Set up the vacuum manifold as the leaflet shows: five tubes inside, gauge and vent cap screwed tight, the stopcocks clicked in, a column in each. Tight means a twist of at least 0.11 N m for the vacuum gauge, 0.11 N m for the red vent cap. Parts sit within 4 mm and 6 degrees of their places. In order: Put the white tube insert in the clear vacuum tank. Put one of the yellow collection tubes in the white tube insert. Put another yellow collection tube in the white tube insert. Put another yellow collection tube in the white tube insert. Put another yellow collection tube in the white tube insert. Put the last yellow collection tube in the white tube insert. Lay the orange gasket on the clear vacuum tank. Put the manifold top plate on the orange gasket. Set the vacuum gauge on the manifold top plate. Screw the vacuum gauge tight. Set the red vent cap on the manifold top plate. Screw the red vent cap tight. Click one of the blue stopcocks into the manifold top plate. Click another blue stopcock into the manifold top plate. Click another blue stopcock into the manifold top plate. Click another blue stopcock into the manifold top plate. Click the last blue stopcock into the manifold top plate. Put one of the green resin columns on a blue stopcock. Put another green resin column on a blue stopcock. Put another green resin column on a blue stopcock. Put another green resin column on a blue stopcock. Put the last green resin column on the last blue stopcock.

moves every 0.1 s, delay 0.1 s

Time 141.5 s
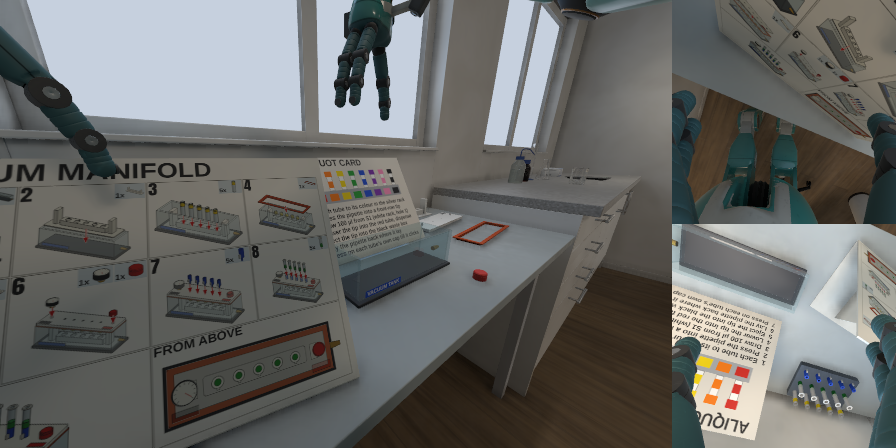C517 R512474354500600500446500416126t500425646i512574647m488574647e579441335 L436494285500600500554500584126t500575645i512426647m488426647e416441213 E442517

hold
L500495500
L500487500
L500481500
L500479500
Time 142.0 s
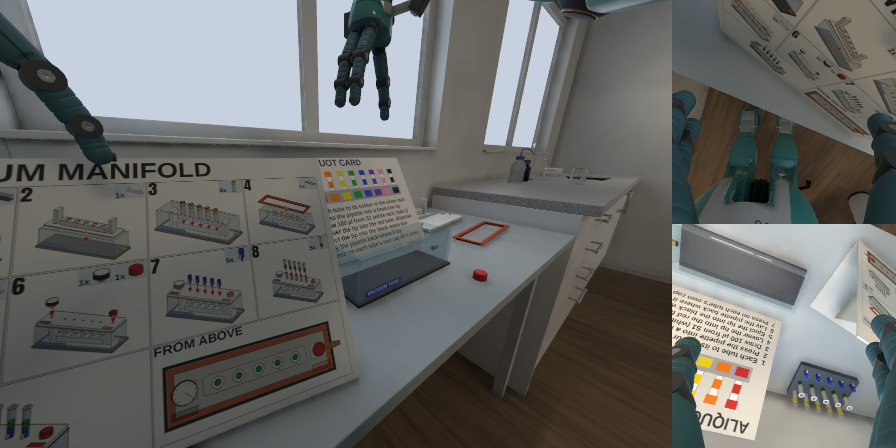C517 R512474354500600500446500416126t500425646i512574647m488574647e579441335 L436491285500600500554500584126t500575645i512426647m488426647e416439213 E442517

L500480500
L500482500
L500488500
L500495500
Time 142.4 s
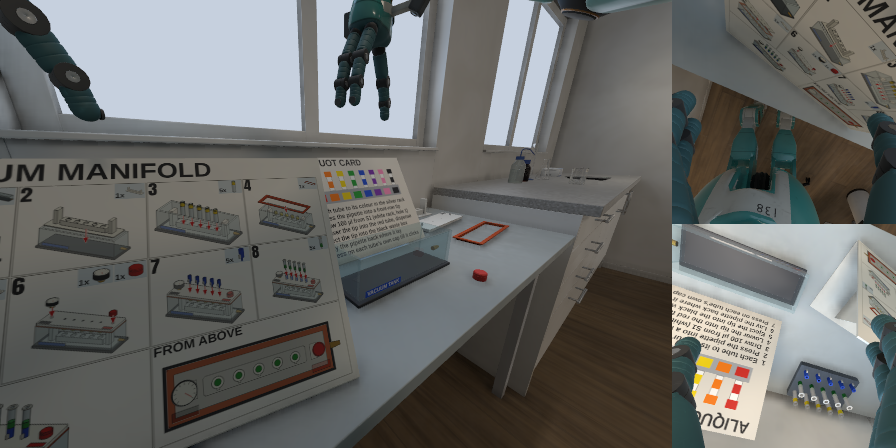C517 R512474354500600500446500416126t500425646i512574647m488574647e579441335 L436482285500600500554500584126t500575645i512426647m488426647e418435213 E442517

hold
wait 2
B501499498
B502497495
B503494492
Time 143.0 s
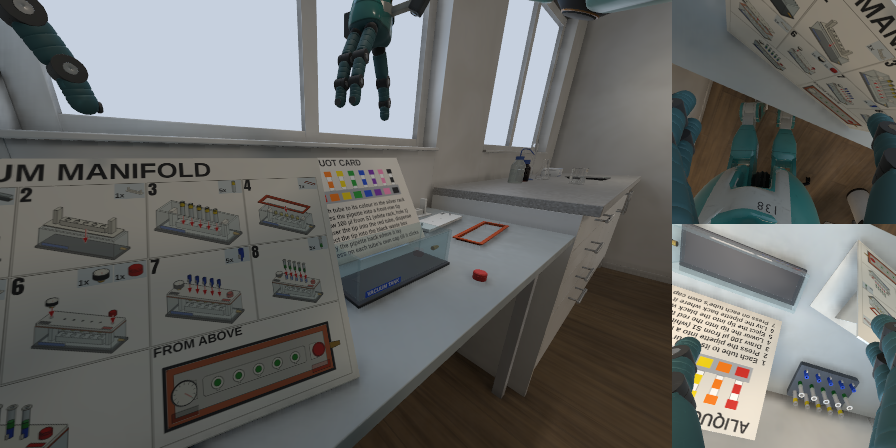C517 R512474354500600500446500416126t500425646i512574647m488574647e579441335 L436482285500600500554500584126t500575645i512426647m488426647e418435214 E442517

B504492489
B505490486
B507489483
B508487480
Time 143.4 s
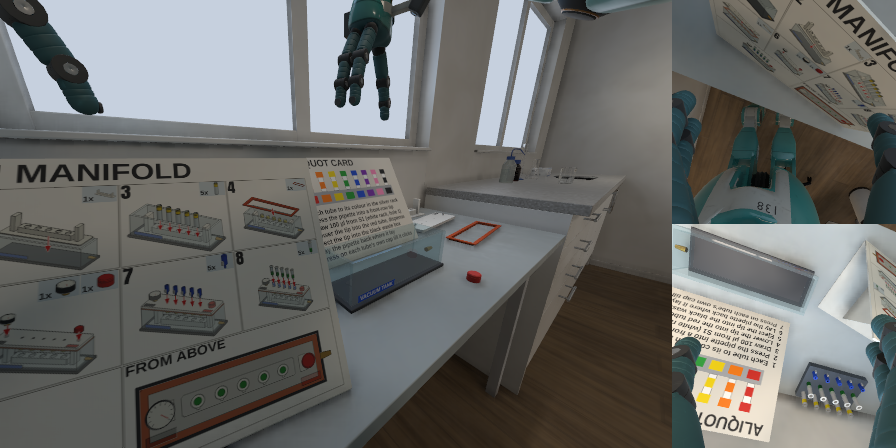C517 R512474354500600500446500416126t500425646i512574647m488574647e579441335 L436482285500600500554500584126t500575645i512426647m488426647e418435213 E442517

B509484477
B510482475
B511480472
B512478469
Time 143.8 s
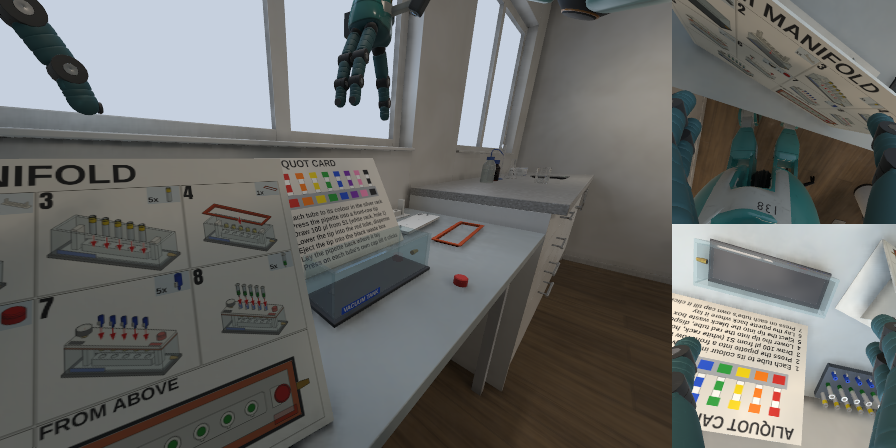C517 R512474354500600500446500416126t500425646i512574647m488574647e579441335 L436482285500600500554500584126t500575645i512426647m488426647e418435214 E442517

B512477466
L500500501 B513475464
B514473461
B516471459
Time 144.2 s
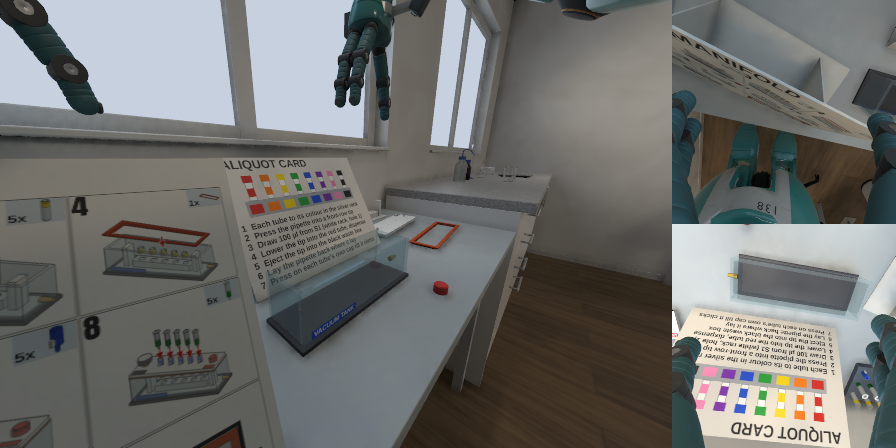C517 R512474354500600500446500416126t500425646i512574647m488574647e579441335 L436482285500600500554500584126t500575645i512426647m488426647e419435214 E442517

B516470457
B517468454
B517467452
B518466451
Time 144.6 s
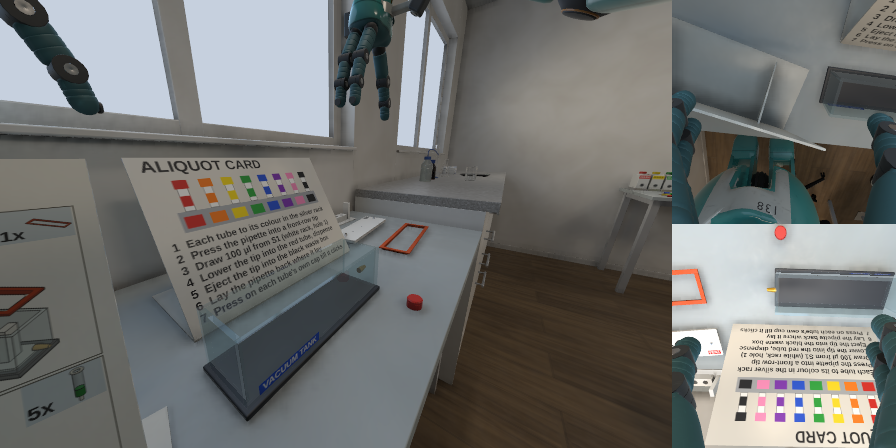C517 R512474354500600500446500416126t500425646i512574647m488574647e580441335 L436482285500600500554500584126t500575645i512426647m488426647e419435214 E442517

B519465450
B519464448
B519462446
B520461445
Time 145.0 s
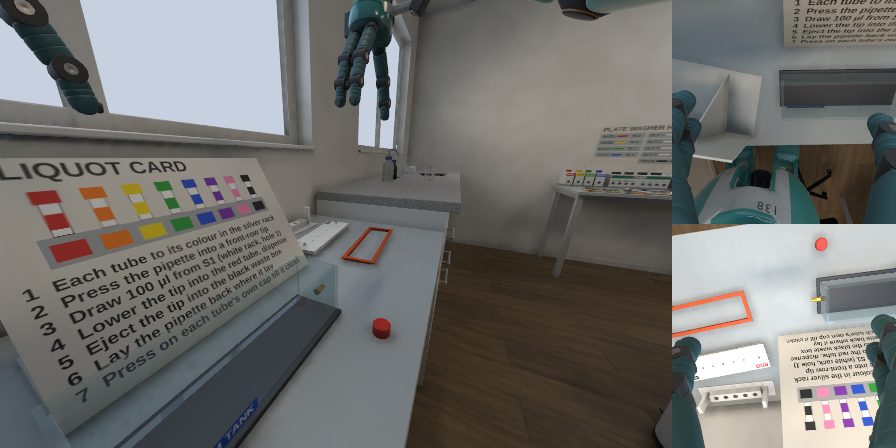C517 R512474354500600500446500416126t500425646i512574647m488574647e580441335 L436482285500600500554500584126t500575645i512426647m488426647e419435214 E442517

B520461444
B521460443
B521460442
B521459441
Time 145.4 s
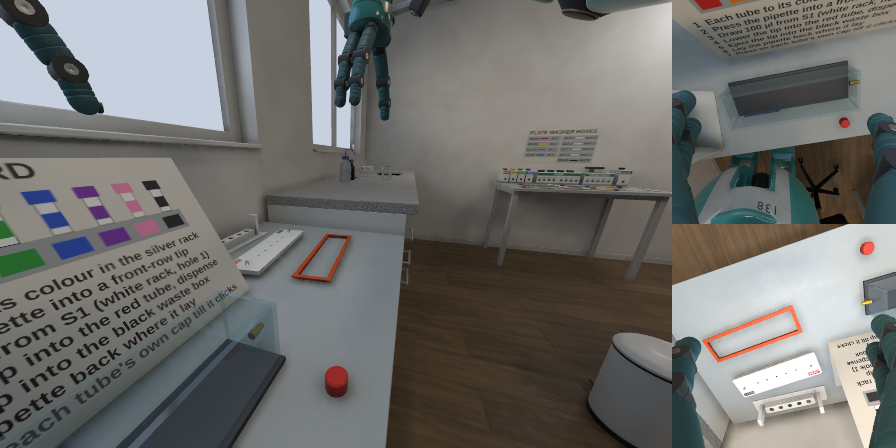C517 R512474354500600500446500416126t500425646i512574647m488574647e579441335 L436482285500600500554500584126t500575645i512426647m488426647e419435214 E442517

B521459442
B521459442
B521458441
B521458440
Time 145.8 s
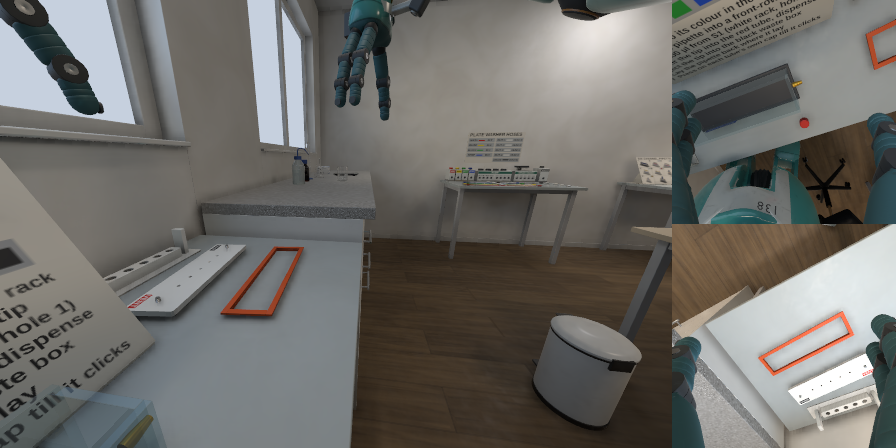C517 R512474354500600500446500416126t500425646i512574647m488574647e579441335 L436482285500600500554500584126t500575645i512426647m488426647e419435213 E442517

B522459440
B521459442
B521459442
B521460442
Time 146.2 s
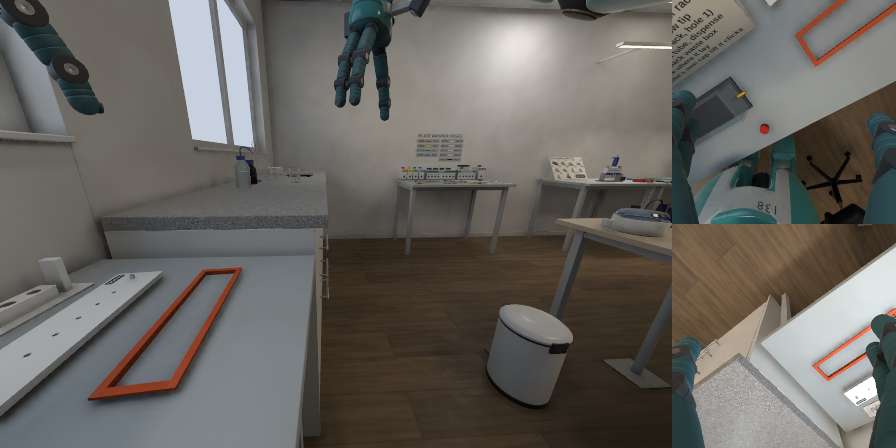C517 R512474354500600500446500416126t500425646i512574647m488574647e580441335 L436482285500600500554500584126t500575645i512426647m488426647e419435214 E442517

B521460443
B520461445
B520462446
B519463446
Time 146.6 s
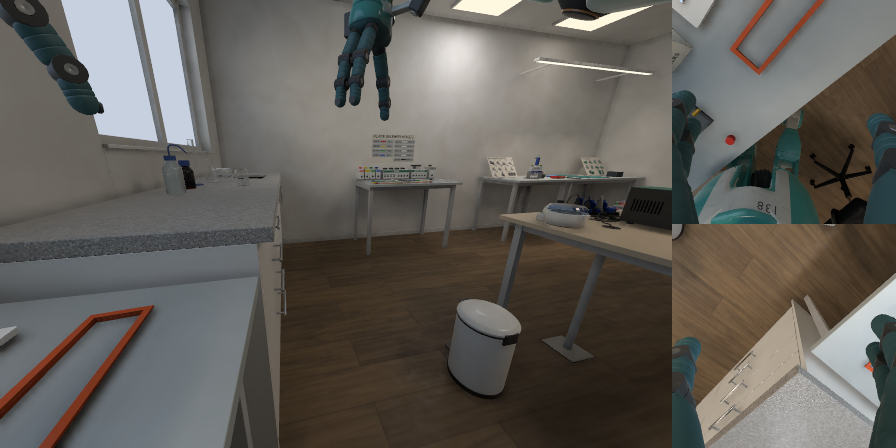C517 R512474354500600500446500416126t500425646i512574647m488574647e579441335 L436482285500600500554500584126t500575645i512426647m488426647e419435213 E442517

B519464448
B518465450
B518466452
B517468454
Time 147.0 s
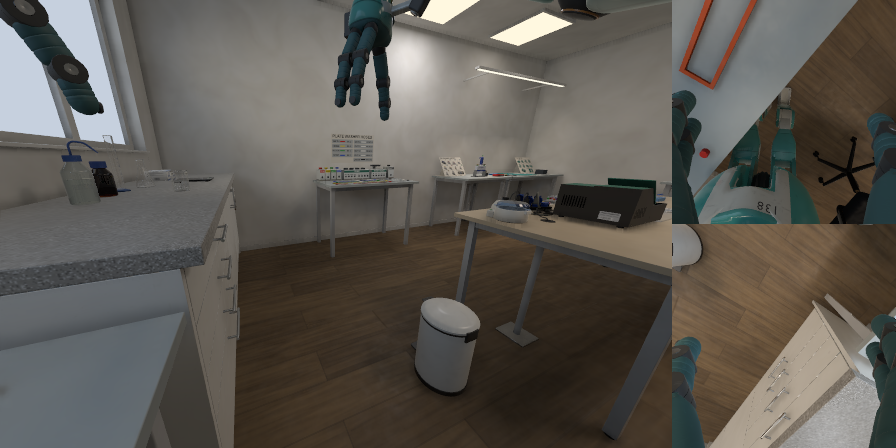C517 R512474354500600500446500416126t500425646i512574647m488574647e579441335 L436482285500600500554500584126t500575645i512426647m488426647e419435214 E442517

B516469455
B516471458
B515472460
B514474462
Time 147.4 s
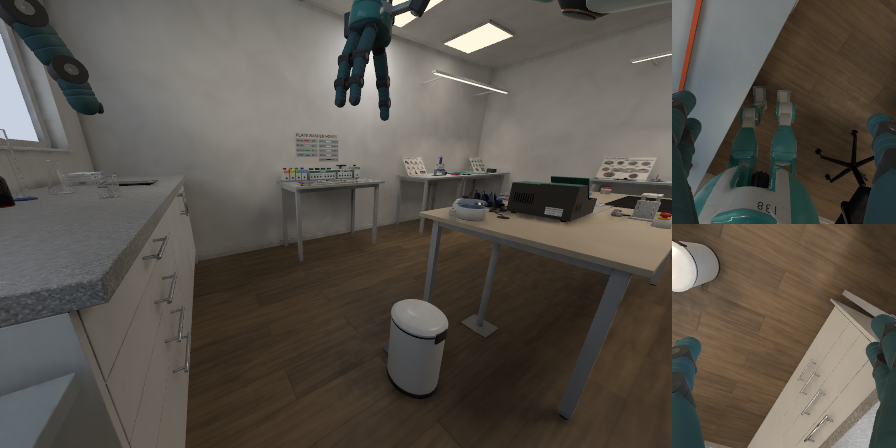C517 R512474354500600500446500416126t500425646i512574647m488574647e579441335 L436482285500600500554500584126t500575645i512426647m488426647e419435214 E442517

B513475465
B513477467
B512479470
B510481473
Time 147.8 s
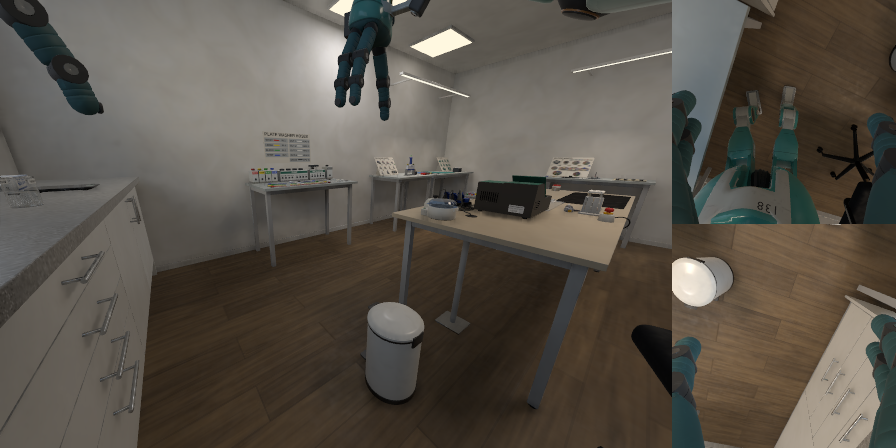C517 R512474354500600500446500416126t500425646i512574647m488574647e579441335 L436482285500600500554500584126t500575645i512426647m488426647e418435214 E442517

B509483475
B508485478
B507487481
B506490484
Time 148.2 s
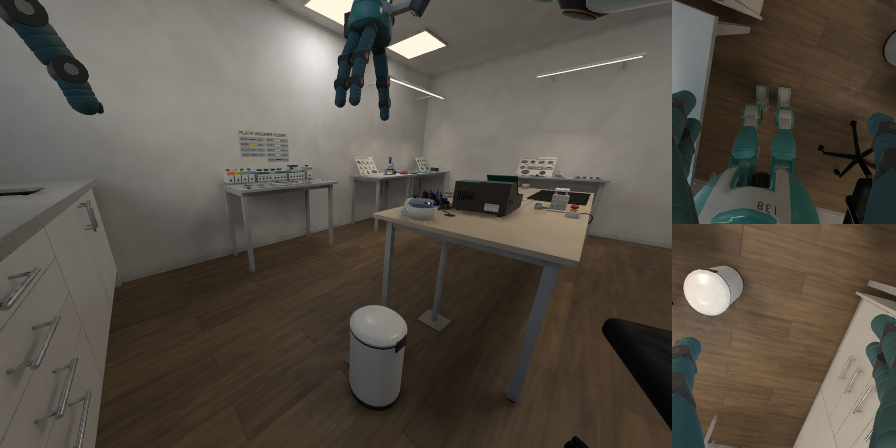C517 R512474354500600500446500416126t500425646i512574647m488574647e579441335 L436482285500600500554500584126t500575645i512426647m488426647e418435213 E442517

B505492488
B504493491
B503495493
hold
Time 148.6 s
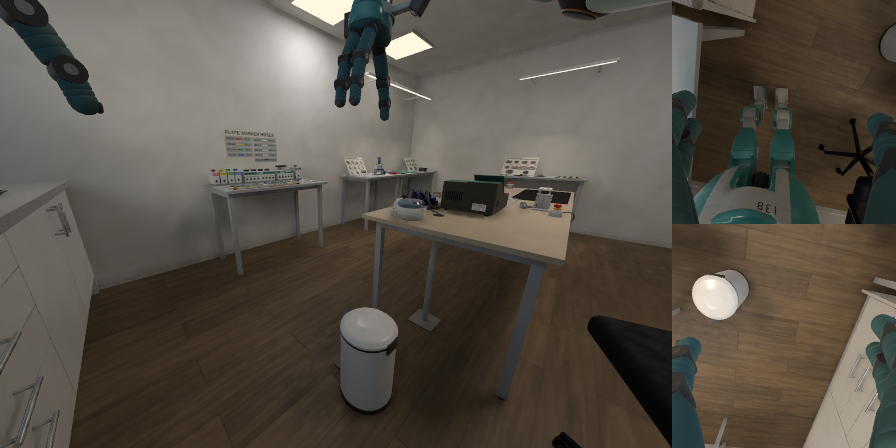C517 R512474354500600500446500416126t500425646i512574647m488574647e579441335 L436482285500600500554500584126t500575645i512426647m488426647e419435214 E442517

hold
hold
hold
hold
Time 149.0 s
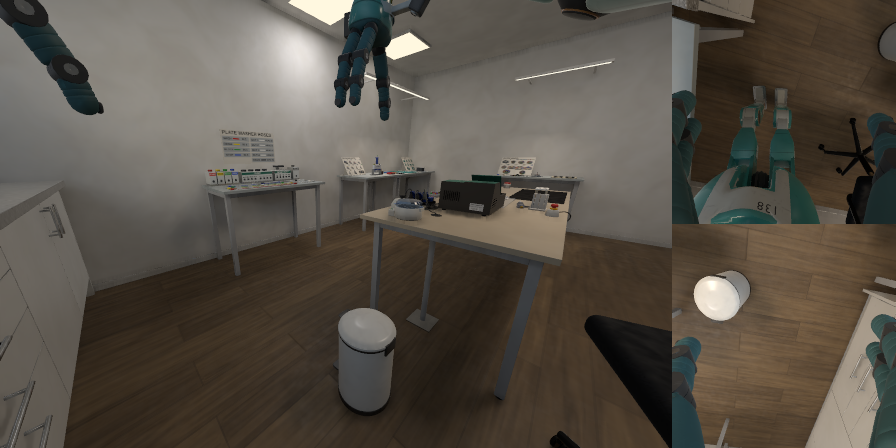C517 R512474354500600500446500416126t500425646i512574647m488574647e579441335 L436482285500600500554500584126t500575645i512426647m488426647e419435214 E442517

hold
E506500
E522498
E548496
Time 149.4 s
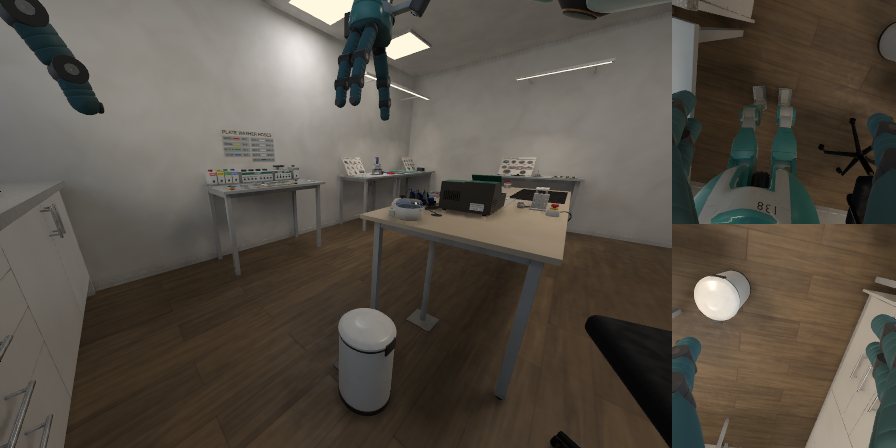C517 R513474354500600500445500416126t500425646i512574647m488574647e580441335 L436482285500600500554500584126t500575645i512426647m488426647e418435214 E442517

E577494
E605493
E629491
E648490
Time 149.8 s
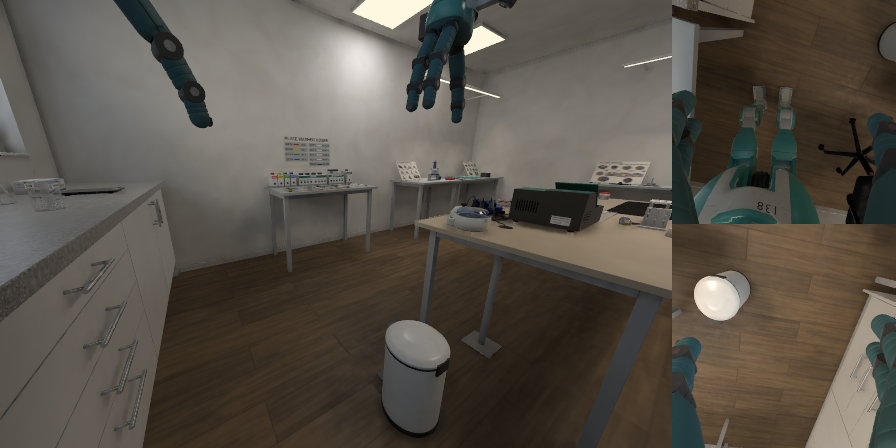C516 R547475344500600500424500435126t500425646i512574647m488574647e606441307 L455482299500600500575500566126t500575645i512426647m488426647e418435236 E458515

E661488
E667488
E664488
E656489
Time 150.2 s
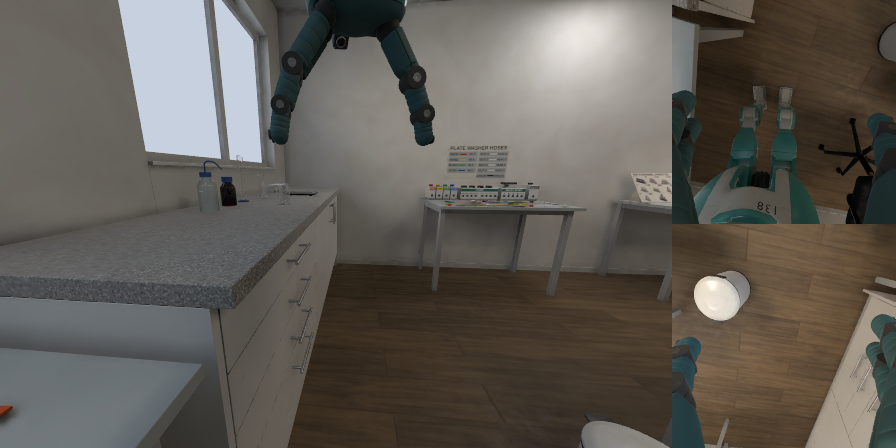C513 R609476287500600500400500496126t500425646i512574647m488574647e632442221 L509484310500600500600500504126t500575645i512426647m488426647e440436283 E497513

E641490
E619491
E592493
E561496
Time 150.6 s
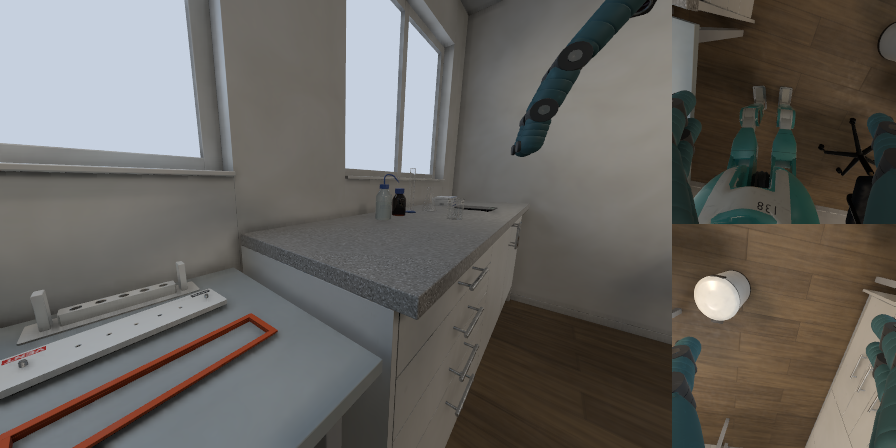C510 R623477208500600500418500557126t500425646i512574647m488574647e602443141 L556485286500600500583500444126t500575645i512426647m488426647e485437305 E534510

hold
hold
hold
hold
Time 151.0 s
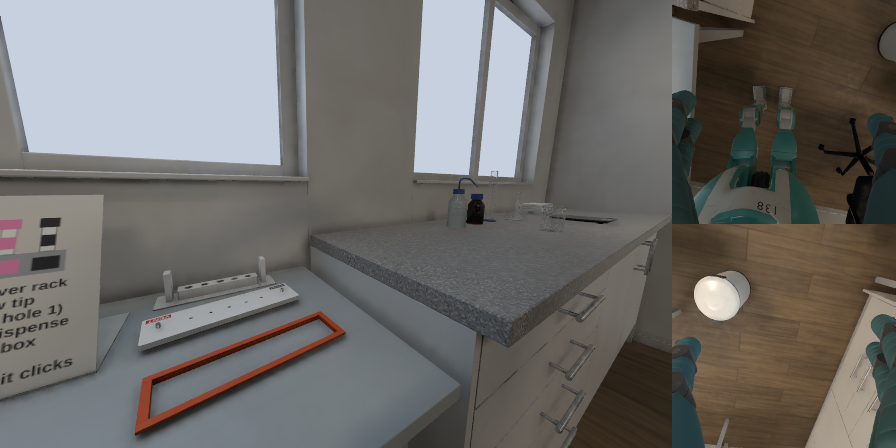C509 R616477182500600500431500573126t500425646i512574647m488574647e582444121 L567485272500600500569500428126t500575645i512426647m488426647e502438306 E546509

hold
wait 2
L490503507500492500500t500492500i500508500m500508500
L478507514500484500500t500488500i500512500m500512500
L467510521500476500500t500489500i500511500m500511500
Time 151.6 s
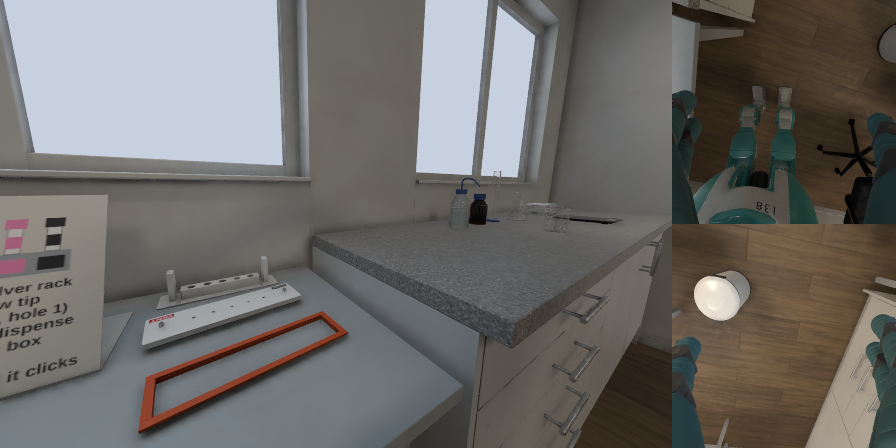C509 R616478181500600500431500573126t500425646i512574647m488574647e581444121 L565485273500600500572500431126t500573646i512428647m488428647e500438308 E546509

L460511525500471500500t500491500i500511500m500511500
L457512527500468500500t500493500i500511500m500511500
L457513528500467501500t500494500i500511500m500511500
L457513528499467501500t500494500i500511500m500511500
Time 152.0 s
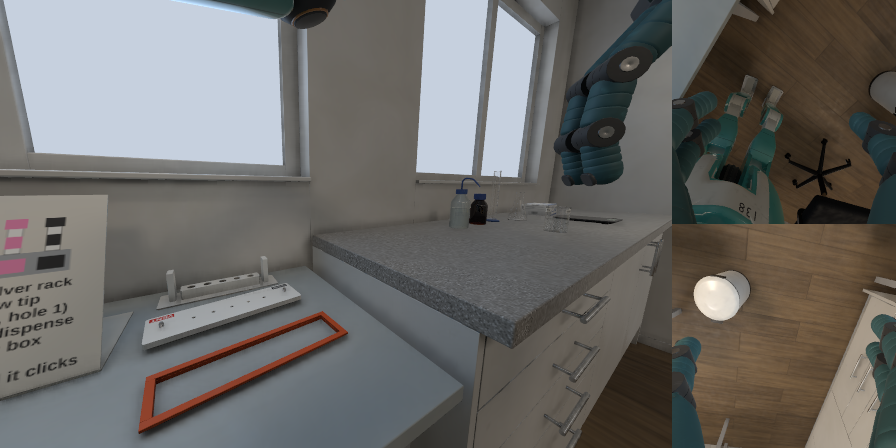C509 R616477181500600500431500573126t500425646i512574647m488574647e581444121 L549490283501600500594499466099t500559646i512444647m488444647e485438321 E546509

L457513528499468500500t500494500i500511500m500511500
L456513528500468501500t500493500i500511500m500511500e452499516
L456513528500467501500t500492500i500511500m500511500e450500513
L457512528500467500500t500491500i500512500m500512500e450501509
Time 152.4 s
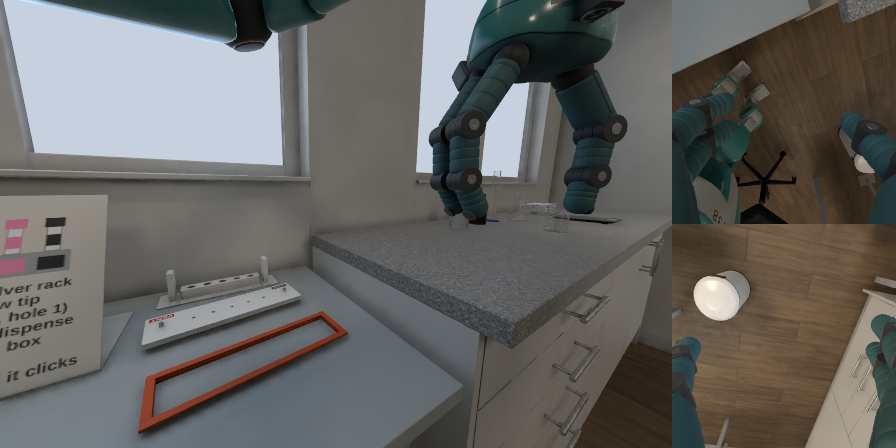C509 R616477181500600500431500573126t500425646i512574647m488574647e581444121 L530496296501600500599499515078t500552646i512457647m488457647e464438330 E546509

L457513528500467501500t500491500i500512500m500512500e449502506
L457513528500467501500t500491500i500512500m500512500
L456513528500467501500t500490500i500506500m500506500
L456514528500468501500t500489500i500506500m500506500
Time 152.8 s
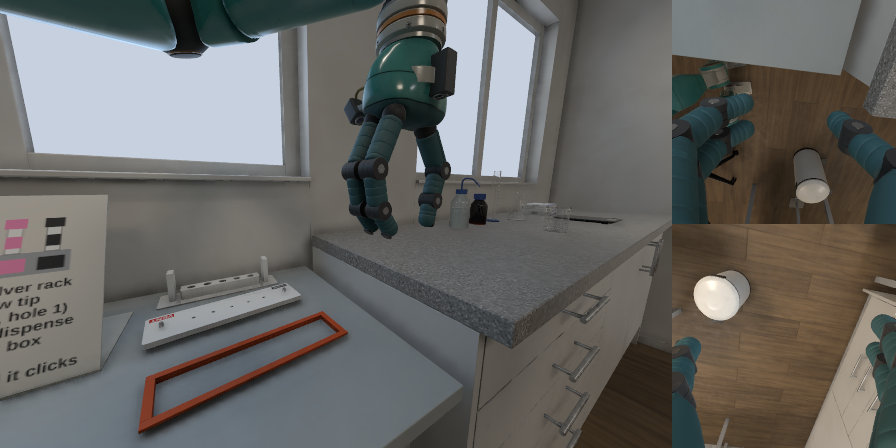C509 R616477181500600500431500573126t500425646i512574647m488574647e581444121 L511502308501600500579499561054t500541646i512471647m488471647e441439333 E546509

L457514528500468500500t500488500
L457513528500467500500t500497499i500503499m500503499
L457513528500467501500t500490497i500509498m500509498
L457513528500468501500t500497499i500502499m500502499
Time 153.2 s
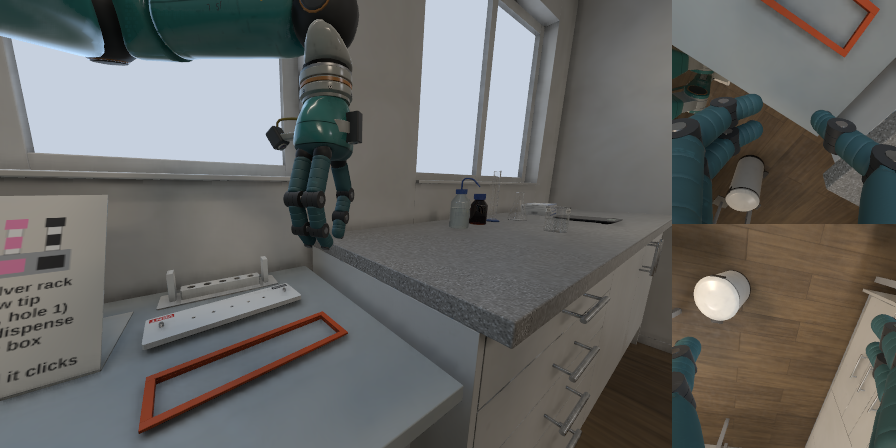C509 R616477181500600500431500573126t500425646i512574647m488574647e581444121 L492508320501600500540500592036t500529646i512476647m488476647e418443330 E546509

L457513527500468500500t500490498i500506499m500506499
L456513528501467500500t500499501i500497501m500497501
L456513528501468501500t500498500i500501500m500501500
L457513528500468501500t500502501i500496501m500496501
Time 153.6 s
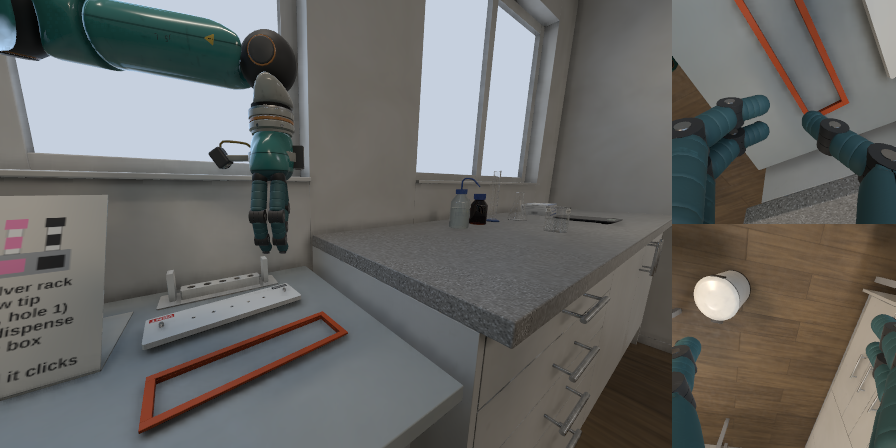C509 R616477181500600500431500573126t500425646i512574647m488574647e581444121 L473514333500600500491500600024t500522644i512481646m488481646e400445322 E546509

L457513528500467500500
L456514528500467500500
L456514528500468500500e482503483
L457513528501468501500
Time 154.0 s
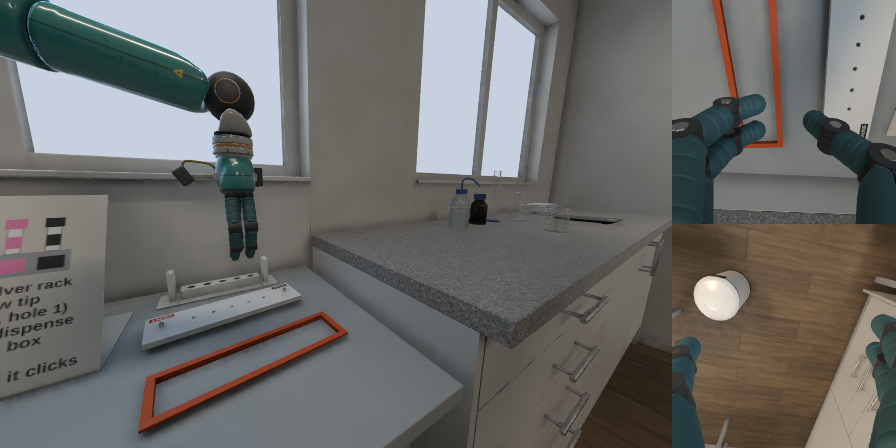C509 R616477181500600500431500573126t500425646i512574647m488574647e581444121 L454520345500600500445500583029t500524645i512478647m488478647e389445313 E546509

L457513528501468501500
L456514527500467501500
L457513528500467500500
L456513528501468500500
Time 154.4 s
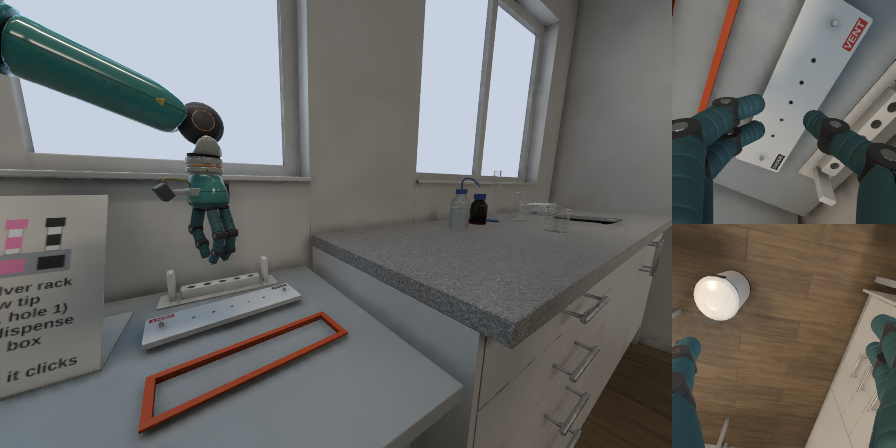C509 R616477181500600500431500573126t500425646i512574647m488574647e581444121 L435526357500600500412500547029t500524645i512477647m488477647e384446308 E546509

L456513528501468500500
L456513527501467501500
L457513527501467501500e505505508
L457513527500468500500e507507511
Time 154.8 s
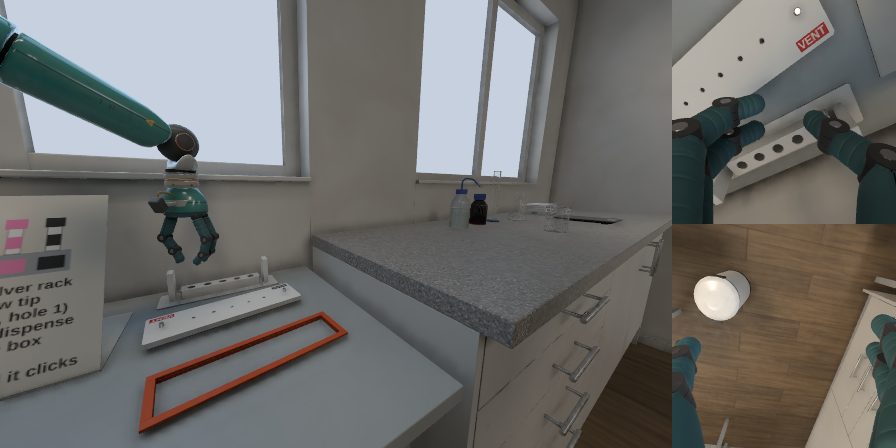C509 R616477181500600500431500573126t500425646i512574647m488574647e581444121 L416532370500600500400500499029t500524645i512477647m488477647e385445308 E546509

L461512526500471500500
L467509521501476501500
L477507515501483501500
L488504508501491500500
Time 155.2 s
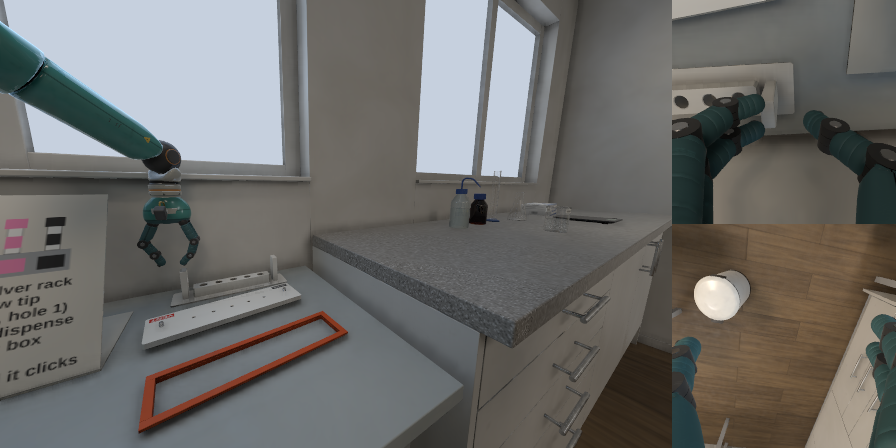C509 R616477181500600500431500573126t500425646i512574647m488574647e581444121 L399537380500600500410500456029t500524645i512477647m488477647e389448313 E546509

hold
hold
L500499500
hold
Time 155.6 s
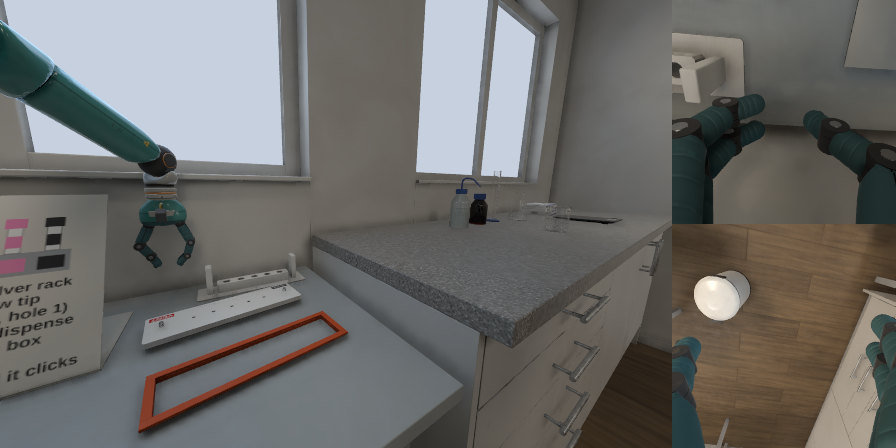C509 R616477181500600500431500573126t500425646i512574647m488574647e581444121 L396538382500600500414500449029t500524645i512477647m488477647e390448315 E546509

L502500501
L511500504
L522499508500501500500
L532498512
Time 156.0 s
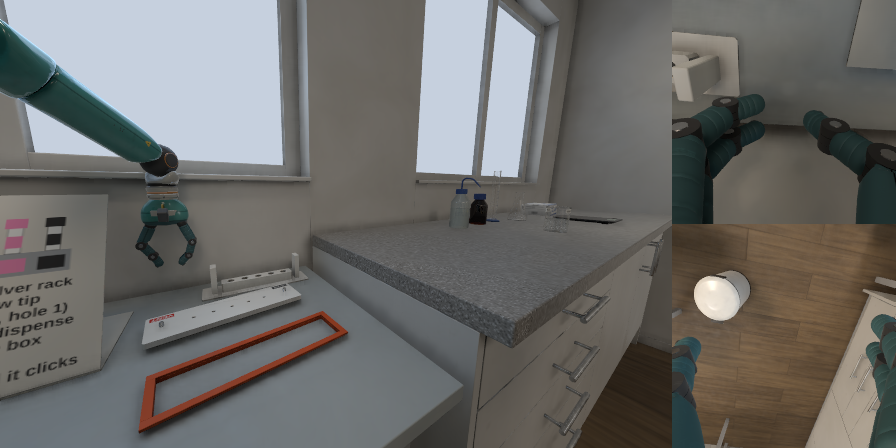C509 R616477181500600500431500573126t500425646i512574647m488574647e582444121 L397537383500600500414501449029t500524645i512477647m488477647e391449316 E546509

L537498514500502500500
L532498512
L524498509500501500500
L512499505
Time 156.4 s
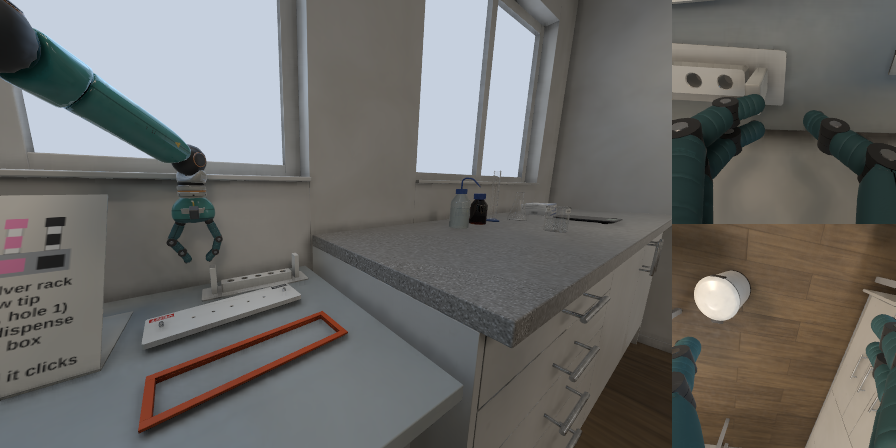C509 R616477181500600500431500573126t500425646i512574647m488574647e581444121 L412536388500600500413500451029t500524645i512477647m488477647e397450321 E546509

L504500502500501500500
L500500500
hold
L500502500
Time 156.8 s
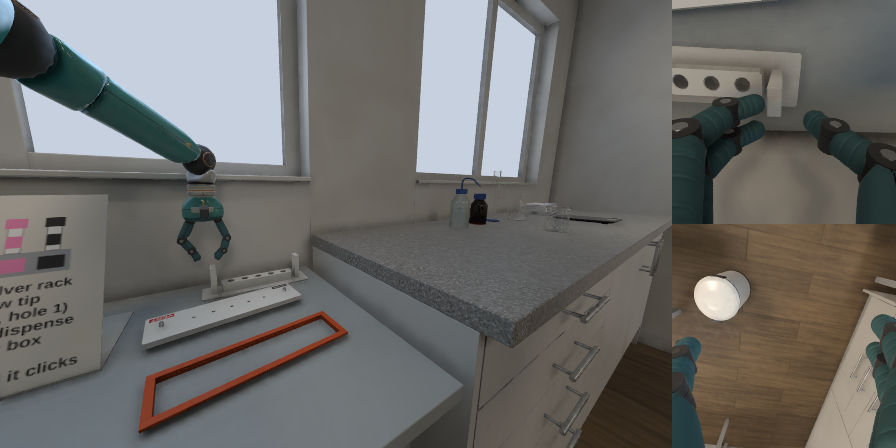C509 R616477181500600500431500573126t500425646i512574647m488574647e581444121 L415536390500600500412500452029t500524645i512477647m488477647e399450323 E546509

L504509502
L507516503499500500500
L505520502
L501520501
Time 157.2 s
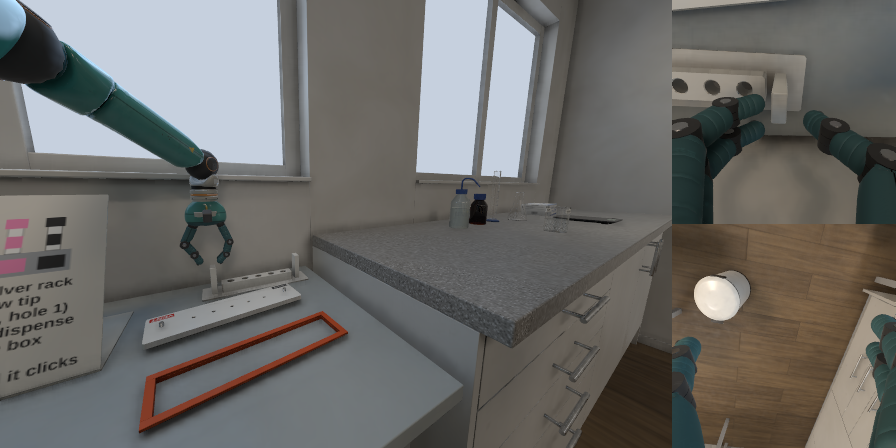C509 R616477181500600500431500573126t500425646i512574647m488574647e581444121 L416540390500600499412500452029t500524645i512477647m488477647e401452324 E546509

L500512500
L500504500
hold
Lt500497500i500504500m500504500
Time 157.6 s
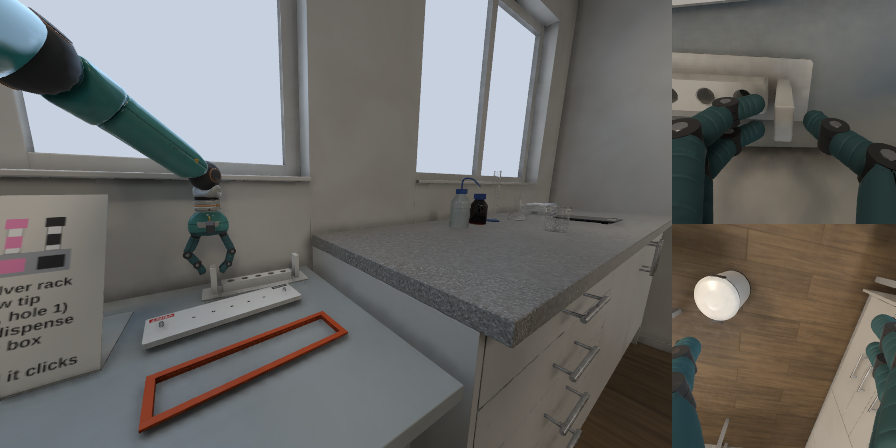C509 R616477181500600500431500573126t500425646i512574647m488574647e581444121 L417545391500600499412500452029t500524645i512477647m488477647e403454326 E546509

Lt500496500i500505500m500505500
Li500505500m500505500
Lt500496501i500505500m500505500
Lt500496501i500505500m500505500
Lt500496500i500505500m500505500
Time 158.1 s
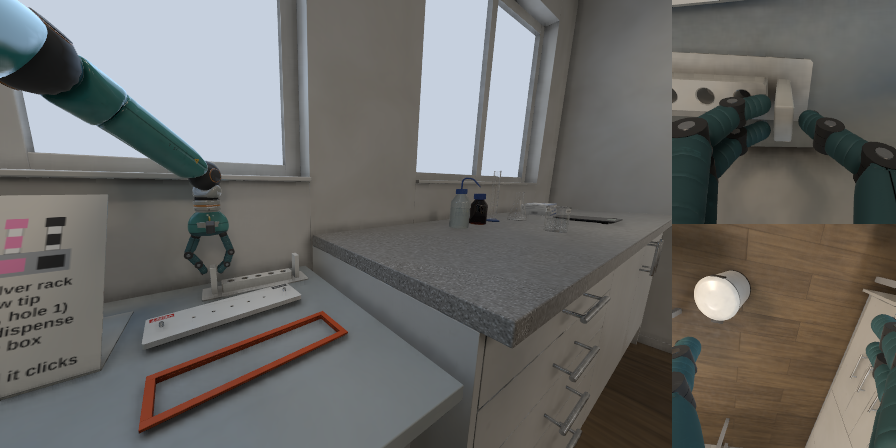C509 R616477181500600500431500573126t500425646i512574647m488574647e581444121 L417545391500600499412500452020t500520645i512483647m488483647e403454326 E546509

Lt500494500i500505500m500505500
Lt500494500i500506500m500506500
Lt500499500i500501500m500501500
Lt500491495i500508496m500508496
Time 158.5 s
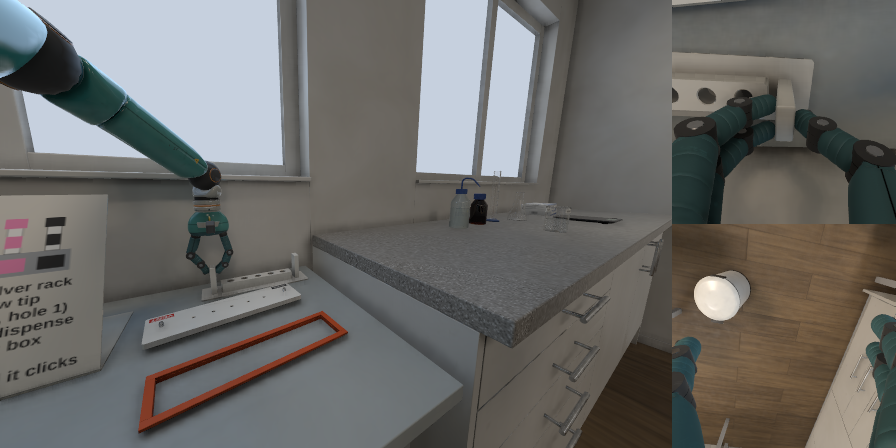C509 R616477181500600500431500573126t500425646i512574647m488574647e581444121 L417545391500600499412500452011t500515647i512487648m488487648e403454326 E546509

Lt500481490i500515493m500515493
Lt500475486i500520490m500520490
Lt500476487i500519491m500519491
hold
L500497500
L500487500
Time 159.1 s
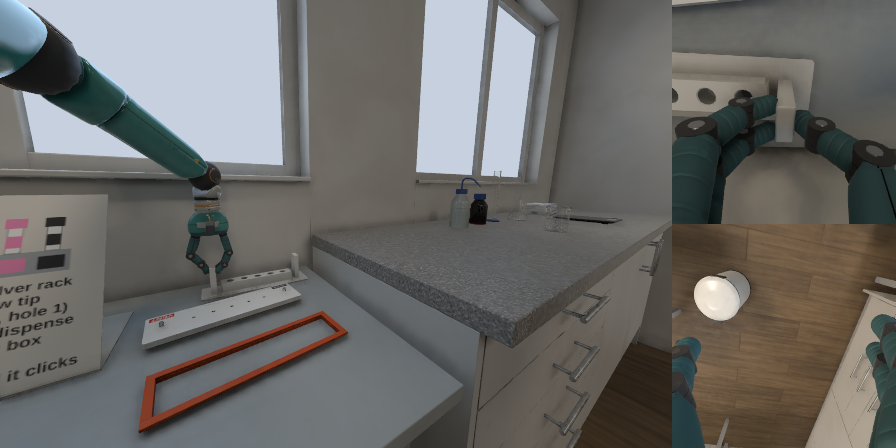C509 R616477181500600500431500573126t500425646i512574647m488574647e581444121 L417545391500600499412500452008t500513645i512488646m488488646e403454326 E546509

L500475500
L501462500
L501452500
L500447500
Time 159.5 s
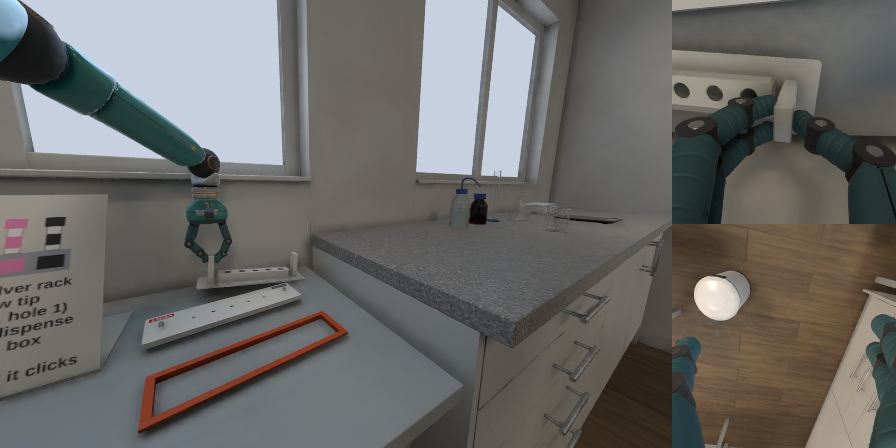C509 R616477181500600500431500573126t500425646i512574647m488574647e581444121 L417535391500600499412500452008t500512644i512488647m488488647e400451323 E546509

L500447500t500479490i500522489m500522489
L500448500
L501451501t500482492i500525488m500525488
L501461500
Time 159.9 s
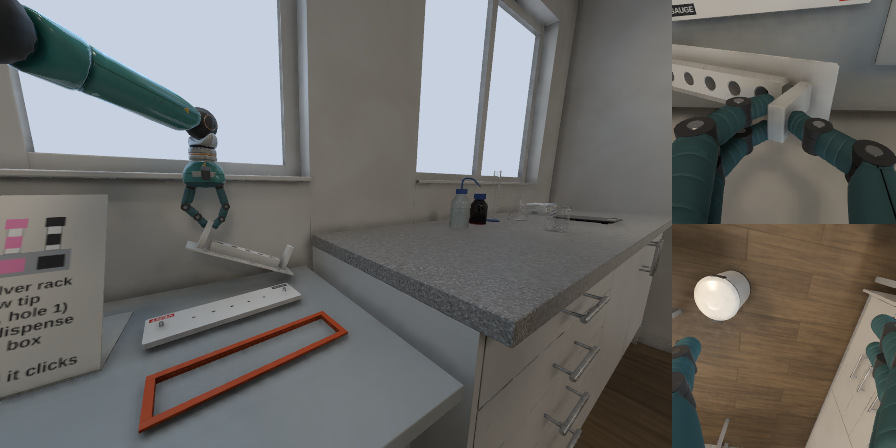C509 R616477181500600500431500573126t500425646i512574647m488574647e581444121 L417513390500600499412500453007t500510643i512486648m488486648e396447320 E546509

L500473500
L500486500
hold
hold
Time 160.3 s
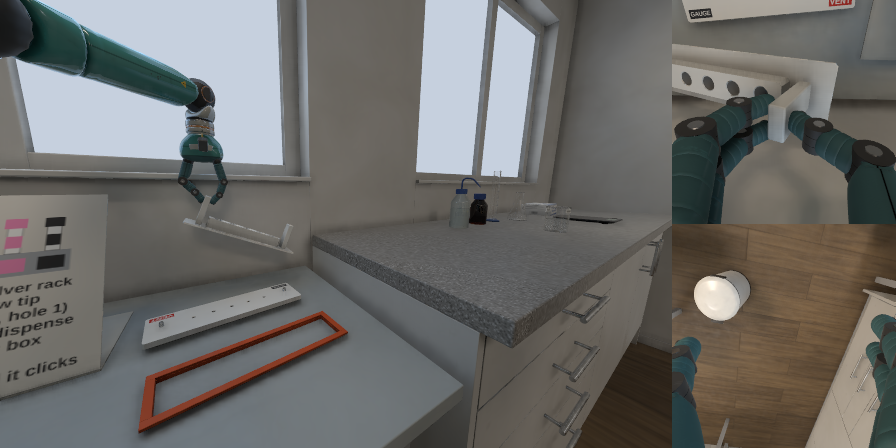C509 R616477181500600500431500573126t500425646i512574647m488574647e581444121 L416500390500600499412500452007t500510643i512486648m488486648e397446320 E546509

hold
L500499500t500483492i500525487m500525487
L503498497500503499500
L509498492500509499500
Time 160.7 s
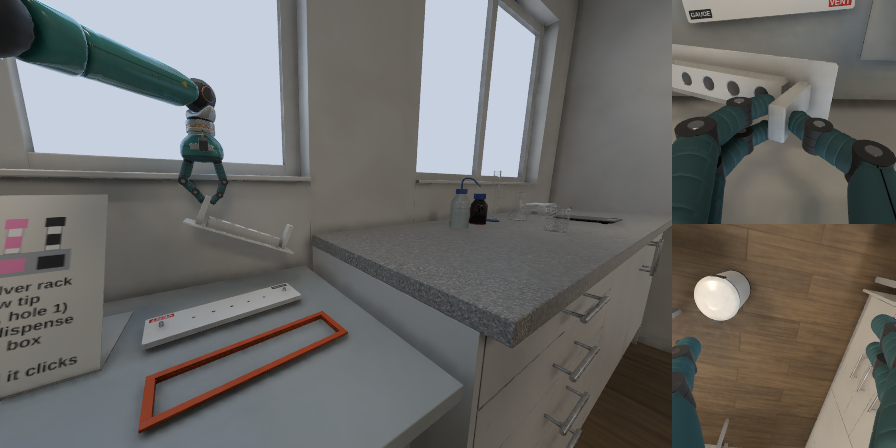C509 R616477181500600500431500573126t500425646i512574647m488574647e581444121 L417500390500600499412499453008t500510643i512486648m488486648e397446320 E546509

L516497486501515499500
L521495482501520499500
L523494479500523499500
L524495477500524500500
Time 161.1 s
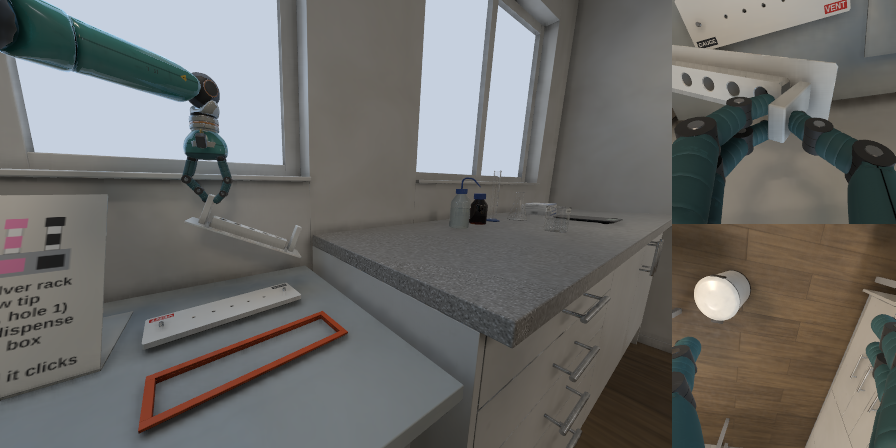C509 R616477181500600500431500573126t500425646i512574647m488574647e581444121 L423499385500600500404500472008t500511643i512486648m488486648e394445317 E546509

L524495477500525500500t500484493
L525495477499525499500
L525495477499524499500
L524495478500524499500
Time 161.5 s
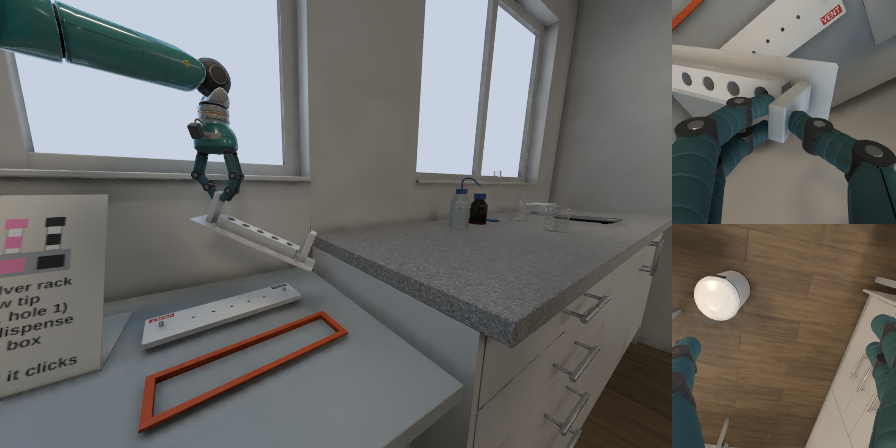C509 R616477181500600500431500573126t500425646i512574647m488574647e581444121 L433497375499600500400499509008t500511643i512486648m488486648e392445315 E546509

L524495478500524499500
L525494477499525499500
L525494477499525499500
L525495478499524499500t500484494i500526486m500526486
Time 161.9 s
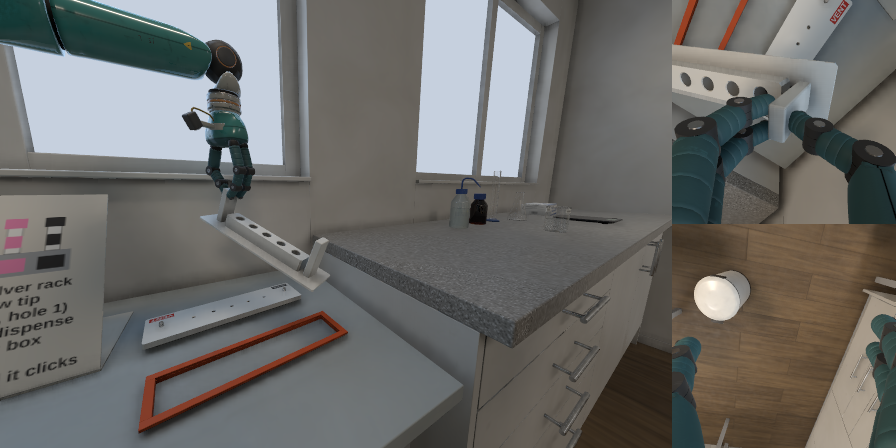C509 R616477181500600500431500573126t500425646i512574647m488574647e581444121 L444495365499600500411499545008t500511643i512486648m488486648e391444314 E546509

L525495478499524499500
L524495477499524499500
L524495477499524500500
L524495478499524500500
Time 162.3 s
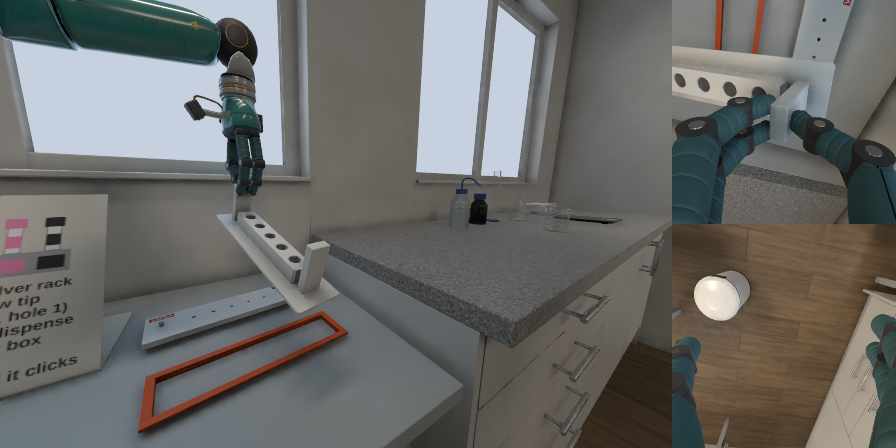C509 R616477181500600500431500573126t500425646i512574647m488574647e581444121 L455493355499600501433499574008t500512644i512487648m488487648e393444316 E546509

L525495478499524499500
L525495477499525499500
L524495477499525499500
L524495477499524500500
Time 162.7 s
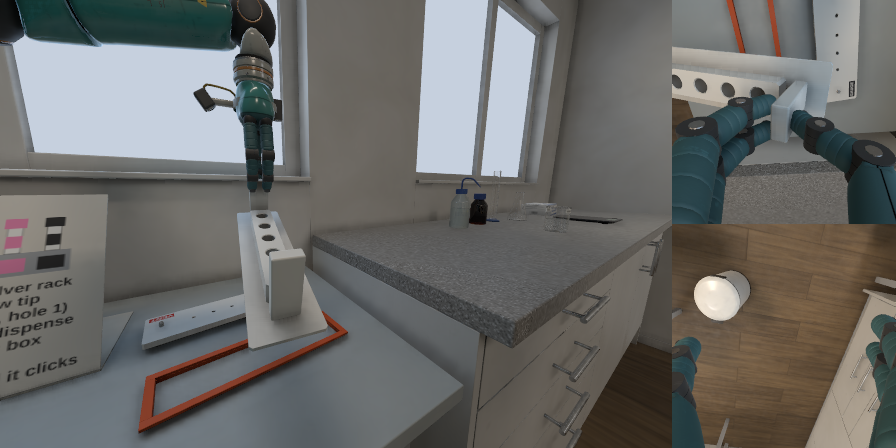C509 R616477181500600500431500573126t500425646i512574647m488574647e581444121 L465491345499600501465499593008t500512644i512487647m488487647e397443319 E546509

L524495478499523500500
L524495478499523500500e516494508
L521495481499521499500
L516496485500516499500
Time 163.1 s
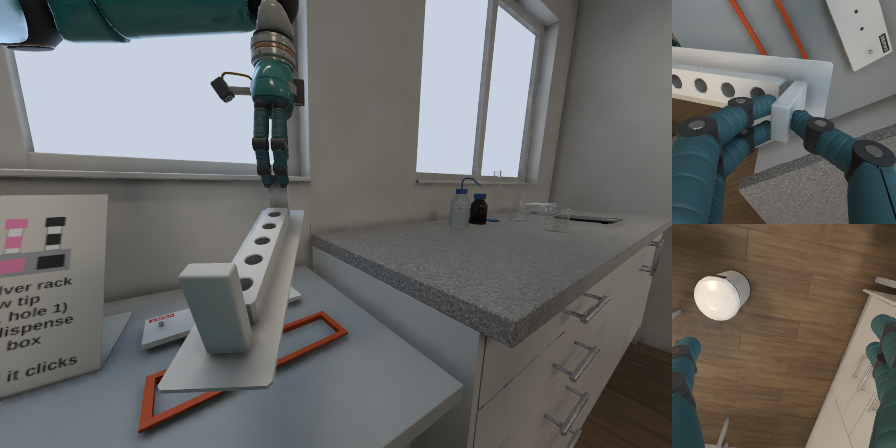C509 R616477181500600500431500573126t500425646i512574647m488574647e581444121 L476490336499600501500499600008t500512644i512487647m488487647e404442323 E546509

L509498491499510500500
L504499497
L501499499
hold
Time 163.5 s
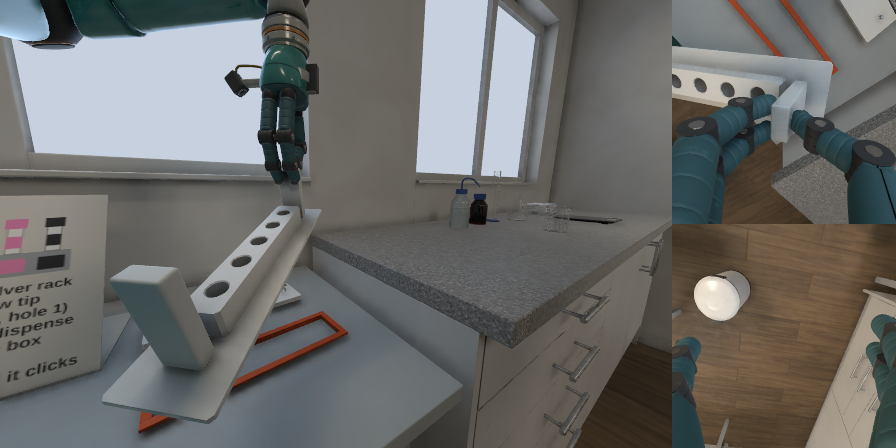C509 R616477181500600500431500573126t500425646i512574647m488574647e581444121 L481489331500600502517498599008t500512644i512487647m488487647e408441325 E546509

hold
hold
hold
L500500500498500501500 B498503506
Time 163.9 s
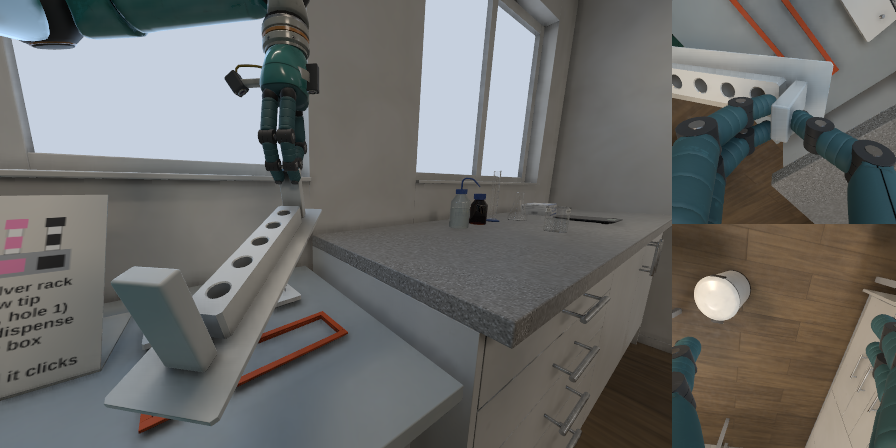C509 R616477181500600500431500573126t500425646i512574647m488574647e581444121 L481489331500600501517499599008t500512644i512487647m488487647e408441325 E546509

B495507516
L498499501499500500500 B491512527
L497499501 B487517537
B483522547
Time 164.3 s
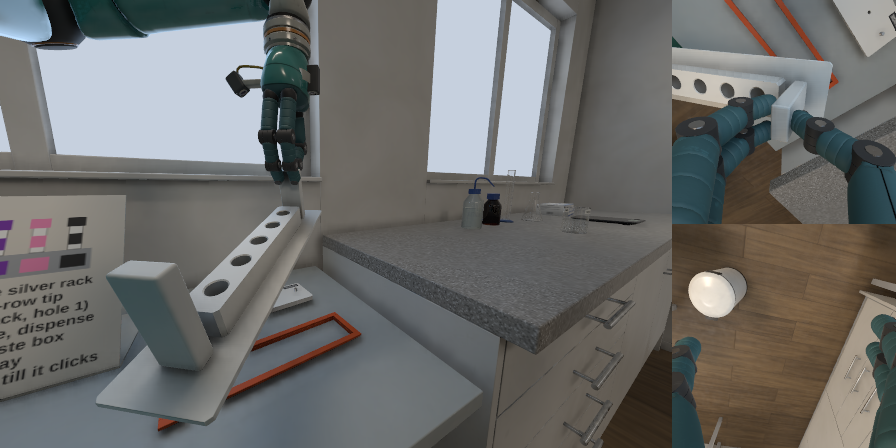C509 R616478181500600500431500573126t500425646i512574647m488574647e581444121 L480489331499600500517500599008t500512644i512487647m488487647e408441325 E546509

Lt500484494i500525486 B480525556
B478528563
B475530569
B473532574
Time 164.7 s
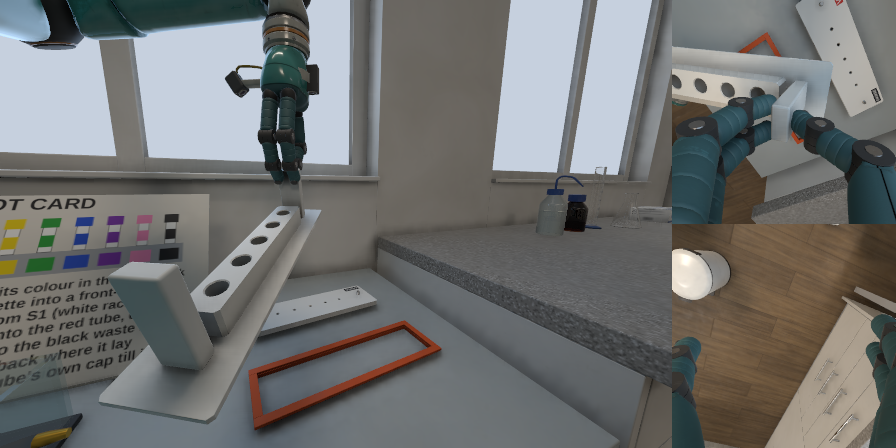C509 R616477181500600500431500573126t500425646i512574647m488574647e581444121 L480489331499600501517500599008t500512644i512487647m488487647e408441325 E546509

B472533577
B472534578
B472534578
B473533576
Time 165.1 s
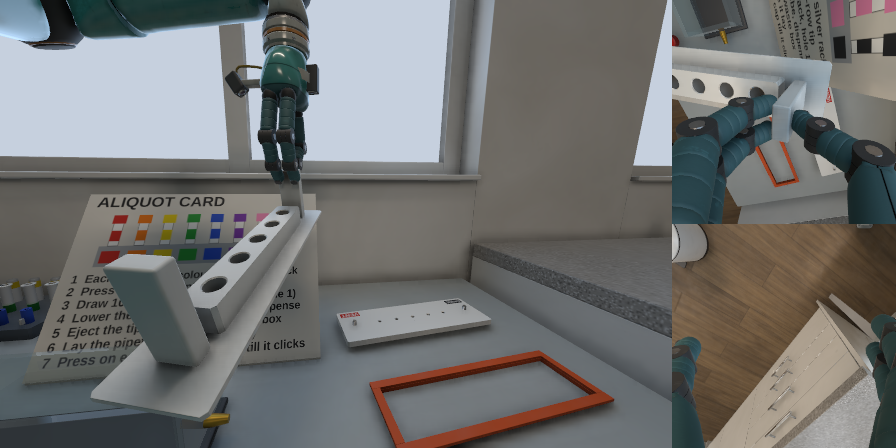C509 R616477181500600499431500573126t500425646i512574647m488574647e582444121 L480489331499600501517500599008t500513645i512488647m488488647e408441325 E546509

B474531572
B476529567
B479526560
B482523552
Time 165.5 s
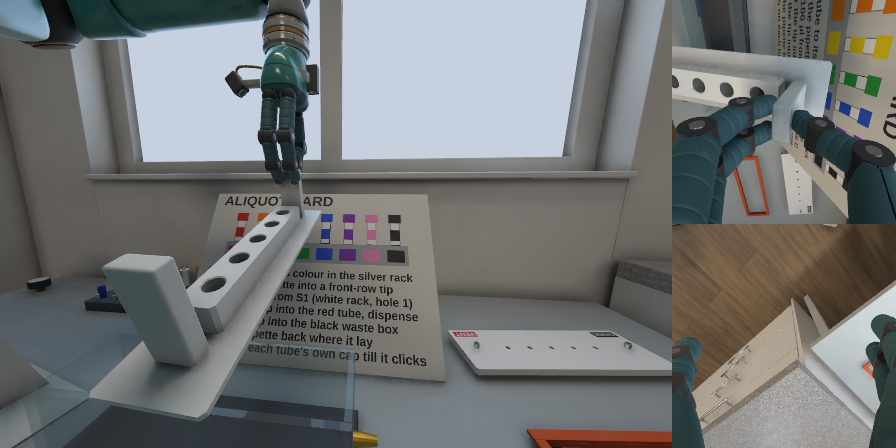C510 R616477181500600499431500573126t500425646i512574647m488574647e582444121 L480489331499600500517500599008t500513645i512488647m488488647e408441325 E546509

B485519543
B489514533
B493510523
B497505511
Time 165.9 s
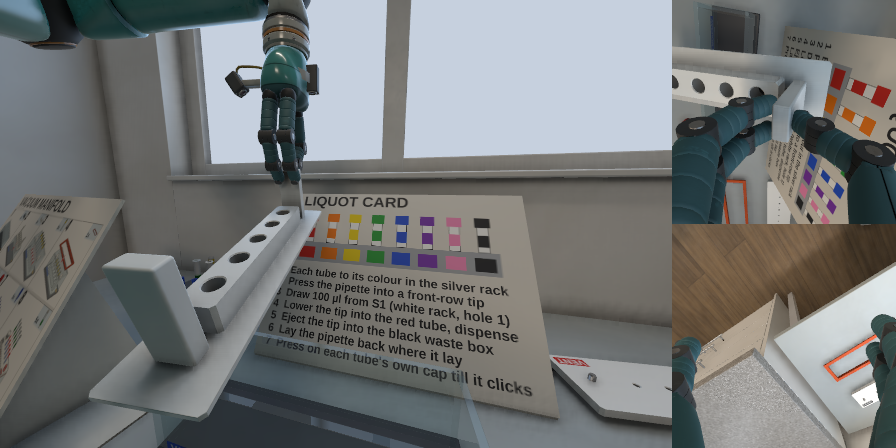C510 R616477181500600499431501573126t500425646i512574647m488574647e582444121 L480489331500600500517500599008t500513645i512488647m488488647e408441325 E546509

hold
hold
hold
hold
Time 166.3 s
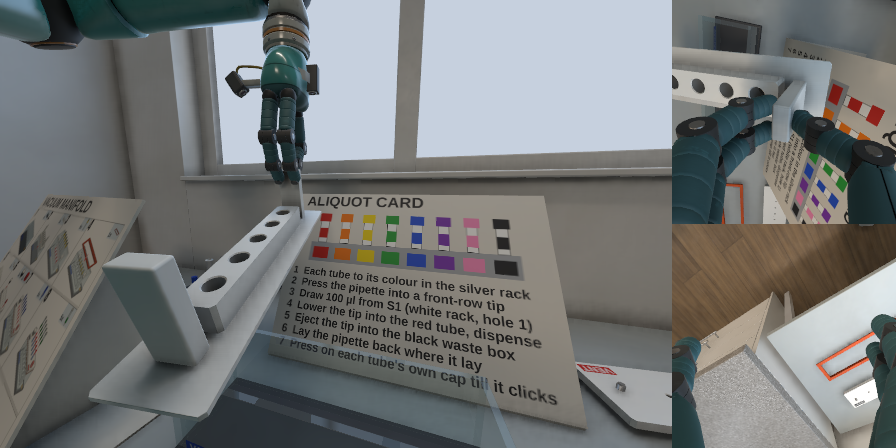C509 R616477181500600500431500573126t500425646i512574647m488574647e581444121 L480489331499600501517500599008t500513645i512488647m488488647e408441325 E546509

hold
hold
Lt500483493m500525485
hold
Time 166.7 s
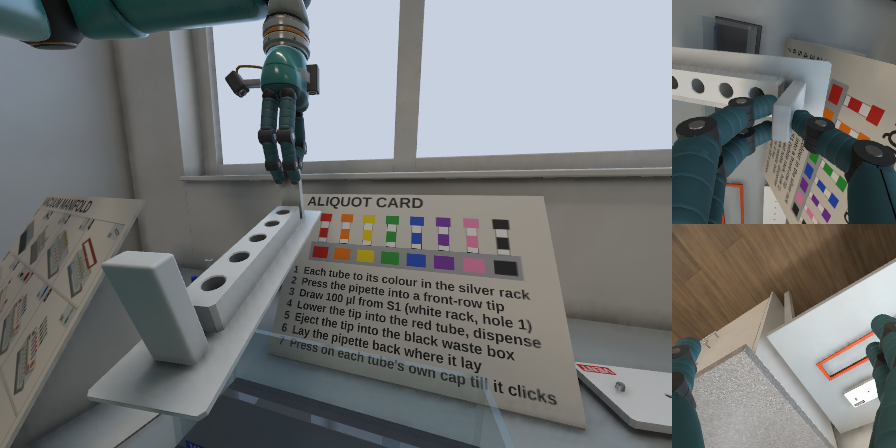C509 R616477181500600500431500573126t500425646i512574647m488574647e581444121 L480489331499600501517500599008t500513645i512488647m488488647e408441325 E546509

hold
L504499495499506500500
L509500490499513500500
L514500486499519500500
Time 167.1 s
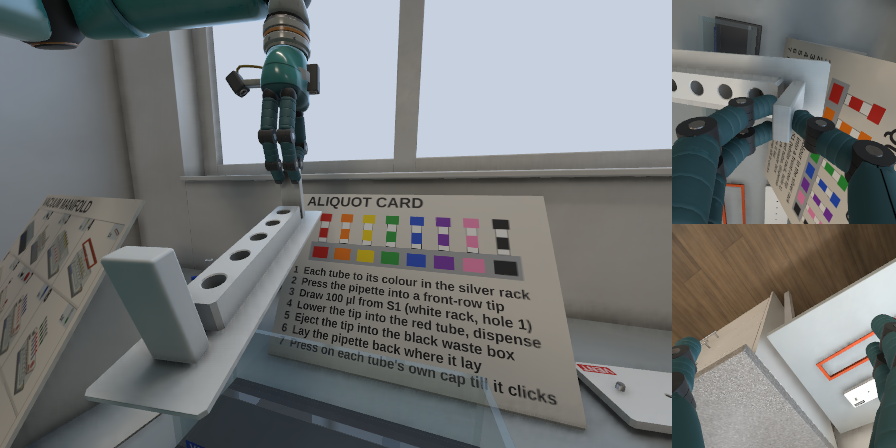C509 R616477181500600500431500573126t500425646i512574647m488574647e581444121 L481489331499600500520500598008t500513645i512488647m488488647e409441325 E546509

L517500483499522500500
L518500481499524500500
L518500481499525500500
L518500481499526500500
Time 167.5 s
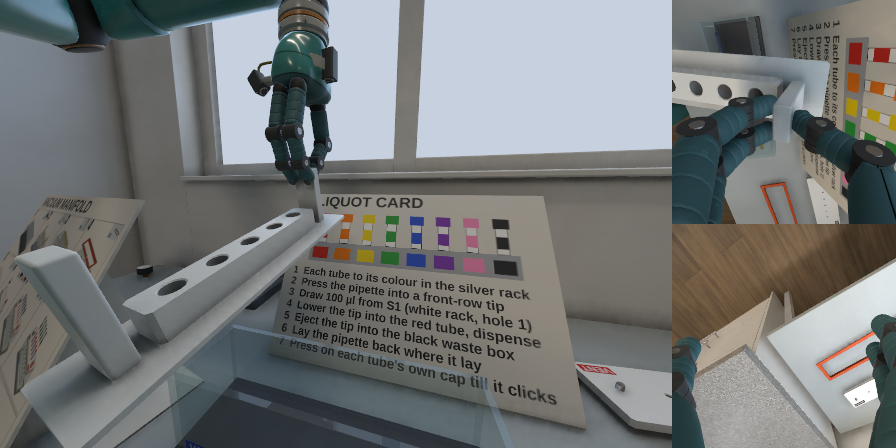C509 R616477181500600500431500573126t500425646i512574647m488574647e581444121 L488489324499600501550500587008t500513645i512488647m488488647e415440328 E546509

L518501480499525500500
L518501481499525500500e521495505
L519500481499525500500
L519499481499525500500
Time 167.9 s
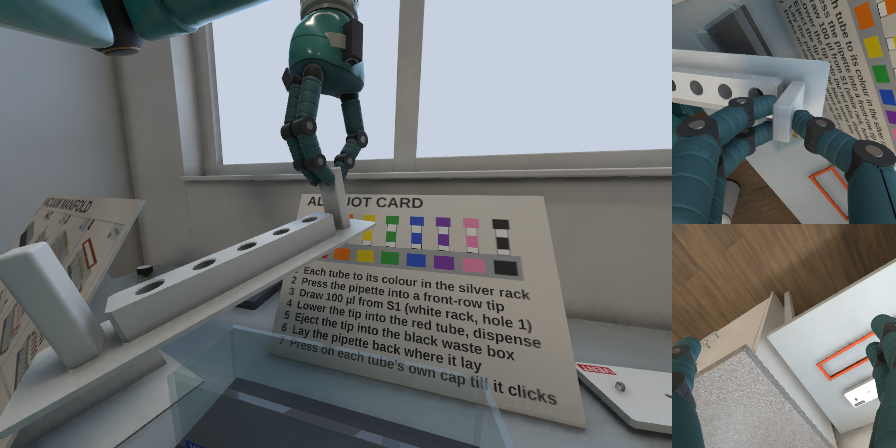C509 R616477181500600500431500573126t500425646i512574647m488574647e581444121 L496490315500600500579500561008t500513645i512488647m488488647e424439331 E546509

L518500481499525500500
L518501481499525500500
L518501481499525500500
L518500481499525501500
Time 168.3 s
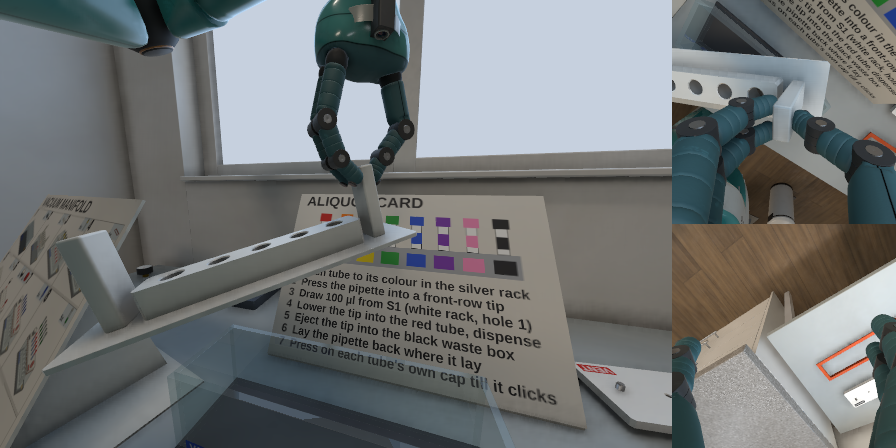C509 R616477181500600500431500573126t500425646i512574647m488574647e581444121 L504490307500600500596500527008t500513645i512488647m488488647e435439333 E546509

L518500481500525501500
L518500482500524500500
L517500483499523500500e524499499
L514500486500519501500
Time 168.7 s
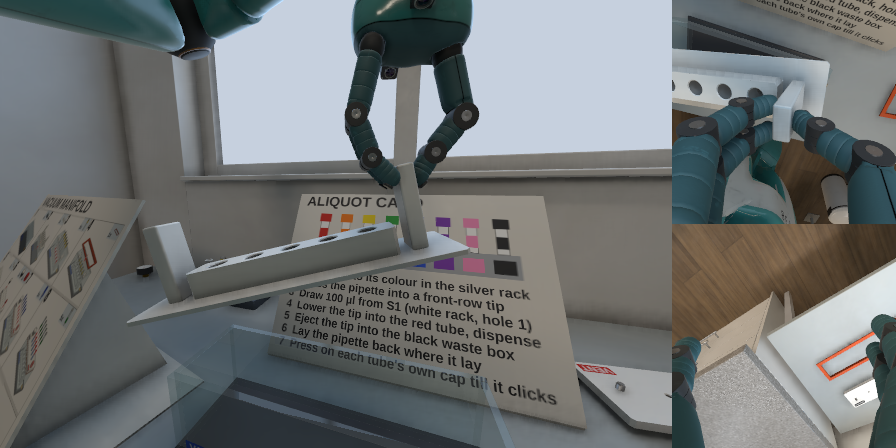C509 R616477181500600500431500573126t500425646i512574647m488574647e581444121 L512490299500600500599500490008t500513645i512488647m488488647e447439333 E546509

L510500489500513501500
L505500494500506500500
L501499498500502500500
Lt500482493i500525486
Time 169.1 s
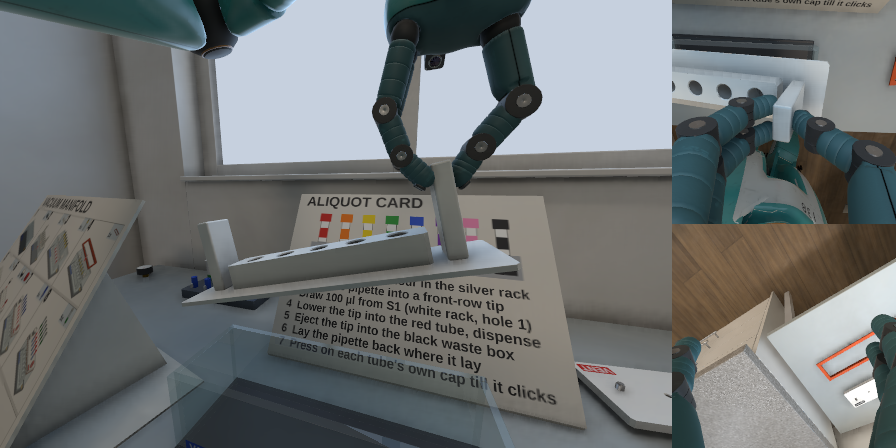C509 R616477181500600500431500573126t500425646i512574647m488574647e581444121 L517491294500600500595500469008t500513645i512488647m488488647e454439333 E546509

hold
L500501500
L502506499
L503512497501500501500
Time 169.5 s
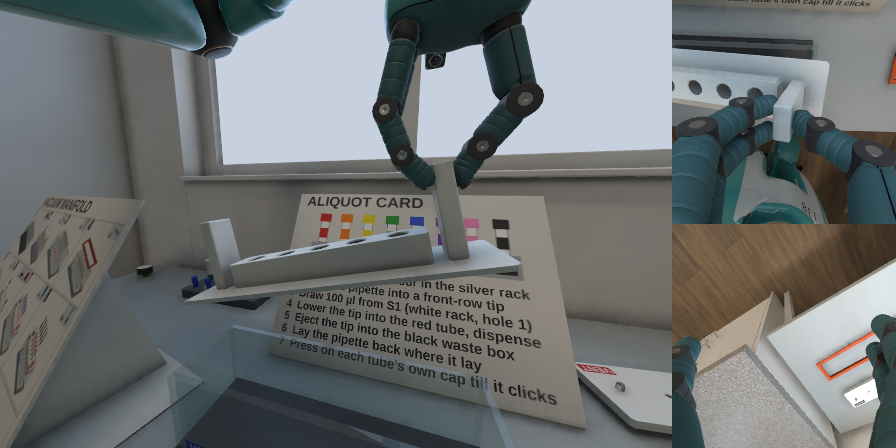C509 R616477181500600500431500573126t500425646i512574647m488574647e581444121 L517491294500600500595500469008t500513645i512488647m488488647e454439333 E546509

L503515496
L503515496
L503515496
L503515496
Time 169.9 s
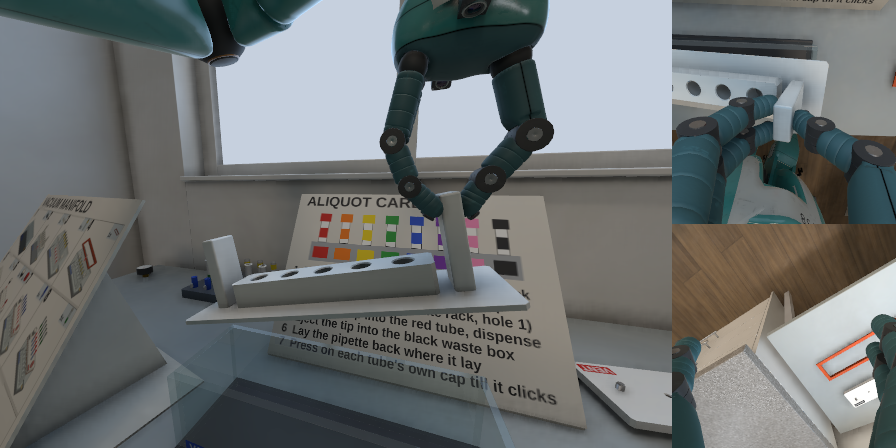C509 R616477181500600500431500573126t500425646i512574647m488574647e581444121 L518497292500600500595500469008t500513645i512488647m488488647e456442333 E546509

L502513498
L501510499
L500506499
hold
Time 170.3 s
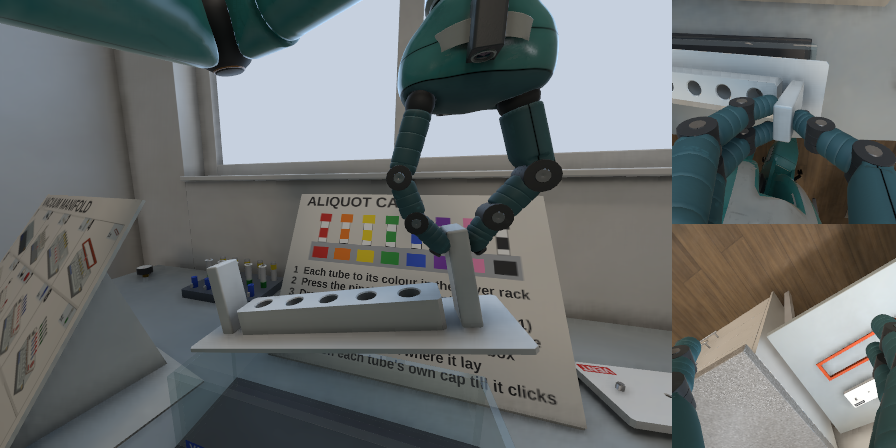C509 R616477181500600500431500573126t500425646i512574647m488574647e581444121 L519503291500600500595500469008t500513645i512488647m488488647e458445334 E546509

hold
hold
L500503501
L500507501
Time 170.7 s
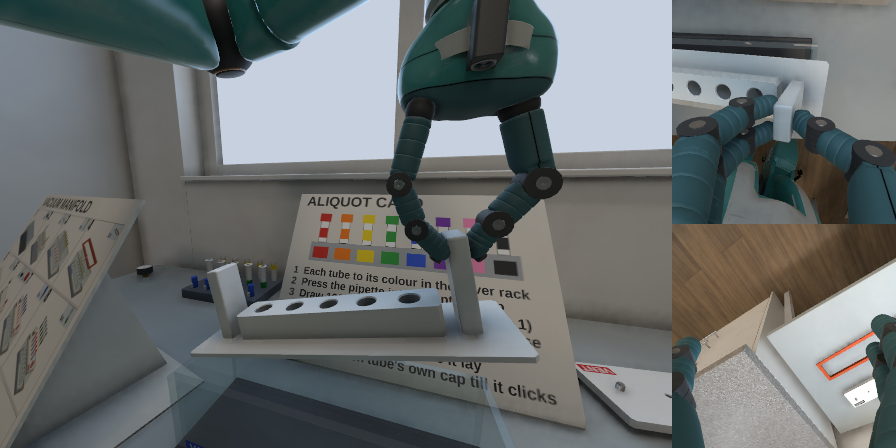C509 R616477181500600500431500573126t500425646i512574647m488574647e581444121 L519503291500600500595500469008t500513645i512488647m488488647e458445334 E546509

L500509500
L500508500
L500508500
L500509500
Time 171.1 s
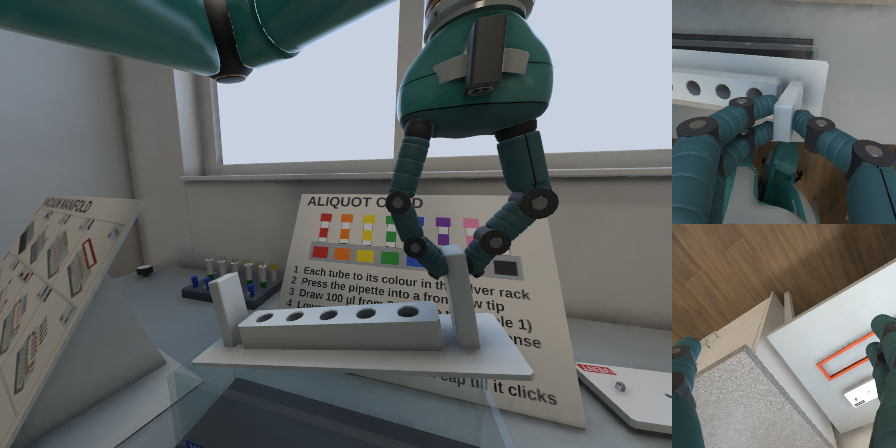C509 R616477181500600500431500573126t500425646i512574647m488574647e581444121 L519507292500600500595500469008t500513645i512488647m488488647e459447334 E546509

L500509500
L500508499
hold
L500501500
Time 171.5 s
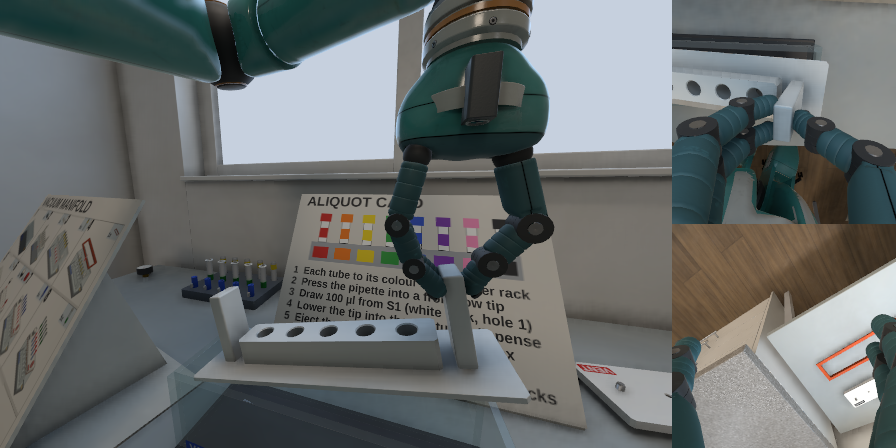C509 R616477181500600500431500573126t500425646i512574647m488574647e581444121 L519511291500600500595500469008t500513645i512488647m488488647e459449335 E546509

hold
hold
L494501502e494496500
L490503503
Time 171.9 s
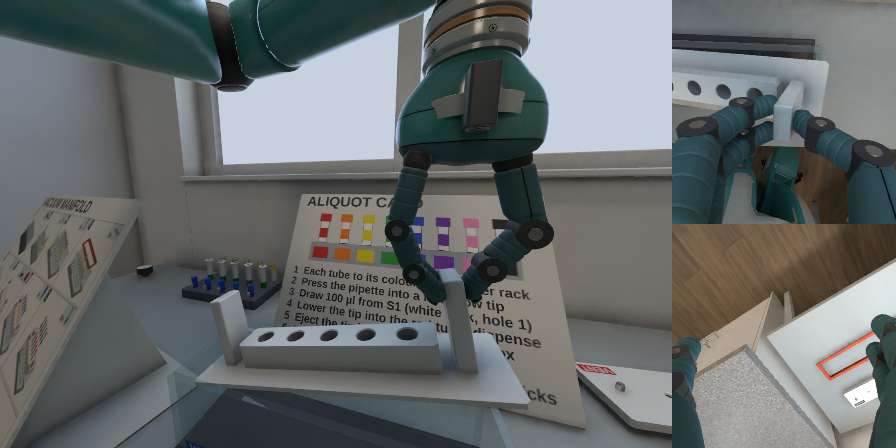C509 R616477181500600500431500573126t500425646i512574647m488574647e581444121 L519512291500600500595500469008t500513645i512488647m488488647e459449335 E546509

L492509503
L496517501
L499521500
L499523500
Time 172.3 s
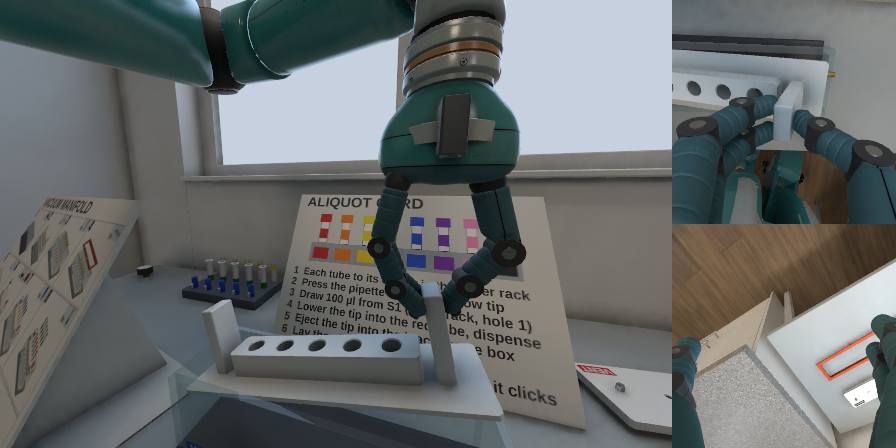C509 R616478181500600500431500573126t500425646i512574647m488574647e581444121 L516516293500600500595500469008t500513645i512488647m488489647e456451336 E546509

L499522500
L500520500
L501518500
L502517499500499499500
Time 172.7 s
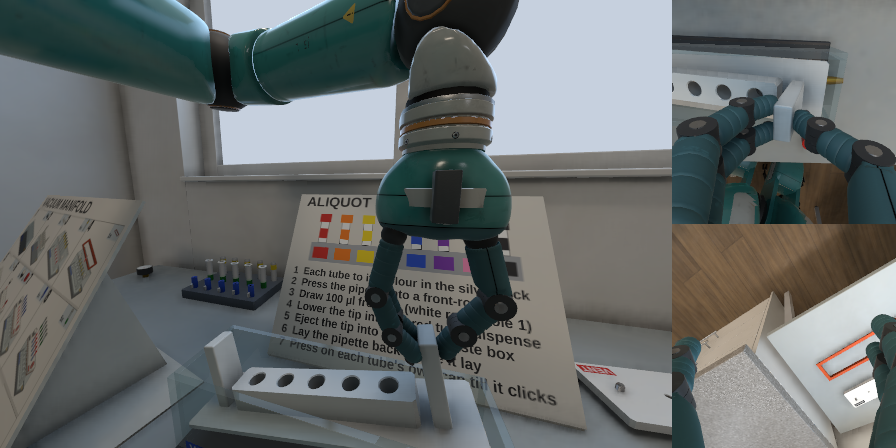C509 R616478181500600500431500573126t500425646i512574647m488574647e581444121 L516526293500600500595500469008t500513645i512488647m488489647e458456337 E546509

L504519498499499497500
L507520498499500496500
L508521497499500495500
L507520497499500495500e500511501
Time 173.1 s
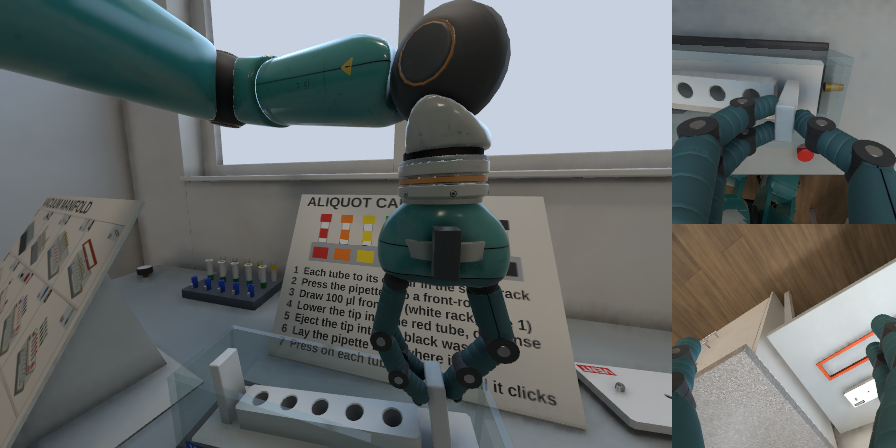C509 R616478181500600500431500573126t500425646i512574647m488574647e581444121 L518535292504600499595496470008t500514646i512489646m488489646e458462337 E546509

L505518498499500496500t500479490i500523486m500522487e499509501
L504514499499500496500e498509501
L502510499e498507502
L501506500499500498500t500483492i500516491m500516492
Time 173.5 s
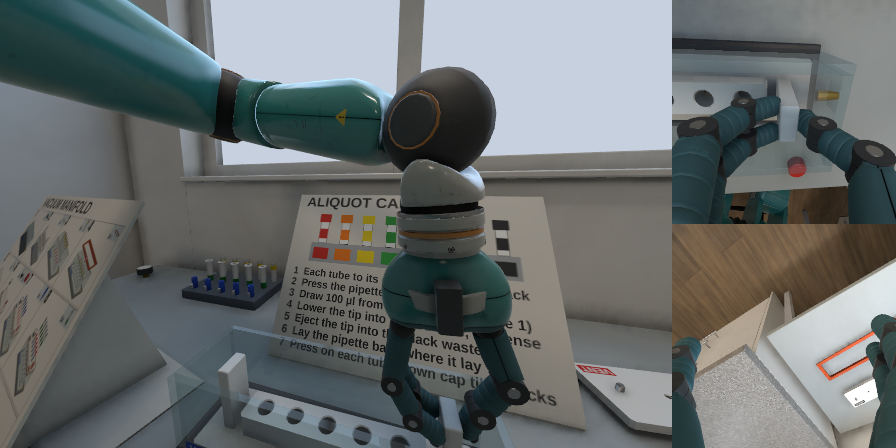C509 R616478181500600500431500573126t500425646i512574647m488574647e581444121 L520543291511599497595489470008t500516646i512491645m488491645e458467338 E546509

L500503500t500494498i500505498m500505498
Lt500501500i500499501m500499501
Lt500502500i500498501m500497501
Lt500503500i500497500m500497500
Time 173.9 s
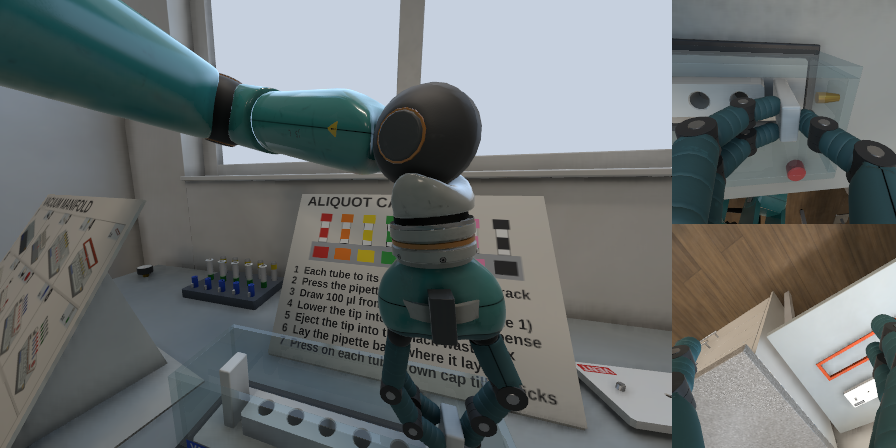C509 R616477181500600500431500573126t500425646i512574647m488574647e582444121 L520544291513599497594486470010t500517646i512490645m488490645e457468338 E546509

Lt500504500i500496500m500496500
Li500494500m500494500
Lt500505500i500495501m500495501
Lt500505500
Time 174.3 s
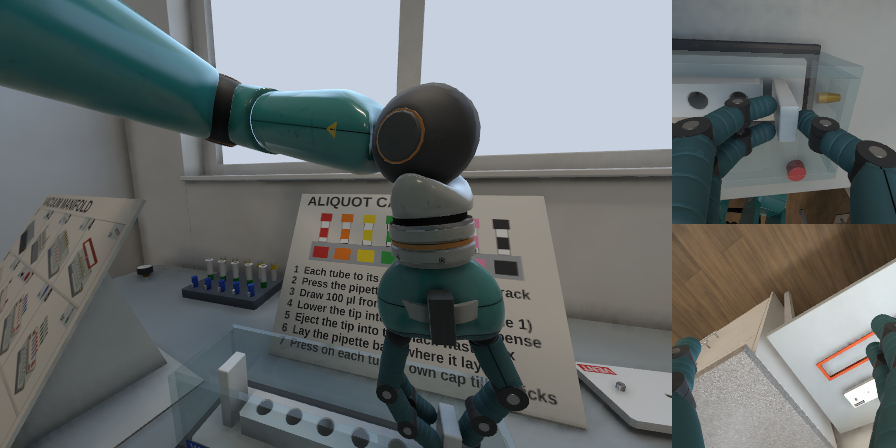C509 R616477181500600500431500573126t500425646i512574647m488574647e582444121 L520544291513599497594486470015t500517646i512485646m488485646e457468338 E546509

Lt500505500
Lt500505500
Lt500506500i500499500
Lt500506501m500499500
hold
Lt500506501
Lt500507502
hold
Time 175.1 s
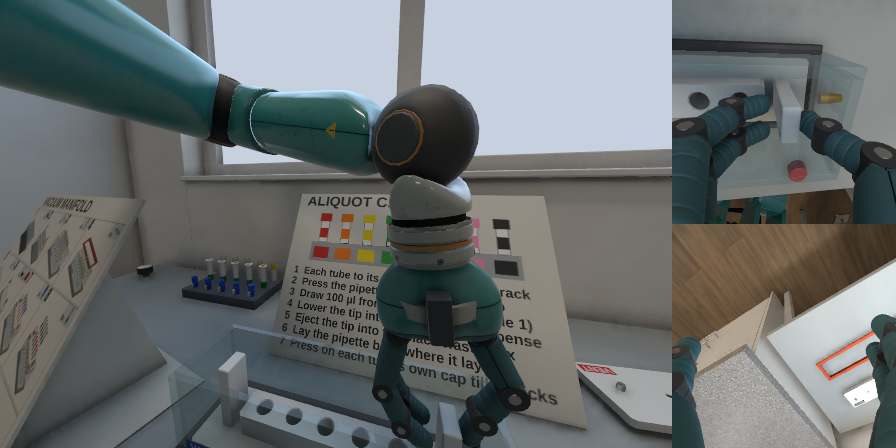C509 R616477181500600500431500573126t500425646i512574647m488574647e582444121 L520544291513599497594486470020t500518644i512482646m488482646e456468338 E546509

L503497499
L503487499
L503474499t500506502
L501460500
L500450500t500500501
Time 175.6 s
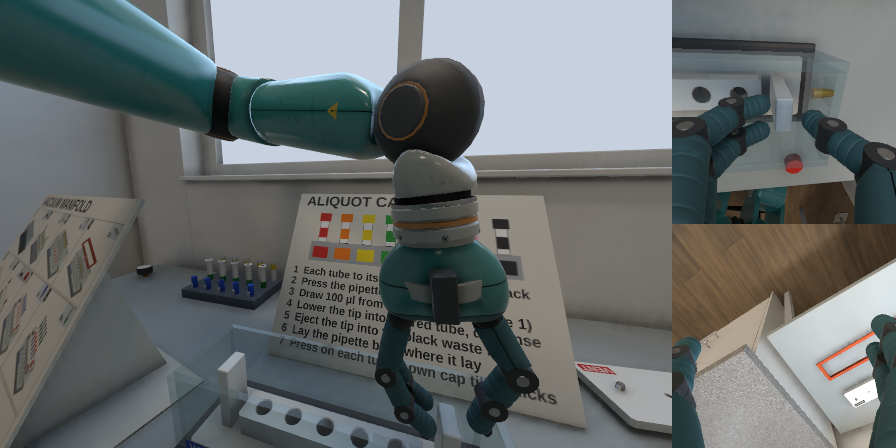C509 R616477181500600500431500573126t500425646i512574647m488574647e581444121 L521538291513599497594486470025t500524646i512482646m488481646e456465338 E546509

L500447500t500496499e494467496
L500446500
L501446500t500496499
L500447501
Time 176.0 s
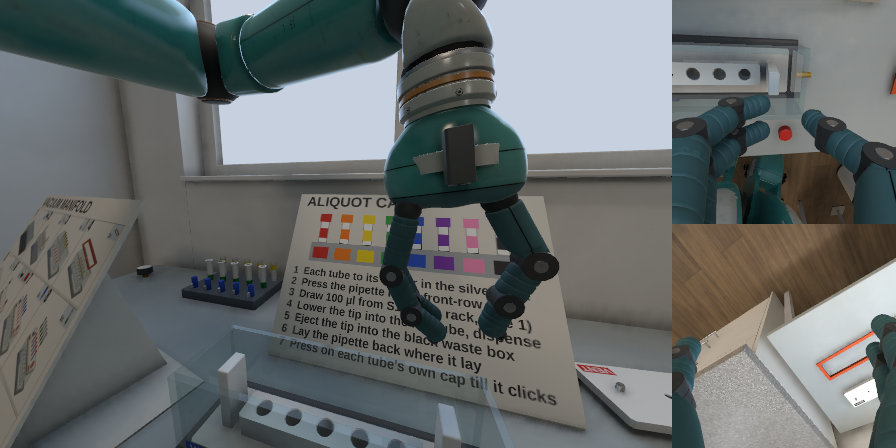C509 R616477181500600500431500573126t500425646i512574647m488574647e581444121 L521516291513599497594486470023t500522646i512482646m488481646e453451336 E546509

L500449501
L499454502500499500500
L494466505500494501500
L488479510499488501500
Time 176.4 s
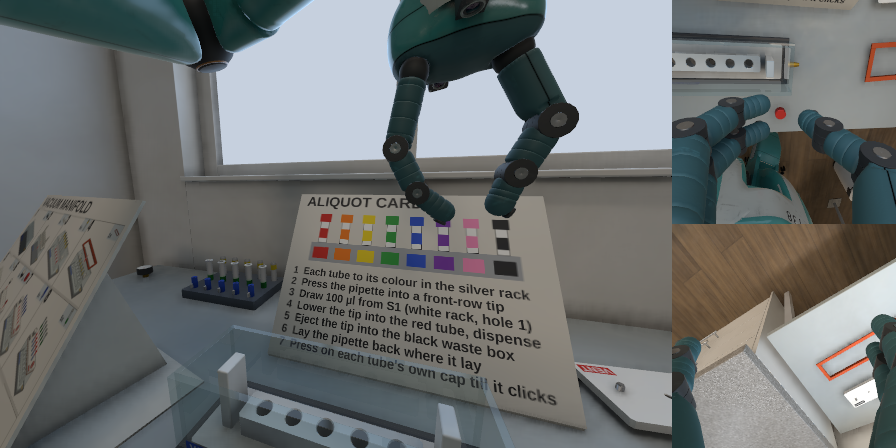C509 R616478181500600500431500573126t500425646i512574647m488574647e581444121 L520494291513599497595486470021t500520646i512482646m488481646e451442334 E546509

L480493518499479501500e472493498
L472503525498472502500e461497498
L466508531497466502500
L462510533497463501500
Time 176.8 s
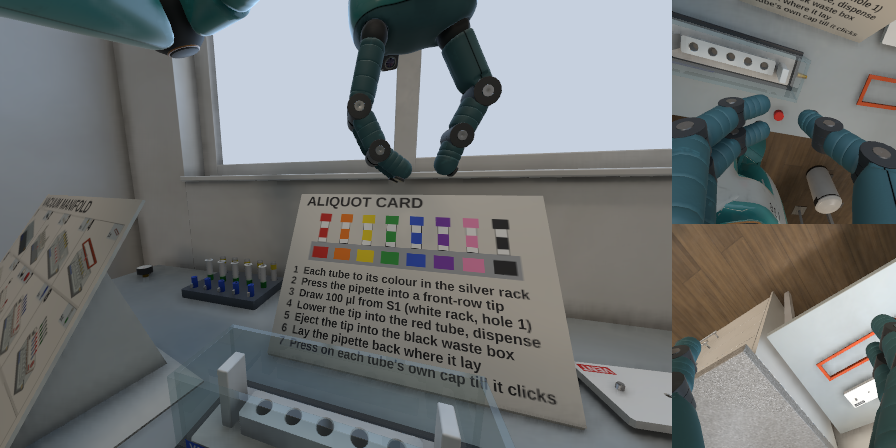C509 R616477181500600500431500573126t500425646i512574647m488574647e581444121 L512489299512599498599488500021t500520646i512482646m488481646e439439333 E546509

L461511534497461501500
L461510534497461501500
L462510534497461500500
L461510534497461499500
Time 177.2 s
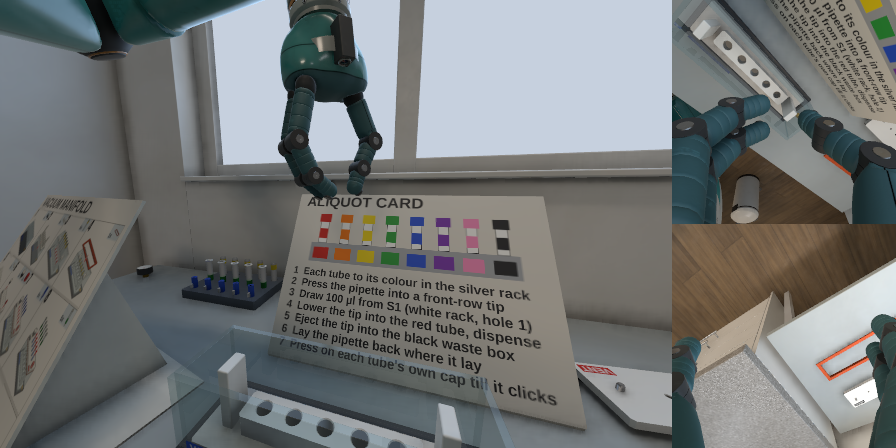C509 R616478181500600500431500573126t500425646i512574647m488574647e581444121 L495494313512599500583490555021t500520646i512482646m488481646e416442329 E546509

L462510535498462499500
L463510536498462499500
L467511537498461498500
L470511539498461498500
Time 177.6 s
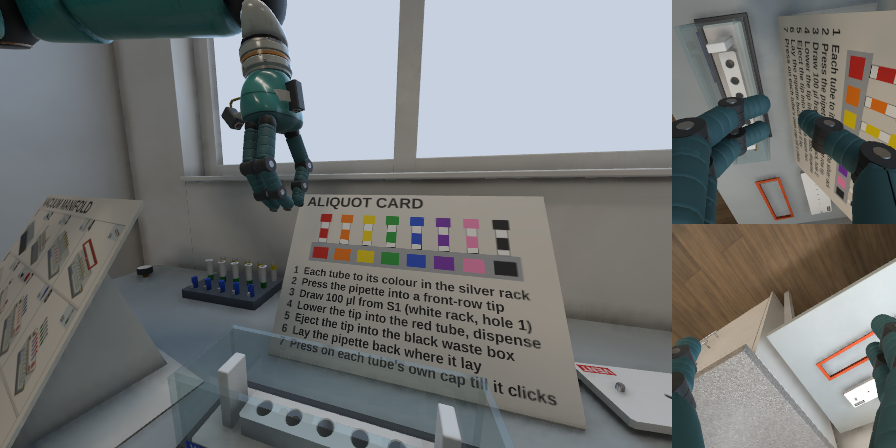C509 R616478181500600500431500573126t500425646i512574647m488574647e581444121 L479498329513599503538492592021t500520646i512482646m488481646e398443319 E546509

L474510541498462498500
L478510544499462498500
L483511547500461497500
L486511549501461497500
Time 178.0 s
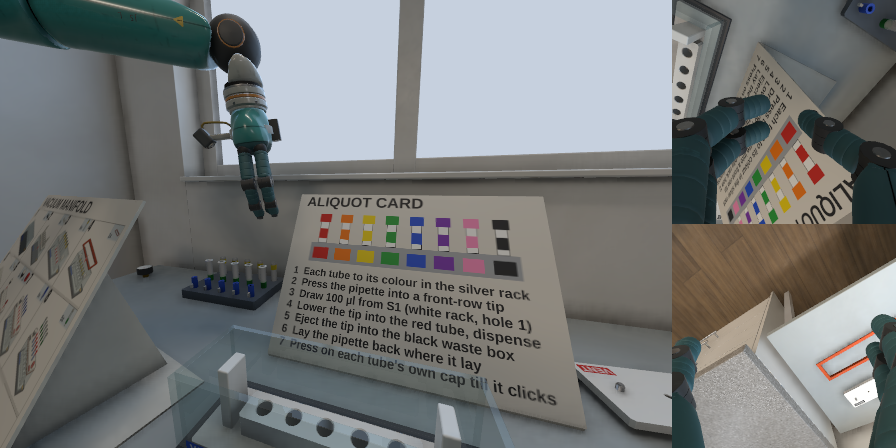C509 R616478181500600500431500573126t500425646i512574647m488574647e581444121 L467503347513599508480495598021t500520646i512482646m488481646e391444314 E546509

L487511549501462497500
L487511549501461497500
L487510549502462498500
L487510549502461498500
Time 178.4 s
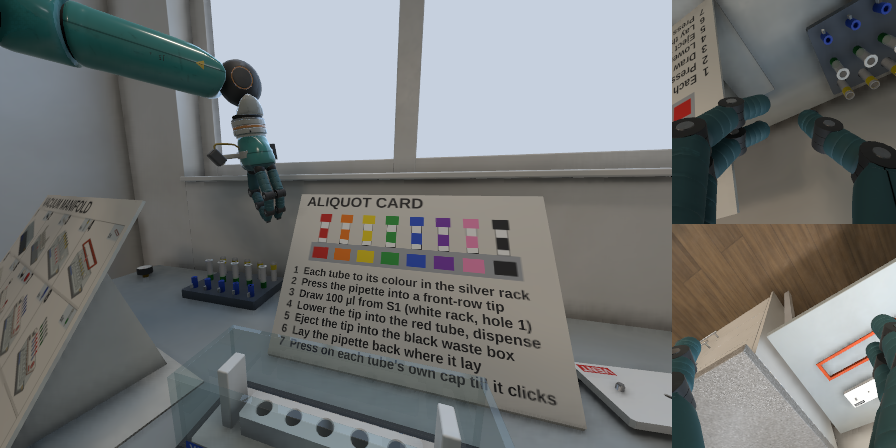C509 R616478181500600500431500573126t500425646i512574647m488574647e581444121 L461507369511598515429497570021t500520646i512482646m488481646e394445317 E546509

L488511549503461498500
L489511549504462498500e523506517
L490511543503466499500
L492512536503472499500
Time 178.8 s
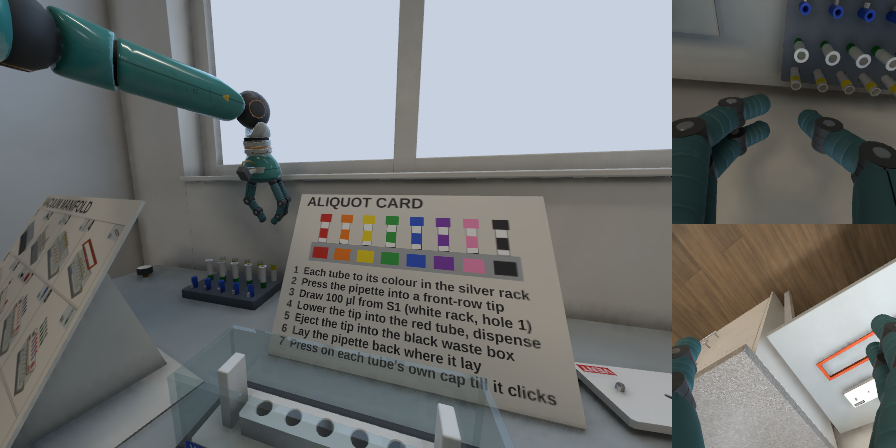C509 R616477181500600500431500573126t500425646i512574647m488574647e581444121 L455512390503597523402499519021t500520646i512482646m488481646e402448324 E546509

L494522525502481500500
L497531515502489500500
L499541506502495500500
L500546501
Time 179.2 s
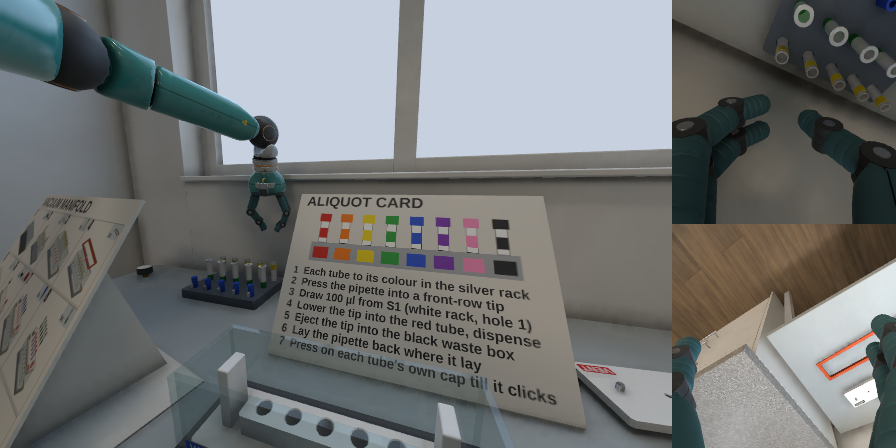C509 R616477181500600500431500573126t500425646i512574647m488574647e581444121 L452521402496597525401500488021t500520646i512482646m488481646e410452330 E546509

L500539499
L500529499
L500515500
L500505500
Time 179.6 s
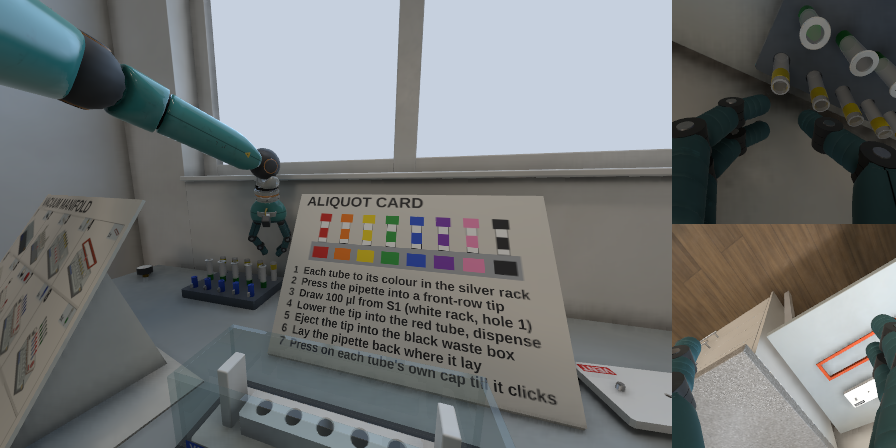C509 R616477181500600500431500573126t500425646i512574647m488574647e581444121 L452538403496597526401500486021t500520646i512482646m488481646e412457332 E546509

hold
hold
L501505495
L502511490
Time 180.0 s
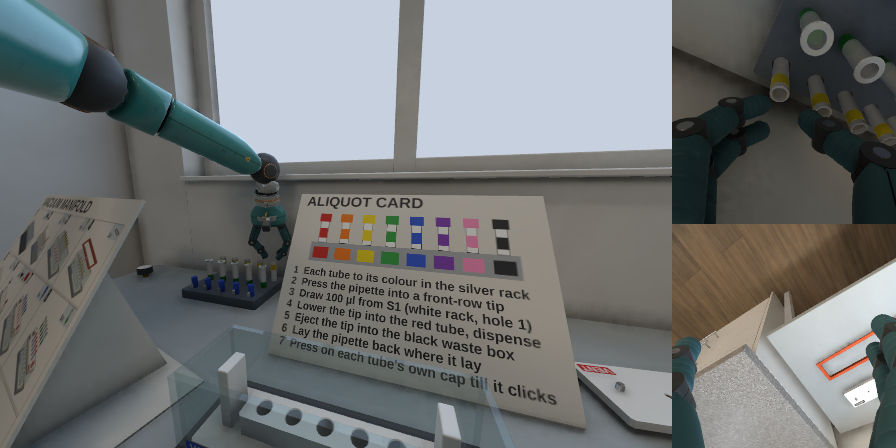C509 R616477181500600500431500573126t500425646i512574647m488574647e581444121 L452539402496596526401500486021t500520646i512482646m488481646e413457332 E546509

L501516492499500500500
L500518497t500495500i500504500m500504500
L500513500t500494500
Lt500494499i500505500m500504500
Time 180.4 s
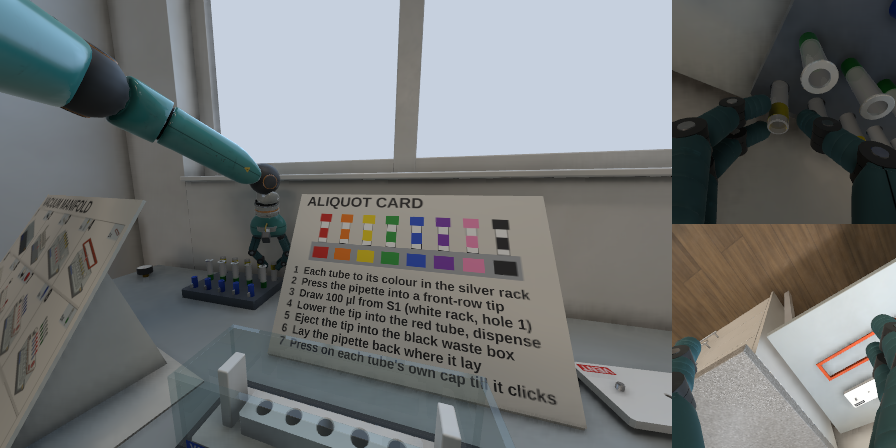C509 R616477181500600500431500573126t500425646i512574647m488574647e581444121 L453546400496597525401499486017t500517646i512483646m488483646e413459332 E546509

Lt500494500i500505500m500505500
Lt500495500i500505500
Lt500499500i500505500m500505500
Lt500497498i500502499m500502499
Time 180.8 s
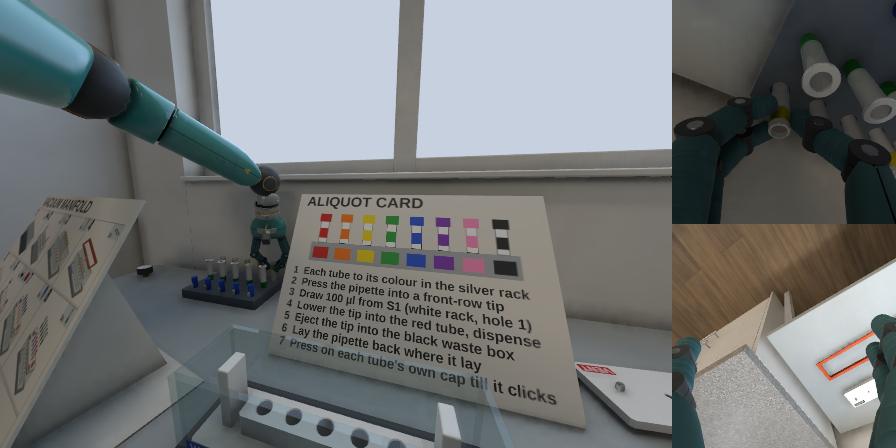C509 R616477181500600500431500573126t500425646i512574647m488574647e581444121 L453547400496597525401500486008t500512646i512487647m488487647e413459332 E546509

Lt500494497i500503498m500504498
Lt500490495i500505497m500505497
Lt500491496
Li500506498m500506498
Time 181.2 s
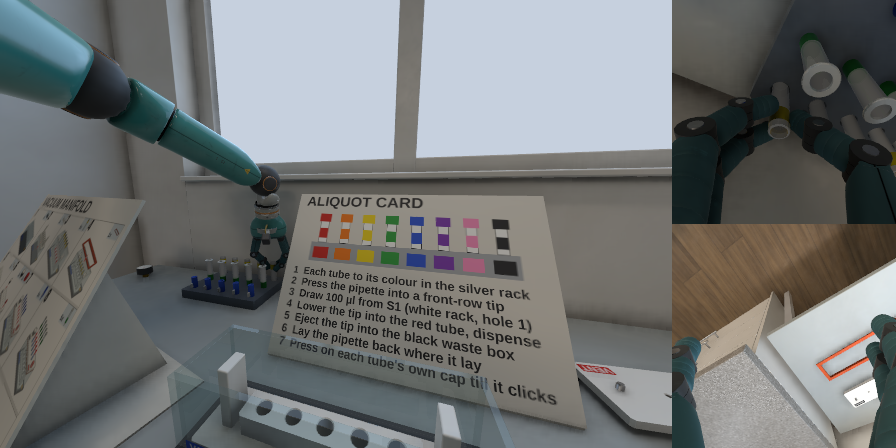C509 R616477181500600500431500573126t500425646i512574647m488574647e581444121 L453547400496597525401500486006t500511645i512488646m488488646e413459332 E546509

hold
L500498500
L500487500
L500474500
L501460499
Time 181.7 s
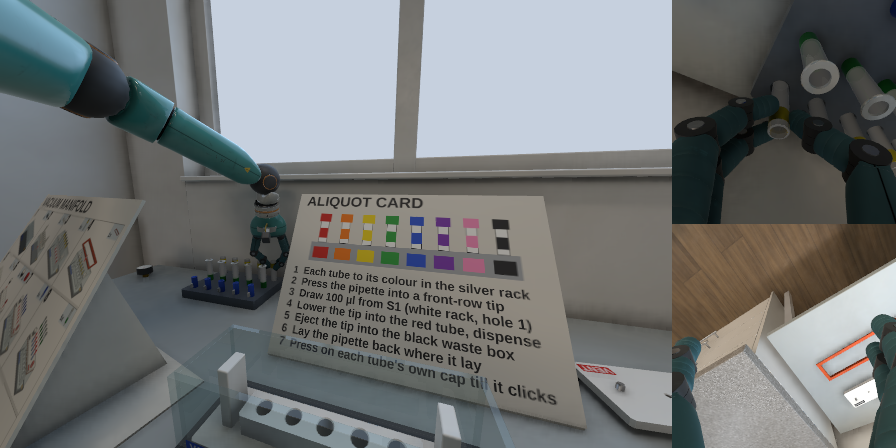C509 R616477181500600500431500573126t500425646i512574647m488574647e581444121 L453544400496597525401499486006t500511645i512488646m488488646e412459332 E546509

L502452497500502500500
L503451490500507500500
L506456480500512500500
L509463469500517500500
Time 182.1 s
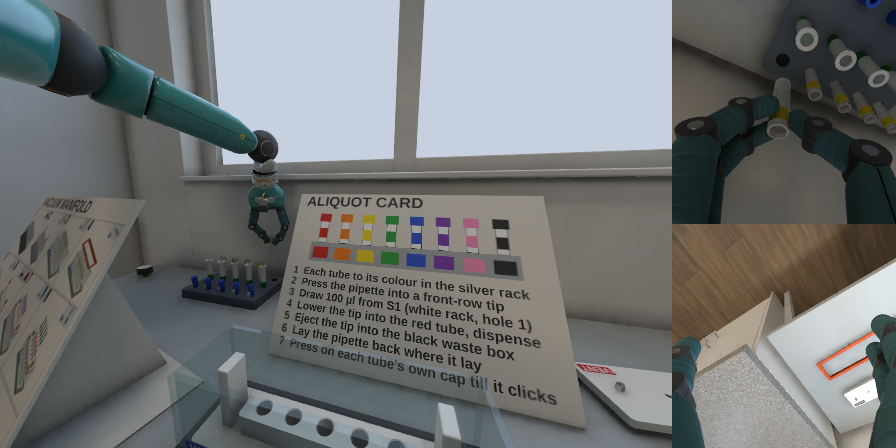C509 R616477181500600500431500573126t500425646i512574647m488574647e581444121 L453525398497597526400500491006t500511645i512488646m488488646e407452328 E546509

L511470460499522500500
L513476455499526500500
L514480452499529500500
L515485451499530500500
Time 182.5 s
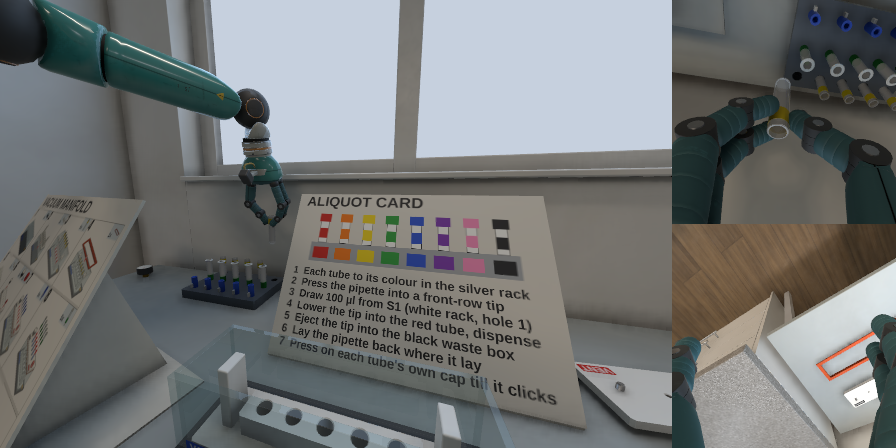C509 R616477181500600500431500573126t500425646i512574647m488574647e581444121 L458511381505597526403499523006t500511645i512488646m488488646e397446320 E546509

L515488450499532499500
L516492450499534499500
L516496449499536500500e487501488
L517499450499537500500
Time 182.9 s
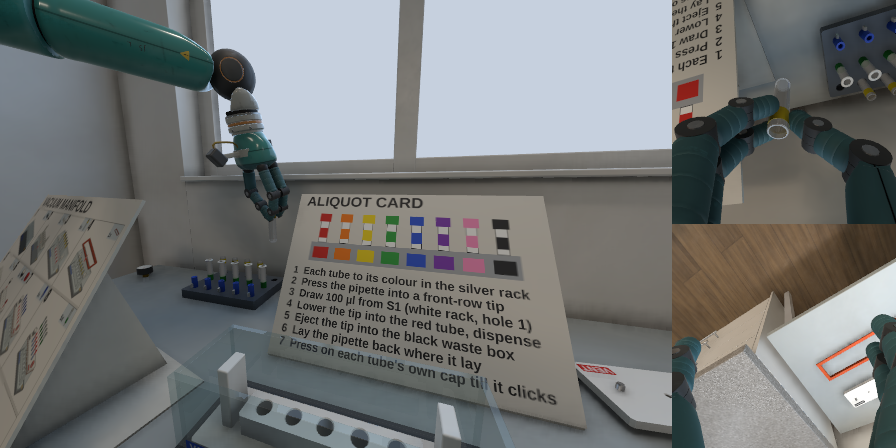C509 R616477181500600500431500573126t500425646i512574647m488574647e581444121 L465506359517597520424499565006t500511645i512488646m488488646e390443313 E546509

L517501450499537500500
L516503450499537500500
L517503450499538499500
L520505451499539499500
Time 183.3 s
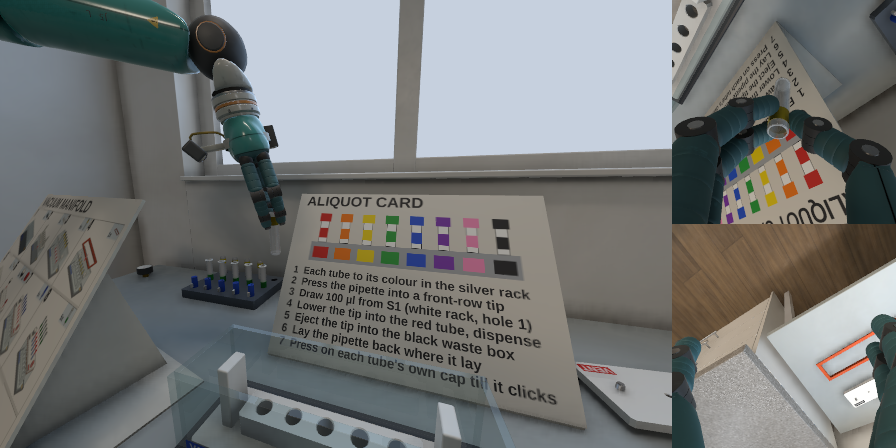C509 R616477181500600500431500573126t500425646i512574647m488574647e581444121 L472506337524597508471499596006t500511645i512488646m488488646e387444310 E546509

L524507454499538500500
L529512459499537500500
L534517464499536500500
L538522471500534500500
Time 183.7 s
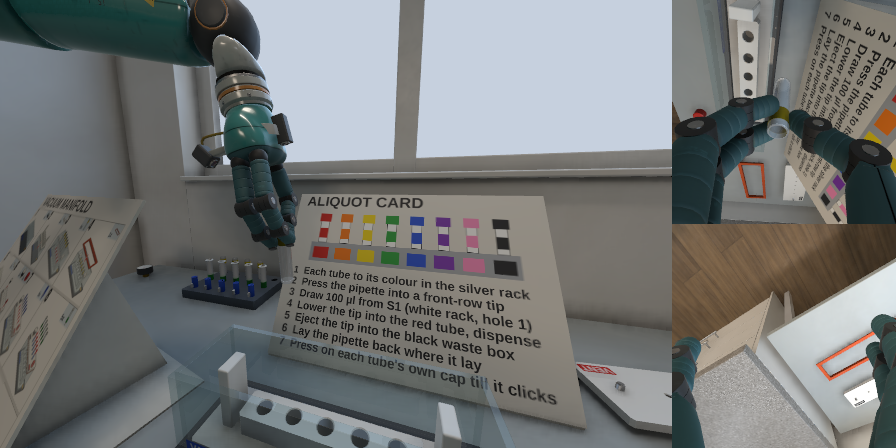C509 R616477181500600500431500573126t500425646i512574647m488574647e581444121 L482509317524597493528500596006t500511645i512488646m488488646e394444317 E546509

L541525476500531499500e555509536
L542526480499529499500e558511530
L542527482500528500500e562512525
L536529481500527500500
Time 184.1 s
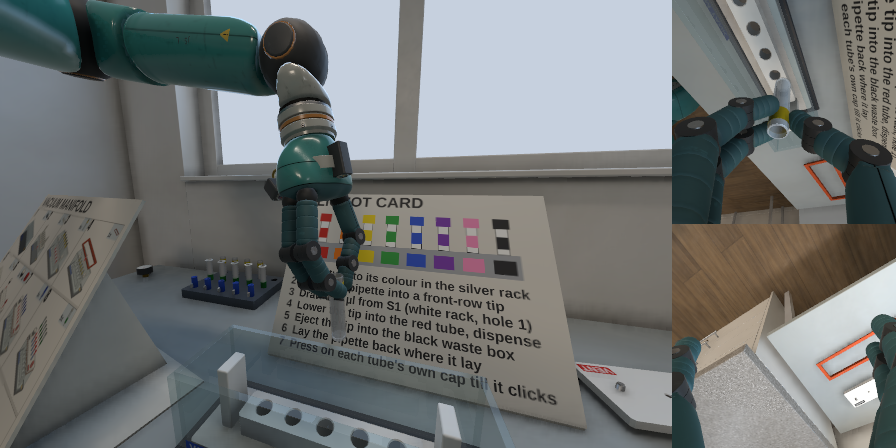C509 R616477181500600500431500573126t500425646i512574647m488574647e581444121 L499520305518597482570500572006t500511645i512488646m488488646e418448332 E546509

L528529481500526499500
L516528483500523499500
L507522486500517499500
L502511492500509499500
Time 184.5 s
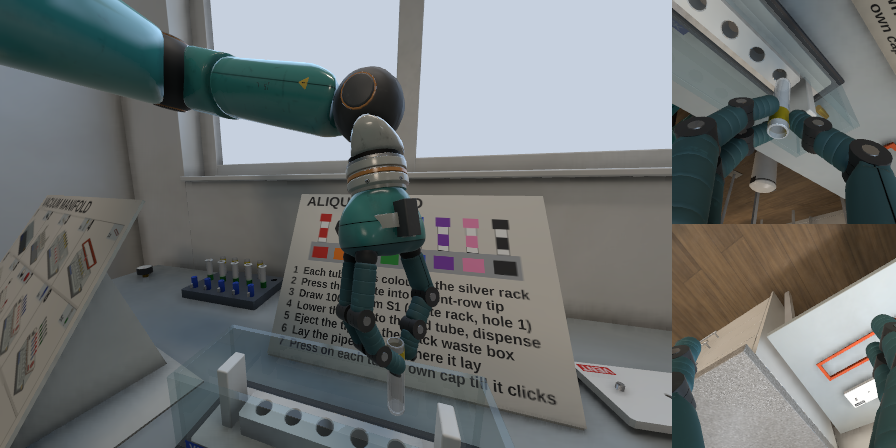C509 R616477181500600500431500573126t500425646i512574647m488574647e581444121 L512532297510597476592501539006t500511645i512488646m488488646e440456338 E546509

L500504497
hold
hold
L500504500502499503500
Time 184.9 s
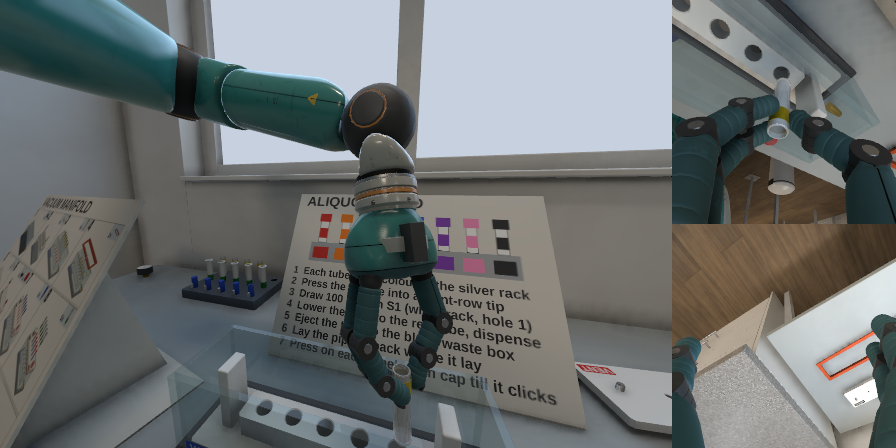C509 R616477181500600500431500573126t500425646i512574647m488574647e581444121 L512536295508597475595500532006t500511645i512488646m488488646e442458338 E546509

L500508500504500505500
L500510500504500504500t500493498
L500509500
L499509500
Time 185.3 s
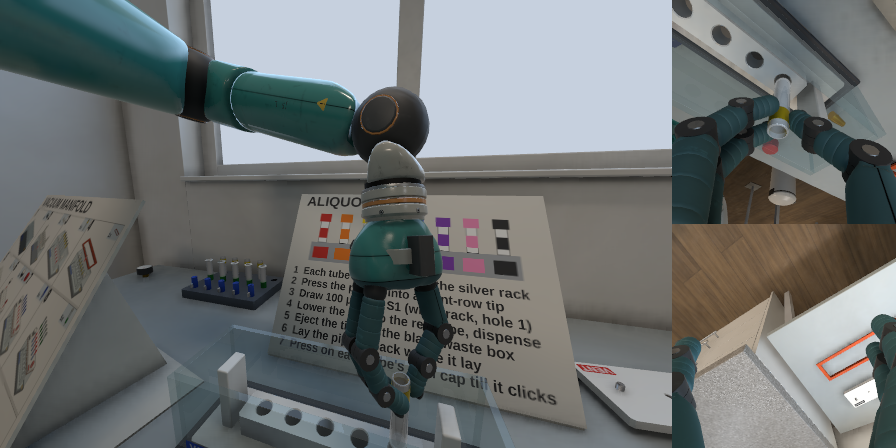C509 R616477181500600500431500573126t500425646i512574647m488574647e581444121 L512538295504598479595503532006t500511645i512488646m488488646e446459338 E546509

L499508500
L500505500
hold
hold
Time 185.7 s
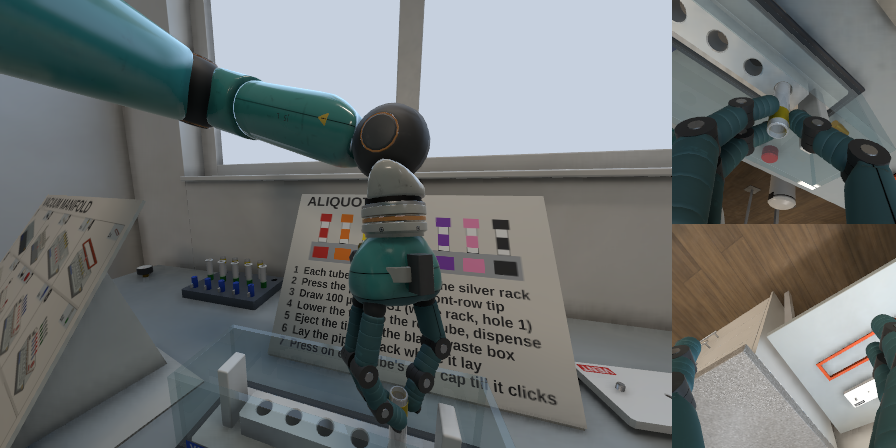C509 R616477181500600500431500573126t500425646i512574647m488574647e581444121 L512542295504598480595503532006t500511645i512488646m488488646e447461338 E546509

hold
L500507500
L500513500t500495498i500505498m500505498
L500511500t500498499i500502499m500502499
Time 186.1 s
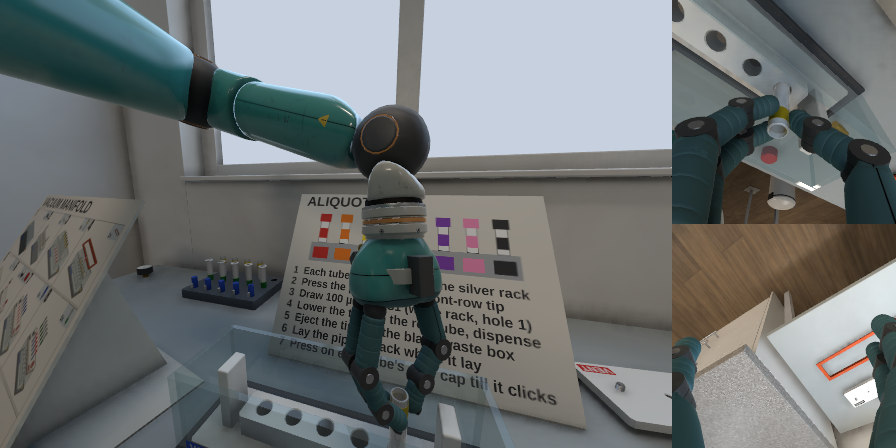C509 R616477181500600500431500573126t500425646i512574647m488574647e581444121 L512543295504598480595503533006t500511645i512488646m488488646e447462338 E546509

Lt500501500i500499500m500499500
Lt500502500i500498500m500498500
Lt500503500i500497500m500497500
Lt500504500i500496500m500496500
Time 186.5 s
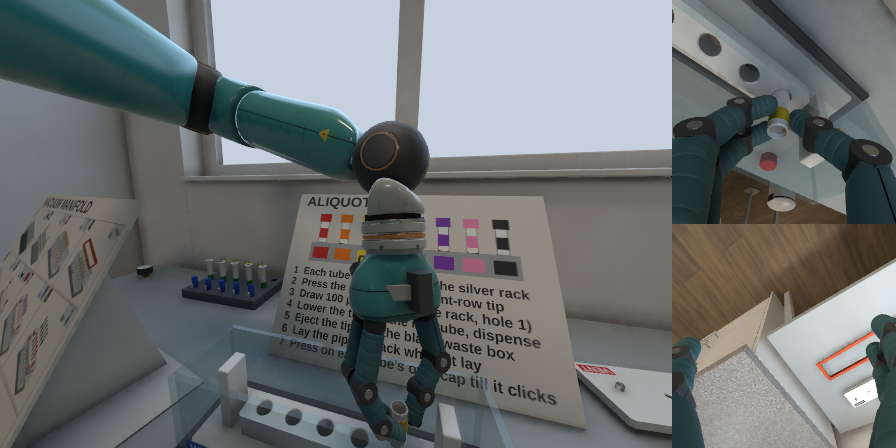C509 R616477181500600500431500573126t500425646i512574647m488574647e581444121 L512545295504598480595503533009t500512645i512487646m488486646e448463339 E546509

Lt500504500
Lt500505500i500499500m500499500
Lm500501500
L501500501t500504501
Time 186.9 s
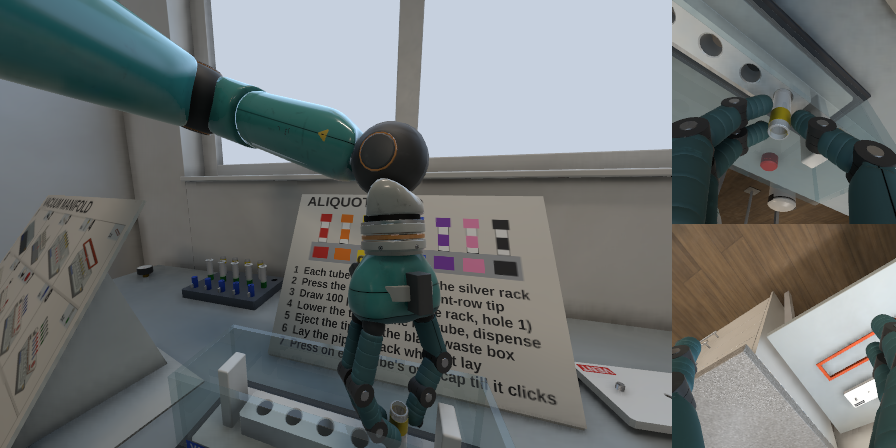C509 R616477181500600500431500573126t500425646i512574647m488574647e581444121 L512545295504598480595503532014t500514645i512483646m488483646e448463339 E546509

L501498502t500504501
L499488503499499501500
L496477505500496501500t500507501i500498500m500498500
L489474509500491500500t500504500
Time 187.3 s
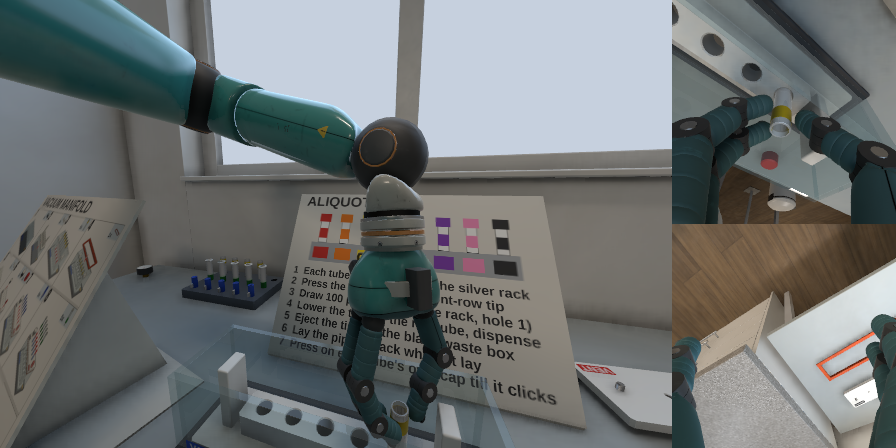C509 R616477181500600500431500573126t500425646i512574647m488574647e581444121 L511543295503598480594504533017t500518645i512484646m488484646e447462339 E546509

L481478515500485500500t500501500i500498500m500498500e466481496
L471486524500477500500
L463494530500470500500i500499500m500499500
L459498533500467500500
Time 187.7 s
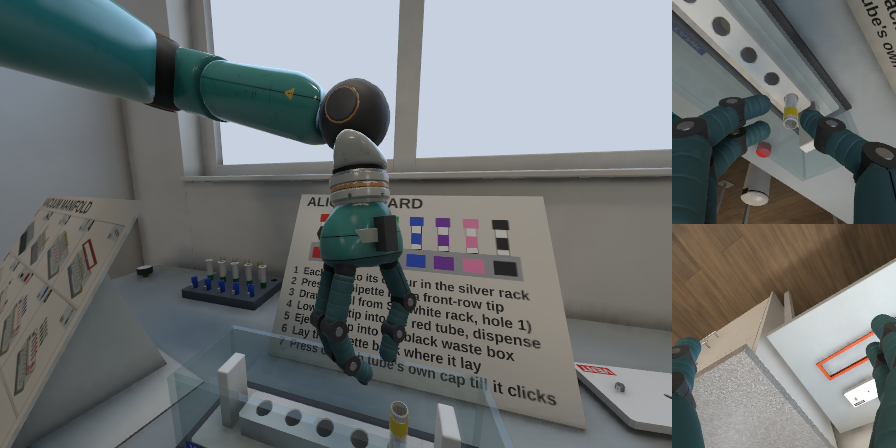C509 R616478181500600500431500573126t500425646i512574647m488574647e581444121 L504534302508598482584503554022t500521646i512482646m488482646e432455337 E546509

L458498535501466501500
L457499535501466501500
L458499534501466501500
L459499535501465501500
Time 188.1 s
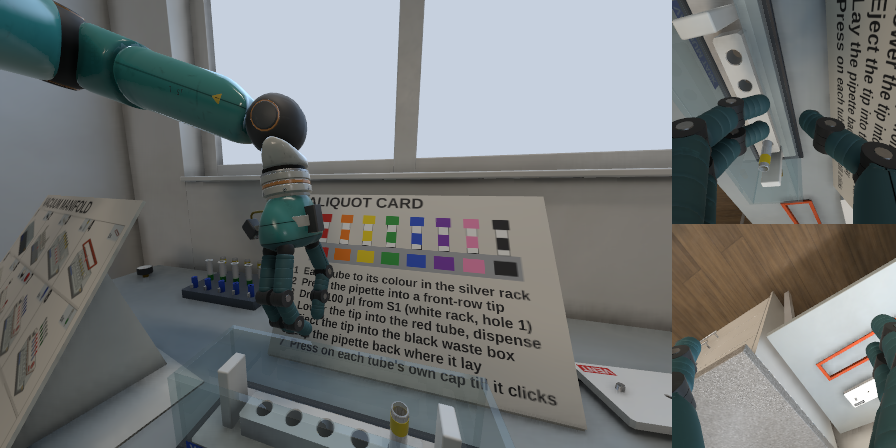C509 R616478181500600500431500573126t500425646i512574647m488574647e581444121 L485533317516598489547503588022t500521646i512481646m488481646e407450327 E546509

L460499537501465501500
L462499539500465501500
L465499542500465501500
L469499545501464501500
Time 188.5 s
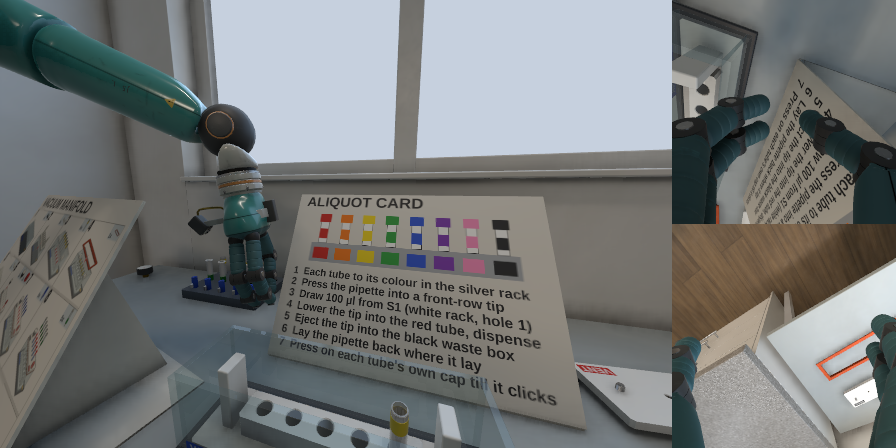C509 R616478181500600500431500573126t500425646i512574647m488574647e581444121 L468533333519598498496502600022t500521646i512481646m488481646e392446316 E546509

L474499547501464501500
L478499550501465501500
L481499551500465502500
L484499552500465502500
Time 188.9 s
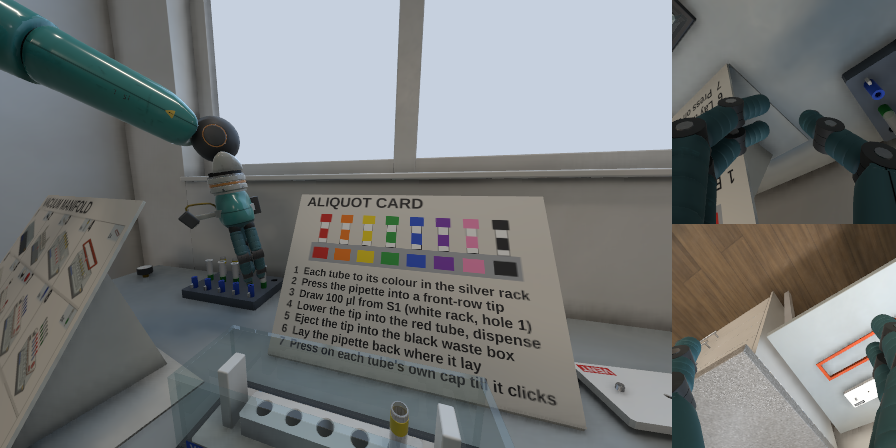C509 R616478181500600500431500573126t500425646i512574647m488574647e581444121 L456532354516598508445502583022t500520646i512481646m488481646e390445313 E546509

L486499552501466501500
L486499552501466501500
L486499552500465501500
L487499552500466501500e525510520
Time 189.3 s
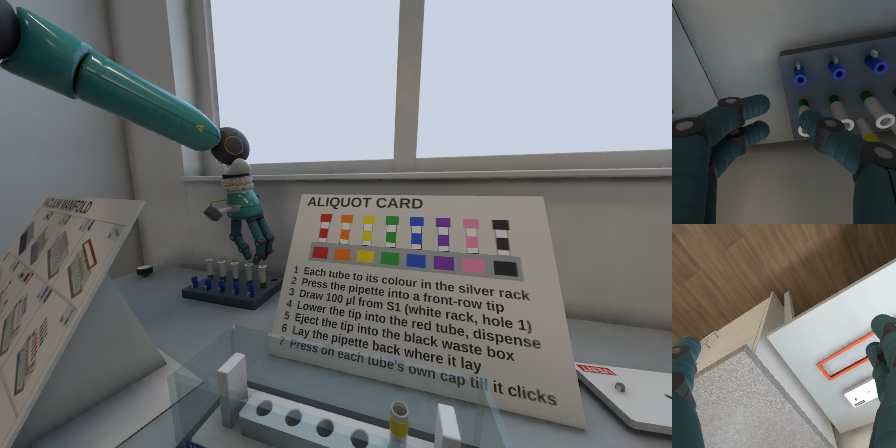C509 R616478181500600500431500573126t500425646i512574647m488574647e581444121 L449532377508599514410501544022t500520646i512481646m488481646e396448320 E546509

L487500550501468501500e528509521
L490503542501474501500
L491509530500480501500
L495516518501488501500
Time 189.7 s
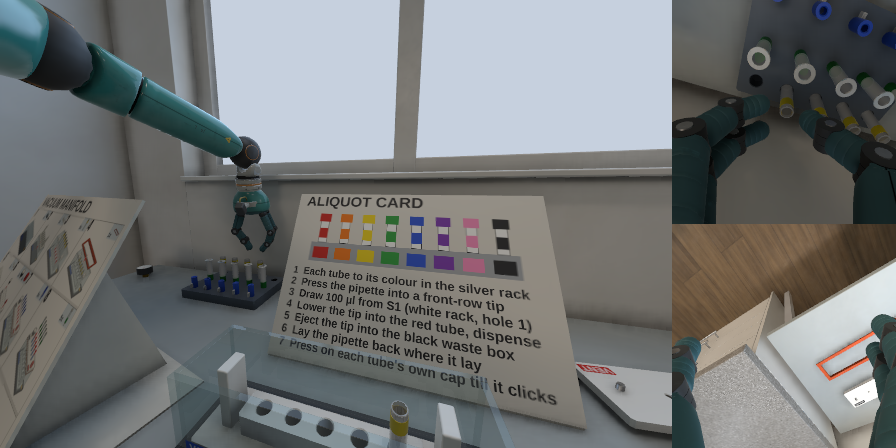C509 R616477181500600500431500573126t500425646i512574647m488574647e581444121 L444532398500599515400501498022t500520646i512481646m488481646e407453328 E546509

L497519509501494501500
L499513504
hold
hold
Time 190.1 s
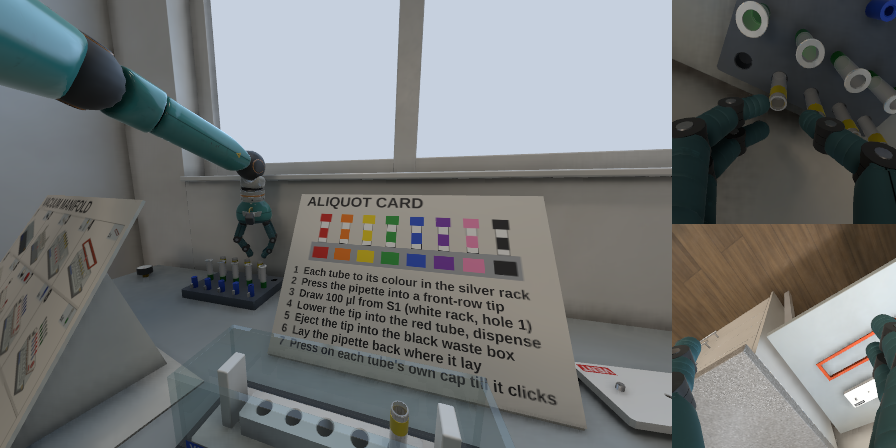C509 R616477181500600500431500573126t500425646i512574647m488574647e581444121 L442539403497599515401499486022t500520646i512481646m488481646e412457332 E546509

hold
L501509499
L501518499500501499500
L501520499
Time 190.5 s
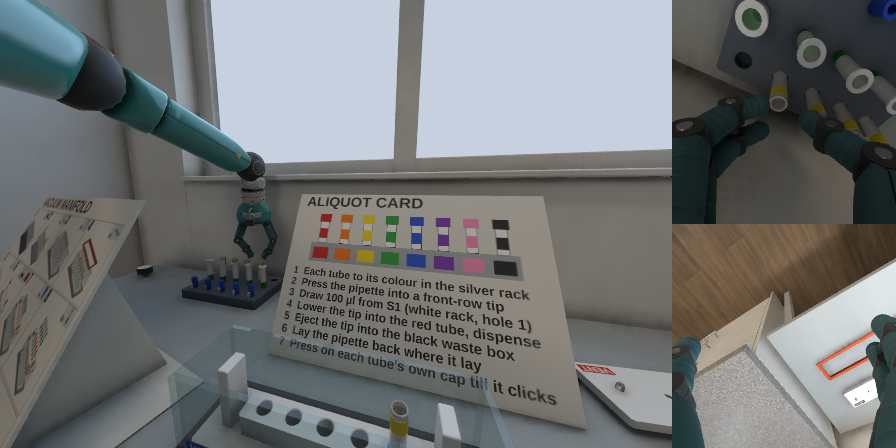C509 R616477181500600500431500573126t500425646i512574647m488574647e581444121 L442540403497599516401500486022t500520646i512481646m488481646e413457332 E546509

L500515500t500495500i500504500m500504500
L500508500i500505500m500505500
Lt500495500
Lt500495500i500505500m500505500
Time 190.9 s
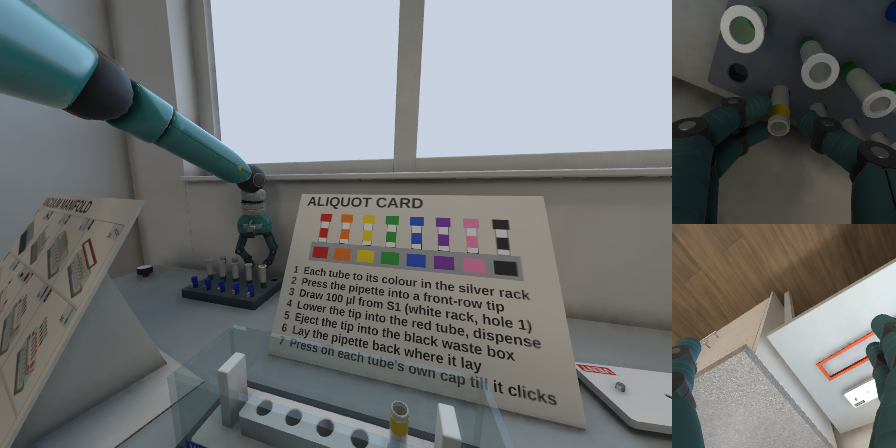C509 R616477181500600500431500573126t500425646i512574647m488574647e581444121 L442546403498599515401500487016t500517646i512484647m488484647e414460333 E546509

Lt500495500i500505500m500505500
Lt500495500i500505500m500505500
Lt500499500i500501500m500501500
Lt500496498i500503499m500502499
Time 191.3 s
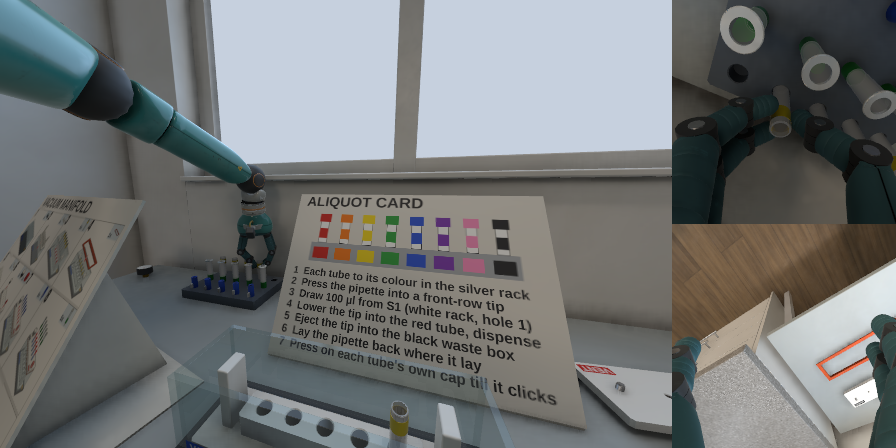C509 R616477181500600500431500573126t500425646i512574647m488574647e581444121 L443546403498599515401500487008t500513646i512488647m488488647e414460333 E546509

Lt500493496i500505497m500505497
Lt500490496i500507497m500507497
Lt500492496
Lt500492497
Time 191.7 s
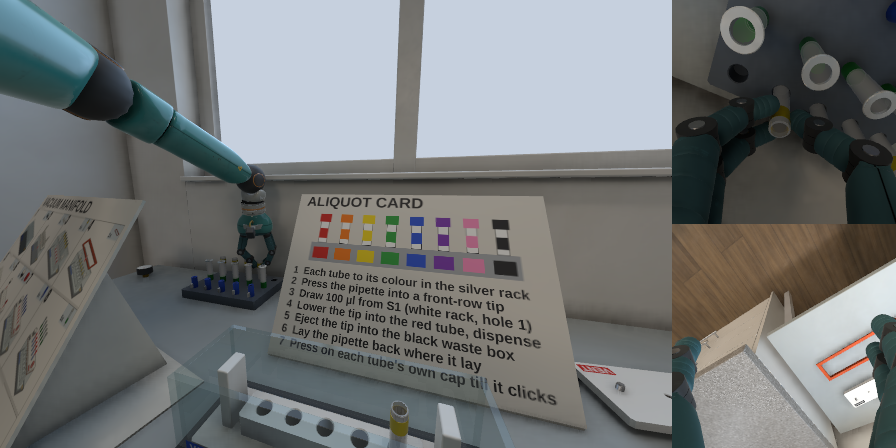C509 R616477181500600500431500573126t500425646i512574647m488574647e581444121 L443546403498599515401500487006t500512645i512489646m488489646e414460333 E546509

L500498500
L500487500
L501473499501501500500
L503460495501504500500
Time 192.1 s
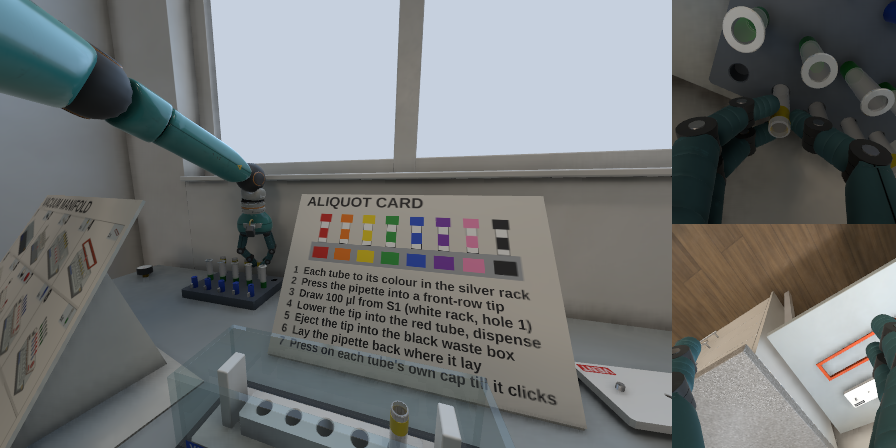C509 R616477181500600500431500573126t500425646i512574647m488574647e581444121 L443544403498599515401500487005t500511645i512489646m488489646e413459332 E546509

L506452490500508500500
L510451484499513500500
L514454477499519500500
L517459470500524501500
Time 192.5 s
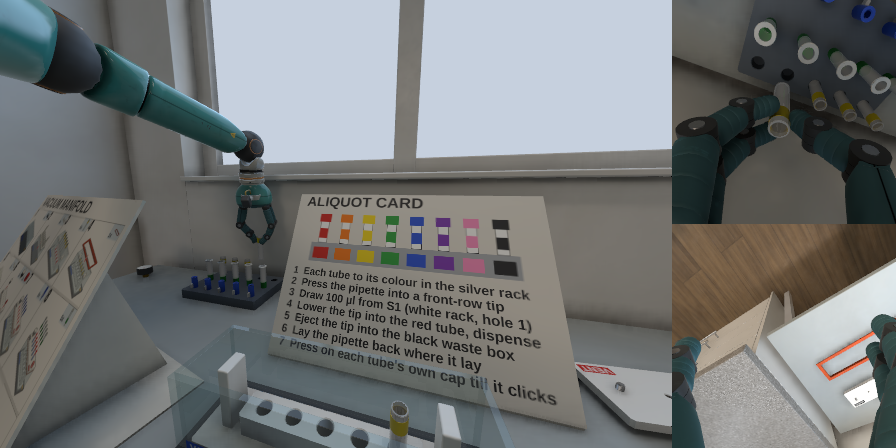C509 R616477181500600500431500573126t500425646i512574647m488574647e581444121 L445525399500599516400501499005t500511645i512489646m488489646e407452328 E546509

L520464465500528500500
L522468462499531500500
L523471460499532500500
L524473459499532500500
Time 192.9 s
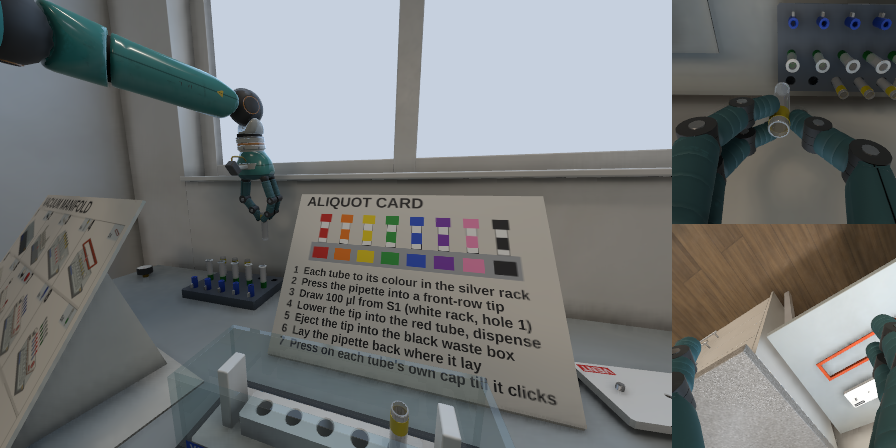C509 R616477181500600500431500573126t500425646i512574647m488574647e581444121 L454508384506599515408500539005t500511645i512489646m488489646e399446321 E546509

L524473459499533500500
L524473459499534500500
L524473459499533500500
L524473460499532500500
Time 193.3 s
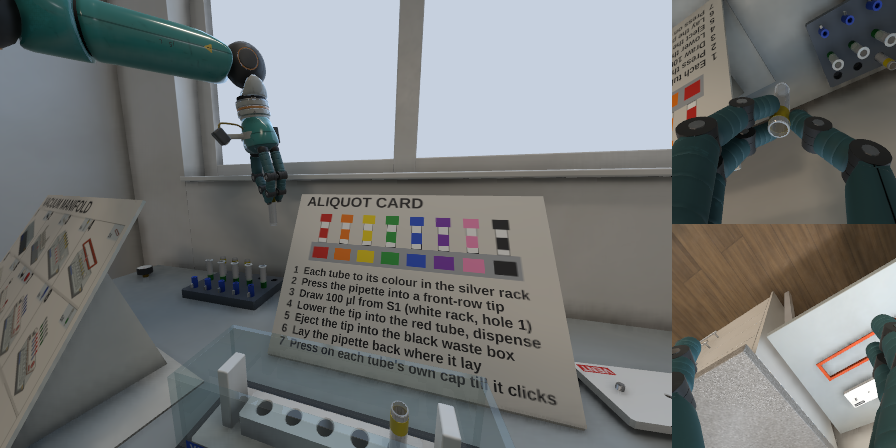C509 R616477181500600500431500573126t500425646i512574647m488574647e581444121 L464496366512599511438499579005t500511645i512489646m488489646e396444318 E546509

L525473459499533500500
L524473459499533500500
L524473460499533500500
L524472460499533500500
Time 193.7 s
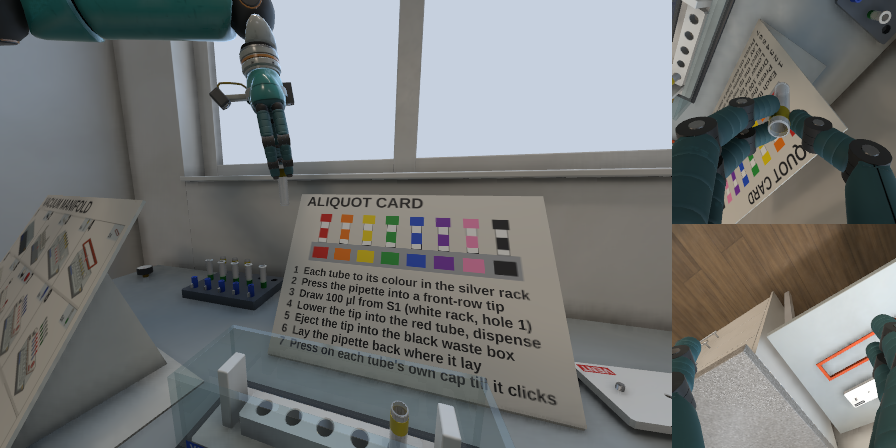C509 R616477181500600500431500573126t500425646i512574647m488574647e581444121 L474485347515599503484499599005t500511645i512489646m488489646e398443319 E546509

L525472459499533500500e521491510
L525473459499533500500e525488510
L525472459500533500500
L524474460500532500500
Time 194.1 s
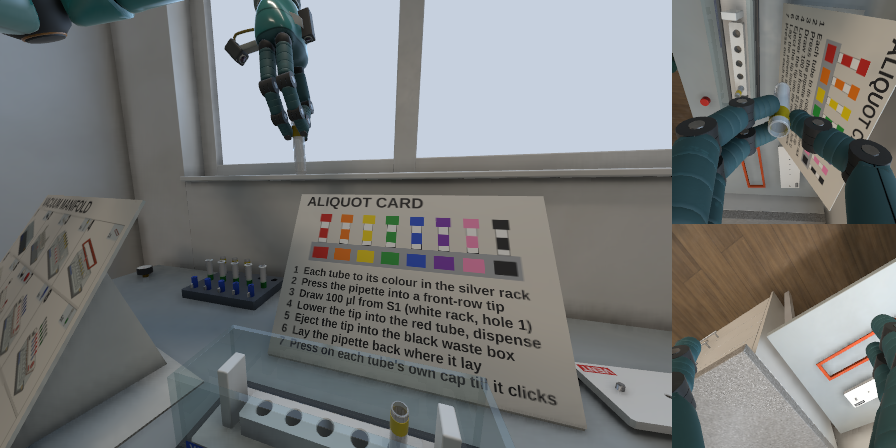C509 R616477181500600500431500573126t500425646i512574647m488574647e581444121 L485472329515599495533500594005t500511645i512489646m488489646e407439324 E546509

L524473460499532500500
L524477459499533500500
L524482460499532500500
L521494465499528500500
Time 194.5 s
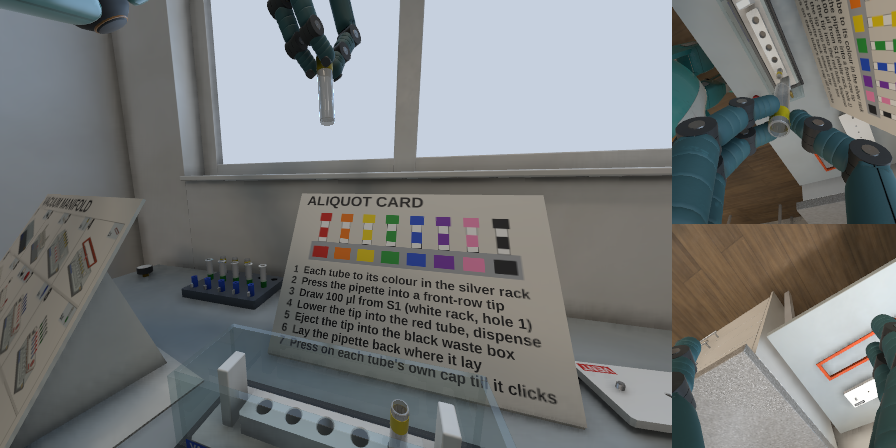C509 R616477181500600500431500573126t500425646i512574647m488574647e582444121 L495461311510599489574500567005t500511645i512489646m488489646e422434328 E546509

L517508472499522500500
L512525480500516500500
L508538487500511500500e506507504
L503547493499505500500
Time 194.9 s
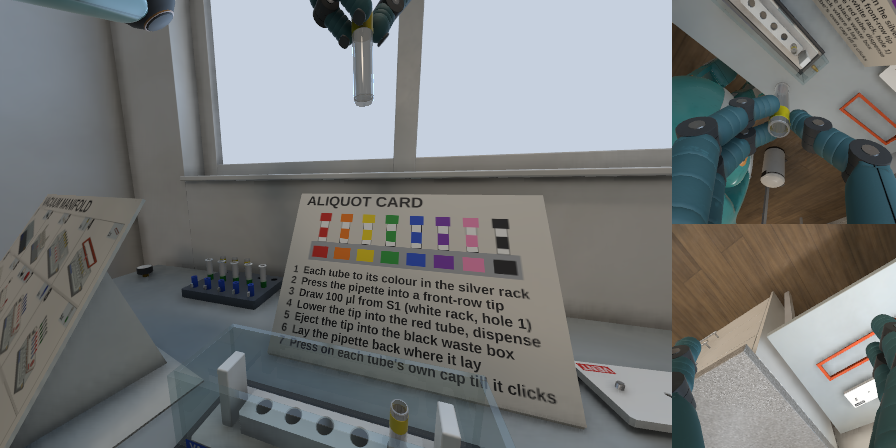C509 R616477181500600500431500573126t500425646i512574647m488574647e581444121 L503464299505599486593500537005t500511645i512489646m488489646e434433330 E546509

L500553498499502499500
L500556500
L500555500
L499554500
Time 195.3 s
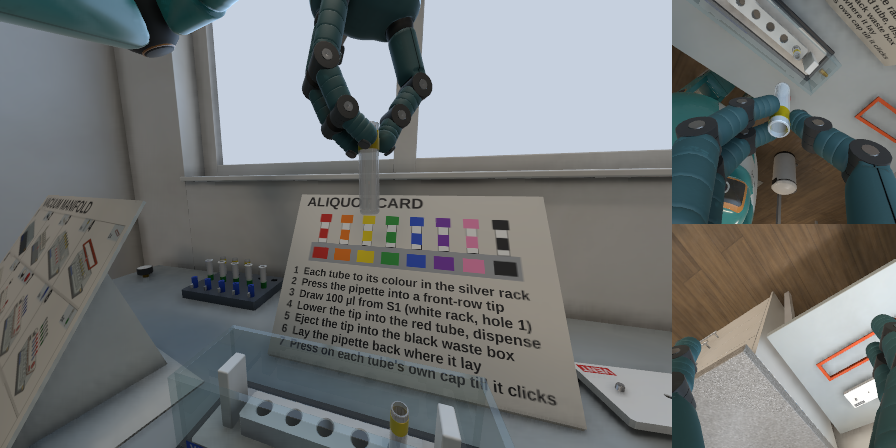C509 R616478181500600500431500573126t500425646i512574647m488574647e581444121 L504487297505599485595500532005t500511645i512489646m488489646e433440333 E546509

L499555500e500517505
L500555500
L500554500
L499553500
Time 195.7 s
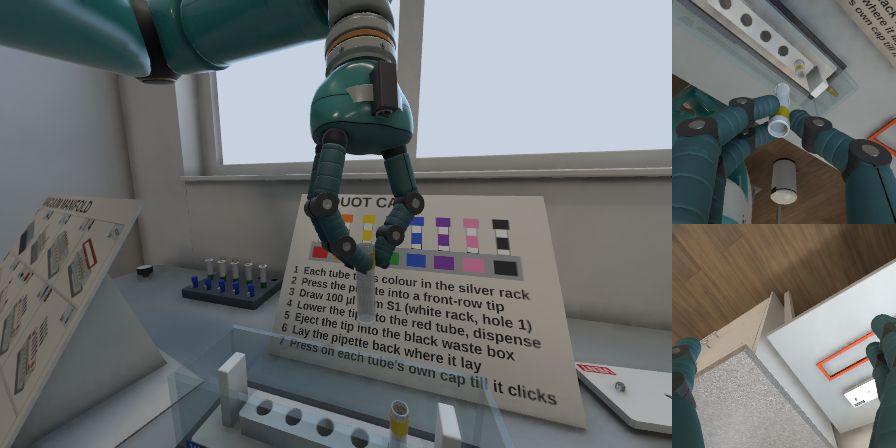C509 R616477181500600500431500573126t500425646i512574647m488574647e581444121 L504511297505599485595500532005t500511645i512489646m488489646e433448336 E546509

L499550500
L499541499
L500529500
L500515500
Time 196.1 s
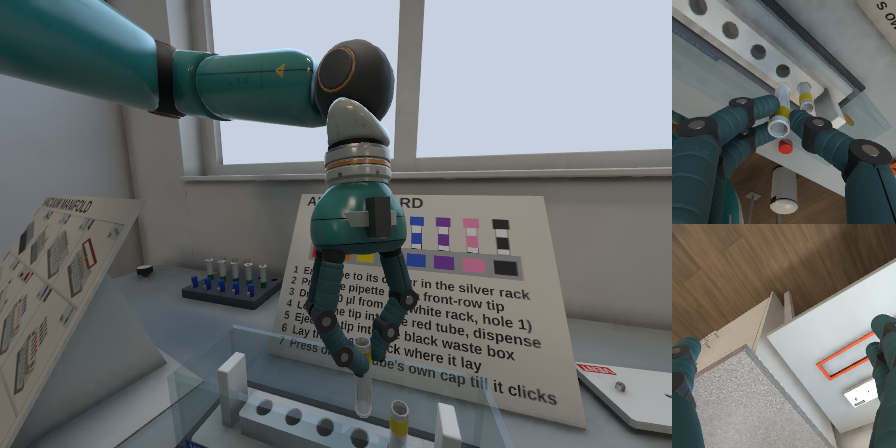C509 R616477181500600500431500573126t500425646i512574647m488574647e581444121 L503532297505599485595501532005t500511645i512489646m488489646e436459338 E546509

hold
hold
hold
L500503500503500502500i500507497
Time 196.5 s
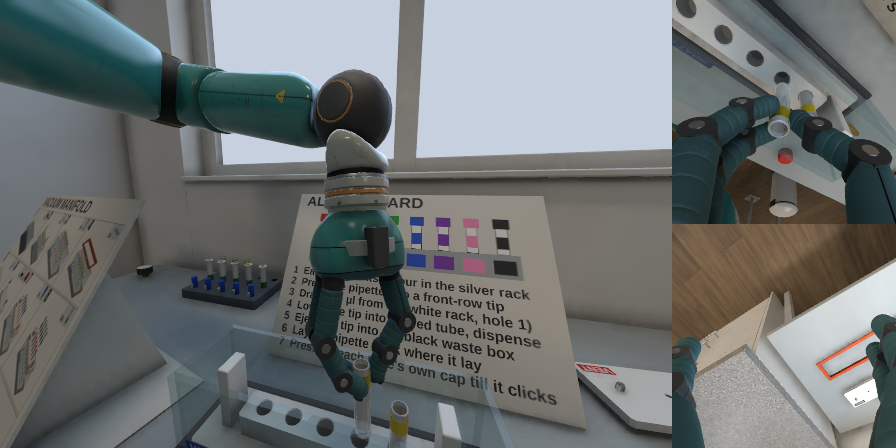C509 R616477181500600500431500573126t500425646i512574647m488574647e581444121 L503536297505599485595500532005t500511645i512489646m488489646e436461338 E546509

L501506500506500504500
L501507500505500503500e514500501
L500508500
L499509500
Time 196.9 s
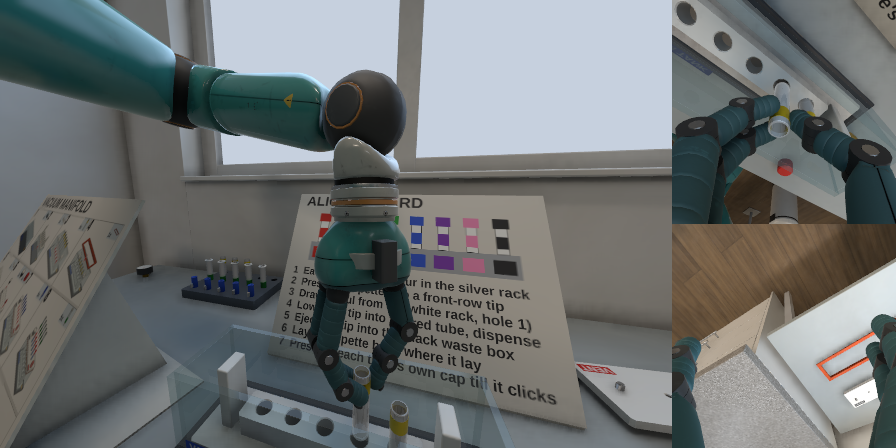C509 R616477181500600500431500573126t500425646i512574647m488574647e581444121 L504538297501600491595502532005t500511645i512489646m488489646e441461339 E546509

L499508500
L500505500
hold
hold
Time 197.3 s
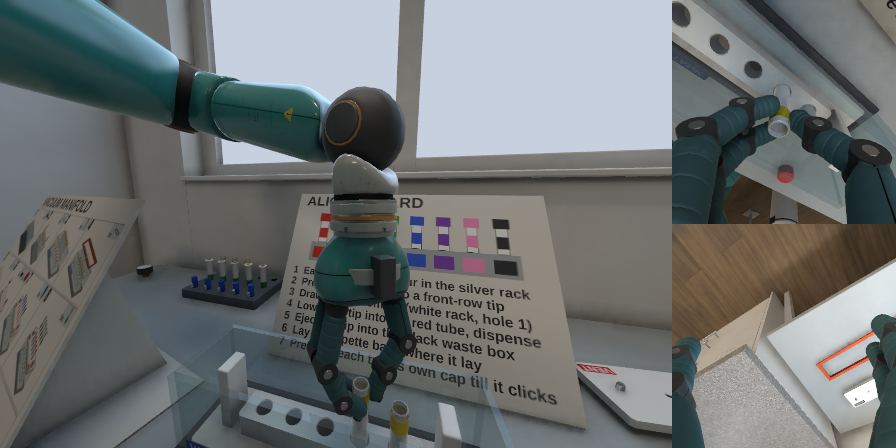C509 R616477181500600500431500573126t500425646i512574647m488574647e581444121 L503541297501600491595502532005t500511645i512489646m488489646e442463339 E546509

hold
L500507500
L500513500t500494498i500505498m500504499
L500510500t500498499i500502499m500501499
Lt500501500i500499500m500499500
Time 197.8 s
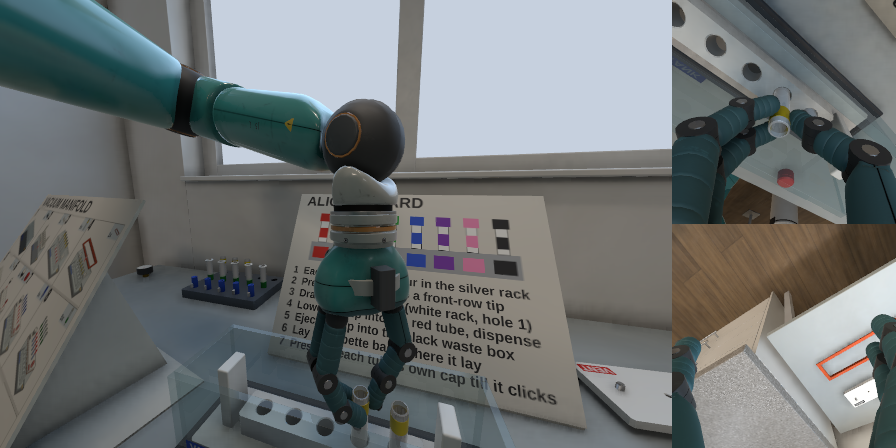C509 R616477181500600500431500573126t500425646i512574647m488574647e581444121 L503544297501600491595502532005t500511645i512489646m488489646e442464339 E546509

Lt500502500i500498500m500498500
Lt500503500i500497500m500497500
Lt500504500i500496500m500496500
hold
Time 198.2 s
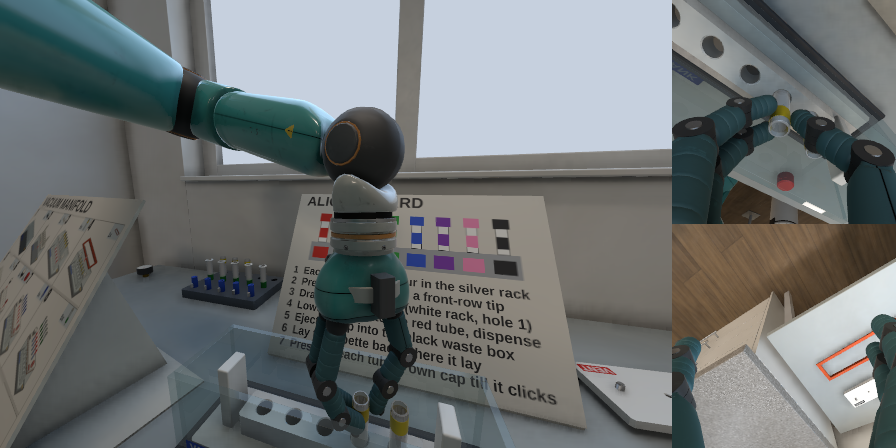C509 R616477181500600500431500573126t500425646i512574647m488574647e581444121 L503545297501600491595502532010t500514646i512486646m488487646e442465339 E546509

hold
Lt500501500
Lt500501500
L500498500
L500487500
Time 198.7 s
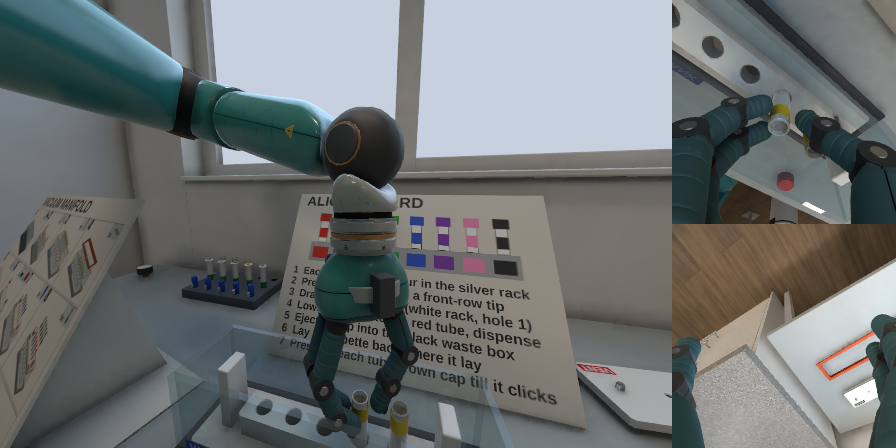C509 R616477181500600500431500573126t500425646i512574647m488574647e581444121 L503545297501600491595502532017t500517646i512483647m488484646e442465339 E546509

L500473501
L499460503500498500500
L497452506500495500500
L491453513500490500500e477472492
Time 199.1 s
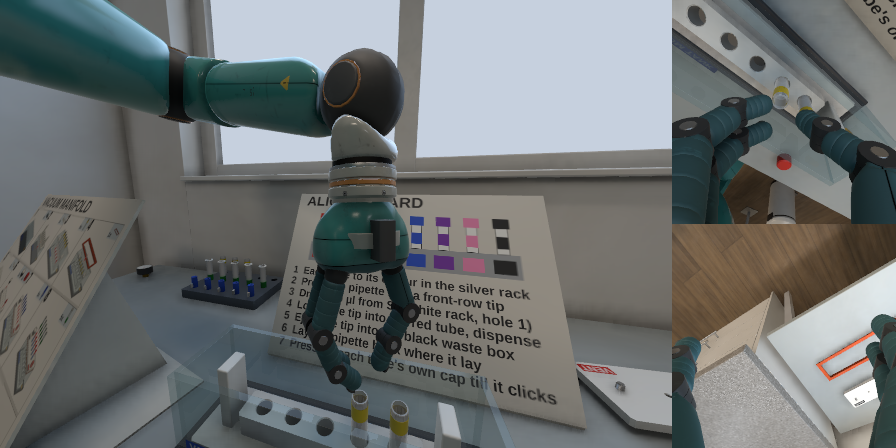C509 R616477181500600500431500573126t500425646i512574647m488574647e581444121 L503531298502600491594501535017t500518646i512483647m488484646e439459338 E546509

L485460522499484501500t500502500i500498500m500497500e467475490
L479472532499476500500
L475482539499469500500t500502500m500498500
L471492544499466500500
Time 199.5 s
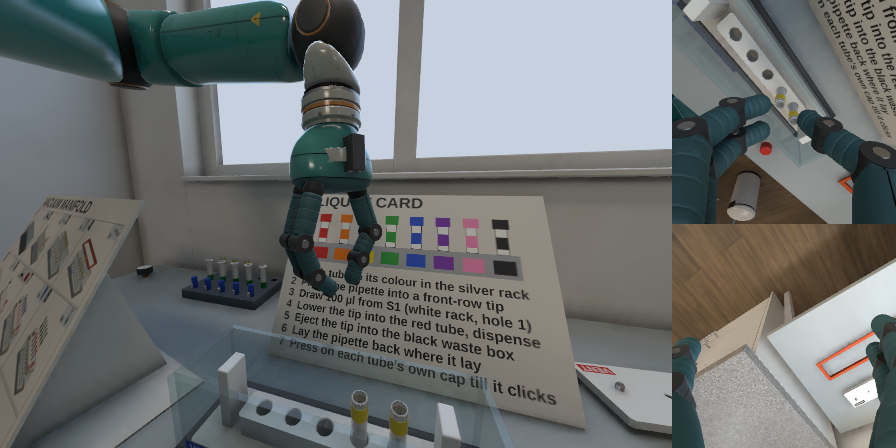C509 R616477181500600500431500573126t500425646i512574647m488574647e581444121 L496516309505600491580501560021t500519646i512482647m488481646e425449334 E546509

L470499546500465500500
L469502546500464500500
L469502546500464499500
L469502546501464499500
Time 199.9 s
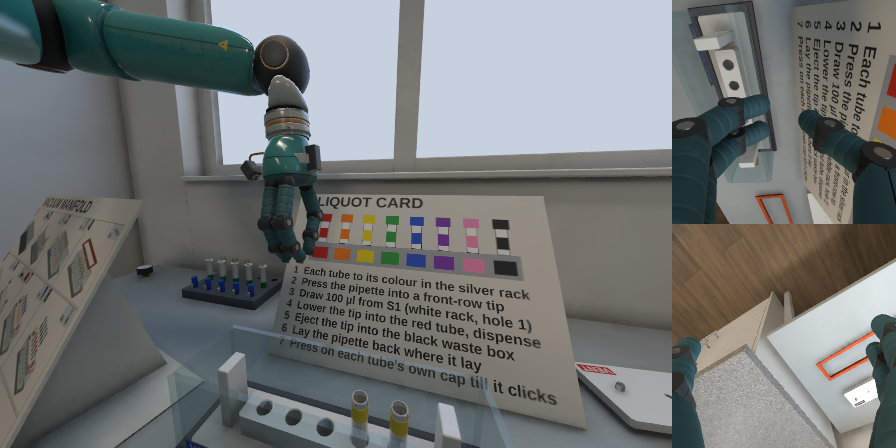C509 R616477181500600500431500573126t500425646i512574647m488574647e581444121 L483515329510599494537502593022t500520646i512481647m488481646e406447326 E546509

L470503546501464500500
L470503546501464500500
L469502546501464500500
L469502546501465500500
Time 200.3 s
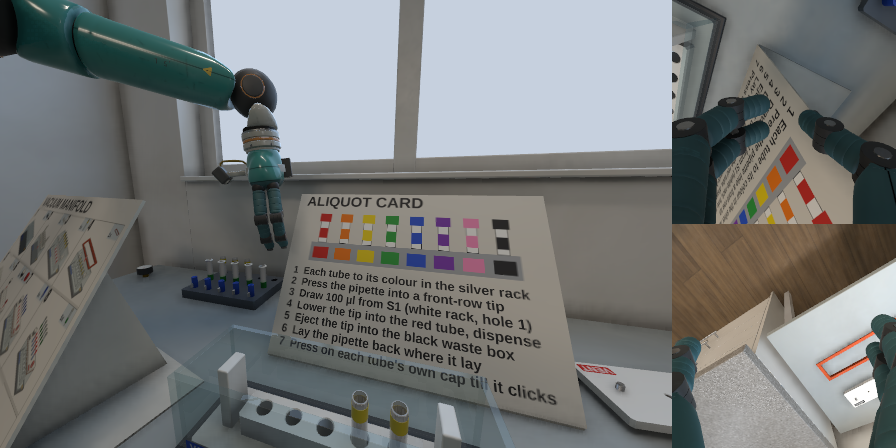C509 R616477181500600500431500573126t500425646i512574647m488574647e581444121 L469516349512599501483501598022t500520646i512481647m488481646e396446319 E546509

L470502546501465500500
L470502546501464499500
L470502546502464500500
L470503546502464500500
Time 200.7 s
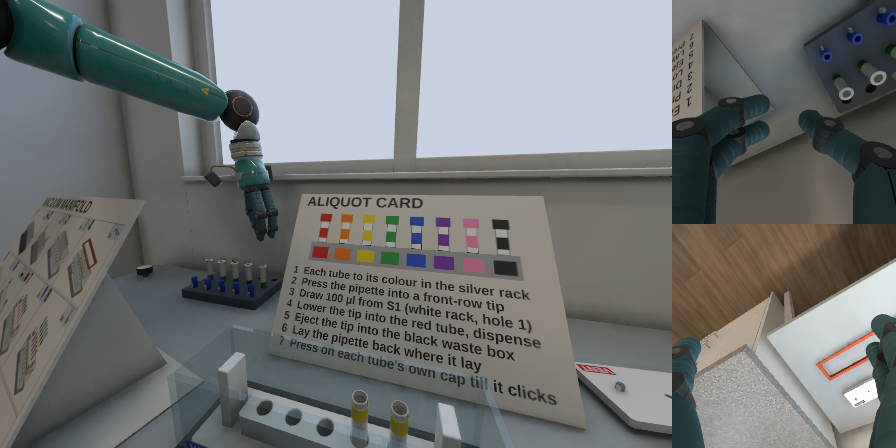C509 R616477181500600500431500573126t500425646i512574647m488574647e581444121 L456517370511599508434501575022t500520646i512481647m488481646e394446318 E546509

L470503546501464500500
L470503546501464501500
L471504545502465501500
L473511542502467501500e518509514
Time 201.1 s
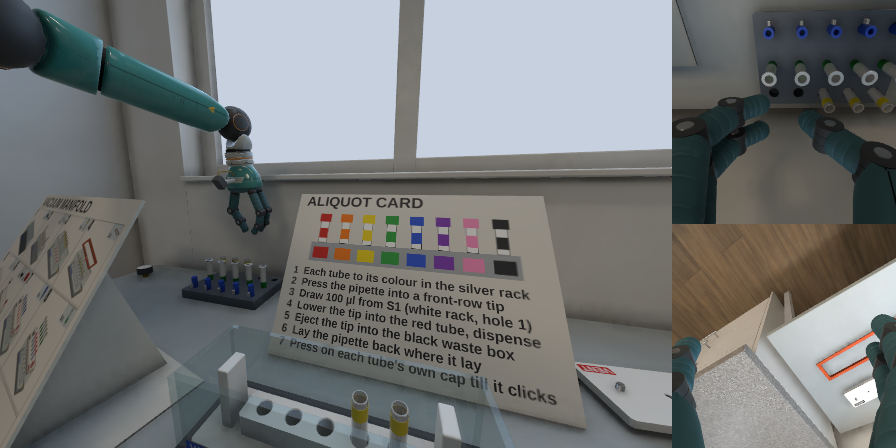C509 R616477181500600500431500573126t500425646i512574647m488574647e581444121 L443518390505599513405501530022t500520646i512481647m488481646e398448321 E546509

L476520537502471501500e521509516
L483530528502479500500
L488537518501486500500
L493538509500492501500
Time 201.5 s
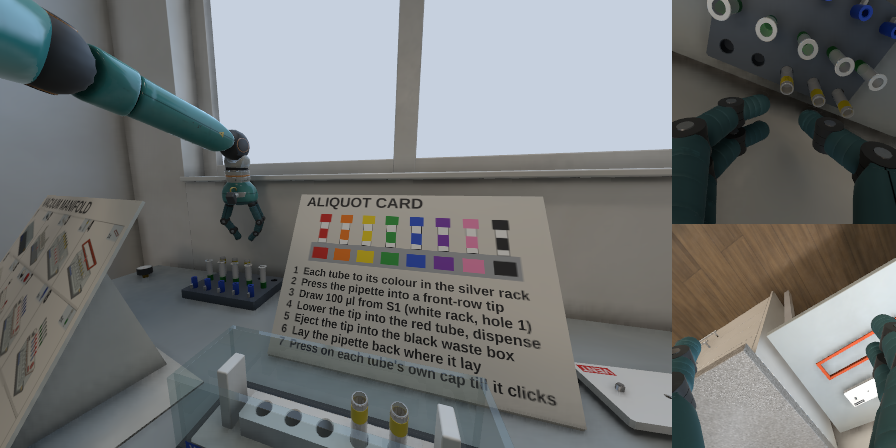C509 R616478181500600500431500573126t500425646i512574647m488574647e581444121 L433528404499599515400500491022t500520646i512481647m488481646e406453328 E546509

L498529504
L500516501501499500500
hold
hold
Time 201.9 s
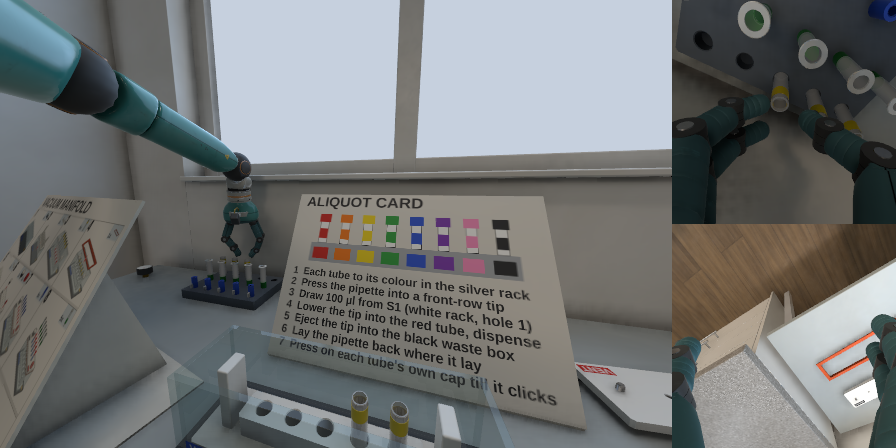C509 R616478181500600500431500573126t500425646i512574647m488574647e581444121 L432539406498599515401500486022t500520646i512481647m488481646e410458331 E546509

hold
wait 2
L500509500
L500518500500501500500
L500519500
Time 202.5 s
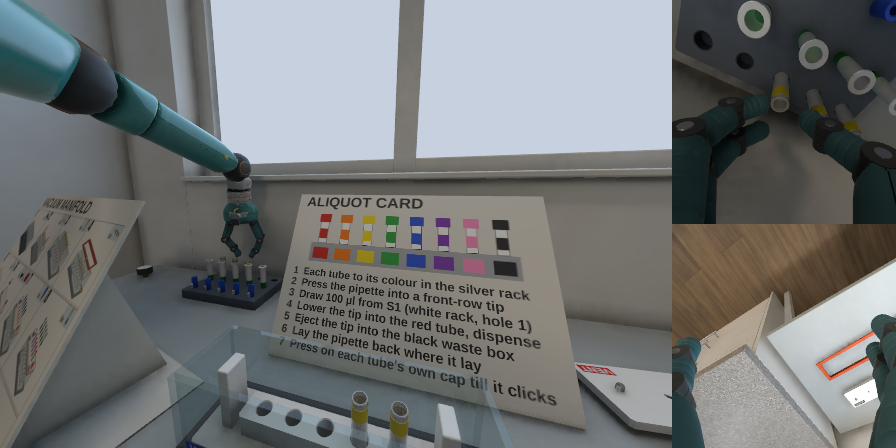C509 R616478181500600500431500573126t500425646i512574647m488574647e581444121 L432540406498599516401500486022t500520646i512481647m488481646e410459331 E546509

L500515500t500495500i500504500m500504500
L500509499i500505500m500505500
Lt500495500i500505500
Lt500495500i500505500m500505500
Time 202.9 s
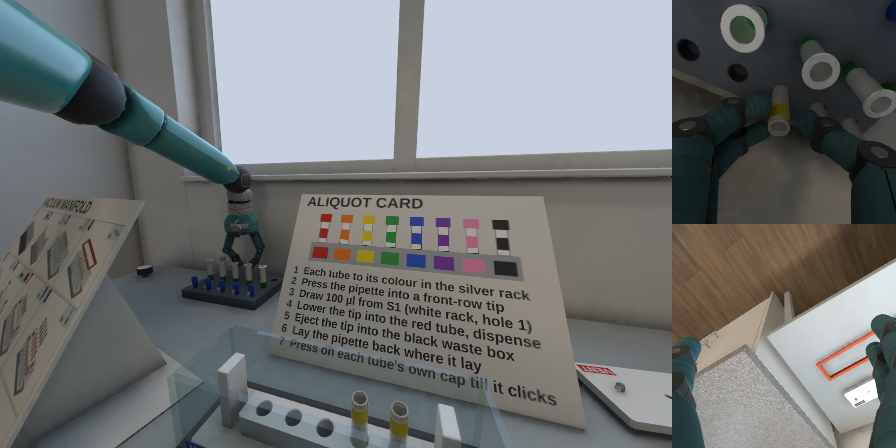C509 R616478181500600500431500573126t500425646i512574647m488574647e581444121 L432547406498599515401500487016t500517646i512484647m488484647e411462332 E546509

Lt500495500i500505500m500505500
Lt500495500i500505500m500505500
Lt500498499i500501499m500501499
Lt500495497i500503498m500503498
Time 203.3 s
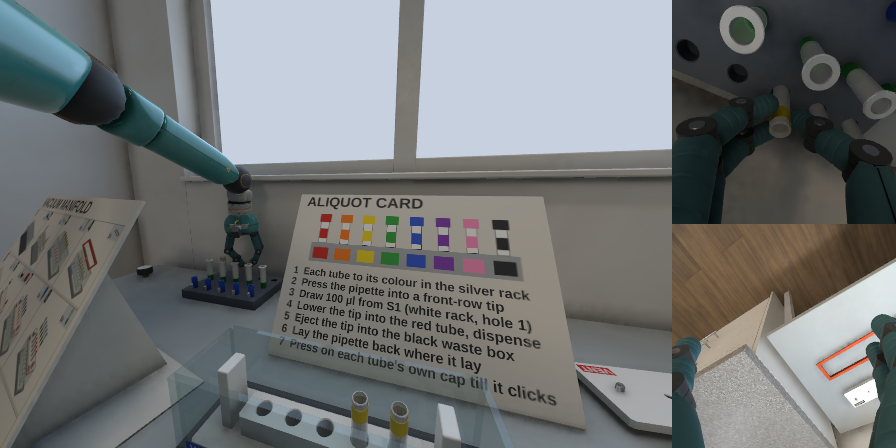C509 R616478181500600500431500573126t500425646i512574647m488574647e581444121 L432547406498599515401500487008t500513646i512488647m488488647e411462332 E546509

Lt500492496i500505497m500505497
Lt500491496i500507497m500506497
Lm500506498
hold
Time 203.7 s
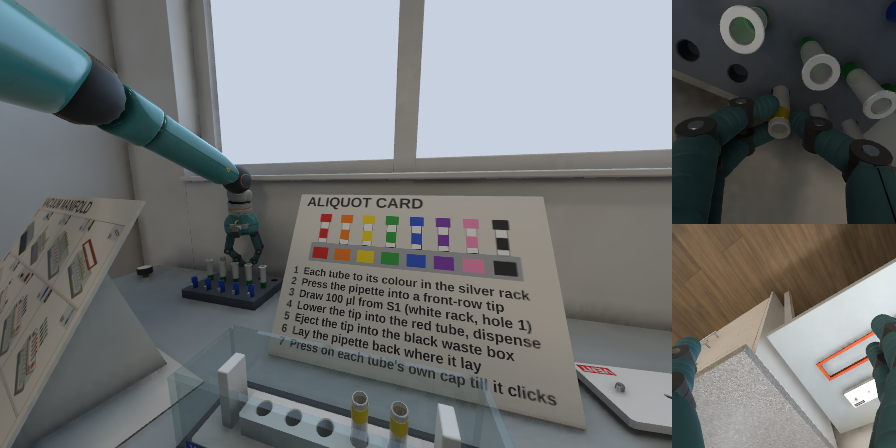C509 R616478181500600500431500573126t500425646i512574647m488574647e581444121 L432547406498599515401500487006t500511645i512489646m488488646e411462332 E546509

L500498500i500506498
L500487501
L500474500
L501461498500502500500
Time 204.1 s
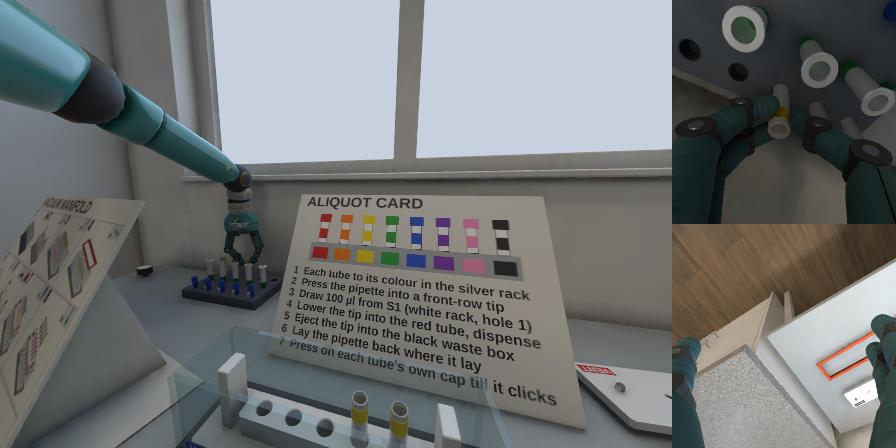C509 R616478181500600500431500573126t500425646i512574647m488574647e581444121 L432544406498599515401500487006t500511645i512489646m488488646e411461332 E546509

L504453495500504500500
L508453488500509500500
L512459481500516500500
L517469471500524500500
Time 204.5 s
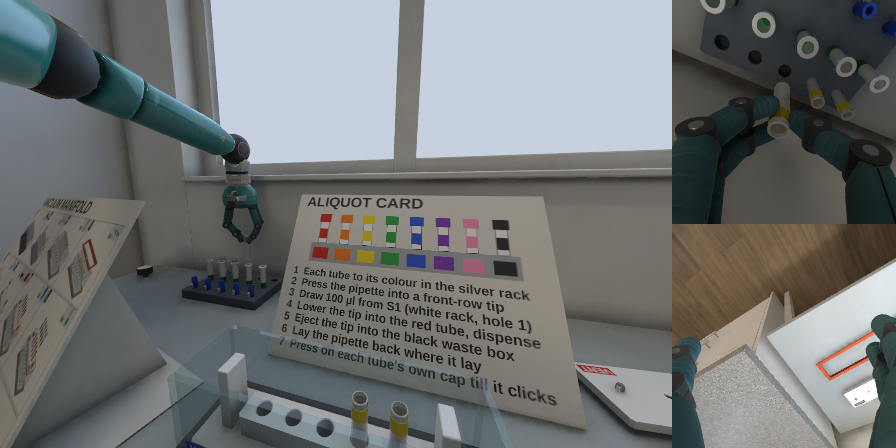C509 R616478181500600500431500573126t500425646i512574647m488574647e581444121 L434526404499599516400500494006t500511645i512489646m488488646e406453328 E546509

L522479463499530500500
L525488457499533500500
L527495455499535500500
L527499454499537500500
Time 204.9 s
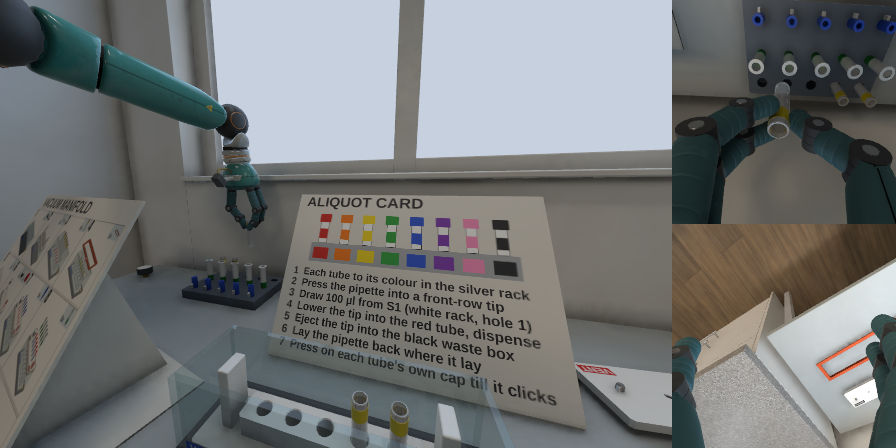C509 R616478181500600500431500573126t500425646i512574647m488574647e581444121 L443516388505599515406499535006t500511645i512489646m488488646e397447320 E546509

L527501454499537499500
L527501454499537499500
L527500455499537500500
L527500455499536500500
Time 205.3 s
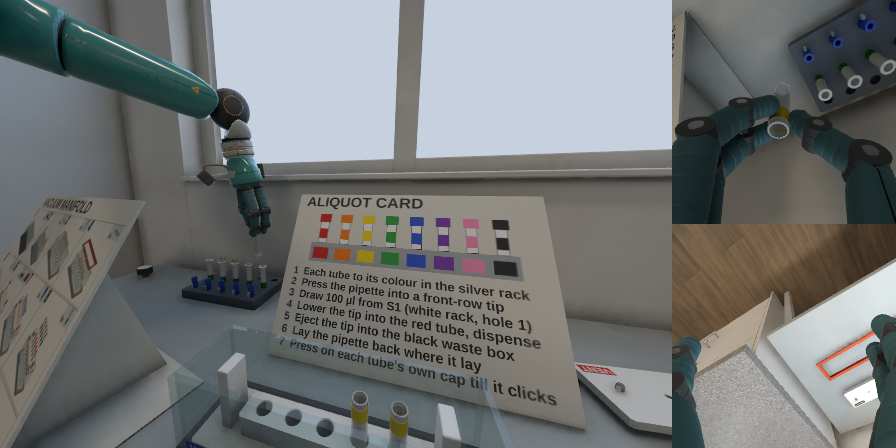C509 R616478181500600500431500573126t500425646i512574647m488574647e581444121 L455515368512599510440499580006t500511645i512488646m488488646e392445315 E546509

L527501454499536499500
L528500455499537499500
L528500454499537500500
L528500455499536500500
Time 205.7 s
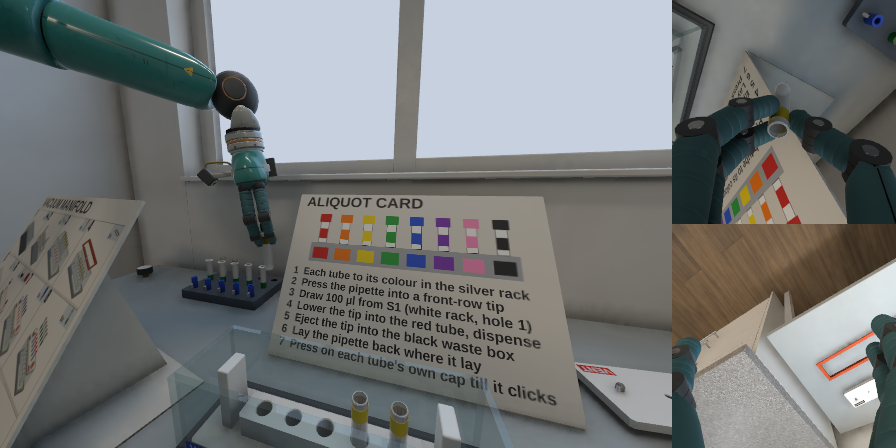C509 R616478181500600500431500573126t500425646i512574647m488574647e581444121 L467516348516599502491499600006t500511645i512488646m488488646e392444315 E546509

L528500455499537500500
L527500455499537500500
L527500454499536500500e524503518
L527501454500536499500
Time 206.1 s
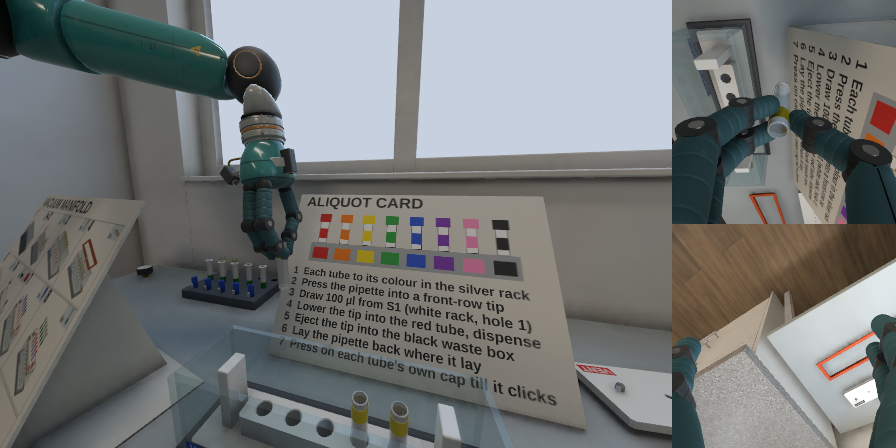C509 R616478181500600500431500573126t500425646i512574647m488574647e581444121 L479516328513599493546500589005t500511645i512488646m488488646e398446321 E546509

L528503455500536499500
L525512459499532500500
L521520466499527500500
L515530474499521500500e533512516
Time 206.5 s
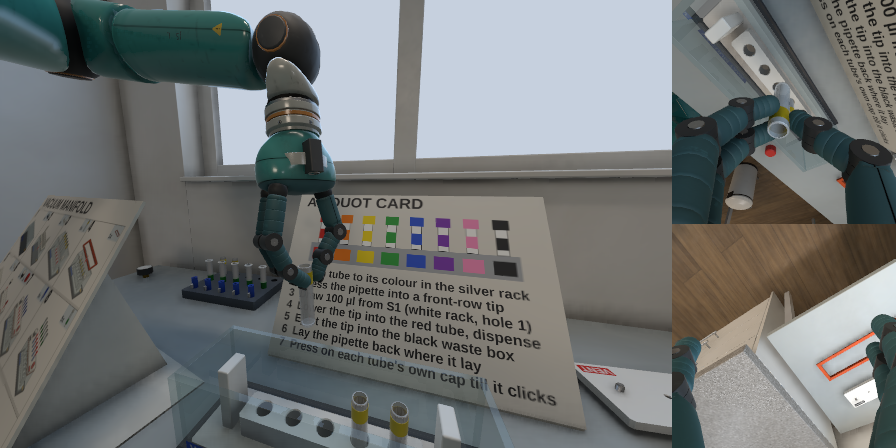C509 R616478181500600500431500573126t500425646i512574647m488574647e581444121 L490518308508599487584500554005t500511645i512488646m488488646e414449330 E546509

L510536482500514500500
L506534490500507499500
L502526496500503499500
L500515499
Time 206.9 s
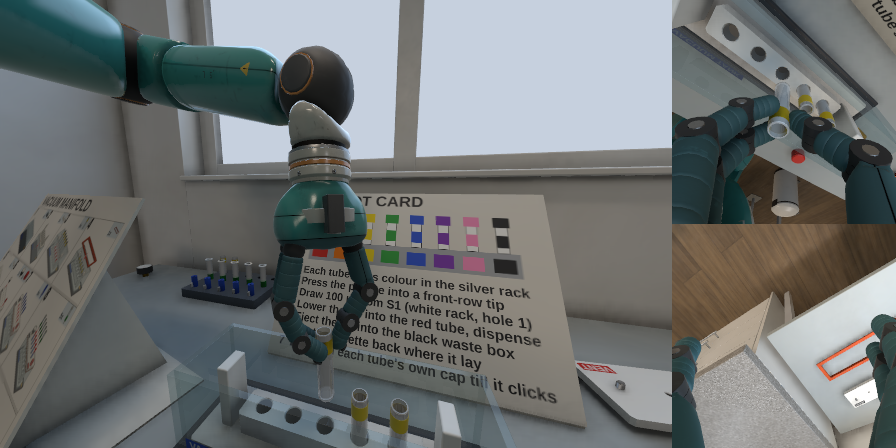C509 R616477181500600500431500573126t500425646i512574647m488574647e581444121 L495531300505599485595500533005t500511645i512488646m488488646e426454336 E546509

L500505500
hold
hold
L499504501502500502500
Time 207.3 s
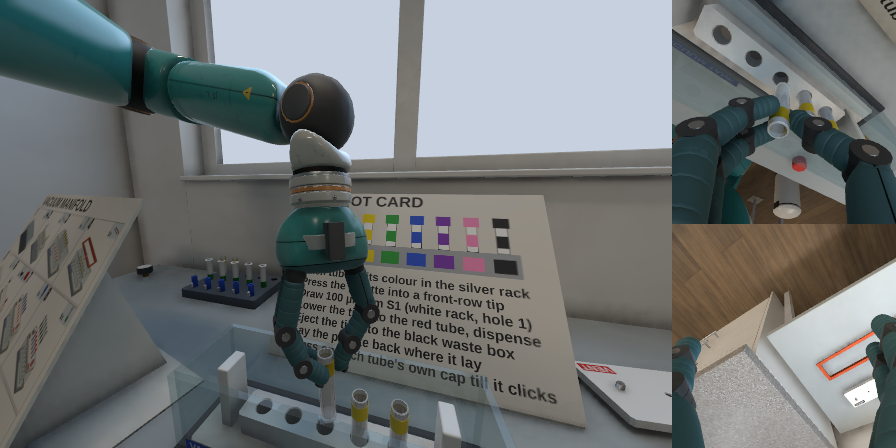C509 R616477181500600500431500573126t500425646i512574647m488574647e582444121 L495535300505599485595500532005t500511645i512488646m488488646e427457336 E546509

L499508501503500504500
L500509501502499503500
L500508500
L500508500500500501500
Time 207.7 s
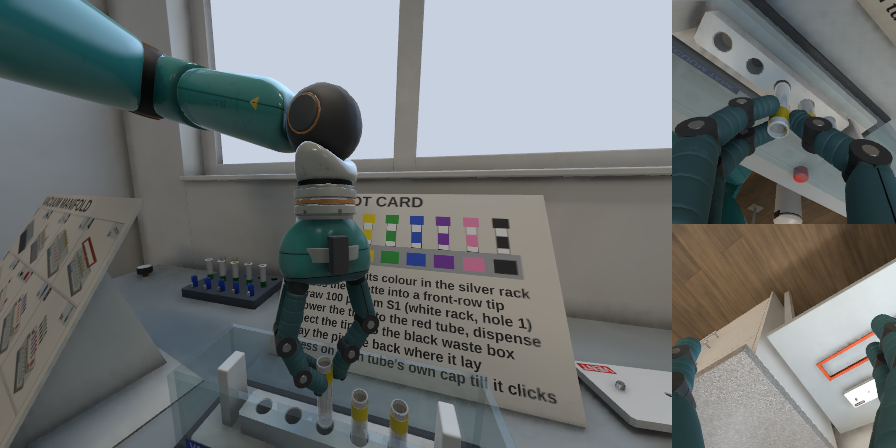C509 R616477181500600500431500573126t500425646i512574647m488574647e581444121 L495539300501599488595503532005t500511645i512488646m488488646e430458337 E546509

L500508500
hold
L500501500
hold
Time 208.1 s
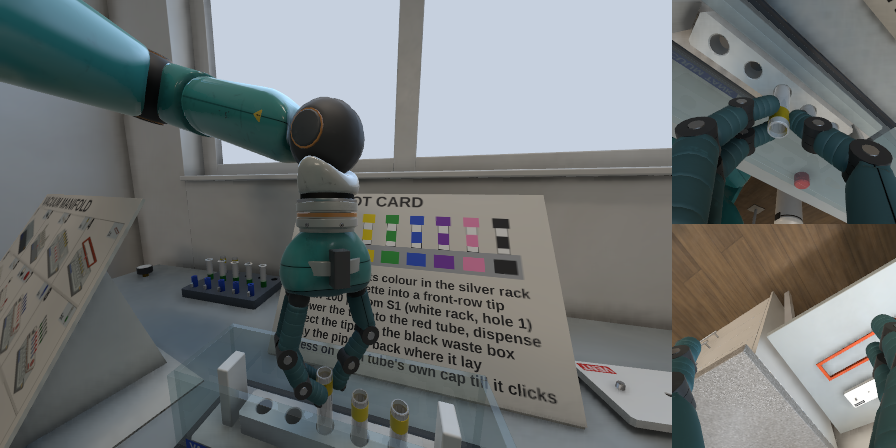C509 R616477181500600500431500573126t500425646i512574647m488574647e582444121 L495541300500599488595503532005t500511645i512488646m488488646e431460338 E546509

hold
L500507500
L500513500t500495498i500505498m500505498
L500510500t500498499i500502499m500502499
L500504500t500501500i500499500m500499500
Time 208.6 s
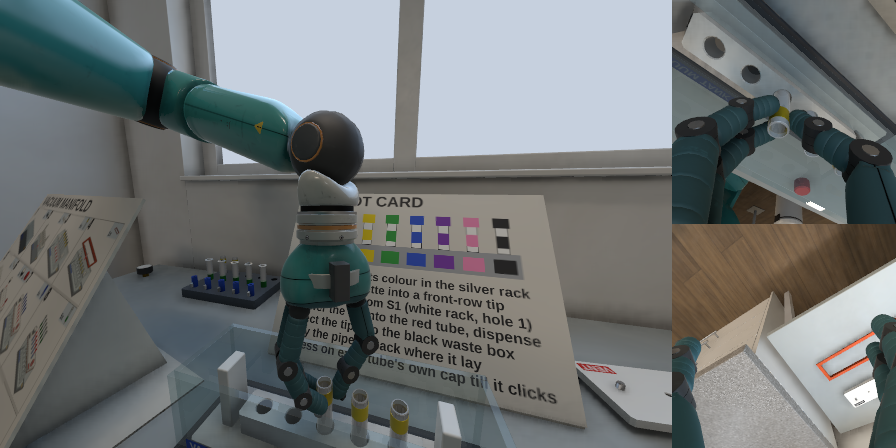C509 R616477181500600500431500573126t500425646i512574647m488574647e582444121 L495544300500599488595504532006t500511645i512488646m488488646e432461338 E546509

Lt500502500i500498500m500498500
Lt500503500i500497500m500496500
Lt500503500i500497500
Li500497500m500497500
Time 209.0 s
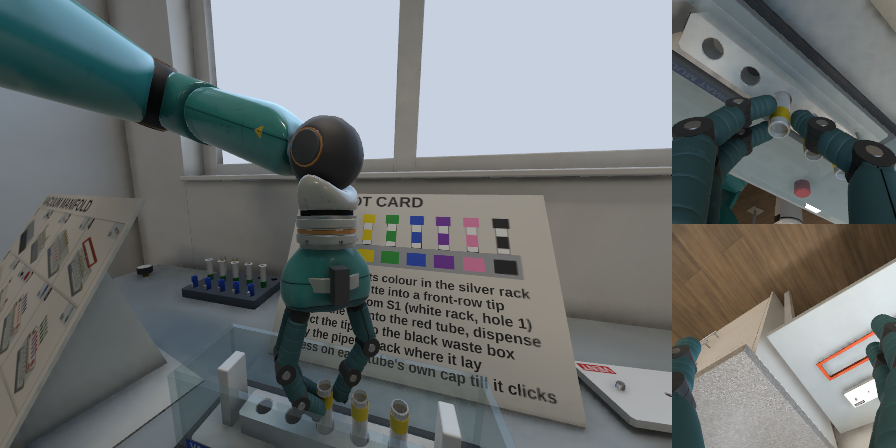C509 R616477181500600500431500573126t500425646i512574647m488574647e582444121 L495545300500599488595503532011t500514645i512486646m488485646e432462338 E546509

Lt500503500m500499500
Lm500499500
hold
L500497500
L499486501
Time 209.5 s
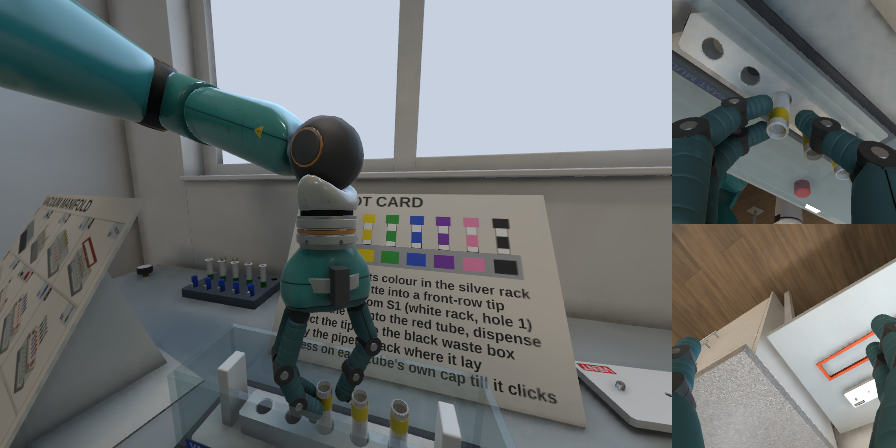C509 R616477181500600500431500573126t500425646i512574647m488574647e582444121 L495545300500599488595503532017t500517645i512484646m488483646e432462338 E546509

L498474503500498500500
L494466509500493500500e481477493
L489464517500487500500t500502500i500498500m500498500
L483471526500480500500
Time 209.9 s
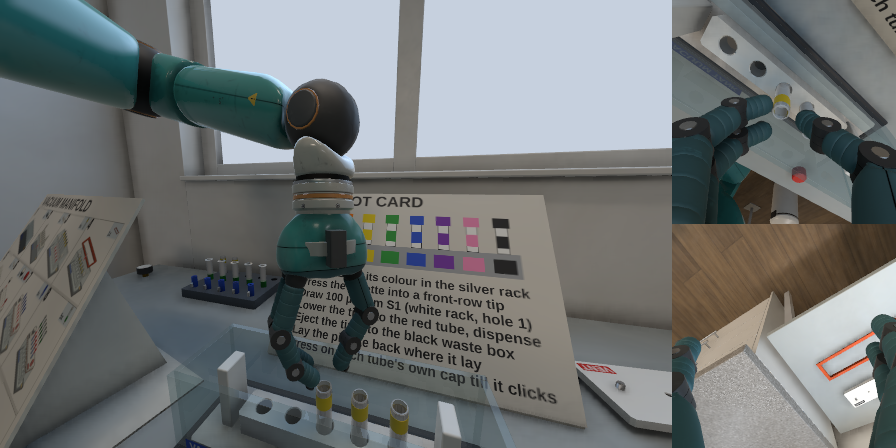C509 R616477181500600500431500573126t500425646i512574647m488574647e582444121 L494535302501599488593503536017t500518645i512483646m488483646e427456336 E546509

L477481534500473500500t500502500i500498500
L472491541500468500500
L470499545500466500500
L469502546500465500500
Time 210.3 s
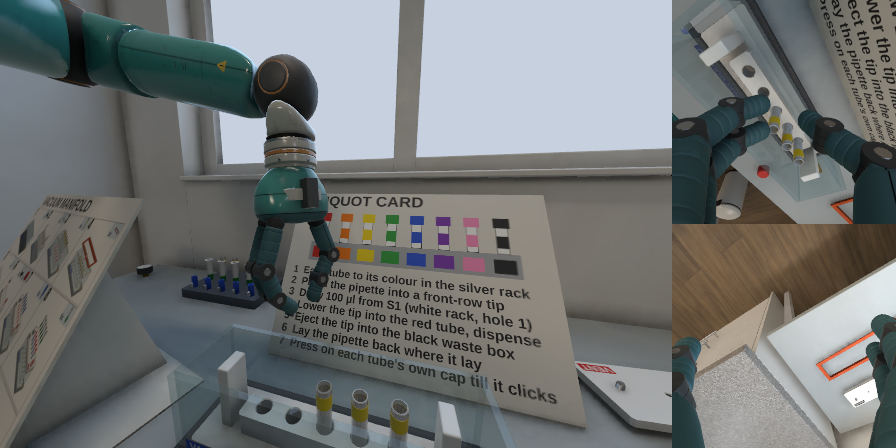C509 R616477181500600500431500573126t500425646i512574647m488574647e582444121 L484526316506599490573503569021t500520645i512481646m488481646e409449329 E546509

L469503546500464499500
L469503545501464499500
L468503546501464500500
L469502546501465500500
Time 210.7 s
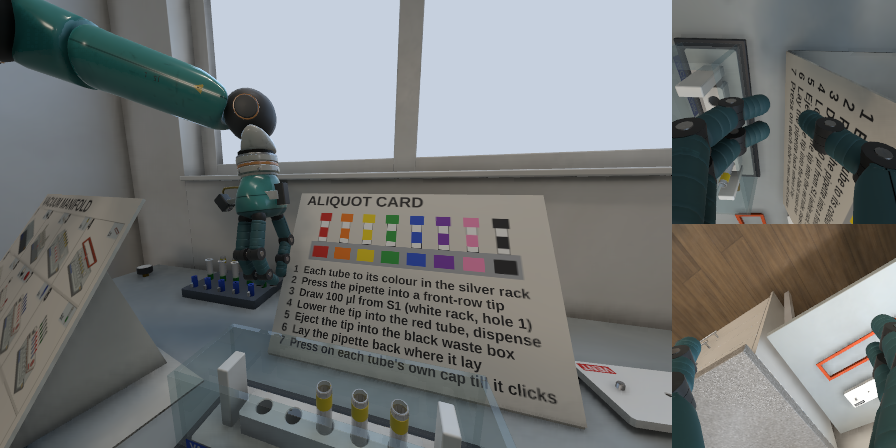C509 R616477181500600500431500573126t500425646i512574647m488574647e582444121 L471527336512599494527502596022t500520645i512481646m488481646e396447319 E546509

L469503545501465500500
L469503545501465500500
L470502545501465500500
L470502545501464500500
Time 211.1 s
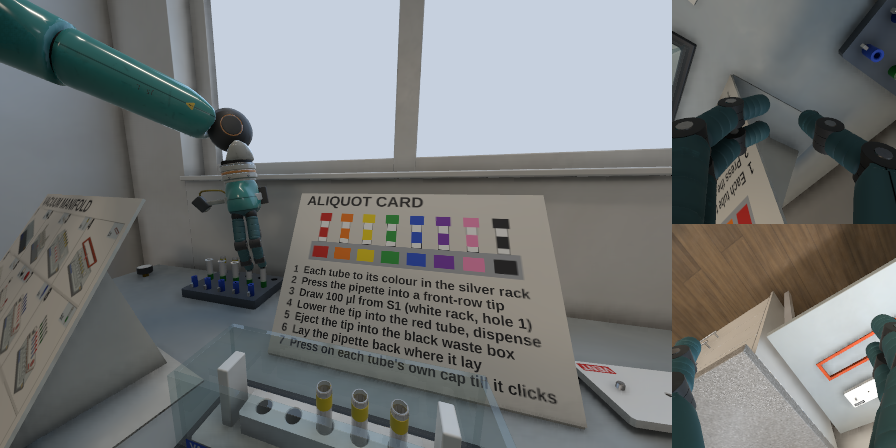C509 R616477181500600500431500573126t500425646i512574647m488574647e582444121 L457528356513599502473502596022t500520645i512481646m488481646e392445316 E546509

L470503545501464500500
L470503546501465500500
L469503546501465501500
L470502545501465501500
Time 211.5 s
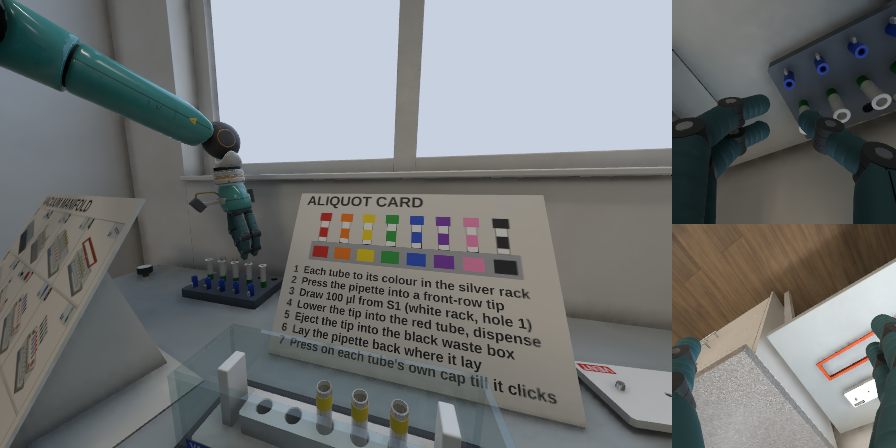C509 R616477181500600500431500573126t500425646i512574647m488574647e582444121 L444529377511599509427502568022t500520645i512481646m488481646e393446317 E546509

L470502545502464501500
L471502544502465501500e518509516
L472504543501467501500
L478506537502473501500
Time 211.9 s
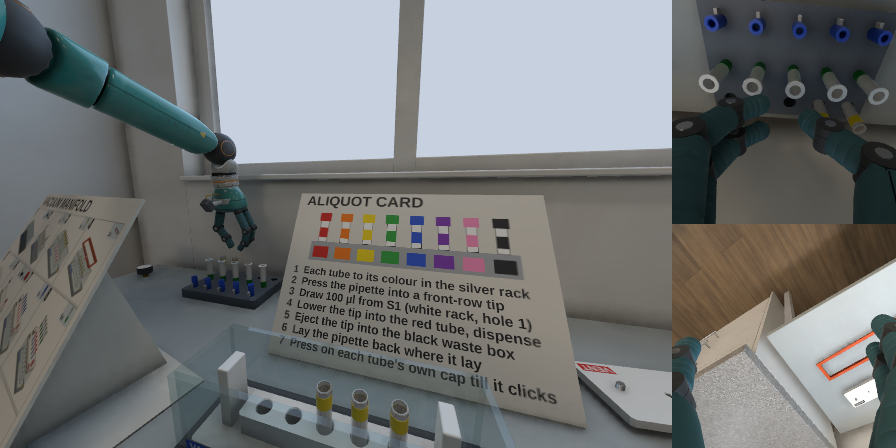C509 R616477181500600500431500573126t500425646i512574647m488574647e581444121 L430530396504599514402501521022t500520645i512481646m488481646e400451323 E546509

L482513526501479501500
L489517516501487501500
L495520508501494501500
L498513503501498500500
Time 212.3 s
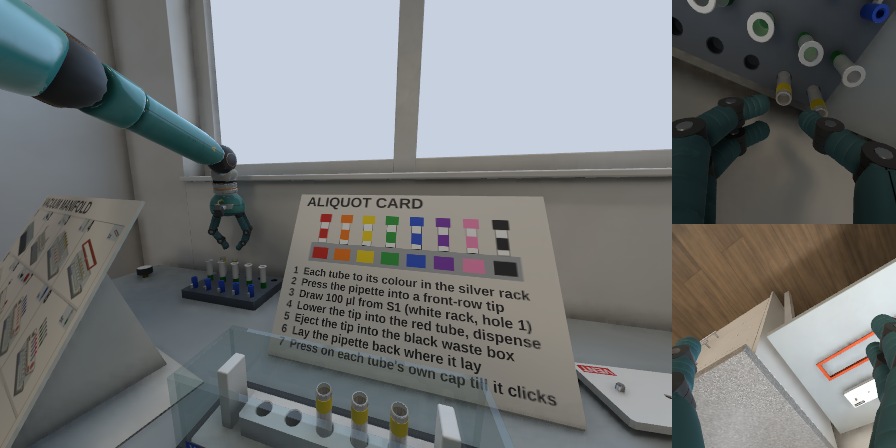C509 R616478181500600500431500573126t500425646i512574647m488574647e581444121 L422535409498599515401500488022t500520645i512481646m488481646e408458330 E546509

hold
L500500500
hold
hold
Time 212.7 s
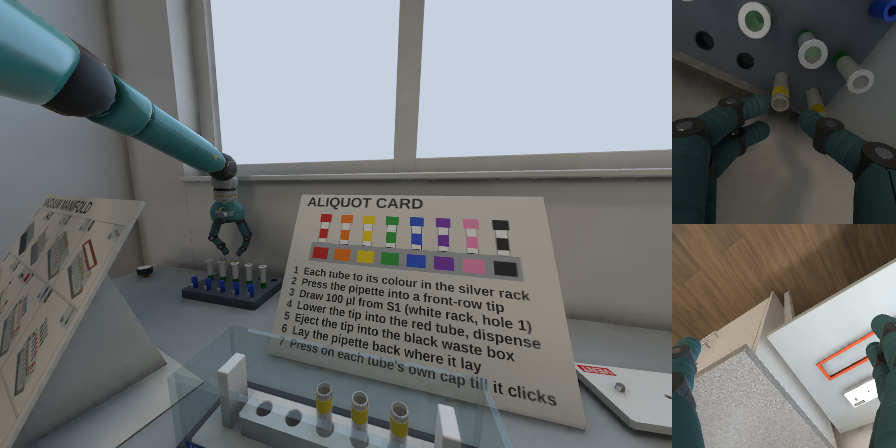C509 R616478181500600500431500573126t500425646i512574647m488574647e581444121 L422539409498599516401500486022t500520645i512481646m488481646e409459331 E546509

hold
L500509500500500501500
L500518500
L500520500
L499516500t500496500i500504500m500503500
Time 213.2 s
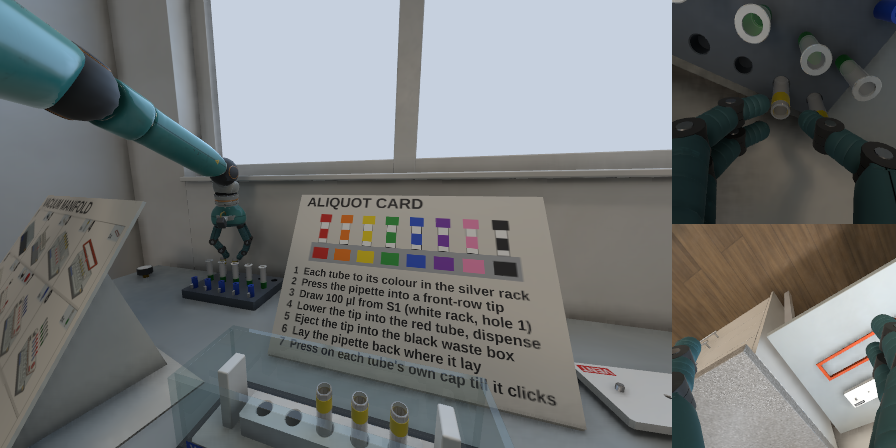C509 R616478181500600500431500573126t500425646i512574647m488574647e581444121 L422542409497599516401499486022t500520645i512481646m488481646e410461331 E546509

L500509500i500505500m500504500
L500503500t500496500
Lt500496500i500505500m500504500
Lt500496500i500505500m500504500
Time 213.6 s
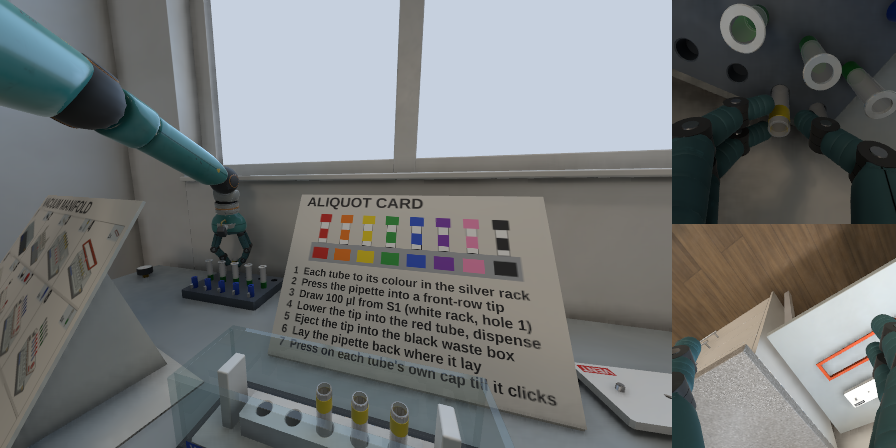C509 R616478181500600500431500573126t500425646i512574647m488574647e581444121 L422547410497599516401499486014t500516645i512485646m488484646e411463332 E546509

Lt500496500i500505500m500504500
Lt500496500i500505500m500504500
Lt500499500i500501500m500501500
Lt500496498i500503498m500502499
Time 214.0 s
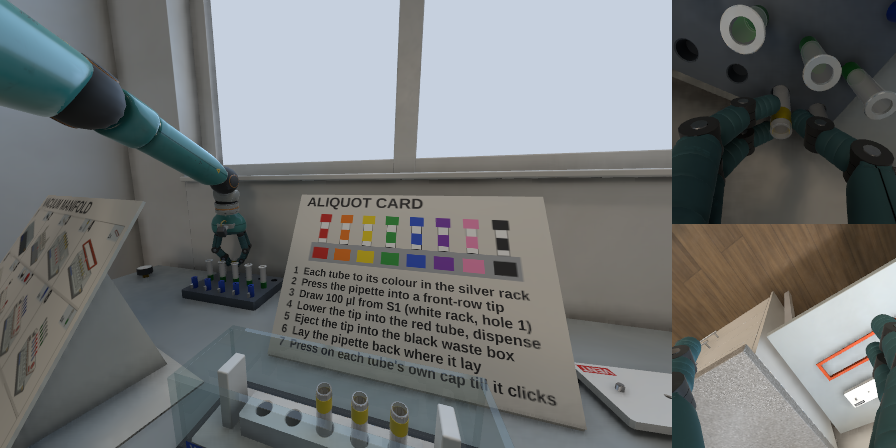C509 R616478181500600500431500573126t500425646i512574647m488574647e581444121 L422547409497599516401499486008t500513646i512489647m488488647e411463332 E546509

Lt500493496i500505497m500505497
Lt500491496i500506497m500506497
Lt500492497
L500498500i500506498m500506498
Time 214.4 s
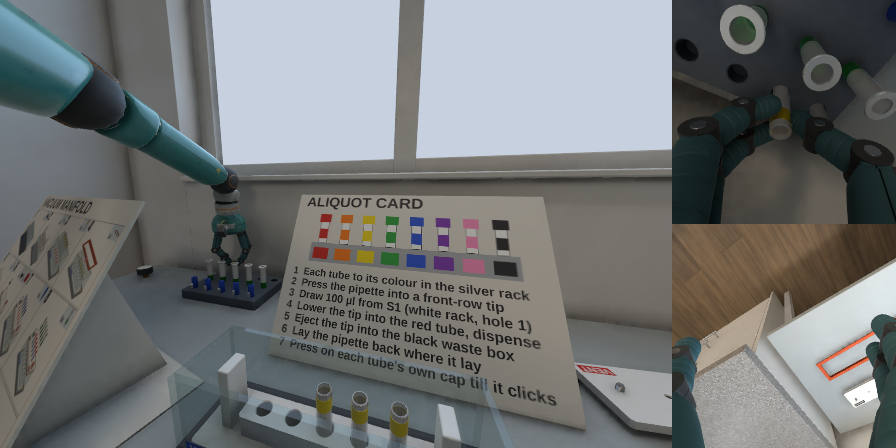C509 R616478181500600500431500573126t500425646i512574647m488574647e581444121 L422547409497599516401499486006t500512645i512490646m488488646e411463332 E546509

L500486500
L501473498500501500500
L504461493500505500500
L509456487500511500500
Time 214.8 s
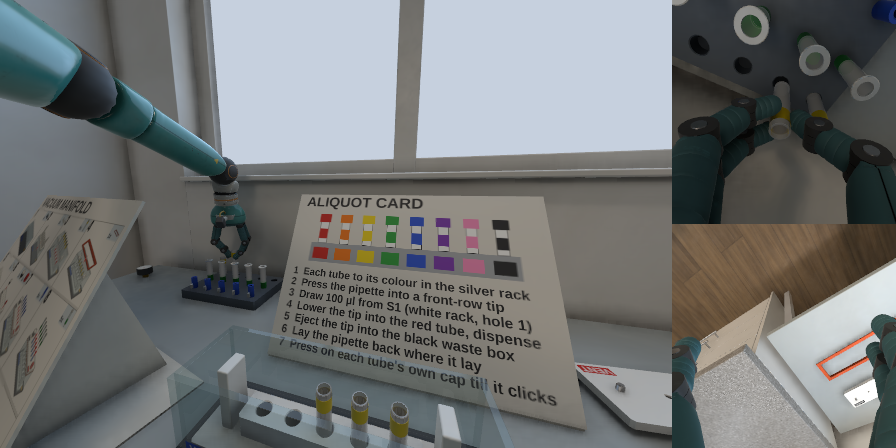C509 R616478181500600500431500573126t500425646i512574647m488574647e581444121 L422539409497599516401499488005t500512645i512490646m488488646e409460331 E546509

L514460478499518500500
L519470469499525500500
L523481461499531500500
L526490456499535499500
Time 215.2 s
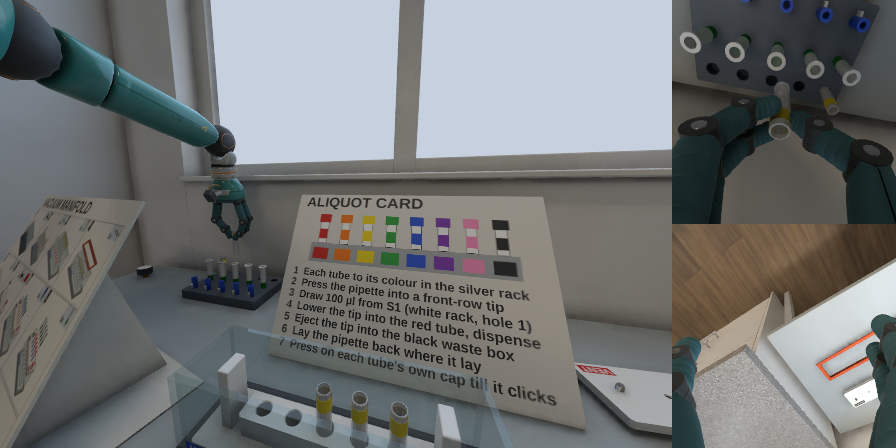C509 R616478181500600500431500573126t500425646i512574647m488574647e581444121 L429523398502599516402499519005t500512645i512490646m488488646e400451323 E546509

L528496454499537499500
L528499453499537499500
L529500452499538500500
L528500453499538500500e490498489
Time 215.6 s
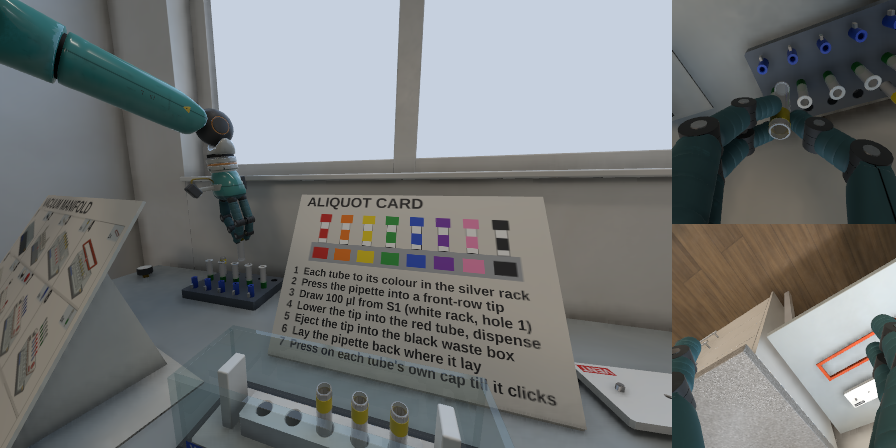C509 R616478181500600500431500573126t500425646i512574647m488574647e581444121 L441521377510599512427499568005t500512645i512490646m488488646e391445315 E546509

L528500454499537499500e492501492
L529500454499537499500
L529500453499537500500
L529500453499537500500
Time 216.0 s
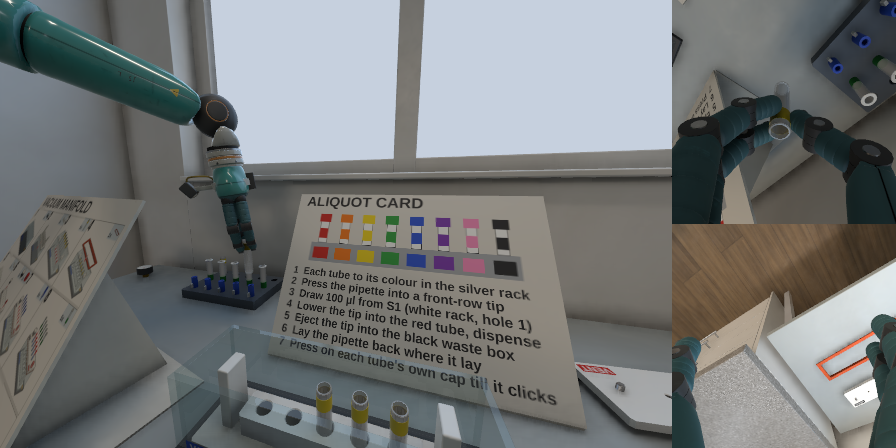C509 R616477181500600500431500573126t500425646i512574647m488574647e581444121 L454521356515599505475499597005t500512645i512490646m488488646e388444311 E546509

L529500454499537500500
L529499454499538499500
L529499453499538499500
L529500453499537500500
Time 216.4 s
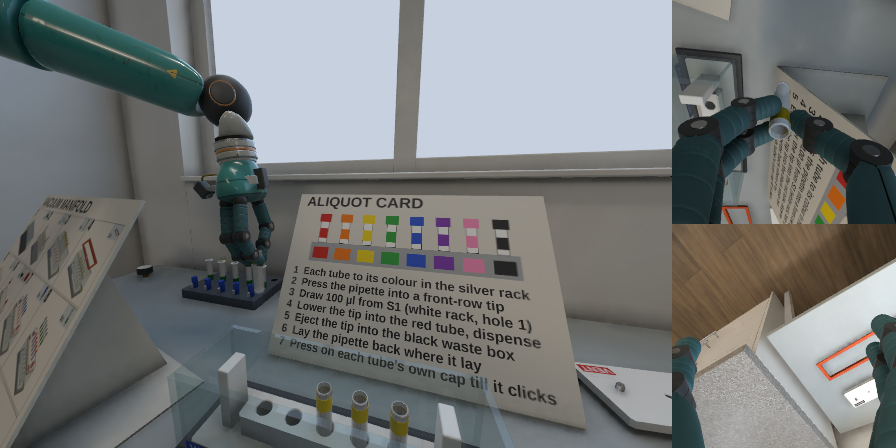C509 R616477181500600500431500573126t500425646i512574647m488574647e581444121 L466521336515599496532499595005t500512645i512490646m488488646e390444313 E546509

L529500454499537500500
L529500454499537500500
L527503456499535500500
L524509460499532500500
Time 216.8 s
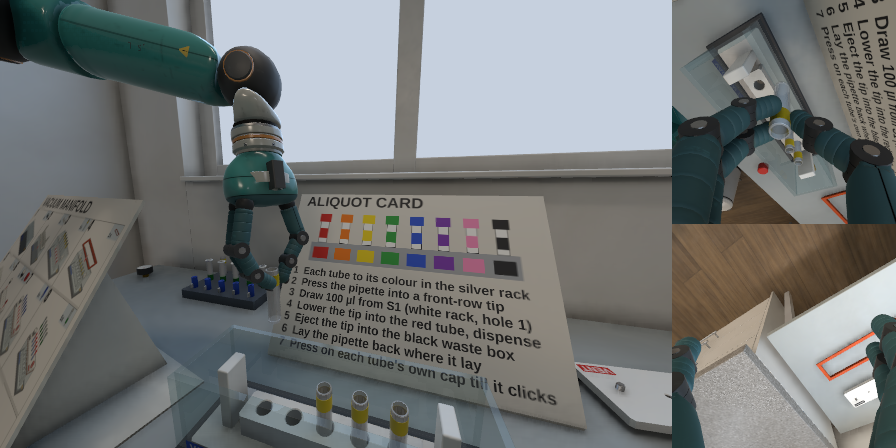C509 R616477181500600500431500573126t500425646i512574647m488574647e581444121 L479521315509599488578500563005t500512645i512490646m488488646e399446322 E546509

L519519469499524500500e534508522
L513527478499517500500e529510517
L507529488500510499500e520511511
L503526494
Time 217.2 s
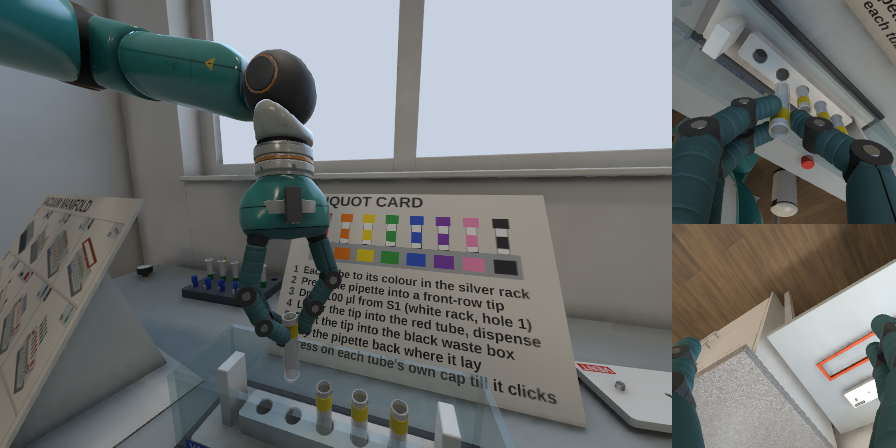C509 R616477181500600500431500573126t500425646i512574647m488574647e581444121 L486530303504599485594501534005t500512645i512490646m488488646e414450331 E546509

L501515498
L500505500500500500500
hold
hold
L499505501501500501500
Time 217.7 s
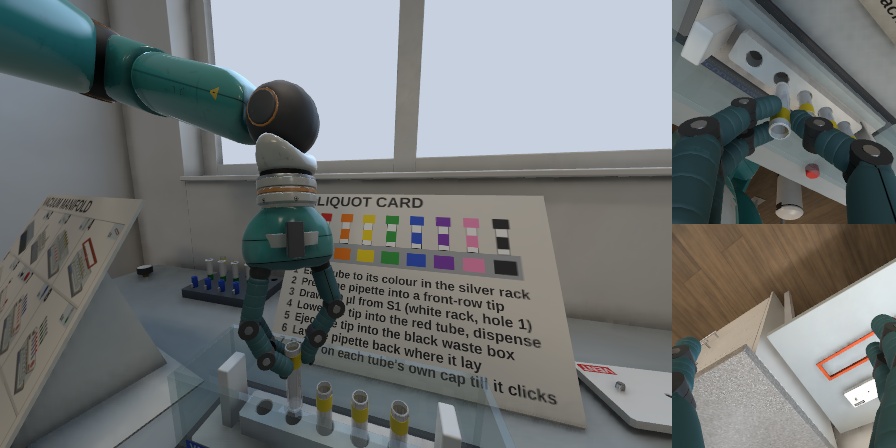C509 R616477181500600500431500573126t500425646i512574647m488574647e581444121 L486536302505599485595500532005t500512645i512490646m488488646e417453333 E546509

L498509501502500501500
L499510500502500501500
L500508500
L500508500
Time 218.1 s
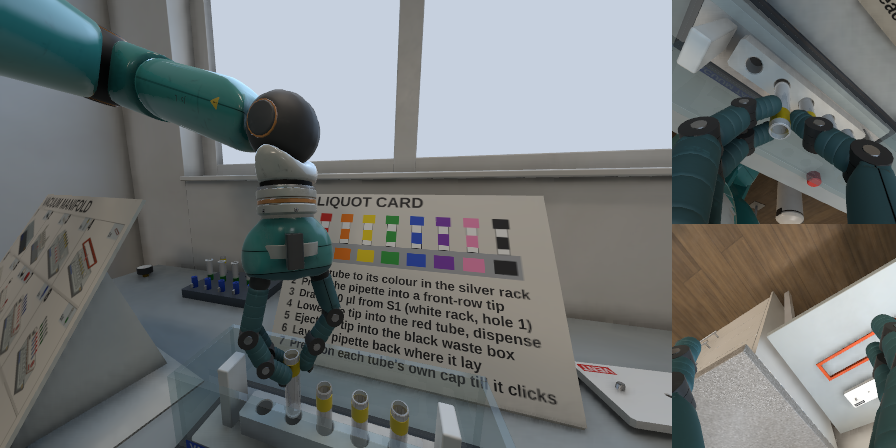C509 R616477181500600500431500573126t500425646i512574647m488574647e581444121 L486539302504599487595501532005t500512645i512490646m488488646e419455334 E546509

L500507500
L500504500
hold
hold
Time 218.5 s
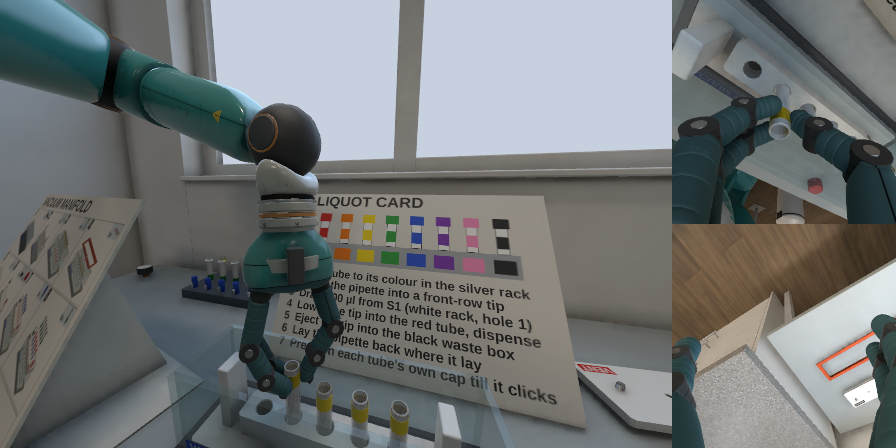C509 R616477181500600500431500573126t500425646i512574647m488574647e581444121 L486541302503599488595501532005t500512645i512490646m488488646e420456334 E546509

L500508500
L500514500t500495498i500504499m500505499
L500510500t500498499i500501499m500502499
Lt500501500i500499500m500499500
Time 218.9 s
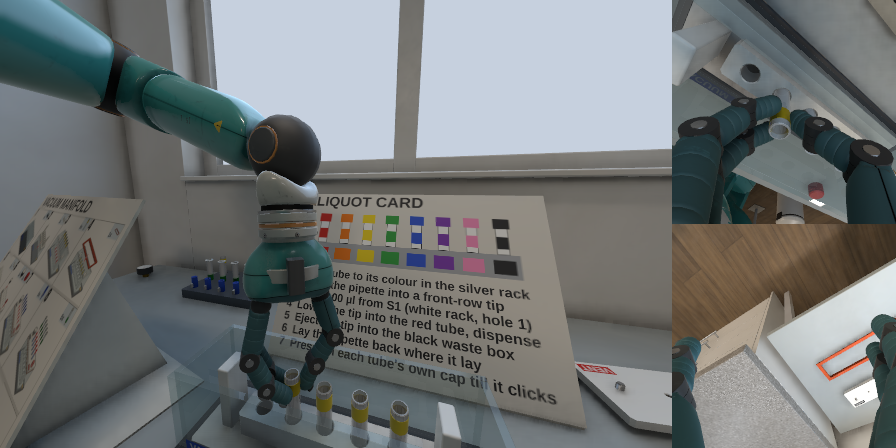C509 R616477181500600500431500573126t500425646i512574647m488574647e581444121 L486545303503599488595501532006t500512645i512490646m488488646e420458335 E546509

Lt500502500i500498500m500498500
Lt500503500i500497500m500497500
Lt500503500i500497500m500496500
Li500497500m500497500
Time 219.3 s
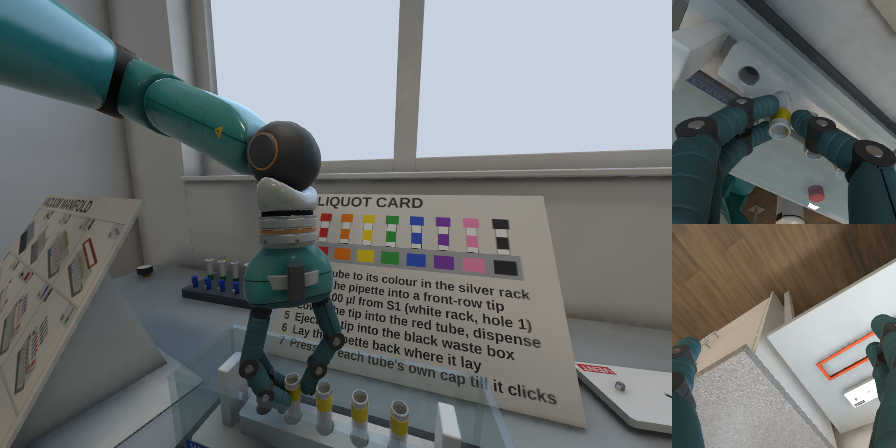C509 R616477181500600500431500573126t500425646i512574647m488574647e581444121 L486545302503599488595501532010t500514645i512488646m488486646e421458335 E546509

Lt500502500i500497500m500499500
Lt500502500i500497500
hold
L500498500
L500488501m500499500
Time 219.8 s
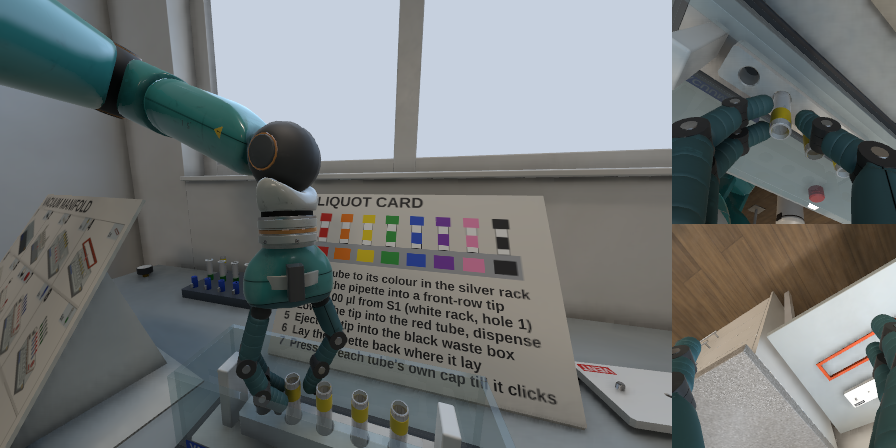C509 R616477181500600500431500573126t500425646i512574647m488574647e581444121 L486545302503599488595501532017t500517645i512484646m488484646e421458335 E546509

L499475502500498500500
L496463505500495500500
L492456509500490500500t500502500i500498500m500498500
L486459516500482500500
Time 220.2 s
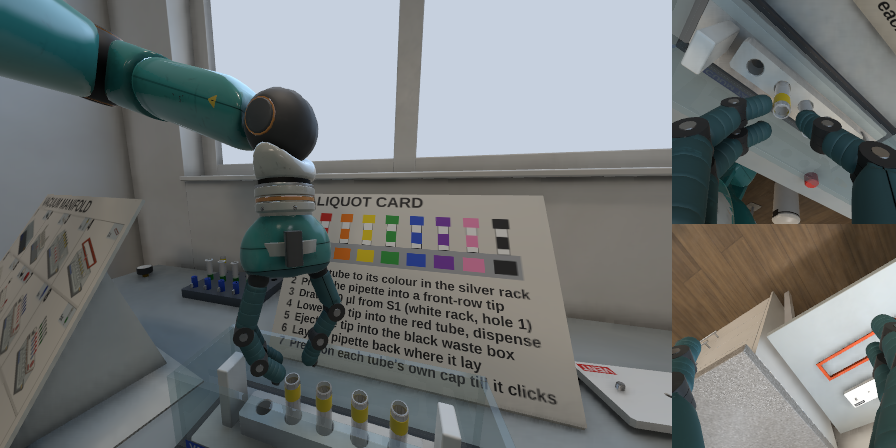C509 R616477181500600500431500573126t500425646i512574647m488574647e581444121 L485535304504599488594500535018t500518645i512483646m488483646e416453332 E546509

L480466522500475501500
L475476528499469501500
L472485532499464500500
L470491534500462500500
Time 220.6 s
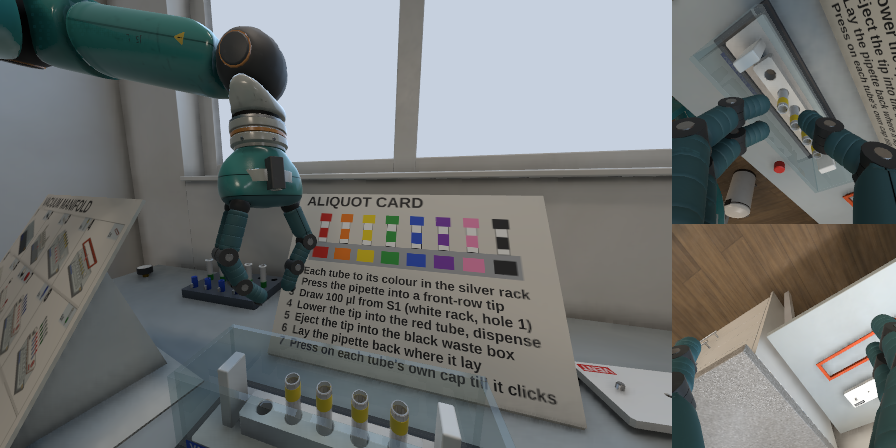C509 R616477181500600500431500573126t500425646i512574647m488574647e581444121 L477520312508599490575501566021t500520645i512481647m488481646e400446322 E546509

L470495533501462501500
L470496533501463501500e478498476
L470496533500463501500
L470496533500462500500
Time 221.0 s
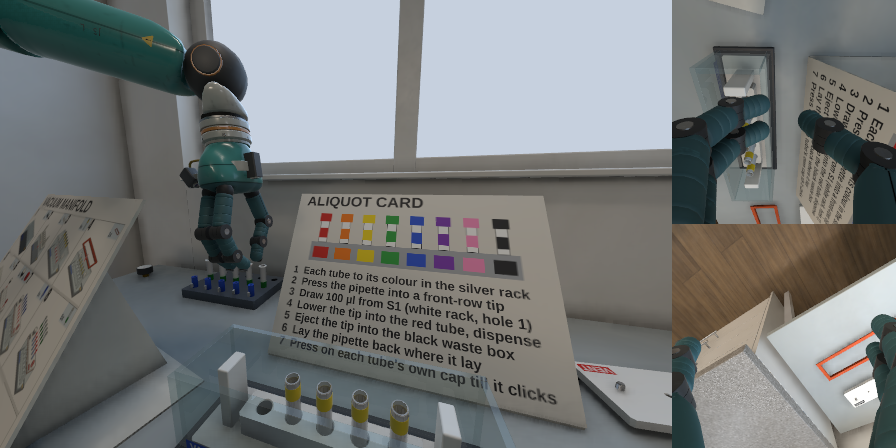C509 R616477181500600500431500573126t500425646i512574647m488574647e581444121 L464517327512599496527500596021t500520645i512481647m488481646e387444310 E546509

L470496533501462500500
L471496533501462501500
L471496533500463501500e494499492
L471496534500463501500e496500495
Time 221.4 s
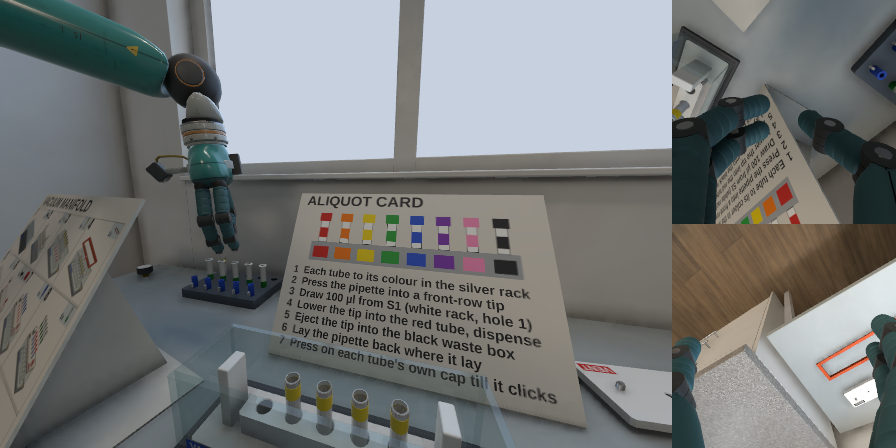C509 R616477181500600500431500573126t500425646i512574647m488574647e582444121 L451515342512599503470500595021t500520645i512481647m488481646e382442303 E546509

L471496533501462501500e498499497
L471497533500462501500e500499499
L470496533500462500500e501499501
L471496533501463501500
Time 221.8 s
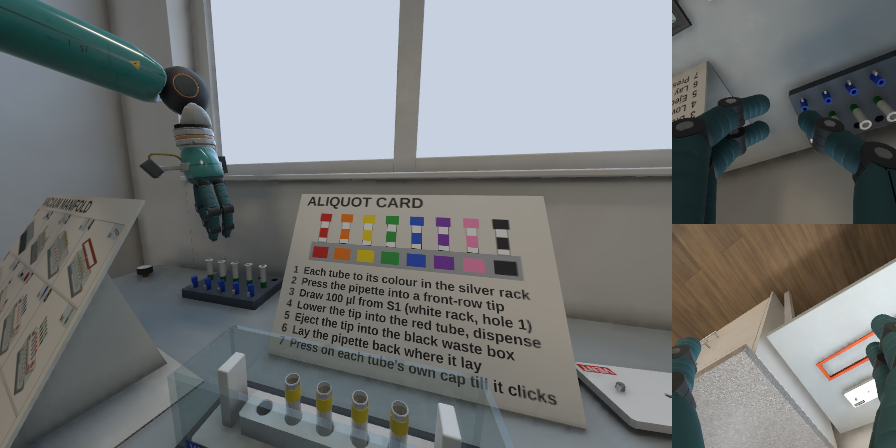C509 R616477181500600500431500573126t500425646i512574647m488574647e581444121 L438513357508599509423501564021t500520645i512481647m488481646e381442301 E546509

L471496533501463501500
L474502530500466501500
L477507527500469500500
L482517521501476500500
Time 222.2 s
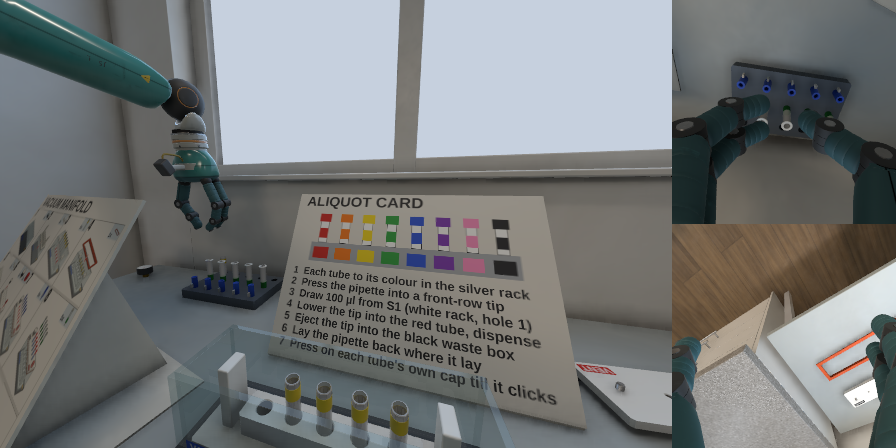C509 R616477181500600500431500573126t500425646i512574647m488574647e581444121 L426513371502599511401500514021t500520645i512481647m488481646e383442304 E546509

L487526514501483501500
L492528508500491501500
L496524503
L499514500501499500500
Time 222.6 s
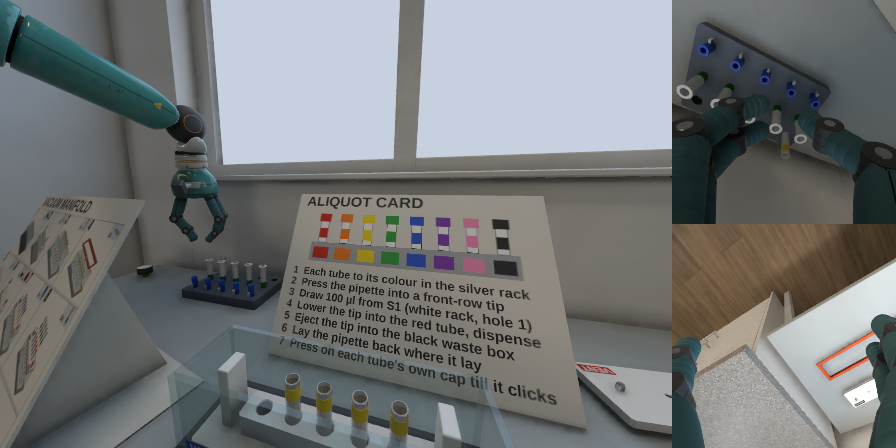C509 R616477181500600500431500573126t500425646i512574647m488574647e581444121 L420522378498599511401500486021t500520645i512481647m488481646e387443309 E546509

L500505500
hold
hold
hold
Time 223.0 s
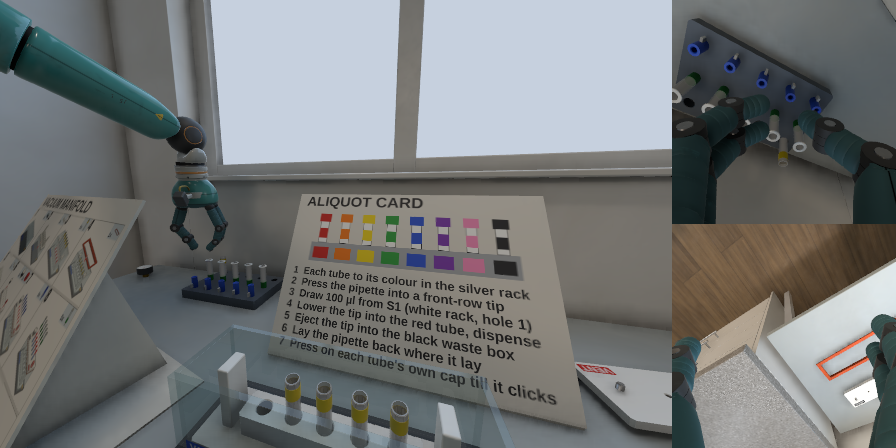C509 R616477181500600500431500573126t500425646i512574647m488574647e581444121 L419526378498599512401500485021t500520645i512481647m488481646e387443310 E546509

B502505499
B505513499
B509521498
B511526498
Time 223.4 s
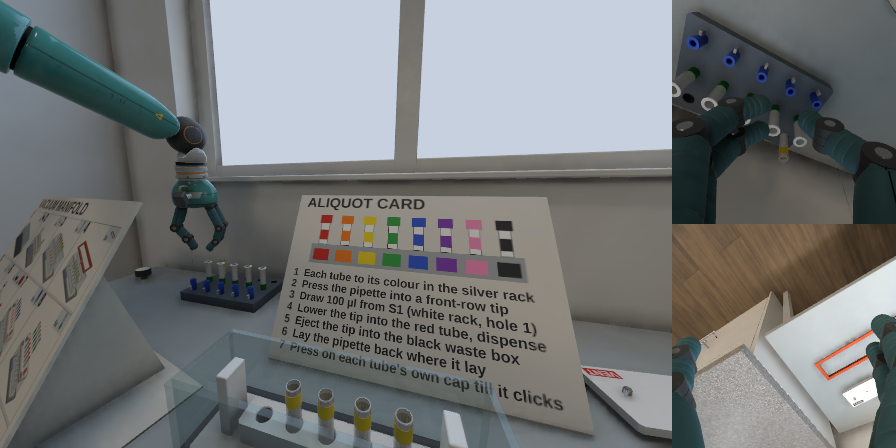C509 R616478181500600500431500573126t500425646i512574647m488574647e582444120 L419525378498599513401500485021t500520645i512481647m488481646e387443309 E546509

B511526498
B509521498
B505513498
hold
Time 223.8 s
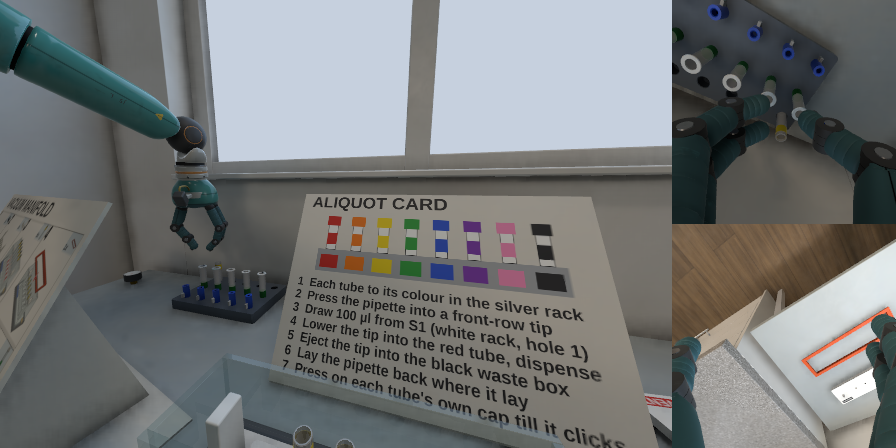C510 R616477181500600499431501573126t500425646i512574647m488574647e582444119 L419526378498599512401500485021t500520645i512481647m488481646e387443308 E546509

hold
hold
hold
hold
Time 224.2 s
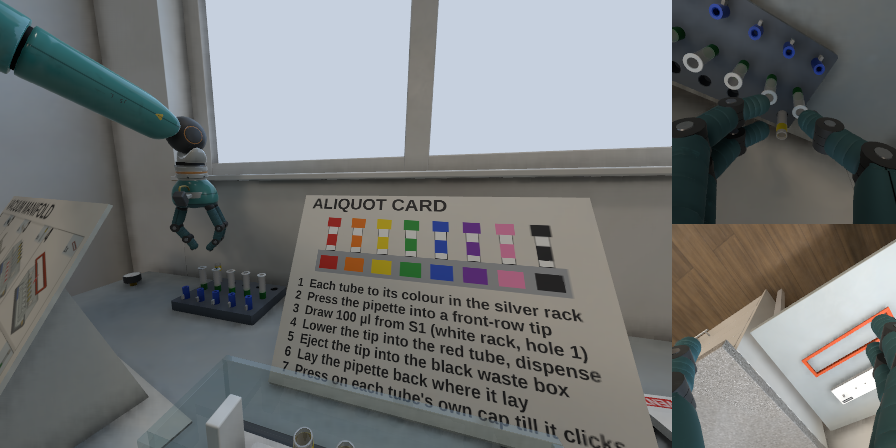C509 R616477181500600500431500573126t500425646i512574647m488574647e581444121 L419526378498599512401500485021t500520645i512481647m488481646e387443310 E546509

hold
hold
hold
hold
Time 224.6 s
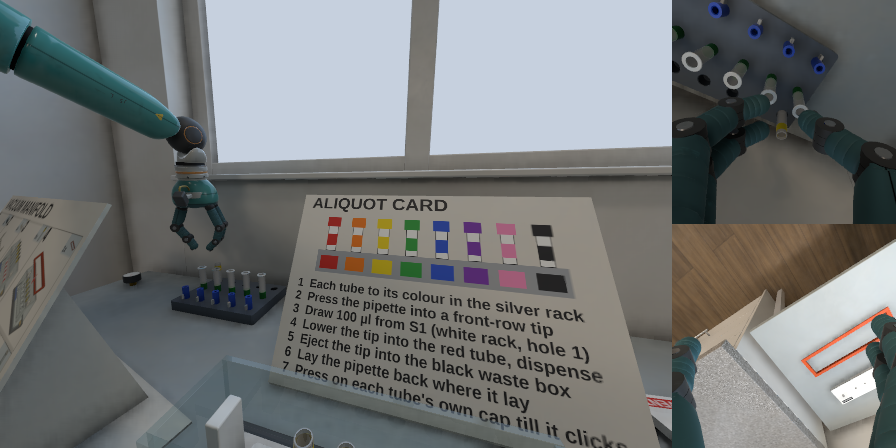C509 R616477181500600500431500573126t500425646i512574647m488574647e581444121 L419526378498599512401500485021t500520645i512481647m488481646e387443310 E546509

L498507511
L495515523
L493522533
L492524538
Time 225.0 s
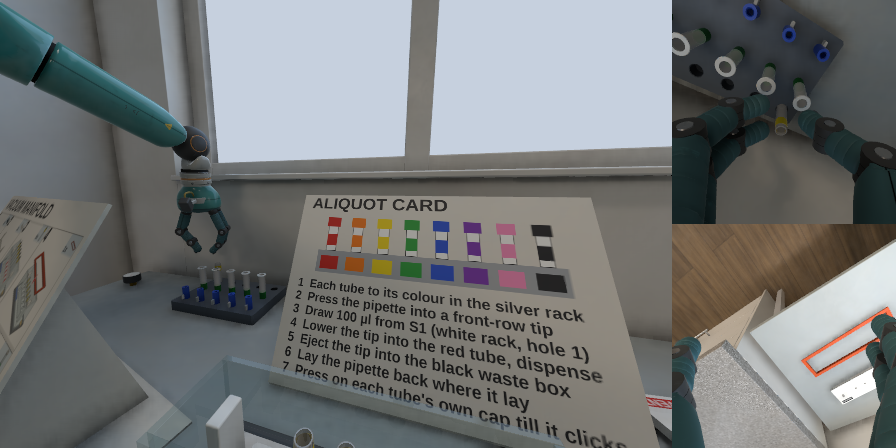C509 R616477181500600500431500573126t500425646i512574647m488574647e581444121 L418530385498599512401500485021t500520645i512481647m488481646e390445313 E546509

L493521533
L495516524
L497508513
hold
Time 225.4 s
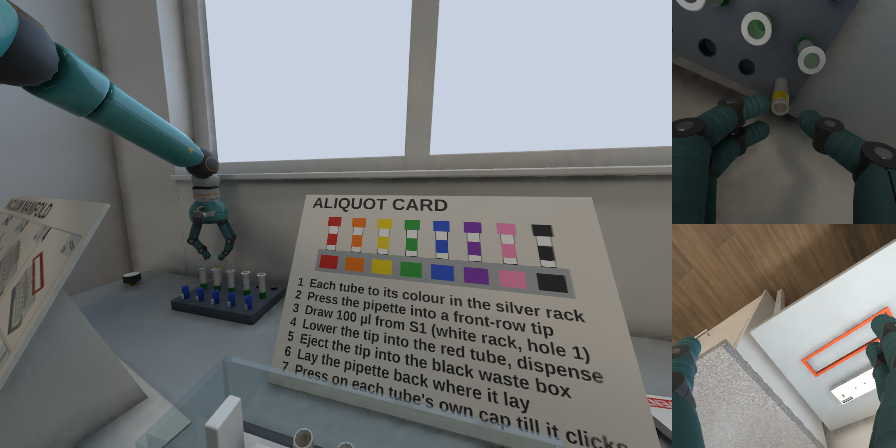C509 R616477181500600500431500573126t500425646i512574647m488574647e581444121 L415538397498599512401500485021t500520645i512481647m488481646e399452323 E546509

L500500500
hold
L500502500
L500509500
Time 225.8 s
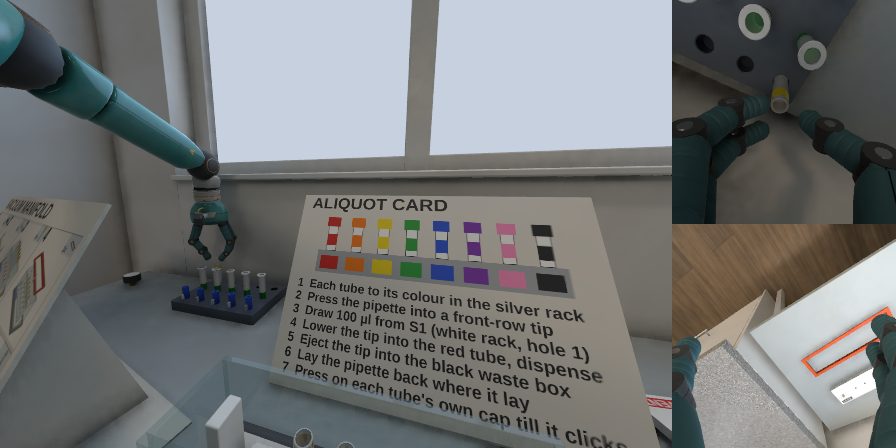C509 R616477181500600500431500573126t500425646i512574647m488574647e581444121 L415539398498599512401500485021t500520645i512481647m488481646e399453324 E546509

L501517500
L501519500501500501500
L500515500t500496500i500504500m500504500
L500508500500500500500i500505500
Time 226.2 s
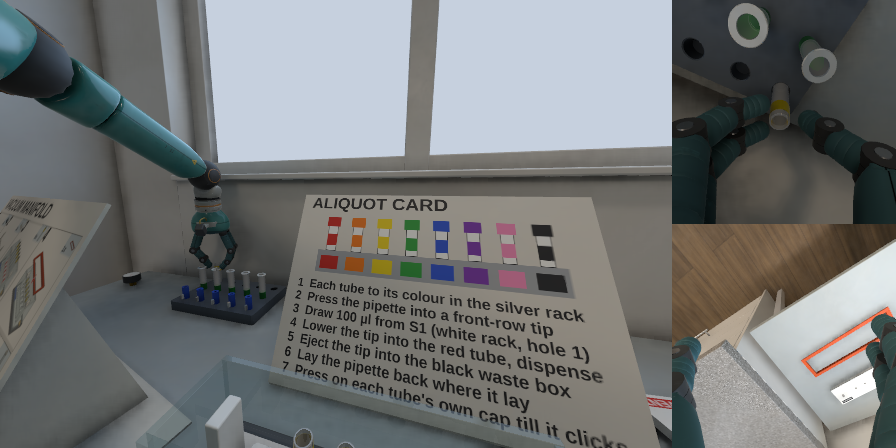C509 R616477181500600500431500573126t500425646i512574647m488574647e581444121 L415545398497599513401499485021t500520645i512481647m488481646e401455325 E546509

Lt500496500i500505500m500504500
Lt500496500i500505500m500505500
L500500500t500496500i500505500
Lt500496500i500505500m500505500
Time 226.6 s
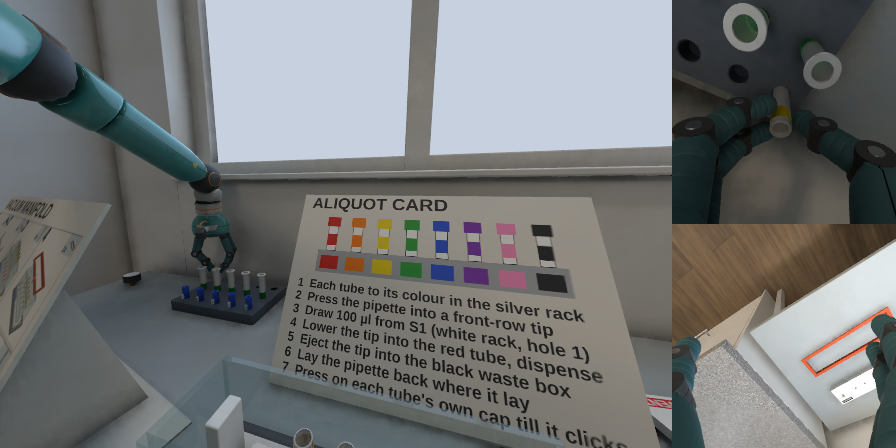C509 R616477181500600500431500573126t500425646i512574647m488574647e581444121 L415546398498599513401500485010t500514645i512487647m488487646e401456326 E546509

Lt500501500i500505500m500505500
Lt500499499i500502499m500501499
Lt500494497i500503498m500502498
Lt500490496i500504498m500503498
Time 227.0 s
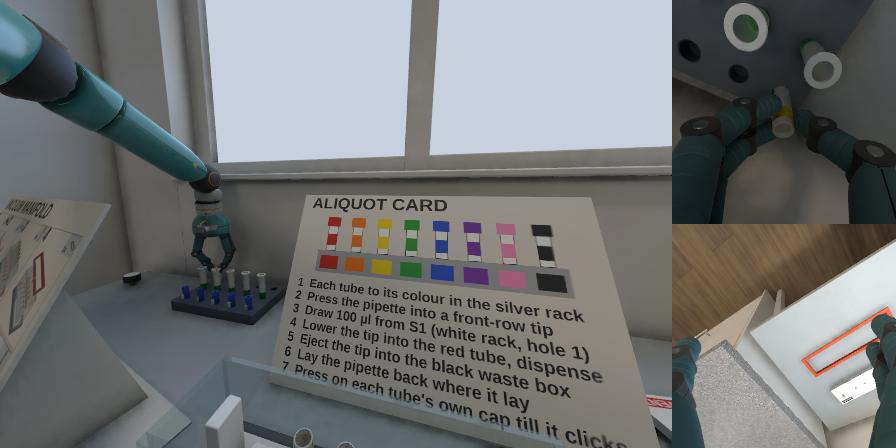C509 R616477181500600500431500573126t500425646i512574647m488574647e581444121 L416546398498599513401500485008t500515645i512490647m488489646e401456326 E546509

Li500505498m500505498
Li500506498m500506498
L500498500
L500487499500502500500
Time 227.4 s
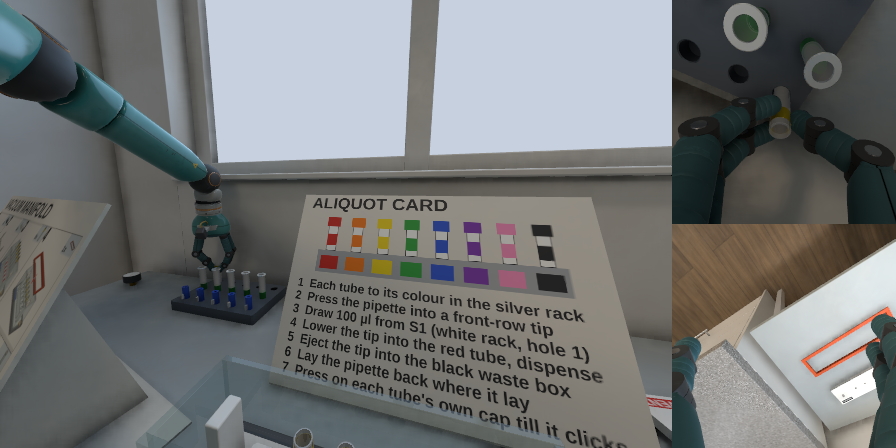C509 R616477181500600500431500573126t500425646i512574647m488574647e581444121 L415546398498599513401500485006t500512645i512490646m488488646e401456326 E546509

L500474499500504500500
L499461496500512500500
L499453492500522500500
L498453489500531500500
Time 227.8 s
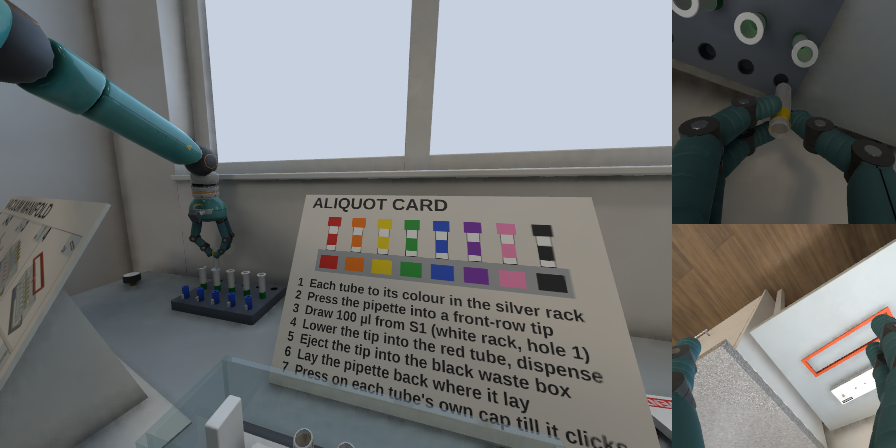C509 R616477181500600500431500573126t500425646i512574647m488574647e581444121 L415533396499599513400499499006t500512645i512490646m488488646e398452323 E546509

L498457487499536500500
L498459487499538500500
L497459487500539500500
L497458486500539500500
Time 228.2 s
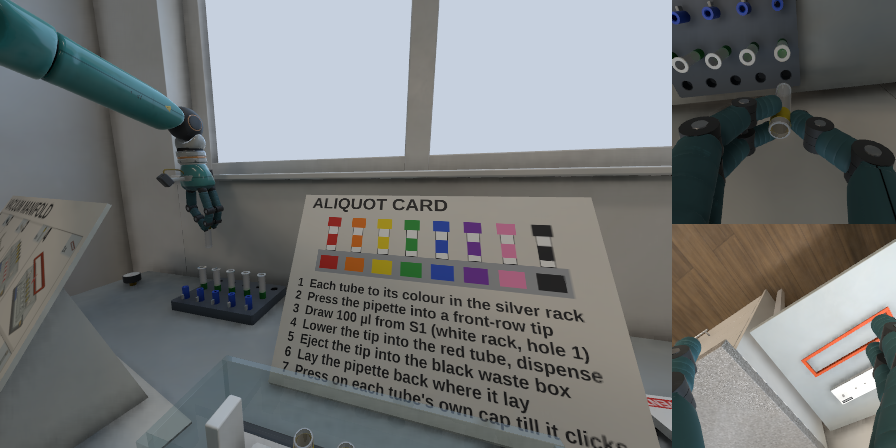C509 R616477181500600500431500573126t500425646i512574647m488574647e581444121 L414514391506599512414499550006t500512645i512490646m488489646e391445315 E546509

L498458486499539500500e492498490
L498460487499538500500
L498463488499536500500
L498470490500529500500
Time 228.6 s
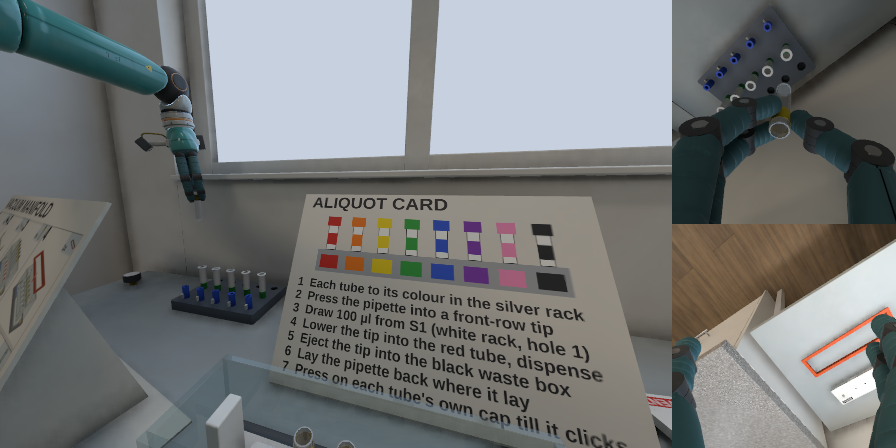C509 R616477181500600500431500573126t500425646i512574647m488574647e582444121 L413496384511599506456499590006t500512645i512490646m488489646e387443310 E546509

L499478493500522500500
L499488497500512500500
L500497499
hold
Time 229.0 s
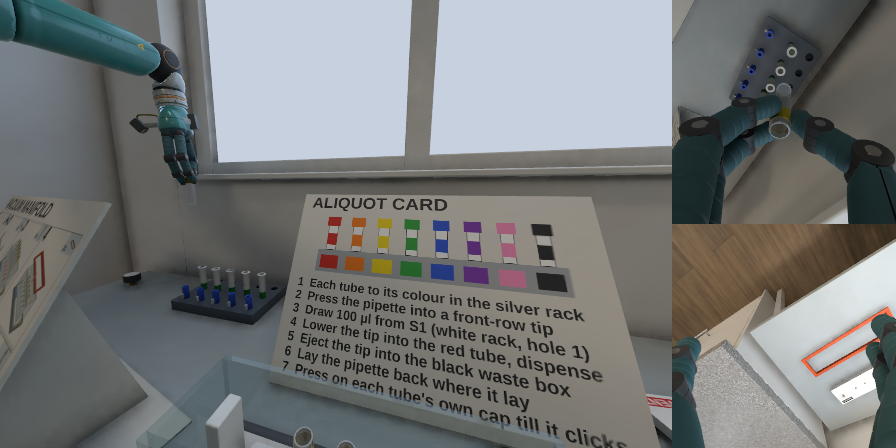C509 R616477181500600500431500573126t500425646i512574647m488574647e582444121 L413488382513599504481499598006t500512645i512490646m488489646e387442309 E546509

hold
hold
B500498501
B501495502
B503492503
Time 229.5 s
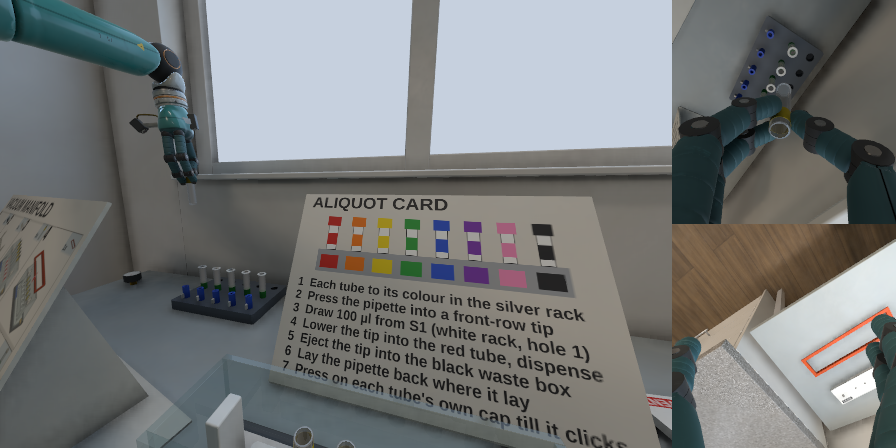C510 R616477181500600500431500573126t500425646i512574647m488574647e581444121 L413488382513599503481499598006t500512645i512490646m488489646e387442309 E546509

B504489504
B504486505
B505482507
B506479508
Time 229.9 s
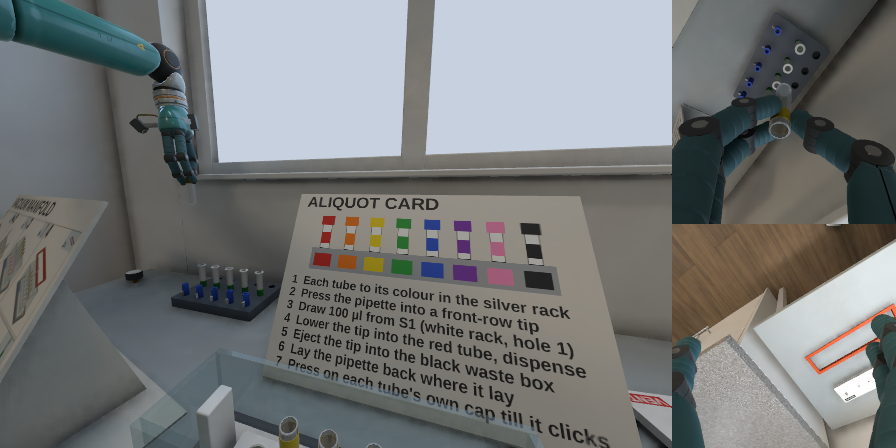C510 R616477181500600500431500573126t500425646i512574647m488574647e581444121 L413488382513599503481499598006t500512645i512490646m488489646e386442310 E546509

B507477509
B507475510
B508472511
B509469511
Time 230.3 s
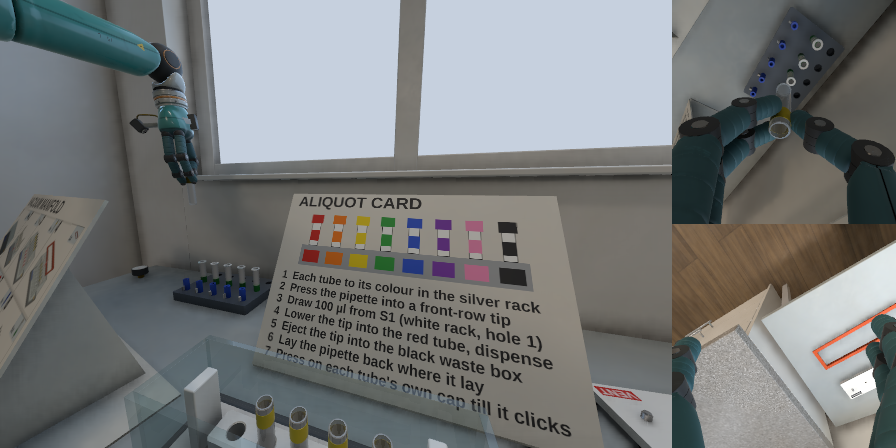C510 R616477181500600500431500573126t500425646i512574647m488574647e580444121 L413488382513599503481499598006t500512645i512490646m488489646e386442310 E546509

B510467512
B510466513
B510465514
B511464514
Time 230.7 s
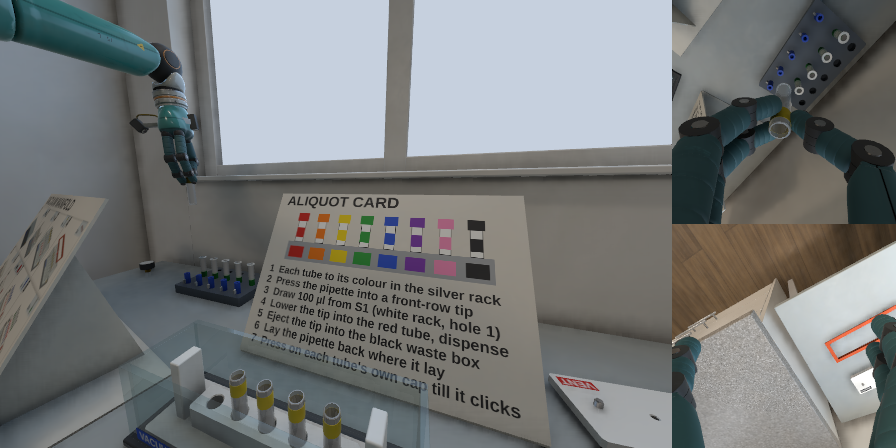C509 R616477181500600500431500573126t500425646i512574647m488574647e579444121 L413488382513599503481499598006t500512645i512490646m488489646e386442311 E546509

B511463514
B511462515
B512461515
B512461515
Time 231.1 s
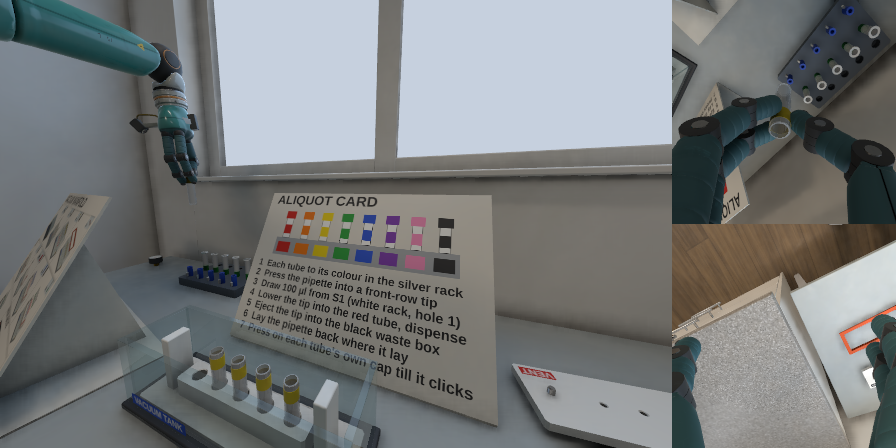C509 R616477181500600500431500573126t500425646i512574647m488574647e579444121 L413488382513599503481499598006t500512645i512490646m488489646e386442311 E546509

B511461515
B511462514
B511463514
B511464514
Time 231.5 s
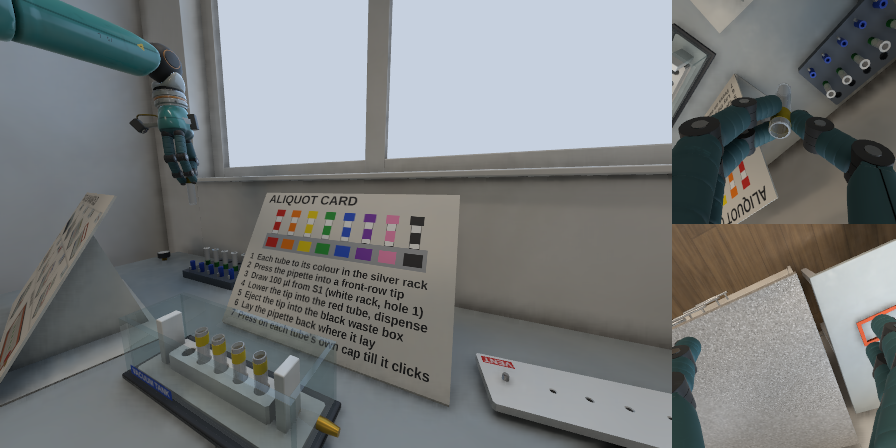C509 R616477181500600500431500573126t500425646i512574647m488574647e579444121 L413488382513599504481499598006t500512645i512490646m488489646e386442311 E546509

B511464514
B510466513
B509468512
B509470511
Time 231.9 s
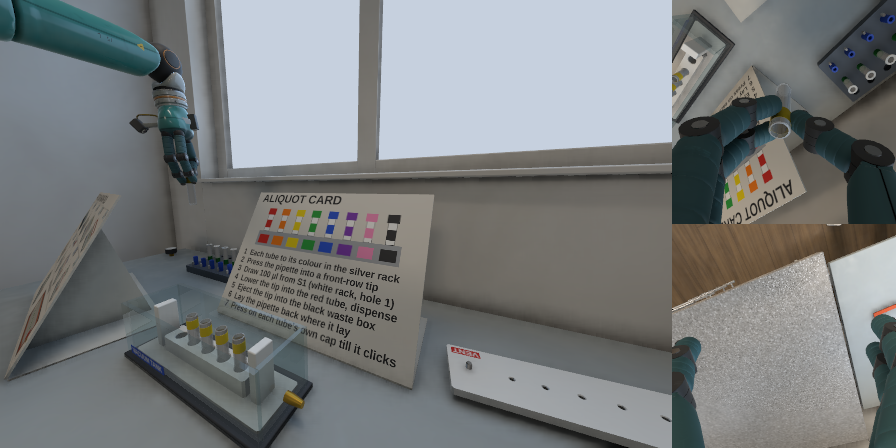C509 R616477181500600500431500573126t500425646i512574647m488574647e579444121 L413488382513599504481499598006t500512645i512490646m488489646e386442310 E546509

B508473511
L500500501 B507475510
B507477509
B506480507
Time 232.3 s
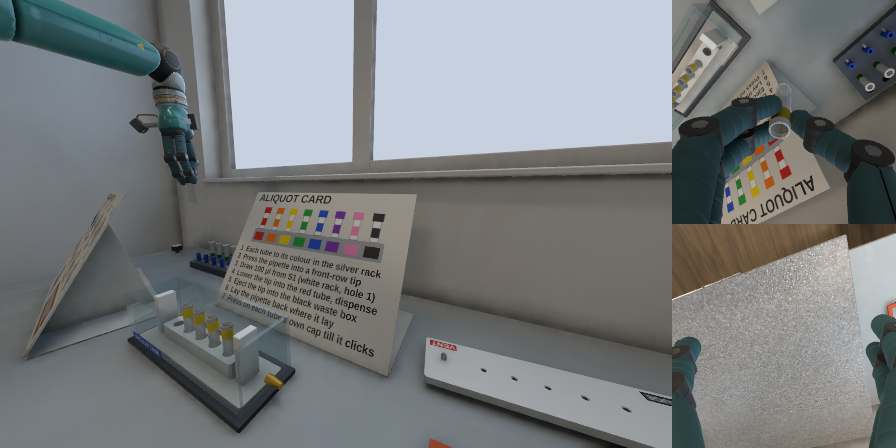C509 R616477181500600500431500573126t500425646i512574647m488574647e580444121 L413488382513599503481499598006t500512645i512490646m488489646e386442310 E546509

B505484506
B504487505
Lt500494498i500506497 B503490504
B502492503
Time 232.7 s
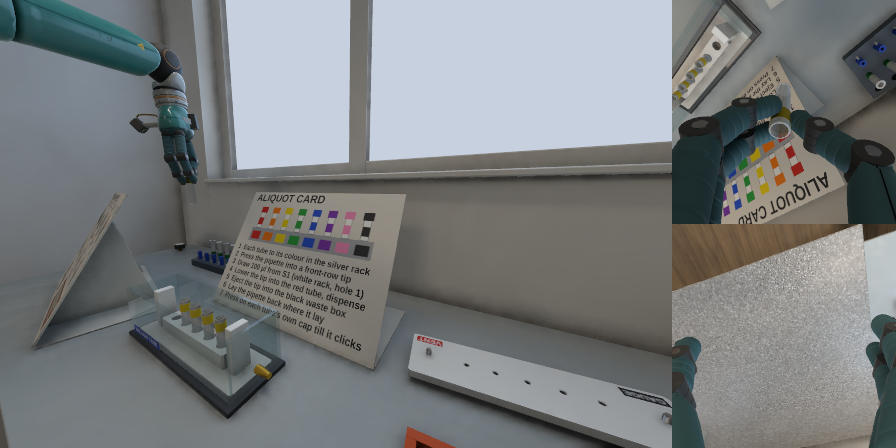C509 R616477181500600500431500573126t500425646i512574647m488574647e581444121 L413488382513599503481499598006t500512645i512490646m488489646e387442310 E546509

hold
hold
hold
hold
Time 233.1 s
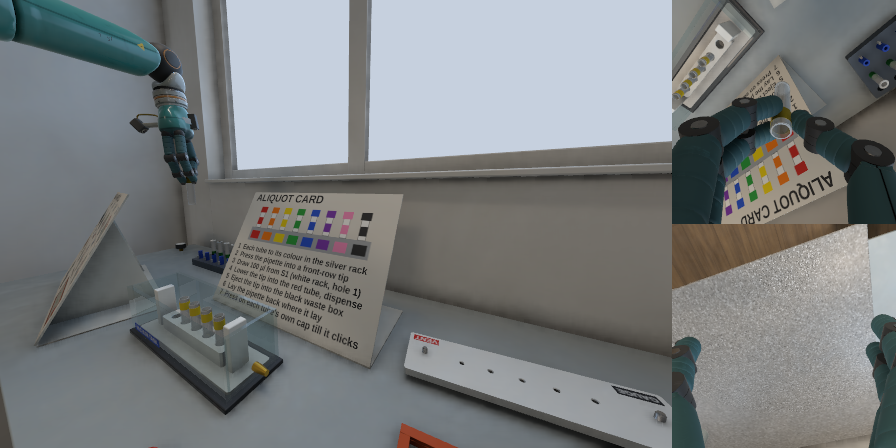C509 R616477181500600500431500573126t500425646i512574647m488574647e582444121 L413488382513599504481499598006t500513645i512491646m488489646e387442309 E546509

hold
hold
L502508493500509500500
L503518487500518500500
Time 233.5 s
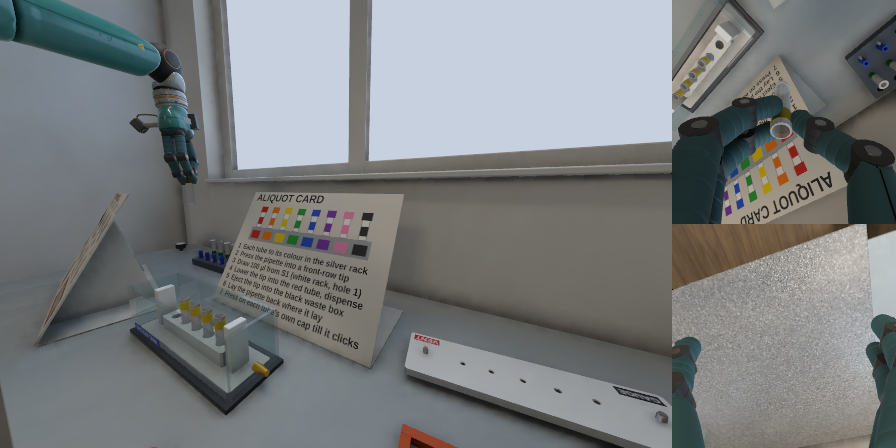C509 R616477181500600500431500573126t500425646i512574647m488574647e581444121 L413488382513599503483499598006t500513645i512491646m488489646e387442309 E546509

L505527481500527500500
L507532476500533500500
L508535473499536500500
L508536472499537500500
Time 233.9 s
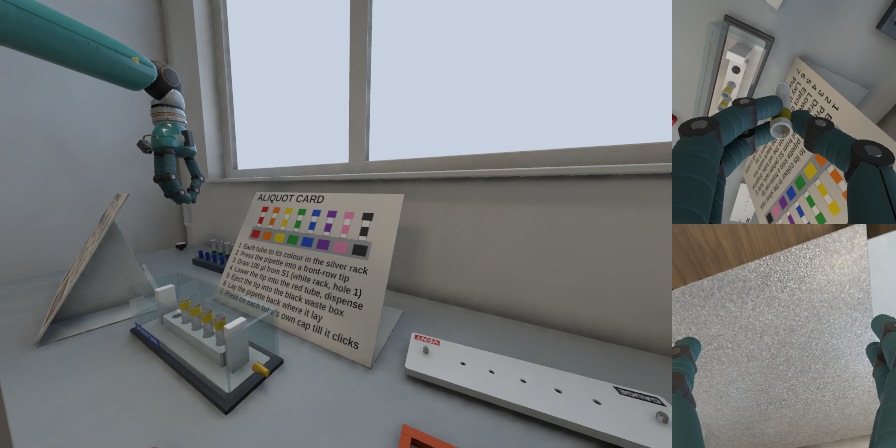C509 R616477181500600500431500573126t500425646i512574647m488574647e582444121 L416501372512599498525499597006t500513645i512491646m488489646e384442305 E546509

L508536473500537500500e493503493
L508536473500538500500e494504494
L508535473500537500500e497503497
L508536473499536500500e499502499
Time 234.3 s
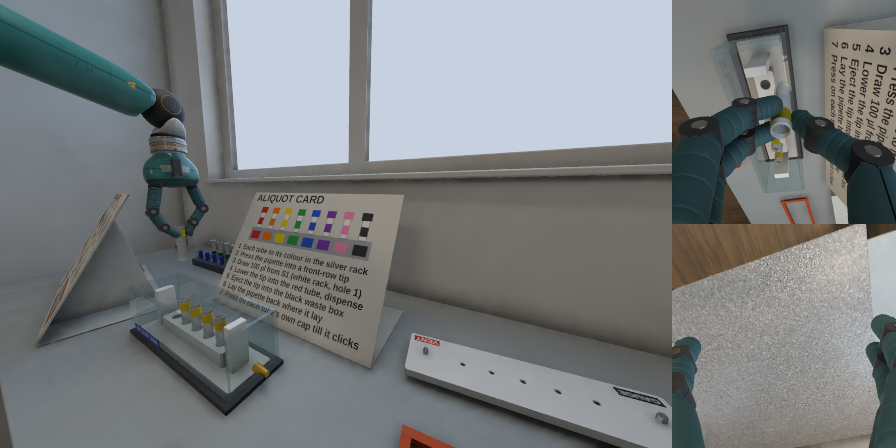C509 R616477181500600500431500573126t500425646i512574647m488574647e581444121 L419517360508599491573500568006t500513645i512491646m488489646e381442302 E546509

L508531476500533500500e499501500
L506528480500528500500e500501501
L503525486500519500500
L502522492500510500500i500504499
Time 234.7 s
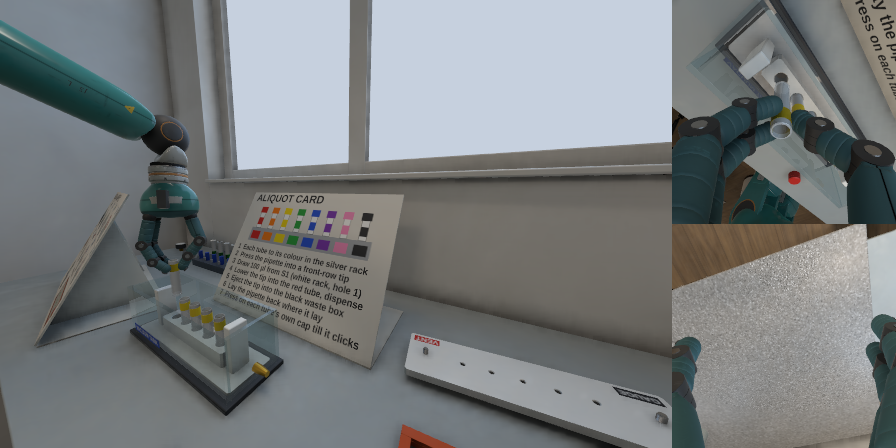C509 R616477181500600500431500573126t500425646i512574647m488574647e581444121 L422531351503599488596500528006t500513645i512491646m488489646e381443302 E546509

L501512497500504500500
hold
L500500500
L500500500
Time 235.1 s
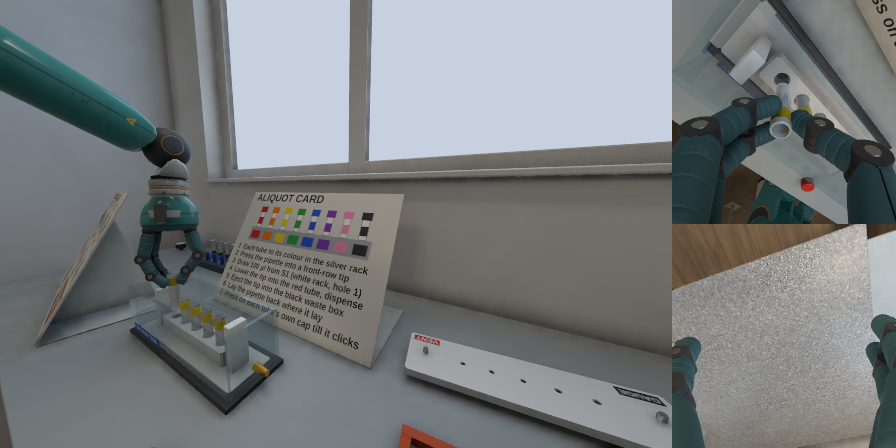C509 R616477181500600500431500573126t500425646i512574647m488574647e582444121 L422535349502599488597500522006t500512645i512490646m488489646e382443303 E546509

L500501500
L499505501501500500500
L499509502
L499510502501500500500
L499509501
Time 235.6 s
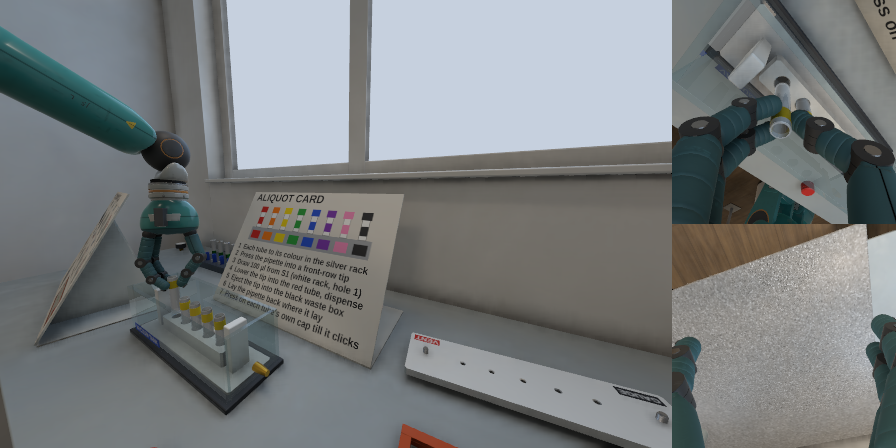C509 R616477181500600500431500573126t500425646i512574647m488574647e582444121 L422537350503599489597500522006t500512645i512490646m488489646e382443304 E546509

L500508500
L500507500
L500505500
hold
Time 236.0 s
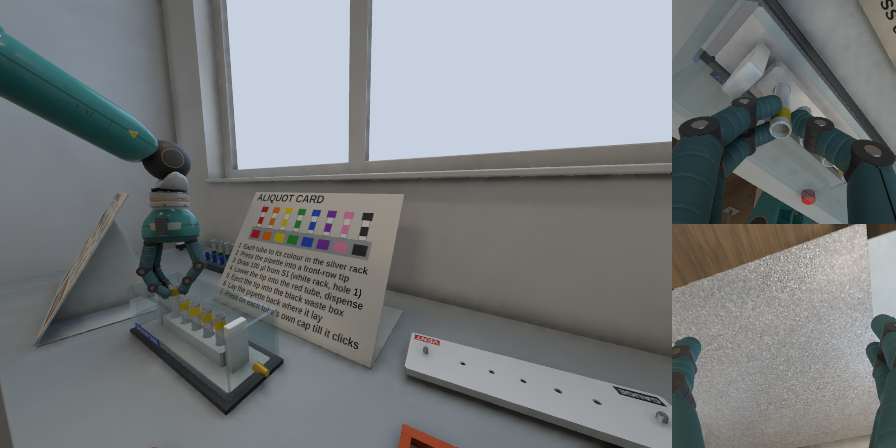C509 R616477181500600500431500573126t500425646i512574647m488574647e582444121 L422541350503599490597500522006t500512645i512490646m488489646e383444305 E546509

hold
hold
L500505500
L500511500t500495498i500504498m500504498
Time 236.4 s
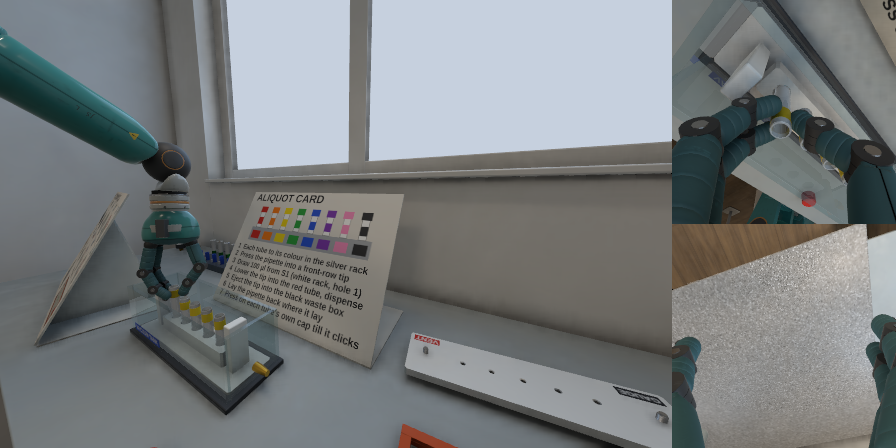C509 R616477181500600500431500573126t500425646i512574647m488574647e582444121 L422541350503599490597500522006t500512645i512490646m488489646e383444305 E546509

L499509500t500498499i500501499m500502499
Lt500501500i500498500m500499500
Lt500502500i500496501m500497500
Lt500503500i500495501m500496500
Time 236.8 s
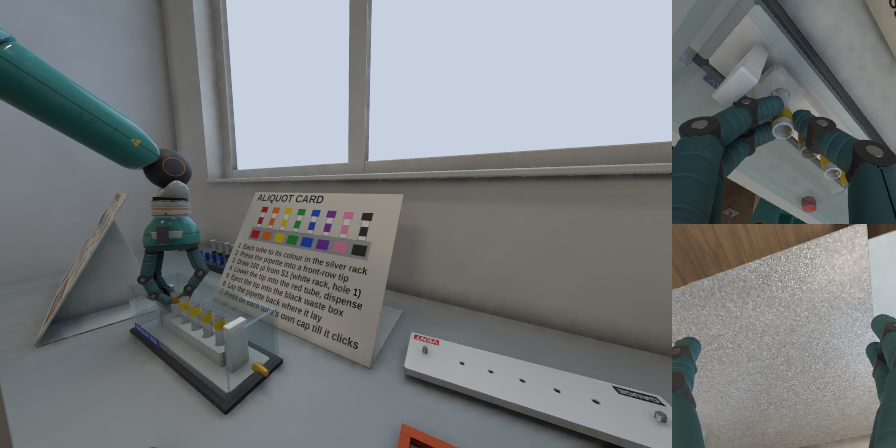C509 R616477181500600500431500573126t500425646i512574647m488574647e581444121 L422544350502599490597500523008t500515645i512492646m488488646e384444307 E546509

Li500494501m500496500
Li500493501m500498500
Li500491501
Li500490502
Li500490502
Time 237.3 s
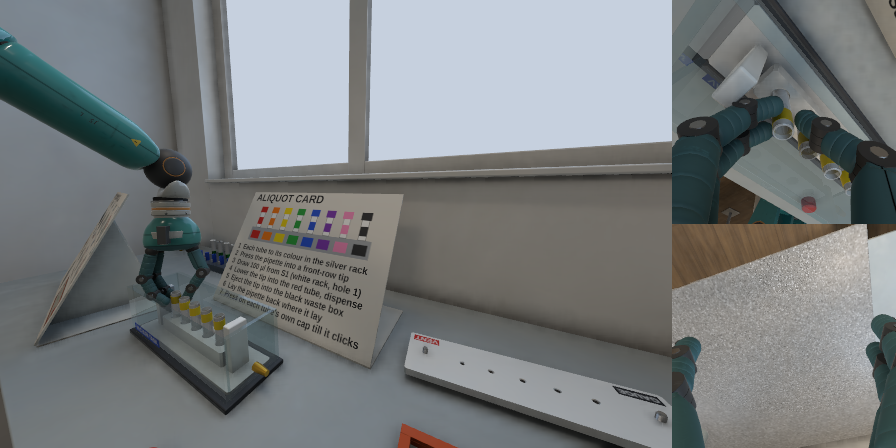C509 R616477181500600500431500573126t500425646i512574647m488574647e581444121 L422544350502599490597500523012t500517645i512491645m488485646e384444307 E546509

L498499500i500489503
L500489499500501500500i500488503
L503477498500502500500t500503500i500483502m500496500
L512474493500506499500t500512500i500479500m500487500
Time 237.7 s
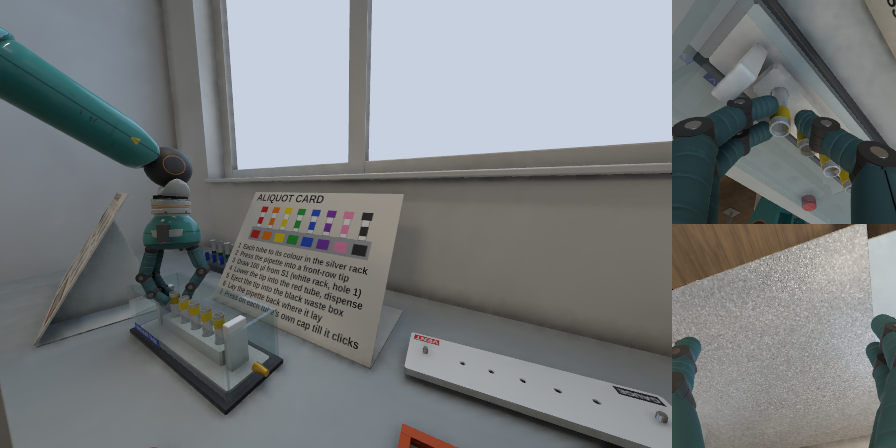C509 R616477181500600500431500573126t500425646i512574647m488574647e581444121 L422542350502599490598500522015t500517645i512485646m488485646e383444306 E546509

L522478487500512500500t500520500i500482499m500479500
L534487481500518500500t500526500i500481499m500474500e502503504
L543495477500522500500t500527500i500479500m500473501e507505512
L547498474501524500500t500523500i500480500m500476500e512505518
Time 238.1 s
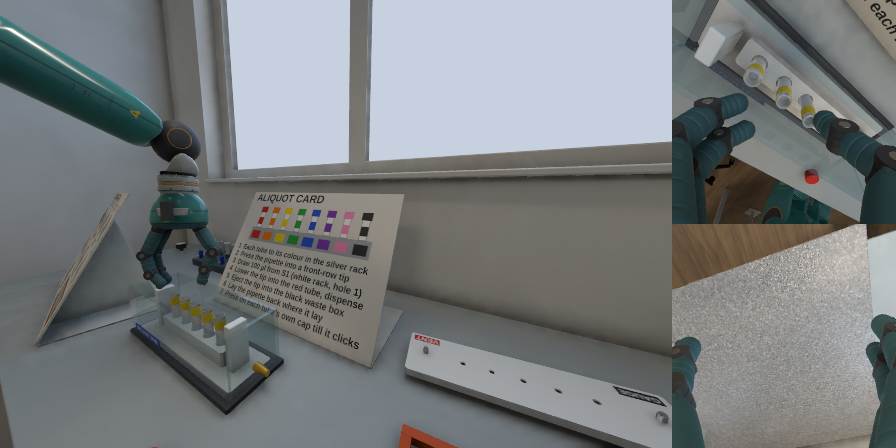C509 R616477181500600500431500573126t500425646i512574647m488574647e582444121 L431533344500600490600500505055t500536646i512462647m488466646e382443304 E546509

L548499472501525500500i500486500m500485500
L549499472501525499500
L549500472500525499500
L548500472500525499500
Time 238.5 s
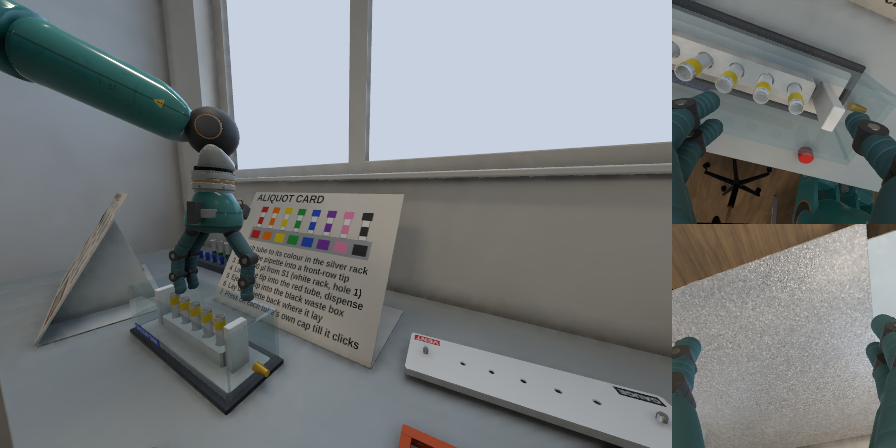C509 R616477181500600500431500573126t500425646i512574647m488574647e582444121 L452533332497600493595501468098t500558646i512443647m488443647e390445314 E546509

L548500472501525499500
L548499472501525499500
L549499472500525499500e550506529
L548500472500526499500
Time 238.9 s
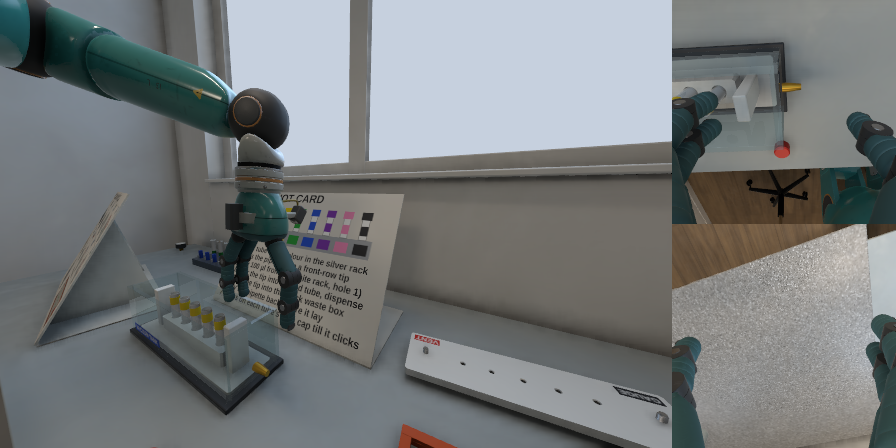C509 R616477181500600500431500573126t500425646i512574647m488574647e582444121 L473532320495600496576501435099t500559646i512442647m488442647e406449327 E546509

L548499473501526498500
L547500472500525498500
L548499472500525499500
L549500472500525499500e563505506
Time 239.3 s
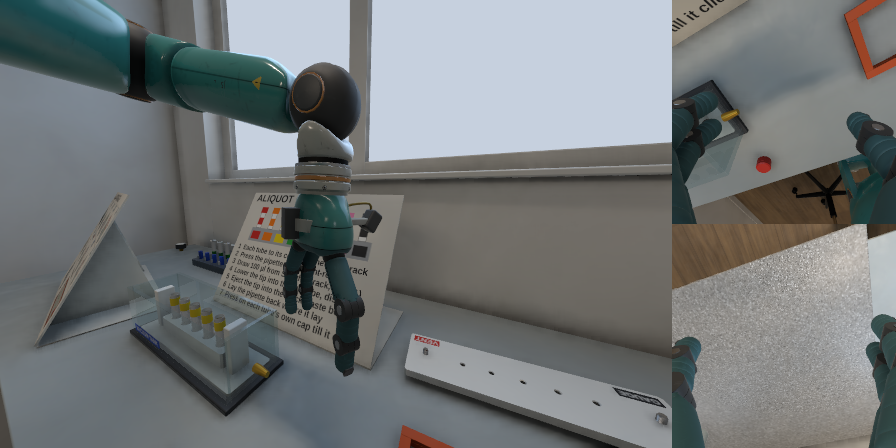C509 R616478181500600500431500573126t500425646i512574647m488574647e581444121 L494533308496600498545500411099t500559646i512442647m488442647e431453336 E546509

L548500472500525498500e561503500
L547499473500525498500e557504495
L548499473500525498500e556505491
L548500472500525498500e554506487
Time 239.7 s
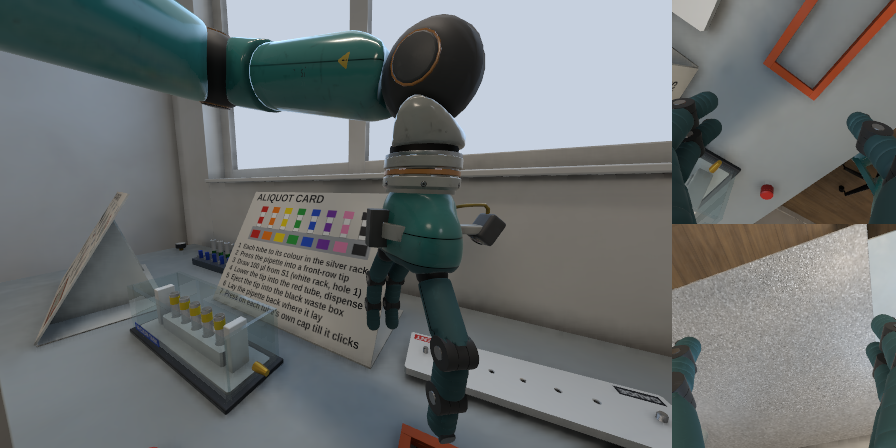C509 R616477181500600500431500573126t500425646i512574647m488574647e581444121 L515532296497600500508500400099t500559646i512442647m488442647e458455337 E546509

L547503472500525498500e551508484
L544509475500523498500e544510482
L537518479499520499500
L528529484499515499500
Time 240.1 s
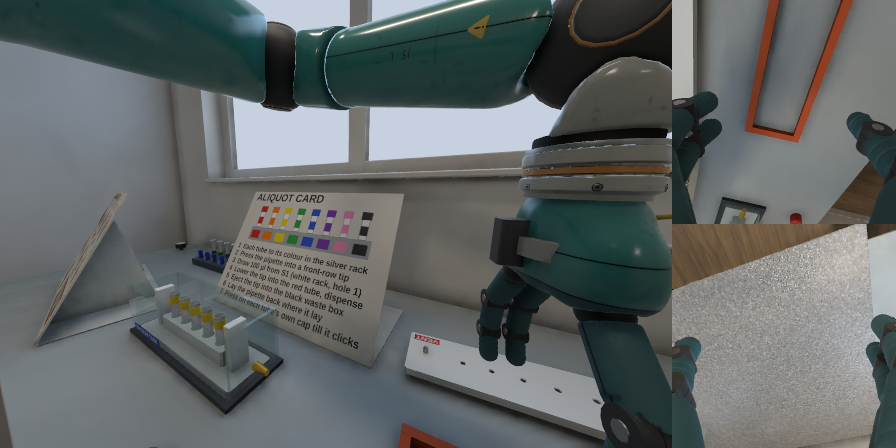C509 R616477181500600500431500573126t500425646i512574647m488574647e581444121 L536534284499600501471500404099t500559646i512442647m488442647e481458329 E546509

L519537489500510499500
L510536494500506499500
L503528498
L500515500
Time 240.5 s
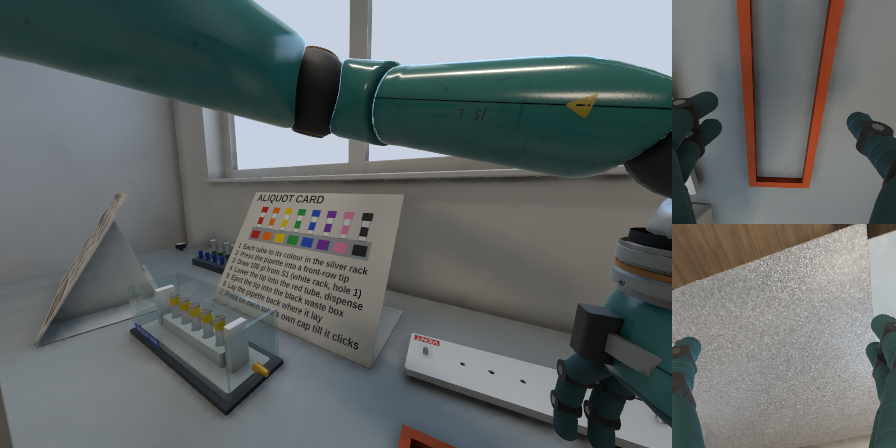C509 R616477181500600500431500573126t500425646i512574647m488574647e581444121 L545548279499600500455500411099t500559646i512442647m488442647e491468324 E546509

L500505500500500499500
hold
L500500500
L499502500
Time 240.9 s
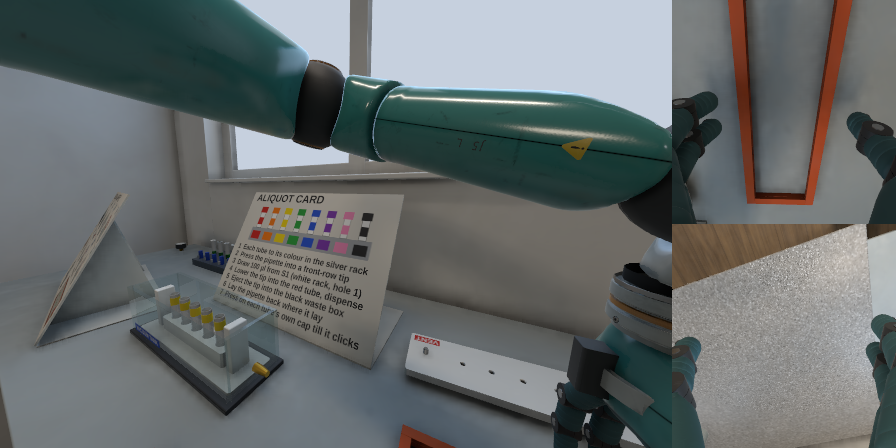C509 R616477181500600500431500573126t500425646i512574647m488574647e581444121 L545552279500600500455500411099t500559646i512442647m488442647e491471323 E546509

L498509500
L498517500500499499500
L499519500
L500516500t500494500i500503500m500503500
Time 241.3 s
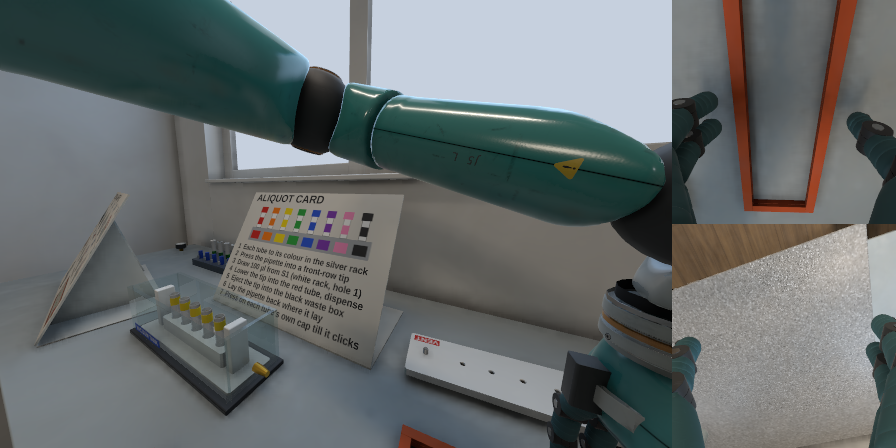C509 R616477181500600500431500573126t500425646i512574647m488574647e581444121 L545556279500600500455500411099t500559646i512442647m488442647e491473324 E546509

L500509500i500504500m500504500
Li500504500m500504500
Li500505500m500505500
Li500505500m500505500
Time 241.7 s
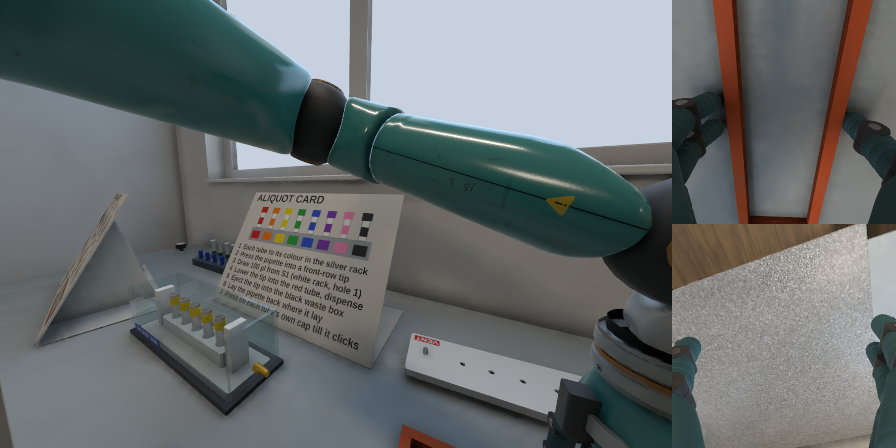C509 R616477181500600500431500573126t500425646i512574647m488574647e581444121 L545560279501600500456501410092t500554646i512445647m488445647e491476323 E546509

Lt500498500i500505500m500505500
Lt500497500i500505500m500506500
Lt500502500i500505500m500506500
Li500506500m500506500
L499501500499500500500i500506500m500506500
Li500506501m500506501
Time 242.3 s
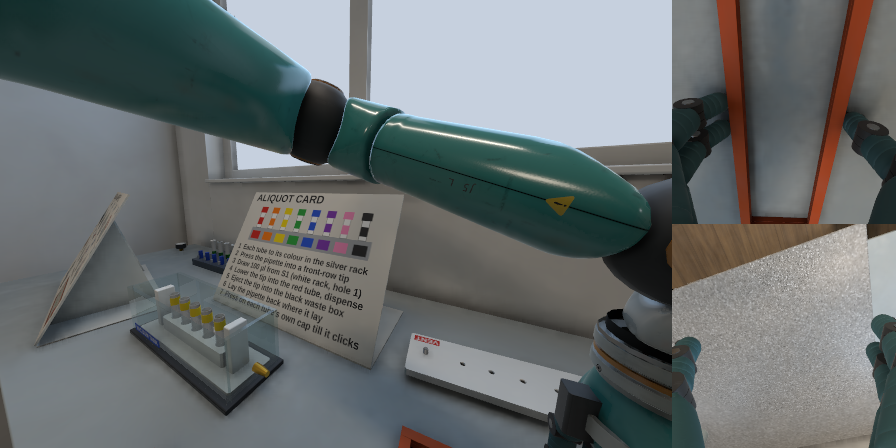C509 R616477181500600500431500573126t500425646i512574647m488574647e581444121 L545560279501600500456501410087t500555646i512451646m488451646e491476323 E546509

Li500506501m500506501
Lm500506500
Li500500499m500505500
Li500499500m500505500
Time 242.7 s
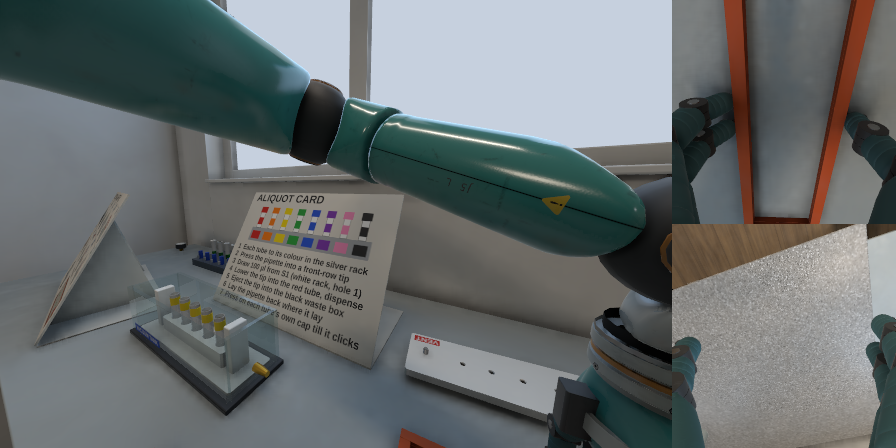C509 R616477181500600500431500573126t500425646i512574647m488574647e581444121 L545560279501600500456501410084t500556646i512454647m488455646e491476323 E546509

Lt500493500i500502500m500502500
Lt500489500i500505500m500504500
Lt500487500i500508500m500507500
Lt500491500m500509500
Lt500493500i500509500m500512500
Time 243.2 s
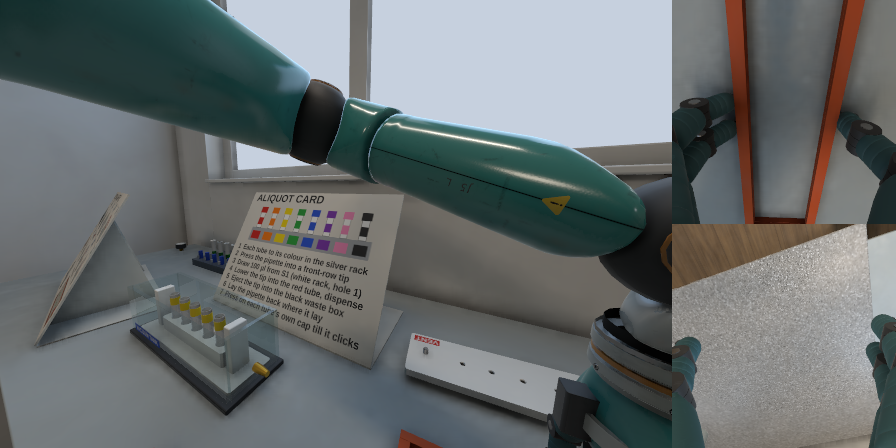C509 R616477181500600500431500573126t500425646i512574647m488574647e581444121 L545560279501600500456501410075t500548646i512456646m488456646e491476323 E546509

L499500499t500494500i500509500m500511500
L499488499t500492499i500509499m500511499
L500474499t500491499i500508499m500510499
L501458501t500490499i500507499m500508499
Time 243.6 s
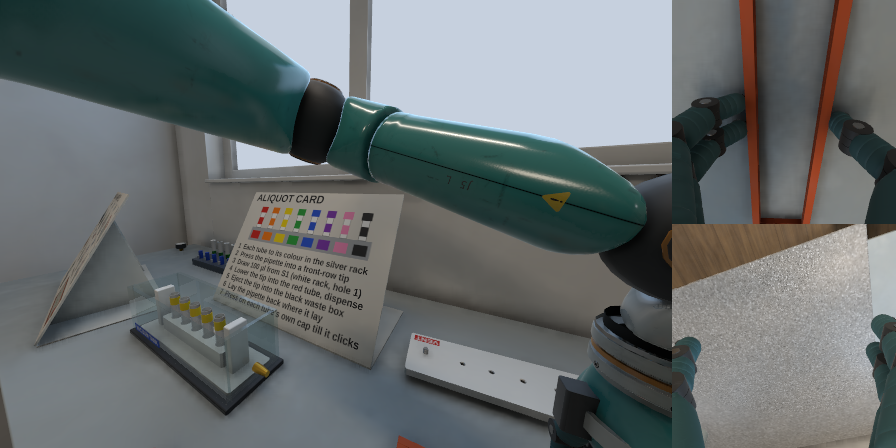C509 R616477181500600500431500573126t500425646i512574647m488574647e581444121 L545558279501600500456500410060t500542646i512465646m488465646e491475324 E546509

L499449501500499500500t500491499i500507499m500508499e495467503
L495446503500496501500t500492499i500507499m500508499e491464504
L490449505500492501500t500492499i500507499m500509499
L482458510500485501500t500492499i500507500
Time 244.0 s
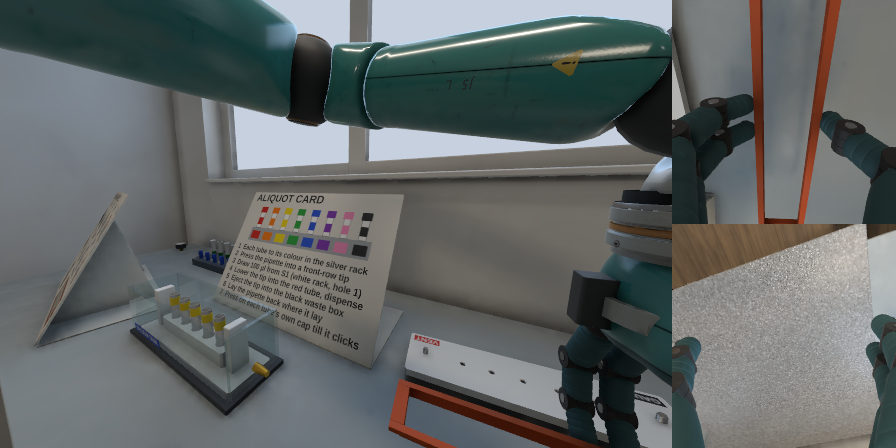C509 R616477181500600500431500573126t500425646i512574647m488574647e581444121 L544537279501600500458500409047t500535645i512471646m488471646e488462325 E546509

L475467515500479500500t500492499m500507499
L469480518500475500500t500492499i500506500m500507499
L464491520500471501500t500492499i500506499m500507499
L461498521499469501500t500492499i500506499m500508499
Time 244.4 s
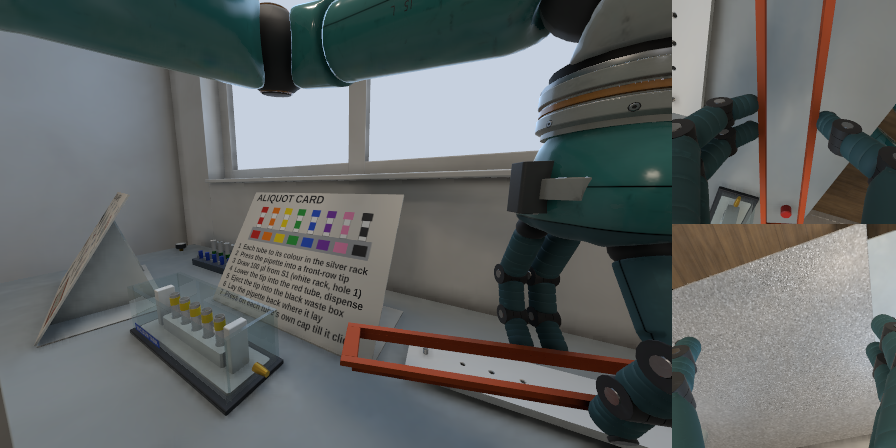C509 R616477181500600500431500573126t500425646i512574647m488574647e581444121 L534523285502600500486501401042t500533645i512474646m488474646e476452331 E546509

L461500522499469501500e456493511
L462501522500469501500e456493508
L463501521500469501500e455495505
L462501521500469501500e453496502
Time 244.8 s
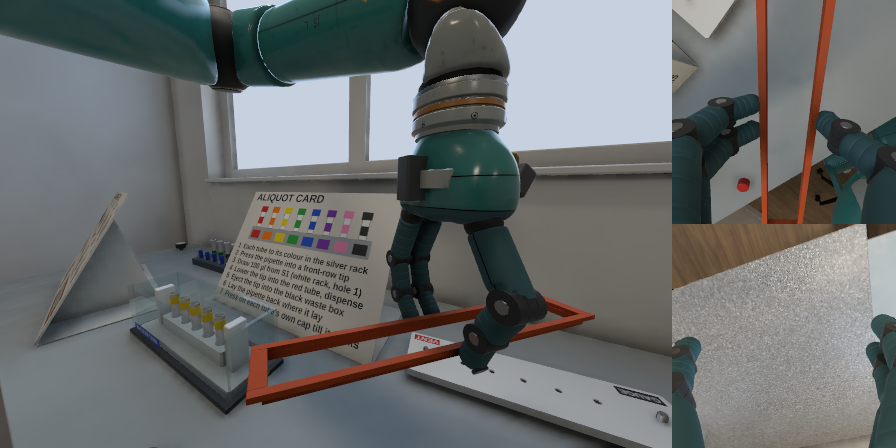C509 R616477181500600500431500573126t500425646i512574647m488574647e582444121 L517522294501600500532500405040t500533645i512475646m488475646e456449336 E546509

L461501521500469500500e450496499
L462502522500469500500
L462501522500469501500
L462501521500469501500
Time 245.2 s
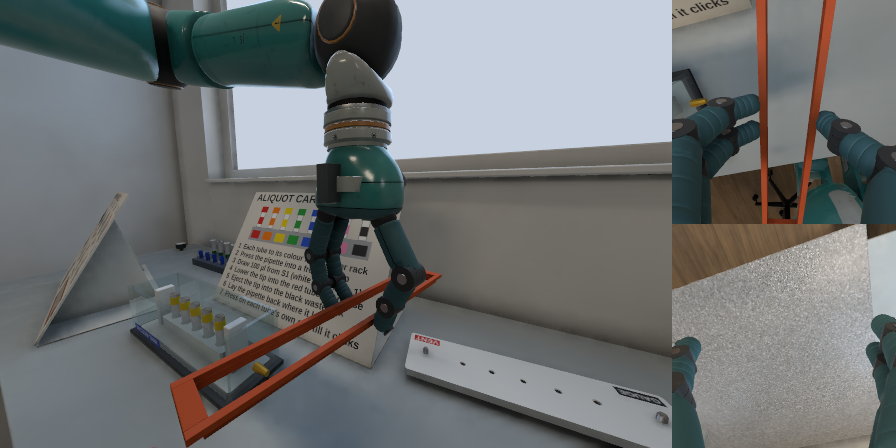C509 R616477181500600500431500573126t500425646i512574647m488574647e582444121 L500523304501600500572499431040t500533645i512475646m488475646e434448336 E546509

L462501521500469501500
L462501522500469501500
L462501522500469501500
L461501521500469500500
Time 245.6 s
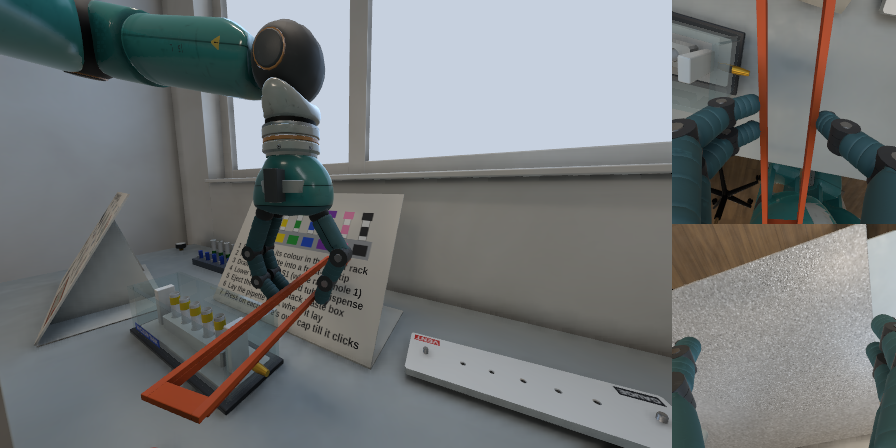C509 R616477181500600500431500573126t500425646i512574647m488574647e582444121 L483523313500600500596500472040t500533645i512475646m488475646e413447330 E546509

L462501521500469500500
L462501522500470501500
L462501522500470501500
L461501522501469500500
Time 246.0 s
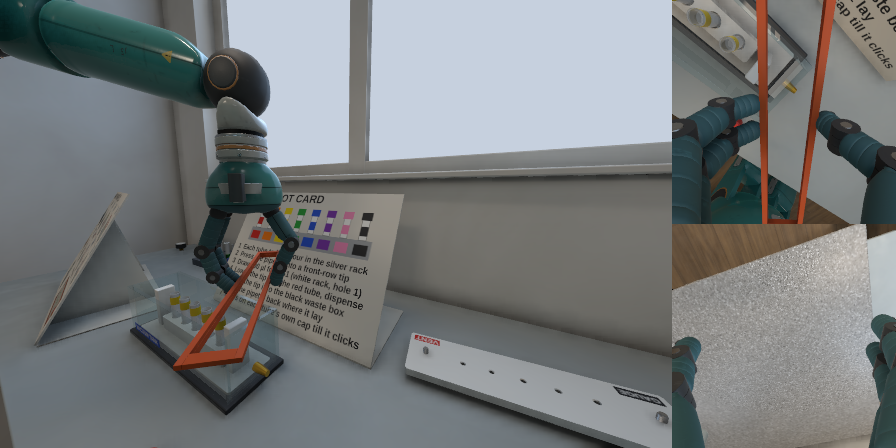C509 R616477181500600500431500573126t500425646i512574647m488574647e582444121 L466524323500600500598500518040t500533645i512475646m488475646e395446318 E546509

L462501522501469500500e475499473
L462501522500469501500e479501476
L463501521500470501500
L467502518500474501500
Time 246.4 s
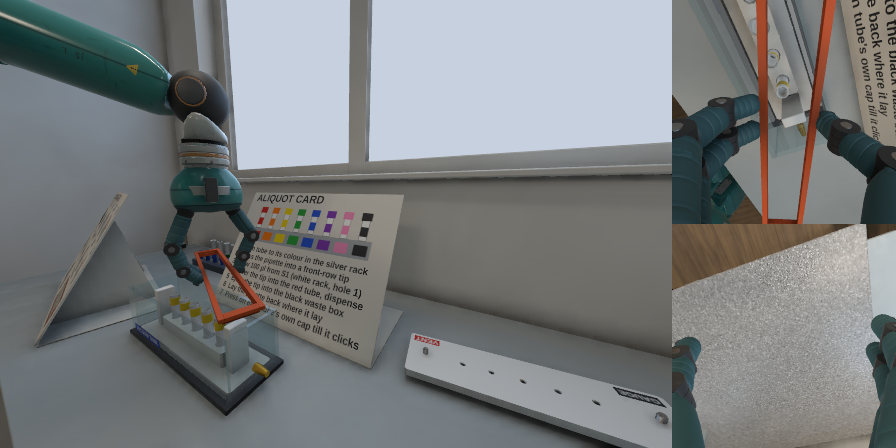C509 R616477181500600500431500573126t500425646i512574647m488574647e581444121 L449524333500600500579500561040t500533645i512475646m488475646e383445306 E546509

L473502515500479500500
L483508510500486500500
L491512505501492500500
L496509502
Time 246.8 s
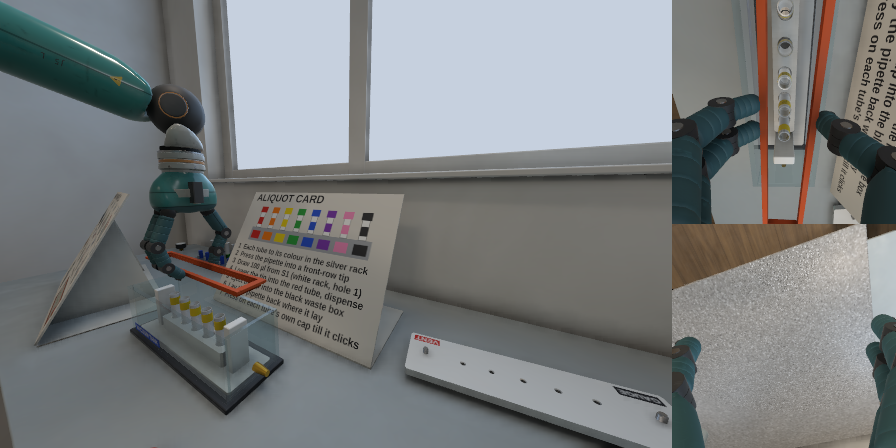C509 R616477181500600500431500573126t500425646i512574647m488574647e582444121 L438526339500600500555500583040t500533645i512475646m488475646e380444300 E546509

hold
hold
hold
L502509498498501500500
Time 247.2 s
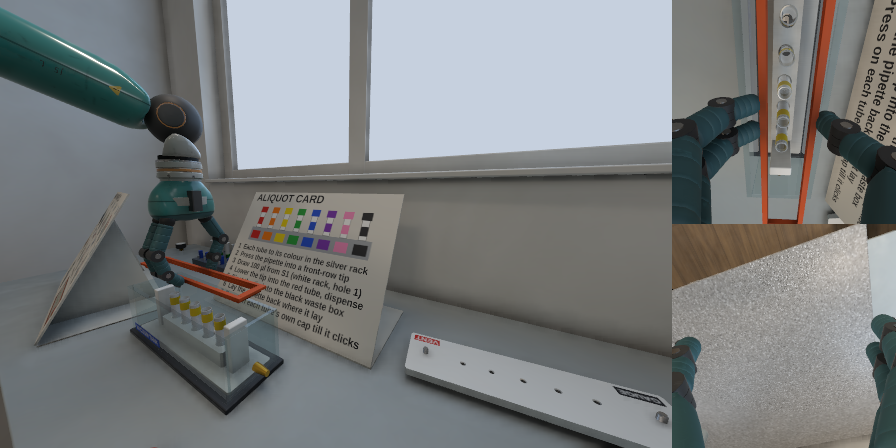C509 R616477181500600500431500573126t500425646i512574647m488574647e582444121 L437528340500600500553500585040t500533645i512475646m488475646e380444300 E546509

L503517496497501500500
L502518496
L500514498
L498509500
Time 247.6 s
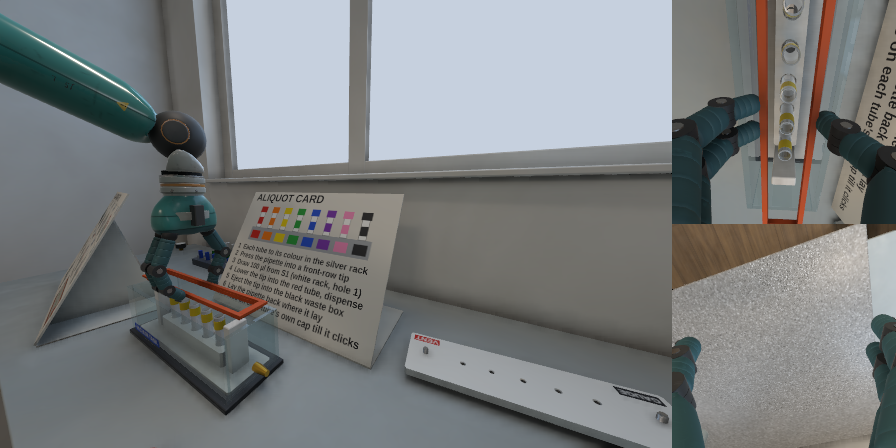C509 R616477181500600500431500573126t500425646i512574647m488574647e581444121 L438535338500600498554502584040t500533645i512475646m488475646e381444303 E546509

L497505501
L497502502
L497500503
hold
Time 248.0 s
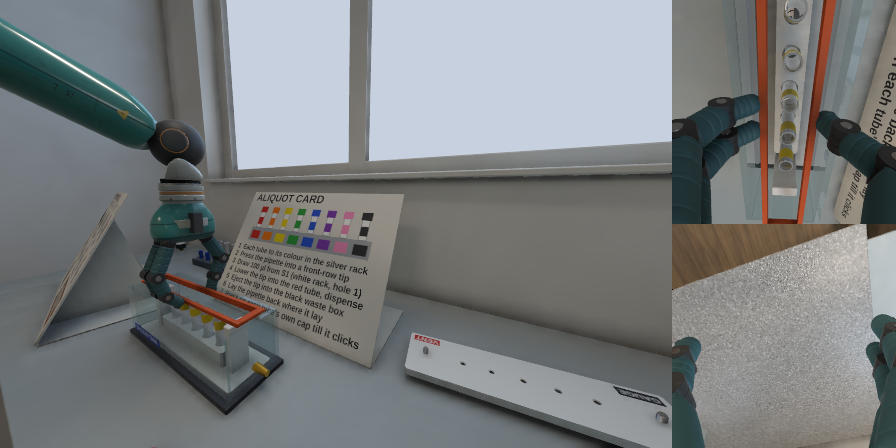C509 R616477181500600500431500573126t500425646i512574647m488574647e582444121 L436537339500600498554502584040t500533645i512475646m488475646e382444304 E546509

L499500500t500494499i500504499m500506498
L499499500t500498500i500501500m500502500
L499498500t500501500i500499500m500499500
L500497500t500502500i500498500m500498500
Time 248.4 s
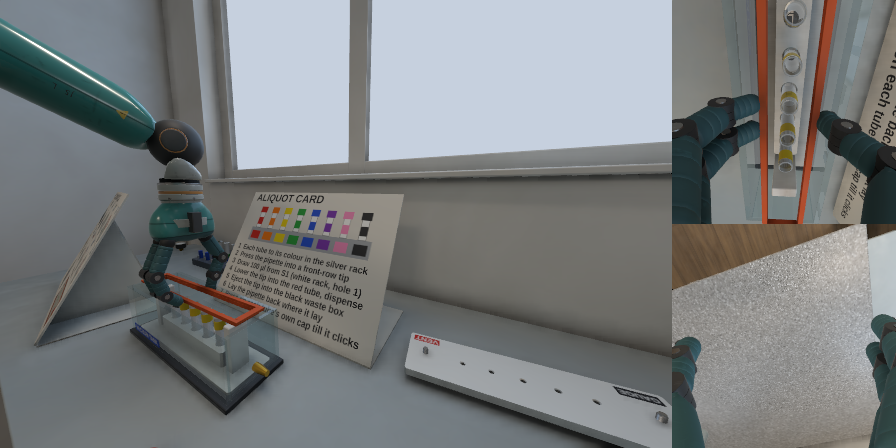C509 R616477181500600500431500573126t500425646i512574647m488574647e581444121 L436536339500600498554502584042t500534646i512474646m488475647e382444303 E546509

L500497500t500499500i500500499m500500499
Lt500500499i500499500m500499500
L500499500t500505500i500491500m500491500
Lt500516500i500480500m500479500
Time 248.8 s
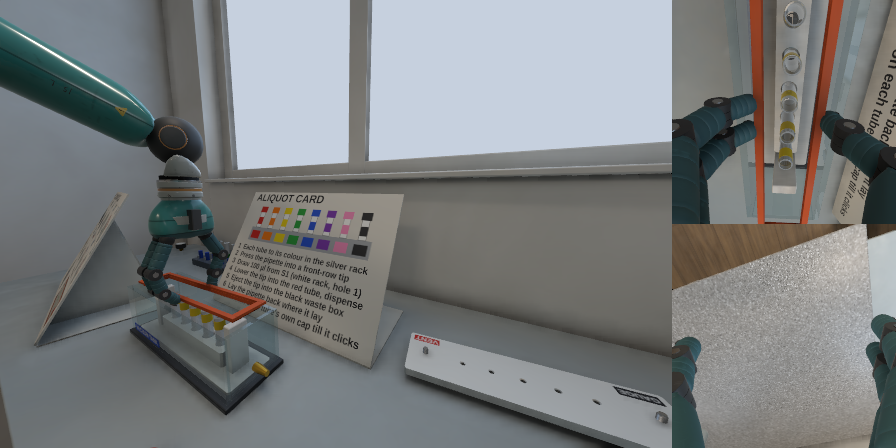C509 R616477181500600500431500573126t500425646i512574647m488574647e582444121 L436536339500600498554502584047t500536645i512472646m488472647e381444303 E546509

Lt500525499i500474499m500473499
Lt500520500i500477500m500477500
Lt500510500
Lt500501500i500494500m500495500
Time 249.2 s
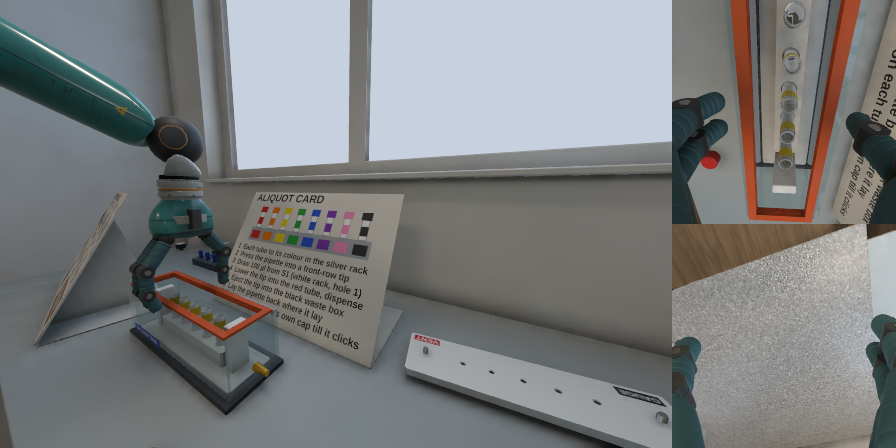C509 R616477181500600500431500573126t500425646i512574647m488574647e582444121 L436535339500600498554502584097t500559645i512445647m488445647e381444303 E546509

Lt500499500
hold
hold
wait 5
L502490499
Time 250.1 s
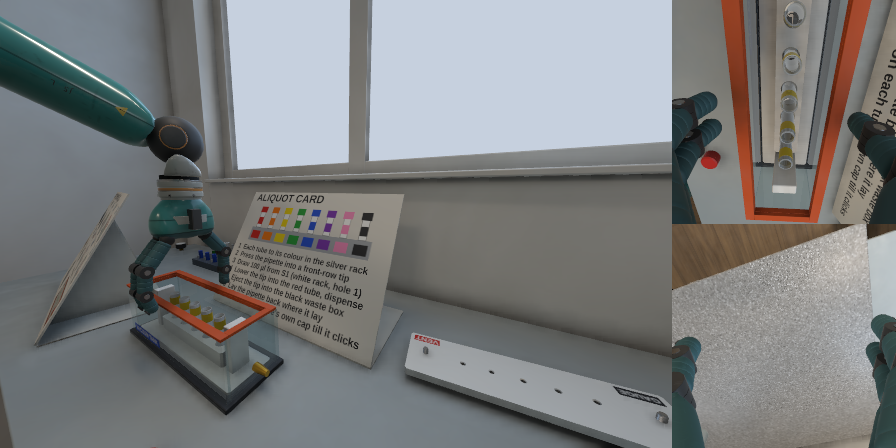C509 R616477181500600500431500573126t500425646i512574647m488574647e582444121 L436535339500600498554502584100t500559646i512442647m488442647e381444303 E546509

L506481497m500499500e496502495
L514483493e499503500
L523491488e504503508
L534499482500499500500
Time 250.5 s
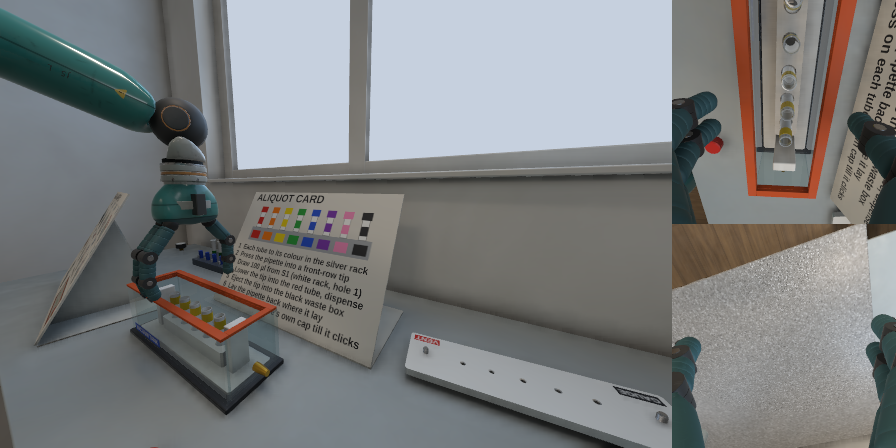C509 R616477181500600500431500573126t500425646i512574647m488574647e582444121 L440529337500600498554502584100t500559646i512442647m488442647e381444302 E546509

L542504478
L546506475500499500500
L547507475500498500500
L547507475
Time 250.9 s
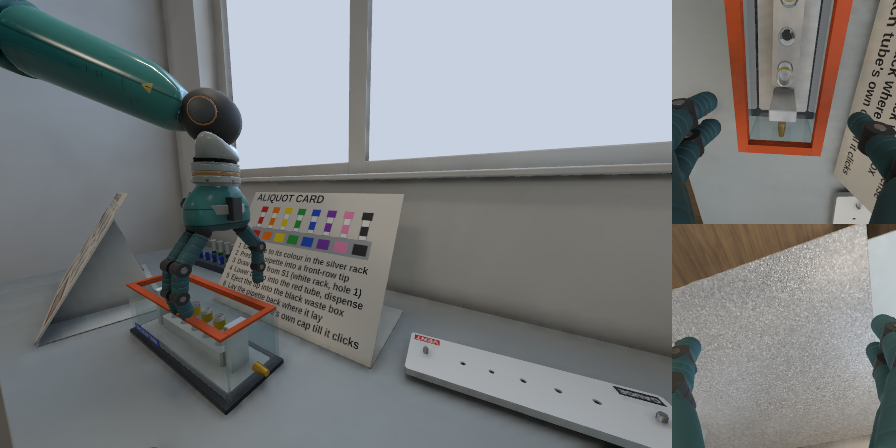C509 R616477181500600500431500573126t500425646i512574647m488574647e582444121 L458531327500600499552501585100t500559646i512442647m488442647e389445313 E546509

L547507475500499499500
L547506475500498499500
L549506476e555508530
L550507480500499500500e560507526
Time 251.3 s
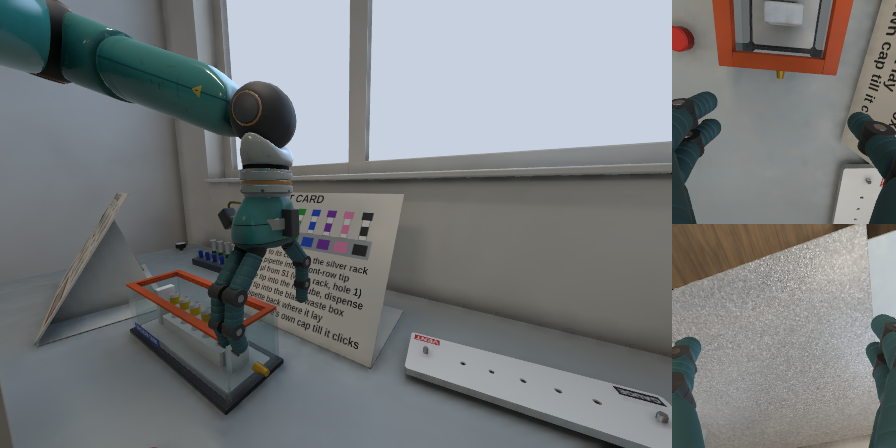C509 R616477181500600500431500573126t500425646i512574647m488574647e582444121 L479534316500600499550501586100t500559646i512442647m488442647e408449328 E546509

L550506485500498500500
L552507488
L553507492500499499500
L553507497501499499500
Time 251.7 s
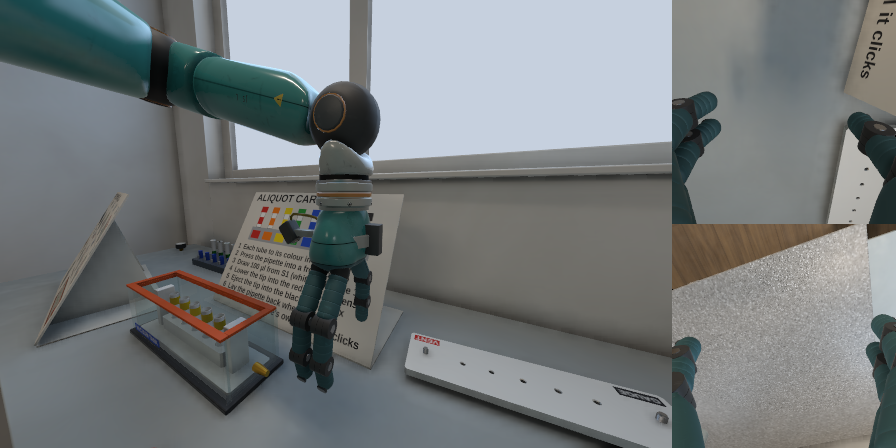C509 R616477181500600500431500573126t500425646i512574647m488574647e581444121 L502537310500600499549501587100t500559646i512442647m488442647e434454337 E546509

L552506501501498500500e551508500
L553506504e549507496
L553507506500499499500e546509494
L552507506500499499500
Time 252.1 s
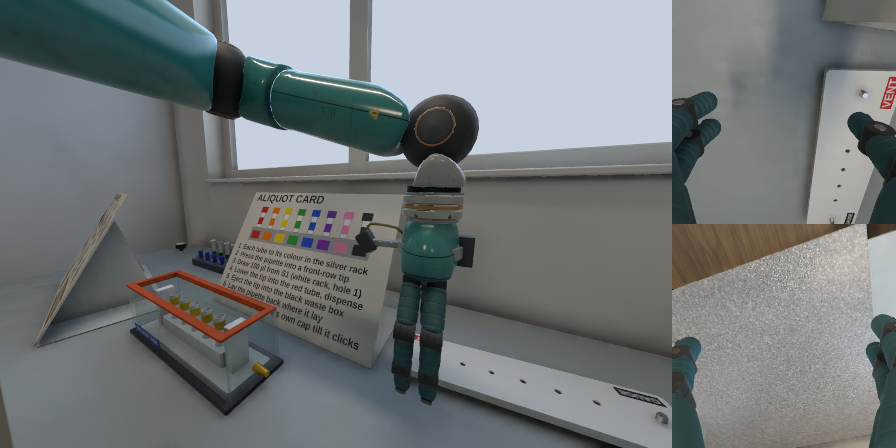C509 R616477181500600500431500573126t500425646i512574647m488574647e581444121 L525540310499600499547501588100t500559646i512442647m488442647e458458337 E546509

L552507506501499500500
L554505506501499499500
L551506506501498499500
L544506505
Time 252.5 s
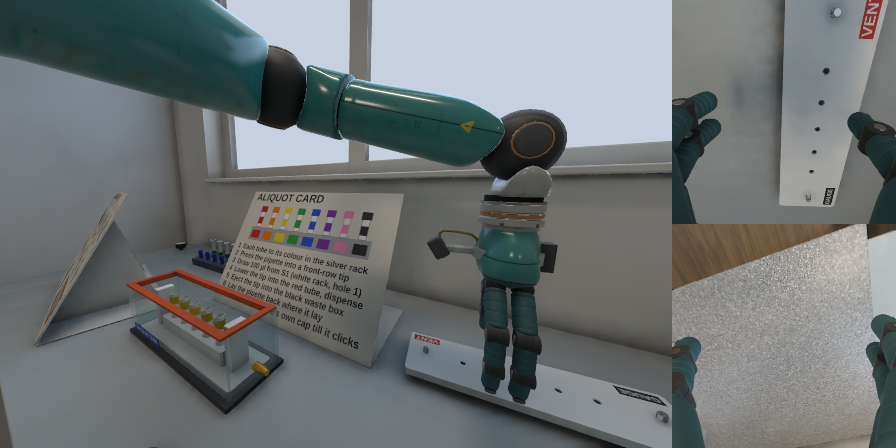C509 R616477181500600500431500573126t500425646i512574647m488574647e582444121 L548542313500600499545501589100t500559646i512442647m488442647e477463332 E546509

L536507504
L523511503
L512514502
L505509502
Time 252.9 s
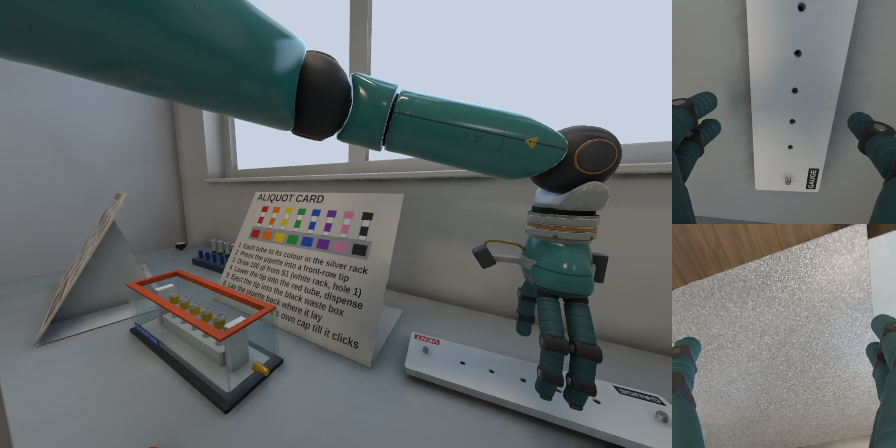C509 R616477181500600500431500573126t500425646i512574647m488574647e582444121 L562546314499600499544501590100t500559646i512442647m488442647e491468324 E546509

hold
hold
hold
hold
L497507504501499500500
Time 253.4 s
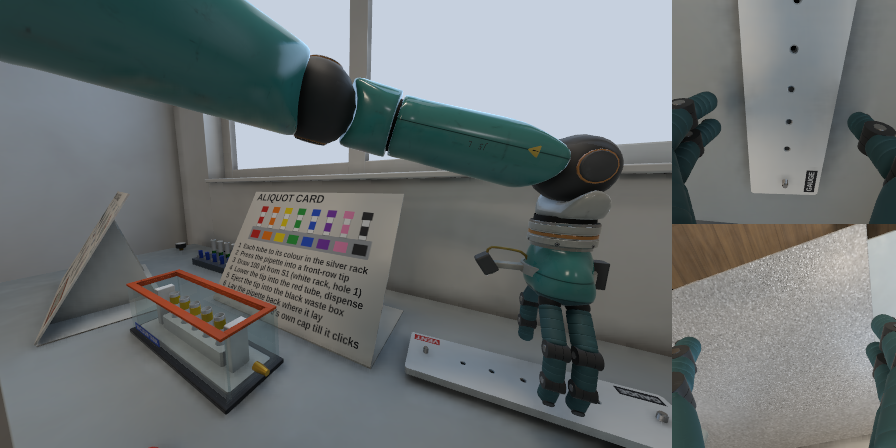C509 R616477181500600500431500573126t500425646i512574647m488574647e582444121 L563548314500600500544500590100t500559646i512442647m488442647e492470323 E546509

L494514507
L495518506
L498518504
L499517501
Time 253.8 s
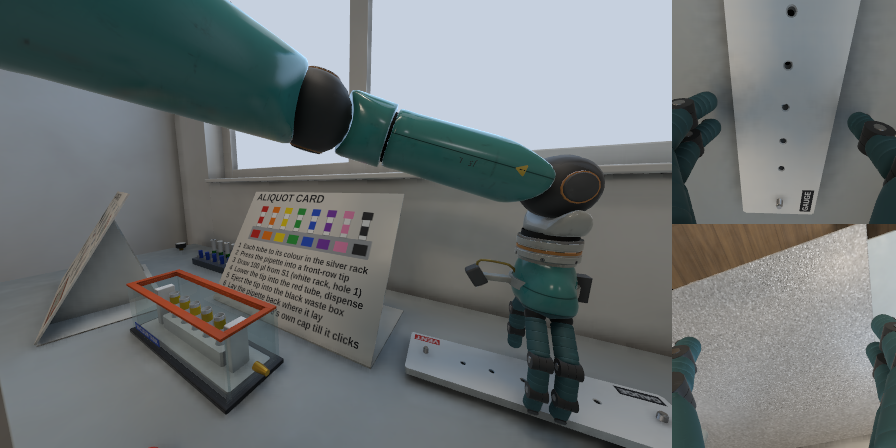C509 R616477181500600500431500573126t500425646i512574647m488574647e582444121 L561554317500600500543500590100t500559646i512442647m488442647e491472324 E546509

L499514500t500496500i500504500m500504500
L500507500t500495500i500505500
Li500505500m500504500
Li500505500m500504500
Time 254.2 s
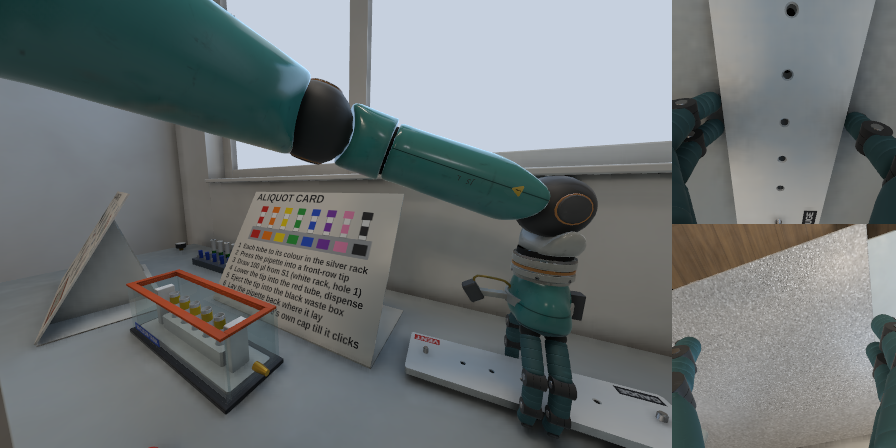C509 R616477181500600500431500573126t500425646i512574647m488574647e582444121 L561558317500600501543500590093t500555645i512445647m488445647e491476324 E546509

Lt500498500i500505500m500505500
Lt500498500i500505500
Lt500497500i500501500m500505500
Li500504500m500503500
Lt500486500i500512500m500511500
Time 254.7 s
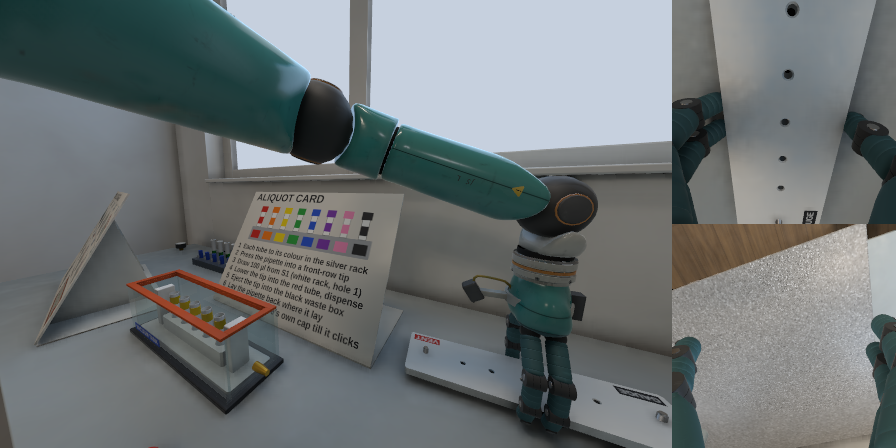C509 R616477181500600500431500573126t500425646i512574647m488574647e582444121 L561558317500600501543500590087t500553645i512449646m488449647e491476324 E546509

Lt500475499i500520500m500519500
Lt500472498i500523499m500522499
Lt500471497i500525498m500523498
L500499500i500524498m500523498
L500493499500502500500
L499486498500505500500
L498485495500511500500
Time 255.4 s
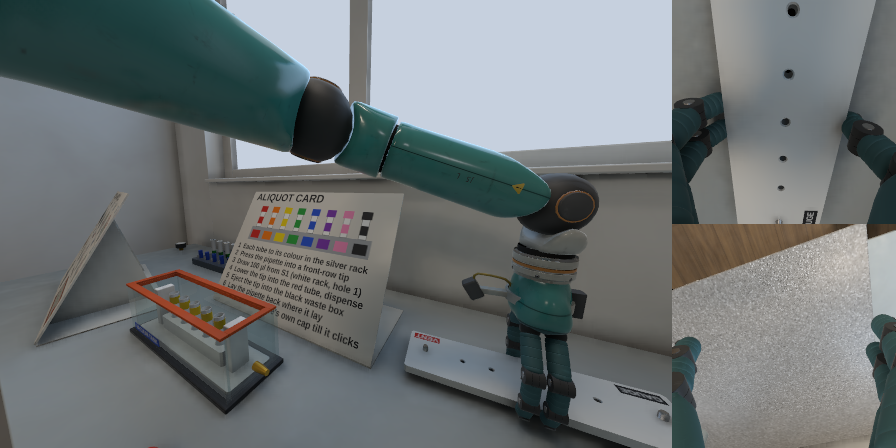C509 R616477181500600500431500573126t500425646i512574647m488574647e582444121 L560557317500600501545499589084t500552646i512451647m488451647e491475324 E546509

L496490493500517500500
L494491490500523500500
L493490489500527500500
L493490488500529500500
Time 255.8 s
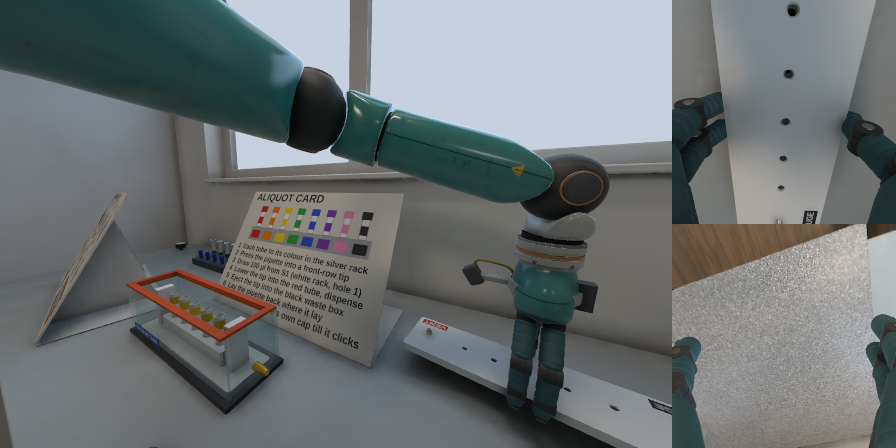C509 R616477181500600500431500573126t500425646i512574647m488574647e582444121 L558552313500600501569499573084t500552646i512451647m488451647e489472325 E546509

L493491488499530500500
L493491488499530501500
L492492488500529501500e497492501
L493491488500529500500e497491502
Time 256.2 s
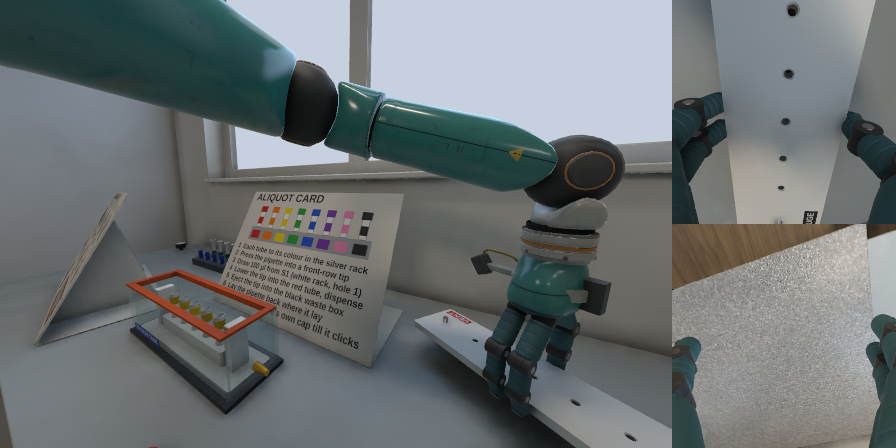C509 R616477181500600500431500573126t500425646i512574647m488574647e582444121 L555549308500600500594500535084t500552646i512451647m488451647e487469327 E546509

L493491488500529500500e496493502
L492492488499529500500e496495502
L493490489499529500500
L492492488500530500500
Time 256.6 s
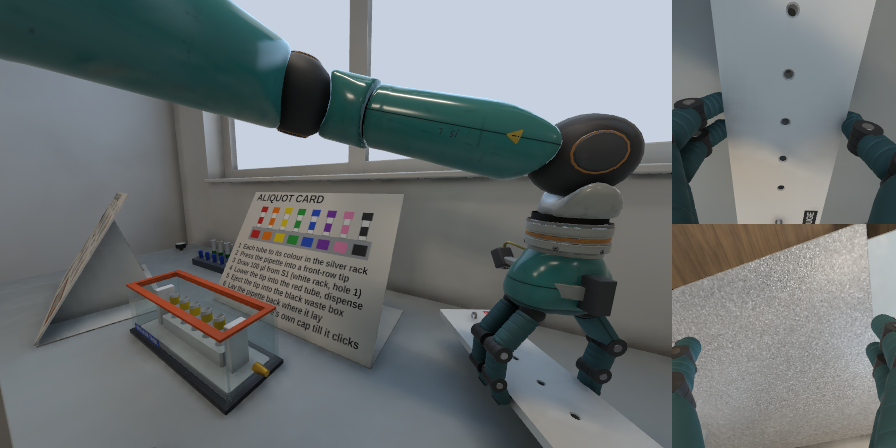C509 R616477181500600500431500573126t500425646i512574647m488574647e581444121 L552545303501600500600499492084t500552646i512451647m488451647e485467327 E546509

L493492487500529500500
L493490488500529500500
L493491488500529500500
L492491488500529501500
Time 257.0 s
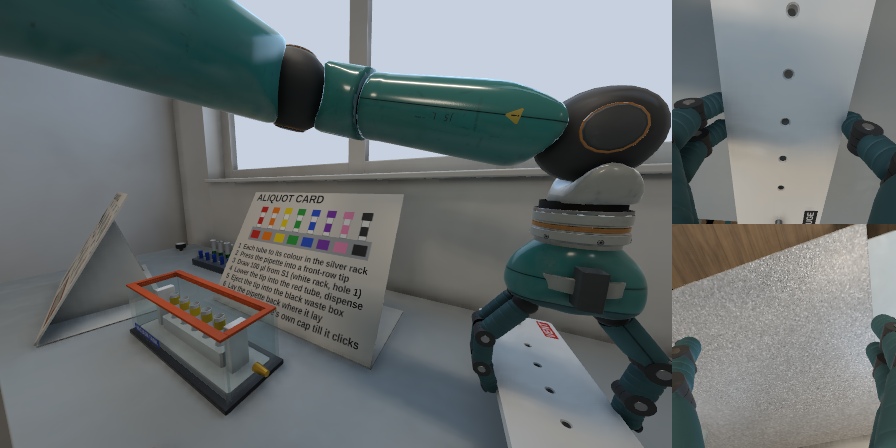C509 R616477181500600500431500573126t500425646i512574647m488574647e581444121 L549542298501600500586500449084t500552646i512451647m488451647e484465328 E546509

L492491488499529501500
L493491488499529500500
L493492488500529500500
L493491488500530500500e500492500
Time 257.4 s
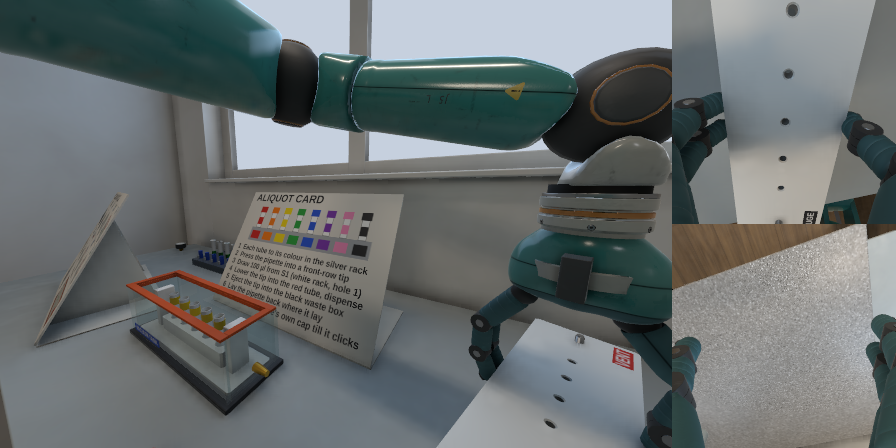C509 R616477181500600500431500573126t500425646i512574647m488574647e581444121 L545539292500600500556500417084t500552646i512451647m488451647e483463328 E546509

L493491488500530500500
L492491488500529500500
L492490489500529500500
L493491489500529500500
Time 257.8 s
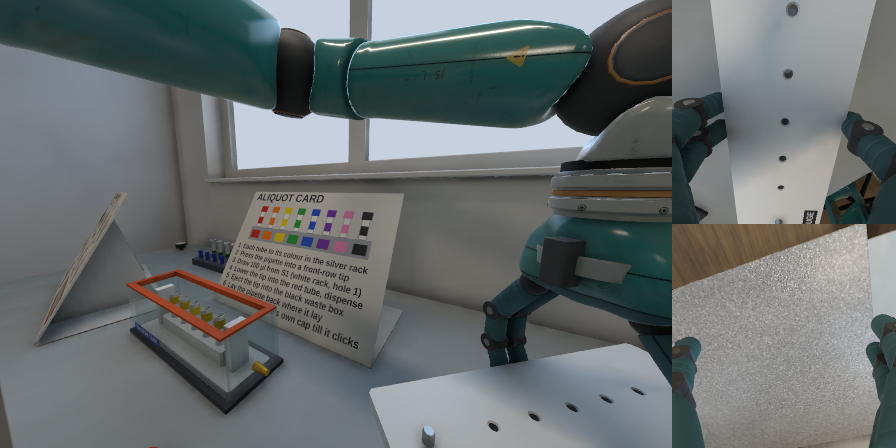C509 R616477181500600500431500573126t500425646i512574647m488574647e582444121 L542535287500600500514500401084t500552646i512451647m488451647e483460329 E546509

L493491488500529500500
L493491487500529500500
L493491488499529501500
L493492488499529501500e501494498
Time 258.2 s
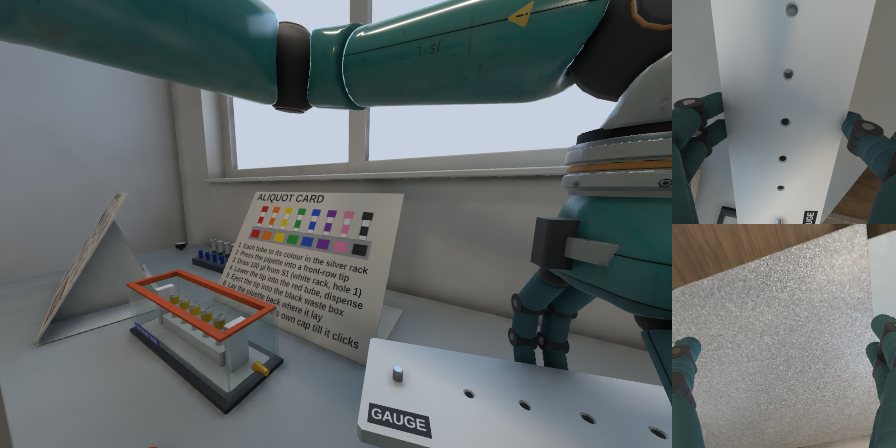C509 R616477181500600500431500573126t500425646i512574647m488574647e582444121 L539531282500600500469500405084t500552646i512451647m488451647e483459328 E546509

L493492489500527500500
L494493491500522500500
L496495494500515500500
L498496497500508500500
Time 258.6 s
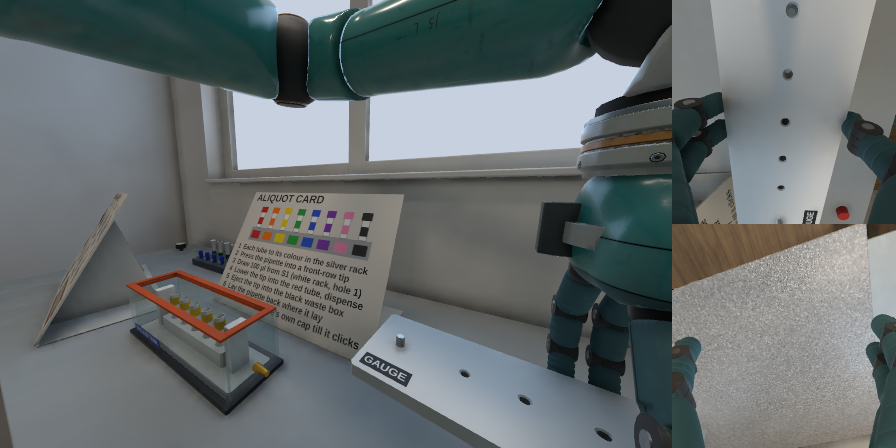C509 R616477181500600500431500573126t500425646i512574647m488574647e581444121 L536529278500600500437500422084t500552646i512451647m488451647e484457328 E546509

L500498499
hold
hold
hold
B499502499
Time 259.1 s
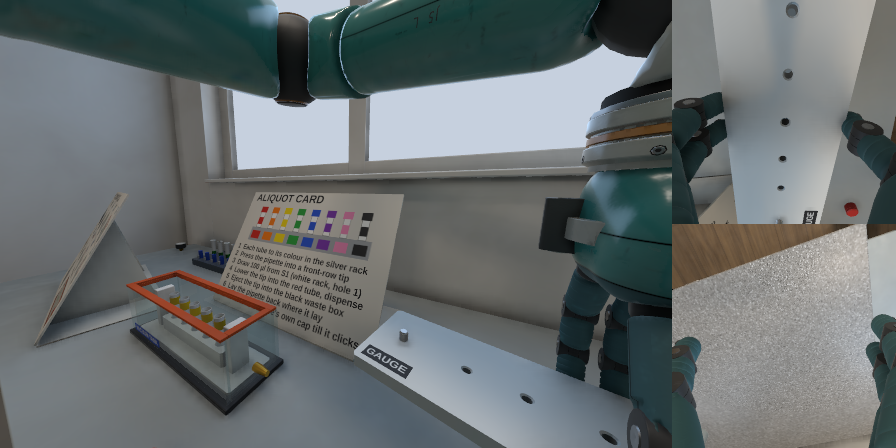C509 R616477181500600500431500573126t500425646i512574647m488574647e581444121 L536529277500600500434500425084t500552646i512451647m488451647e484457328 E546509

B498504498
B497506497
B496508496
B495511494
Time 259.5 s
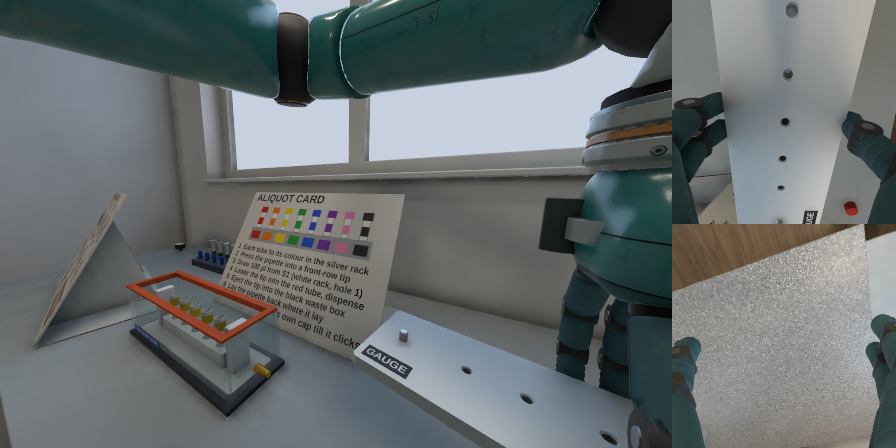C509 R616477181500600500431500573126t500425646i512574647m488574647e581444121 L536529277500600500434500425084t500552646i512451647m488451647e484457328 E546509

B494513493
B493515492
B492517491
B491520490
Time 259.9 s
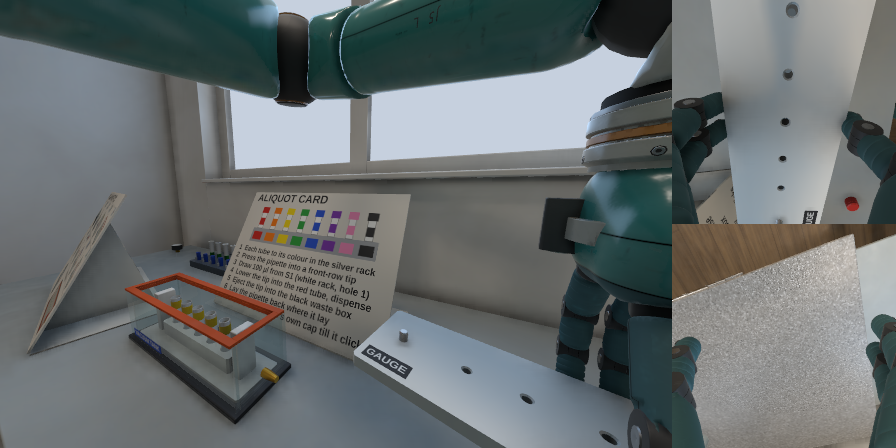C509 R616477181500600500431500573126t500425646i512574647m488574647e581444121 L536529277500600500434500425084t500552646i512451647m488451647e484457327 E546509

B490522488
B489524487
B488526486
B487528486
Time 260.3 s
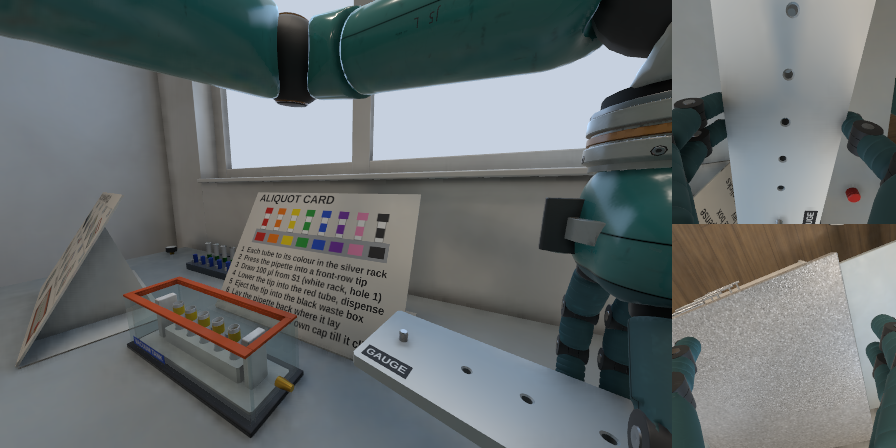C509 R616477181500600500431500573126t500425646i512574647m488574647e581444121 L536529277500600500434500425084t500552646i512451647m488451647e484457327 E546509

B486529485
B485531484
B485533482
B485534482
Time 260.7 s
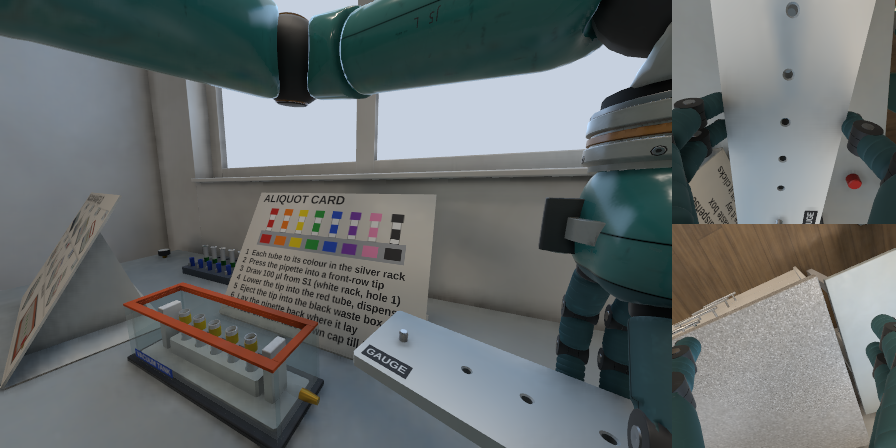C509 R616477181500600500431500573126t500425646i512574647m488574647e581444121 L536529277500600500434500425084t500552646i512451647m488451647e484457328 E546509

B484535481
B483536481
B483537480
B483538480
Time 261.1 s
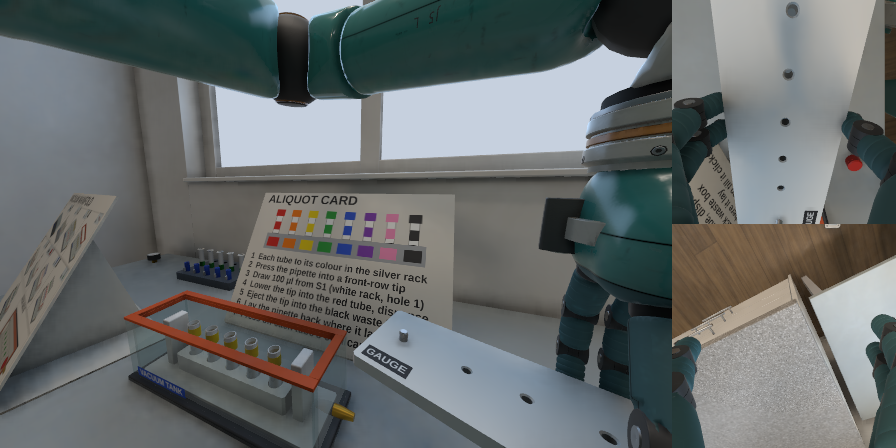C509 R616477181500600500431500573126t500425646i512574647m488574647e581444121 L536529277500600500434500425084t500552646i512451647m488451647e484457327 E546509

B482539480
B482540479
B482540479
B481540479
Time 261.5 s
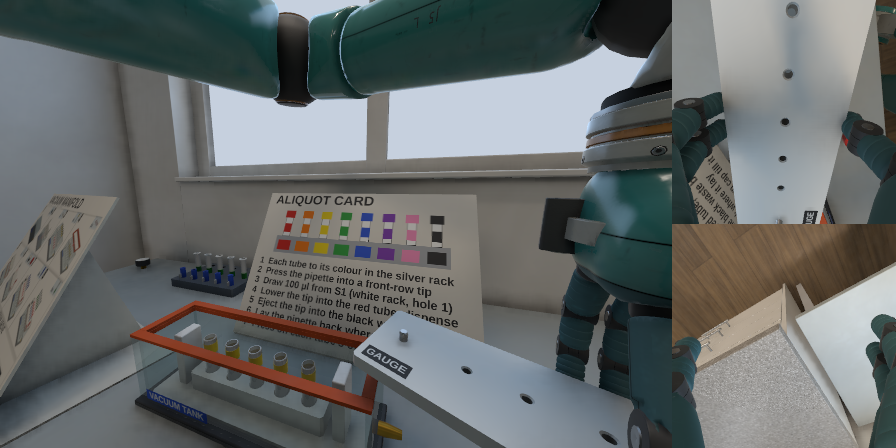C509 R616477181500600500431500573126t500425646i512574647m488574647e581444121 L536529277500600500434500425084t500552646i512451647m488451647e484457328 E546509

B481540479
B482540478
B482540479
B482540479
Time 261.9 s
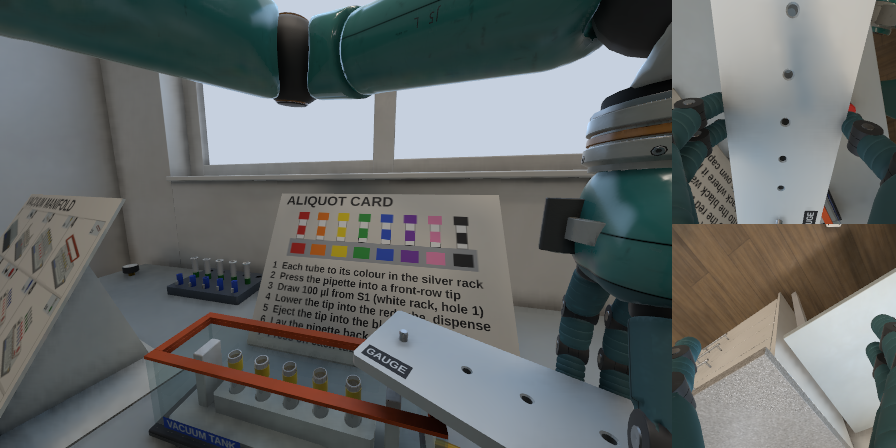C509 R616477181500600500431500573126t500425646i512574647m488574647e582444121 L536529277500600500434500425084t500552646i512451647m488451647e484457328 E546509

B482540479
B482539479
B482538480
B483537481
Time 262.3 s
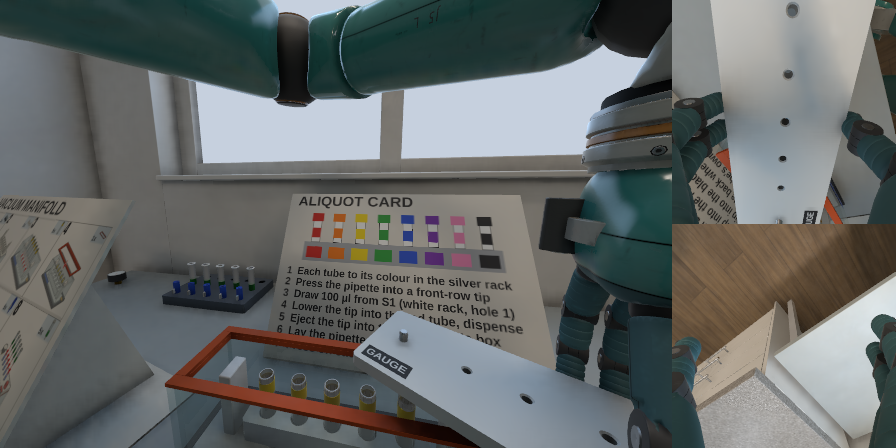C509 R616477181500600500431500573126t500425646i512574647m488574647e582444121 L536529277500600500434500425084t500552646i512451647m488451647e484457327 E546509

B484536481
B484535481
B485533482
B485532483
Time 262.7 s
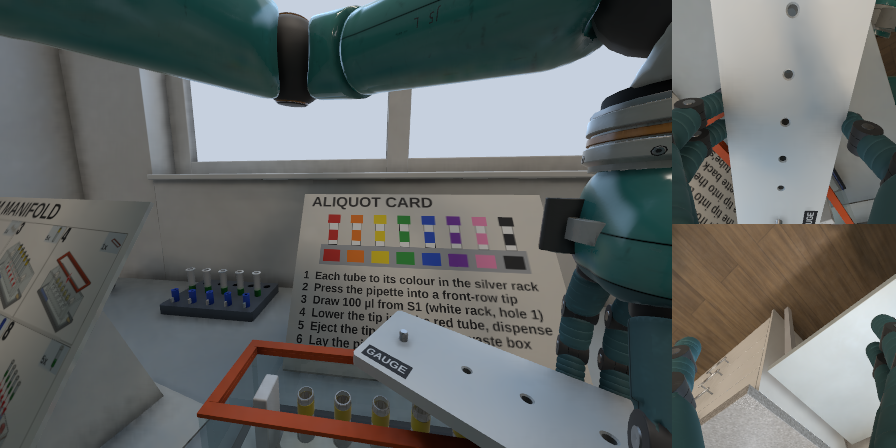C509 R616477181500600500431500573126t500425646i512574647m488574647e581444121 L536529277500600500434500425084t500552646i512451647m488451647e484457327 E546509

B486530484
B486529485
B487527486
B488525487
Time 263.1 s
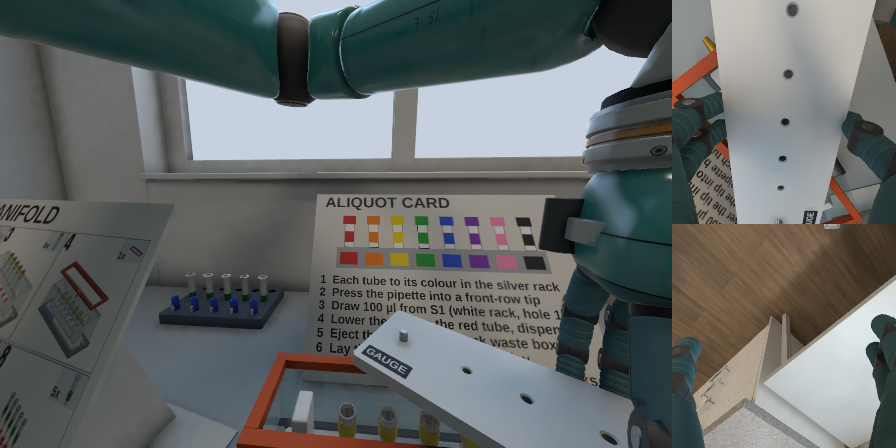C509 R616477181500600500431500573126t500425646i512574647m488574647e581444121 L536529277500600500434500425084t500552646i512451647m488451647e484457327 E546509

B489523488
B490521489
B492519490
B493517491
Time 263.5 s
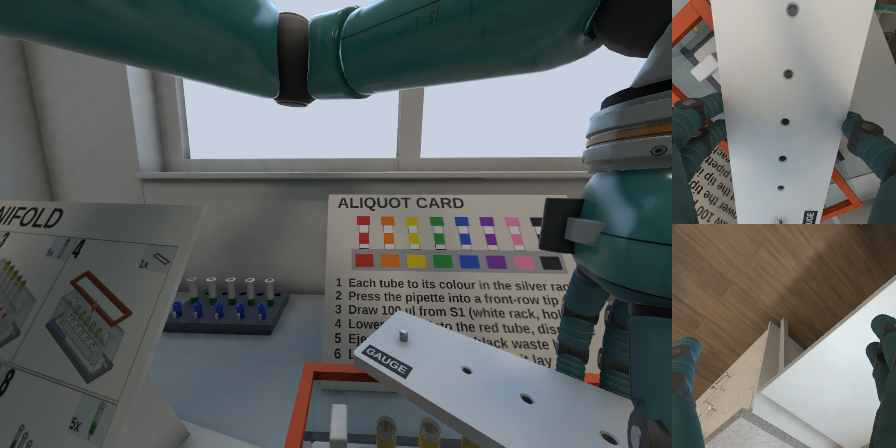C509 R616477181500600500431500573126t500425646i512574647m488574647e582444121 L536529277500600500434500425084t500552646i512451647m488451647e484457327 E546509

B493514492
B494512493
B495510495
B496508496
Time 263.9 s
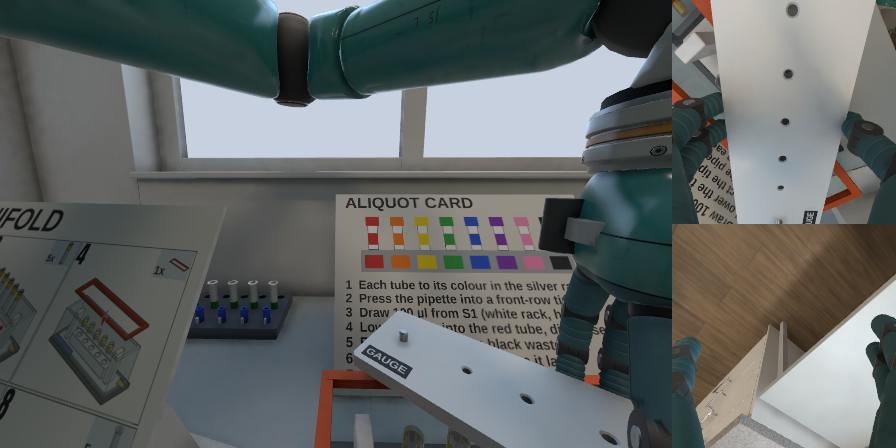C509 R616477181500600500431500573126t500425646i512574647m488574647e582444121 L536529277500600500434500425084t500552646i512451647m488451647e484457327 E546509

B497505497
B499503498
hold
hold
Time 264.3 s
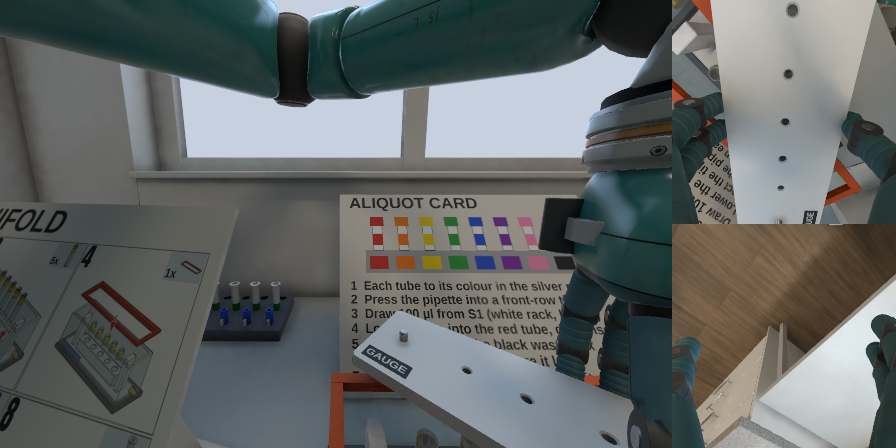C509 R616477181500600500431500573126t500425646i512574647m488574647e582444121 L536529277500600500434500425084t500552646i512451647m488451647e484457328 E546509

hold
hold
hold
L496498505500501500500
L493498509500502500500
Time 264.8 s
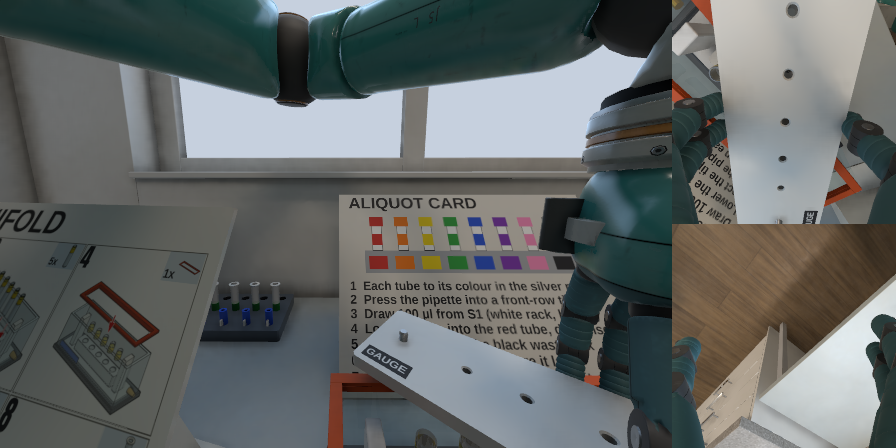C509 R616477181500600500431500573126t500425646i512574647m488574647e581444121 L536529277500600500434500425084t500552646i512451647m488451647e484457328 E546509

L494498507
hold
hold
hold
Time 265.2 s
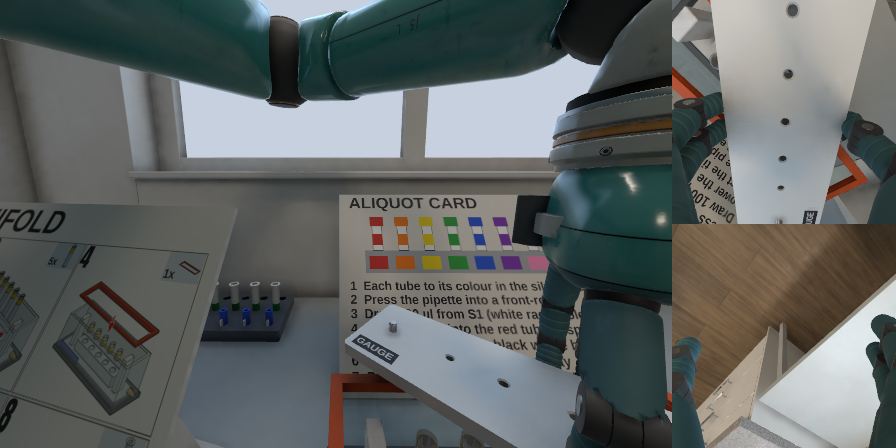C509 R616477181500600500431500573126t500425646i512574647m488574647e582444121 L534528280500600500433500426084t500552646i512451647m488451647e481457329 E546509

L500499503499491500500
L500500507498481500500
L500500509497474500500
L499499510497471501500
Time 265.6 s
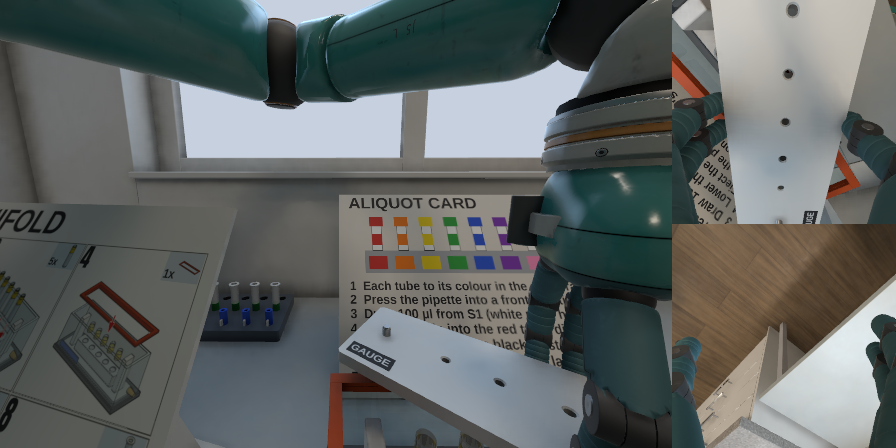C509 R616477181500600500431500573126t500425646i512574647m488574647e581444121 L534529281500600499443499418084t500552646i512451647m488451647e479457330 E546509

L500499511497470500500
L500500510497472500500
L499502507498479500500
L499505504499486500500e496500502
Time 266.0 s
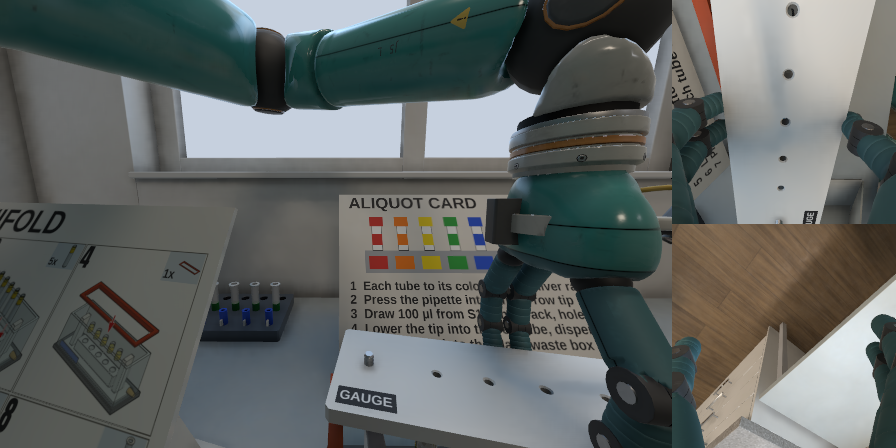C509 R616477181500600500431500573126t500425646i512574647m488574647e581444121 L534529286501600494484494402084t500552646i512451647m488451647e474458332 E546509

L500509502500493500500e499501501
L500509501e500504500
L499506501e499503501
L498503502e497501501
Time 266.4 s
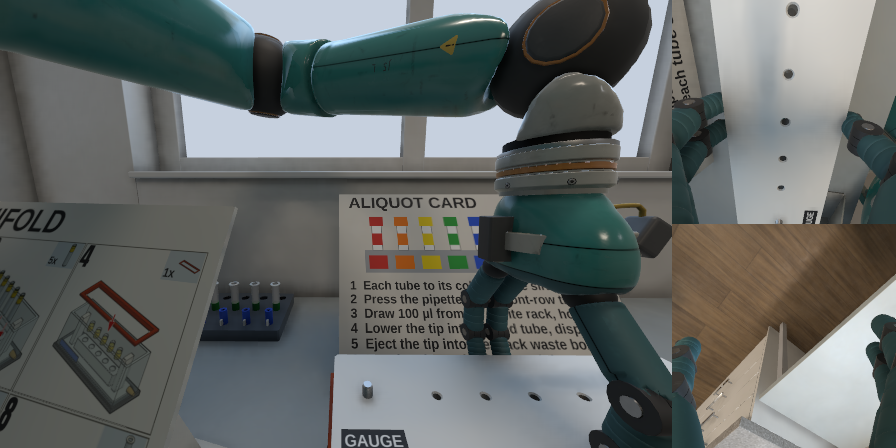C509 R616477181500600500431500573126t500425646i512574647m488574647e581444121 L534533287502600493497493400084t500552646i512451647m488451647e474459333 E546509

L497501503e496500502
L497498503
L497502501502500500500
L499502500504500500500
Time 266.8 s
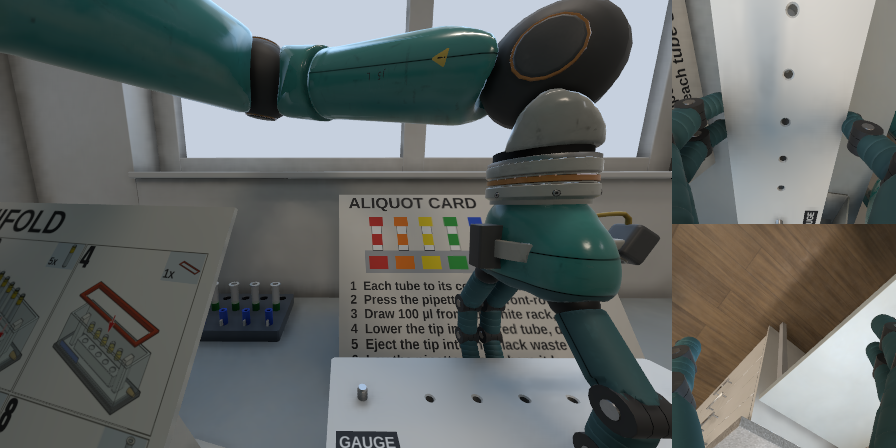C509 R616477181500600500431500573126t500425646i512574647m488574647e582444121 L533534288502600493497493400084t500552646i512451647m488451647e472460333 E546509

L500503499504500501500
L500503499504500501500
L500503498
L501503498501501501500
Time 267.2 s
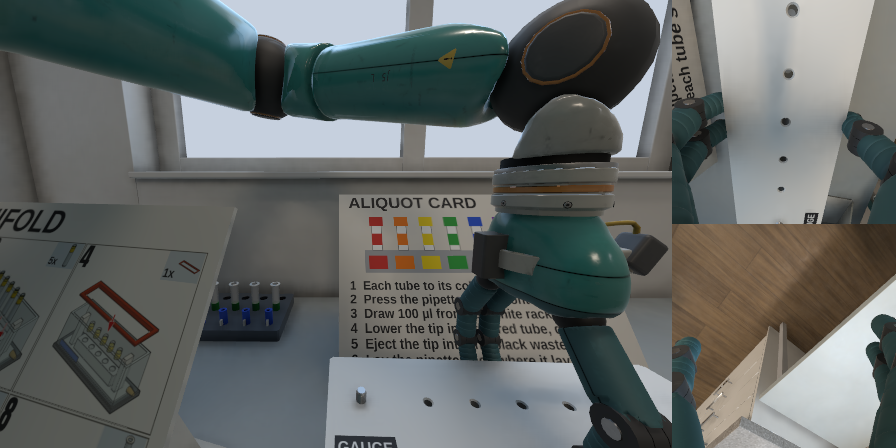C509 R616477181500600500431500573126t500425646i512574647m488574647e581444121 L533535288501600499498499400084t500552646i512451647m488451647e475459332 E546509

hold
L501500499
hold
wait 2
L501502499t500485500i500512500m500512500
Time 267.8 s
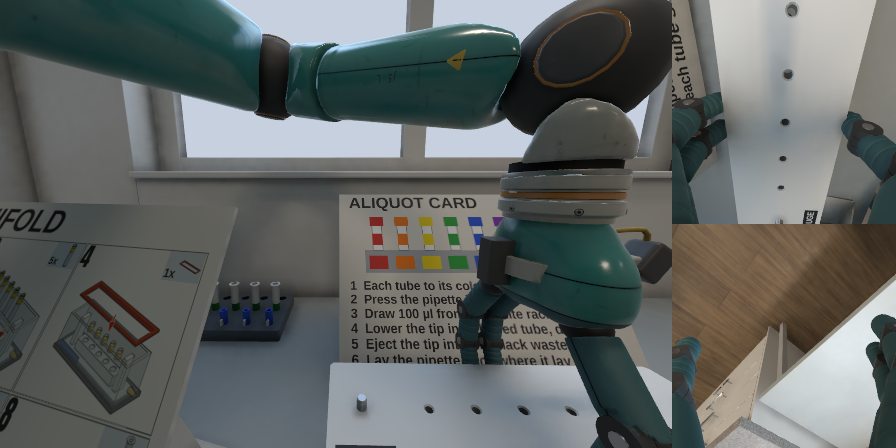C509 R616477181500600500431500573126t500425646i512574647m488574647e582444121 L533536287500600500497500400084t500552646i512451647m488451647e476460332 E546509

Lt500501500i500500501m500500501
Lt500502500i500499500m500499500
Lt500503500i500498500m500498500
Lt500503500i500497500m500497500
L500500500t500507500i500493500m500493500
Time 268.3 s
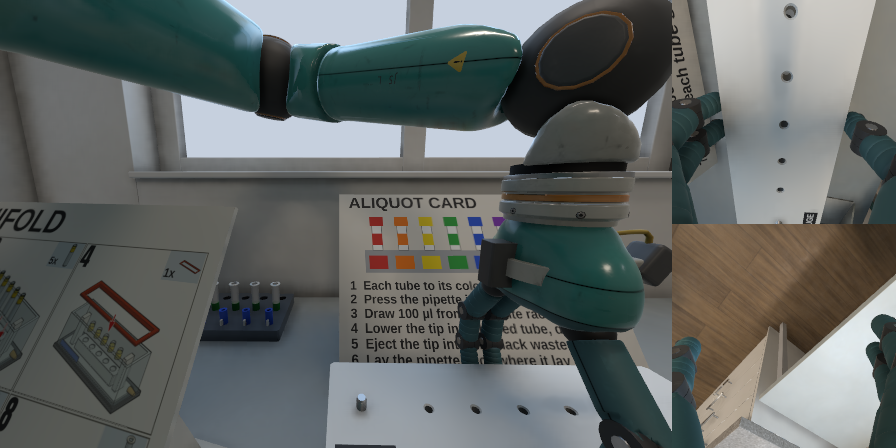C509 R616477181500600500431500573126t500425646i512574647m488574647e582444121 L533536287500600500497500400090t500554646i512448647m488448647e476460332 E546509

Lt500506500i500493500m500493500
Lt500503500i500496500m500496500
hold
hold
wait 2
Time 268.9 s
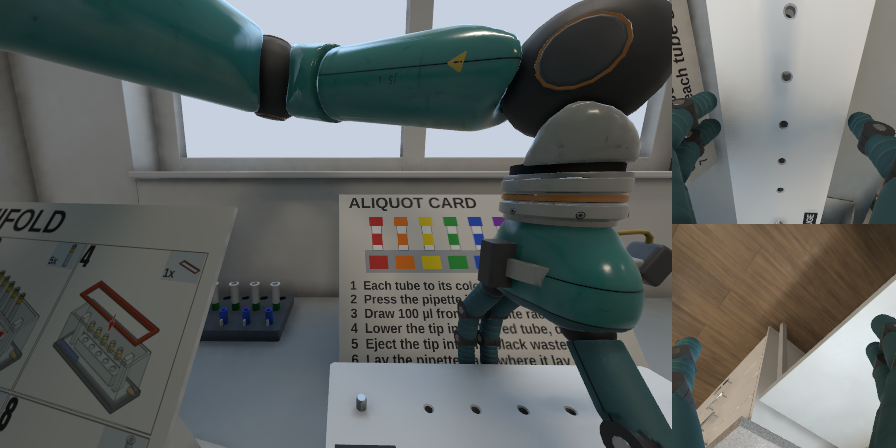C509 R616477181500600500431500573126t500425646i512574647m488574647e582444121 L533536287500600500497500400101t500560646i512441647m488442647e476460332 E546509

L499493501500499500500
L498482502500497500500
L494476505500493500500t500491500i500508500m500507500
L487478509500487500500t500487500i500511500m500511500
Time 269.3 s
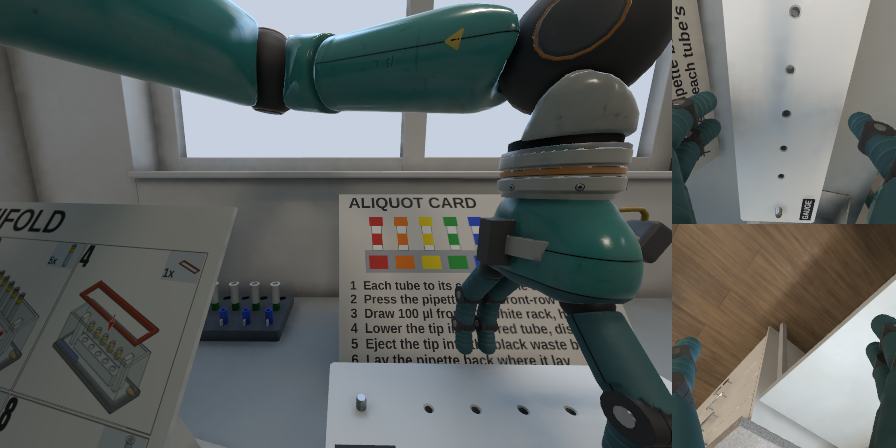C509 R616477181500600500431500573126t500425646i512574647m488574647e581444121 L532531288501600500500500400101t500559646i512442647m488442647e475458332 E546509

L479485515500479500500i500511500m500511500
L471494521500471500500i500511500m500511500
L465500525500466501500t500497500i500511500m500511500e458493508
L463502527500463501500t500496500i500512500m500511500e454493506
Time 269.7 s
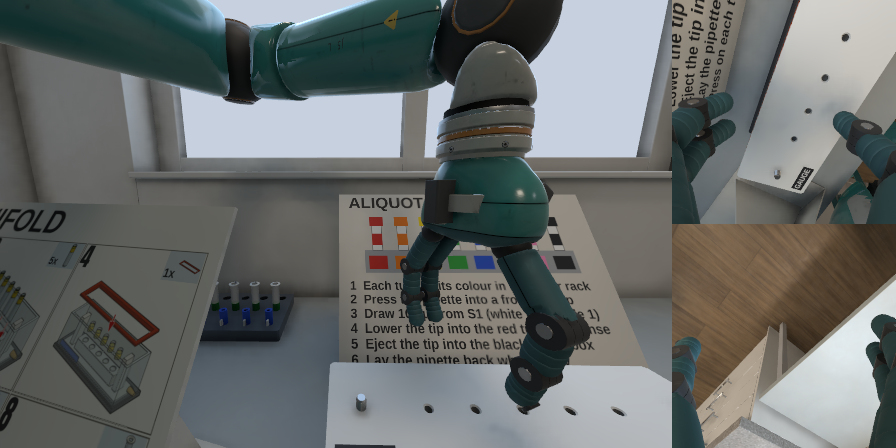C509 R616477181500600500431500573126t500425646i512574647m488574647e581444121 L522526295501600500535500406075t500547646i512455647m488455647e464453335 E546509

L462503527500462500500t500494500i500505500m500505500e451495504
L462504527500462500500t500492500i500505500m500505500e451497501
L462503528500461501500t500495500i500501500m500501500e451497498
L462502528500461501500t500495499i500507499m500507499e452496494
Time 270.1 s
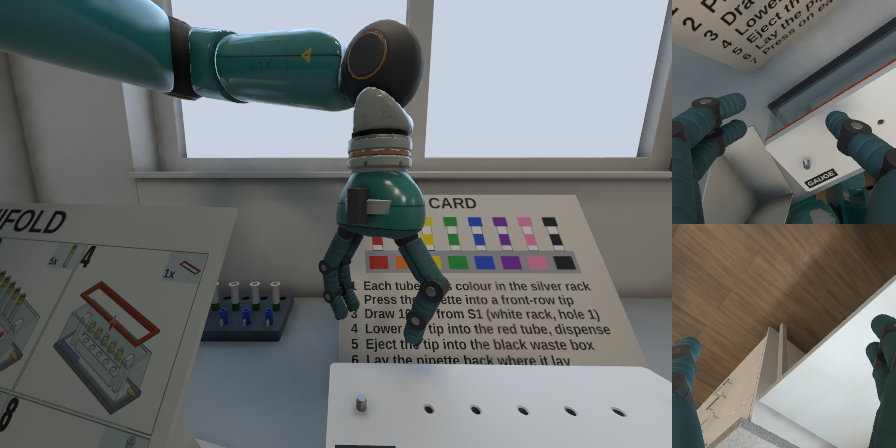C509 R616477181500600500431500573126t500425646i512574647m488574647e581444121 L505527307501600501581500441060t500540646i512464647m488463647e442451337 E546509

L462504527500462501500t500497500i500502500m500502500e454496491
L462503528500462500500t500494499i500505499m500505499
L462503528500462500500t500486497i500509498m500510498
L462504528500461501500t500499500i500499500m500499500
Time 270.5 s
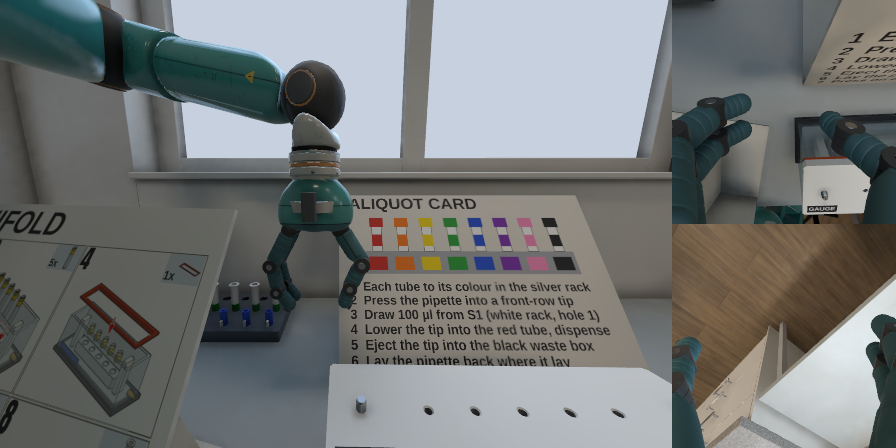C509 R616477181500600500431500573126t500425646i512574647m488574647e581444121 L489529320500600500600500496049t500535645i512468646m488468646e421450333 E546509

L462503528500461501500i500496501
L462503528500462500500
L462504527500462500500
L462503526500462501500
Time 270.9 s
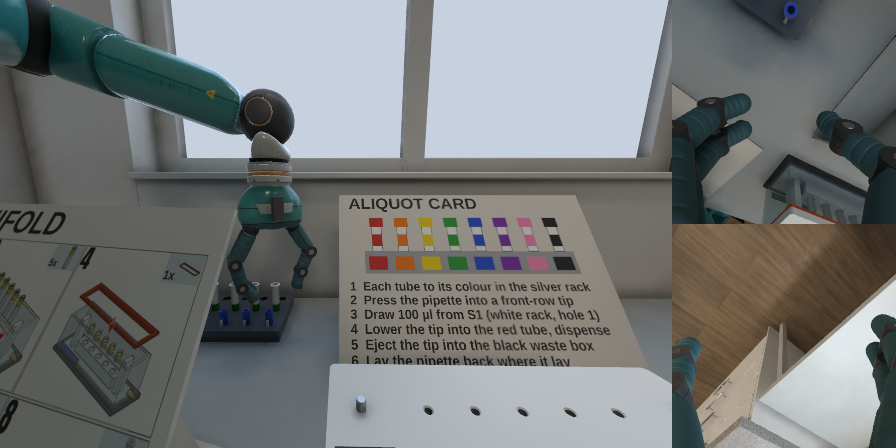C509 R616477181500600500431500573126t500425646i512574647m488574647e581444121 L472530332500600500585500553051t500535645i512467647m488467646e404448325 E546509

L461503525500462501500
L460503524501462500500
L459503521501462500500
L457503518500462501500e481497480
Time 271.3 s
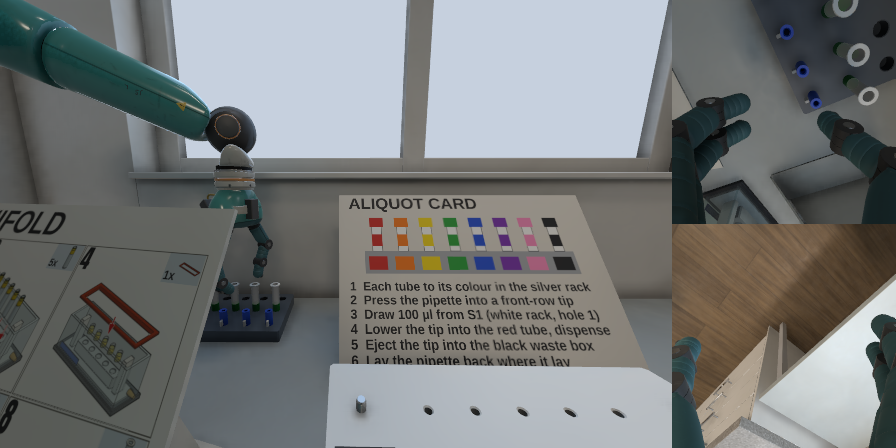C509 R616477181500600500431500573126t500425646i512574647m488574647e581444121 L454532343500600500542500591051t500535645i512467647m488466646e392446316 E546509

L456504516500462501500e482498480
L456503514500462500500
L455503512500462500500
L455503511500462501500
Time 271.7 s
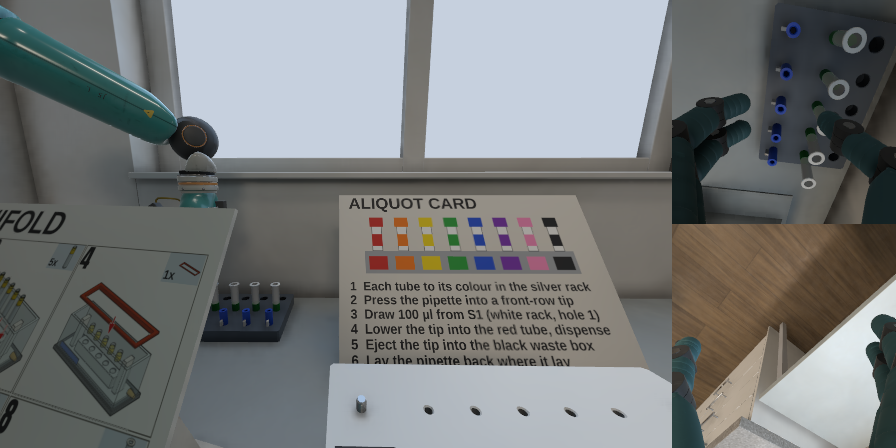C509 R616477181500600500431500573126t500425646i512574647m488574647e581444121 L435533349500600500485500599051t500535645i512467647m488466646e384444307 E546509

L454503511500461501500
L453503511500461500500e490498484
L454504510500462500500e492499486
L455503510501462501500e495498490
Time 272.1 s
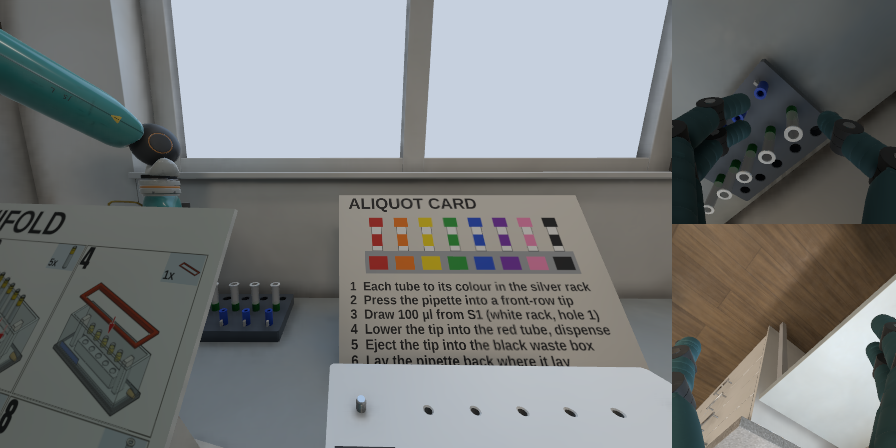C509 R616477181500600500431500573126t500425646i512574647m488574647e581444121 L415534354501600499432501573051t500535645i512467647m488466646e380442300 E546509

L453503510500462501500e496498492
L454503511500462500500e497499495
L454504510500462501500e499500498
L454503510500462501500
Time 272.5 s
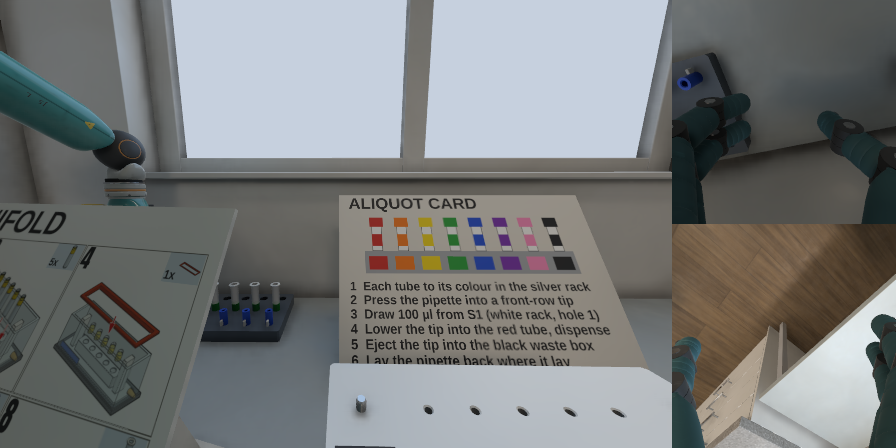C509 R616477181500600500431500573126t500425646i512574647m488574647e581444121 L395536359501600499403501524051t500535645i512467647m488466646e378442296 E546509

L454503510500462501500
L453503510501462501500
L454503510501463501500
L456503510500463501500e504509512
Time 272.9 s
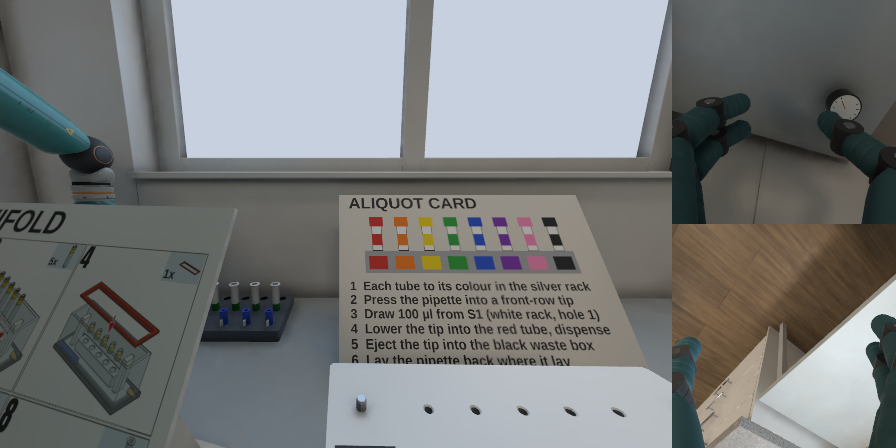C509 R616477181500600500431500573126t500425646i512574647m488574647e581444121 L375537363500600500406500466051t500535645i512467647m488466646e379442298 E546509

L461505509500467501500
L469509507501474500500
L479515505501483500500
L489520503500491501500e514507520
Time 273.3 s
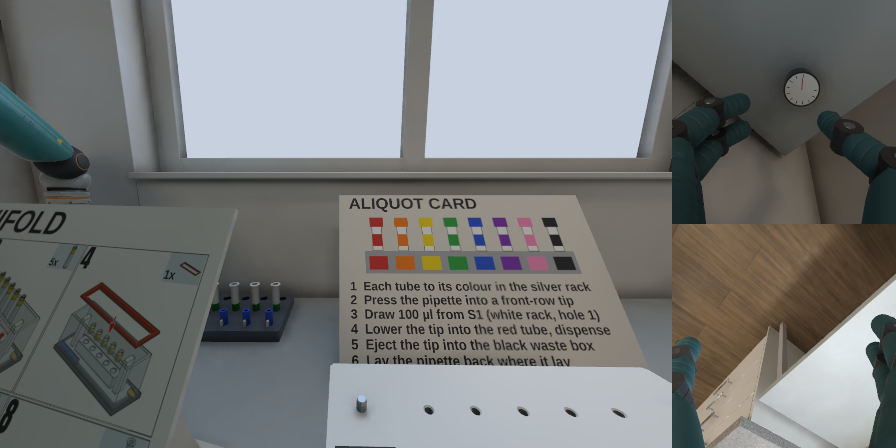C509 R616477181500600500431500573126t500425646i512574647m488574647e581444121 L359541367501600500430501428051t500535645i512467647m488466646e382446305 E546509

L495517501500496501500
hold
L499501500
hold
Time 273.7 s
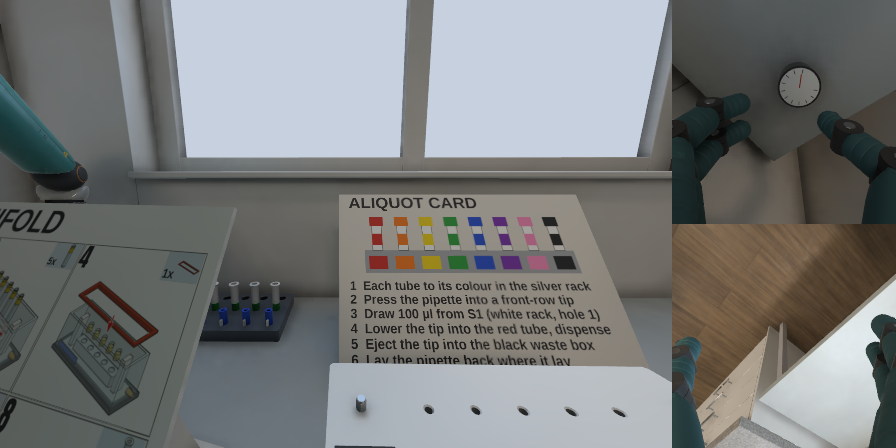C509 R616477181500600500431500573126t500425646i512574647m488574647e581444121 L357546367500600500435500424051t500535645i512467647m488466646e386449311 E546509

hold
L502505492
L502511485e497494494
L501514486e502497501
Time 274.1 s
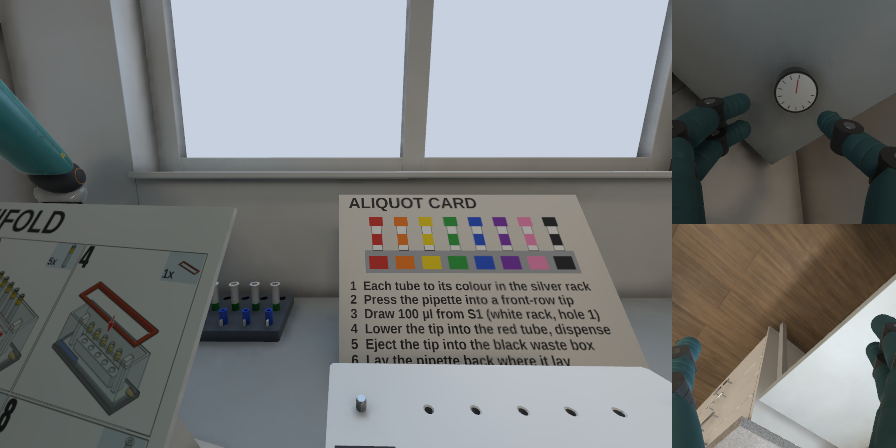C509 R616477181500600500431500573126t500425646i512574647m488574647e581444121 L358547365500600500435500424051t500535645i512467647m488466646e385448310 E546509

L500517492
L501518497
L500516499t500496500i500504500m500504500
L499509500t500495500i500505500m500505500
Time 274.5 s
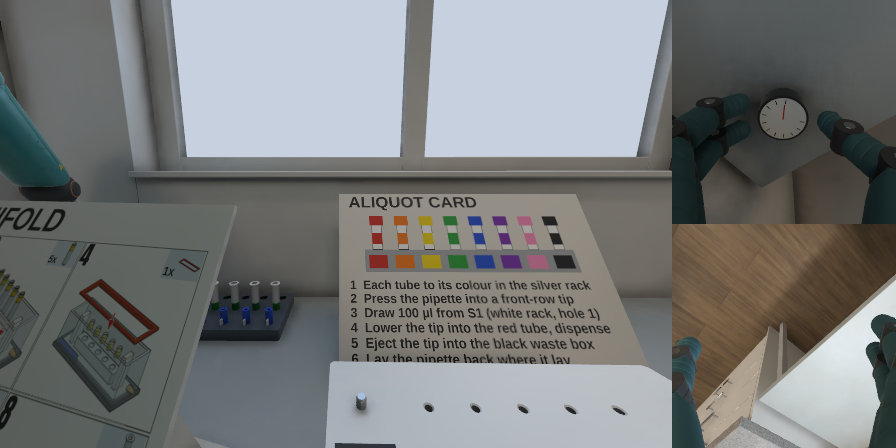C509 R616477181500600500431500573126t500425646i512574647m488574647e582444121 L358554362500600500435500424051t500535645i512467647m488466646e387448312 E546509

L500503500i500505500
Lt500495500i500505500m500505500
Lt500495500i500505500m500505500
Lt500495500i500505500m500505500
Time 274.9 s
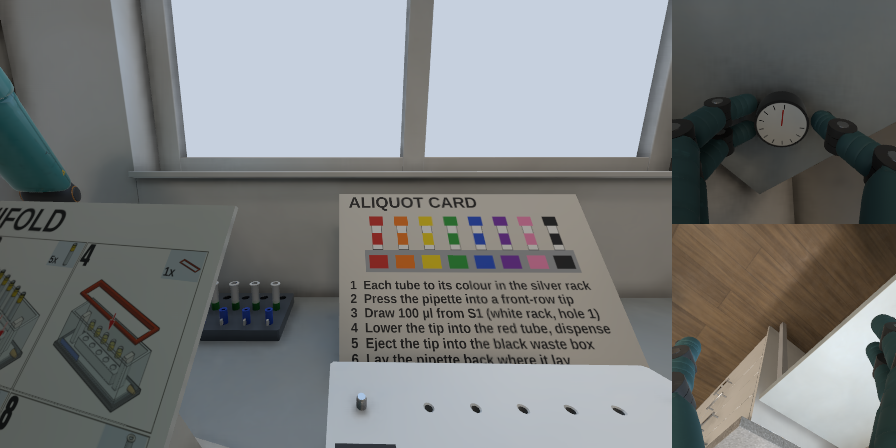C509 R616477181500600500431500573126t500425646i512574647m488574647e582444121 L358556362500600500435500424039t500529645i512473647m488472647e388450314 E546509

Lt500495500i500505500m500505500
Lt500498500i500501500m500505500
Lt500498499i500503499m500502499
Lt500493498i500506498m500505499
Lt500487496i500510497m500508497
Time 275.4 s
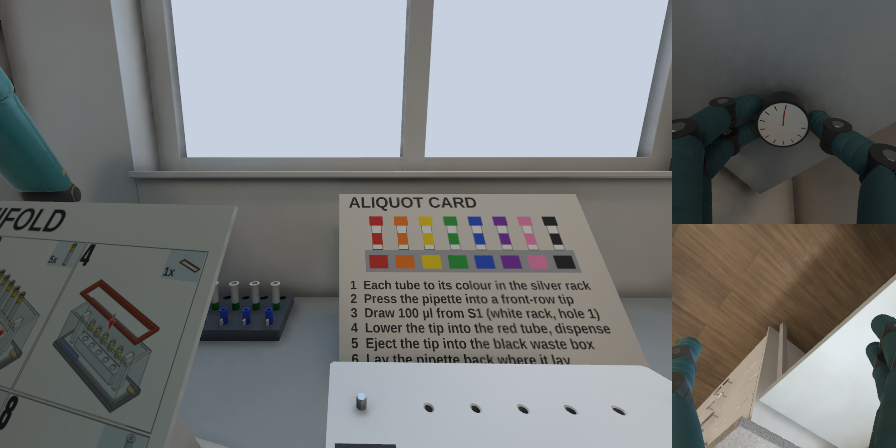C509 R616477181500600500431500573126t500425646i512574647m488574647e582444121 L358556362500600500435500424033t500526645i512476647m488476647e388450314 E546509

Lt500486496i500510497m500509497
Li500511497m500510497
hold
L501499499500501500500
L511495497500506500500e496491493
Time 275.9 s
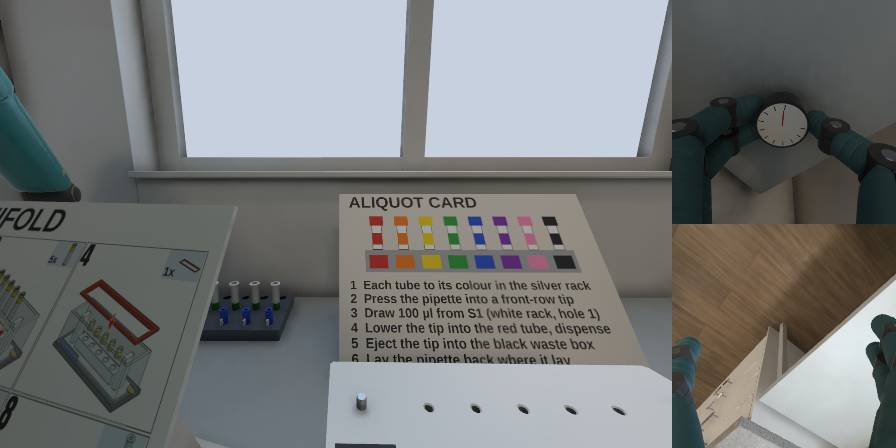C509 R616477181500600500431500573126t500425646i512574647m488574647e582444121 L358556362500600500435500424031t500524645i512476646m488476646e388450314 E546509

L524490495500511500500e494482486
L535484491500516500500
L545480490500521499500
L548478490500523499500
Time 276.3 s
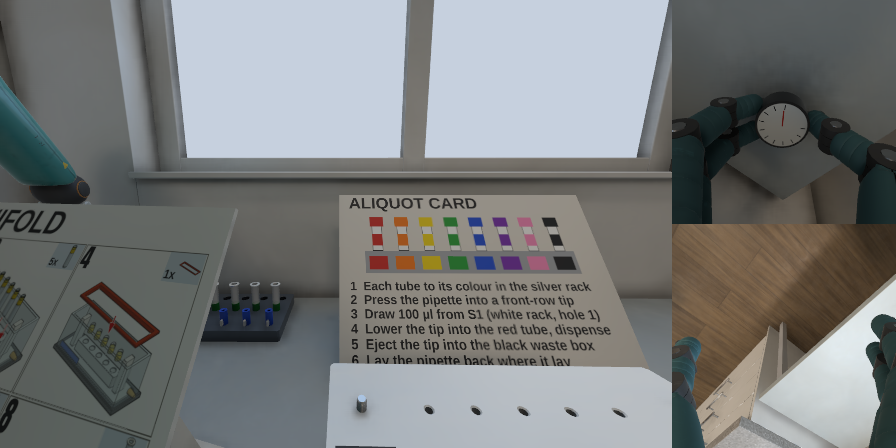C509 R616477181500600500431500573126t500425646i512574647m488574647e581444121 L367552360500600500424500436031t500524645i512476646m488476646e385444308 E546509

L549478490500523500500
L549478489499523500500
L549478489499524499500e498488486
L549479489500523499500e497492488
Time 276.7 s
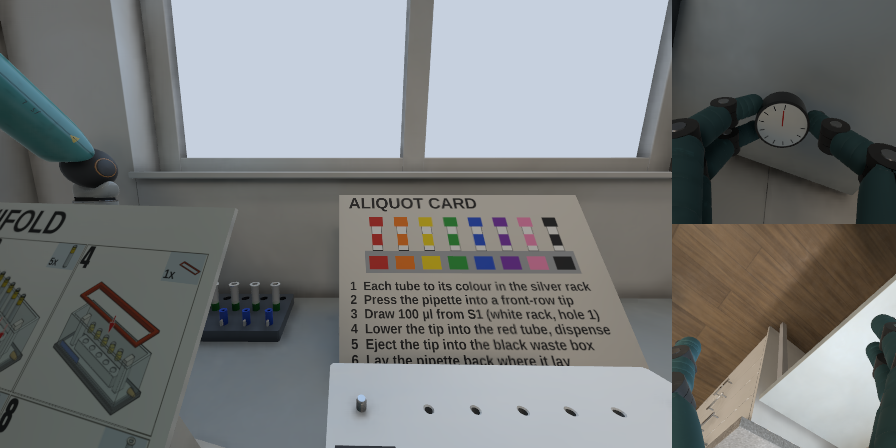C509 R616477181500600500431500573126t500425646i512574647m488574647e581444121 L388542355499600500406499466031t500524645i512476646m488476646e384434300 E546509

L549479489500523499500
L549478489499523499500
L549478490499523499500
L549478490500523499500
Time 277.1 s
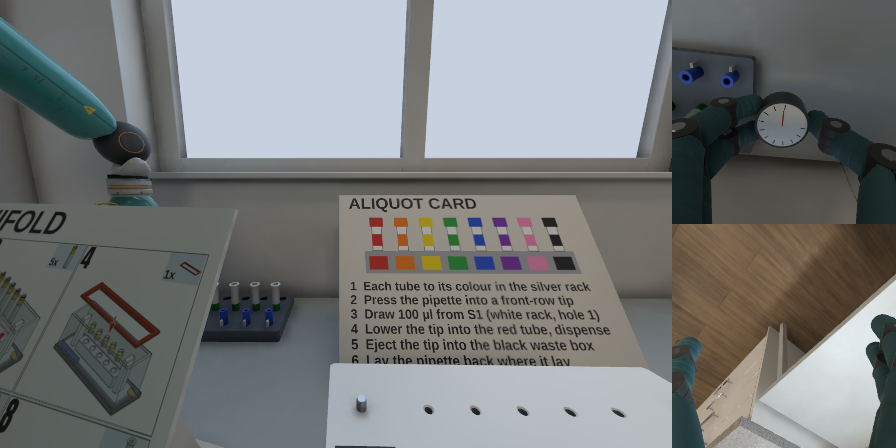C509 R616477181500600500431500573126t500425646i512574647m488574647e581444121 L410533350500600500400500501031t500524645i512476646m488476646e384431296 E546509

L549478489500523500500
L549478489499523500500
L549479489499523499500e502511514
L549479490500523499500
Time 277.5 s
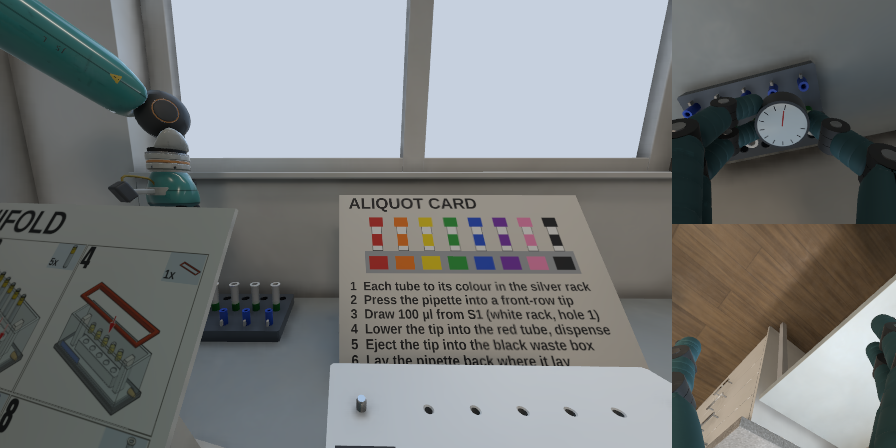C509 R616477181500600500431500573126t500425646i512574647m488574647e581444121 L431523345499600500407499536031t500524645i512476646m488476646e385431298 E546509

L546480490500522499500
L536484492499517500500
L526489494499512500500
L514494497500507499500
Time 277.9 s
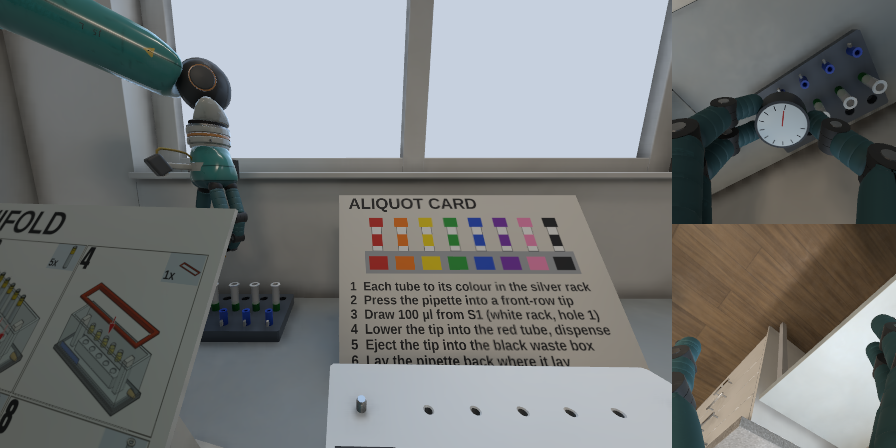C509 R616477181500600500431500573126t500425646i512574647m488574647e581444121 L450515341500600500422500563031t500524645i512476646m488476646e387437306 E546509

hold
L500499500
hold
B500500499
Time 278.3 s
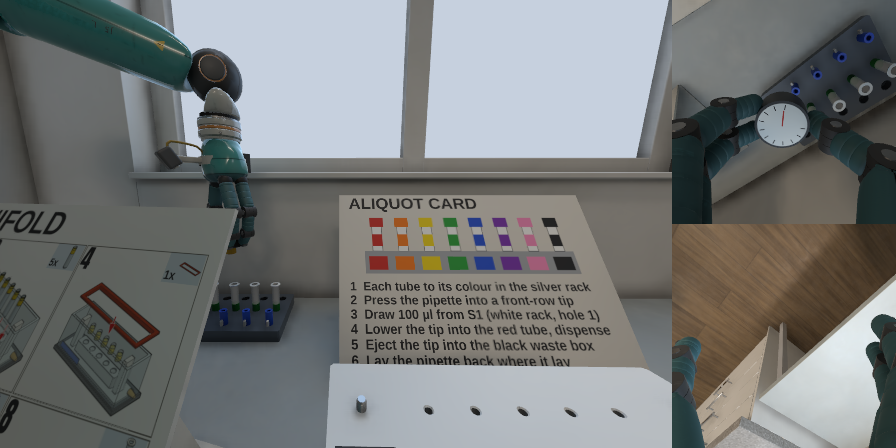C509 R616477181500600500431500573126t500425646i512574647m488574647e581444121 L453513340501600500426500568031t500524645i512476646m488476646e388438308 E546509

B495502492
B487506480
B478511465
B470516452
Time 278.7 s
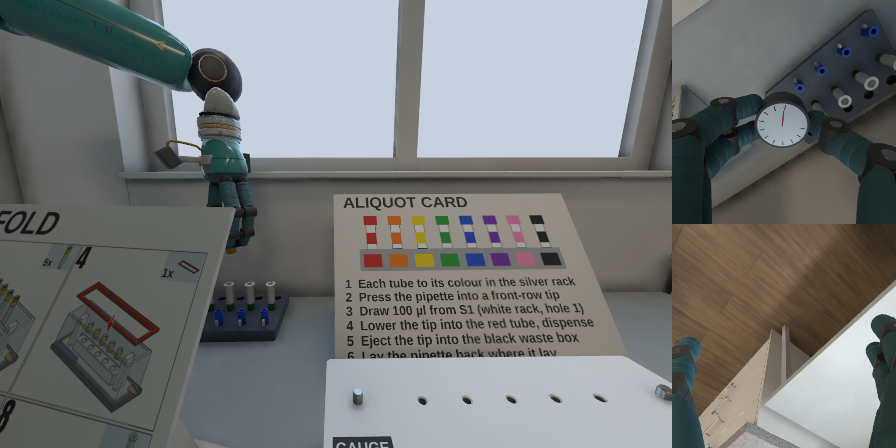C510 R616478181500600499431500573126t500425646i512574647m488574647e583444122 L453513340500600500426500567031t500524645i512476646m488476646e387438307 E546509

B464519441
B460522433
B457524429
B456524428
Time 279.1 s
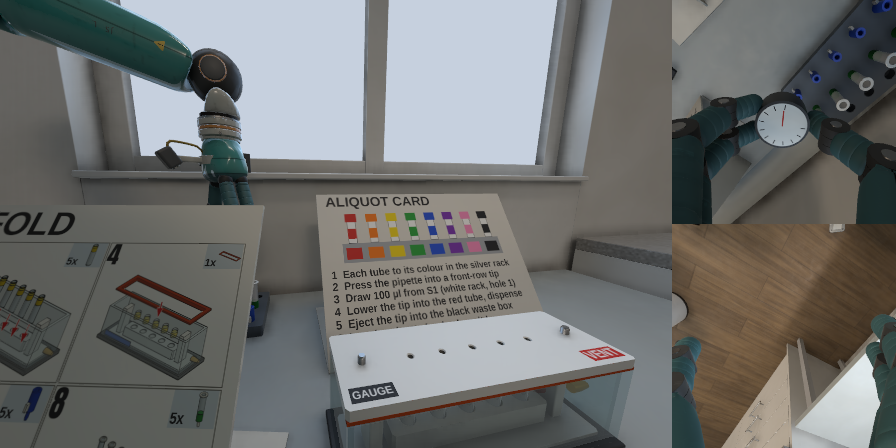C509 R616478181500600500431500573126t500425646i512574647m488574647e586444125 L453513340500600500426500567031t500524645i512476646m488476646e388438306 E546509

B458523430
B461522434
B466519443
B472515454
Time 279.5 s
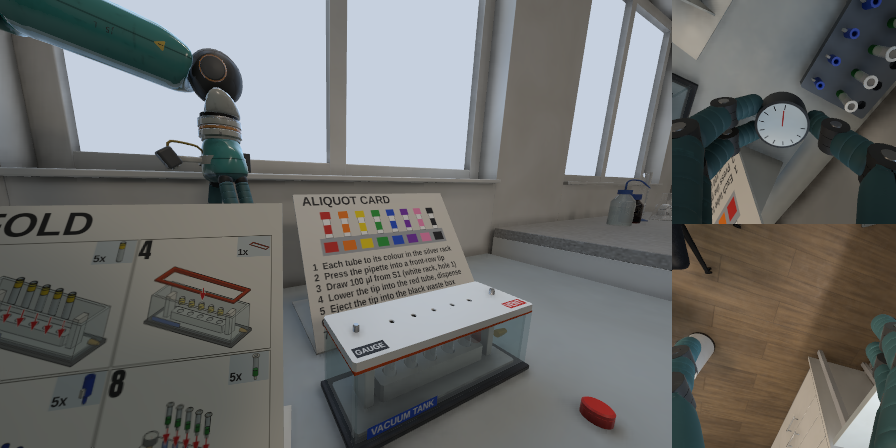C509 R616477181500600500431500573126t500425646i512574647m488574647e586444124 L453513340501600500426500567031t500524645i512476646m488476646e389438307 E546509

B480510466
B488506480
hold
hold
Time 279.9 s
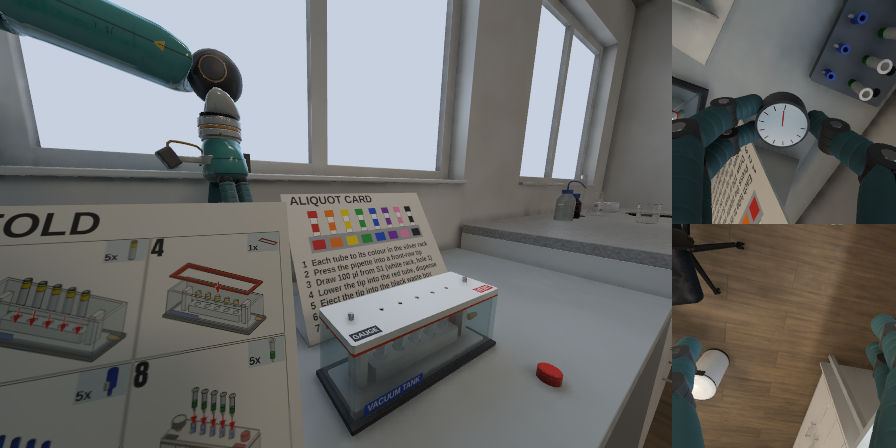C509 R616477181500600500431500573126t500425646i512574647m488574647e582444121 L453513340501600500426500567031t500524645i512476646m488476646e389438308 E546509

hold
hold
hold
hold
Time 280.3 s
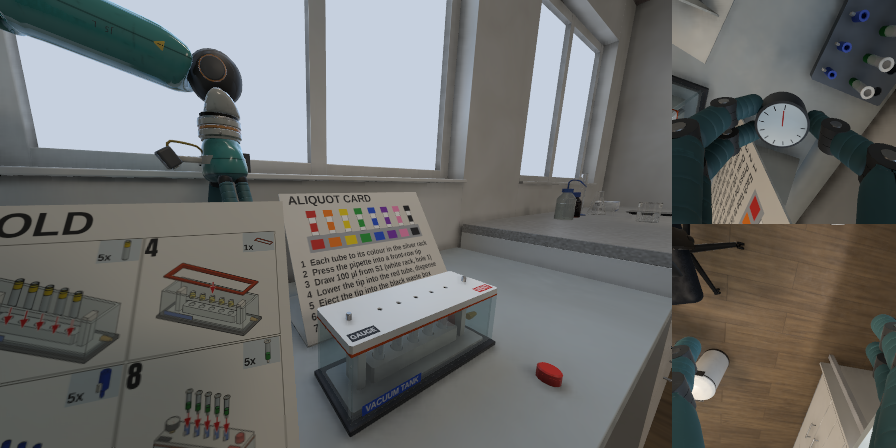C509 R616477181500600500431500573126t500425646i512574647m488574647e581444121 L453513340501600500426500567031t500524645i512476646m488476646e388438308 E546509

hold
hold
L502488499500501500500
L504477498500503500500
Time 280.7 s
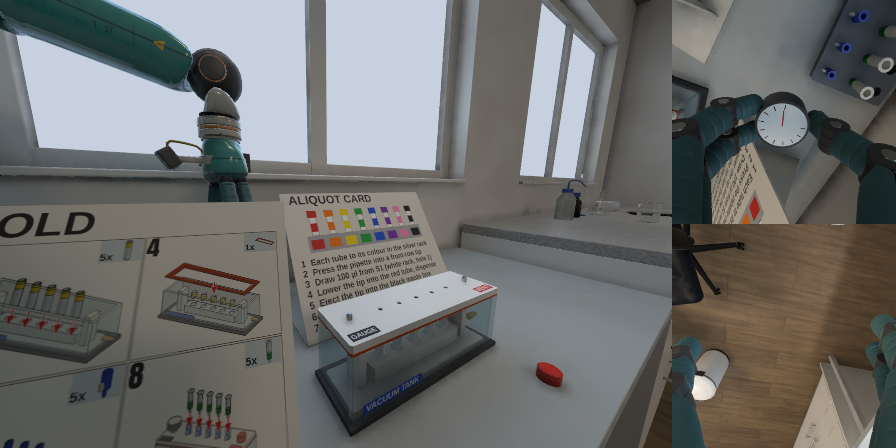C509 R616477181500600500431500573126t500425646i512574647m488574647e581444121 L453513340501600500426500568031t500524645i512476646m488476646e388438308 E546509

L511475495500506500500
L520480491500511500500
L531489487500517500500
L540496482500522500500
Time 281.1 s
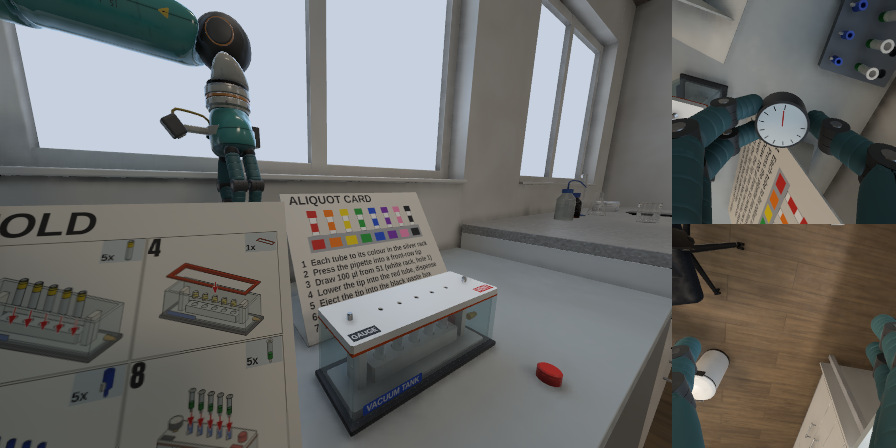C509 R616477181500600500431500573126t500425646i512574647m488574647e581444121 L460503337501600500435500576031t500524645i512476646m488476646e389439310 E546509

L545500479500525500500
L547502478500526500500
L547504478500526500500
L546506479500525500500e548525531
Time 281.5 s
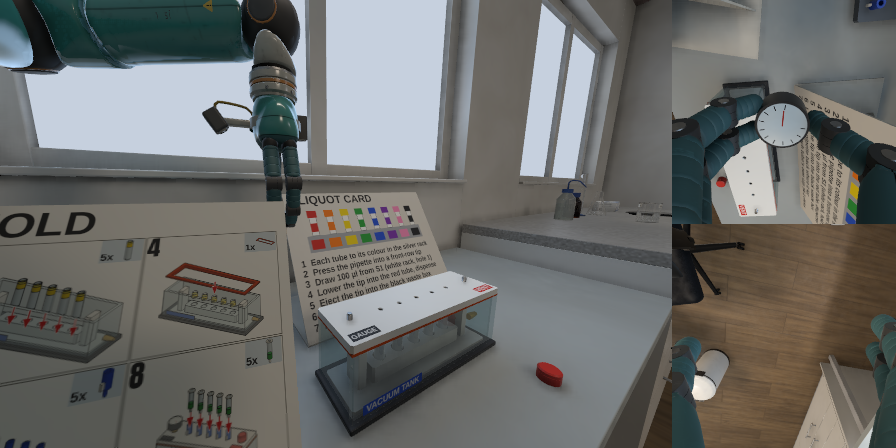C509 R616477181500600500431500573126t500425646i512574647m488574647e581444121 L479504328500600500468500595031t500524645i512476646m488476646e403448324 E546509

L542514481500523500500e547521524
L535522483500520500500
L526531487499515500500
L517536492500510499500
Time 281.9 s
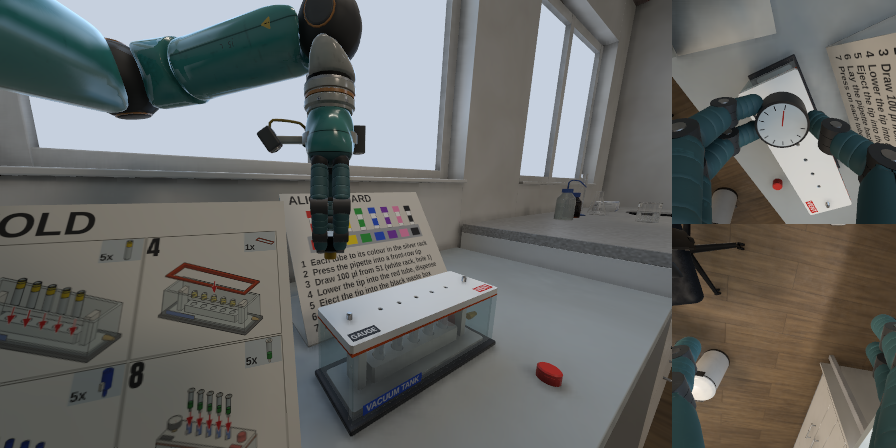C509 R616477181500600500431500573126t500425646i512574647m488574647e581444121 L496511320500600500501500600031t500524645i512476646m488476646e423459335 E546509

L508534496500505499500
L503526498
L500514499500500500500
hold
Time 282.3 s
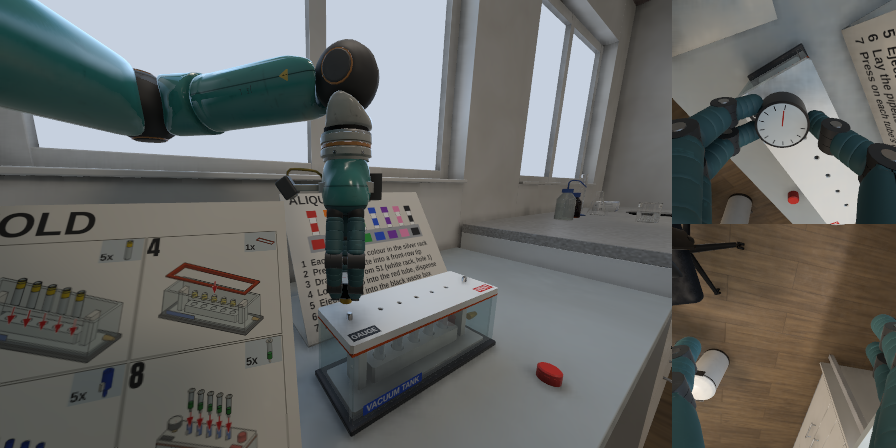C509 R616477181500600500431500573126t500425646i512574647m488574647e581444121 L500524319500600500507500600031t500524645i512476646m488476646e428467337 E546509

L500500500
hold
L500501500
L502505499
L504508499501500501500
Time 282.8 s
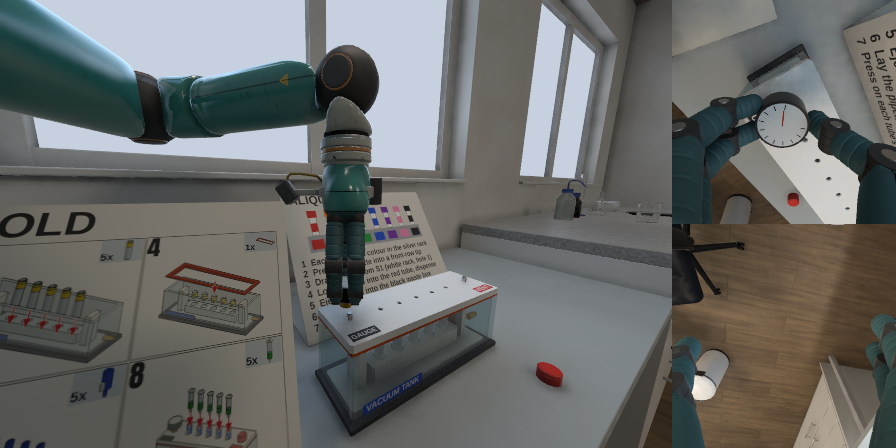C509 R616477181500600500431500573126t500425646i512574647m488574647e581444121 L500525318500600500507500600031t500524645i512476646m488476646e428467337 E546509

L504509500
L501508500
L500505500
L500502500
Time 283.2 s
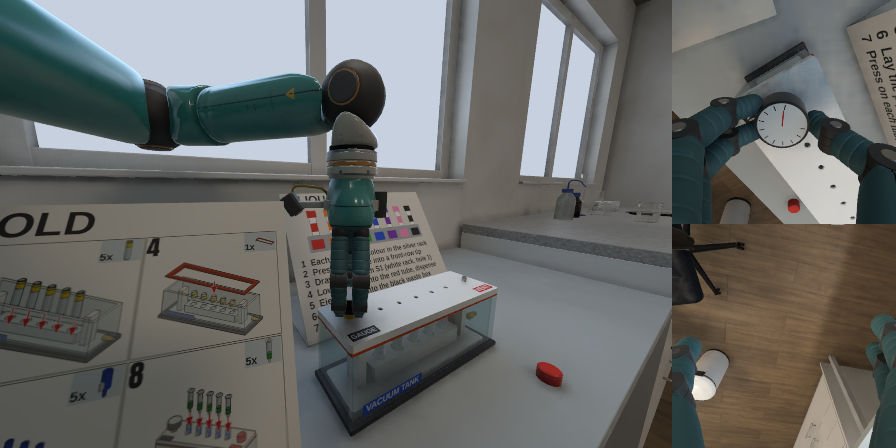C509 R616477181500600500431500573126t500425646i512574647m488574647e581444121 L501528318499600501507499600031t500524645i512476646m488476646e430469338 E546509

hold
hold
L500502500500523500500
L500502500500546499500
L500501500500554499500
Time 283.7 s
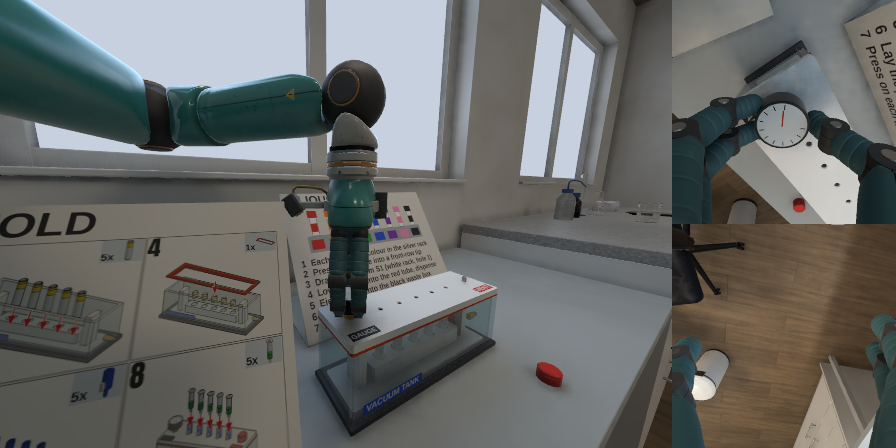C509 R616477181500600500431500573126t500425646i512574647m488574647e581444121 L501528318499600501521499598031t500524645i512476646m488476646e430470338 E546509

L500502500500555500500e500498500
L500502500500555500500
L500501499500555500500
L500502499500555500500
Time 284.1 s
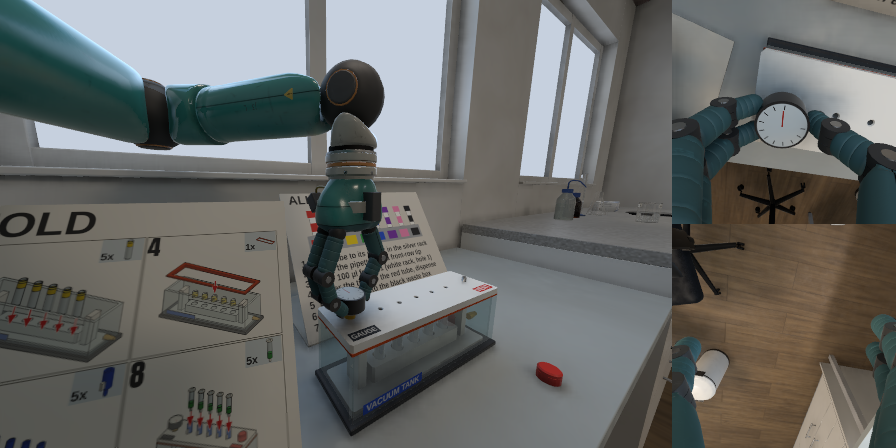C509 R616477181500600500431500573126t500425646i512574647m488574647e581444121 L501528318501600501585499552031t500524645i512476646m488476646e430469338 E546509

L500502499500556500500t500487496i500510498
L500502499500555500500
L500502499500555500500
L500502499499555499500e500498499
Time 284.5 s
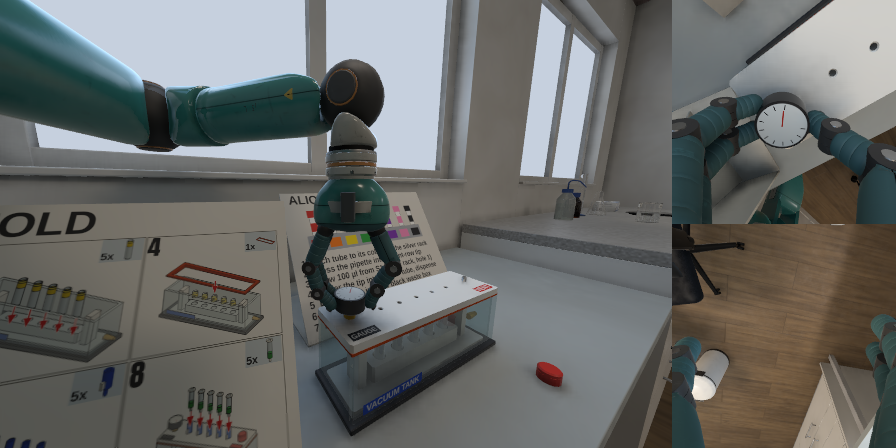C509 R616477181500600500431500573126t500425646i512574647m488574647e581444121 L502528318501600501596500473031t500524645i512476647m488476646e430470338 E546509

L499502499499555499500
L499502500500556499500
L499502500500555500500
L499502500500555500500
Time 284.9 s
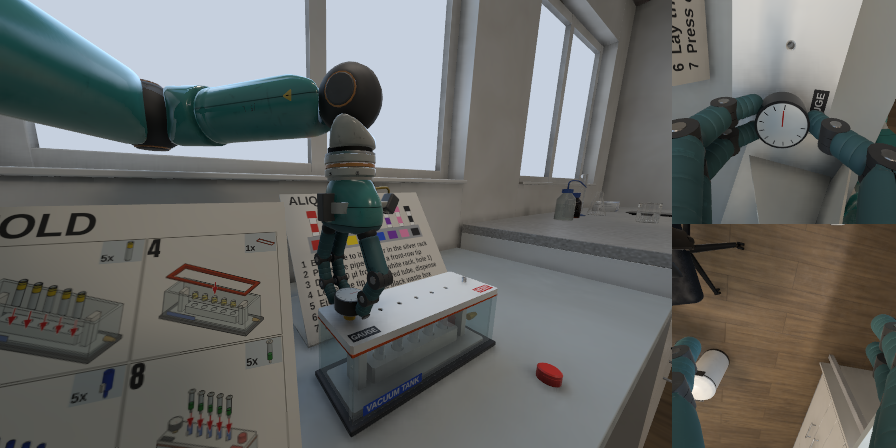C509 R616478181500600500431500573126t500425646i512574647m488574647e581444121 L501529318501600500546499411031t500524645i512476647m488476646e429470338 E546509

L499502500500555500500
L499502500500555500500
L499502500500555500500e500498500
L499502500500556500500
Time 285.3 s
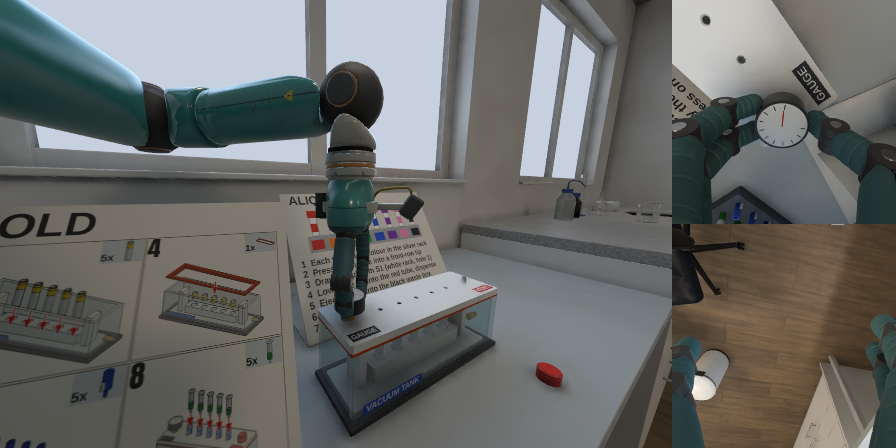C509 R616478181500600500431500573126t500425646i512574647m488574647e581444121 L501529318500600500467500406031t500524645i512476647m488476646e430470338 E546509

L499502500499555500500
L499502500499555500500
L499502500500551500500t500490497i500508498m500507498
L500502500500534500500t500497499i500503499m500502499
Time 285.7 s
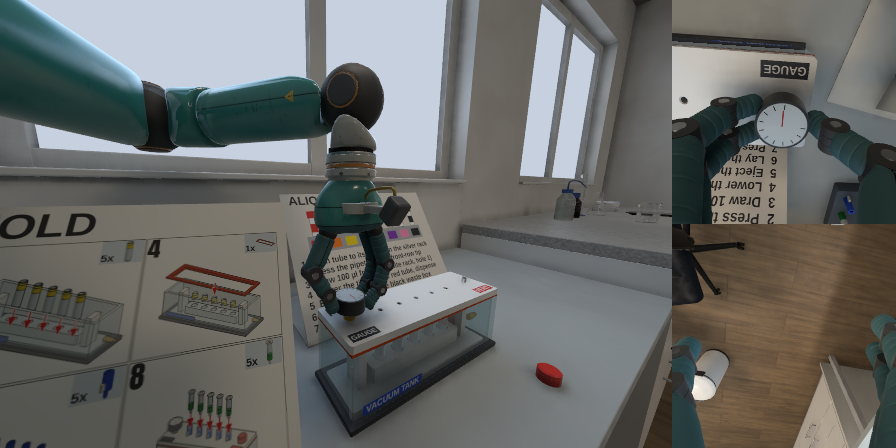C509 R616478181500600500431500573126t500425646i512574647m488574647e581444121 L501529318499600499408499460031t500524645i512476647m488476646e430470338 E546509

L500502500500514500500t500501500i500499500m500499500
L500502500499504500500t500502500i500498500m500498500
Lt500503500i500497500m500497500
L499501500500500500500t500504500i500496500m500496500
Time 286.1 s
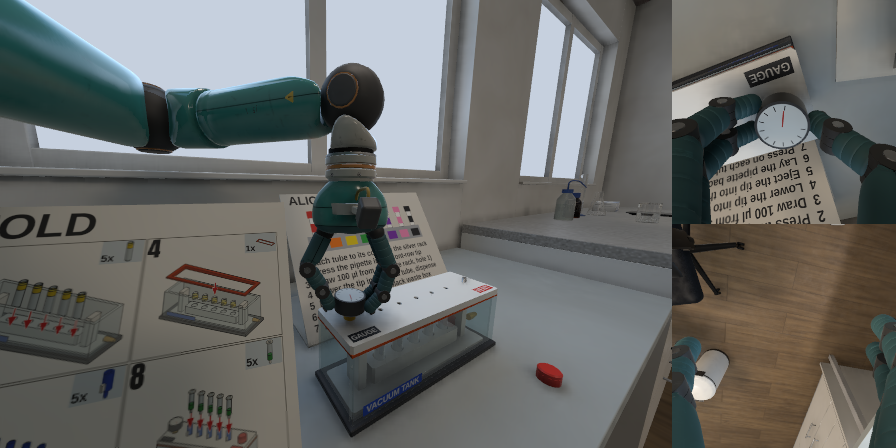C509 R616478181500600500431500573126t500425646i512574647m488574647e581444121 L501529318499600499401499490034t500526645i512475647m488475646e430471338 E546509

Lt500505500i500494500m500494500
Lm500496500
L500500500500496500500
L501500500500476500500i500499500
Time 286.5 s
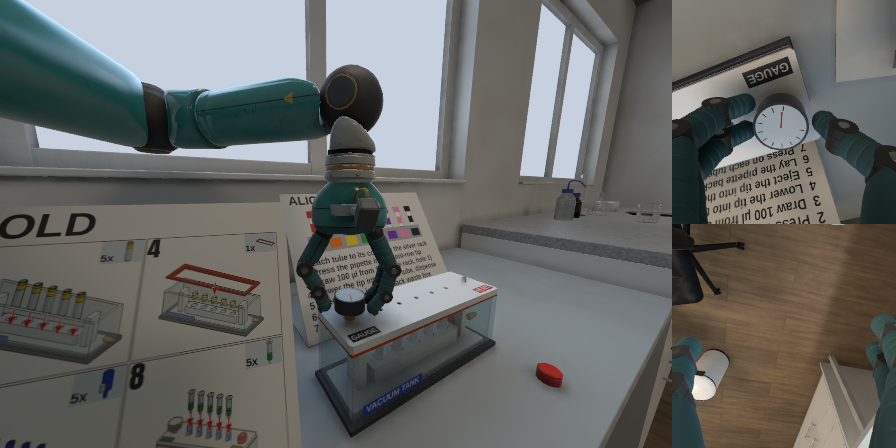C509 R616478181500600500431500573126t500425646i512574647m488574647e581444121 L501529318499600499401499490045t500531645i512469647m488469646e429471338 E546509

L501499500500455500500
L500499500500445501500e500497500
L500500499500443501500
L501500500500442500500
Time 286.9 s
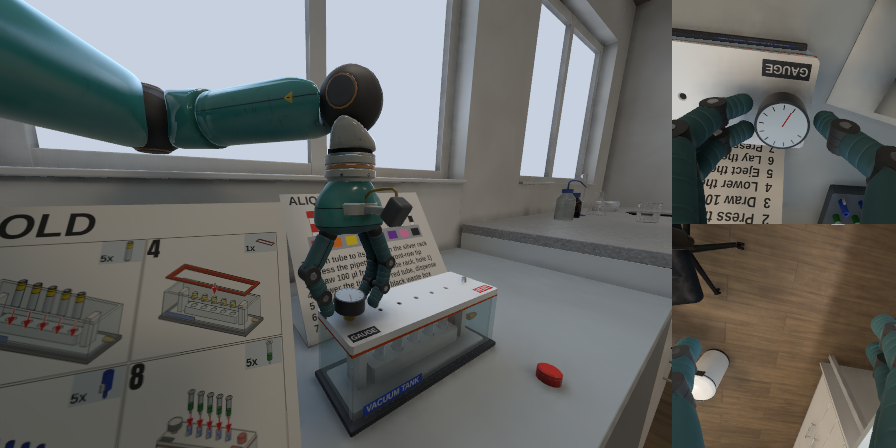C509 R616478181500600500431500573126t500425646i512574647m488574647e581444121 L501529318500600499421499438046t500532645i512469647m488469646e429470338 E546509

L501500500500442500500m500500501
L501500500500443501500
L501500500500443501500t500501500e501498501
L500500500500443500500
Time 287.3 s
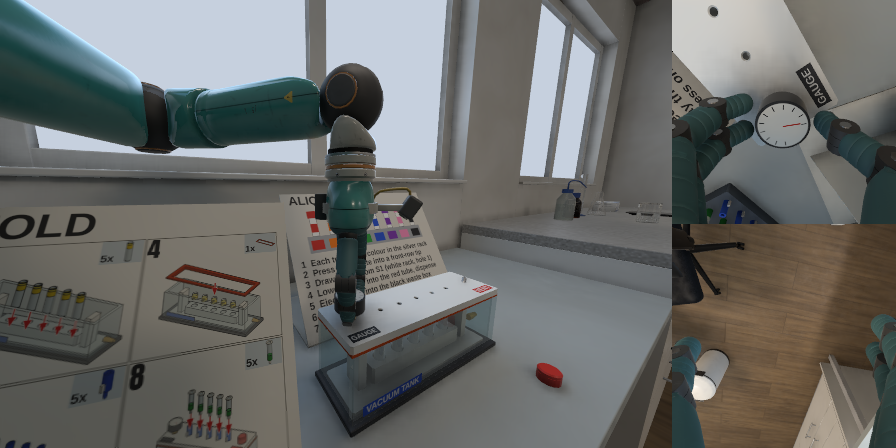C509 R616478181500600500431500573126t500425646i512574647m488574647e581444121 L501529318500600499496499400046t500532645i512469647m488469647e430471338 E546509

L500500500500442500500
L500500501500442501500
L500500501500443501500
L501500500500443501500
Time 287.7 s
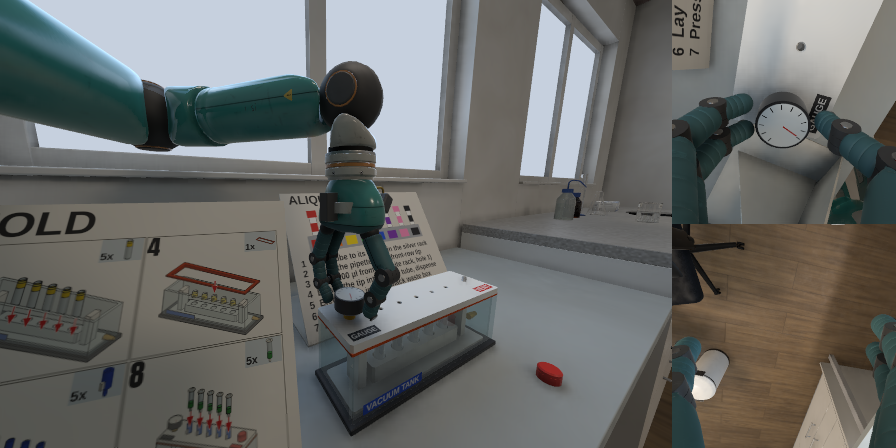C509 R616477181500600500431500573126t500425646i512574647m488574647e581444121 L501529318500600500574500433047t500533645i512469647m488469647e430470338 E546509

L500500500500443501500e501497500
L500501501500442501500
L500500501500442500500t500496501i500504500m500505500
L499501500500443500500i500505500m500506500
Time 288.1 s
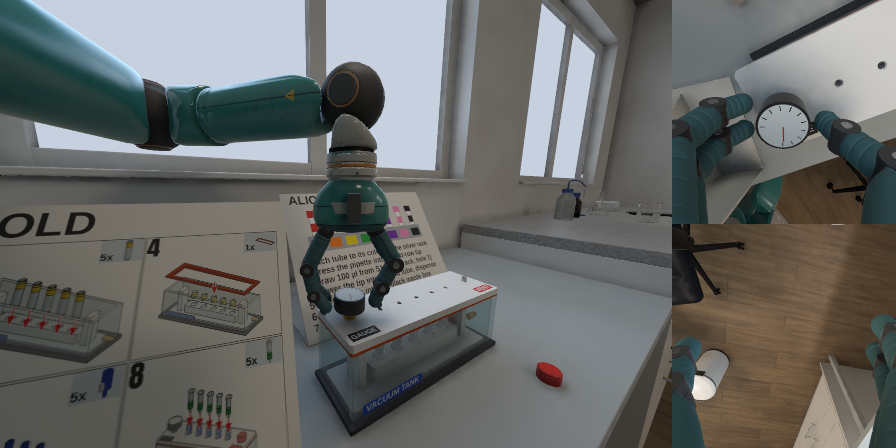C509 R616477181500600500431500573126t500425646i512574647m488574647e581444121 L501529318500600500599500513047t500533645i512469647m488469647e430469338 E546509

L499500500500447501500t500495500i500505500m500506500
L500500500500467501500t500494500i500505500m500506500
L501500500500488500500t500494500i500505500m500506500
Lt500499500i500505500m500501500
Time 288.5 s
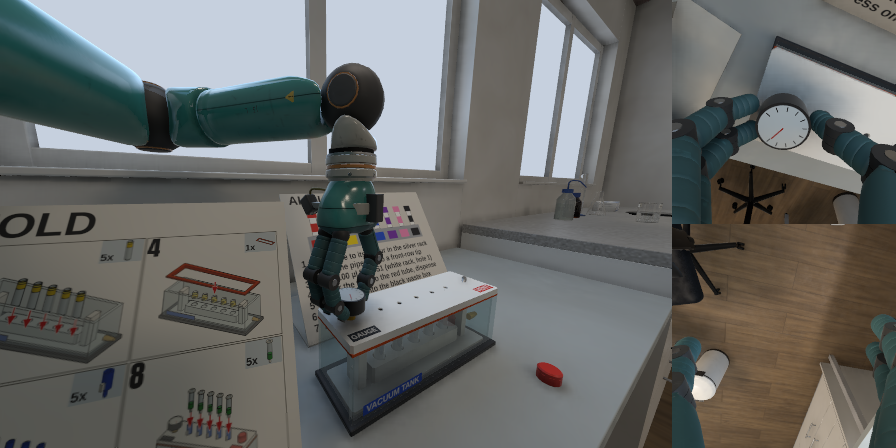C509 R616477181500600500431500573126t500425646i512574647m488574647e581444121 L501529318500600500567500574036t500528646i512474647m488475647e430470338 E546509

Lt500498499i500501500m500503499
L500500500500504500500t500493498i500504499m500507498
L500500500500524500500t500487496i500508497m500510497
L500500500500545500500t500485495i500510496m500512496
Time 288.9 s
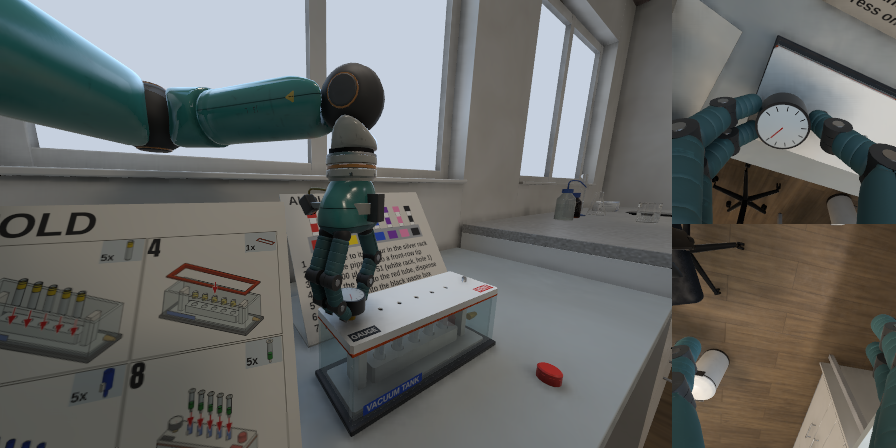C509 R616477181500600500431500573126t500425646i512574647m488574647e581444121 L501529318500600500567500574034t500527646i512475647m488476647e430470338 E546509

L500500500500555499500i500510497e500497500
L500500499500557499500
L500499499500557500500
L500499499500557500500
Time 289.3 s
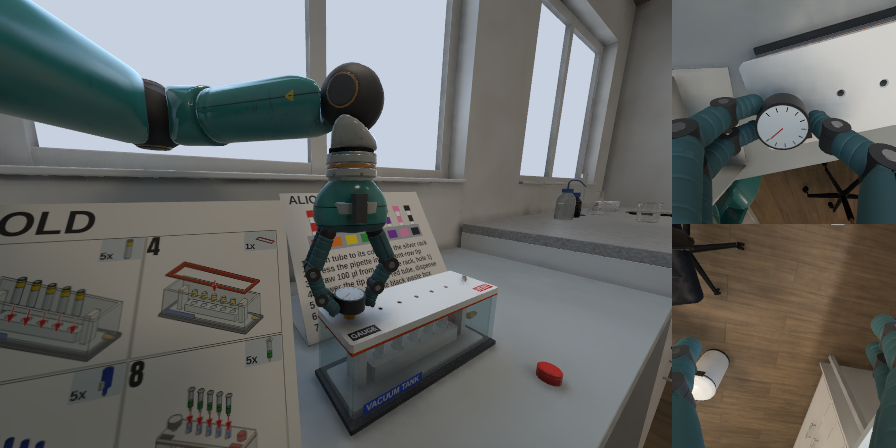C509 R616477181500600500431500573126t500425646i512574647m488574647e582444121 L501529318500600500600500508032t500525645i512476646m488476647e430469338 E546509

L500500499500557499500
L500500499500558499500
L499499499500557500500e500497500
L499500499500557500500
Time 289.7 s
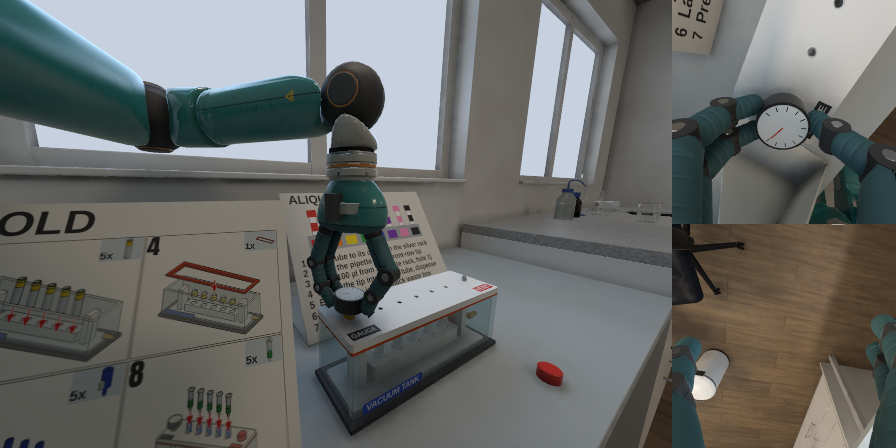C509 R616477181500600500431500573126t500425646i512574647m488574647e582444121 L501529318500600500571500430032t500525645i512476646m488476647e430470338 E546509

L499500499500557499500
L499499499500557499500
L499499500500557500500
L499500500500557500500
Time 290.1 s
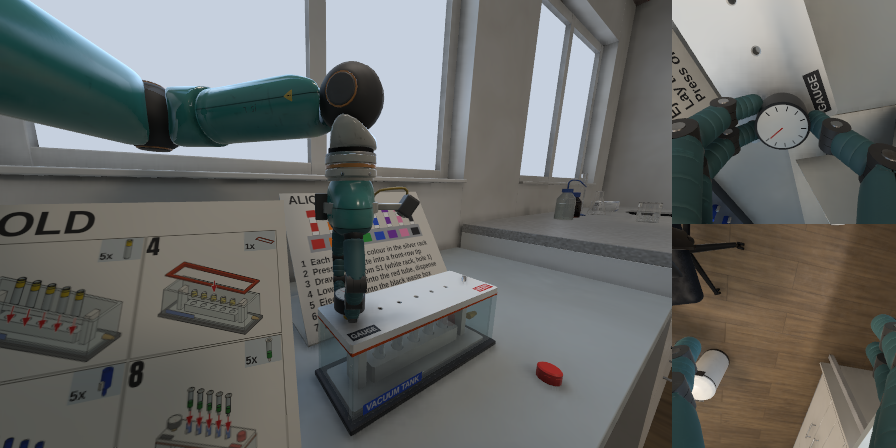C509 R616477181500600500431500573126t500425646i512574647m488574647e581444121 L501529318500600500493500400032t500525645i512476646m488476647e430470338 E546509

L499500500500557500500e499497499
L499499500500557500500
L499500501500557500500
L499500500499554500500t500490497i500508498m500509498
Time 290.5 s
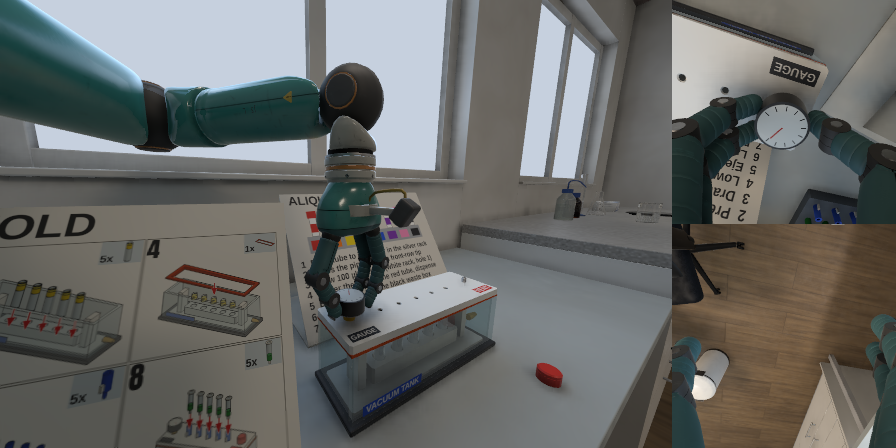C509 R616478181500600500431500573126t500425646i512574647m488574647e581444121 L501529318500600501420500440032t500525645i512476646m488476647e430470338 E546509

L499499500500534500500t500497499i500503499m500503499
L499500500500513500500t500501500i500499500m500499500
Lt500502500i500498500m500498500
Lt500503500i500497500m500497500
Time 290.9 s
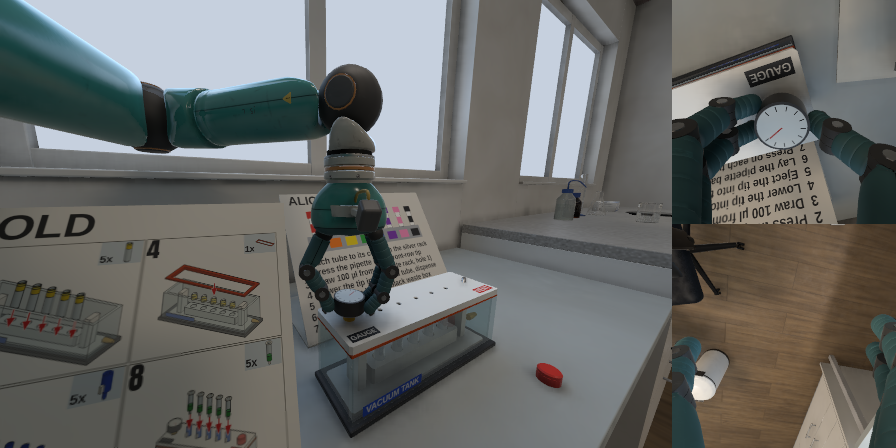C509 R616478181500600500431500573126t500425646i512574647m488574647e581444121 L501530318500600500401500488034t500526645i512475646m488475647e429470338 E546509

L500500500500500500500t500504500i500496500m500496500
Lt500505500i500495500m500495500
hold
L500499500500496500500i500498500
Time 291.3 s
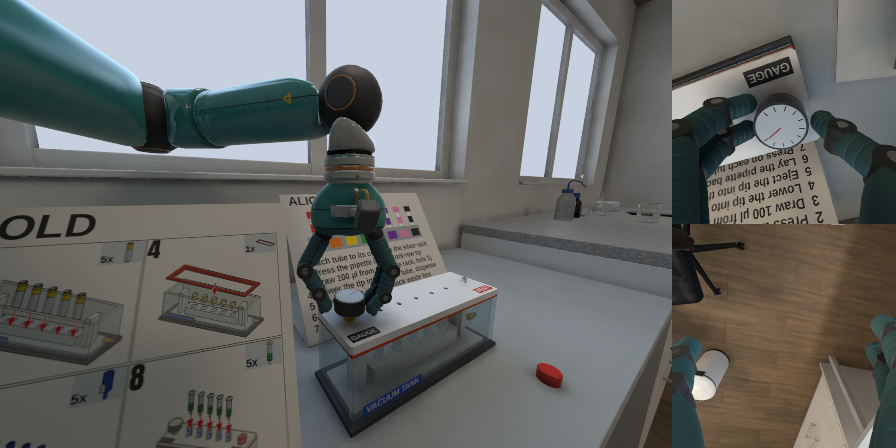C509 R616478181500600500431500573126t500425646i512574647m488574647e581444121 L501530318500600500401500489043t500530645i512471647m488471647e429470338 E546509

L500499500500476500500
L501499500500455500500
L501499499500445500500
L501499499500443501500e501497501
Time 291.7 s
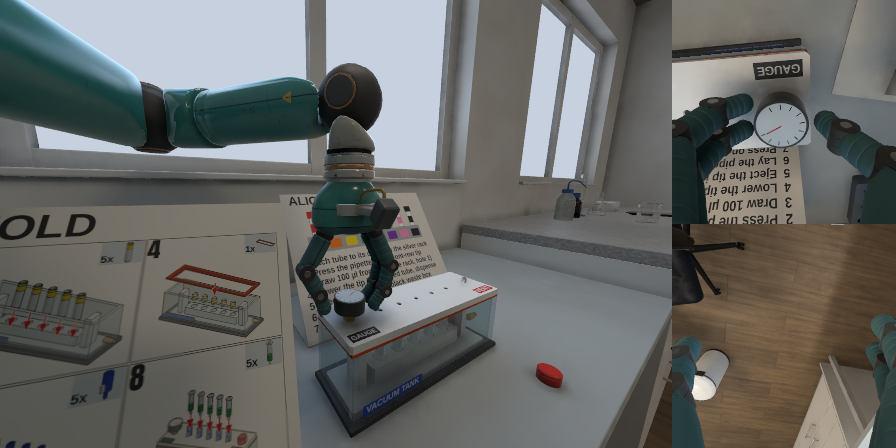C509 R616478181500600500431500573126t500425646i512574647m488574647e581444121 L501529318500600500410500455047t500532645i512469647m488468647e429471338 E546509

L500499500500443501500
L501499501500443500500
L501500500500443500500
L500501500500443500500
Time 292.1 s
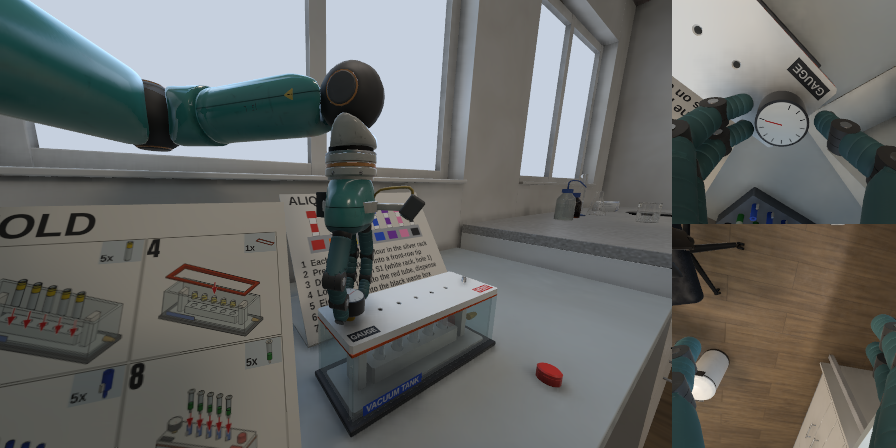C509 R616478181500600500431500573126t500425646i512574647m488574647e581444121 L501529318500600500476500403047t500532645i512469647m488468647e430470338 E546509

L500500500500443500500
L501500501500443500500e501497500
L501500501500443501500
L500500501500443501500
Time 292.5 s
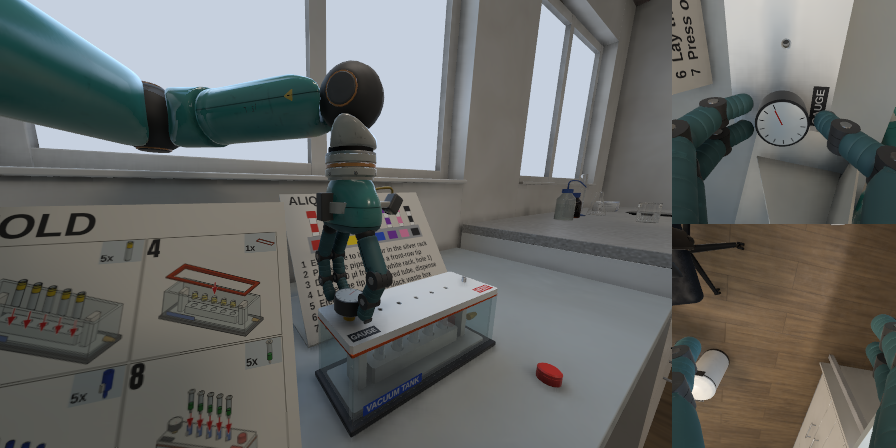C509 R616478181500600500431500573126t500425646i512574647m488574647e581444121 L501529318500600500557500418047t500532645i512469647m488468647e430470338 E546509

L500500500500442500500
L500500500500442500500
L500500501500443500500
L500500501500443501500t500496500i500504500m500505500e500497500
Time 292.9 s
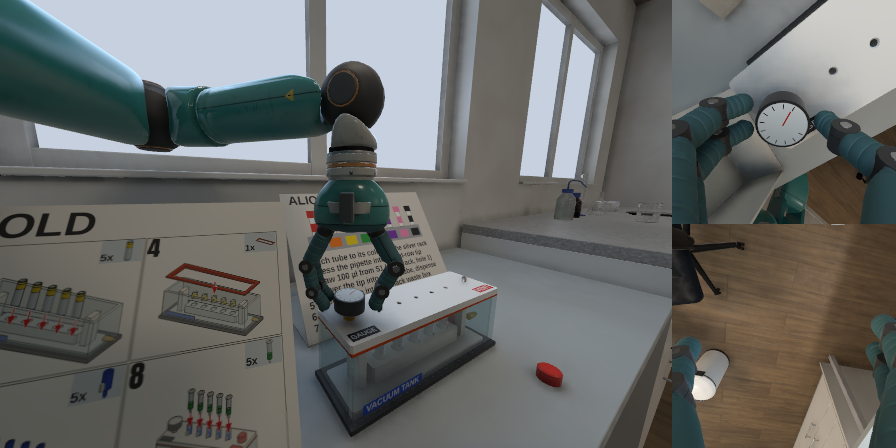C509 R616477181500600500431500573126t500425646i512574647m488574647e581444121 L501529318500600500600500491047t500532645i512469647m488468647e430470338 E546509

L499500501500443501500t500495500i500505500
L500500500500447500500t500495500i500505500m500506500
L500501500500467500500t500495500i500505500m500506500
L500500500500488500500t500495500i500505500m500506500
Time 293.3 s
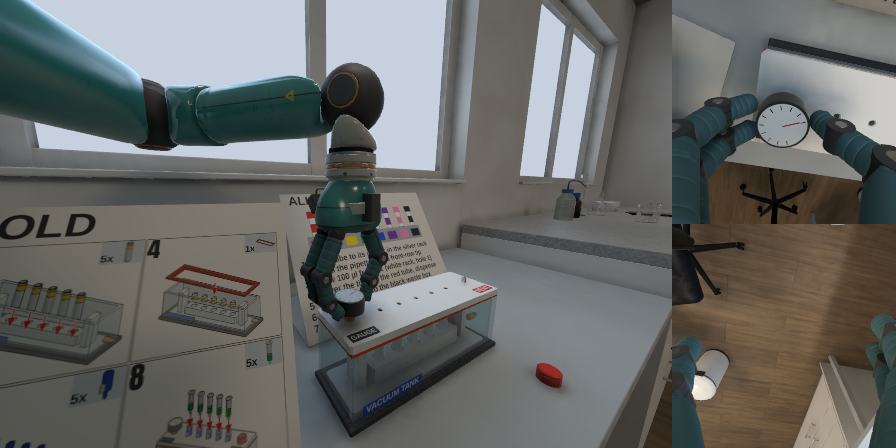C509 R616478181500600500431500573126t500425646i512574647m488574647e581444121 L501529318500600500574500567038t500528645i512473647m488473647e430469338 E546509

Lt500498500i500505500m500501500
Li500501500m500502499
L500500500500504500500t500494498i500504499m500506498
L500500500500524500500t500489497i500507498m500510498
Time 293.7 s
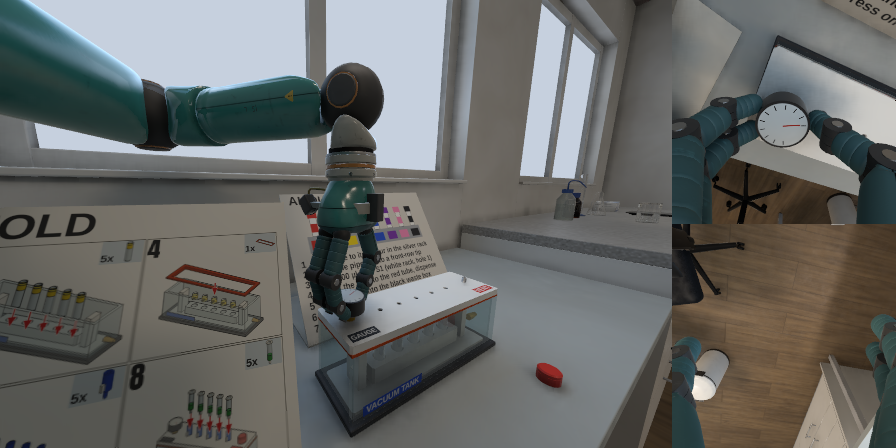C509 R616478181500600500431500573126t500425646i512574647m488574647e581444121 L501529318500600500566500575034t500526646i512476647m488475647e430470338 E546509

L500500500500545500500t500490497m500508498
L500500500500555500500t500490497i500507498m500508498
L500500499500557499500t500489497i500508498m500509498
L500500499500557499500t500487496i500509497m500510497e500497500
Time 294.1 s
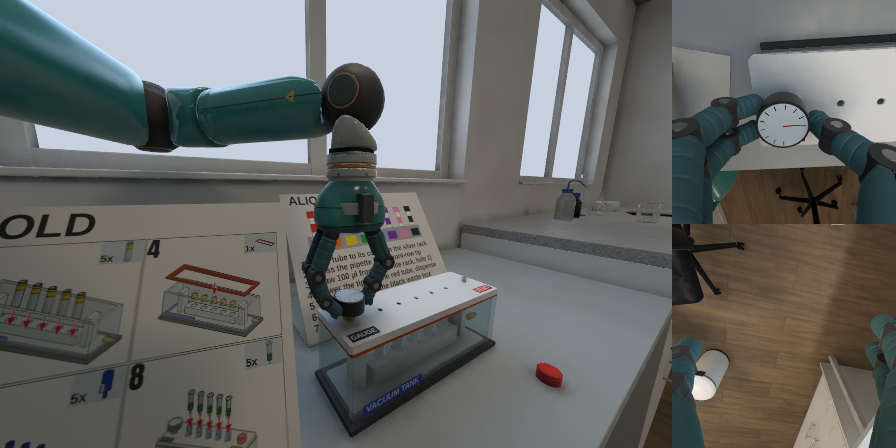C509 R616478181500600500431500573126t500425646i512574647m488574647e581444121 L501529318500600500596500528032t500525645i512477647m488476647e430470338 E546509

L500500499500557500500t500486496m500511497
L500499499500557500500
L500499499500557499500
L499500499500557499500
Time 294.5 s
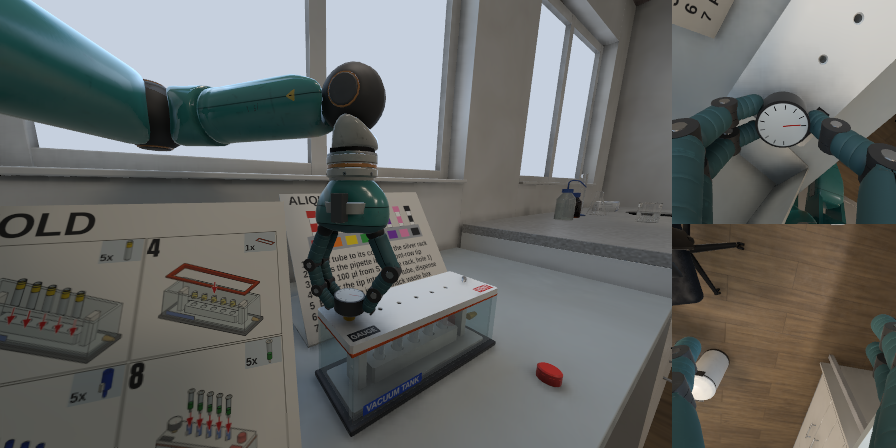C509 R616477181500600500431500573126t500425646i512574647m488574647e581444121 L501529318499600500584500446031t500525645i512477646m488476647e430470338 E546509

L499500499500557499500
L499500499500557500500
L499500499500557500500e500497500
L499500500500558500500
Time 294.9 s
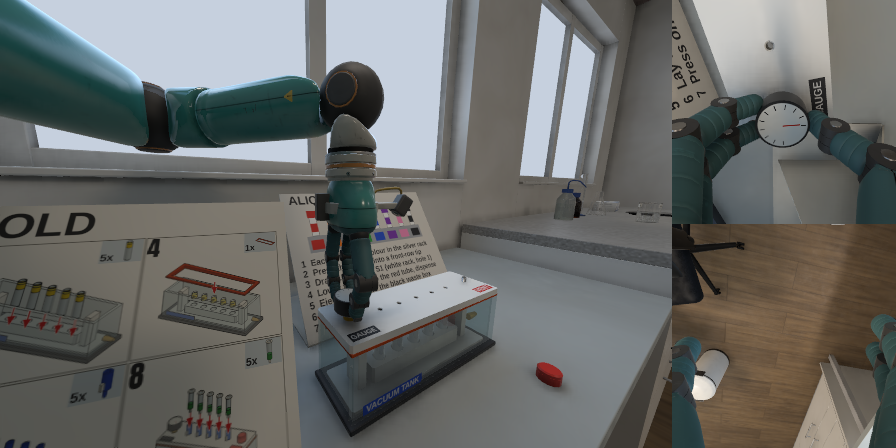C509 R616477181500600500431500573126t500425646i512574647m488574647e581444121 L501529318500600500514500401031t500525645i512477646m488476647e430470338 E546509

L499500500500558500500
L499500500500557500500
L499500500499557499500
L499500500499557499500
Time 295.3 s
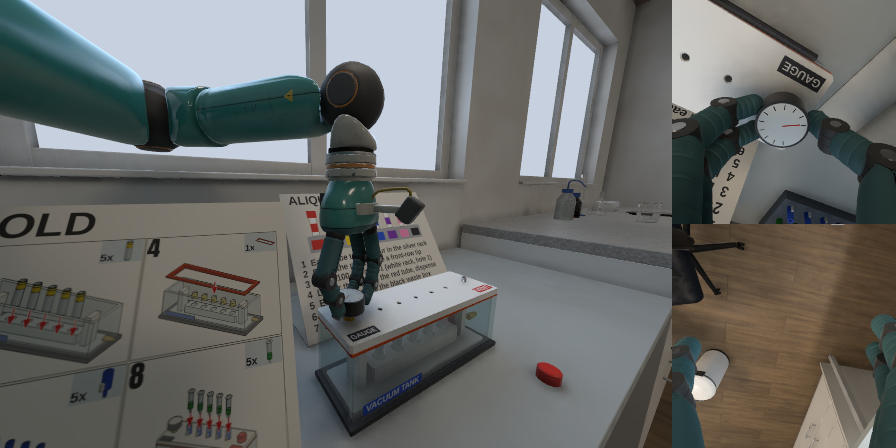C509 R616478181500600500431500573126t500425646i512574647m488574647e581444121 L501529318500600500434500425031t500524645i512477646m488476647e430470338 E546509

L499500500500553500500t500490497i500507498m500508498
L499500500500534500500t500497499i500503499m500503499
L500499500500514500500t500501500i500499500m500499500
Lt500502500i500498500m500498500
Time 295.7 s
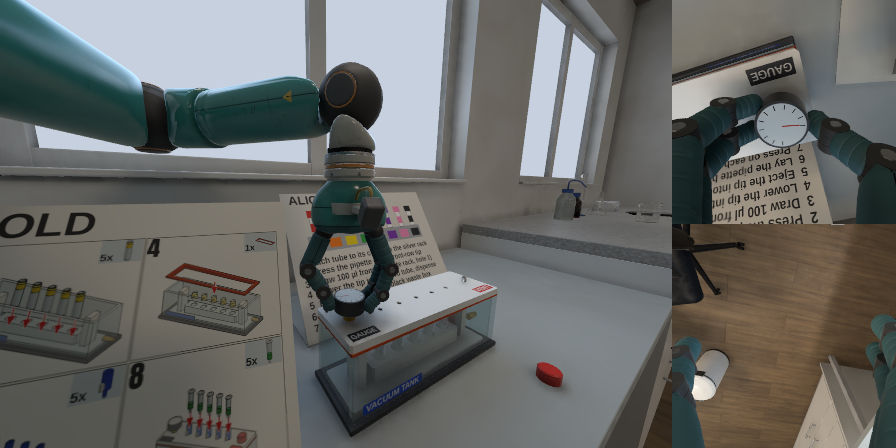C509 R616478181500600500431500573126t500425646i512574647m488574647e581444121 L501529318500600500401500487032t500525645i512476646m488475647e429470338 E546509

L500500500t500503500i500497500m500497500
Lt500504500i500496500m500496500
Lt500506500i500495500m500494500
Lm500496500
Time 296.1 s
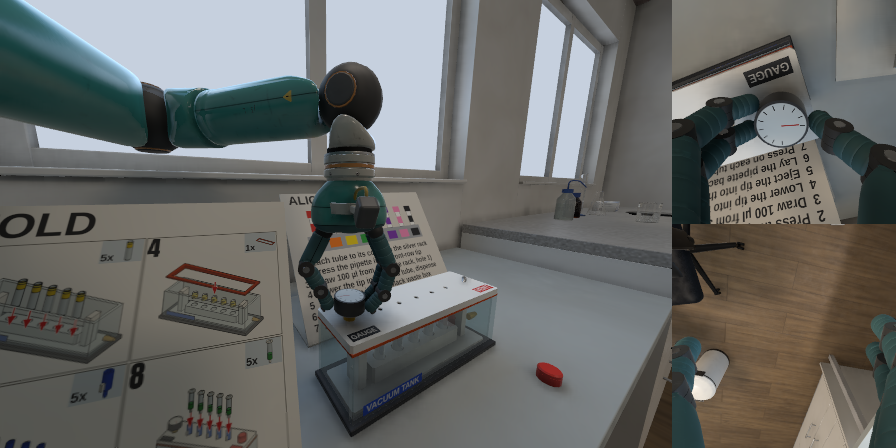C509 R616477181500600500431500573126t500425646i512574647m488574647e581444121 L501529318500600500401500490039t500528646i512473647m488472647e429470338 E546509

hold
L500500500500496500500
L500500500500476500500e500496500
L500500500500455500500
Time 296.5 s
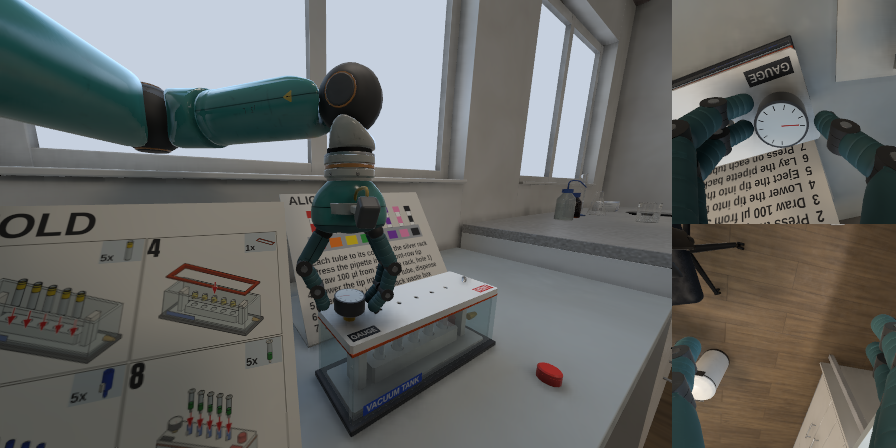C509 R616477181500600500431500573126t500425646i512574647m488574647e581444121 L501529318500600500401500488047t500532646i512469647m488468647e429470338 E546509

L501499499500445500500
L501499499500442501500
L500500500500443501500
L501500500500443500500
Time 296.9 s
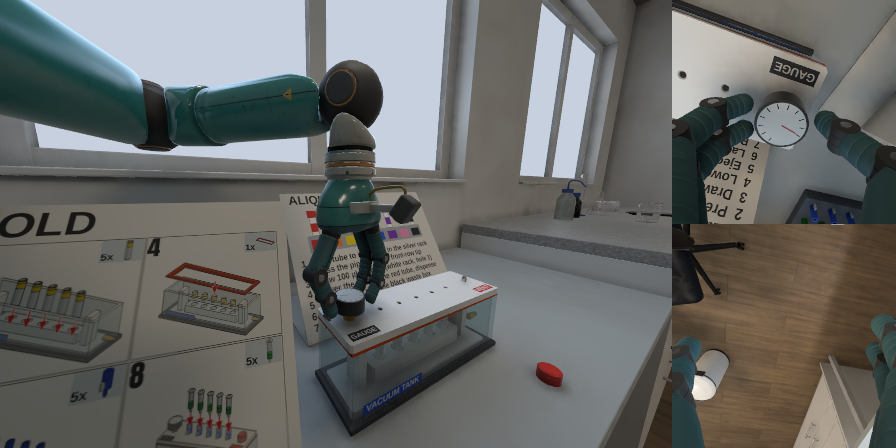C509 R616477181500600500431500573126t500425646i512574647m488574647e581444121 L501529318500600500437500423047t500533646i512469647m488468647e430470338 E546509

L501500500500442500500e500498500
L500500500500442500500
L500500501500443501500
L501500501500443501500
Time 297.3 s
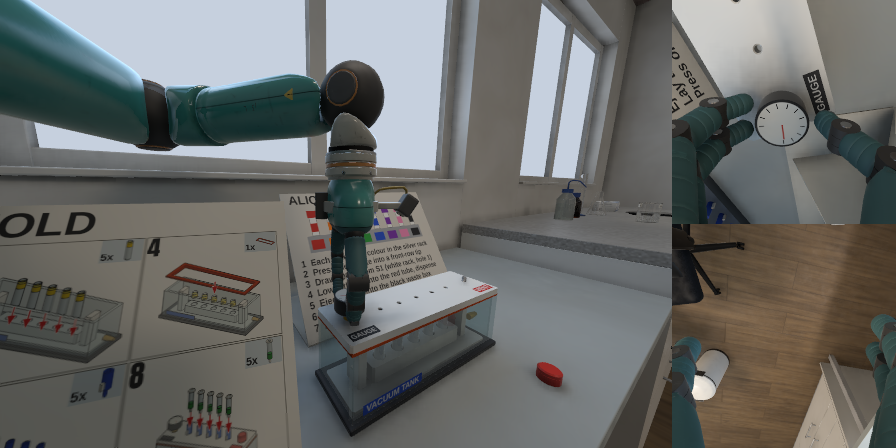C509 R616477181500600500431500573126t500425646i512574647m488574647e581444121 L501529318500600500518500402047t500533646i512469647m488468647e430470338 E546509

L501500500500443500500
L500500500500443500500e499497500
L500500501500443500500
L500500501500442501500
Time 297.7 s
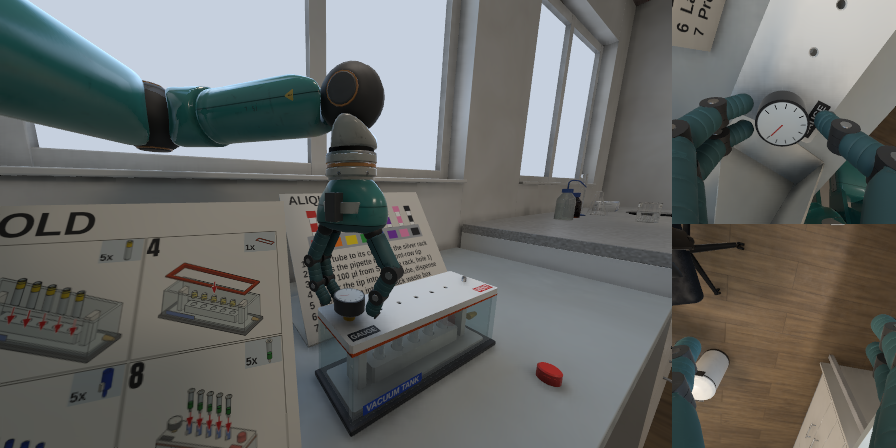C509 R616477181500600500431500573126t500425646i512574647m488574647e581444121 L501529318500600500586500449047t500533646i512469647m488468647e430469338 E546509

L500500501500443501500
L500500501500443500500t500496500i500504500m500505500
L500500500500443500500t500495500i500505500m500506500
L499500500500446501500t500495500i500505500e500497500
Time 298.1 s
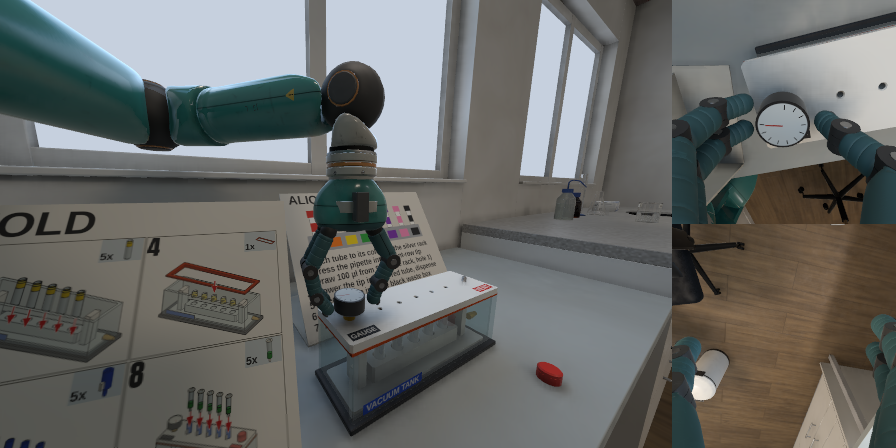C509 R616477181500600500431500573126t500425646i512574647m488574647e581444121 L501528318500600500595500532046t500532646i512469647m488469647e430470338 E546509

L499500500500466501500t500495500i500505500m500506500
L500500501500488500500t500495500i500505500m500506500
L500500500500498500500t500499500i500505500m500506500
L500500500t500498499i500501500m500503499
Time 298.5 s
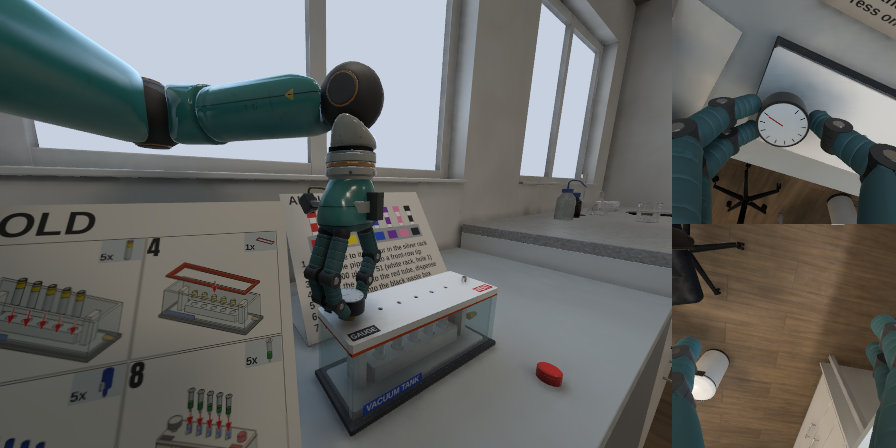C509 R616477181500600500431500573126t500425646i512574647m488574647e581444121 L501529318500600500566500575034t500526646i512475647m488475647e430469338 E546509

Lt500492498i500504499m500506498
Lt500487496i500508498m500509497
Lt500486496i500509497m500511497
L500500500500513500500t500486496i500510497m500512497
L500500500500536500500
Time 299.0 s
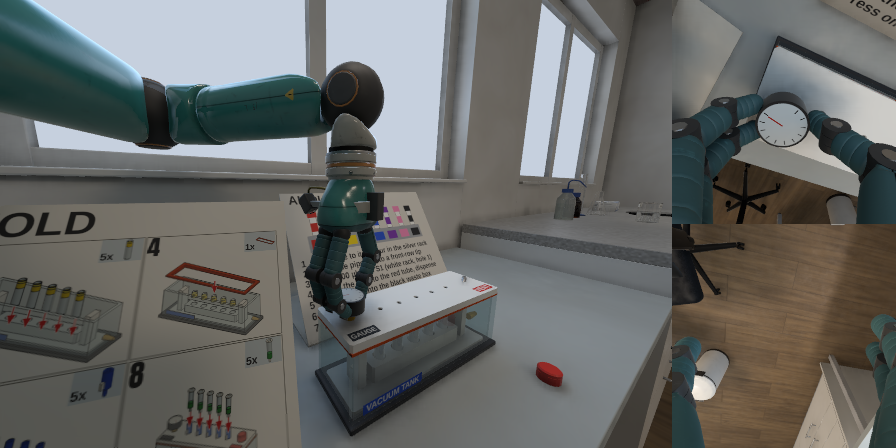C509 R616477181500600500431500573126t500425646i512574647m488574647e581444121 L501529318500600500566500575032t500525645i512477647m488476647e430469338 E546509

L500500500500552499500
L500500499500556499500
L500500499500556500500
L500500499500557500500
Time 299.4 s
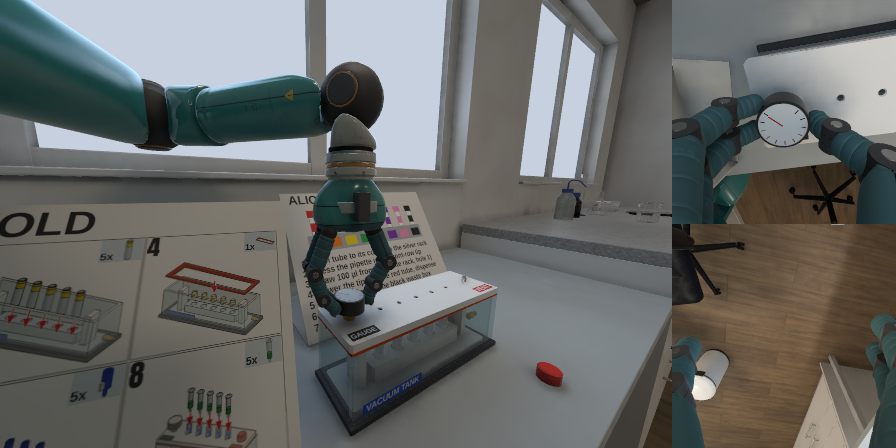C509 R616477181500600500431500573126t500425646i512574647m488574647e581444121 L501529318500600500598500518031t500525645i512477646m488477647e430470338 E546509

L500500499500557499500e499498500
L500500499500557499500
L499500499500557500500
L499500499500557500500
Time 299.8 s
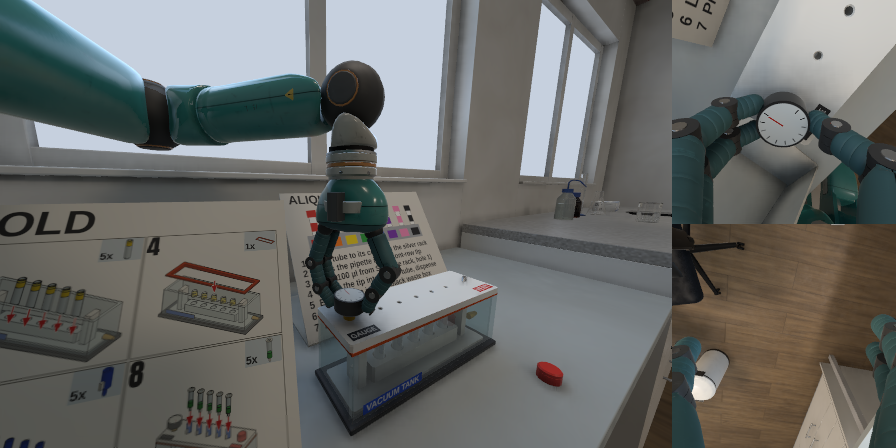C509 R616477181500600500431500573126t500425646i512574647m488574647e582444121 L501528318500600500578500437031t500525645i512477646m488477647e430469338 E546509

L499500499500557499500
L499500499500558499500e498498499
L498500499500558500500
L498500500500557500500
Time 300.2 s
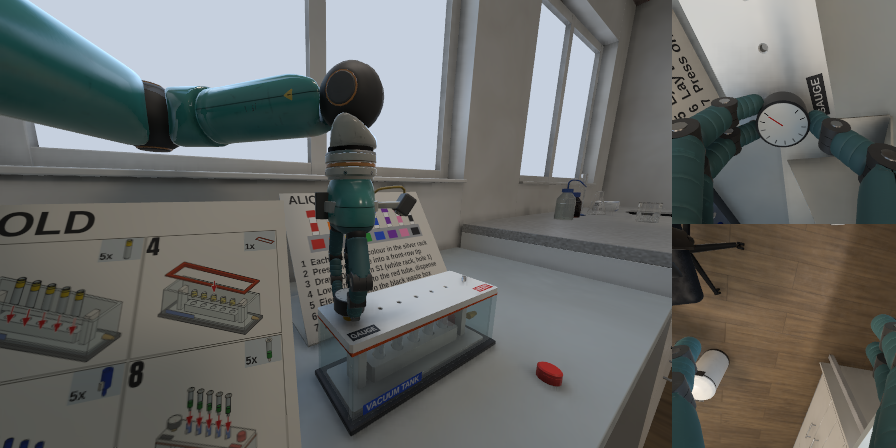C509 R616477181500600500431500573126t500425646i512574647m488574647e581444121 L501529318500600500503500400031t500525645i512477646m488477647e430470338 E546509

L498500500499557500500
L498500500500557500500
L498500500500557500500
L499500500500557500500e499497500
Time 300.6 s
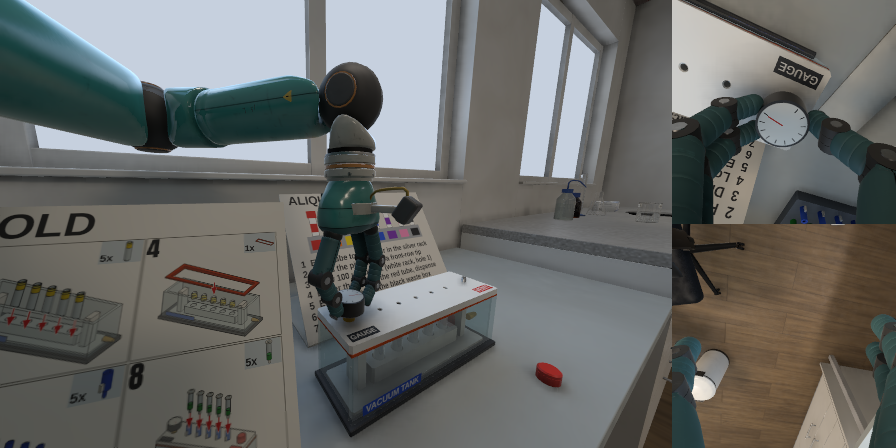C509 R616478181500600500431500573126t500425646i512574647m488574647e581444121 L501529318500600500427500432031t500525645i512477646m488477647e429470338 E546509

L499500501500545500500t500493498i500505499m500506498
L499500501500523500500t500501500i500501500m500501500
Lt500502500i500499500m500499500
Lt500503500i500498500m500498500
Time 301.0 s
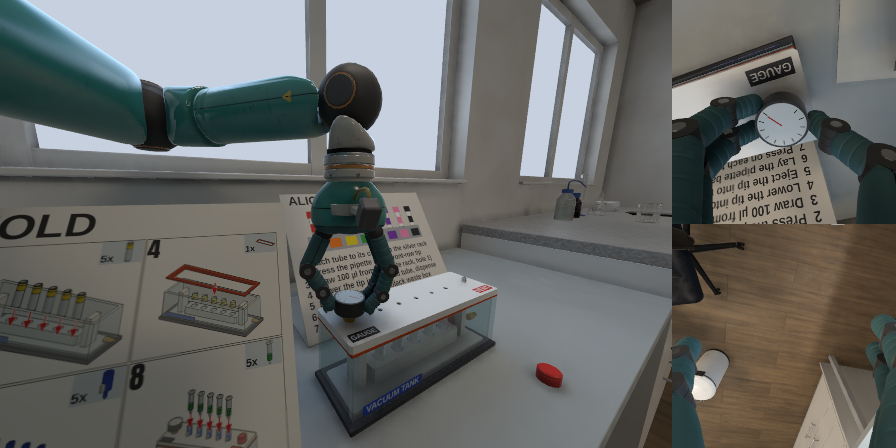C509 R616478181500600500431500573126t500425646i512574647m488574647e581444121 L501529318500600500401500488032t500525646i512476647m488476647e429470338 E546509

Lt500504500i500497500m500497500
L499500500500500500500t500506500i500494500m500493500
Li500493500
hold
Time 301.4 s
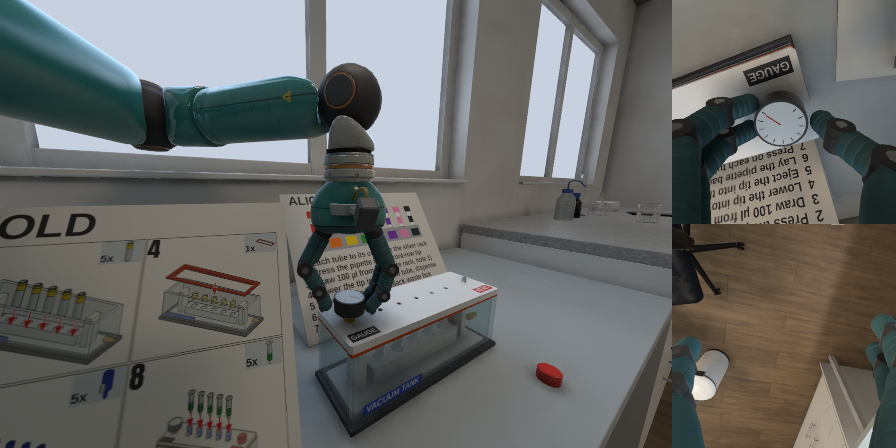C509 R616478181500600500431500573126t500425646i512574647m488574647e581444121 L500529318500600500401500489041t500530646i512472647m488472647e429470338 E546509

L501500500t500501500i500499500m500499499
L501500500500487500500
L501500499500465500500
L500500499500449501500
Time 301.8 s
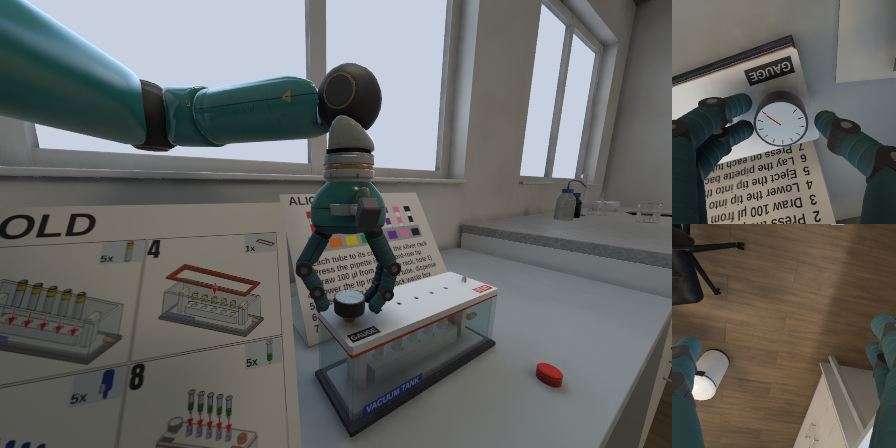C509 R616478181500600500431500573126t500425646i512574647m488574647e581444121 L501529318500600500402500481047t500533646i512468647m488468647e429470338 E546509

L500500500500444501500
L501500500500443500500
L501500500500442500500e500497500
L501500500500443500500
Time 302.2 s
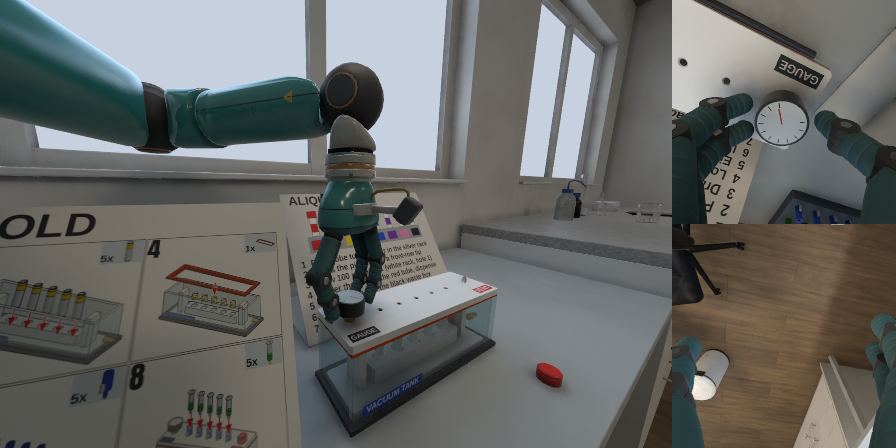C509 R616478181500600500431500573126t500425646i512574647m488574647e581444121 L501529318500600500446500416047t500533646i512468647m488468646e430471338 E546509

L501499500500443500500
L500500500500443500500
L500500500500443500500
L500500501500442501500
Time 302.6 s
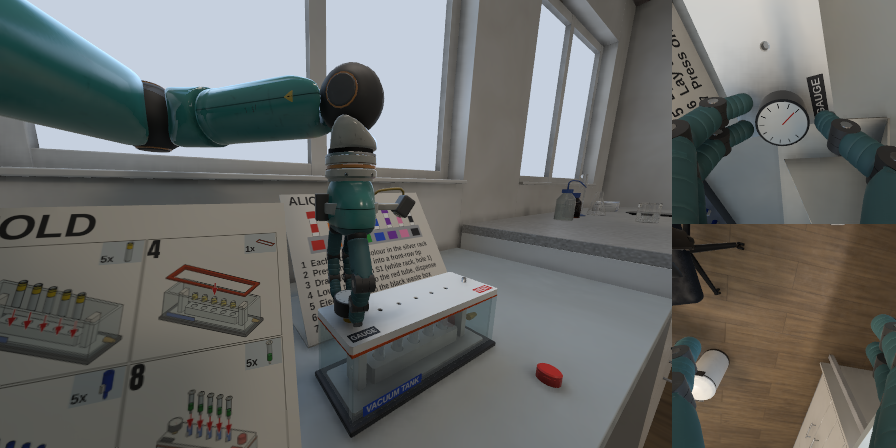C509 R616478181500600500431500573126t500425646i512574647m488574647e581444121 L501529318500600500528500404047t500533646i512468647m488468646e430470338 E546509

L501500501500443501500e501498501
L501500500500443500500
L500500500500443500500
L499500501500443500500
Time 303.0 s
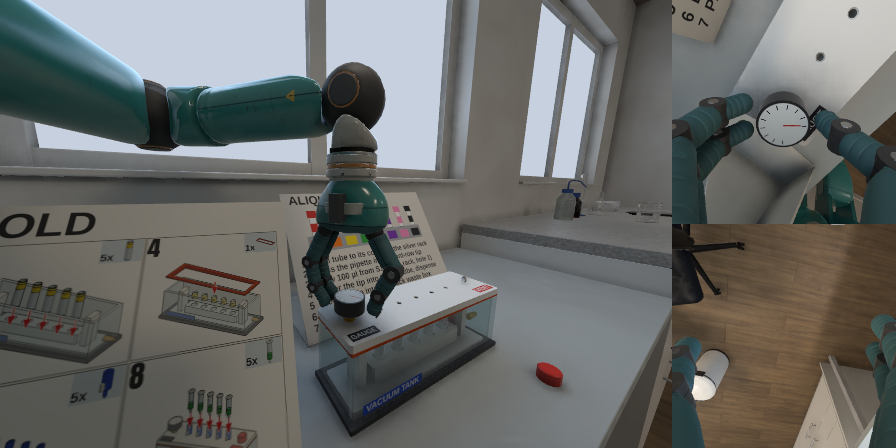C509 R616478181500600500431500573126t500425646i512574647m488574647e581444121 L501529318500600500591500459047t500533646i512468647m488468646e430470338 E546509

L499500501500443501500
L500500501500443501500t500495500i500506500m500505500e500497500
L500500500500442500500
L500500500500456500500t500495500i500506500m500505500
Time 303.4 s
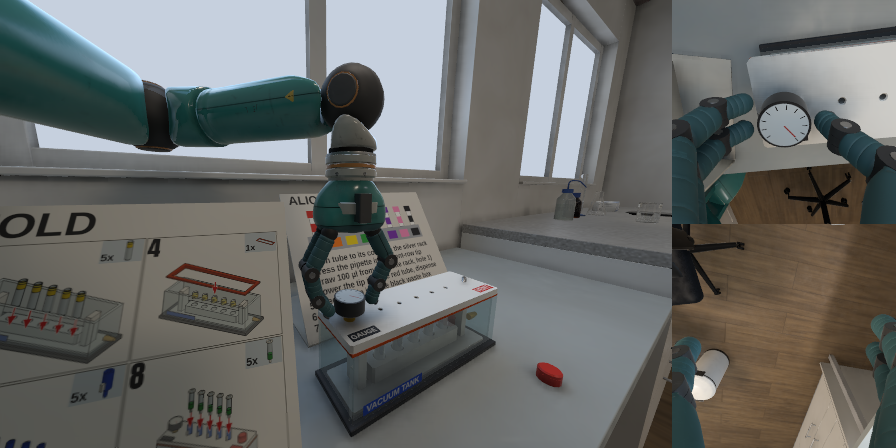C509 R616478181500600500431500573126t500425646i512574647m488574647e581444121 L501529318500600500591500542045t500532646i512470647m488469646e430469338 E546509

L500501500500479500500t500495500i500506500m500505500
L500500500500494500500t500495500i500506500m500505500
Lt500499500i500501500m500505500
Lt500495498i500504498m500503499
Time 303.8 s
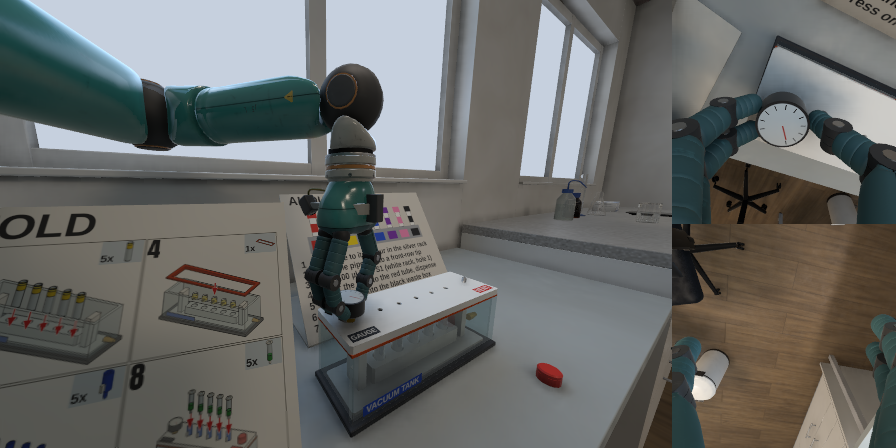C509 R616478181500600500431500573126t500425646i512574647m488574647e581444121 L501529318500600500566500575034t500527646i512476647m488475647e429469338 E546509

L500500500500513500500t500490497i500508497m500506498
L500500500500536500500t500485495i500511496m500509497
L500500500500551500500i500510497
L500500499500556500500
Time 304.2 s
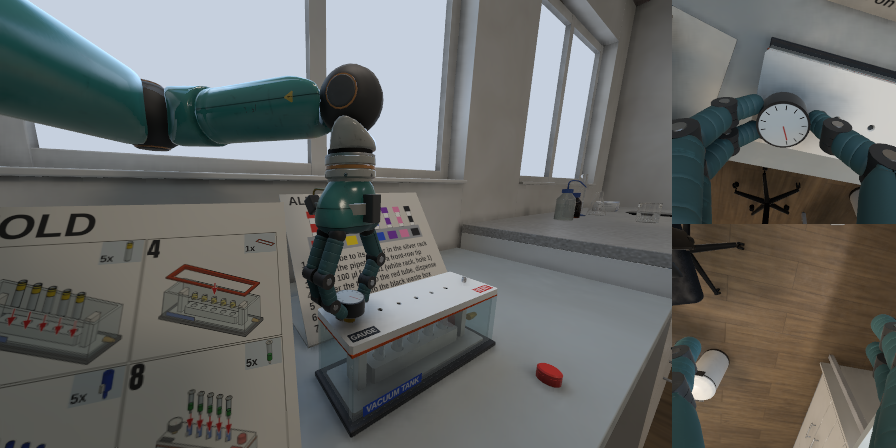C509 R616478181500600500431500573126t500425646i512574647m488574647e581444121 L501529318500600500582500557032t500526645i512477646m488476646e429470338 E546509

L500500499500556499500m500509498
L500500499500556499500e500497500
L500499499500556500500
L500499499500556500500
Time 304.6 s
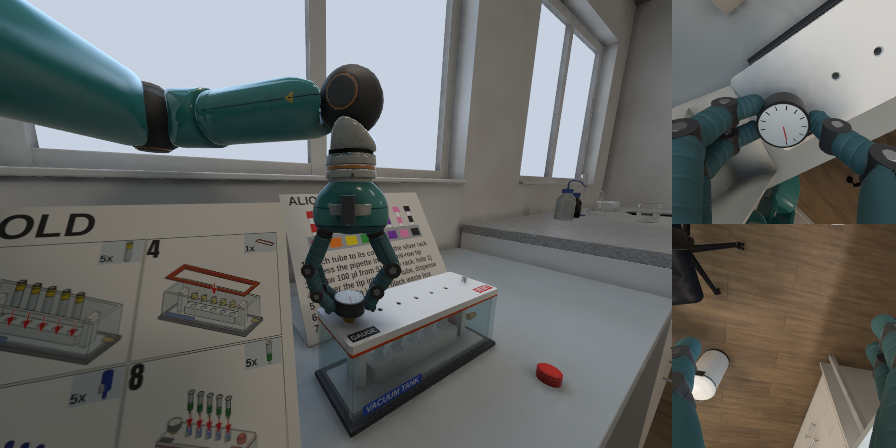C509 R616478181500600500431500573126t500425646i512574647m488574647e581444121 L501529318500600500597500476032t500526645i512477646m488476646e430470338 E546509

L499500499500557499500
L499500499500557499500
L499500499500556500500
L498500499500556500500
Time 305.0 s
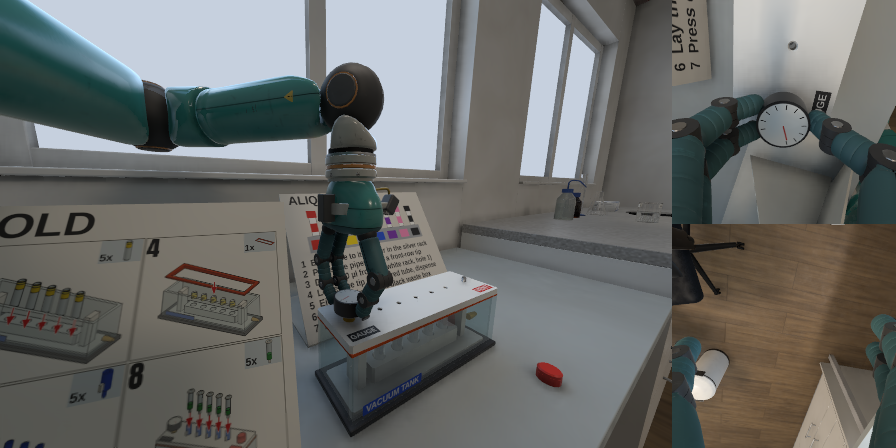C509 R616477181500600500431500573126t500425646i512574647m488574647e581444121 L501529318500600500546500411032t500525645i512477646m488476646e430470338 E546509

L498500499500556500500
L498500499500557500500e498496500
L498500500499557500500
L498500500499556500500
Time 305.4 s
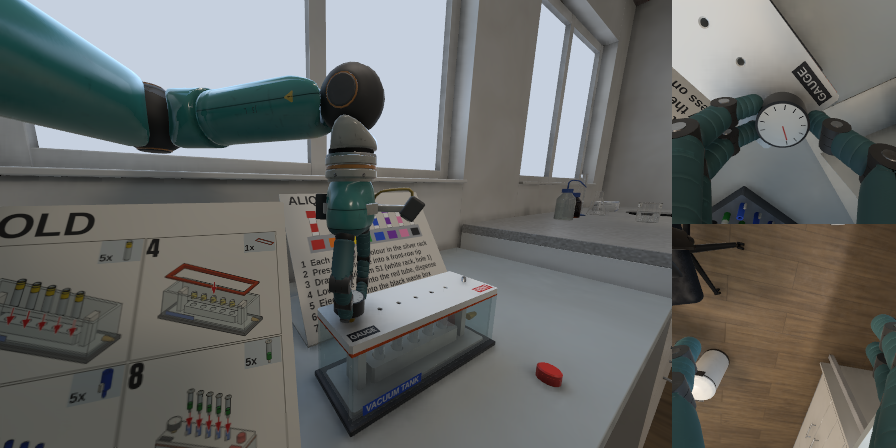C509 R616478181500600500431500573126t500425646i512574647m488574647e581444121 L501529318500600501464500407032t500525645i512476646m488476646e430470338 E546509

L499500500500544499500i500512497
L500500499500522499500
L501500499500507500500i500515496m500505498
hold
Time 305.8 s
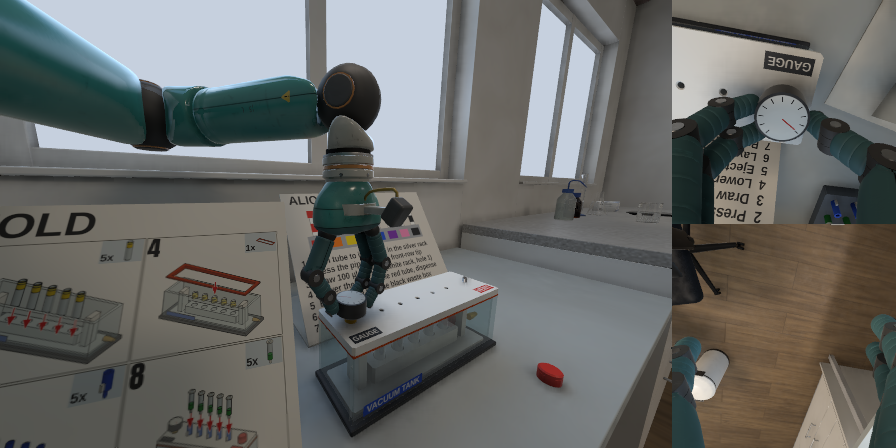C509 R616477181500600500431500573126t500425646i512574647m488574647e581444121 L500529318500600500418500443030t500524645i512474647m488480646e429470338 E546509

hold
Lt500494498i500508498m500502499
Lt500499500i500500501m500500501
Lt500502500i500499500m500498500
Lt500503500i500497500m500497500
Lt500504500i500497500m500496500
Lt500508500i500493499m500489500
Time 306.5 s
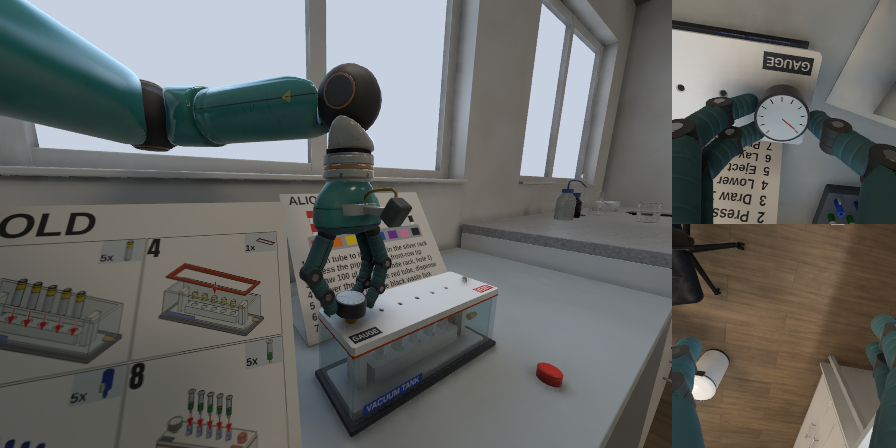C509 R616477181500600500431500573126t500425646i512574647m488574647e581444121 L500529318500600500417500444034t500526645i512472647m488478646e429470338 E546509

Lm500487500
Lt500505500m500490500
Li500499500m500496500
Lt500502500
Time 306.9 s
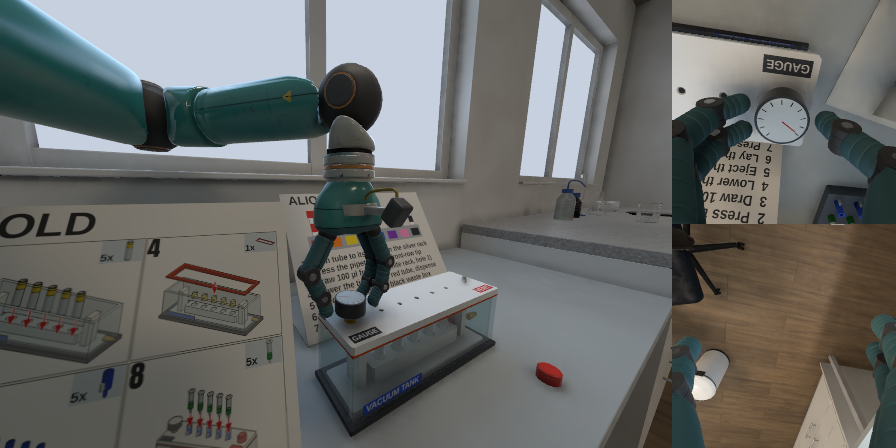C509 R616477181500600500431500573126t500425646i512574647m488574647e581444121 L501529318500600500417500444050t500533645i512466646m488466646e429470338 E546509

Lm500501500
hold
L501494500500499500500
L503484500500496500500
L510482501500491500500t500496500i500505500m500504500
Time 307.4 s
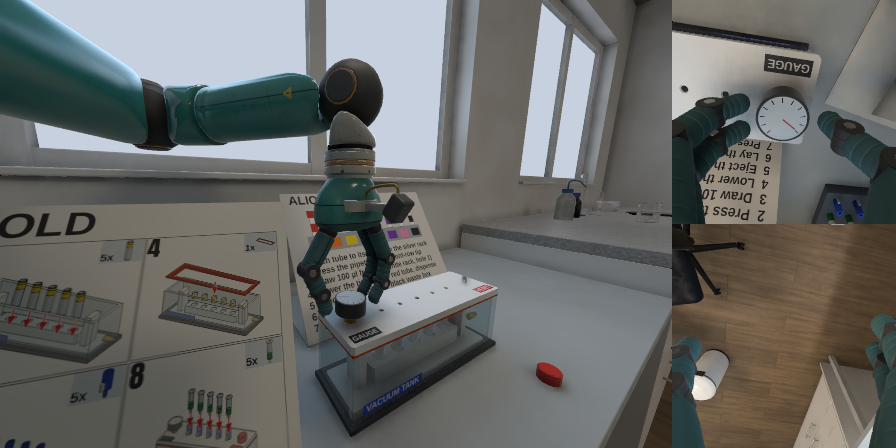C509 R616477181500600500431500573126t500425646i512574647m488574647e581444121 L501527318500600500418500443052t500535645i512466646m488466646e429469338 E546509

L517488501500485500500
L527497502500477500500t500496500i500505500m500504500
L535503502500468501500t500500501i500501500m500500501
L541506502500463501500t500496500i500503500m500503500
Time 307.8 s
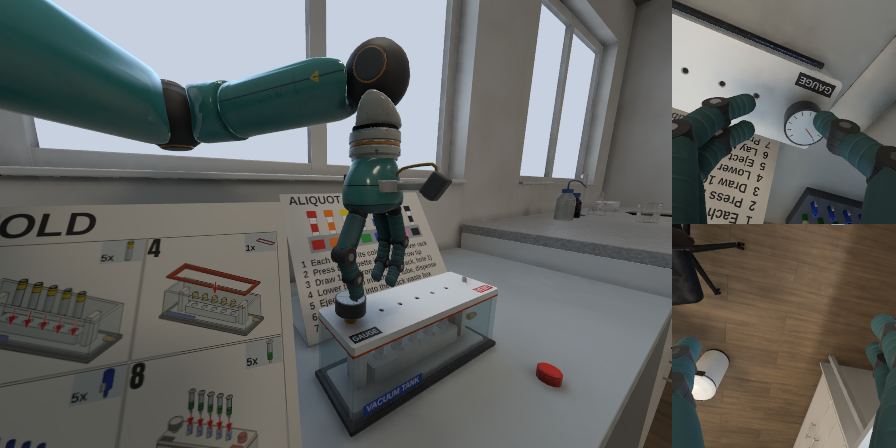C509 R616477181500600500431500573126t500425646i512574647m488574647e581444121 L510523318500600500437500422044t500531645i512471647m488470646e437469339 E546509

L542507502500462500500t500498500i500501500
L543508502501461500500t500496499i500504499m500504499
L543508502501461500500t500500501i500501500m500500501
L543507502501461499500t500500501i500499500m500500501e539503492
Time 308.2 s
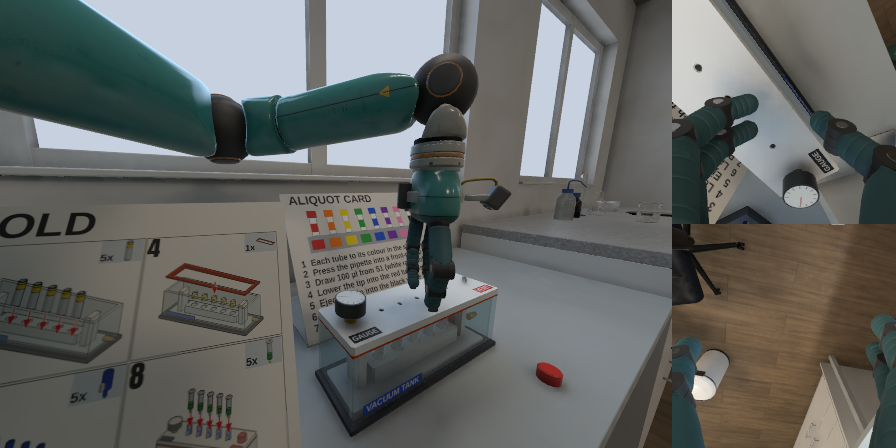C509 R616477181500600500431500573126t500425646i512574647m488574647e581444121 L529526319499600500490500400039t500529645i512473646m488472646e455474338 E546509

L542507503501461499500
L543507503501460500500m500501500
L542507502500461500500
L543507502501461499500
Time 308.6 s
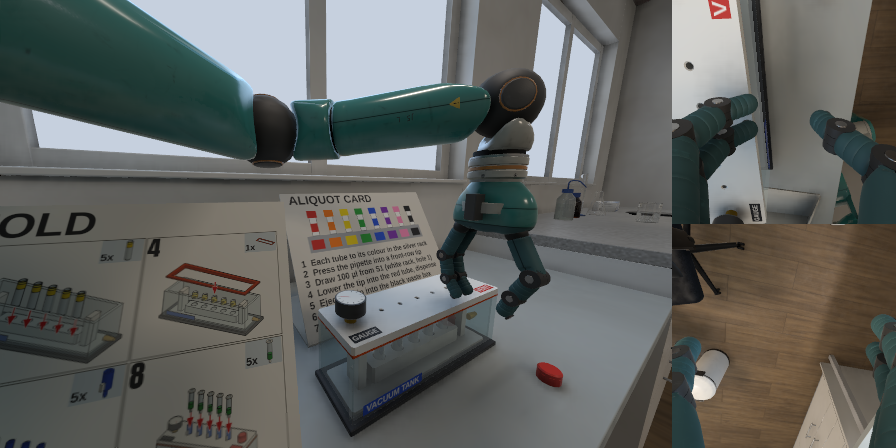C509 R616477181500600500431500573126t500425646i512574647m488574647e581444121 L548529320499600500548500412040t500529646i512472646m488472647e473476333 E546509

L543507502501461499500
L541509502501463499500
L539512502501464499500
L533519502501469500500
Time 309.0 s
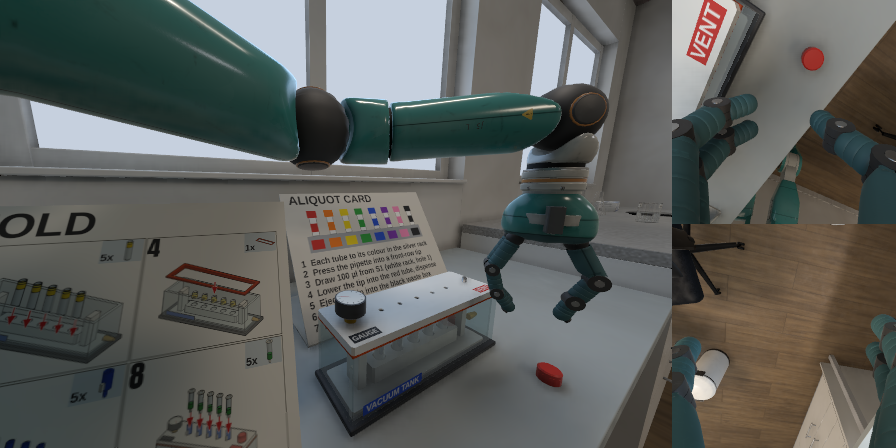C509 R616477181500600500431500573126t500425646i512574647m488574647e581444121 L566533321499600499588500452040t500529646i512472646m488472647e490477324 E546509

L525529502501477500500
L516533501501486499500
L508530501501493499500
L502521500
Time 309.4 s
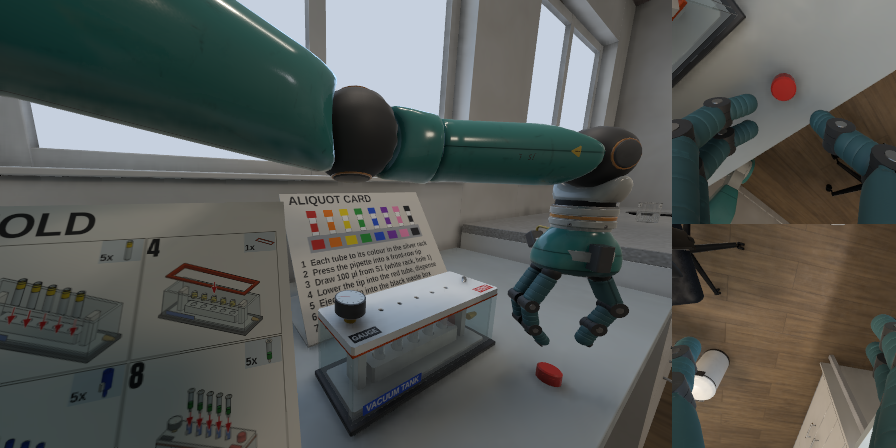C509 R616478181500600500431500573126t500425646i512574647m488574647e581444121 L575545322499600500598501481040t500529646i512472646m488472647e502482313 E546509

L500510500
L500502501500500499500
hold
L500500500
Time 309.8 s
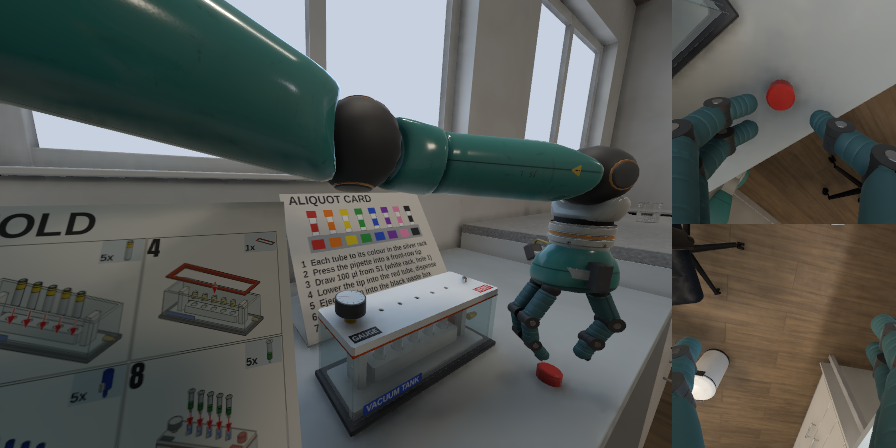C509 R616477181500600500431500573126t500425646i512574647m488574647e581444121 L576549322500600500598500483040t500529646i512472646m488472647e503484311 E546509

L500506500
L499517502
L499523502
L500522501
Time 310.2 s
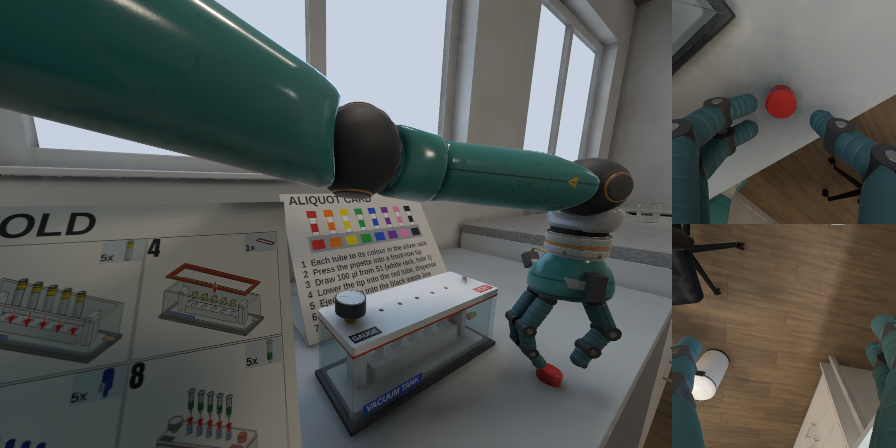C509 R616478181500600500431500573126t500425646i512574647m488574647e581444121 L575554322500600500598500483040t500529646i512472646m488472647e503486311 E546509

L500515500t500494499i500504500m500506499
hold
L500501500t500494500i500504501m500505500
Lt500495500i500504500m500504500
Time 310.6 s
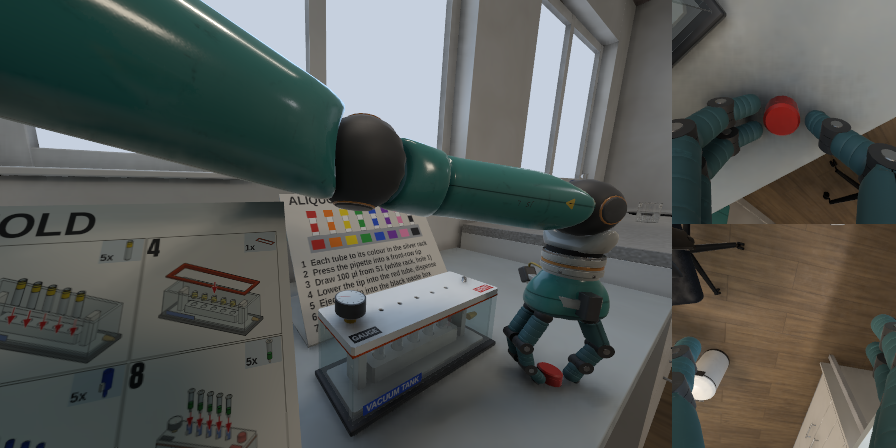C509 R616477181500600500431500573126t500425646i512574647m488574647e581444121 L575559322500600500598500483031t500524645i512475646m488477646e503489309 E546509

Lt500495500i500505500m500504500
Lt500495500i500506500m500505500
Lt500495500i500505500m500505500
Lt500501500i500505500m500505500
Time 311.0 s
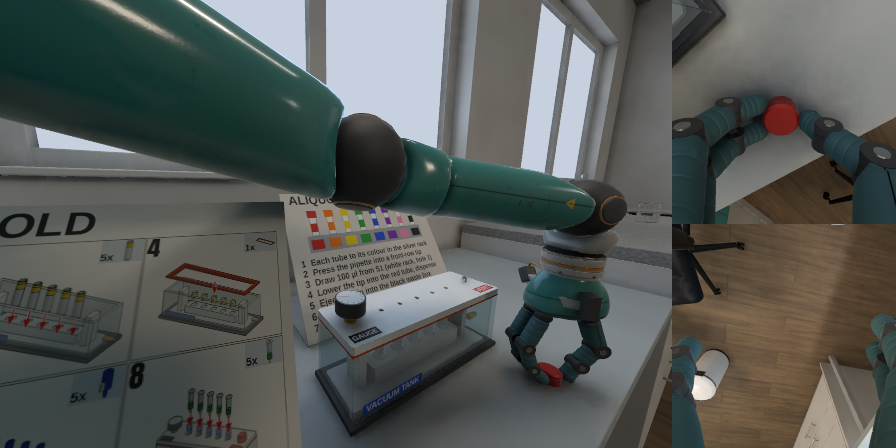C509 R616477181500600500431500573126t500425646i512574647m488574647e581444121 L576559322500600500598500482021t500519646i512480647m488481647e503489309 E546509

Lt500495498i500504499m500504499
Lt500488495i500508497m500507497
Lt500482493i500511496m500510496
Li500511496m500510496
Li500512496m500512496
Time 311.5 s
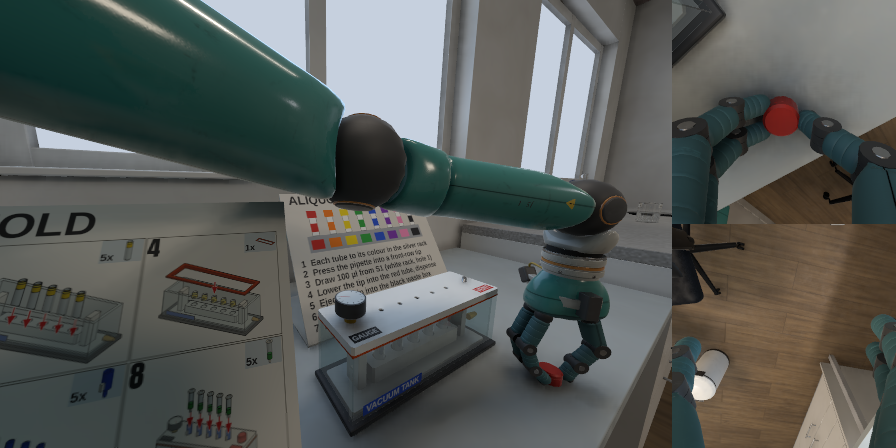C509 R616477181500600500431500573126t500425646i512574647m488574647e581444121 L576559322500600500598500482018t500518645i512482647m488483646e503489309 E546509

hold
L499494500500499500500
L498483500500497500500
L495475500500491500500
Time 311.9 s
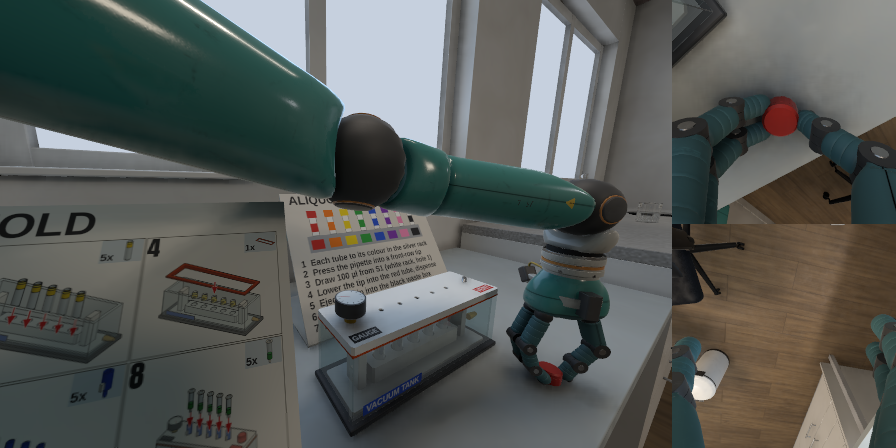C509 R616477181500600500431500573126t500425646i512574647m488574647e581444121 L575558322500600500599500483018t500517645i512482647m488483646e503489310 E546509

L490475500500483500500
L485477500500475500500
L480478500499468500500
L478479499499464500500
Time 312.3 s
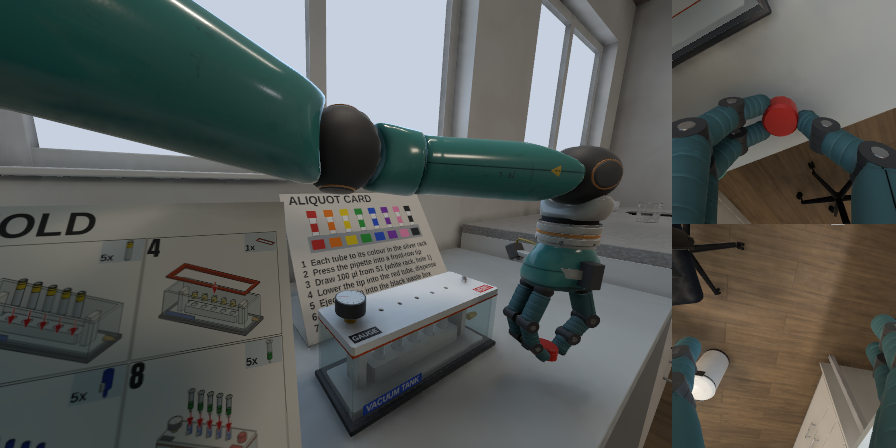C509 R616477181500600500431500573126t500425646i512574647m488574647e581444121 L571548322501600501600499507018t500517645i512482647m488483646e497485317 E546509

L477479499499463501500
L477479500499462501500e480498515
L478479500500462501500
L480481502500462501500
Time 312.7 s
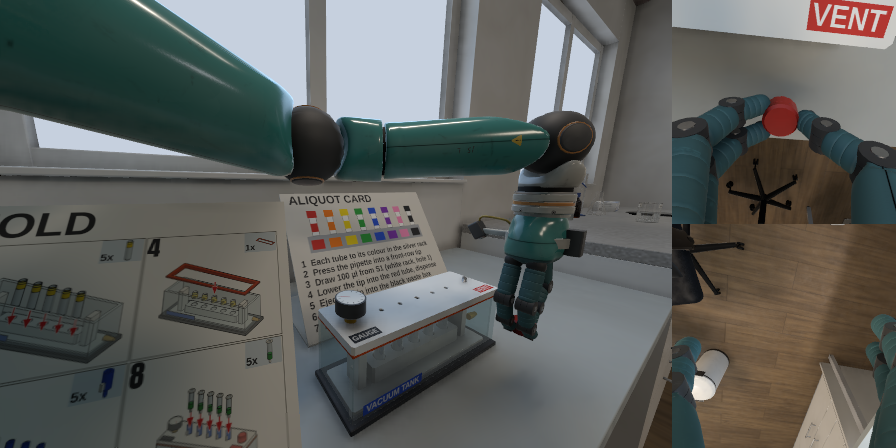C509 R616477181500600500431500573126t500425646i512574647m488574647e581444121 L561538322500600500581500558018t500517645i512482647m488483646e487482325 E546509

L483482504500462500500
L487486507499462500500
L490488510499462500500
L494491513499463501500
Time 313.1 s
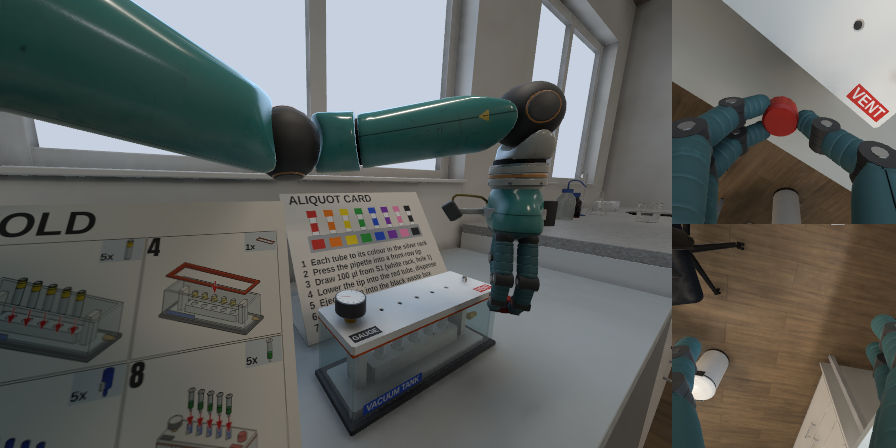C509 R616477181500600500431500573126t500425646i512574647m488574647e581444121 L554530324501600500537499593018t500517645i512482647m488483646e480481329 E546509

L497494516500462501500
L500497518500462501500
L503498521500463500500
L505499522501463500500
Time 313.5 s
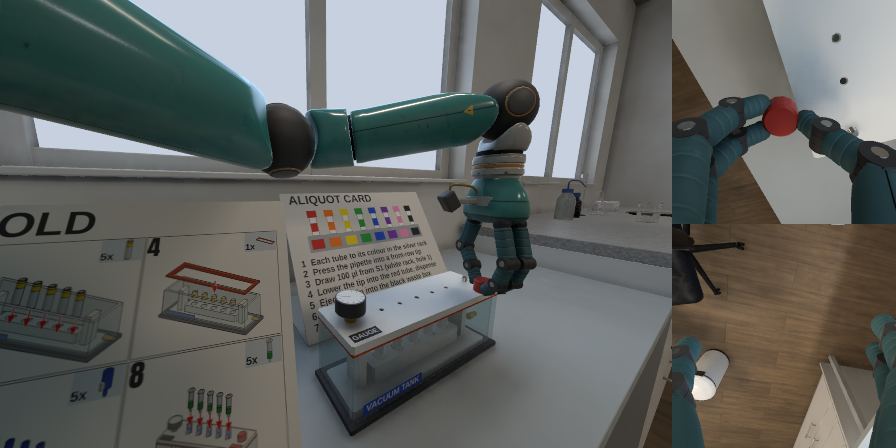C509 R616477181500600500431500573126t500425646i512574647m488574647e581444121 L552528331500600500480500598018t500517645i512482647m488483646e479480330 E546509

L505500522501463500500
L504501522500463500500
L504500522500464500500
L504500518501469500500
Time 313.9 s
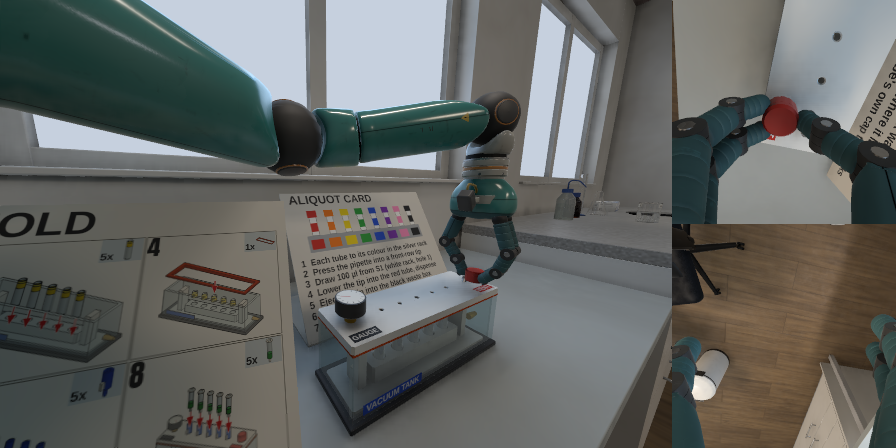C509 R616477181500600500431500573126t500425646i512574647m488574647e581444121 L554527340500600500431500572018t500517645i512482647m488483646e482479329 E546509

L504500513501476500500
L502500509500485500500
L501500504500494499500
L500500501
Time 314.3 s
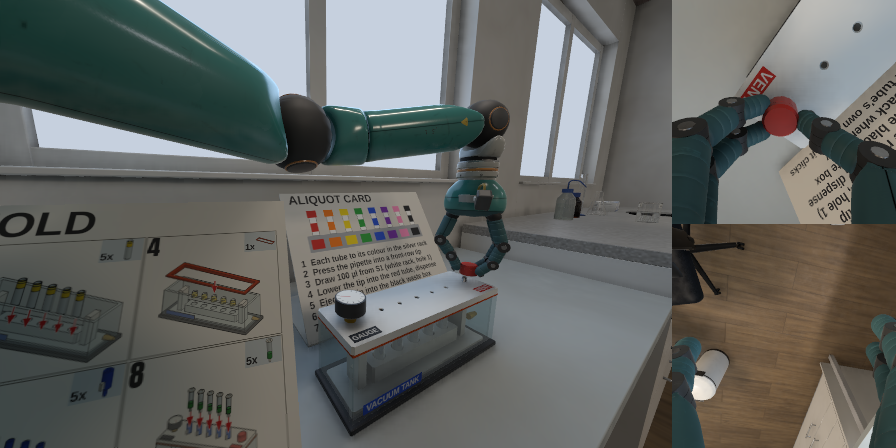C509 R616477181500600500431500573126t500425646i512574647m488574647e581444121 L555527346499600499409500542018t500517645i512482647m488483646e485478327 E546509

L500500500501500500500
L500500500
hold
L499502501
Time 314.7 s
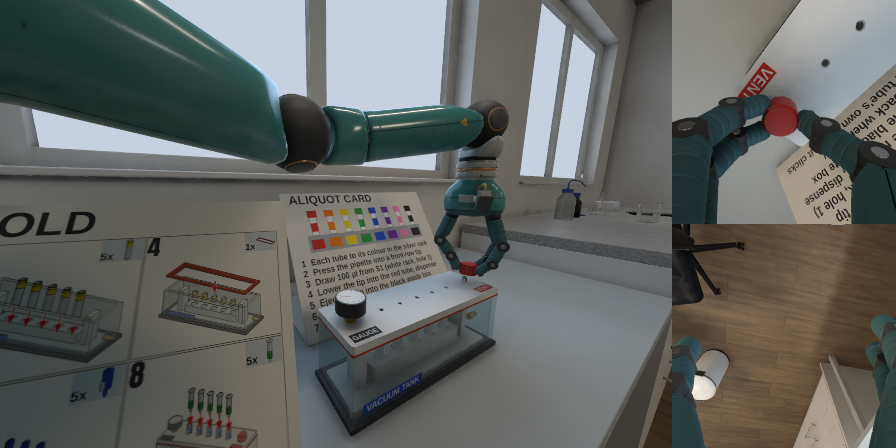C509 R616477181500600500431500573126t500425646i512574647m488574647e581444121 L556527347500600500409500541018t500517645i512482647m488483646e484478328 E546509

L498506504499500500500
L498509505
L500509502
L500507500
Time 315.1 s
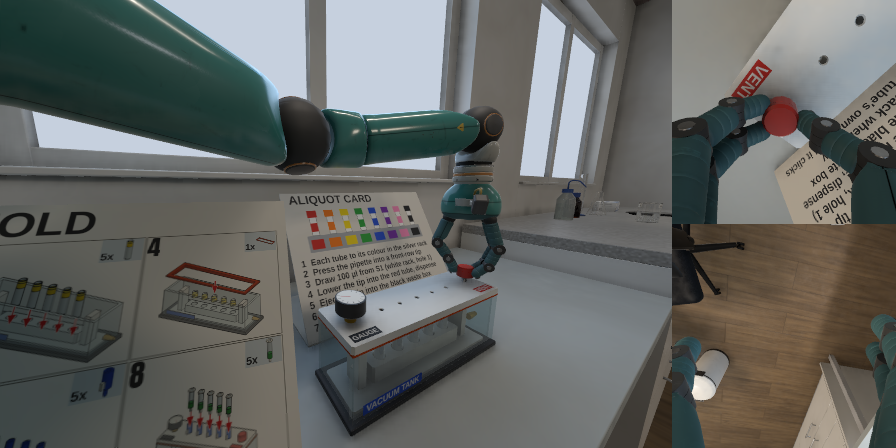C509 R616477181500600500431500573126t500425646i512574647m488574647e581444121 L555530348500600499409500541018t500517645i512482647m488483646e484479328 E546509

hold
hold
hold
L501502500499524500500
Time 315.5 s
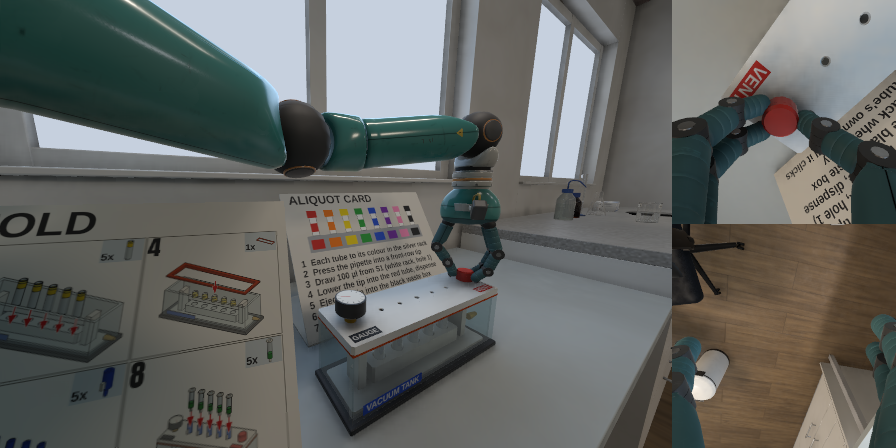C509 R616477181500600500431500573126t500425646i512574647m488574647e581444121 L555531348500600499409500541018t500517645i512482647m488483646e484480327 E546509

L501501501499548500500
L501501501500557500500
L501502500501558500500
L501501500500558500500
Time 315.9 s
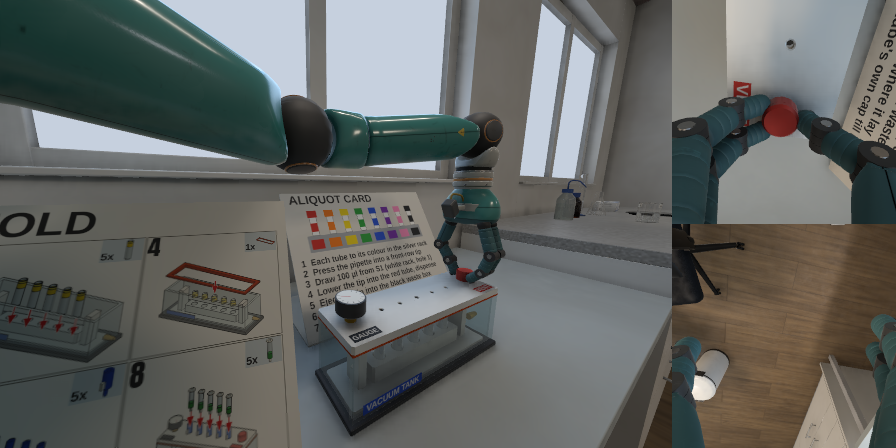C509 R616477181500600500431500573126t500425646i512574647m488574647e581444121 L555531348500600499454501589018t500517645i512482647m488483646e485478327 E546509

L501501500500558501500
L501502499500558501500
L501501499500558500500
L500501499500558500500
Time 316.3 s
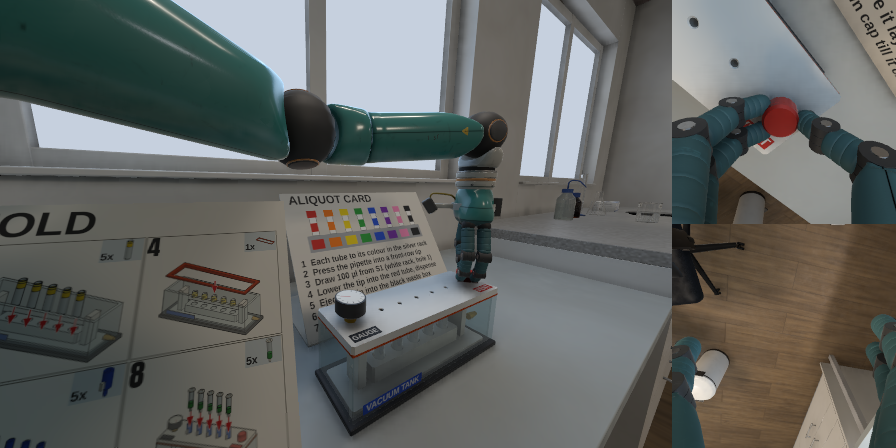C509 R616477181500600500431500573126t500425646i512574647m488574647e581444121 L556531348499600500537500593017t500517645i512482647m488483646e486477327 E546509

L500502499500558500500
L500502499500558500500
L499501499500558500500
L499501499500558500500i500513495
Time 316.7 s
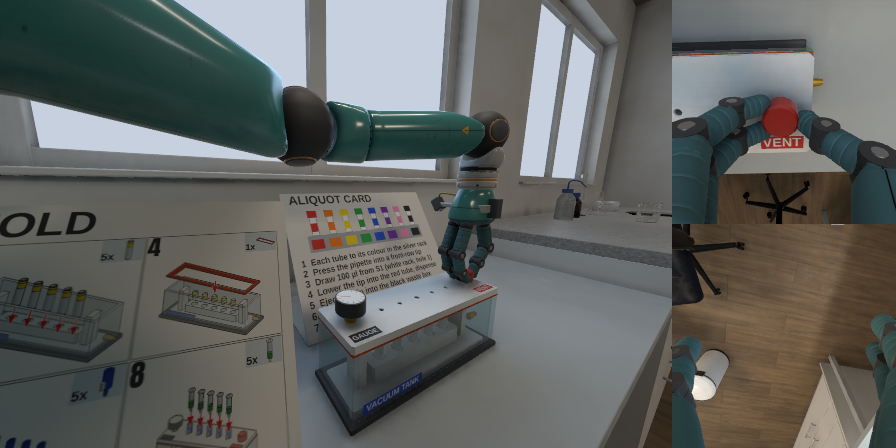C509 R616477181500600500431500573126t500425646i512574647m488574647e581444121 L556531347500600501595500531017t500517645i512482647m488483646e485476327 E546509

L499501500500558500500
L499501500500557500500
L499501500500557500500
L498501500500558500500
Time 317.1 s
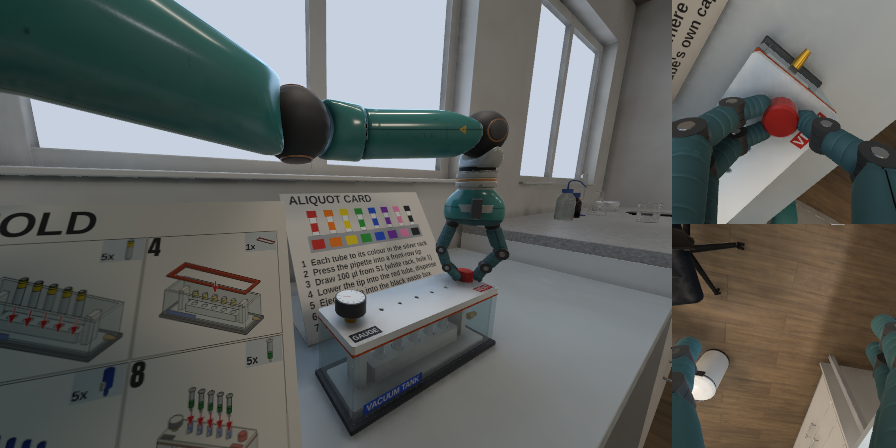C509 R616477181500600500431500573126t500425646i512574647m488574647e582444121 L556531347501600501585500448017t500517645i512482646m488483646e484475328 E546509

L498501501500558500500
L499502501500558501500e499503500
L499501501500557501500
L499501501500557500500
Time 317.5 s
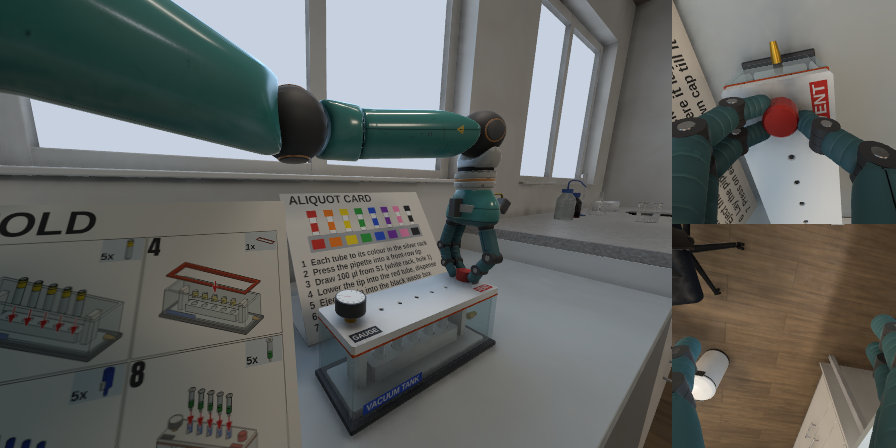C509 R616477181500600500431500573126t500425646i512574647m488574647e582444121 L556531347501600501515500401017t500517645i512482646m488483646e483475329 E546509

L499501502500558500500
L499501502500558500500
L499501502500554500500t500489496i500509497m500508497
L500501501499534500500t500496499i500503499m500503499
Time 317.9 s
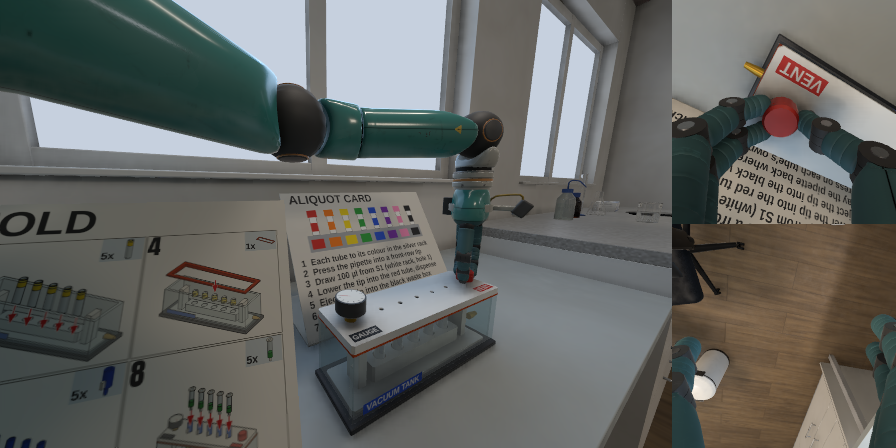C509 R616477181500600500431500573126t500425646i512574647m488574647e582444121 L555531347501600500435501424017t500517645i512482646m488483646e483474329 E546509

L500501501500513500500t500501500i500499500m500499500
L500501500500503500500t500502500i500498500m500498500
Lt500503500i500497500m500497500
L500501500t500504500i500496500m500496500
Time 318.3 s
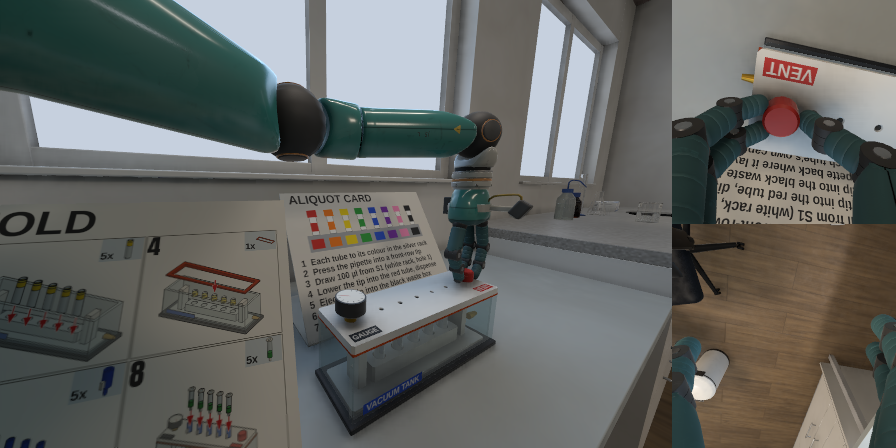C509 R616477181500600500431500573126t500425646i512574647m488574647e582444121 L555531347501600499421500439022t500520645i512480646m488481646e483474329 E546509

Lt500506500i500494500m500494500
Lt500505500i500496500
hold
L500500500500497500500
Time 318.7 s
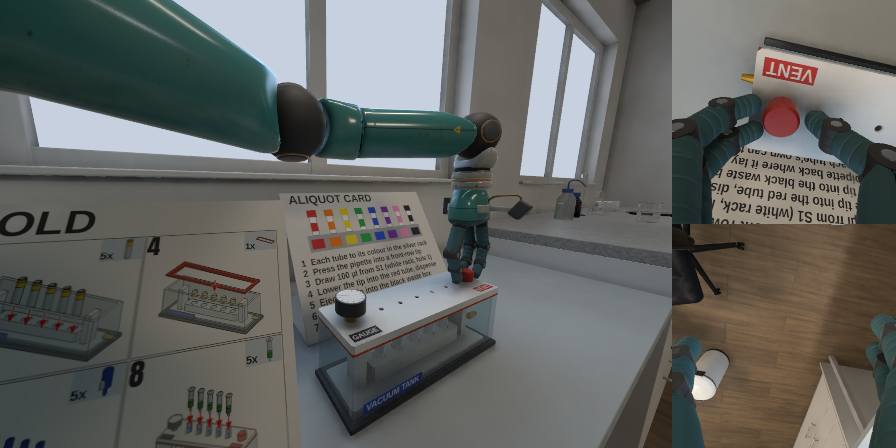C509 R616477181500600500431500573126t500425646i512574647m488574647e582444121 L555531347501600499421500439033t500525645i512475647m488476646e483474329 E546509

L500500500500478500500m500499500
L501500499500457500500
L501500499500447500500
L501500499500446500500
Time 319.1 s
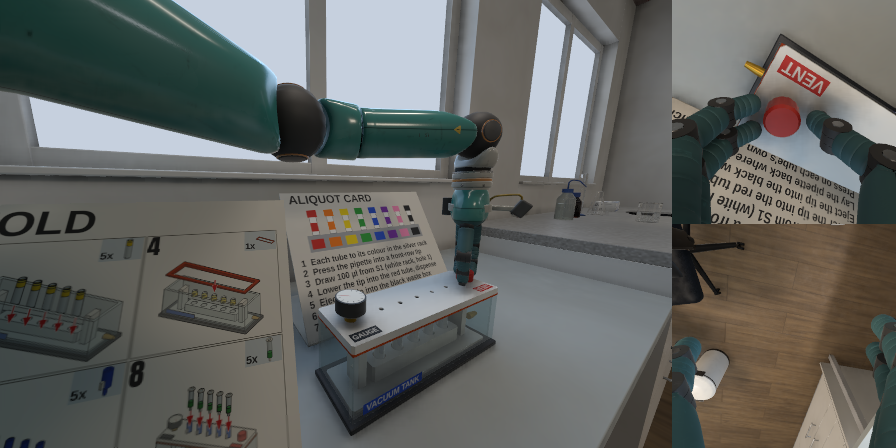C509 R616477181500600500431500573126t500425646i512574647m488574647e582444121 L555531347501600500453500412034t500526645i512475647m488475646e483474329 E546509

L501500499500445500500
L501500499500445500500
L501500500500446500500
L501500501500446500500
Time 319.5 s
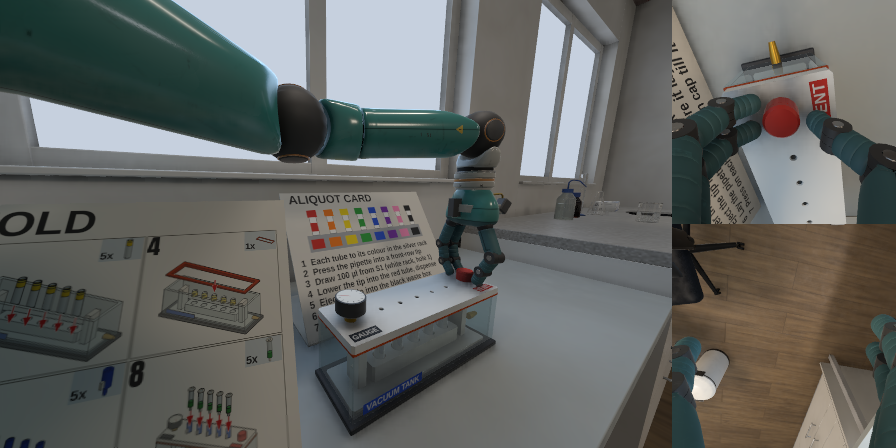C509 R616477181500600500431500573126t500425646i512574647m488574647e582444121 L555531347501600500533500406034t500526645i512475647m488475646e483475329 E546509

L501500501500446500500
L501500501500445500500
L501500500500445500500
L501500500500446500500e504505497
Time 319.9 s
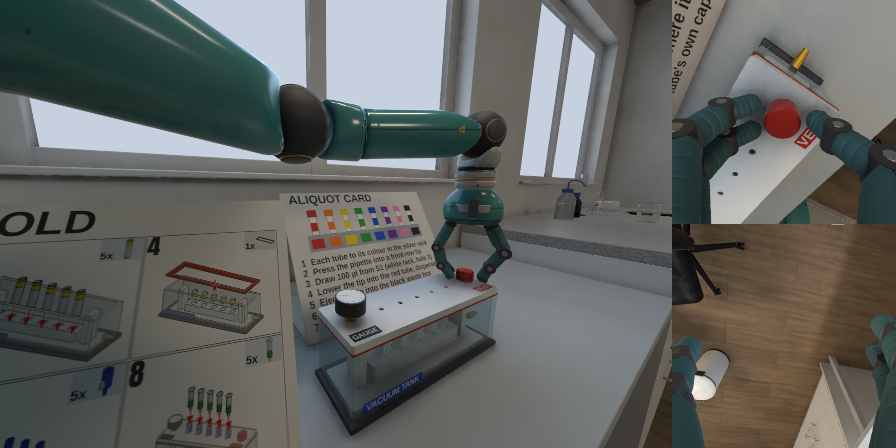C509 R616477181500600500431500573126t500425646i512574647m488574647e582444121 L556531347500600501592500460034t500526645i512475647m488475646e484475328 E546509

L501500501500446500500
L500500502500445500500
L499501501500445500500
L500501501500446500500
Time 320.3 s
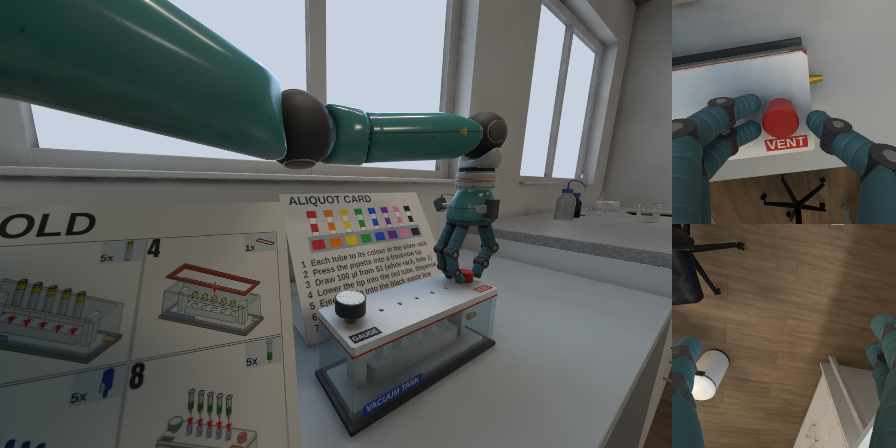C509 R616478181500600500431500573126t500425646i512574647m488574647e581444121 L556532348500600501592500540034t500526645i512475647m488475646e485477327 E546509

L500500501500446500500
L499500501500445500500
L499500501500445500500
L499500500500446500500
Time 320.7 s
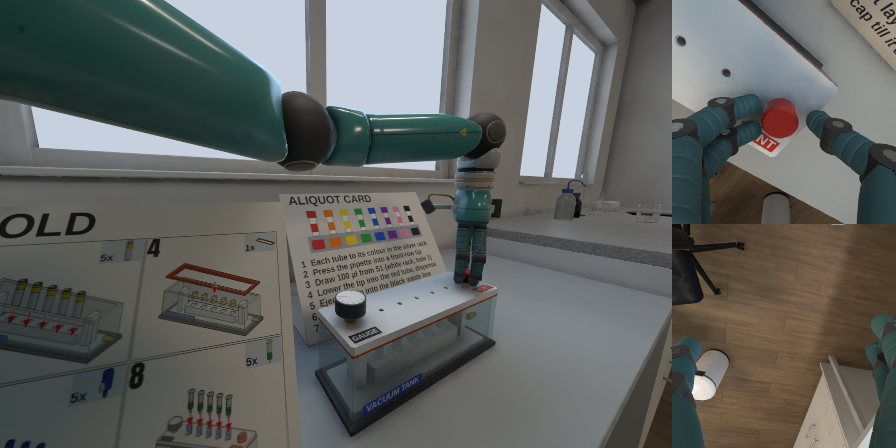C509 R616477181500600500431500573126t500425646i512574647m488574647e581444121 L556532348500600500534500594034t500526645i512475647m488475646e485477327 E546509

L499500500500446500500
L499500500500445500500t500496500i500504500m500504500
L499500500500445499500t500495500i500505500
L499500500500449499500t500495500i500505500m500505500
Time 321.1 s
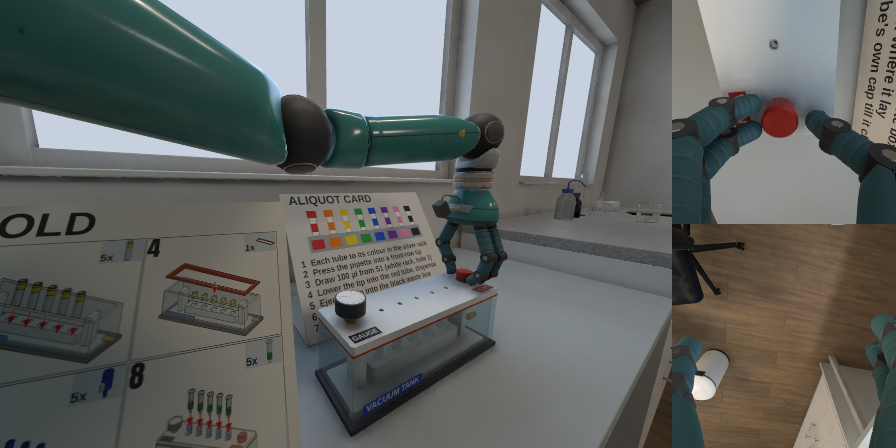C509 R616477181500600500431500573126t500425646i512574647m488574647e581444121 L555532348500600500454500589031t500524645i512476647m488476646e485478327 E546509

L499500500500468500500t500495500i500505500m500505500
Lt500495500i500500501m500504500
Lt500495500i500499500m500505500
Lt500499500i500501500m500501500
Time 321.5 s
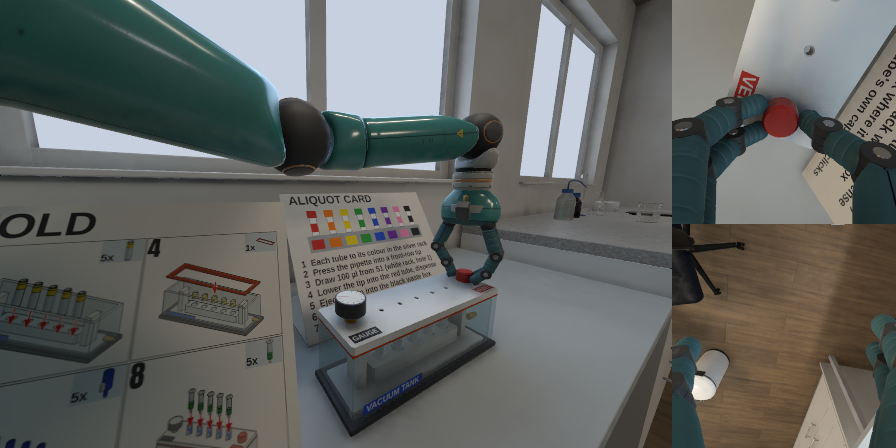C509 R616477181500600500431500573126t500425646i512574647m488574647e581444121 L555532348500600500424500565022t500519646i512479647m488481647e484479327 E546509

L500500500500504500500t500494498i500507498m500504499
L501500500500523500500t500490495i500512496m500508497
L501500500500543500500t500489496
L501500500500552500500t500489496i500511497m500509497
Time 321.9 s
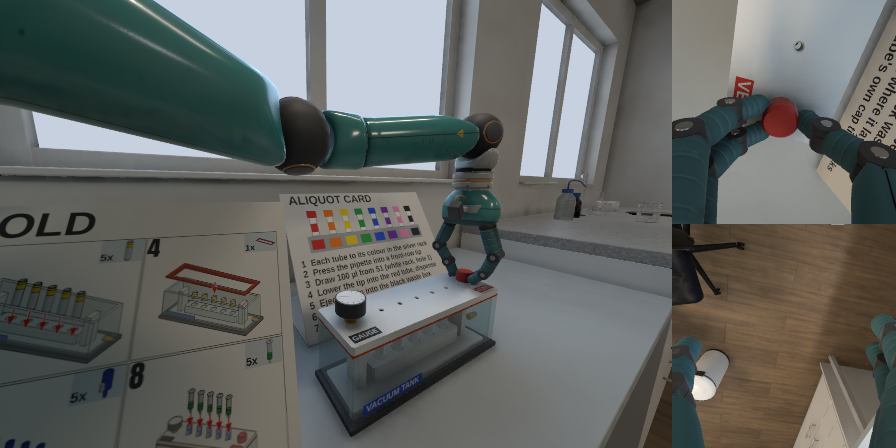C509 R616477181500600500431500573126t500425646i512574647m488574647e581444121 L555532348500600500442500581018t500517645i512481646m488483646e484479327 E546509

L501500500500554500500
L501499500500555500500t500488495
L501499500500555500500t500486494i500512496m500510497
L501500499500555500500t500485494i500513496
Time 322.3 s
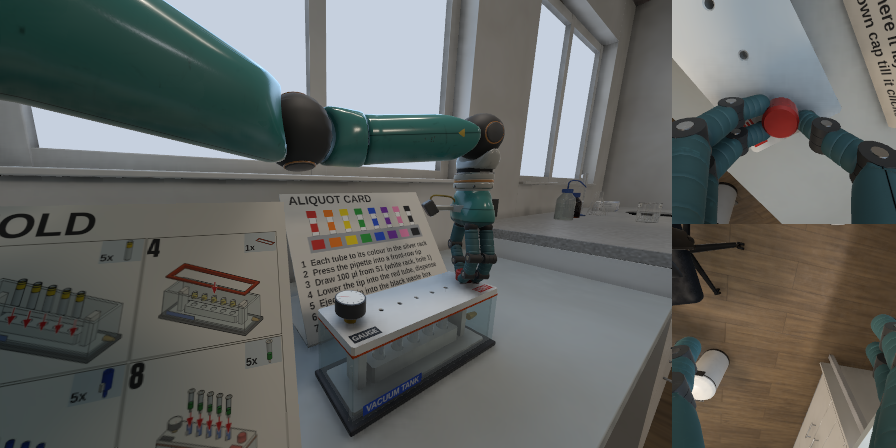C509 R616477181500600500431500573126t500425646i512574647m488574647e581444121 L556532348500600500519500598018t500517645i512481647m488483646e485478327 E546509

L501500499500555500500m500511496
L500499499500555500500
L500499499500554500500
L500500499500554500500
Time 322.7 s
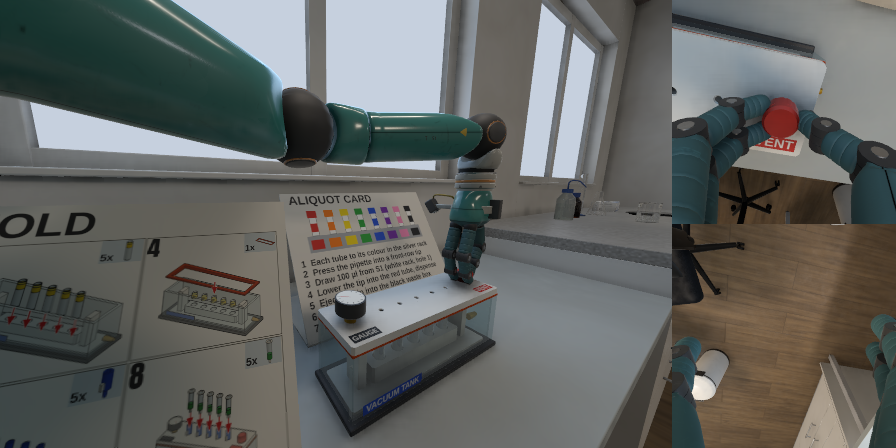C509 R616477181500600500431500573126t500425646i512574647m488574647e581444121 L556532348500600500585501553017t500517645i512482646m488484646e485476327 E546509

L500500499500555499500
L500499499500555499500
L499499499500555500500
L499499499500554500500e499502501
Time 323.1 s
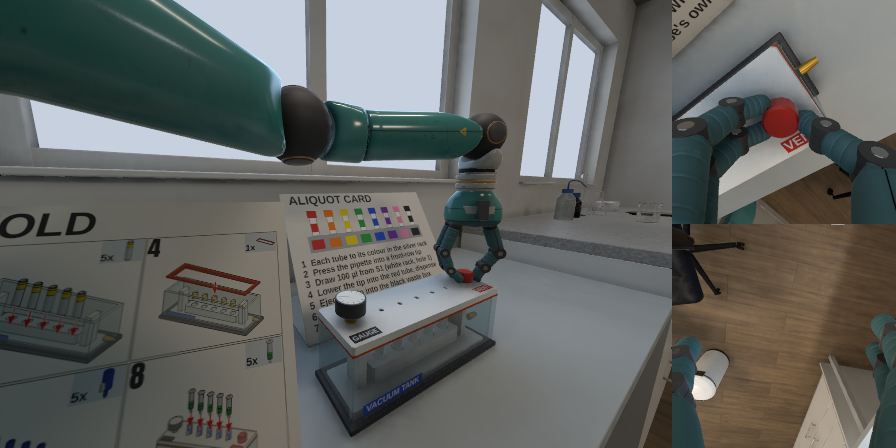C509 R616477181500600500431500573126t500425646i512574647m488574647e581444121 L556532347500600500596500474017t500517645i512482646m488484646e485476328 E546509

L499500499500554500500
L499500500500555500500
L499499500500555500500
L499500500499554500500
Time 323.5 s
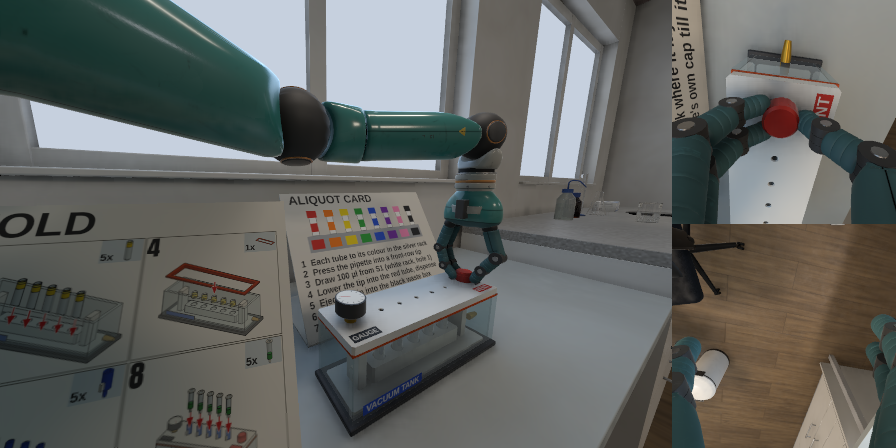C509 R616477181500600500431500573126t500425646i512574647m488574647e581444121 L555532347500600500547500412017t500517645i512482646m488484646e484476328 E546509

L499500500499555500500
L499499500500555500500
L499499501500554500500
L499500501500554500500
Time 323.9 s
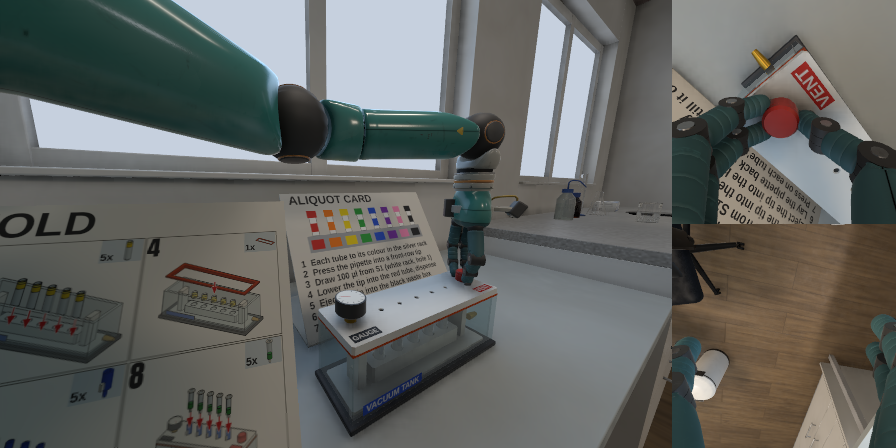C509 R616477181500600500431500573126t500425646i512574647m488574647e581444121 L555532347500600500467500406017t500517645i512482646m488484646e483475328 E546509

L500500501500551500500t500488496i500510497m500508498
L500499500500533500500t500496499i500503499m500503499
L500499500500513500500t500501500i500499500m500499500
L500500500t500502500i500498500m500498500
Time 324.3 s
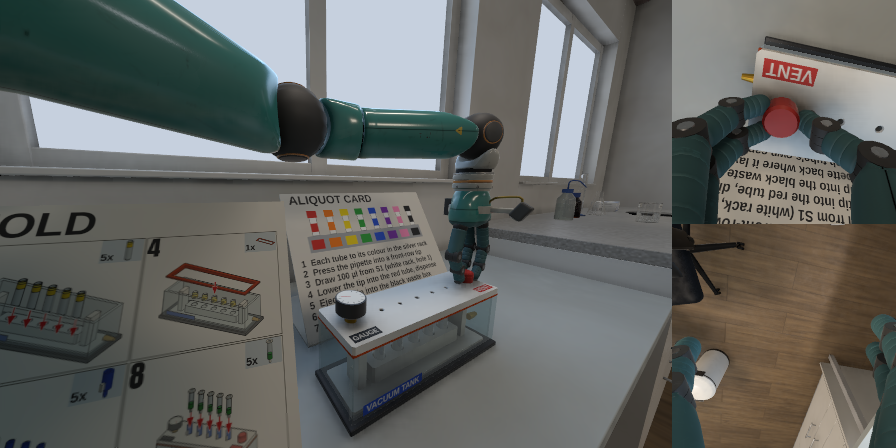C509 R616477181500600500431500573126t500425646i512574647m488574647e581444121 L555532347500600500419501441019t500518646i512481647m488483646e483474329 E546509

Lt500503500i500497500m500497500
Lt500503500i500496500m500496500
Lt500506500i500494500m500493500
Li500496500
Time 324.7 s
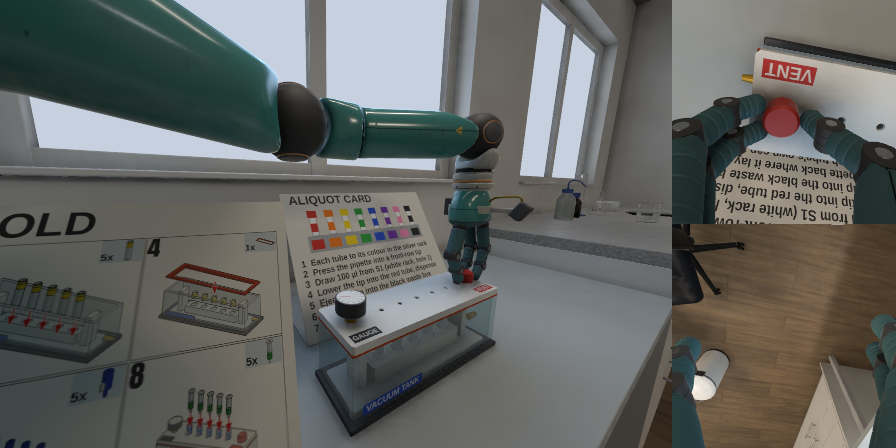C509 R616477181500600500431500573126t500425646i512574647m488574647e581444121 L555532347500600500419500441026t500522646i512477647m488479647e483474329 E546509

hold
L500500500500497500500
L500500500500478500500t500501500
L500500499500457500500
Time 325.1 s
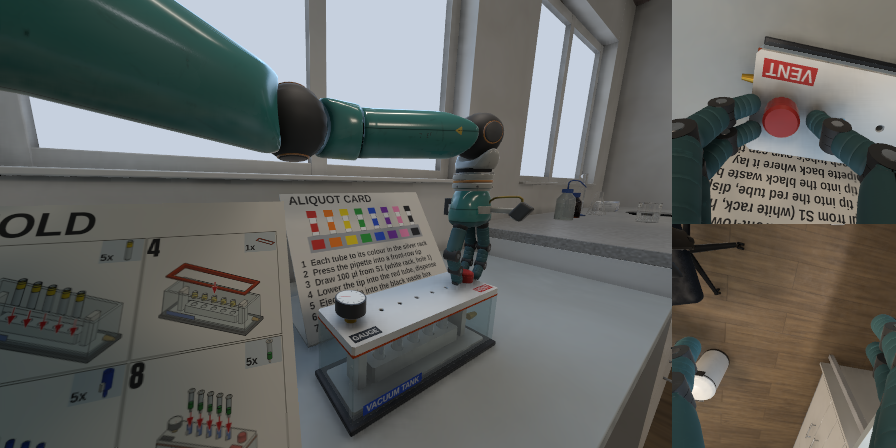C509 R616477181500600500431500573126t500425646i512574647m488574647e581444121 L555532347500600500423500437034t500526646i512474647m488474647e483474329 E546509

L500500499500447500500
L501500499500445500500
L501500499500445500500
L501500500500446500500
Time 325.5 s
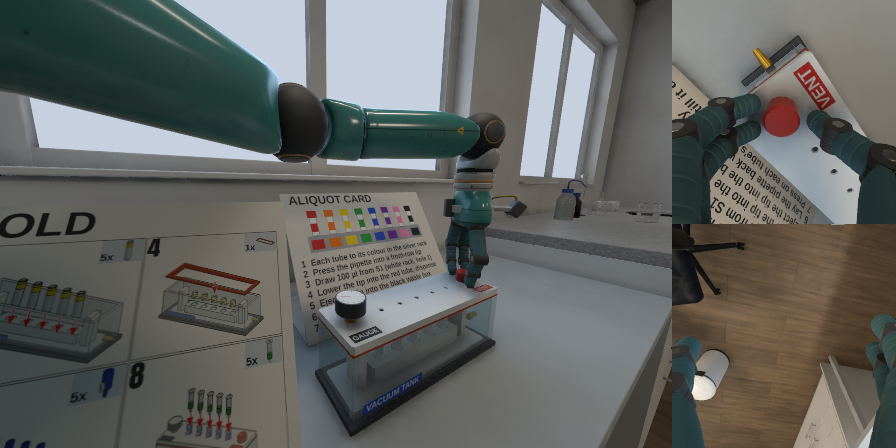C509 R616477181500600500431500573126t500425646i512574647m488574647e581444121 L555532347500600500490500400035t500526646i512474647m488474647e483475328 E546509

L501500500500446500500
L502499500500445500500
L502499500500445500500
L501500501500446500500e501505499
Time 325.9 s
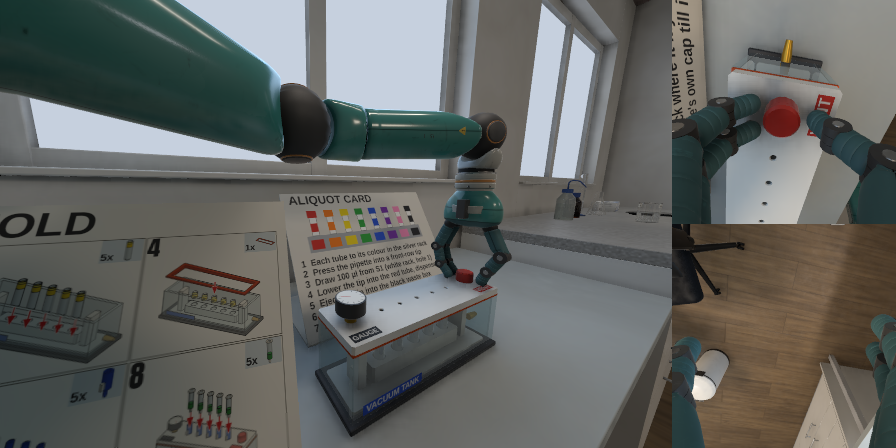C509 R616477181500600500431500573126t500425646i512574647m488574647e581444121 L556532347500600500566500425035t500527646i512474647m488474647e484475328 E546509

L500500501500446500500
L500500501500445500500
L501499501501445500500
L501500501501445500500
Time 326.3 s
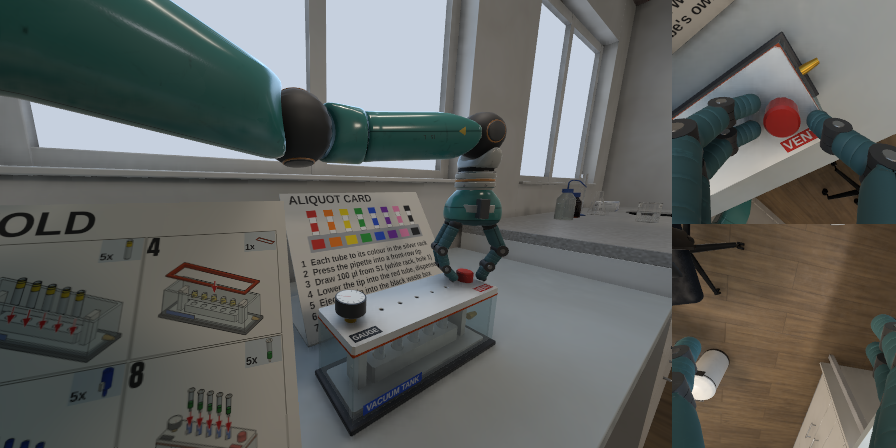C509 R616477181500600500431500573126t500425646i512574647m488574647e581444121 L556532347500600500600500498035t500527646i512474647m488474647e485476328 E546509

L500501501500445500500
L499500501500445500500
L499500501500446500500
L499500501500446500500
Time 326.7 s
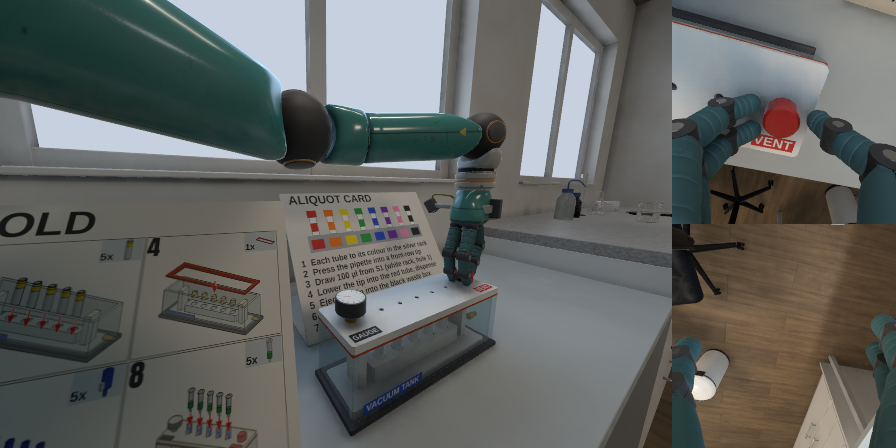C509 R616477181500600500431500573126t500425646i512574647m488574647e581444121 L556532348500600500569500572035t500527646i512474647m488474647e485477327 E546509

L499501501500445500500
L499500501500445500500
L499500500500446500500
L499500500500446500500t500495500i500505500m500504500
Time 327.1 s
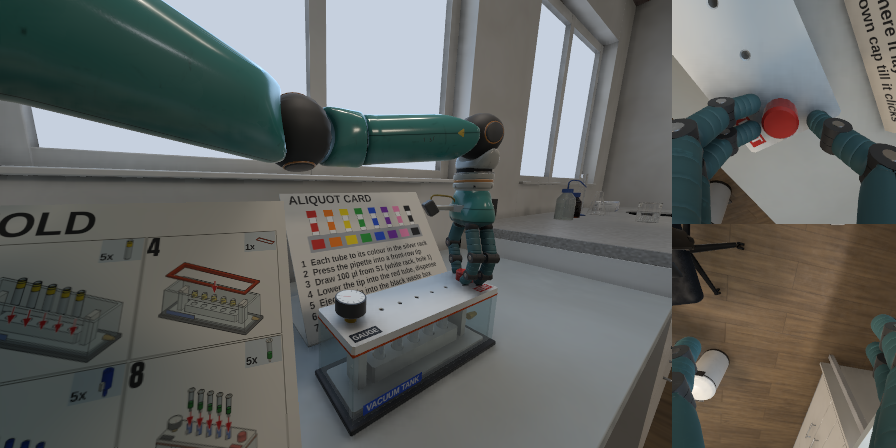C509 R616477181500600500431500573126t500425646i512574647m488574647e581444121 L556532348500600500494500600035t500527646i512474647m488474647e484478327 E546509

L499500500500446500500t500494500m500505500
L500499499500449500500t500494500i500505500m500505500
L500500499500468500500t500494500i500506500m500505500
L500500500500488500500t500494500i500506500m500505500
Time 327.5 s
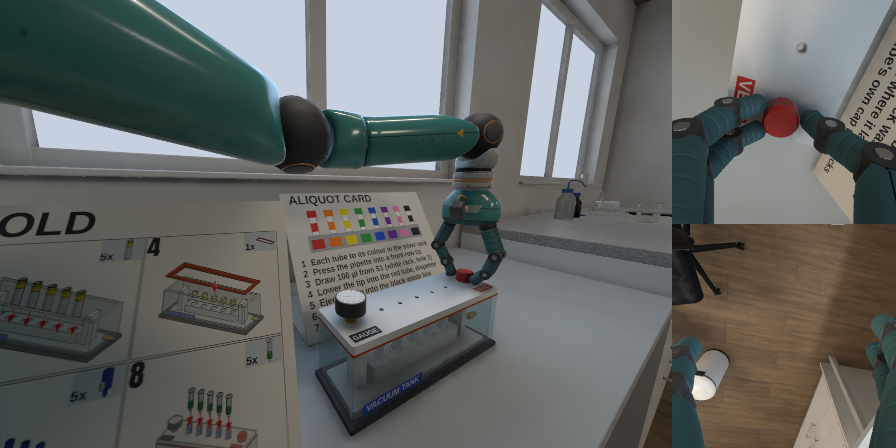C509 R616477181500600500431500573126t500425646i512574647m488574647e581444121 L555532348500600500428500569024t500521646i512479647m488479647e484478328 E546509

Lt500499500i500501500m500505500
Lm500505500
L500501500500504500500t500493497i500507497m500504498
L500500500500523500500t500486495i500511496m500507497e501503499
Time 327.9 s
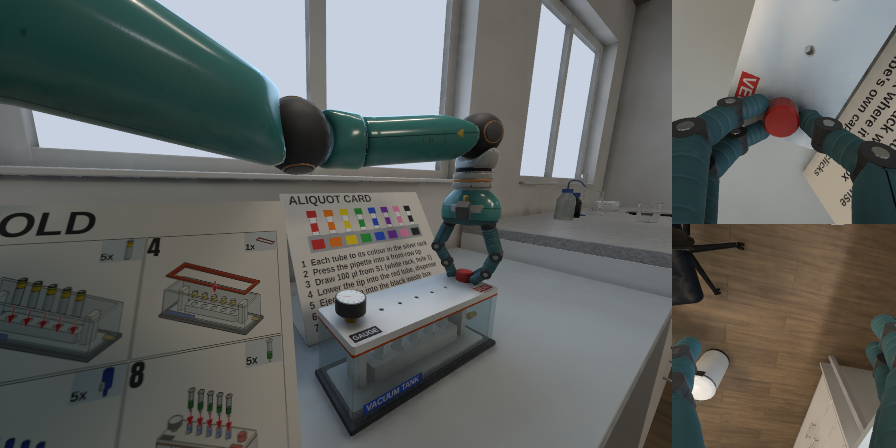C509 R616477181500600500431500573126t500425646i512574647m488574647e581444121 L555532348500600500425500566021t500520646i512480647m488482647e484479328 E546509

L500500501500544500500t500486495i500511497m500507497
L501500500500553500500
L501500500500554500500t500487495i500512497m500508497
L501500500500554500500t500486494i500513496m500510497
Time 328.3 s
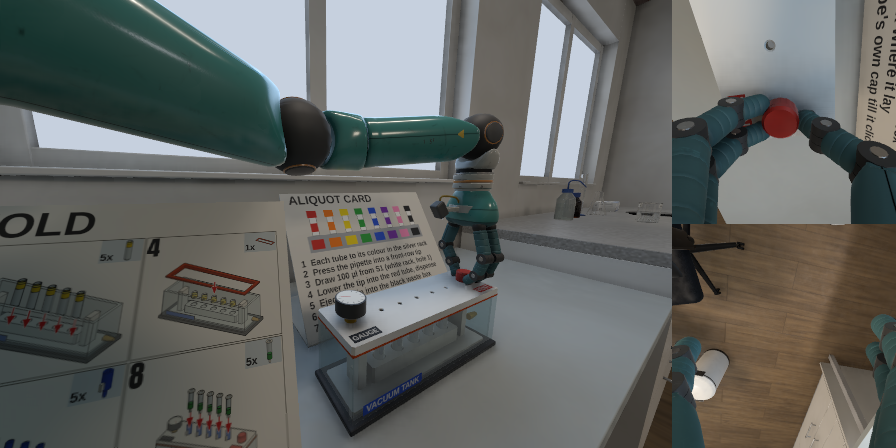C509 R616477181500600500431500573126t500425646i512574647m488574647e581444121 L556532348500600500479500598018t500517646i512481647m488483646e484479327 E546509

L501500500500555500500t500484493i500514495m500511496
L501500499500554500500t500483493
L501499499500554500500
L500499499500555500500
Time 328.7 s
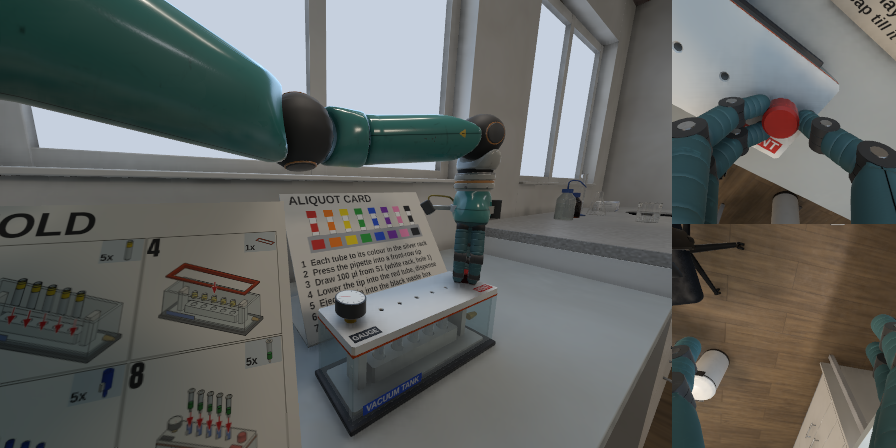C509 R616477181500600500431500573126t500425646i512574647m488574647e581444121 L556532348500600500557501582018t500517645i512482647m488483646e485478327 E546509

L500500499500555499500
L500500499500555499500
L500499498500555500500
L500499499500554500500
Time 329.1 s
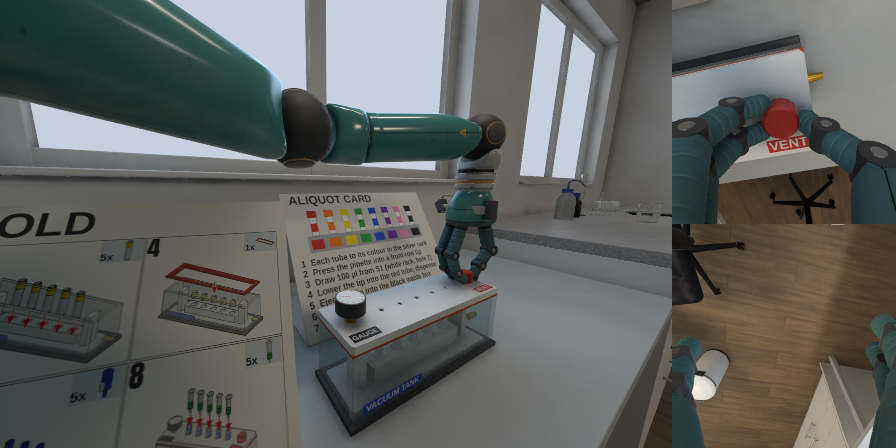C509 R616477181500600500431500573126t500425646i512574647m488574647e581444121 L556532348500600500599500514018t500517645i512482647m488483646e485477327 E546509

L499500499500555500500
L499499499500555499500
L499499499500554499500
L498500500500554500500
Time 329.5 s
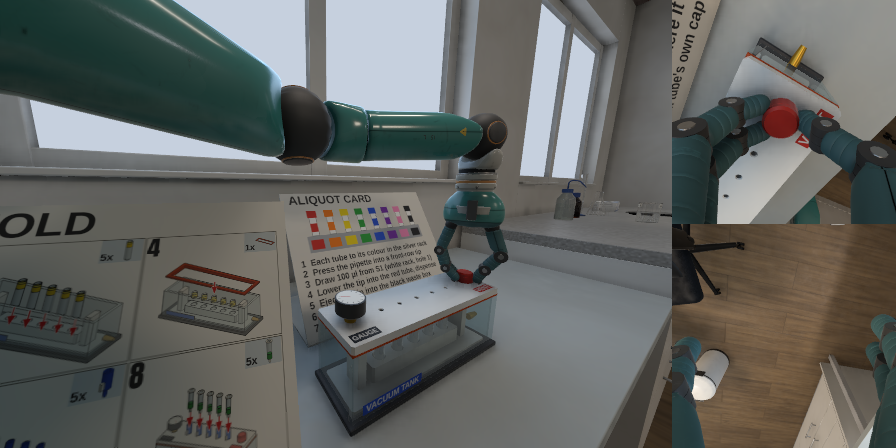C509 R616477181500600500431500573126t500425646i512574647m488574647e581444121 L556532347500600500578500437018t500517645i512482647m488483646e484476328 E546509

L498500500500555500500
L499499500500555500500
L499499500499555500500
L499500500499554500500
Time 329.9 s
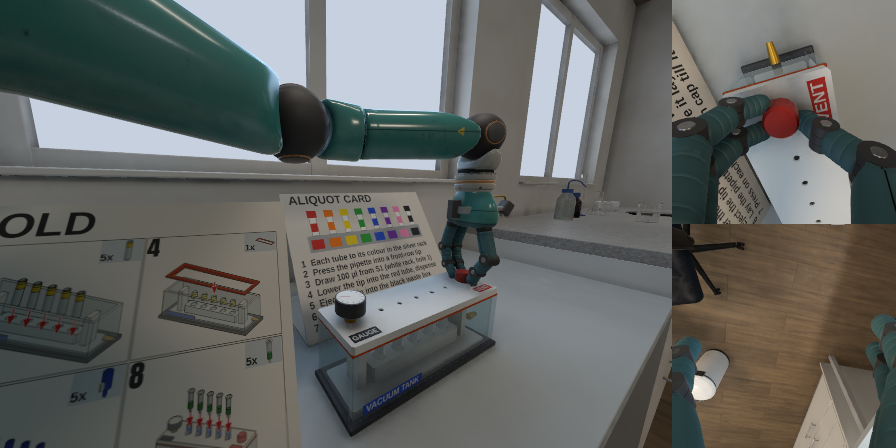C509 R616477181500600500431500573126t500425646i512574647m488574647e581444121 L555532347500600500506500400018t500517645i512482647m488483646e484475328 E546509

L499500501500554500500
L499499501500554500500
L499500501500551500500t500487495i500511496m500508497
L500500501500533500500t500496499i500504499m500503499
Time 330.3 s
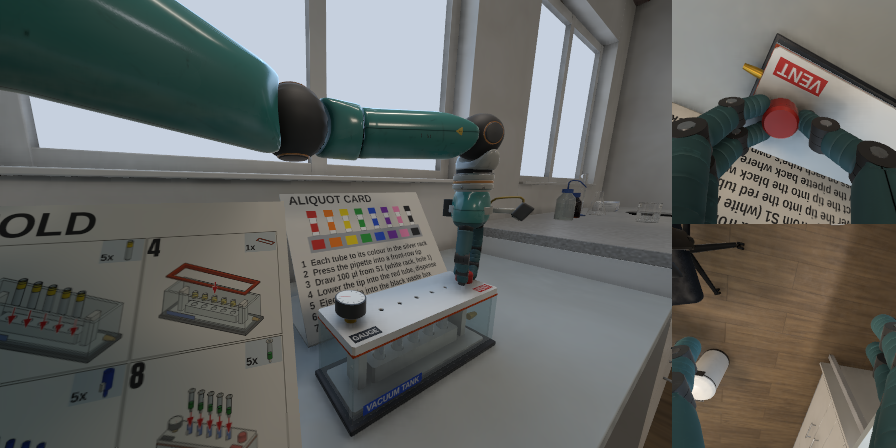C509 R616477181500600500431500573126t500425646i512574647m488574647e581444121 L555532347500600500432500427018t500517645i512482647m488483646e483474328 E546509

L500499500500513500500t500501500i500499500m500499500
Lt500502500i500498500m500498500
L500500500t500503500i500497500m500497500
Lt500504500i500496500m500496500
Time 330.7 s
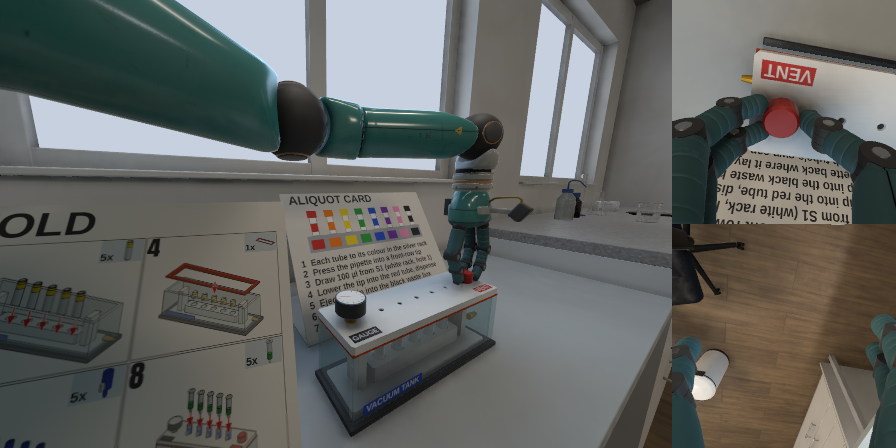C509 R616477181500600500431500573126t500425646i512574647m488574647e581444121 L555532347500600500419500442022t500520646i512479647m488481646e483474329 E546509

Lt500507499i500494500m500493500
Li500496499m500495500
Lt500503500i500498500
L500500500500497501500
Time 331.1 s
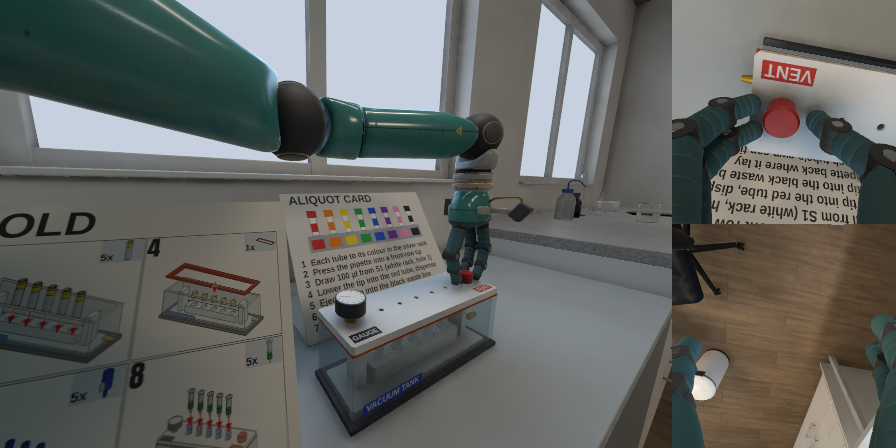C509 R616477181500600500431500573126t500425646i512574647m488574647e581444121 L555532347500600500419500442034t500526645i512475646m488475646e483474329 E546509

L500500499500477500500
L500499499500456500500
L500499500500447500500
L501499499500446500500e501504499
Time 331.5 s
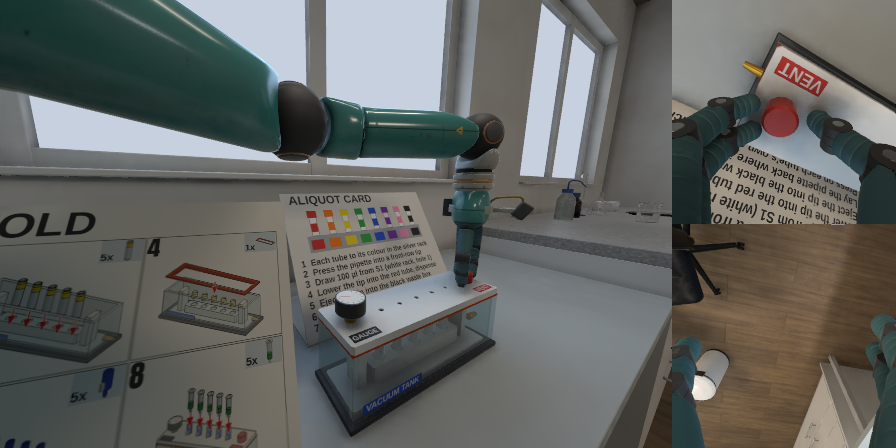C509 R616477181500600500431500573126t500425646i512574647m488574647e581444121 L555532347500600500451500413035t500527646i512474647m488475646e483474328 E546509

L501500499500446500500
L501501500500445500500
L502499500500445500500
L502500500500445500500
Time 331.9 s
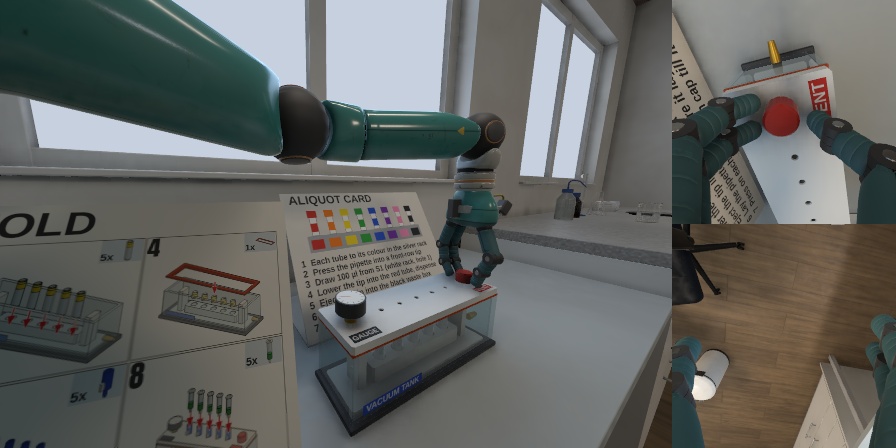C509 R616477181500600500431500573126t500425646i512574647m488574647e581444121 L555532347500600500531500405035t500527646i512474647m488475646e484475328 E546509

L501500500500446500500
L501500500500446500500
L501500501500445500500
L501500501500445500500
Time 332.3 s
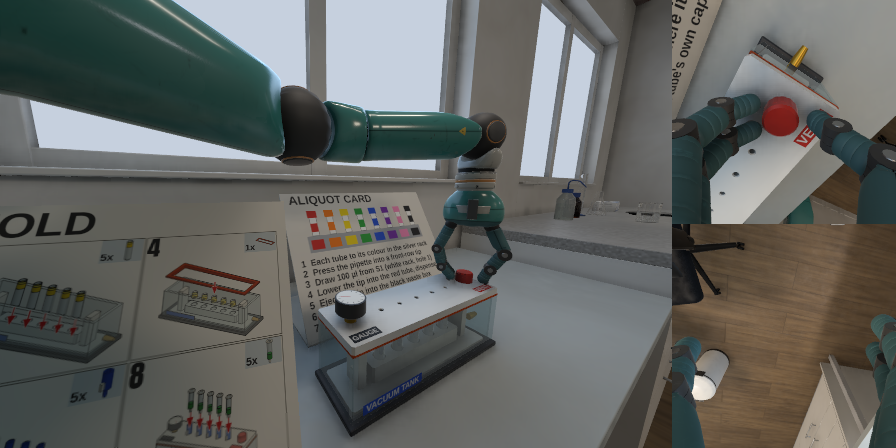C509 R616477181500600500431500573126t500425646i512574647m488574647e581444121 L556532347500600500590500457035t500527646i512474647m488475646e484476328 E546509

L500500501500445500500
L500500501501445500500
L500500501501445501500
L500500501500446500500
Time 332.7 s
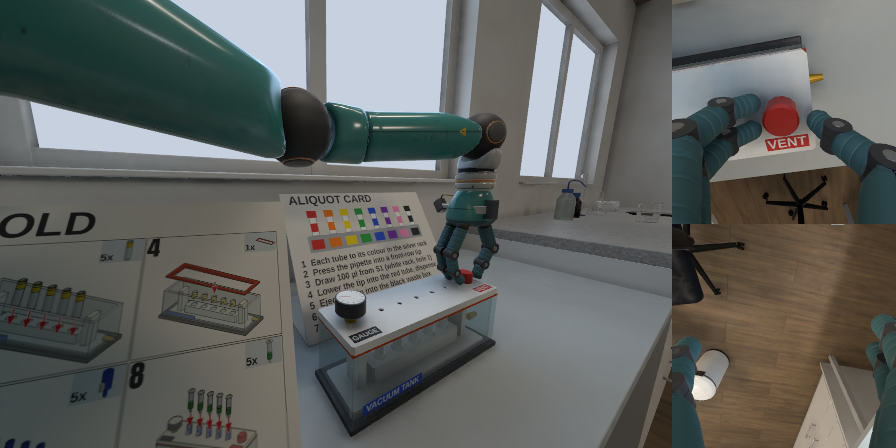C509 R616477181500600500431500573126t500425646i512574647m488574647e581444121 L556532348500600500592500538035t500527646i512474647m488475646e485476328 E546509

L500500501500446500500
L499500501500445500500e500505500
L499500501500445500500
L498500501500446500500
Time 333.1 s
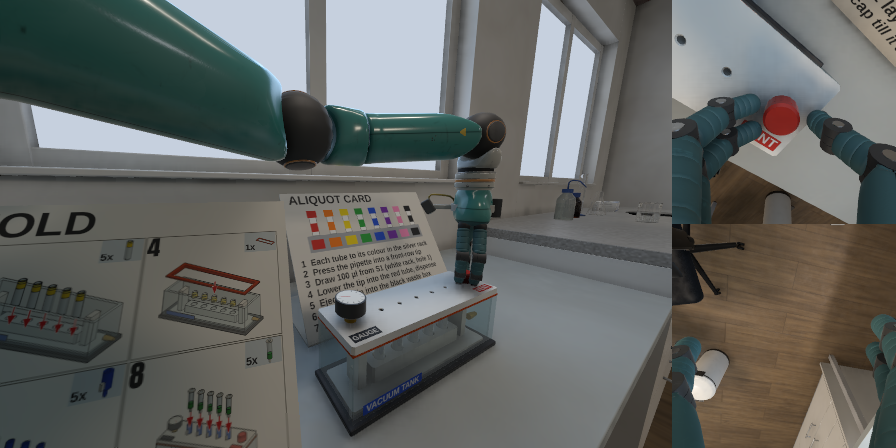C509 R616477181500600500431500573126t500425646i512574647m488574647e581444121 L556532348500600500535500594035t500527646i512474647m488475646e485477327 E546509

L499499500500446500500
L499500500500445500500t500495500i500505500m500504500
L499500500500445500500t500494500i500506500
L499500500500449500500t500494500i500506500m500505500
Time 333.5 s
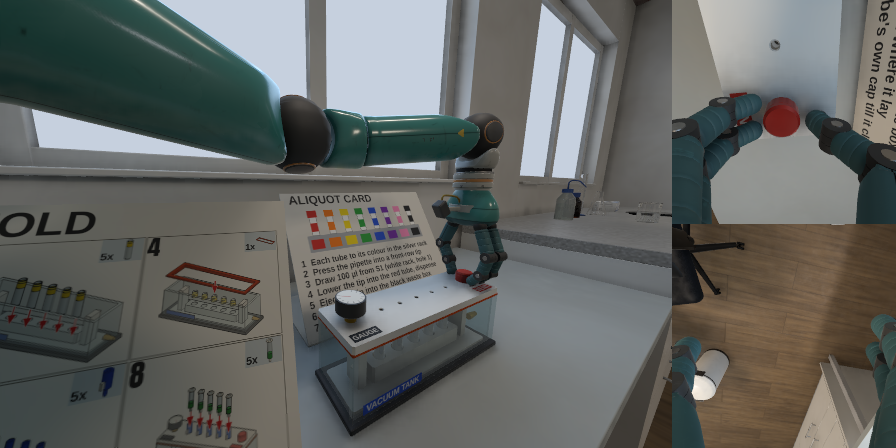C509 R616477181500600500431500573126t500425646i512574647m488574647e581444121 L555532348500600500455500589031t500524646i512476647m488477646e484478327 E546509

L499500500500468500500t500494500i500506500m500505500
Lt500494500i500506500m500504500
L500500500500498500500t500499499i500501499m500505500
Lt500496498i500504498m500502499
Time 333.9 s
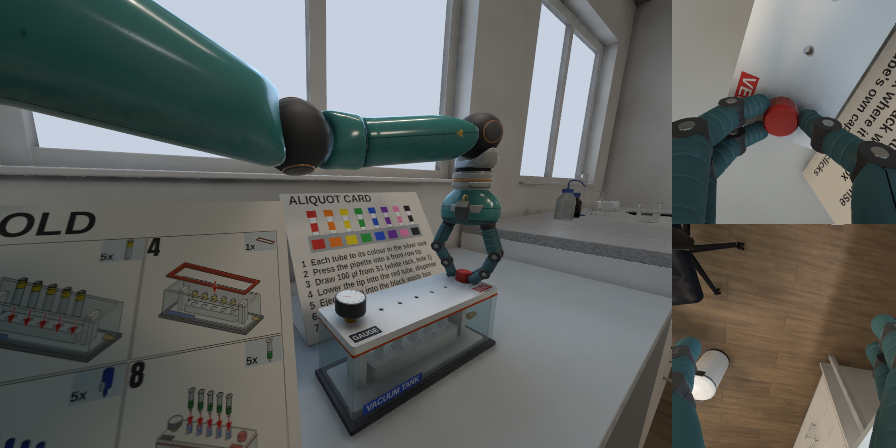C509 R616477181500600500431500573126t500425646i512574647m488574647e581444121 L555531348500600500425500566021t500519646i512481648m488481647e484479328 E546509

Lt500490496i500508497m500506498
L500500500500504500500t500484494i500513496m500510496
L501500500500523500500t500483493i500514495m500511496
L501500500500543500500m500511496
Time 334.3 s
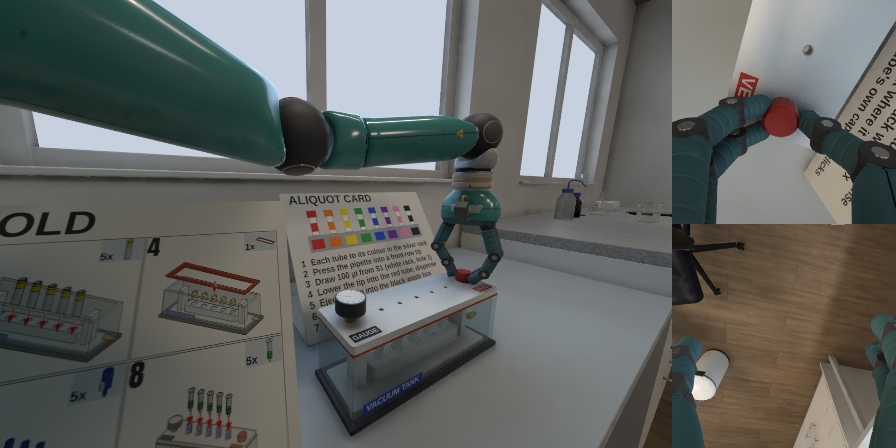C509 R616477181500600500431500573126t500425646i512574647m488574647e581444121 L555532348500600500429500570019t500518645i512482647m488482646e484479328 E546509

L501500500500552500500t500486495i500512496m500509497
L501500500500553500500t500488496i500510497m500508498
L501500499500554500500
L501500499500554500500t500486494i500512496m500509497
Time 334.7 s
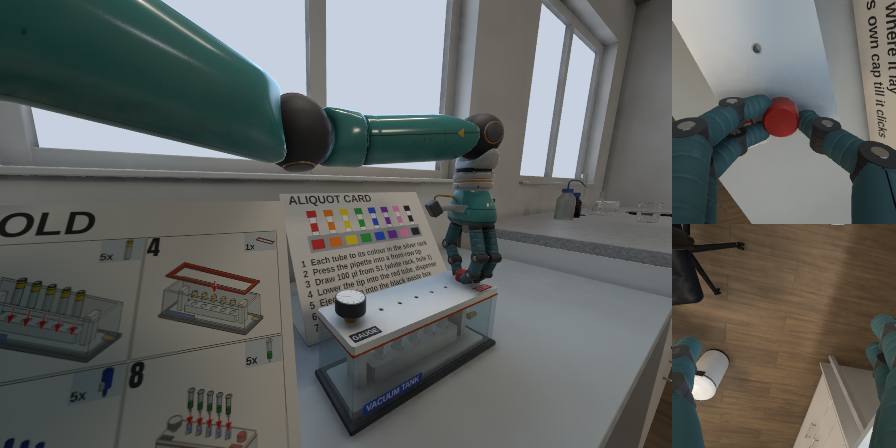C509 R616477181500600500431500573126t500425646i512574647m488574647e581444121 L556532348500600500497500600019t500518645i512482647m488482646e484478328 E546509

L501500499500554500500t500484494i500513496m500510497
L501500499500554500500t500483493m500510496
L501500499500554500500
L500500499500554500500
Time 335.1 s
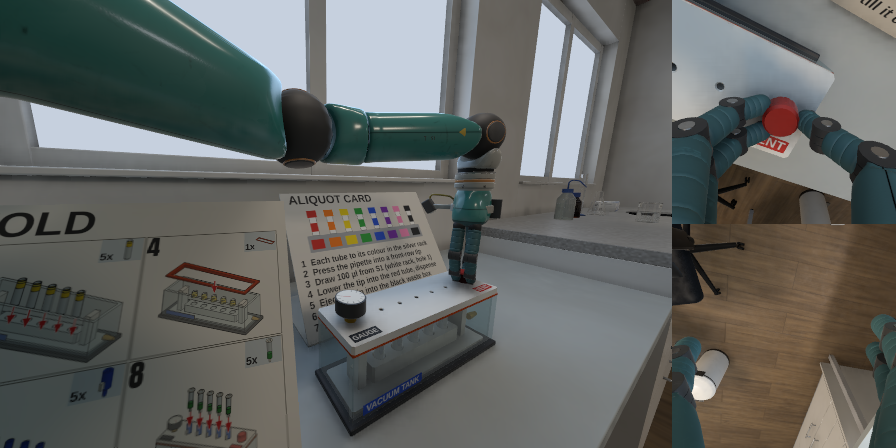C509 R616477181500600500431500573126t500425646i512574647m488574647e581444121 L556532348500600500571500570018t500518645i512482647m488483646e485477327 E546509

L500500499500554500500
L500500499500554500500
L500500499500554500500
L499500499500554500500
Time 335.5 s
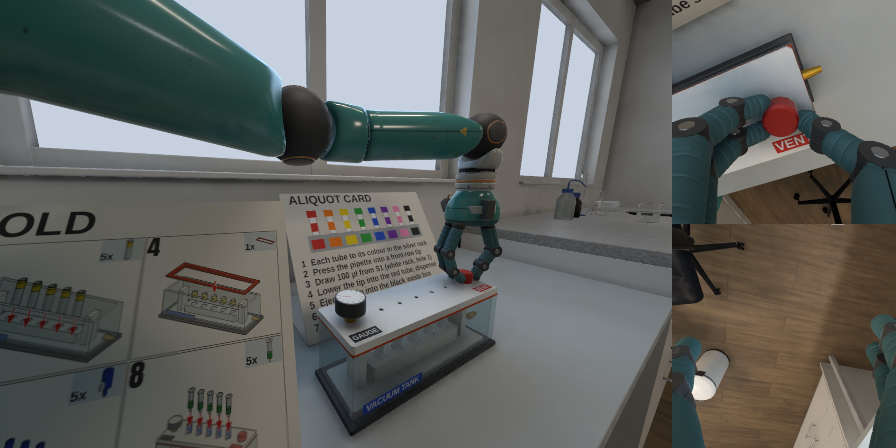C509 R616477181500600500431500573126t500425646i512574647m488574647e581444121 L556532347500600500600500497018t500517645i512482647m488482646e485476328 E546509

L499500499500553500500
L499500499500554500500
L499500499500554500500
L499500500500554500500
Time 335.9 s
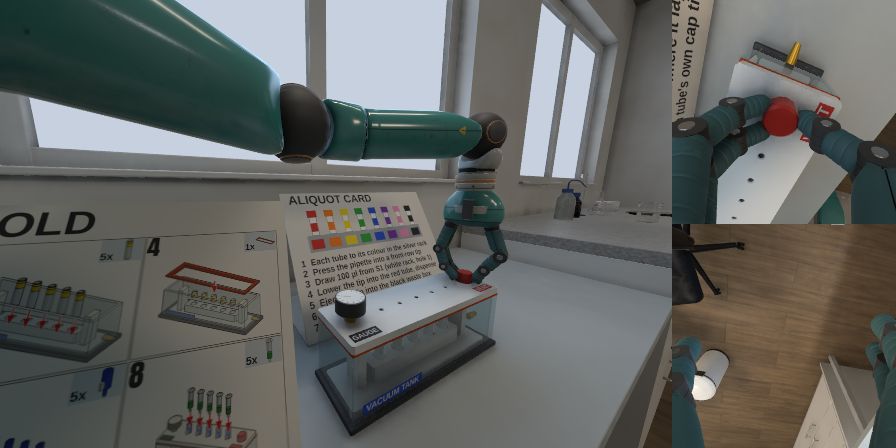C509 R616477181500600500431500573126t500425646i512574647m488574647e581444121 L556532347500600500567500426018t500517645i512482647m488482646e484475328 E546509

L499500500500554500500
L499500500500554500500t500487495i500512496m500509497
L499500500499554500500t500489496i500511496m500507498
L499500501499550500500t500487495i500513496m500508498
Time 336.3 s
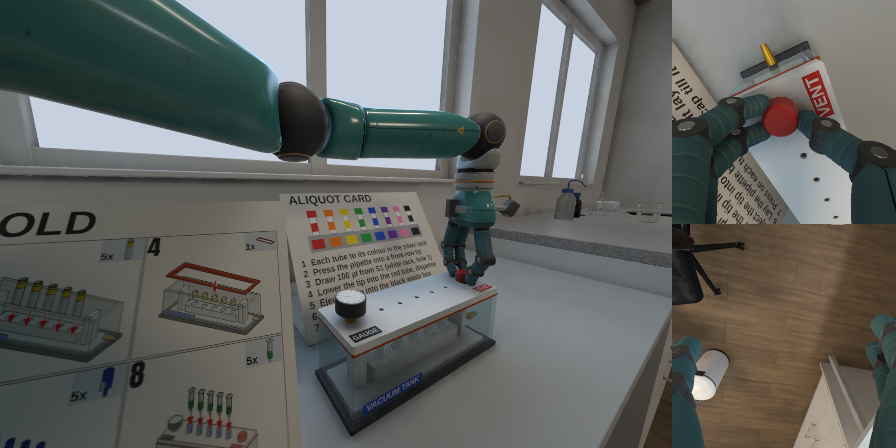C509 R616477181500600500431500573126t500425646i512574647m488574647e581444121 L555532347500600500492500400018t500517645i512481647m488483646e483474329 E546509

L500500501500532500500t500485494i500515495m500508497
Lt500484493i500517494
Lm500505498
L501499499500501500500
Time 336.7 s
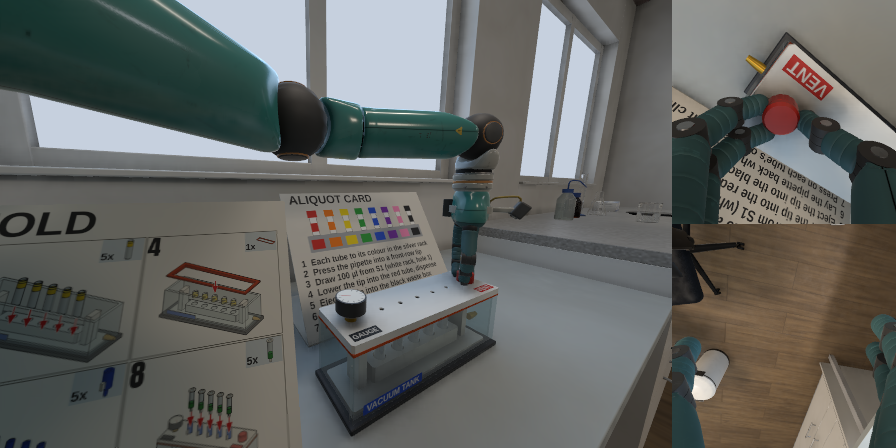C509 R616477181500600500431500573126t500425646i512574647m488574647e582444121 L555532347500600500456500410017t500517645i512481647m488486645e483474329 E546509

hold
Lt500488496i500513496m500504499
Lt500496499i500504499m500501500
Lt500501500i500499500m500499500
Lt500502500i500498500m500498500
Lt500503500i500497500m500496500
Lt500504500i500497500m500495500
Lt500509500i500492499m500488500
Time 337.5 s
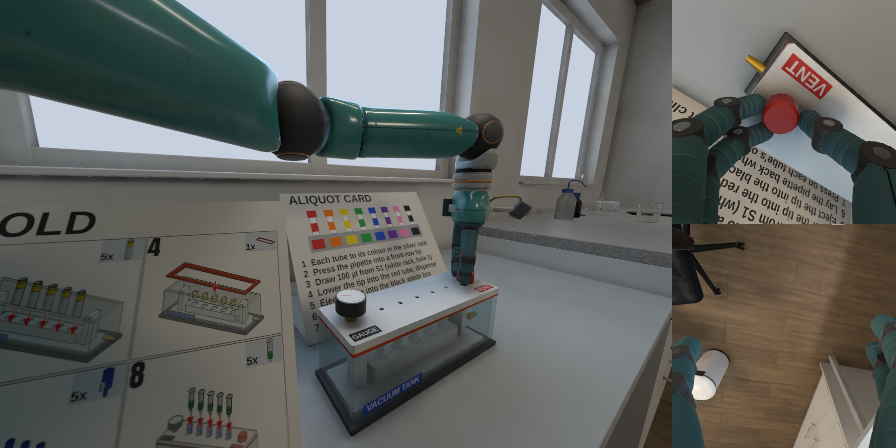C509 R616477181500600500431500573126t500425646i512574647m488574647e582444121 L555532347500600500455500411022t500520646i512478647m488484646e483474329 E546509

Li500495499m500487500
Lm500491501
Lm500497501
Lt500501500
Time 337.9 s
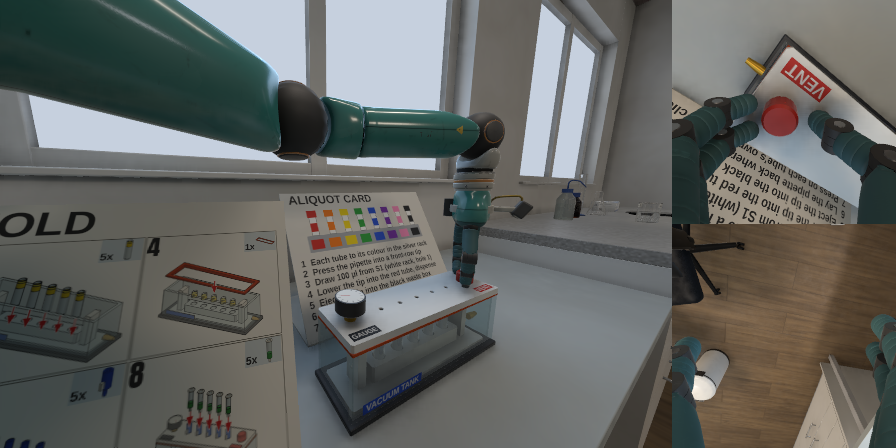C509 R616477181500600500431500573126t500425646i512574647m488574647e581444121 L555532347500600500455500411039t500528646i512472646m488472646e483474329 E546509

Lm500501500
L499499500
L497490500e498499501
L493482498t500495500i500504500m500504500
L485483495500500501500i500511500m500511500
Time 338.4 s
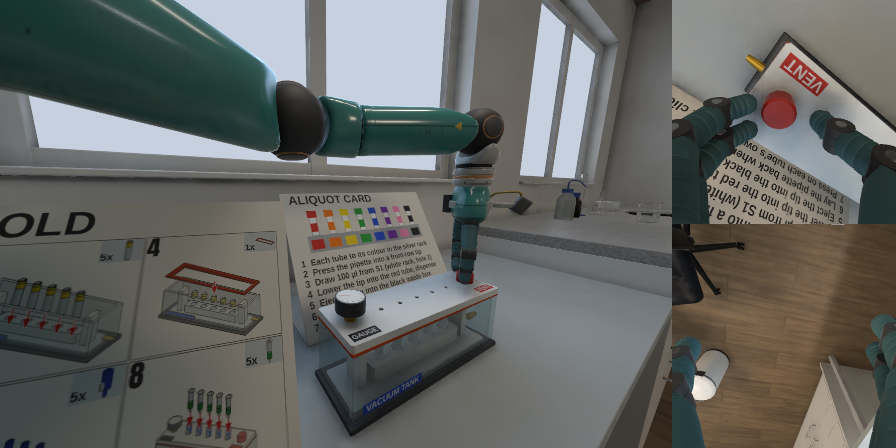C509 R616477181500600500431500573126t500425646i512574647m488574647e581444121 L554529347500600500455500411040t500529646i512472646m488472647e482474329 E546509

L475490492500500502500t500495500
L463497488501499502500t500495500i500505500m500505500
L454501485t500495500i500503500m500503500
L450503484500499502500t500496499i500503499m500503499
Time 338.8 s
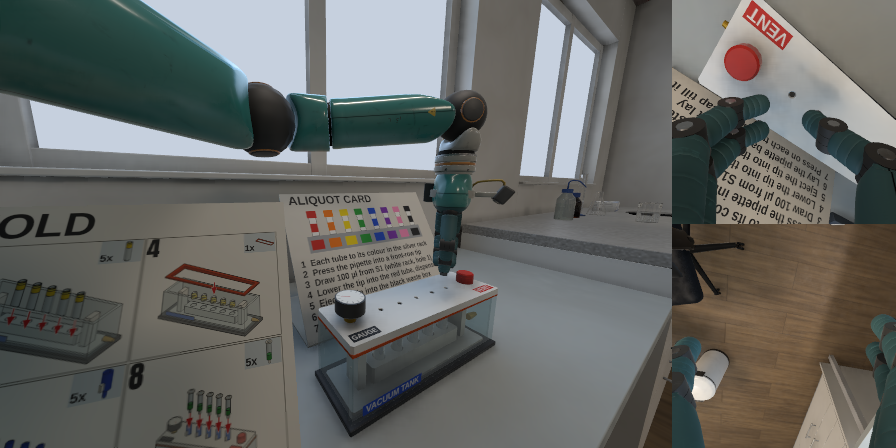C509 R616478181500600500431500573126t500425646i512574647m488574647e581444121 L541526343498600502456501410024t500522646i512481646m488481647e471472334 E546509

L449503484t500498500i500501500m500501500
L449503484500499503500t500495499i500503499m500504499
L448503484500499503500t500501500i500499500m500499500
L448503487500499502500t500501500m500499500
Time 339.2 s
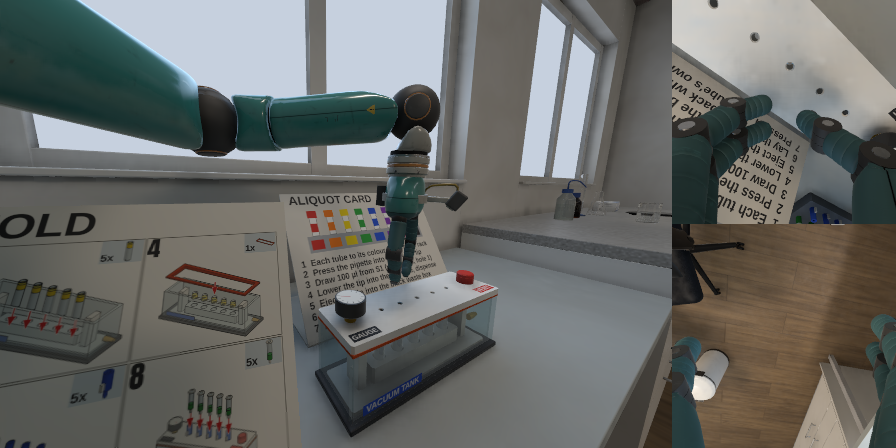C509 R616478181500600500431500573126t500425646i512574647m488574647e581444121 L519527336495600503457501410017t500517645i512483646m488484646e450471339 E546509

L447503491500499502500t500501501i500499501
L447503496500499503500
L447503500500499503500
L447504506500499503500
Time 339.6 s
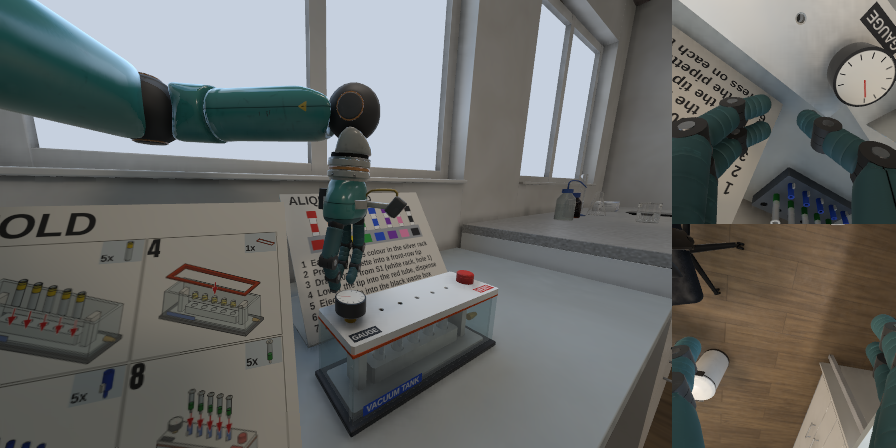C509 R616478181500600500431500573126t500425646i512574647m488574647e581444121 L496528333492600504458501409019t500519646i512482647m488482646e429467338 E546509

L448504511
L449503514500499502500
L450503517501499502500
L449503519501499503500
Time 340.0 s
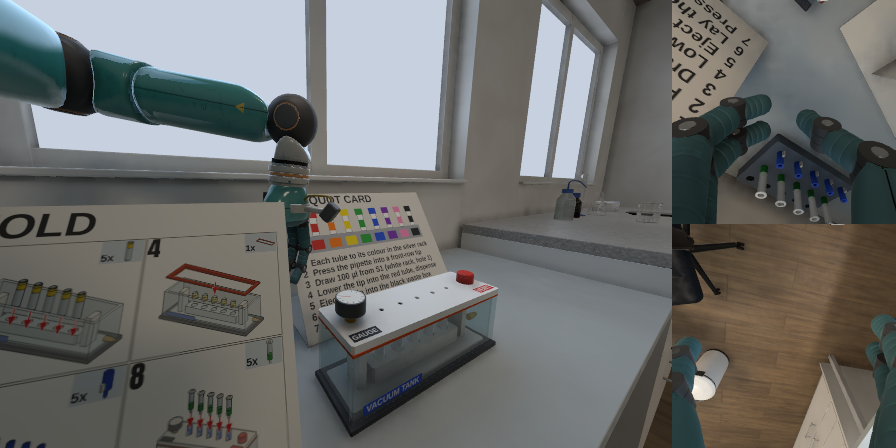C509 R616478181500600500431500573126t500425646i512574647m488574647e581444121 L473530338489599505459500409019t500518646i512482647m488482646e409459330 E546509

L450503519
L451503519501499502500
L452504518501499502500
L460508515501500502500
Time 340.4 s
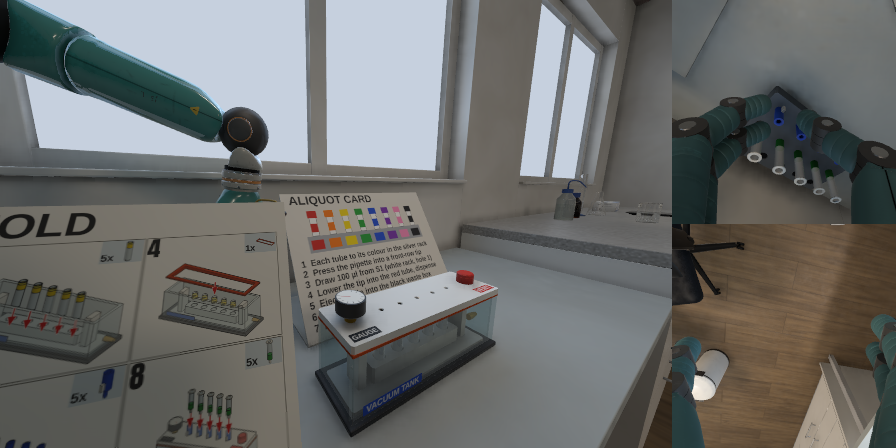C509 R616478181500600500431500573126t500425646i512574647m488574647e581444121 L451531346486599506461500408019t500518646i512482647m488482646e396448319 E546509

L471512510
L483517506
L492519503500499501500
L497513501
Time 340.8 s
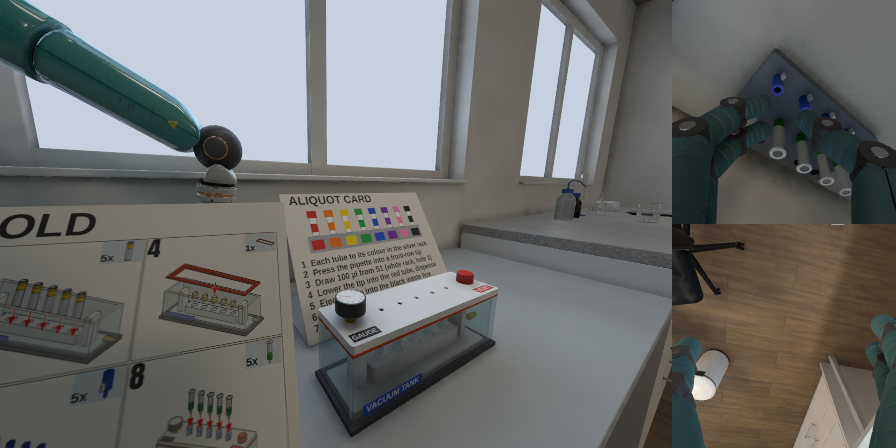C509 R616478181500600500431500573126t500425646i512574647m488574647e581444121 L440537350484599506461500408019t500518646i512482647m488482646e392443315 E546509

hold
hold
hold
L500507502501501500500
L500515504
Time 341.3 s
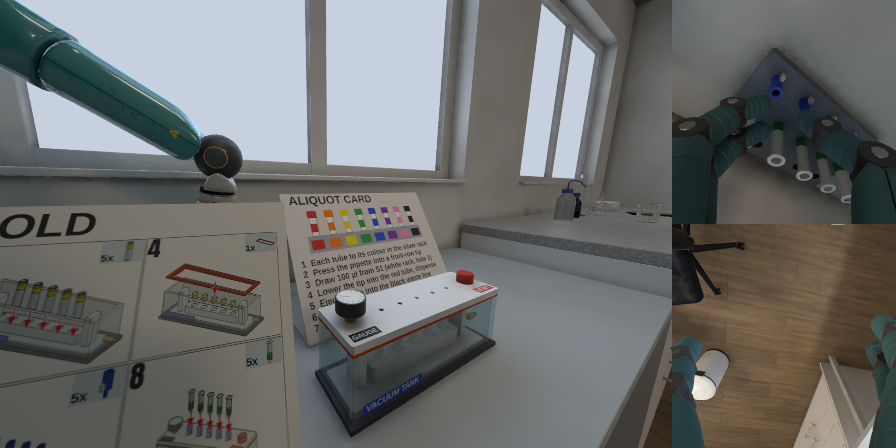C509 R616478181500600500431500573126t500425646i512574647m488574647e581444121 L439539350484598506461500408019t500518646i512482647m488482646e393444316 E546509

L500523503
L500526501500501500500
L500523500
L500517500
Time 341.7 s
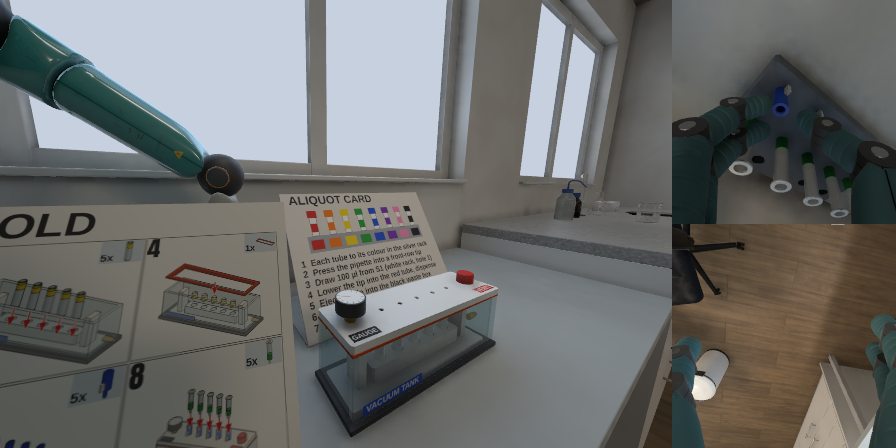C509 R616478181500600500431500573126t500425646i512574647m488574647e581444121 L439548352484598507460500408019t500518646i512482647m488482646e394449319 E546509

L500509499
hold
L500500500
Lt500495500i500505500m500504501
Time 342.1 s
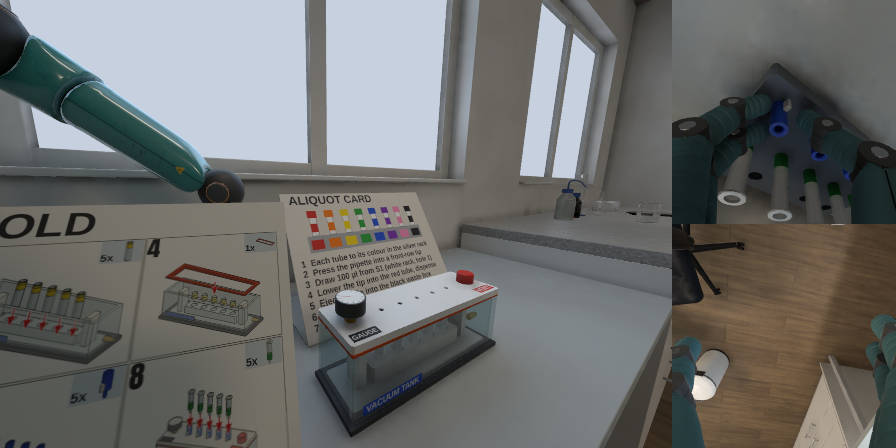C509 R616478181500600500431500573126t500425646i512574647m488574647e581444121 L439553352484598507460500409019t500518646i512482647m488482646e395452320 E546509

Lt500494500
Lt500494500i500506500m500505500
Lt500494500i500506500m500506500
Lt500494500i500506500m500506500
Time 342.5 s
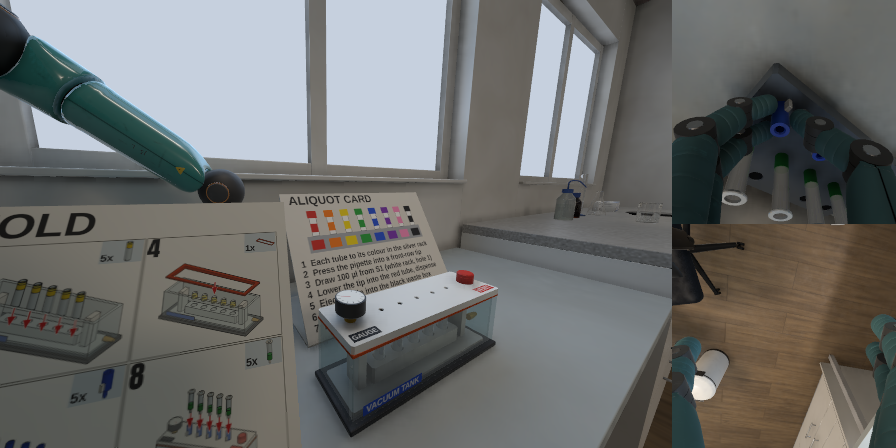C509 R616478181500600500431500573126t500425646i512574647m488574647e581444121 L439553352484598507459500409008t500513646i512487647m488486647e395452320 E546509

Lt500499499i500501499m500506499
Lm500504499
Lt500494497i500505498
Lt500490497i500507498m500504498
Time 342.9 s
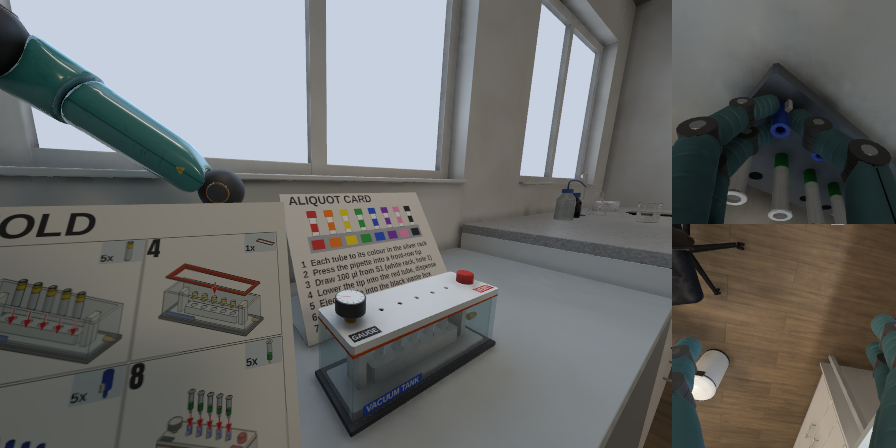C509 R616478181500600500431500573126t500425646i512574647m488574647e581444121 L439553352484598507459500409005t500512646i512488647m488491647e395452320 E546509

Lt500492498i500506499m500503499
Lm500504498
Li500506498
L500498500
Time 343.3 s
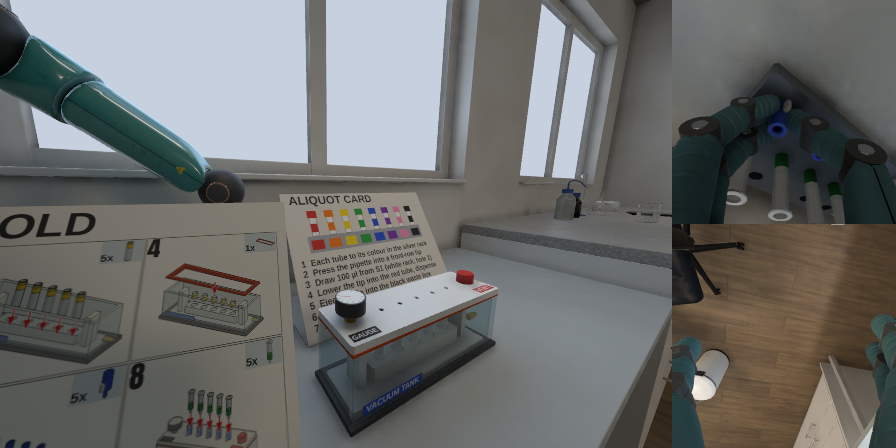C509 R616478181500600500431500573126t500425646i512574647m488574647e581444121 L439553352484598507459500409003t500510646i512489647m488490647e395452320 E546509

L501488499
L504476499
L510468497
L519466494
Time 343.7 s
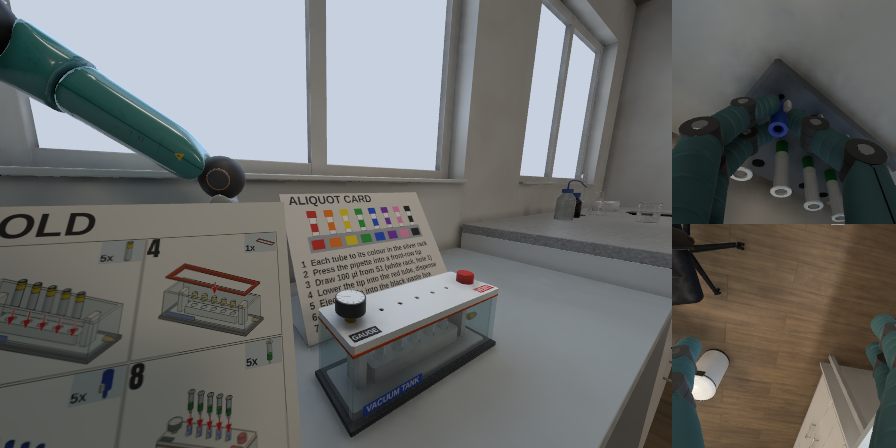C509 R616478181500600500431500573126t500425646i512574647m488574647e581444121 L441546351484598508459500409003t500510646i512489647m488490647e394449319 E546509

L529472490
L538479486
L545484484t500493497i500507497
L548488483t500494498i500506498e524520523
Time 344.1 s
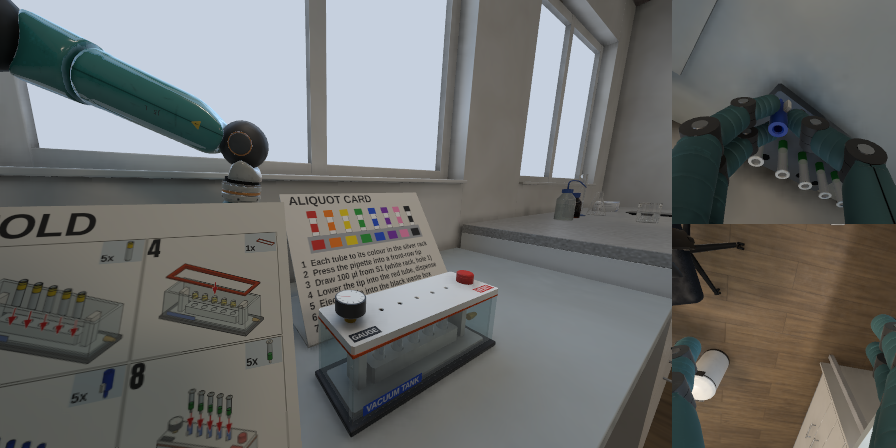C509 R616478181500600500431500573126t500425646i512574647m488574647e581444121 L454534346484598508459501409003t500510646i512489647m488490647e396450321 E546509

L548490482
L548489482
L547489482
L548489483
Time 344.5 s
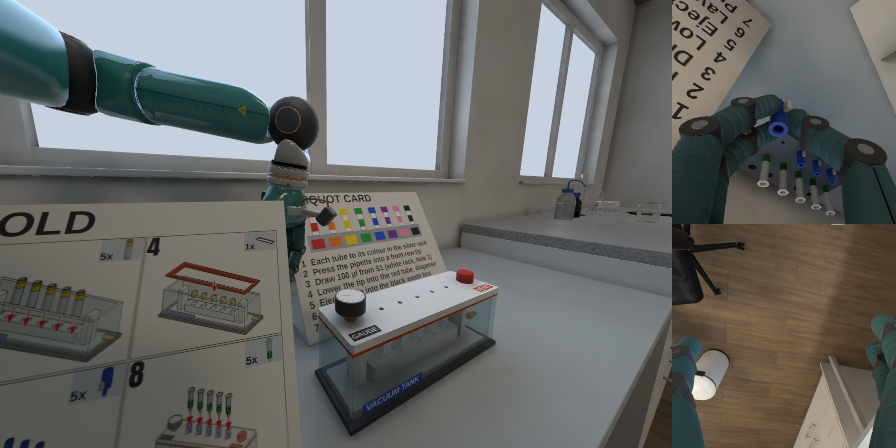C509 R616477181500600500431500573126t500425646i512574647m488574647e581444121 L475529338484598508460500409003t500510646i512489647m488490647e409459331 E546509

L548489482
L548489482
L547490482500499500500e550508509
L545490483
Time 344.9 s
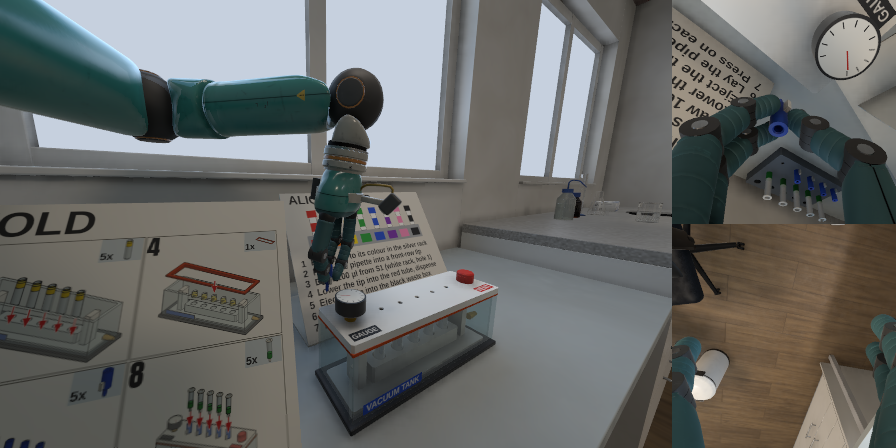C509 R616477181500600500431500573126t500425646i512574647m488574647e581444121 L496524330484598507460500408003t500510646i512489647m488490647e430467338 E546509

L538492486
L529497489
L518504493
L509509497
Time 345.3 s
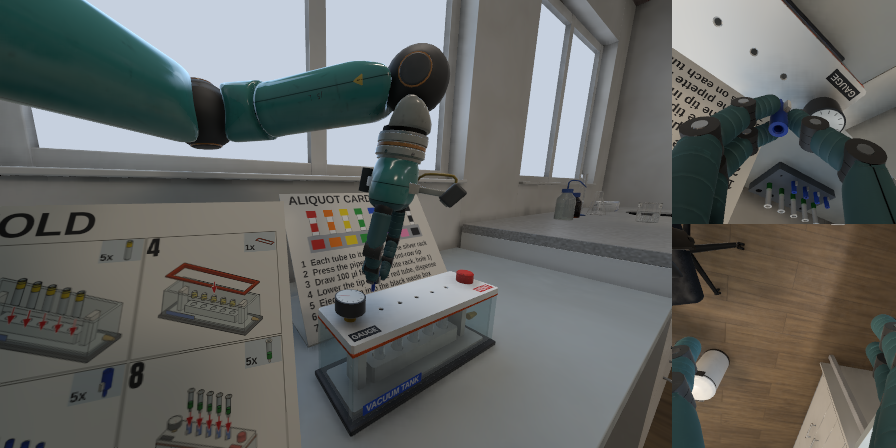C509 R616477181500600500431500573126t500425646i512574647m488574647e581444121 L511522324484598507461500408003t500510646i512489647m488490647e448469339 E546509

L503508499
hold
hold
L500500500
hold
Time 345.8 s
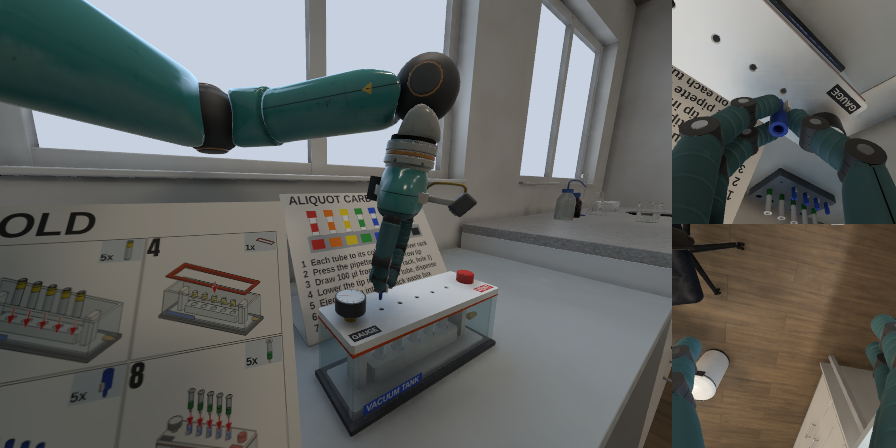C509 R616477181500600500431500573126t500425646i512574647m488574647e581444121 L513525324484598507461500408003t500510646i512489647m488490647e451470339 E546509

L500502499499498497500
L499505498498497494500
L498507498498497495500
L499507499498498497500
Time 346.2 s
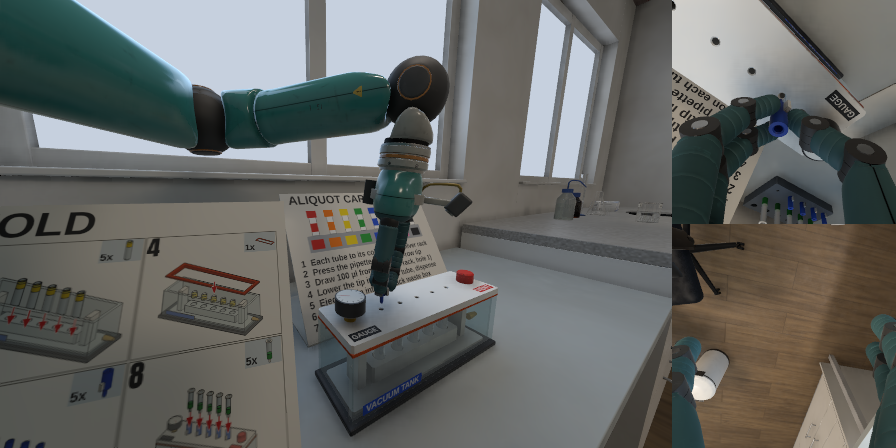C509 R616477181500600500431500573126t500425646i512574647m488574647e581444121 L513526323489599505463501407003t500510646i512489647m488490647e448471339 E546509

L500507500499499498500
L500508500
hold
hold
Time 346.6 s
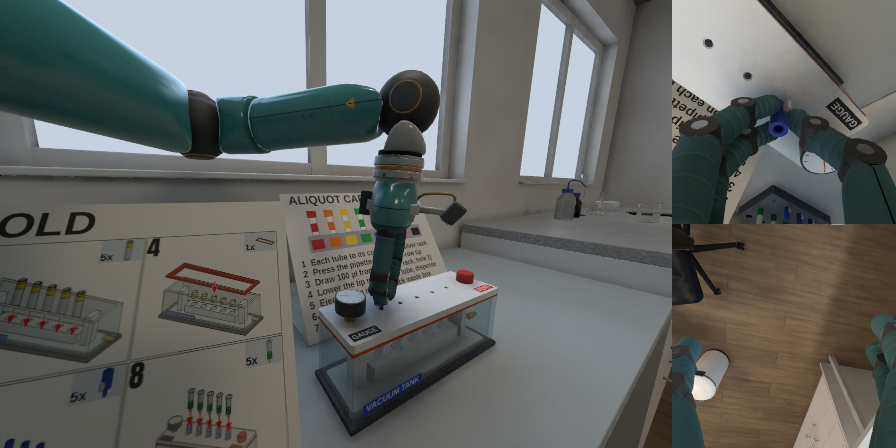C509 R616477181500600500431500573126t500425646i512574647m488574647e581444121 L512529323491600504465500406003t500510646i512489647m488490647e446473339 E546509

L500500500
Lt500494497m500503499
L500501500t500492497i500508497m500504499
L500504500t500488494i500511495m500507497
L500507500t500485493i500513494m500510496
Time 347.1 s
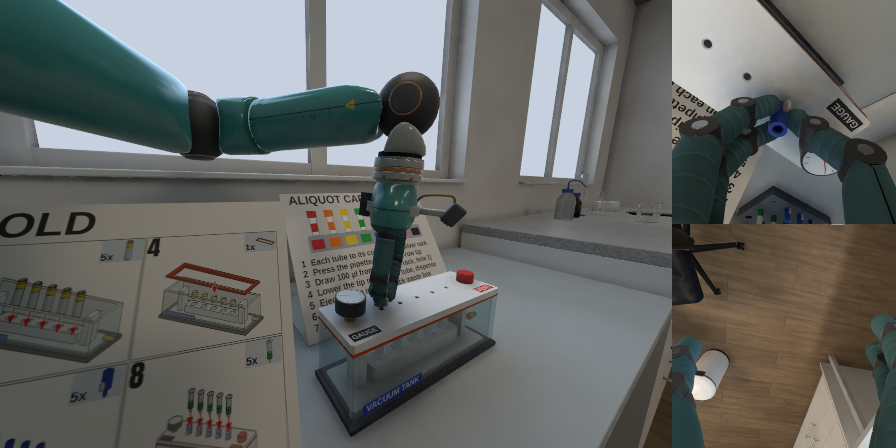C509 R616477181500600500431500573126t500425646i512574647m488574647e581444121 L512530323491600504465500406003t500510646i512489647m488490647e446473339 E546509

L500508500i500513494
L500508500m500510496
L500509500t500485493i500513494
L499510500t500484492i500514494m500510496
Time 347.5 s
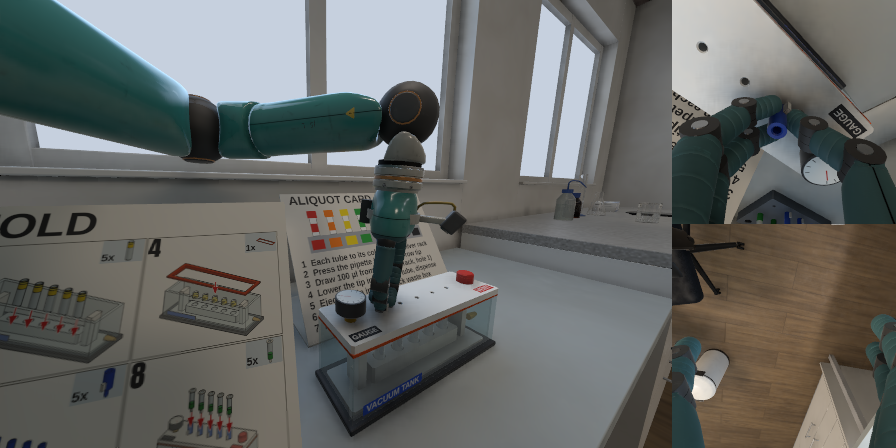C509 R616477181500600500431500573126t500425646i512574647m488574647e581444121 L513532323492600504465501407000t500508645i512490646m488492646e446474339 E546509

L499510500t500482490i500516493m500511495
L499508500t500481490m500513494
L499503501
L499499501
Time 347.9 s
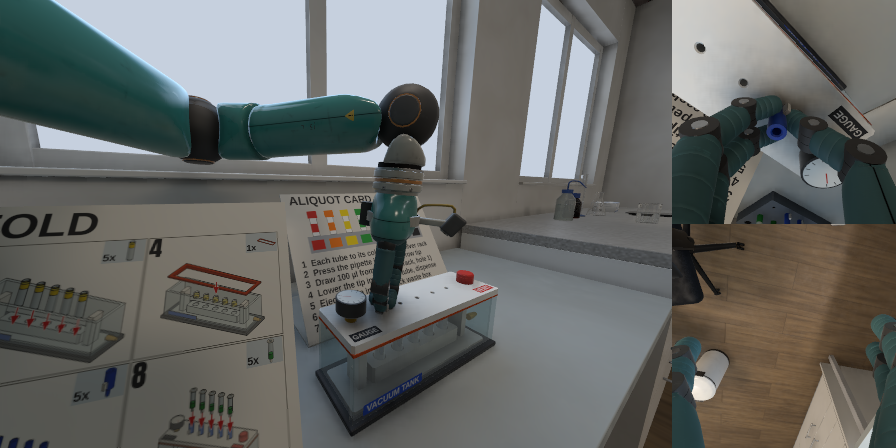C509 R616478181500600500431500573126t500425646i512574647m488574647e582444121 L513532323492600504465501406000t500508645i512490646m488493645e446474339 E546509

L500499501
L500499501
hold
hold
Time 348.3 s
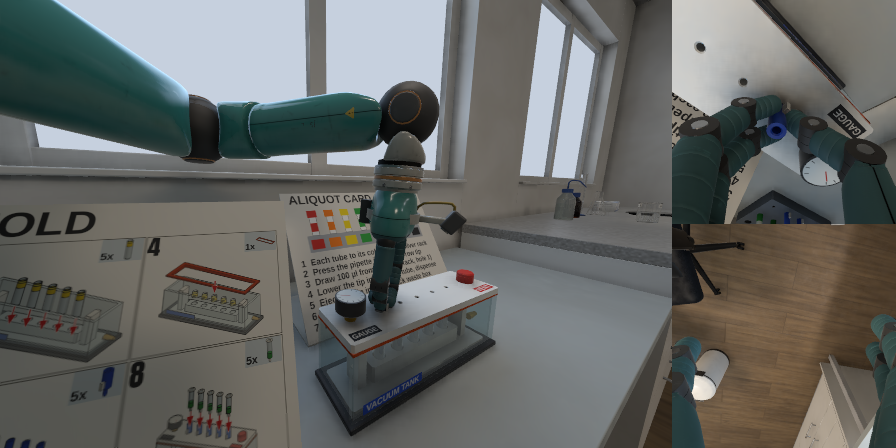C509 R616477181500600500431500573126t500425646i512574647m488574647e581444121 L513532323491600504464500407000t500508645i512490647m488493645e446474339 E546509

L500498500t500484492i500515494m500510496
L500496500t500487494i500512495m500508497
L500496500t500490495i500510496m500506497
Lt500491497i500509497m500505498
Lt500493497i500508497m500504498
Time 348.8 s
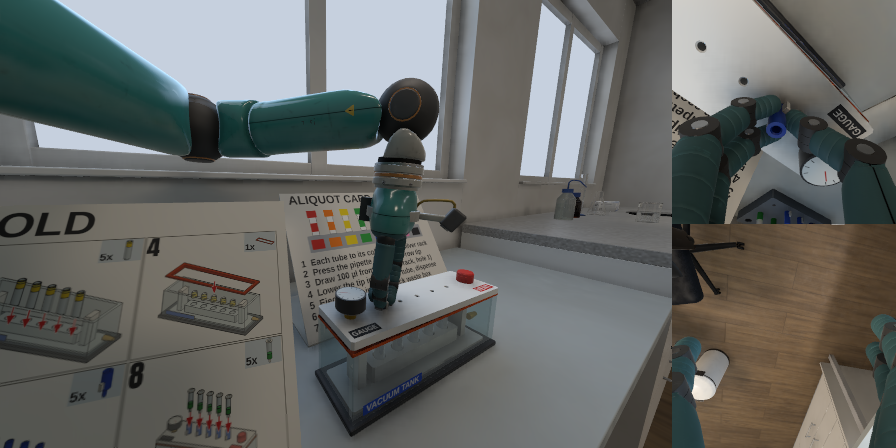C509 R616477181500600500431500573126t500425646i512574647m488574647e581444121 L512531323491600504465500407000t500508645i512489647m488493646e446474339 E546509

Lt500493497
Lt500494497i500507497m500503498
L500501500m500503499
L500502500t500496498i500505498m500503499
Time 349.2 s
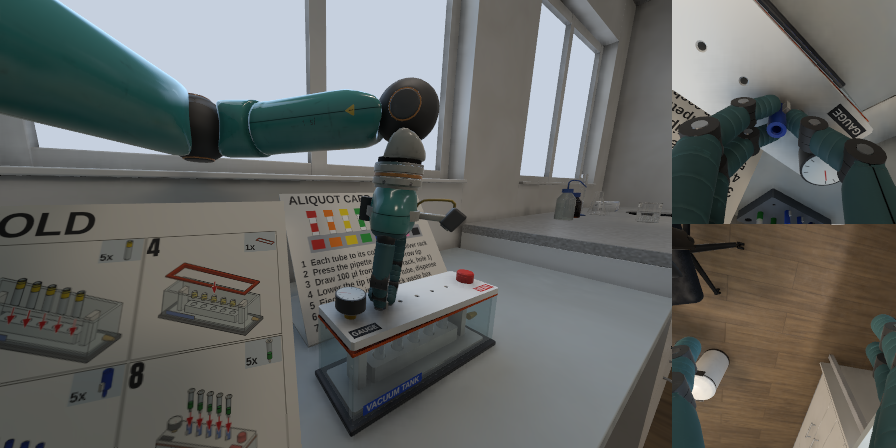C509 R616477181500600500431500573126t500425646i512574647m488574647e581444121 L512531323491600504465500406001t500509646i512489647m488492646e446474339 E546509

L500502500t500498500i500502500m500501500
Lt500501500i500499500m500499500
Lt500502500i500498500m500498500
Lt500503500i500496500m500496500
Lt500504500i500495500m500495500
Lt500507500i500492500m500491500
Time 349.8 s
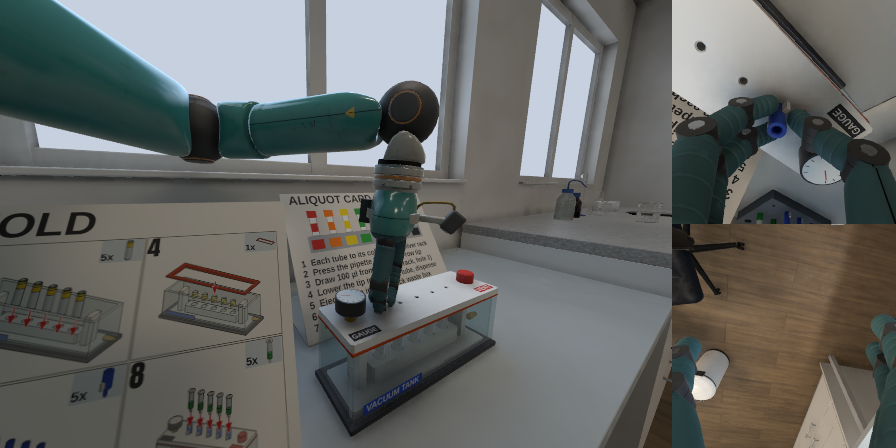C509 R616477181500600500431500573126t500425646i512574647m488574647e581444121 L512532323491600504465500406006t500512646i512487647m488490646e446474339 E546509

Lm500491500
Li500498500m500495500
Li500501499m500499500
L500498500m500501500
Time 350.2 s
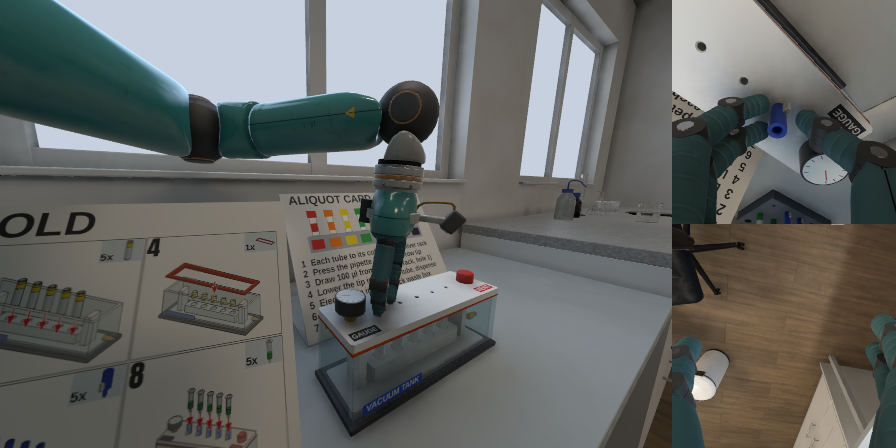C509 R616477181500600500431500573126t500425646i512574647m488574647e581444121 L512532323491600504465500406020t500518646i512481647m488481646e446474339 E546509

L499487500i500502500
L498474500m500501500
L493464502
L487461504500500501500i500499500
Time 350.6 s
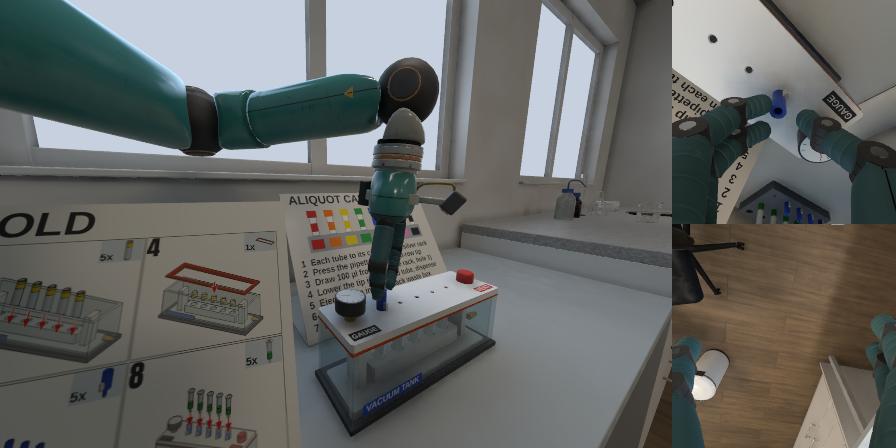C509 R616477181500600500431500573126t500425646i512574647m488574647e581444121 L512524323491600504465500407018t500518646i512483647m488482646e445471339 E546509

L477468506i500499500
L468478509500501501500
L459490512500501501500
L453501513
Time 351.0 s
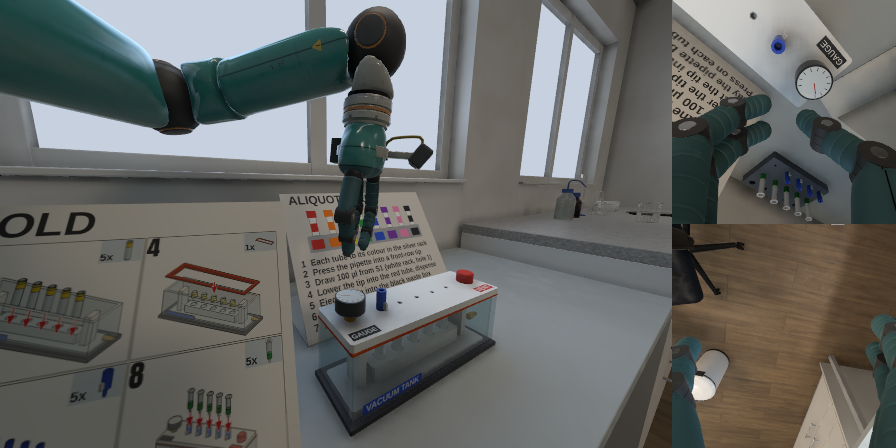C509 R616477181500600500431500573126t500425646i512574647m488574647e581444121 L500511327491599504464501407019t500518646i512482647m488483646e436463338 E546509

L450508513500500502500
L449511514
L450513514501501502500
L450513513
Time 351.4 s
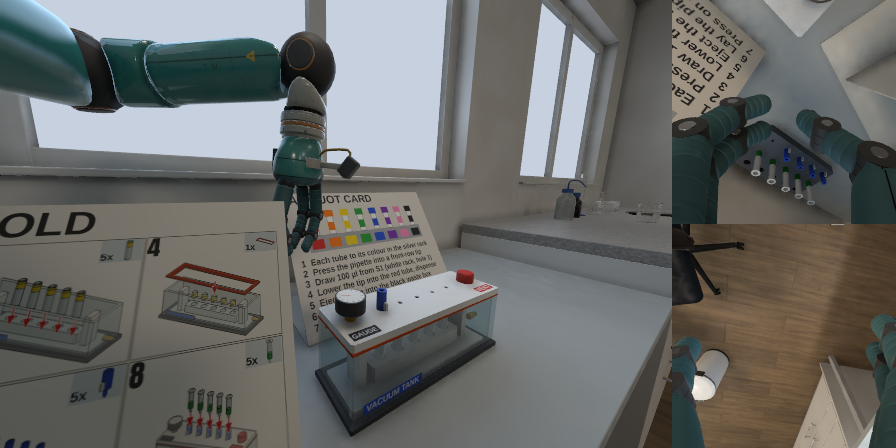C509 R616477181500600500431500573126t500425646i512574647m488574647e581444121 L478515333488599505463500407019t500518646i512482647m488483646e414457332 E546509

L449513514
L449513514500501501500
L449513514500501502500
L449513513
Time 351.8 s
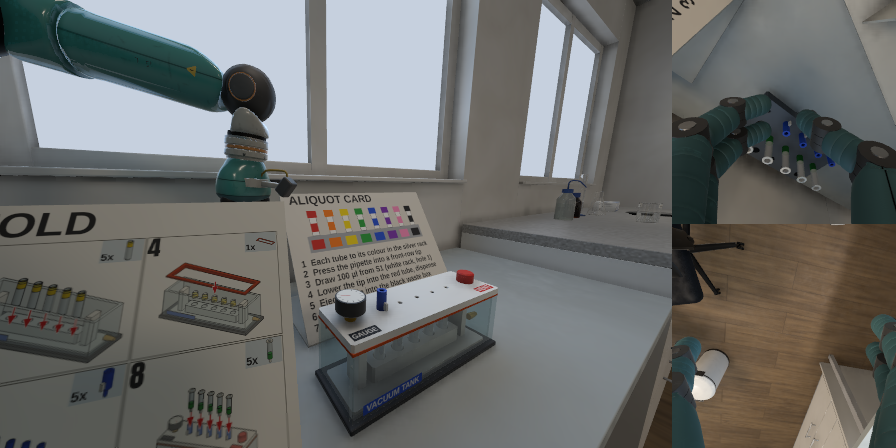C509 R616477181500600500431500573126t500425646i512574647m488574647e581444121 L456521339487599506462500408019t500518646i512482647m488483646e396446319 E546509

L451513513501500501500e483479472
L453515513501500502500e487486478
L462521510
L473527507500501501500
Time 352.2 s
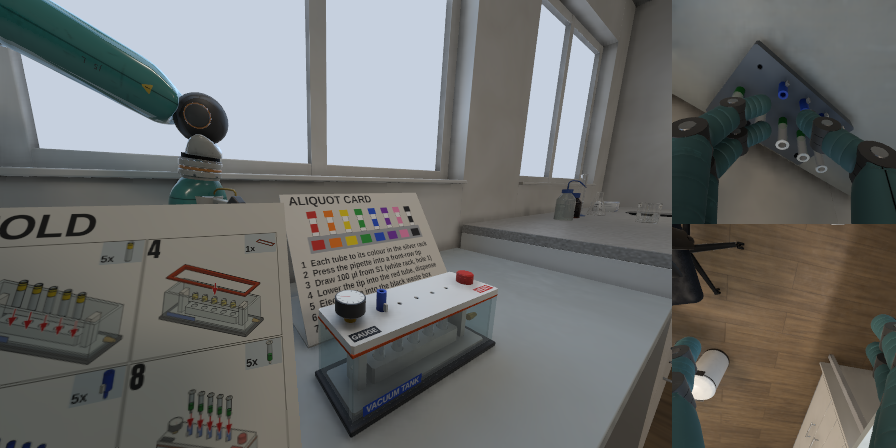C509 R616478181500600500431500573126t500425646i512574647m488574647e581444121 L435528344484599506462500408019t500518646i512482647m488483646e388437307 E546509

L485527504
L494524501
L498515500
hold
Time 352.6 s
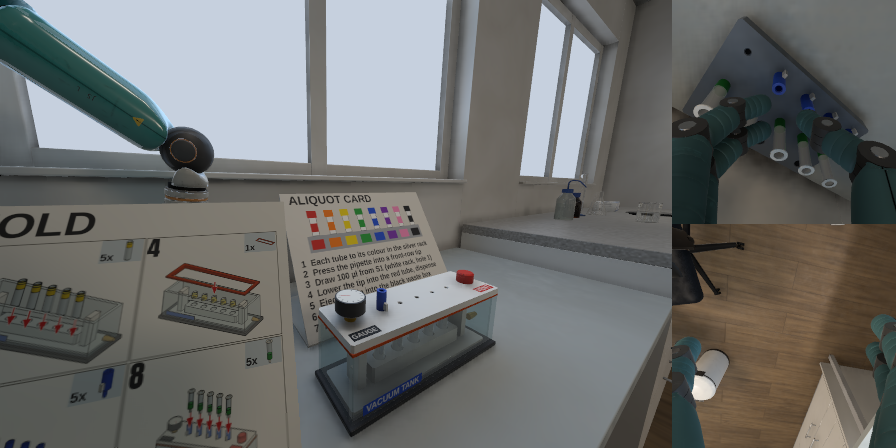C509 R616477181500600500431500573126t500425646i512574647m488574647e581444121 L430538346484599506461499408019t500518646i512482647m488483646e389438308 E546509

hold
hold
L501509501
L501519502501499501500
L500524501
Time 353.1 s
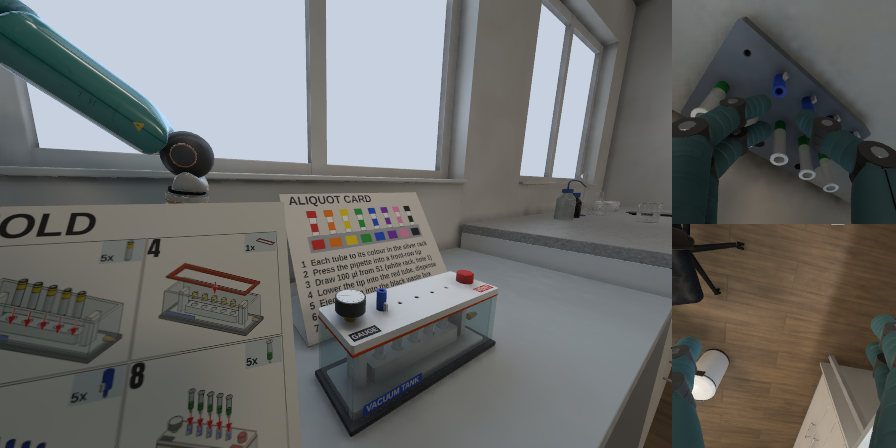C509 R616477181500600500431500573126t500425646i512574647m488574647e581444121 L430540346484599506461500408019t500518646i512482647m488483646e389439309 E546509

L500525500
L500521500
L500516499
L500508500
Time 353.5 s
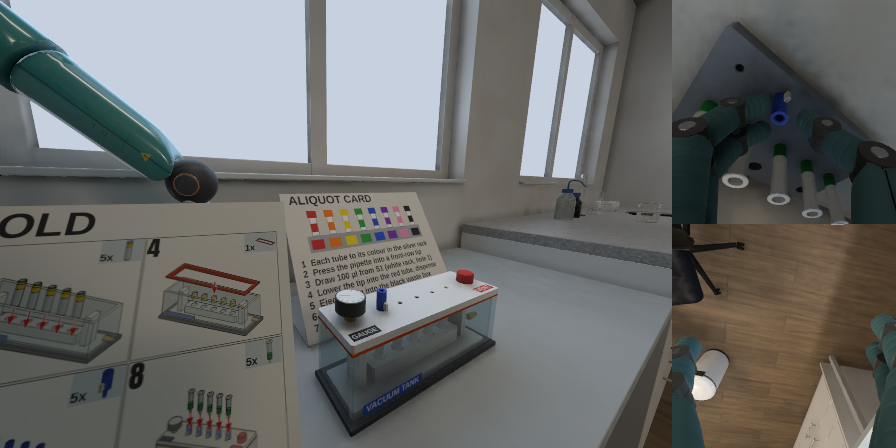C509 R616477181500600500431500573126t500425646i512574647m488574647e581444121 L430550346483598507462500408019t500518646i512482647m488483646e391444314 E546509

L500503500
L500500500
Lt500495500i500505500m500504500
Lt500494500
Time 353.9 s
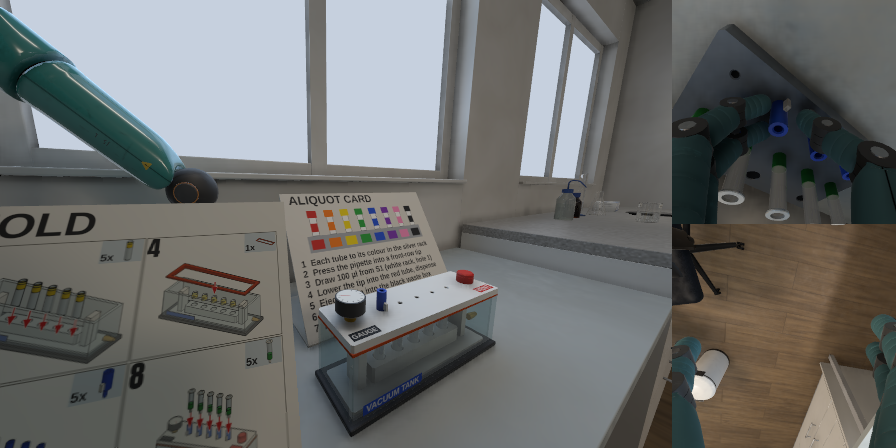C509 R616477181500600500431500573126t500425646i512574647m488574647e581444121 L430553346483598507462500408018t500518646i512482647m488483646e392445315 E546509

Lt500494500i500506500m500505500
Lt500494500i500506500m500505500
Lt500494499i500506499m500505500
Lt500499499i500501499m500505500
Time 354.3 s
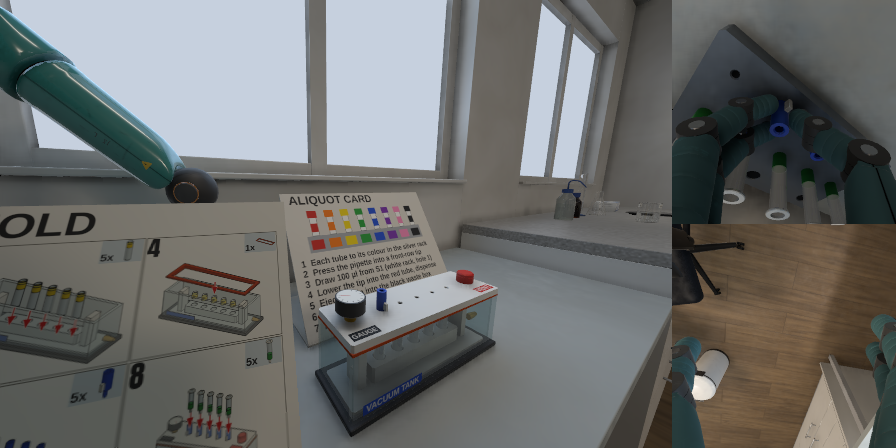C509 R616477181500600500431500573126t500425646i512574647m488574647e581444121 L430553346483598507462500408006t500511646i512488647m488488647e392445315 E546509

Lt500498499i500502499m500501500
Lt500494498i500505498m500502499
Lt500491497i500507498m500503498
Lt500493497i500506498
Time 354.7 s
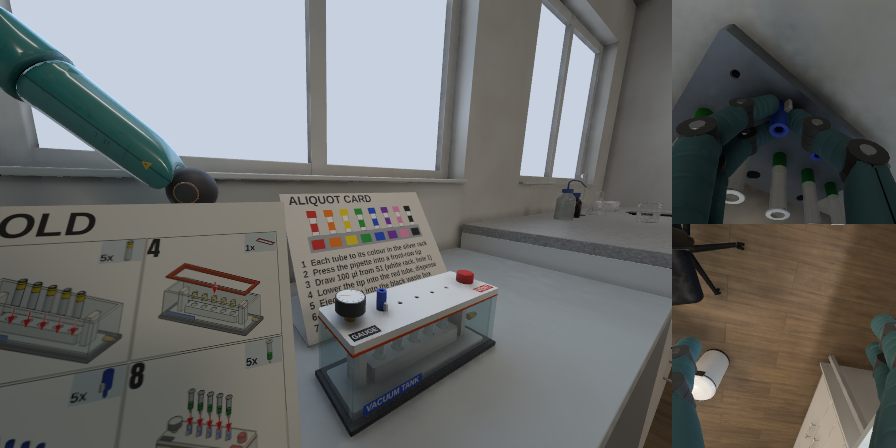C509 R616477181500600500431500573126t500425646i512574647m488574647e581444121 L430553346483598507462500408004t500510646i512488647m488490647e392445315 E546509

Lt500495498
hold
L500498500
L501488500
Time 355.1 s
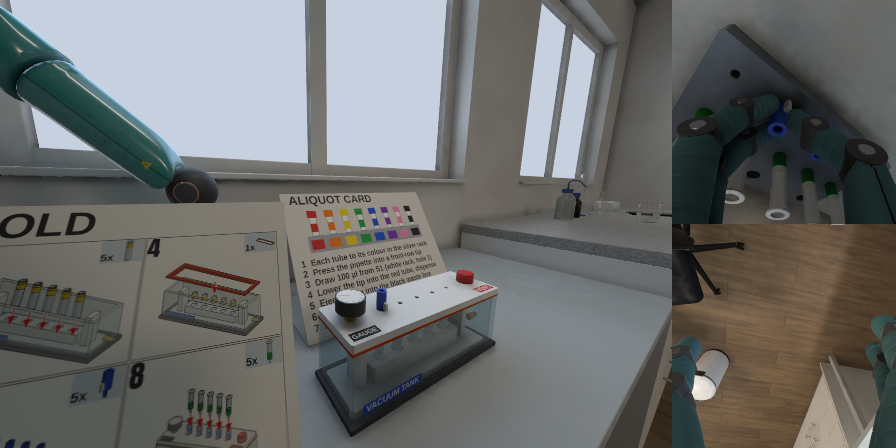C509 R616477181500600500431500573126t500425646i512574647m488574647e581444121 L430553346483598507462500408004t500510646i512488647m488490646e392445315 E546509

L504476500
L512468498
L521467496
L532473494
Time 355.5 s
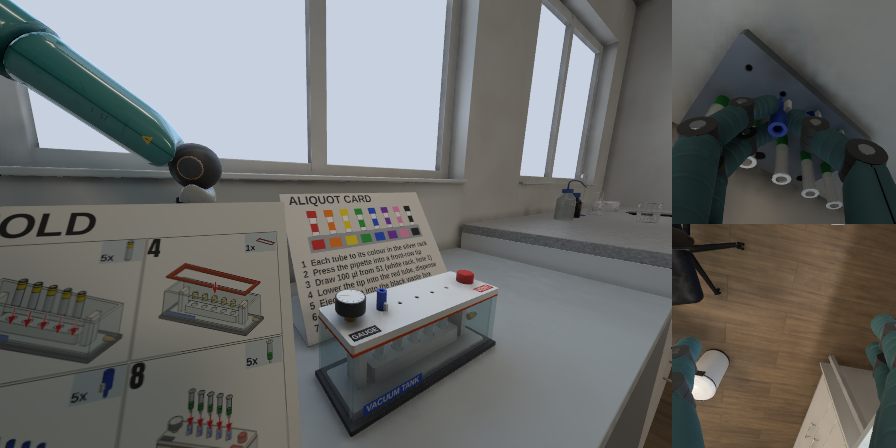C509 R616477181500600500431500573126t500425646i512574647m488574647e581444121 L433542346483598507462500408004t500510646i512488647m488490646e391441312 E546509

L542480493t500494498i500507498
L548486491499501500500t500493497m500504498
L551490490t500495498i500506498m500503499
L552491490m500502499
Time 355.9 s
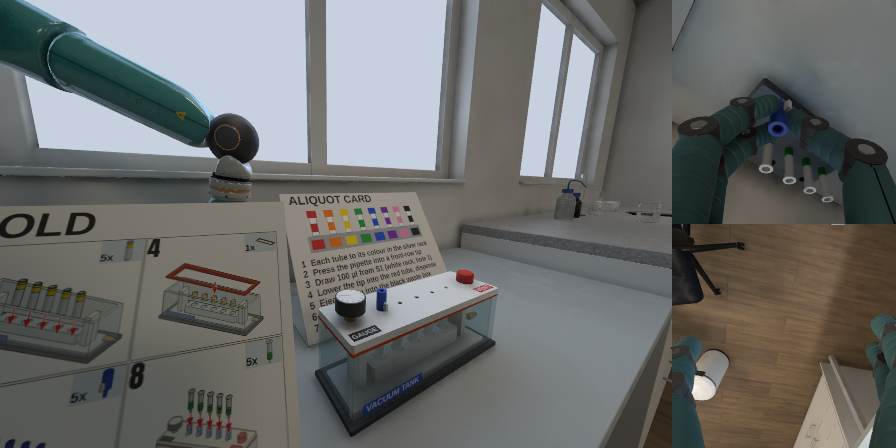C509 R616478181500600500431500573126t500425646i512574647m488574647e581444121 L452533342483598507461500408003t500510646i512488647m488490646e394446318 E546509

L551490490e533525529
L551490490
L552491490
L552490490
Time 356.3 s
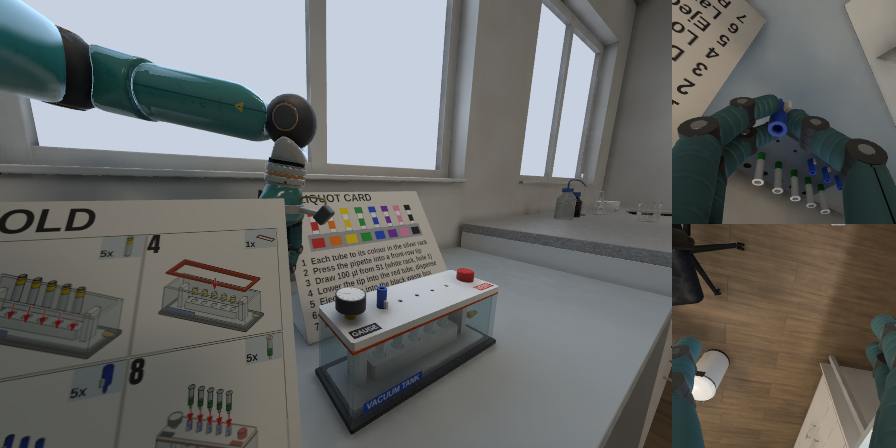C509 R616477181500600500431500573126t500425646i512574647m488574647e582444121 L474528337483598507461500408003t500510646i512488647m488490646e409457330 E546509

L551491490
L551491490500501500500
L551491490
L551491490
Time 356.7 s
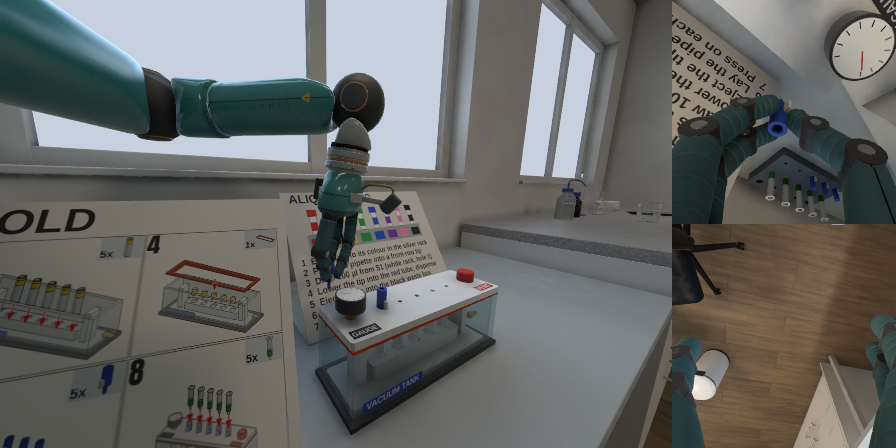C509 R616477181500600500431500573126t500425646i512574647m488574647e582444121 L497524333483598507460499408003t500510646i512488647m488490646e430466338 E546509

L549491490m500503499
L541493491i500507497e541497497
L532496493t500494497e531490496
L521503496e519493497
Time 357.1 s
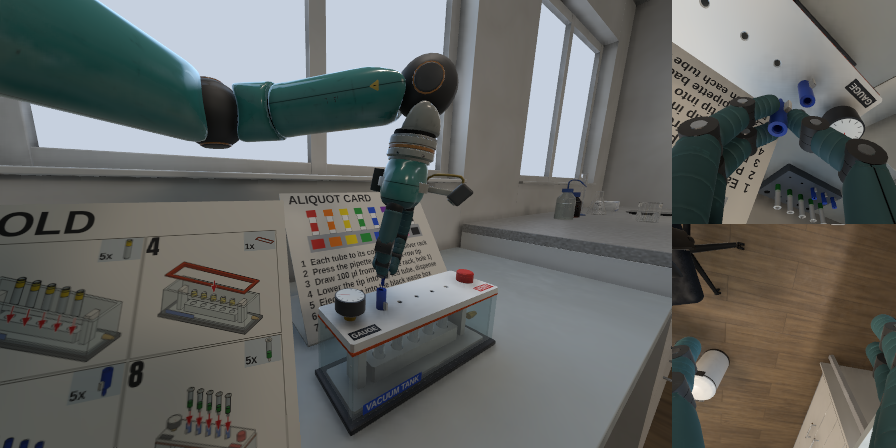C509 R616477181500600500431500573126t500425646i512574647m488574647e581444121 L516521329483598507460499408003t500510646i512489647m488490646e452469339 E546509

L510512498
L504507500t500494498
hold
hold
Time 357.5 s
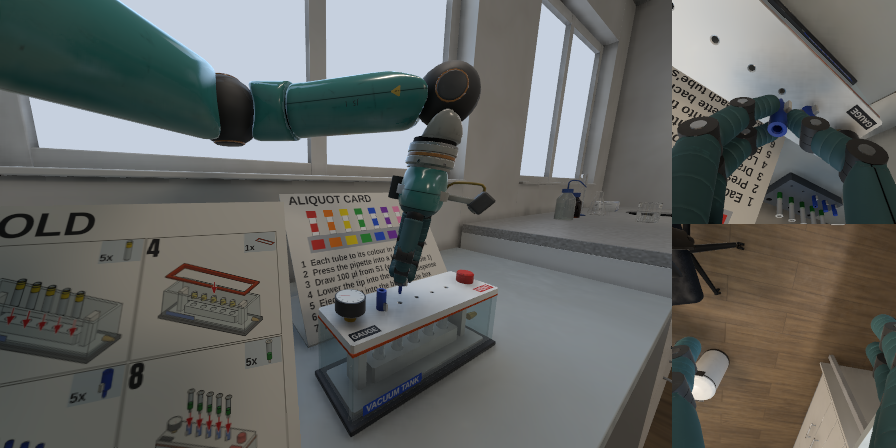C509 R616477181500600500431500573126t500425646i512574647m488574647e581444121 L521524328483598506460499408003t500510646i512489647m488490646e458468338 E546509

L500500500m500504499
L500501500500500499500t500493497
L499503499501497497500i500507497
L498504499501494494500
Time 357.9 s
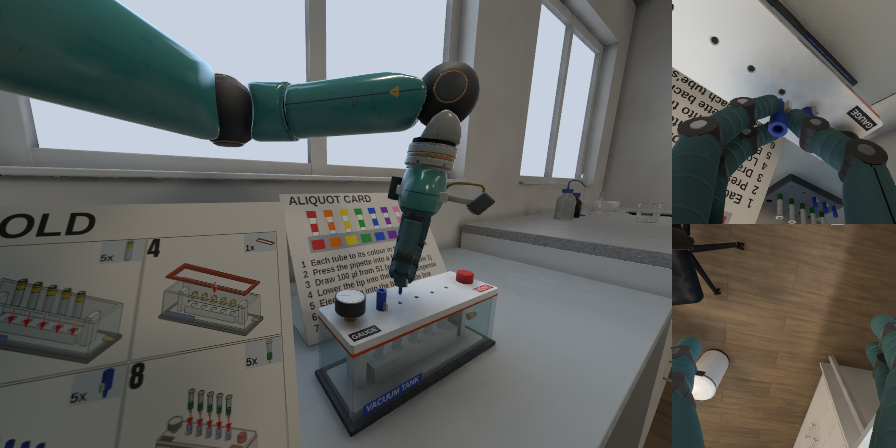C509 R616478181500600500431500573126t500425646i512574647m488574647e581444121 L521525328485599507461500408003t500510646i512489647m488490646e457468338 E546509

L498506499501493494500
L499507499501494496500
L500509499500497498500
L500509500
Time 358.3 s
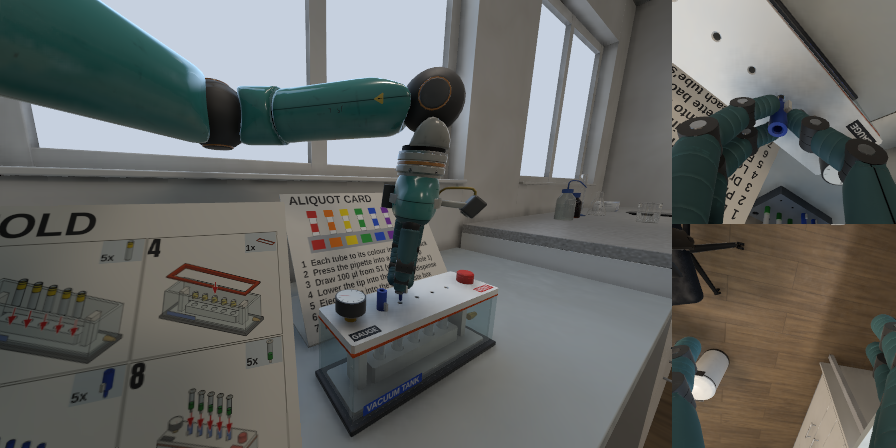C509 R616477181500600500431500573126t500425646i512574647m488574647e581444121 L520527328491599507469504405003t500510646i512489647m488490646e453469338 E546509

L500506500
hold
hold
hold
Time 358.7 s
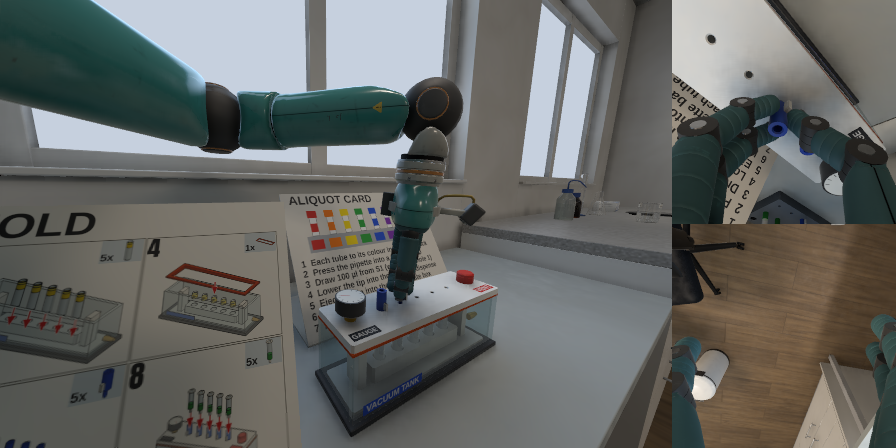C509 R616477181500600500431500573126t500425646i512574647m488574647e581444121 L520529327491599507469504405003t500510646i512489647m488490646e453470338 E546509

L500504500t500488495i500511496m500507497
L500507500t500482491i500516493m500512495
L500508500t500481490i500517492m500513494
L500507500
L499509500t500485492i500516493m500508496
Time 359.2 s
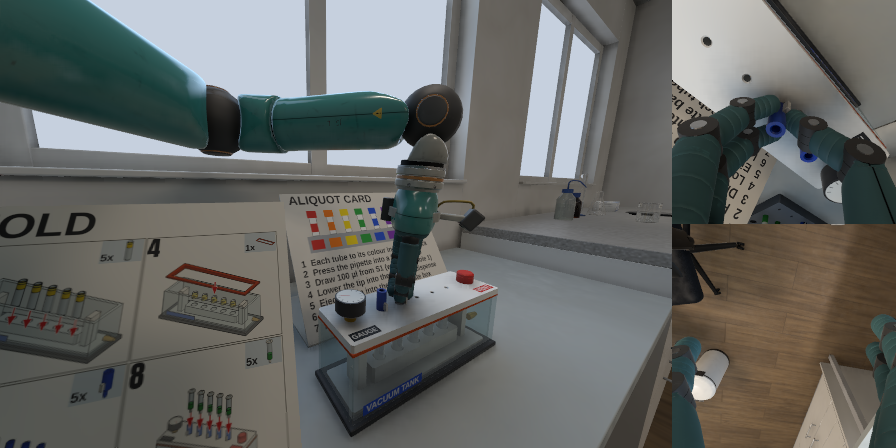C509 R616477181500600500431500573126t500425646i512574647m488574647e581444121 L520531327491599507469504405000t500508645i512489647m488493645e453471338 E546509

L499510500t500483491i500518492m500508496
L499510500t500484492m500508497
L499508501
L499504501t500483491i500516494m500509496
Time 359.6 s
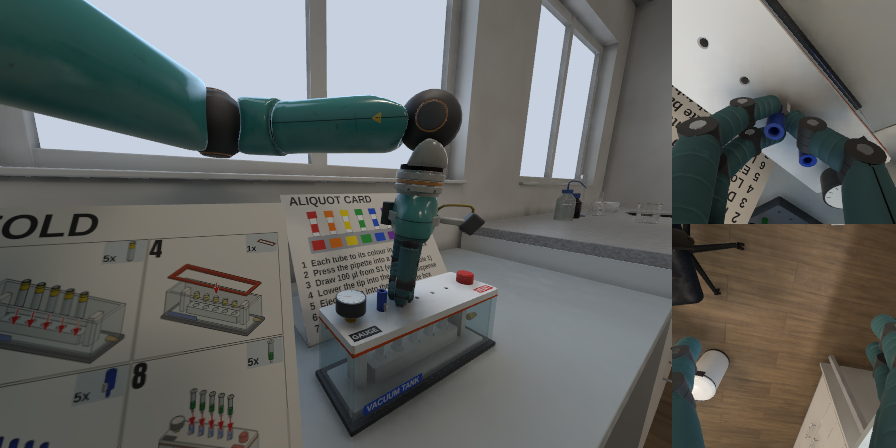C509 R616478181500600500431500573126t500425646i512574647m488574647e581444121 L521533328492599507470505405000t500507644i512489646m488495644e453472339 E546509

L499499501
L499499501
hold
hold
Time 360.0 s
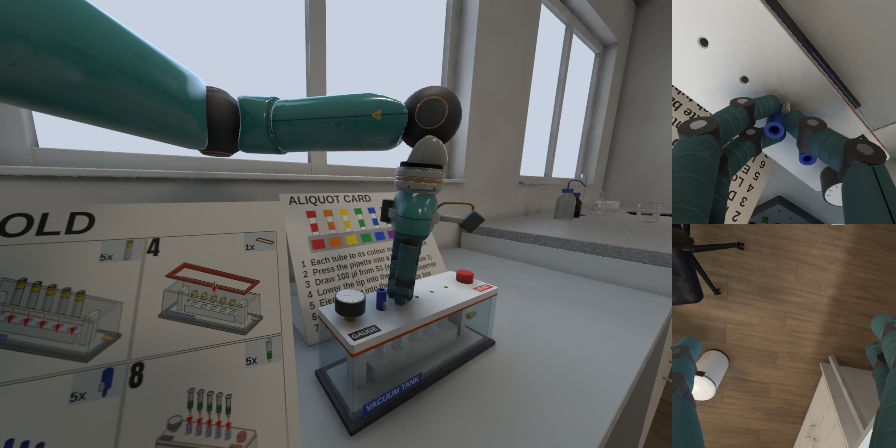C509 R616477181500600500431500573126t500425646i512574647m488574647e581444121 L520532327492599507469504405000t500507644i512489647m488495644e453472338 E546509

hold
L500498501t500485493i500515494m500507497
L500497501t500489495i500512495m500505498
Lt500491496i500511496m500503499
L500497500t500493497i500510496m500502499
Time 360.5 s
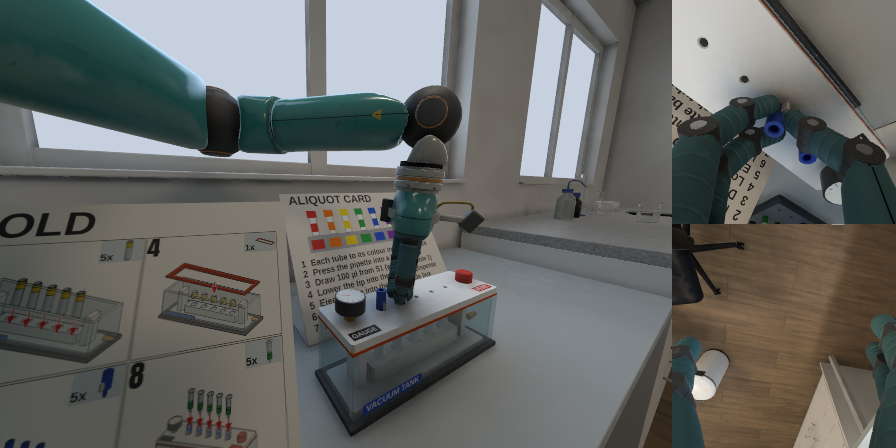C509 R616477181500600500431500573126t500425646i512574647m488574647e581444121 L520532327491599507469504405000t500507645i512489647m488494645e453471338 E546509

Lt500494497i500509497m500502499
Lt500495498i500508497m500501499
hold
Lt500496498i500507497m500500499
L500501500
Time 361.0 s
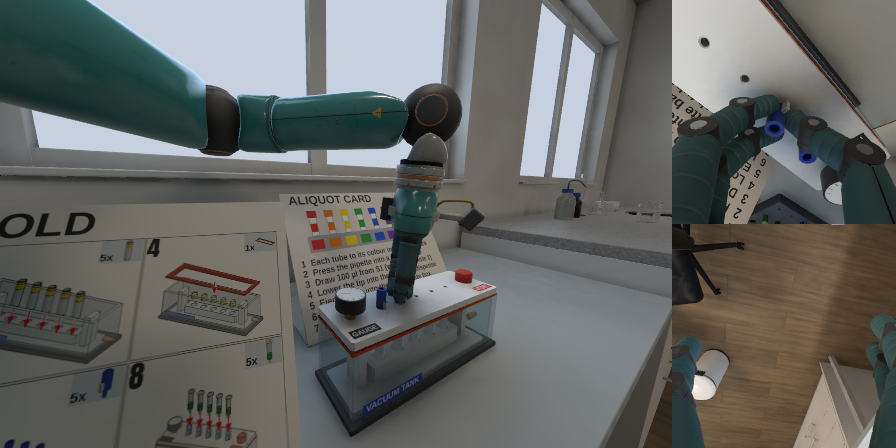C509 R616477181500600500431500573126t500425646i512574647m488574647e581444121 L520531327491599507469504405000t500508645i512488647m488493645e453471338 E546509

L500503500t500497499i500505498m500501500
Lt500499499i500502499m500501500
Lt500501500i500499500m500499500
Lt500502500i500498500m500498500
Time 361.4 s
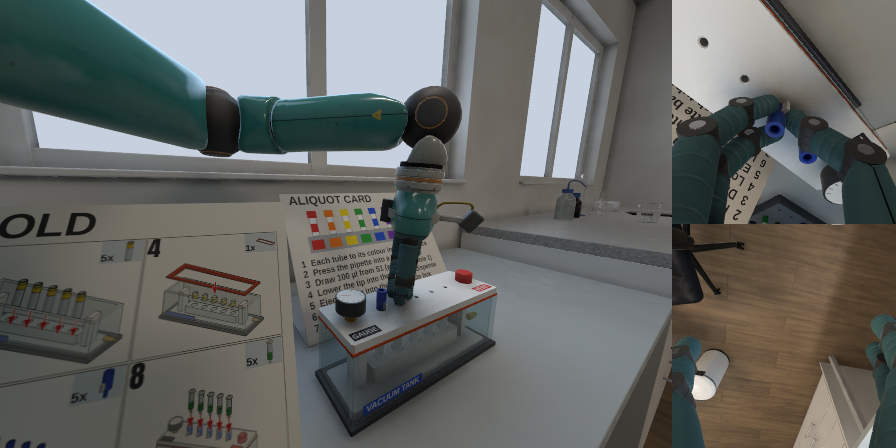C509 R616477181500600500431500573126t500425646i512574647m488574647e581444121 L520532328492599507469504405001t500509645i512488647m488493645e453472338 E546509

Lt500503500i500496500m500496500
Lt500504500i500495500m500495500
Lt500507500i500493500m500490501
Lt500506500i500494500m500488502
Li500496500m500487502
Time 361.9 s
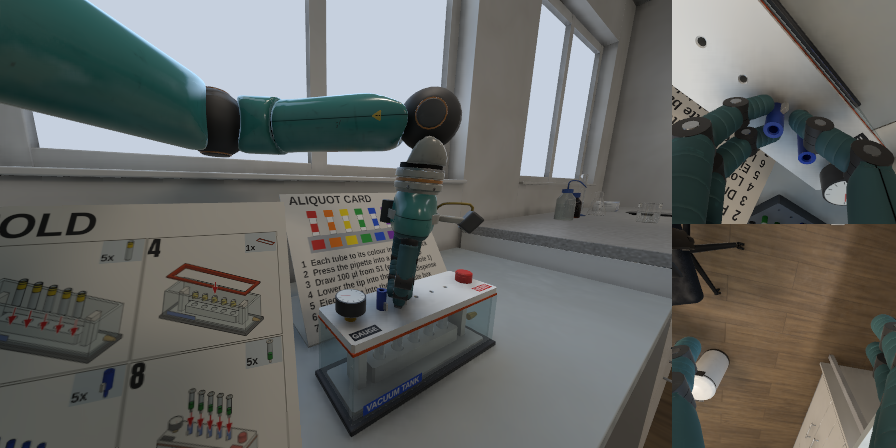C509 R616477181500600500431500573126t500425646i512574647m488574647e581444121 L520532327491599507469504405010t500514645i512483647m488490645e453472338 E546509

Li500501500m500495501
L500498500t500501500i500503500m500501500
L499487500m500504500
L497475501m500503500
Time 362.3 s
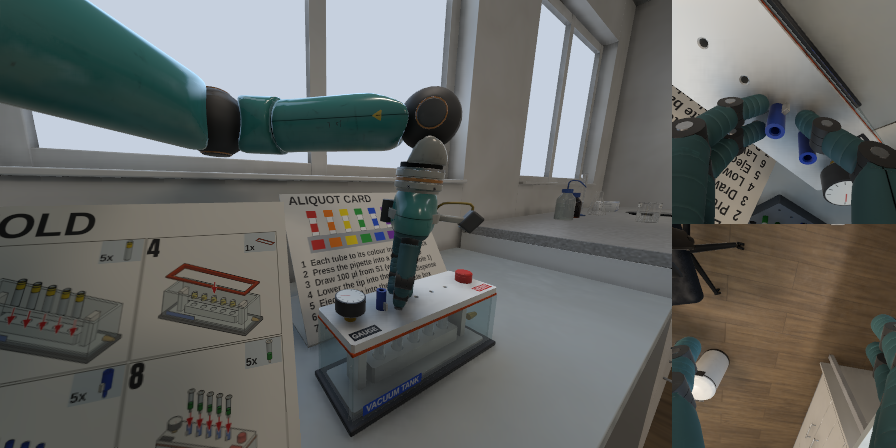C509 R616477181500600500431500573126t500425646i512574647m488574647e581444121 L520532327491599507469504405020t500518645i512481647m488480647e453472338 E546509

L490468501
L482468502t500501500
L471477504500501501500
L462489505
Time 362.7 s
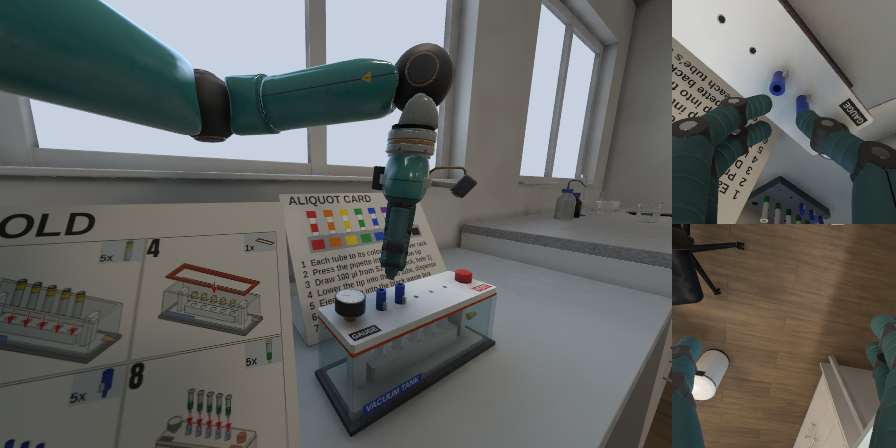C509 R616478181500600500431500573126t500425646i512574647m488574647e581444121 L516519328492599507469504405018t500518645i512483647m488483647e448465339 E546509

L454502506499501502500
L449509507499501502500
L447513507
L447514507500502501500
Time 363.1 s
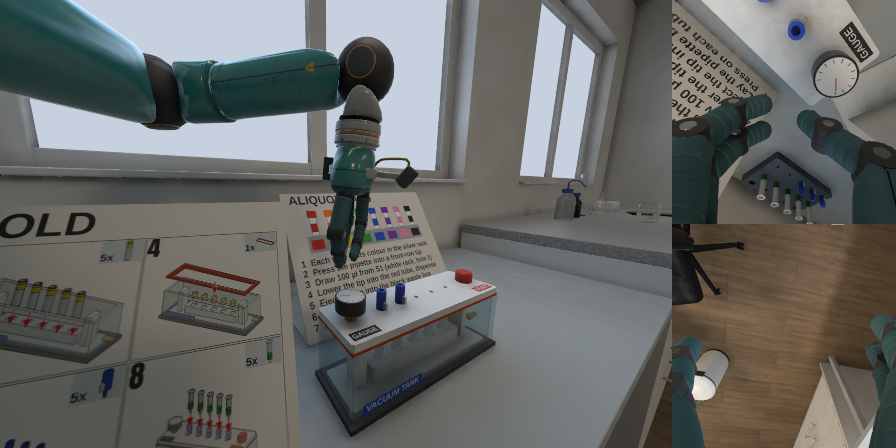C509 R616478181500600500431500573126t500425646i512574647m488574647e581444121 L497518331490599507468503405019t500519645i512483647m488483647e429461337 E546509

L448514506
L448514506499501502500
L447515507499501502500
L447515507
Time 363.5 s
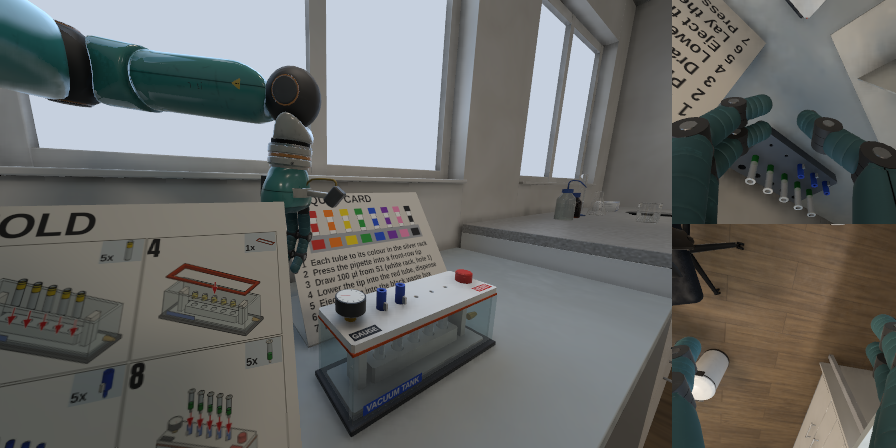C509 R616477181500600500431500573126t500425646i512574647m488574647e581444121 L474525334488599507466502406019t500519645i512483647m488483647e407455329 E546509

L447514507500501501500
L447514506500502502500
L448514506
L448514507500501501500e482480471
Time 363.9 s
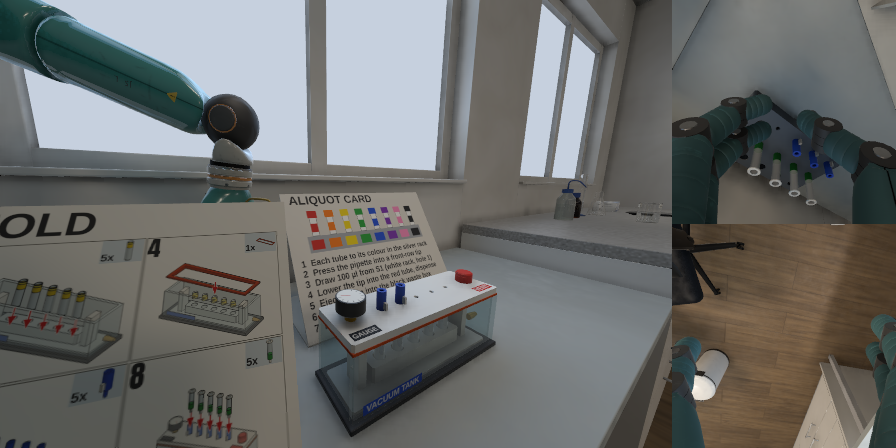C509 R616477181500600500431500573126t500425646i512574647m488574647e581444121 L450531337486599507463501407019t500519645i512483647m488483647e393444315 E546509

L448514507500501501500
L451513506500501501500
L460511505500501502500
L472507504
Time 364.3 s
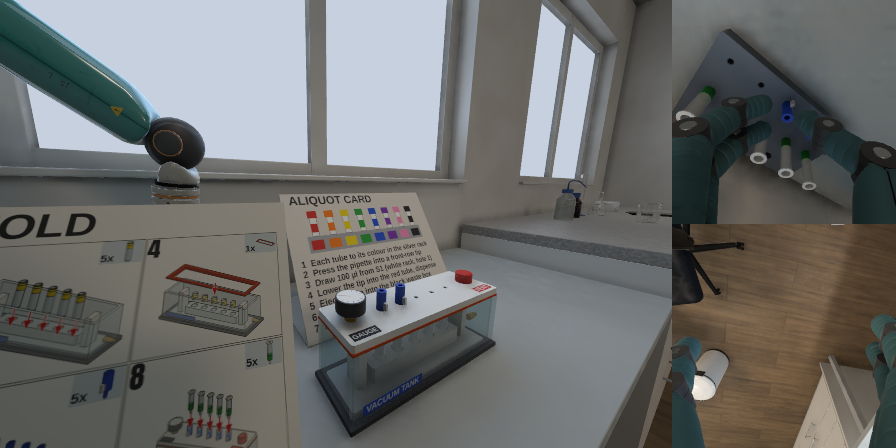C509 R616478181500600500431500573126t500425646i512574647m488574647e581444121 L428537339485599507462501408019t500519645i512483647m488483647e386436304 E546509

L486503502
L495501500
hold
hold
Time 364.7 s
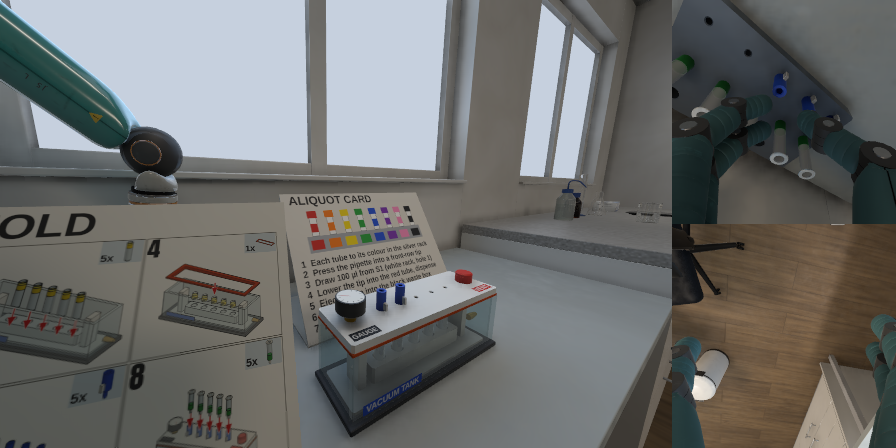C509 R616478181500600500431500573126t500425646i512574647m488574647e581444121 L420539341484598507461500408019t500519645i512483647m488483647e386433301 E546509

L501509501499501500500
L501519502499502500500
L500525501
L500525500
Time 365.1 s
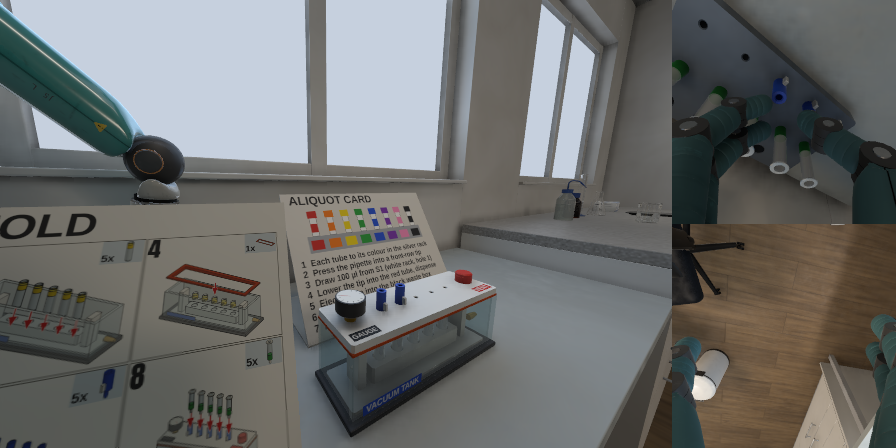C509 R616478181500600500431500573126t500425646i512574647m488574647e581444121 L420543341484598506460499408019t500519645i512483647m488483647e387435304 E546509

L500521500
L500515500
L500508500
hold
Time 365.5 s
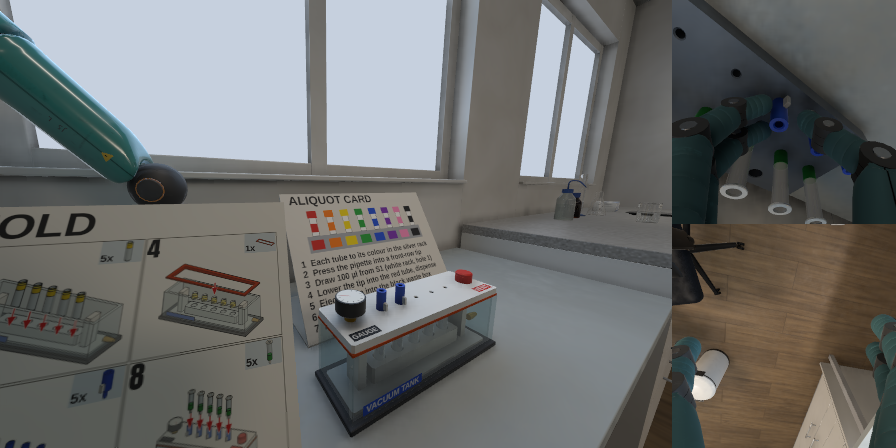C509 R616478181500600500431500573126t500425646i512574647m488574647e581444121 L420552341484598506460499408019t500519645i512483647m488483647e388440309 E546509

L500500500
Lt500496500i500505500m500504500
Lm500505500
Lt500496500i500505500m500505500
Lt500496500i500506500m500505500
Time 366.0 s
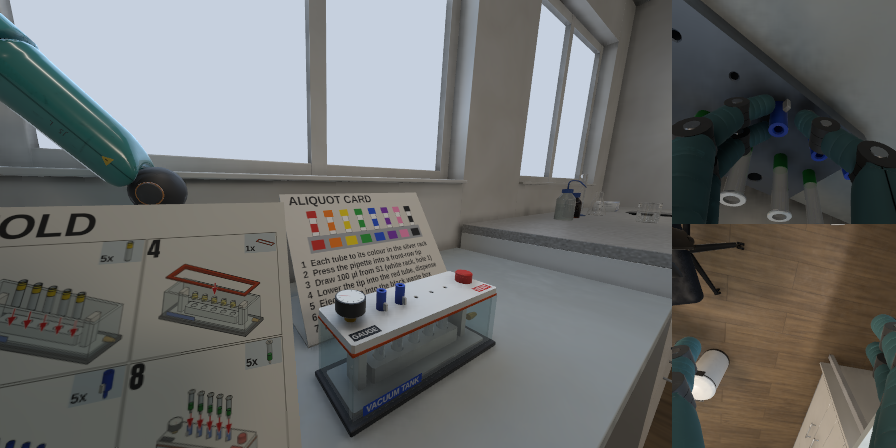C509 R616478181500600500431500573126t500425646i512574647m488574647e581444121 L420553341484598506460499408013t500516645i512486647m488485647e389440310 E546509

Lt500496500i500506500m500505500
Lt500496500i500506500m500505500
Lt500501500i500500499m500505500
Lt500497499i500504498m500502499
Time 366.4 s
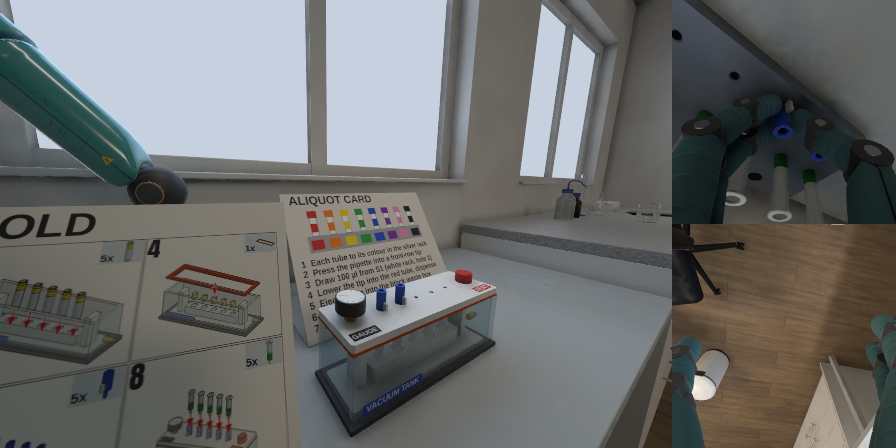C509 R616478181500600500431500573126t500425646i512574647m488574647e581444121 L420553341484598507460500408006t500513646i512490648m488490647e389440310 E546509

Lt500493497i500506497m500504498
Lt500494497i500504498m500501498
Lt500495498m500502499
hold
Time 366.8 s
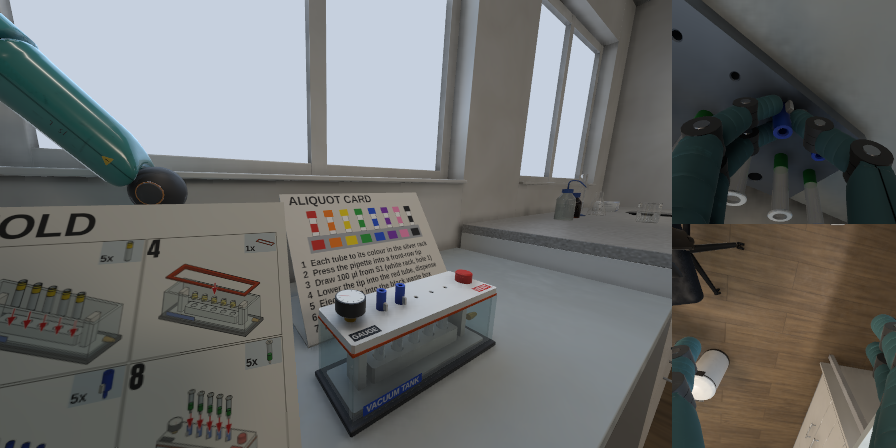C509 R616478181500600500431500573126t500425646i512574647m488574647e581444121 L420553341484598507460500408004t500512645i512491647m488491647e389440310 E546509

L500498500t500497499i500505499
L501487500m500504499
L502473500
L508460499
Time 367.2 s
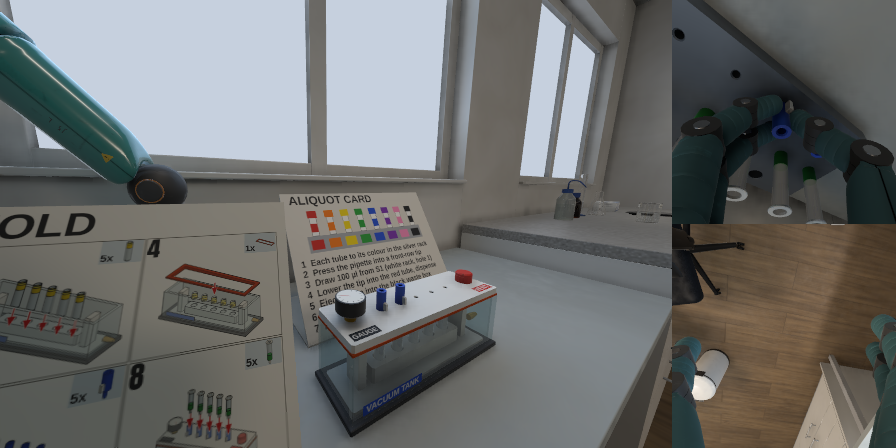C509 R616478181500600500431500573126t500425646i512574647m488574647e581444121 L421551341484598507460500408004t500512645i512491647m488490647e388439308 E546509

L516455499e493489483
L528459499e496499493
L539467498t500495498m500503498
L547479497t500494498i500505498m500504498
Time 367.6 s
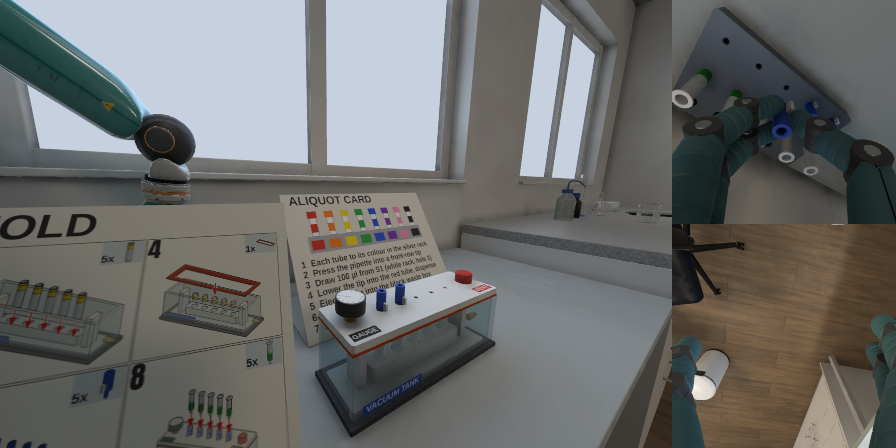C509 R616478181500600500431500573126t500425646i512574647m488574647e581444121 L428533341484598507460500408004t500512645i512491647m488491647e386434302 E546509

L553487497
L556494496t500495498m500503499
L556496496t500496499i500504498
L556497496
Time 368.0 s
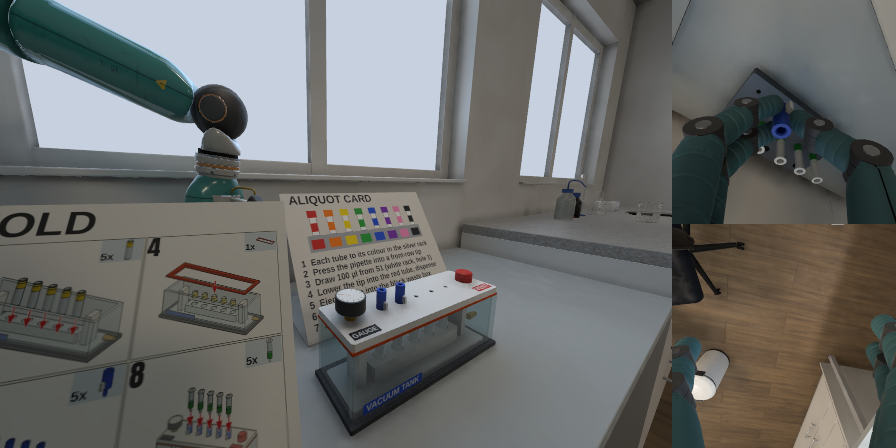C509 R616477181500600500431500573126t500425646i512574647m488574647e581444121 L450526339484598507460500408004t500512645i512491647m488491646e392443315 E546509

L556497496
L556497496
L556497496e551524527
L556497495
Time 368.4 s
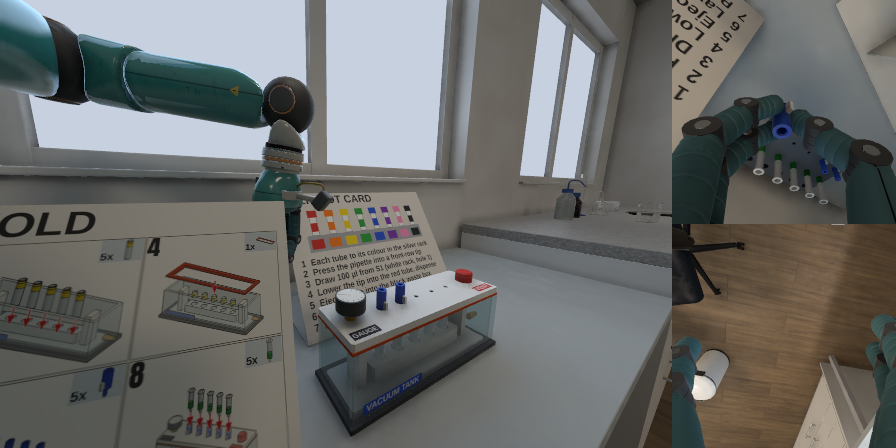C509 R616477181500600500431500573126t500425646i512574647m488574647e581444121 L474524337484598506460499408004t500512646i512491647m488491646e410457331 E546509

L556496495501501500500
L555498496
L555496496
L555496496
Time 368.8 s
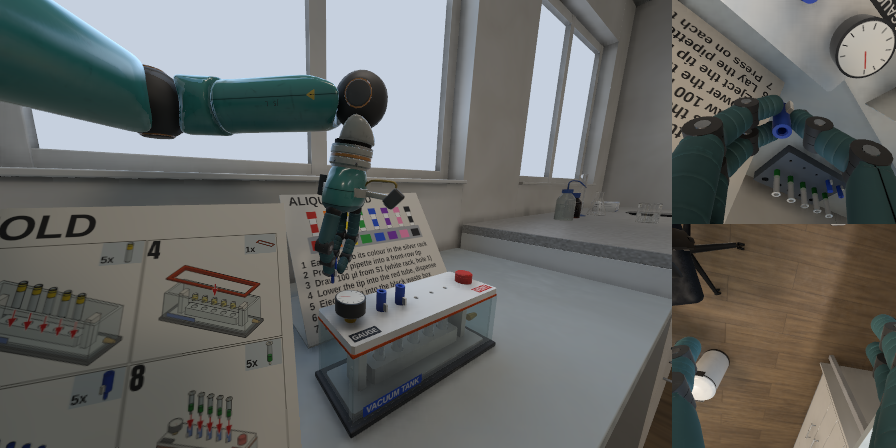C509 R616478181500600499431500573126t500425646i512574647m488574647e581444121 L499523335484598507459500409004t500512646i512491647m488491646e434466338 E546509

L554497496
L548498496e547500496
L538500497e537492495
L524506498t500496498m500502499e523495496
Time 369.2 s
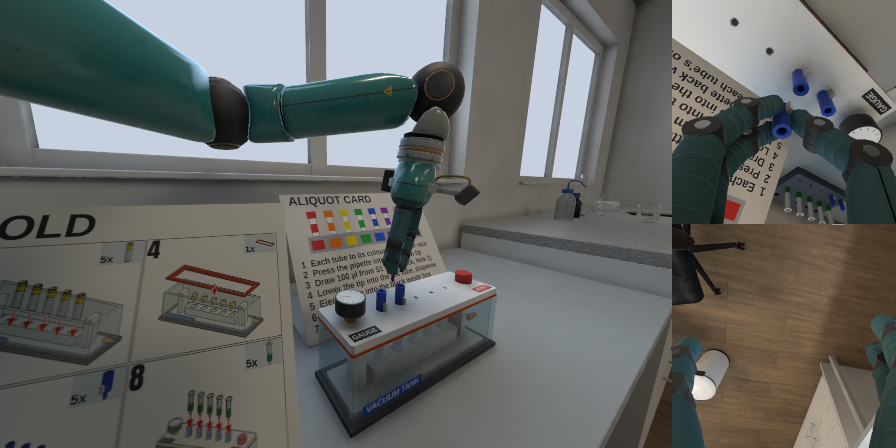C509 R616478181500600500431500573126t500425646i512574647m488574647e581444121 L522522333484598506459499409004t500512646i512491647m488491646e458468338 E546509

L512510499
L504509500
Lm500503499
hold
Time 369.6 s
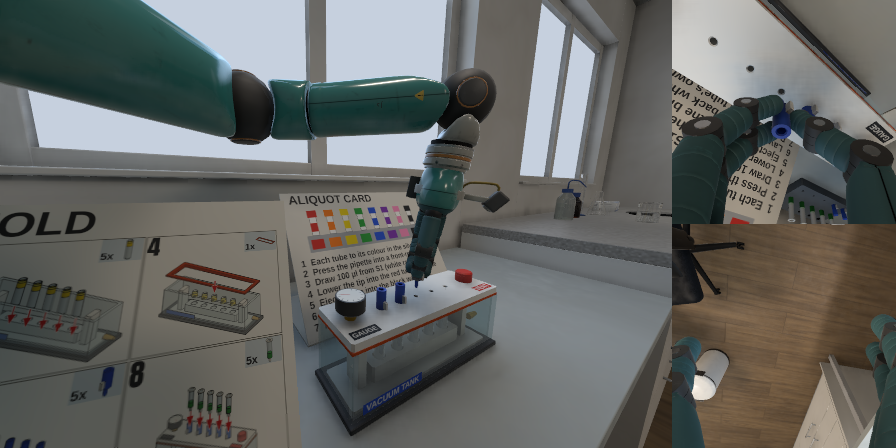C509 R616477181500600500431500573126t500425646i512574647m488574647e581444121 L529524333484598507459500409004t500512645i512491647m488491647e464467336 E546509

hold
L499504501499497498500
L499509501498495496500
L499511501499496497500
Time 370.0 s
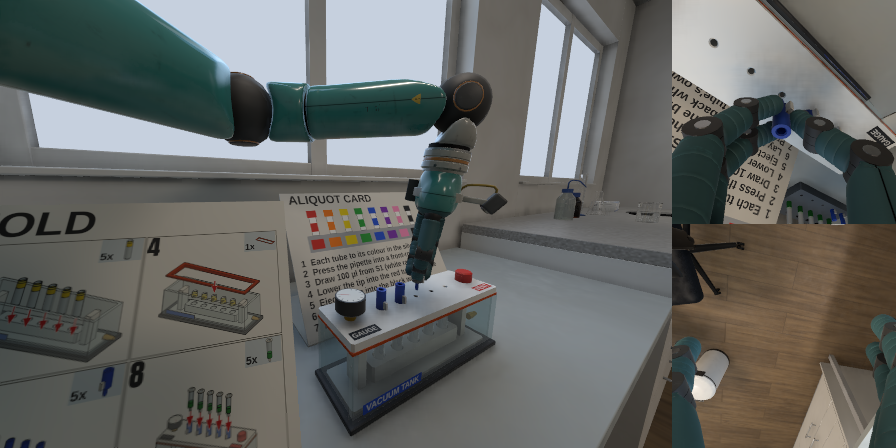C509 R616477181500600500431500573126t500425646i512574647m488574647e581444121 L529526333486599505462499408004t500512645i512491647m488491647e464468337 E546509

L500510500
L500507500
hold
L500500500
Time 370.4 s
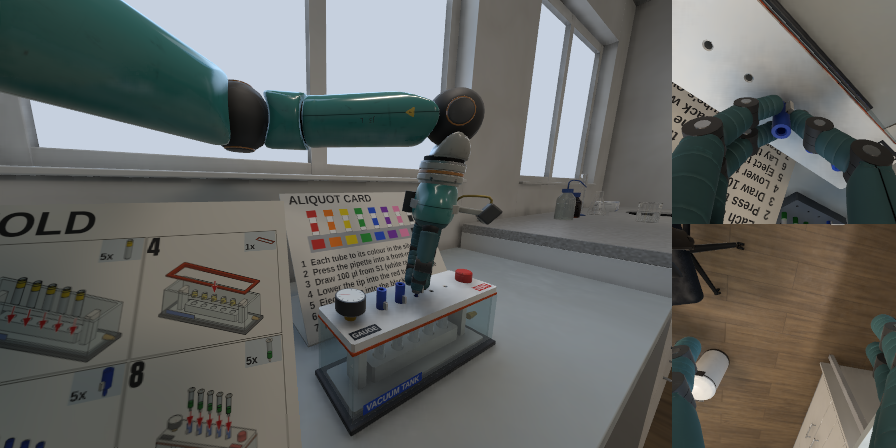C509 R616477181500600500431500573126t500425646i512574647m488574647e581444121 L529529333488599505464500407004t500512645i512491647m488491647e462470337 E546509

hold
L500500500t500495498m500504498
L500503500t500491496i500508497m500507497
L500507500t500487495i500510496m500510496
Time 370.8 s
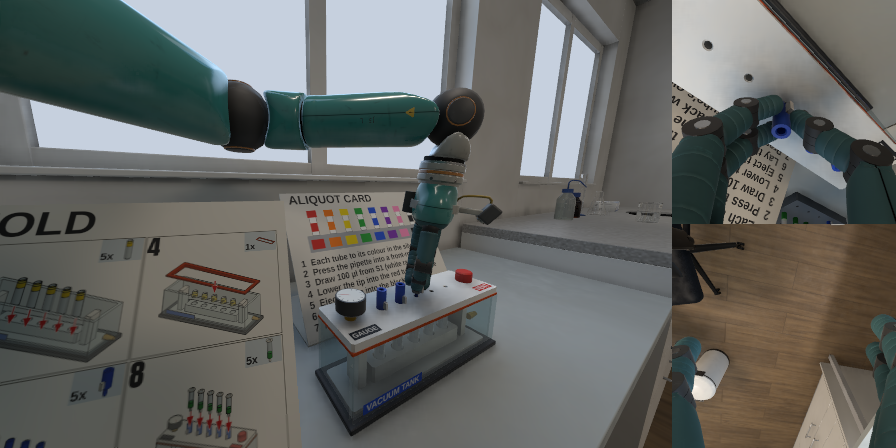C509 R616477181500600500431500573126t500425646i512574647m488574647e581444121 L529529333488599505464500407004t500512645i512491647m488491646e462470337 E546509

L500508500i500511495
L500508500t500488495
L500509500t500488494i500511495m500509496
L500510500t500486493i500512495m500510496
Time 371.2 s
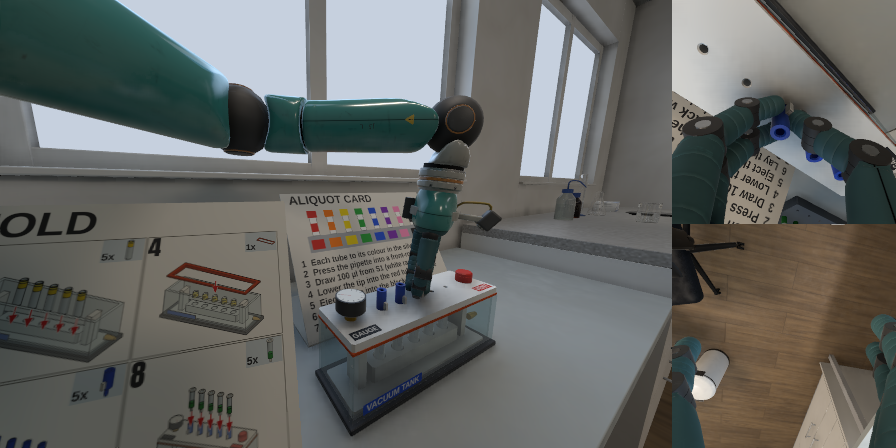C509 R616477181500600500431500573126t500425646i512574647m488574647e582444121 L529532333488599505464500407001t500510645i512492646m488492646e462471337 E546509

L499510500t500484492i500513494m500511495
L499508501m500512495
L499504501i500514494
L499499501m500512495
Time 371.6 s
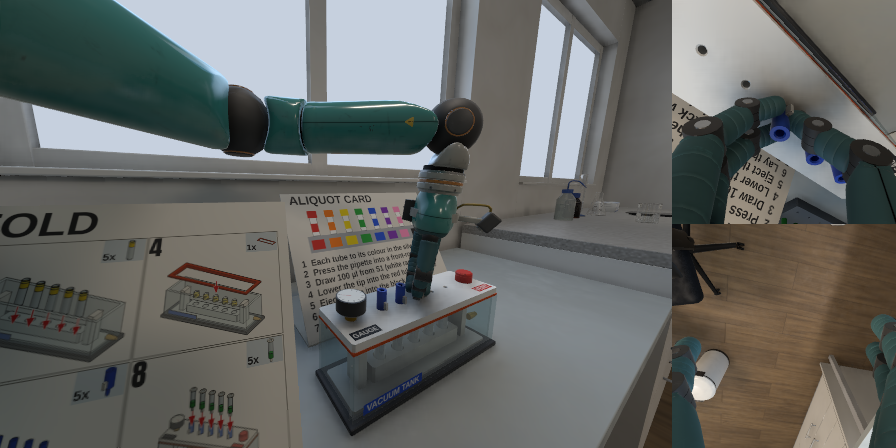C509 R616478181500600500431500573126t500425646i512574647m488574647e582444121 L529532333488599505464500407000t500510644i512493645m488493645e462472337 E546509

hold
L500499501
L500499500500500500500
hold
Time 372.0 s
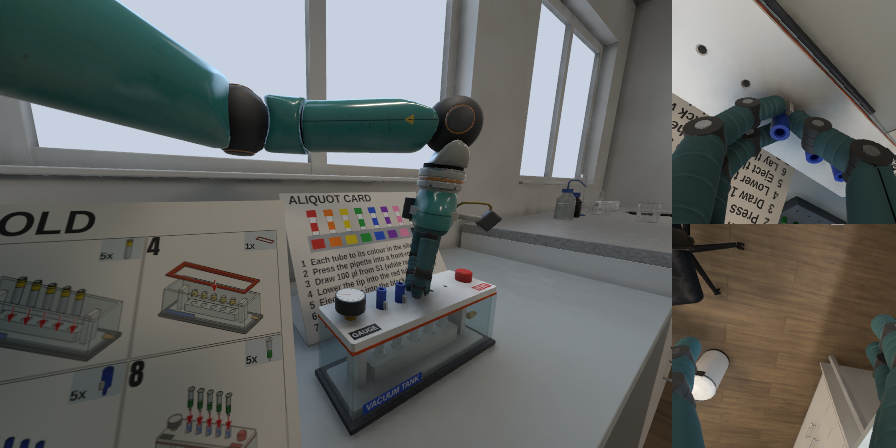C509 R616477181500600500431500573126t500425646i512574647m488574647e582444121 L529532333488599505464500407000t500510644i512493646m488493646e462471337 E546509

Lt500487494i500512495m500510496
L500498501t500493497i500507497m500505498
L500497501t500494498
L500497501t500495498i500505498m500503498
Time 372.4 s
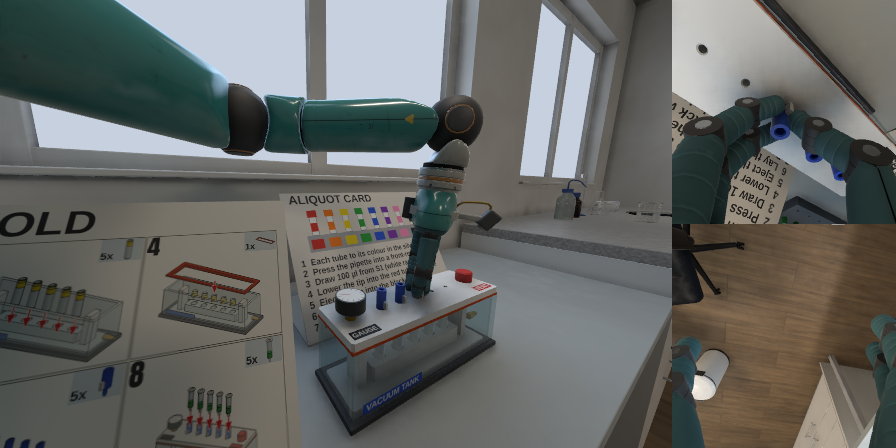C509 R616477181500600500431500573126t500425646i512574647m488574647e581444121 L529531333488599504464500407002t500511645i512492646m488492646e462471337 E546509

hold
L500498500
Lt500495498
Li500504498
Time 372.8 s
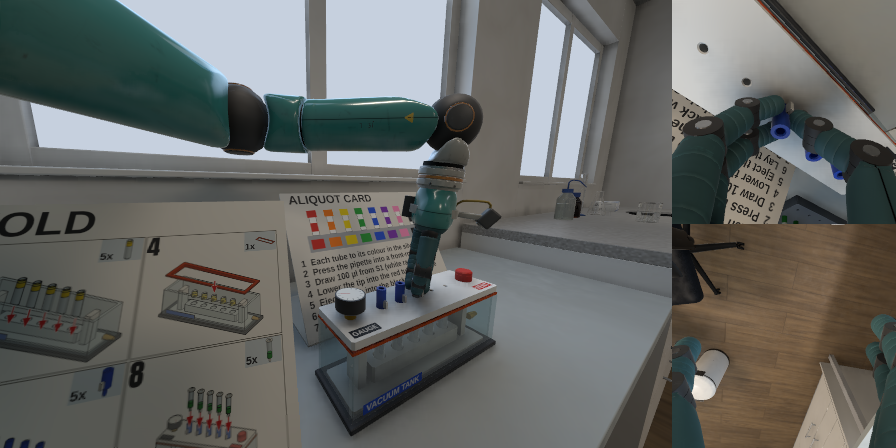C509 R616477181500600500431500573126t500425646i512574647m488574647e581444121 L529531333488599504464500407003t500512645i512492647m488491646e462471337 E546509

L500500500t500496498
L500502500t500497499i500503499m500502499
Lt500499500i500501500m500501500
Lt500501500i500499500m500499500
Lt500502500i500498500m500498500
Lt500503500i500496500m500496500
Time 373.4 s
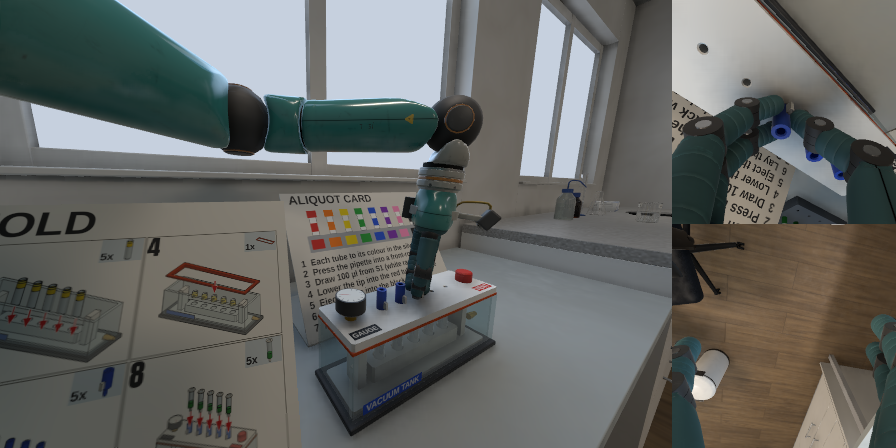C509 R616477181500600500431500573126t500425646i512574647m488574647e581444121 L529531333488599504464500407005t500513645i512491647m488491646e462471337 E546509

Lt500504500i500495500m500495500
Lt500504500i500491500m500493500
Lt500502500i500493500m500495500
Lt500501500i500496500
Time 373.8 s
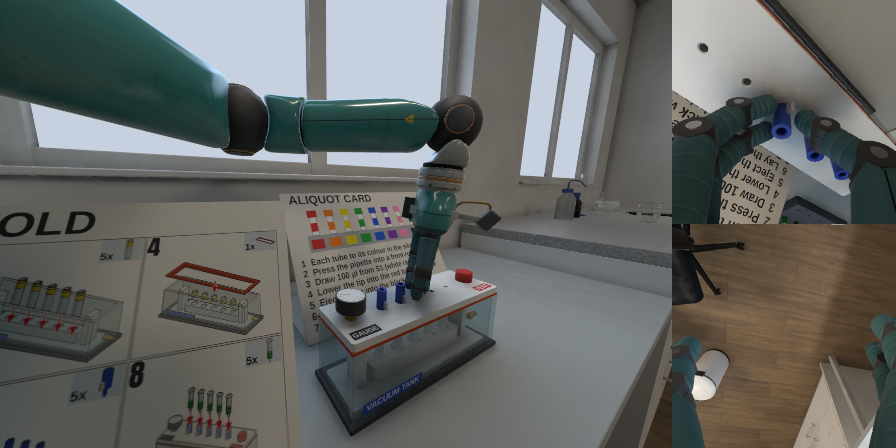C509 R616477181500600500431500573126t500425646i512574647m488574647e581444121 L529531333488599505464500407015t500517645i512485647m488485646e462471337 E546509

Li500499500
L500498500
L498487500
L495476500
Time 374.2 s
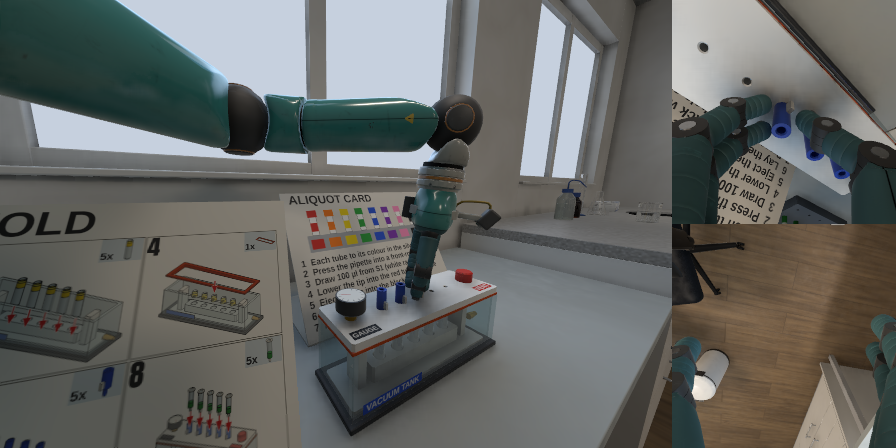C509 R616477181500600500431500573126t500425646i512574647m488574647e581444121 L528531333488599504464500407018t500518645i512483647m488483646e462471337 E546509

L488472500
L479476500500499501500t500501500
L467486501
L456497501500499501500
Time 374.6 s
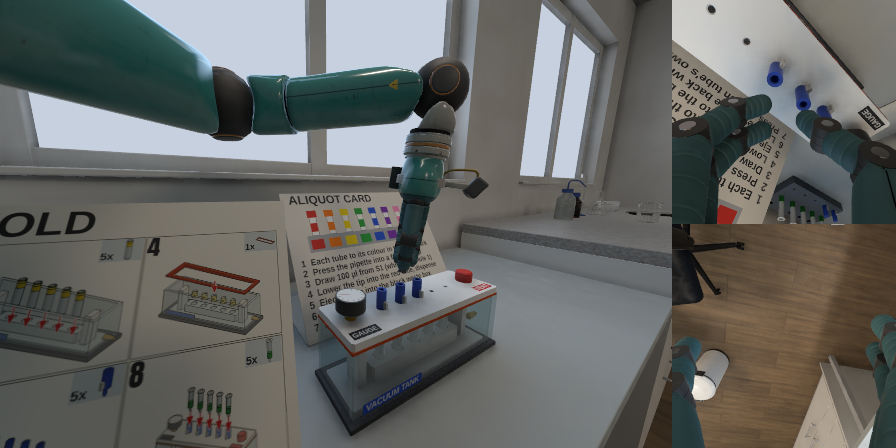C509 R616477181500600500431500573126t500425646i512574647m488574647e581444121 L522520333488599505465500406018t500518645i512483647m488483646e457466338 E546509

L449505501499498501500
L447508501
L446510500500498500500
L445511500500498501500
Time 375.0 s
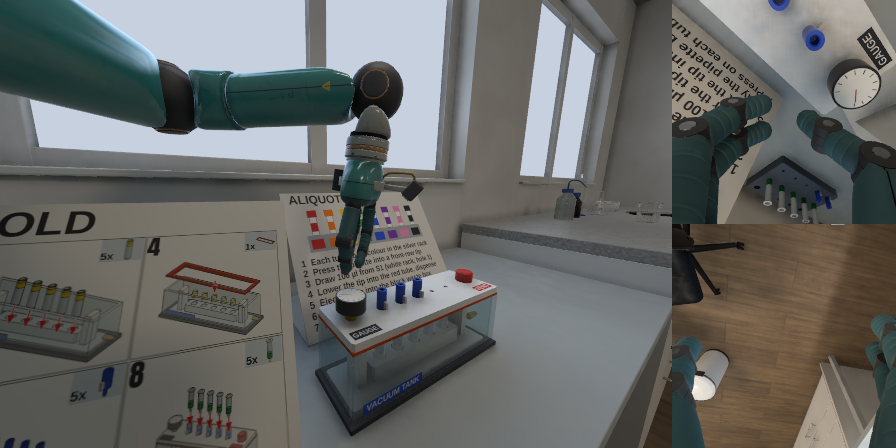C509 R616477181500600500431500573126t500425646i512574647m488574647e581444121 L499522333487599504467500406019t500519645i512483647m488483646e436463338 E546509

L445510501500498501500
L446510501500498501500
L446510501500498501500
L445510501499498501500
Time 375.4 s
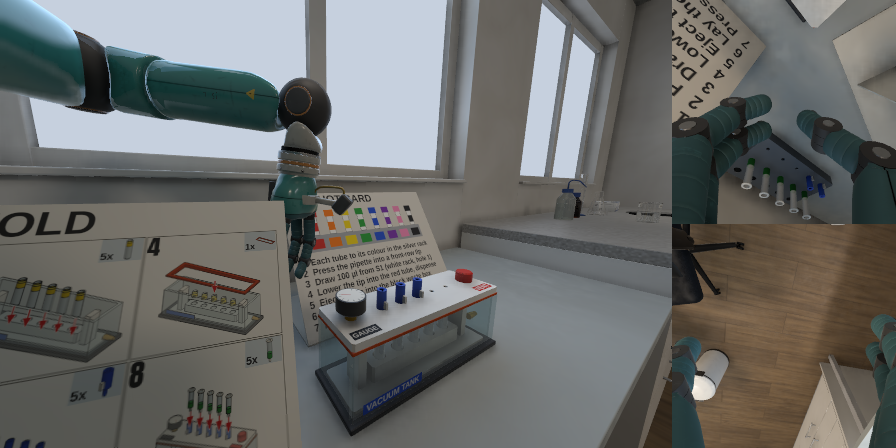C509 R616477181500600500431500573126t500425646i512574647m488574647e581444121 L475527334486599505470500405019t500519645i512483647m488483646e413458332 E546509

L445510501499498501500
L445510501500498501500
L446510501500498501500
L446510501500498500500
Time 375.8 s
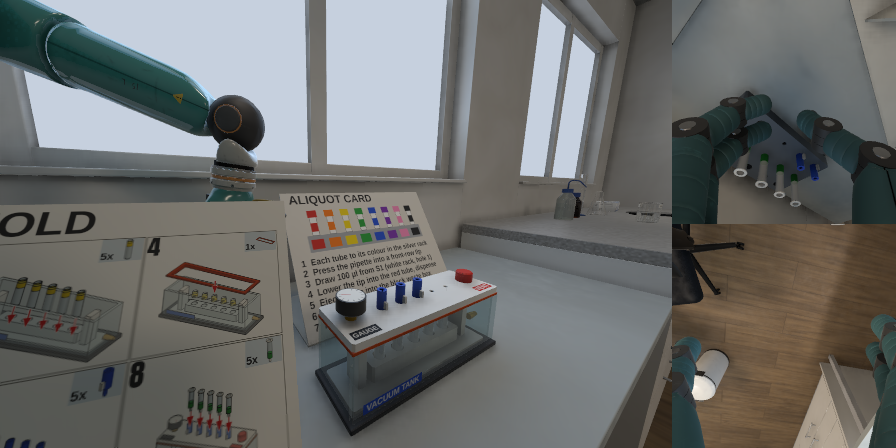C509 R616477181500600500431500573126t500425646i512574647m488574647e581444121 L451531334484599504472500404019t500519645i512483647m488483646e395446319 E546509

L445510501501498500500e479477464
L446510501501498501500e483480467
L447510501500498501500
L449510501500498501500
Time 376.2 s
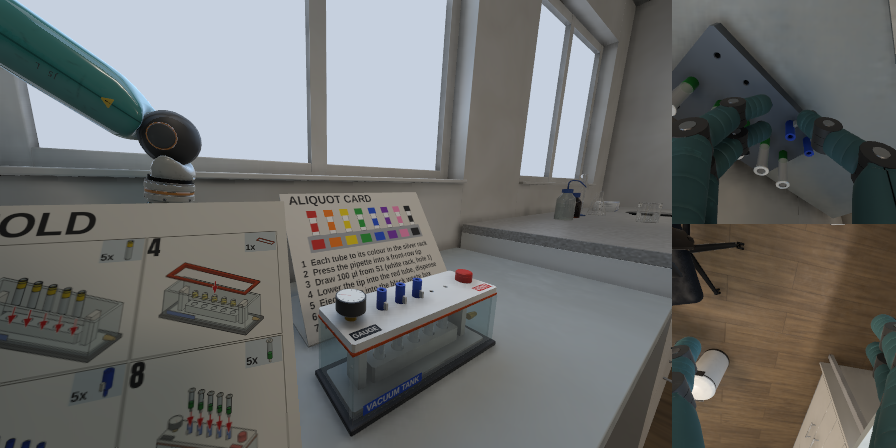C509 R616477181500600500431500573126t500425646i512574647m488574647e581444121 L428536335484599504475500403019t500519645i512483647m488483646e386436303 E546509

L459507500
L470505500500499501500
L484503500
hold
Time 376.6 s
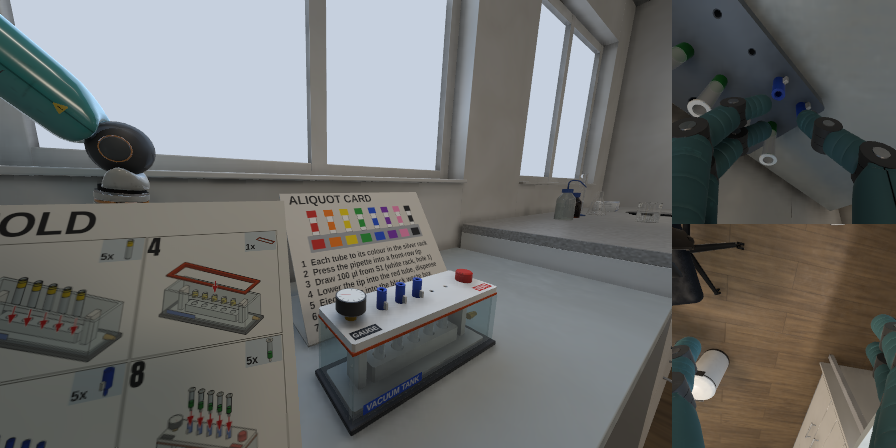C509 R616477181500600500431500573126t500425646i512574647m488574647e582444121 L411539335483598504477500403019t500519645i512483647m488483646e384430295 E546509

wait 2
L500500500
hold
L500505501
L501513502500501500500
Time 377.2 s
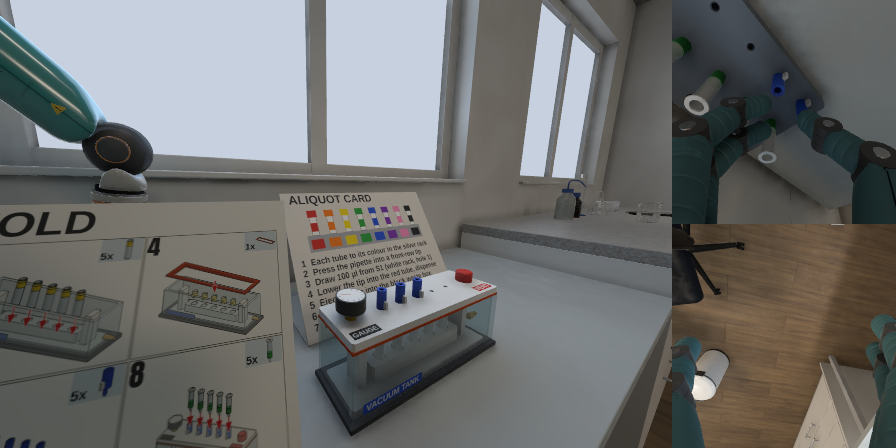C509 R616477181500600500431500573126t500425646i512574647m488574647e581444121 L411539335483598504477500403019t500519645i512483647m488483646e384430295 E546509

L501521502500502500500
L500525501
L500523500
L500519500
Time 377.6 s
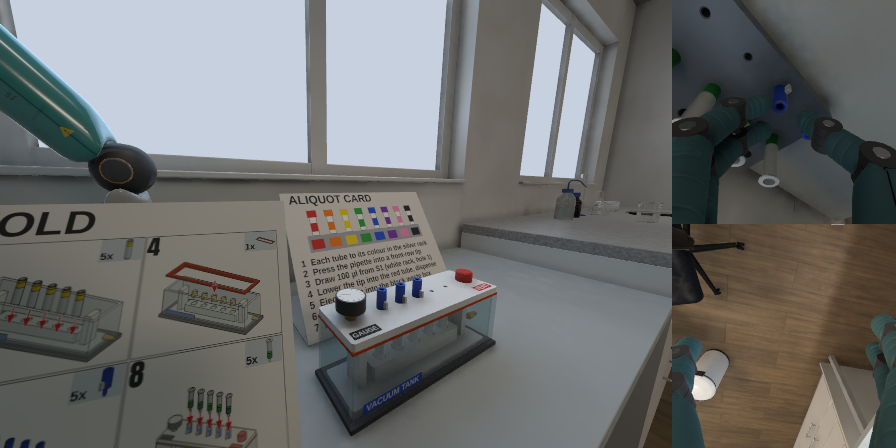C509 R616477181500600500431500573126t500425646i512574647m488574647e581444121 L411547336483598504476500403019t500519645i512483647m488483646e385433301 E546509

L500512500
L500506500
hold
hold
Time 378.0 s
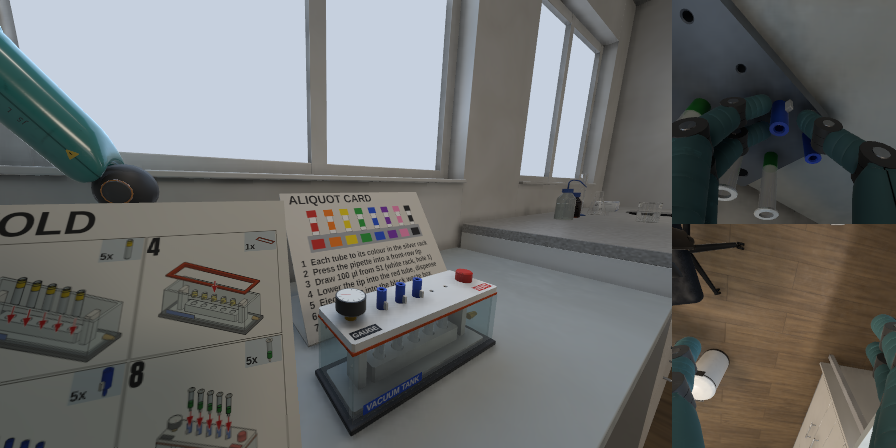C509 R616477181500600500431500573126t500425646i512574647m488574647e581444121 L411553336483598504476500403019t500519645i512483647m488483646e387436305 E546509

Lt500495500i500505500m500504500
hold
Lt500495500i500505500m500505500
Lt500495500i500505500m500505500
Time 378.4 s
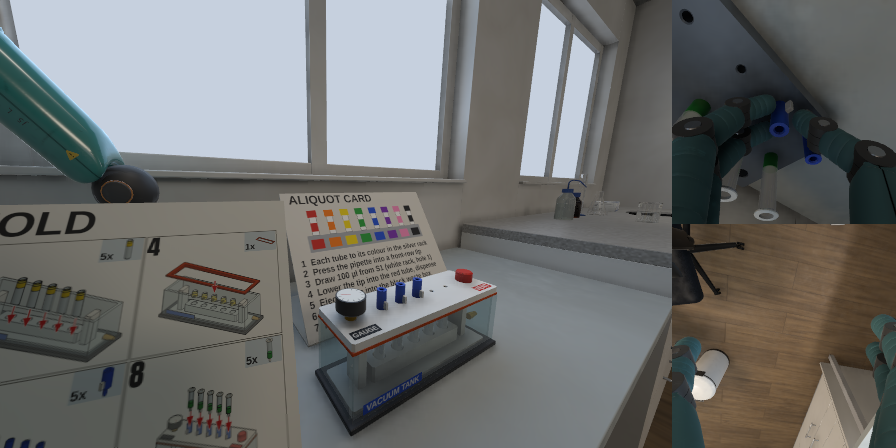C509 R616477181500600500431500573126t500425646i512574647m488574647e581444121 L411553336483598504476500403011t500515645i512486647m488486646e387436305 E546509

Lt500495500i500505500m500505500
Lt500498500i500501500m500505500
Lt500501500m500502500
Lt500496498i500504498m500502499
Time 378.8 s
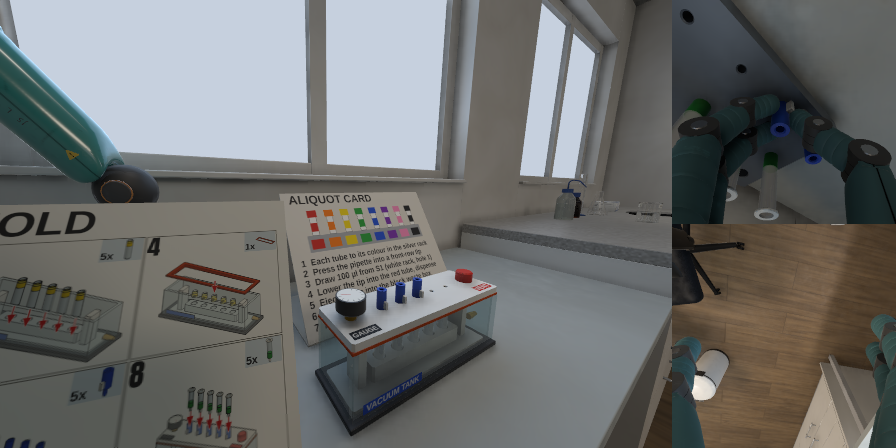C509 R616477181500600500431500573126t500425646i512574647m488574647e581444121 L411552336483598504476500403006t500512646i512488647m488490647e387436305 E546509

Lt500493497i500507497m500503498
Lt500494498i500505499m500502499
Lm500502499
Li500505498
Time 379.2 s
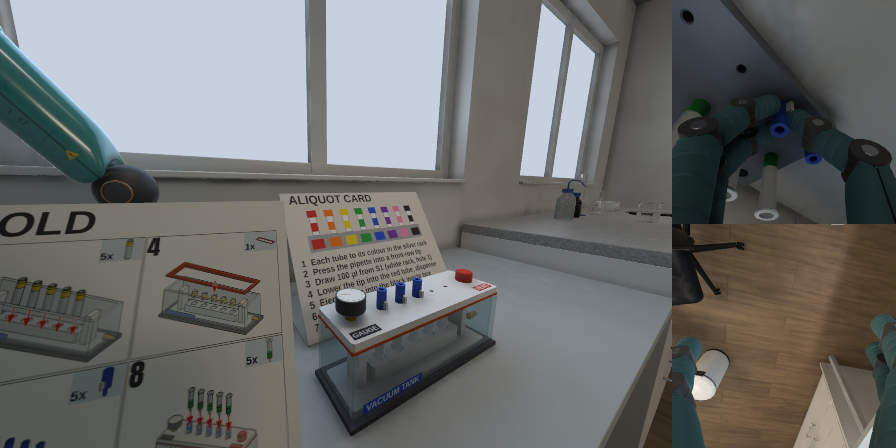C509 R616477181500600500431500573126t500425646i512574647m488574647e581444121 L411553336483598504476500403004t500511645i512489647m488490646e387436305 E546509

L501493500m500503499
L502481500
L507471500t500495498e493490483
L516467500
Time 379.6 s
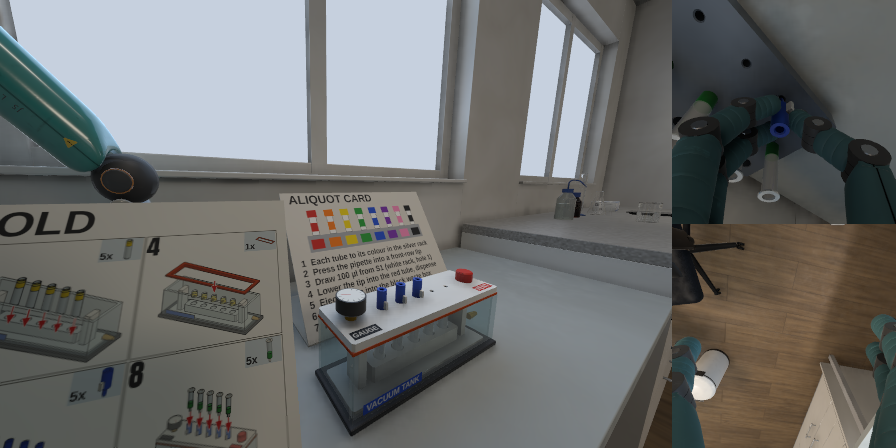C509 R616477181500600500431500573126t500425646i512574647m488574647e581444121 L412547336483598504476500403004t500511645i512490647m488490646e386434302 E546509

L527470501
L539478501
L546485502t500494497i500505498m500504498
L551489502
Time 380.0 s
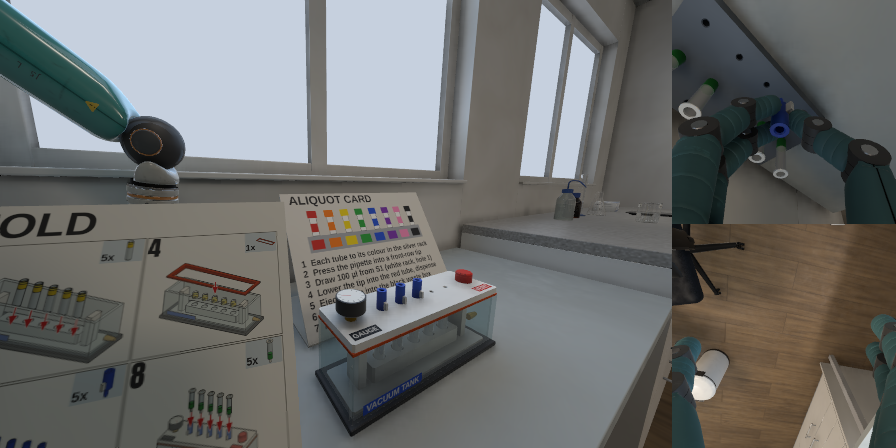C509 R616478181500600500431500573126t500425646i512574647m488574647e581444121 L425536336483598504476500403004t500511645i512490647m488490646e385433300 E546509

L552491501
L553492501t500494498
L553492501
L553491501
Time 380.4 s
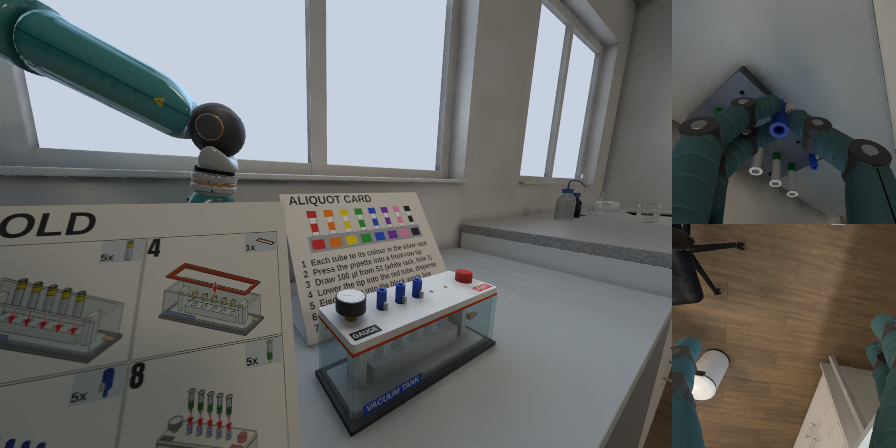C509 R616477181500600500431500573126t500425646i512574647m488574647e581444121 L448532336483598504476500403003t500511645i512490647m488491646e391443314 E546509

L553491501500499500500
L552492501
L552492501e542521527
L553492501
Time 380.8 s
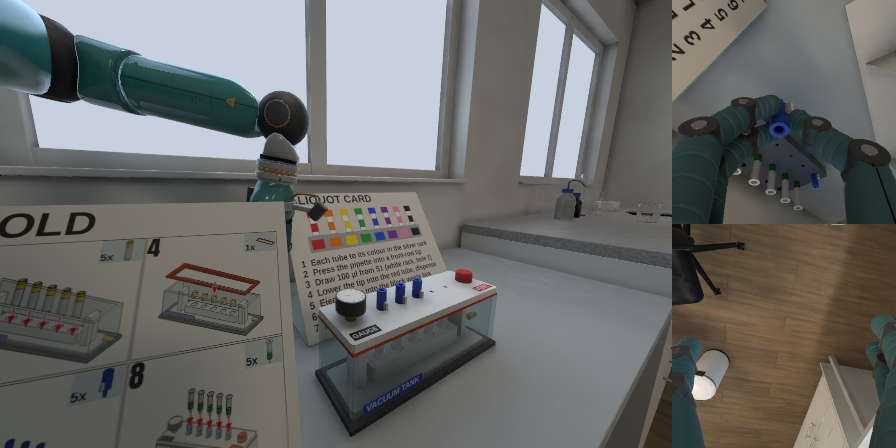C509 R616477181500600500431500573126t500425646i512574647m488574647e581444121 L471528337483598504477500403003t500511645i512490647m488491646e406455328 E546509

L553492501
L552492501
L552491501
L552492501
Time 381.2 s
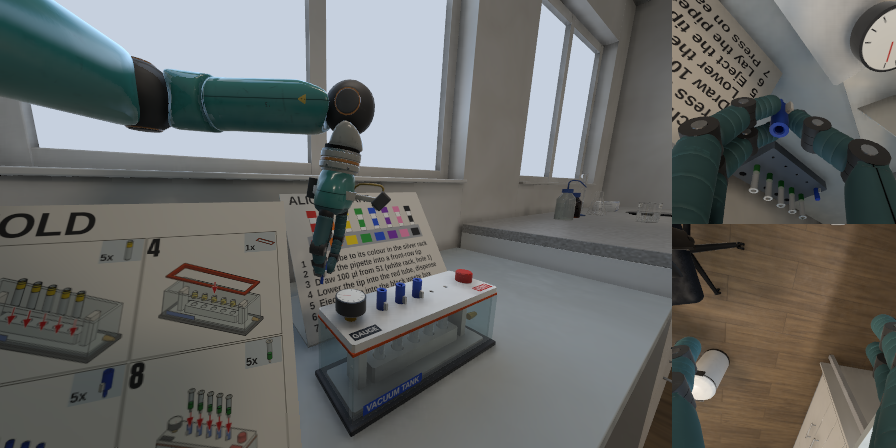C509 R616477181500600500431500573126t500425646i512574647m488574647e581444121 L494524337483598504477499403003t500511645i512490647m488491646e428463337 E546509

L552492501
L553492501501500500500
L552492501
L550492500
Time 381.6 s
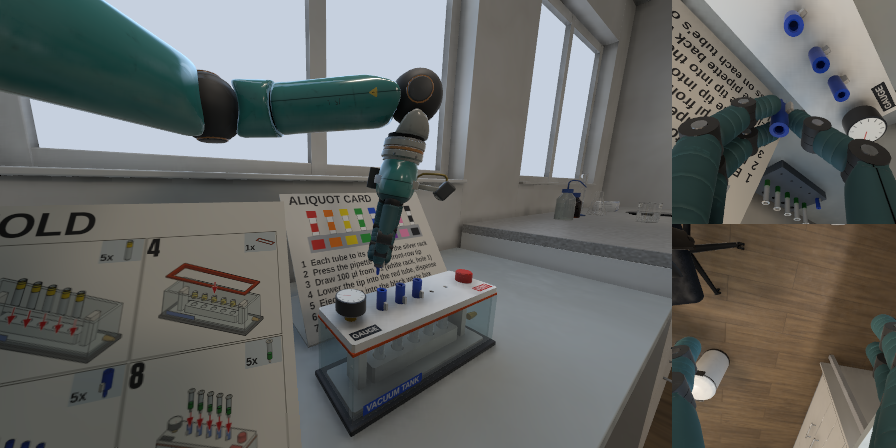C509 R616477181500600500431500573126t500425646i512574647m488574647e581444121 L517520337482598504477499403003t500511645i512490647m488491646e451466339 E546509

L543495500
L533502501
L521510501
L511517501
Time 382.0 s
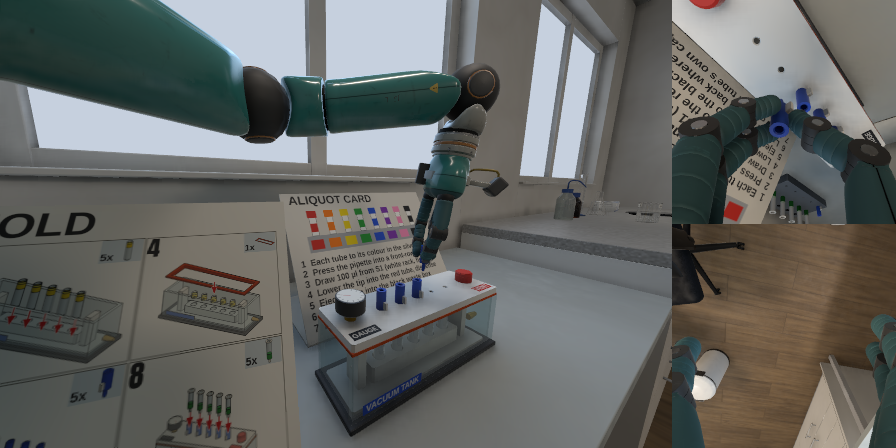C509 R616477181500600500431500573126t500425646i512574647m488574647e581444121 L534520338482598503477499403003t500511645i512490647m488491646e470467335 E546509

L505516500
hold
L500501500
hold
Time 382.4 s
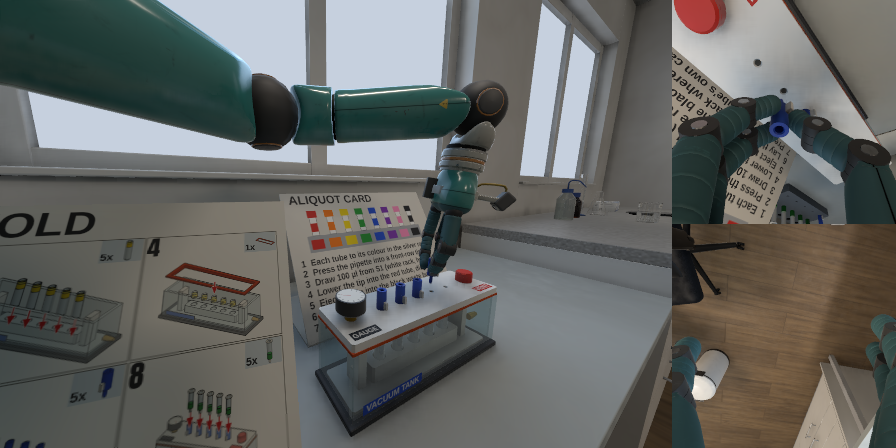C509 R616477181500600500431500573126t500425646i512574647m488574647e581444121 L536524338483598504477500403003t500511645i512490647m488491646e473470334 E546509

hold
L500503499500498496500
L499505498500497494500
L499506498500497495500
L500507499500498497500
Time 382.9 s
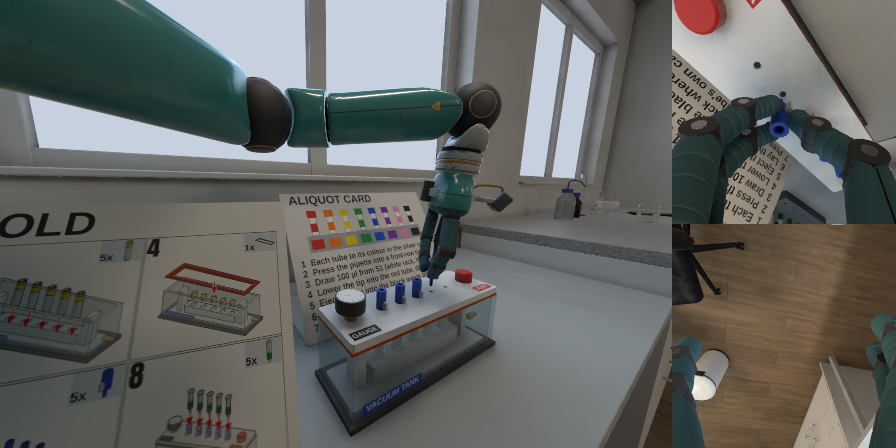C509 R616477181500600500431500573126t500425646i512574647m488574647e581444121 L536526337487599504479501402003t500511645i512490647m488491646e470471335 E546509

L500508500
L500508500
hold
hold
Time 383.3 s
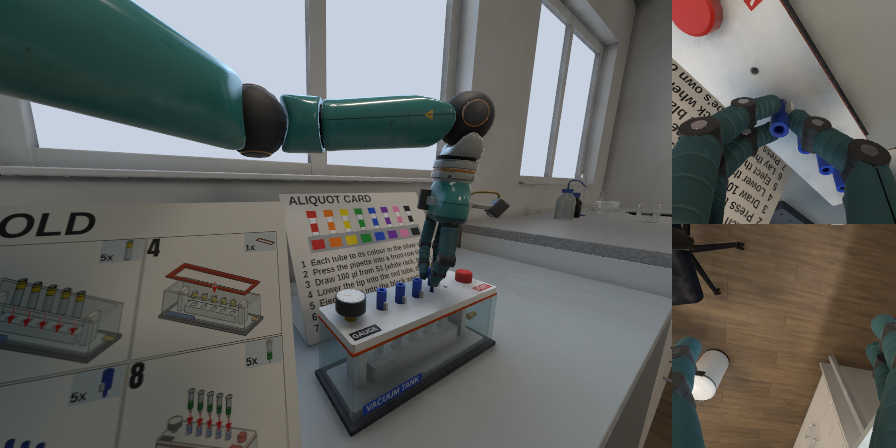C509 R616477181500600500431500573126t500425646i512574647m488574647e581444121 L536529337490599503481501402003t500511645i512490647m488491646e468472335 E546509

hold
L500504500t500489495i500509496m500507497
L500507500t500483492i500514494m500512495
L500509500t500482491i500515494m500513495
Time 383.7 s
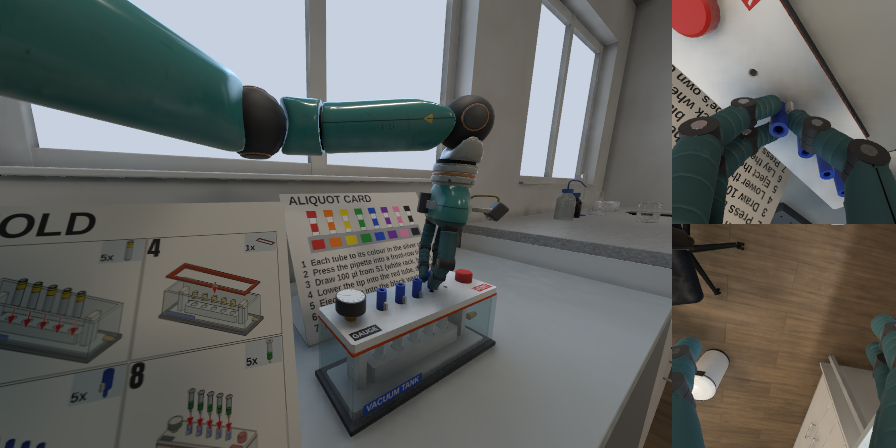C509 R616477181500600500431500573126t500425646i512574647m488574647e581444121 L536530337490599503481501402002t500510645i512490646m488491646e468473335 E546509

L500508500m500513494
L499509500i500515493
L499511500500500500500
hold
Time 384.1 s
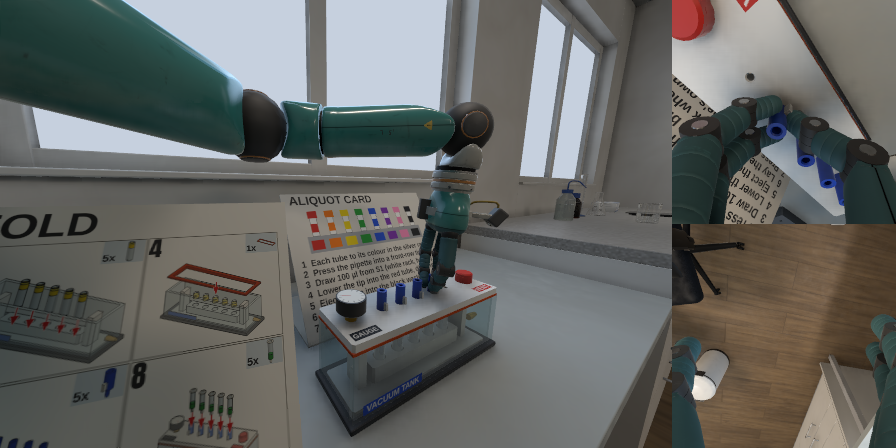C509 R616478181500600500431500573126t500425646i512574647m488574647e581444121 L537532337490599504481502402000t500508644i512491646m488494645e468474335 E546509

L499507501
L499503501
L499499501
L499498501
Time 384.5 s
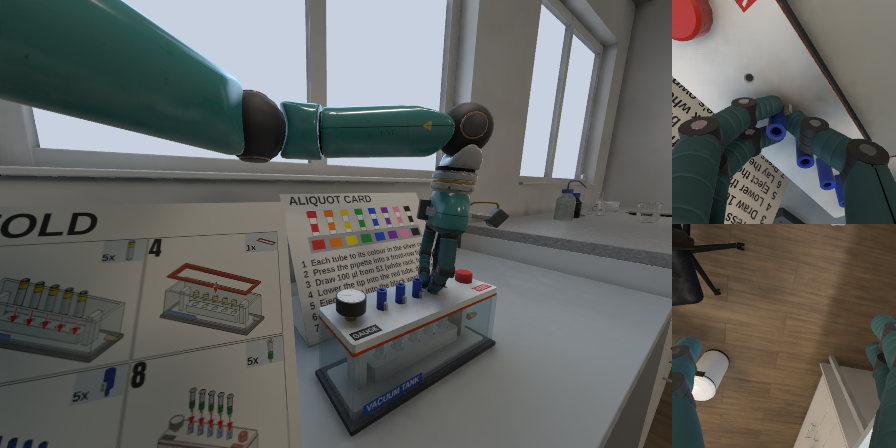C509 R616478181500600500431500573126t500425646i512574647m488574647e581444121 L537532337490599504481502402000t500508644i512490646m488494644e468474335 E546509

hold
hold
hold
L500498501t500486493i500513494m500509496
L500497501t500490495i500511496m500506498
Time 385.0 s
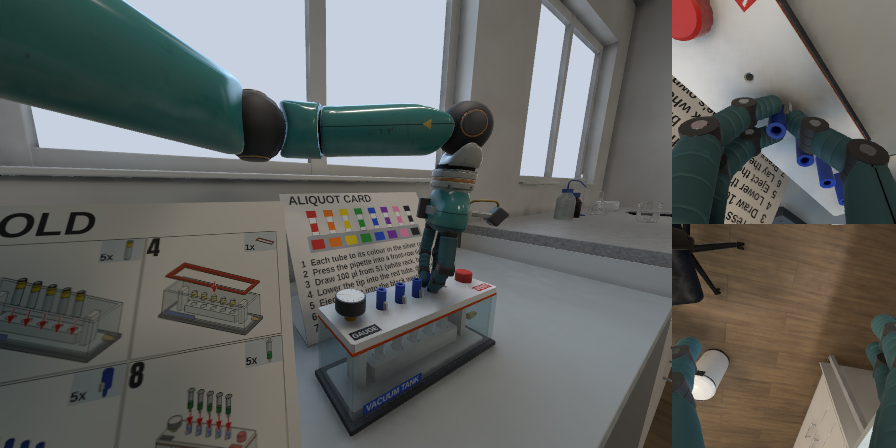C509 R616477181500600500431500573126t500425646i512574647m488574647e581444121 L536532337490599503481502402000t500508644i512490646m488494645e468474335 E546509

Lt500492497i500509497m500504499
Lt500494497i500508497m500503498
Lt500495498i500507498m500503499
L500498501t500495498i500506498m500502499
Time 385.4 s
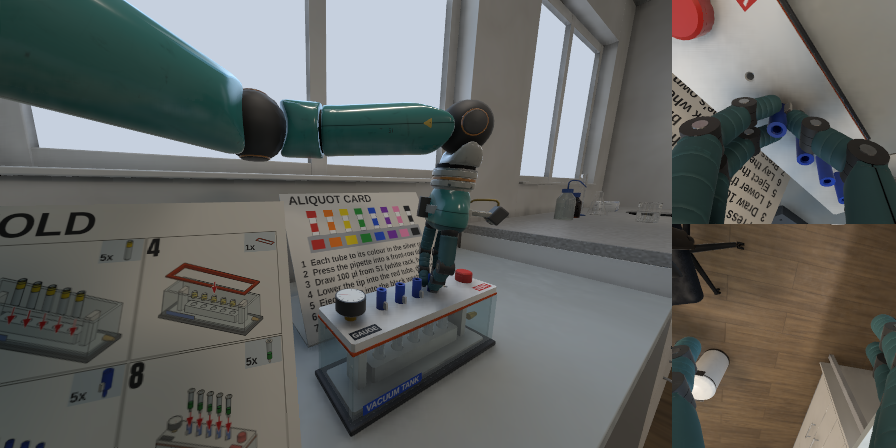C509 R616477181500600500431500573126t500425646i512574647m488574647e581444121 L536531337490599503481501402001t500509645i512490647m488493646e468474335 E546509

Lt500496498i500505498
L500500501m500501499
L500502500t500496498
L500502500t500499499i500502499m500499500
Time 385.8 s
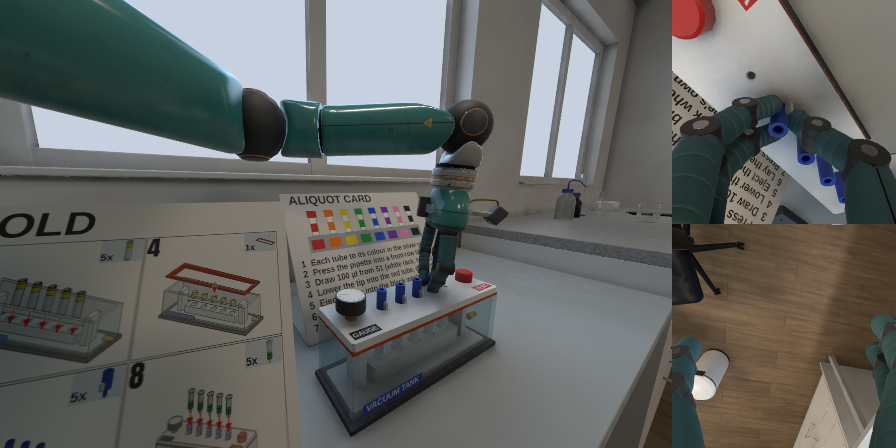C509 R616477181500600500431500573126t500425646i512574647m488574647e581444121 L536531337490599503481501402002t500510645i512490647m488493646e468474335 E546509

Lt500504500i500496499m500494500
Lt500507501i500493500m500491501
Lt500507501i500493500m500491501
Li500493501m500493501
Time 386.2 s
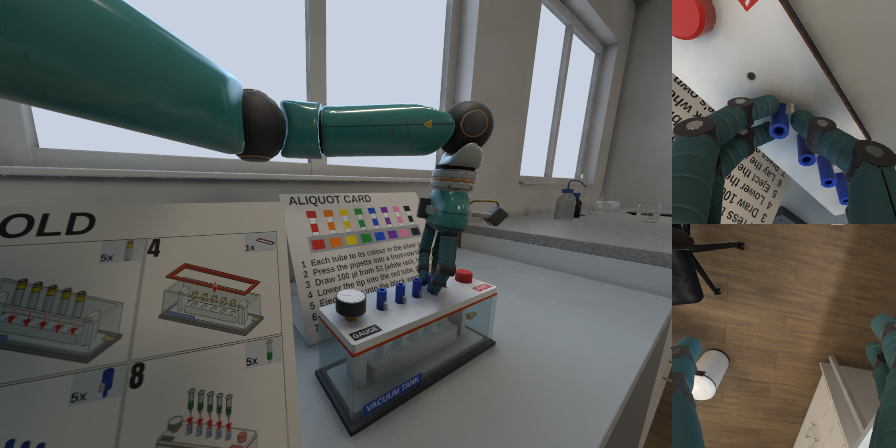C509 R616477181500600500431500573126t500425646i512574647m488574647e581444121 L536532337490599504481502402012t500515645i512486646m488487646e468474335 E546509

Lt500502500i500498500m500497500
hold
L500498500m500501500
L499488500
L498478500m500500501
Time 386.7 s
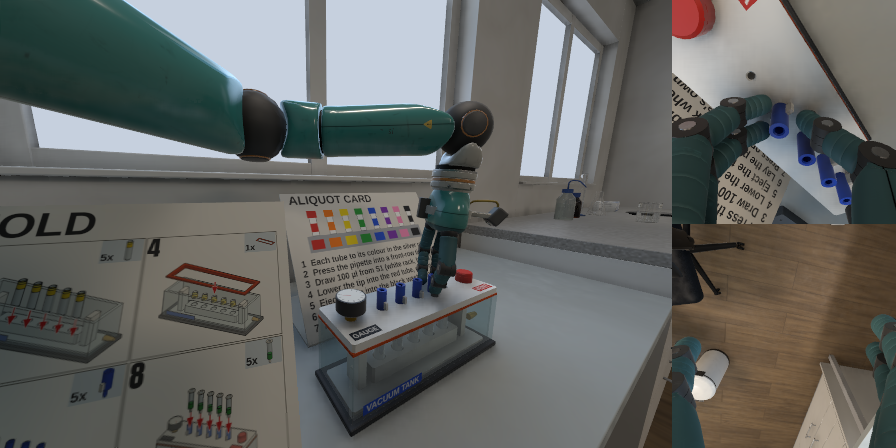C509 R616477181500600500431500573126t500425646i512574647m488574647e581444121 L536531337490599504481502402018t500518645i512483647m488482646e468474335 E546509

L492476499m500499500
L484481499
L472491499
L461501498499500501500
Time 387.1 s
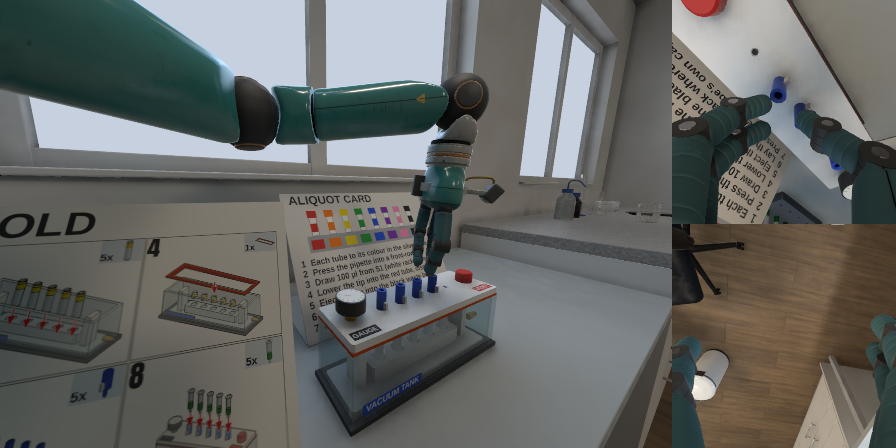C509 R616477181500600500431500573126t500425646i512574647m488574647e581444121 L533522337490599504481502402018t500518645i512483647m488482647e464469336 E546509

L453505497e456494506
L449506497500501501500
L447507497500501501500m500501500
L447508497
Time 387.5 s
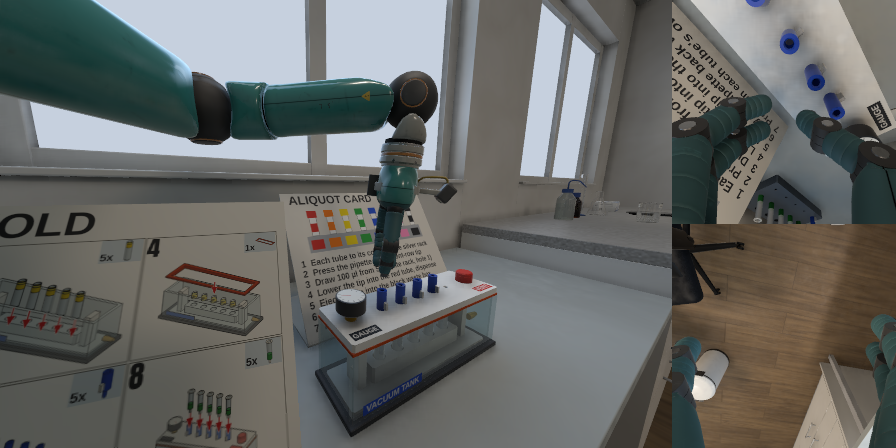C509 R616477181500600500431500573126t500425646i512574647m488574647e581444121 L513524336489599504480502402019t500518645i512483647m488482647e446467339 E546509

L448507497499500501500
L448507497499500502500
L447507497
L446507497
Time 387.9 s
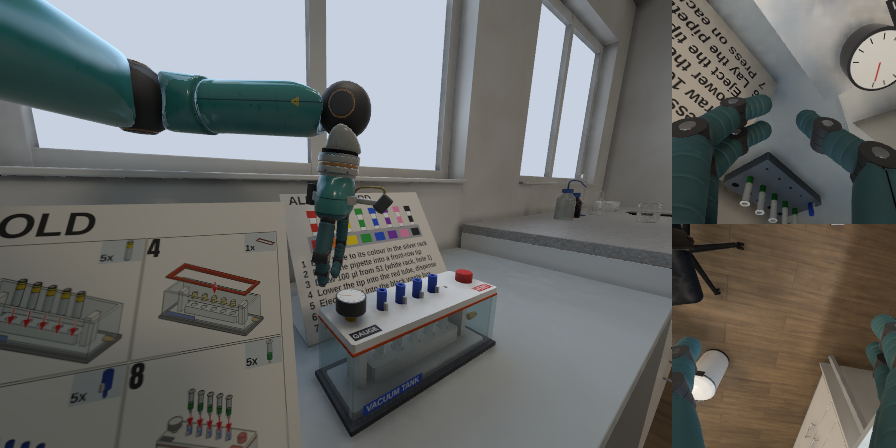C509 R616478181500600500431500573126t500425646i512574647m488574647e581444121 L490527334488599504480502402018t500518645i512483647m488483647e424463336 E546509

L447507497499501501500
L447507497
L447507497500500501500
L447507497500500501500
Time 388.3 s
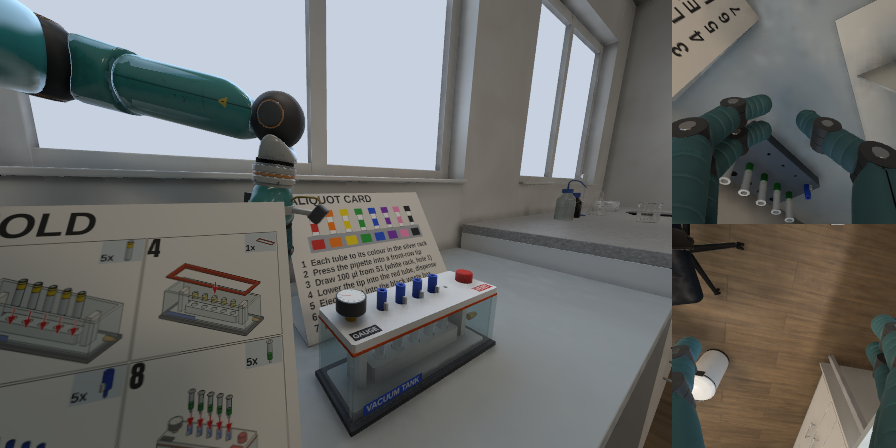C509 R616477181500600500431500573126t500425646i512574647m488574647e581444121 L467530333487599504479501402018t500518645i512483647m488483647e403454326 E546509

L448507497
L448507498500500501500
L447507498e480473463
L447507497500501501500
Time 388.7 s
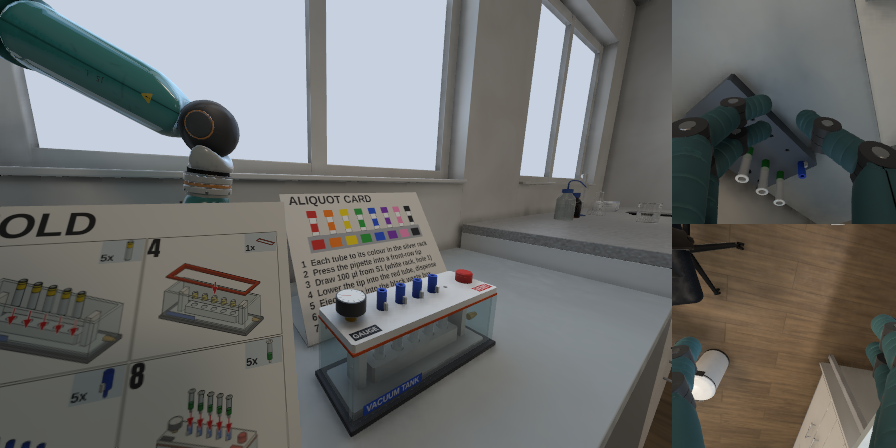C509 R616478181500600500431500573126t500425646i512574647m488574647e581444121 L444533332485599504479501402018t500518645i512483647m488483647e390440311 E546509

L447507496
L447507497500500501500
L448507498500500502500
L451506497e496488478
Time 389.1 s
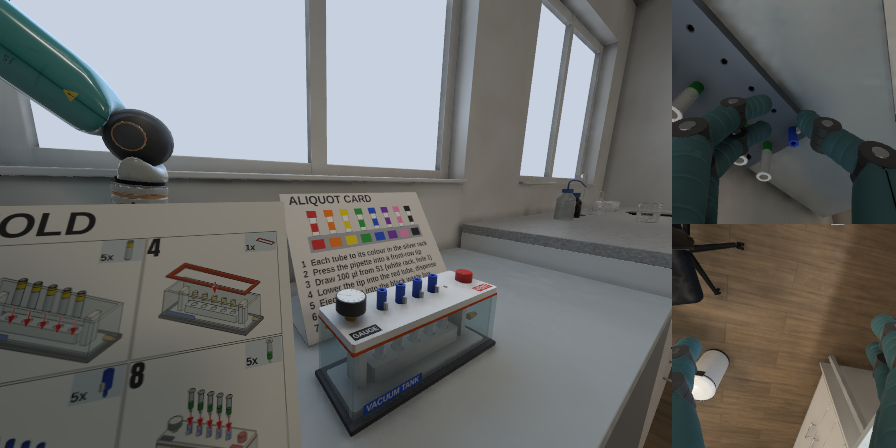C509 R616477181500600500431500573126t500425646i512574647m488574647e581444121 L420536331485599504478501402018t500518645i512483647m488483647e385429296 E546509

L460505498e496493483
L472504499
L485502499
hold
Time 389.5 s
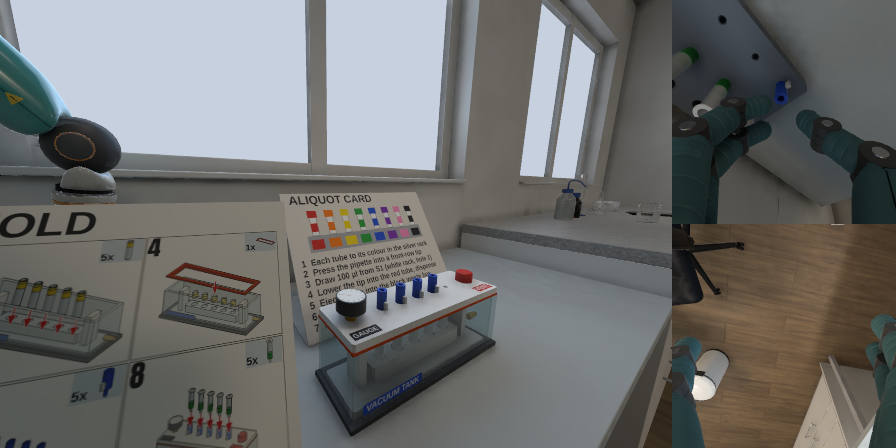C509 R616477181500600500431500573126t500425646i512574647m488574647e581444121 L403539330483599504478500403018t500518645i512483647m488483647e383426289 E546509

hold
L500500500
L500502500
L500509501500501501500
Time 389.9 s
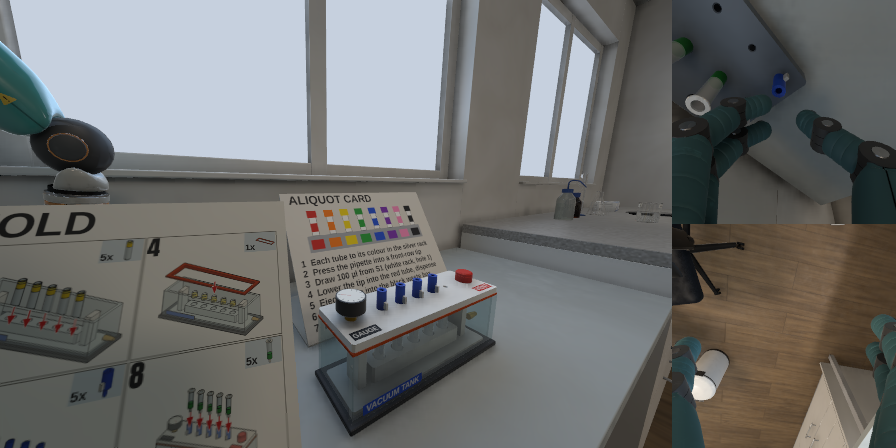C509 R616477181500600500431500573126t500425646i512574647m488574647e581444121 L402539330483599504478500403018t500518645i512483647m488483647e383425288 E546509

L501518502500502501500
L501524501499501501500
L500525500
L500521500
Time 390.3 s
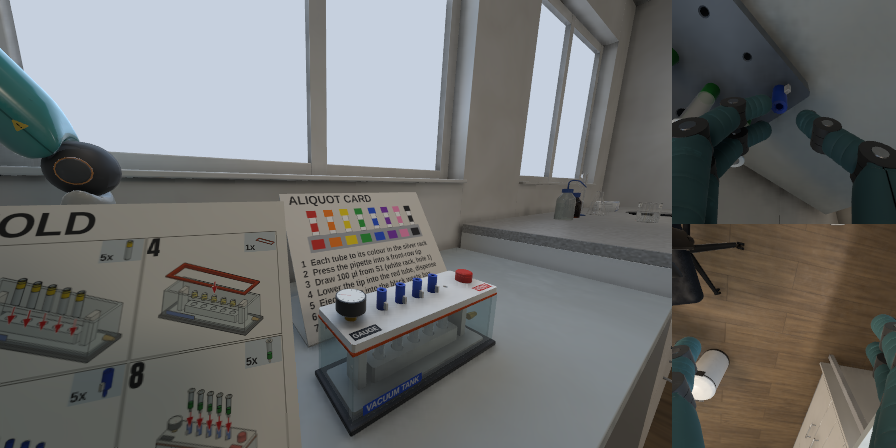C509 R616477181500600500431500573126t500425646i512574647m488574647e581444121 L402547330482598503476499403018t500518645i512483647m488483647e384429294 E546509

L500516500
L501508500
L500502500
hold
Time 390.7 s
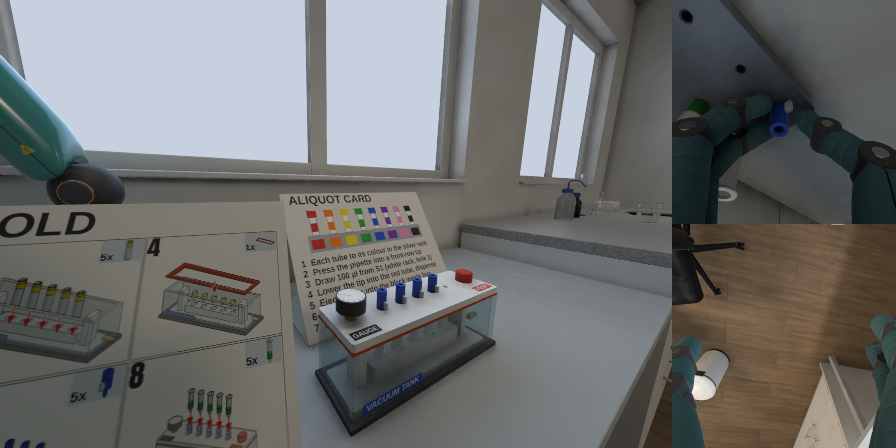C509 R616477181500600500431500573126t500425646i512574647m488574647e581444121 L402553331482598503476499403018t500518645i512483647m488483647e385432300 E546509

Lt500496500i500504500m500504500
Lt500495500i500505500m500505500
Lt500495500i500505500m500505500
Lt500495500i500505500m500505500
Lt500495500i500505500m500505500
Lt500499500i500505500m500505500
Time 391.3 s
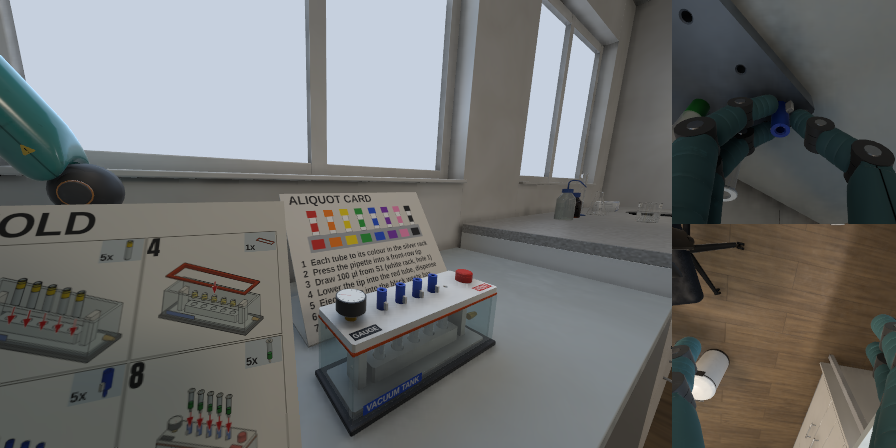C509 R616477181500600500431500573126t500425646i512574647m488574647e581444121 L402553330482598503476499403008t500513645i512488647m488488647e385432300 E546509

Lt500498499i500502499m500502499
Lt500495498i500504498m500503498
Lt500492497i500504498m500504498
hold
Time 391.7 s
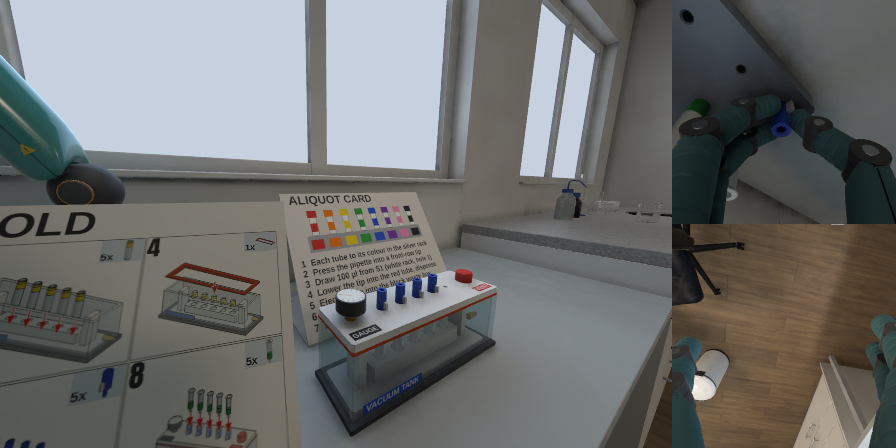C509 R616477181500600500431500573126t500425646i512574647m488574647e581444121 L402553331482598503476499403005t500512646i512489647m488490647e385432300 E546509

L500498500t500493497i500505498m500505498
L501487500
L503474500
L511464501i500506498e495485476
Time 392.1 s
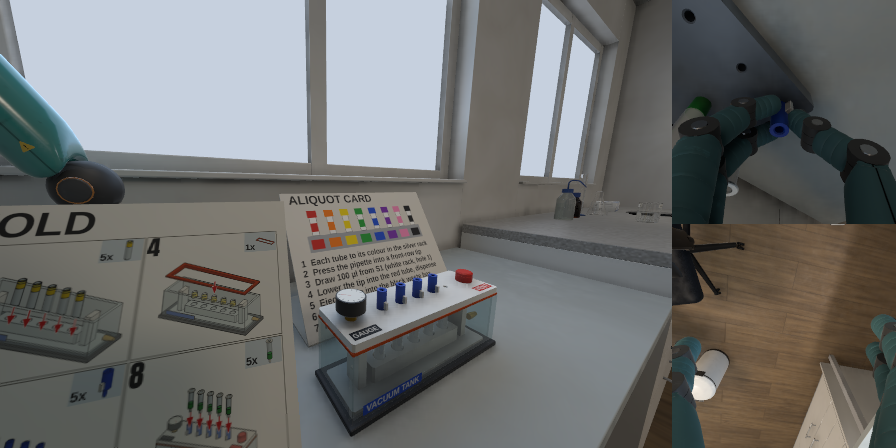C509 R616477181500600500431500573126t500425646i512574647m488574647e581444121 L402550330482598503476499403004t500510645i512490647m488490646e385431298 E546509

L521460502e495489478
L532465504e497496490
L542475504500500500500
L550485505
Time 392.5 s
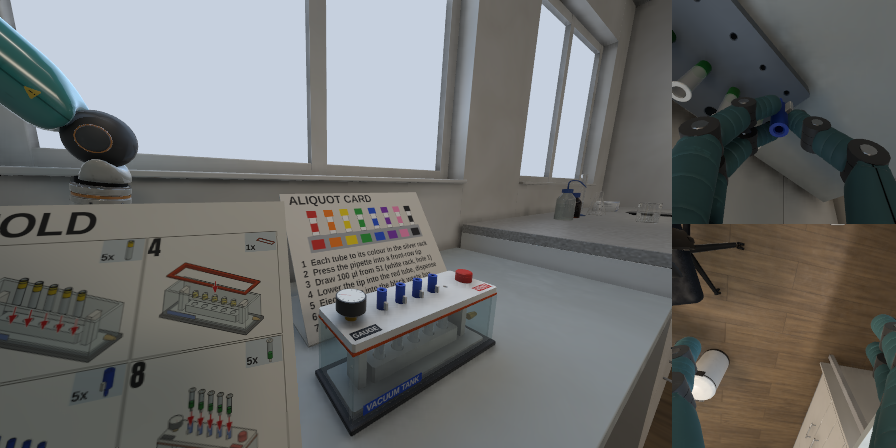C509 R616477181500600500431500573126t500425646i512574647m488574647e581444121 L411534331482598504476499403003t500510645i512490647m488490646e384426290 E546509

L554491505
L555494505
L555494505
L555494505
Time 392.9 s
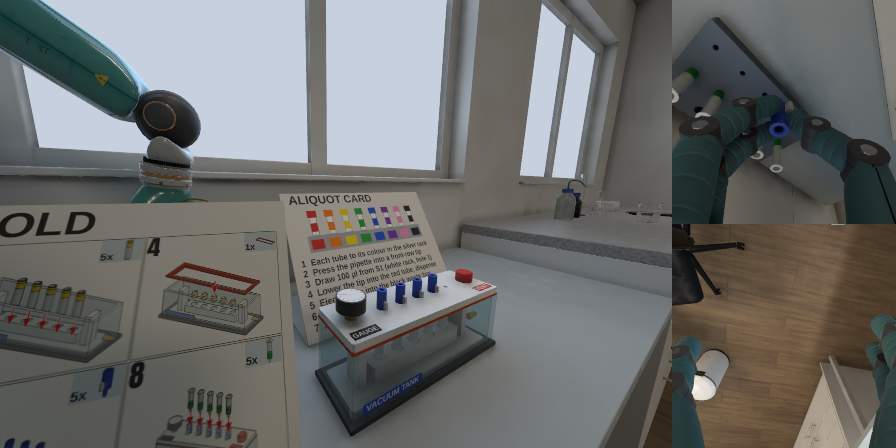C509 R616477181500600500431500573126t500425646i512574647m488574647e581444121 L433529333482598504476499403003t500510645i512490647m488490646e387434303 E546509

L555495505
L555495504
L555494505
L555494505
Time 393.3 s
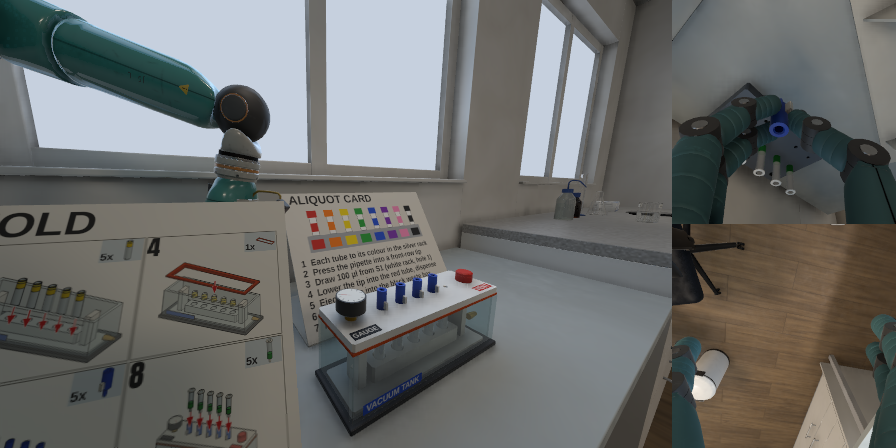C509 R616477181500600500431500573126t500425646i512574647m488574647e581444121 L457527335482598504476499403003t500510645i512490647m488490646e398449321 E546509

L555495504e545526529
L554495504e549521524
L555494505
L555496504
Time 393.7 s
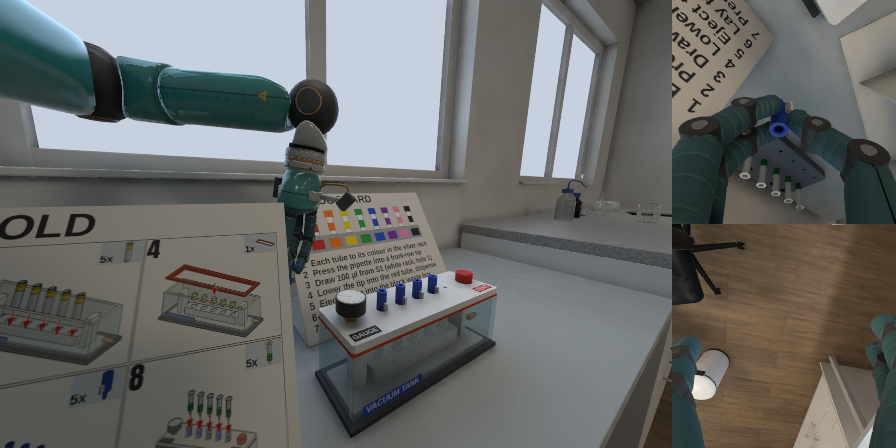C509 R616477181500600500431500573126t500425646i512574647m488574647e581444121 L481524337482598504477499403003t500510645i512490647m488490646e418461334 E546509

L555493505501499499500
L554495504
L554495504
L555495504e554494497
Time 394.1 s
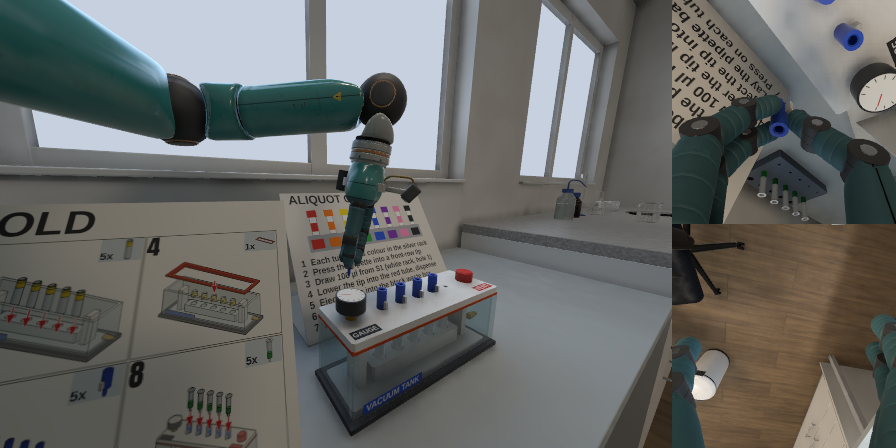C509 R616477181500600500431500573126t500425646i512574647m488574647e581444121 L505521339482598503478499403003t500510645i512490647m488490646e442468339 E546509

L555494505e554490493
L554493505
L551496504
L542501504501500499500
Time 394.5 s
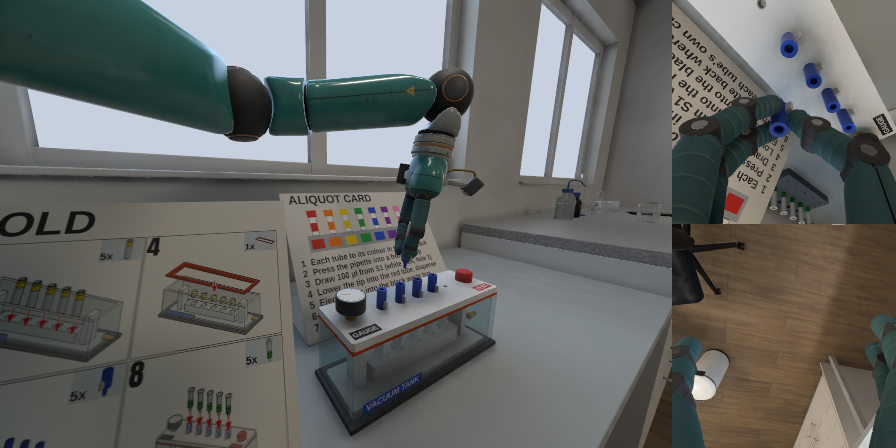C509 R616477181500600500431500573126t500425646i512574647m488574647e581444121 L529519341482598503478499403003t500510645i512490647m488490646e466466336 E546509

L530507503
L518514502
L509518501
L503513501
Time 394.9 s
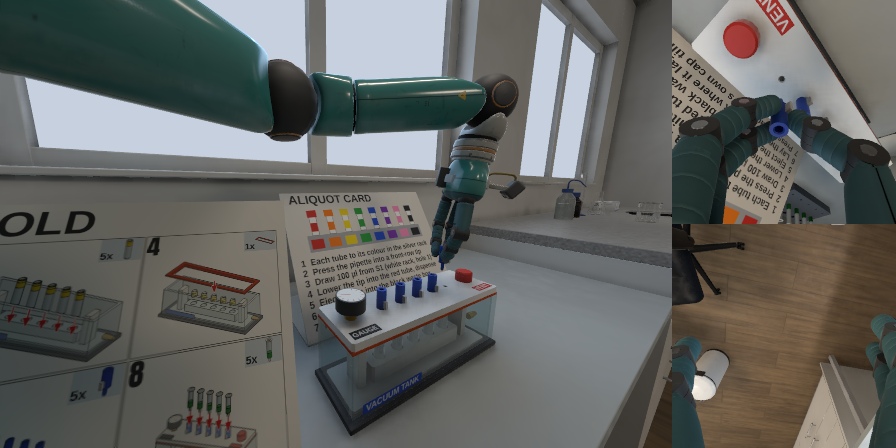C509 R616477181500600500431500573126t500425646i512574647m488574647e581444121 L544521342483598503478499402003t500510645i512490647m488490646e480468330 E546509

hold
L500501500
hold
hold
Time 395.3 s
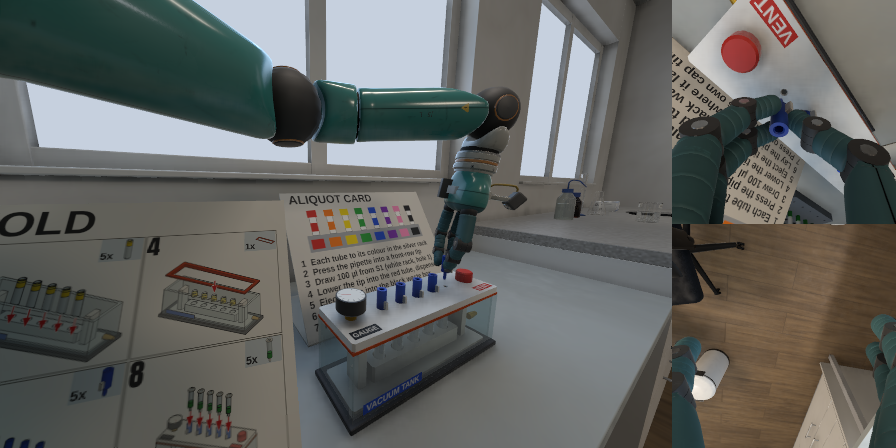C509 R616477181500600500431500573126t500425646i512574647m488574647e581444121 L544525342483598504478500402003t500510645i512490647m488490646e481469330 E546509

hold
L500504498500498497500
L499508497500496495500
L499509498
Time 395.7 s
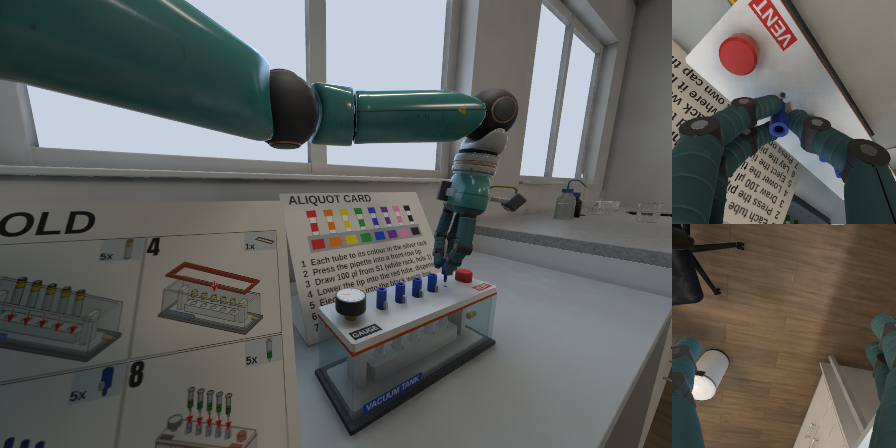C509 R616477181500600500431500573126t500425646i512574647m488574647e581444121 L544526341486599503480500402003t500510645i512490647m488490646e480470331 E546509

L499509499
L500506499
hold
hold
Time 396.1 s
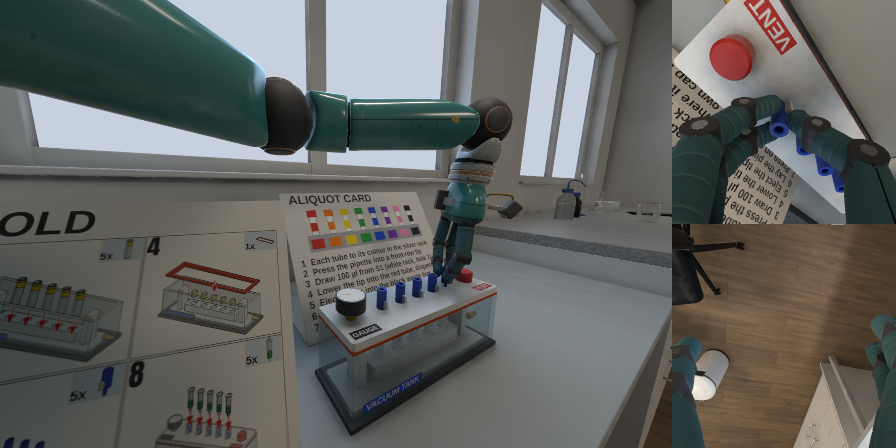C509 R616477181500600500431500573126t500425646i512574647m488574647e581444121 L544529341487599503481501402003t500510645i512490647m488490646e478472331 E546509

L500504500t500492497i500508497m500506498
L500508500t500486494i500512495m500510496
L500509500t500482491i500515493m500514494
L500508500i500516492
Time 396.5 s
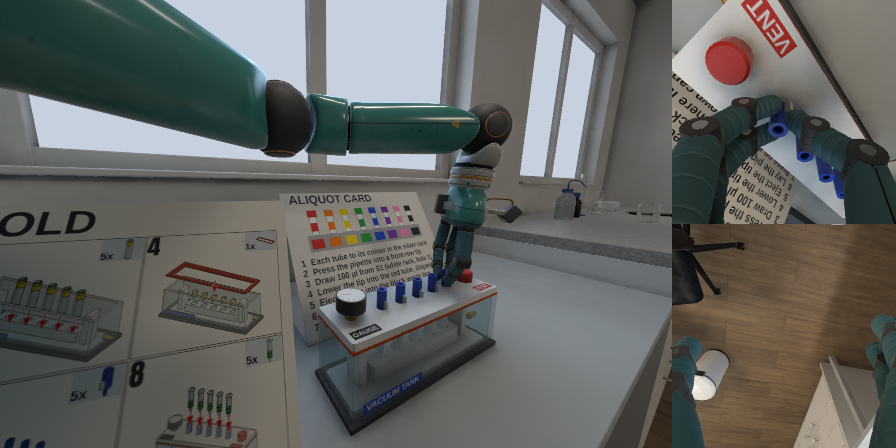C509 R616477181500600500431500573126t500425646i512574647m488574647e581444121 L544531341487599503481501402002t500509645i512490647m488491646e478473331 E546509

L500510500t500482491i500515493m500514494
L499511501t500483491
L499511501
L499509500
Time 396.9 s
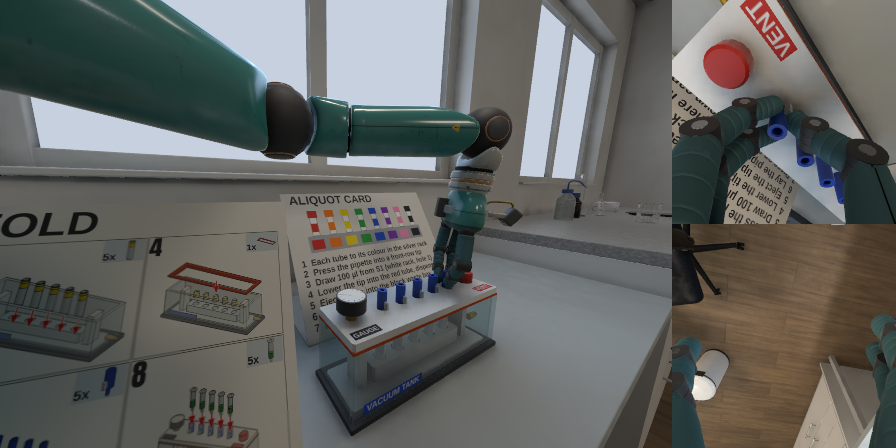C509 R616478181500600500431500573126t500425646i512574647m488574647e582444121 L545532341488599504481501402000t500509644i512491646m488493645e478473331 E546509

L499504500
L499500501
L499499501
hold
hold
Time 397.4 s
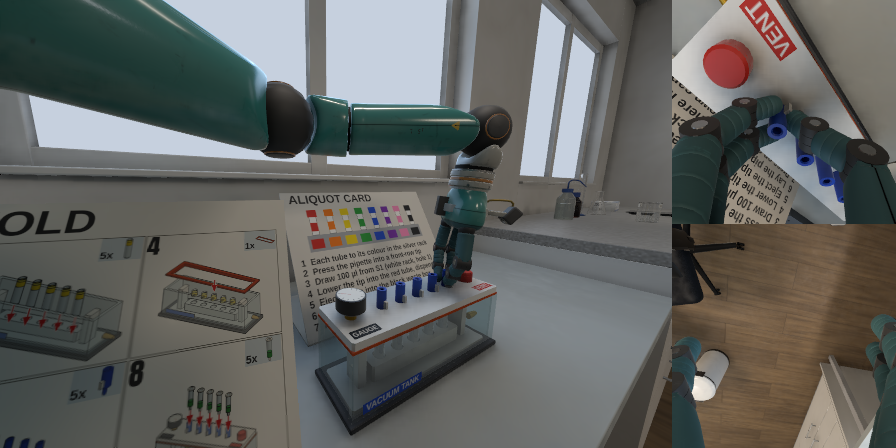C509 R616477181500600500431500573126t500425646i512574647m488574647e582444121 L544531341487599503481501402000t500508644i512491646m488492646e478473331 E546509

hold
L500498501t500485493i500513495m500512495
L500496501t500489495i500510496m500509496
Lt500491496i500508497m500507497
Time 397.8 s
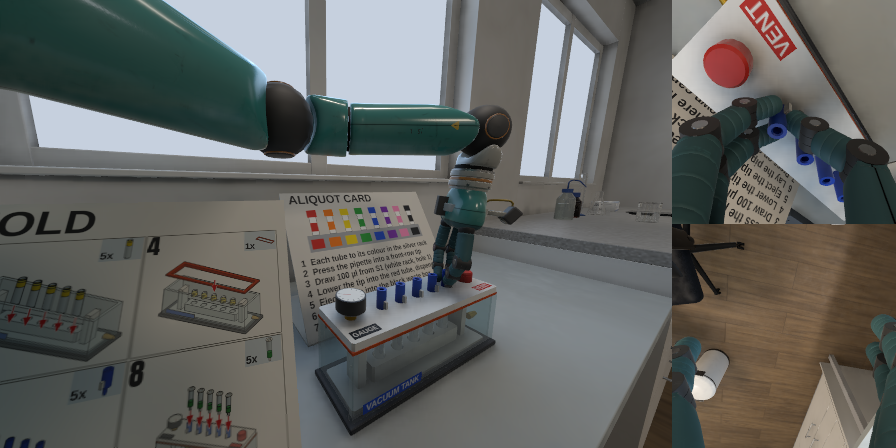C509 R616477181500600500431500573126t500425646i512574647m488574647e581444121 L544531341487599503481501402000t500509644i512491646m488492646e478473331 E546509

L499497500t500492497i500507497m500506498
Lt500493497i500506497m500505498
Lt500494497i500505498m500505498
Lt500494498m500504498
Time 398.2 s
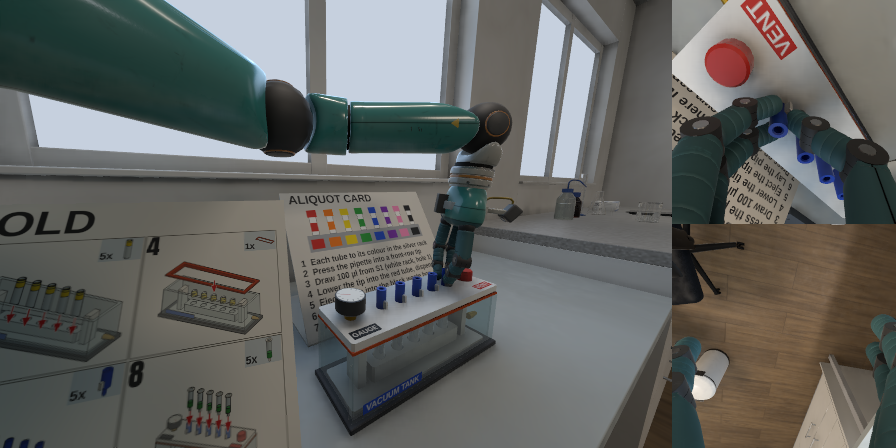C509 R616477181500600500431500573126t500425646i512574647m488574647e581444121 L544530341487599503481501402002t500510645i512491647m488491646e478472331 E546509

Lt500495498i500504498
L500501500
L500502500t500495498m500503499
L500502500t500498499i500501499m500501499
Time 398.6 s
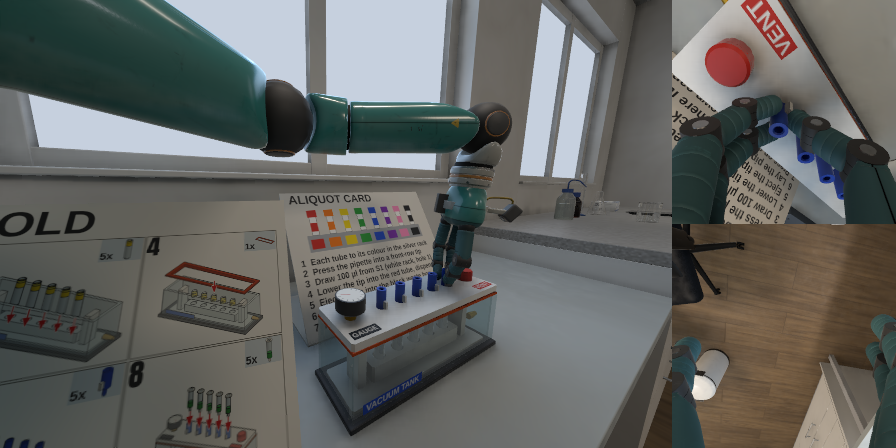C509 R616477181500600500431500573126t500425646i512574647m488574647e581444121 L544530341487599503481501402002t500510645i512490647m488491646e478472331 E546509

Lt500504500i500496500m500496500
Lt500507500i500493500m500493500
Lt500507500i500493500m500493500
Lt500505500i500494500m500494500
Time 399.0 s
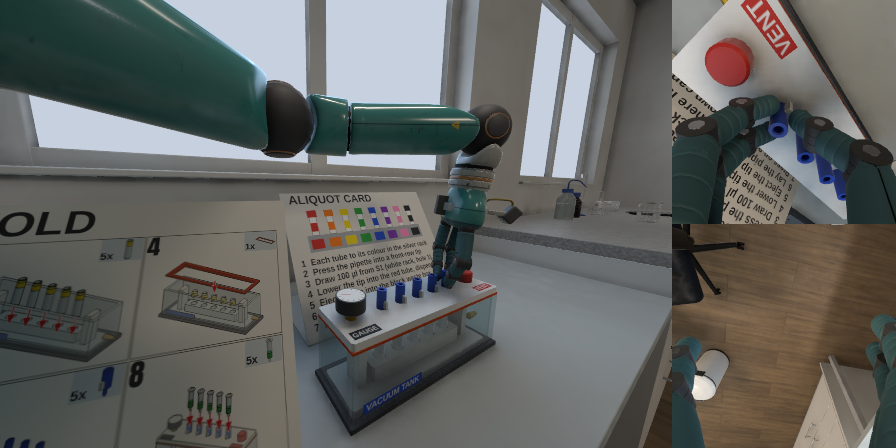C509 R616477181500600500431500573126t500425646i512574647m488574647e581444121 L544531341487599503481501402009t500513645i512487646m488488646e478473331 E546509

Li500498500m500497500
Lm500499500
L500499500
L500488500
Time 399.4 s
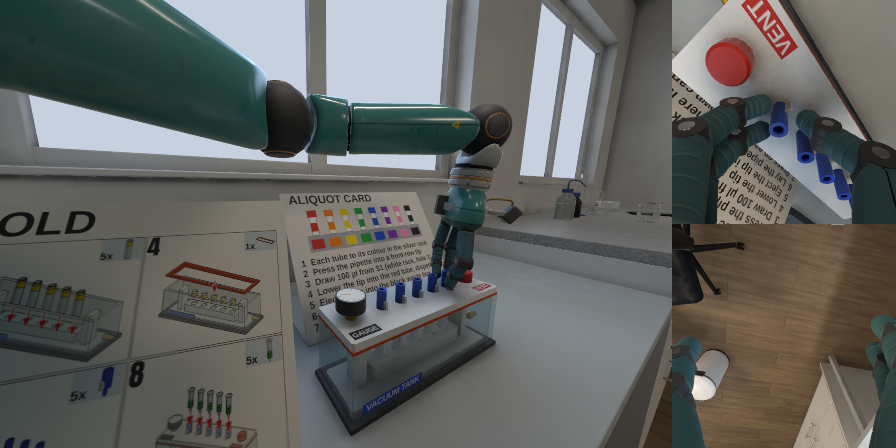C509 R616477181500600500431500573126t500425646i512574647m488574647e581444121 L544531341487599503481501402019t500518645i512482646m488483646e478473331 E546509

L498475500500499500500
L494463501500498500500
L487457503500496500500t500503500i500497500m500497500
L477457506500492499500e477474507
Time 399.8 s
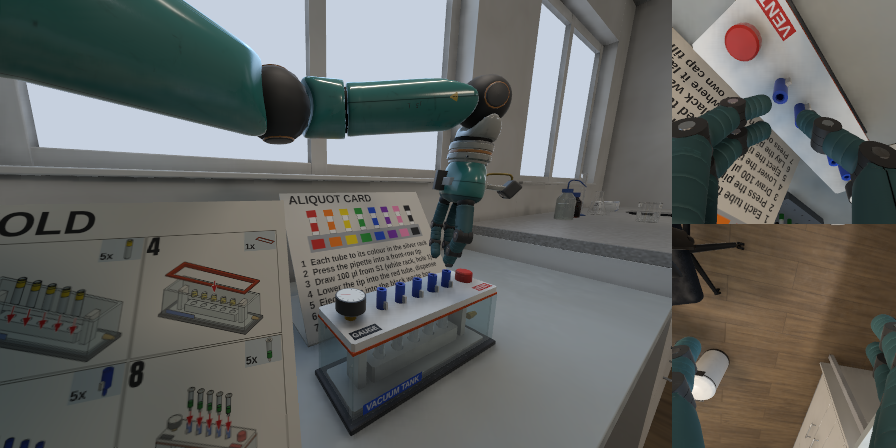C509 R616477181500600500431500573126t500425646i512574647m488574647e581444121 L542519341487599503483501401019t500518645i512482646m488483646e477468332 E546509

L467463507499490499500e467473509
L459472508499487499500e458480510
L453482509499485499500
L450488510500484499500
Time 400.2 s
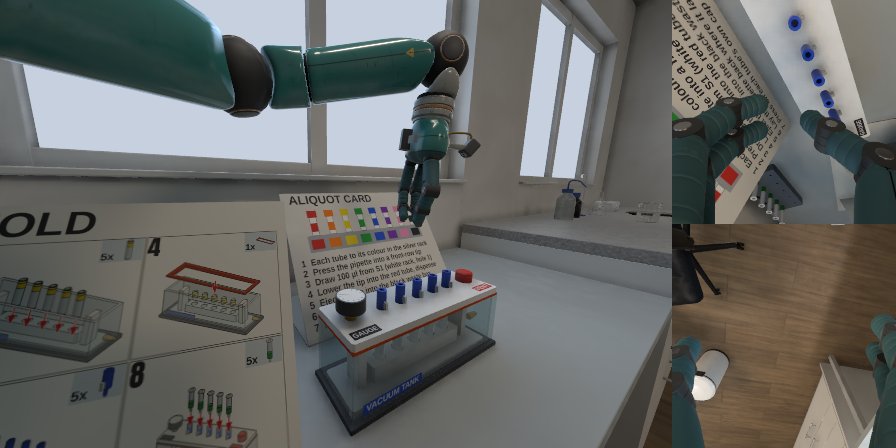C509 R616477181500600500431500573126t500425646i512574647m488574647e581444121 L527504344489599501500501400024t500521645i512480647m488480646e463458336 E546509

L450491510500484498500
L449493509499484498500
L449492509499483499500
L448492510500483499500
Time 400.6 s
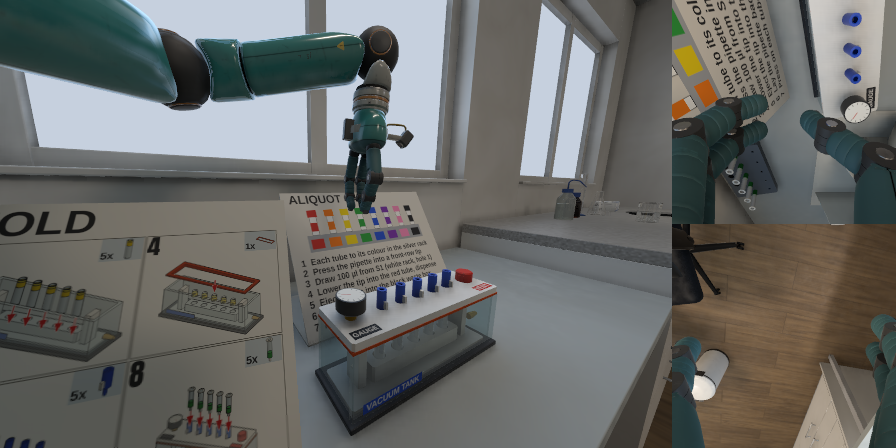C509 R616477181500600500431500573126t500425646i512574647m488574647e582444121 L505500349492600498525500403024t500521645i512480647m488480646e440455338 E546509

L449492510501484499500
L449493510500484499500
L449493510500484499500
L448492510501484499500
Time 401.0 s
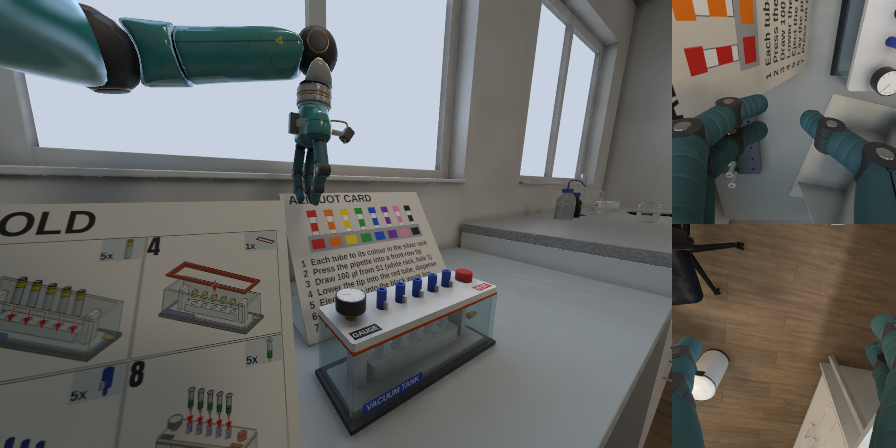C509 R616477181500600500431500573126t500425646i512574647m488574647e582444121 L482497353495600498548500412024t500521645i512480647m488480646e418451333 E546509

L449492510501484499500
L449493510500484499500
L449494510501484499500
L449497510501484499500
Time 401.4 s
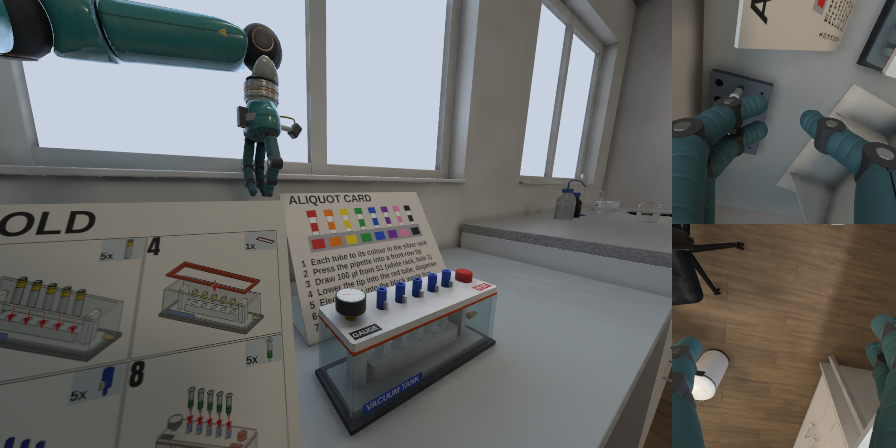C509 R616477181500600500431500573126t500425646i512574647m488574647e582444121 L460494357498600498568500427024t500521645i512480647m488480646e400446322 E546509

L451502509501484499500
L457512508501486499500
L466523506501489500500
L476535504501493500500
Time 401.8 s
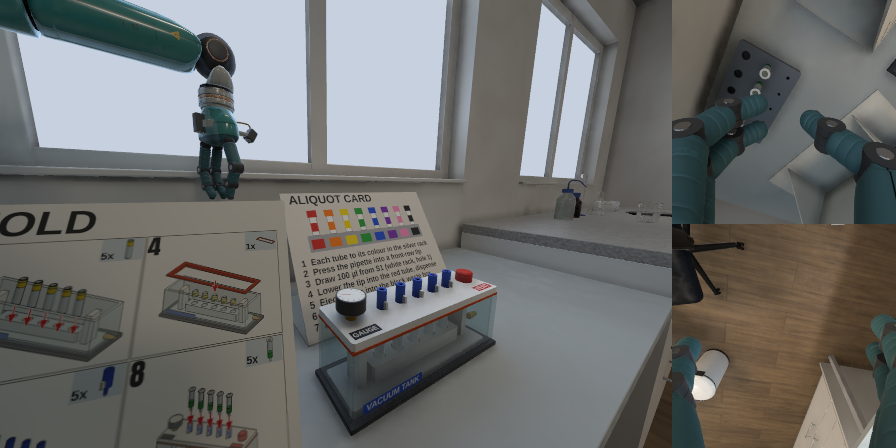C509 R616477181500600500431500573126t500425646i512574647m488574647e582444121 L440497361500600499583500444024t500521645i512480647m488480646e389440310 E546509

L484544503501495500500
L491549501
L497551500
L500551499
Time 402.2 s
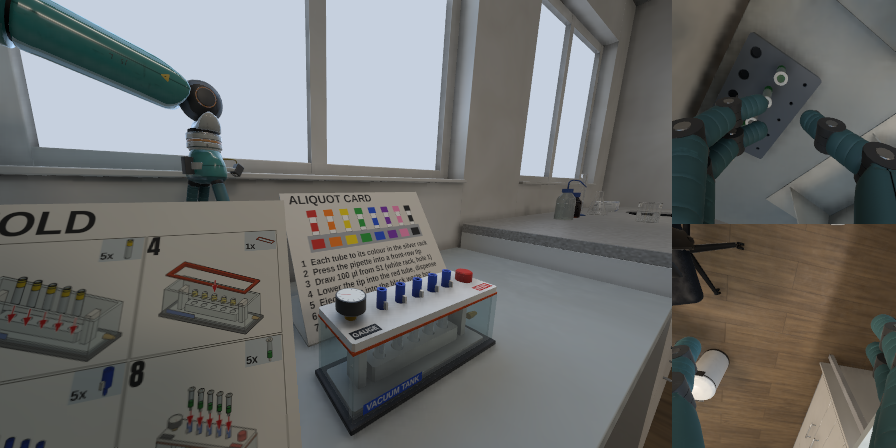C509 R616477181500600500431500573126t500425646i512574647m488574647e582444121 L434516362500600500586500449024t500521645i512480647m488480646e387439307 E546509

L500548500
L500539500
L500527499
L500513499
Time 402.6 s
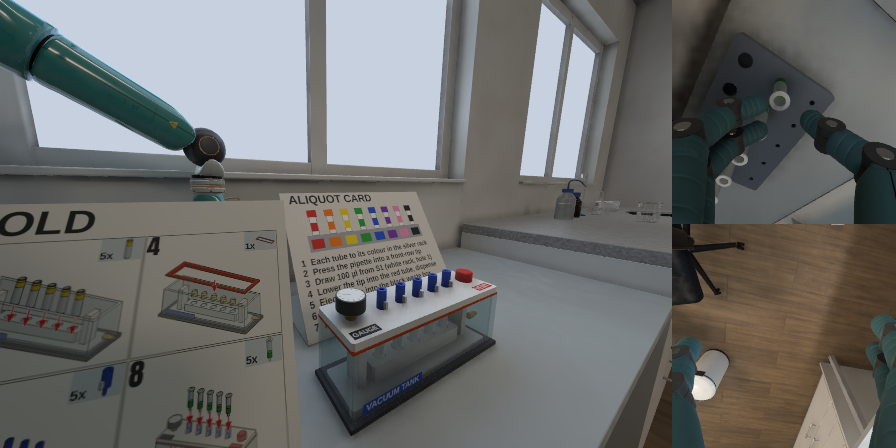C509 R616477181500600500431500573126t500425646i512574647m488574647e582444121 L434535362500600500586500449024t500521645i512480647m488480646e390443313 E546509

hold
L500500500
hold
L500502501
L499511501
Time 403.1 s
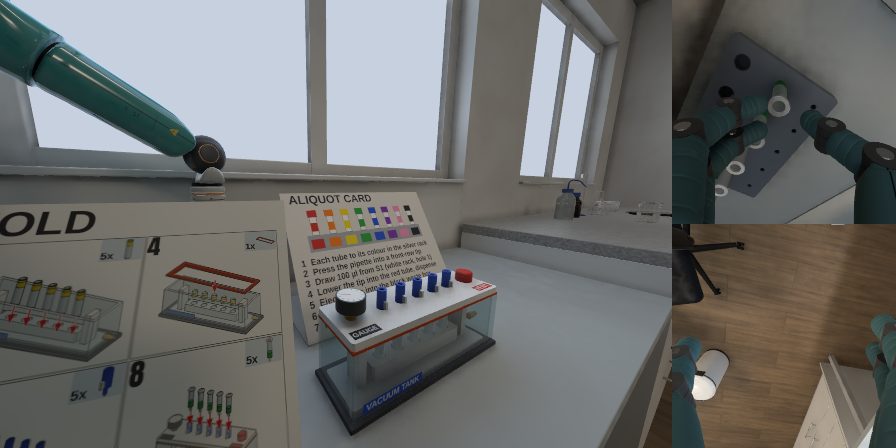C509 R616477181500600500431500573126t500425646i512574647m488574647e581444121 L434537362500600500586500449024t500521645i512480647m488480646e391444314 E546509

L499520501
L500521501
L500518501
L500510500
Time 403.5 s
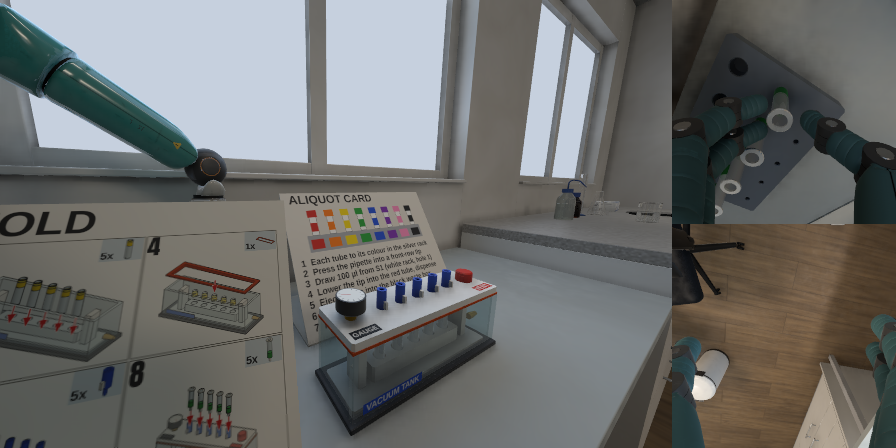C509 R616477181500600500431500573126t500425646i512574647m488574647e582444121 L434544363500600500586500449024t500521645i512480647m488480646e392446316 E546509

L500504499
hold
Lt500496500i500504500m500504500
Lt500495500i500505500m500505500
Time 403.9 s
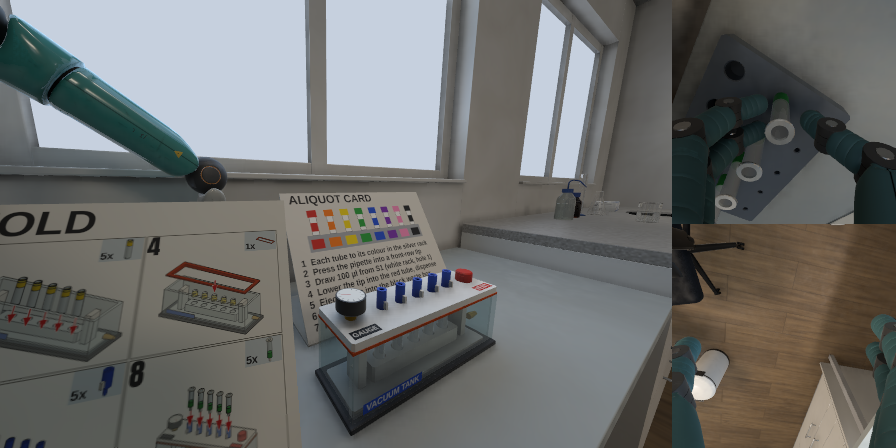C509 R616477181500600500431500573126t500425646i512574647m488574647e582444121 L434547363500600500586500449024t500521645i512480647m488480646e393447317 E546509

Lt500495500i500505500
Lt500495500i500505500m500505500
Lt500495500i500505500m500505500
Lt500495500i500505500m500505500
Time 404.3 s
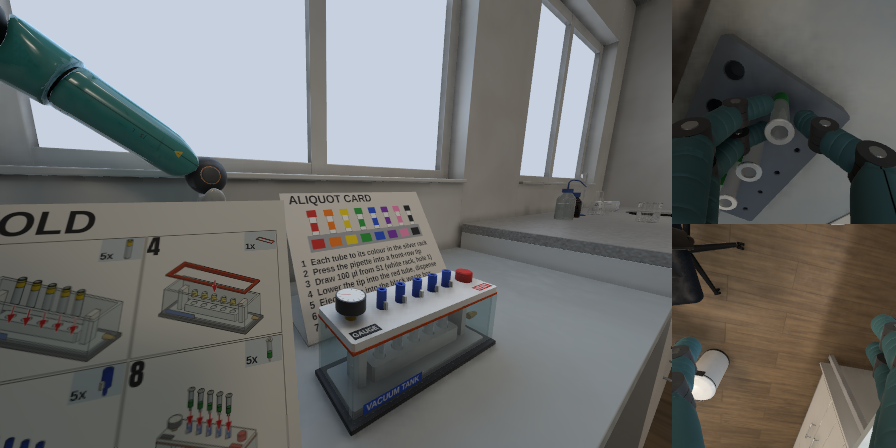C509 R616477181500600500431500573126t500425646i512574647m488574647e582444121 L434547363500600500586500449014t500516645i512485647m488485646e393447317 E546509

Lt500495500i500505500m500505500
Lt500501500i500501500m500505500
Lt500499500i500501500m500501500
Lt500495498i500504498m500502499
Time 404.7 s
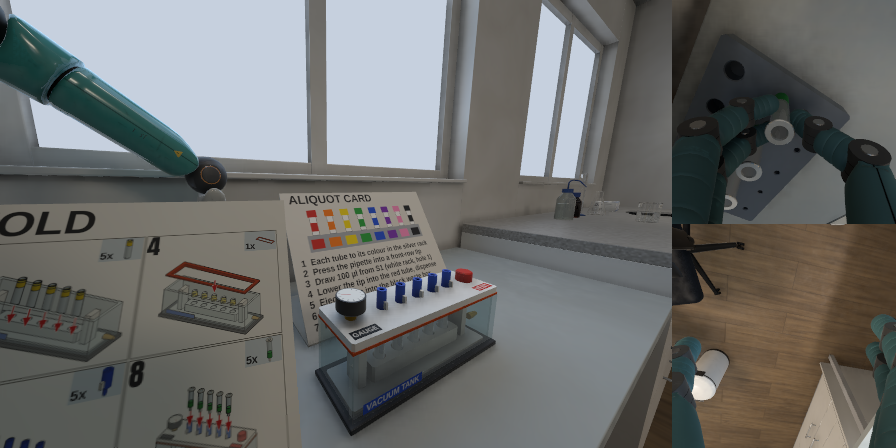C509 R616477181500600500431500573126t500425646i512574647m488574647e582444121 L434547363500600500586500449007t500512646i512488647m488489647e393447317 E546509

Lt500491496i500506497m500503498
Lt500492497i500506498
Lm500504498
hold
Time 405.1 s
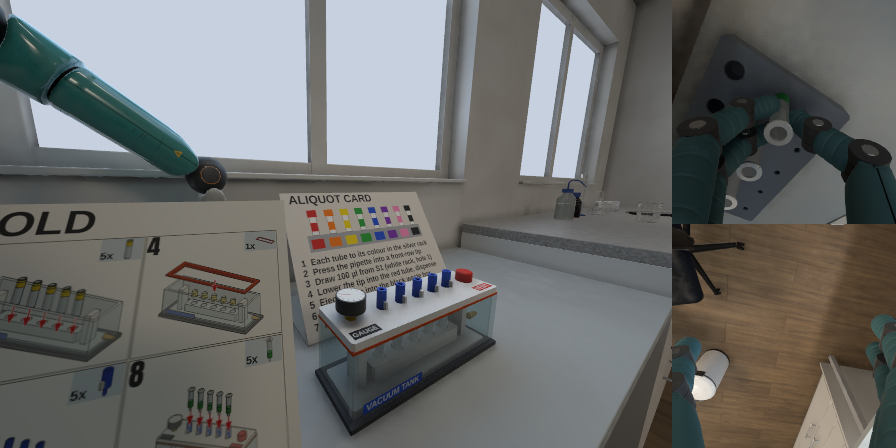C509 R616477181500600500431500573126t500425646i512574647m488574647e582444121 L434547363500600500586500449004t500511645i512489647m488490646e393447317 E546509

L500498500i500506498
L500487500i500507497
L500473500
L502459500500501500500m500504498
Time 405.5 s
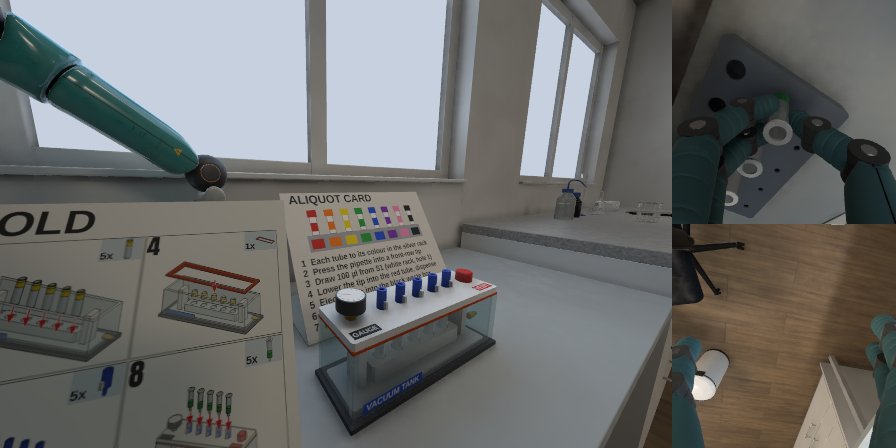C509 R616477181500600500431500573126t500425646i512574647m488574647e582444121 L434544362500600500586500449004t500511645i512489647m488490646e392446316 E546509

L506451498500502500500t500493497e490490486
L515452494500505500500m500505499e492494489
L524457490500508500500t500492496i500507497m500505498e497497495
L534467484499510500500
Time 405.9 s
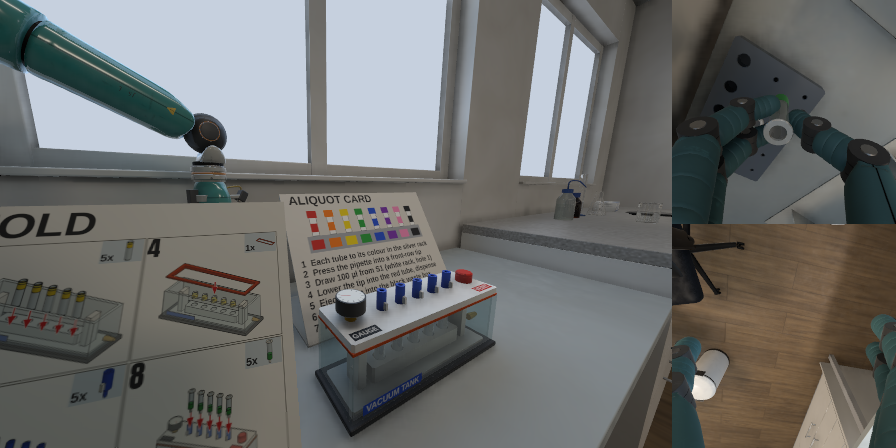C509 R616477181500600500431500573126t500425646i512574647m488574647e581444121 L437525361500600501584500445004t500511645i512489647m488490646e389442311 E546509

L542475481499512500500
L546486478499515500500t500492497i500508497
L549492477500516500500
L550495477500516500500
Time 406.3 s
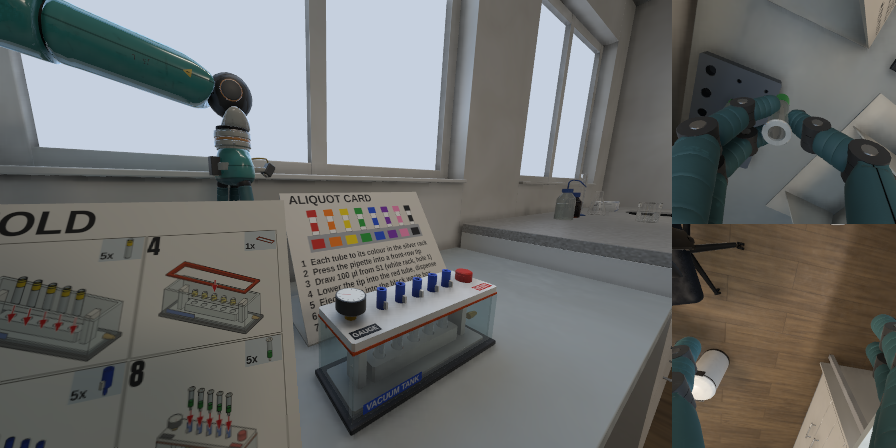C509 R616477181500600500431500573126t500425646i512574647m488574647e582444121 L454514353500600500572500431003t500510645i512489646m488491646e392443314 E546509

L551495476499515500500
L550495476499515500500
L550496476500516500500e537510526
L549496476500516500500
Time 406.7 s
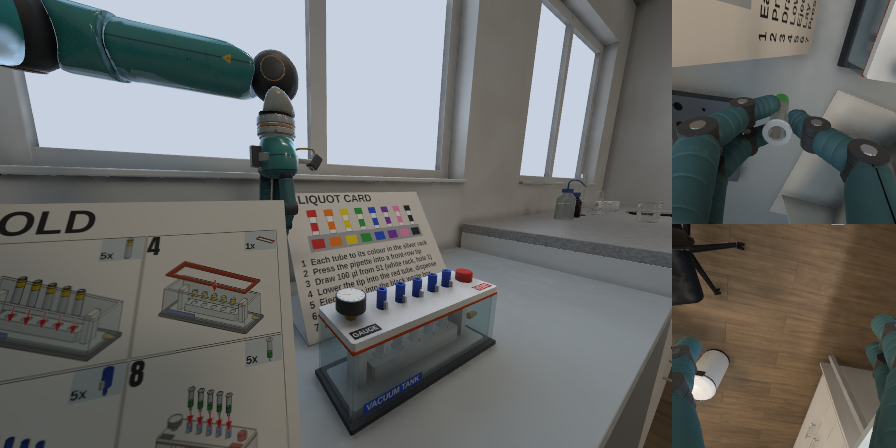C509 R616477181500600500431500573126t500425646i512574647m488574647e582444121 L476511343500600500554500416003t500510645i512489646m488491646e404449326 E546509

L549495477500515499500
L549497477499515499500
L549496477499515500500
L542497480500513500500
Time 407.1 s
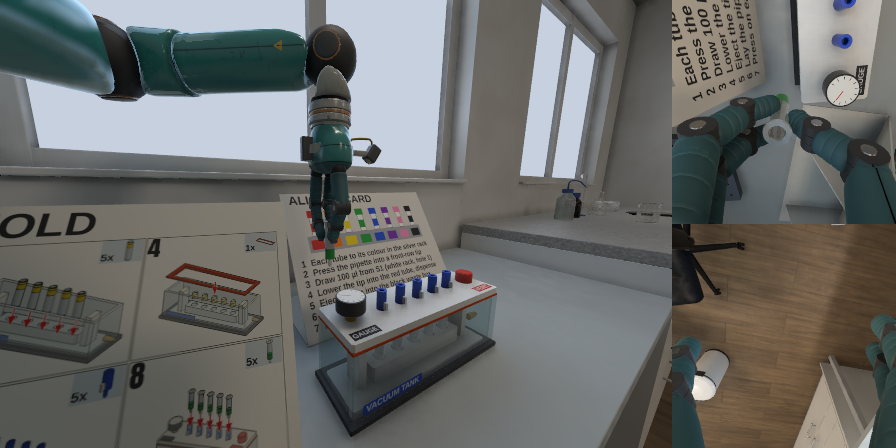C509 R616478181500600500431500573126t500425646i512574647m488574647e581444121 L497510332500600500533500406003t500510645i512489646m488491646e423454335 E546509

L533499484500510499500
L521505490500507499500
L511511494500504500500
L504509498
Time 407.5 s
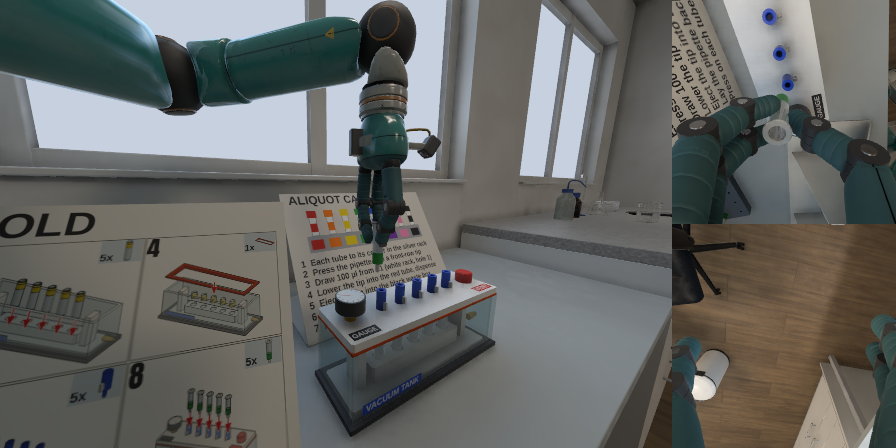C509 R616478181500600500431500573126t500425646i512574647m488574647e581444121 L512510325500600500517500401003t500510645i512489646m488491646e439457338 E546509

hold
hold
hold
L499505497503500500500e500497500
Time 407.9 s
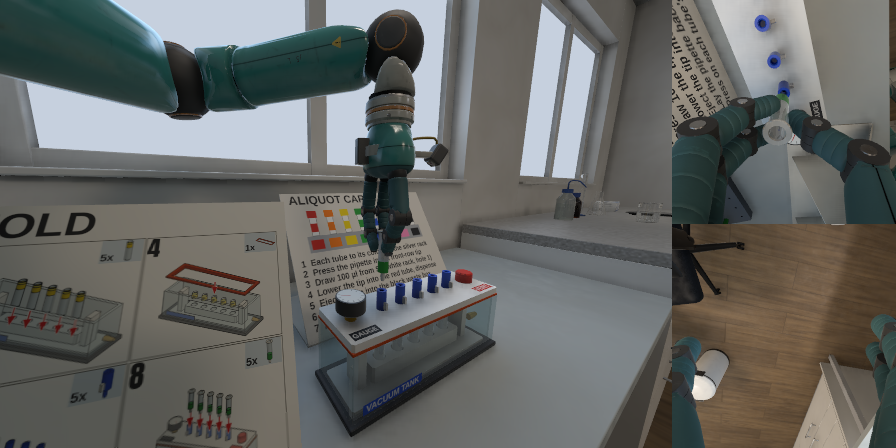C509 R616477181500600500431500573126t500425646i512574647m488574647e581444121 L513512325500600500516500401003t500510645i512489646m488491646e441458338 E546509

L499509495505500500500
L499510496
L500509499
L500506500
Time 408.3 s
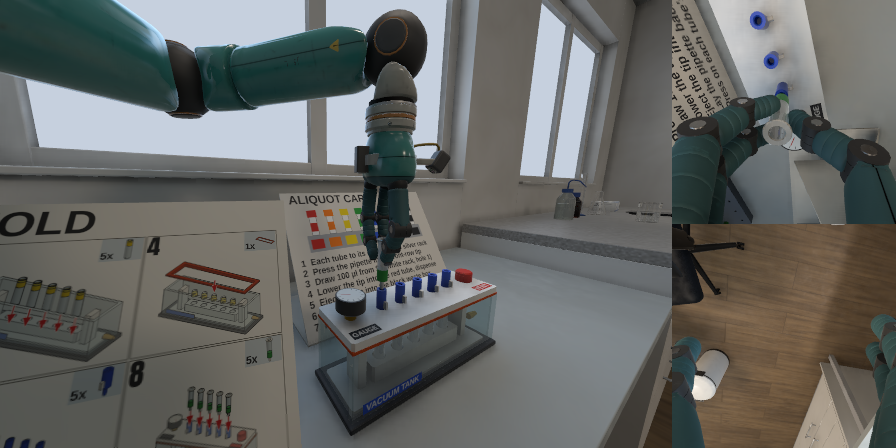C509 R616477181500600500431500573126t500425646i512574647m488574647e581444121 L513516323500600504516504401003t500510645i512489646m488491646e441458338 E546509

L500502500
hold
hold
L500504500
L500508500t500494498i500506498m500504499
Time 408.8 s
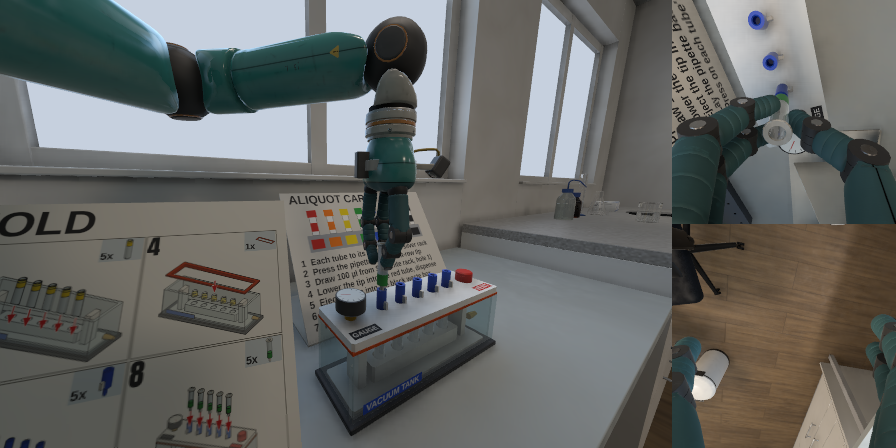C509 R616477181500600500431500573126t500425646i512574647m488574647e581444121 L513517323500600504516504401003t500510645i512489646m488491646e441458338 E546509

L499506500t500498499i500502499m500501499
Lt500501500i500499500m500499500
L500501500t500502500i500498500m500498500
Lt500503500i500497500m500497500
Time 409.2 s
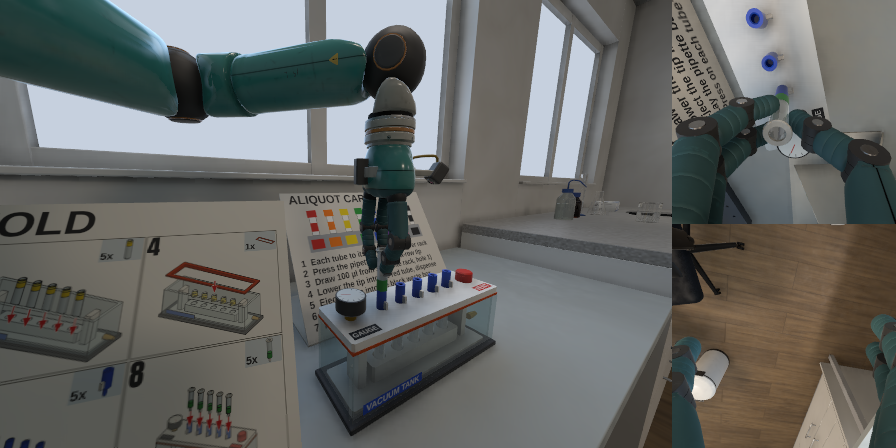C509 R616477181500600500431500573126t500425646i512574647m488574647e581444121 L513519323500600504516504401005t500511645i512488647m488490646e441459338 E546509

Lt500504500i500496500m500496500
Lt500508500i500491500m500491500
Li500494500
Lm500495500
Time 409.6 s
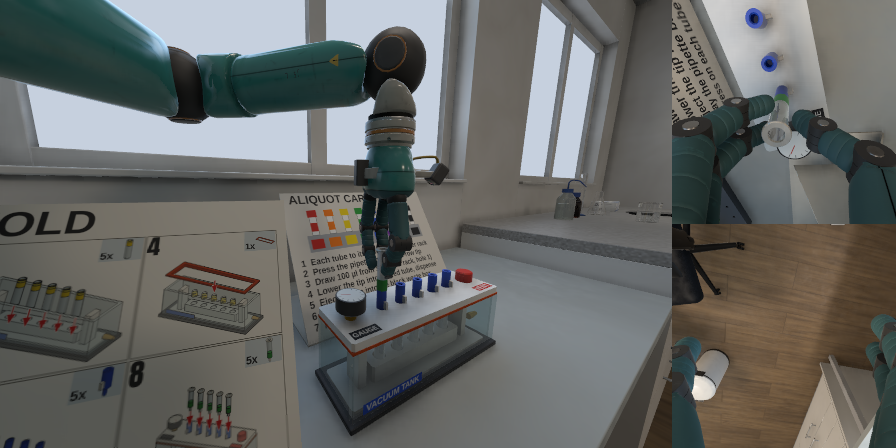C509 R616477181500600500431500573126t500425646i512574647m488574647e581444121 L513519323500600504516504401015t500516645i512483647m488485646e441459338 E546509

Lt500502500
hold
hold
L498500501t500501500
L489502504
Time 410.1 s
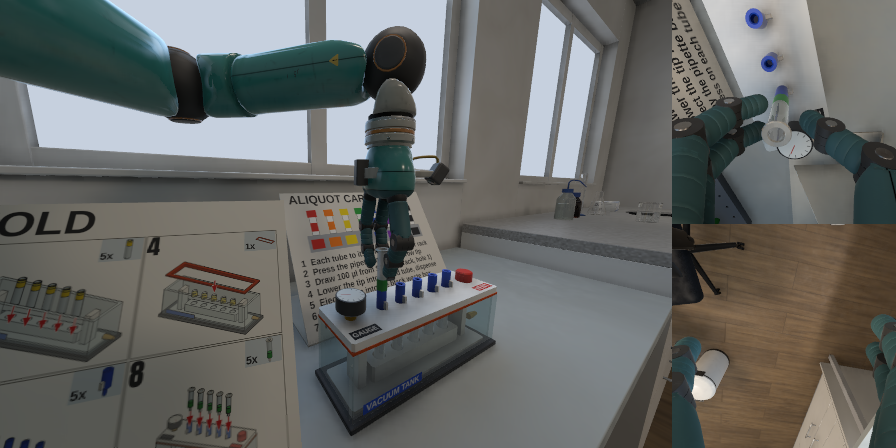C509 R616477181500600500431500573126t500425646i512574647m488574647e581444121 L513519323500600504516504401024t500521645i512480647m488480646e441459338 E546509

L477504509500499500500
L464506513500498500500
L456507516500497500500
L452508518500497500500
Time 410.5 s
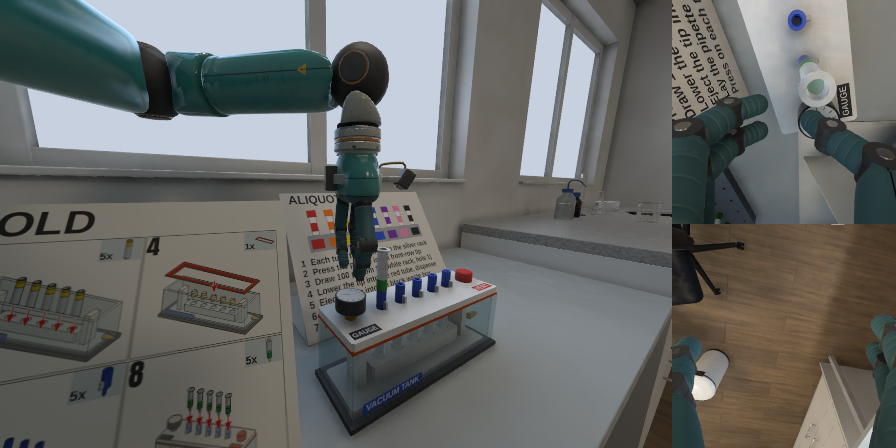C509 R616477181500600500431500573126t500425646i512574647m488574647e581444121 L501521328500600504518504402025t500522645i512480647m488480646e431458337 E546509

L452508518500497500500
L452508518499495501500
L452508518499493501500
L451508518500490500500
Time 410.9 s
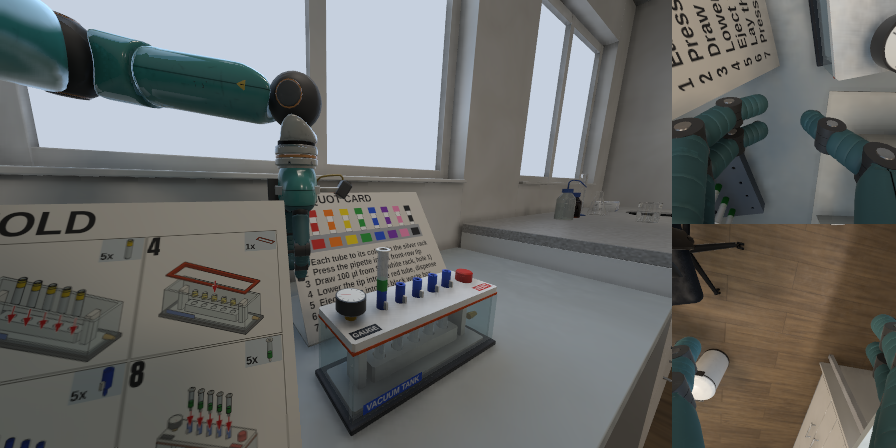C509 R616477181500600500431500573126t500425646i512574647m488574647e581444121 L480524336499600504525504403025t500522645i512480647m488480646e410454330 E546509

L450508518500488500500
L451508518499485500500
L451509519499482500500
L451508519499479500500
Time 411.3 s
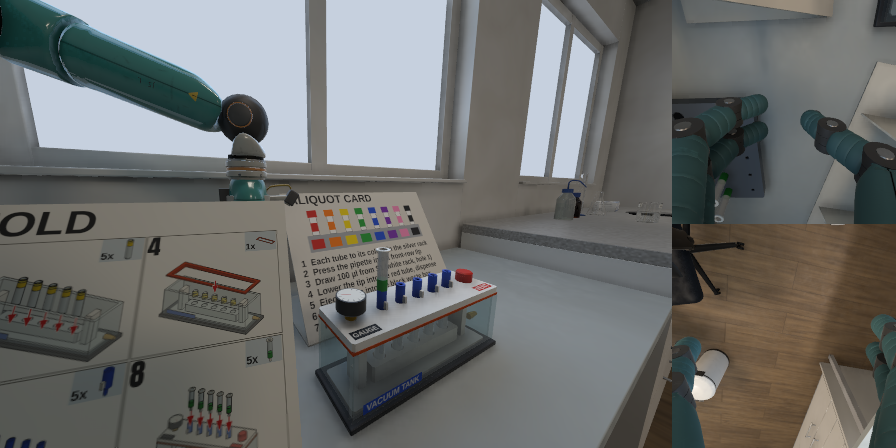C509 R616477181500600500431500573126t500425646i512574647m488574647e582444121 L458528344499600503544503410025t500522645i512480647m488480646e395446319 E546509

L451508518499477500500
L451508518499476499500e486491481
L453508518499476499500
L459508516500479500500
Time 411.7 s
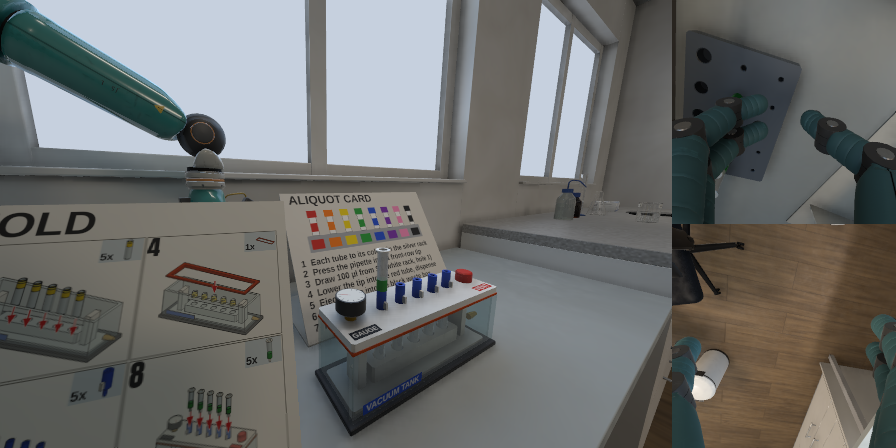C509 R616477181500600500431500573126t500425646i512574647m488574647e581444121 L437532352500600501572501430025t500522645i512480647m488480646e388441309 E546509

L466509512500483501500
L479511507500489500500
L489513504500495500500
L496509502500498500500
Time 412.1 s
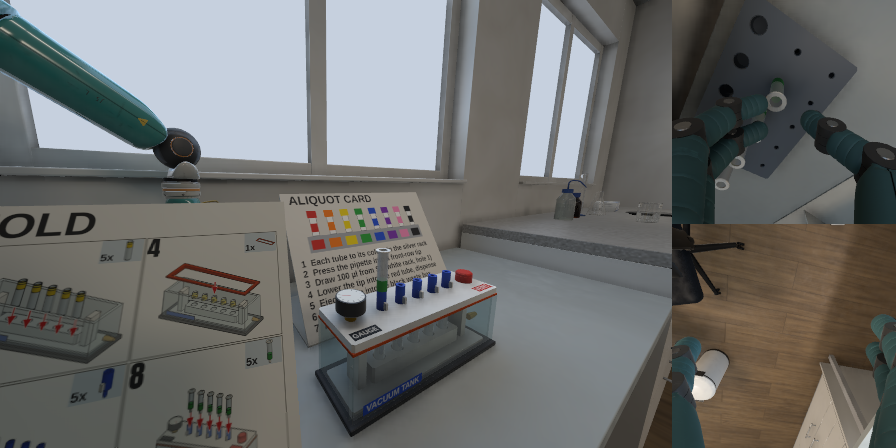C509 R616478181500600500431500573126t500425646i512574647m488574647e581444121 L425536356500600500585500448025t500522645i512480647m488480646e386439306 E546509

L499503500
hold
hold
L501510501500501500500
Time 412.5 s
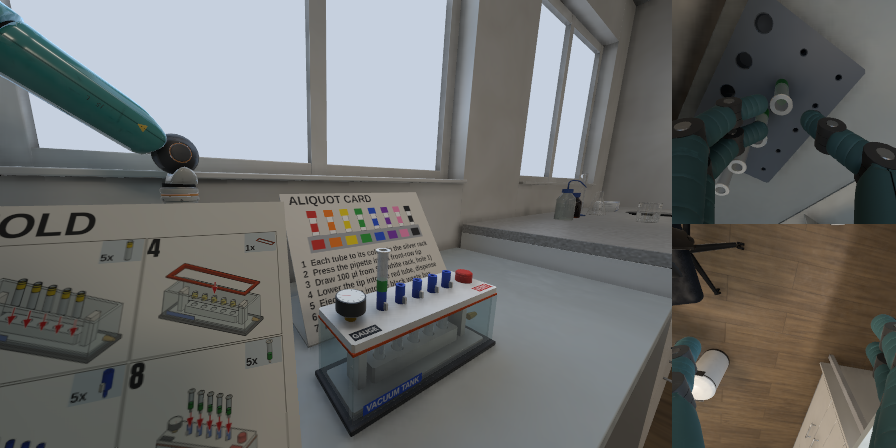C509 R616477181500600500431500573126t500425646i512574647m488574647e581444121 L424538357500600500586500449025t500522645i512480647m488480646e386440307 E546509

L502520502
L502523501501501500500
L500519500
L500510500
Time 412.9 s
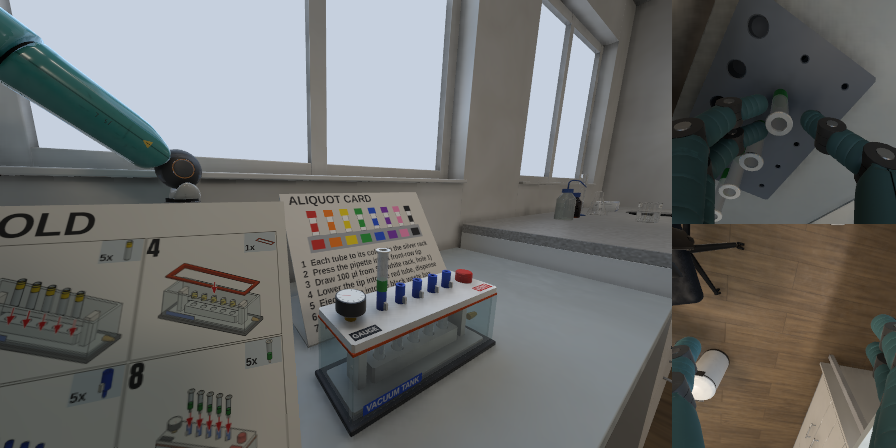C509 R616477181500600500431500573126t500425646i512574647m488574647e581444121 L425545357500600501585500447025t500522645i512480647m488480646e388442310 E546509

L500503500
hold
Lt500496500i500504500m500503501
Lt500495500i500505500m500504501
Lt500495500i500505500m500504500
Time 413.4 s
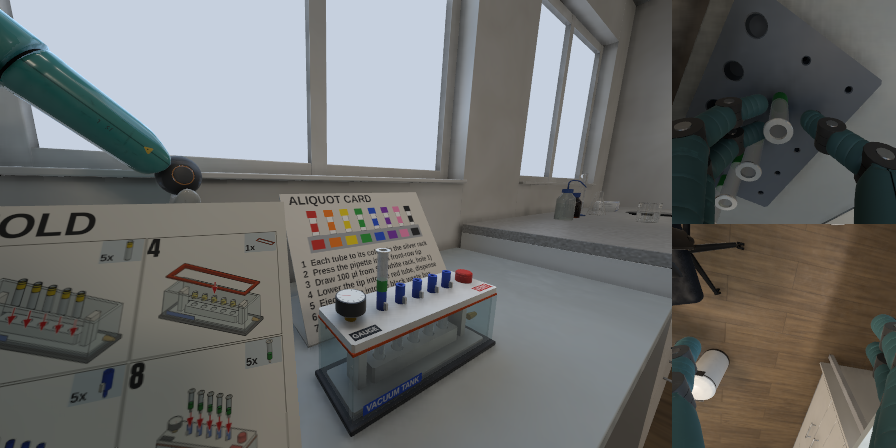C509 R616477181500600500431500573126t500425646i512574647m488574647e581444121 L425547357500600501585501448023t500521645i512480647m488480646e389443311 E546509

Lt500495500i500505500m500506500
Lt500495500i500505500m500506500
Lt500495500i500505500m500505500
Lt500495500i500505500m500506500
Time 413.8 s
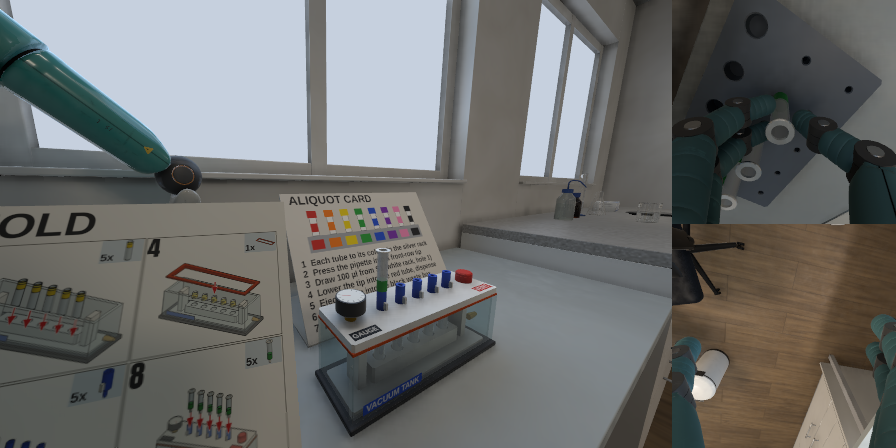C509 R616477181500600500431500573126t500425646i512574647m488574647e581444121 L425547357500600501585501448011t500514645i512486647m488486647e389443311 E546509

Lt500499500i500501500m500506500
Lt500499499i500502499m500501499
Lt500495498i500504498m500502498
Lt500491496i500507497m500504497
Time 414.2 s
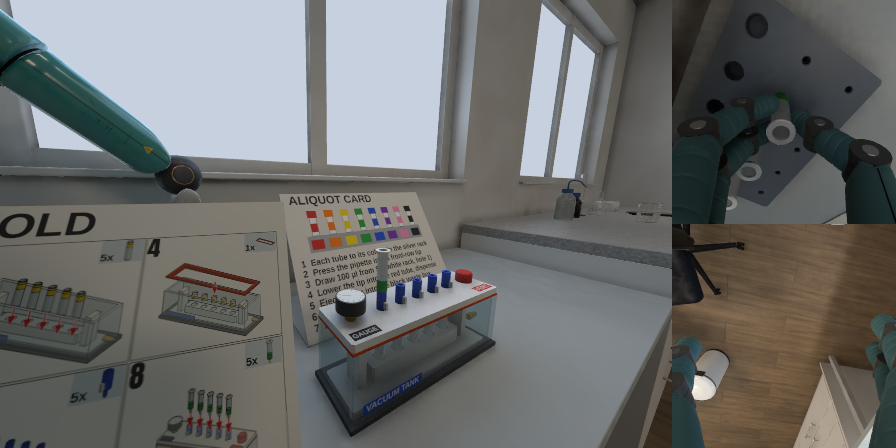C509 R616477181500600500431500573126t500425646i512574647m488574647e581444121 L425547357500600501585501448007t500513646i512488647m488491647e389443311 E546509

Lt500492497i500505498m500504498
Li500505498
Lt500494498i500506498
L500498500m500504499
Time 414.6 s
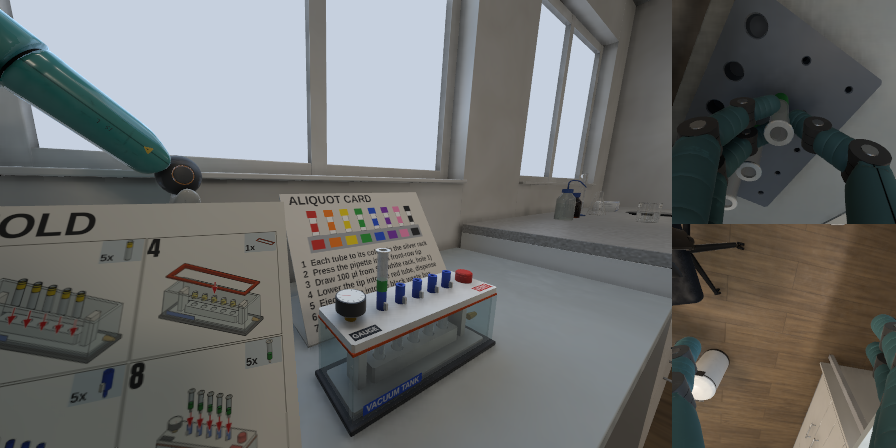C509 R616477181500600500431500573126t500425646i512574647m488574647e581444121 L425547357500600501585501448004t500511645i512489647m488490646e389443311 E546509

L501487500
L503473500
L510461497499503500500m500505498
L520456494499505500500t500493497
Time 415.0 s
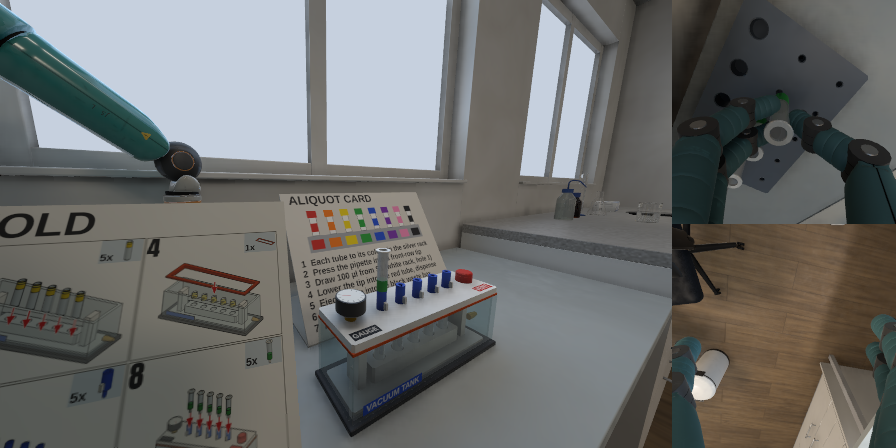C509 R616477181500600500431500573126t500425646i512574647m488574647e581444121 L426539357500600501585501447004t500511645i512489647m488490647e388441309 E546509

L531459491500508500500
L540467489500510500500t500492497i500507498m500506498
L547475487499512500500
L550481486499513500500i500507497
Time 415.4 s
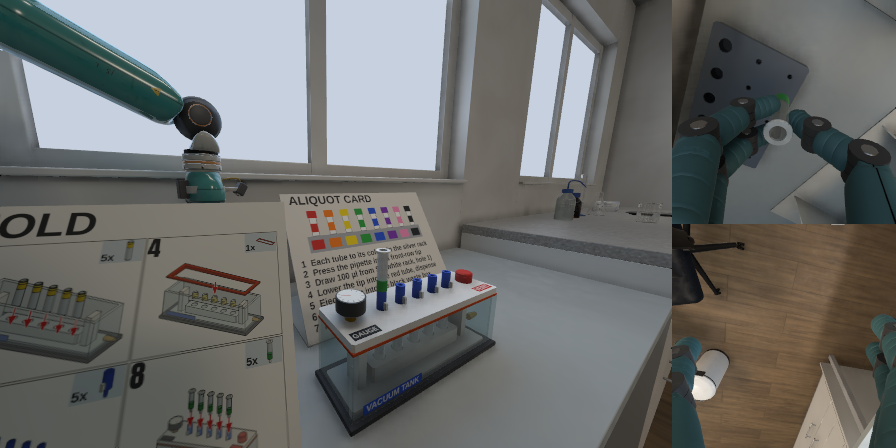C509 R616478181500600500431500573126t500425646i512574647m488574647e581444121 L440522353500600501577501436003t500511645i512489647m488491646e387438306 E546509

L552484485500513500500
L552485485500513500500
L552484485499513500500
L552484485499513500500
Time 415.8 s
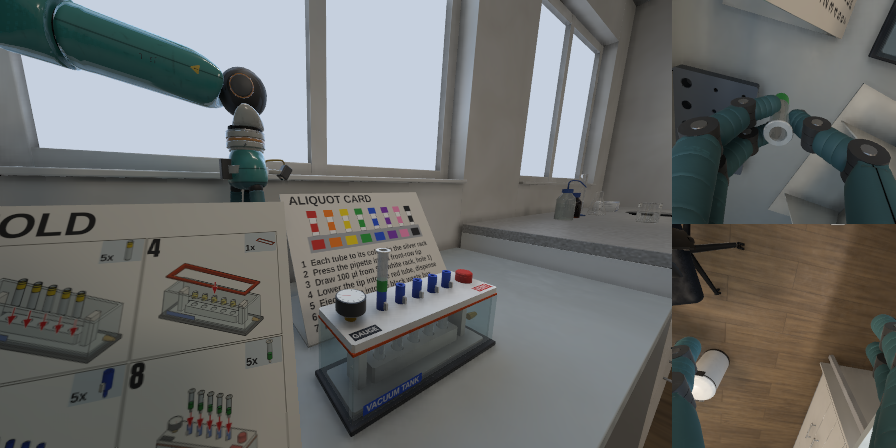C509 R616477181500600500431500573126t500425646i512574647m488574647e581444121 L463515346500600501563501422003t500511645i512490647m488491646e394444316 E546509

L552484485500513499500e536514528
L551485485500514499500e540511526
L552484485500514500500e544509524
L551486485499513501500
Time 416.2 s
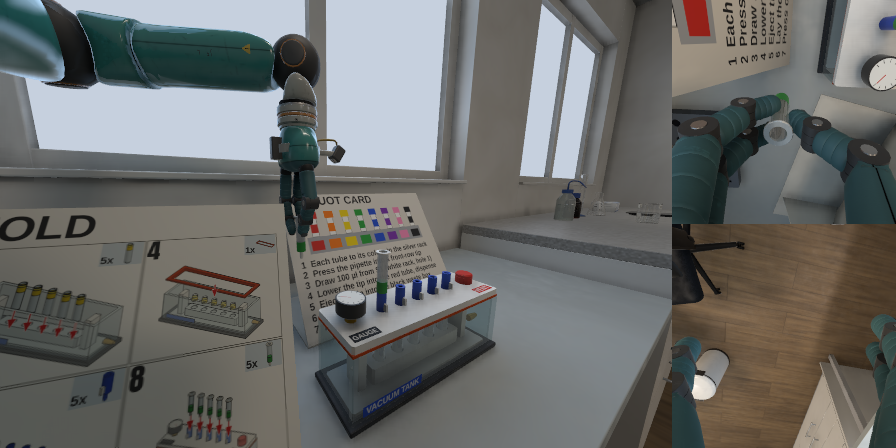C509 R616478181500600500431500573126t500425646i512574647m488574647e581444121 L485509339500600500546500411003t500511645i512490646m488491646e409451329 E546509

L552482486500513500500
L551487485500513500500
L548490486500512499500
L542496487500511499500
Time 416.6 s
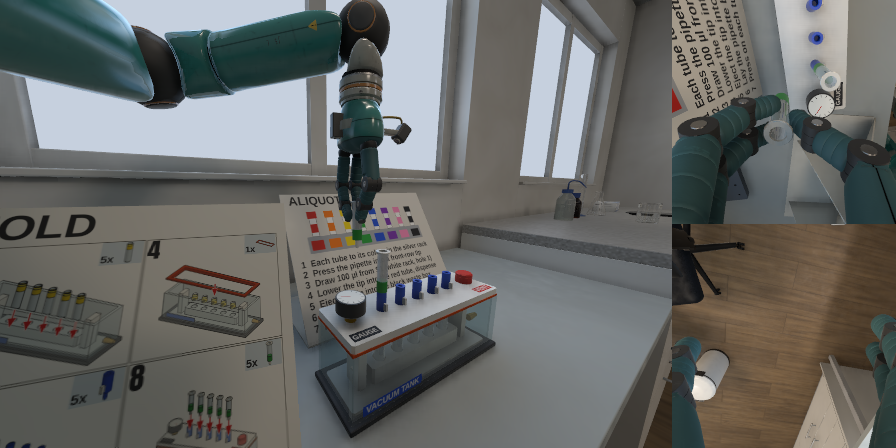C509 R616478181500600500431500573126t500425646i512574647m488574647e581444121 L508502333499600500527500404003t500511645i512490646m488491646e432455337 E546509

L532509490500508500500
L523521493500506500500
L512526496
L505525499500502499500
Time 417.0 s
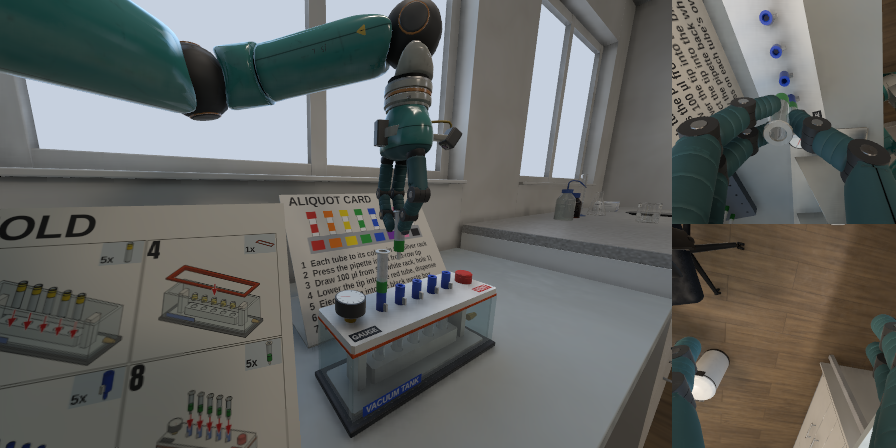C509 R616478181500600500431500573126t500425646i512574647m488574647e581444121 L520507329499600500516500401003t500511645i512490646m488491646e447458338 E546509

L501515499
hold
L500500500
hold
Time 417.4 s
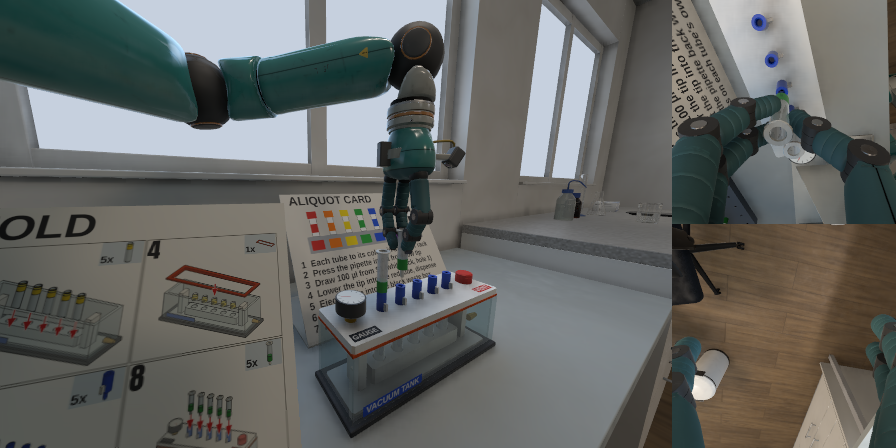C509 R616478181500600500431500573126t500425646i512574647m488574647e581444121 L521513328500600500515500401003t500511645i512490646m488491646e448461338 E546509

hold
hold
L499504499503500501500
L499509497505500501500
L500510498
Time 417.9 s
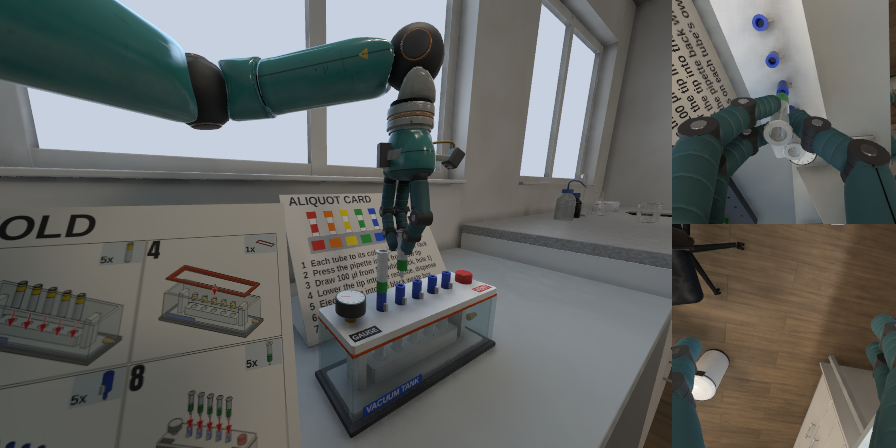C509 R616478181500600500431500573126t500425646i512574647m488574647e581444121 L521513328499600501515501401003t500511645i512490646m488491646e448462338 E546509

L500509499501500501500
L499506500
hold
hold
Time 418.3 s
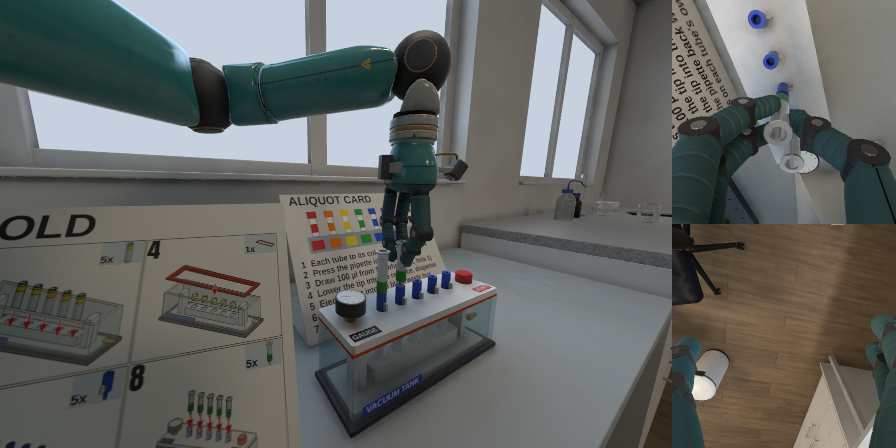C509 R616478181500600500431500573126t500425646i512574647m488574647e581444121 L521517328498600504515505401003t500511645i512490646m488491646e449463338 E546509

hold
L500504500
L500508500t500494497i500505498m500504498
L500506500t500498499i500502499m500501499
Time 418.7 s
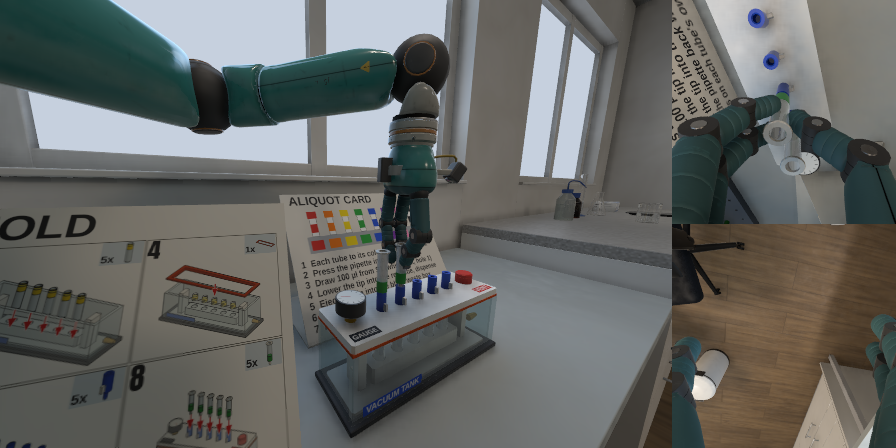C509 R616478181500600500431500573126t500425646i512574647m488574647e581444121 L521518328498600504515505401003t500511645i512490646m488491647e449463338 E546509

Lt500501500i500499500m500499500
L500501500t500502500i500498500m500498500
Lt500503500i500497500m500497500
Lt500504500i500496500m500496500
Lt500508500i500491500m500490500
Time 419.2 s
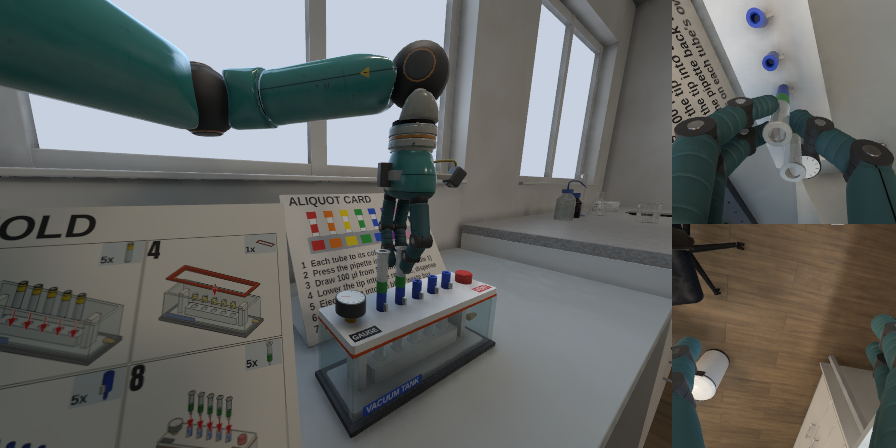C509 R616478181500600500431500573126t500425646i512574647m488574647e581444121 L521519328498600504515505401008t500513645i512487647m488489646e449464338 E546509

Li500493500m500492500
Li500496500m500495500
hold
hold
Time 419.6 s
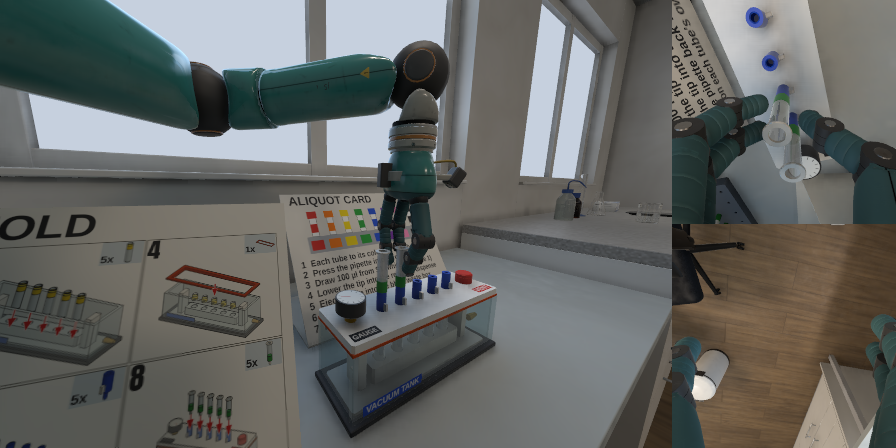C509 R616478181500600500431500573126t500425646i512574647m488574647e581444121 L521519328498600504515505401024t500521645i512480647m488480646e449464338 E546509

hold
L500498500
L500486500
L500474500
L496471501500499500500e496483499
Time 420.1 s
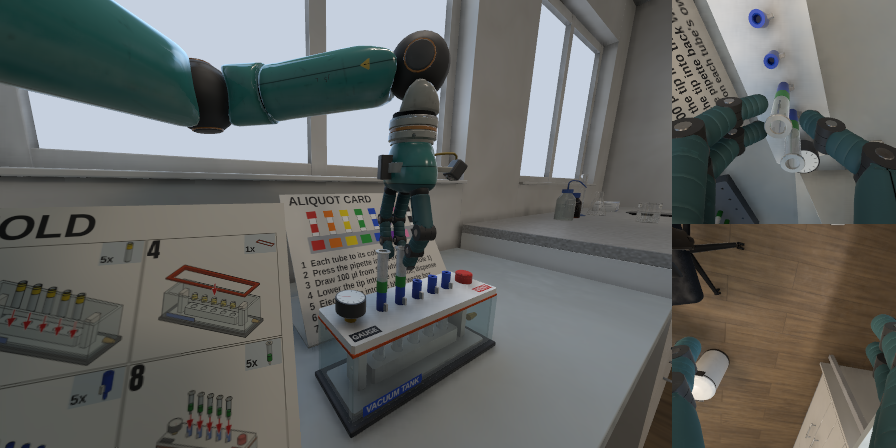C509 R616478181500600500431500573126t500425646i512574647m488574647e581444121 L521515328498600504515505401024t500521645i512480647m488480646e449463338 E546509

L490475502500497500500t500501500
L481486504500495500500
L471498507500493500500
L459509509499491500500
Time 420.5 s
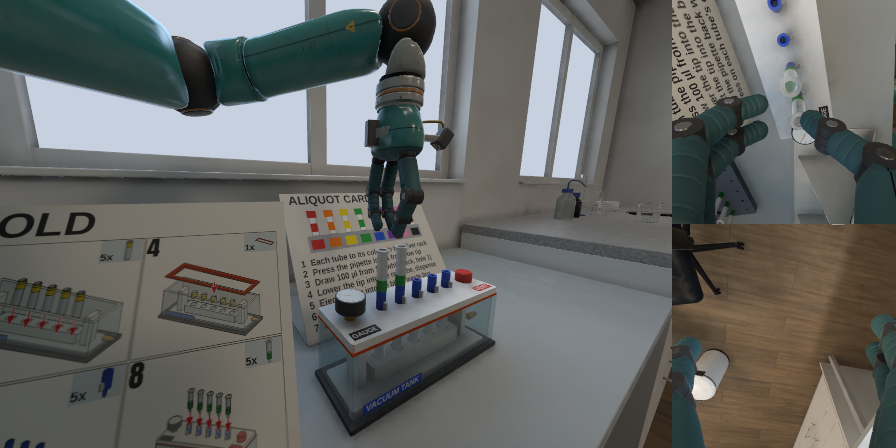C509 R616477181500600500431500573126t500425646i512574647m488574647e581444121 L515506329499600505521505402024t500522645i512480647m488480646e444457338 E546509

L451514511499488500500
L448516511499488500500
L448517511499488500500
L448517512499487500500
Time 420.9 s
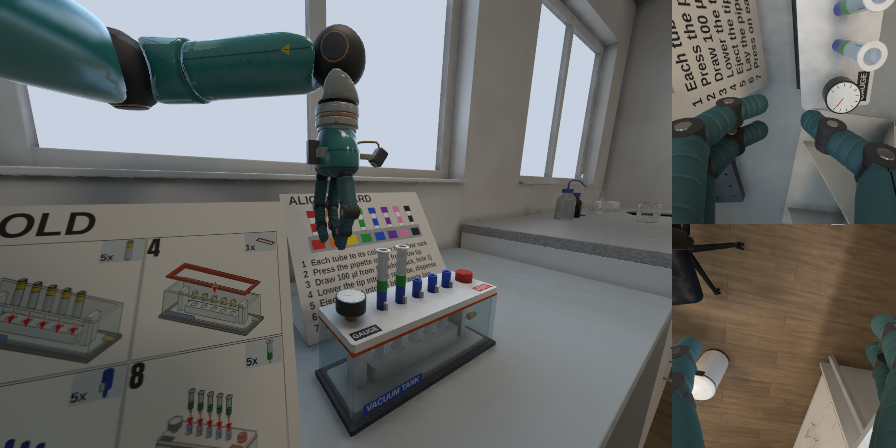C509 R616477181500600500431500573126t500425646i512574647m488574647e581444121 L494513334498600503537504407025t500522645i512480647m488480646e424456335 E546509

L448516512499487500500
L447516512499488500500
L447517511500488500500
L448517511500488499500
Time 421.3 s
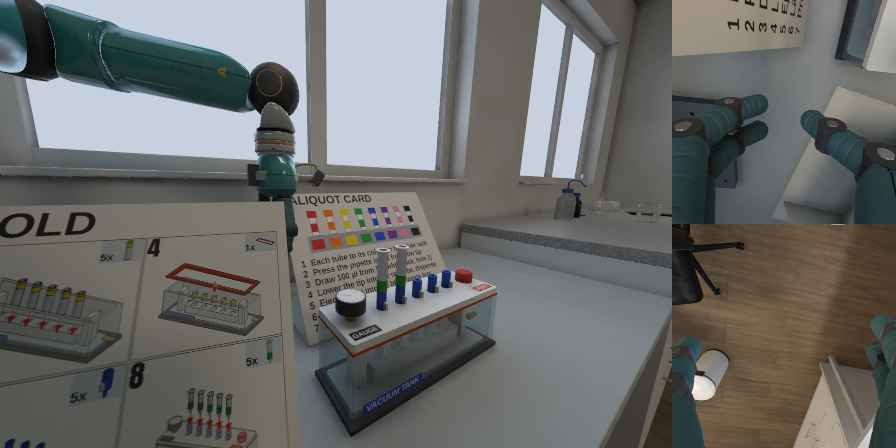C509 R616477181500600500431500573126t500425646i512574647m488574647e581444121 L471520339498600502554503416025t500522645i512480647m488480646e402450325 E546509

L448517511500487499500
L447517512499487500500
L448516512499488500500e482486474
L448516511500488500500e485489476
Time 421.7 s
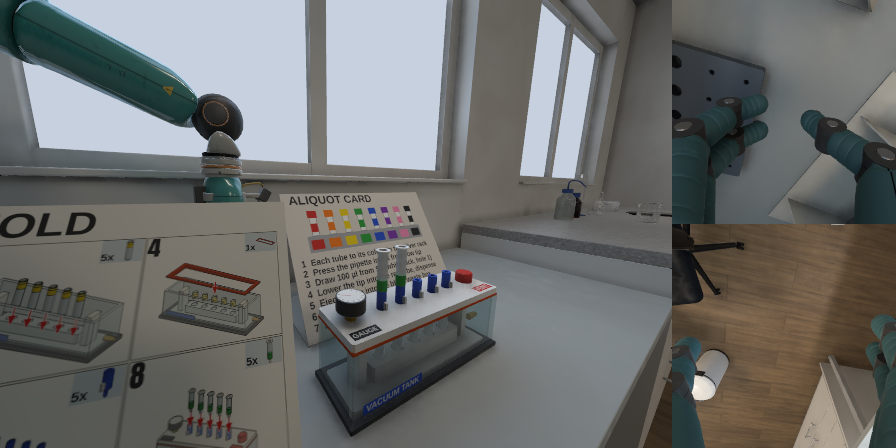C509 R616477181500600500431500573126t500425646i512574647m488574647e581444121 L448527344499600501569501428025t500522645i512480647m488480646e390441311 E546509

L447516511500488500500
L448516511500488500500
L451515511500488500500
L461513508500491500500
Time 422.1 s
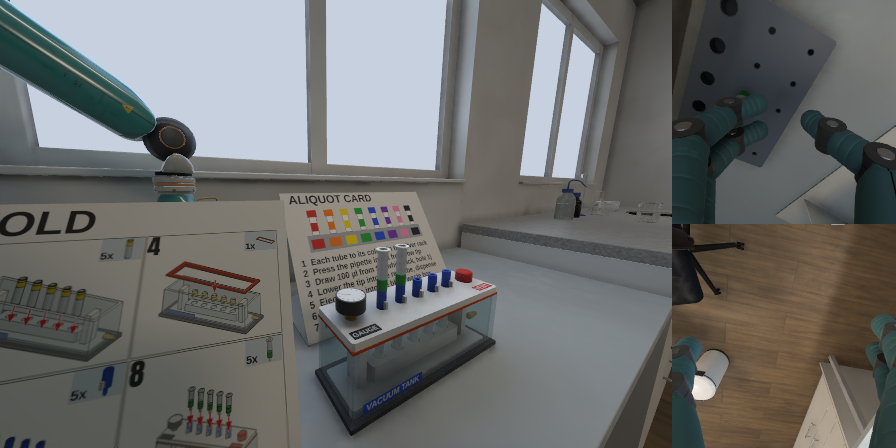C509 R616477181500600500431500573126t500425646i512574647m488574647e582444121 L425534349500600500581500441025t500522645i512480647m488480646e385436302 E546509

L471509506500493500500
L485505504
L496501501
L500500500
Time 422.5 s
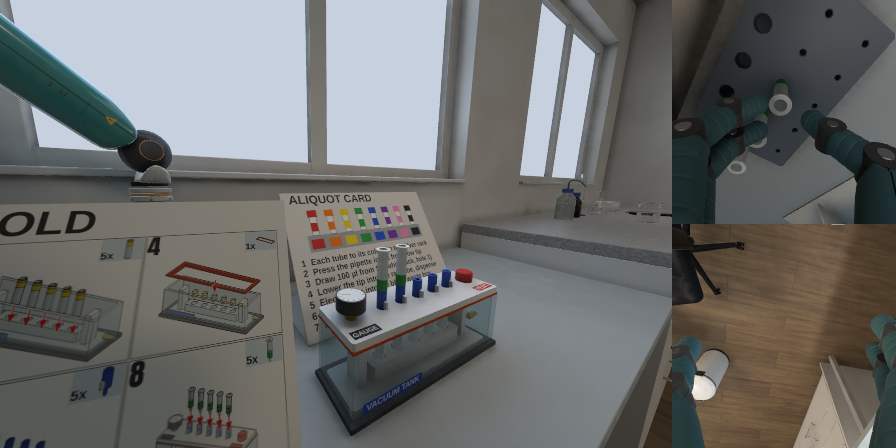C509 R616477181500600500431500573126t500425646i512574647m488574647e582444121 L415537351500600500586500448025t500522645i512480647m488480646e384435301 E546509

hold
L500502500
L501510501
L502518502501500500500
L501521502
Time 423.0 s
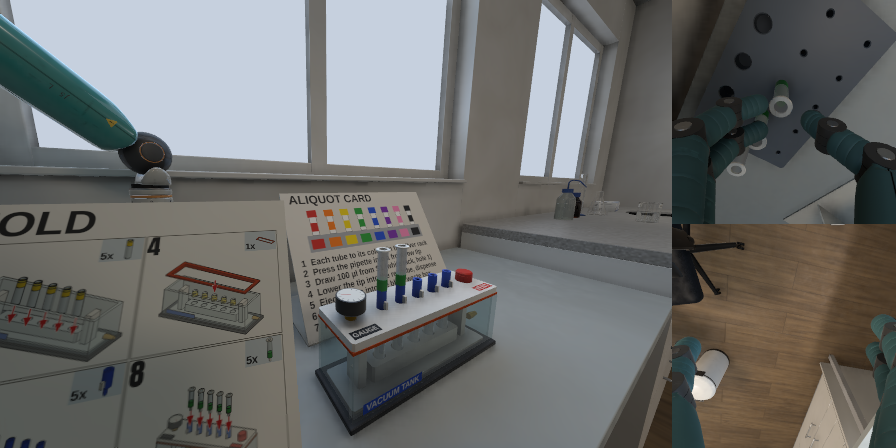C509 R616477181500600500431500573126t500425646i512574647m488574647e582444121 L415539352500600500586500448025t500522645i512480647m488480646e385436302 E546509

L501518501
L500511500
hold
hold
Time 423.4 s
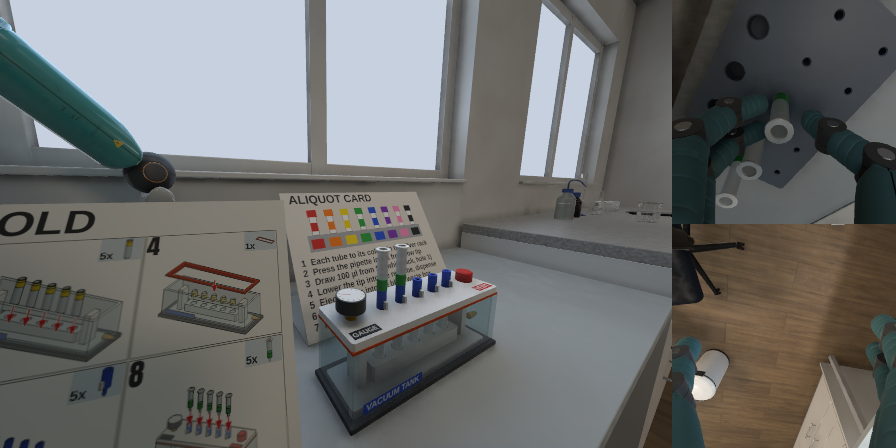C509 R616477181500600500431500573126t500425646i512574647m488574647e582444121 L415546352500600501586501449025t500522645i512480647m488480646e386438305 E546509

Lt500496500i500504500m500504500
Lt500495500i500505500m500505500
Lt500495500i500505500
Lt500495500i500505500m500505500
Lt500495500i500505500m500505500
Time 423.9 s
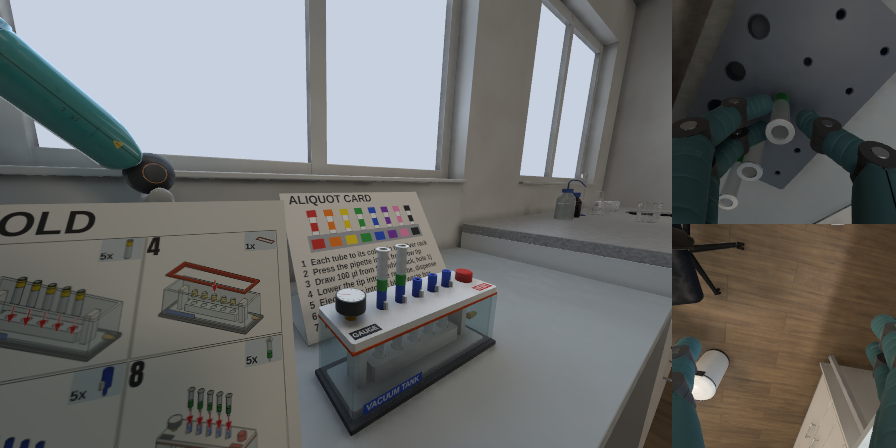C509 R616477181500600500431500573126t500425646i512574647m488574647e582444121 L415547352500600501586501448016t500517645i512484647m488484647e386438306 E546509

Lt500495500i500505500m500505500
Lt500495500i500505500m500505500
Lt500501500i500503500m500505500
Lt500498499i500502499m500501499
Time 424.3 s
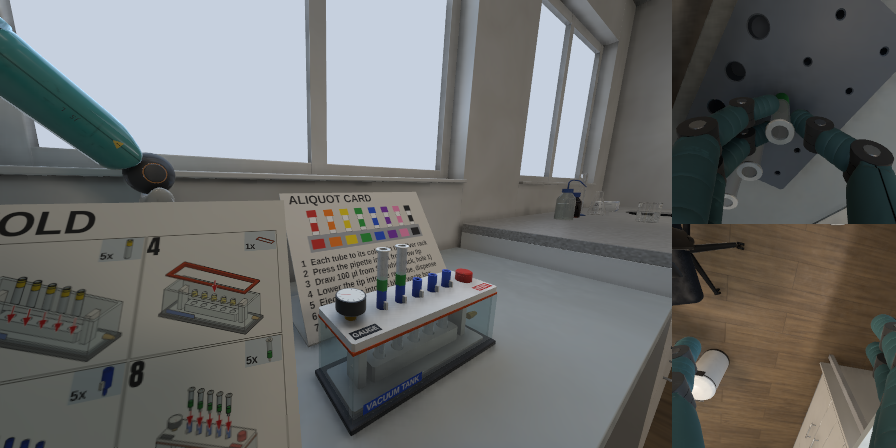C509 R616477181500600500431500573126t500425646i512574647m488574647e582444121 L415546352500600501586501448007t500513646i512488647m488489647e386438306 E546509

Lt500494497i500504498m500503498
Lt500490496i500505497m500504497
Li500506497m500505498
Lm500506498
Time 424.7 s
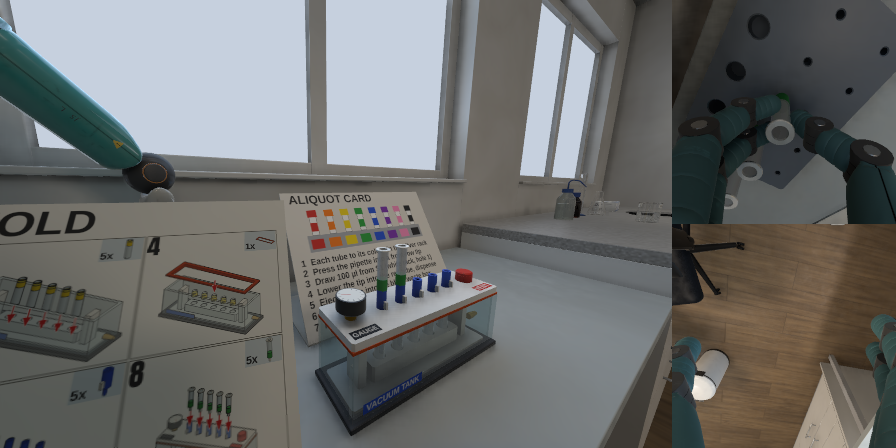C509 R616477181500600500431500573126t500425646i512574647m488574647e582444121 L415546352500600501586501448005t500512645i512490647m488490646e386438305 E546509

hold
L501498500i500506498
L502488500500501500500
L504476500
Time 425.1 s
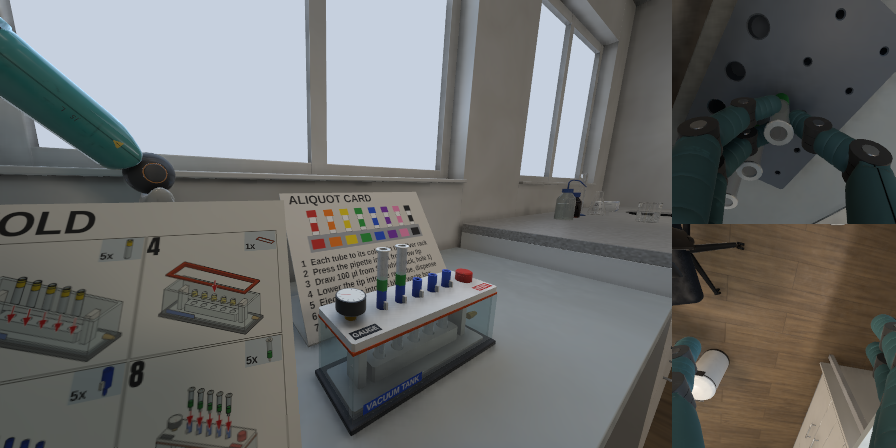C509 R616477181500600500431500573126t500425646i512574647m488574647e582444121 L415546352500600501586501448004t500511645i512490646m488490646e386438305 E546509

L511466498500502499500e493493486
L520463497500504499500e493495488
L532467495500507500500
L541474494499509501500
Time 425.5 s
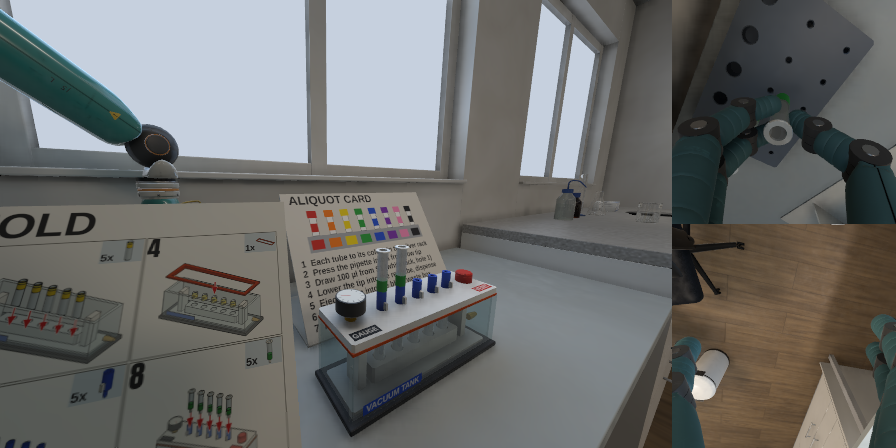C509 R616478181500600500431500573126t500425646i512574647m488574647e581444121 L420533351501600501584500445004t500511645i512490646m488490646e383435300 E546509

L547479493499510500500
L550482492499511500500
L550483492500511500500
L550483492500511500500
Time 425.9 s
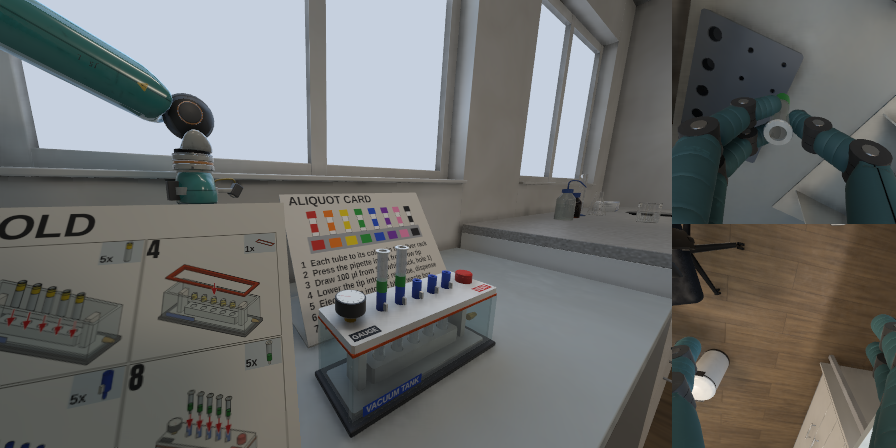C509 R616478181500600500431500573126t500425646i512574647m488574647e581444121 L440523348500600500574500433004t500511645i512490646m488490646e386438305 E546509

L550483492500511499500
L550483492499511499500
L550483492499511500500
L550483492500511500500
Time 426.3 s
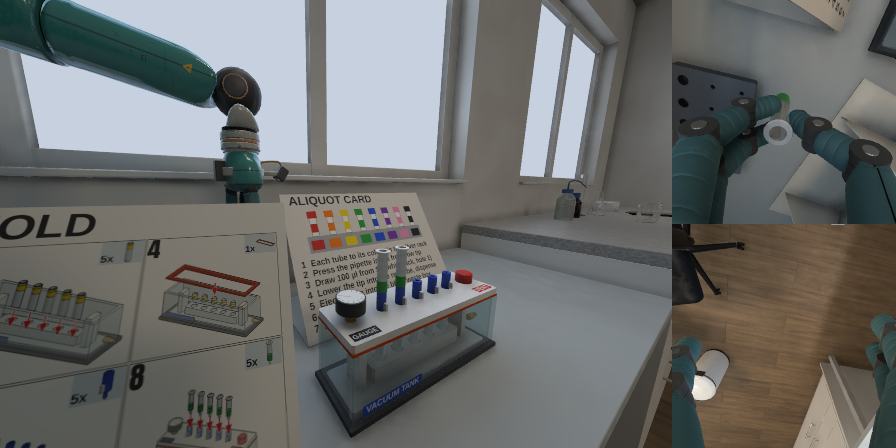C509 R616478181500600500431500573126t500425646i512574647m488574647e581444121 L461516344500600500562500422004t500511645i512490646m488490646e394444317 E546509

L550483493500510500500
L550483492500511500500
L550483492500511500500e545512524
L549483492500511500500e548508520
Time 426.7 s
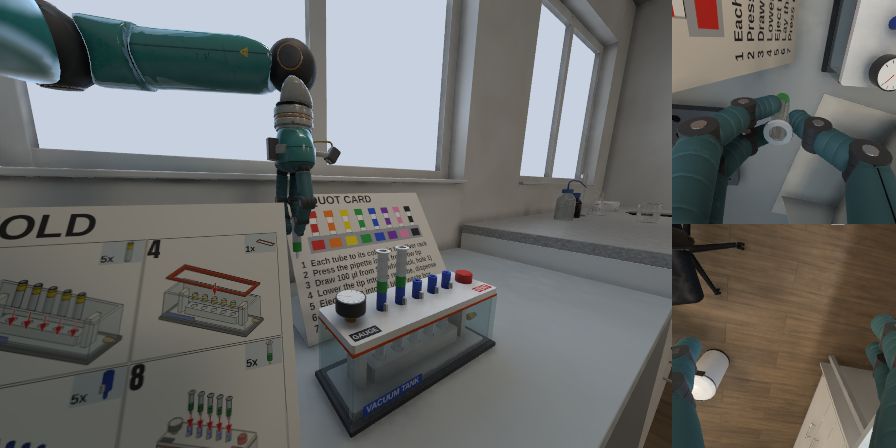C509 R616478181500600500431500573126t500425646i512574647m488574647e581444121 L483508341500600500549500413004t500511645i512490646m488490646e410453330 E546509

L549483492500511500500e550505516
L550483492500511500500
L550485492500511500500
L548488492500510500500
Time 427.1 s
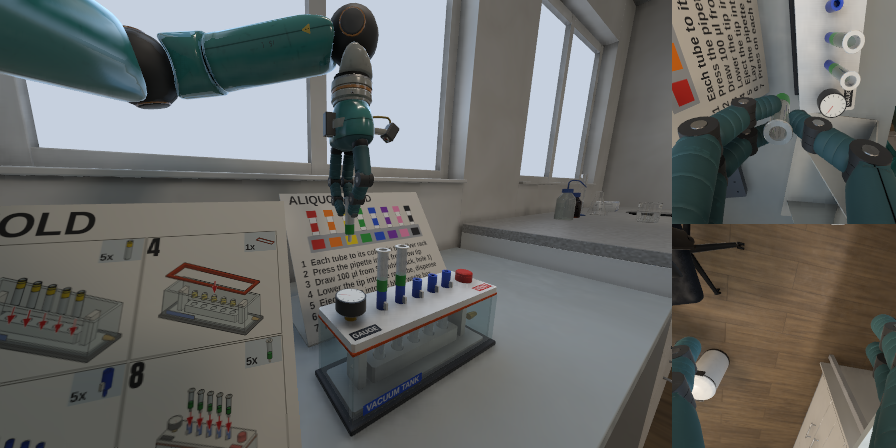C509 R616477181500600500431500573126t500425646i512574647m488574647e581444121 L505500337500600500533500406004t500511645i512490646m488490646e432455337 E546509

L542497493500509500500
L535508494501508499500
L526521496501506499500
L518529497500504499500
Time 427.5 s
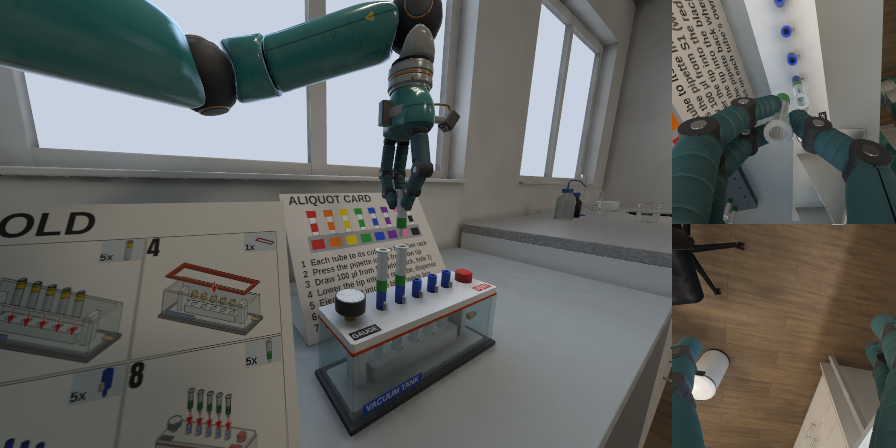C509 R616477181500600500431500573126t500425646i512574647m488574647e581444121 L524499334499600500520500402004t500511645i512490646m488490646e452457338 E546509

L509531498
L504525499
L501514500
hold
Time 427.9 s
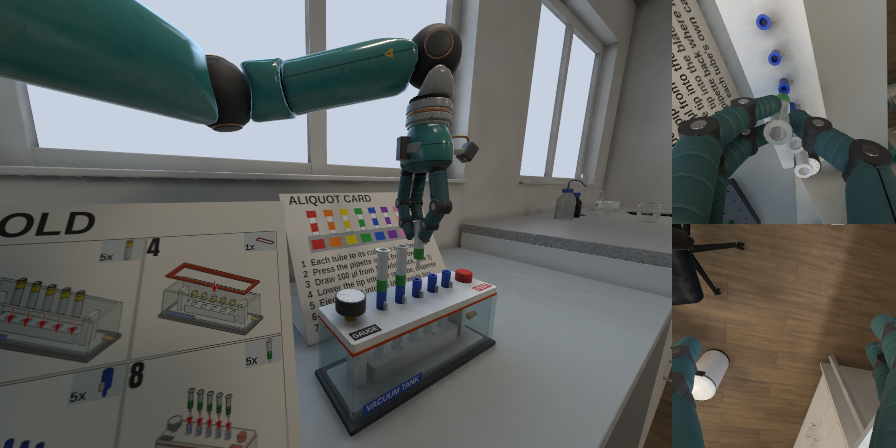C509 R616477181500600500431500573126t500425646i512574647m488574647e581444121 L529511333500600500516500401004t500511645i512490646m488490646e456463338 E546509

hold
hold
L499505497504500500500
L498509495506500500500
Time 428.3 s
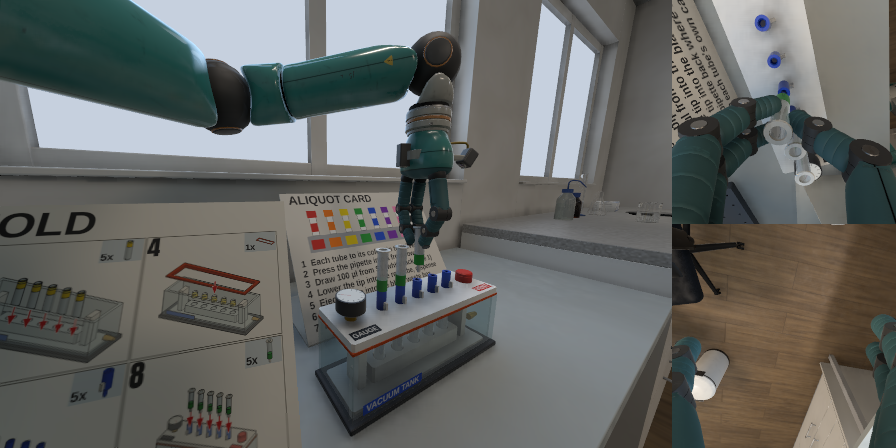C509 R616477181500600500431500573126t500425646i512574647m488574647e581444121 L529512333500600501516501401004t500511645i512490646m488490646e456463338 E546509

L498510496504500500500
L499509499
L500506500
hold
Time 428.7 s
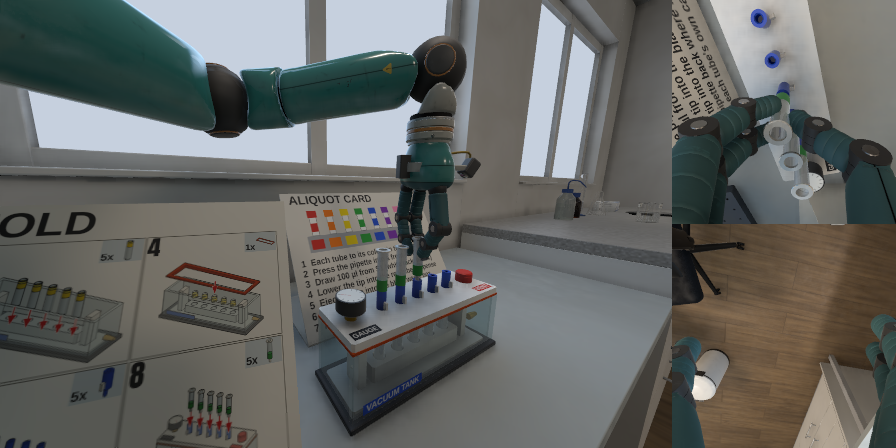C509 R616477181500600500431500573126t500425646i512574647m488574647e581444121 L528517332500600506516506402004t500511645i512490646m488490646e455465338 E546509

L500500500
hold
hold
L500504500
L500508500t500495498i500505498m500504498
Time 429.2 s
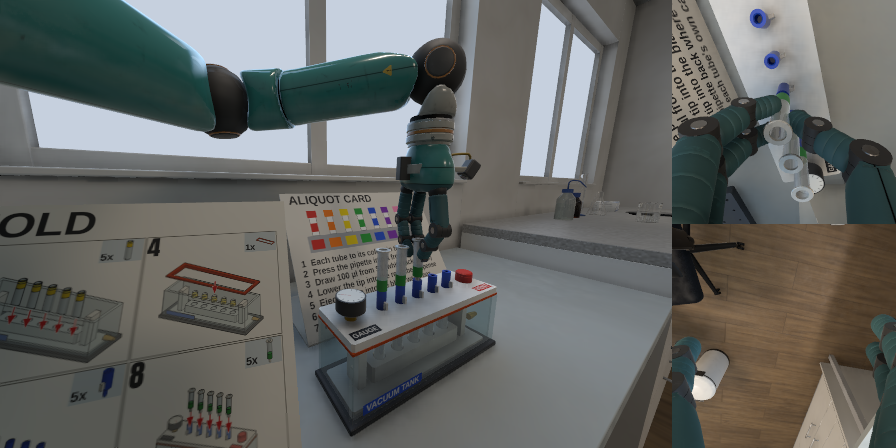C509 R616477181500600500431500573126t500425646i512574647m488574647e581444121 L528517332500600506516506402004t500511645i512490646m488490646e455465338 E546509

L500506500t500498499i500502499m500501499
Lt500501500i500499500m500499500
Lt500502500i500498500m500498500
Lt500503500i500497500m500497500
Lt500504500i500495500m500496500
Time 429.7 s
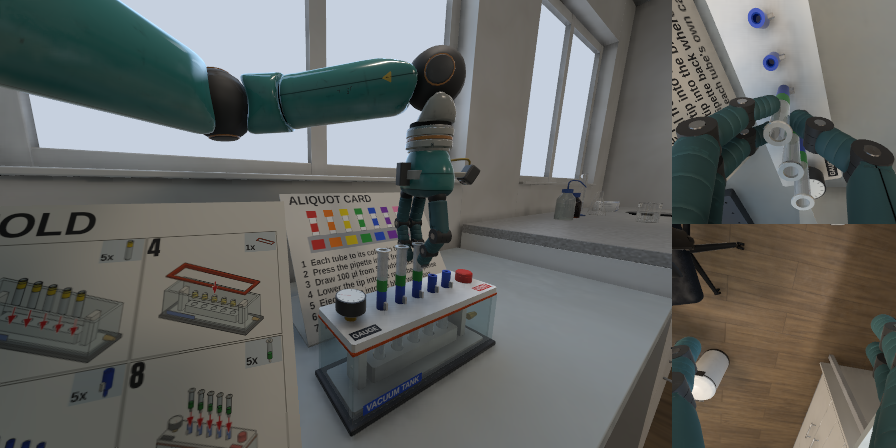C509 R616477181500600500431500573126t500425646i512574647m488574647e581444121 L528519332500600506516506402007t500513645i512489646m488489646e455466338 E546509

Lt500508500i500491500m500491500
Lt500506500i500493500
Li500496500
hold
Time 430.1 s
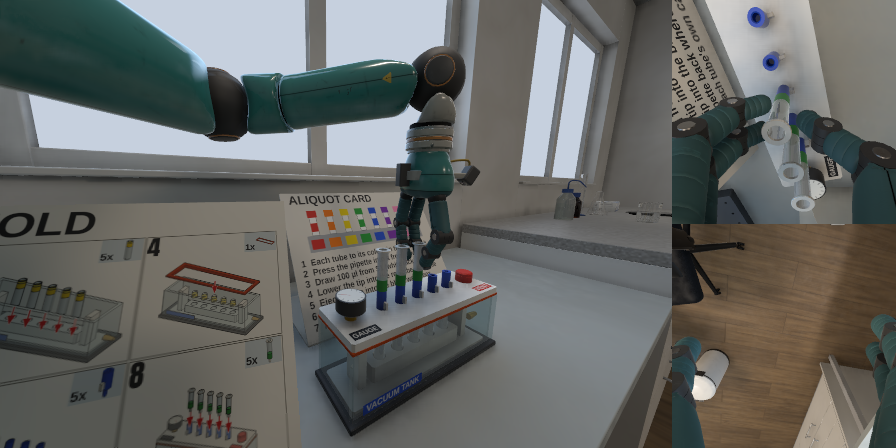C509 R616477181500600500431500573126t500425646i512574647m488574647e581444121 L528519332500600506516506402021t500519645i512481646m488482646e455466338 E546509

hold
hold
L500498500
L500488500
L500477500
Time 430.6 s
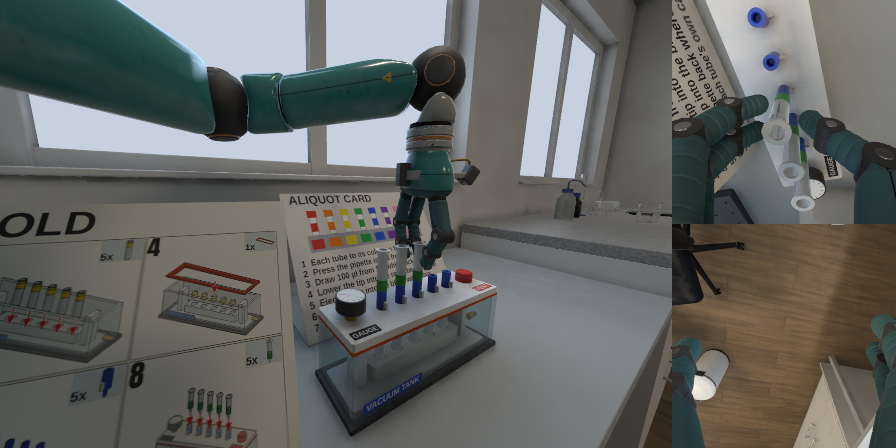C509 R616477181500600500431500573126t500425646i512574647m488574647e581444121 L528519332500600506516506402023t500520645i512480646m488479646e455466338 E546509

L497472501
L492473501500499500500t500501500e494484499
L484483502500497501500
L475494503500495500500
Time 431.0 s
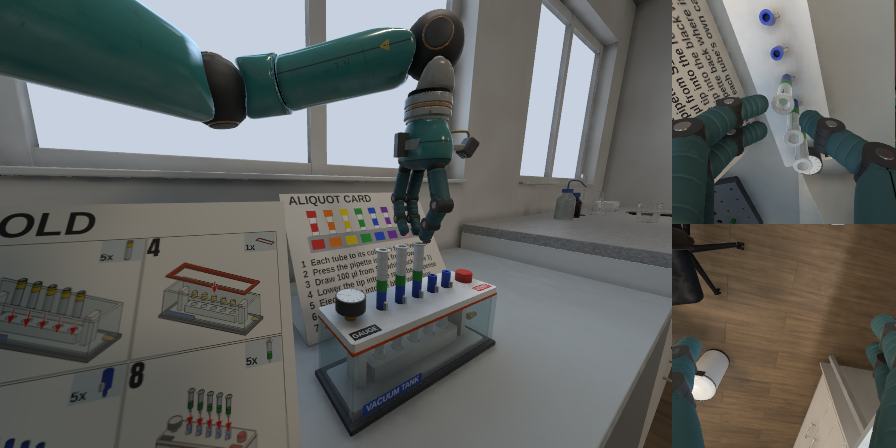C509 R616477181500600500431500573126t500425646i512574647m488574647e581444121 L527508332500600506517506402024t500521645i512480646m488479646e454460338 E546509

L464506504499492500500
L455511505499490500500
L450513505499490500500
L449514505499490500500
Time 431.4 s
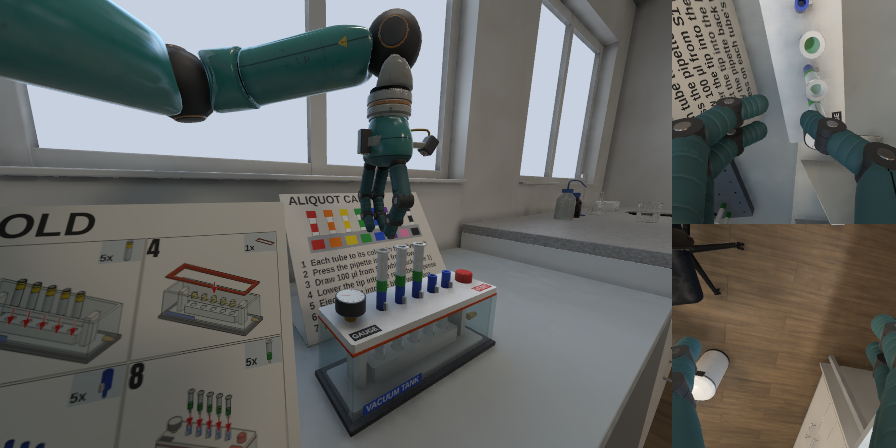C509 R616478181500600500431500573126t500425646i512574647m488574647e581444121 L512509334500600505528505404024t500521645i512480646m488479646e439459338 E546509

L449514506499490500500
L450514506499490500500
L450514506499490500500
L449514505499489500500
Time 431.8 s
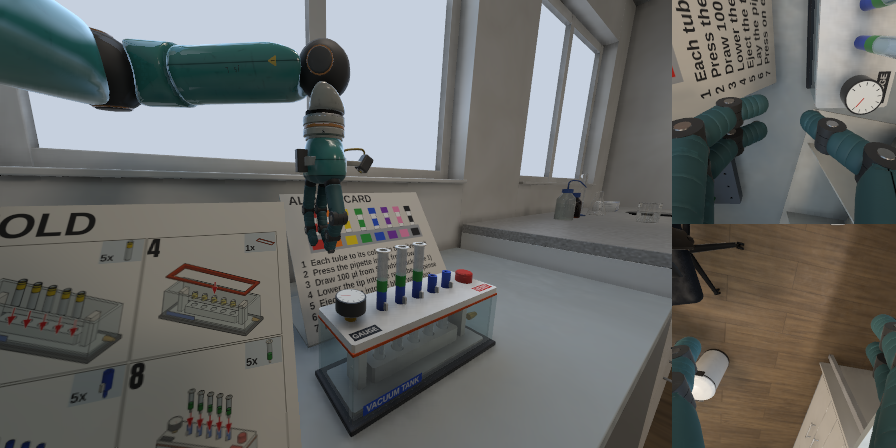C509 R616478181500600500431500573126t500425646i512574647m488574647e581444121 L490515337499600505542504409024t500521645i512480646m488479646e416456333 E546509

L449513505499489500500
L450513506499490500500
L450514506499490500500
L449514506499490500500
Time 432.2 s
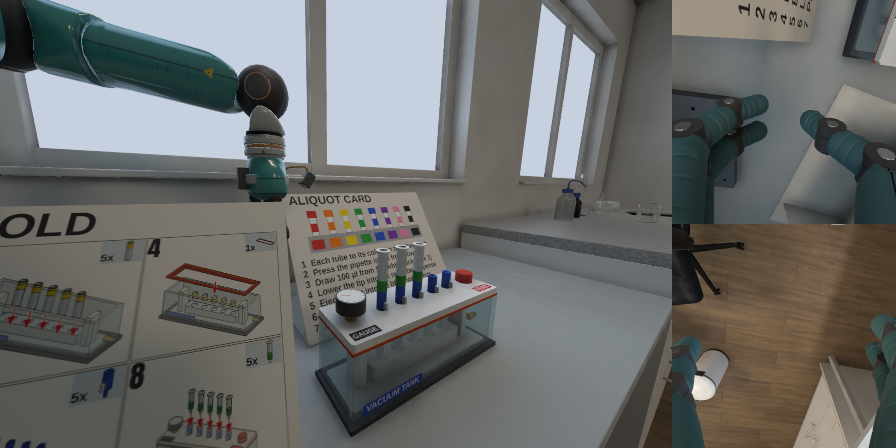C509 R616477181500600500431500573126t500425646i512574647m488574647e581444121 L468521339499600503556503417024t500521645i512480646m488479646e397447321 E546509

L449514505499490500500e478480468
L450514505499490500500e482484471
L450513506500490500500
L449513506500490500500
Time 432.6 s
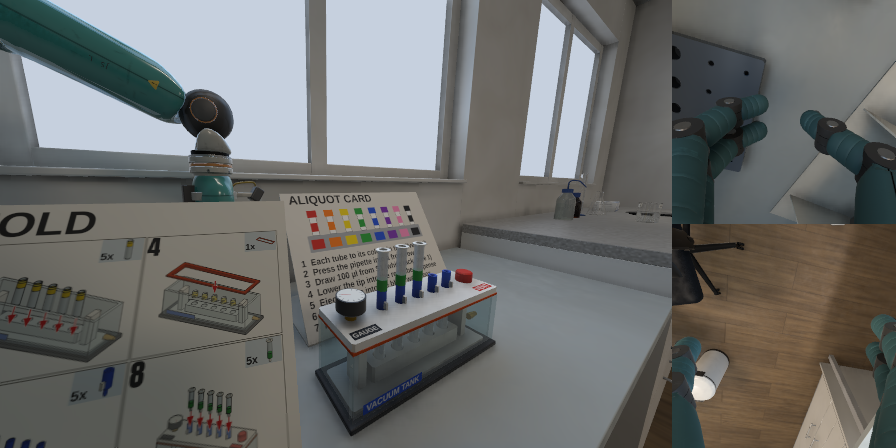C509 R616477181500600500431500573126t500425646i512574647m488574647e582444121 L445527341499600501568502427024t500521645i512480646m488479646e387438307 E546509

L449514505499489500500
L449514505499489500500
L451513506500490500500
L453513505500491500500
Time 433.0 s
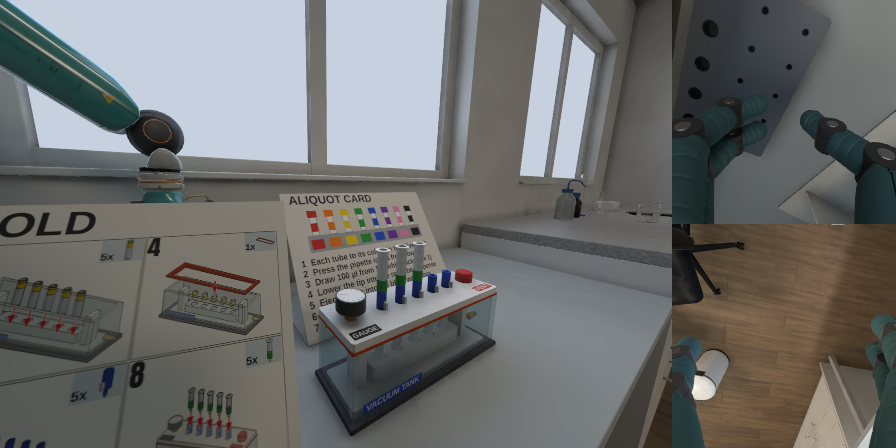C509 R616477181500600500431500573126t500425646i512574647m488574647e581444121 L423533344500600500579500438024t500521645i512480646m488479646e384433298 E546509

L462510504500493500500e495500493
L473507503500495500500
L486504502500497500500
hold
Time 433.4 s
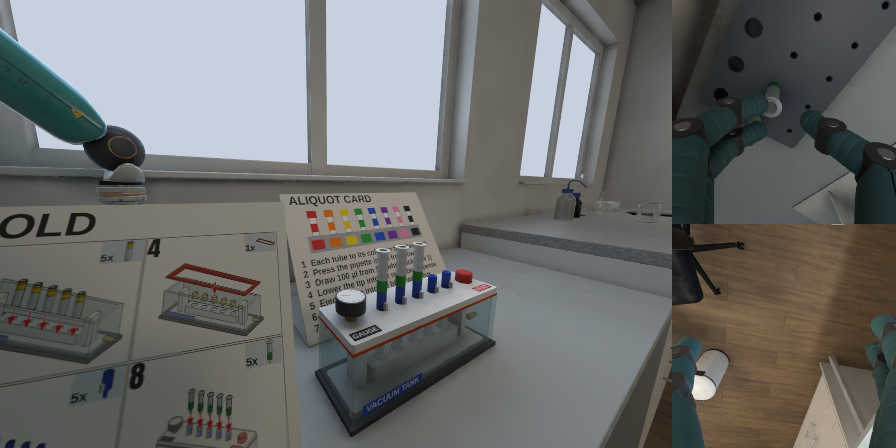C509 R616477181500600500431500573126t500425646i512574647m488574647e581444121 L407537346500600500585500448024t500521645i512480646m488479646e382432294 E546509

L500500500
hold
L500501500
L501509501
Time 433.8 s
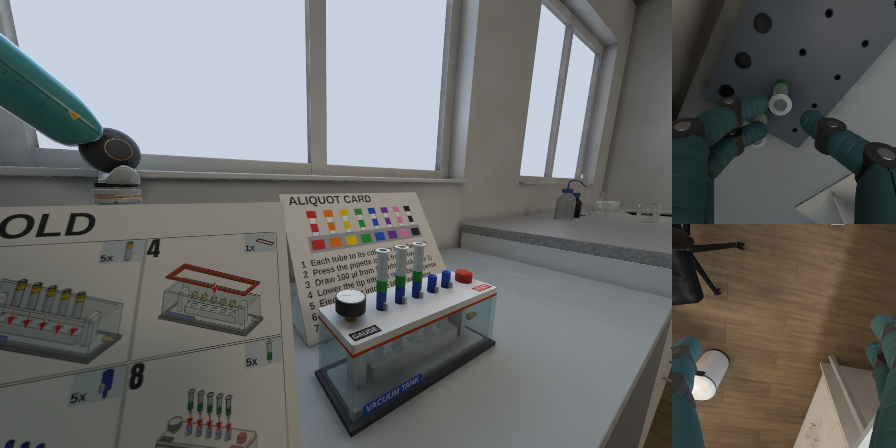C509 R616478181500600500431500573126t500425646i512574647m488574647e581444121 L405538346500600500586500449024t500521645i512480646m488479646e382432294 E546509

L503517503501501501500
L502520502
L501519500500500500500
L500511500
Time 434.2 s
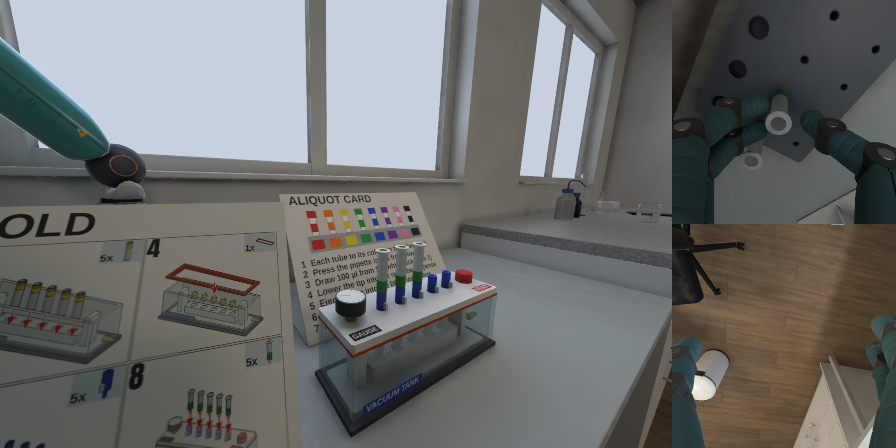C509 R616478181500600500431500573126t500425646i512574647m488574647e581444121 L406545347499600501585501448024t500521645i512480646m488479646e383434298 E546509

hold
L500500500
Lt500497500i500504500m500503500
Lt500496500
Li500504500m500504500
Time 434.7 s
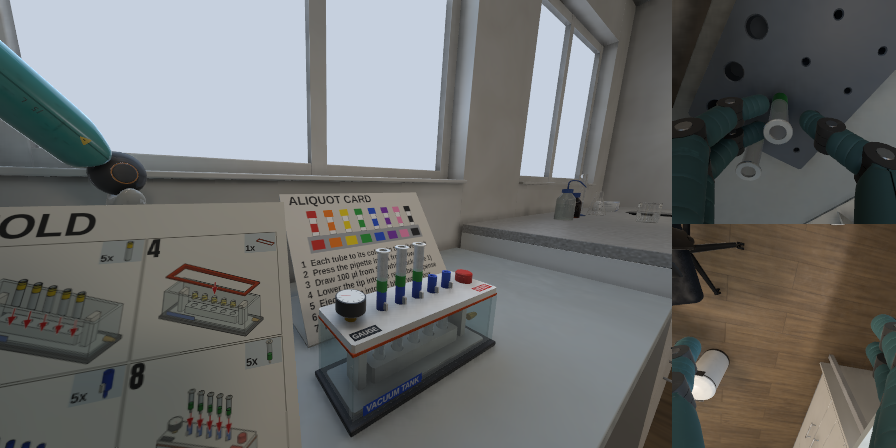C509 R616478181500600500431500573126t500425646i512574647m488574647e581444121 L406547347500600501585501448022t500520645i512482646m488481646e384435300 E546509

Lt500496500i500504500m500504500
Lt500496500i500504500
Lt500496500i500504500m500504500
Lt500496500i500504500
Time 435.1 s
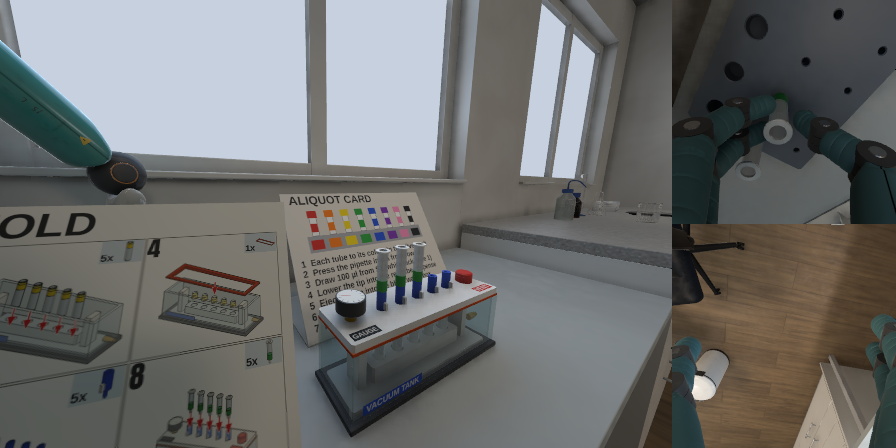C509 R616478181500600500431500573126t500425646i512574647m488574647e581444121 L406547347500600500585501448012t500515645i512486646m488485646e384435300 E546509

Lt500496500i500504500m500504500
Lt500496500i500505500m500504500
Lt500501500i500502500
Lt500498499i500502499m500501499
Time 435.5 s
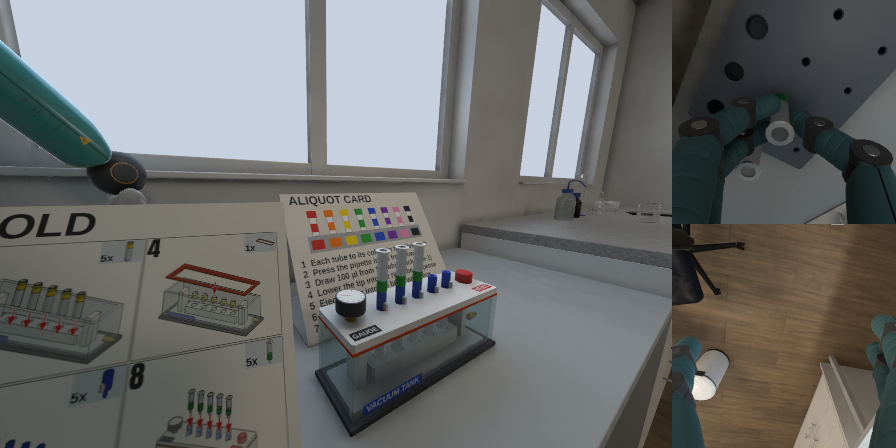C509 R616478181500600500431500573126t500425646i512574647m488574647e581444121 L406547347500600501585501448006t500512646i512490647m488488647e384435300 E546509

Lt500494497i500503498m500503498
Lt500490496i500505497m500504498
Lt500492497i500505498
L500498500m500505498
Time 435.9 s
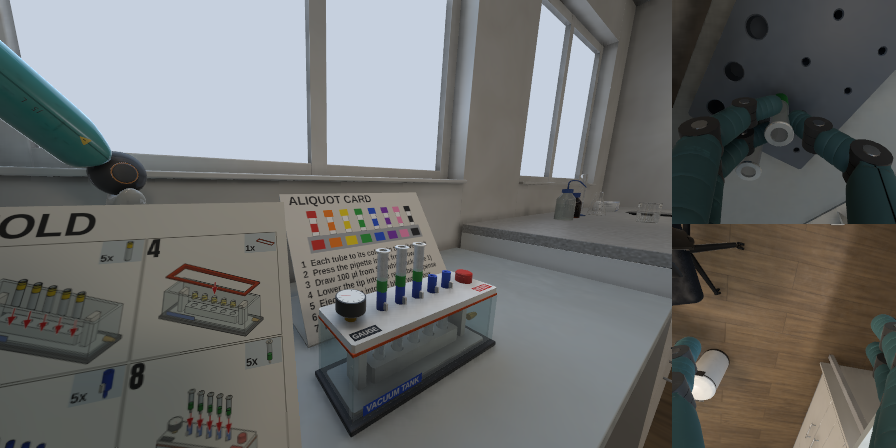C509 R616478181500600500431500573126t500425646i512574647m488574647e581444121 L406547347500600501585501448004t500511645i512491646m488488646e384435300 E546509

L501487500
L504475500500501500500
L512466499500502500500
L522464499500504500500
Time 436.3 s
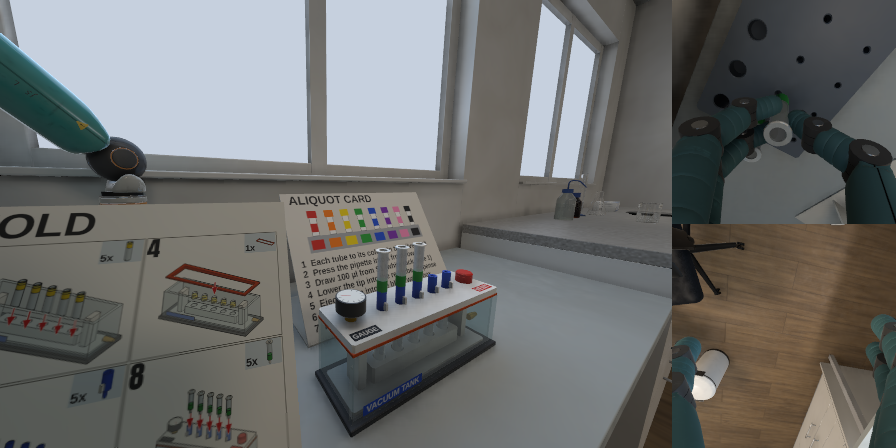C509 R616478181500600500431500573126t500425646i512574647m488574647e581444121 L408539347499600501585501447004t500511645i512491646m488488646e383433297 E546509

L534469498500507500500e498499494
L544476498499508500500
L549481498499509500500
L551483497500510500500
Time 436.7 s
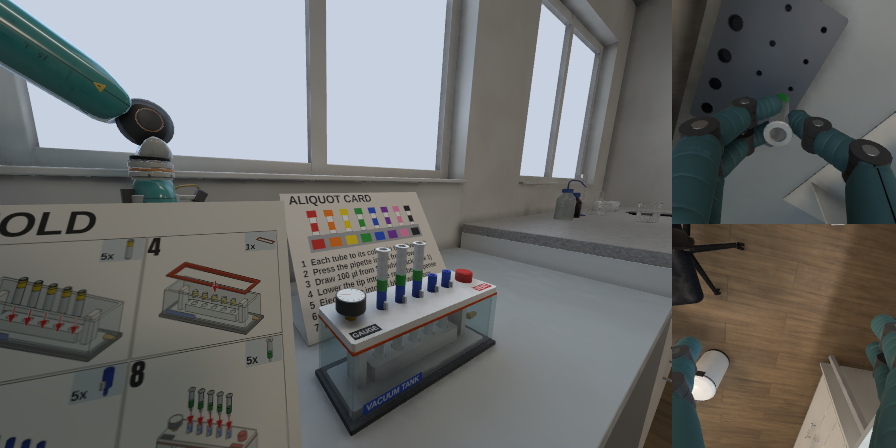C509 R616477181500600500431500573126t500425646i512574647m488574647e582444121 L424526346499600501579501439004t500511645i512491646m488488646e383432295 E546509

L552484496500510499500
L552485497499510499500
L552485497499510500500
L552485497500509500500
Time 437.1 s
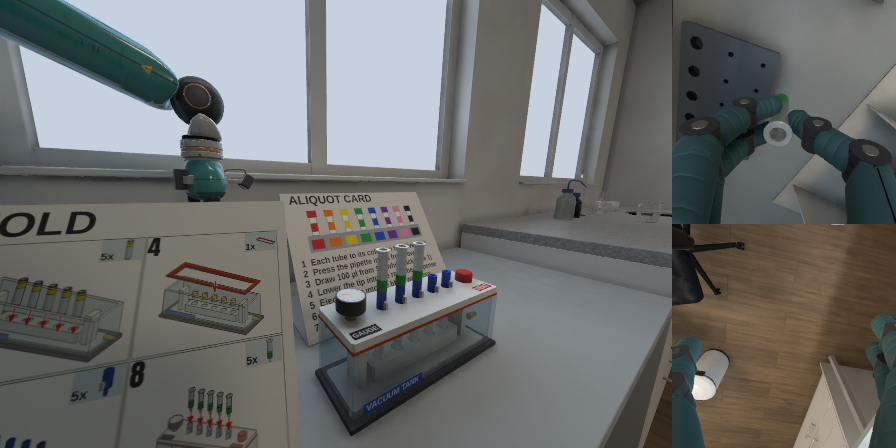C509 R616477181500600500431500573126t500425646i512574647m488574647e581444121 L446519344499600500569501427004t500511645i512491646m488488646e386436304 E546509

L553484497500510499500
L552484496500510500500
L552485496500510500500
L552485497500510500500
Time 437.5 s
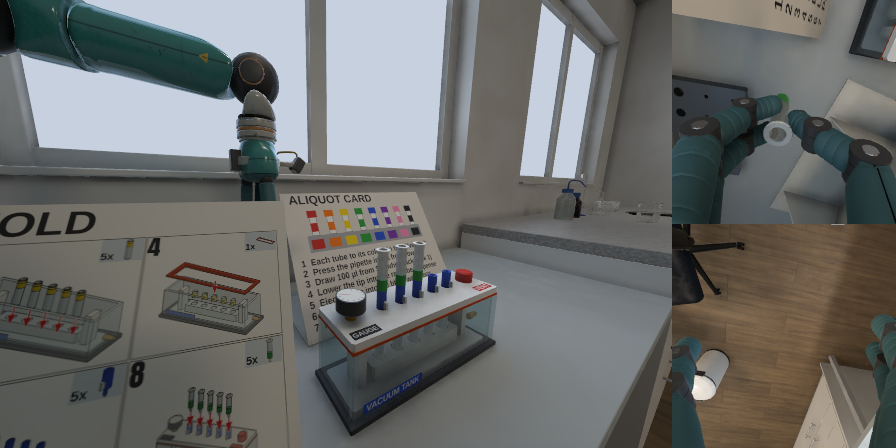C509 R616477181500600500431500573126t500425646i512574647m488574647e582444121 L469512342499600501557501418004t500511645i512491646m488488646e396446319 E546509

L552485497500510500500e544519530
L552485496500509500500e547513525
L552484496500509500500e550511521
L552485496500510500500
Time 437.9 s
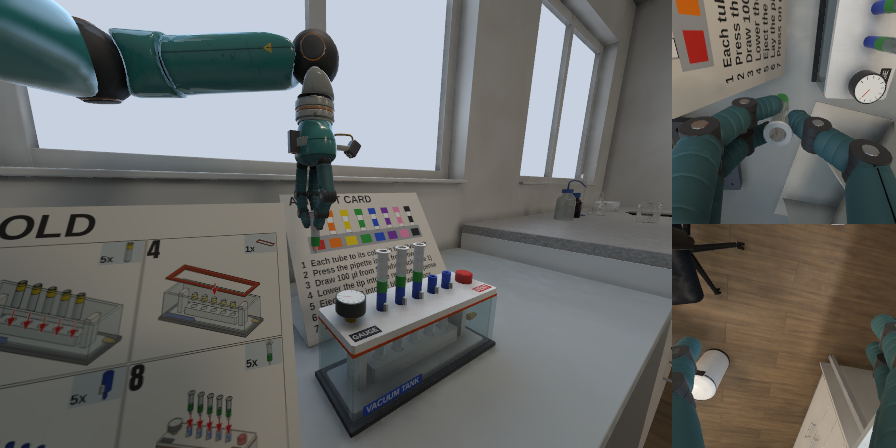C509 R616478181500600500431500573126t500425646i512574647m488574647e581444121 L491506341499600500545501411004t500511645i512491646m488488646e416455332 E546509

L552485497500510500500
L552484497500510499500
L551486496500510499500
L550489496501510500500
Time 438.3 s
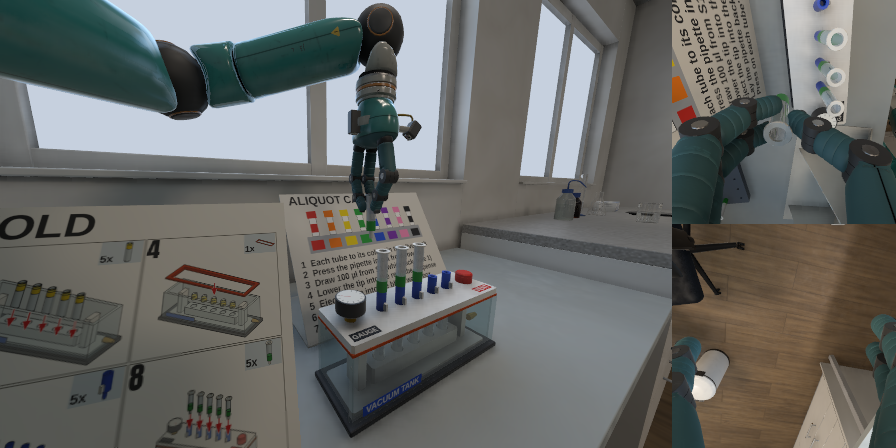C509 R616478181500600500431500573126t500425646i512574647m488574647e581444121 L514499339500600500531500405004t500511645i512491646m488488646e439458338 E546509

L545498497501509500500
L538508498500507500500
L528520498500505499500
L519530499501504499500
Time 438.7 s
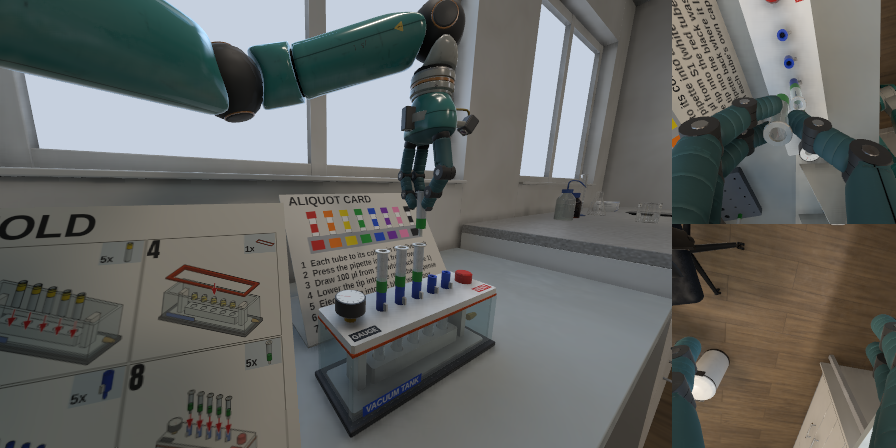C509 R616478181500600500431500573126t500425646i512574647m488574647e581444121 L533500338499600500519500402004t500511645i512491646m488488646e460459336 E546509

L510532500
L504526499500501499500
L501515499
L500505500
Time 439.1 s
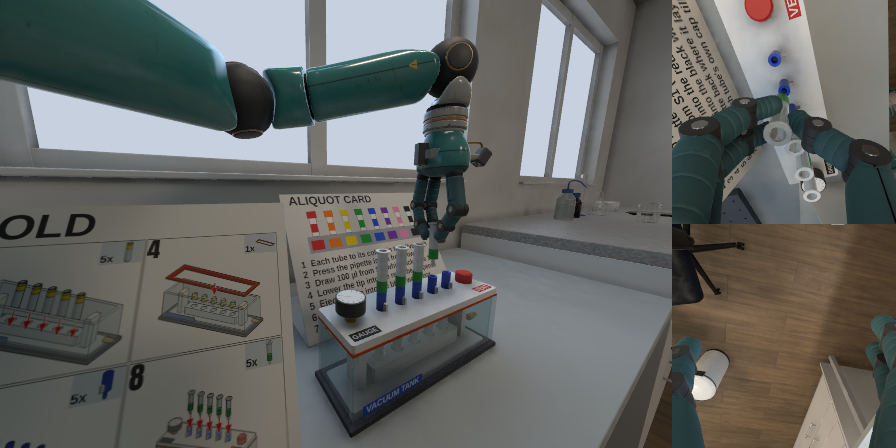C509 R616478181500600500431500573126t500425646i512574647m488574647e581444121 L537512338500600500516500401004t500511645i512491646m488488646e464465336 E546509

hold
hold
L499504498501500501500
L499509497502500501500
L500511497
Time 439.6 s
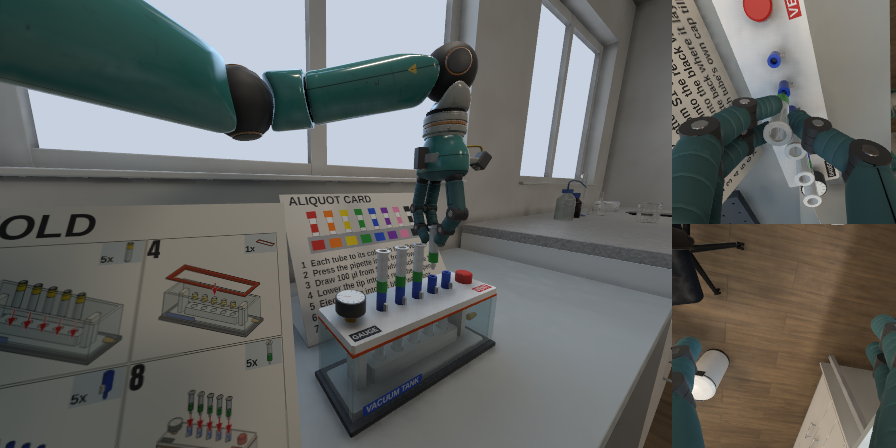C509 R616478181500600500431500573126t500425646i512574647m488574647e581444121 L537513337500600501516501401004t500511645i512491646m488488646e464466336 E546509

L500509499
L500505500
hold
hold
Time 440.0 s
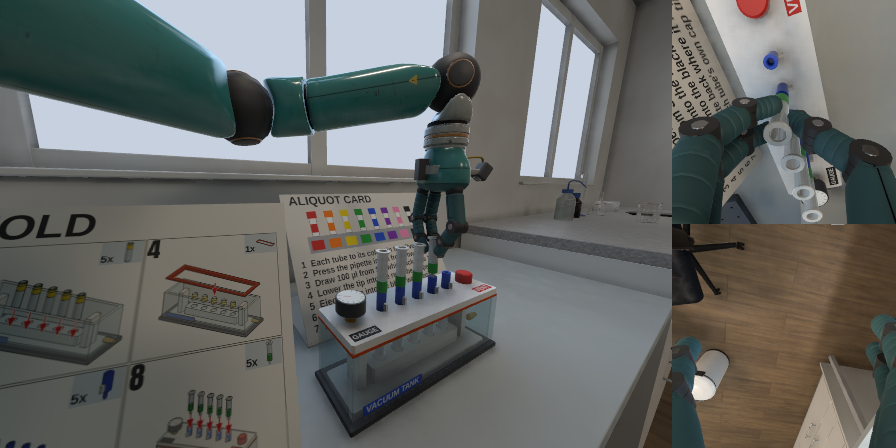C509 R616478181500600500431500573126t500425646i512574647m488574647e581444121 L536517337499600502516502401004t500511645i512491646m488488646e463468336 E546509

L500504500
L500508500t500495498i500504498
L500506500t500498500i500501500m500502500
L500502500t500501500i500499500m500499500
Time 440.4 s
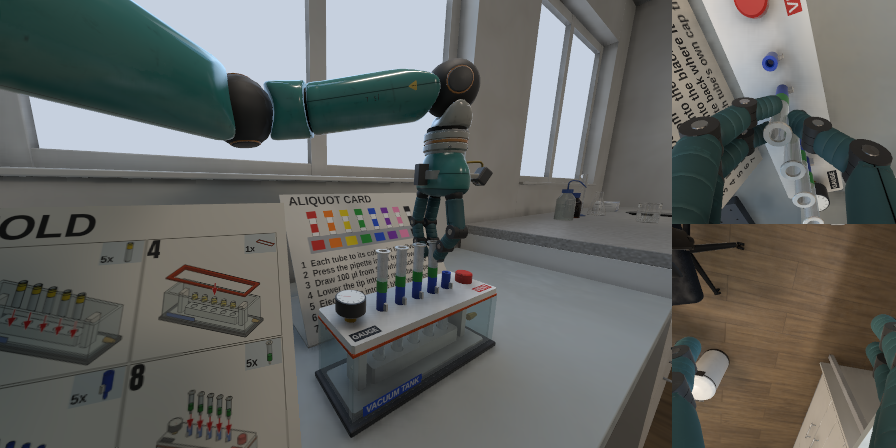C509 R616478181500600500431500573126t500425646i512574647m488574647e581444121 L537519337499600502516502401004t500511645i512491646m488488646e463468336 E546509

Lt500502500i500498500m500498500
Lt500503500i500496500m500496500
Lt500504500i500495500m500495500
Lt500507500i500492500m500493500
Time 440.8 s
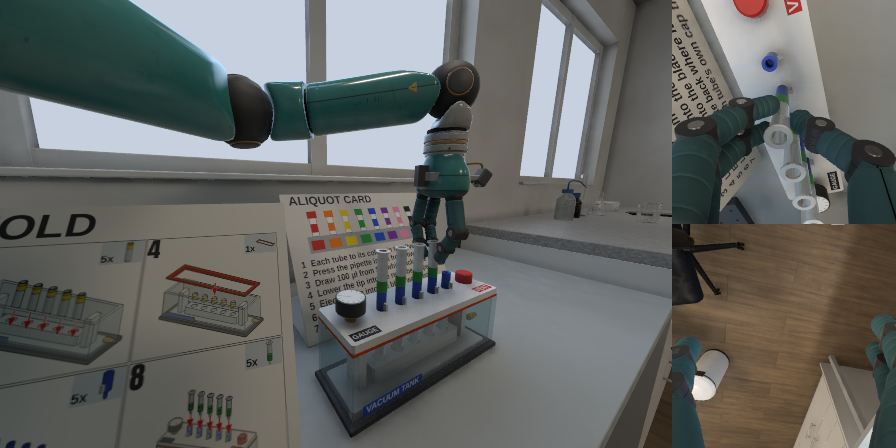C509 R616478181500600500431500573126t500425646i512574647m488574647e581444121 L536519337499600502516502401010t500514645i512488646m488485646e463469336 E546509

Lt500506500m500496500
Lt500505500
hold
hold
hold
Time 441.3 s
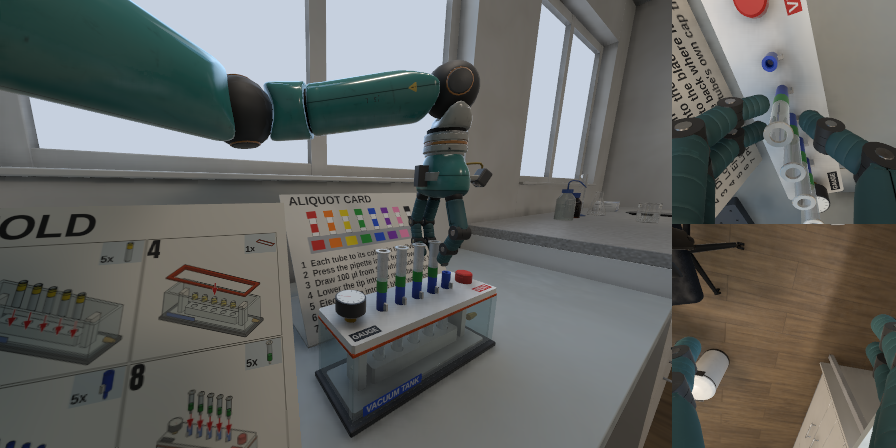C509 R616478181500600500431500573126t500425646i512574647m488574647e581444121 L536519337499600502516502401023t500521645i512481646m488480646e463469336 E546509

L500498500
L500487500
L499476500
L496471500500499500500
L492473500500498500500i500499500m500499500
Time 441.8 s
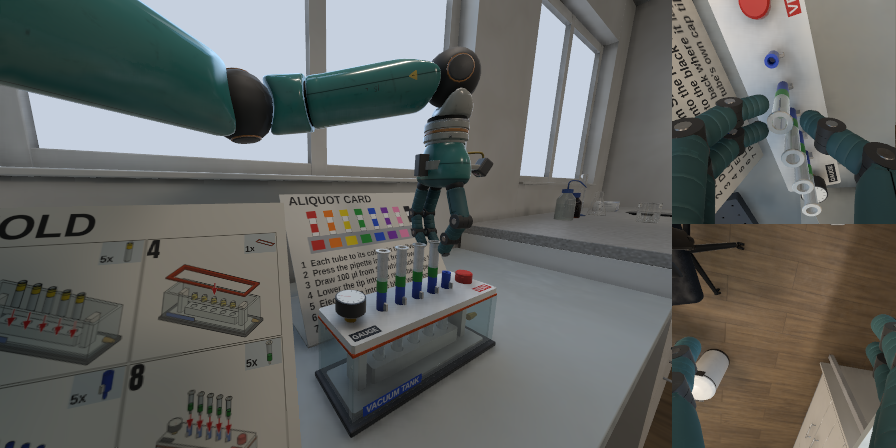C509 R616478181500600500431500573126t500425646i512574647m488574647e581444121 L536514337499600502516502401023t500521645i512481646m488480646e463466336 E546509

L482483501500496500500
L472495501500493500500
L461505501500491500500
L452510501499489500500
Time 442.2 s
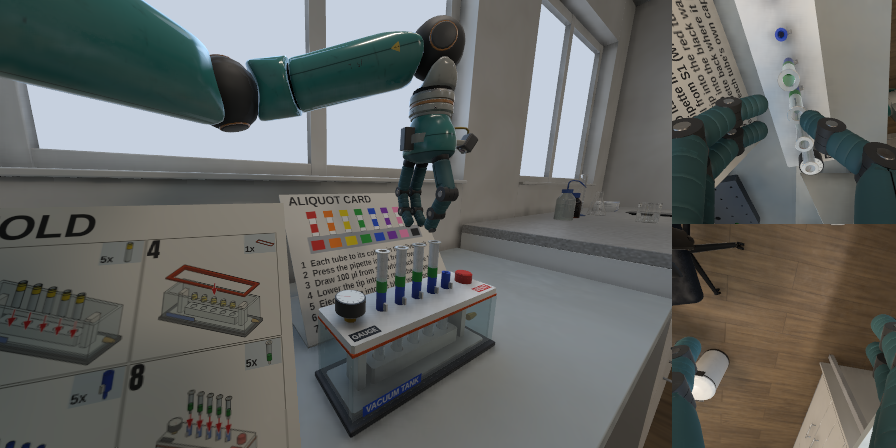C509 R616478181500600500431500573126t500425646i512574647m488574647e581444121 L529506337500600502522502403024t500521645i512480646m488480646e456462337 E546509

L448512501499488500500
L447513502499488500500
L448513502499488501500e447490492
L448512502499488501500
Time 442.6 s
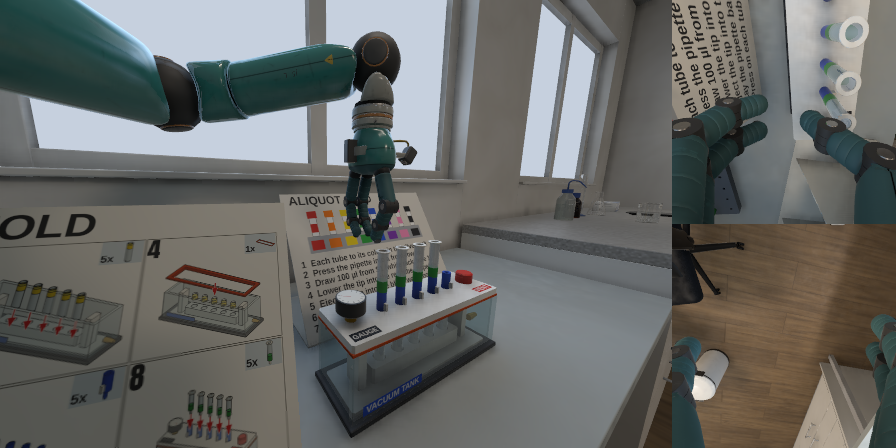C509 R616478181500600500431500573126t500425646i512574647m488574647e581444121 L507511338500600502539502408024t500521645i512480646m488480646e434462338 E546509

L448512501499488500500
L448512501500487500500
L447513501500488500500
L447513502499488500500
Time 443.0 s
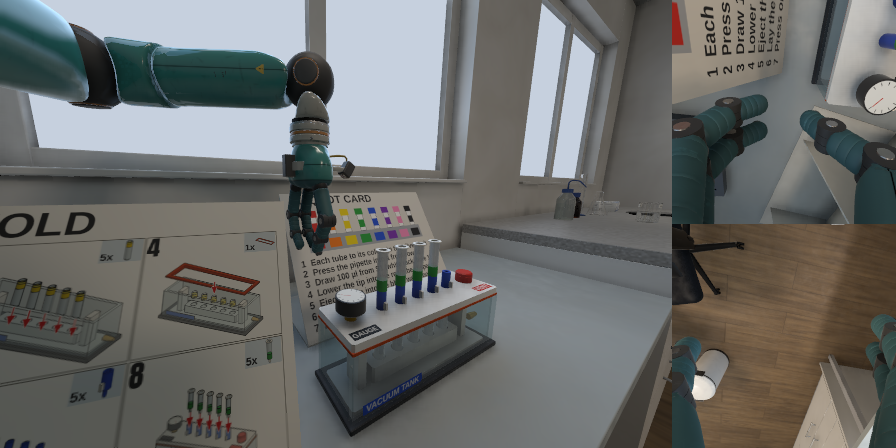C509 R616477181500600500431500573126t500425646i512574647m488574647e581444121 L484516338499600501555502417024t500521645i512480646m488480646e411455331 E546509

L448512502499488500500
L448513501500488500500
L447513501500488500500
L447512501499487500500
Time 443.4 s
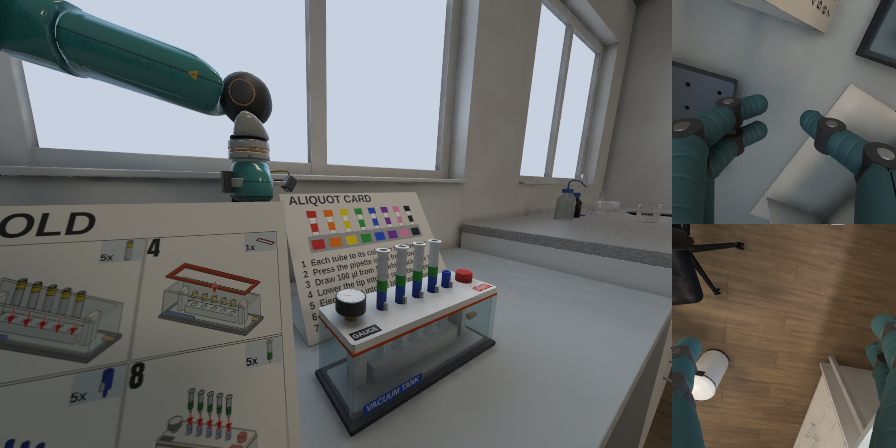C509 R616477181500600500431500573126t500425646i512574647m488574647e581444121 L461522339499600501569501428024t500521645i512480646m488480646e394444316 E546509

L447512502500488500500e483478466
L448512502500488500500e486482469
L448512501500488500500e490484473
L447513501500488500500e493486476
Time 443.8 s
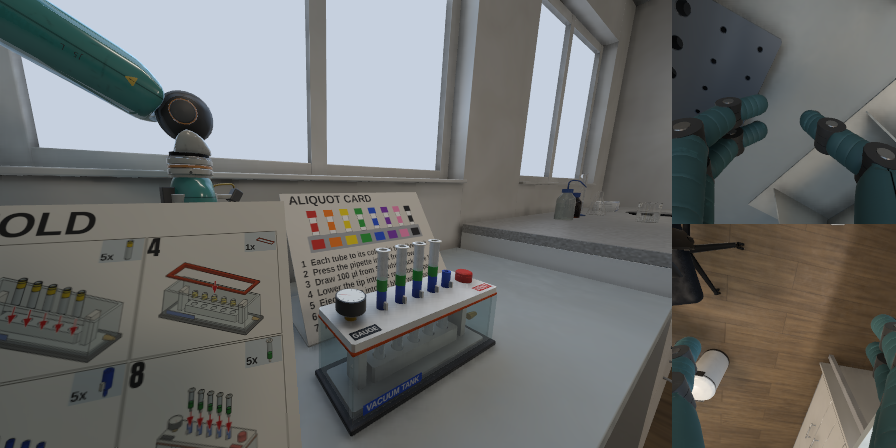C509 R616477181500600500431500573126t500425646i512574647m488574647e581444121 L438527340500600500582500442024t500521645i512480646m488480646e386434301 E546509

L447513501500488500500e495490480
L448513501500488501500e496493484
L449511502500488501500
L451511501500489500500
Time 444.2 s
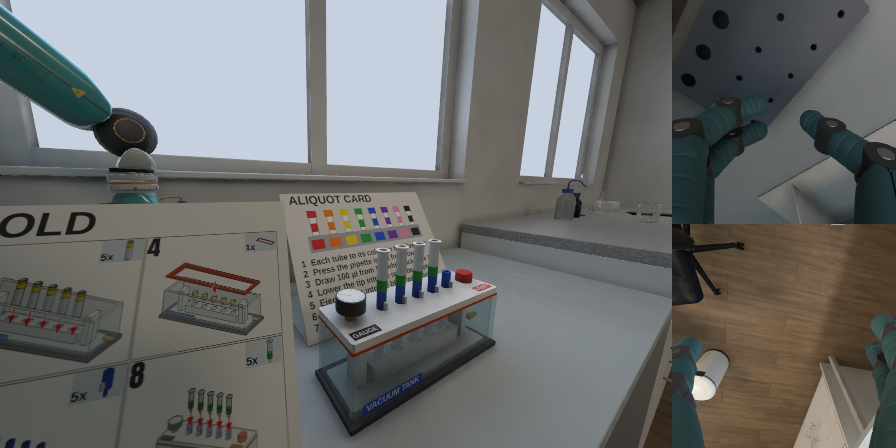C509 R616477181500600500431500573126t500425646i512574647m488574647e581444121 L415533340500600500591500458024t500521645i512480646m488480646e383429292 E546509

L460510501500491500500
L472507500500493501500
L486503500
L495501500
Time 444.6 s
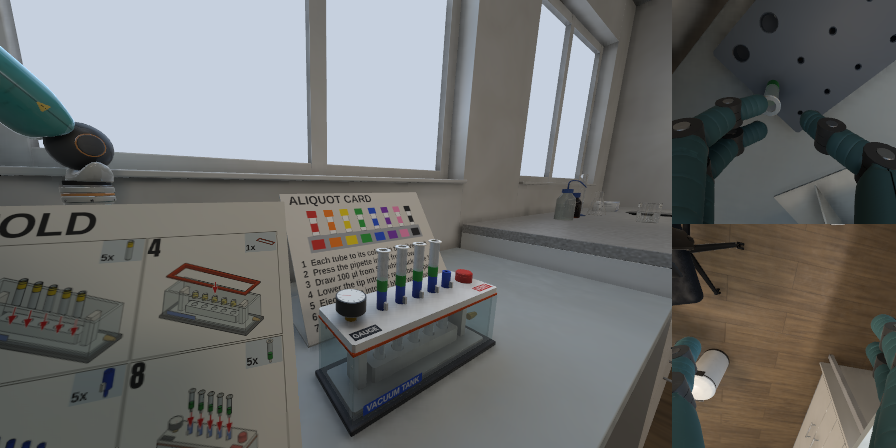C509 R616477181500600500431500573126t500425646i512574647m488574647e581444121 L398537341500600500596500472024t500521645i512480646m488480646e382428289 E546509

hold
L500500500500500500500
hold
L501501501
L501510502
L501519503500501499500
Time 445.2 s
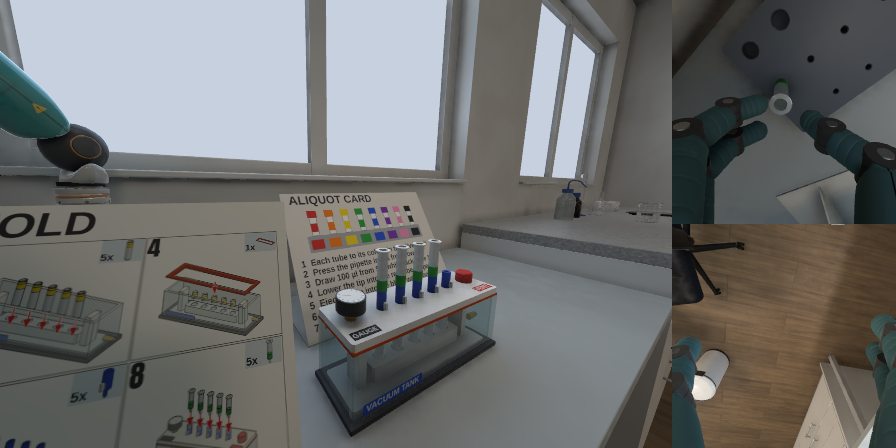C509 R616477181500600500431500573126t500425646i512574647m488574647e581444121 L397538341500600500596500473024t500521645i512480646m488480646e382428290 E546509

L500521502
L500518501
L500511499
hold
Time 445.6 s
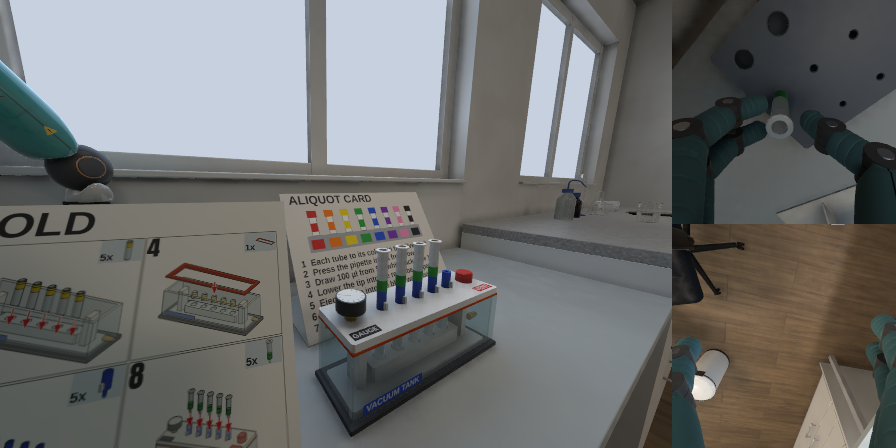C509 R616477181500600500431500573126t500425646i512574647m488574647e581444121 L397546342501600500596499472024t500521645i512480646m488480646e383432295 E546509

L500500500
Lt500497500i500503500m500503500
Lt500496500i500504500m500504500
hold
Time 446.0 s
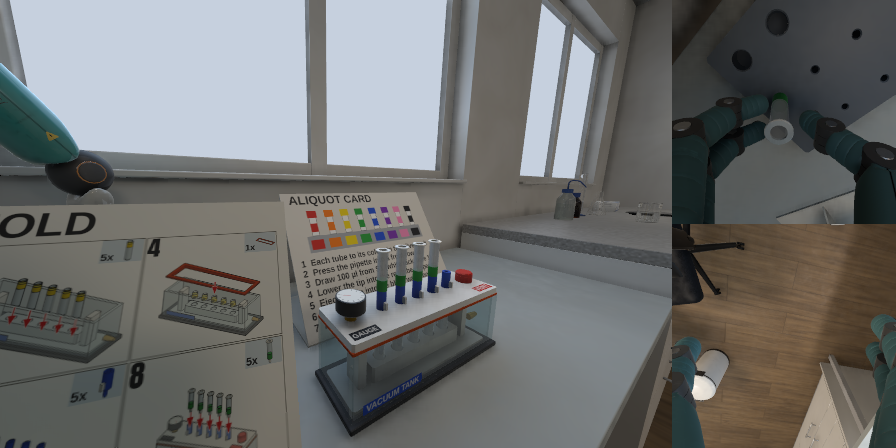C509 R616477181500600500431500573126t500425646i512574647m488574647e581444121 L397547342501600500596499472022t500520645i512481646m488481646e383432296 E546509

Lt500496500i500504500m500504500
Lt500496500i500504500m500504500
Lt500496500i500504500
Lt500496500i500504500m500504500
Lt500496500i500504500m500504500
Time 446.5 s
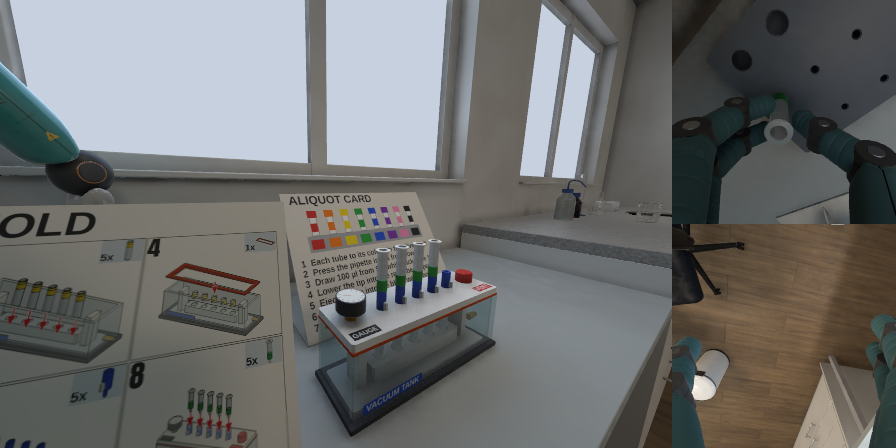C509 R616477181500600500431500573126t500425646i512574647m488574647e581444121 L397547342501600500596499472011t500514645i512486646m488486646e383432296 E546509

Lt500496500i500504500m500504500
Lt500501500i500502500m500499500
Lt500498499i500502499m500501499
Lt500494497i500504498m500504498
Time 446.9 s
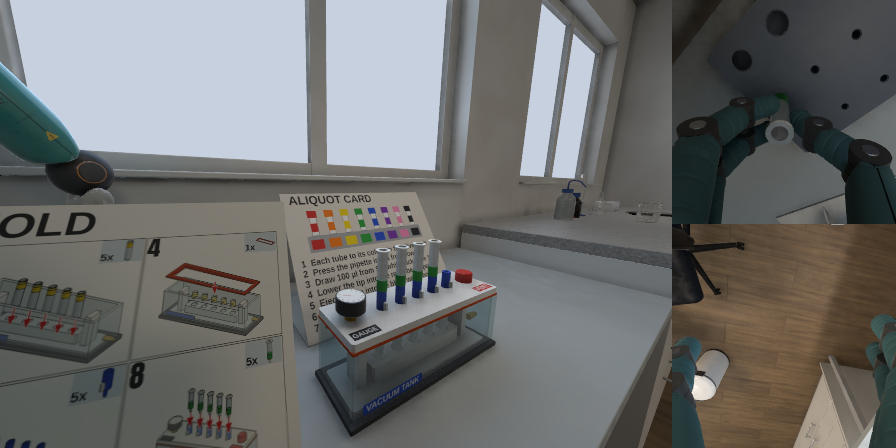C509 R616477181500600500431500573126t500425646i512574647m488574647e581444121 L397547342501600500596499472007t500512646i512489647m488488647e383432296 E546509

Lt500493497i500505498m500505498
Lt500495498i500503499m500504499
L500498500i500504499
L501487500
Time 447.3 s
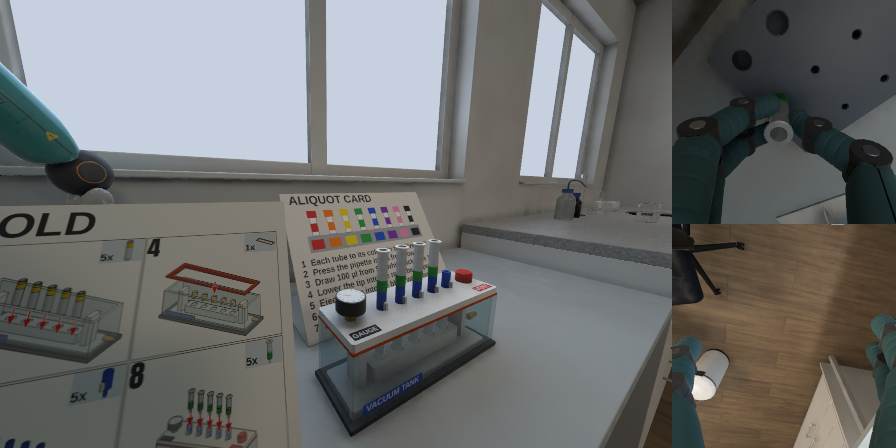C509 R616477181500600500431500573126t500425646i512574647m488574647e581444121 L397547342501600500596499472005t500511645i512489646m488489646e383432296 E546509

L504473500501501500500e496491482
L512462500501503500500e496489478
L520457501500504500500t500495498i500504498m500504498e498489480
L532462501499506500500t500494498i500505498m500505498
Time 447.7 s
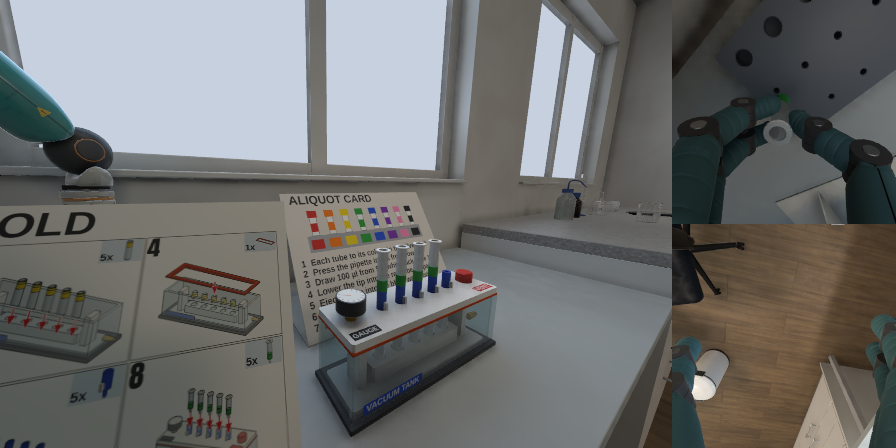C509 R616477181500600500431500573126t500425646i512574647m488574647e581444121 L399536342500600501595500470005t500511645i512490646m488489646e382428289 E546509

L542470501499509500500
L549478501500511500500t500493497
L554484501500512500500i500506497m500505498
L555487501499512500500
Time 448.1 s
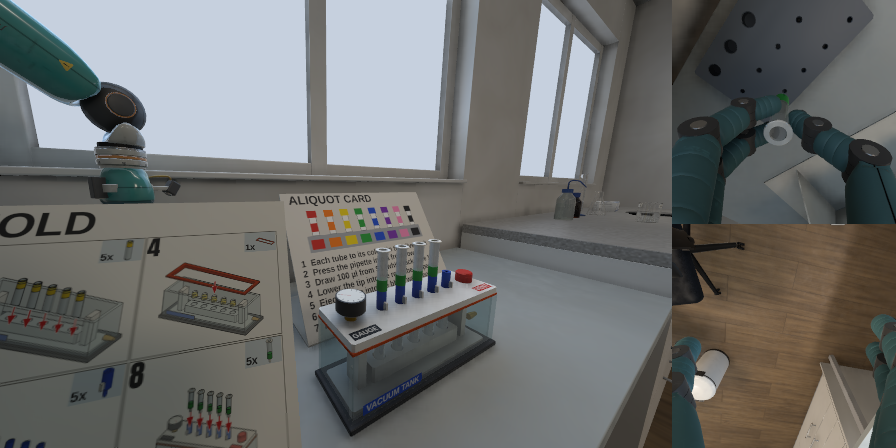C509 R616477181500600500431500573126t500425646i512574647m488574647e581444121 L416522342500600501591500458004t500511645i512490646m488489646e382426288 E546509

L554488501499512499500i500506498
L555488501500512499500
L555488500500512499500
L554488500500511500500
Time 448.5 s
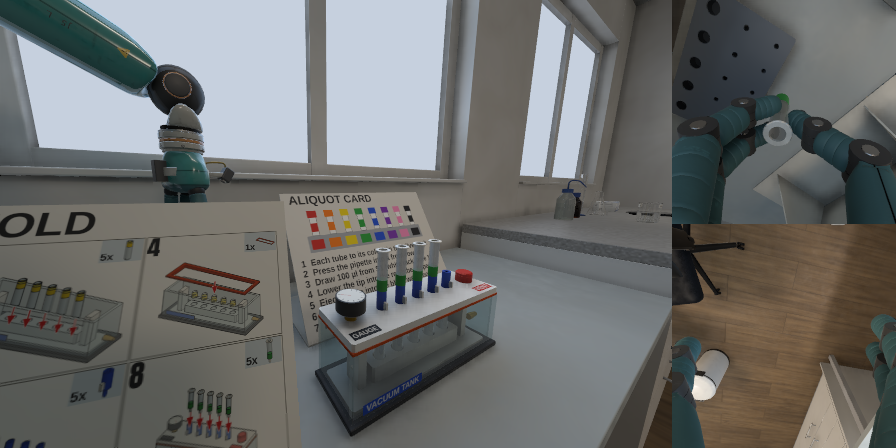C509 R616477181500600500431500573126t500425646i512574647m488574647e581444121 L440517342500600500581500442004t500510645i512490646m488489646e386431299 E546509

L554487501500511500500
L554487501500512499500
L555488500500512499500
L554488500500512500500
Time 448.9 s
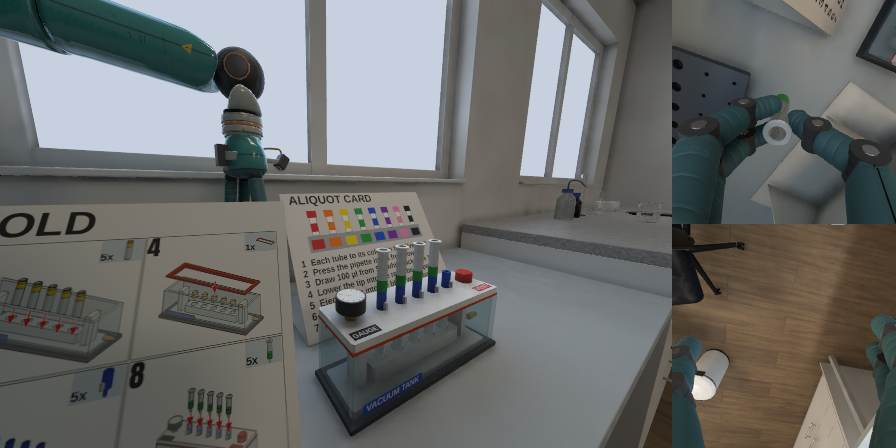C509 R616477181500600500431500573126t500425646i512574647m488574647e581444121 L464511342500600500570500429004t500510645i512490646m488489646e395443317 E546509

L555488501500512500500e549531537
L555487501500512500500e552522530
L555487500500512500500
L554488500500512500500
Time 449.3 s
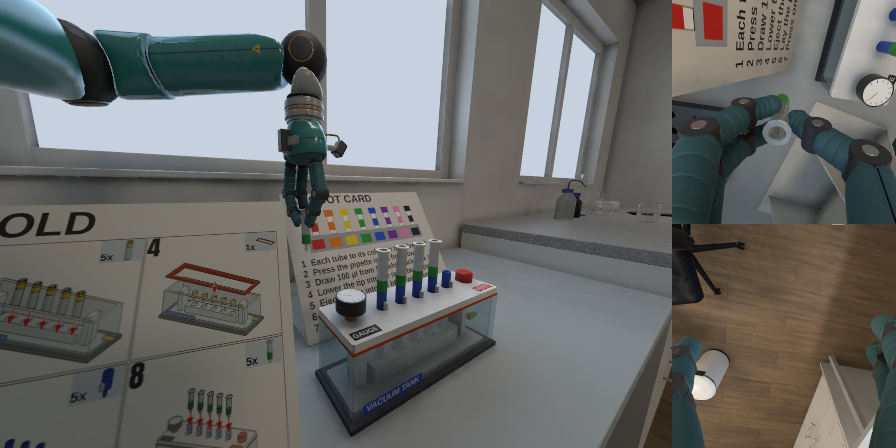C509 R616477181500600500431500573126t500425646i512574647m488574647e581444121 L488505342500600500556500417004t500510645i512490646m488489646e415457332 E546509

L554488500501512500500
L554488500501512500500e556500507
L554488500500512500500e555492502
L554488500500512500500e554487497
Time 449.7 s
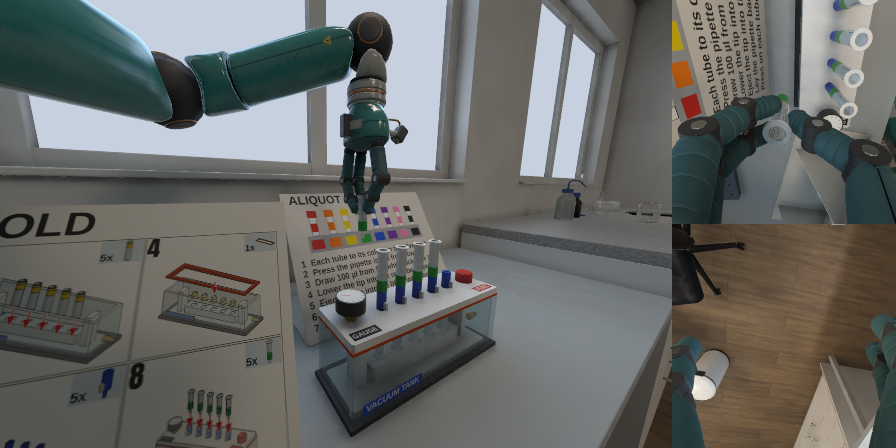C509 R616477181500600500431500573126t500425646i512574647m488574647e581444121 L511500342500600500540500408004t500510645i512490646m488489646e440461338 E546509

L553490500501511500500e552487493
L548498500501510499500e546494491
L542509500501509499500
L531522501501507499500
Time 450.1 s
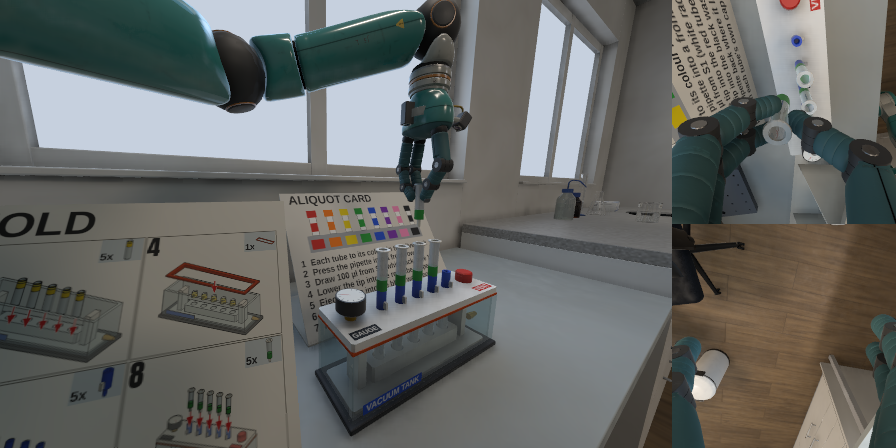C509 R616477181500600500431500573126t500425646i512574647m488574647e581444121 L534496342499600499524500403004t500510645i512490646m488489646e463456336 E546509

L521532501500505499500
L511533501
L504527500
L500516500
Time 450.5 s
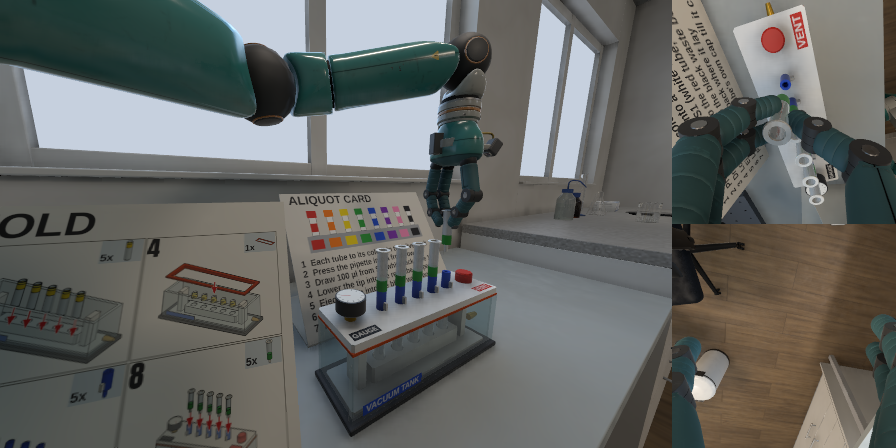C509 R616478181500600500431500573126t500425646i512574647m488574647e581444121 L544508343500600499516500401004t500510645i512490646m488489646e472462333 E546509

hold
L500500500501501500500
hold
L500501499
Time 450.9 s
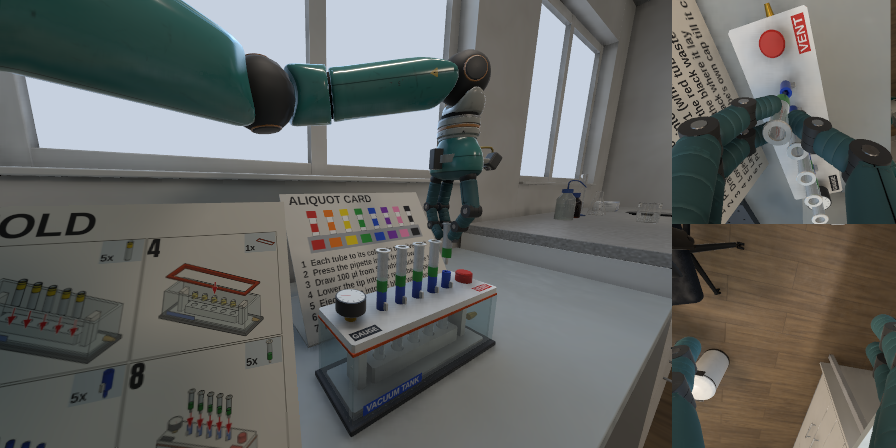C509 R616477181500600500431500573126t500425646i512574647m488574647e581444121 L545512343500600500516500401004t500510645i512490646m488489646e472464334 E546509

L500504497502500500500
L499508495504500499500
L499510496503500499500
L500509498
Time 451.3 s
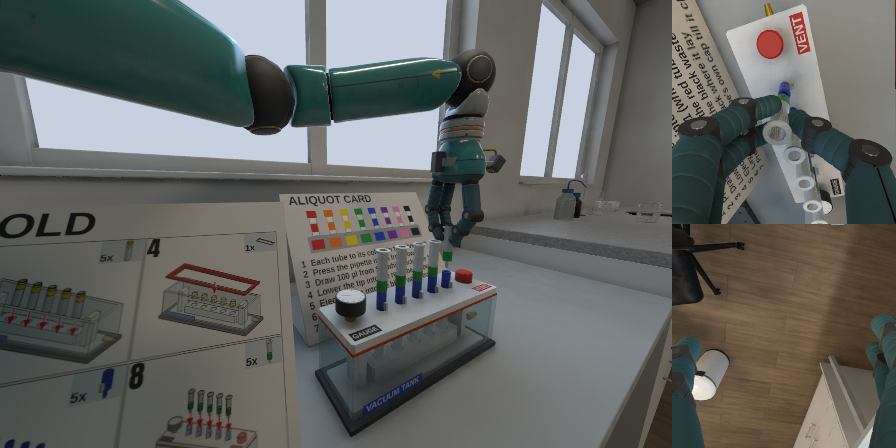C509 R616478181500600500431500573126t500425646i512574647m488574647e581444121 L544514341500600504515503401004t500510645i512490646m488489646e471465334 E546509

L500506500
L500502500
L500500500
hold
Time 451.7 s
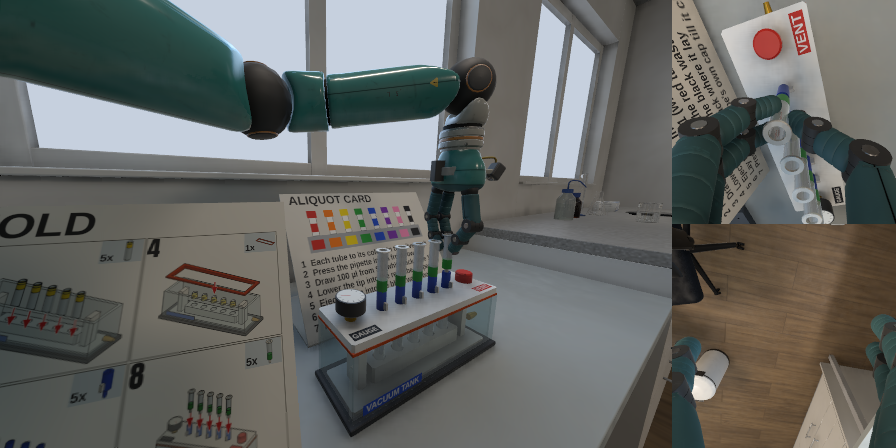C509 R616477181500600500431500573126t500425646i512574647m488574647e581444121 L544517341501600504516504401004t500510645i512490646m488489646e470466334 E546509

hold
L500504500
L500508500t500496499i500505498m500504499
Lt500499499i500502499m500502499
L500502500t500501500i500499500m500499500
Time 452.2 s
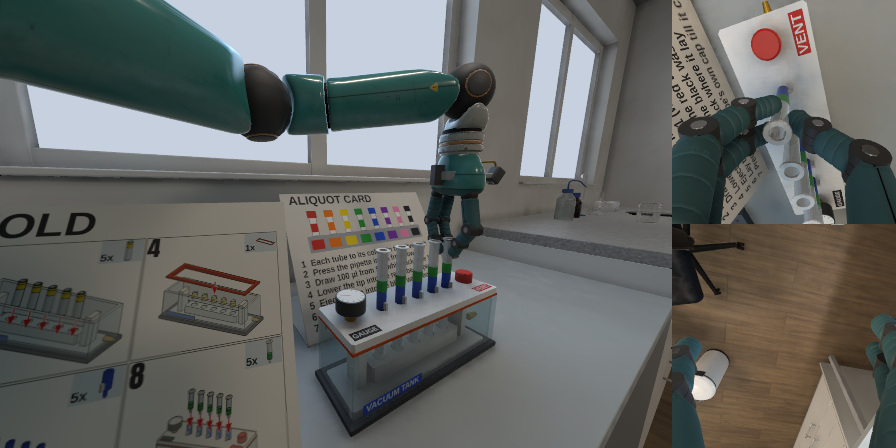C509 R616478181500600500431500573126t500425646i512574647m488574647e581444121 L544519341501600504516504401004t500511645i512490646m488489646e470467334 E546509

Lt500502500i500498500m500498500
Lt500503500i500496500m500496500
Lt500504500i500495500m500495500
Lt500507500i500491500m500492500
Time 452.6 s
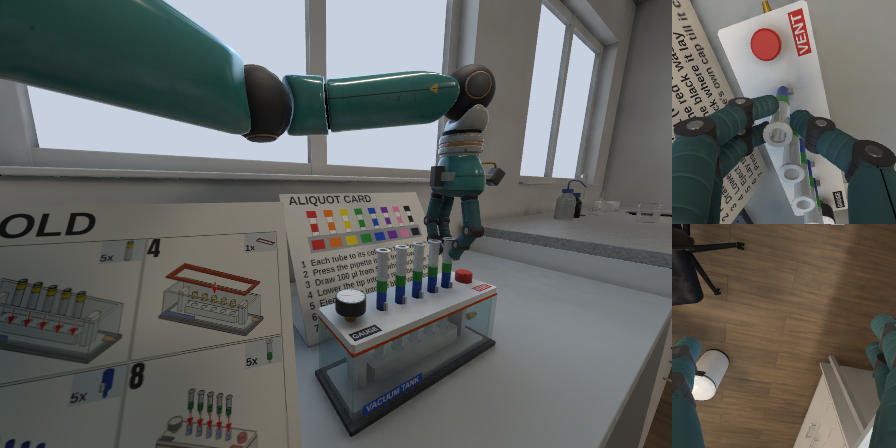C509 R616478181500600500431500573126t500425646i512574647m488574647e581444121 L544519341501600504516504401010t500514645i512487646m488486646e470467334 E546509

Li500494500m500495500
Lt500504501m500497501
Lt500502501
hold
Lt500501500
L500498500
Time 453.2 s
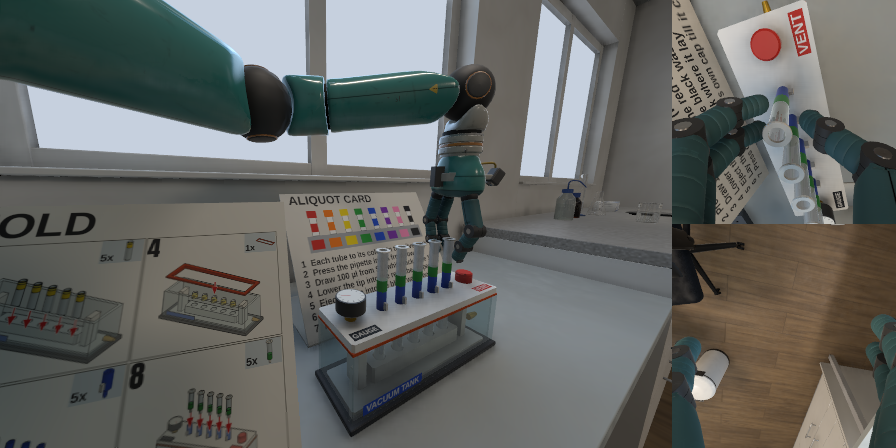C509 R616477181500600500431500573126t500425646i512574647m488574647e581444121 L544519341501600504516504401023t500521646i512480646m488480647e470467334 E546509

L500487500
L500473500
L500459499
L498451498t500504500i500496500m500496500
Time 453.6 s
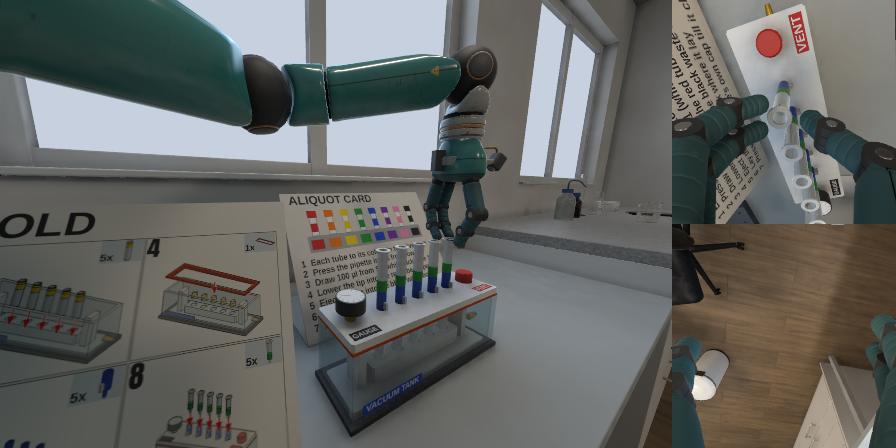C509 R616477181500600500431500573126t500425646i512574647m488574647e581444121 L544511341501600504516504401024t500521646i512480646m488480647e470464334 E546509

L493450492499500501500t500510500i500489500m500489500
L487455487498500501500t500510500e492470498
L485466486497500501500e488473499
L486478487497499501500e488481499
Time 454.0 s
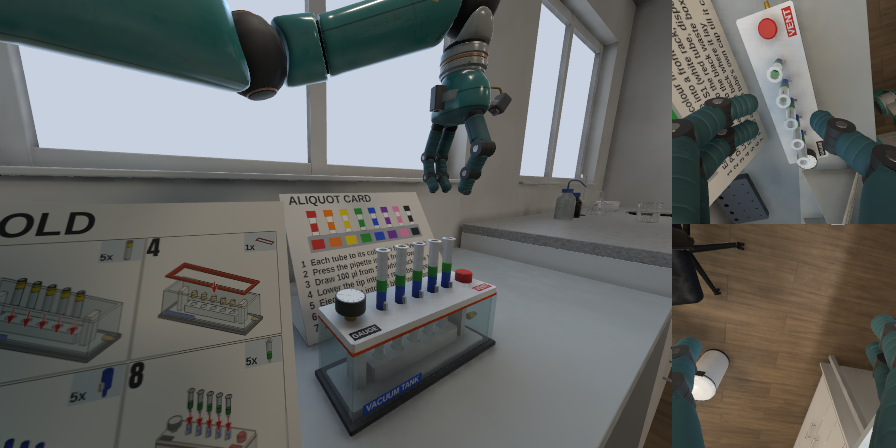C509 R616477181500600500431500573126t500425646i512574647m488574647e581444121 L540490337500600503516503401042t500530646i512471646m488471647e469452333 E546509

L492489492
L497496498499500500500
hold
hold
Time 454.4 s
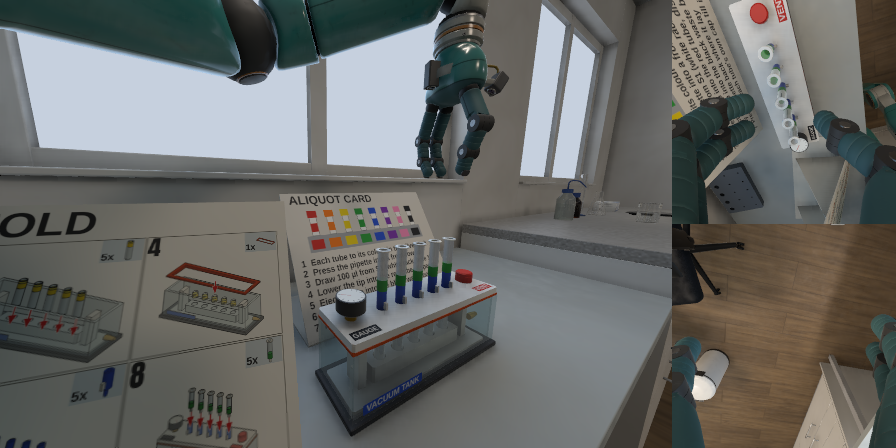C509 R616477181500600500431500573126t500425646i512574647m488574647e581444121 L537486334500600500516500401045t500532646i512470646m488469647e466447333 E546509

hold
hold
hold
hold
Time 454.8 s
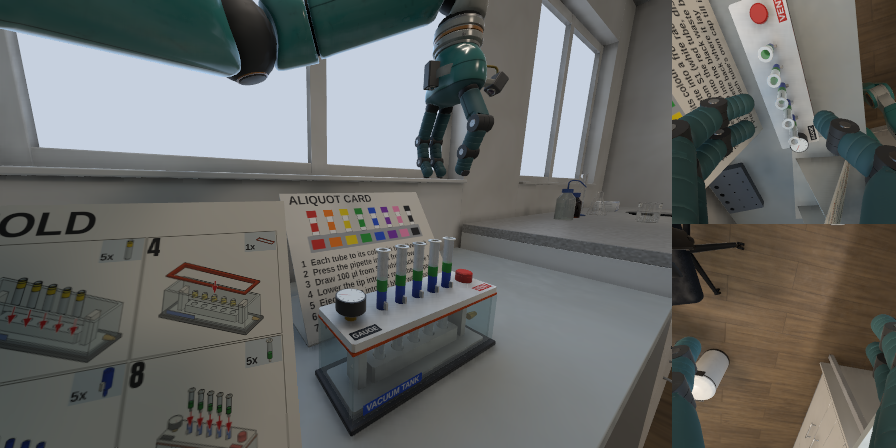C509 R616477181500600500431500573126t500425646i512574647m488574647e581444121 L537486334500600500516500401045t500532646i512470646m488469647e466447333 E546509

hold
hold
hold
hold
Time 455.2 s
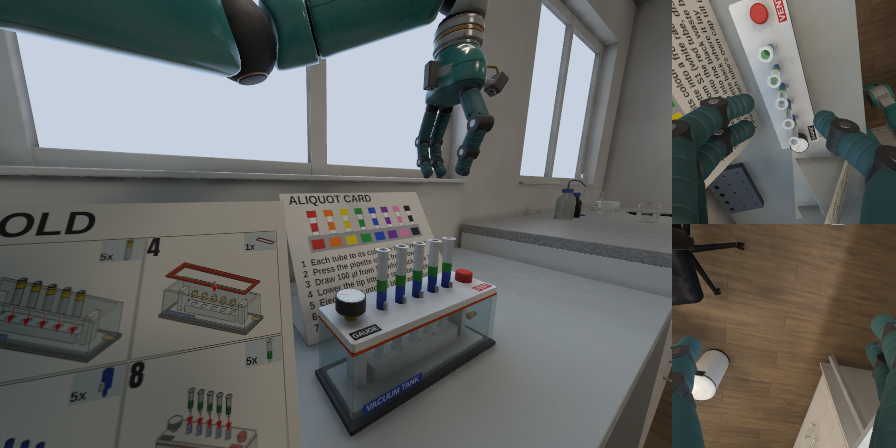C509 R616477181500600500431500573126t500425646i512574647m488574647e581444121 L537486334500600500516500401045t500532646i512470646m488469647e466447333 E546509

done
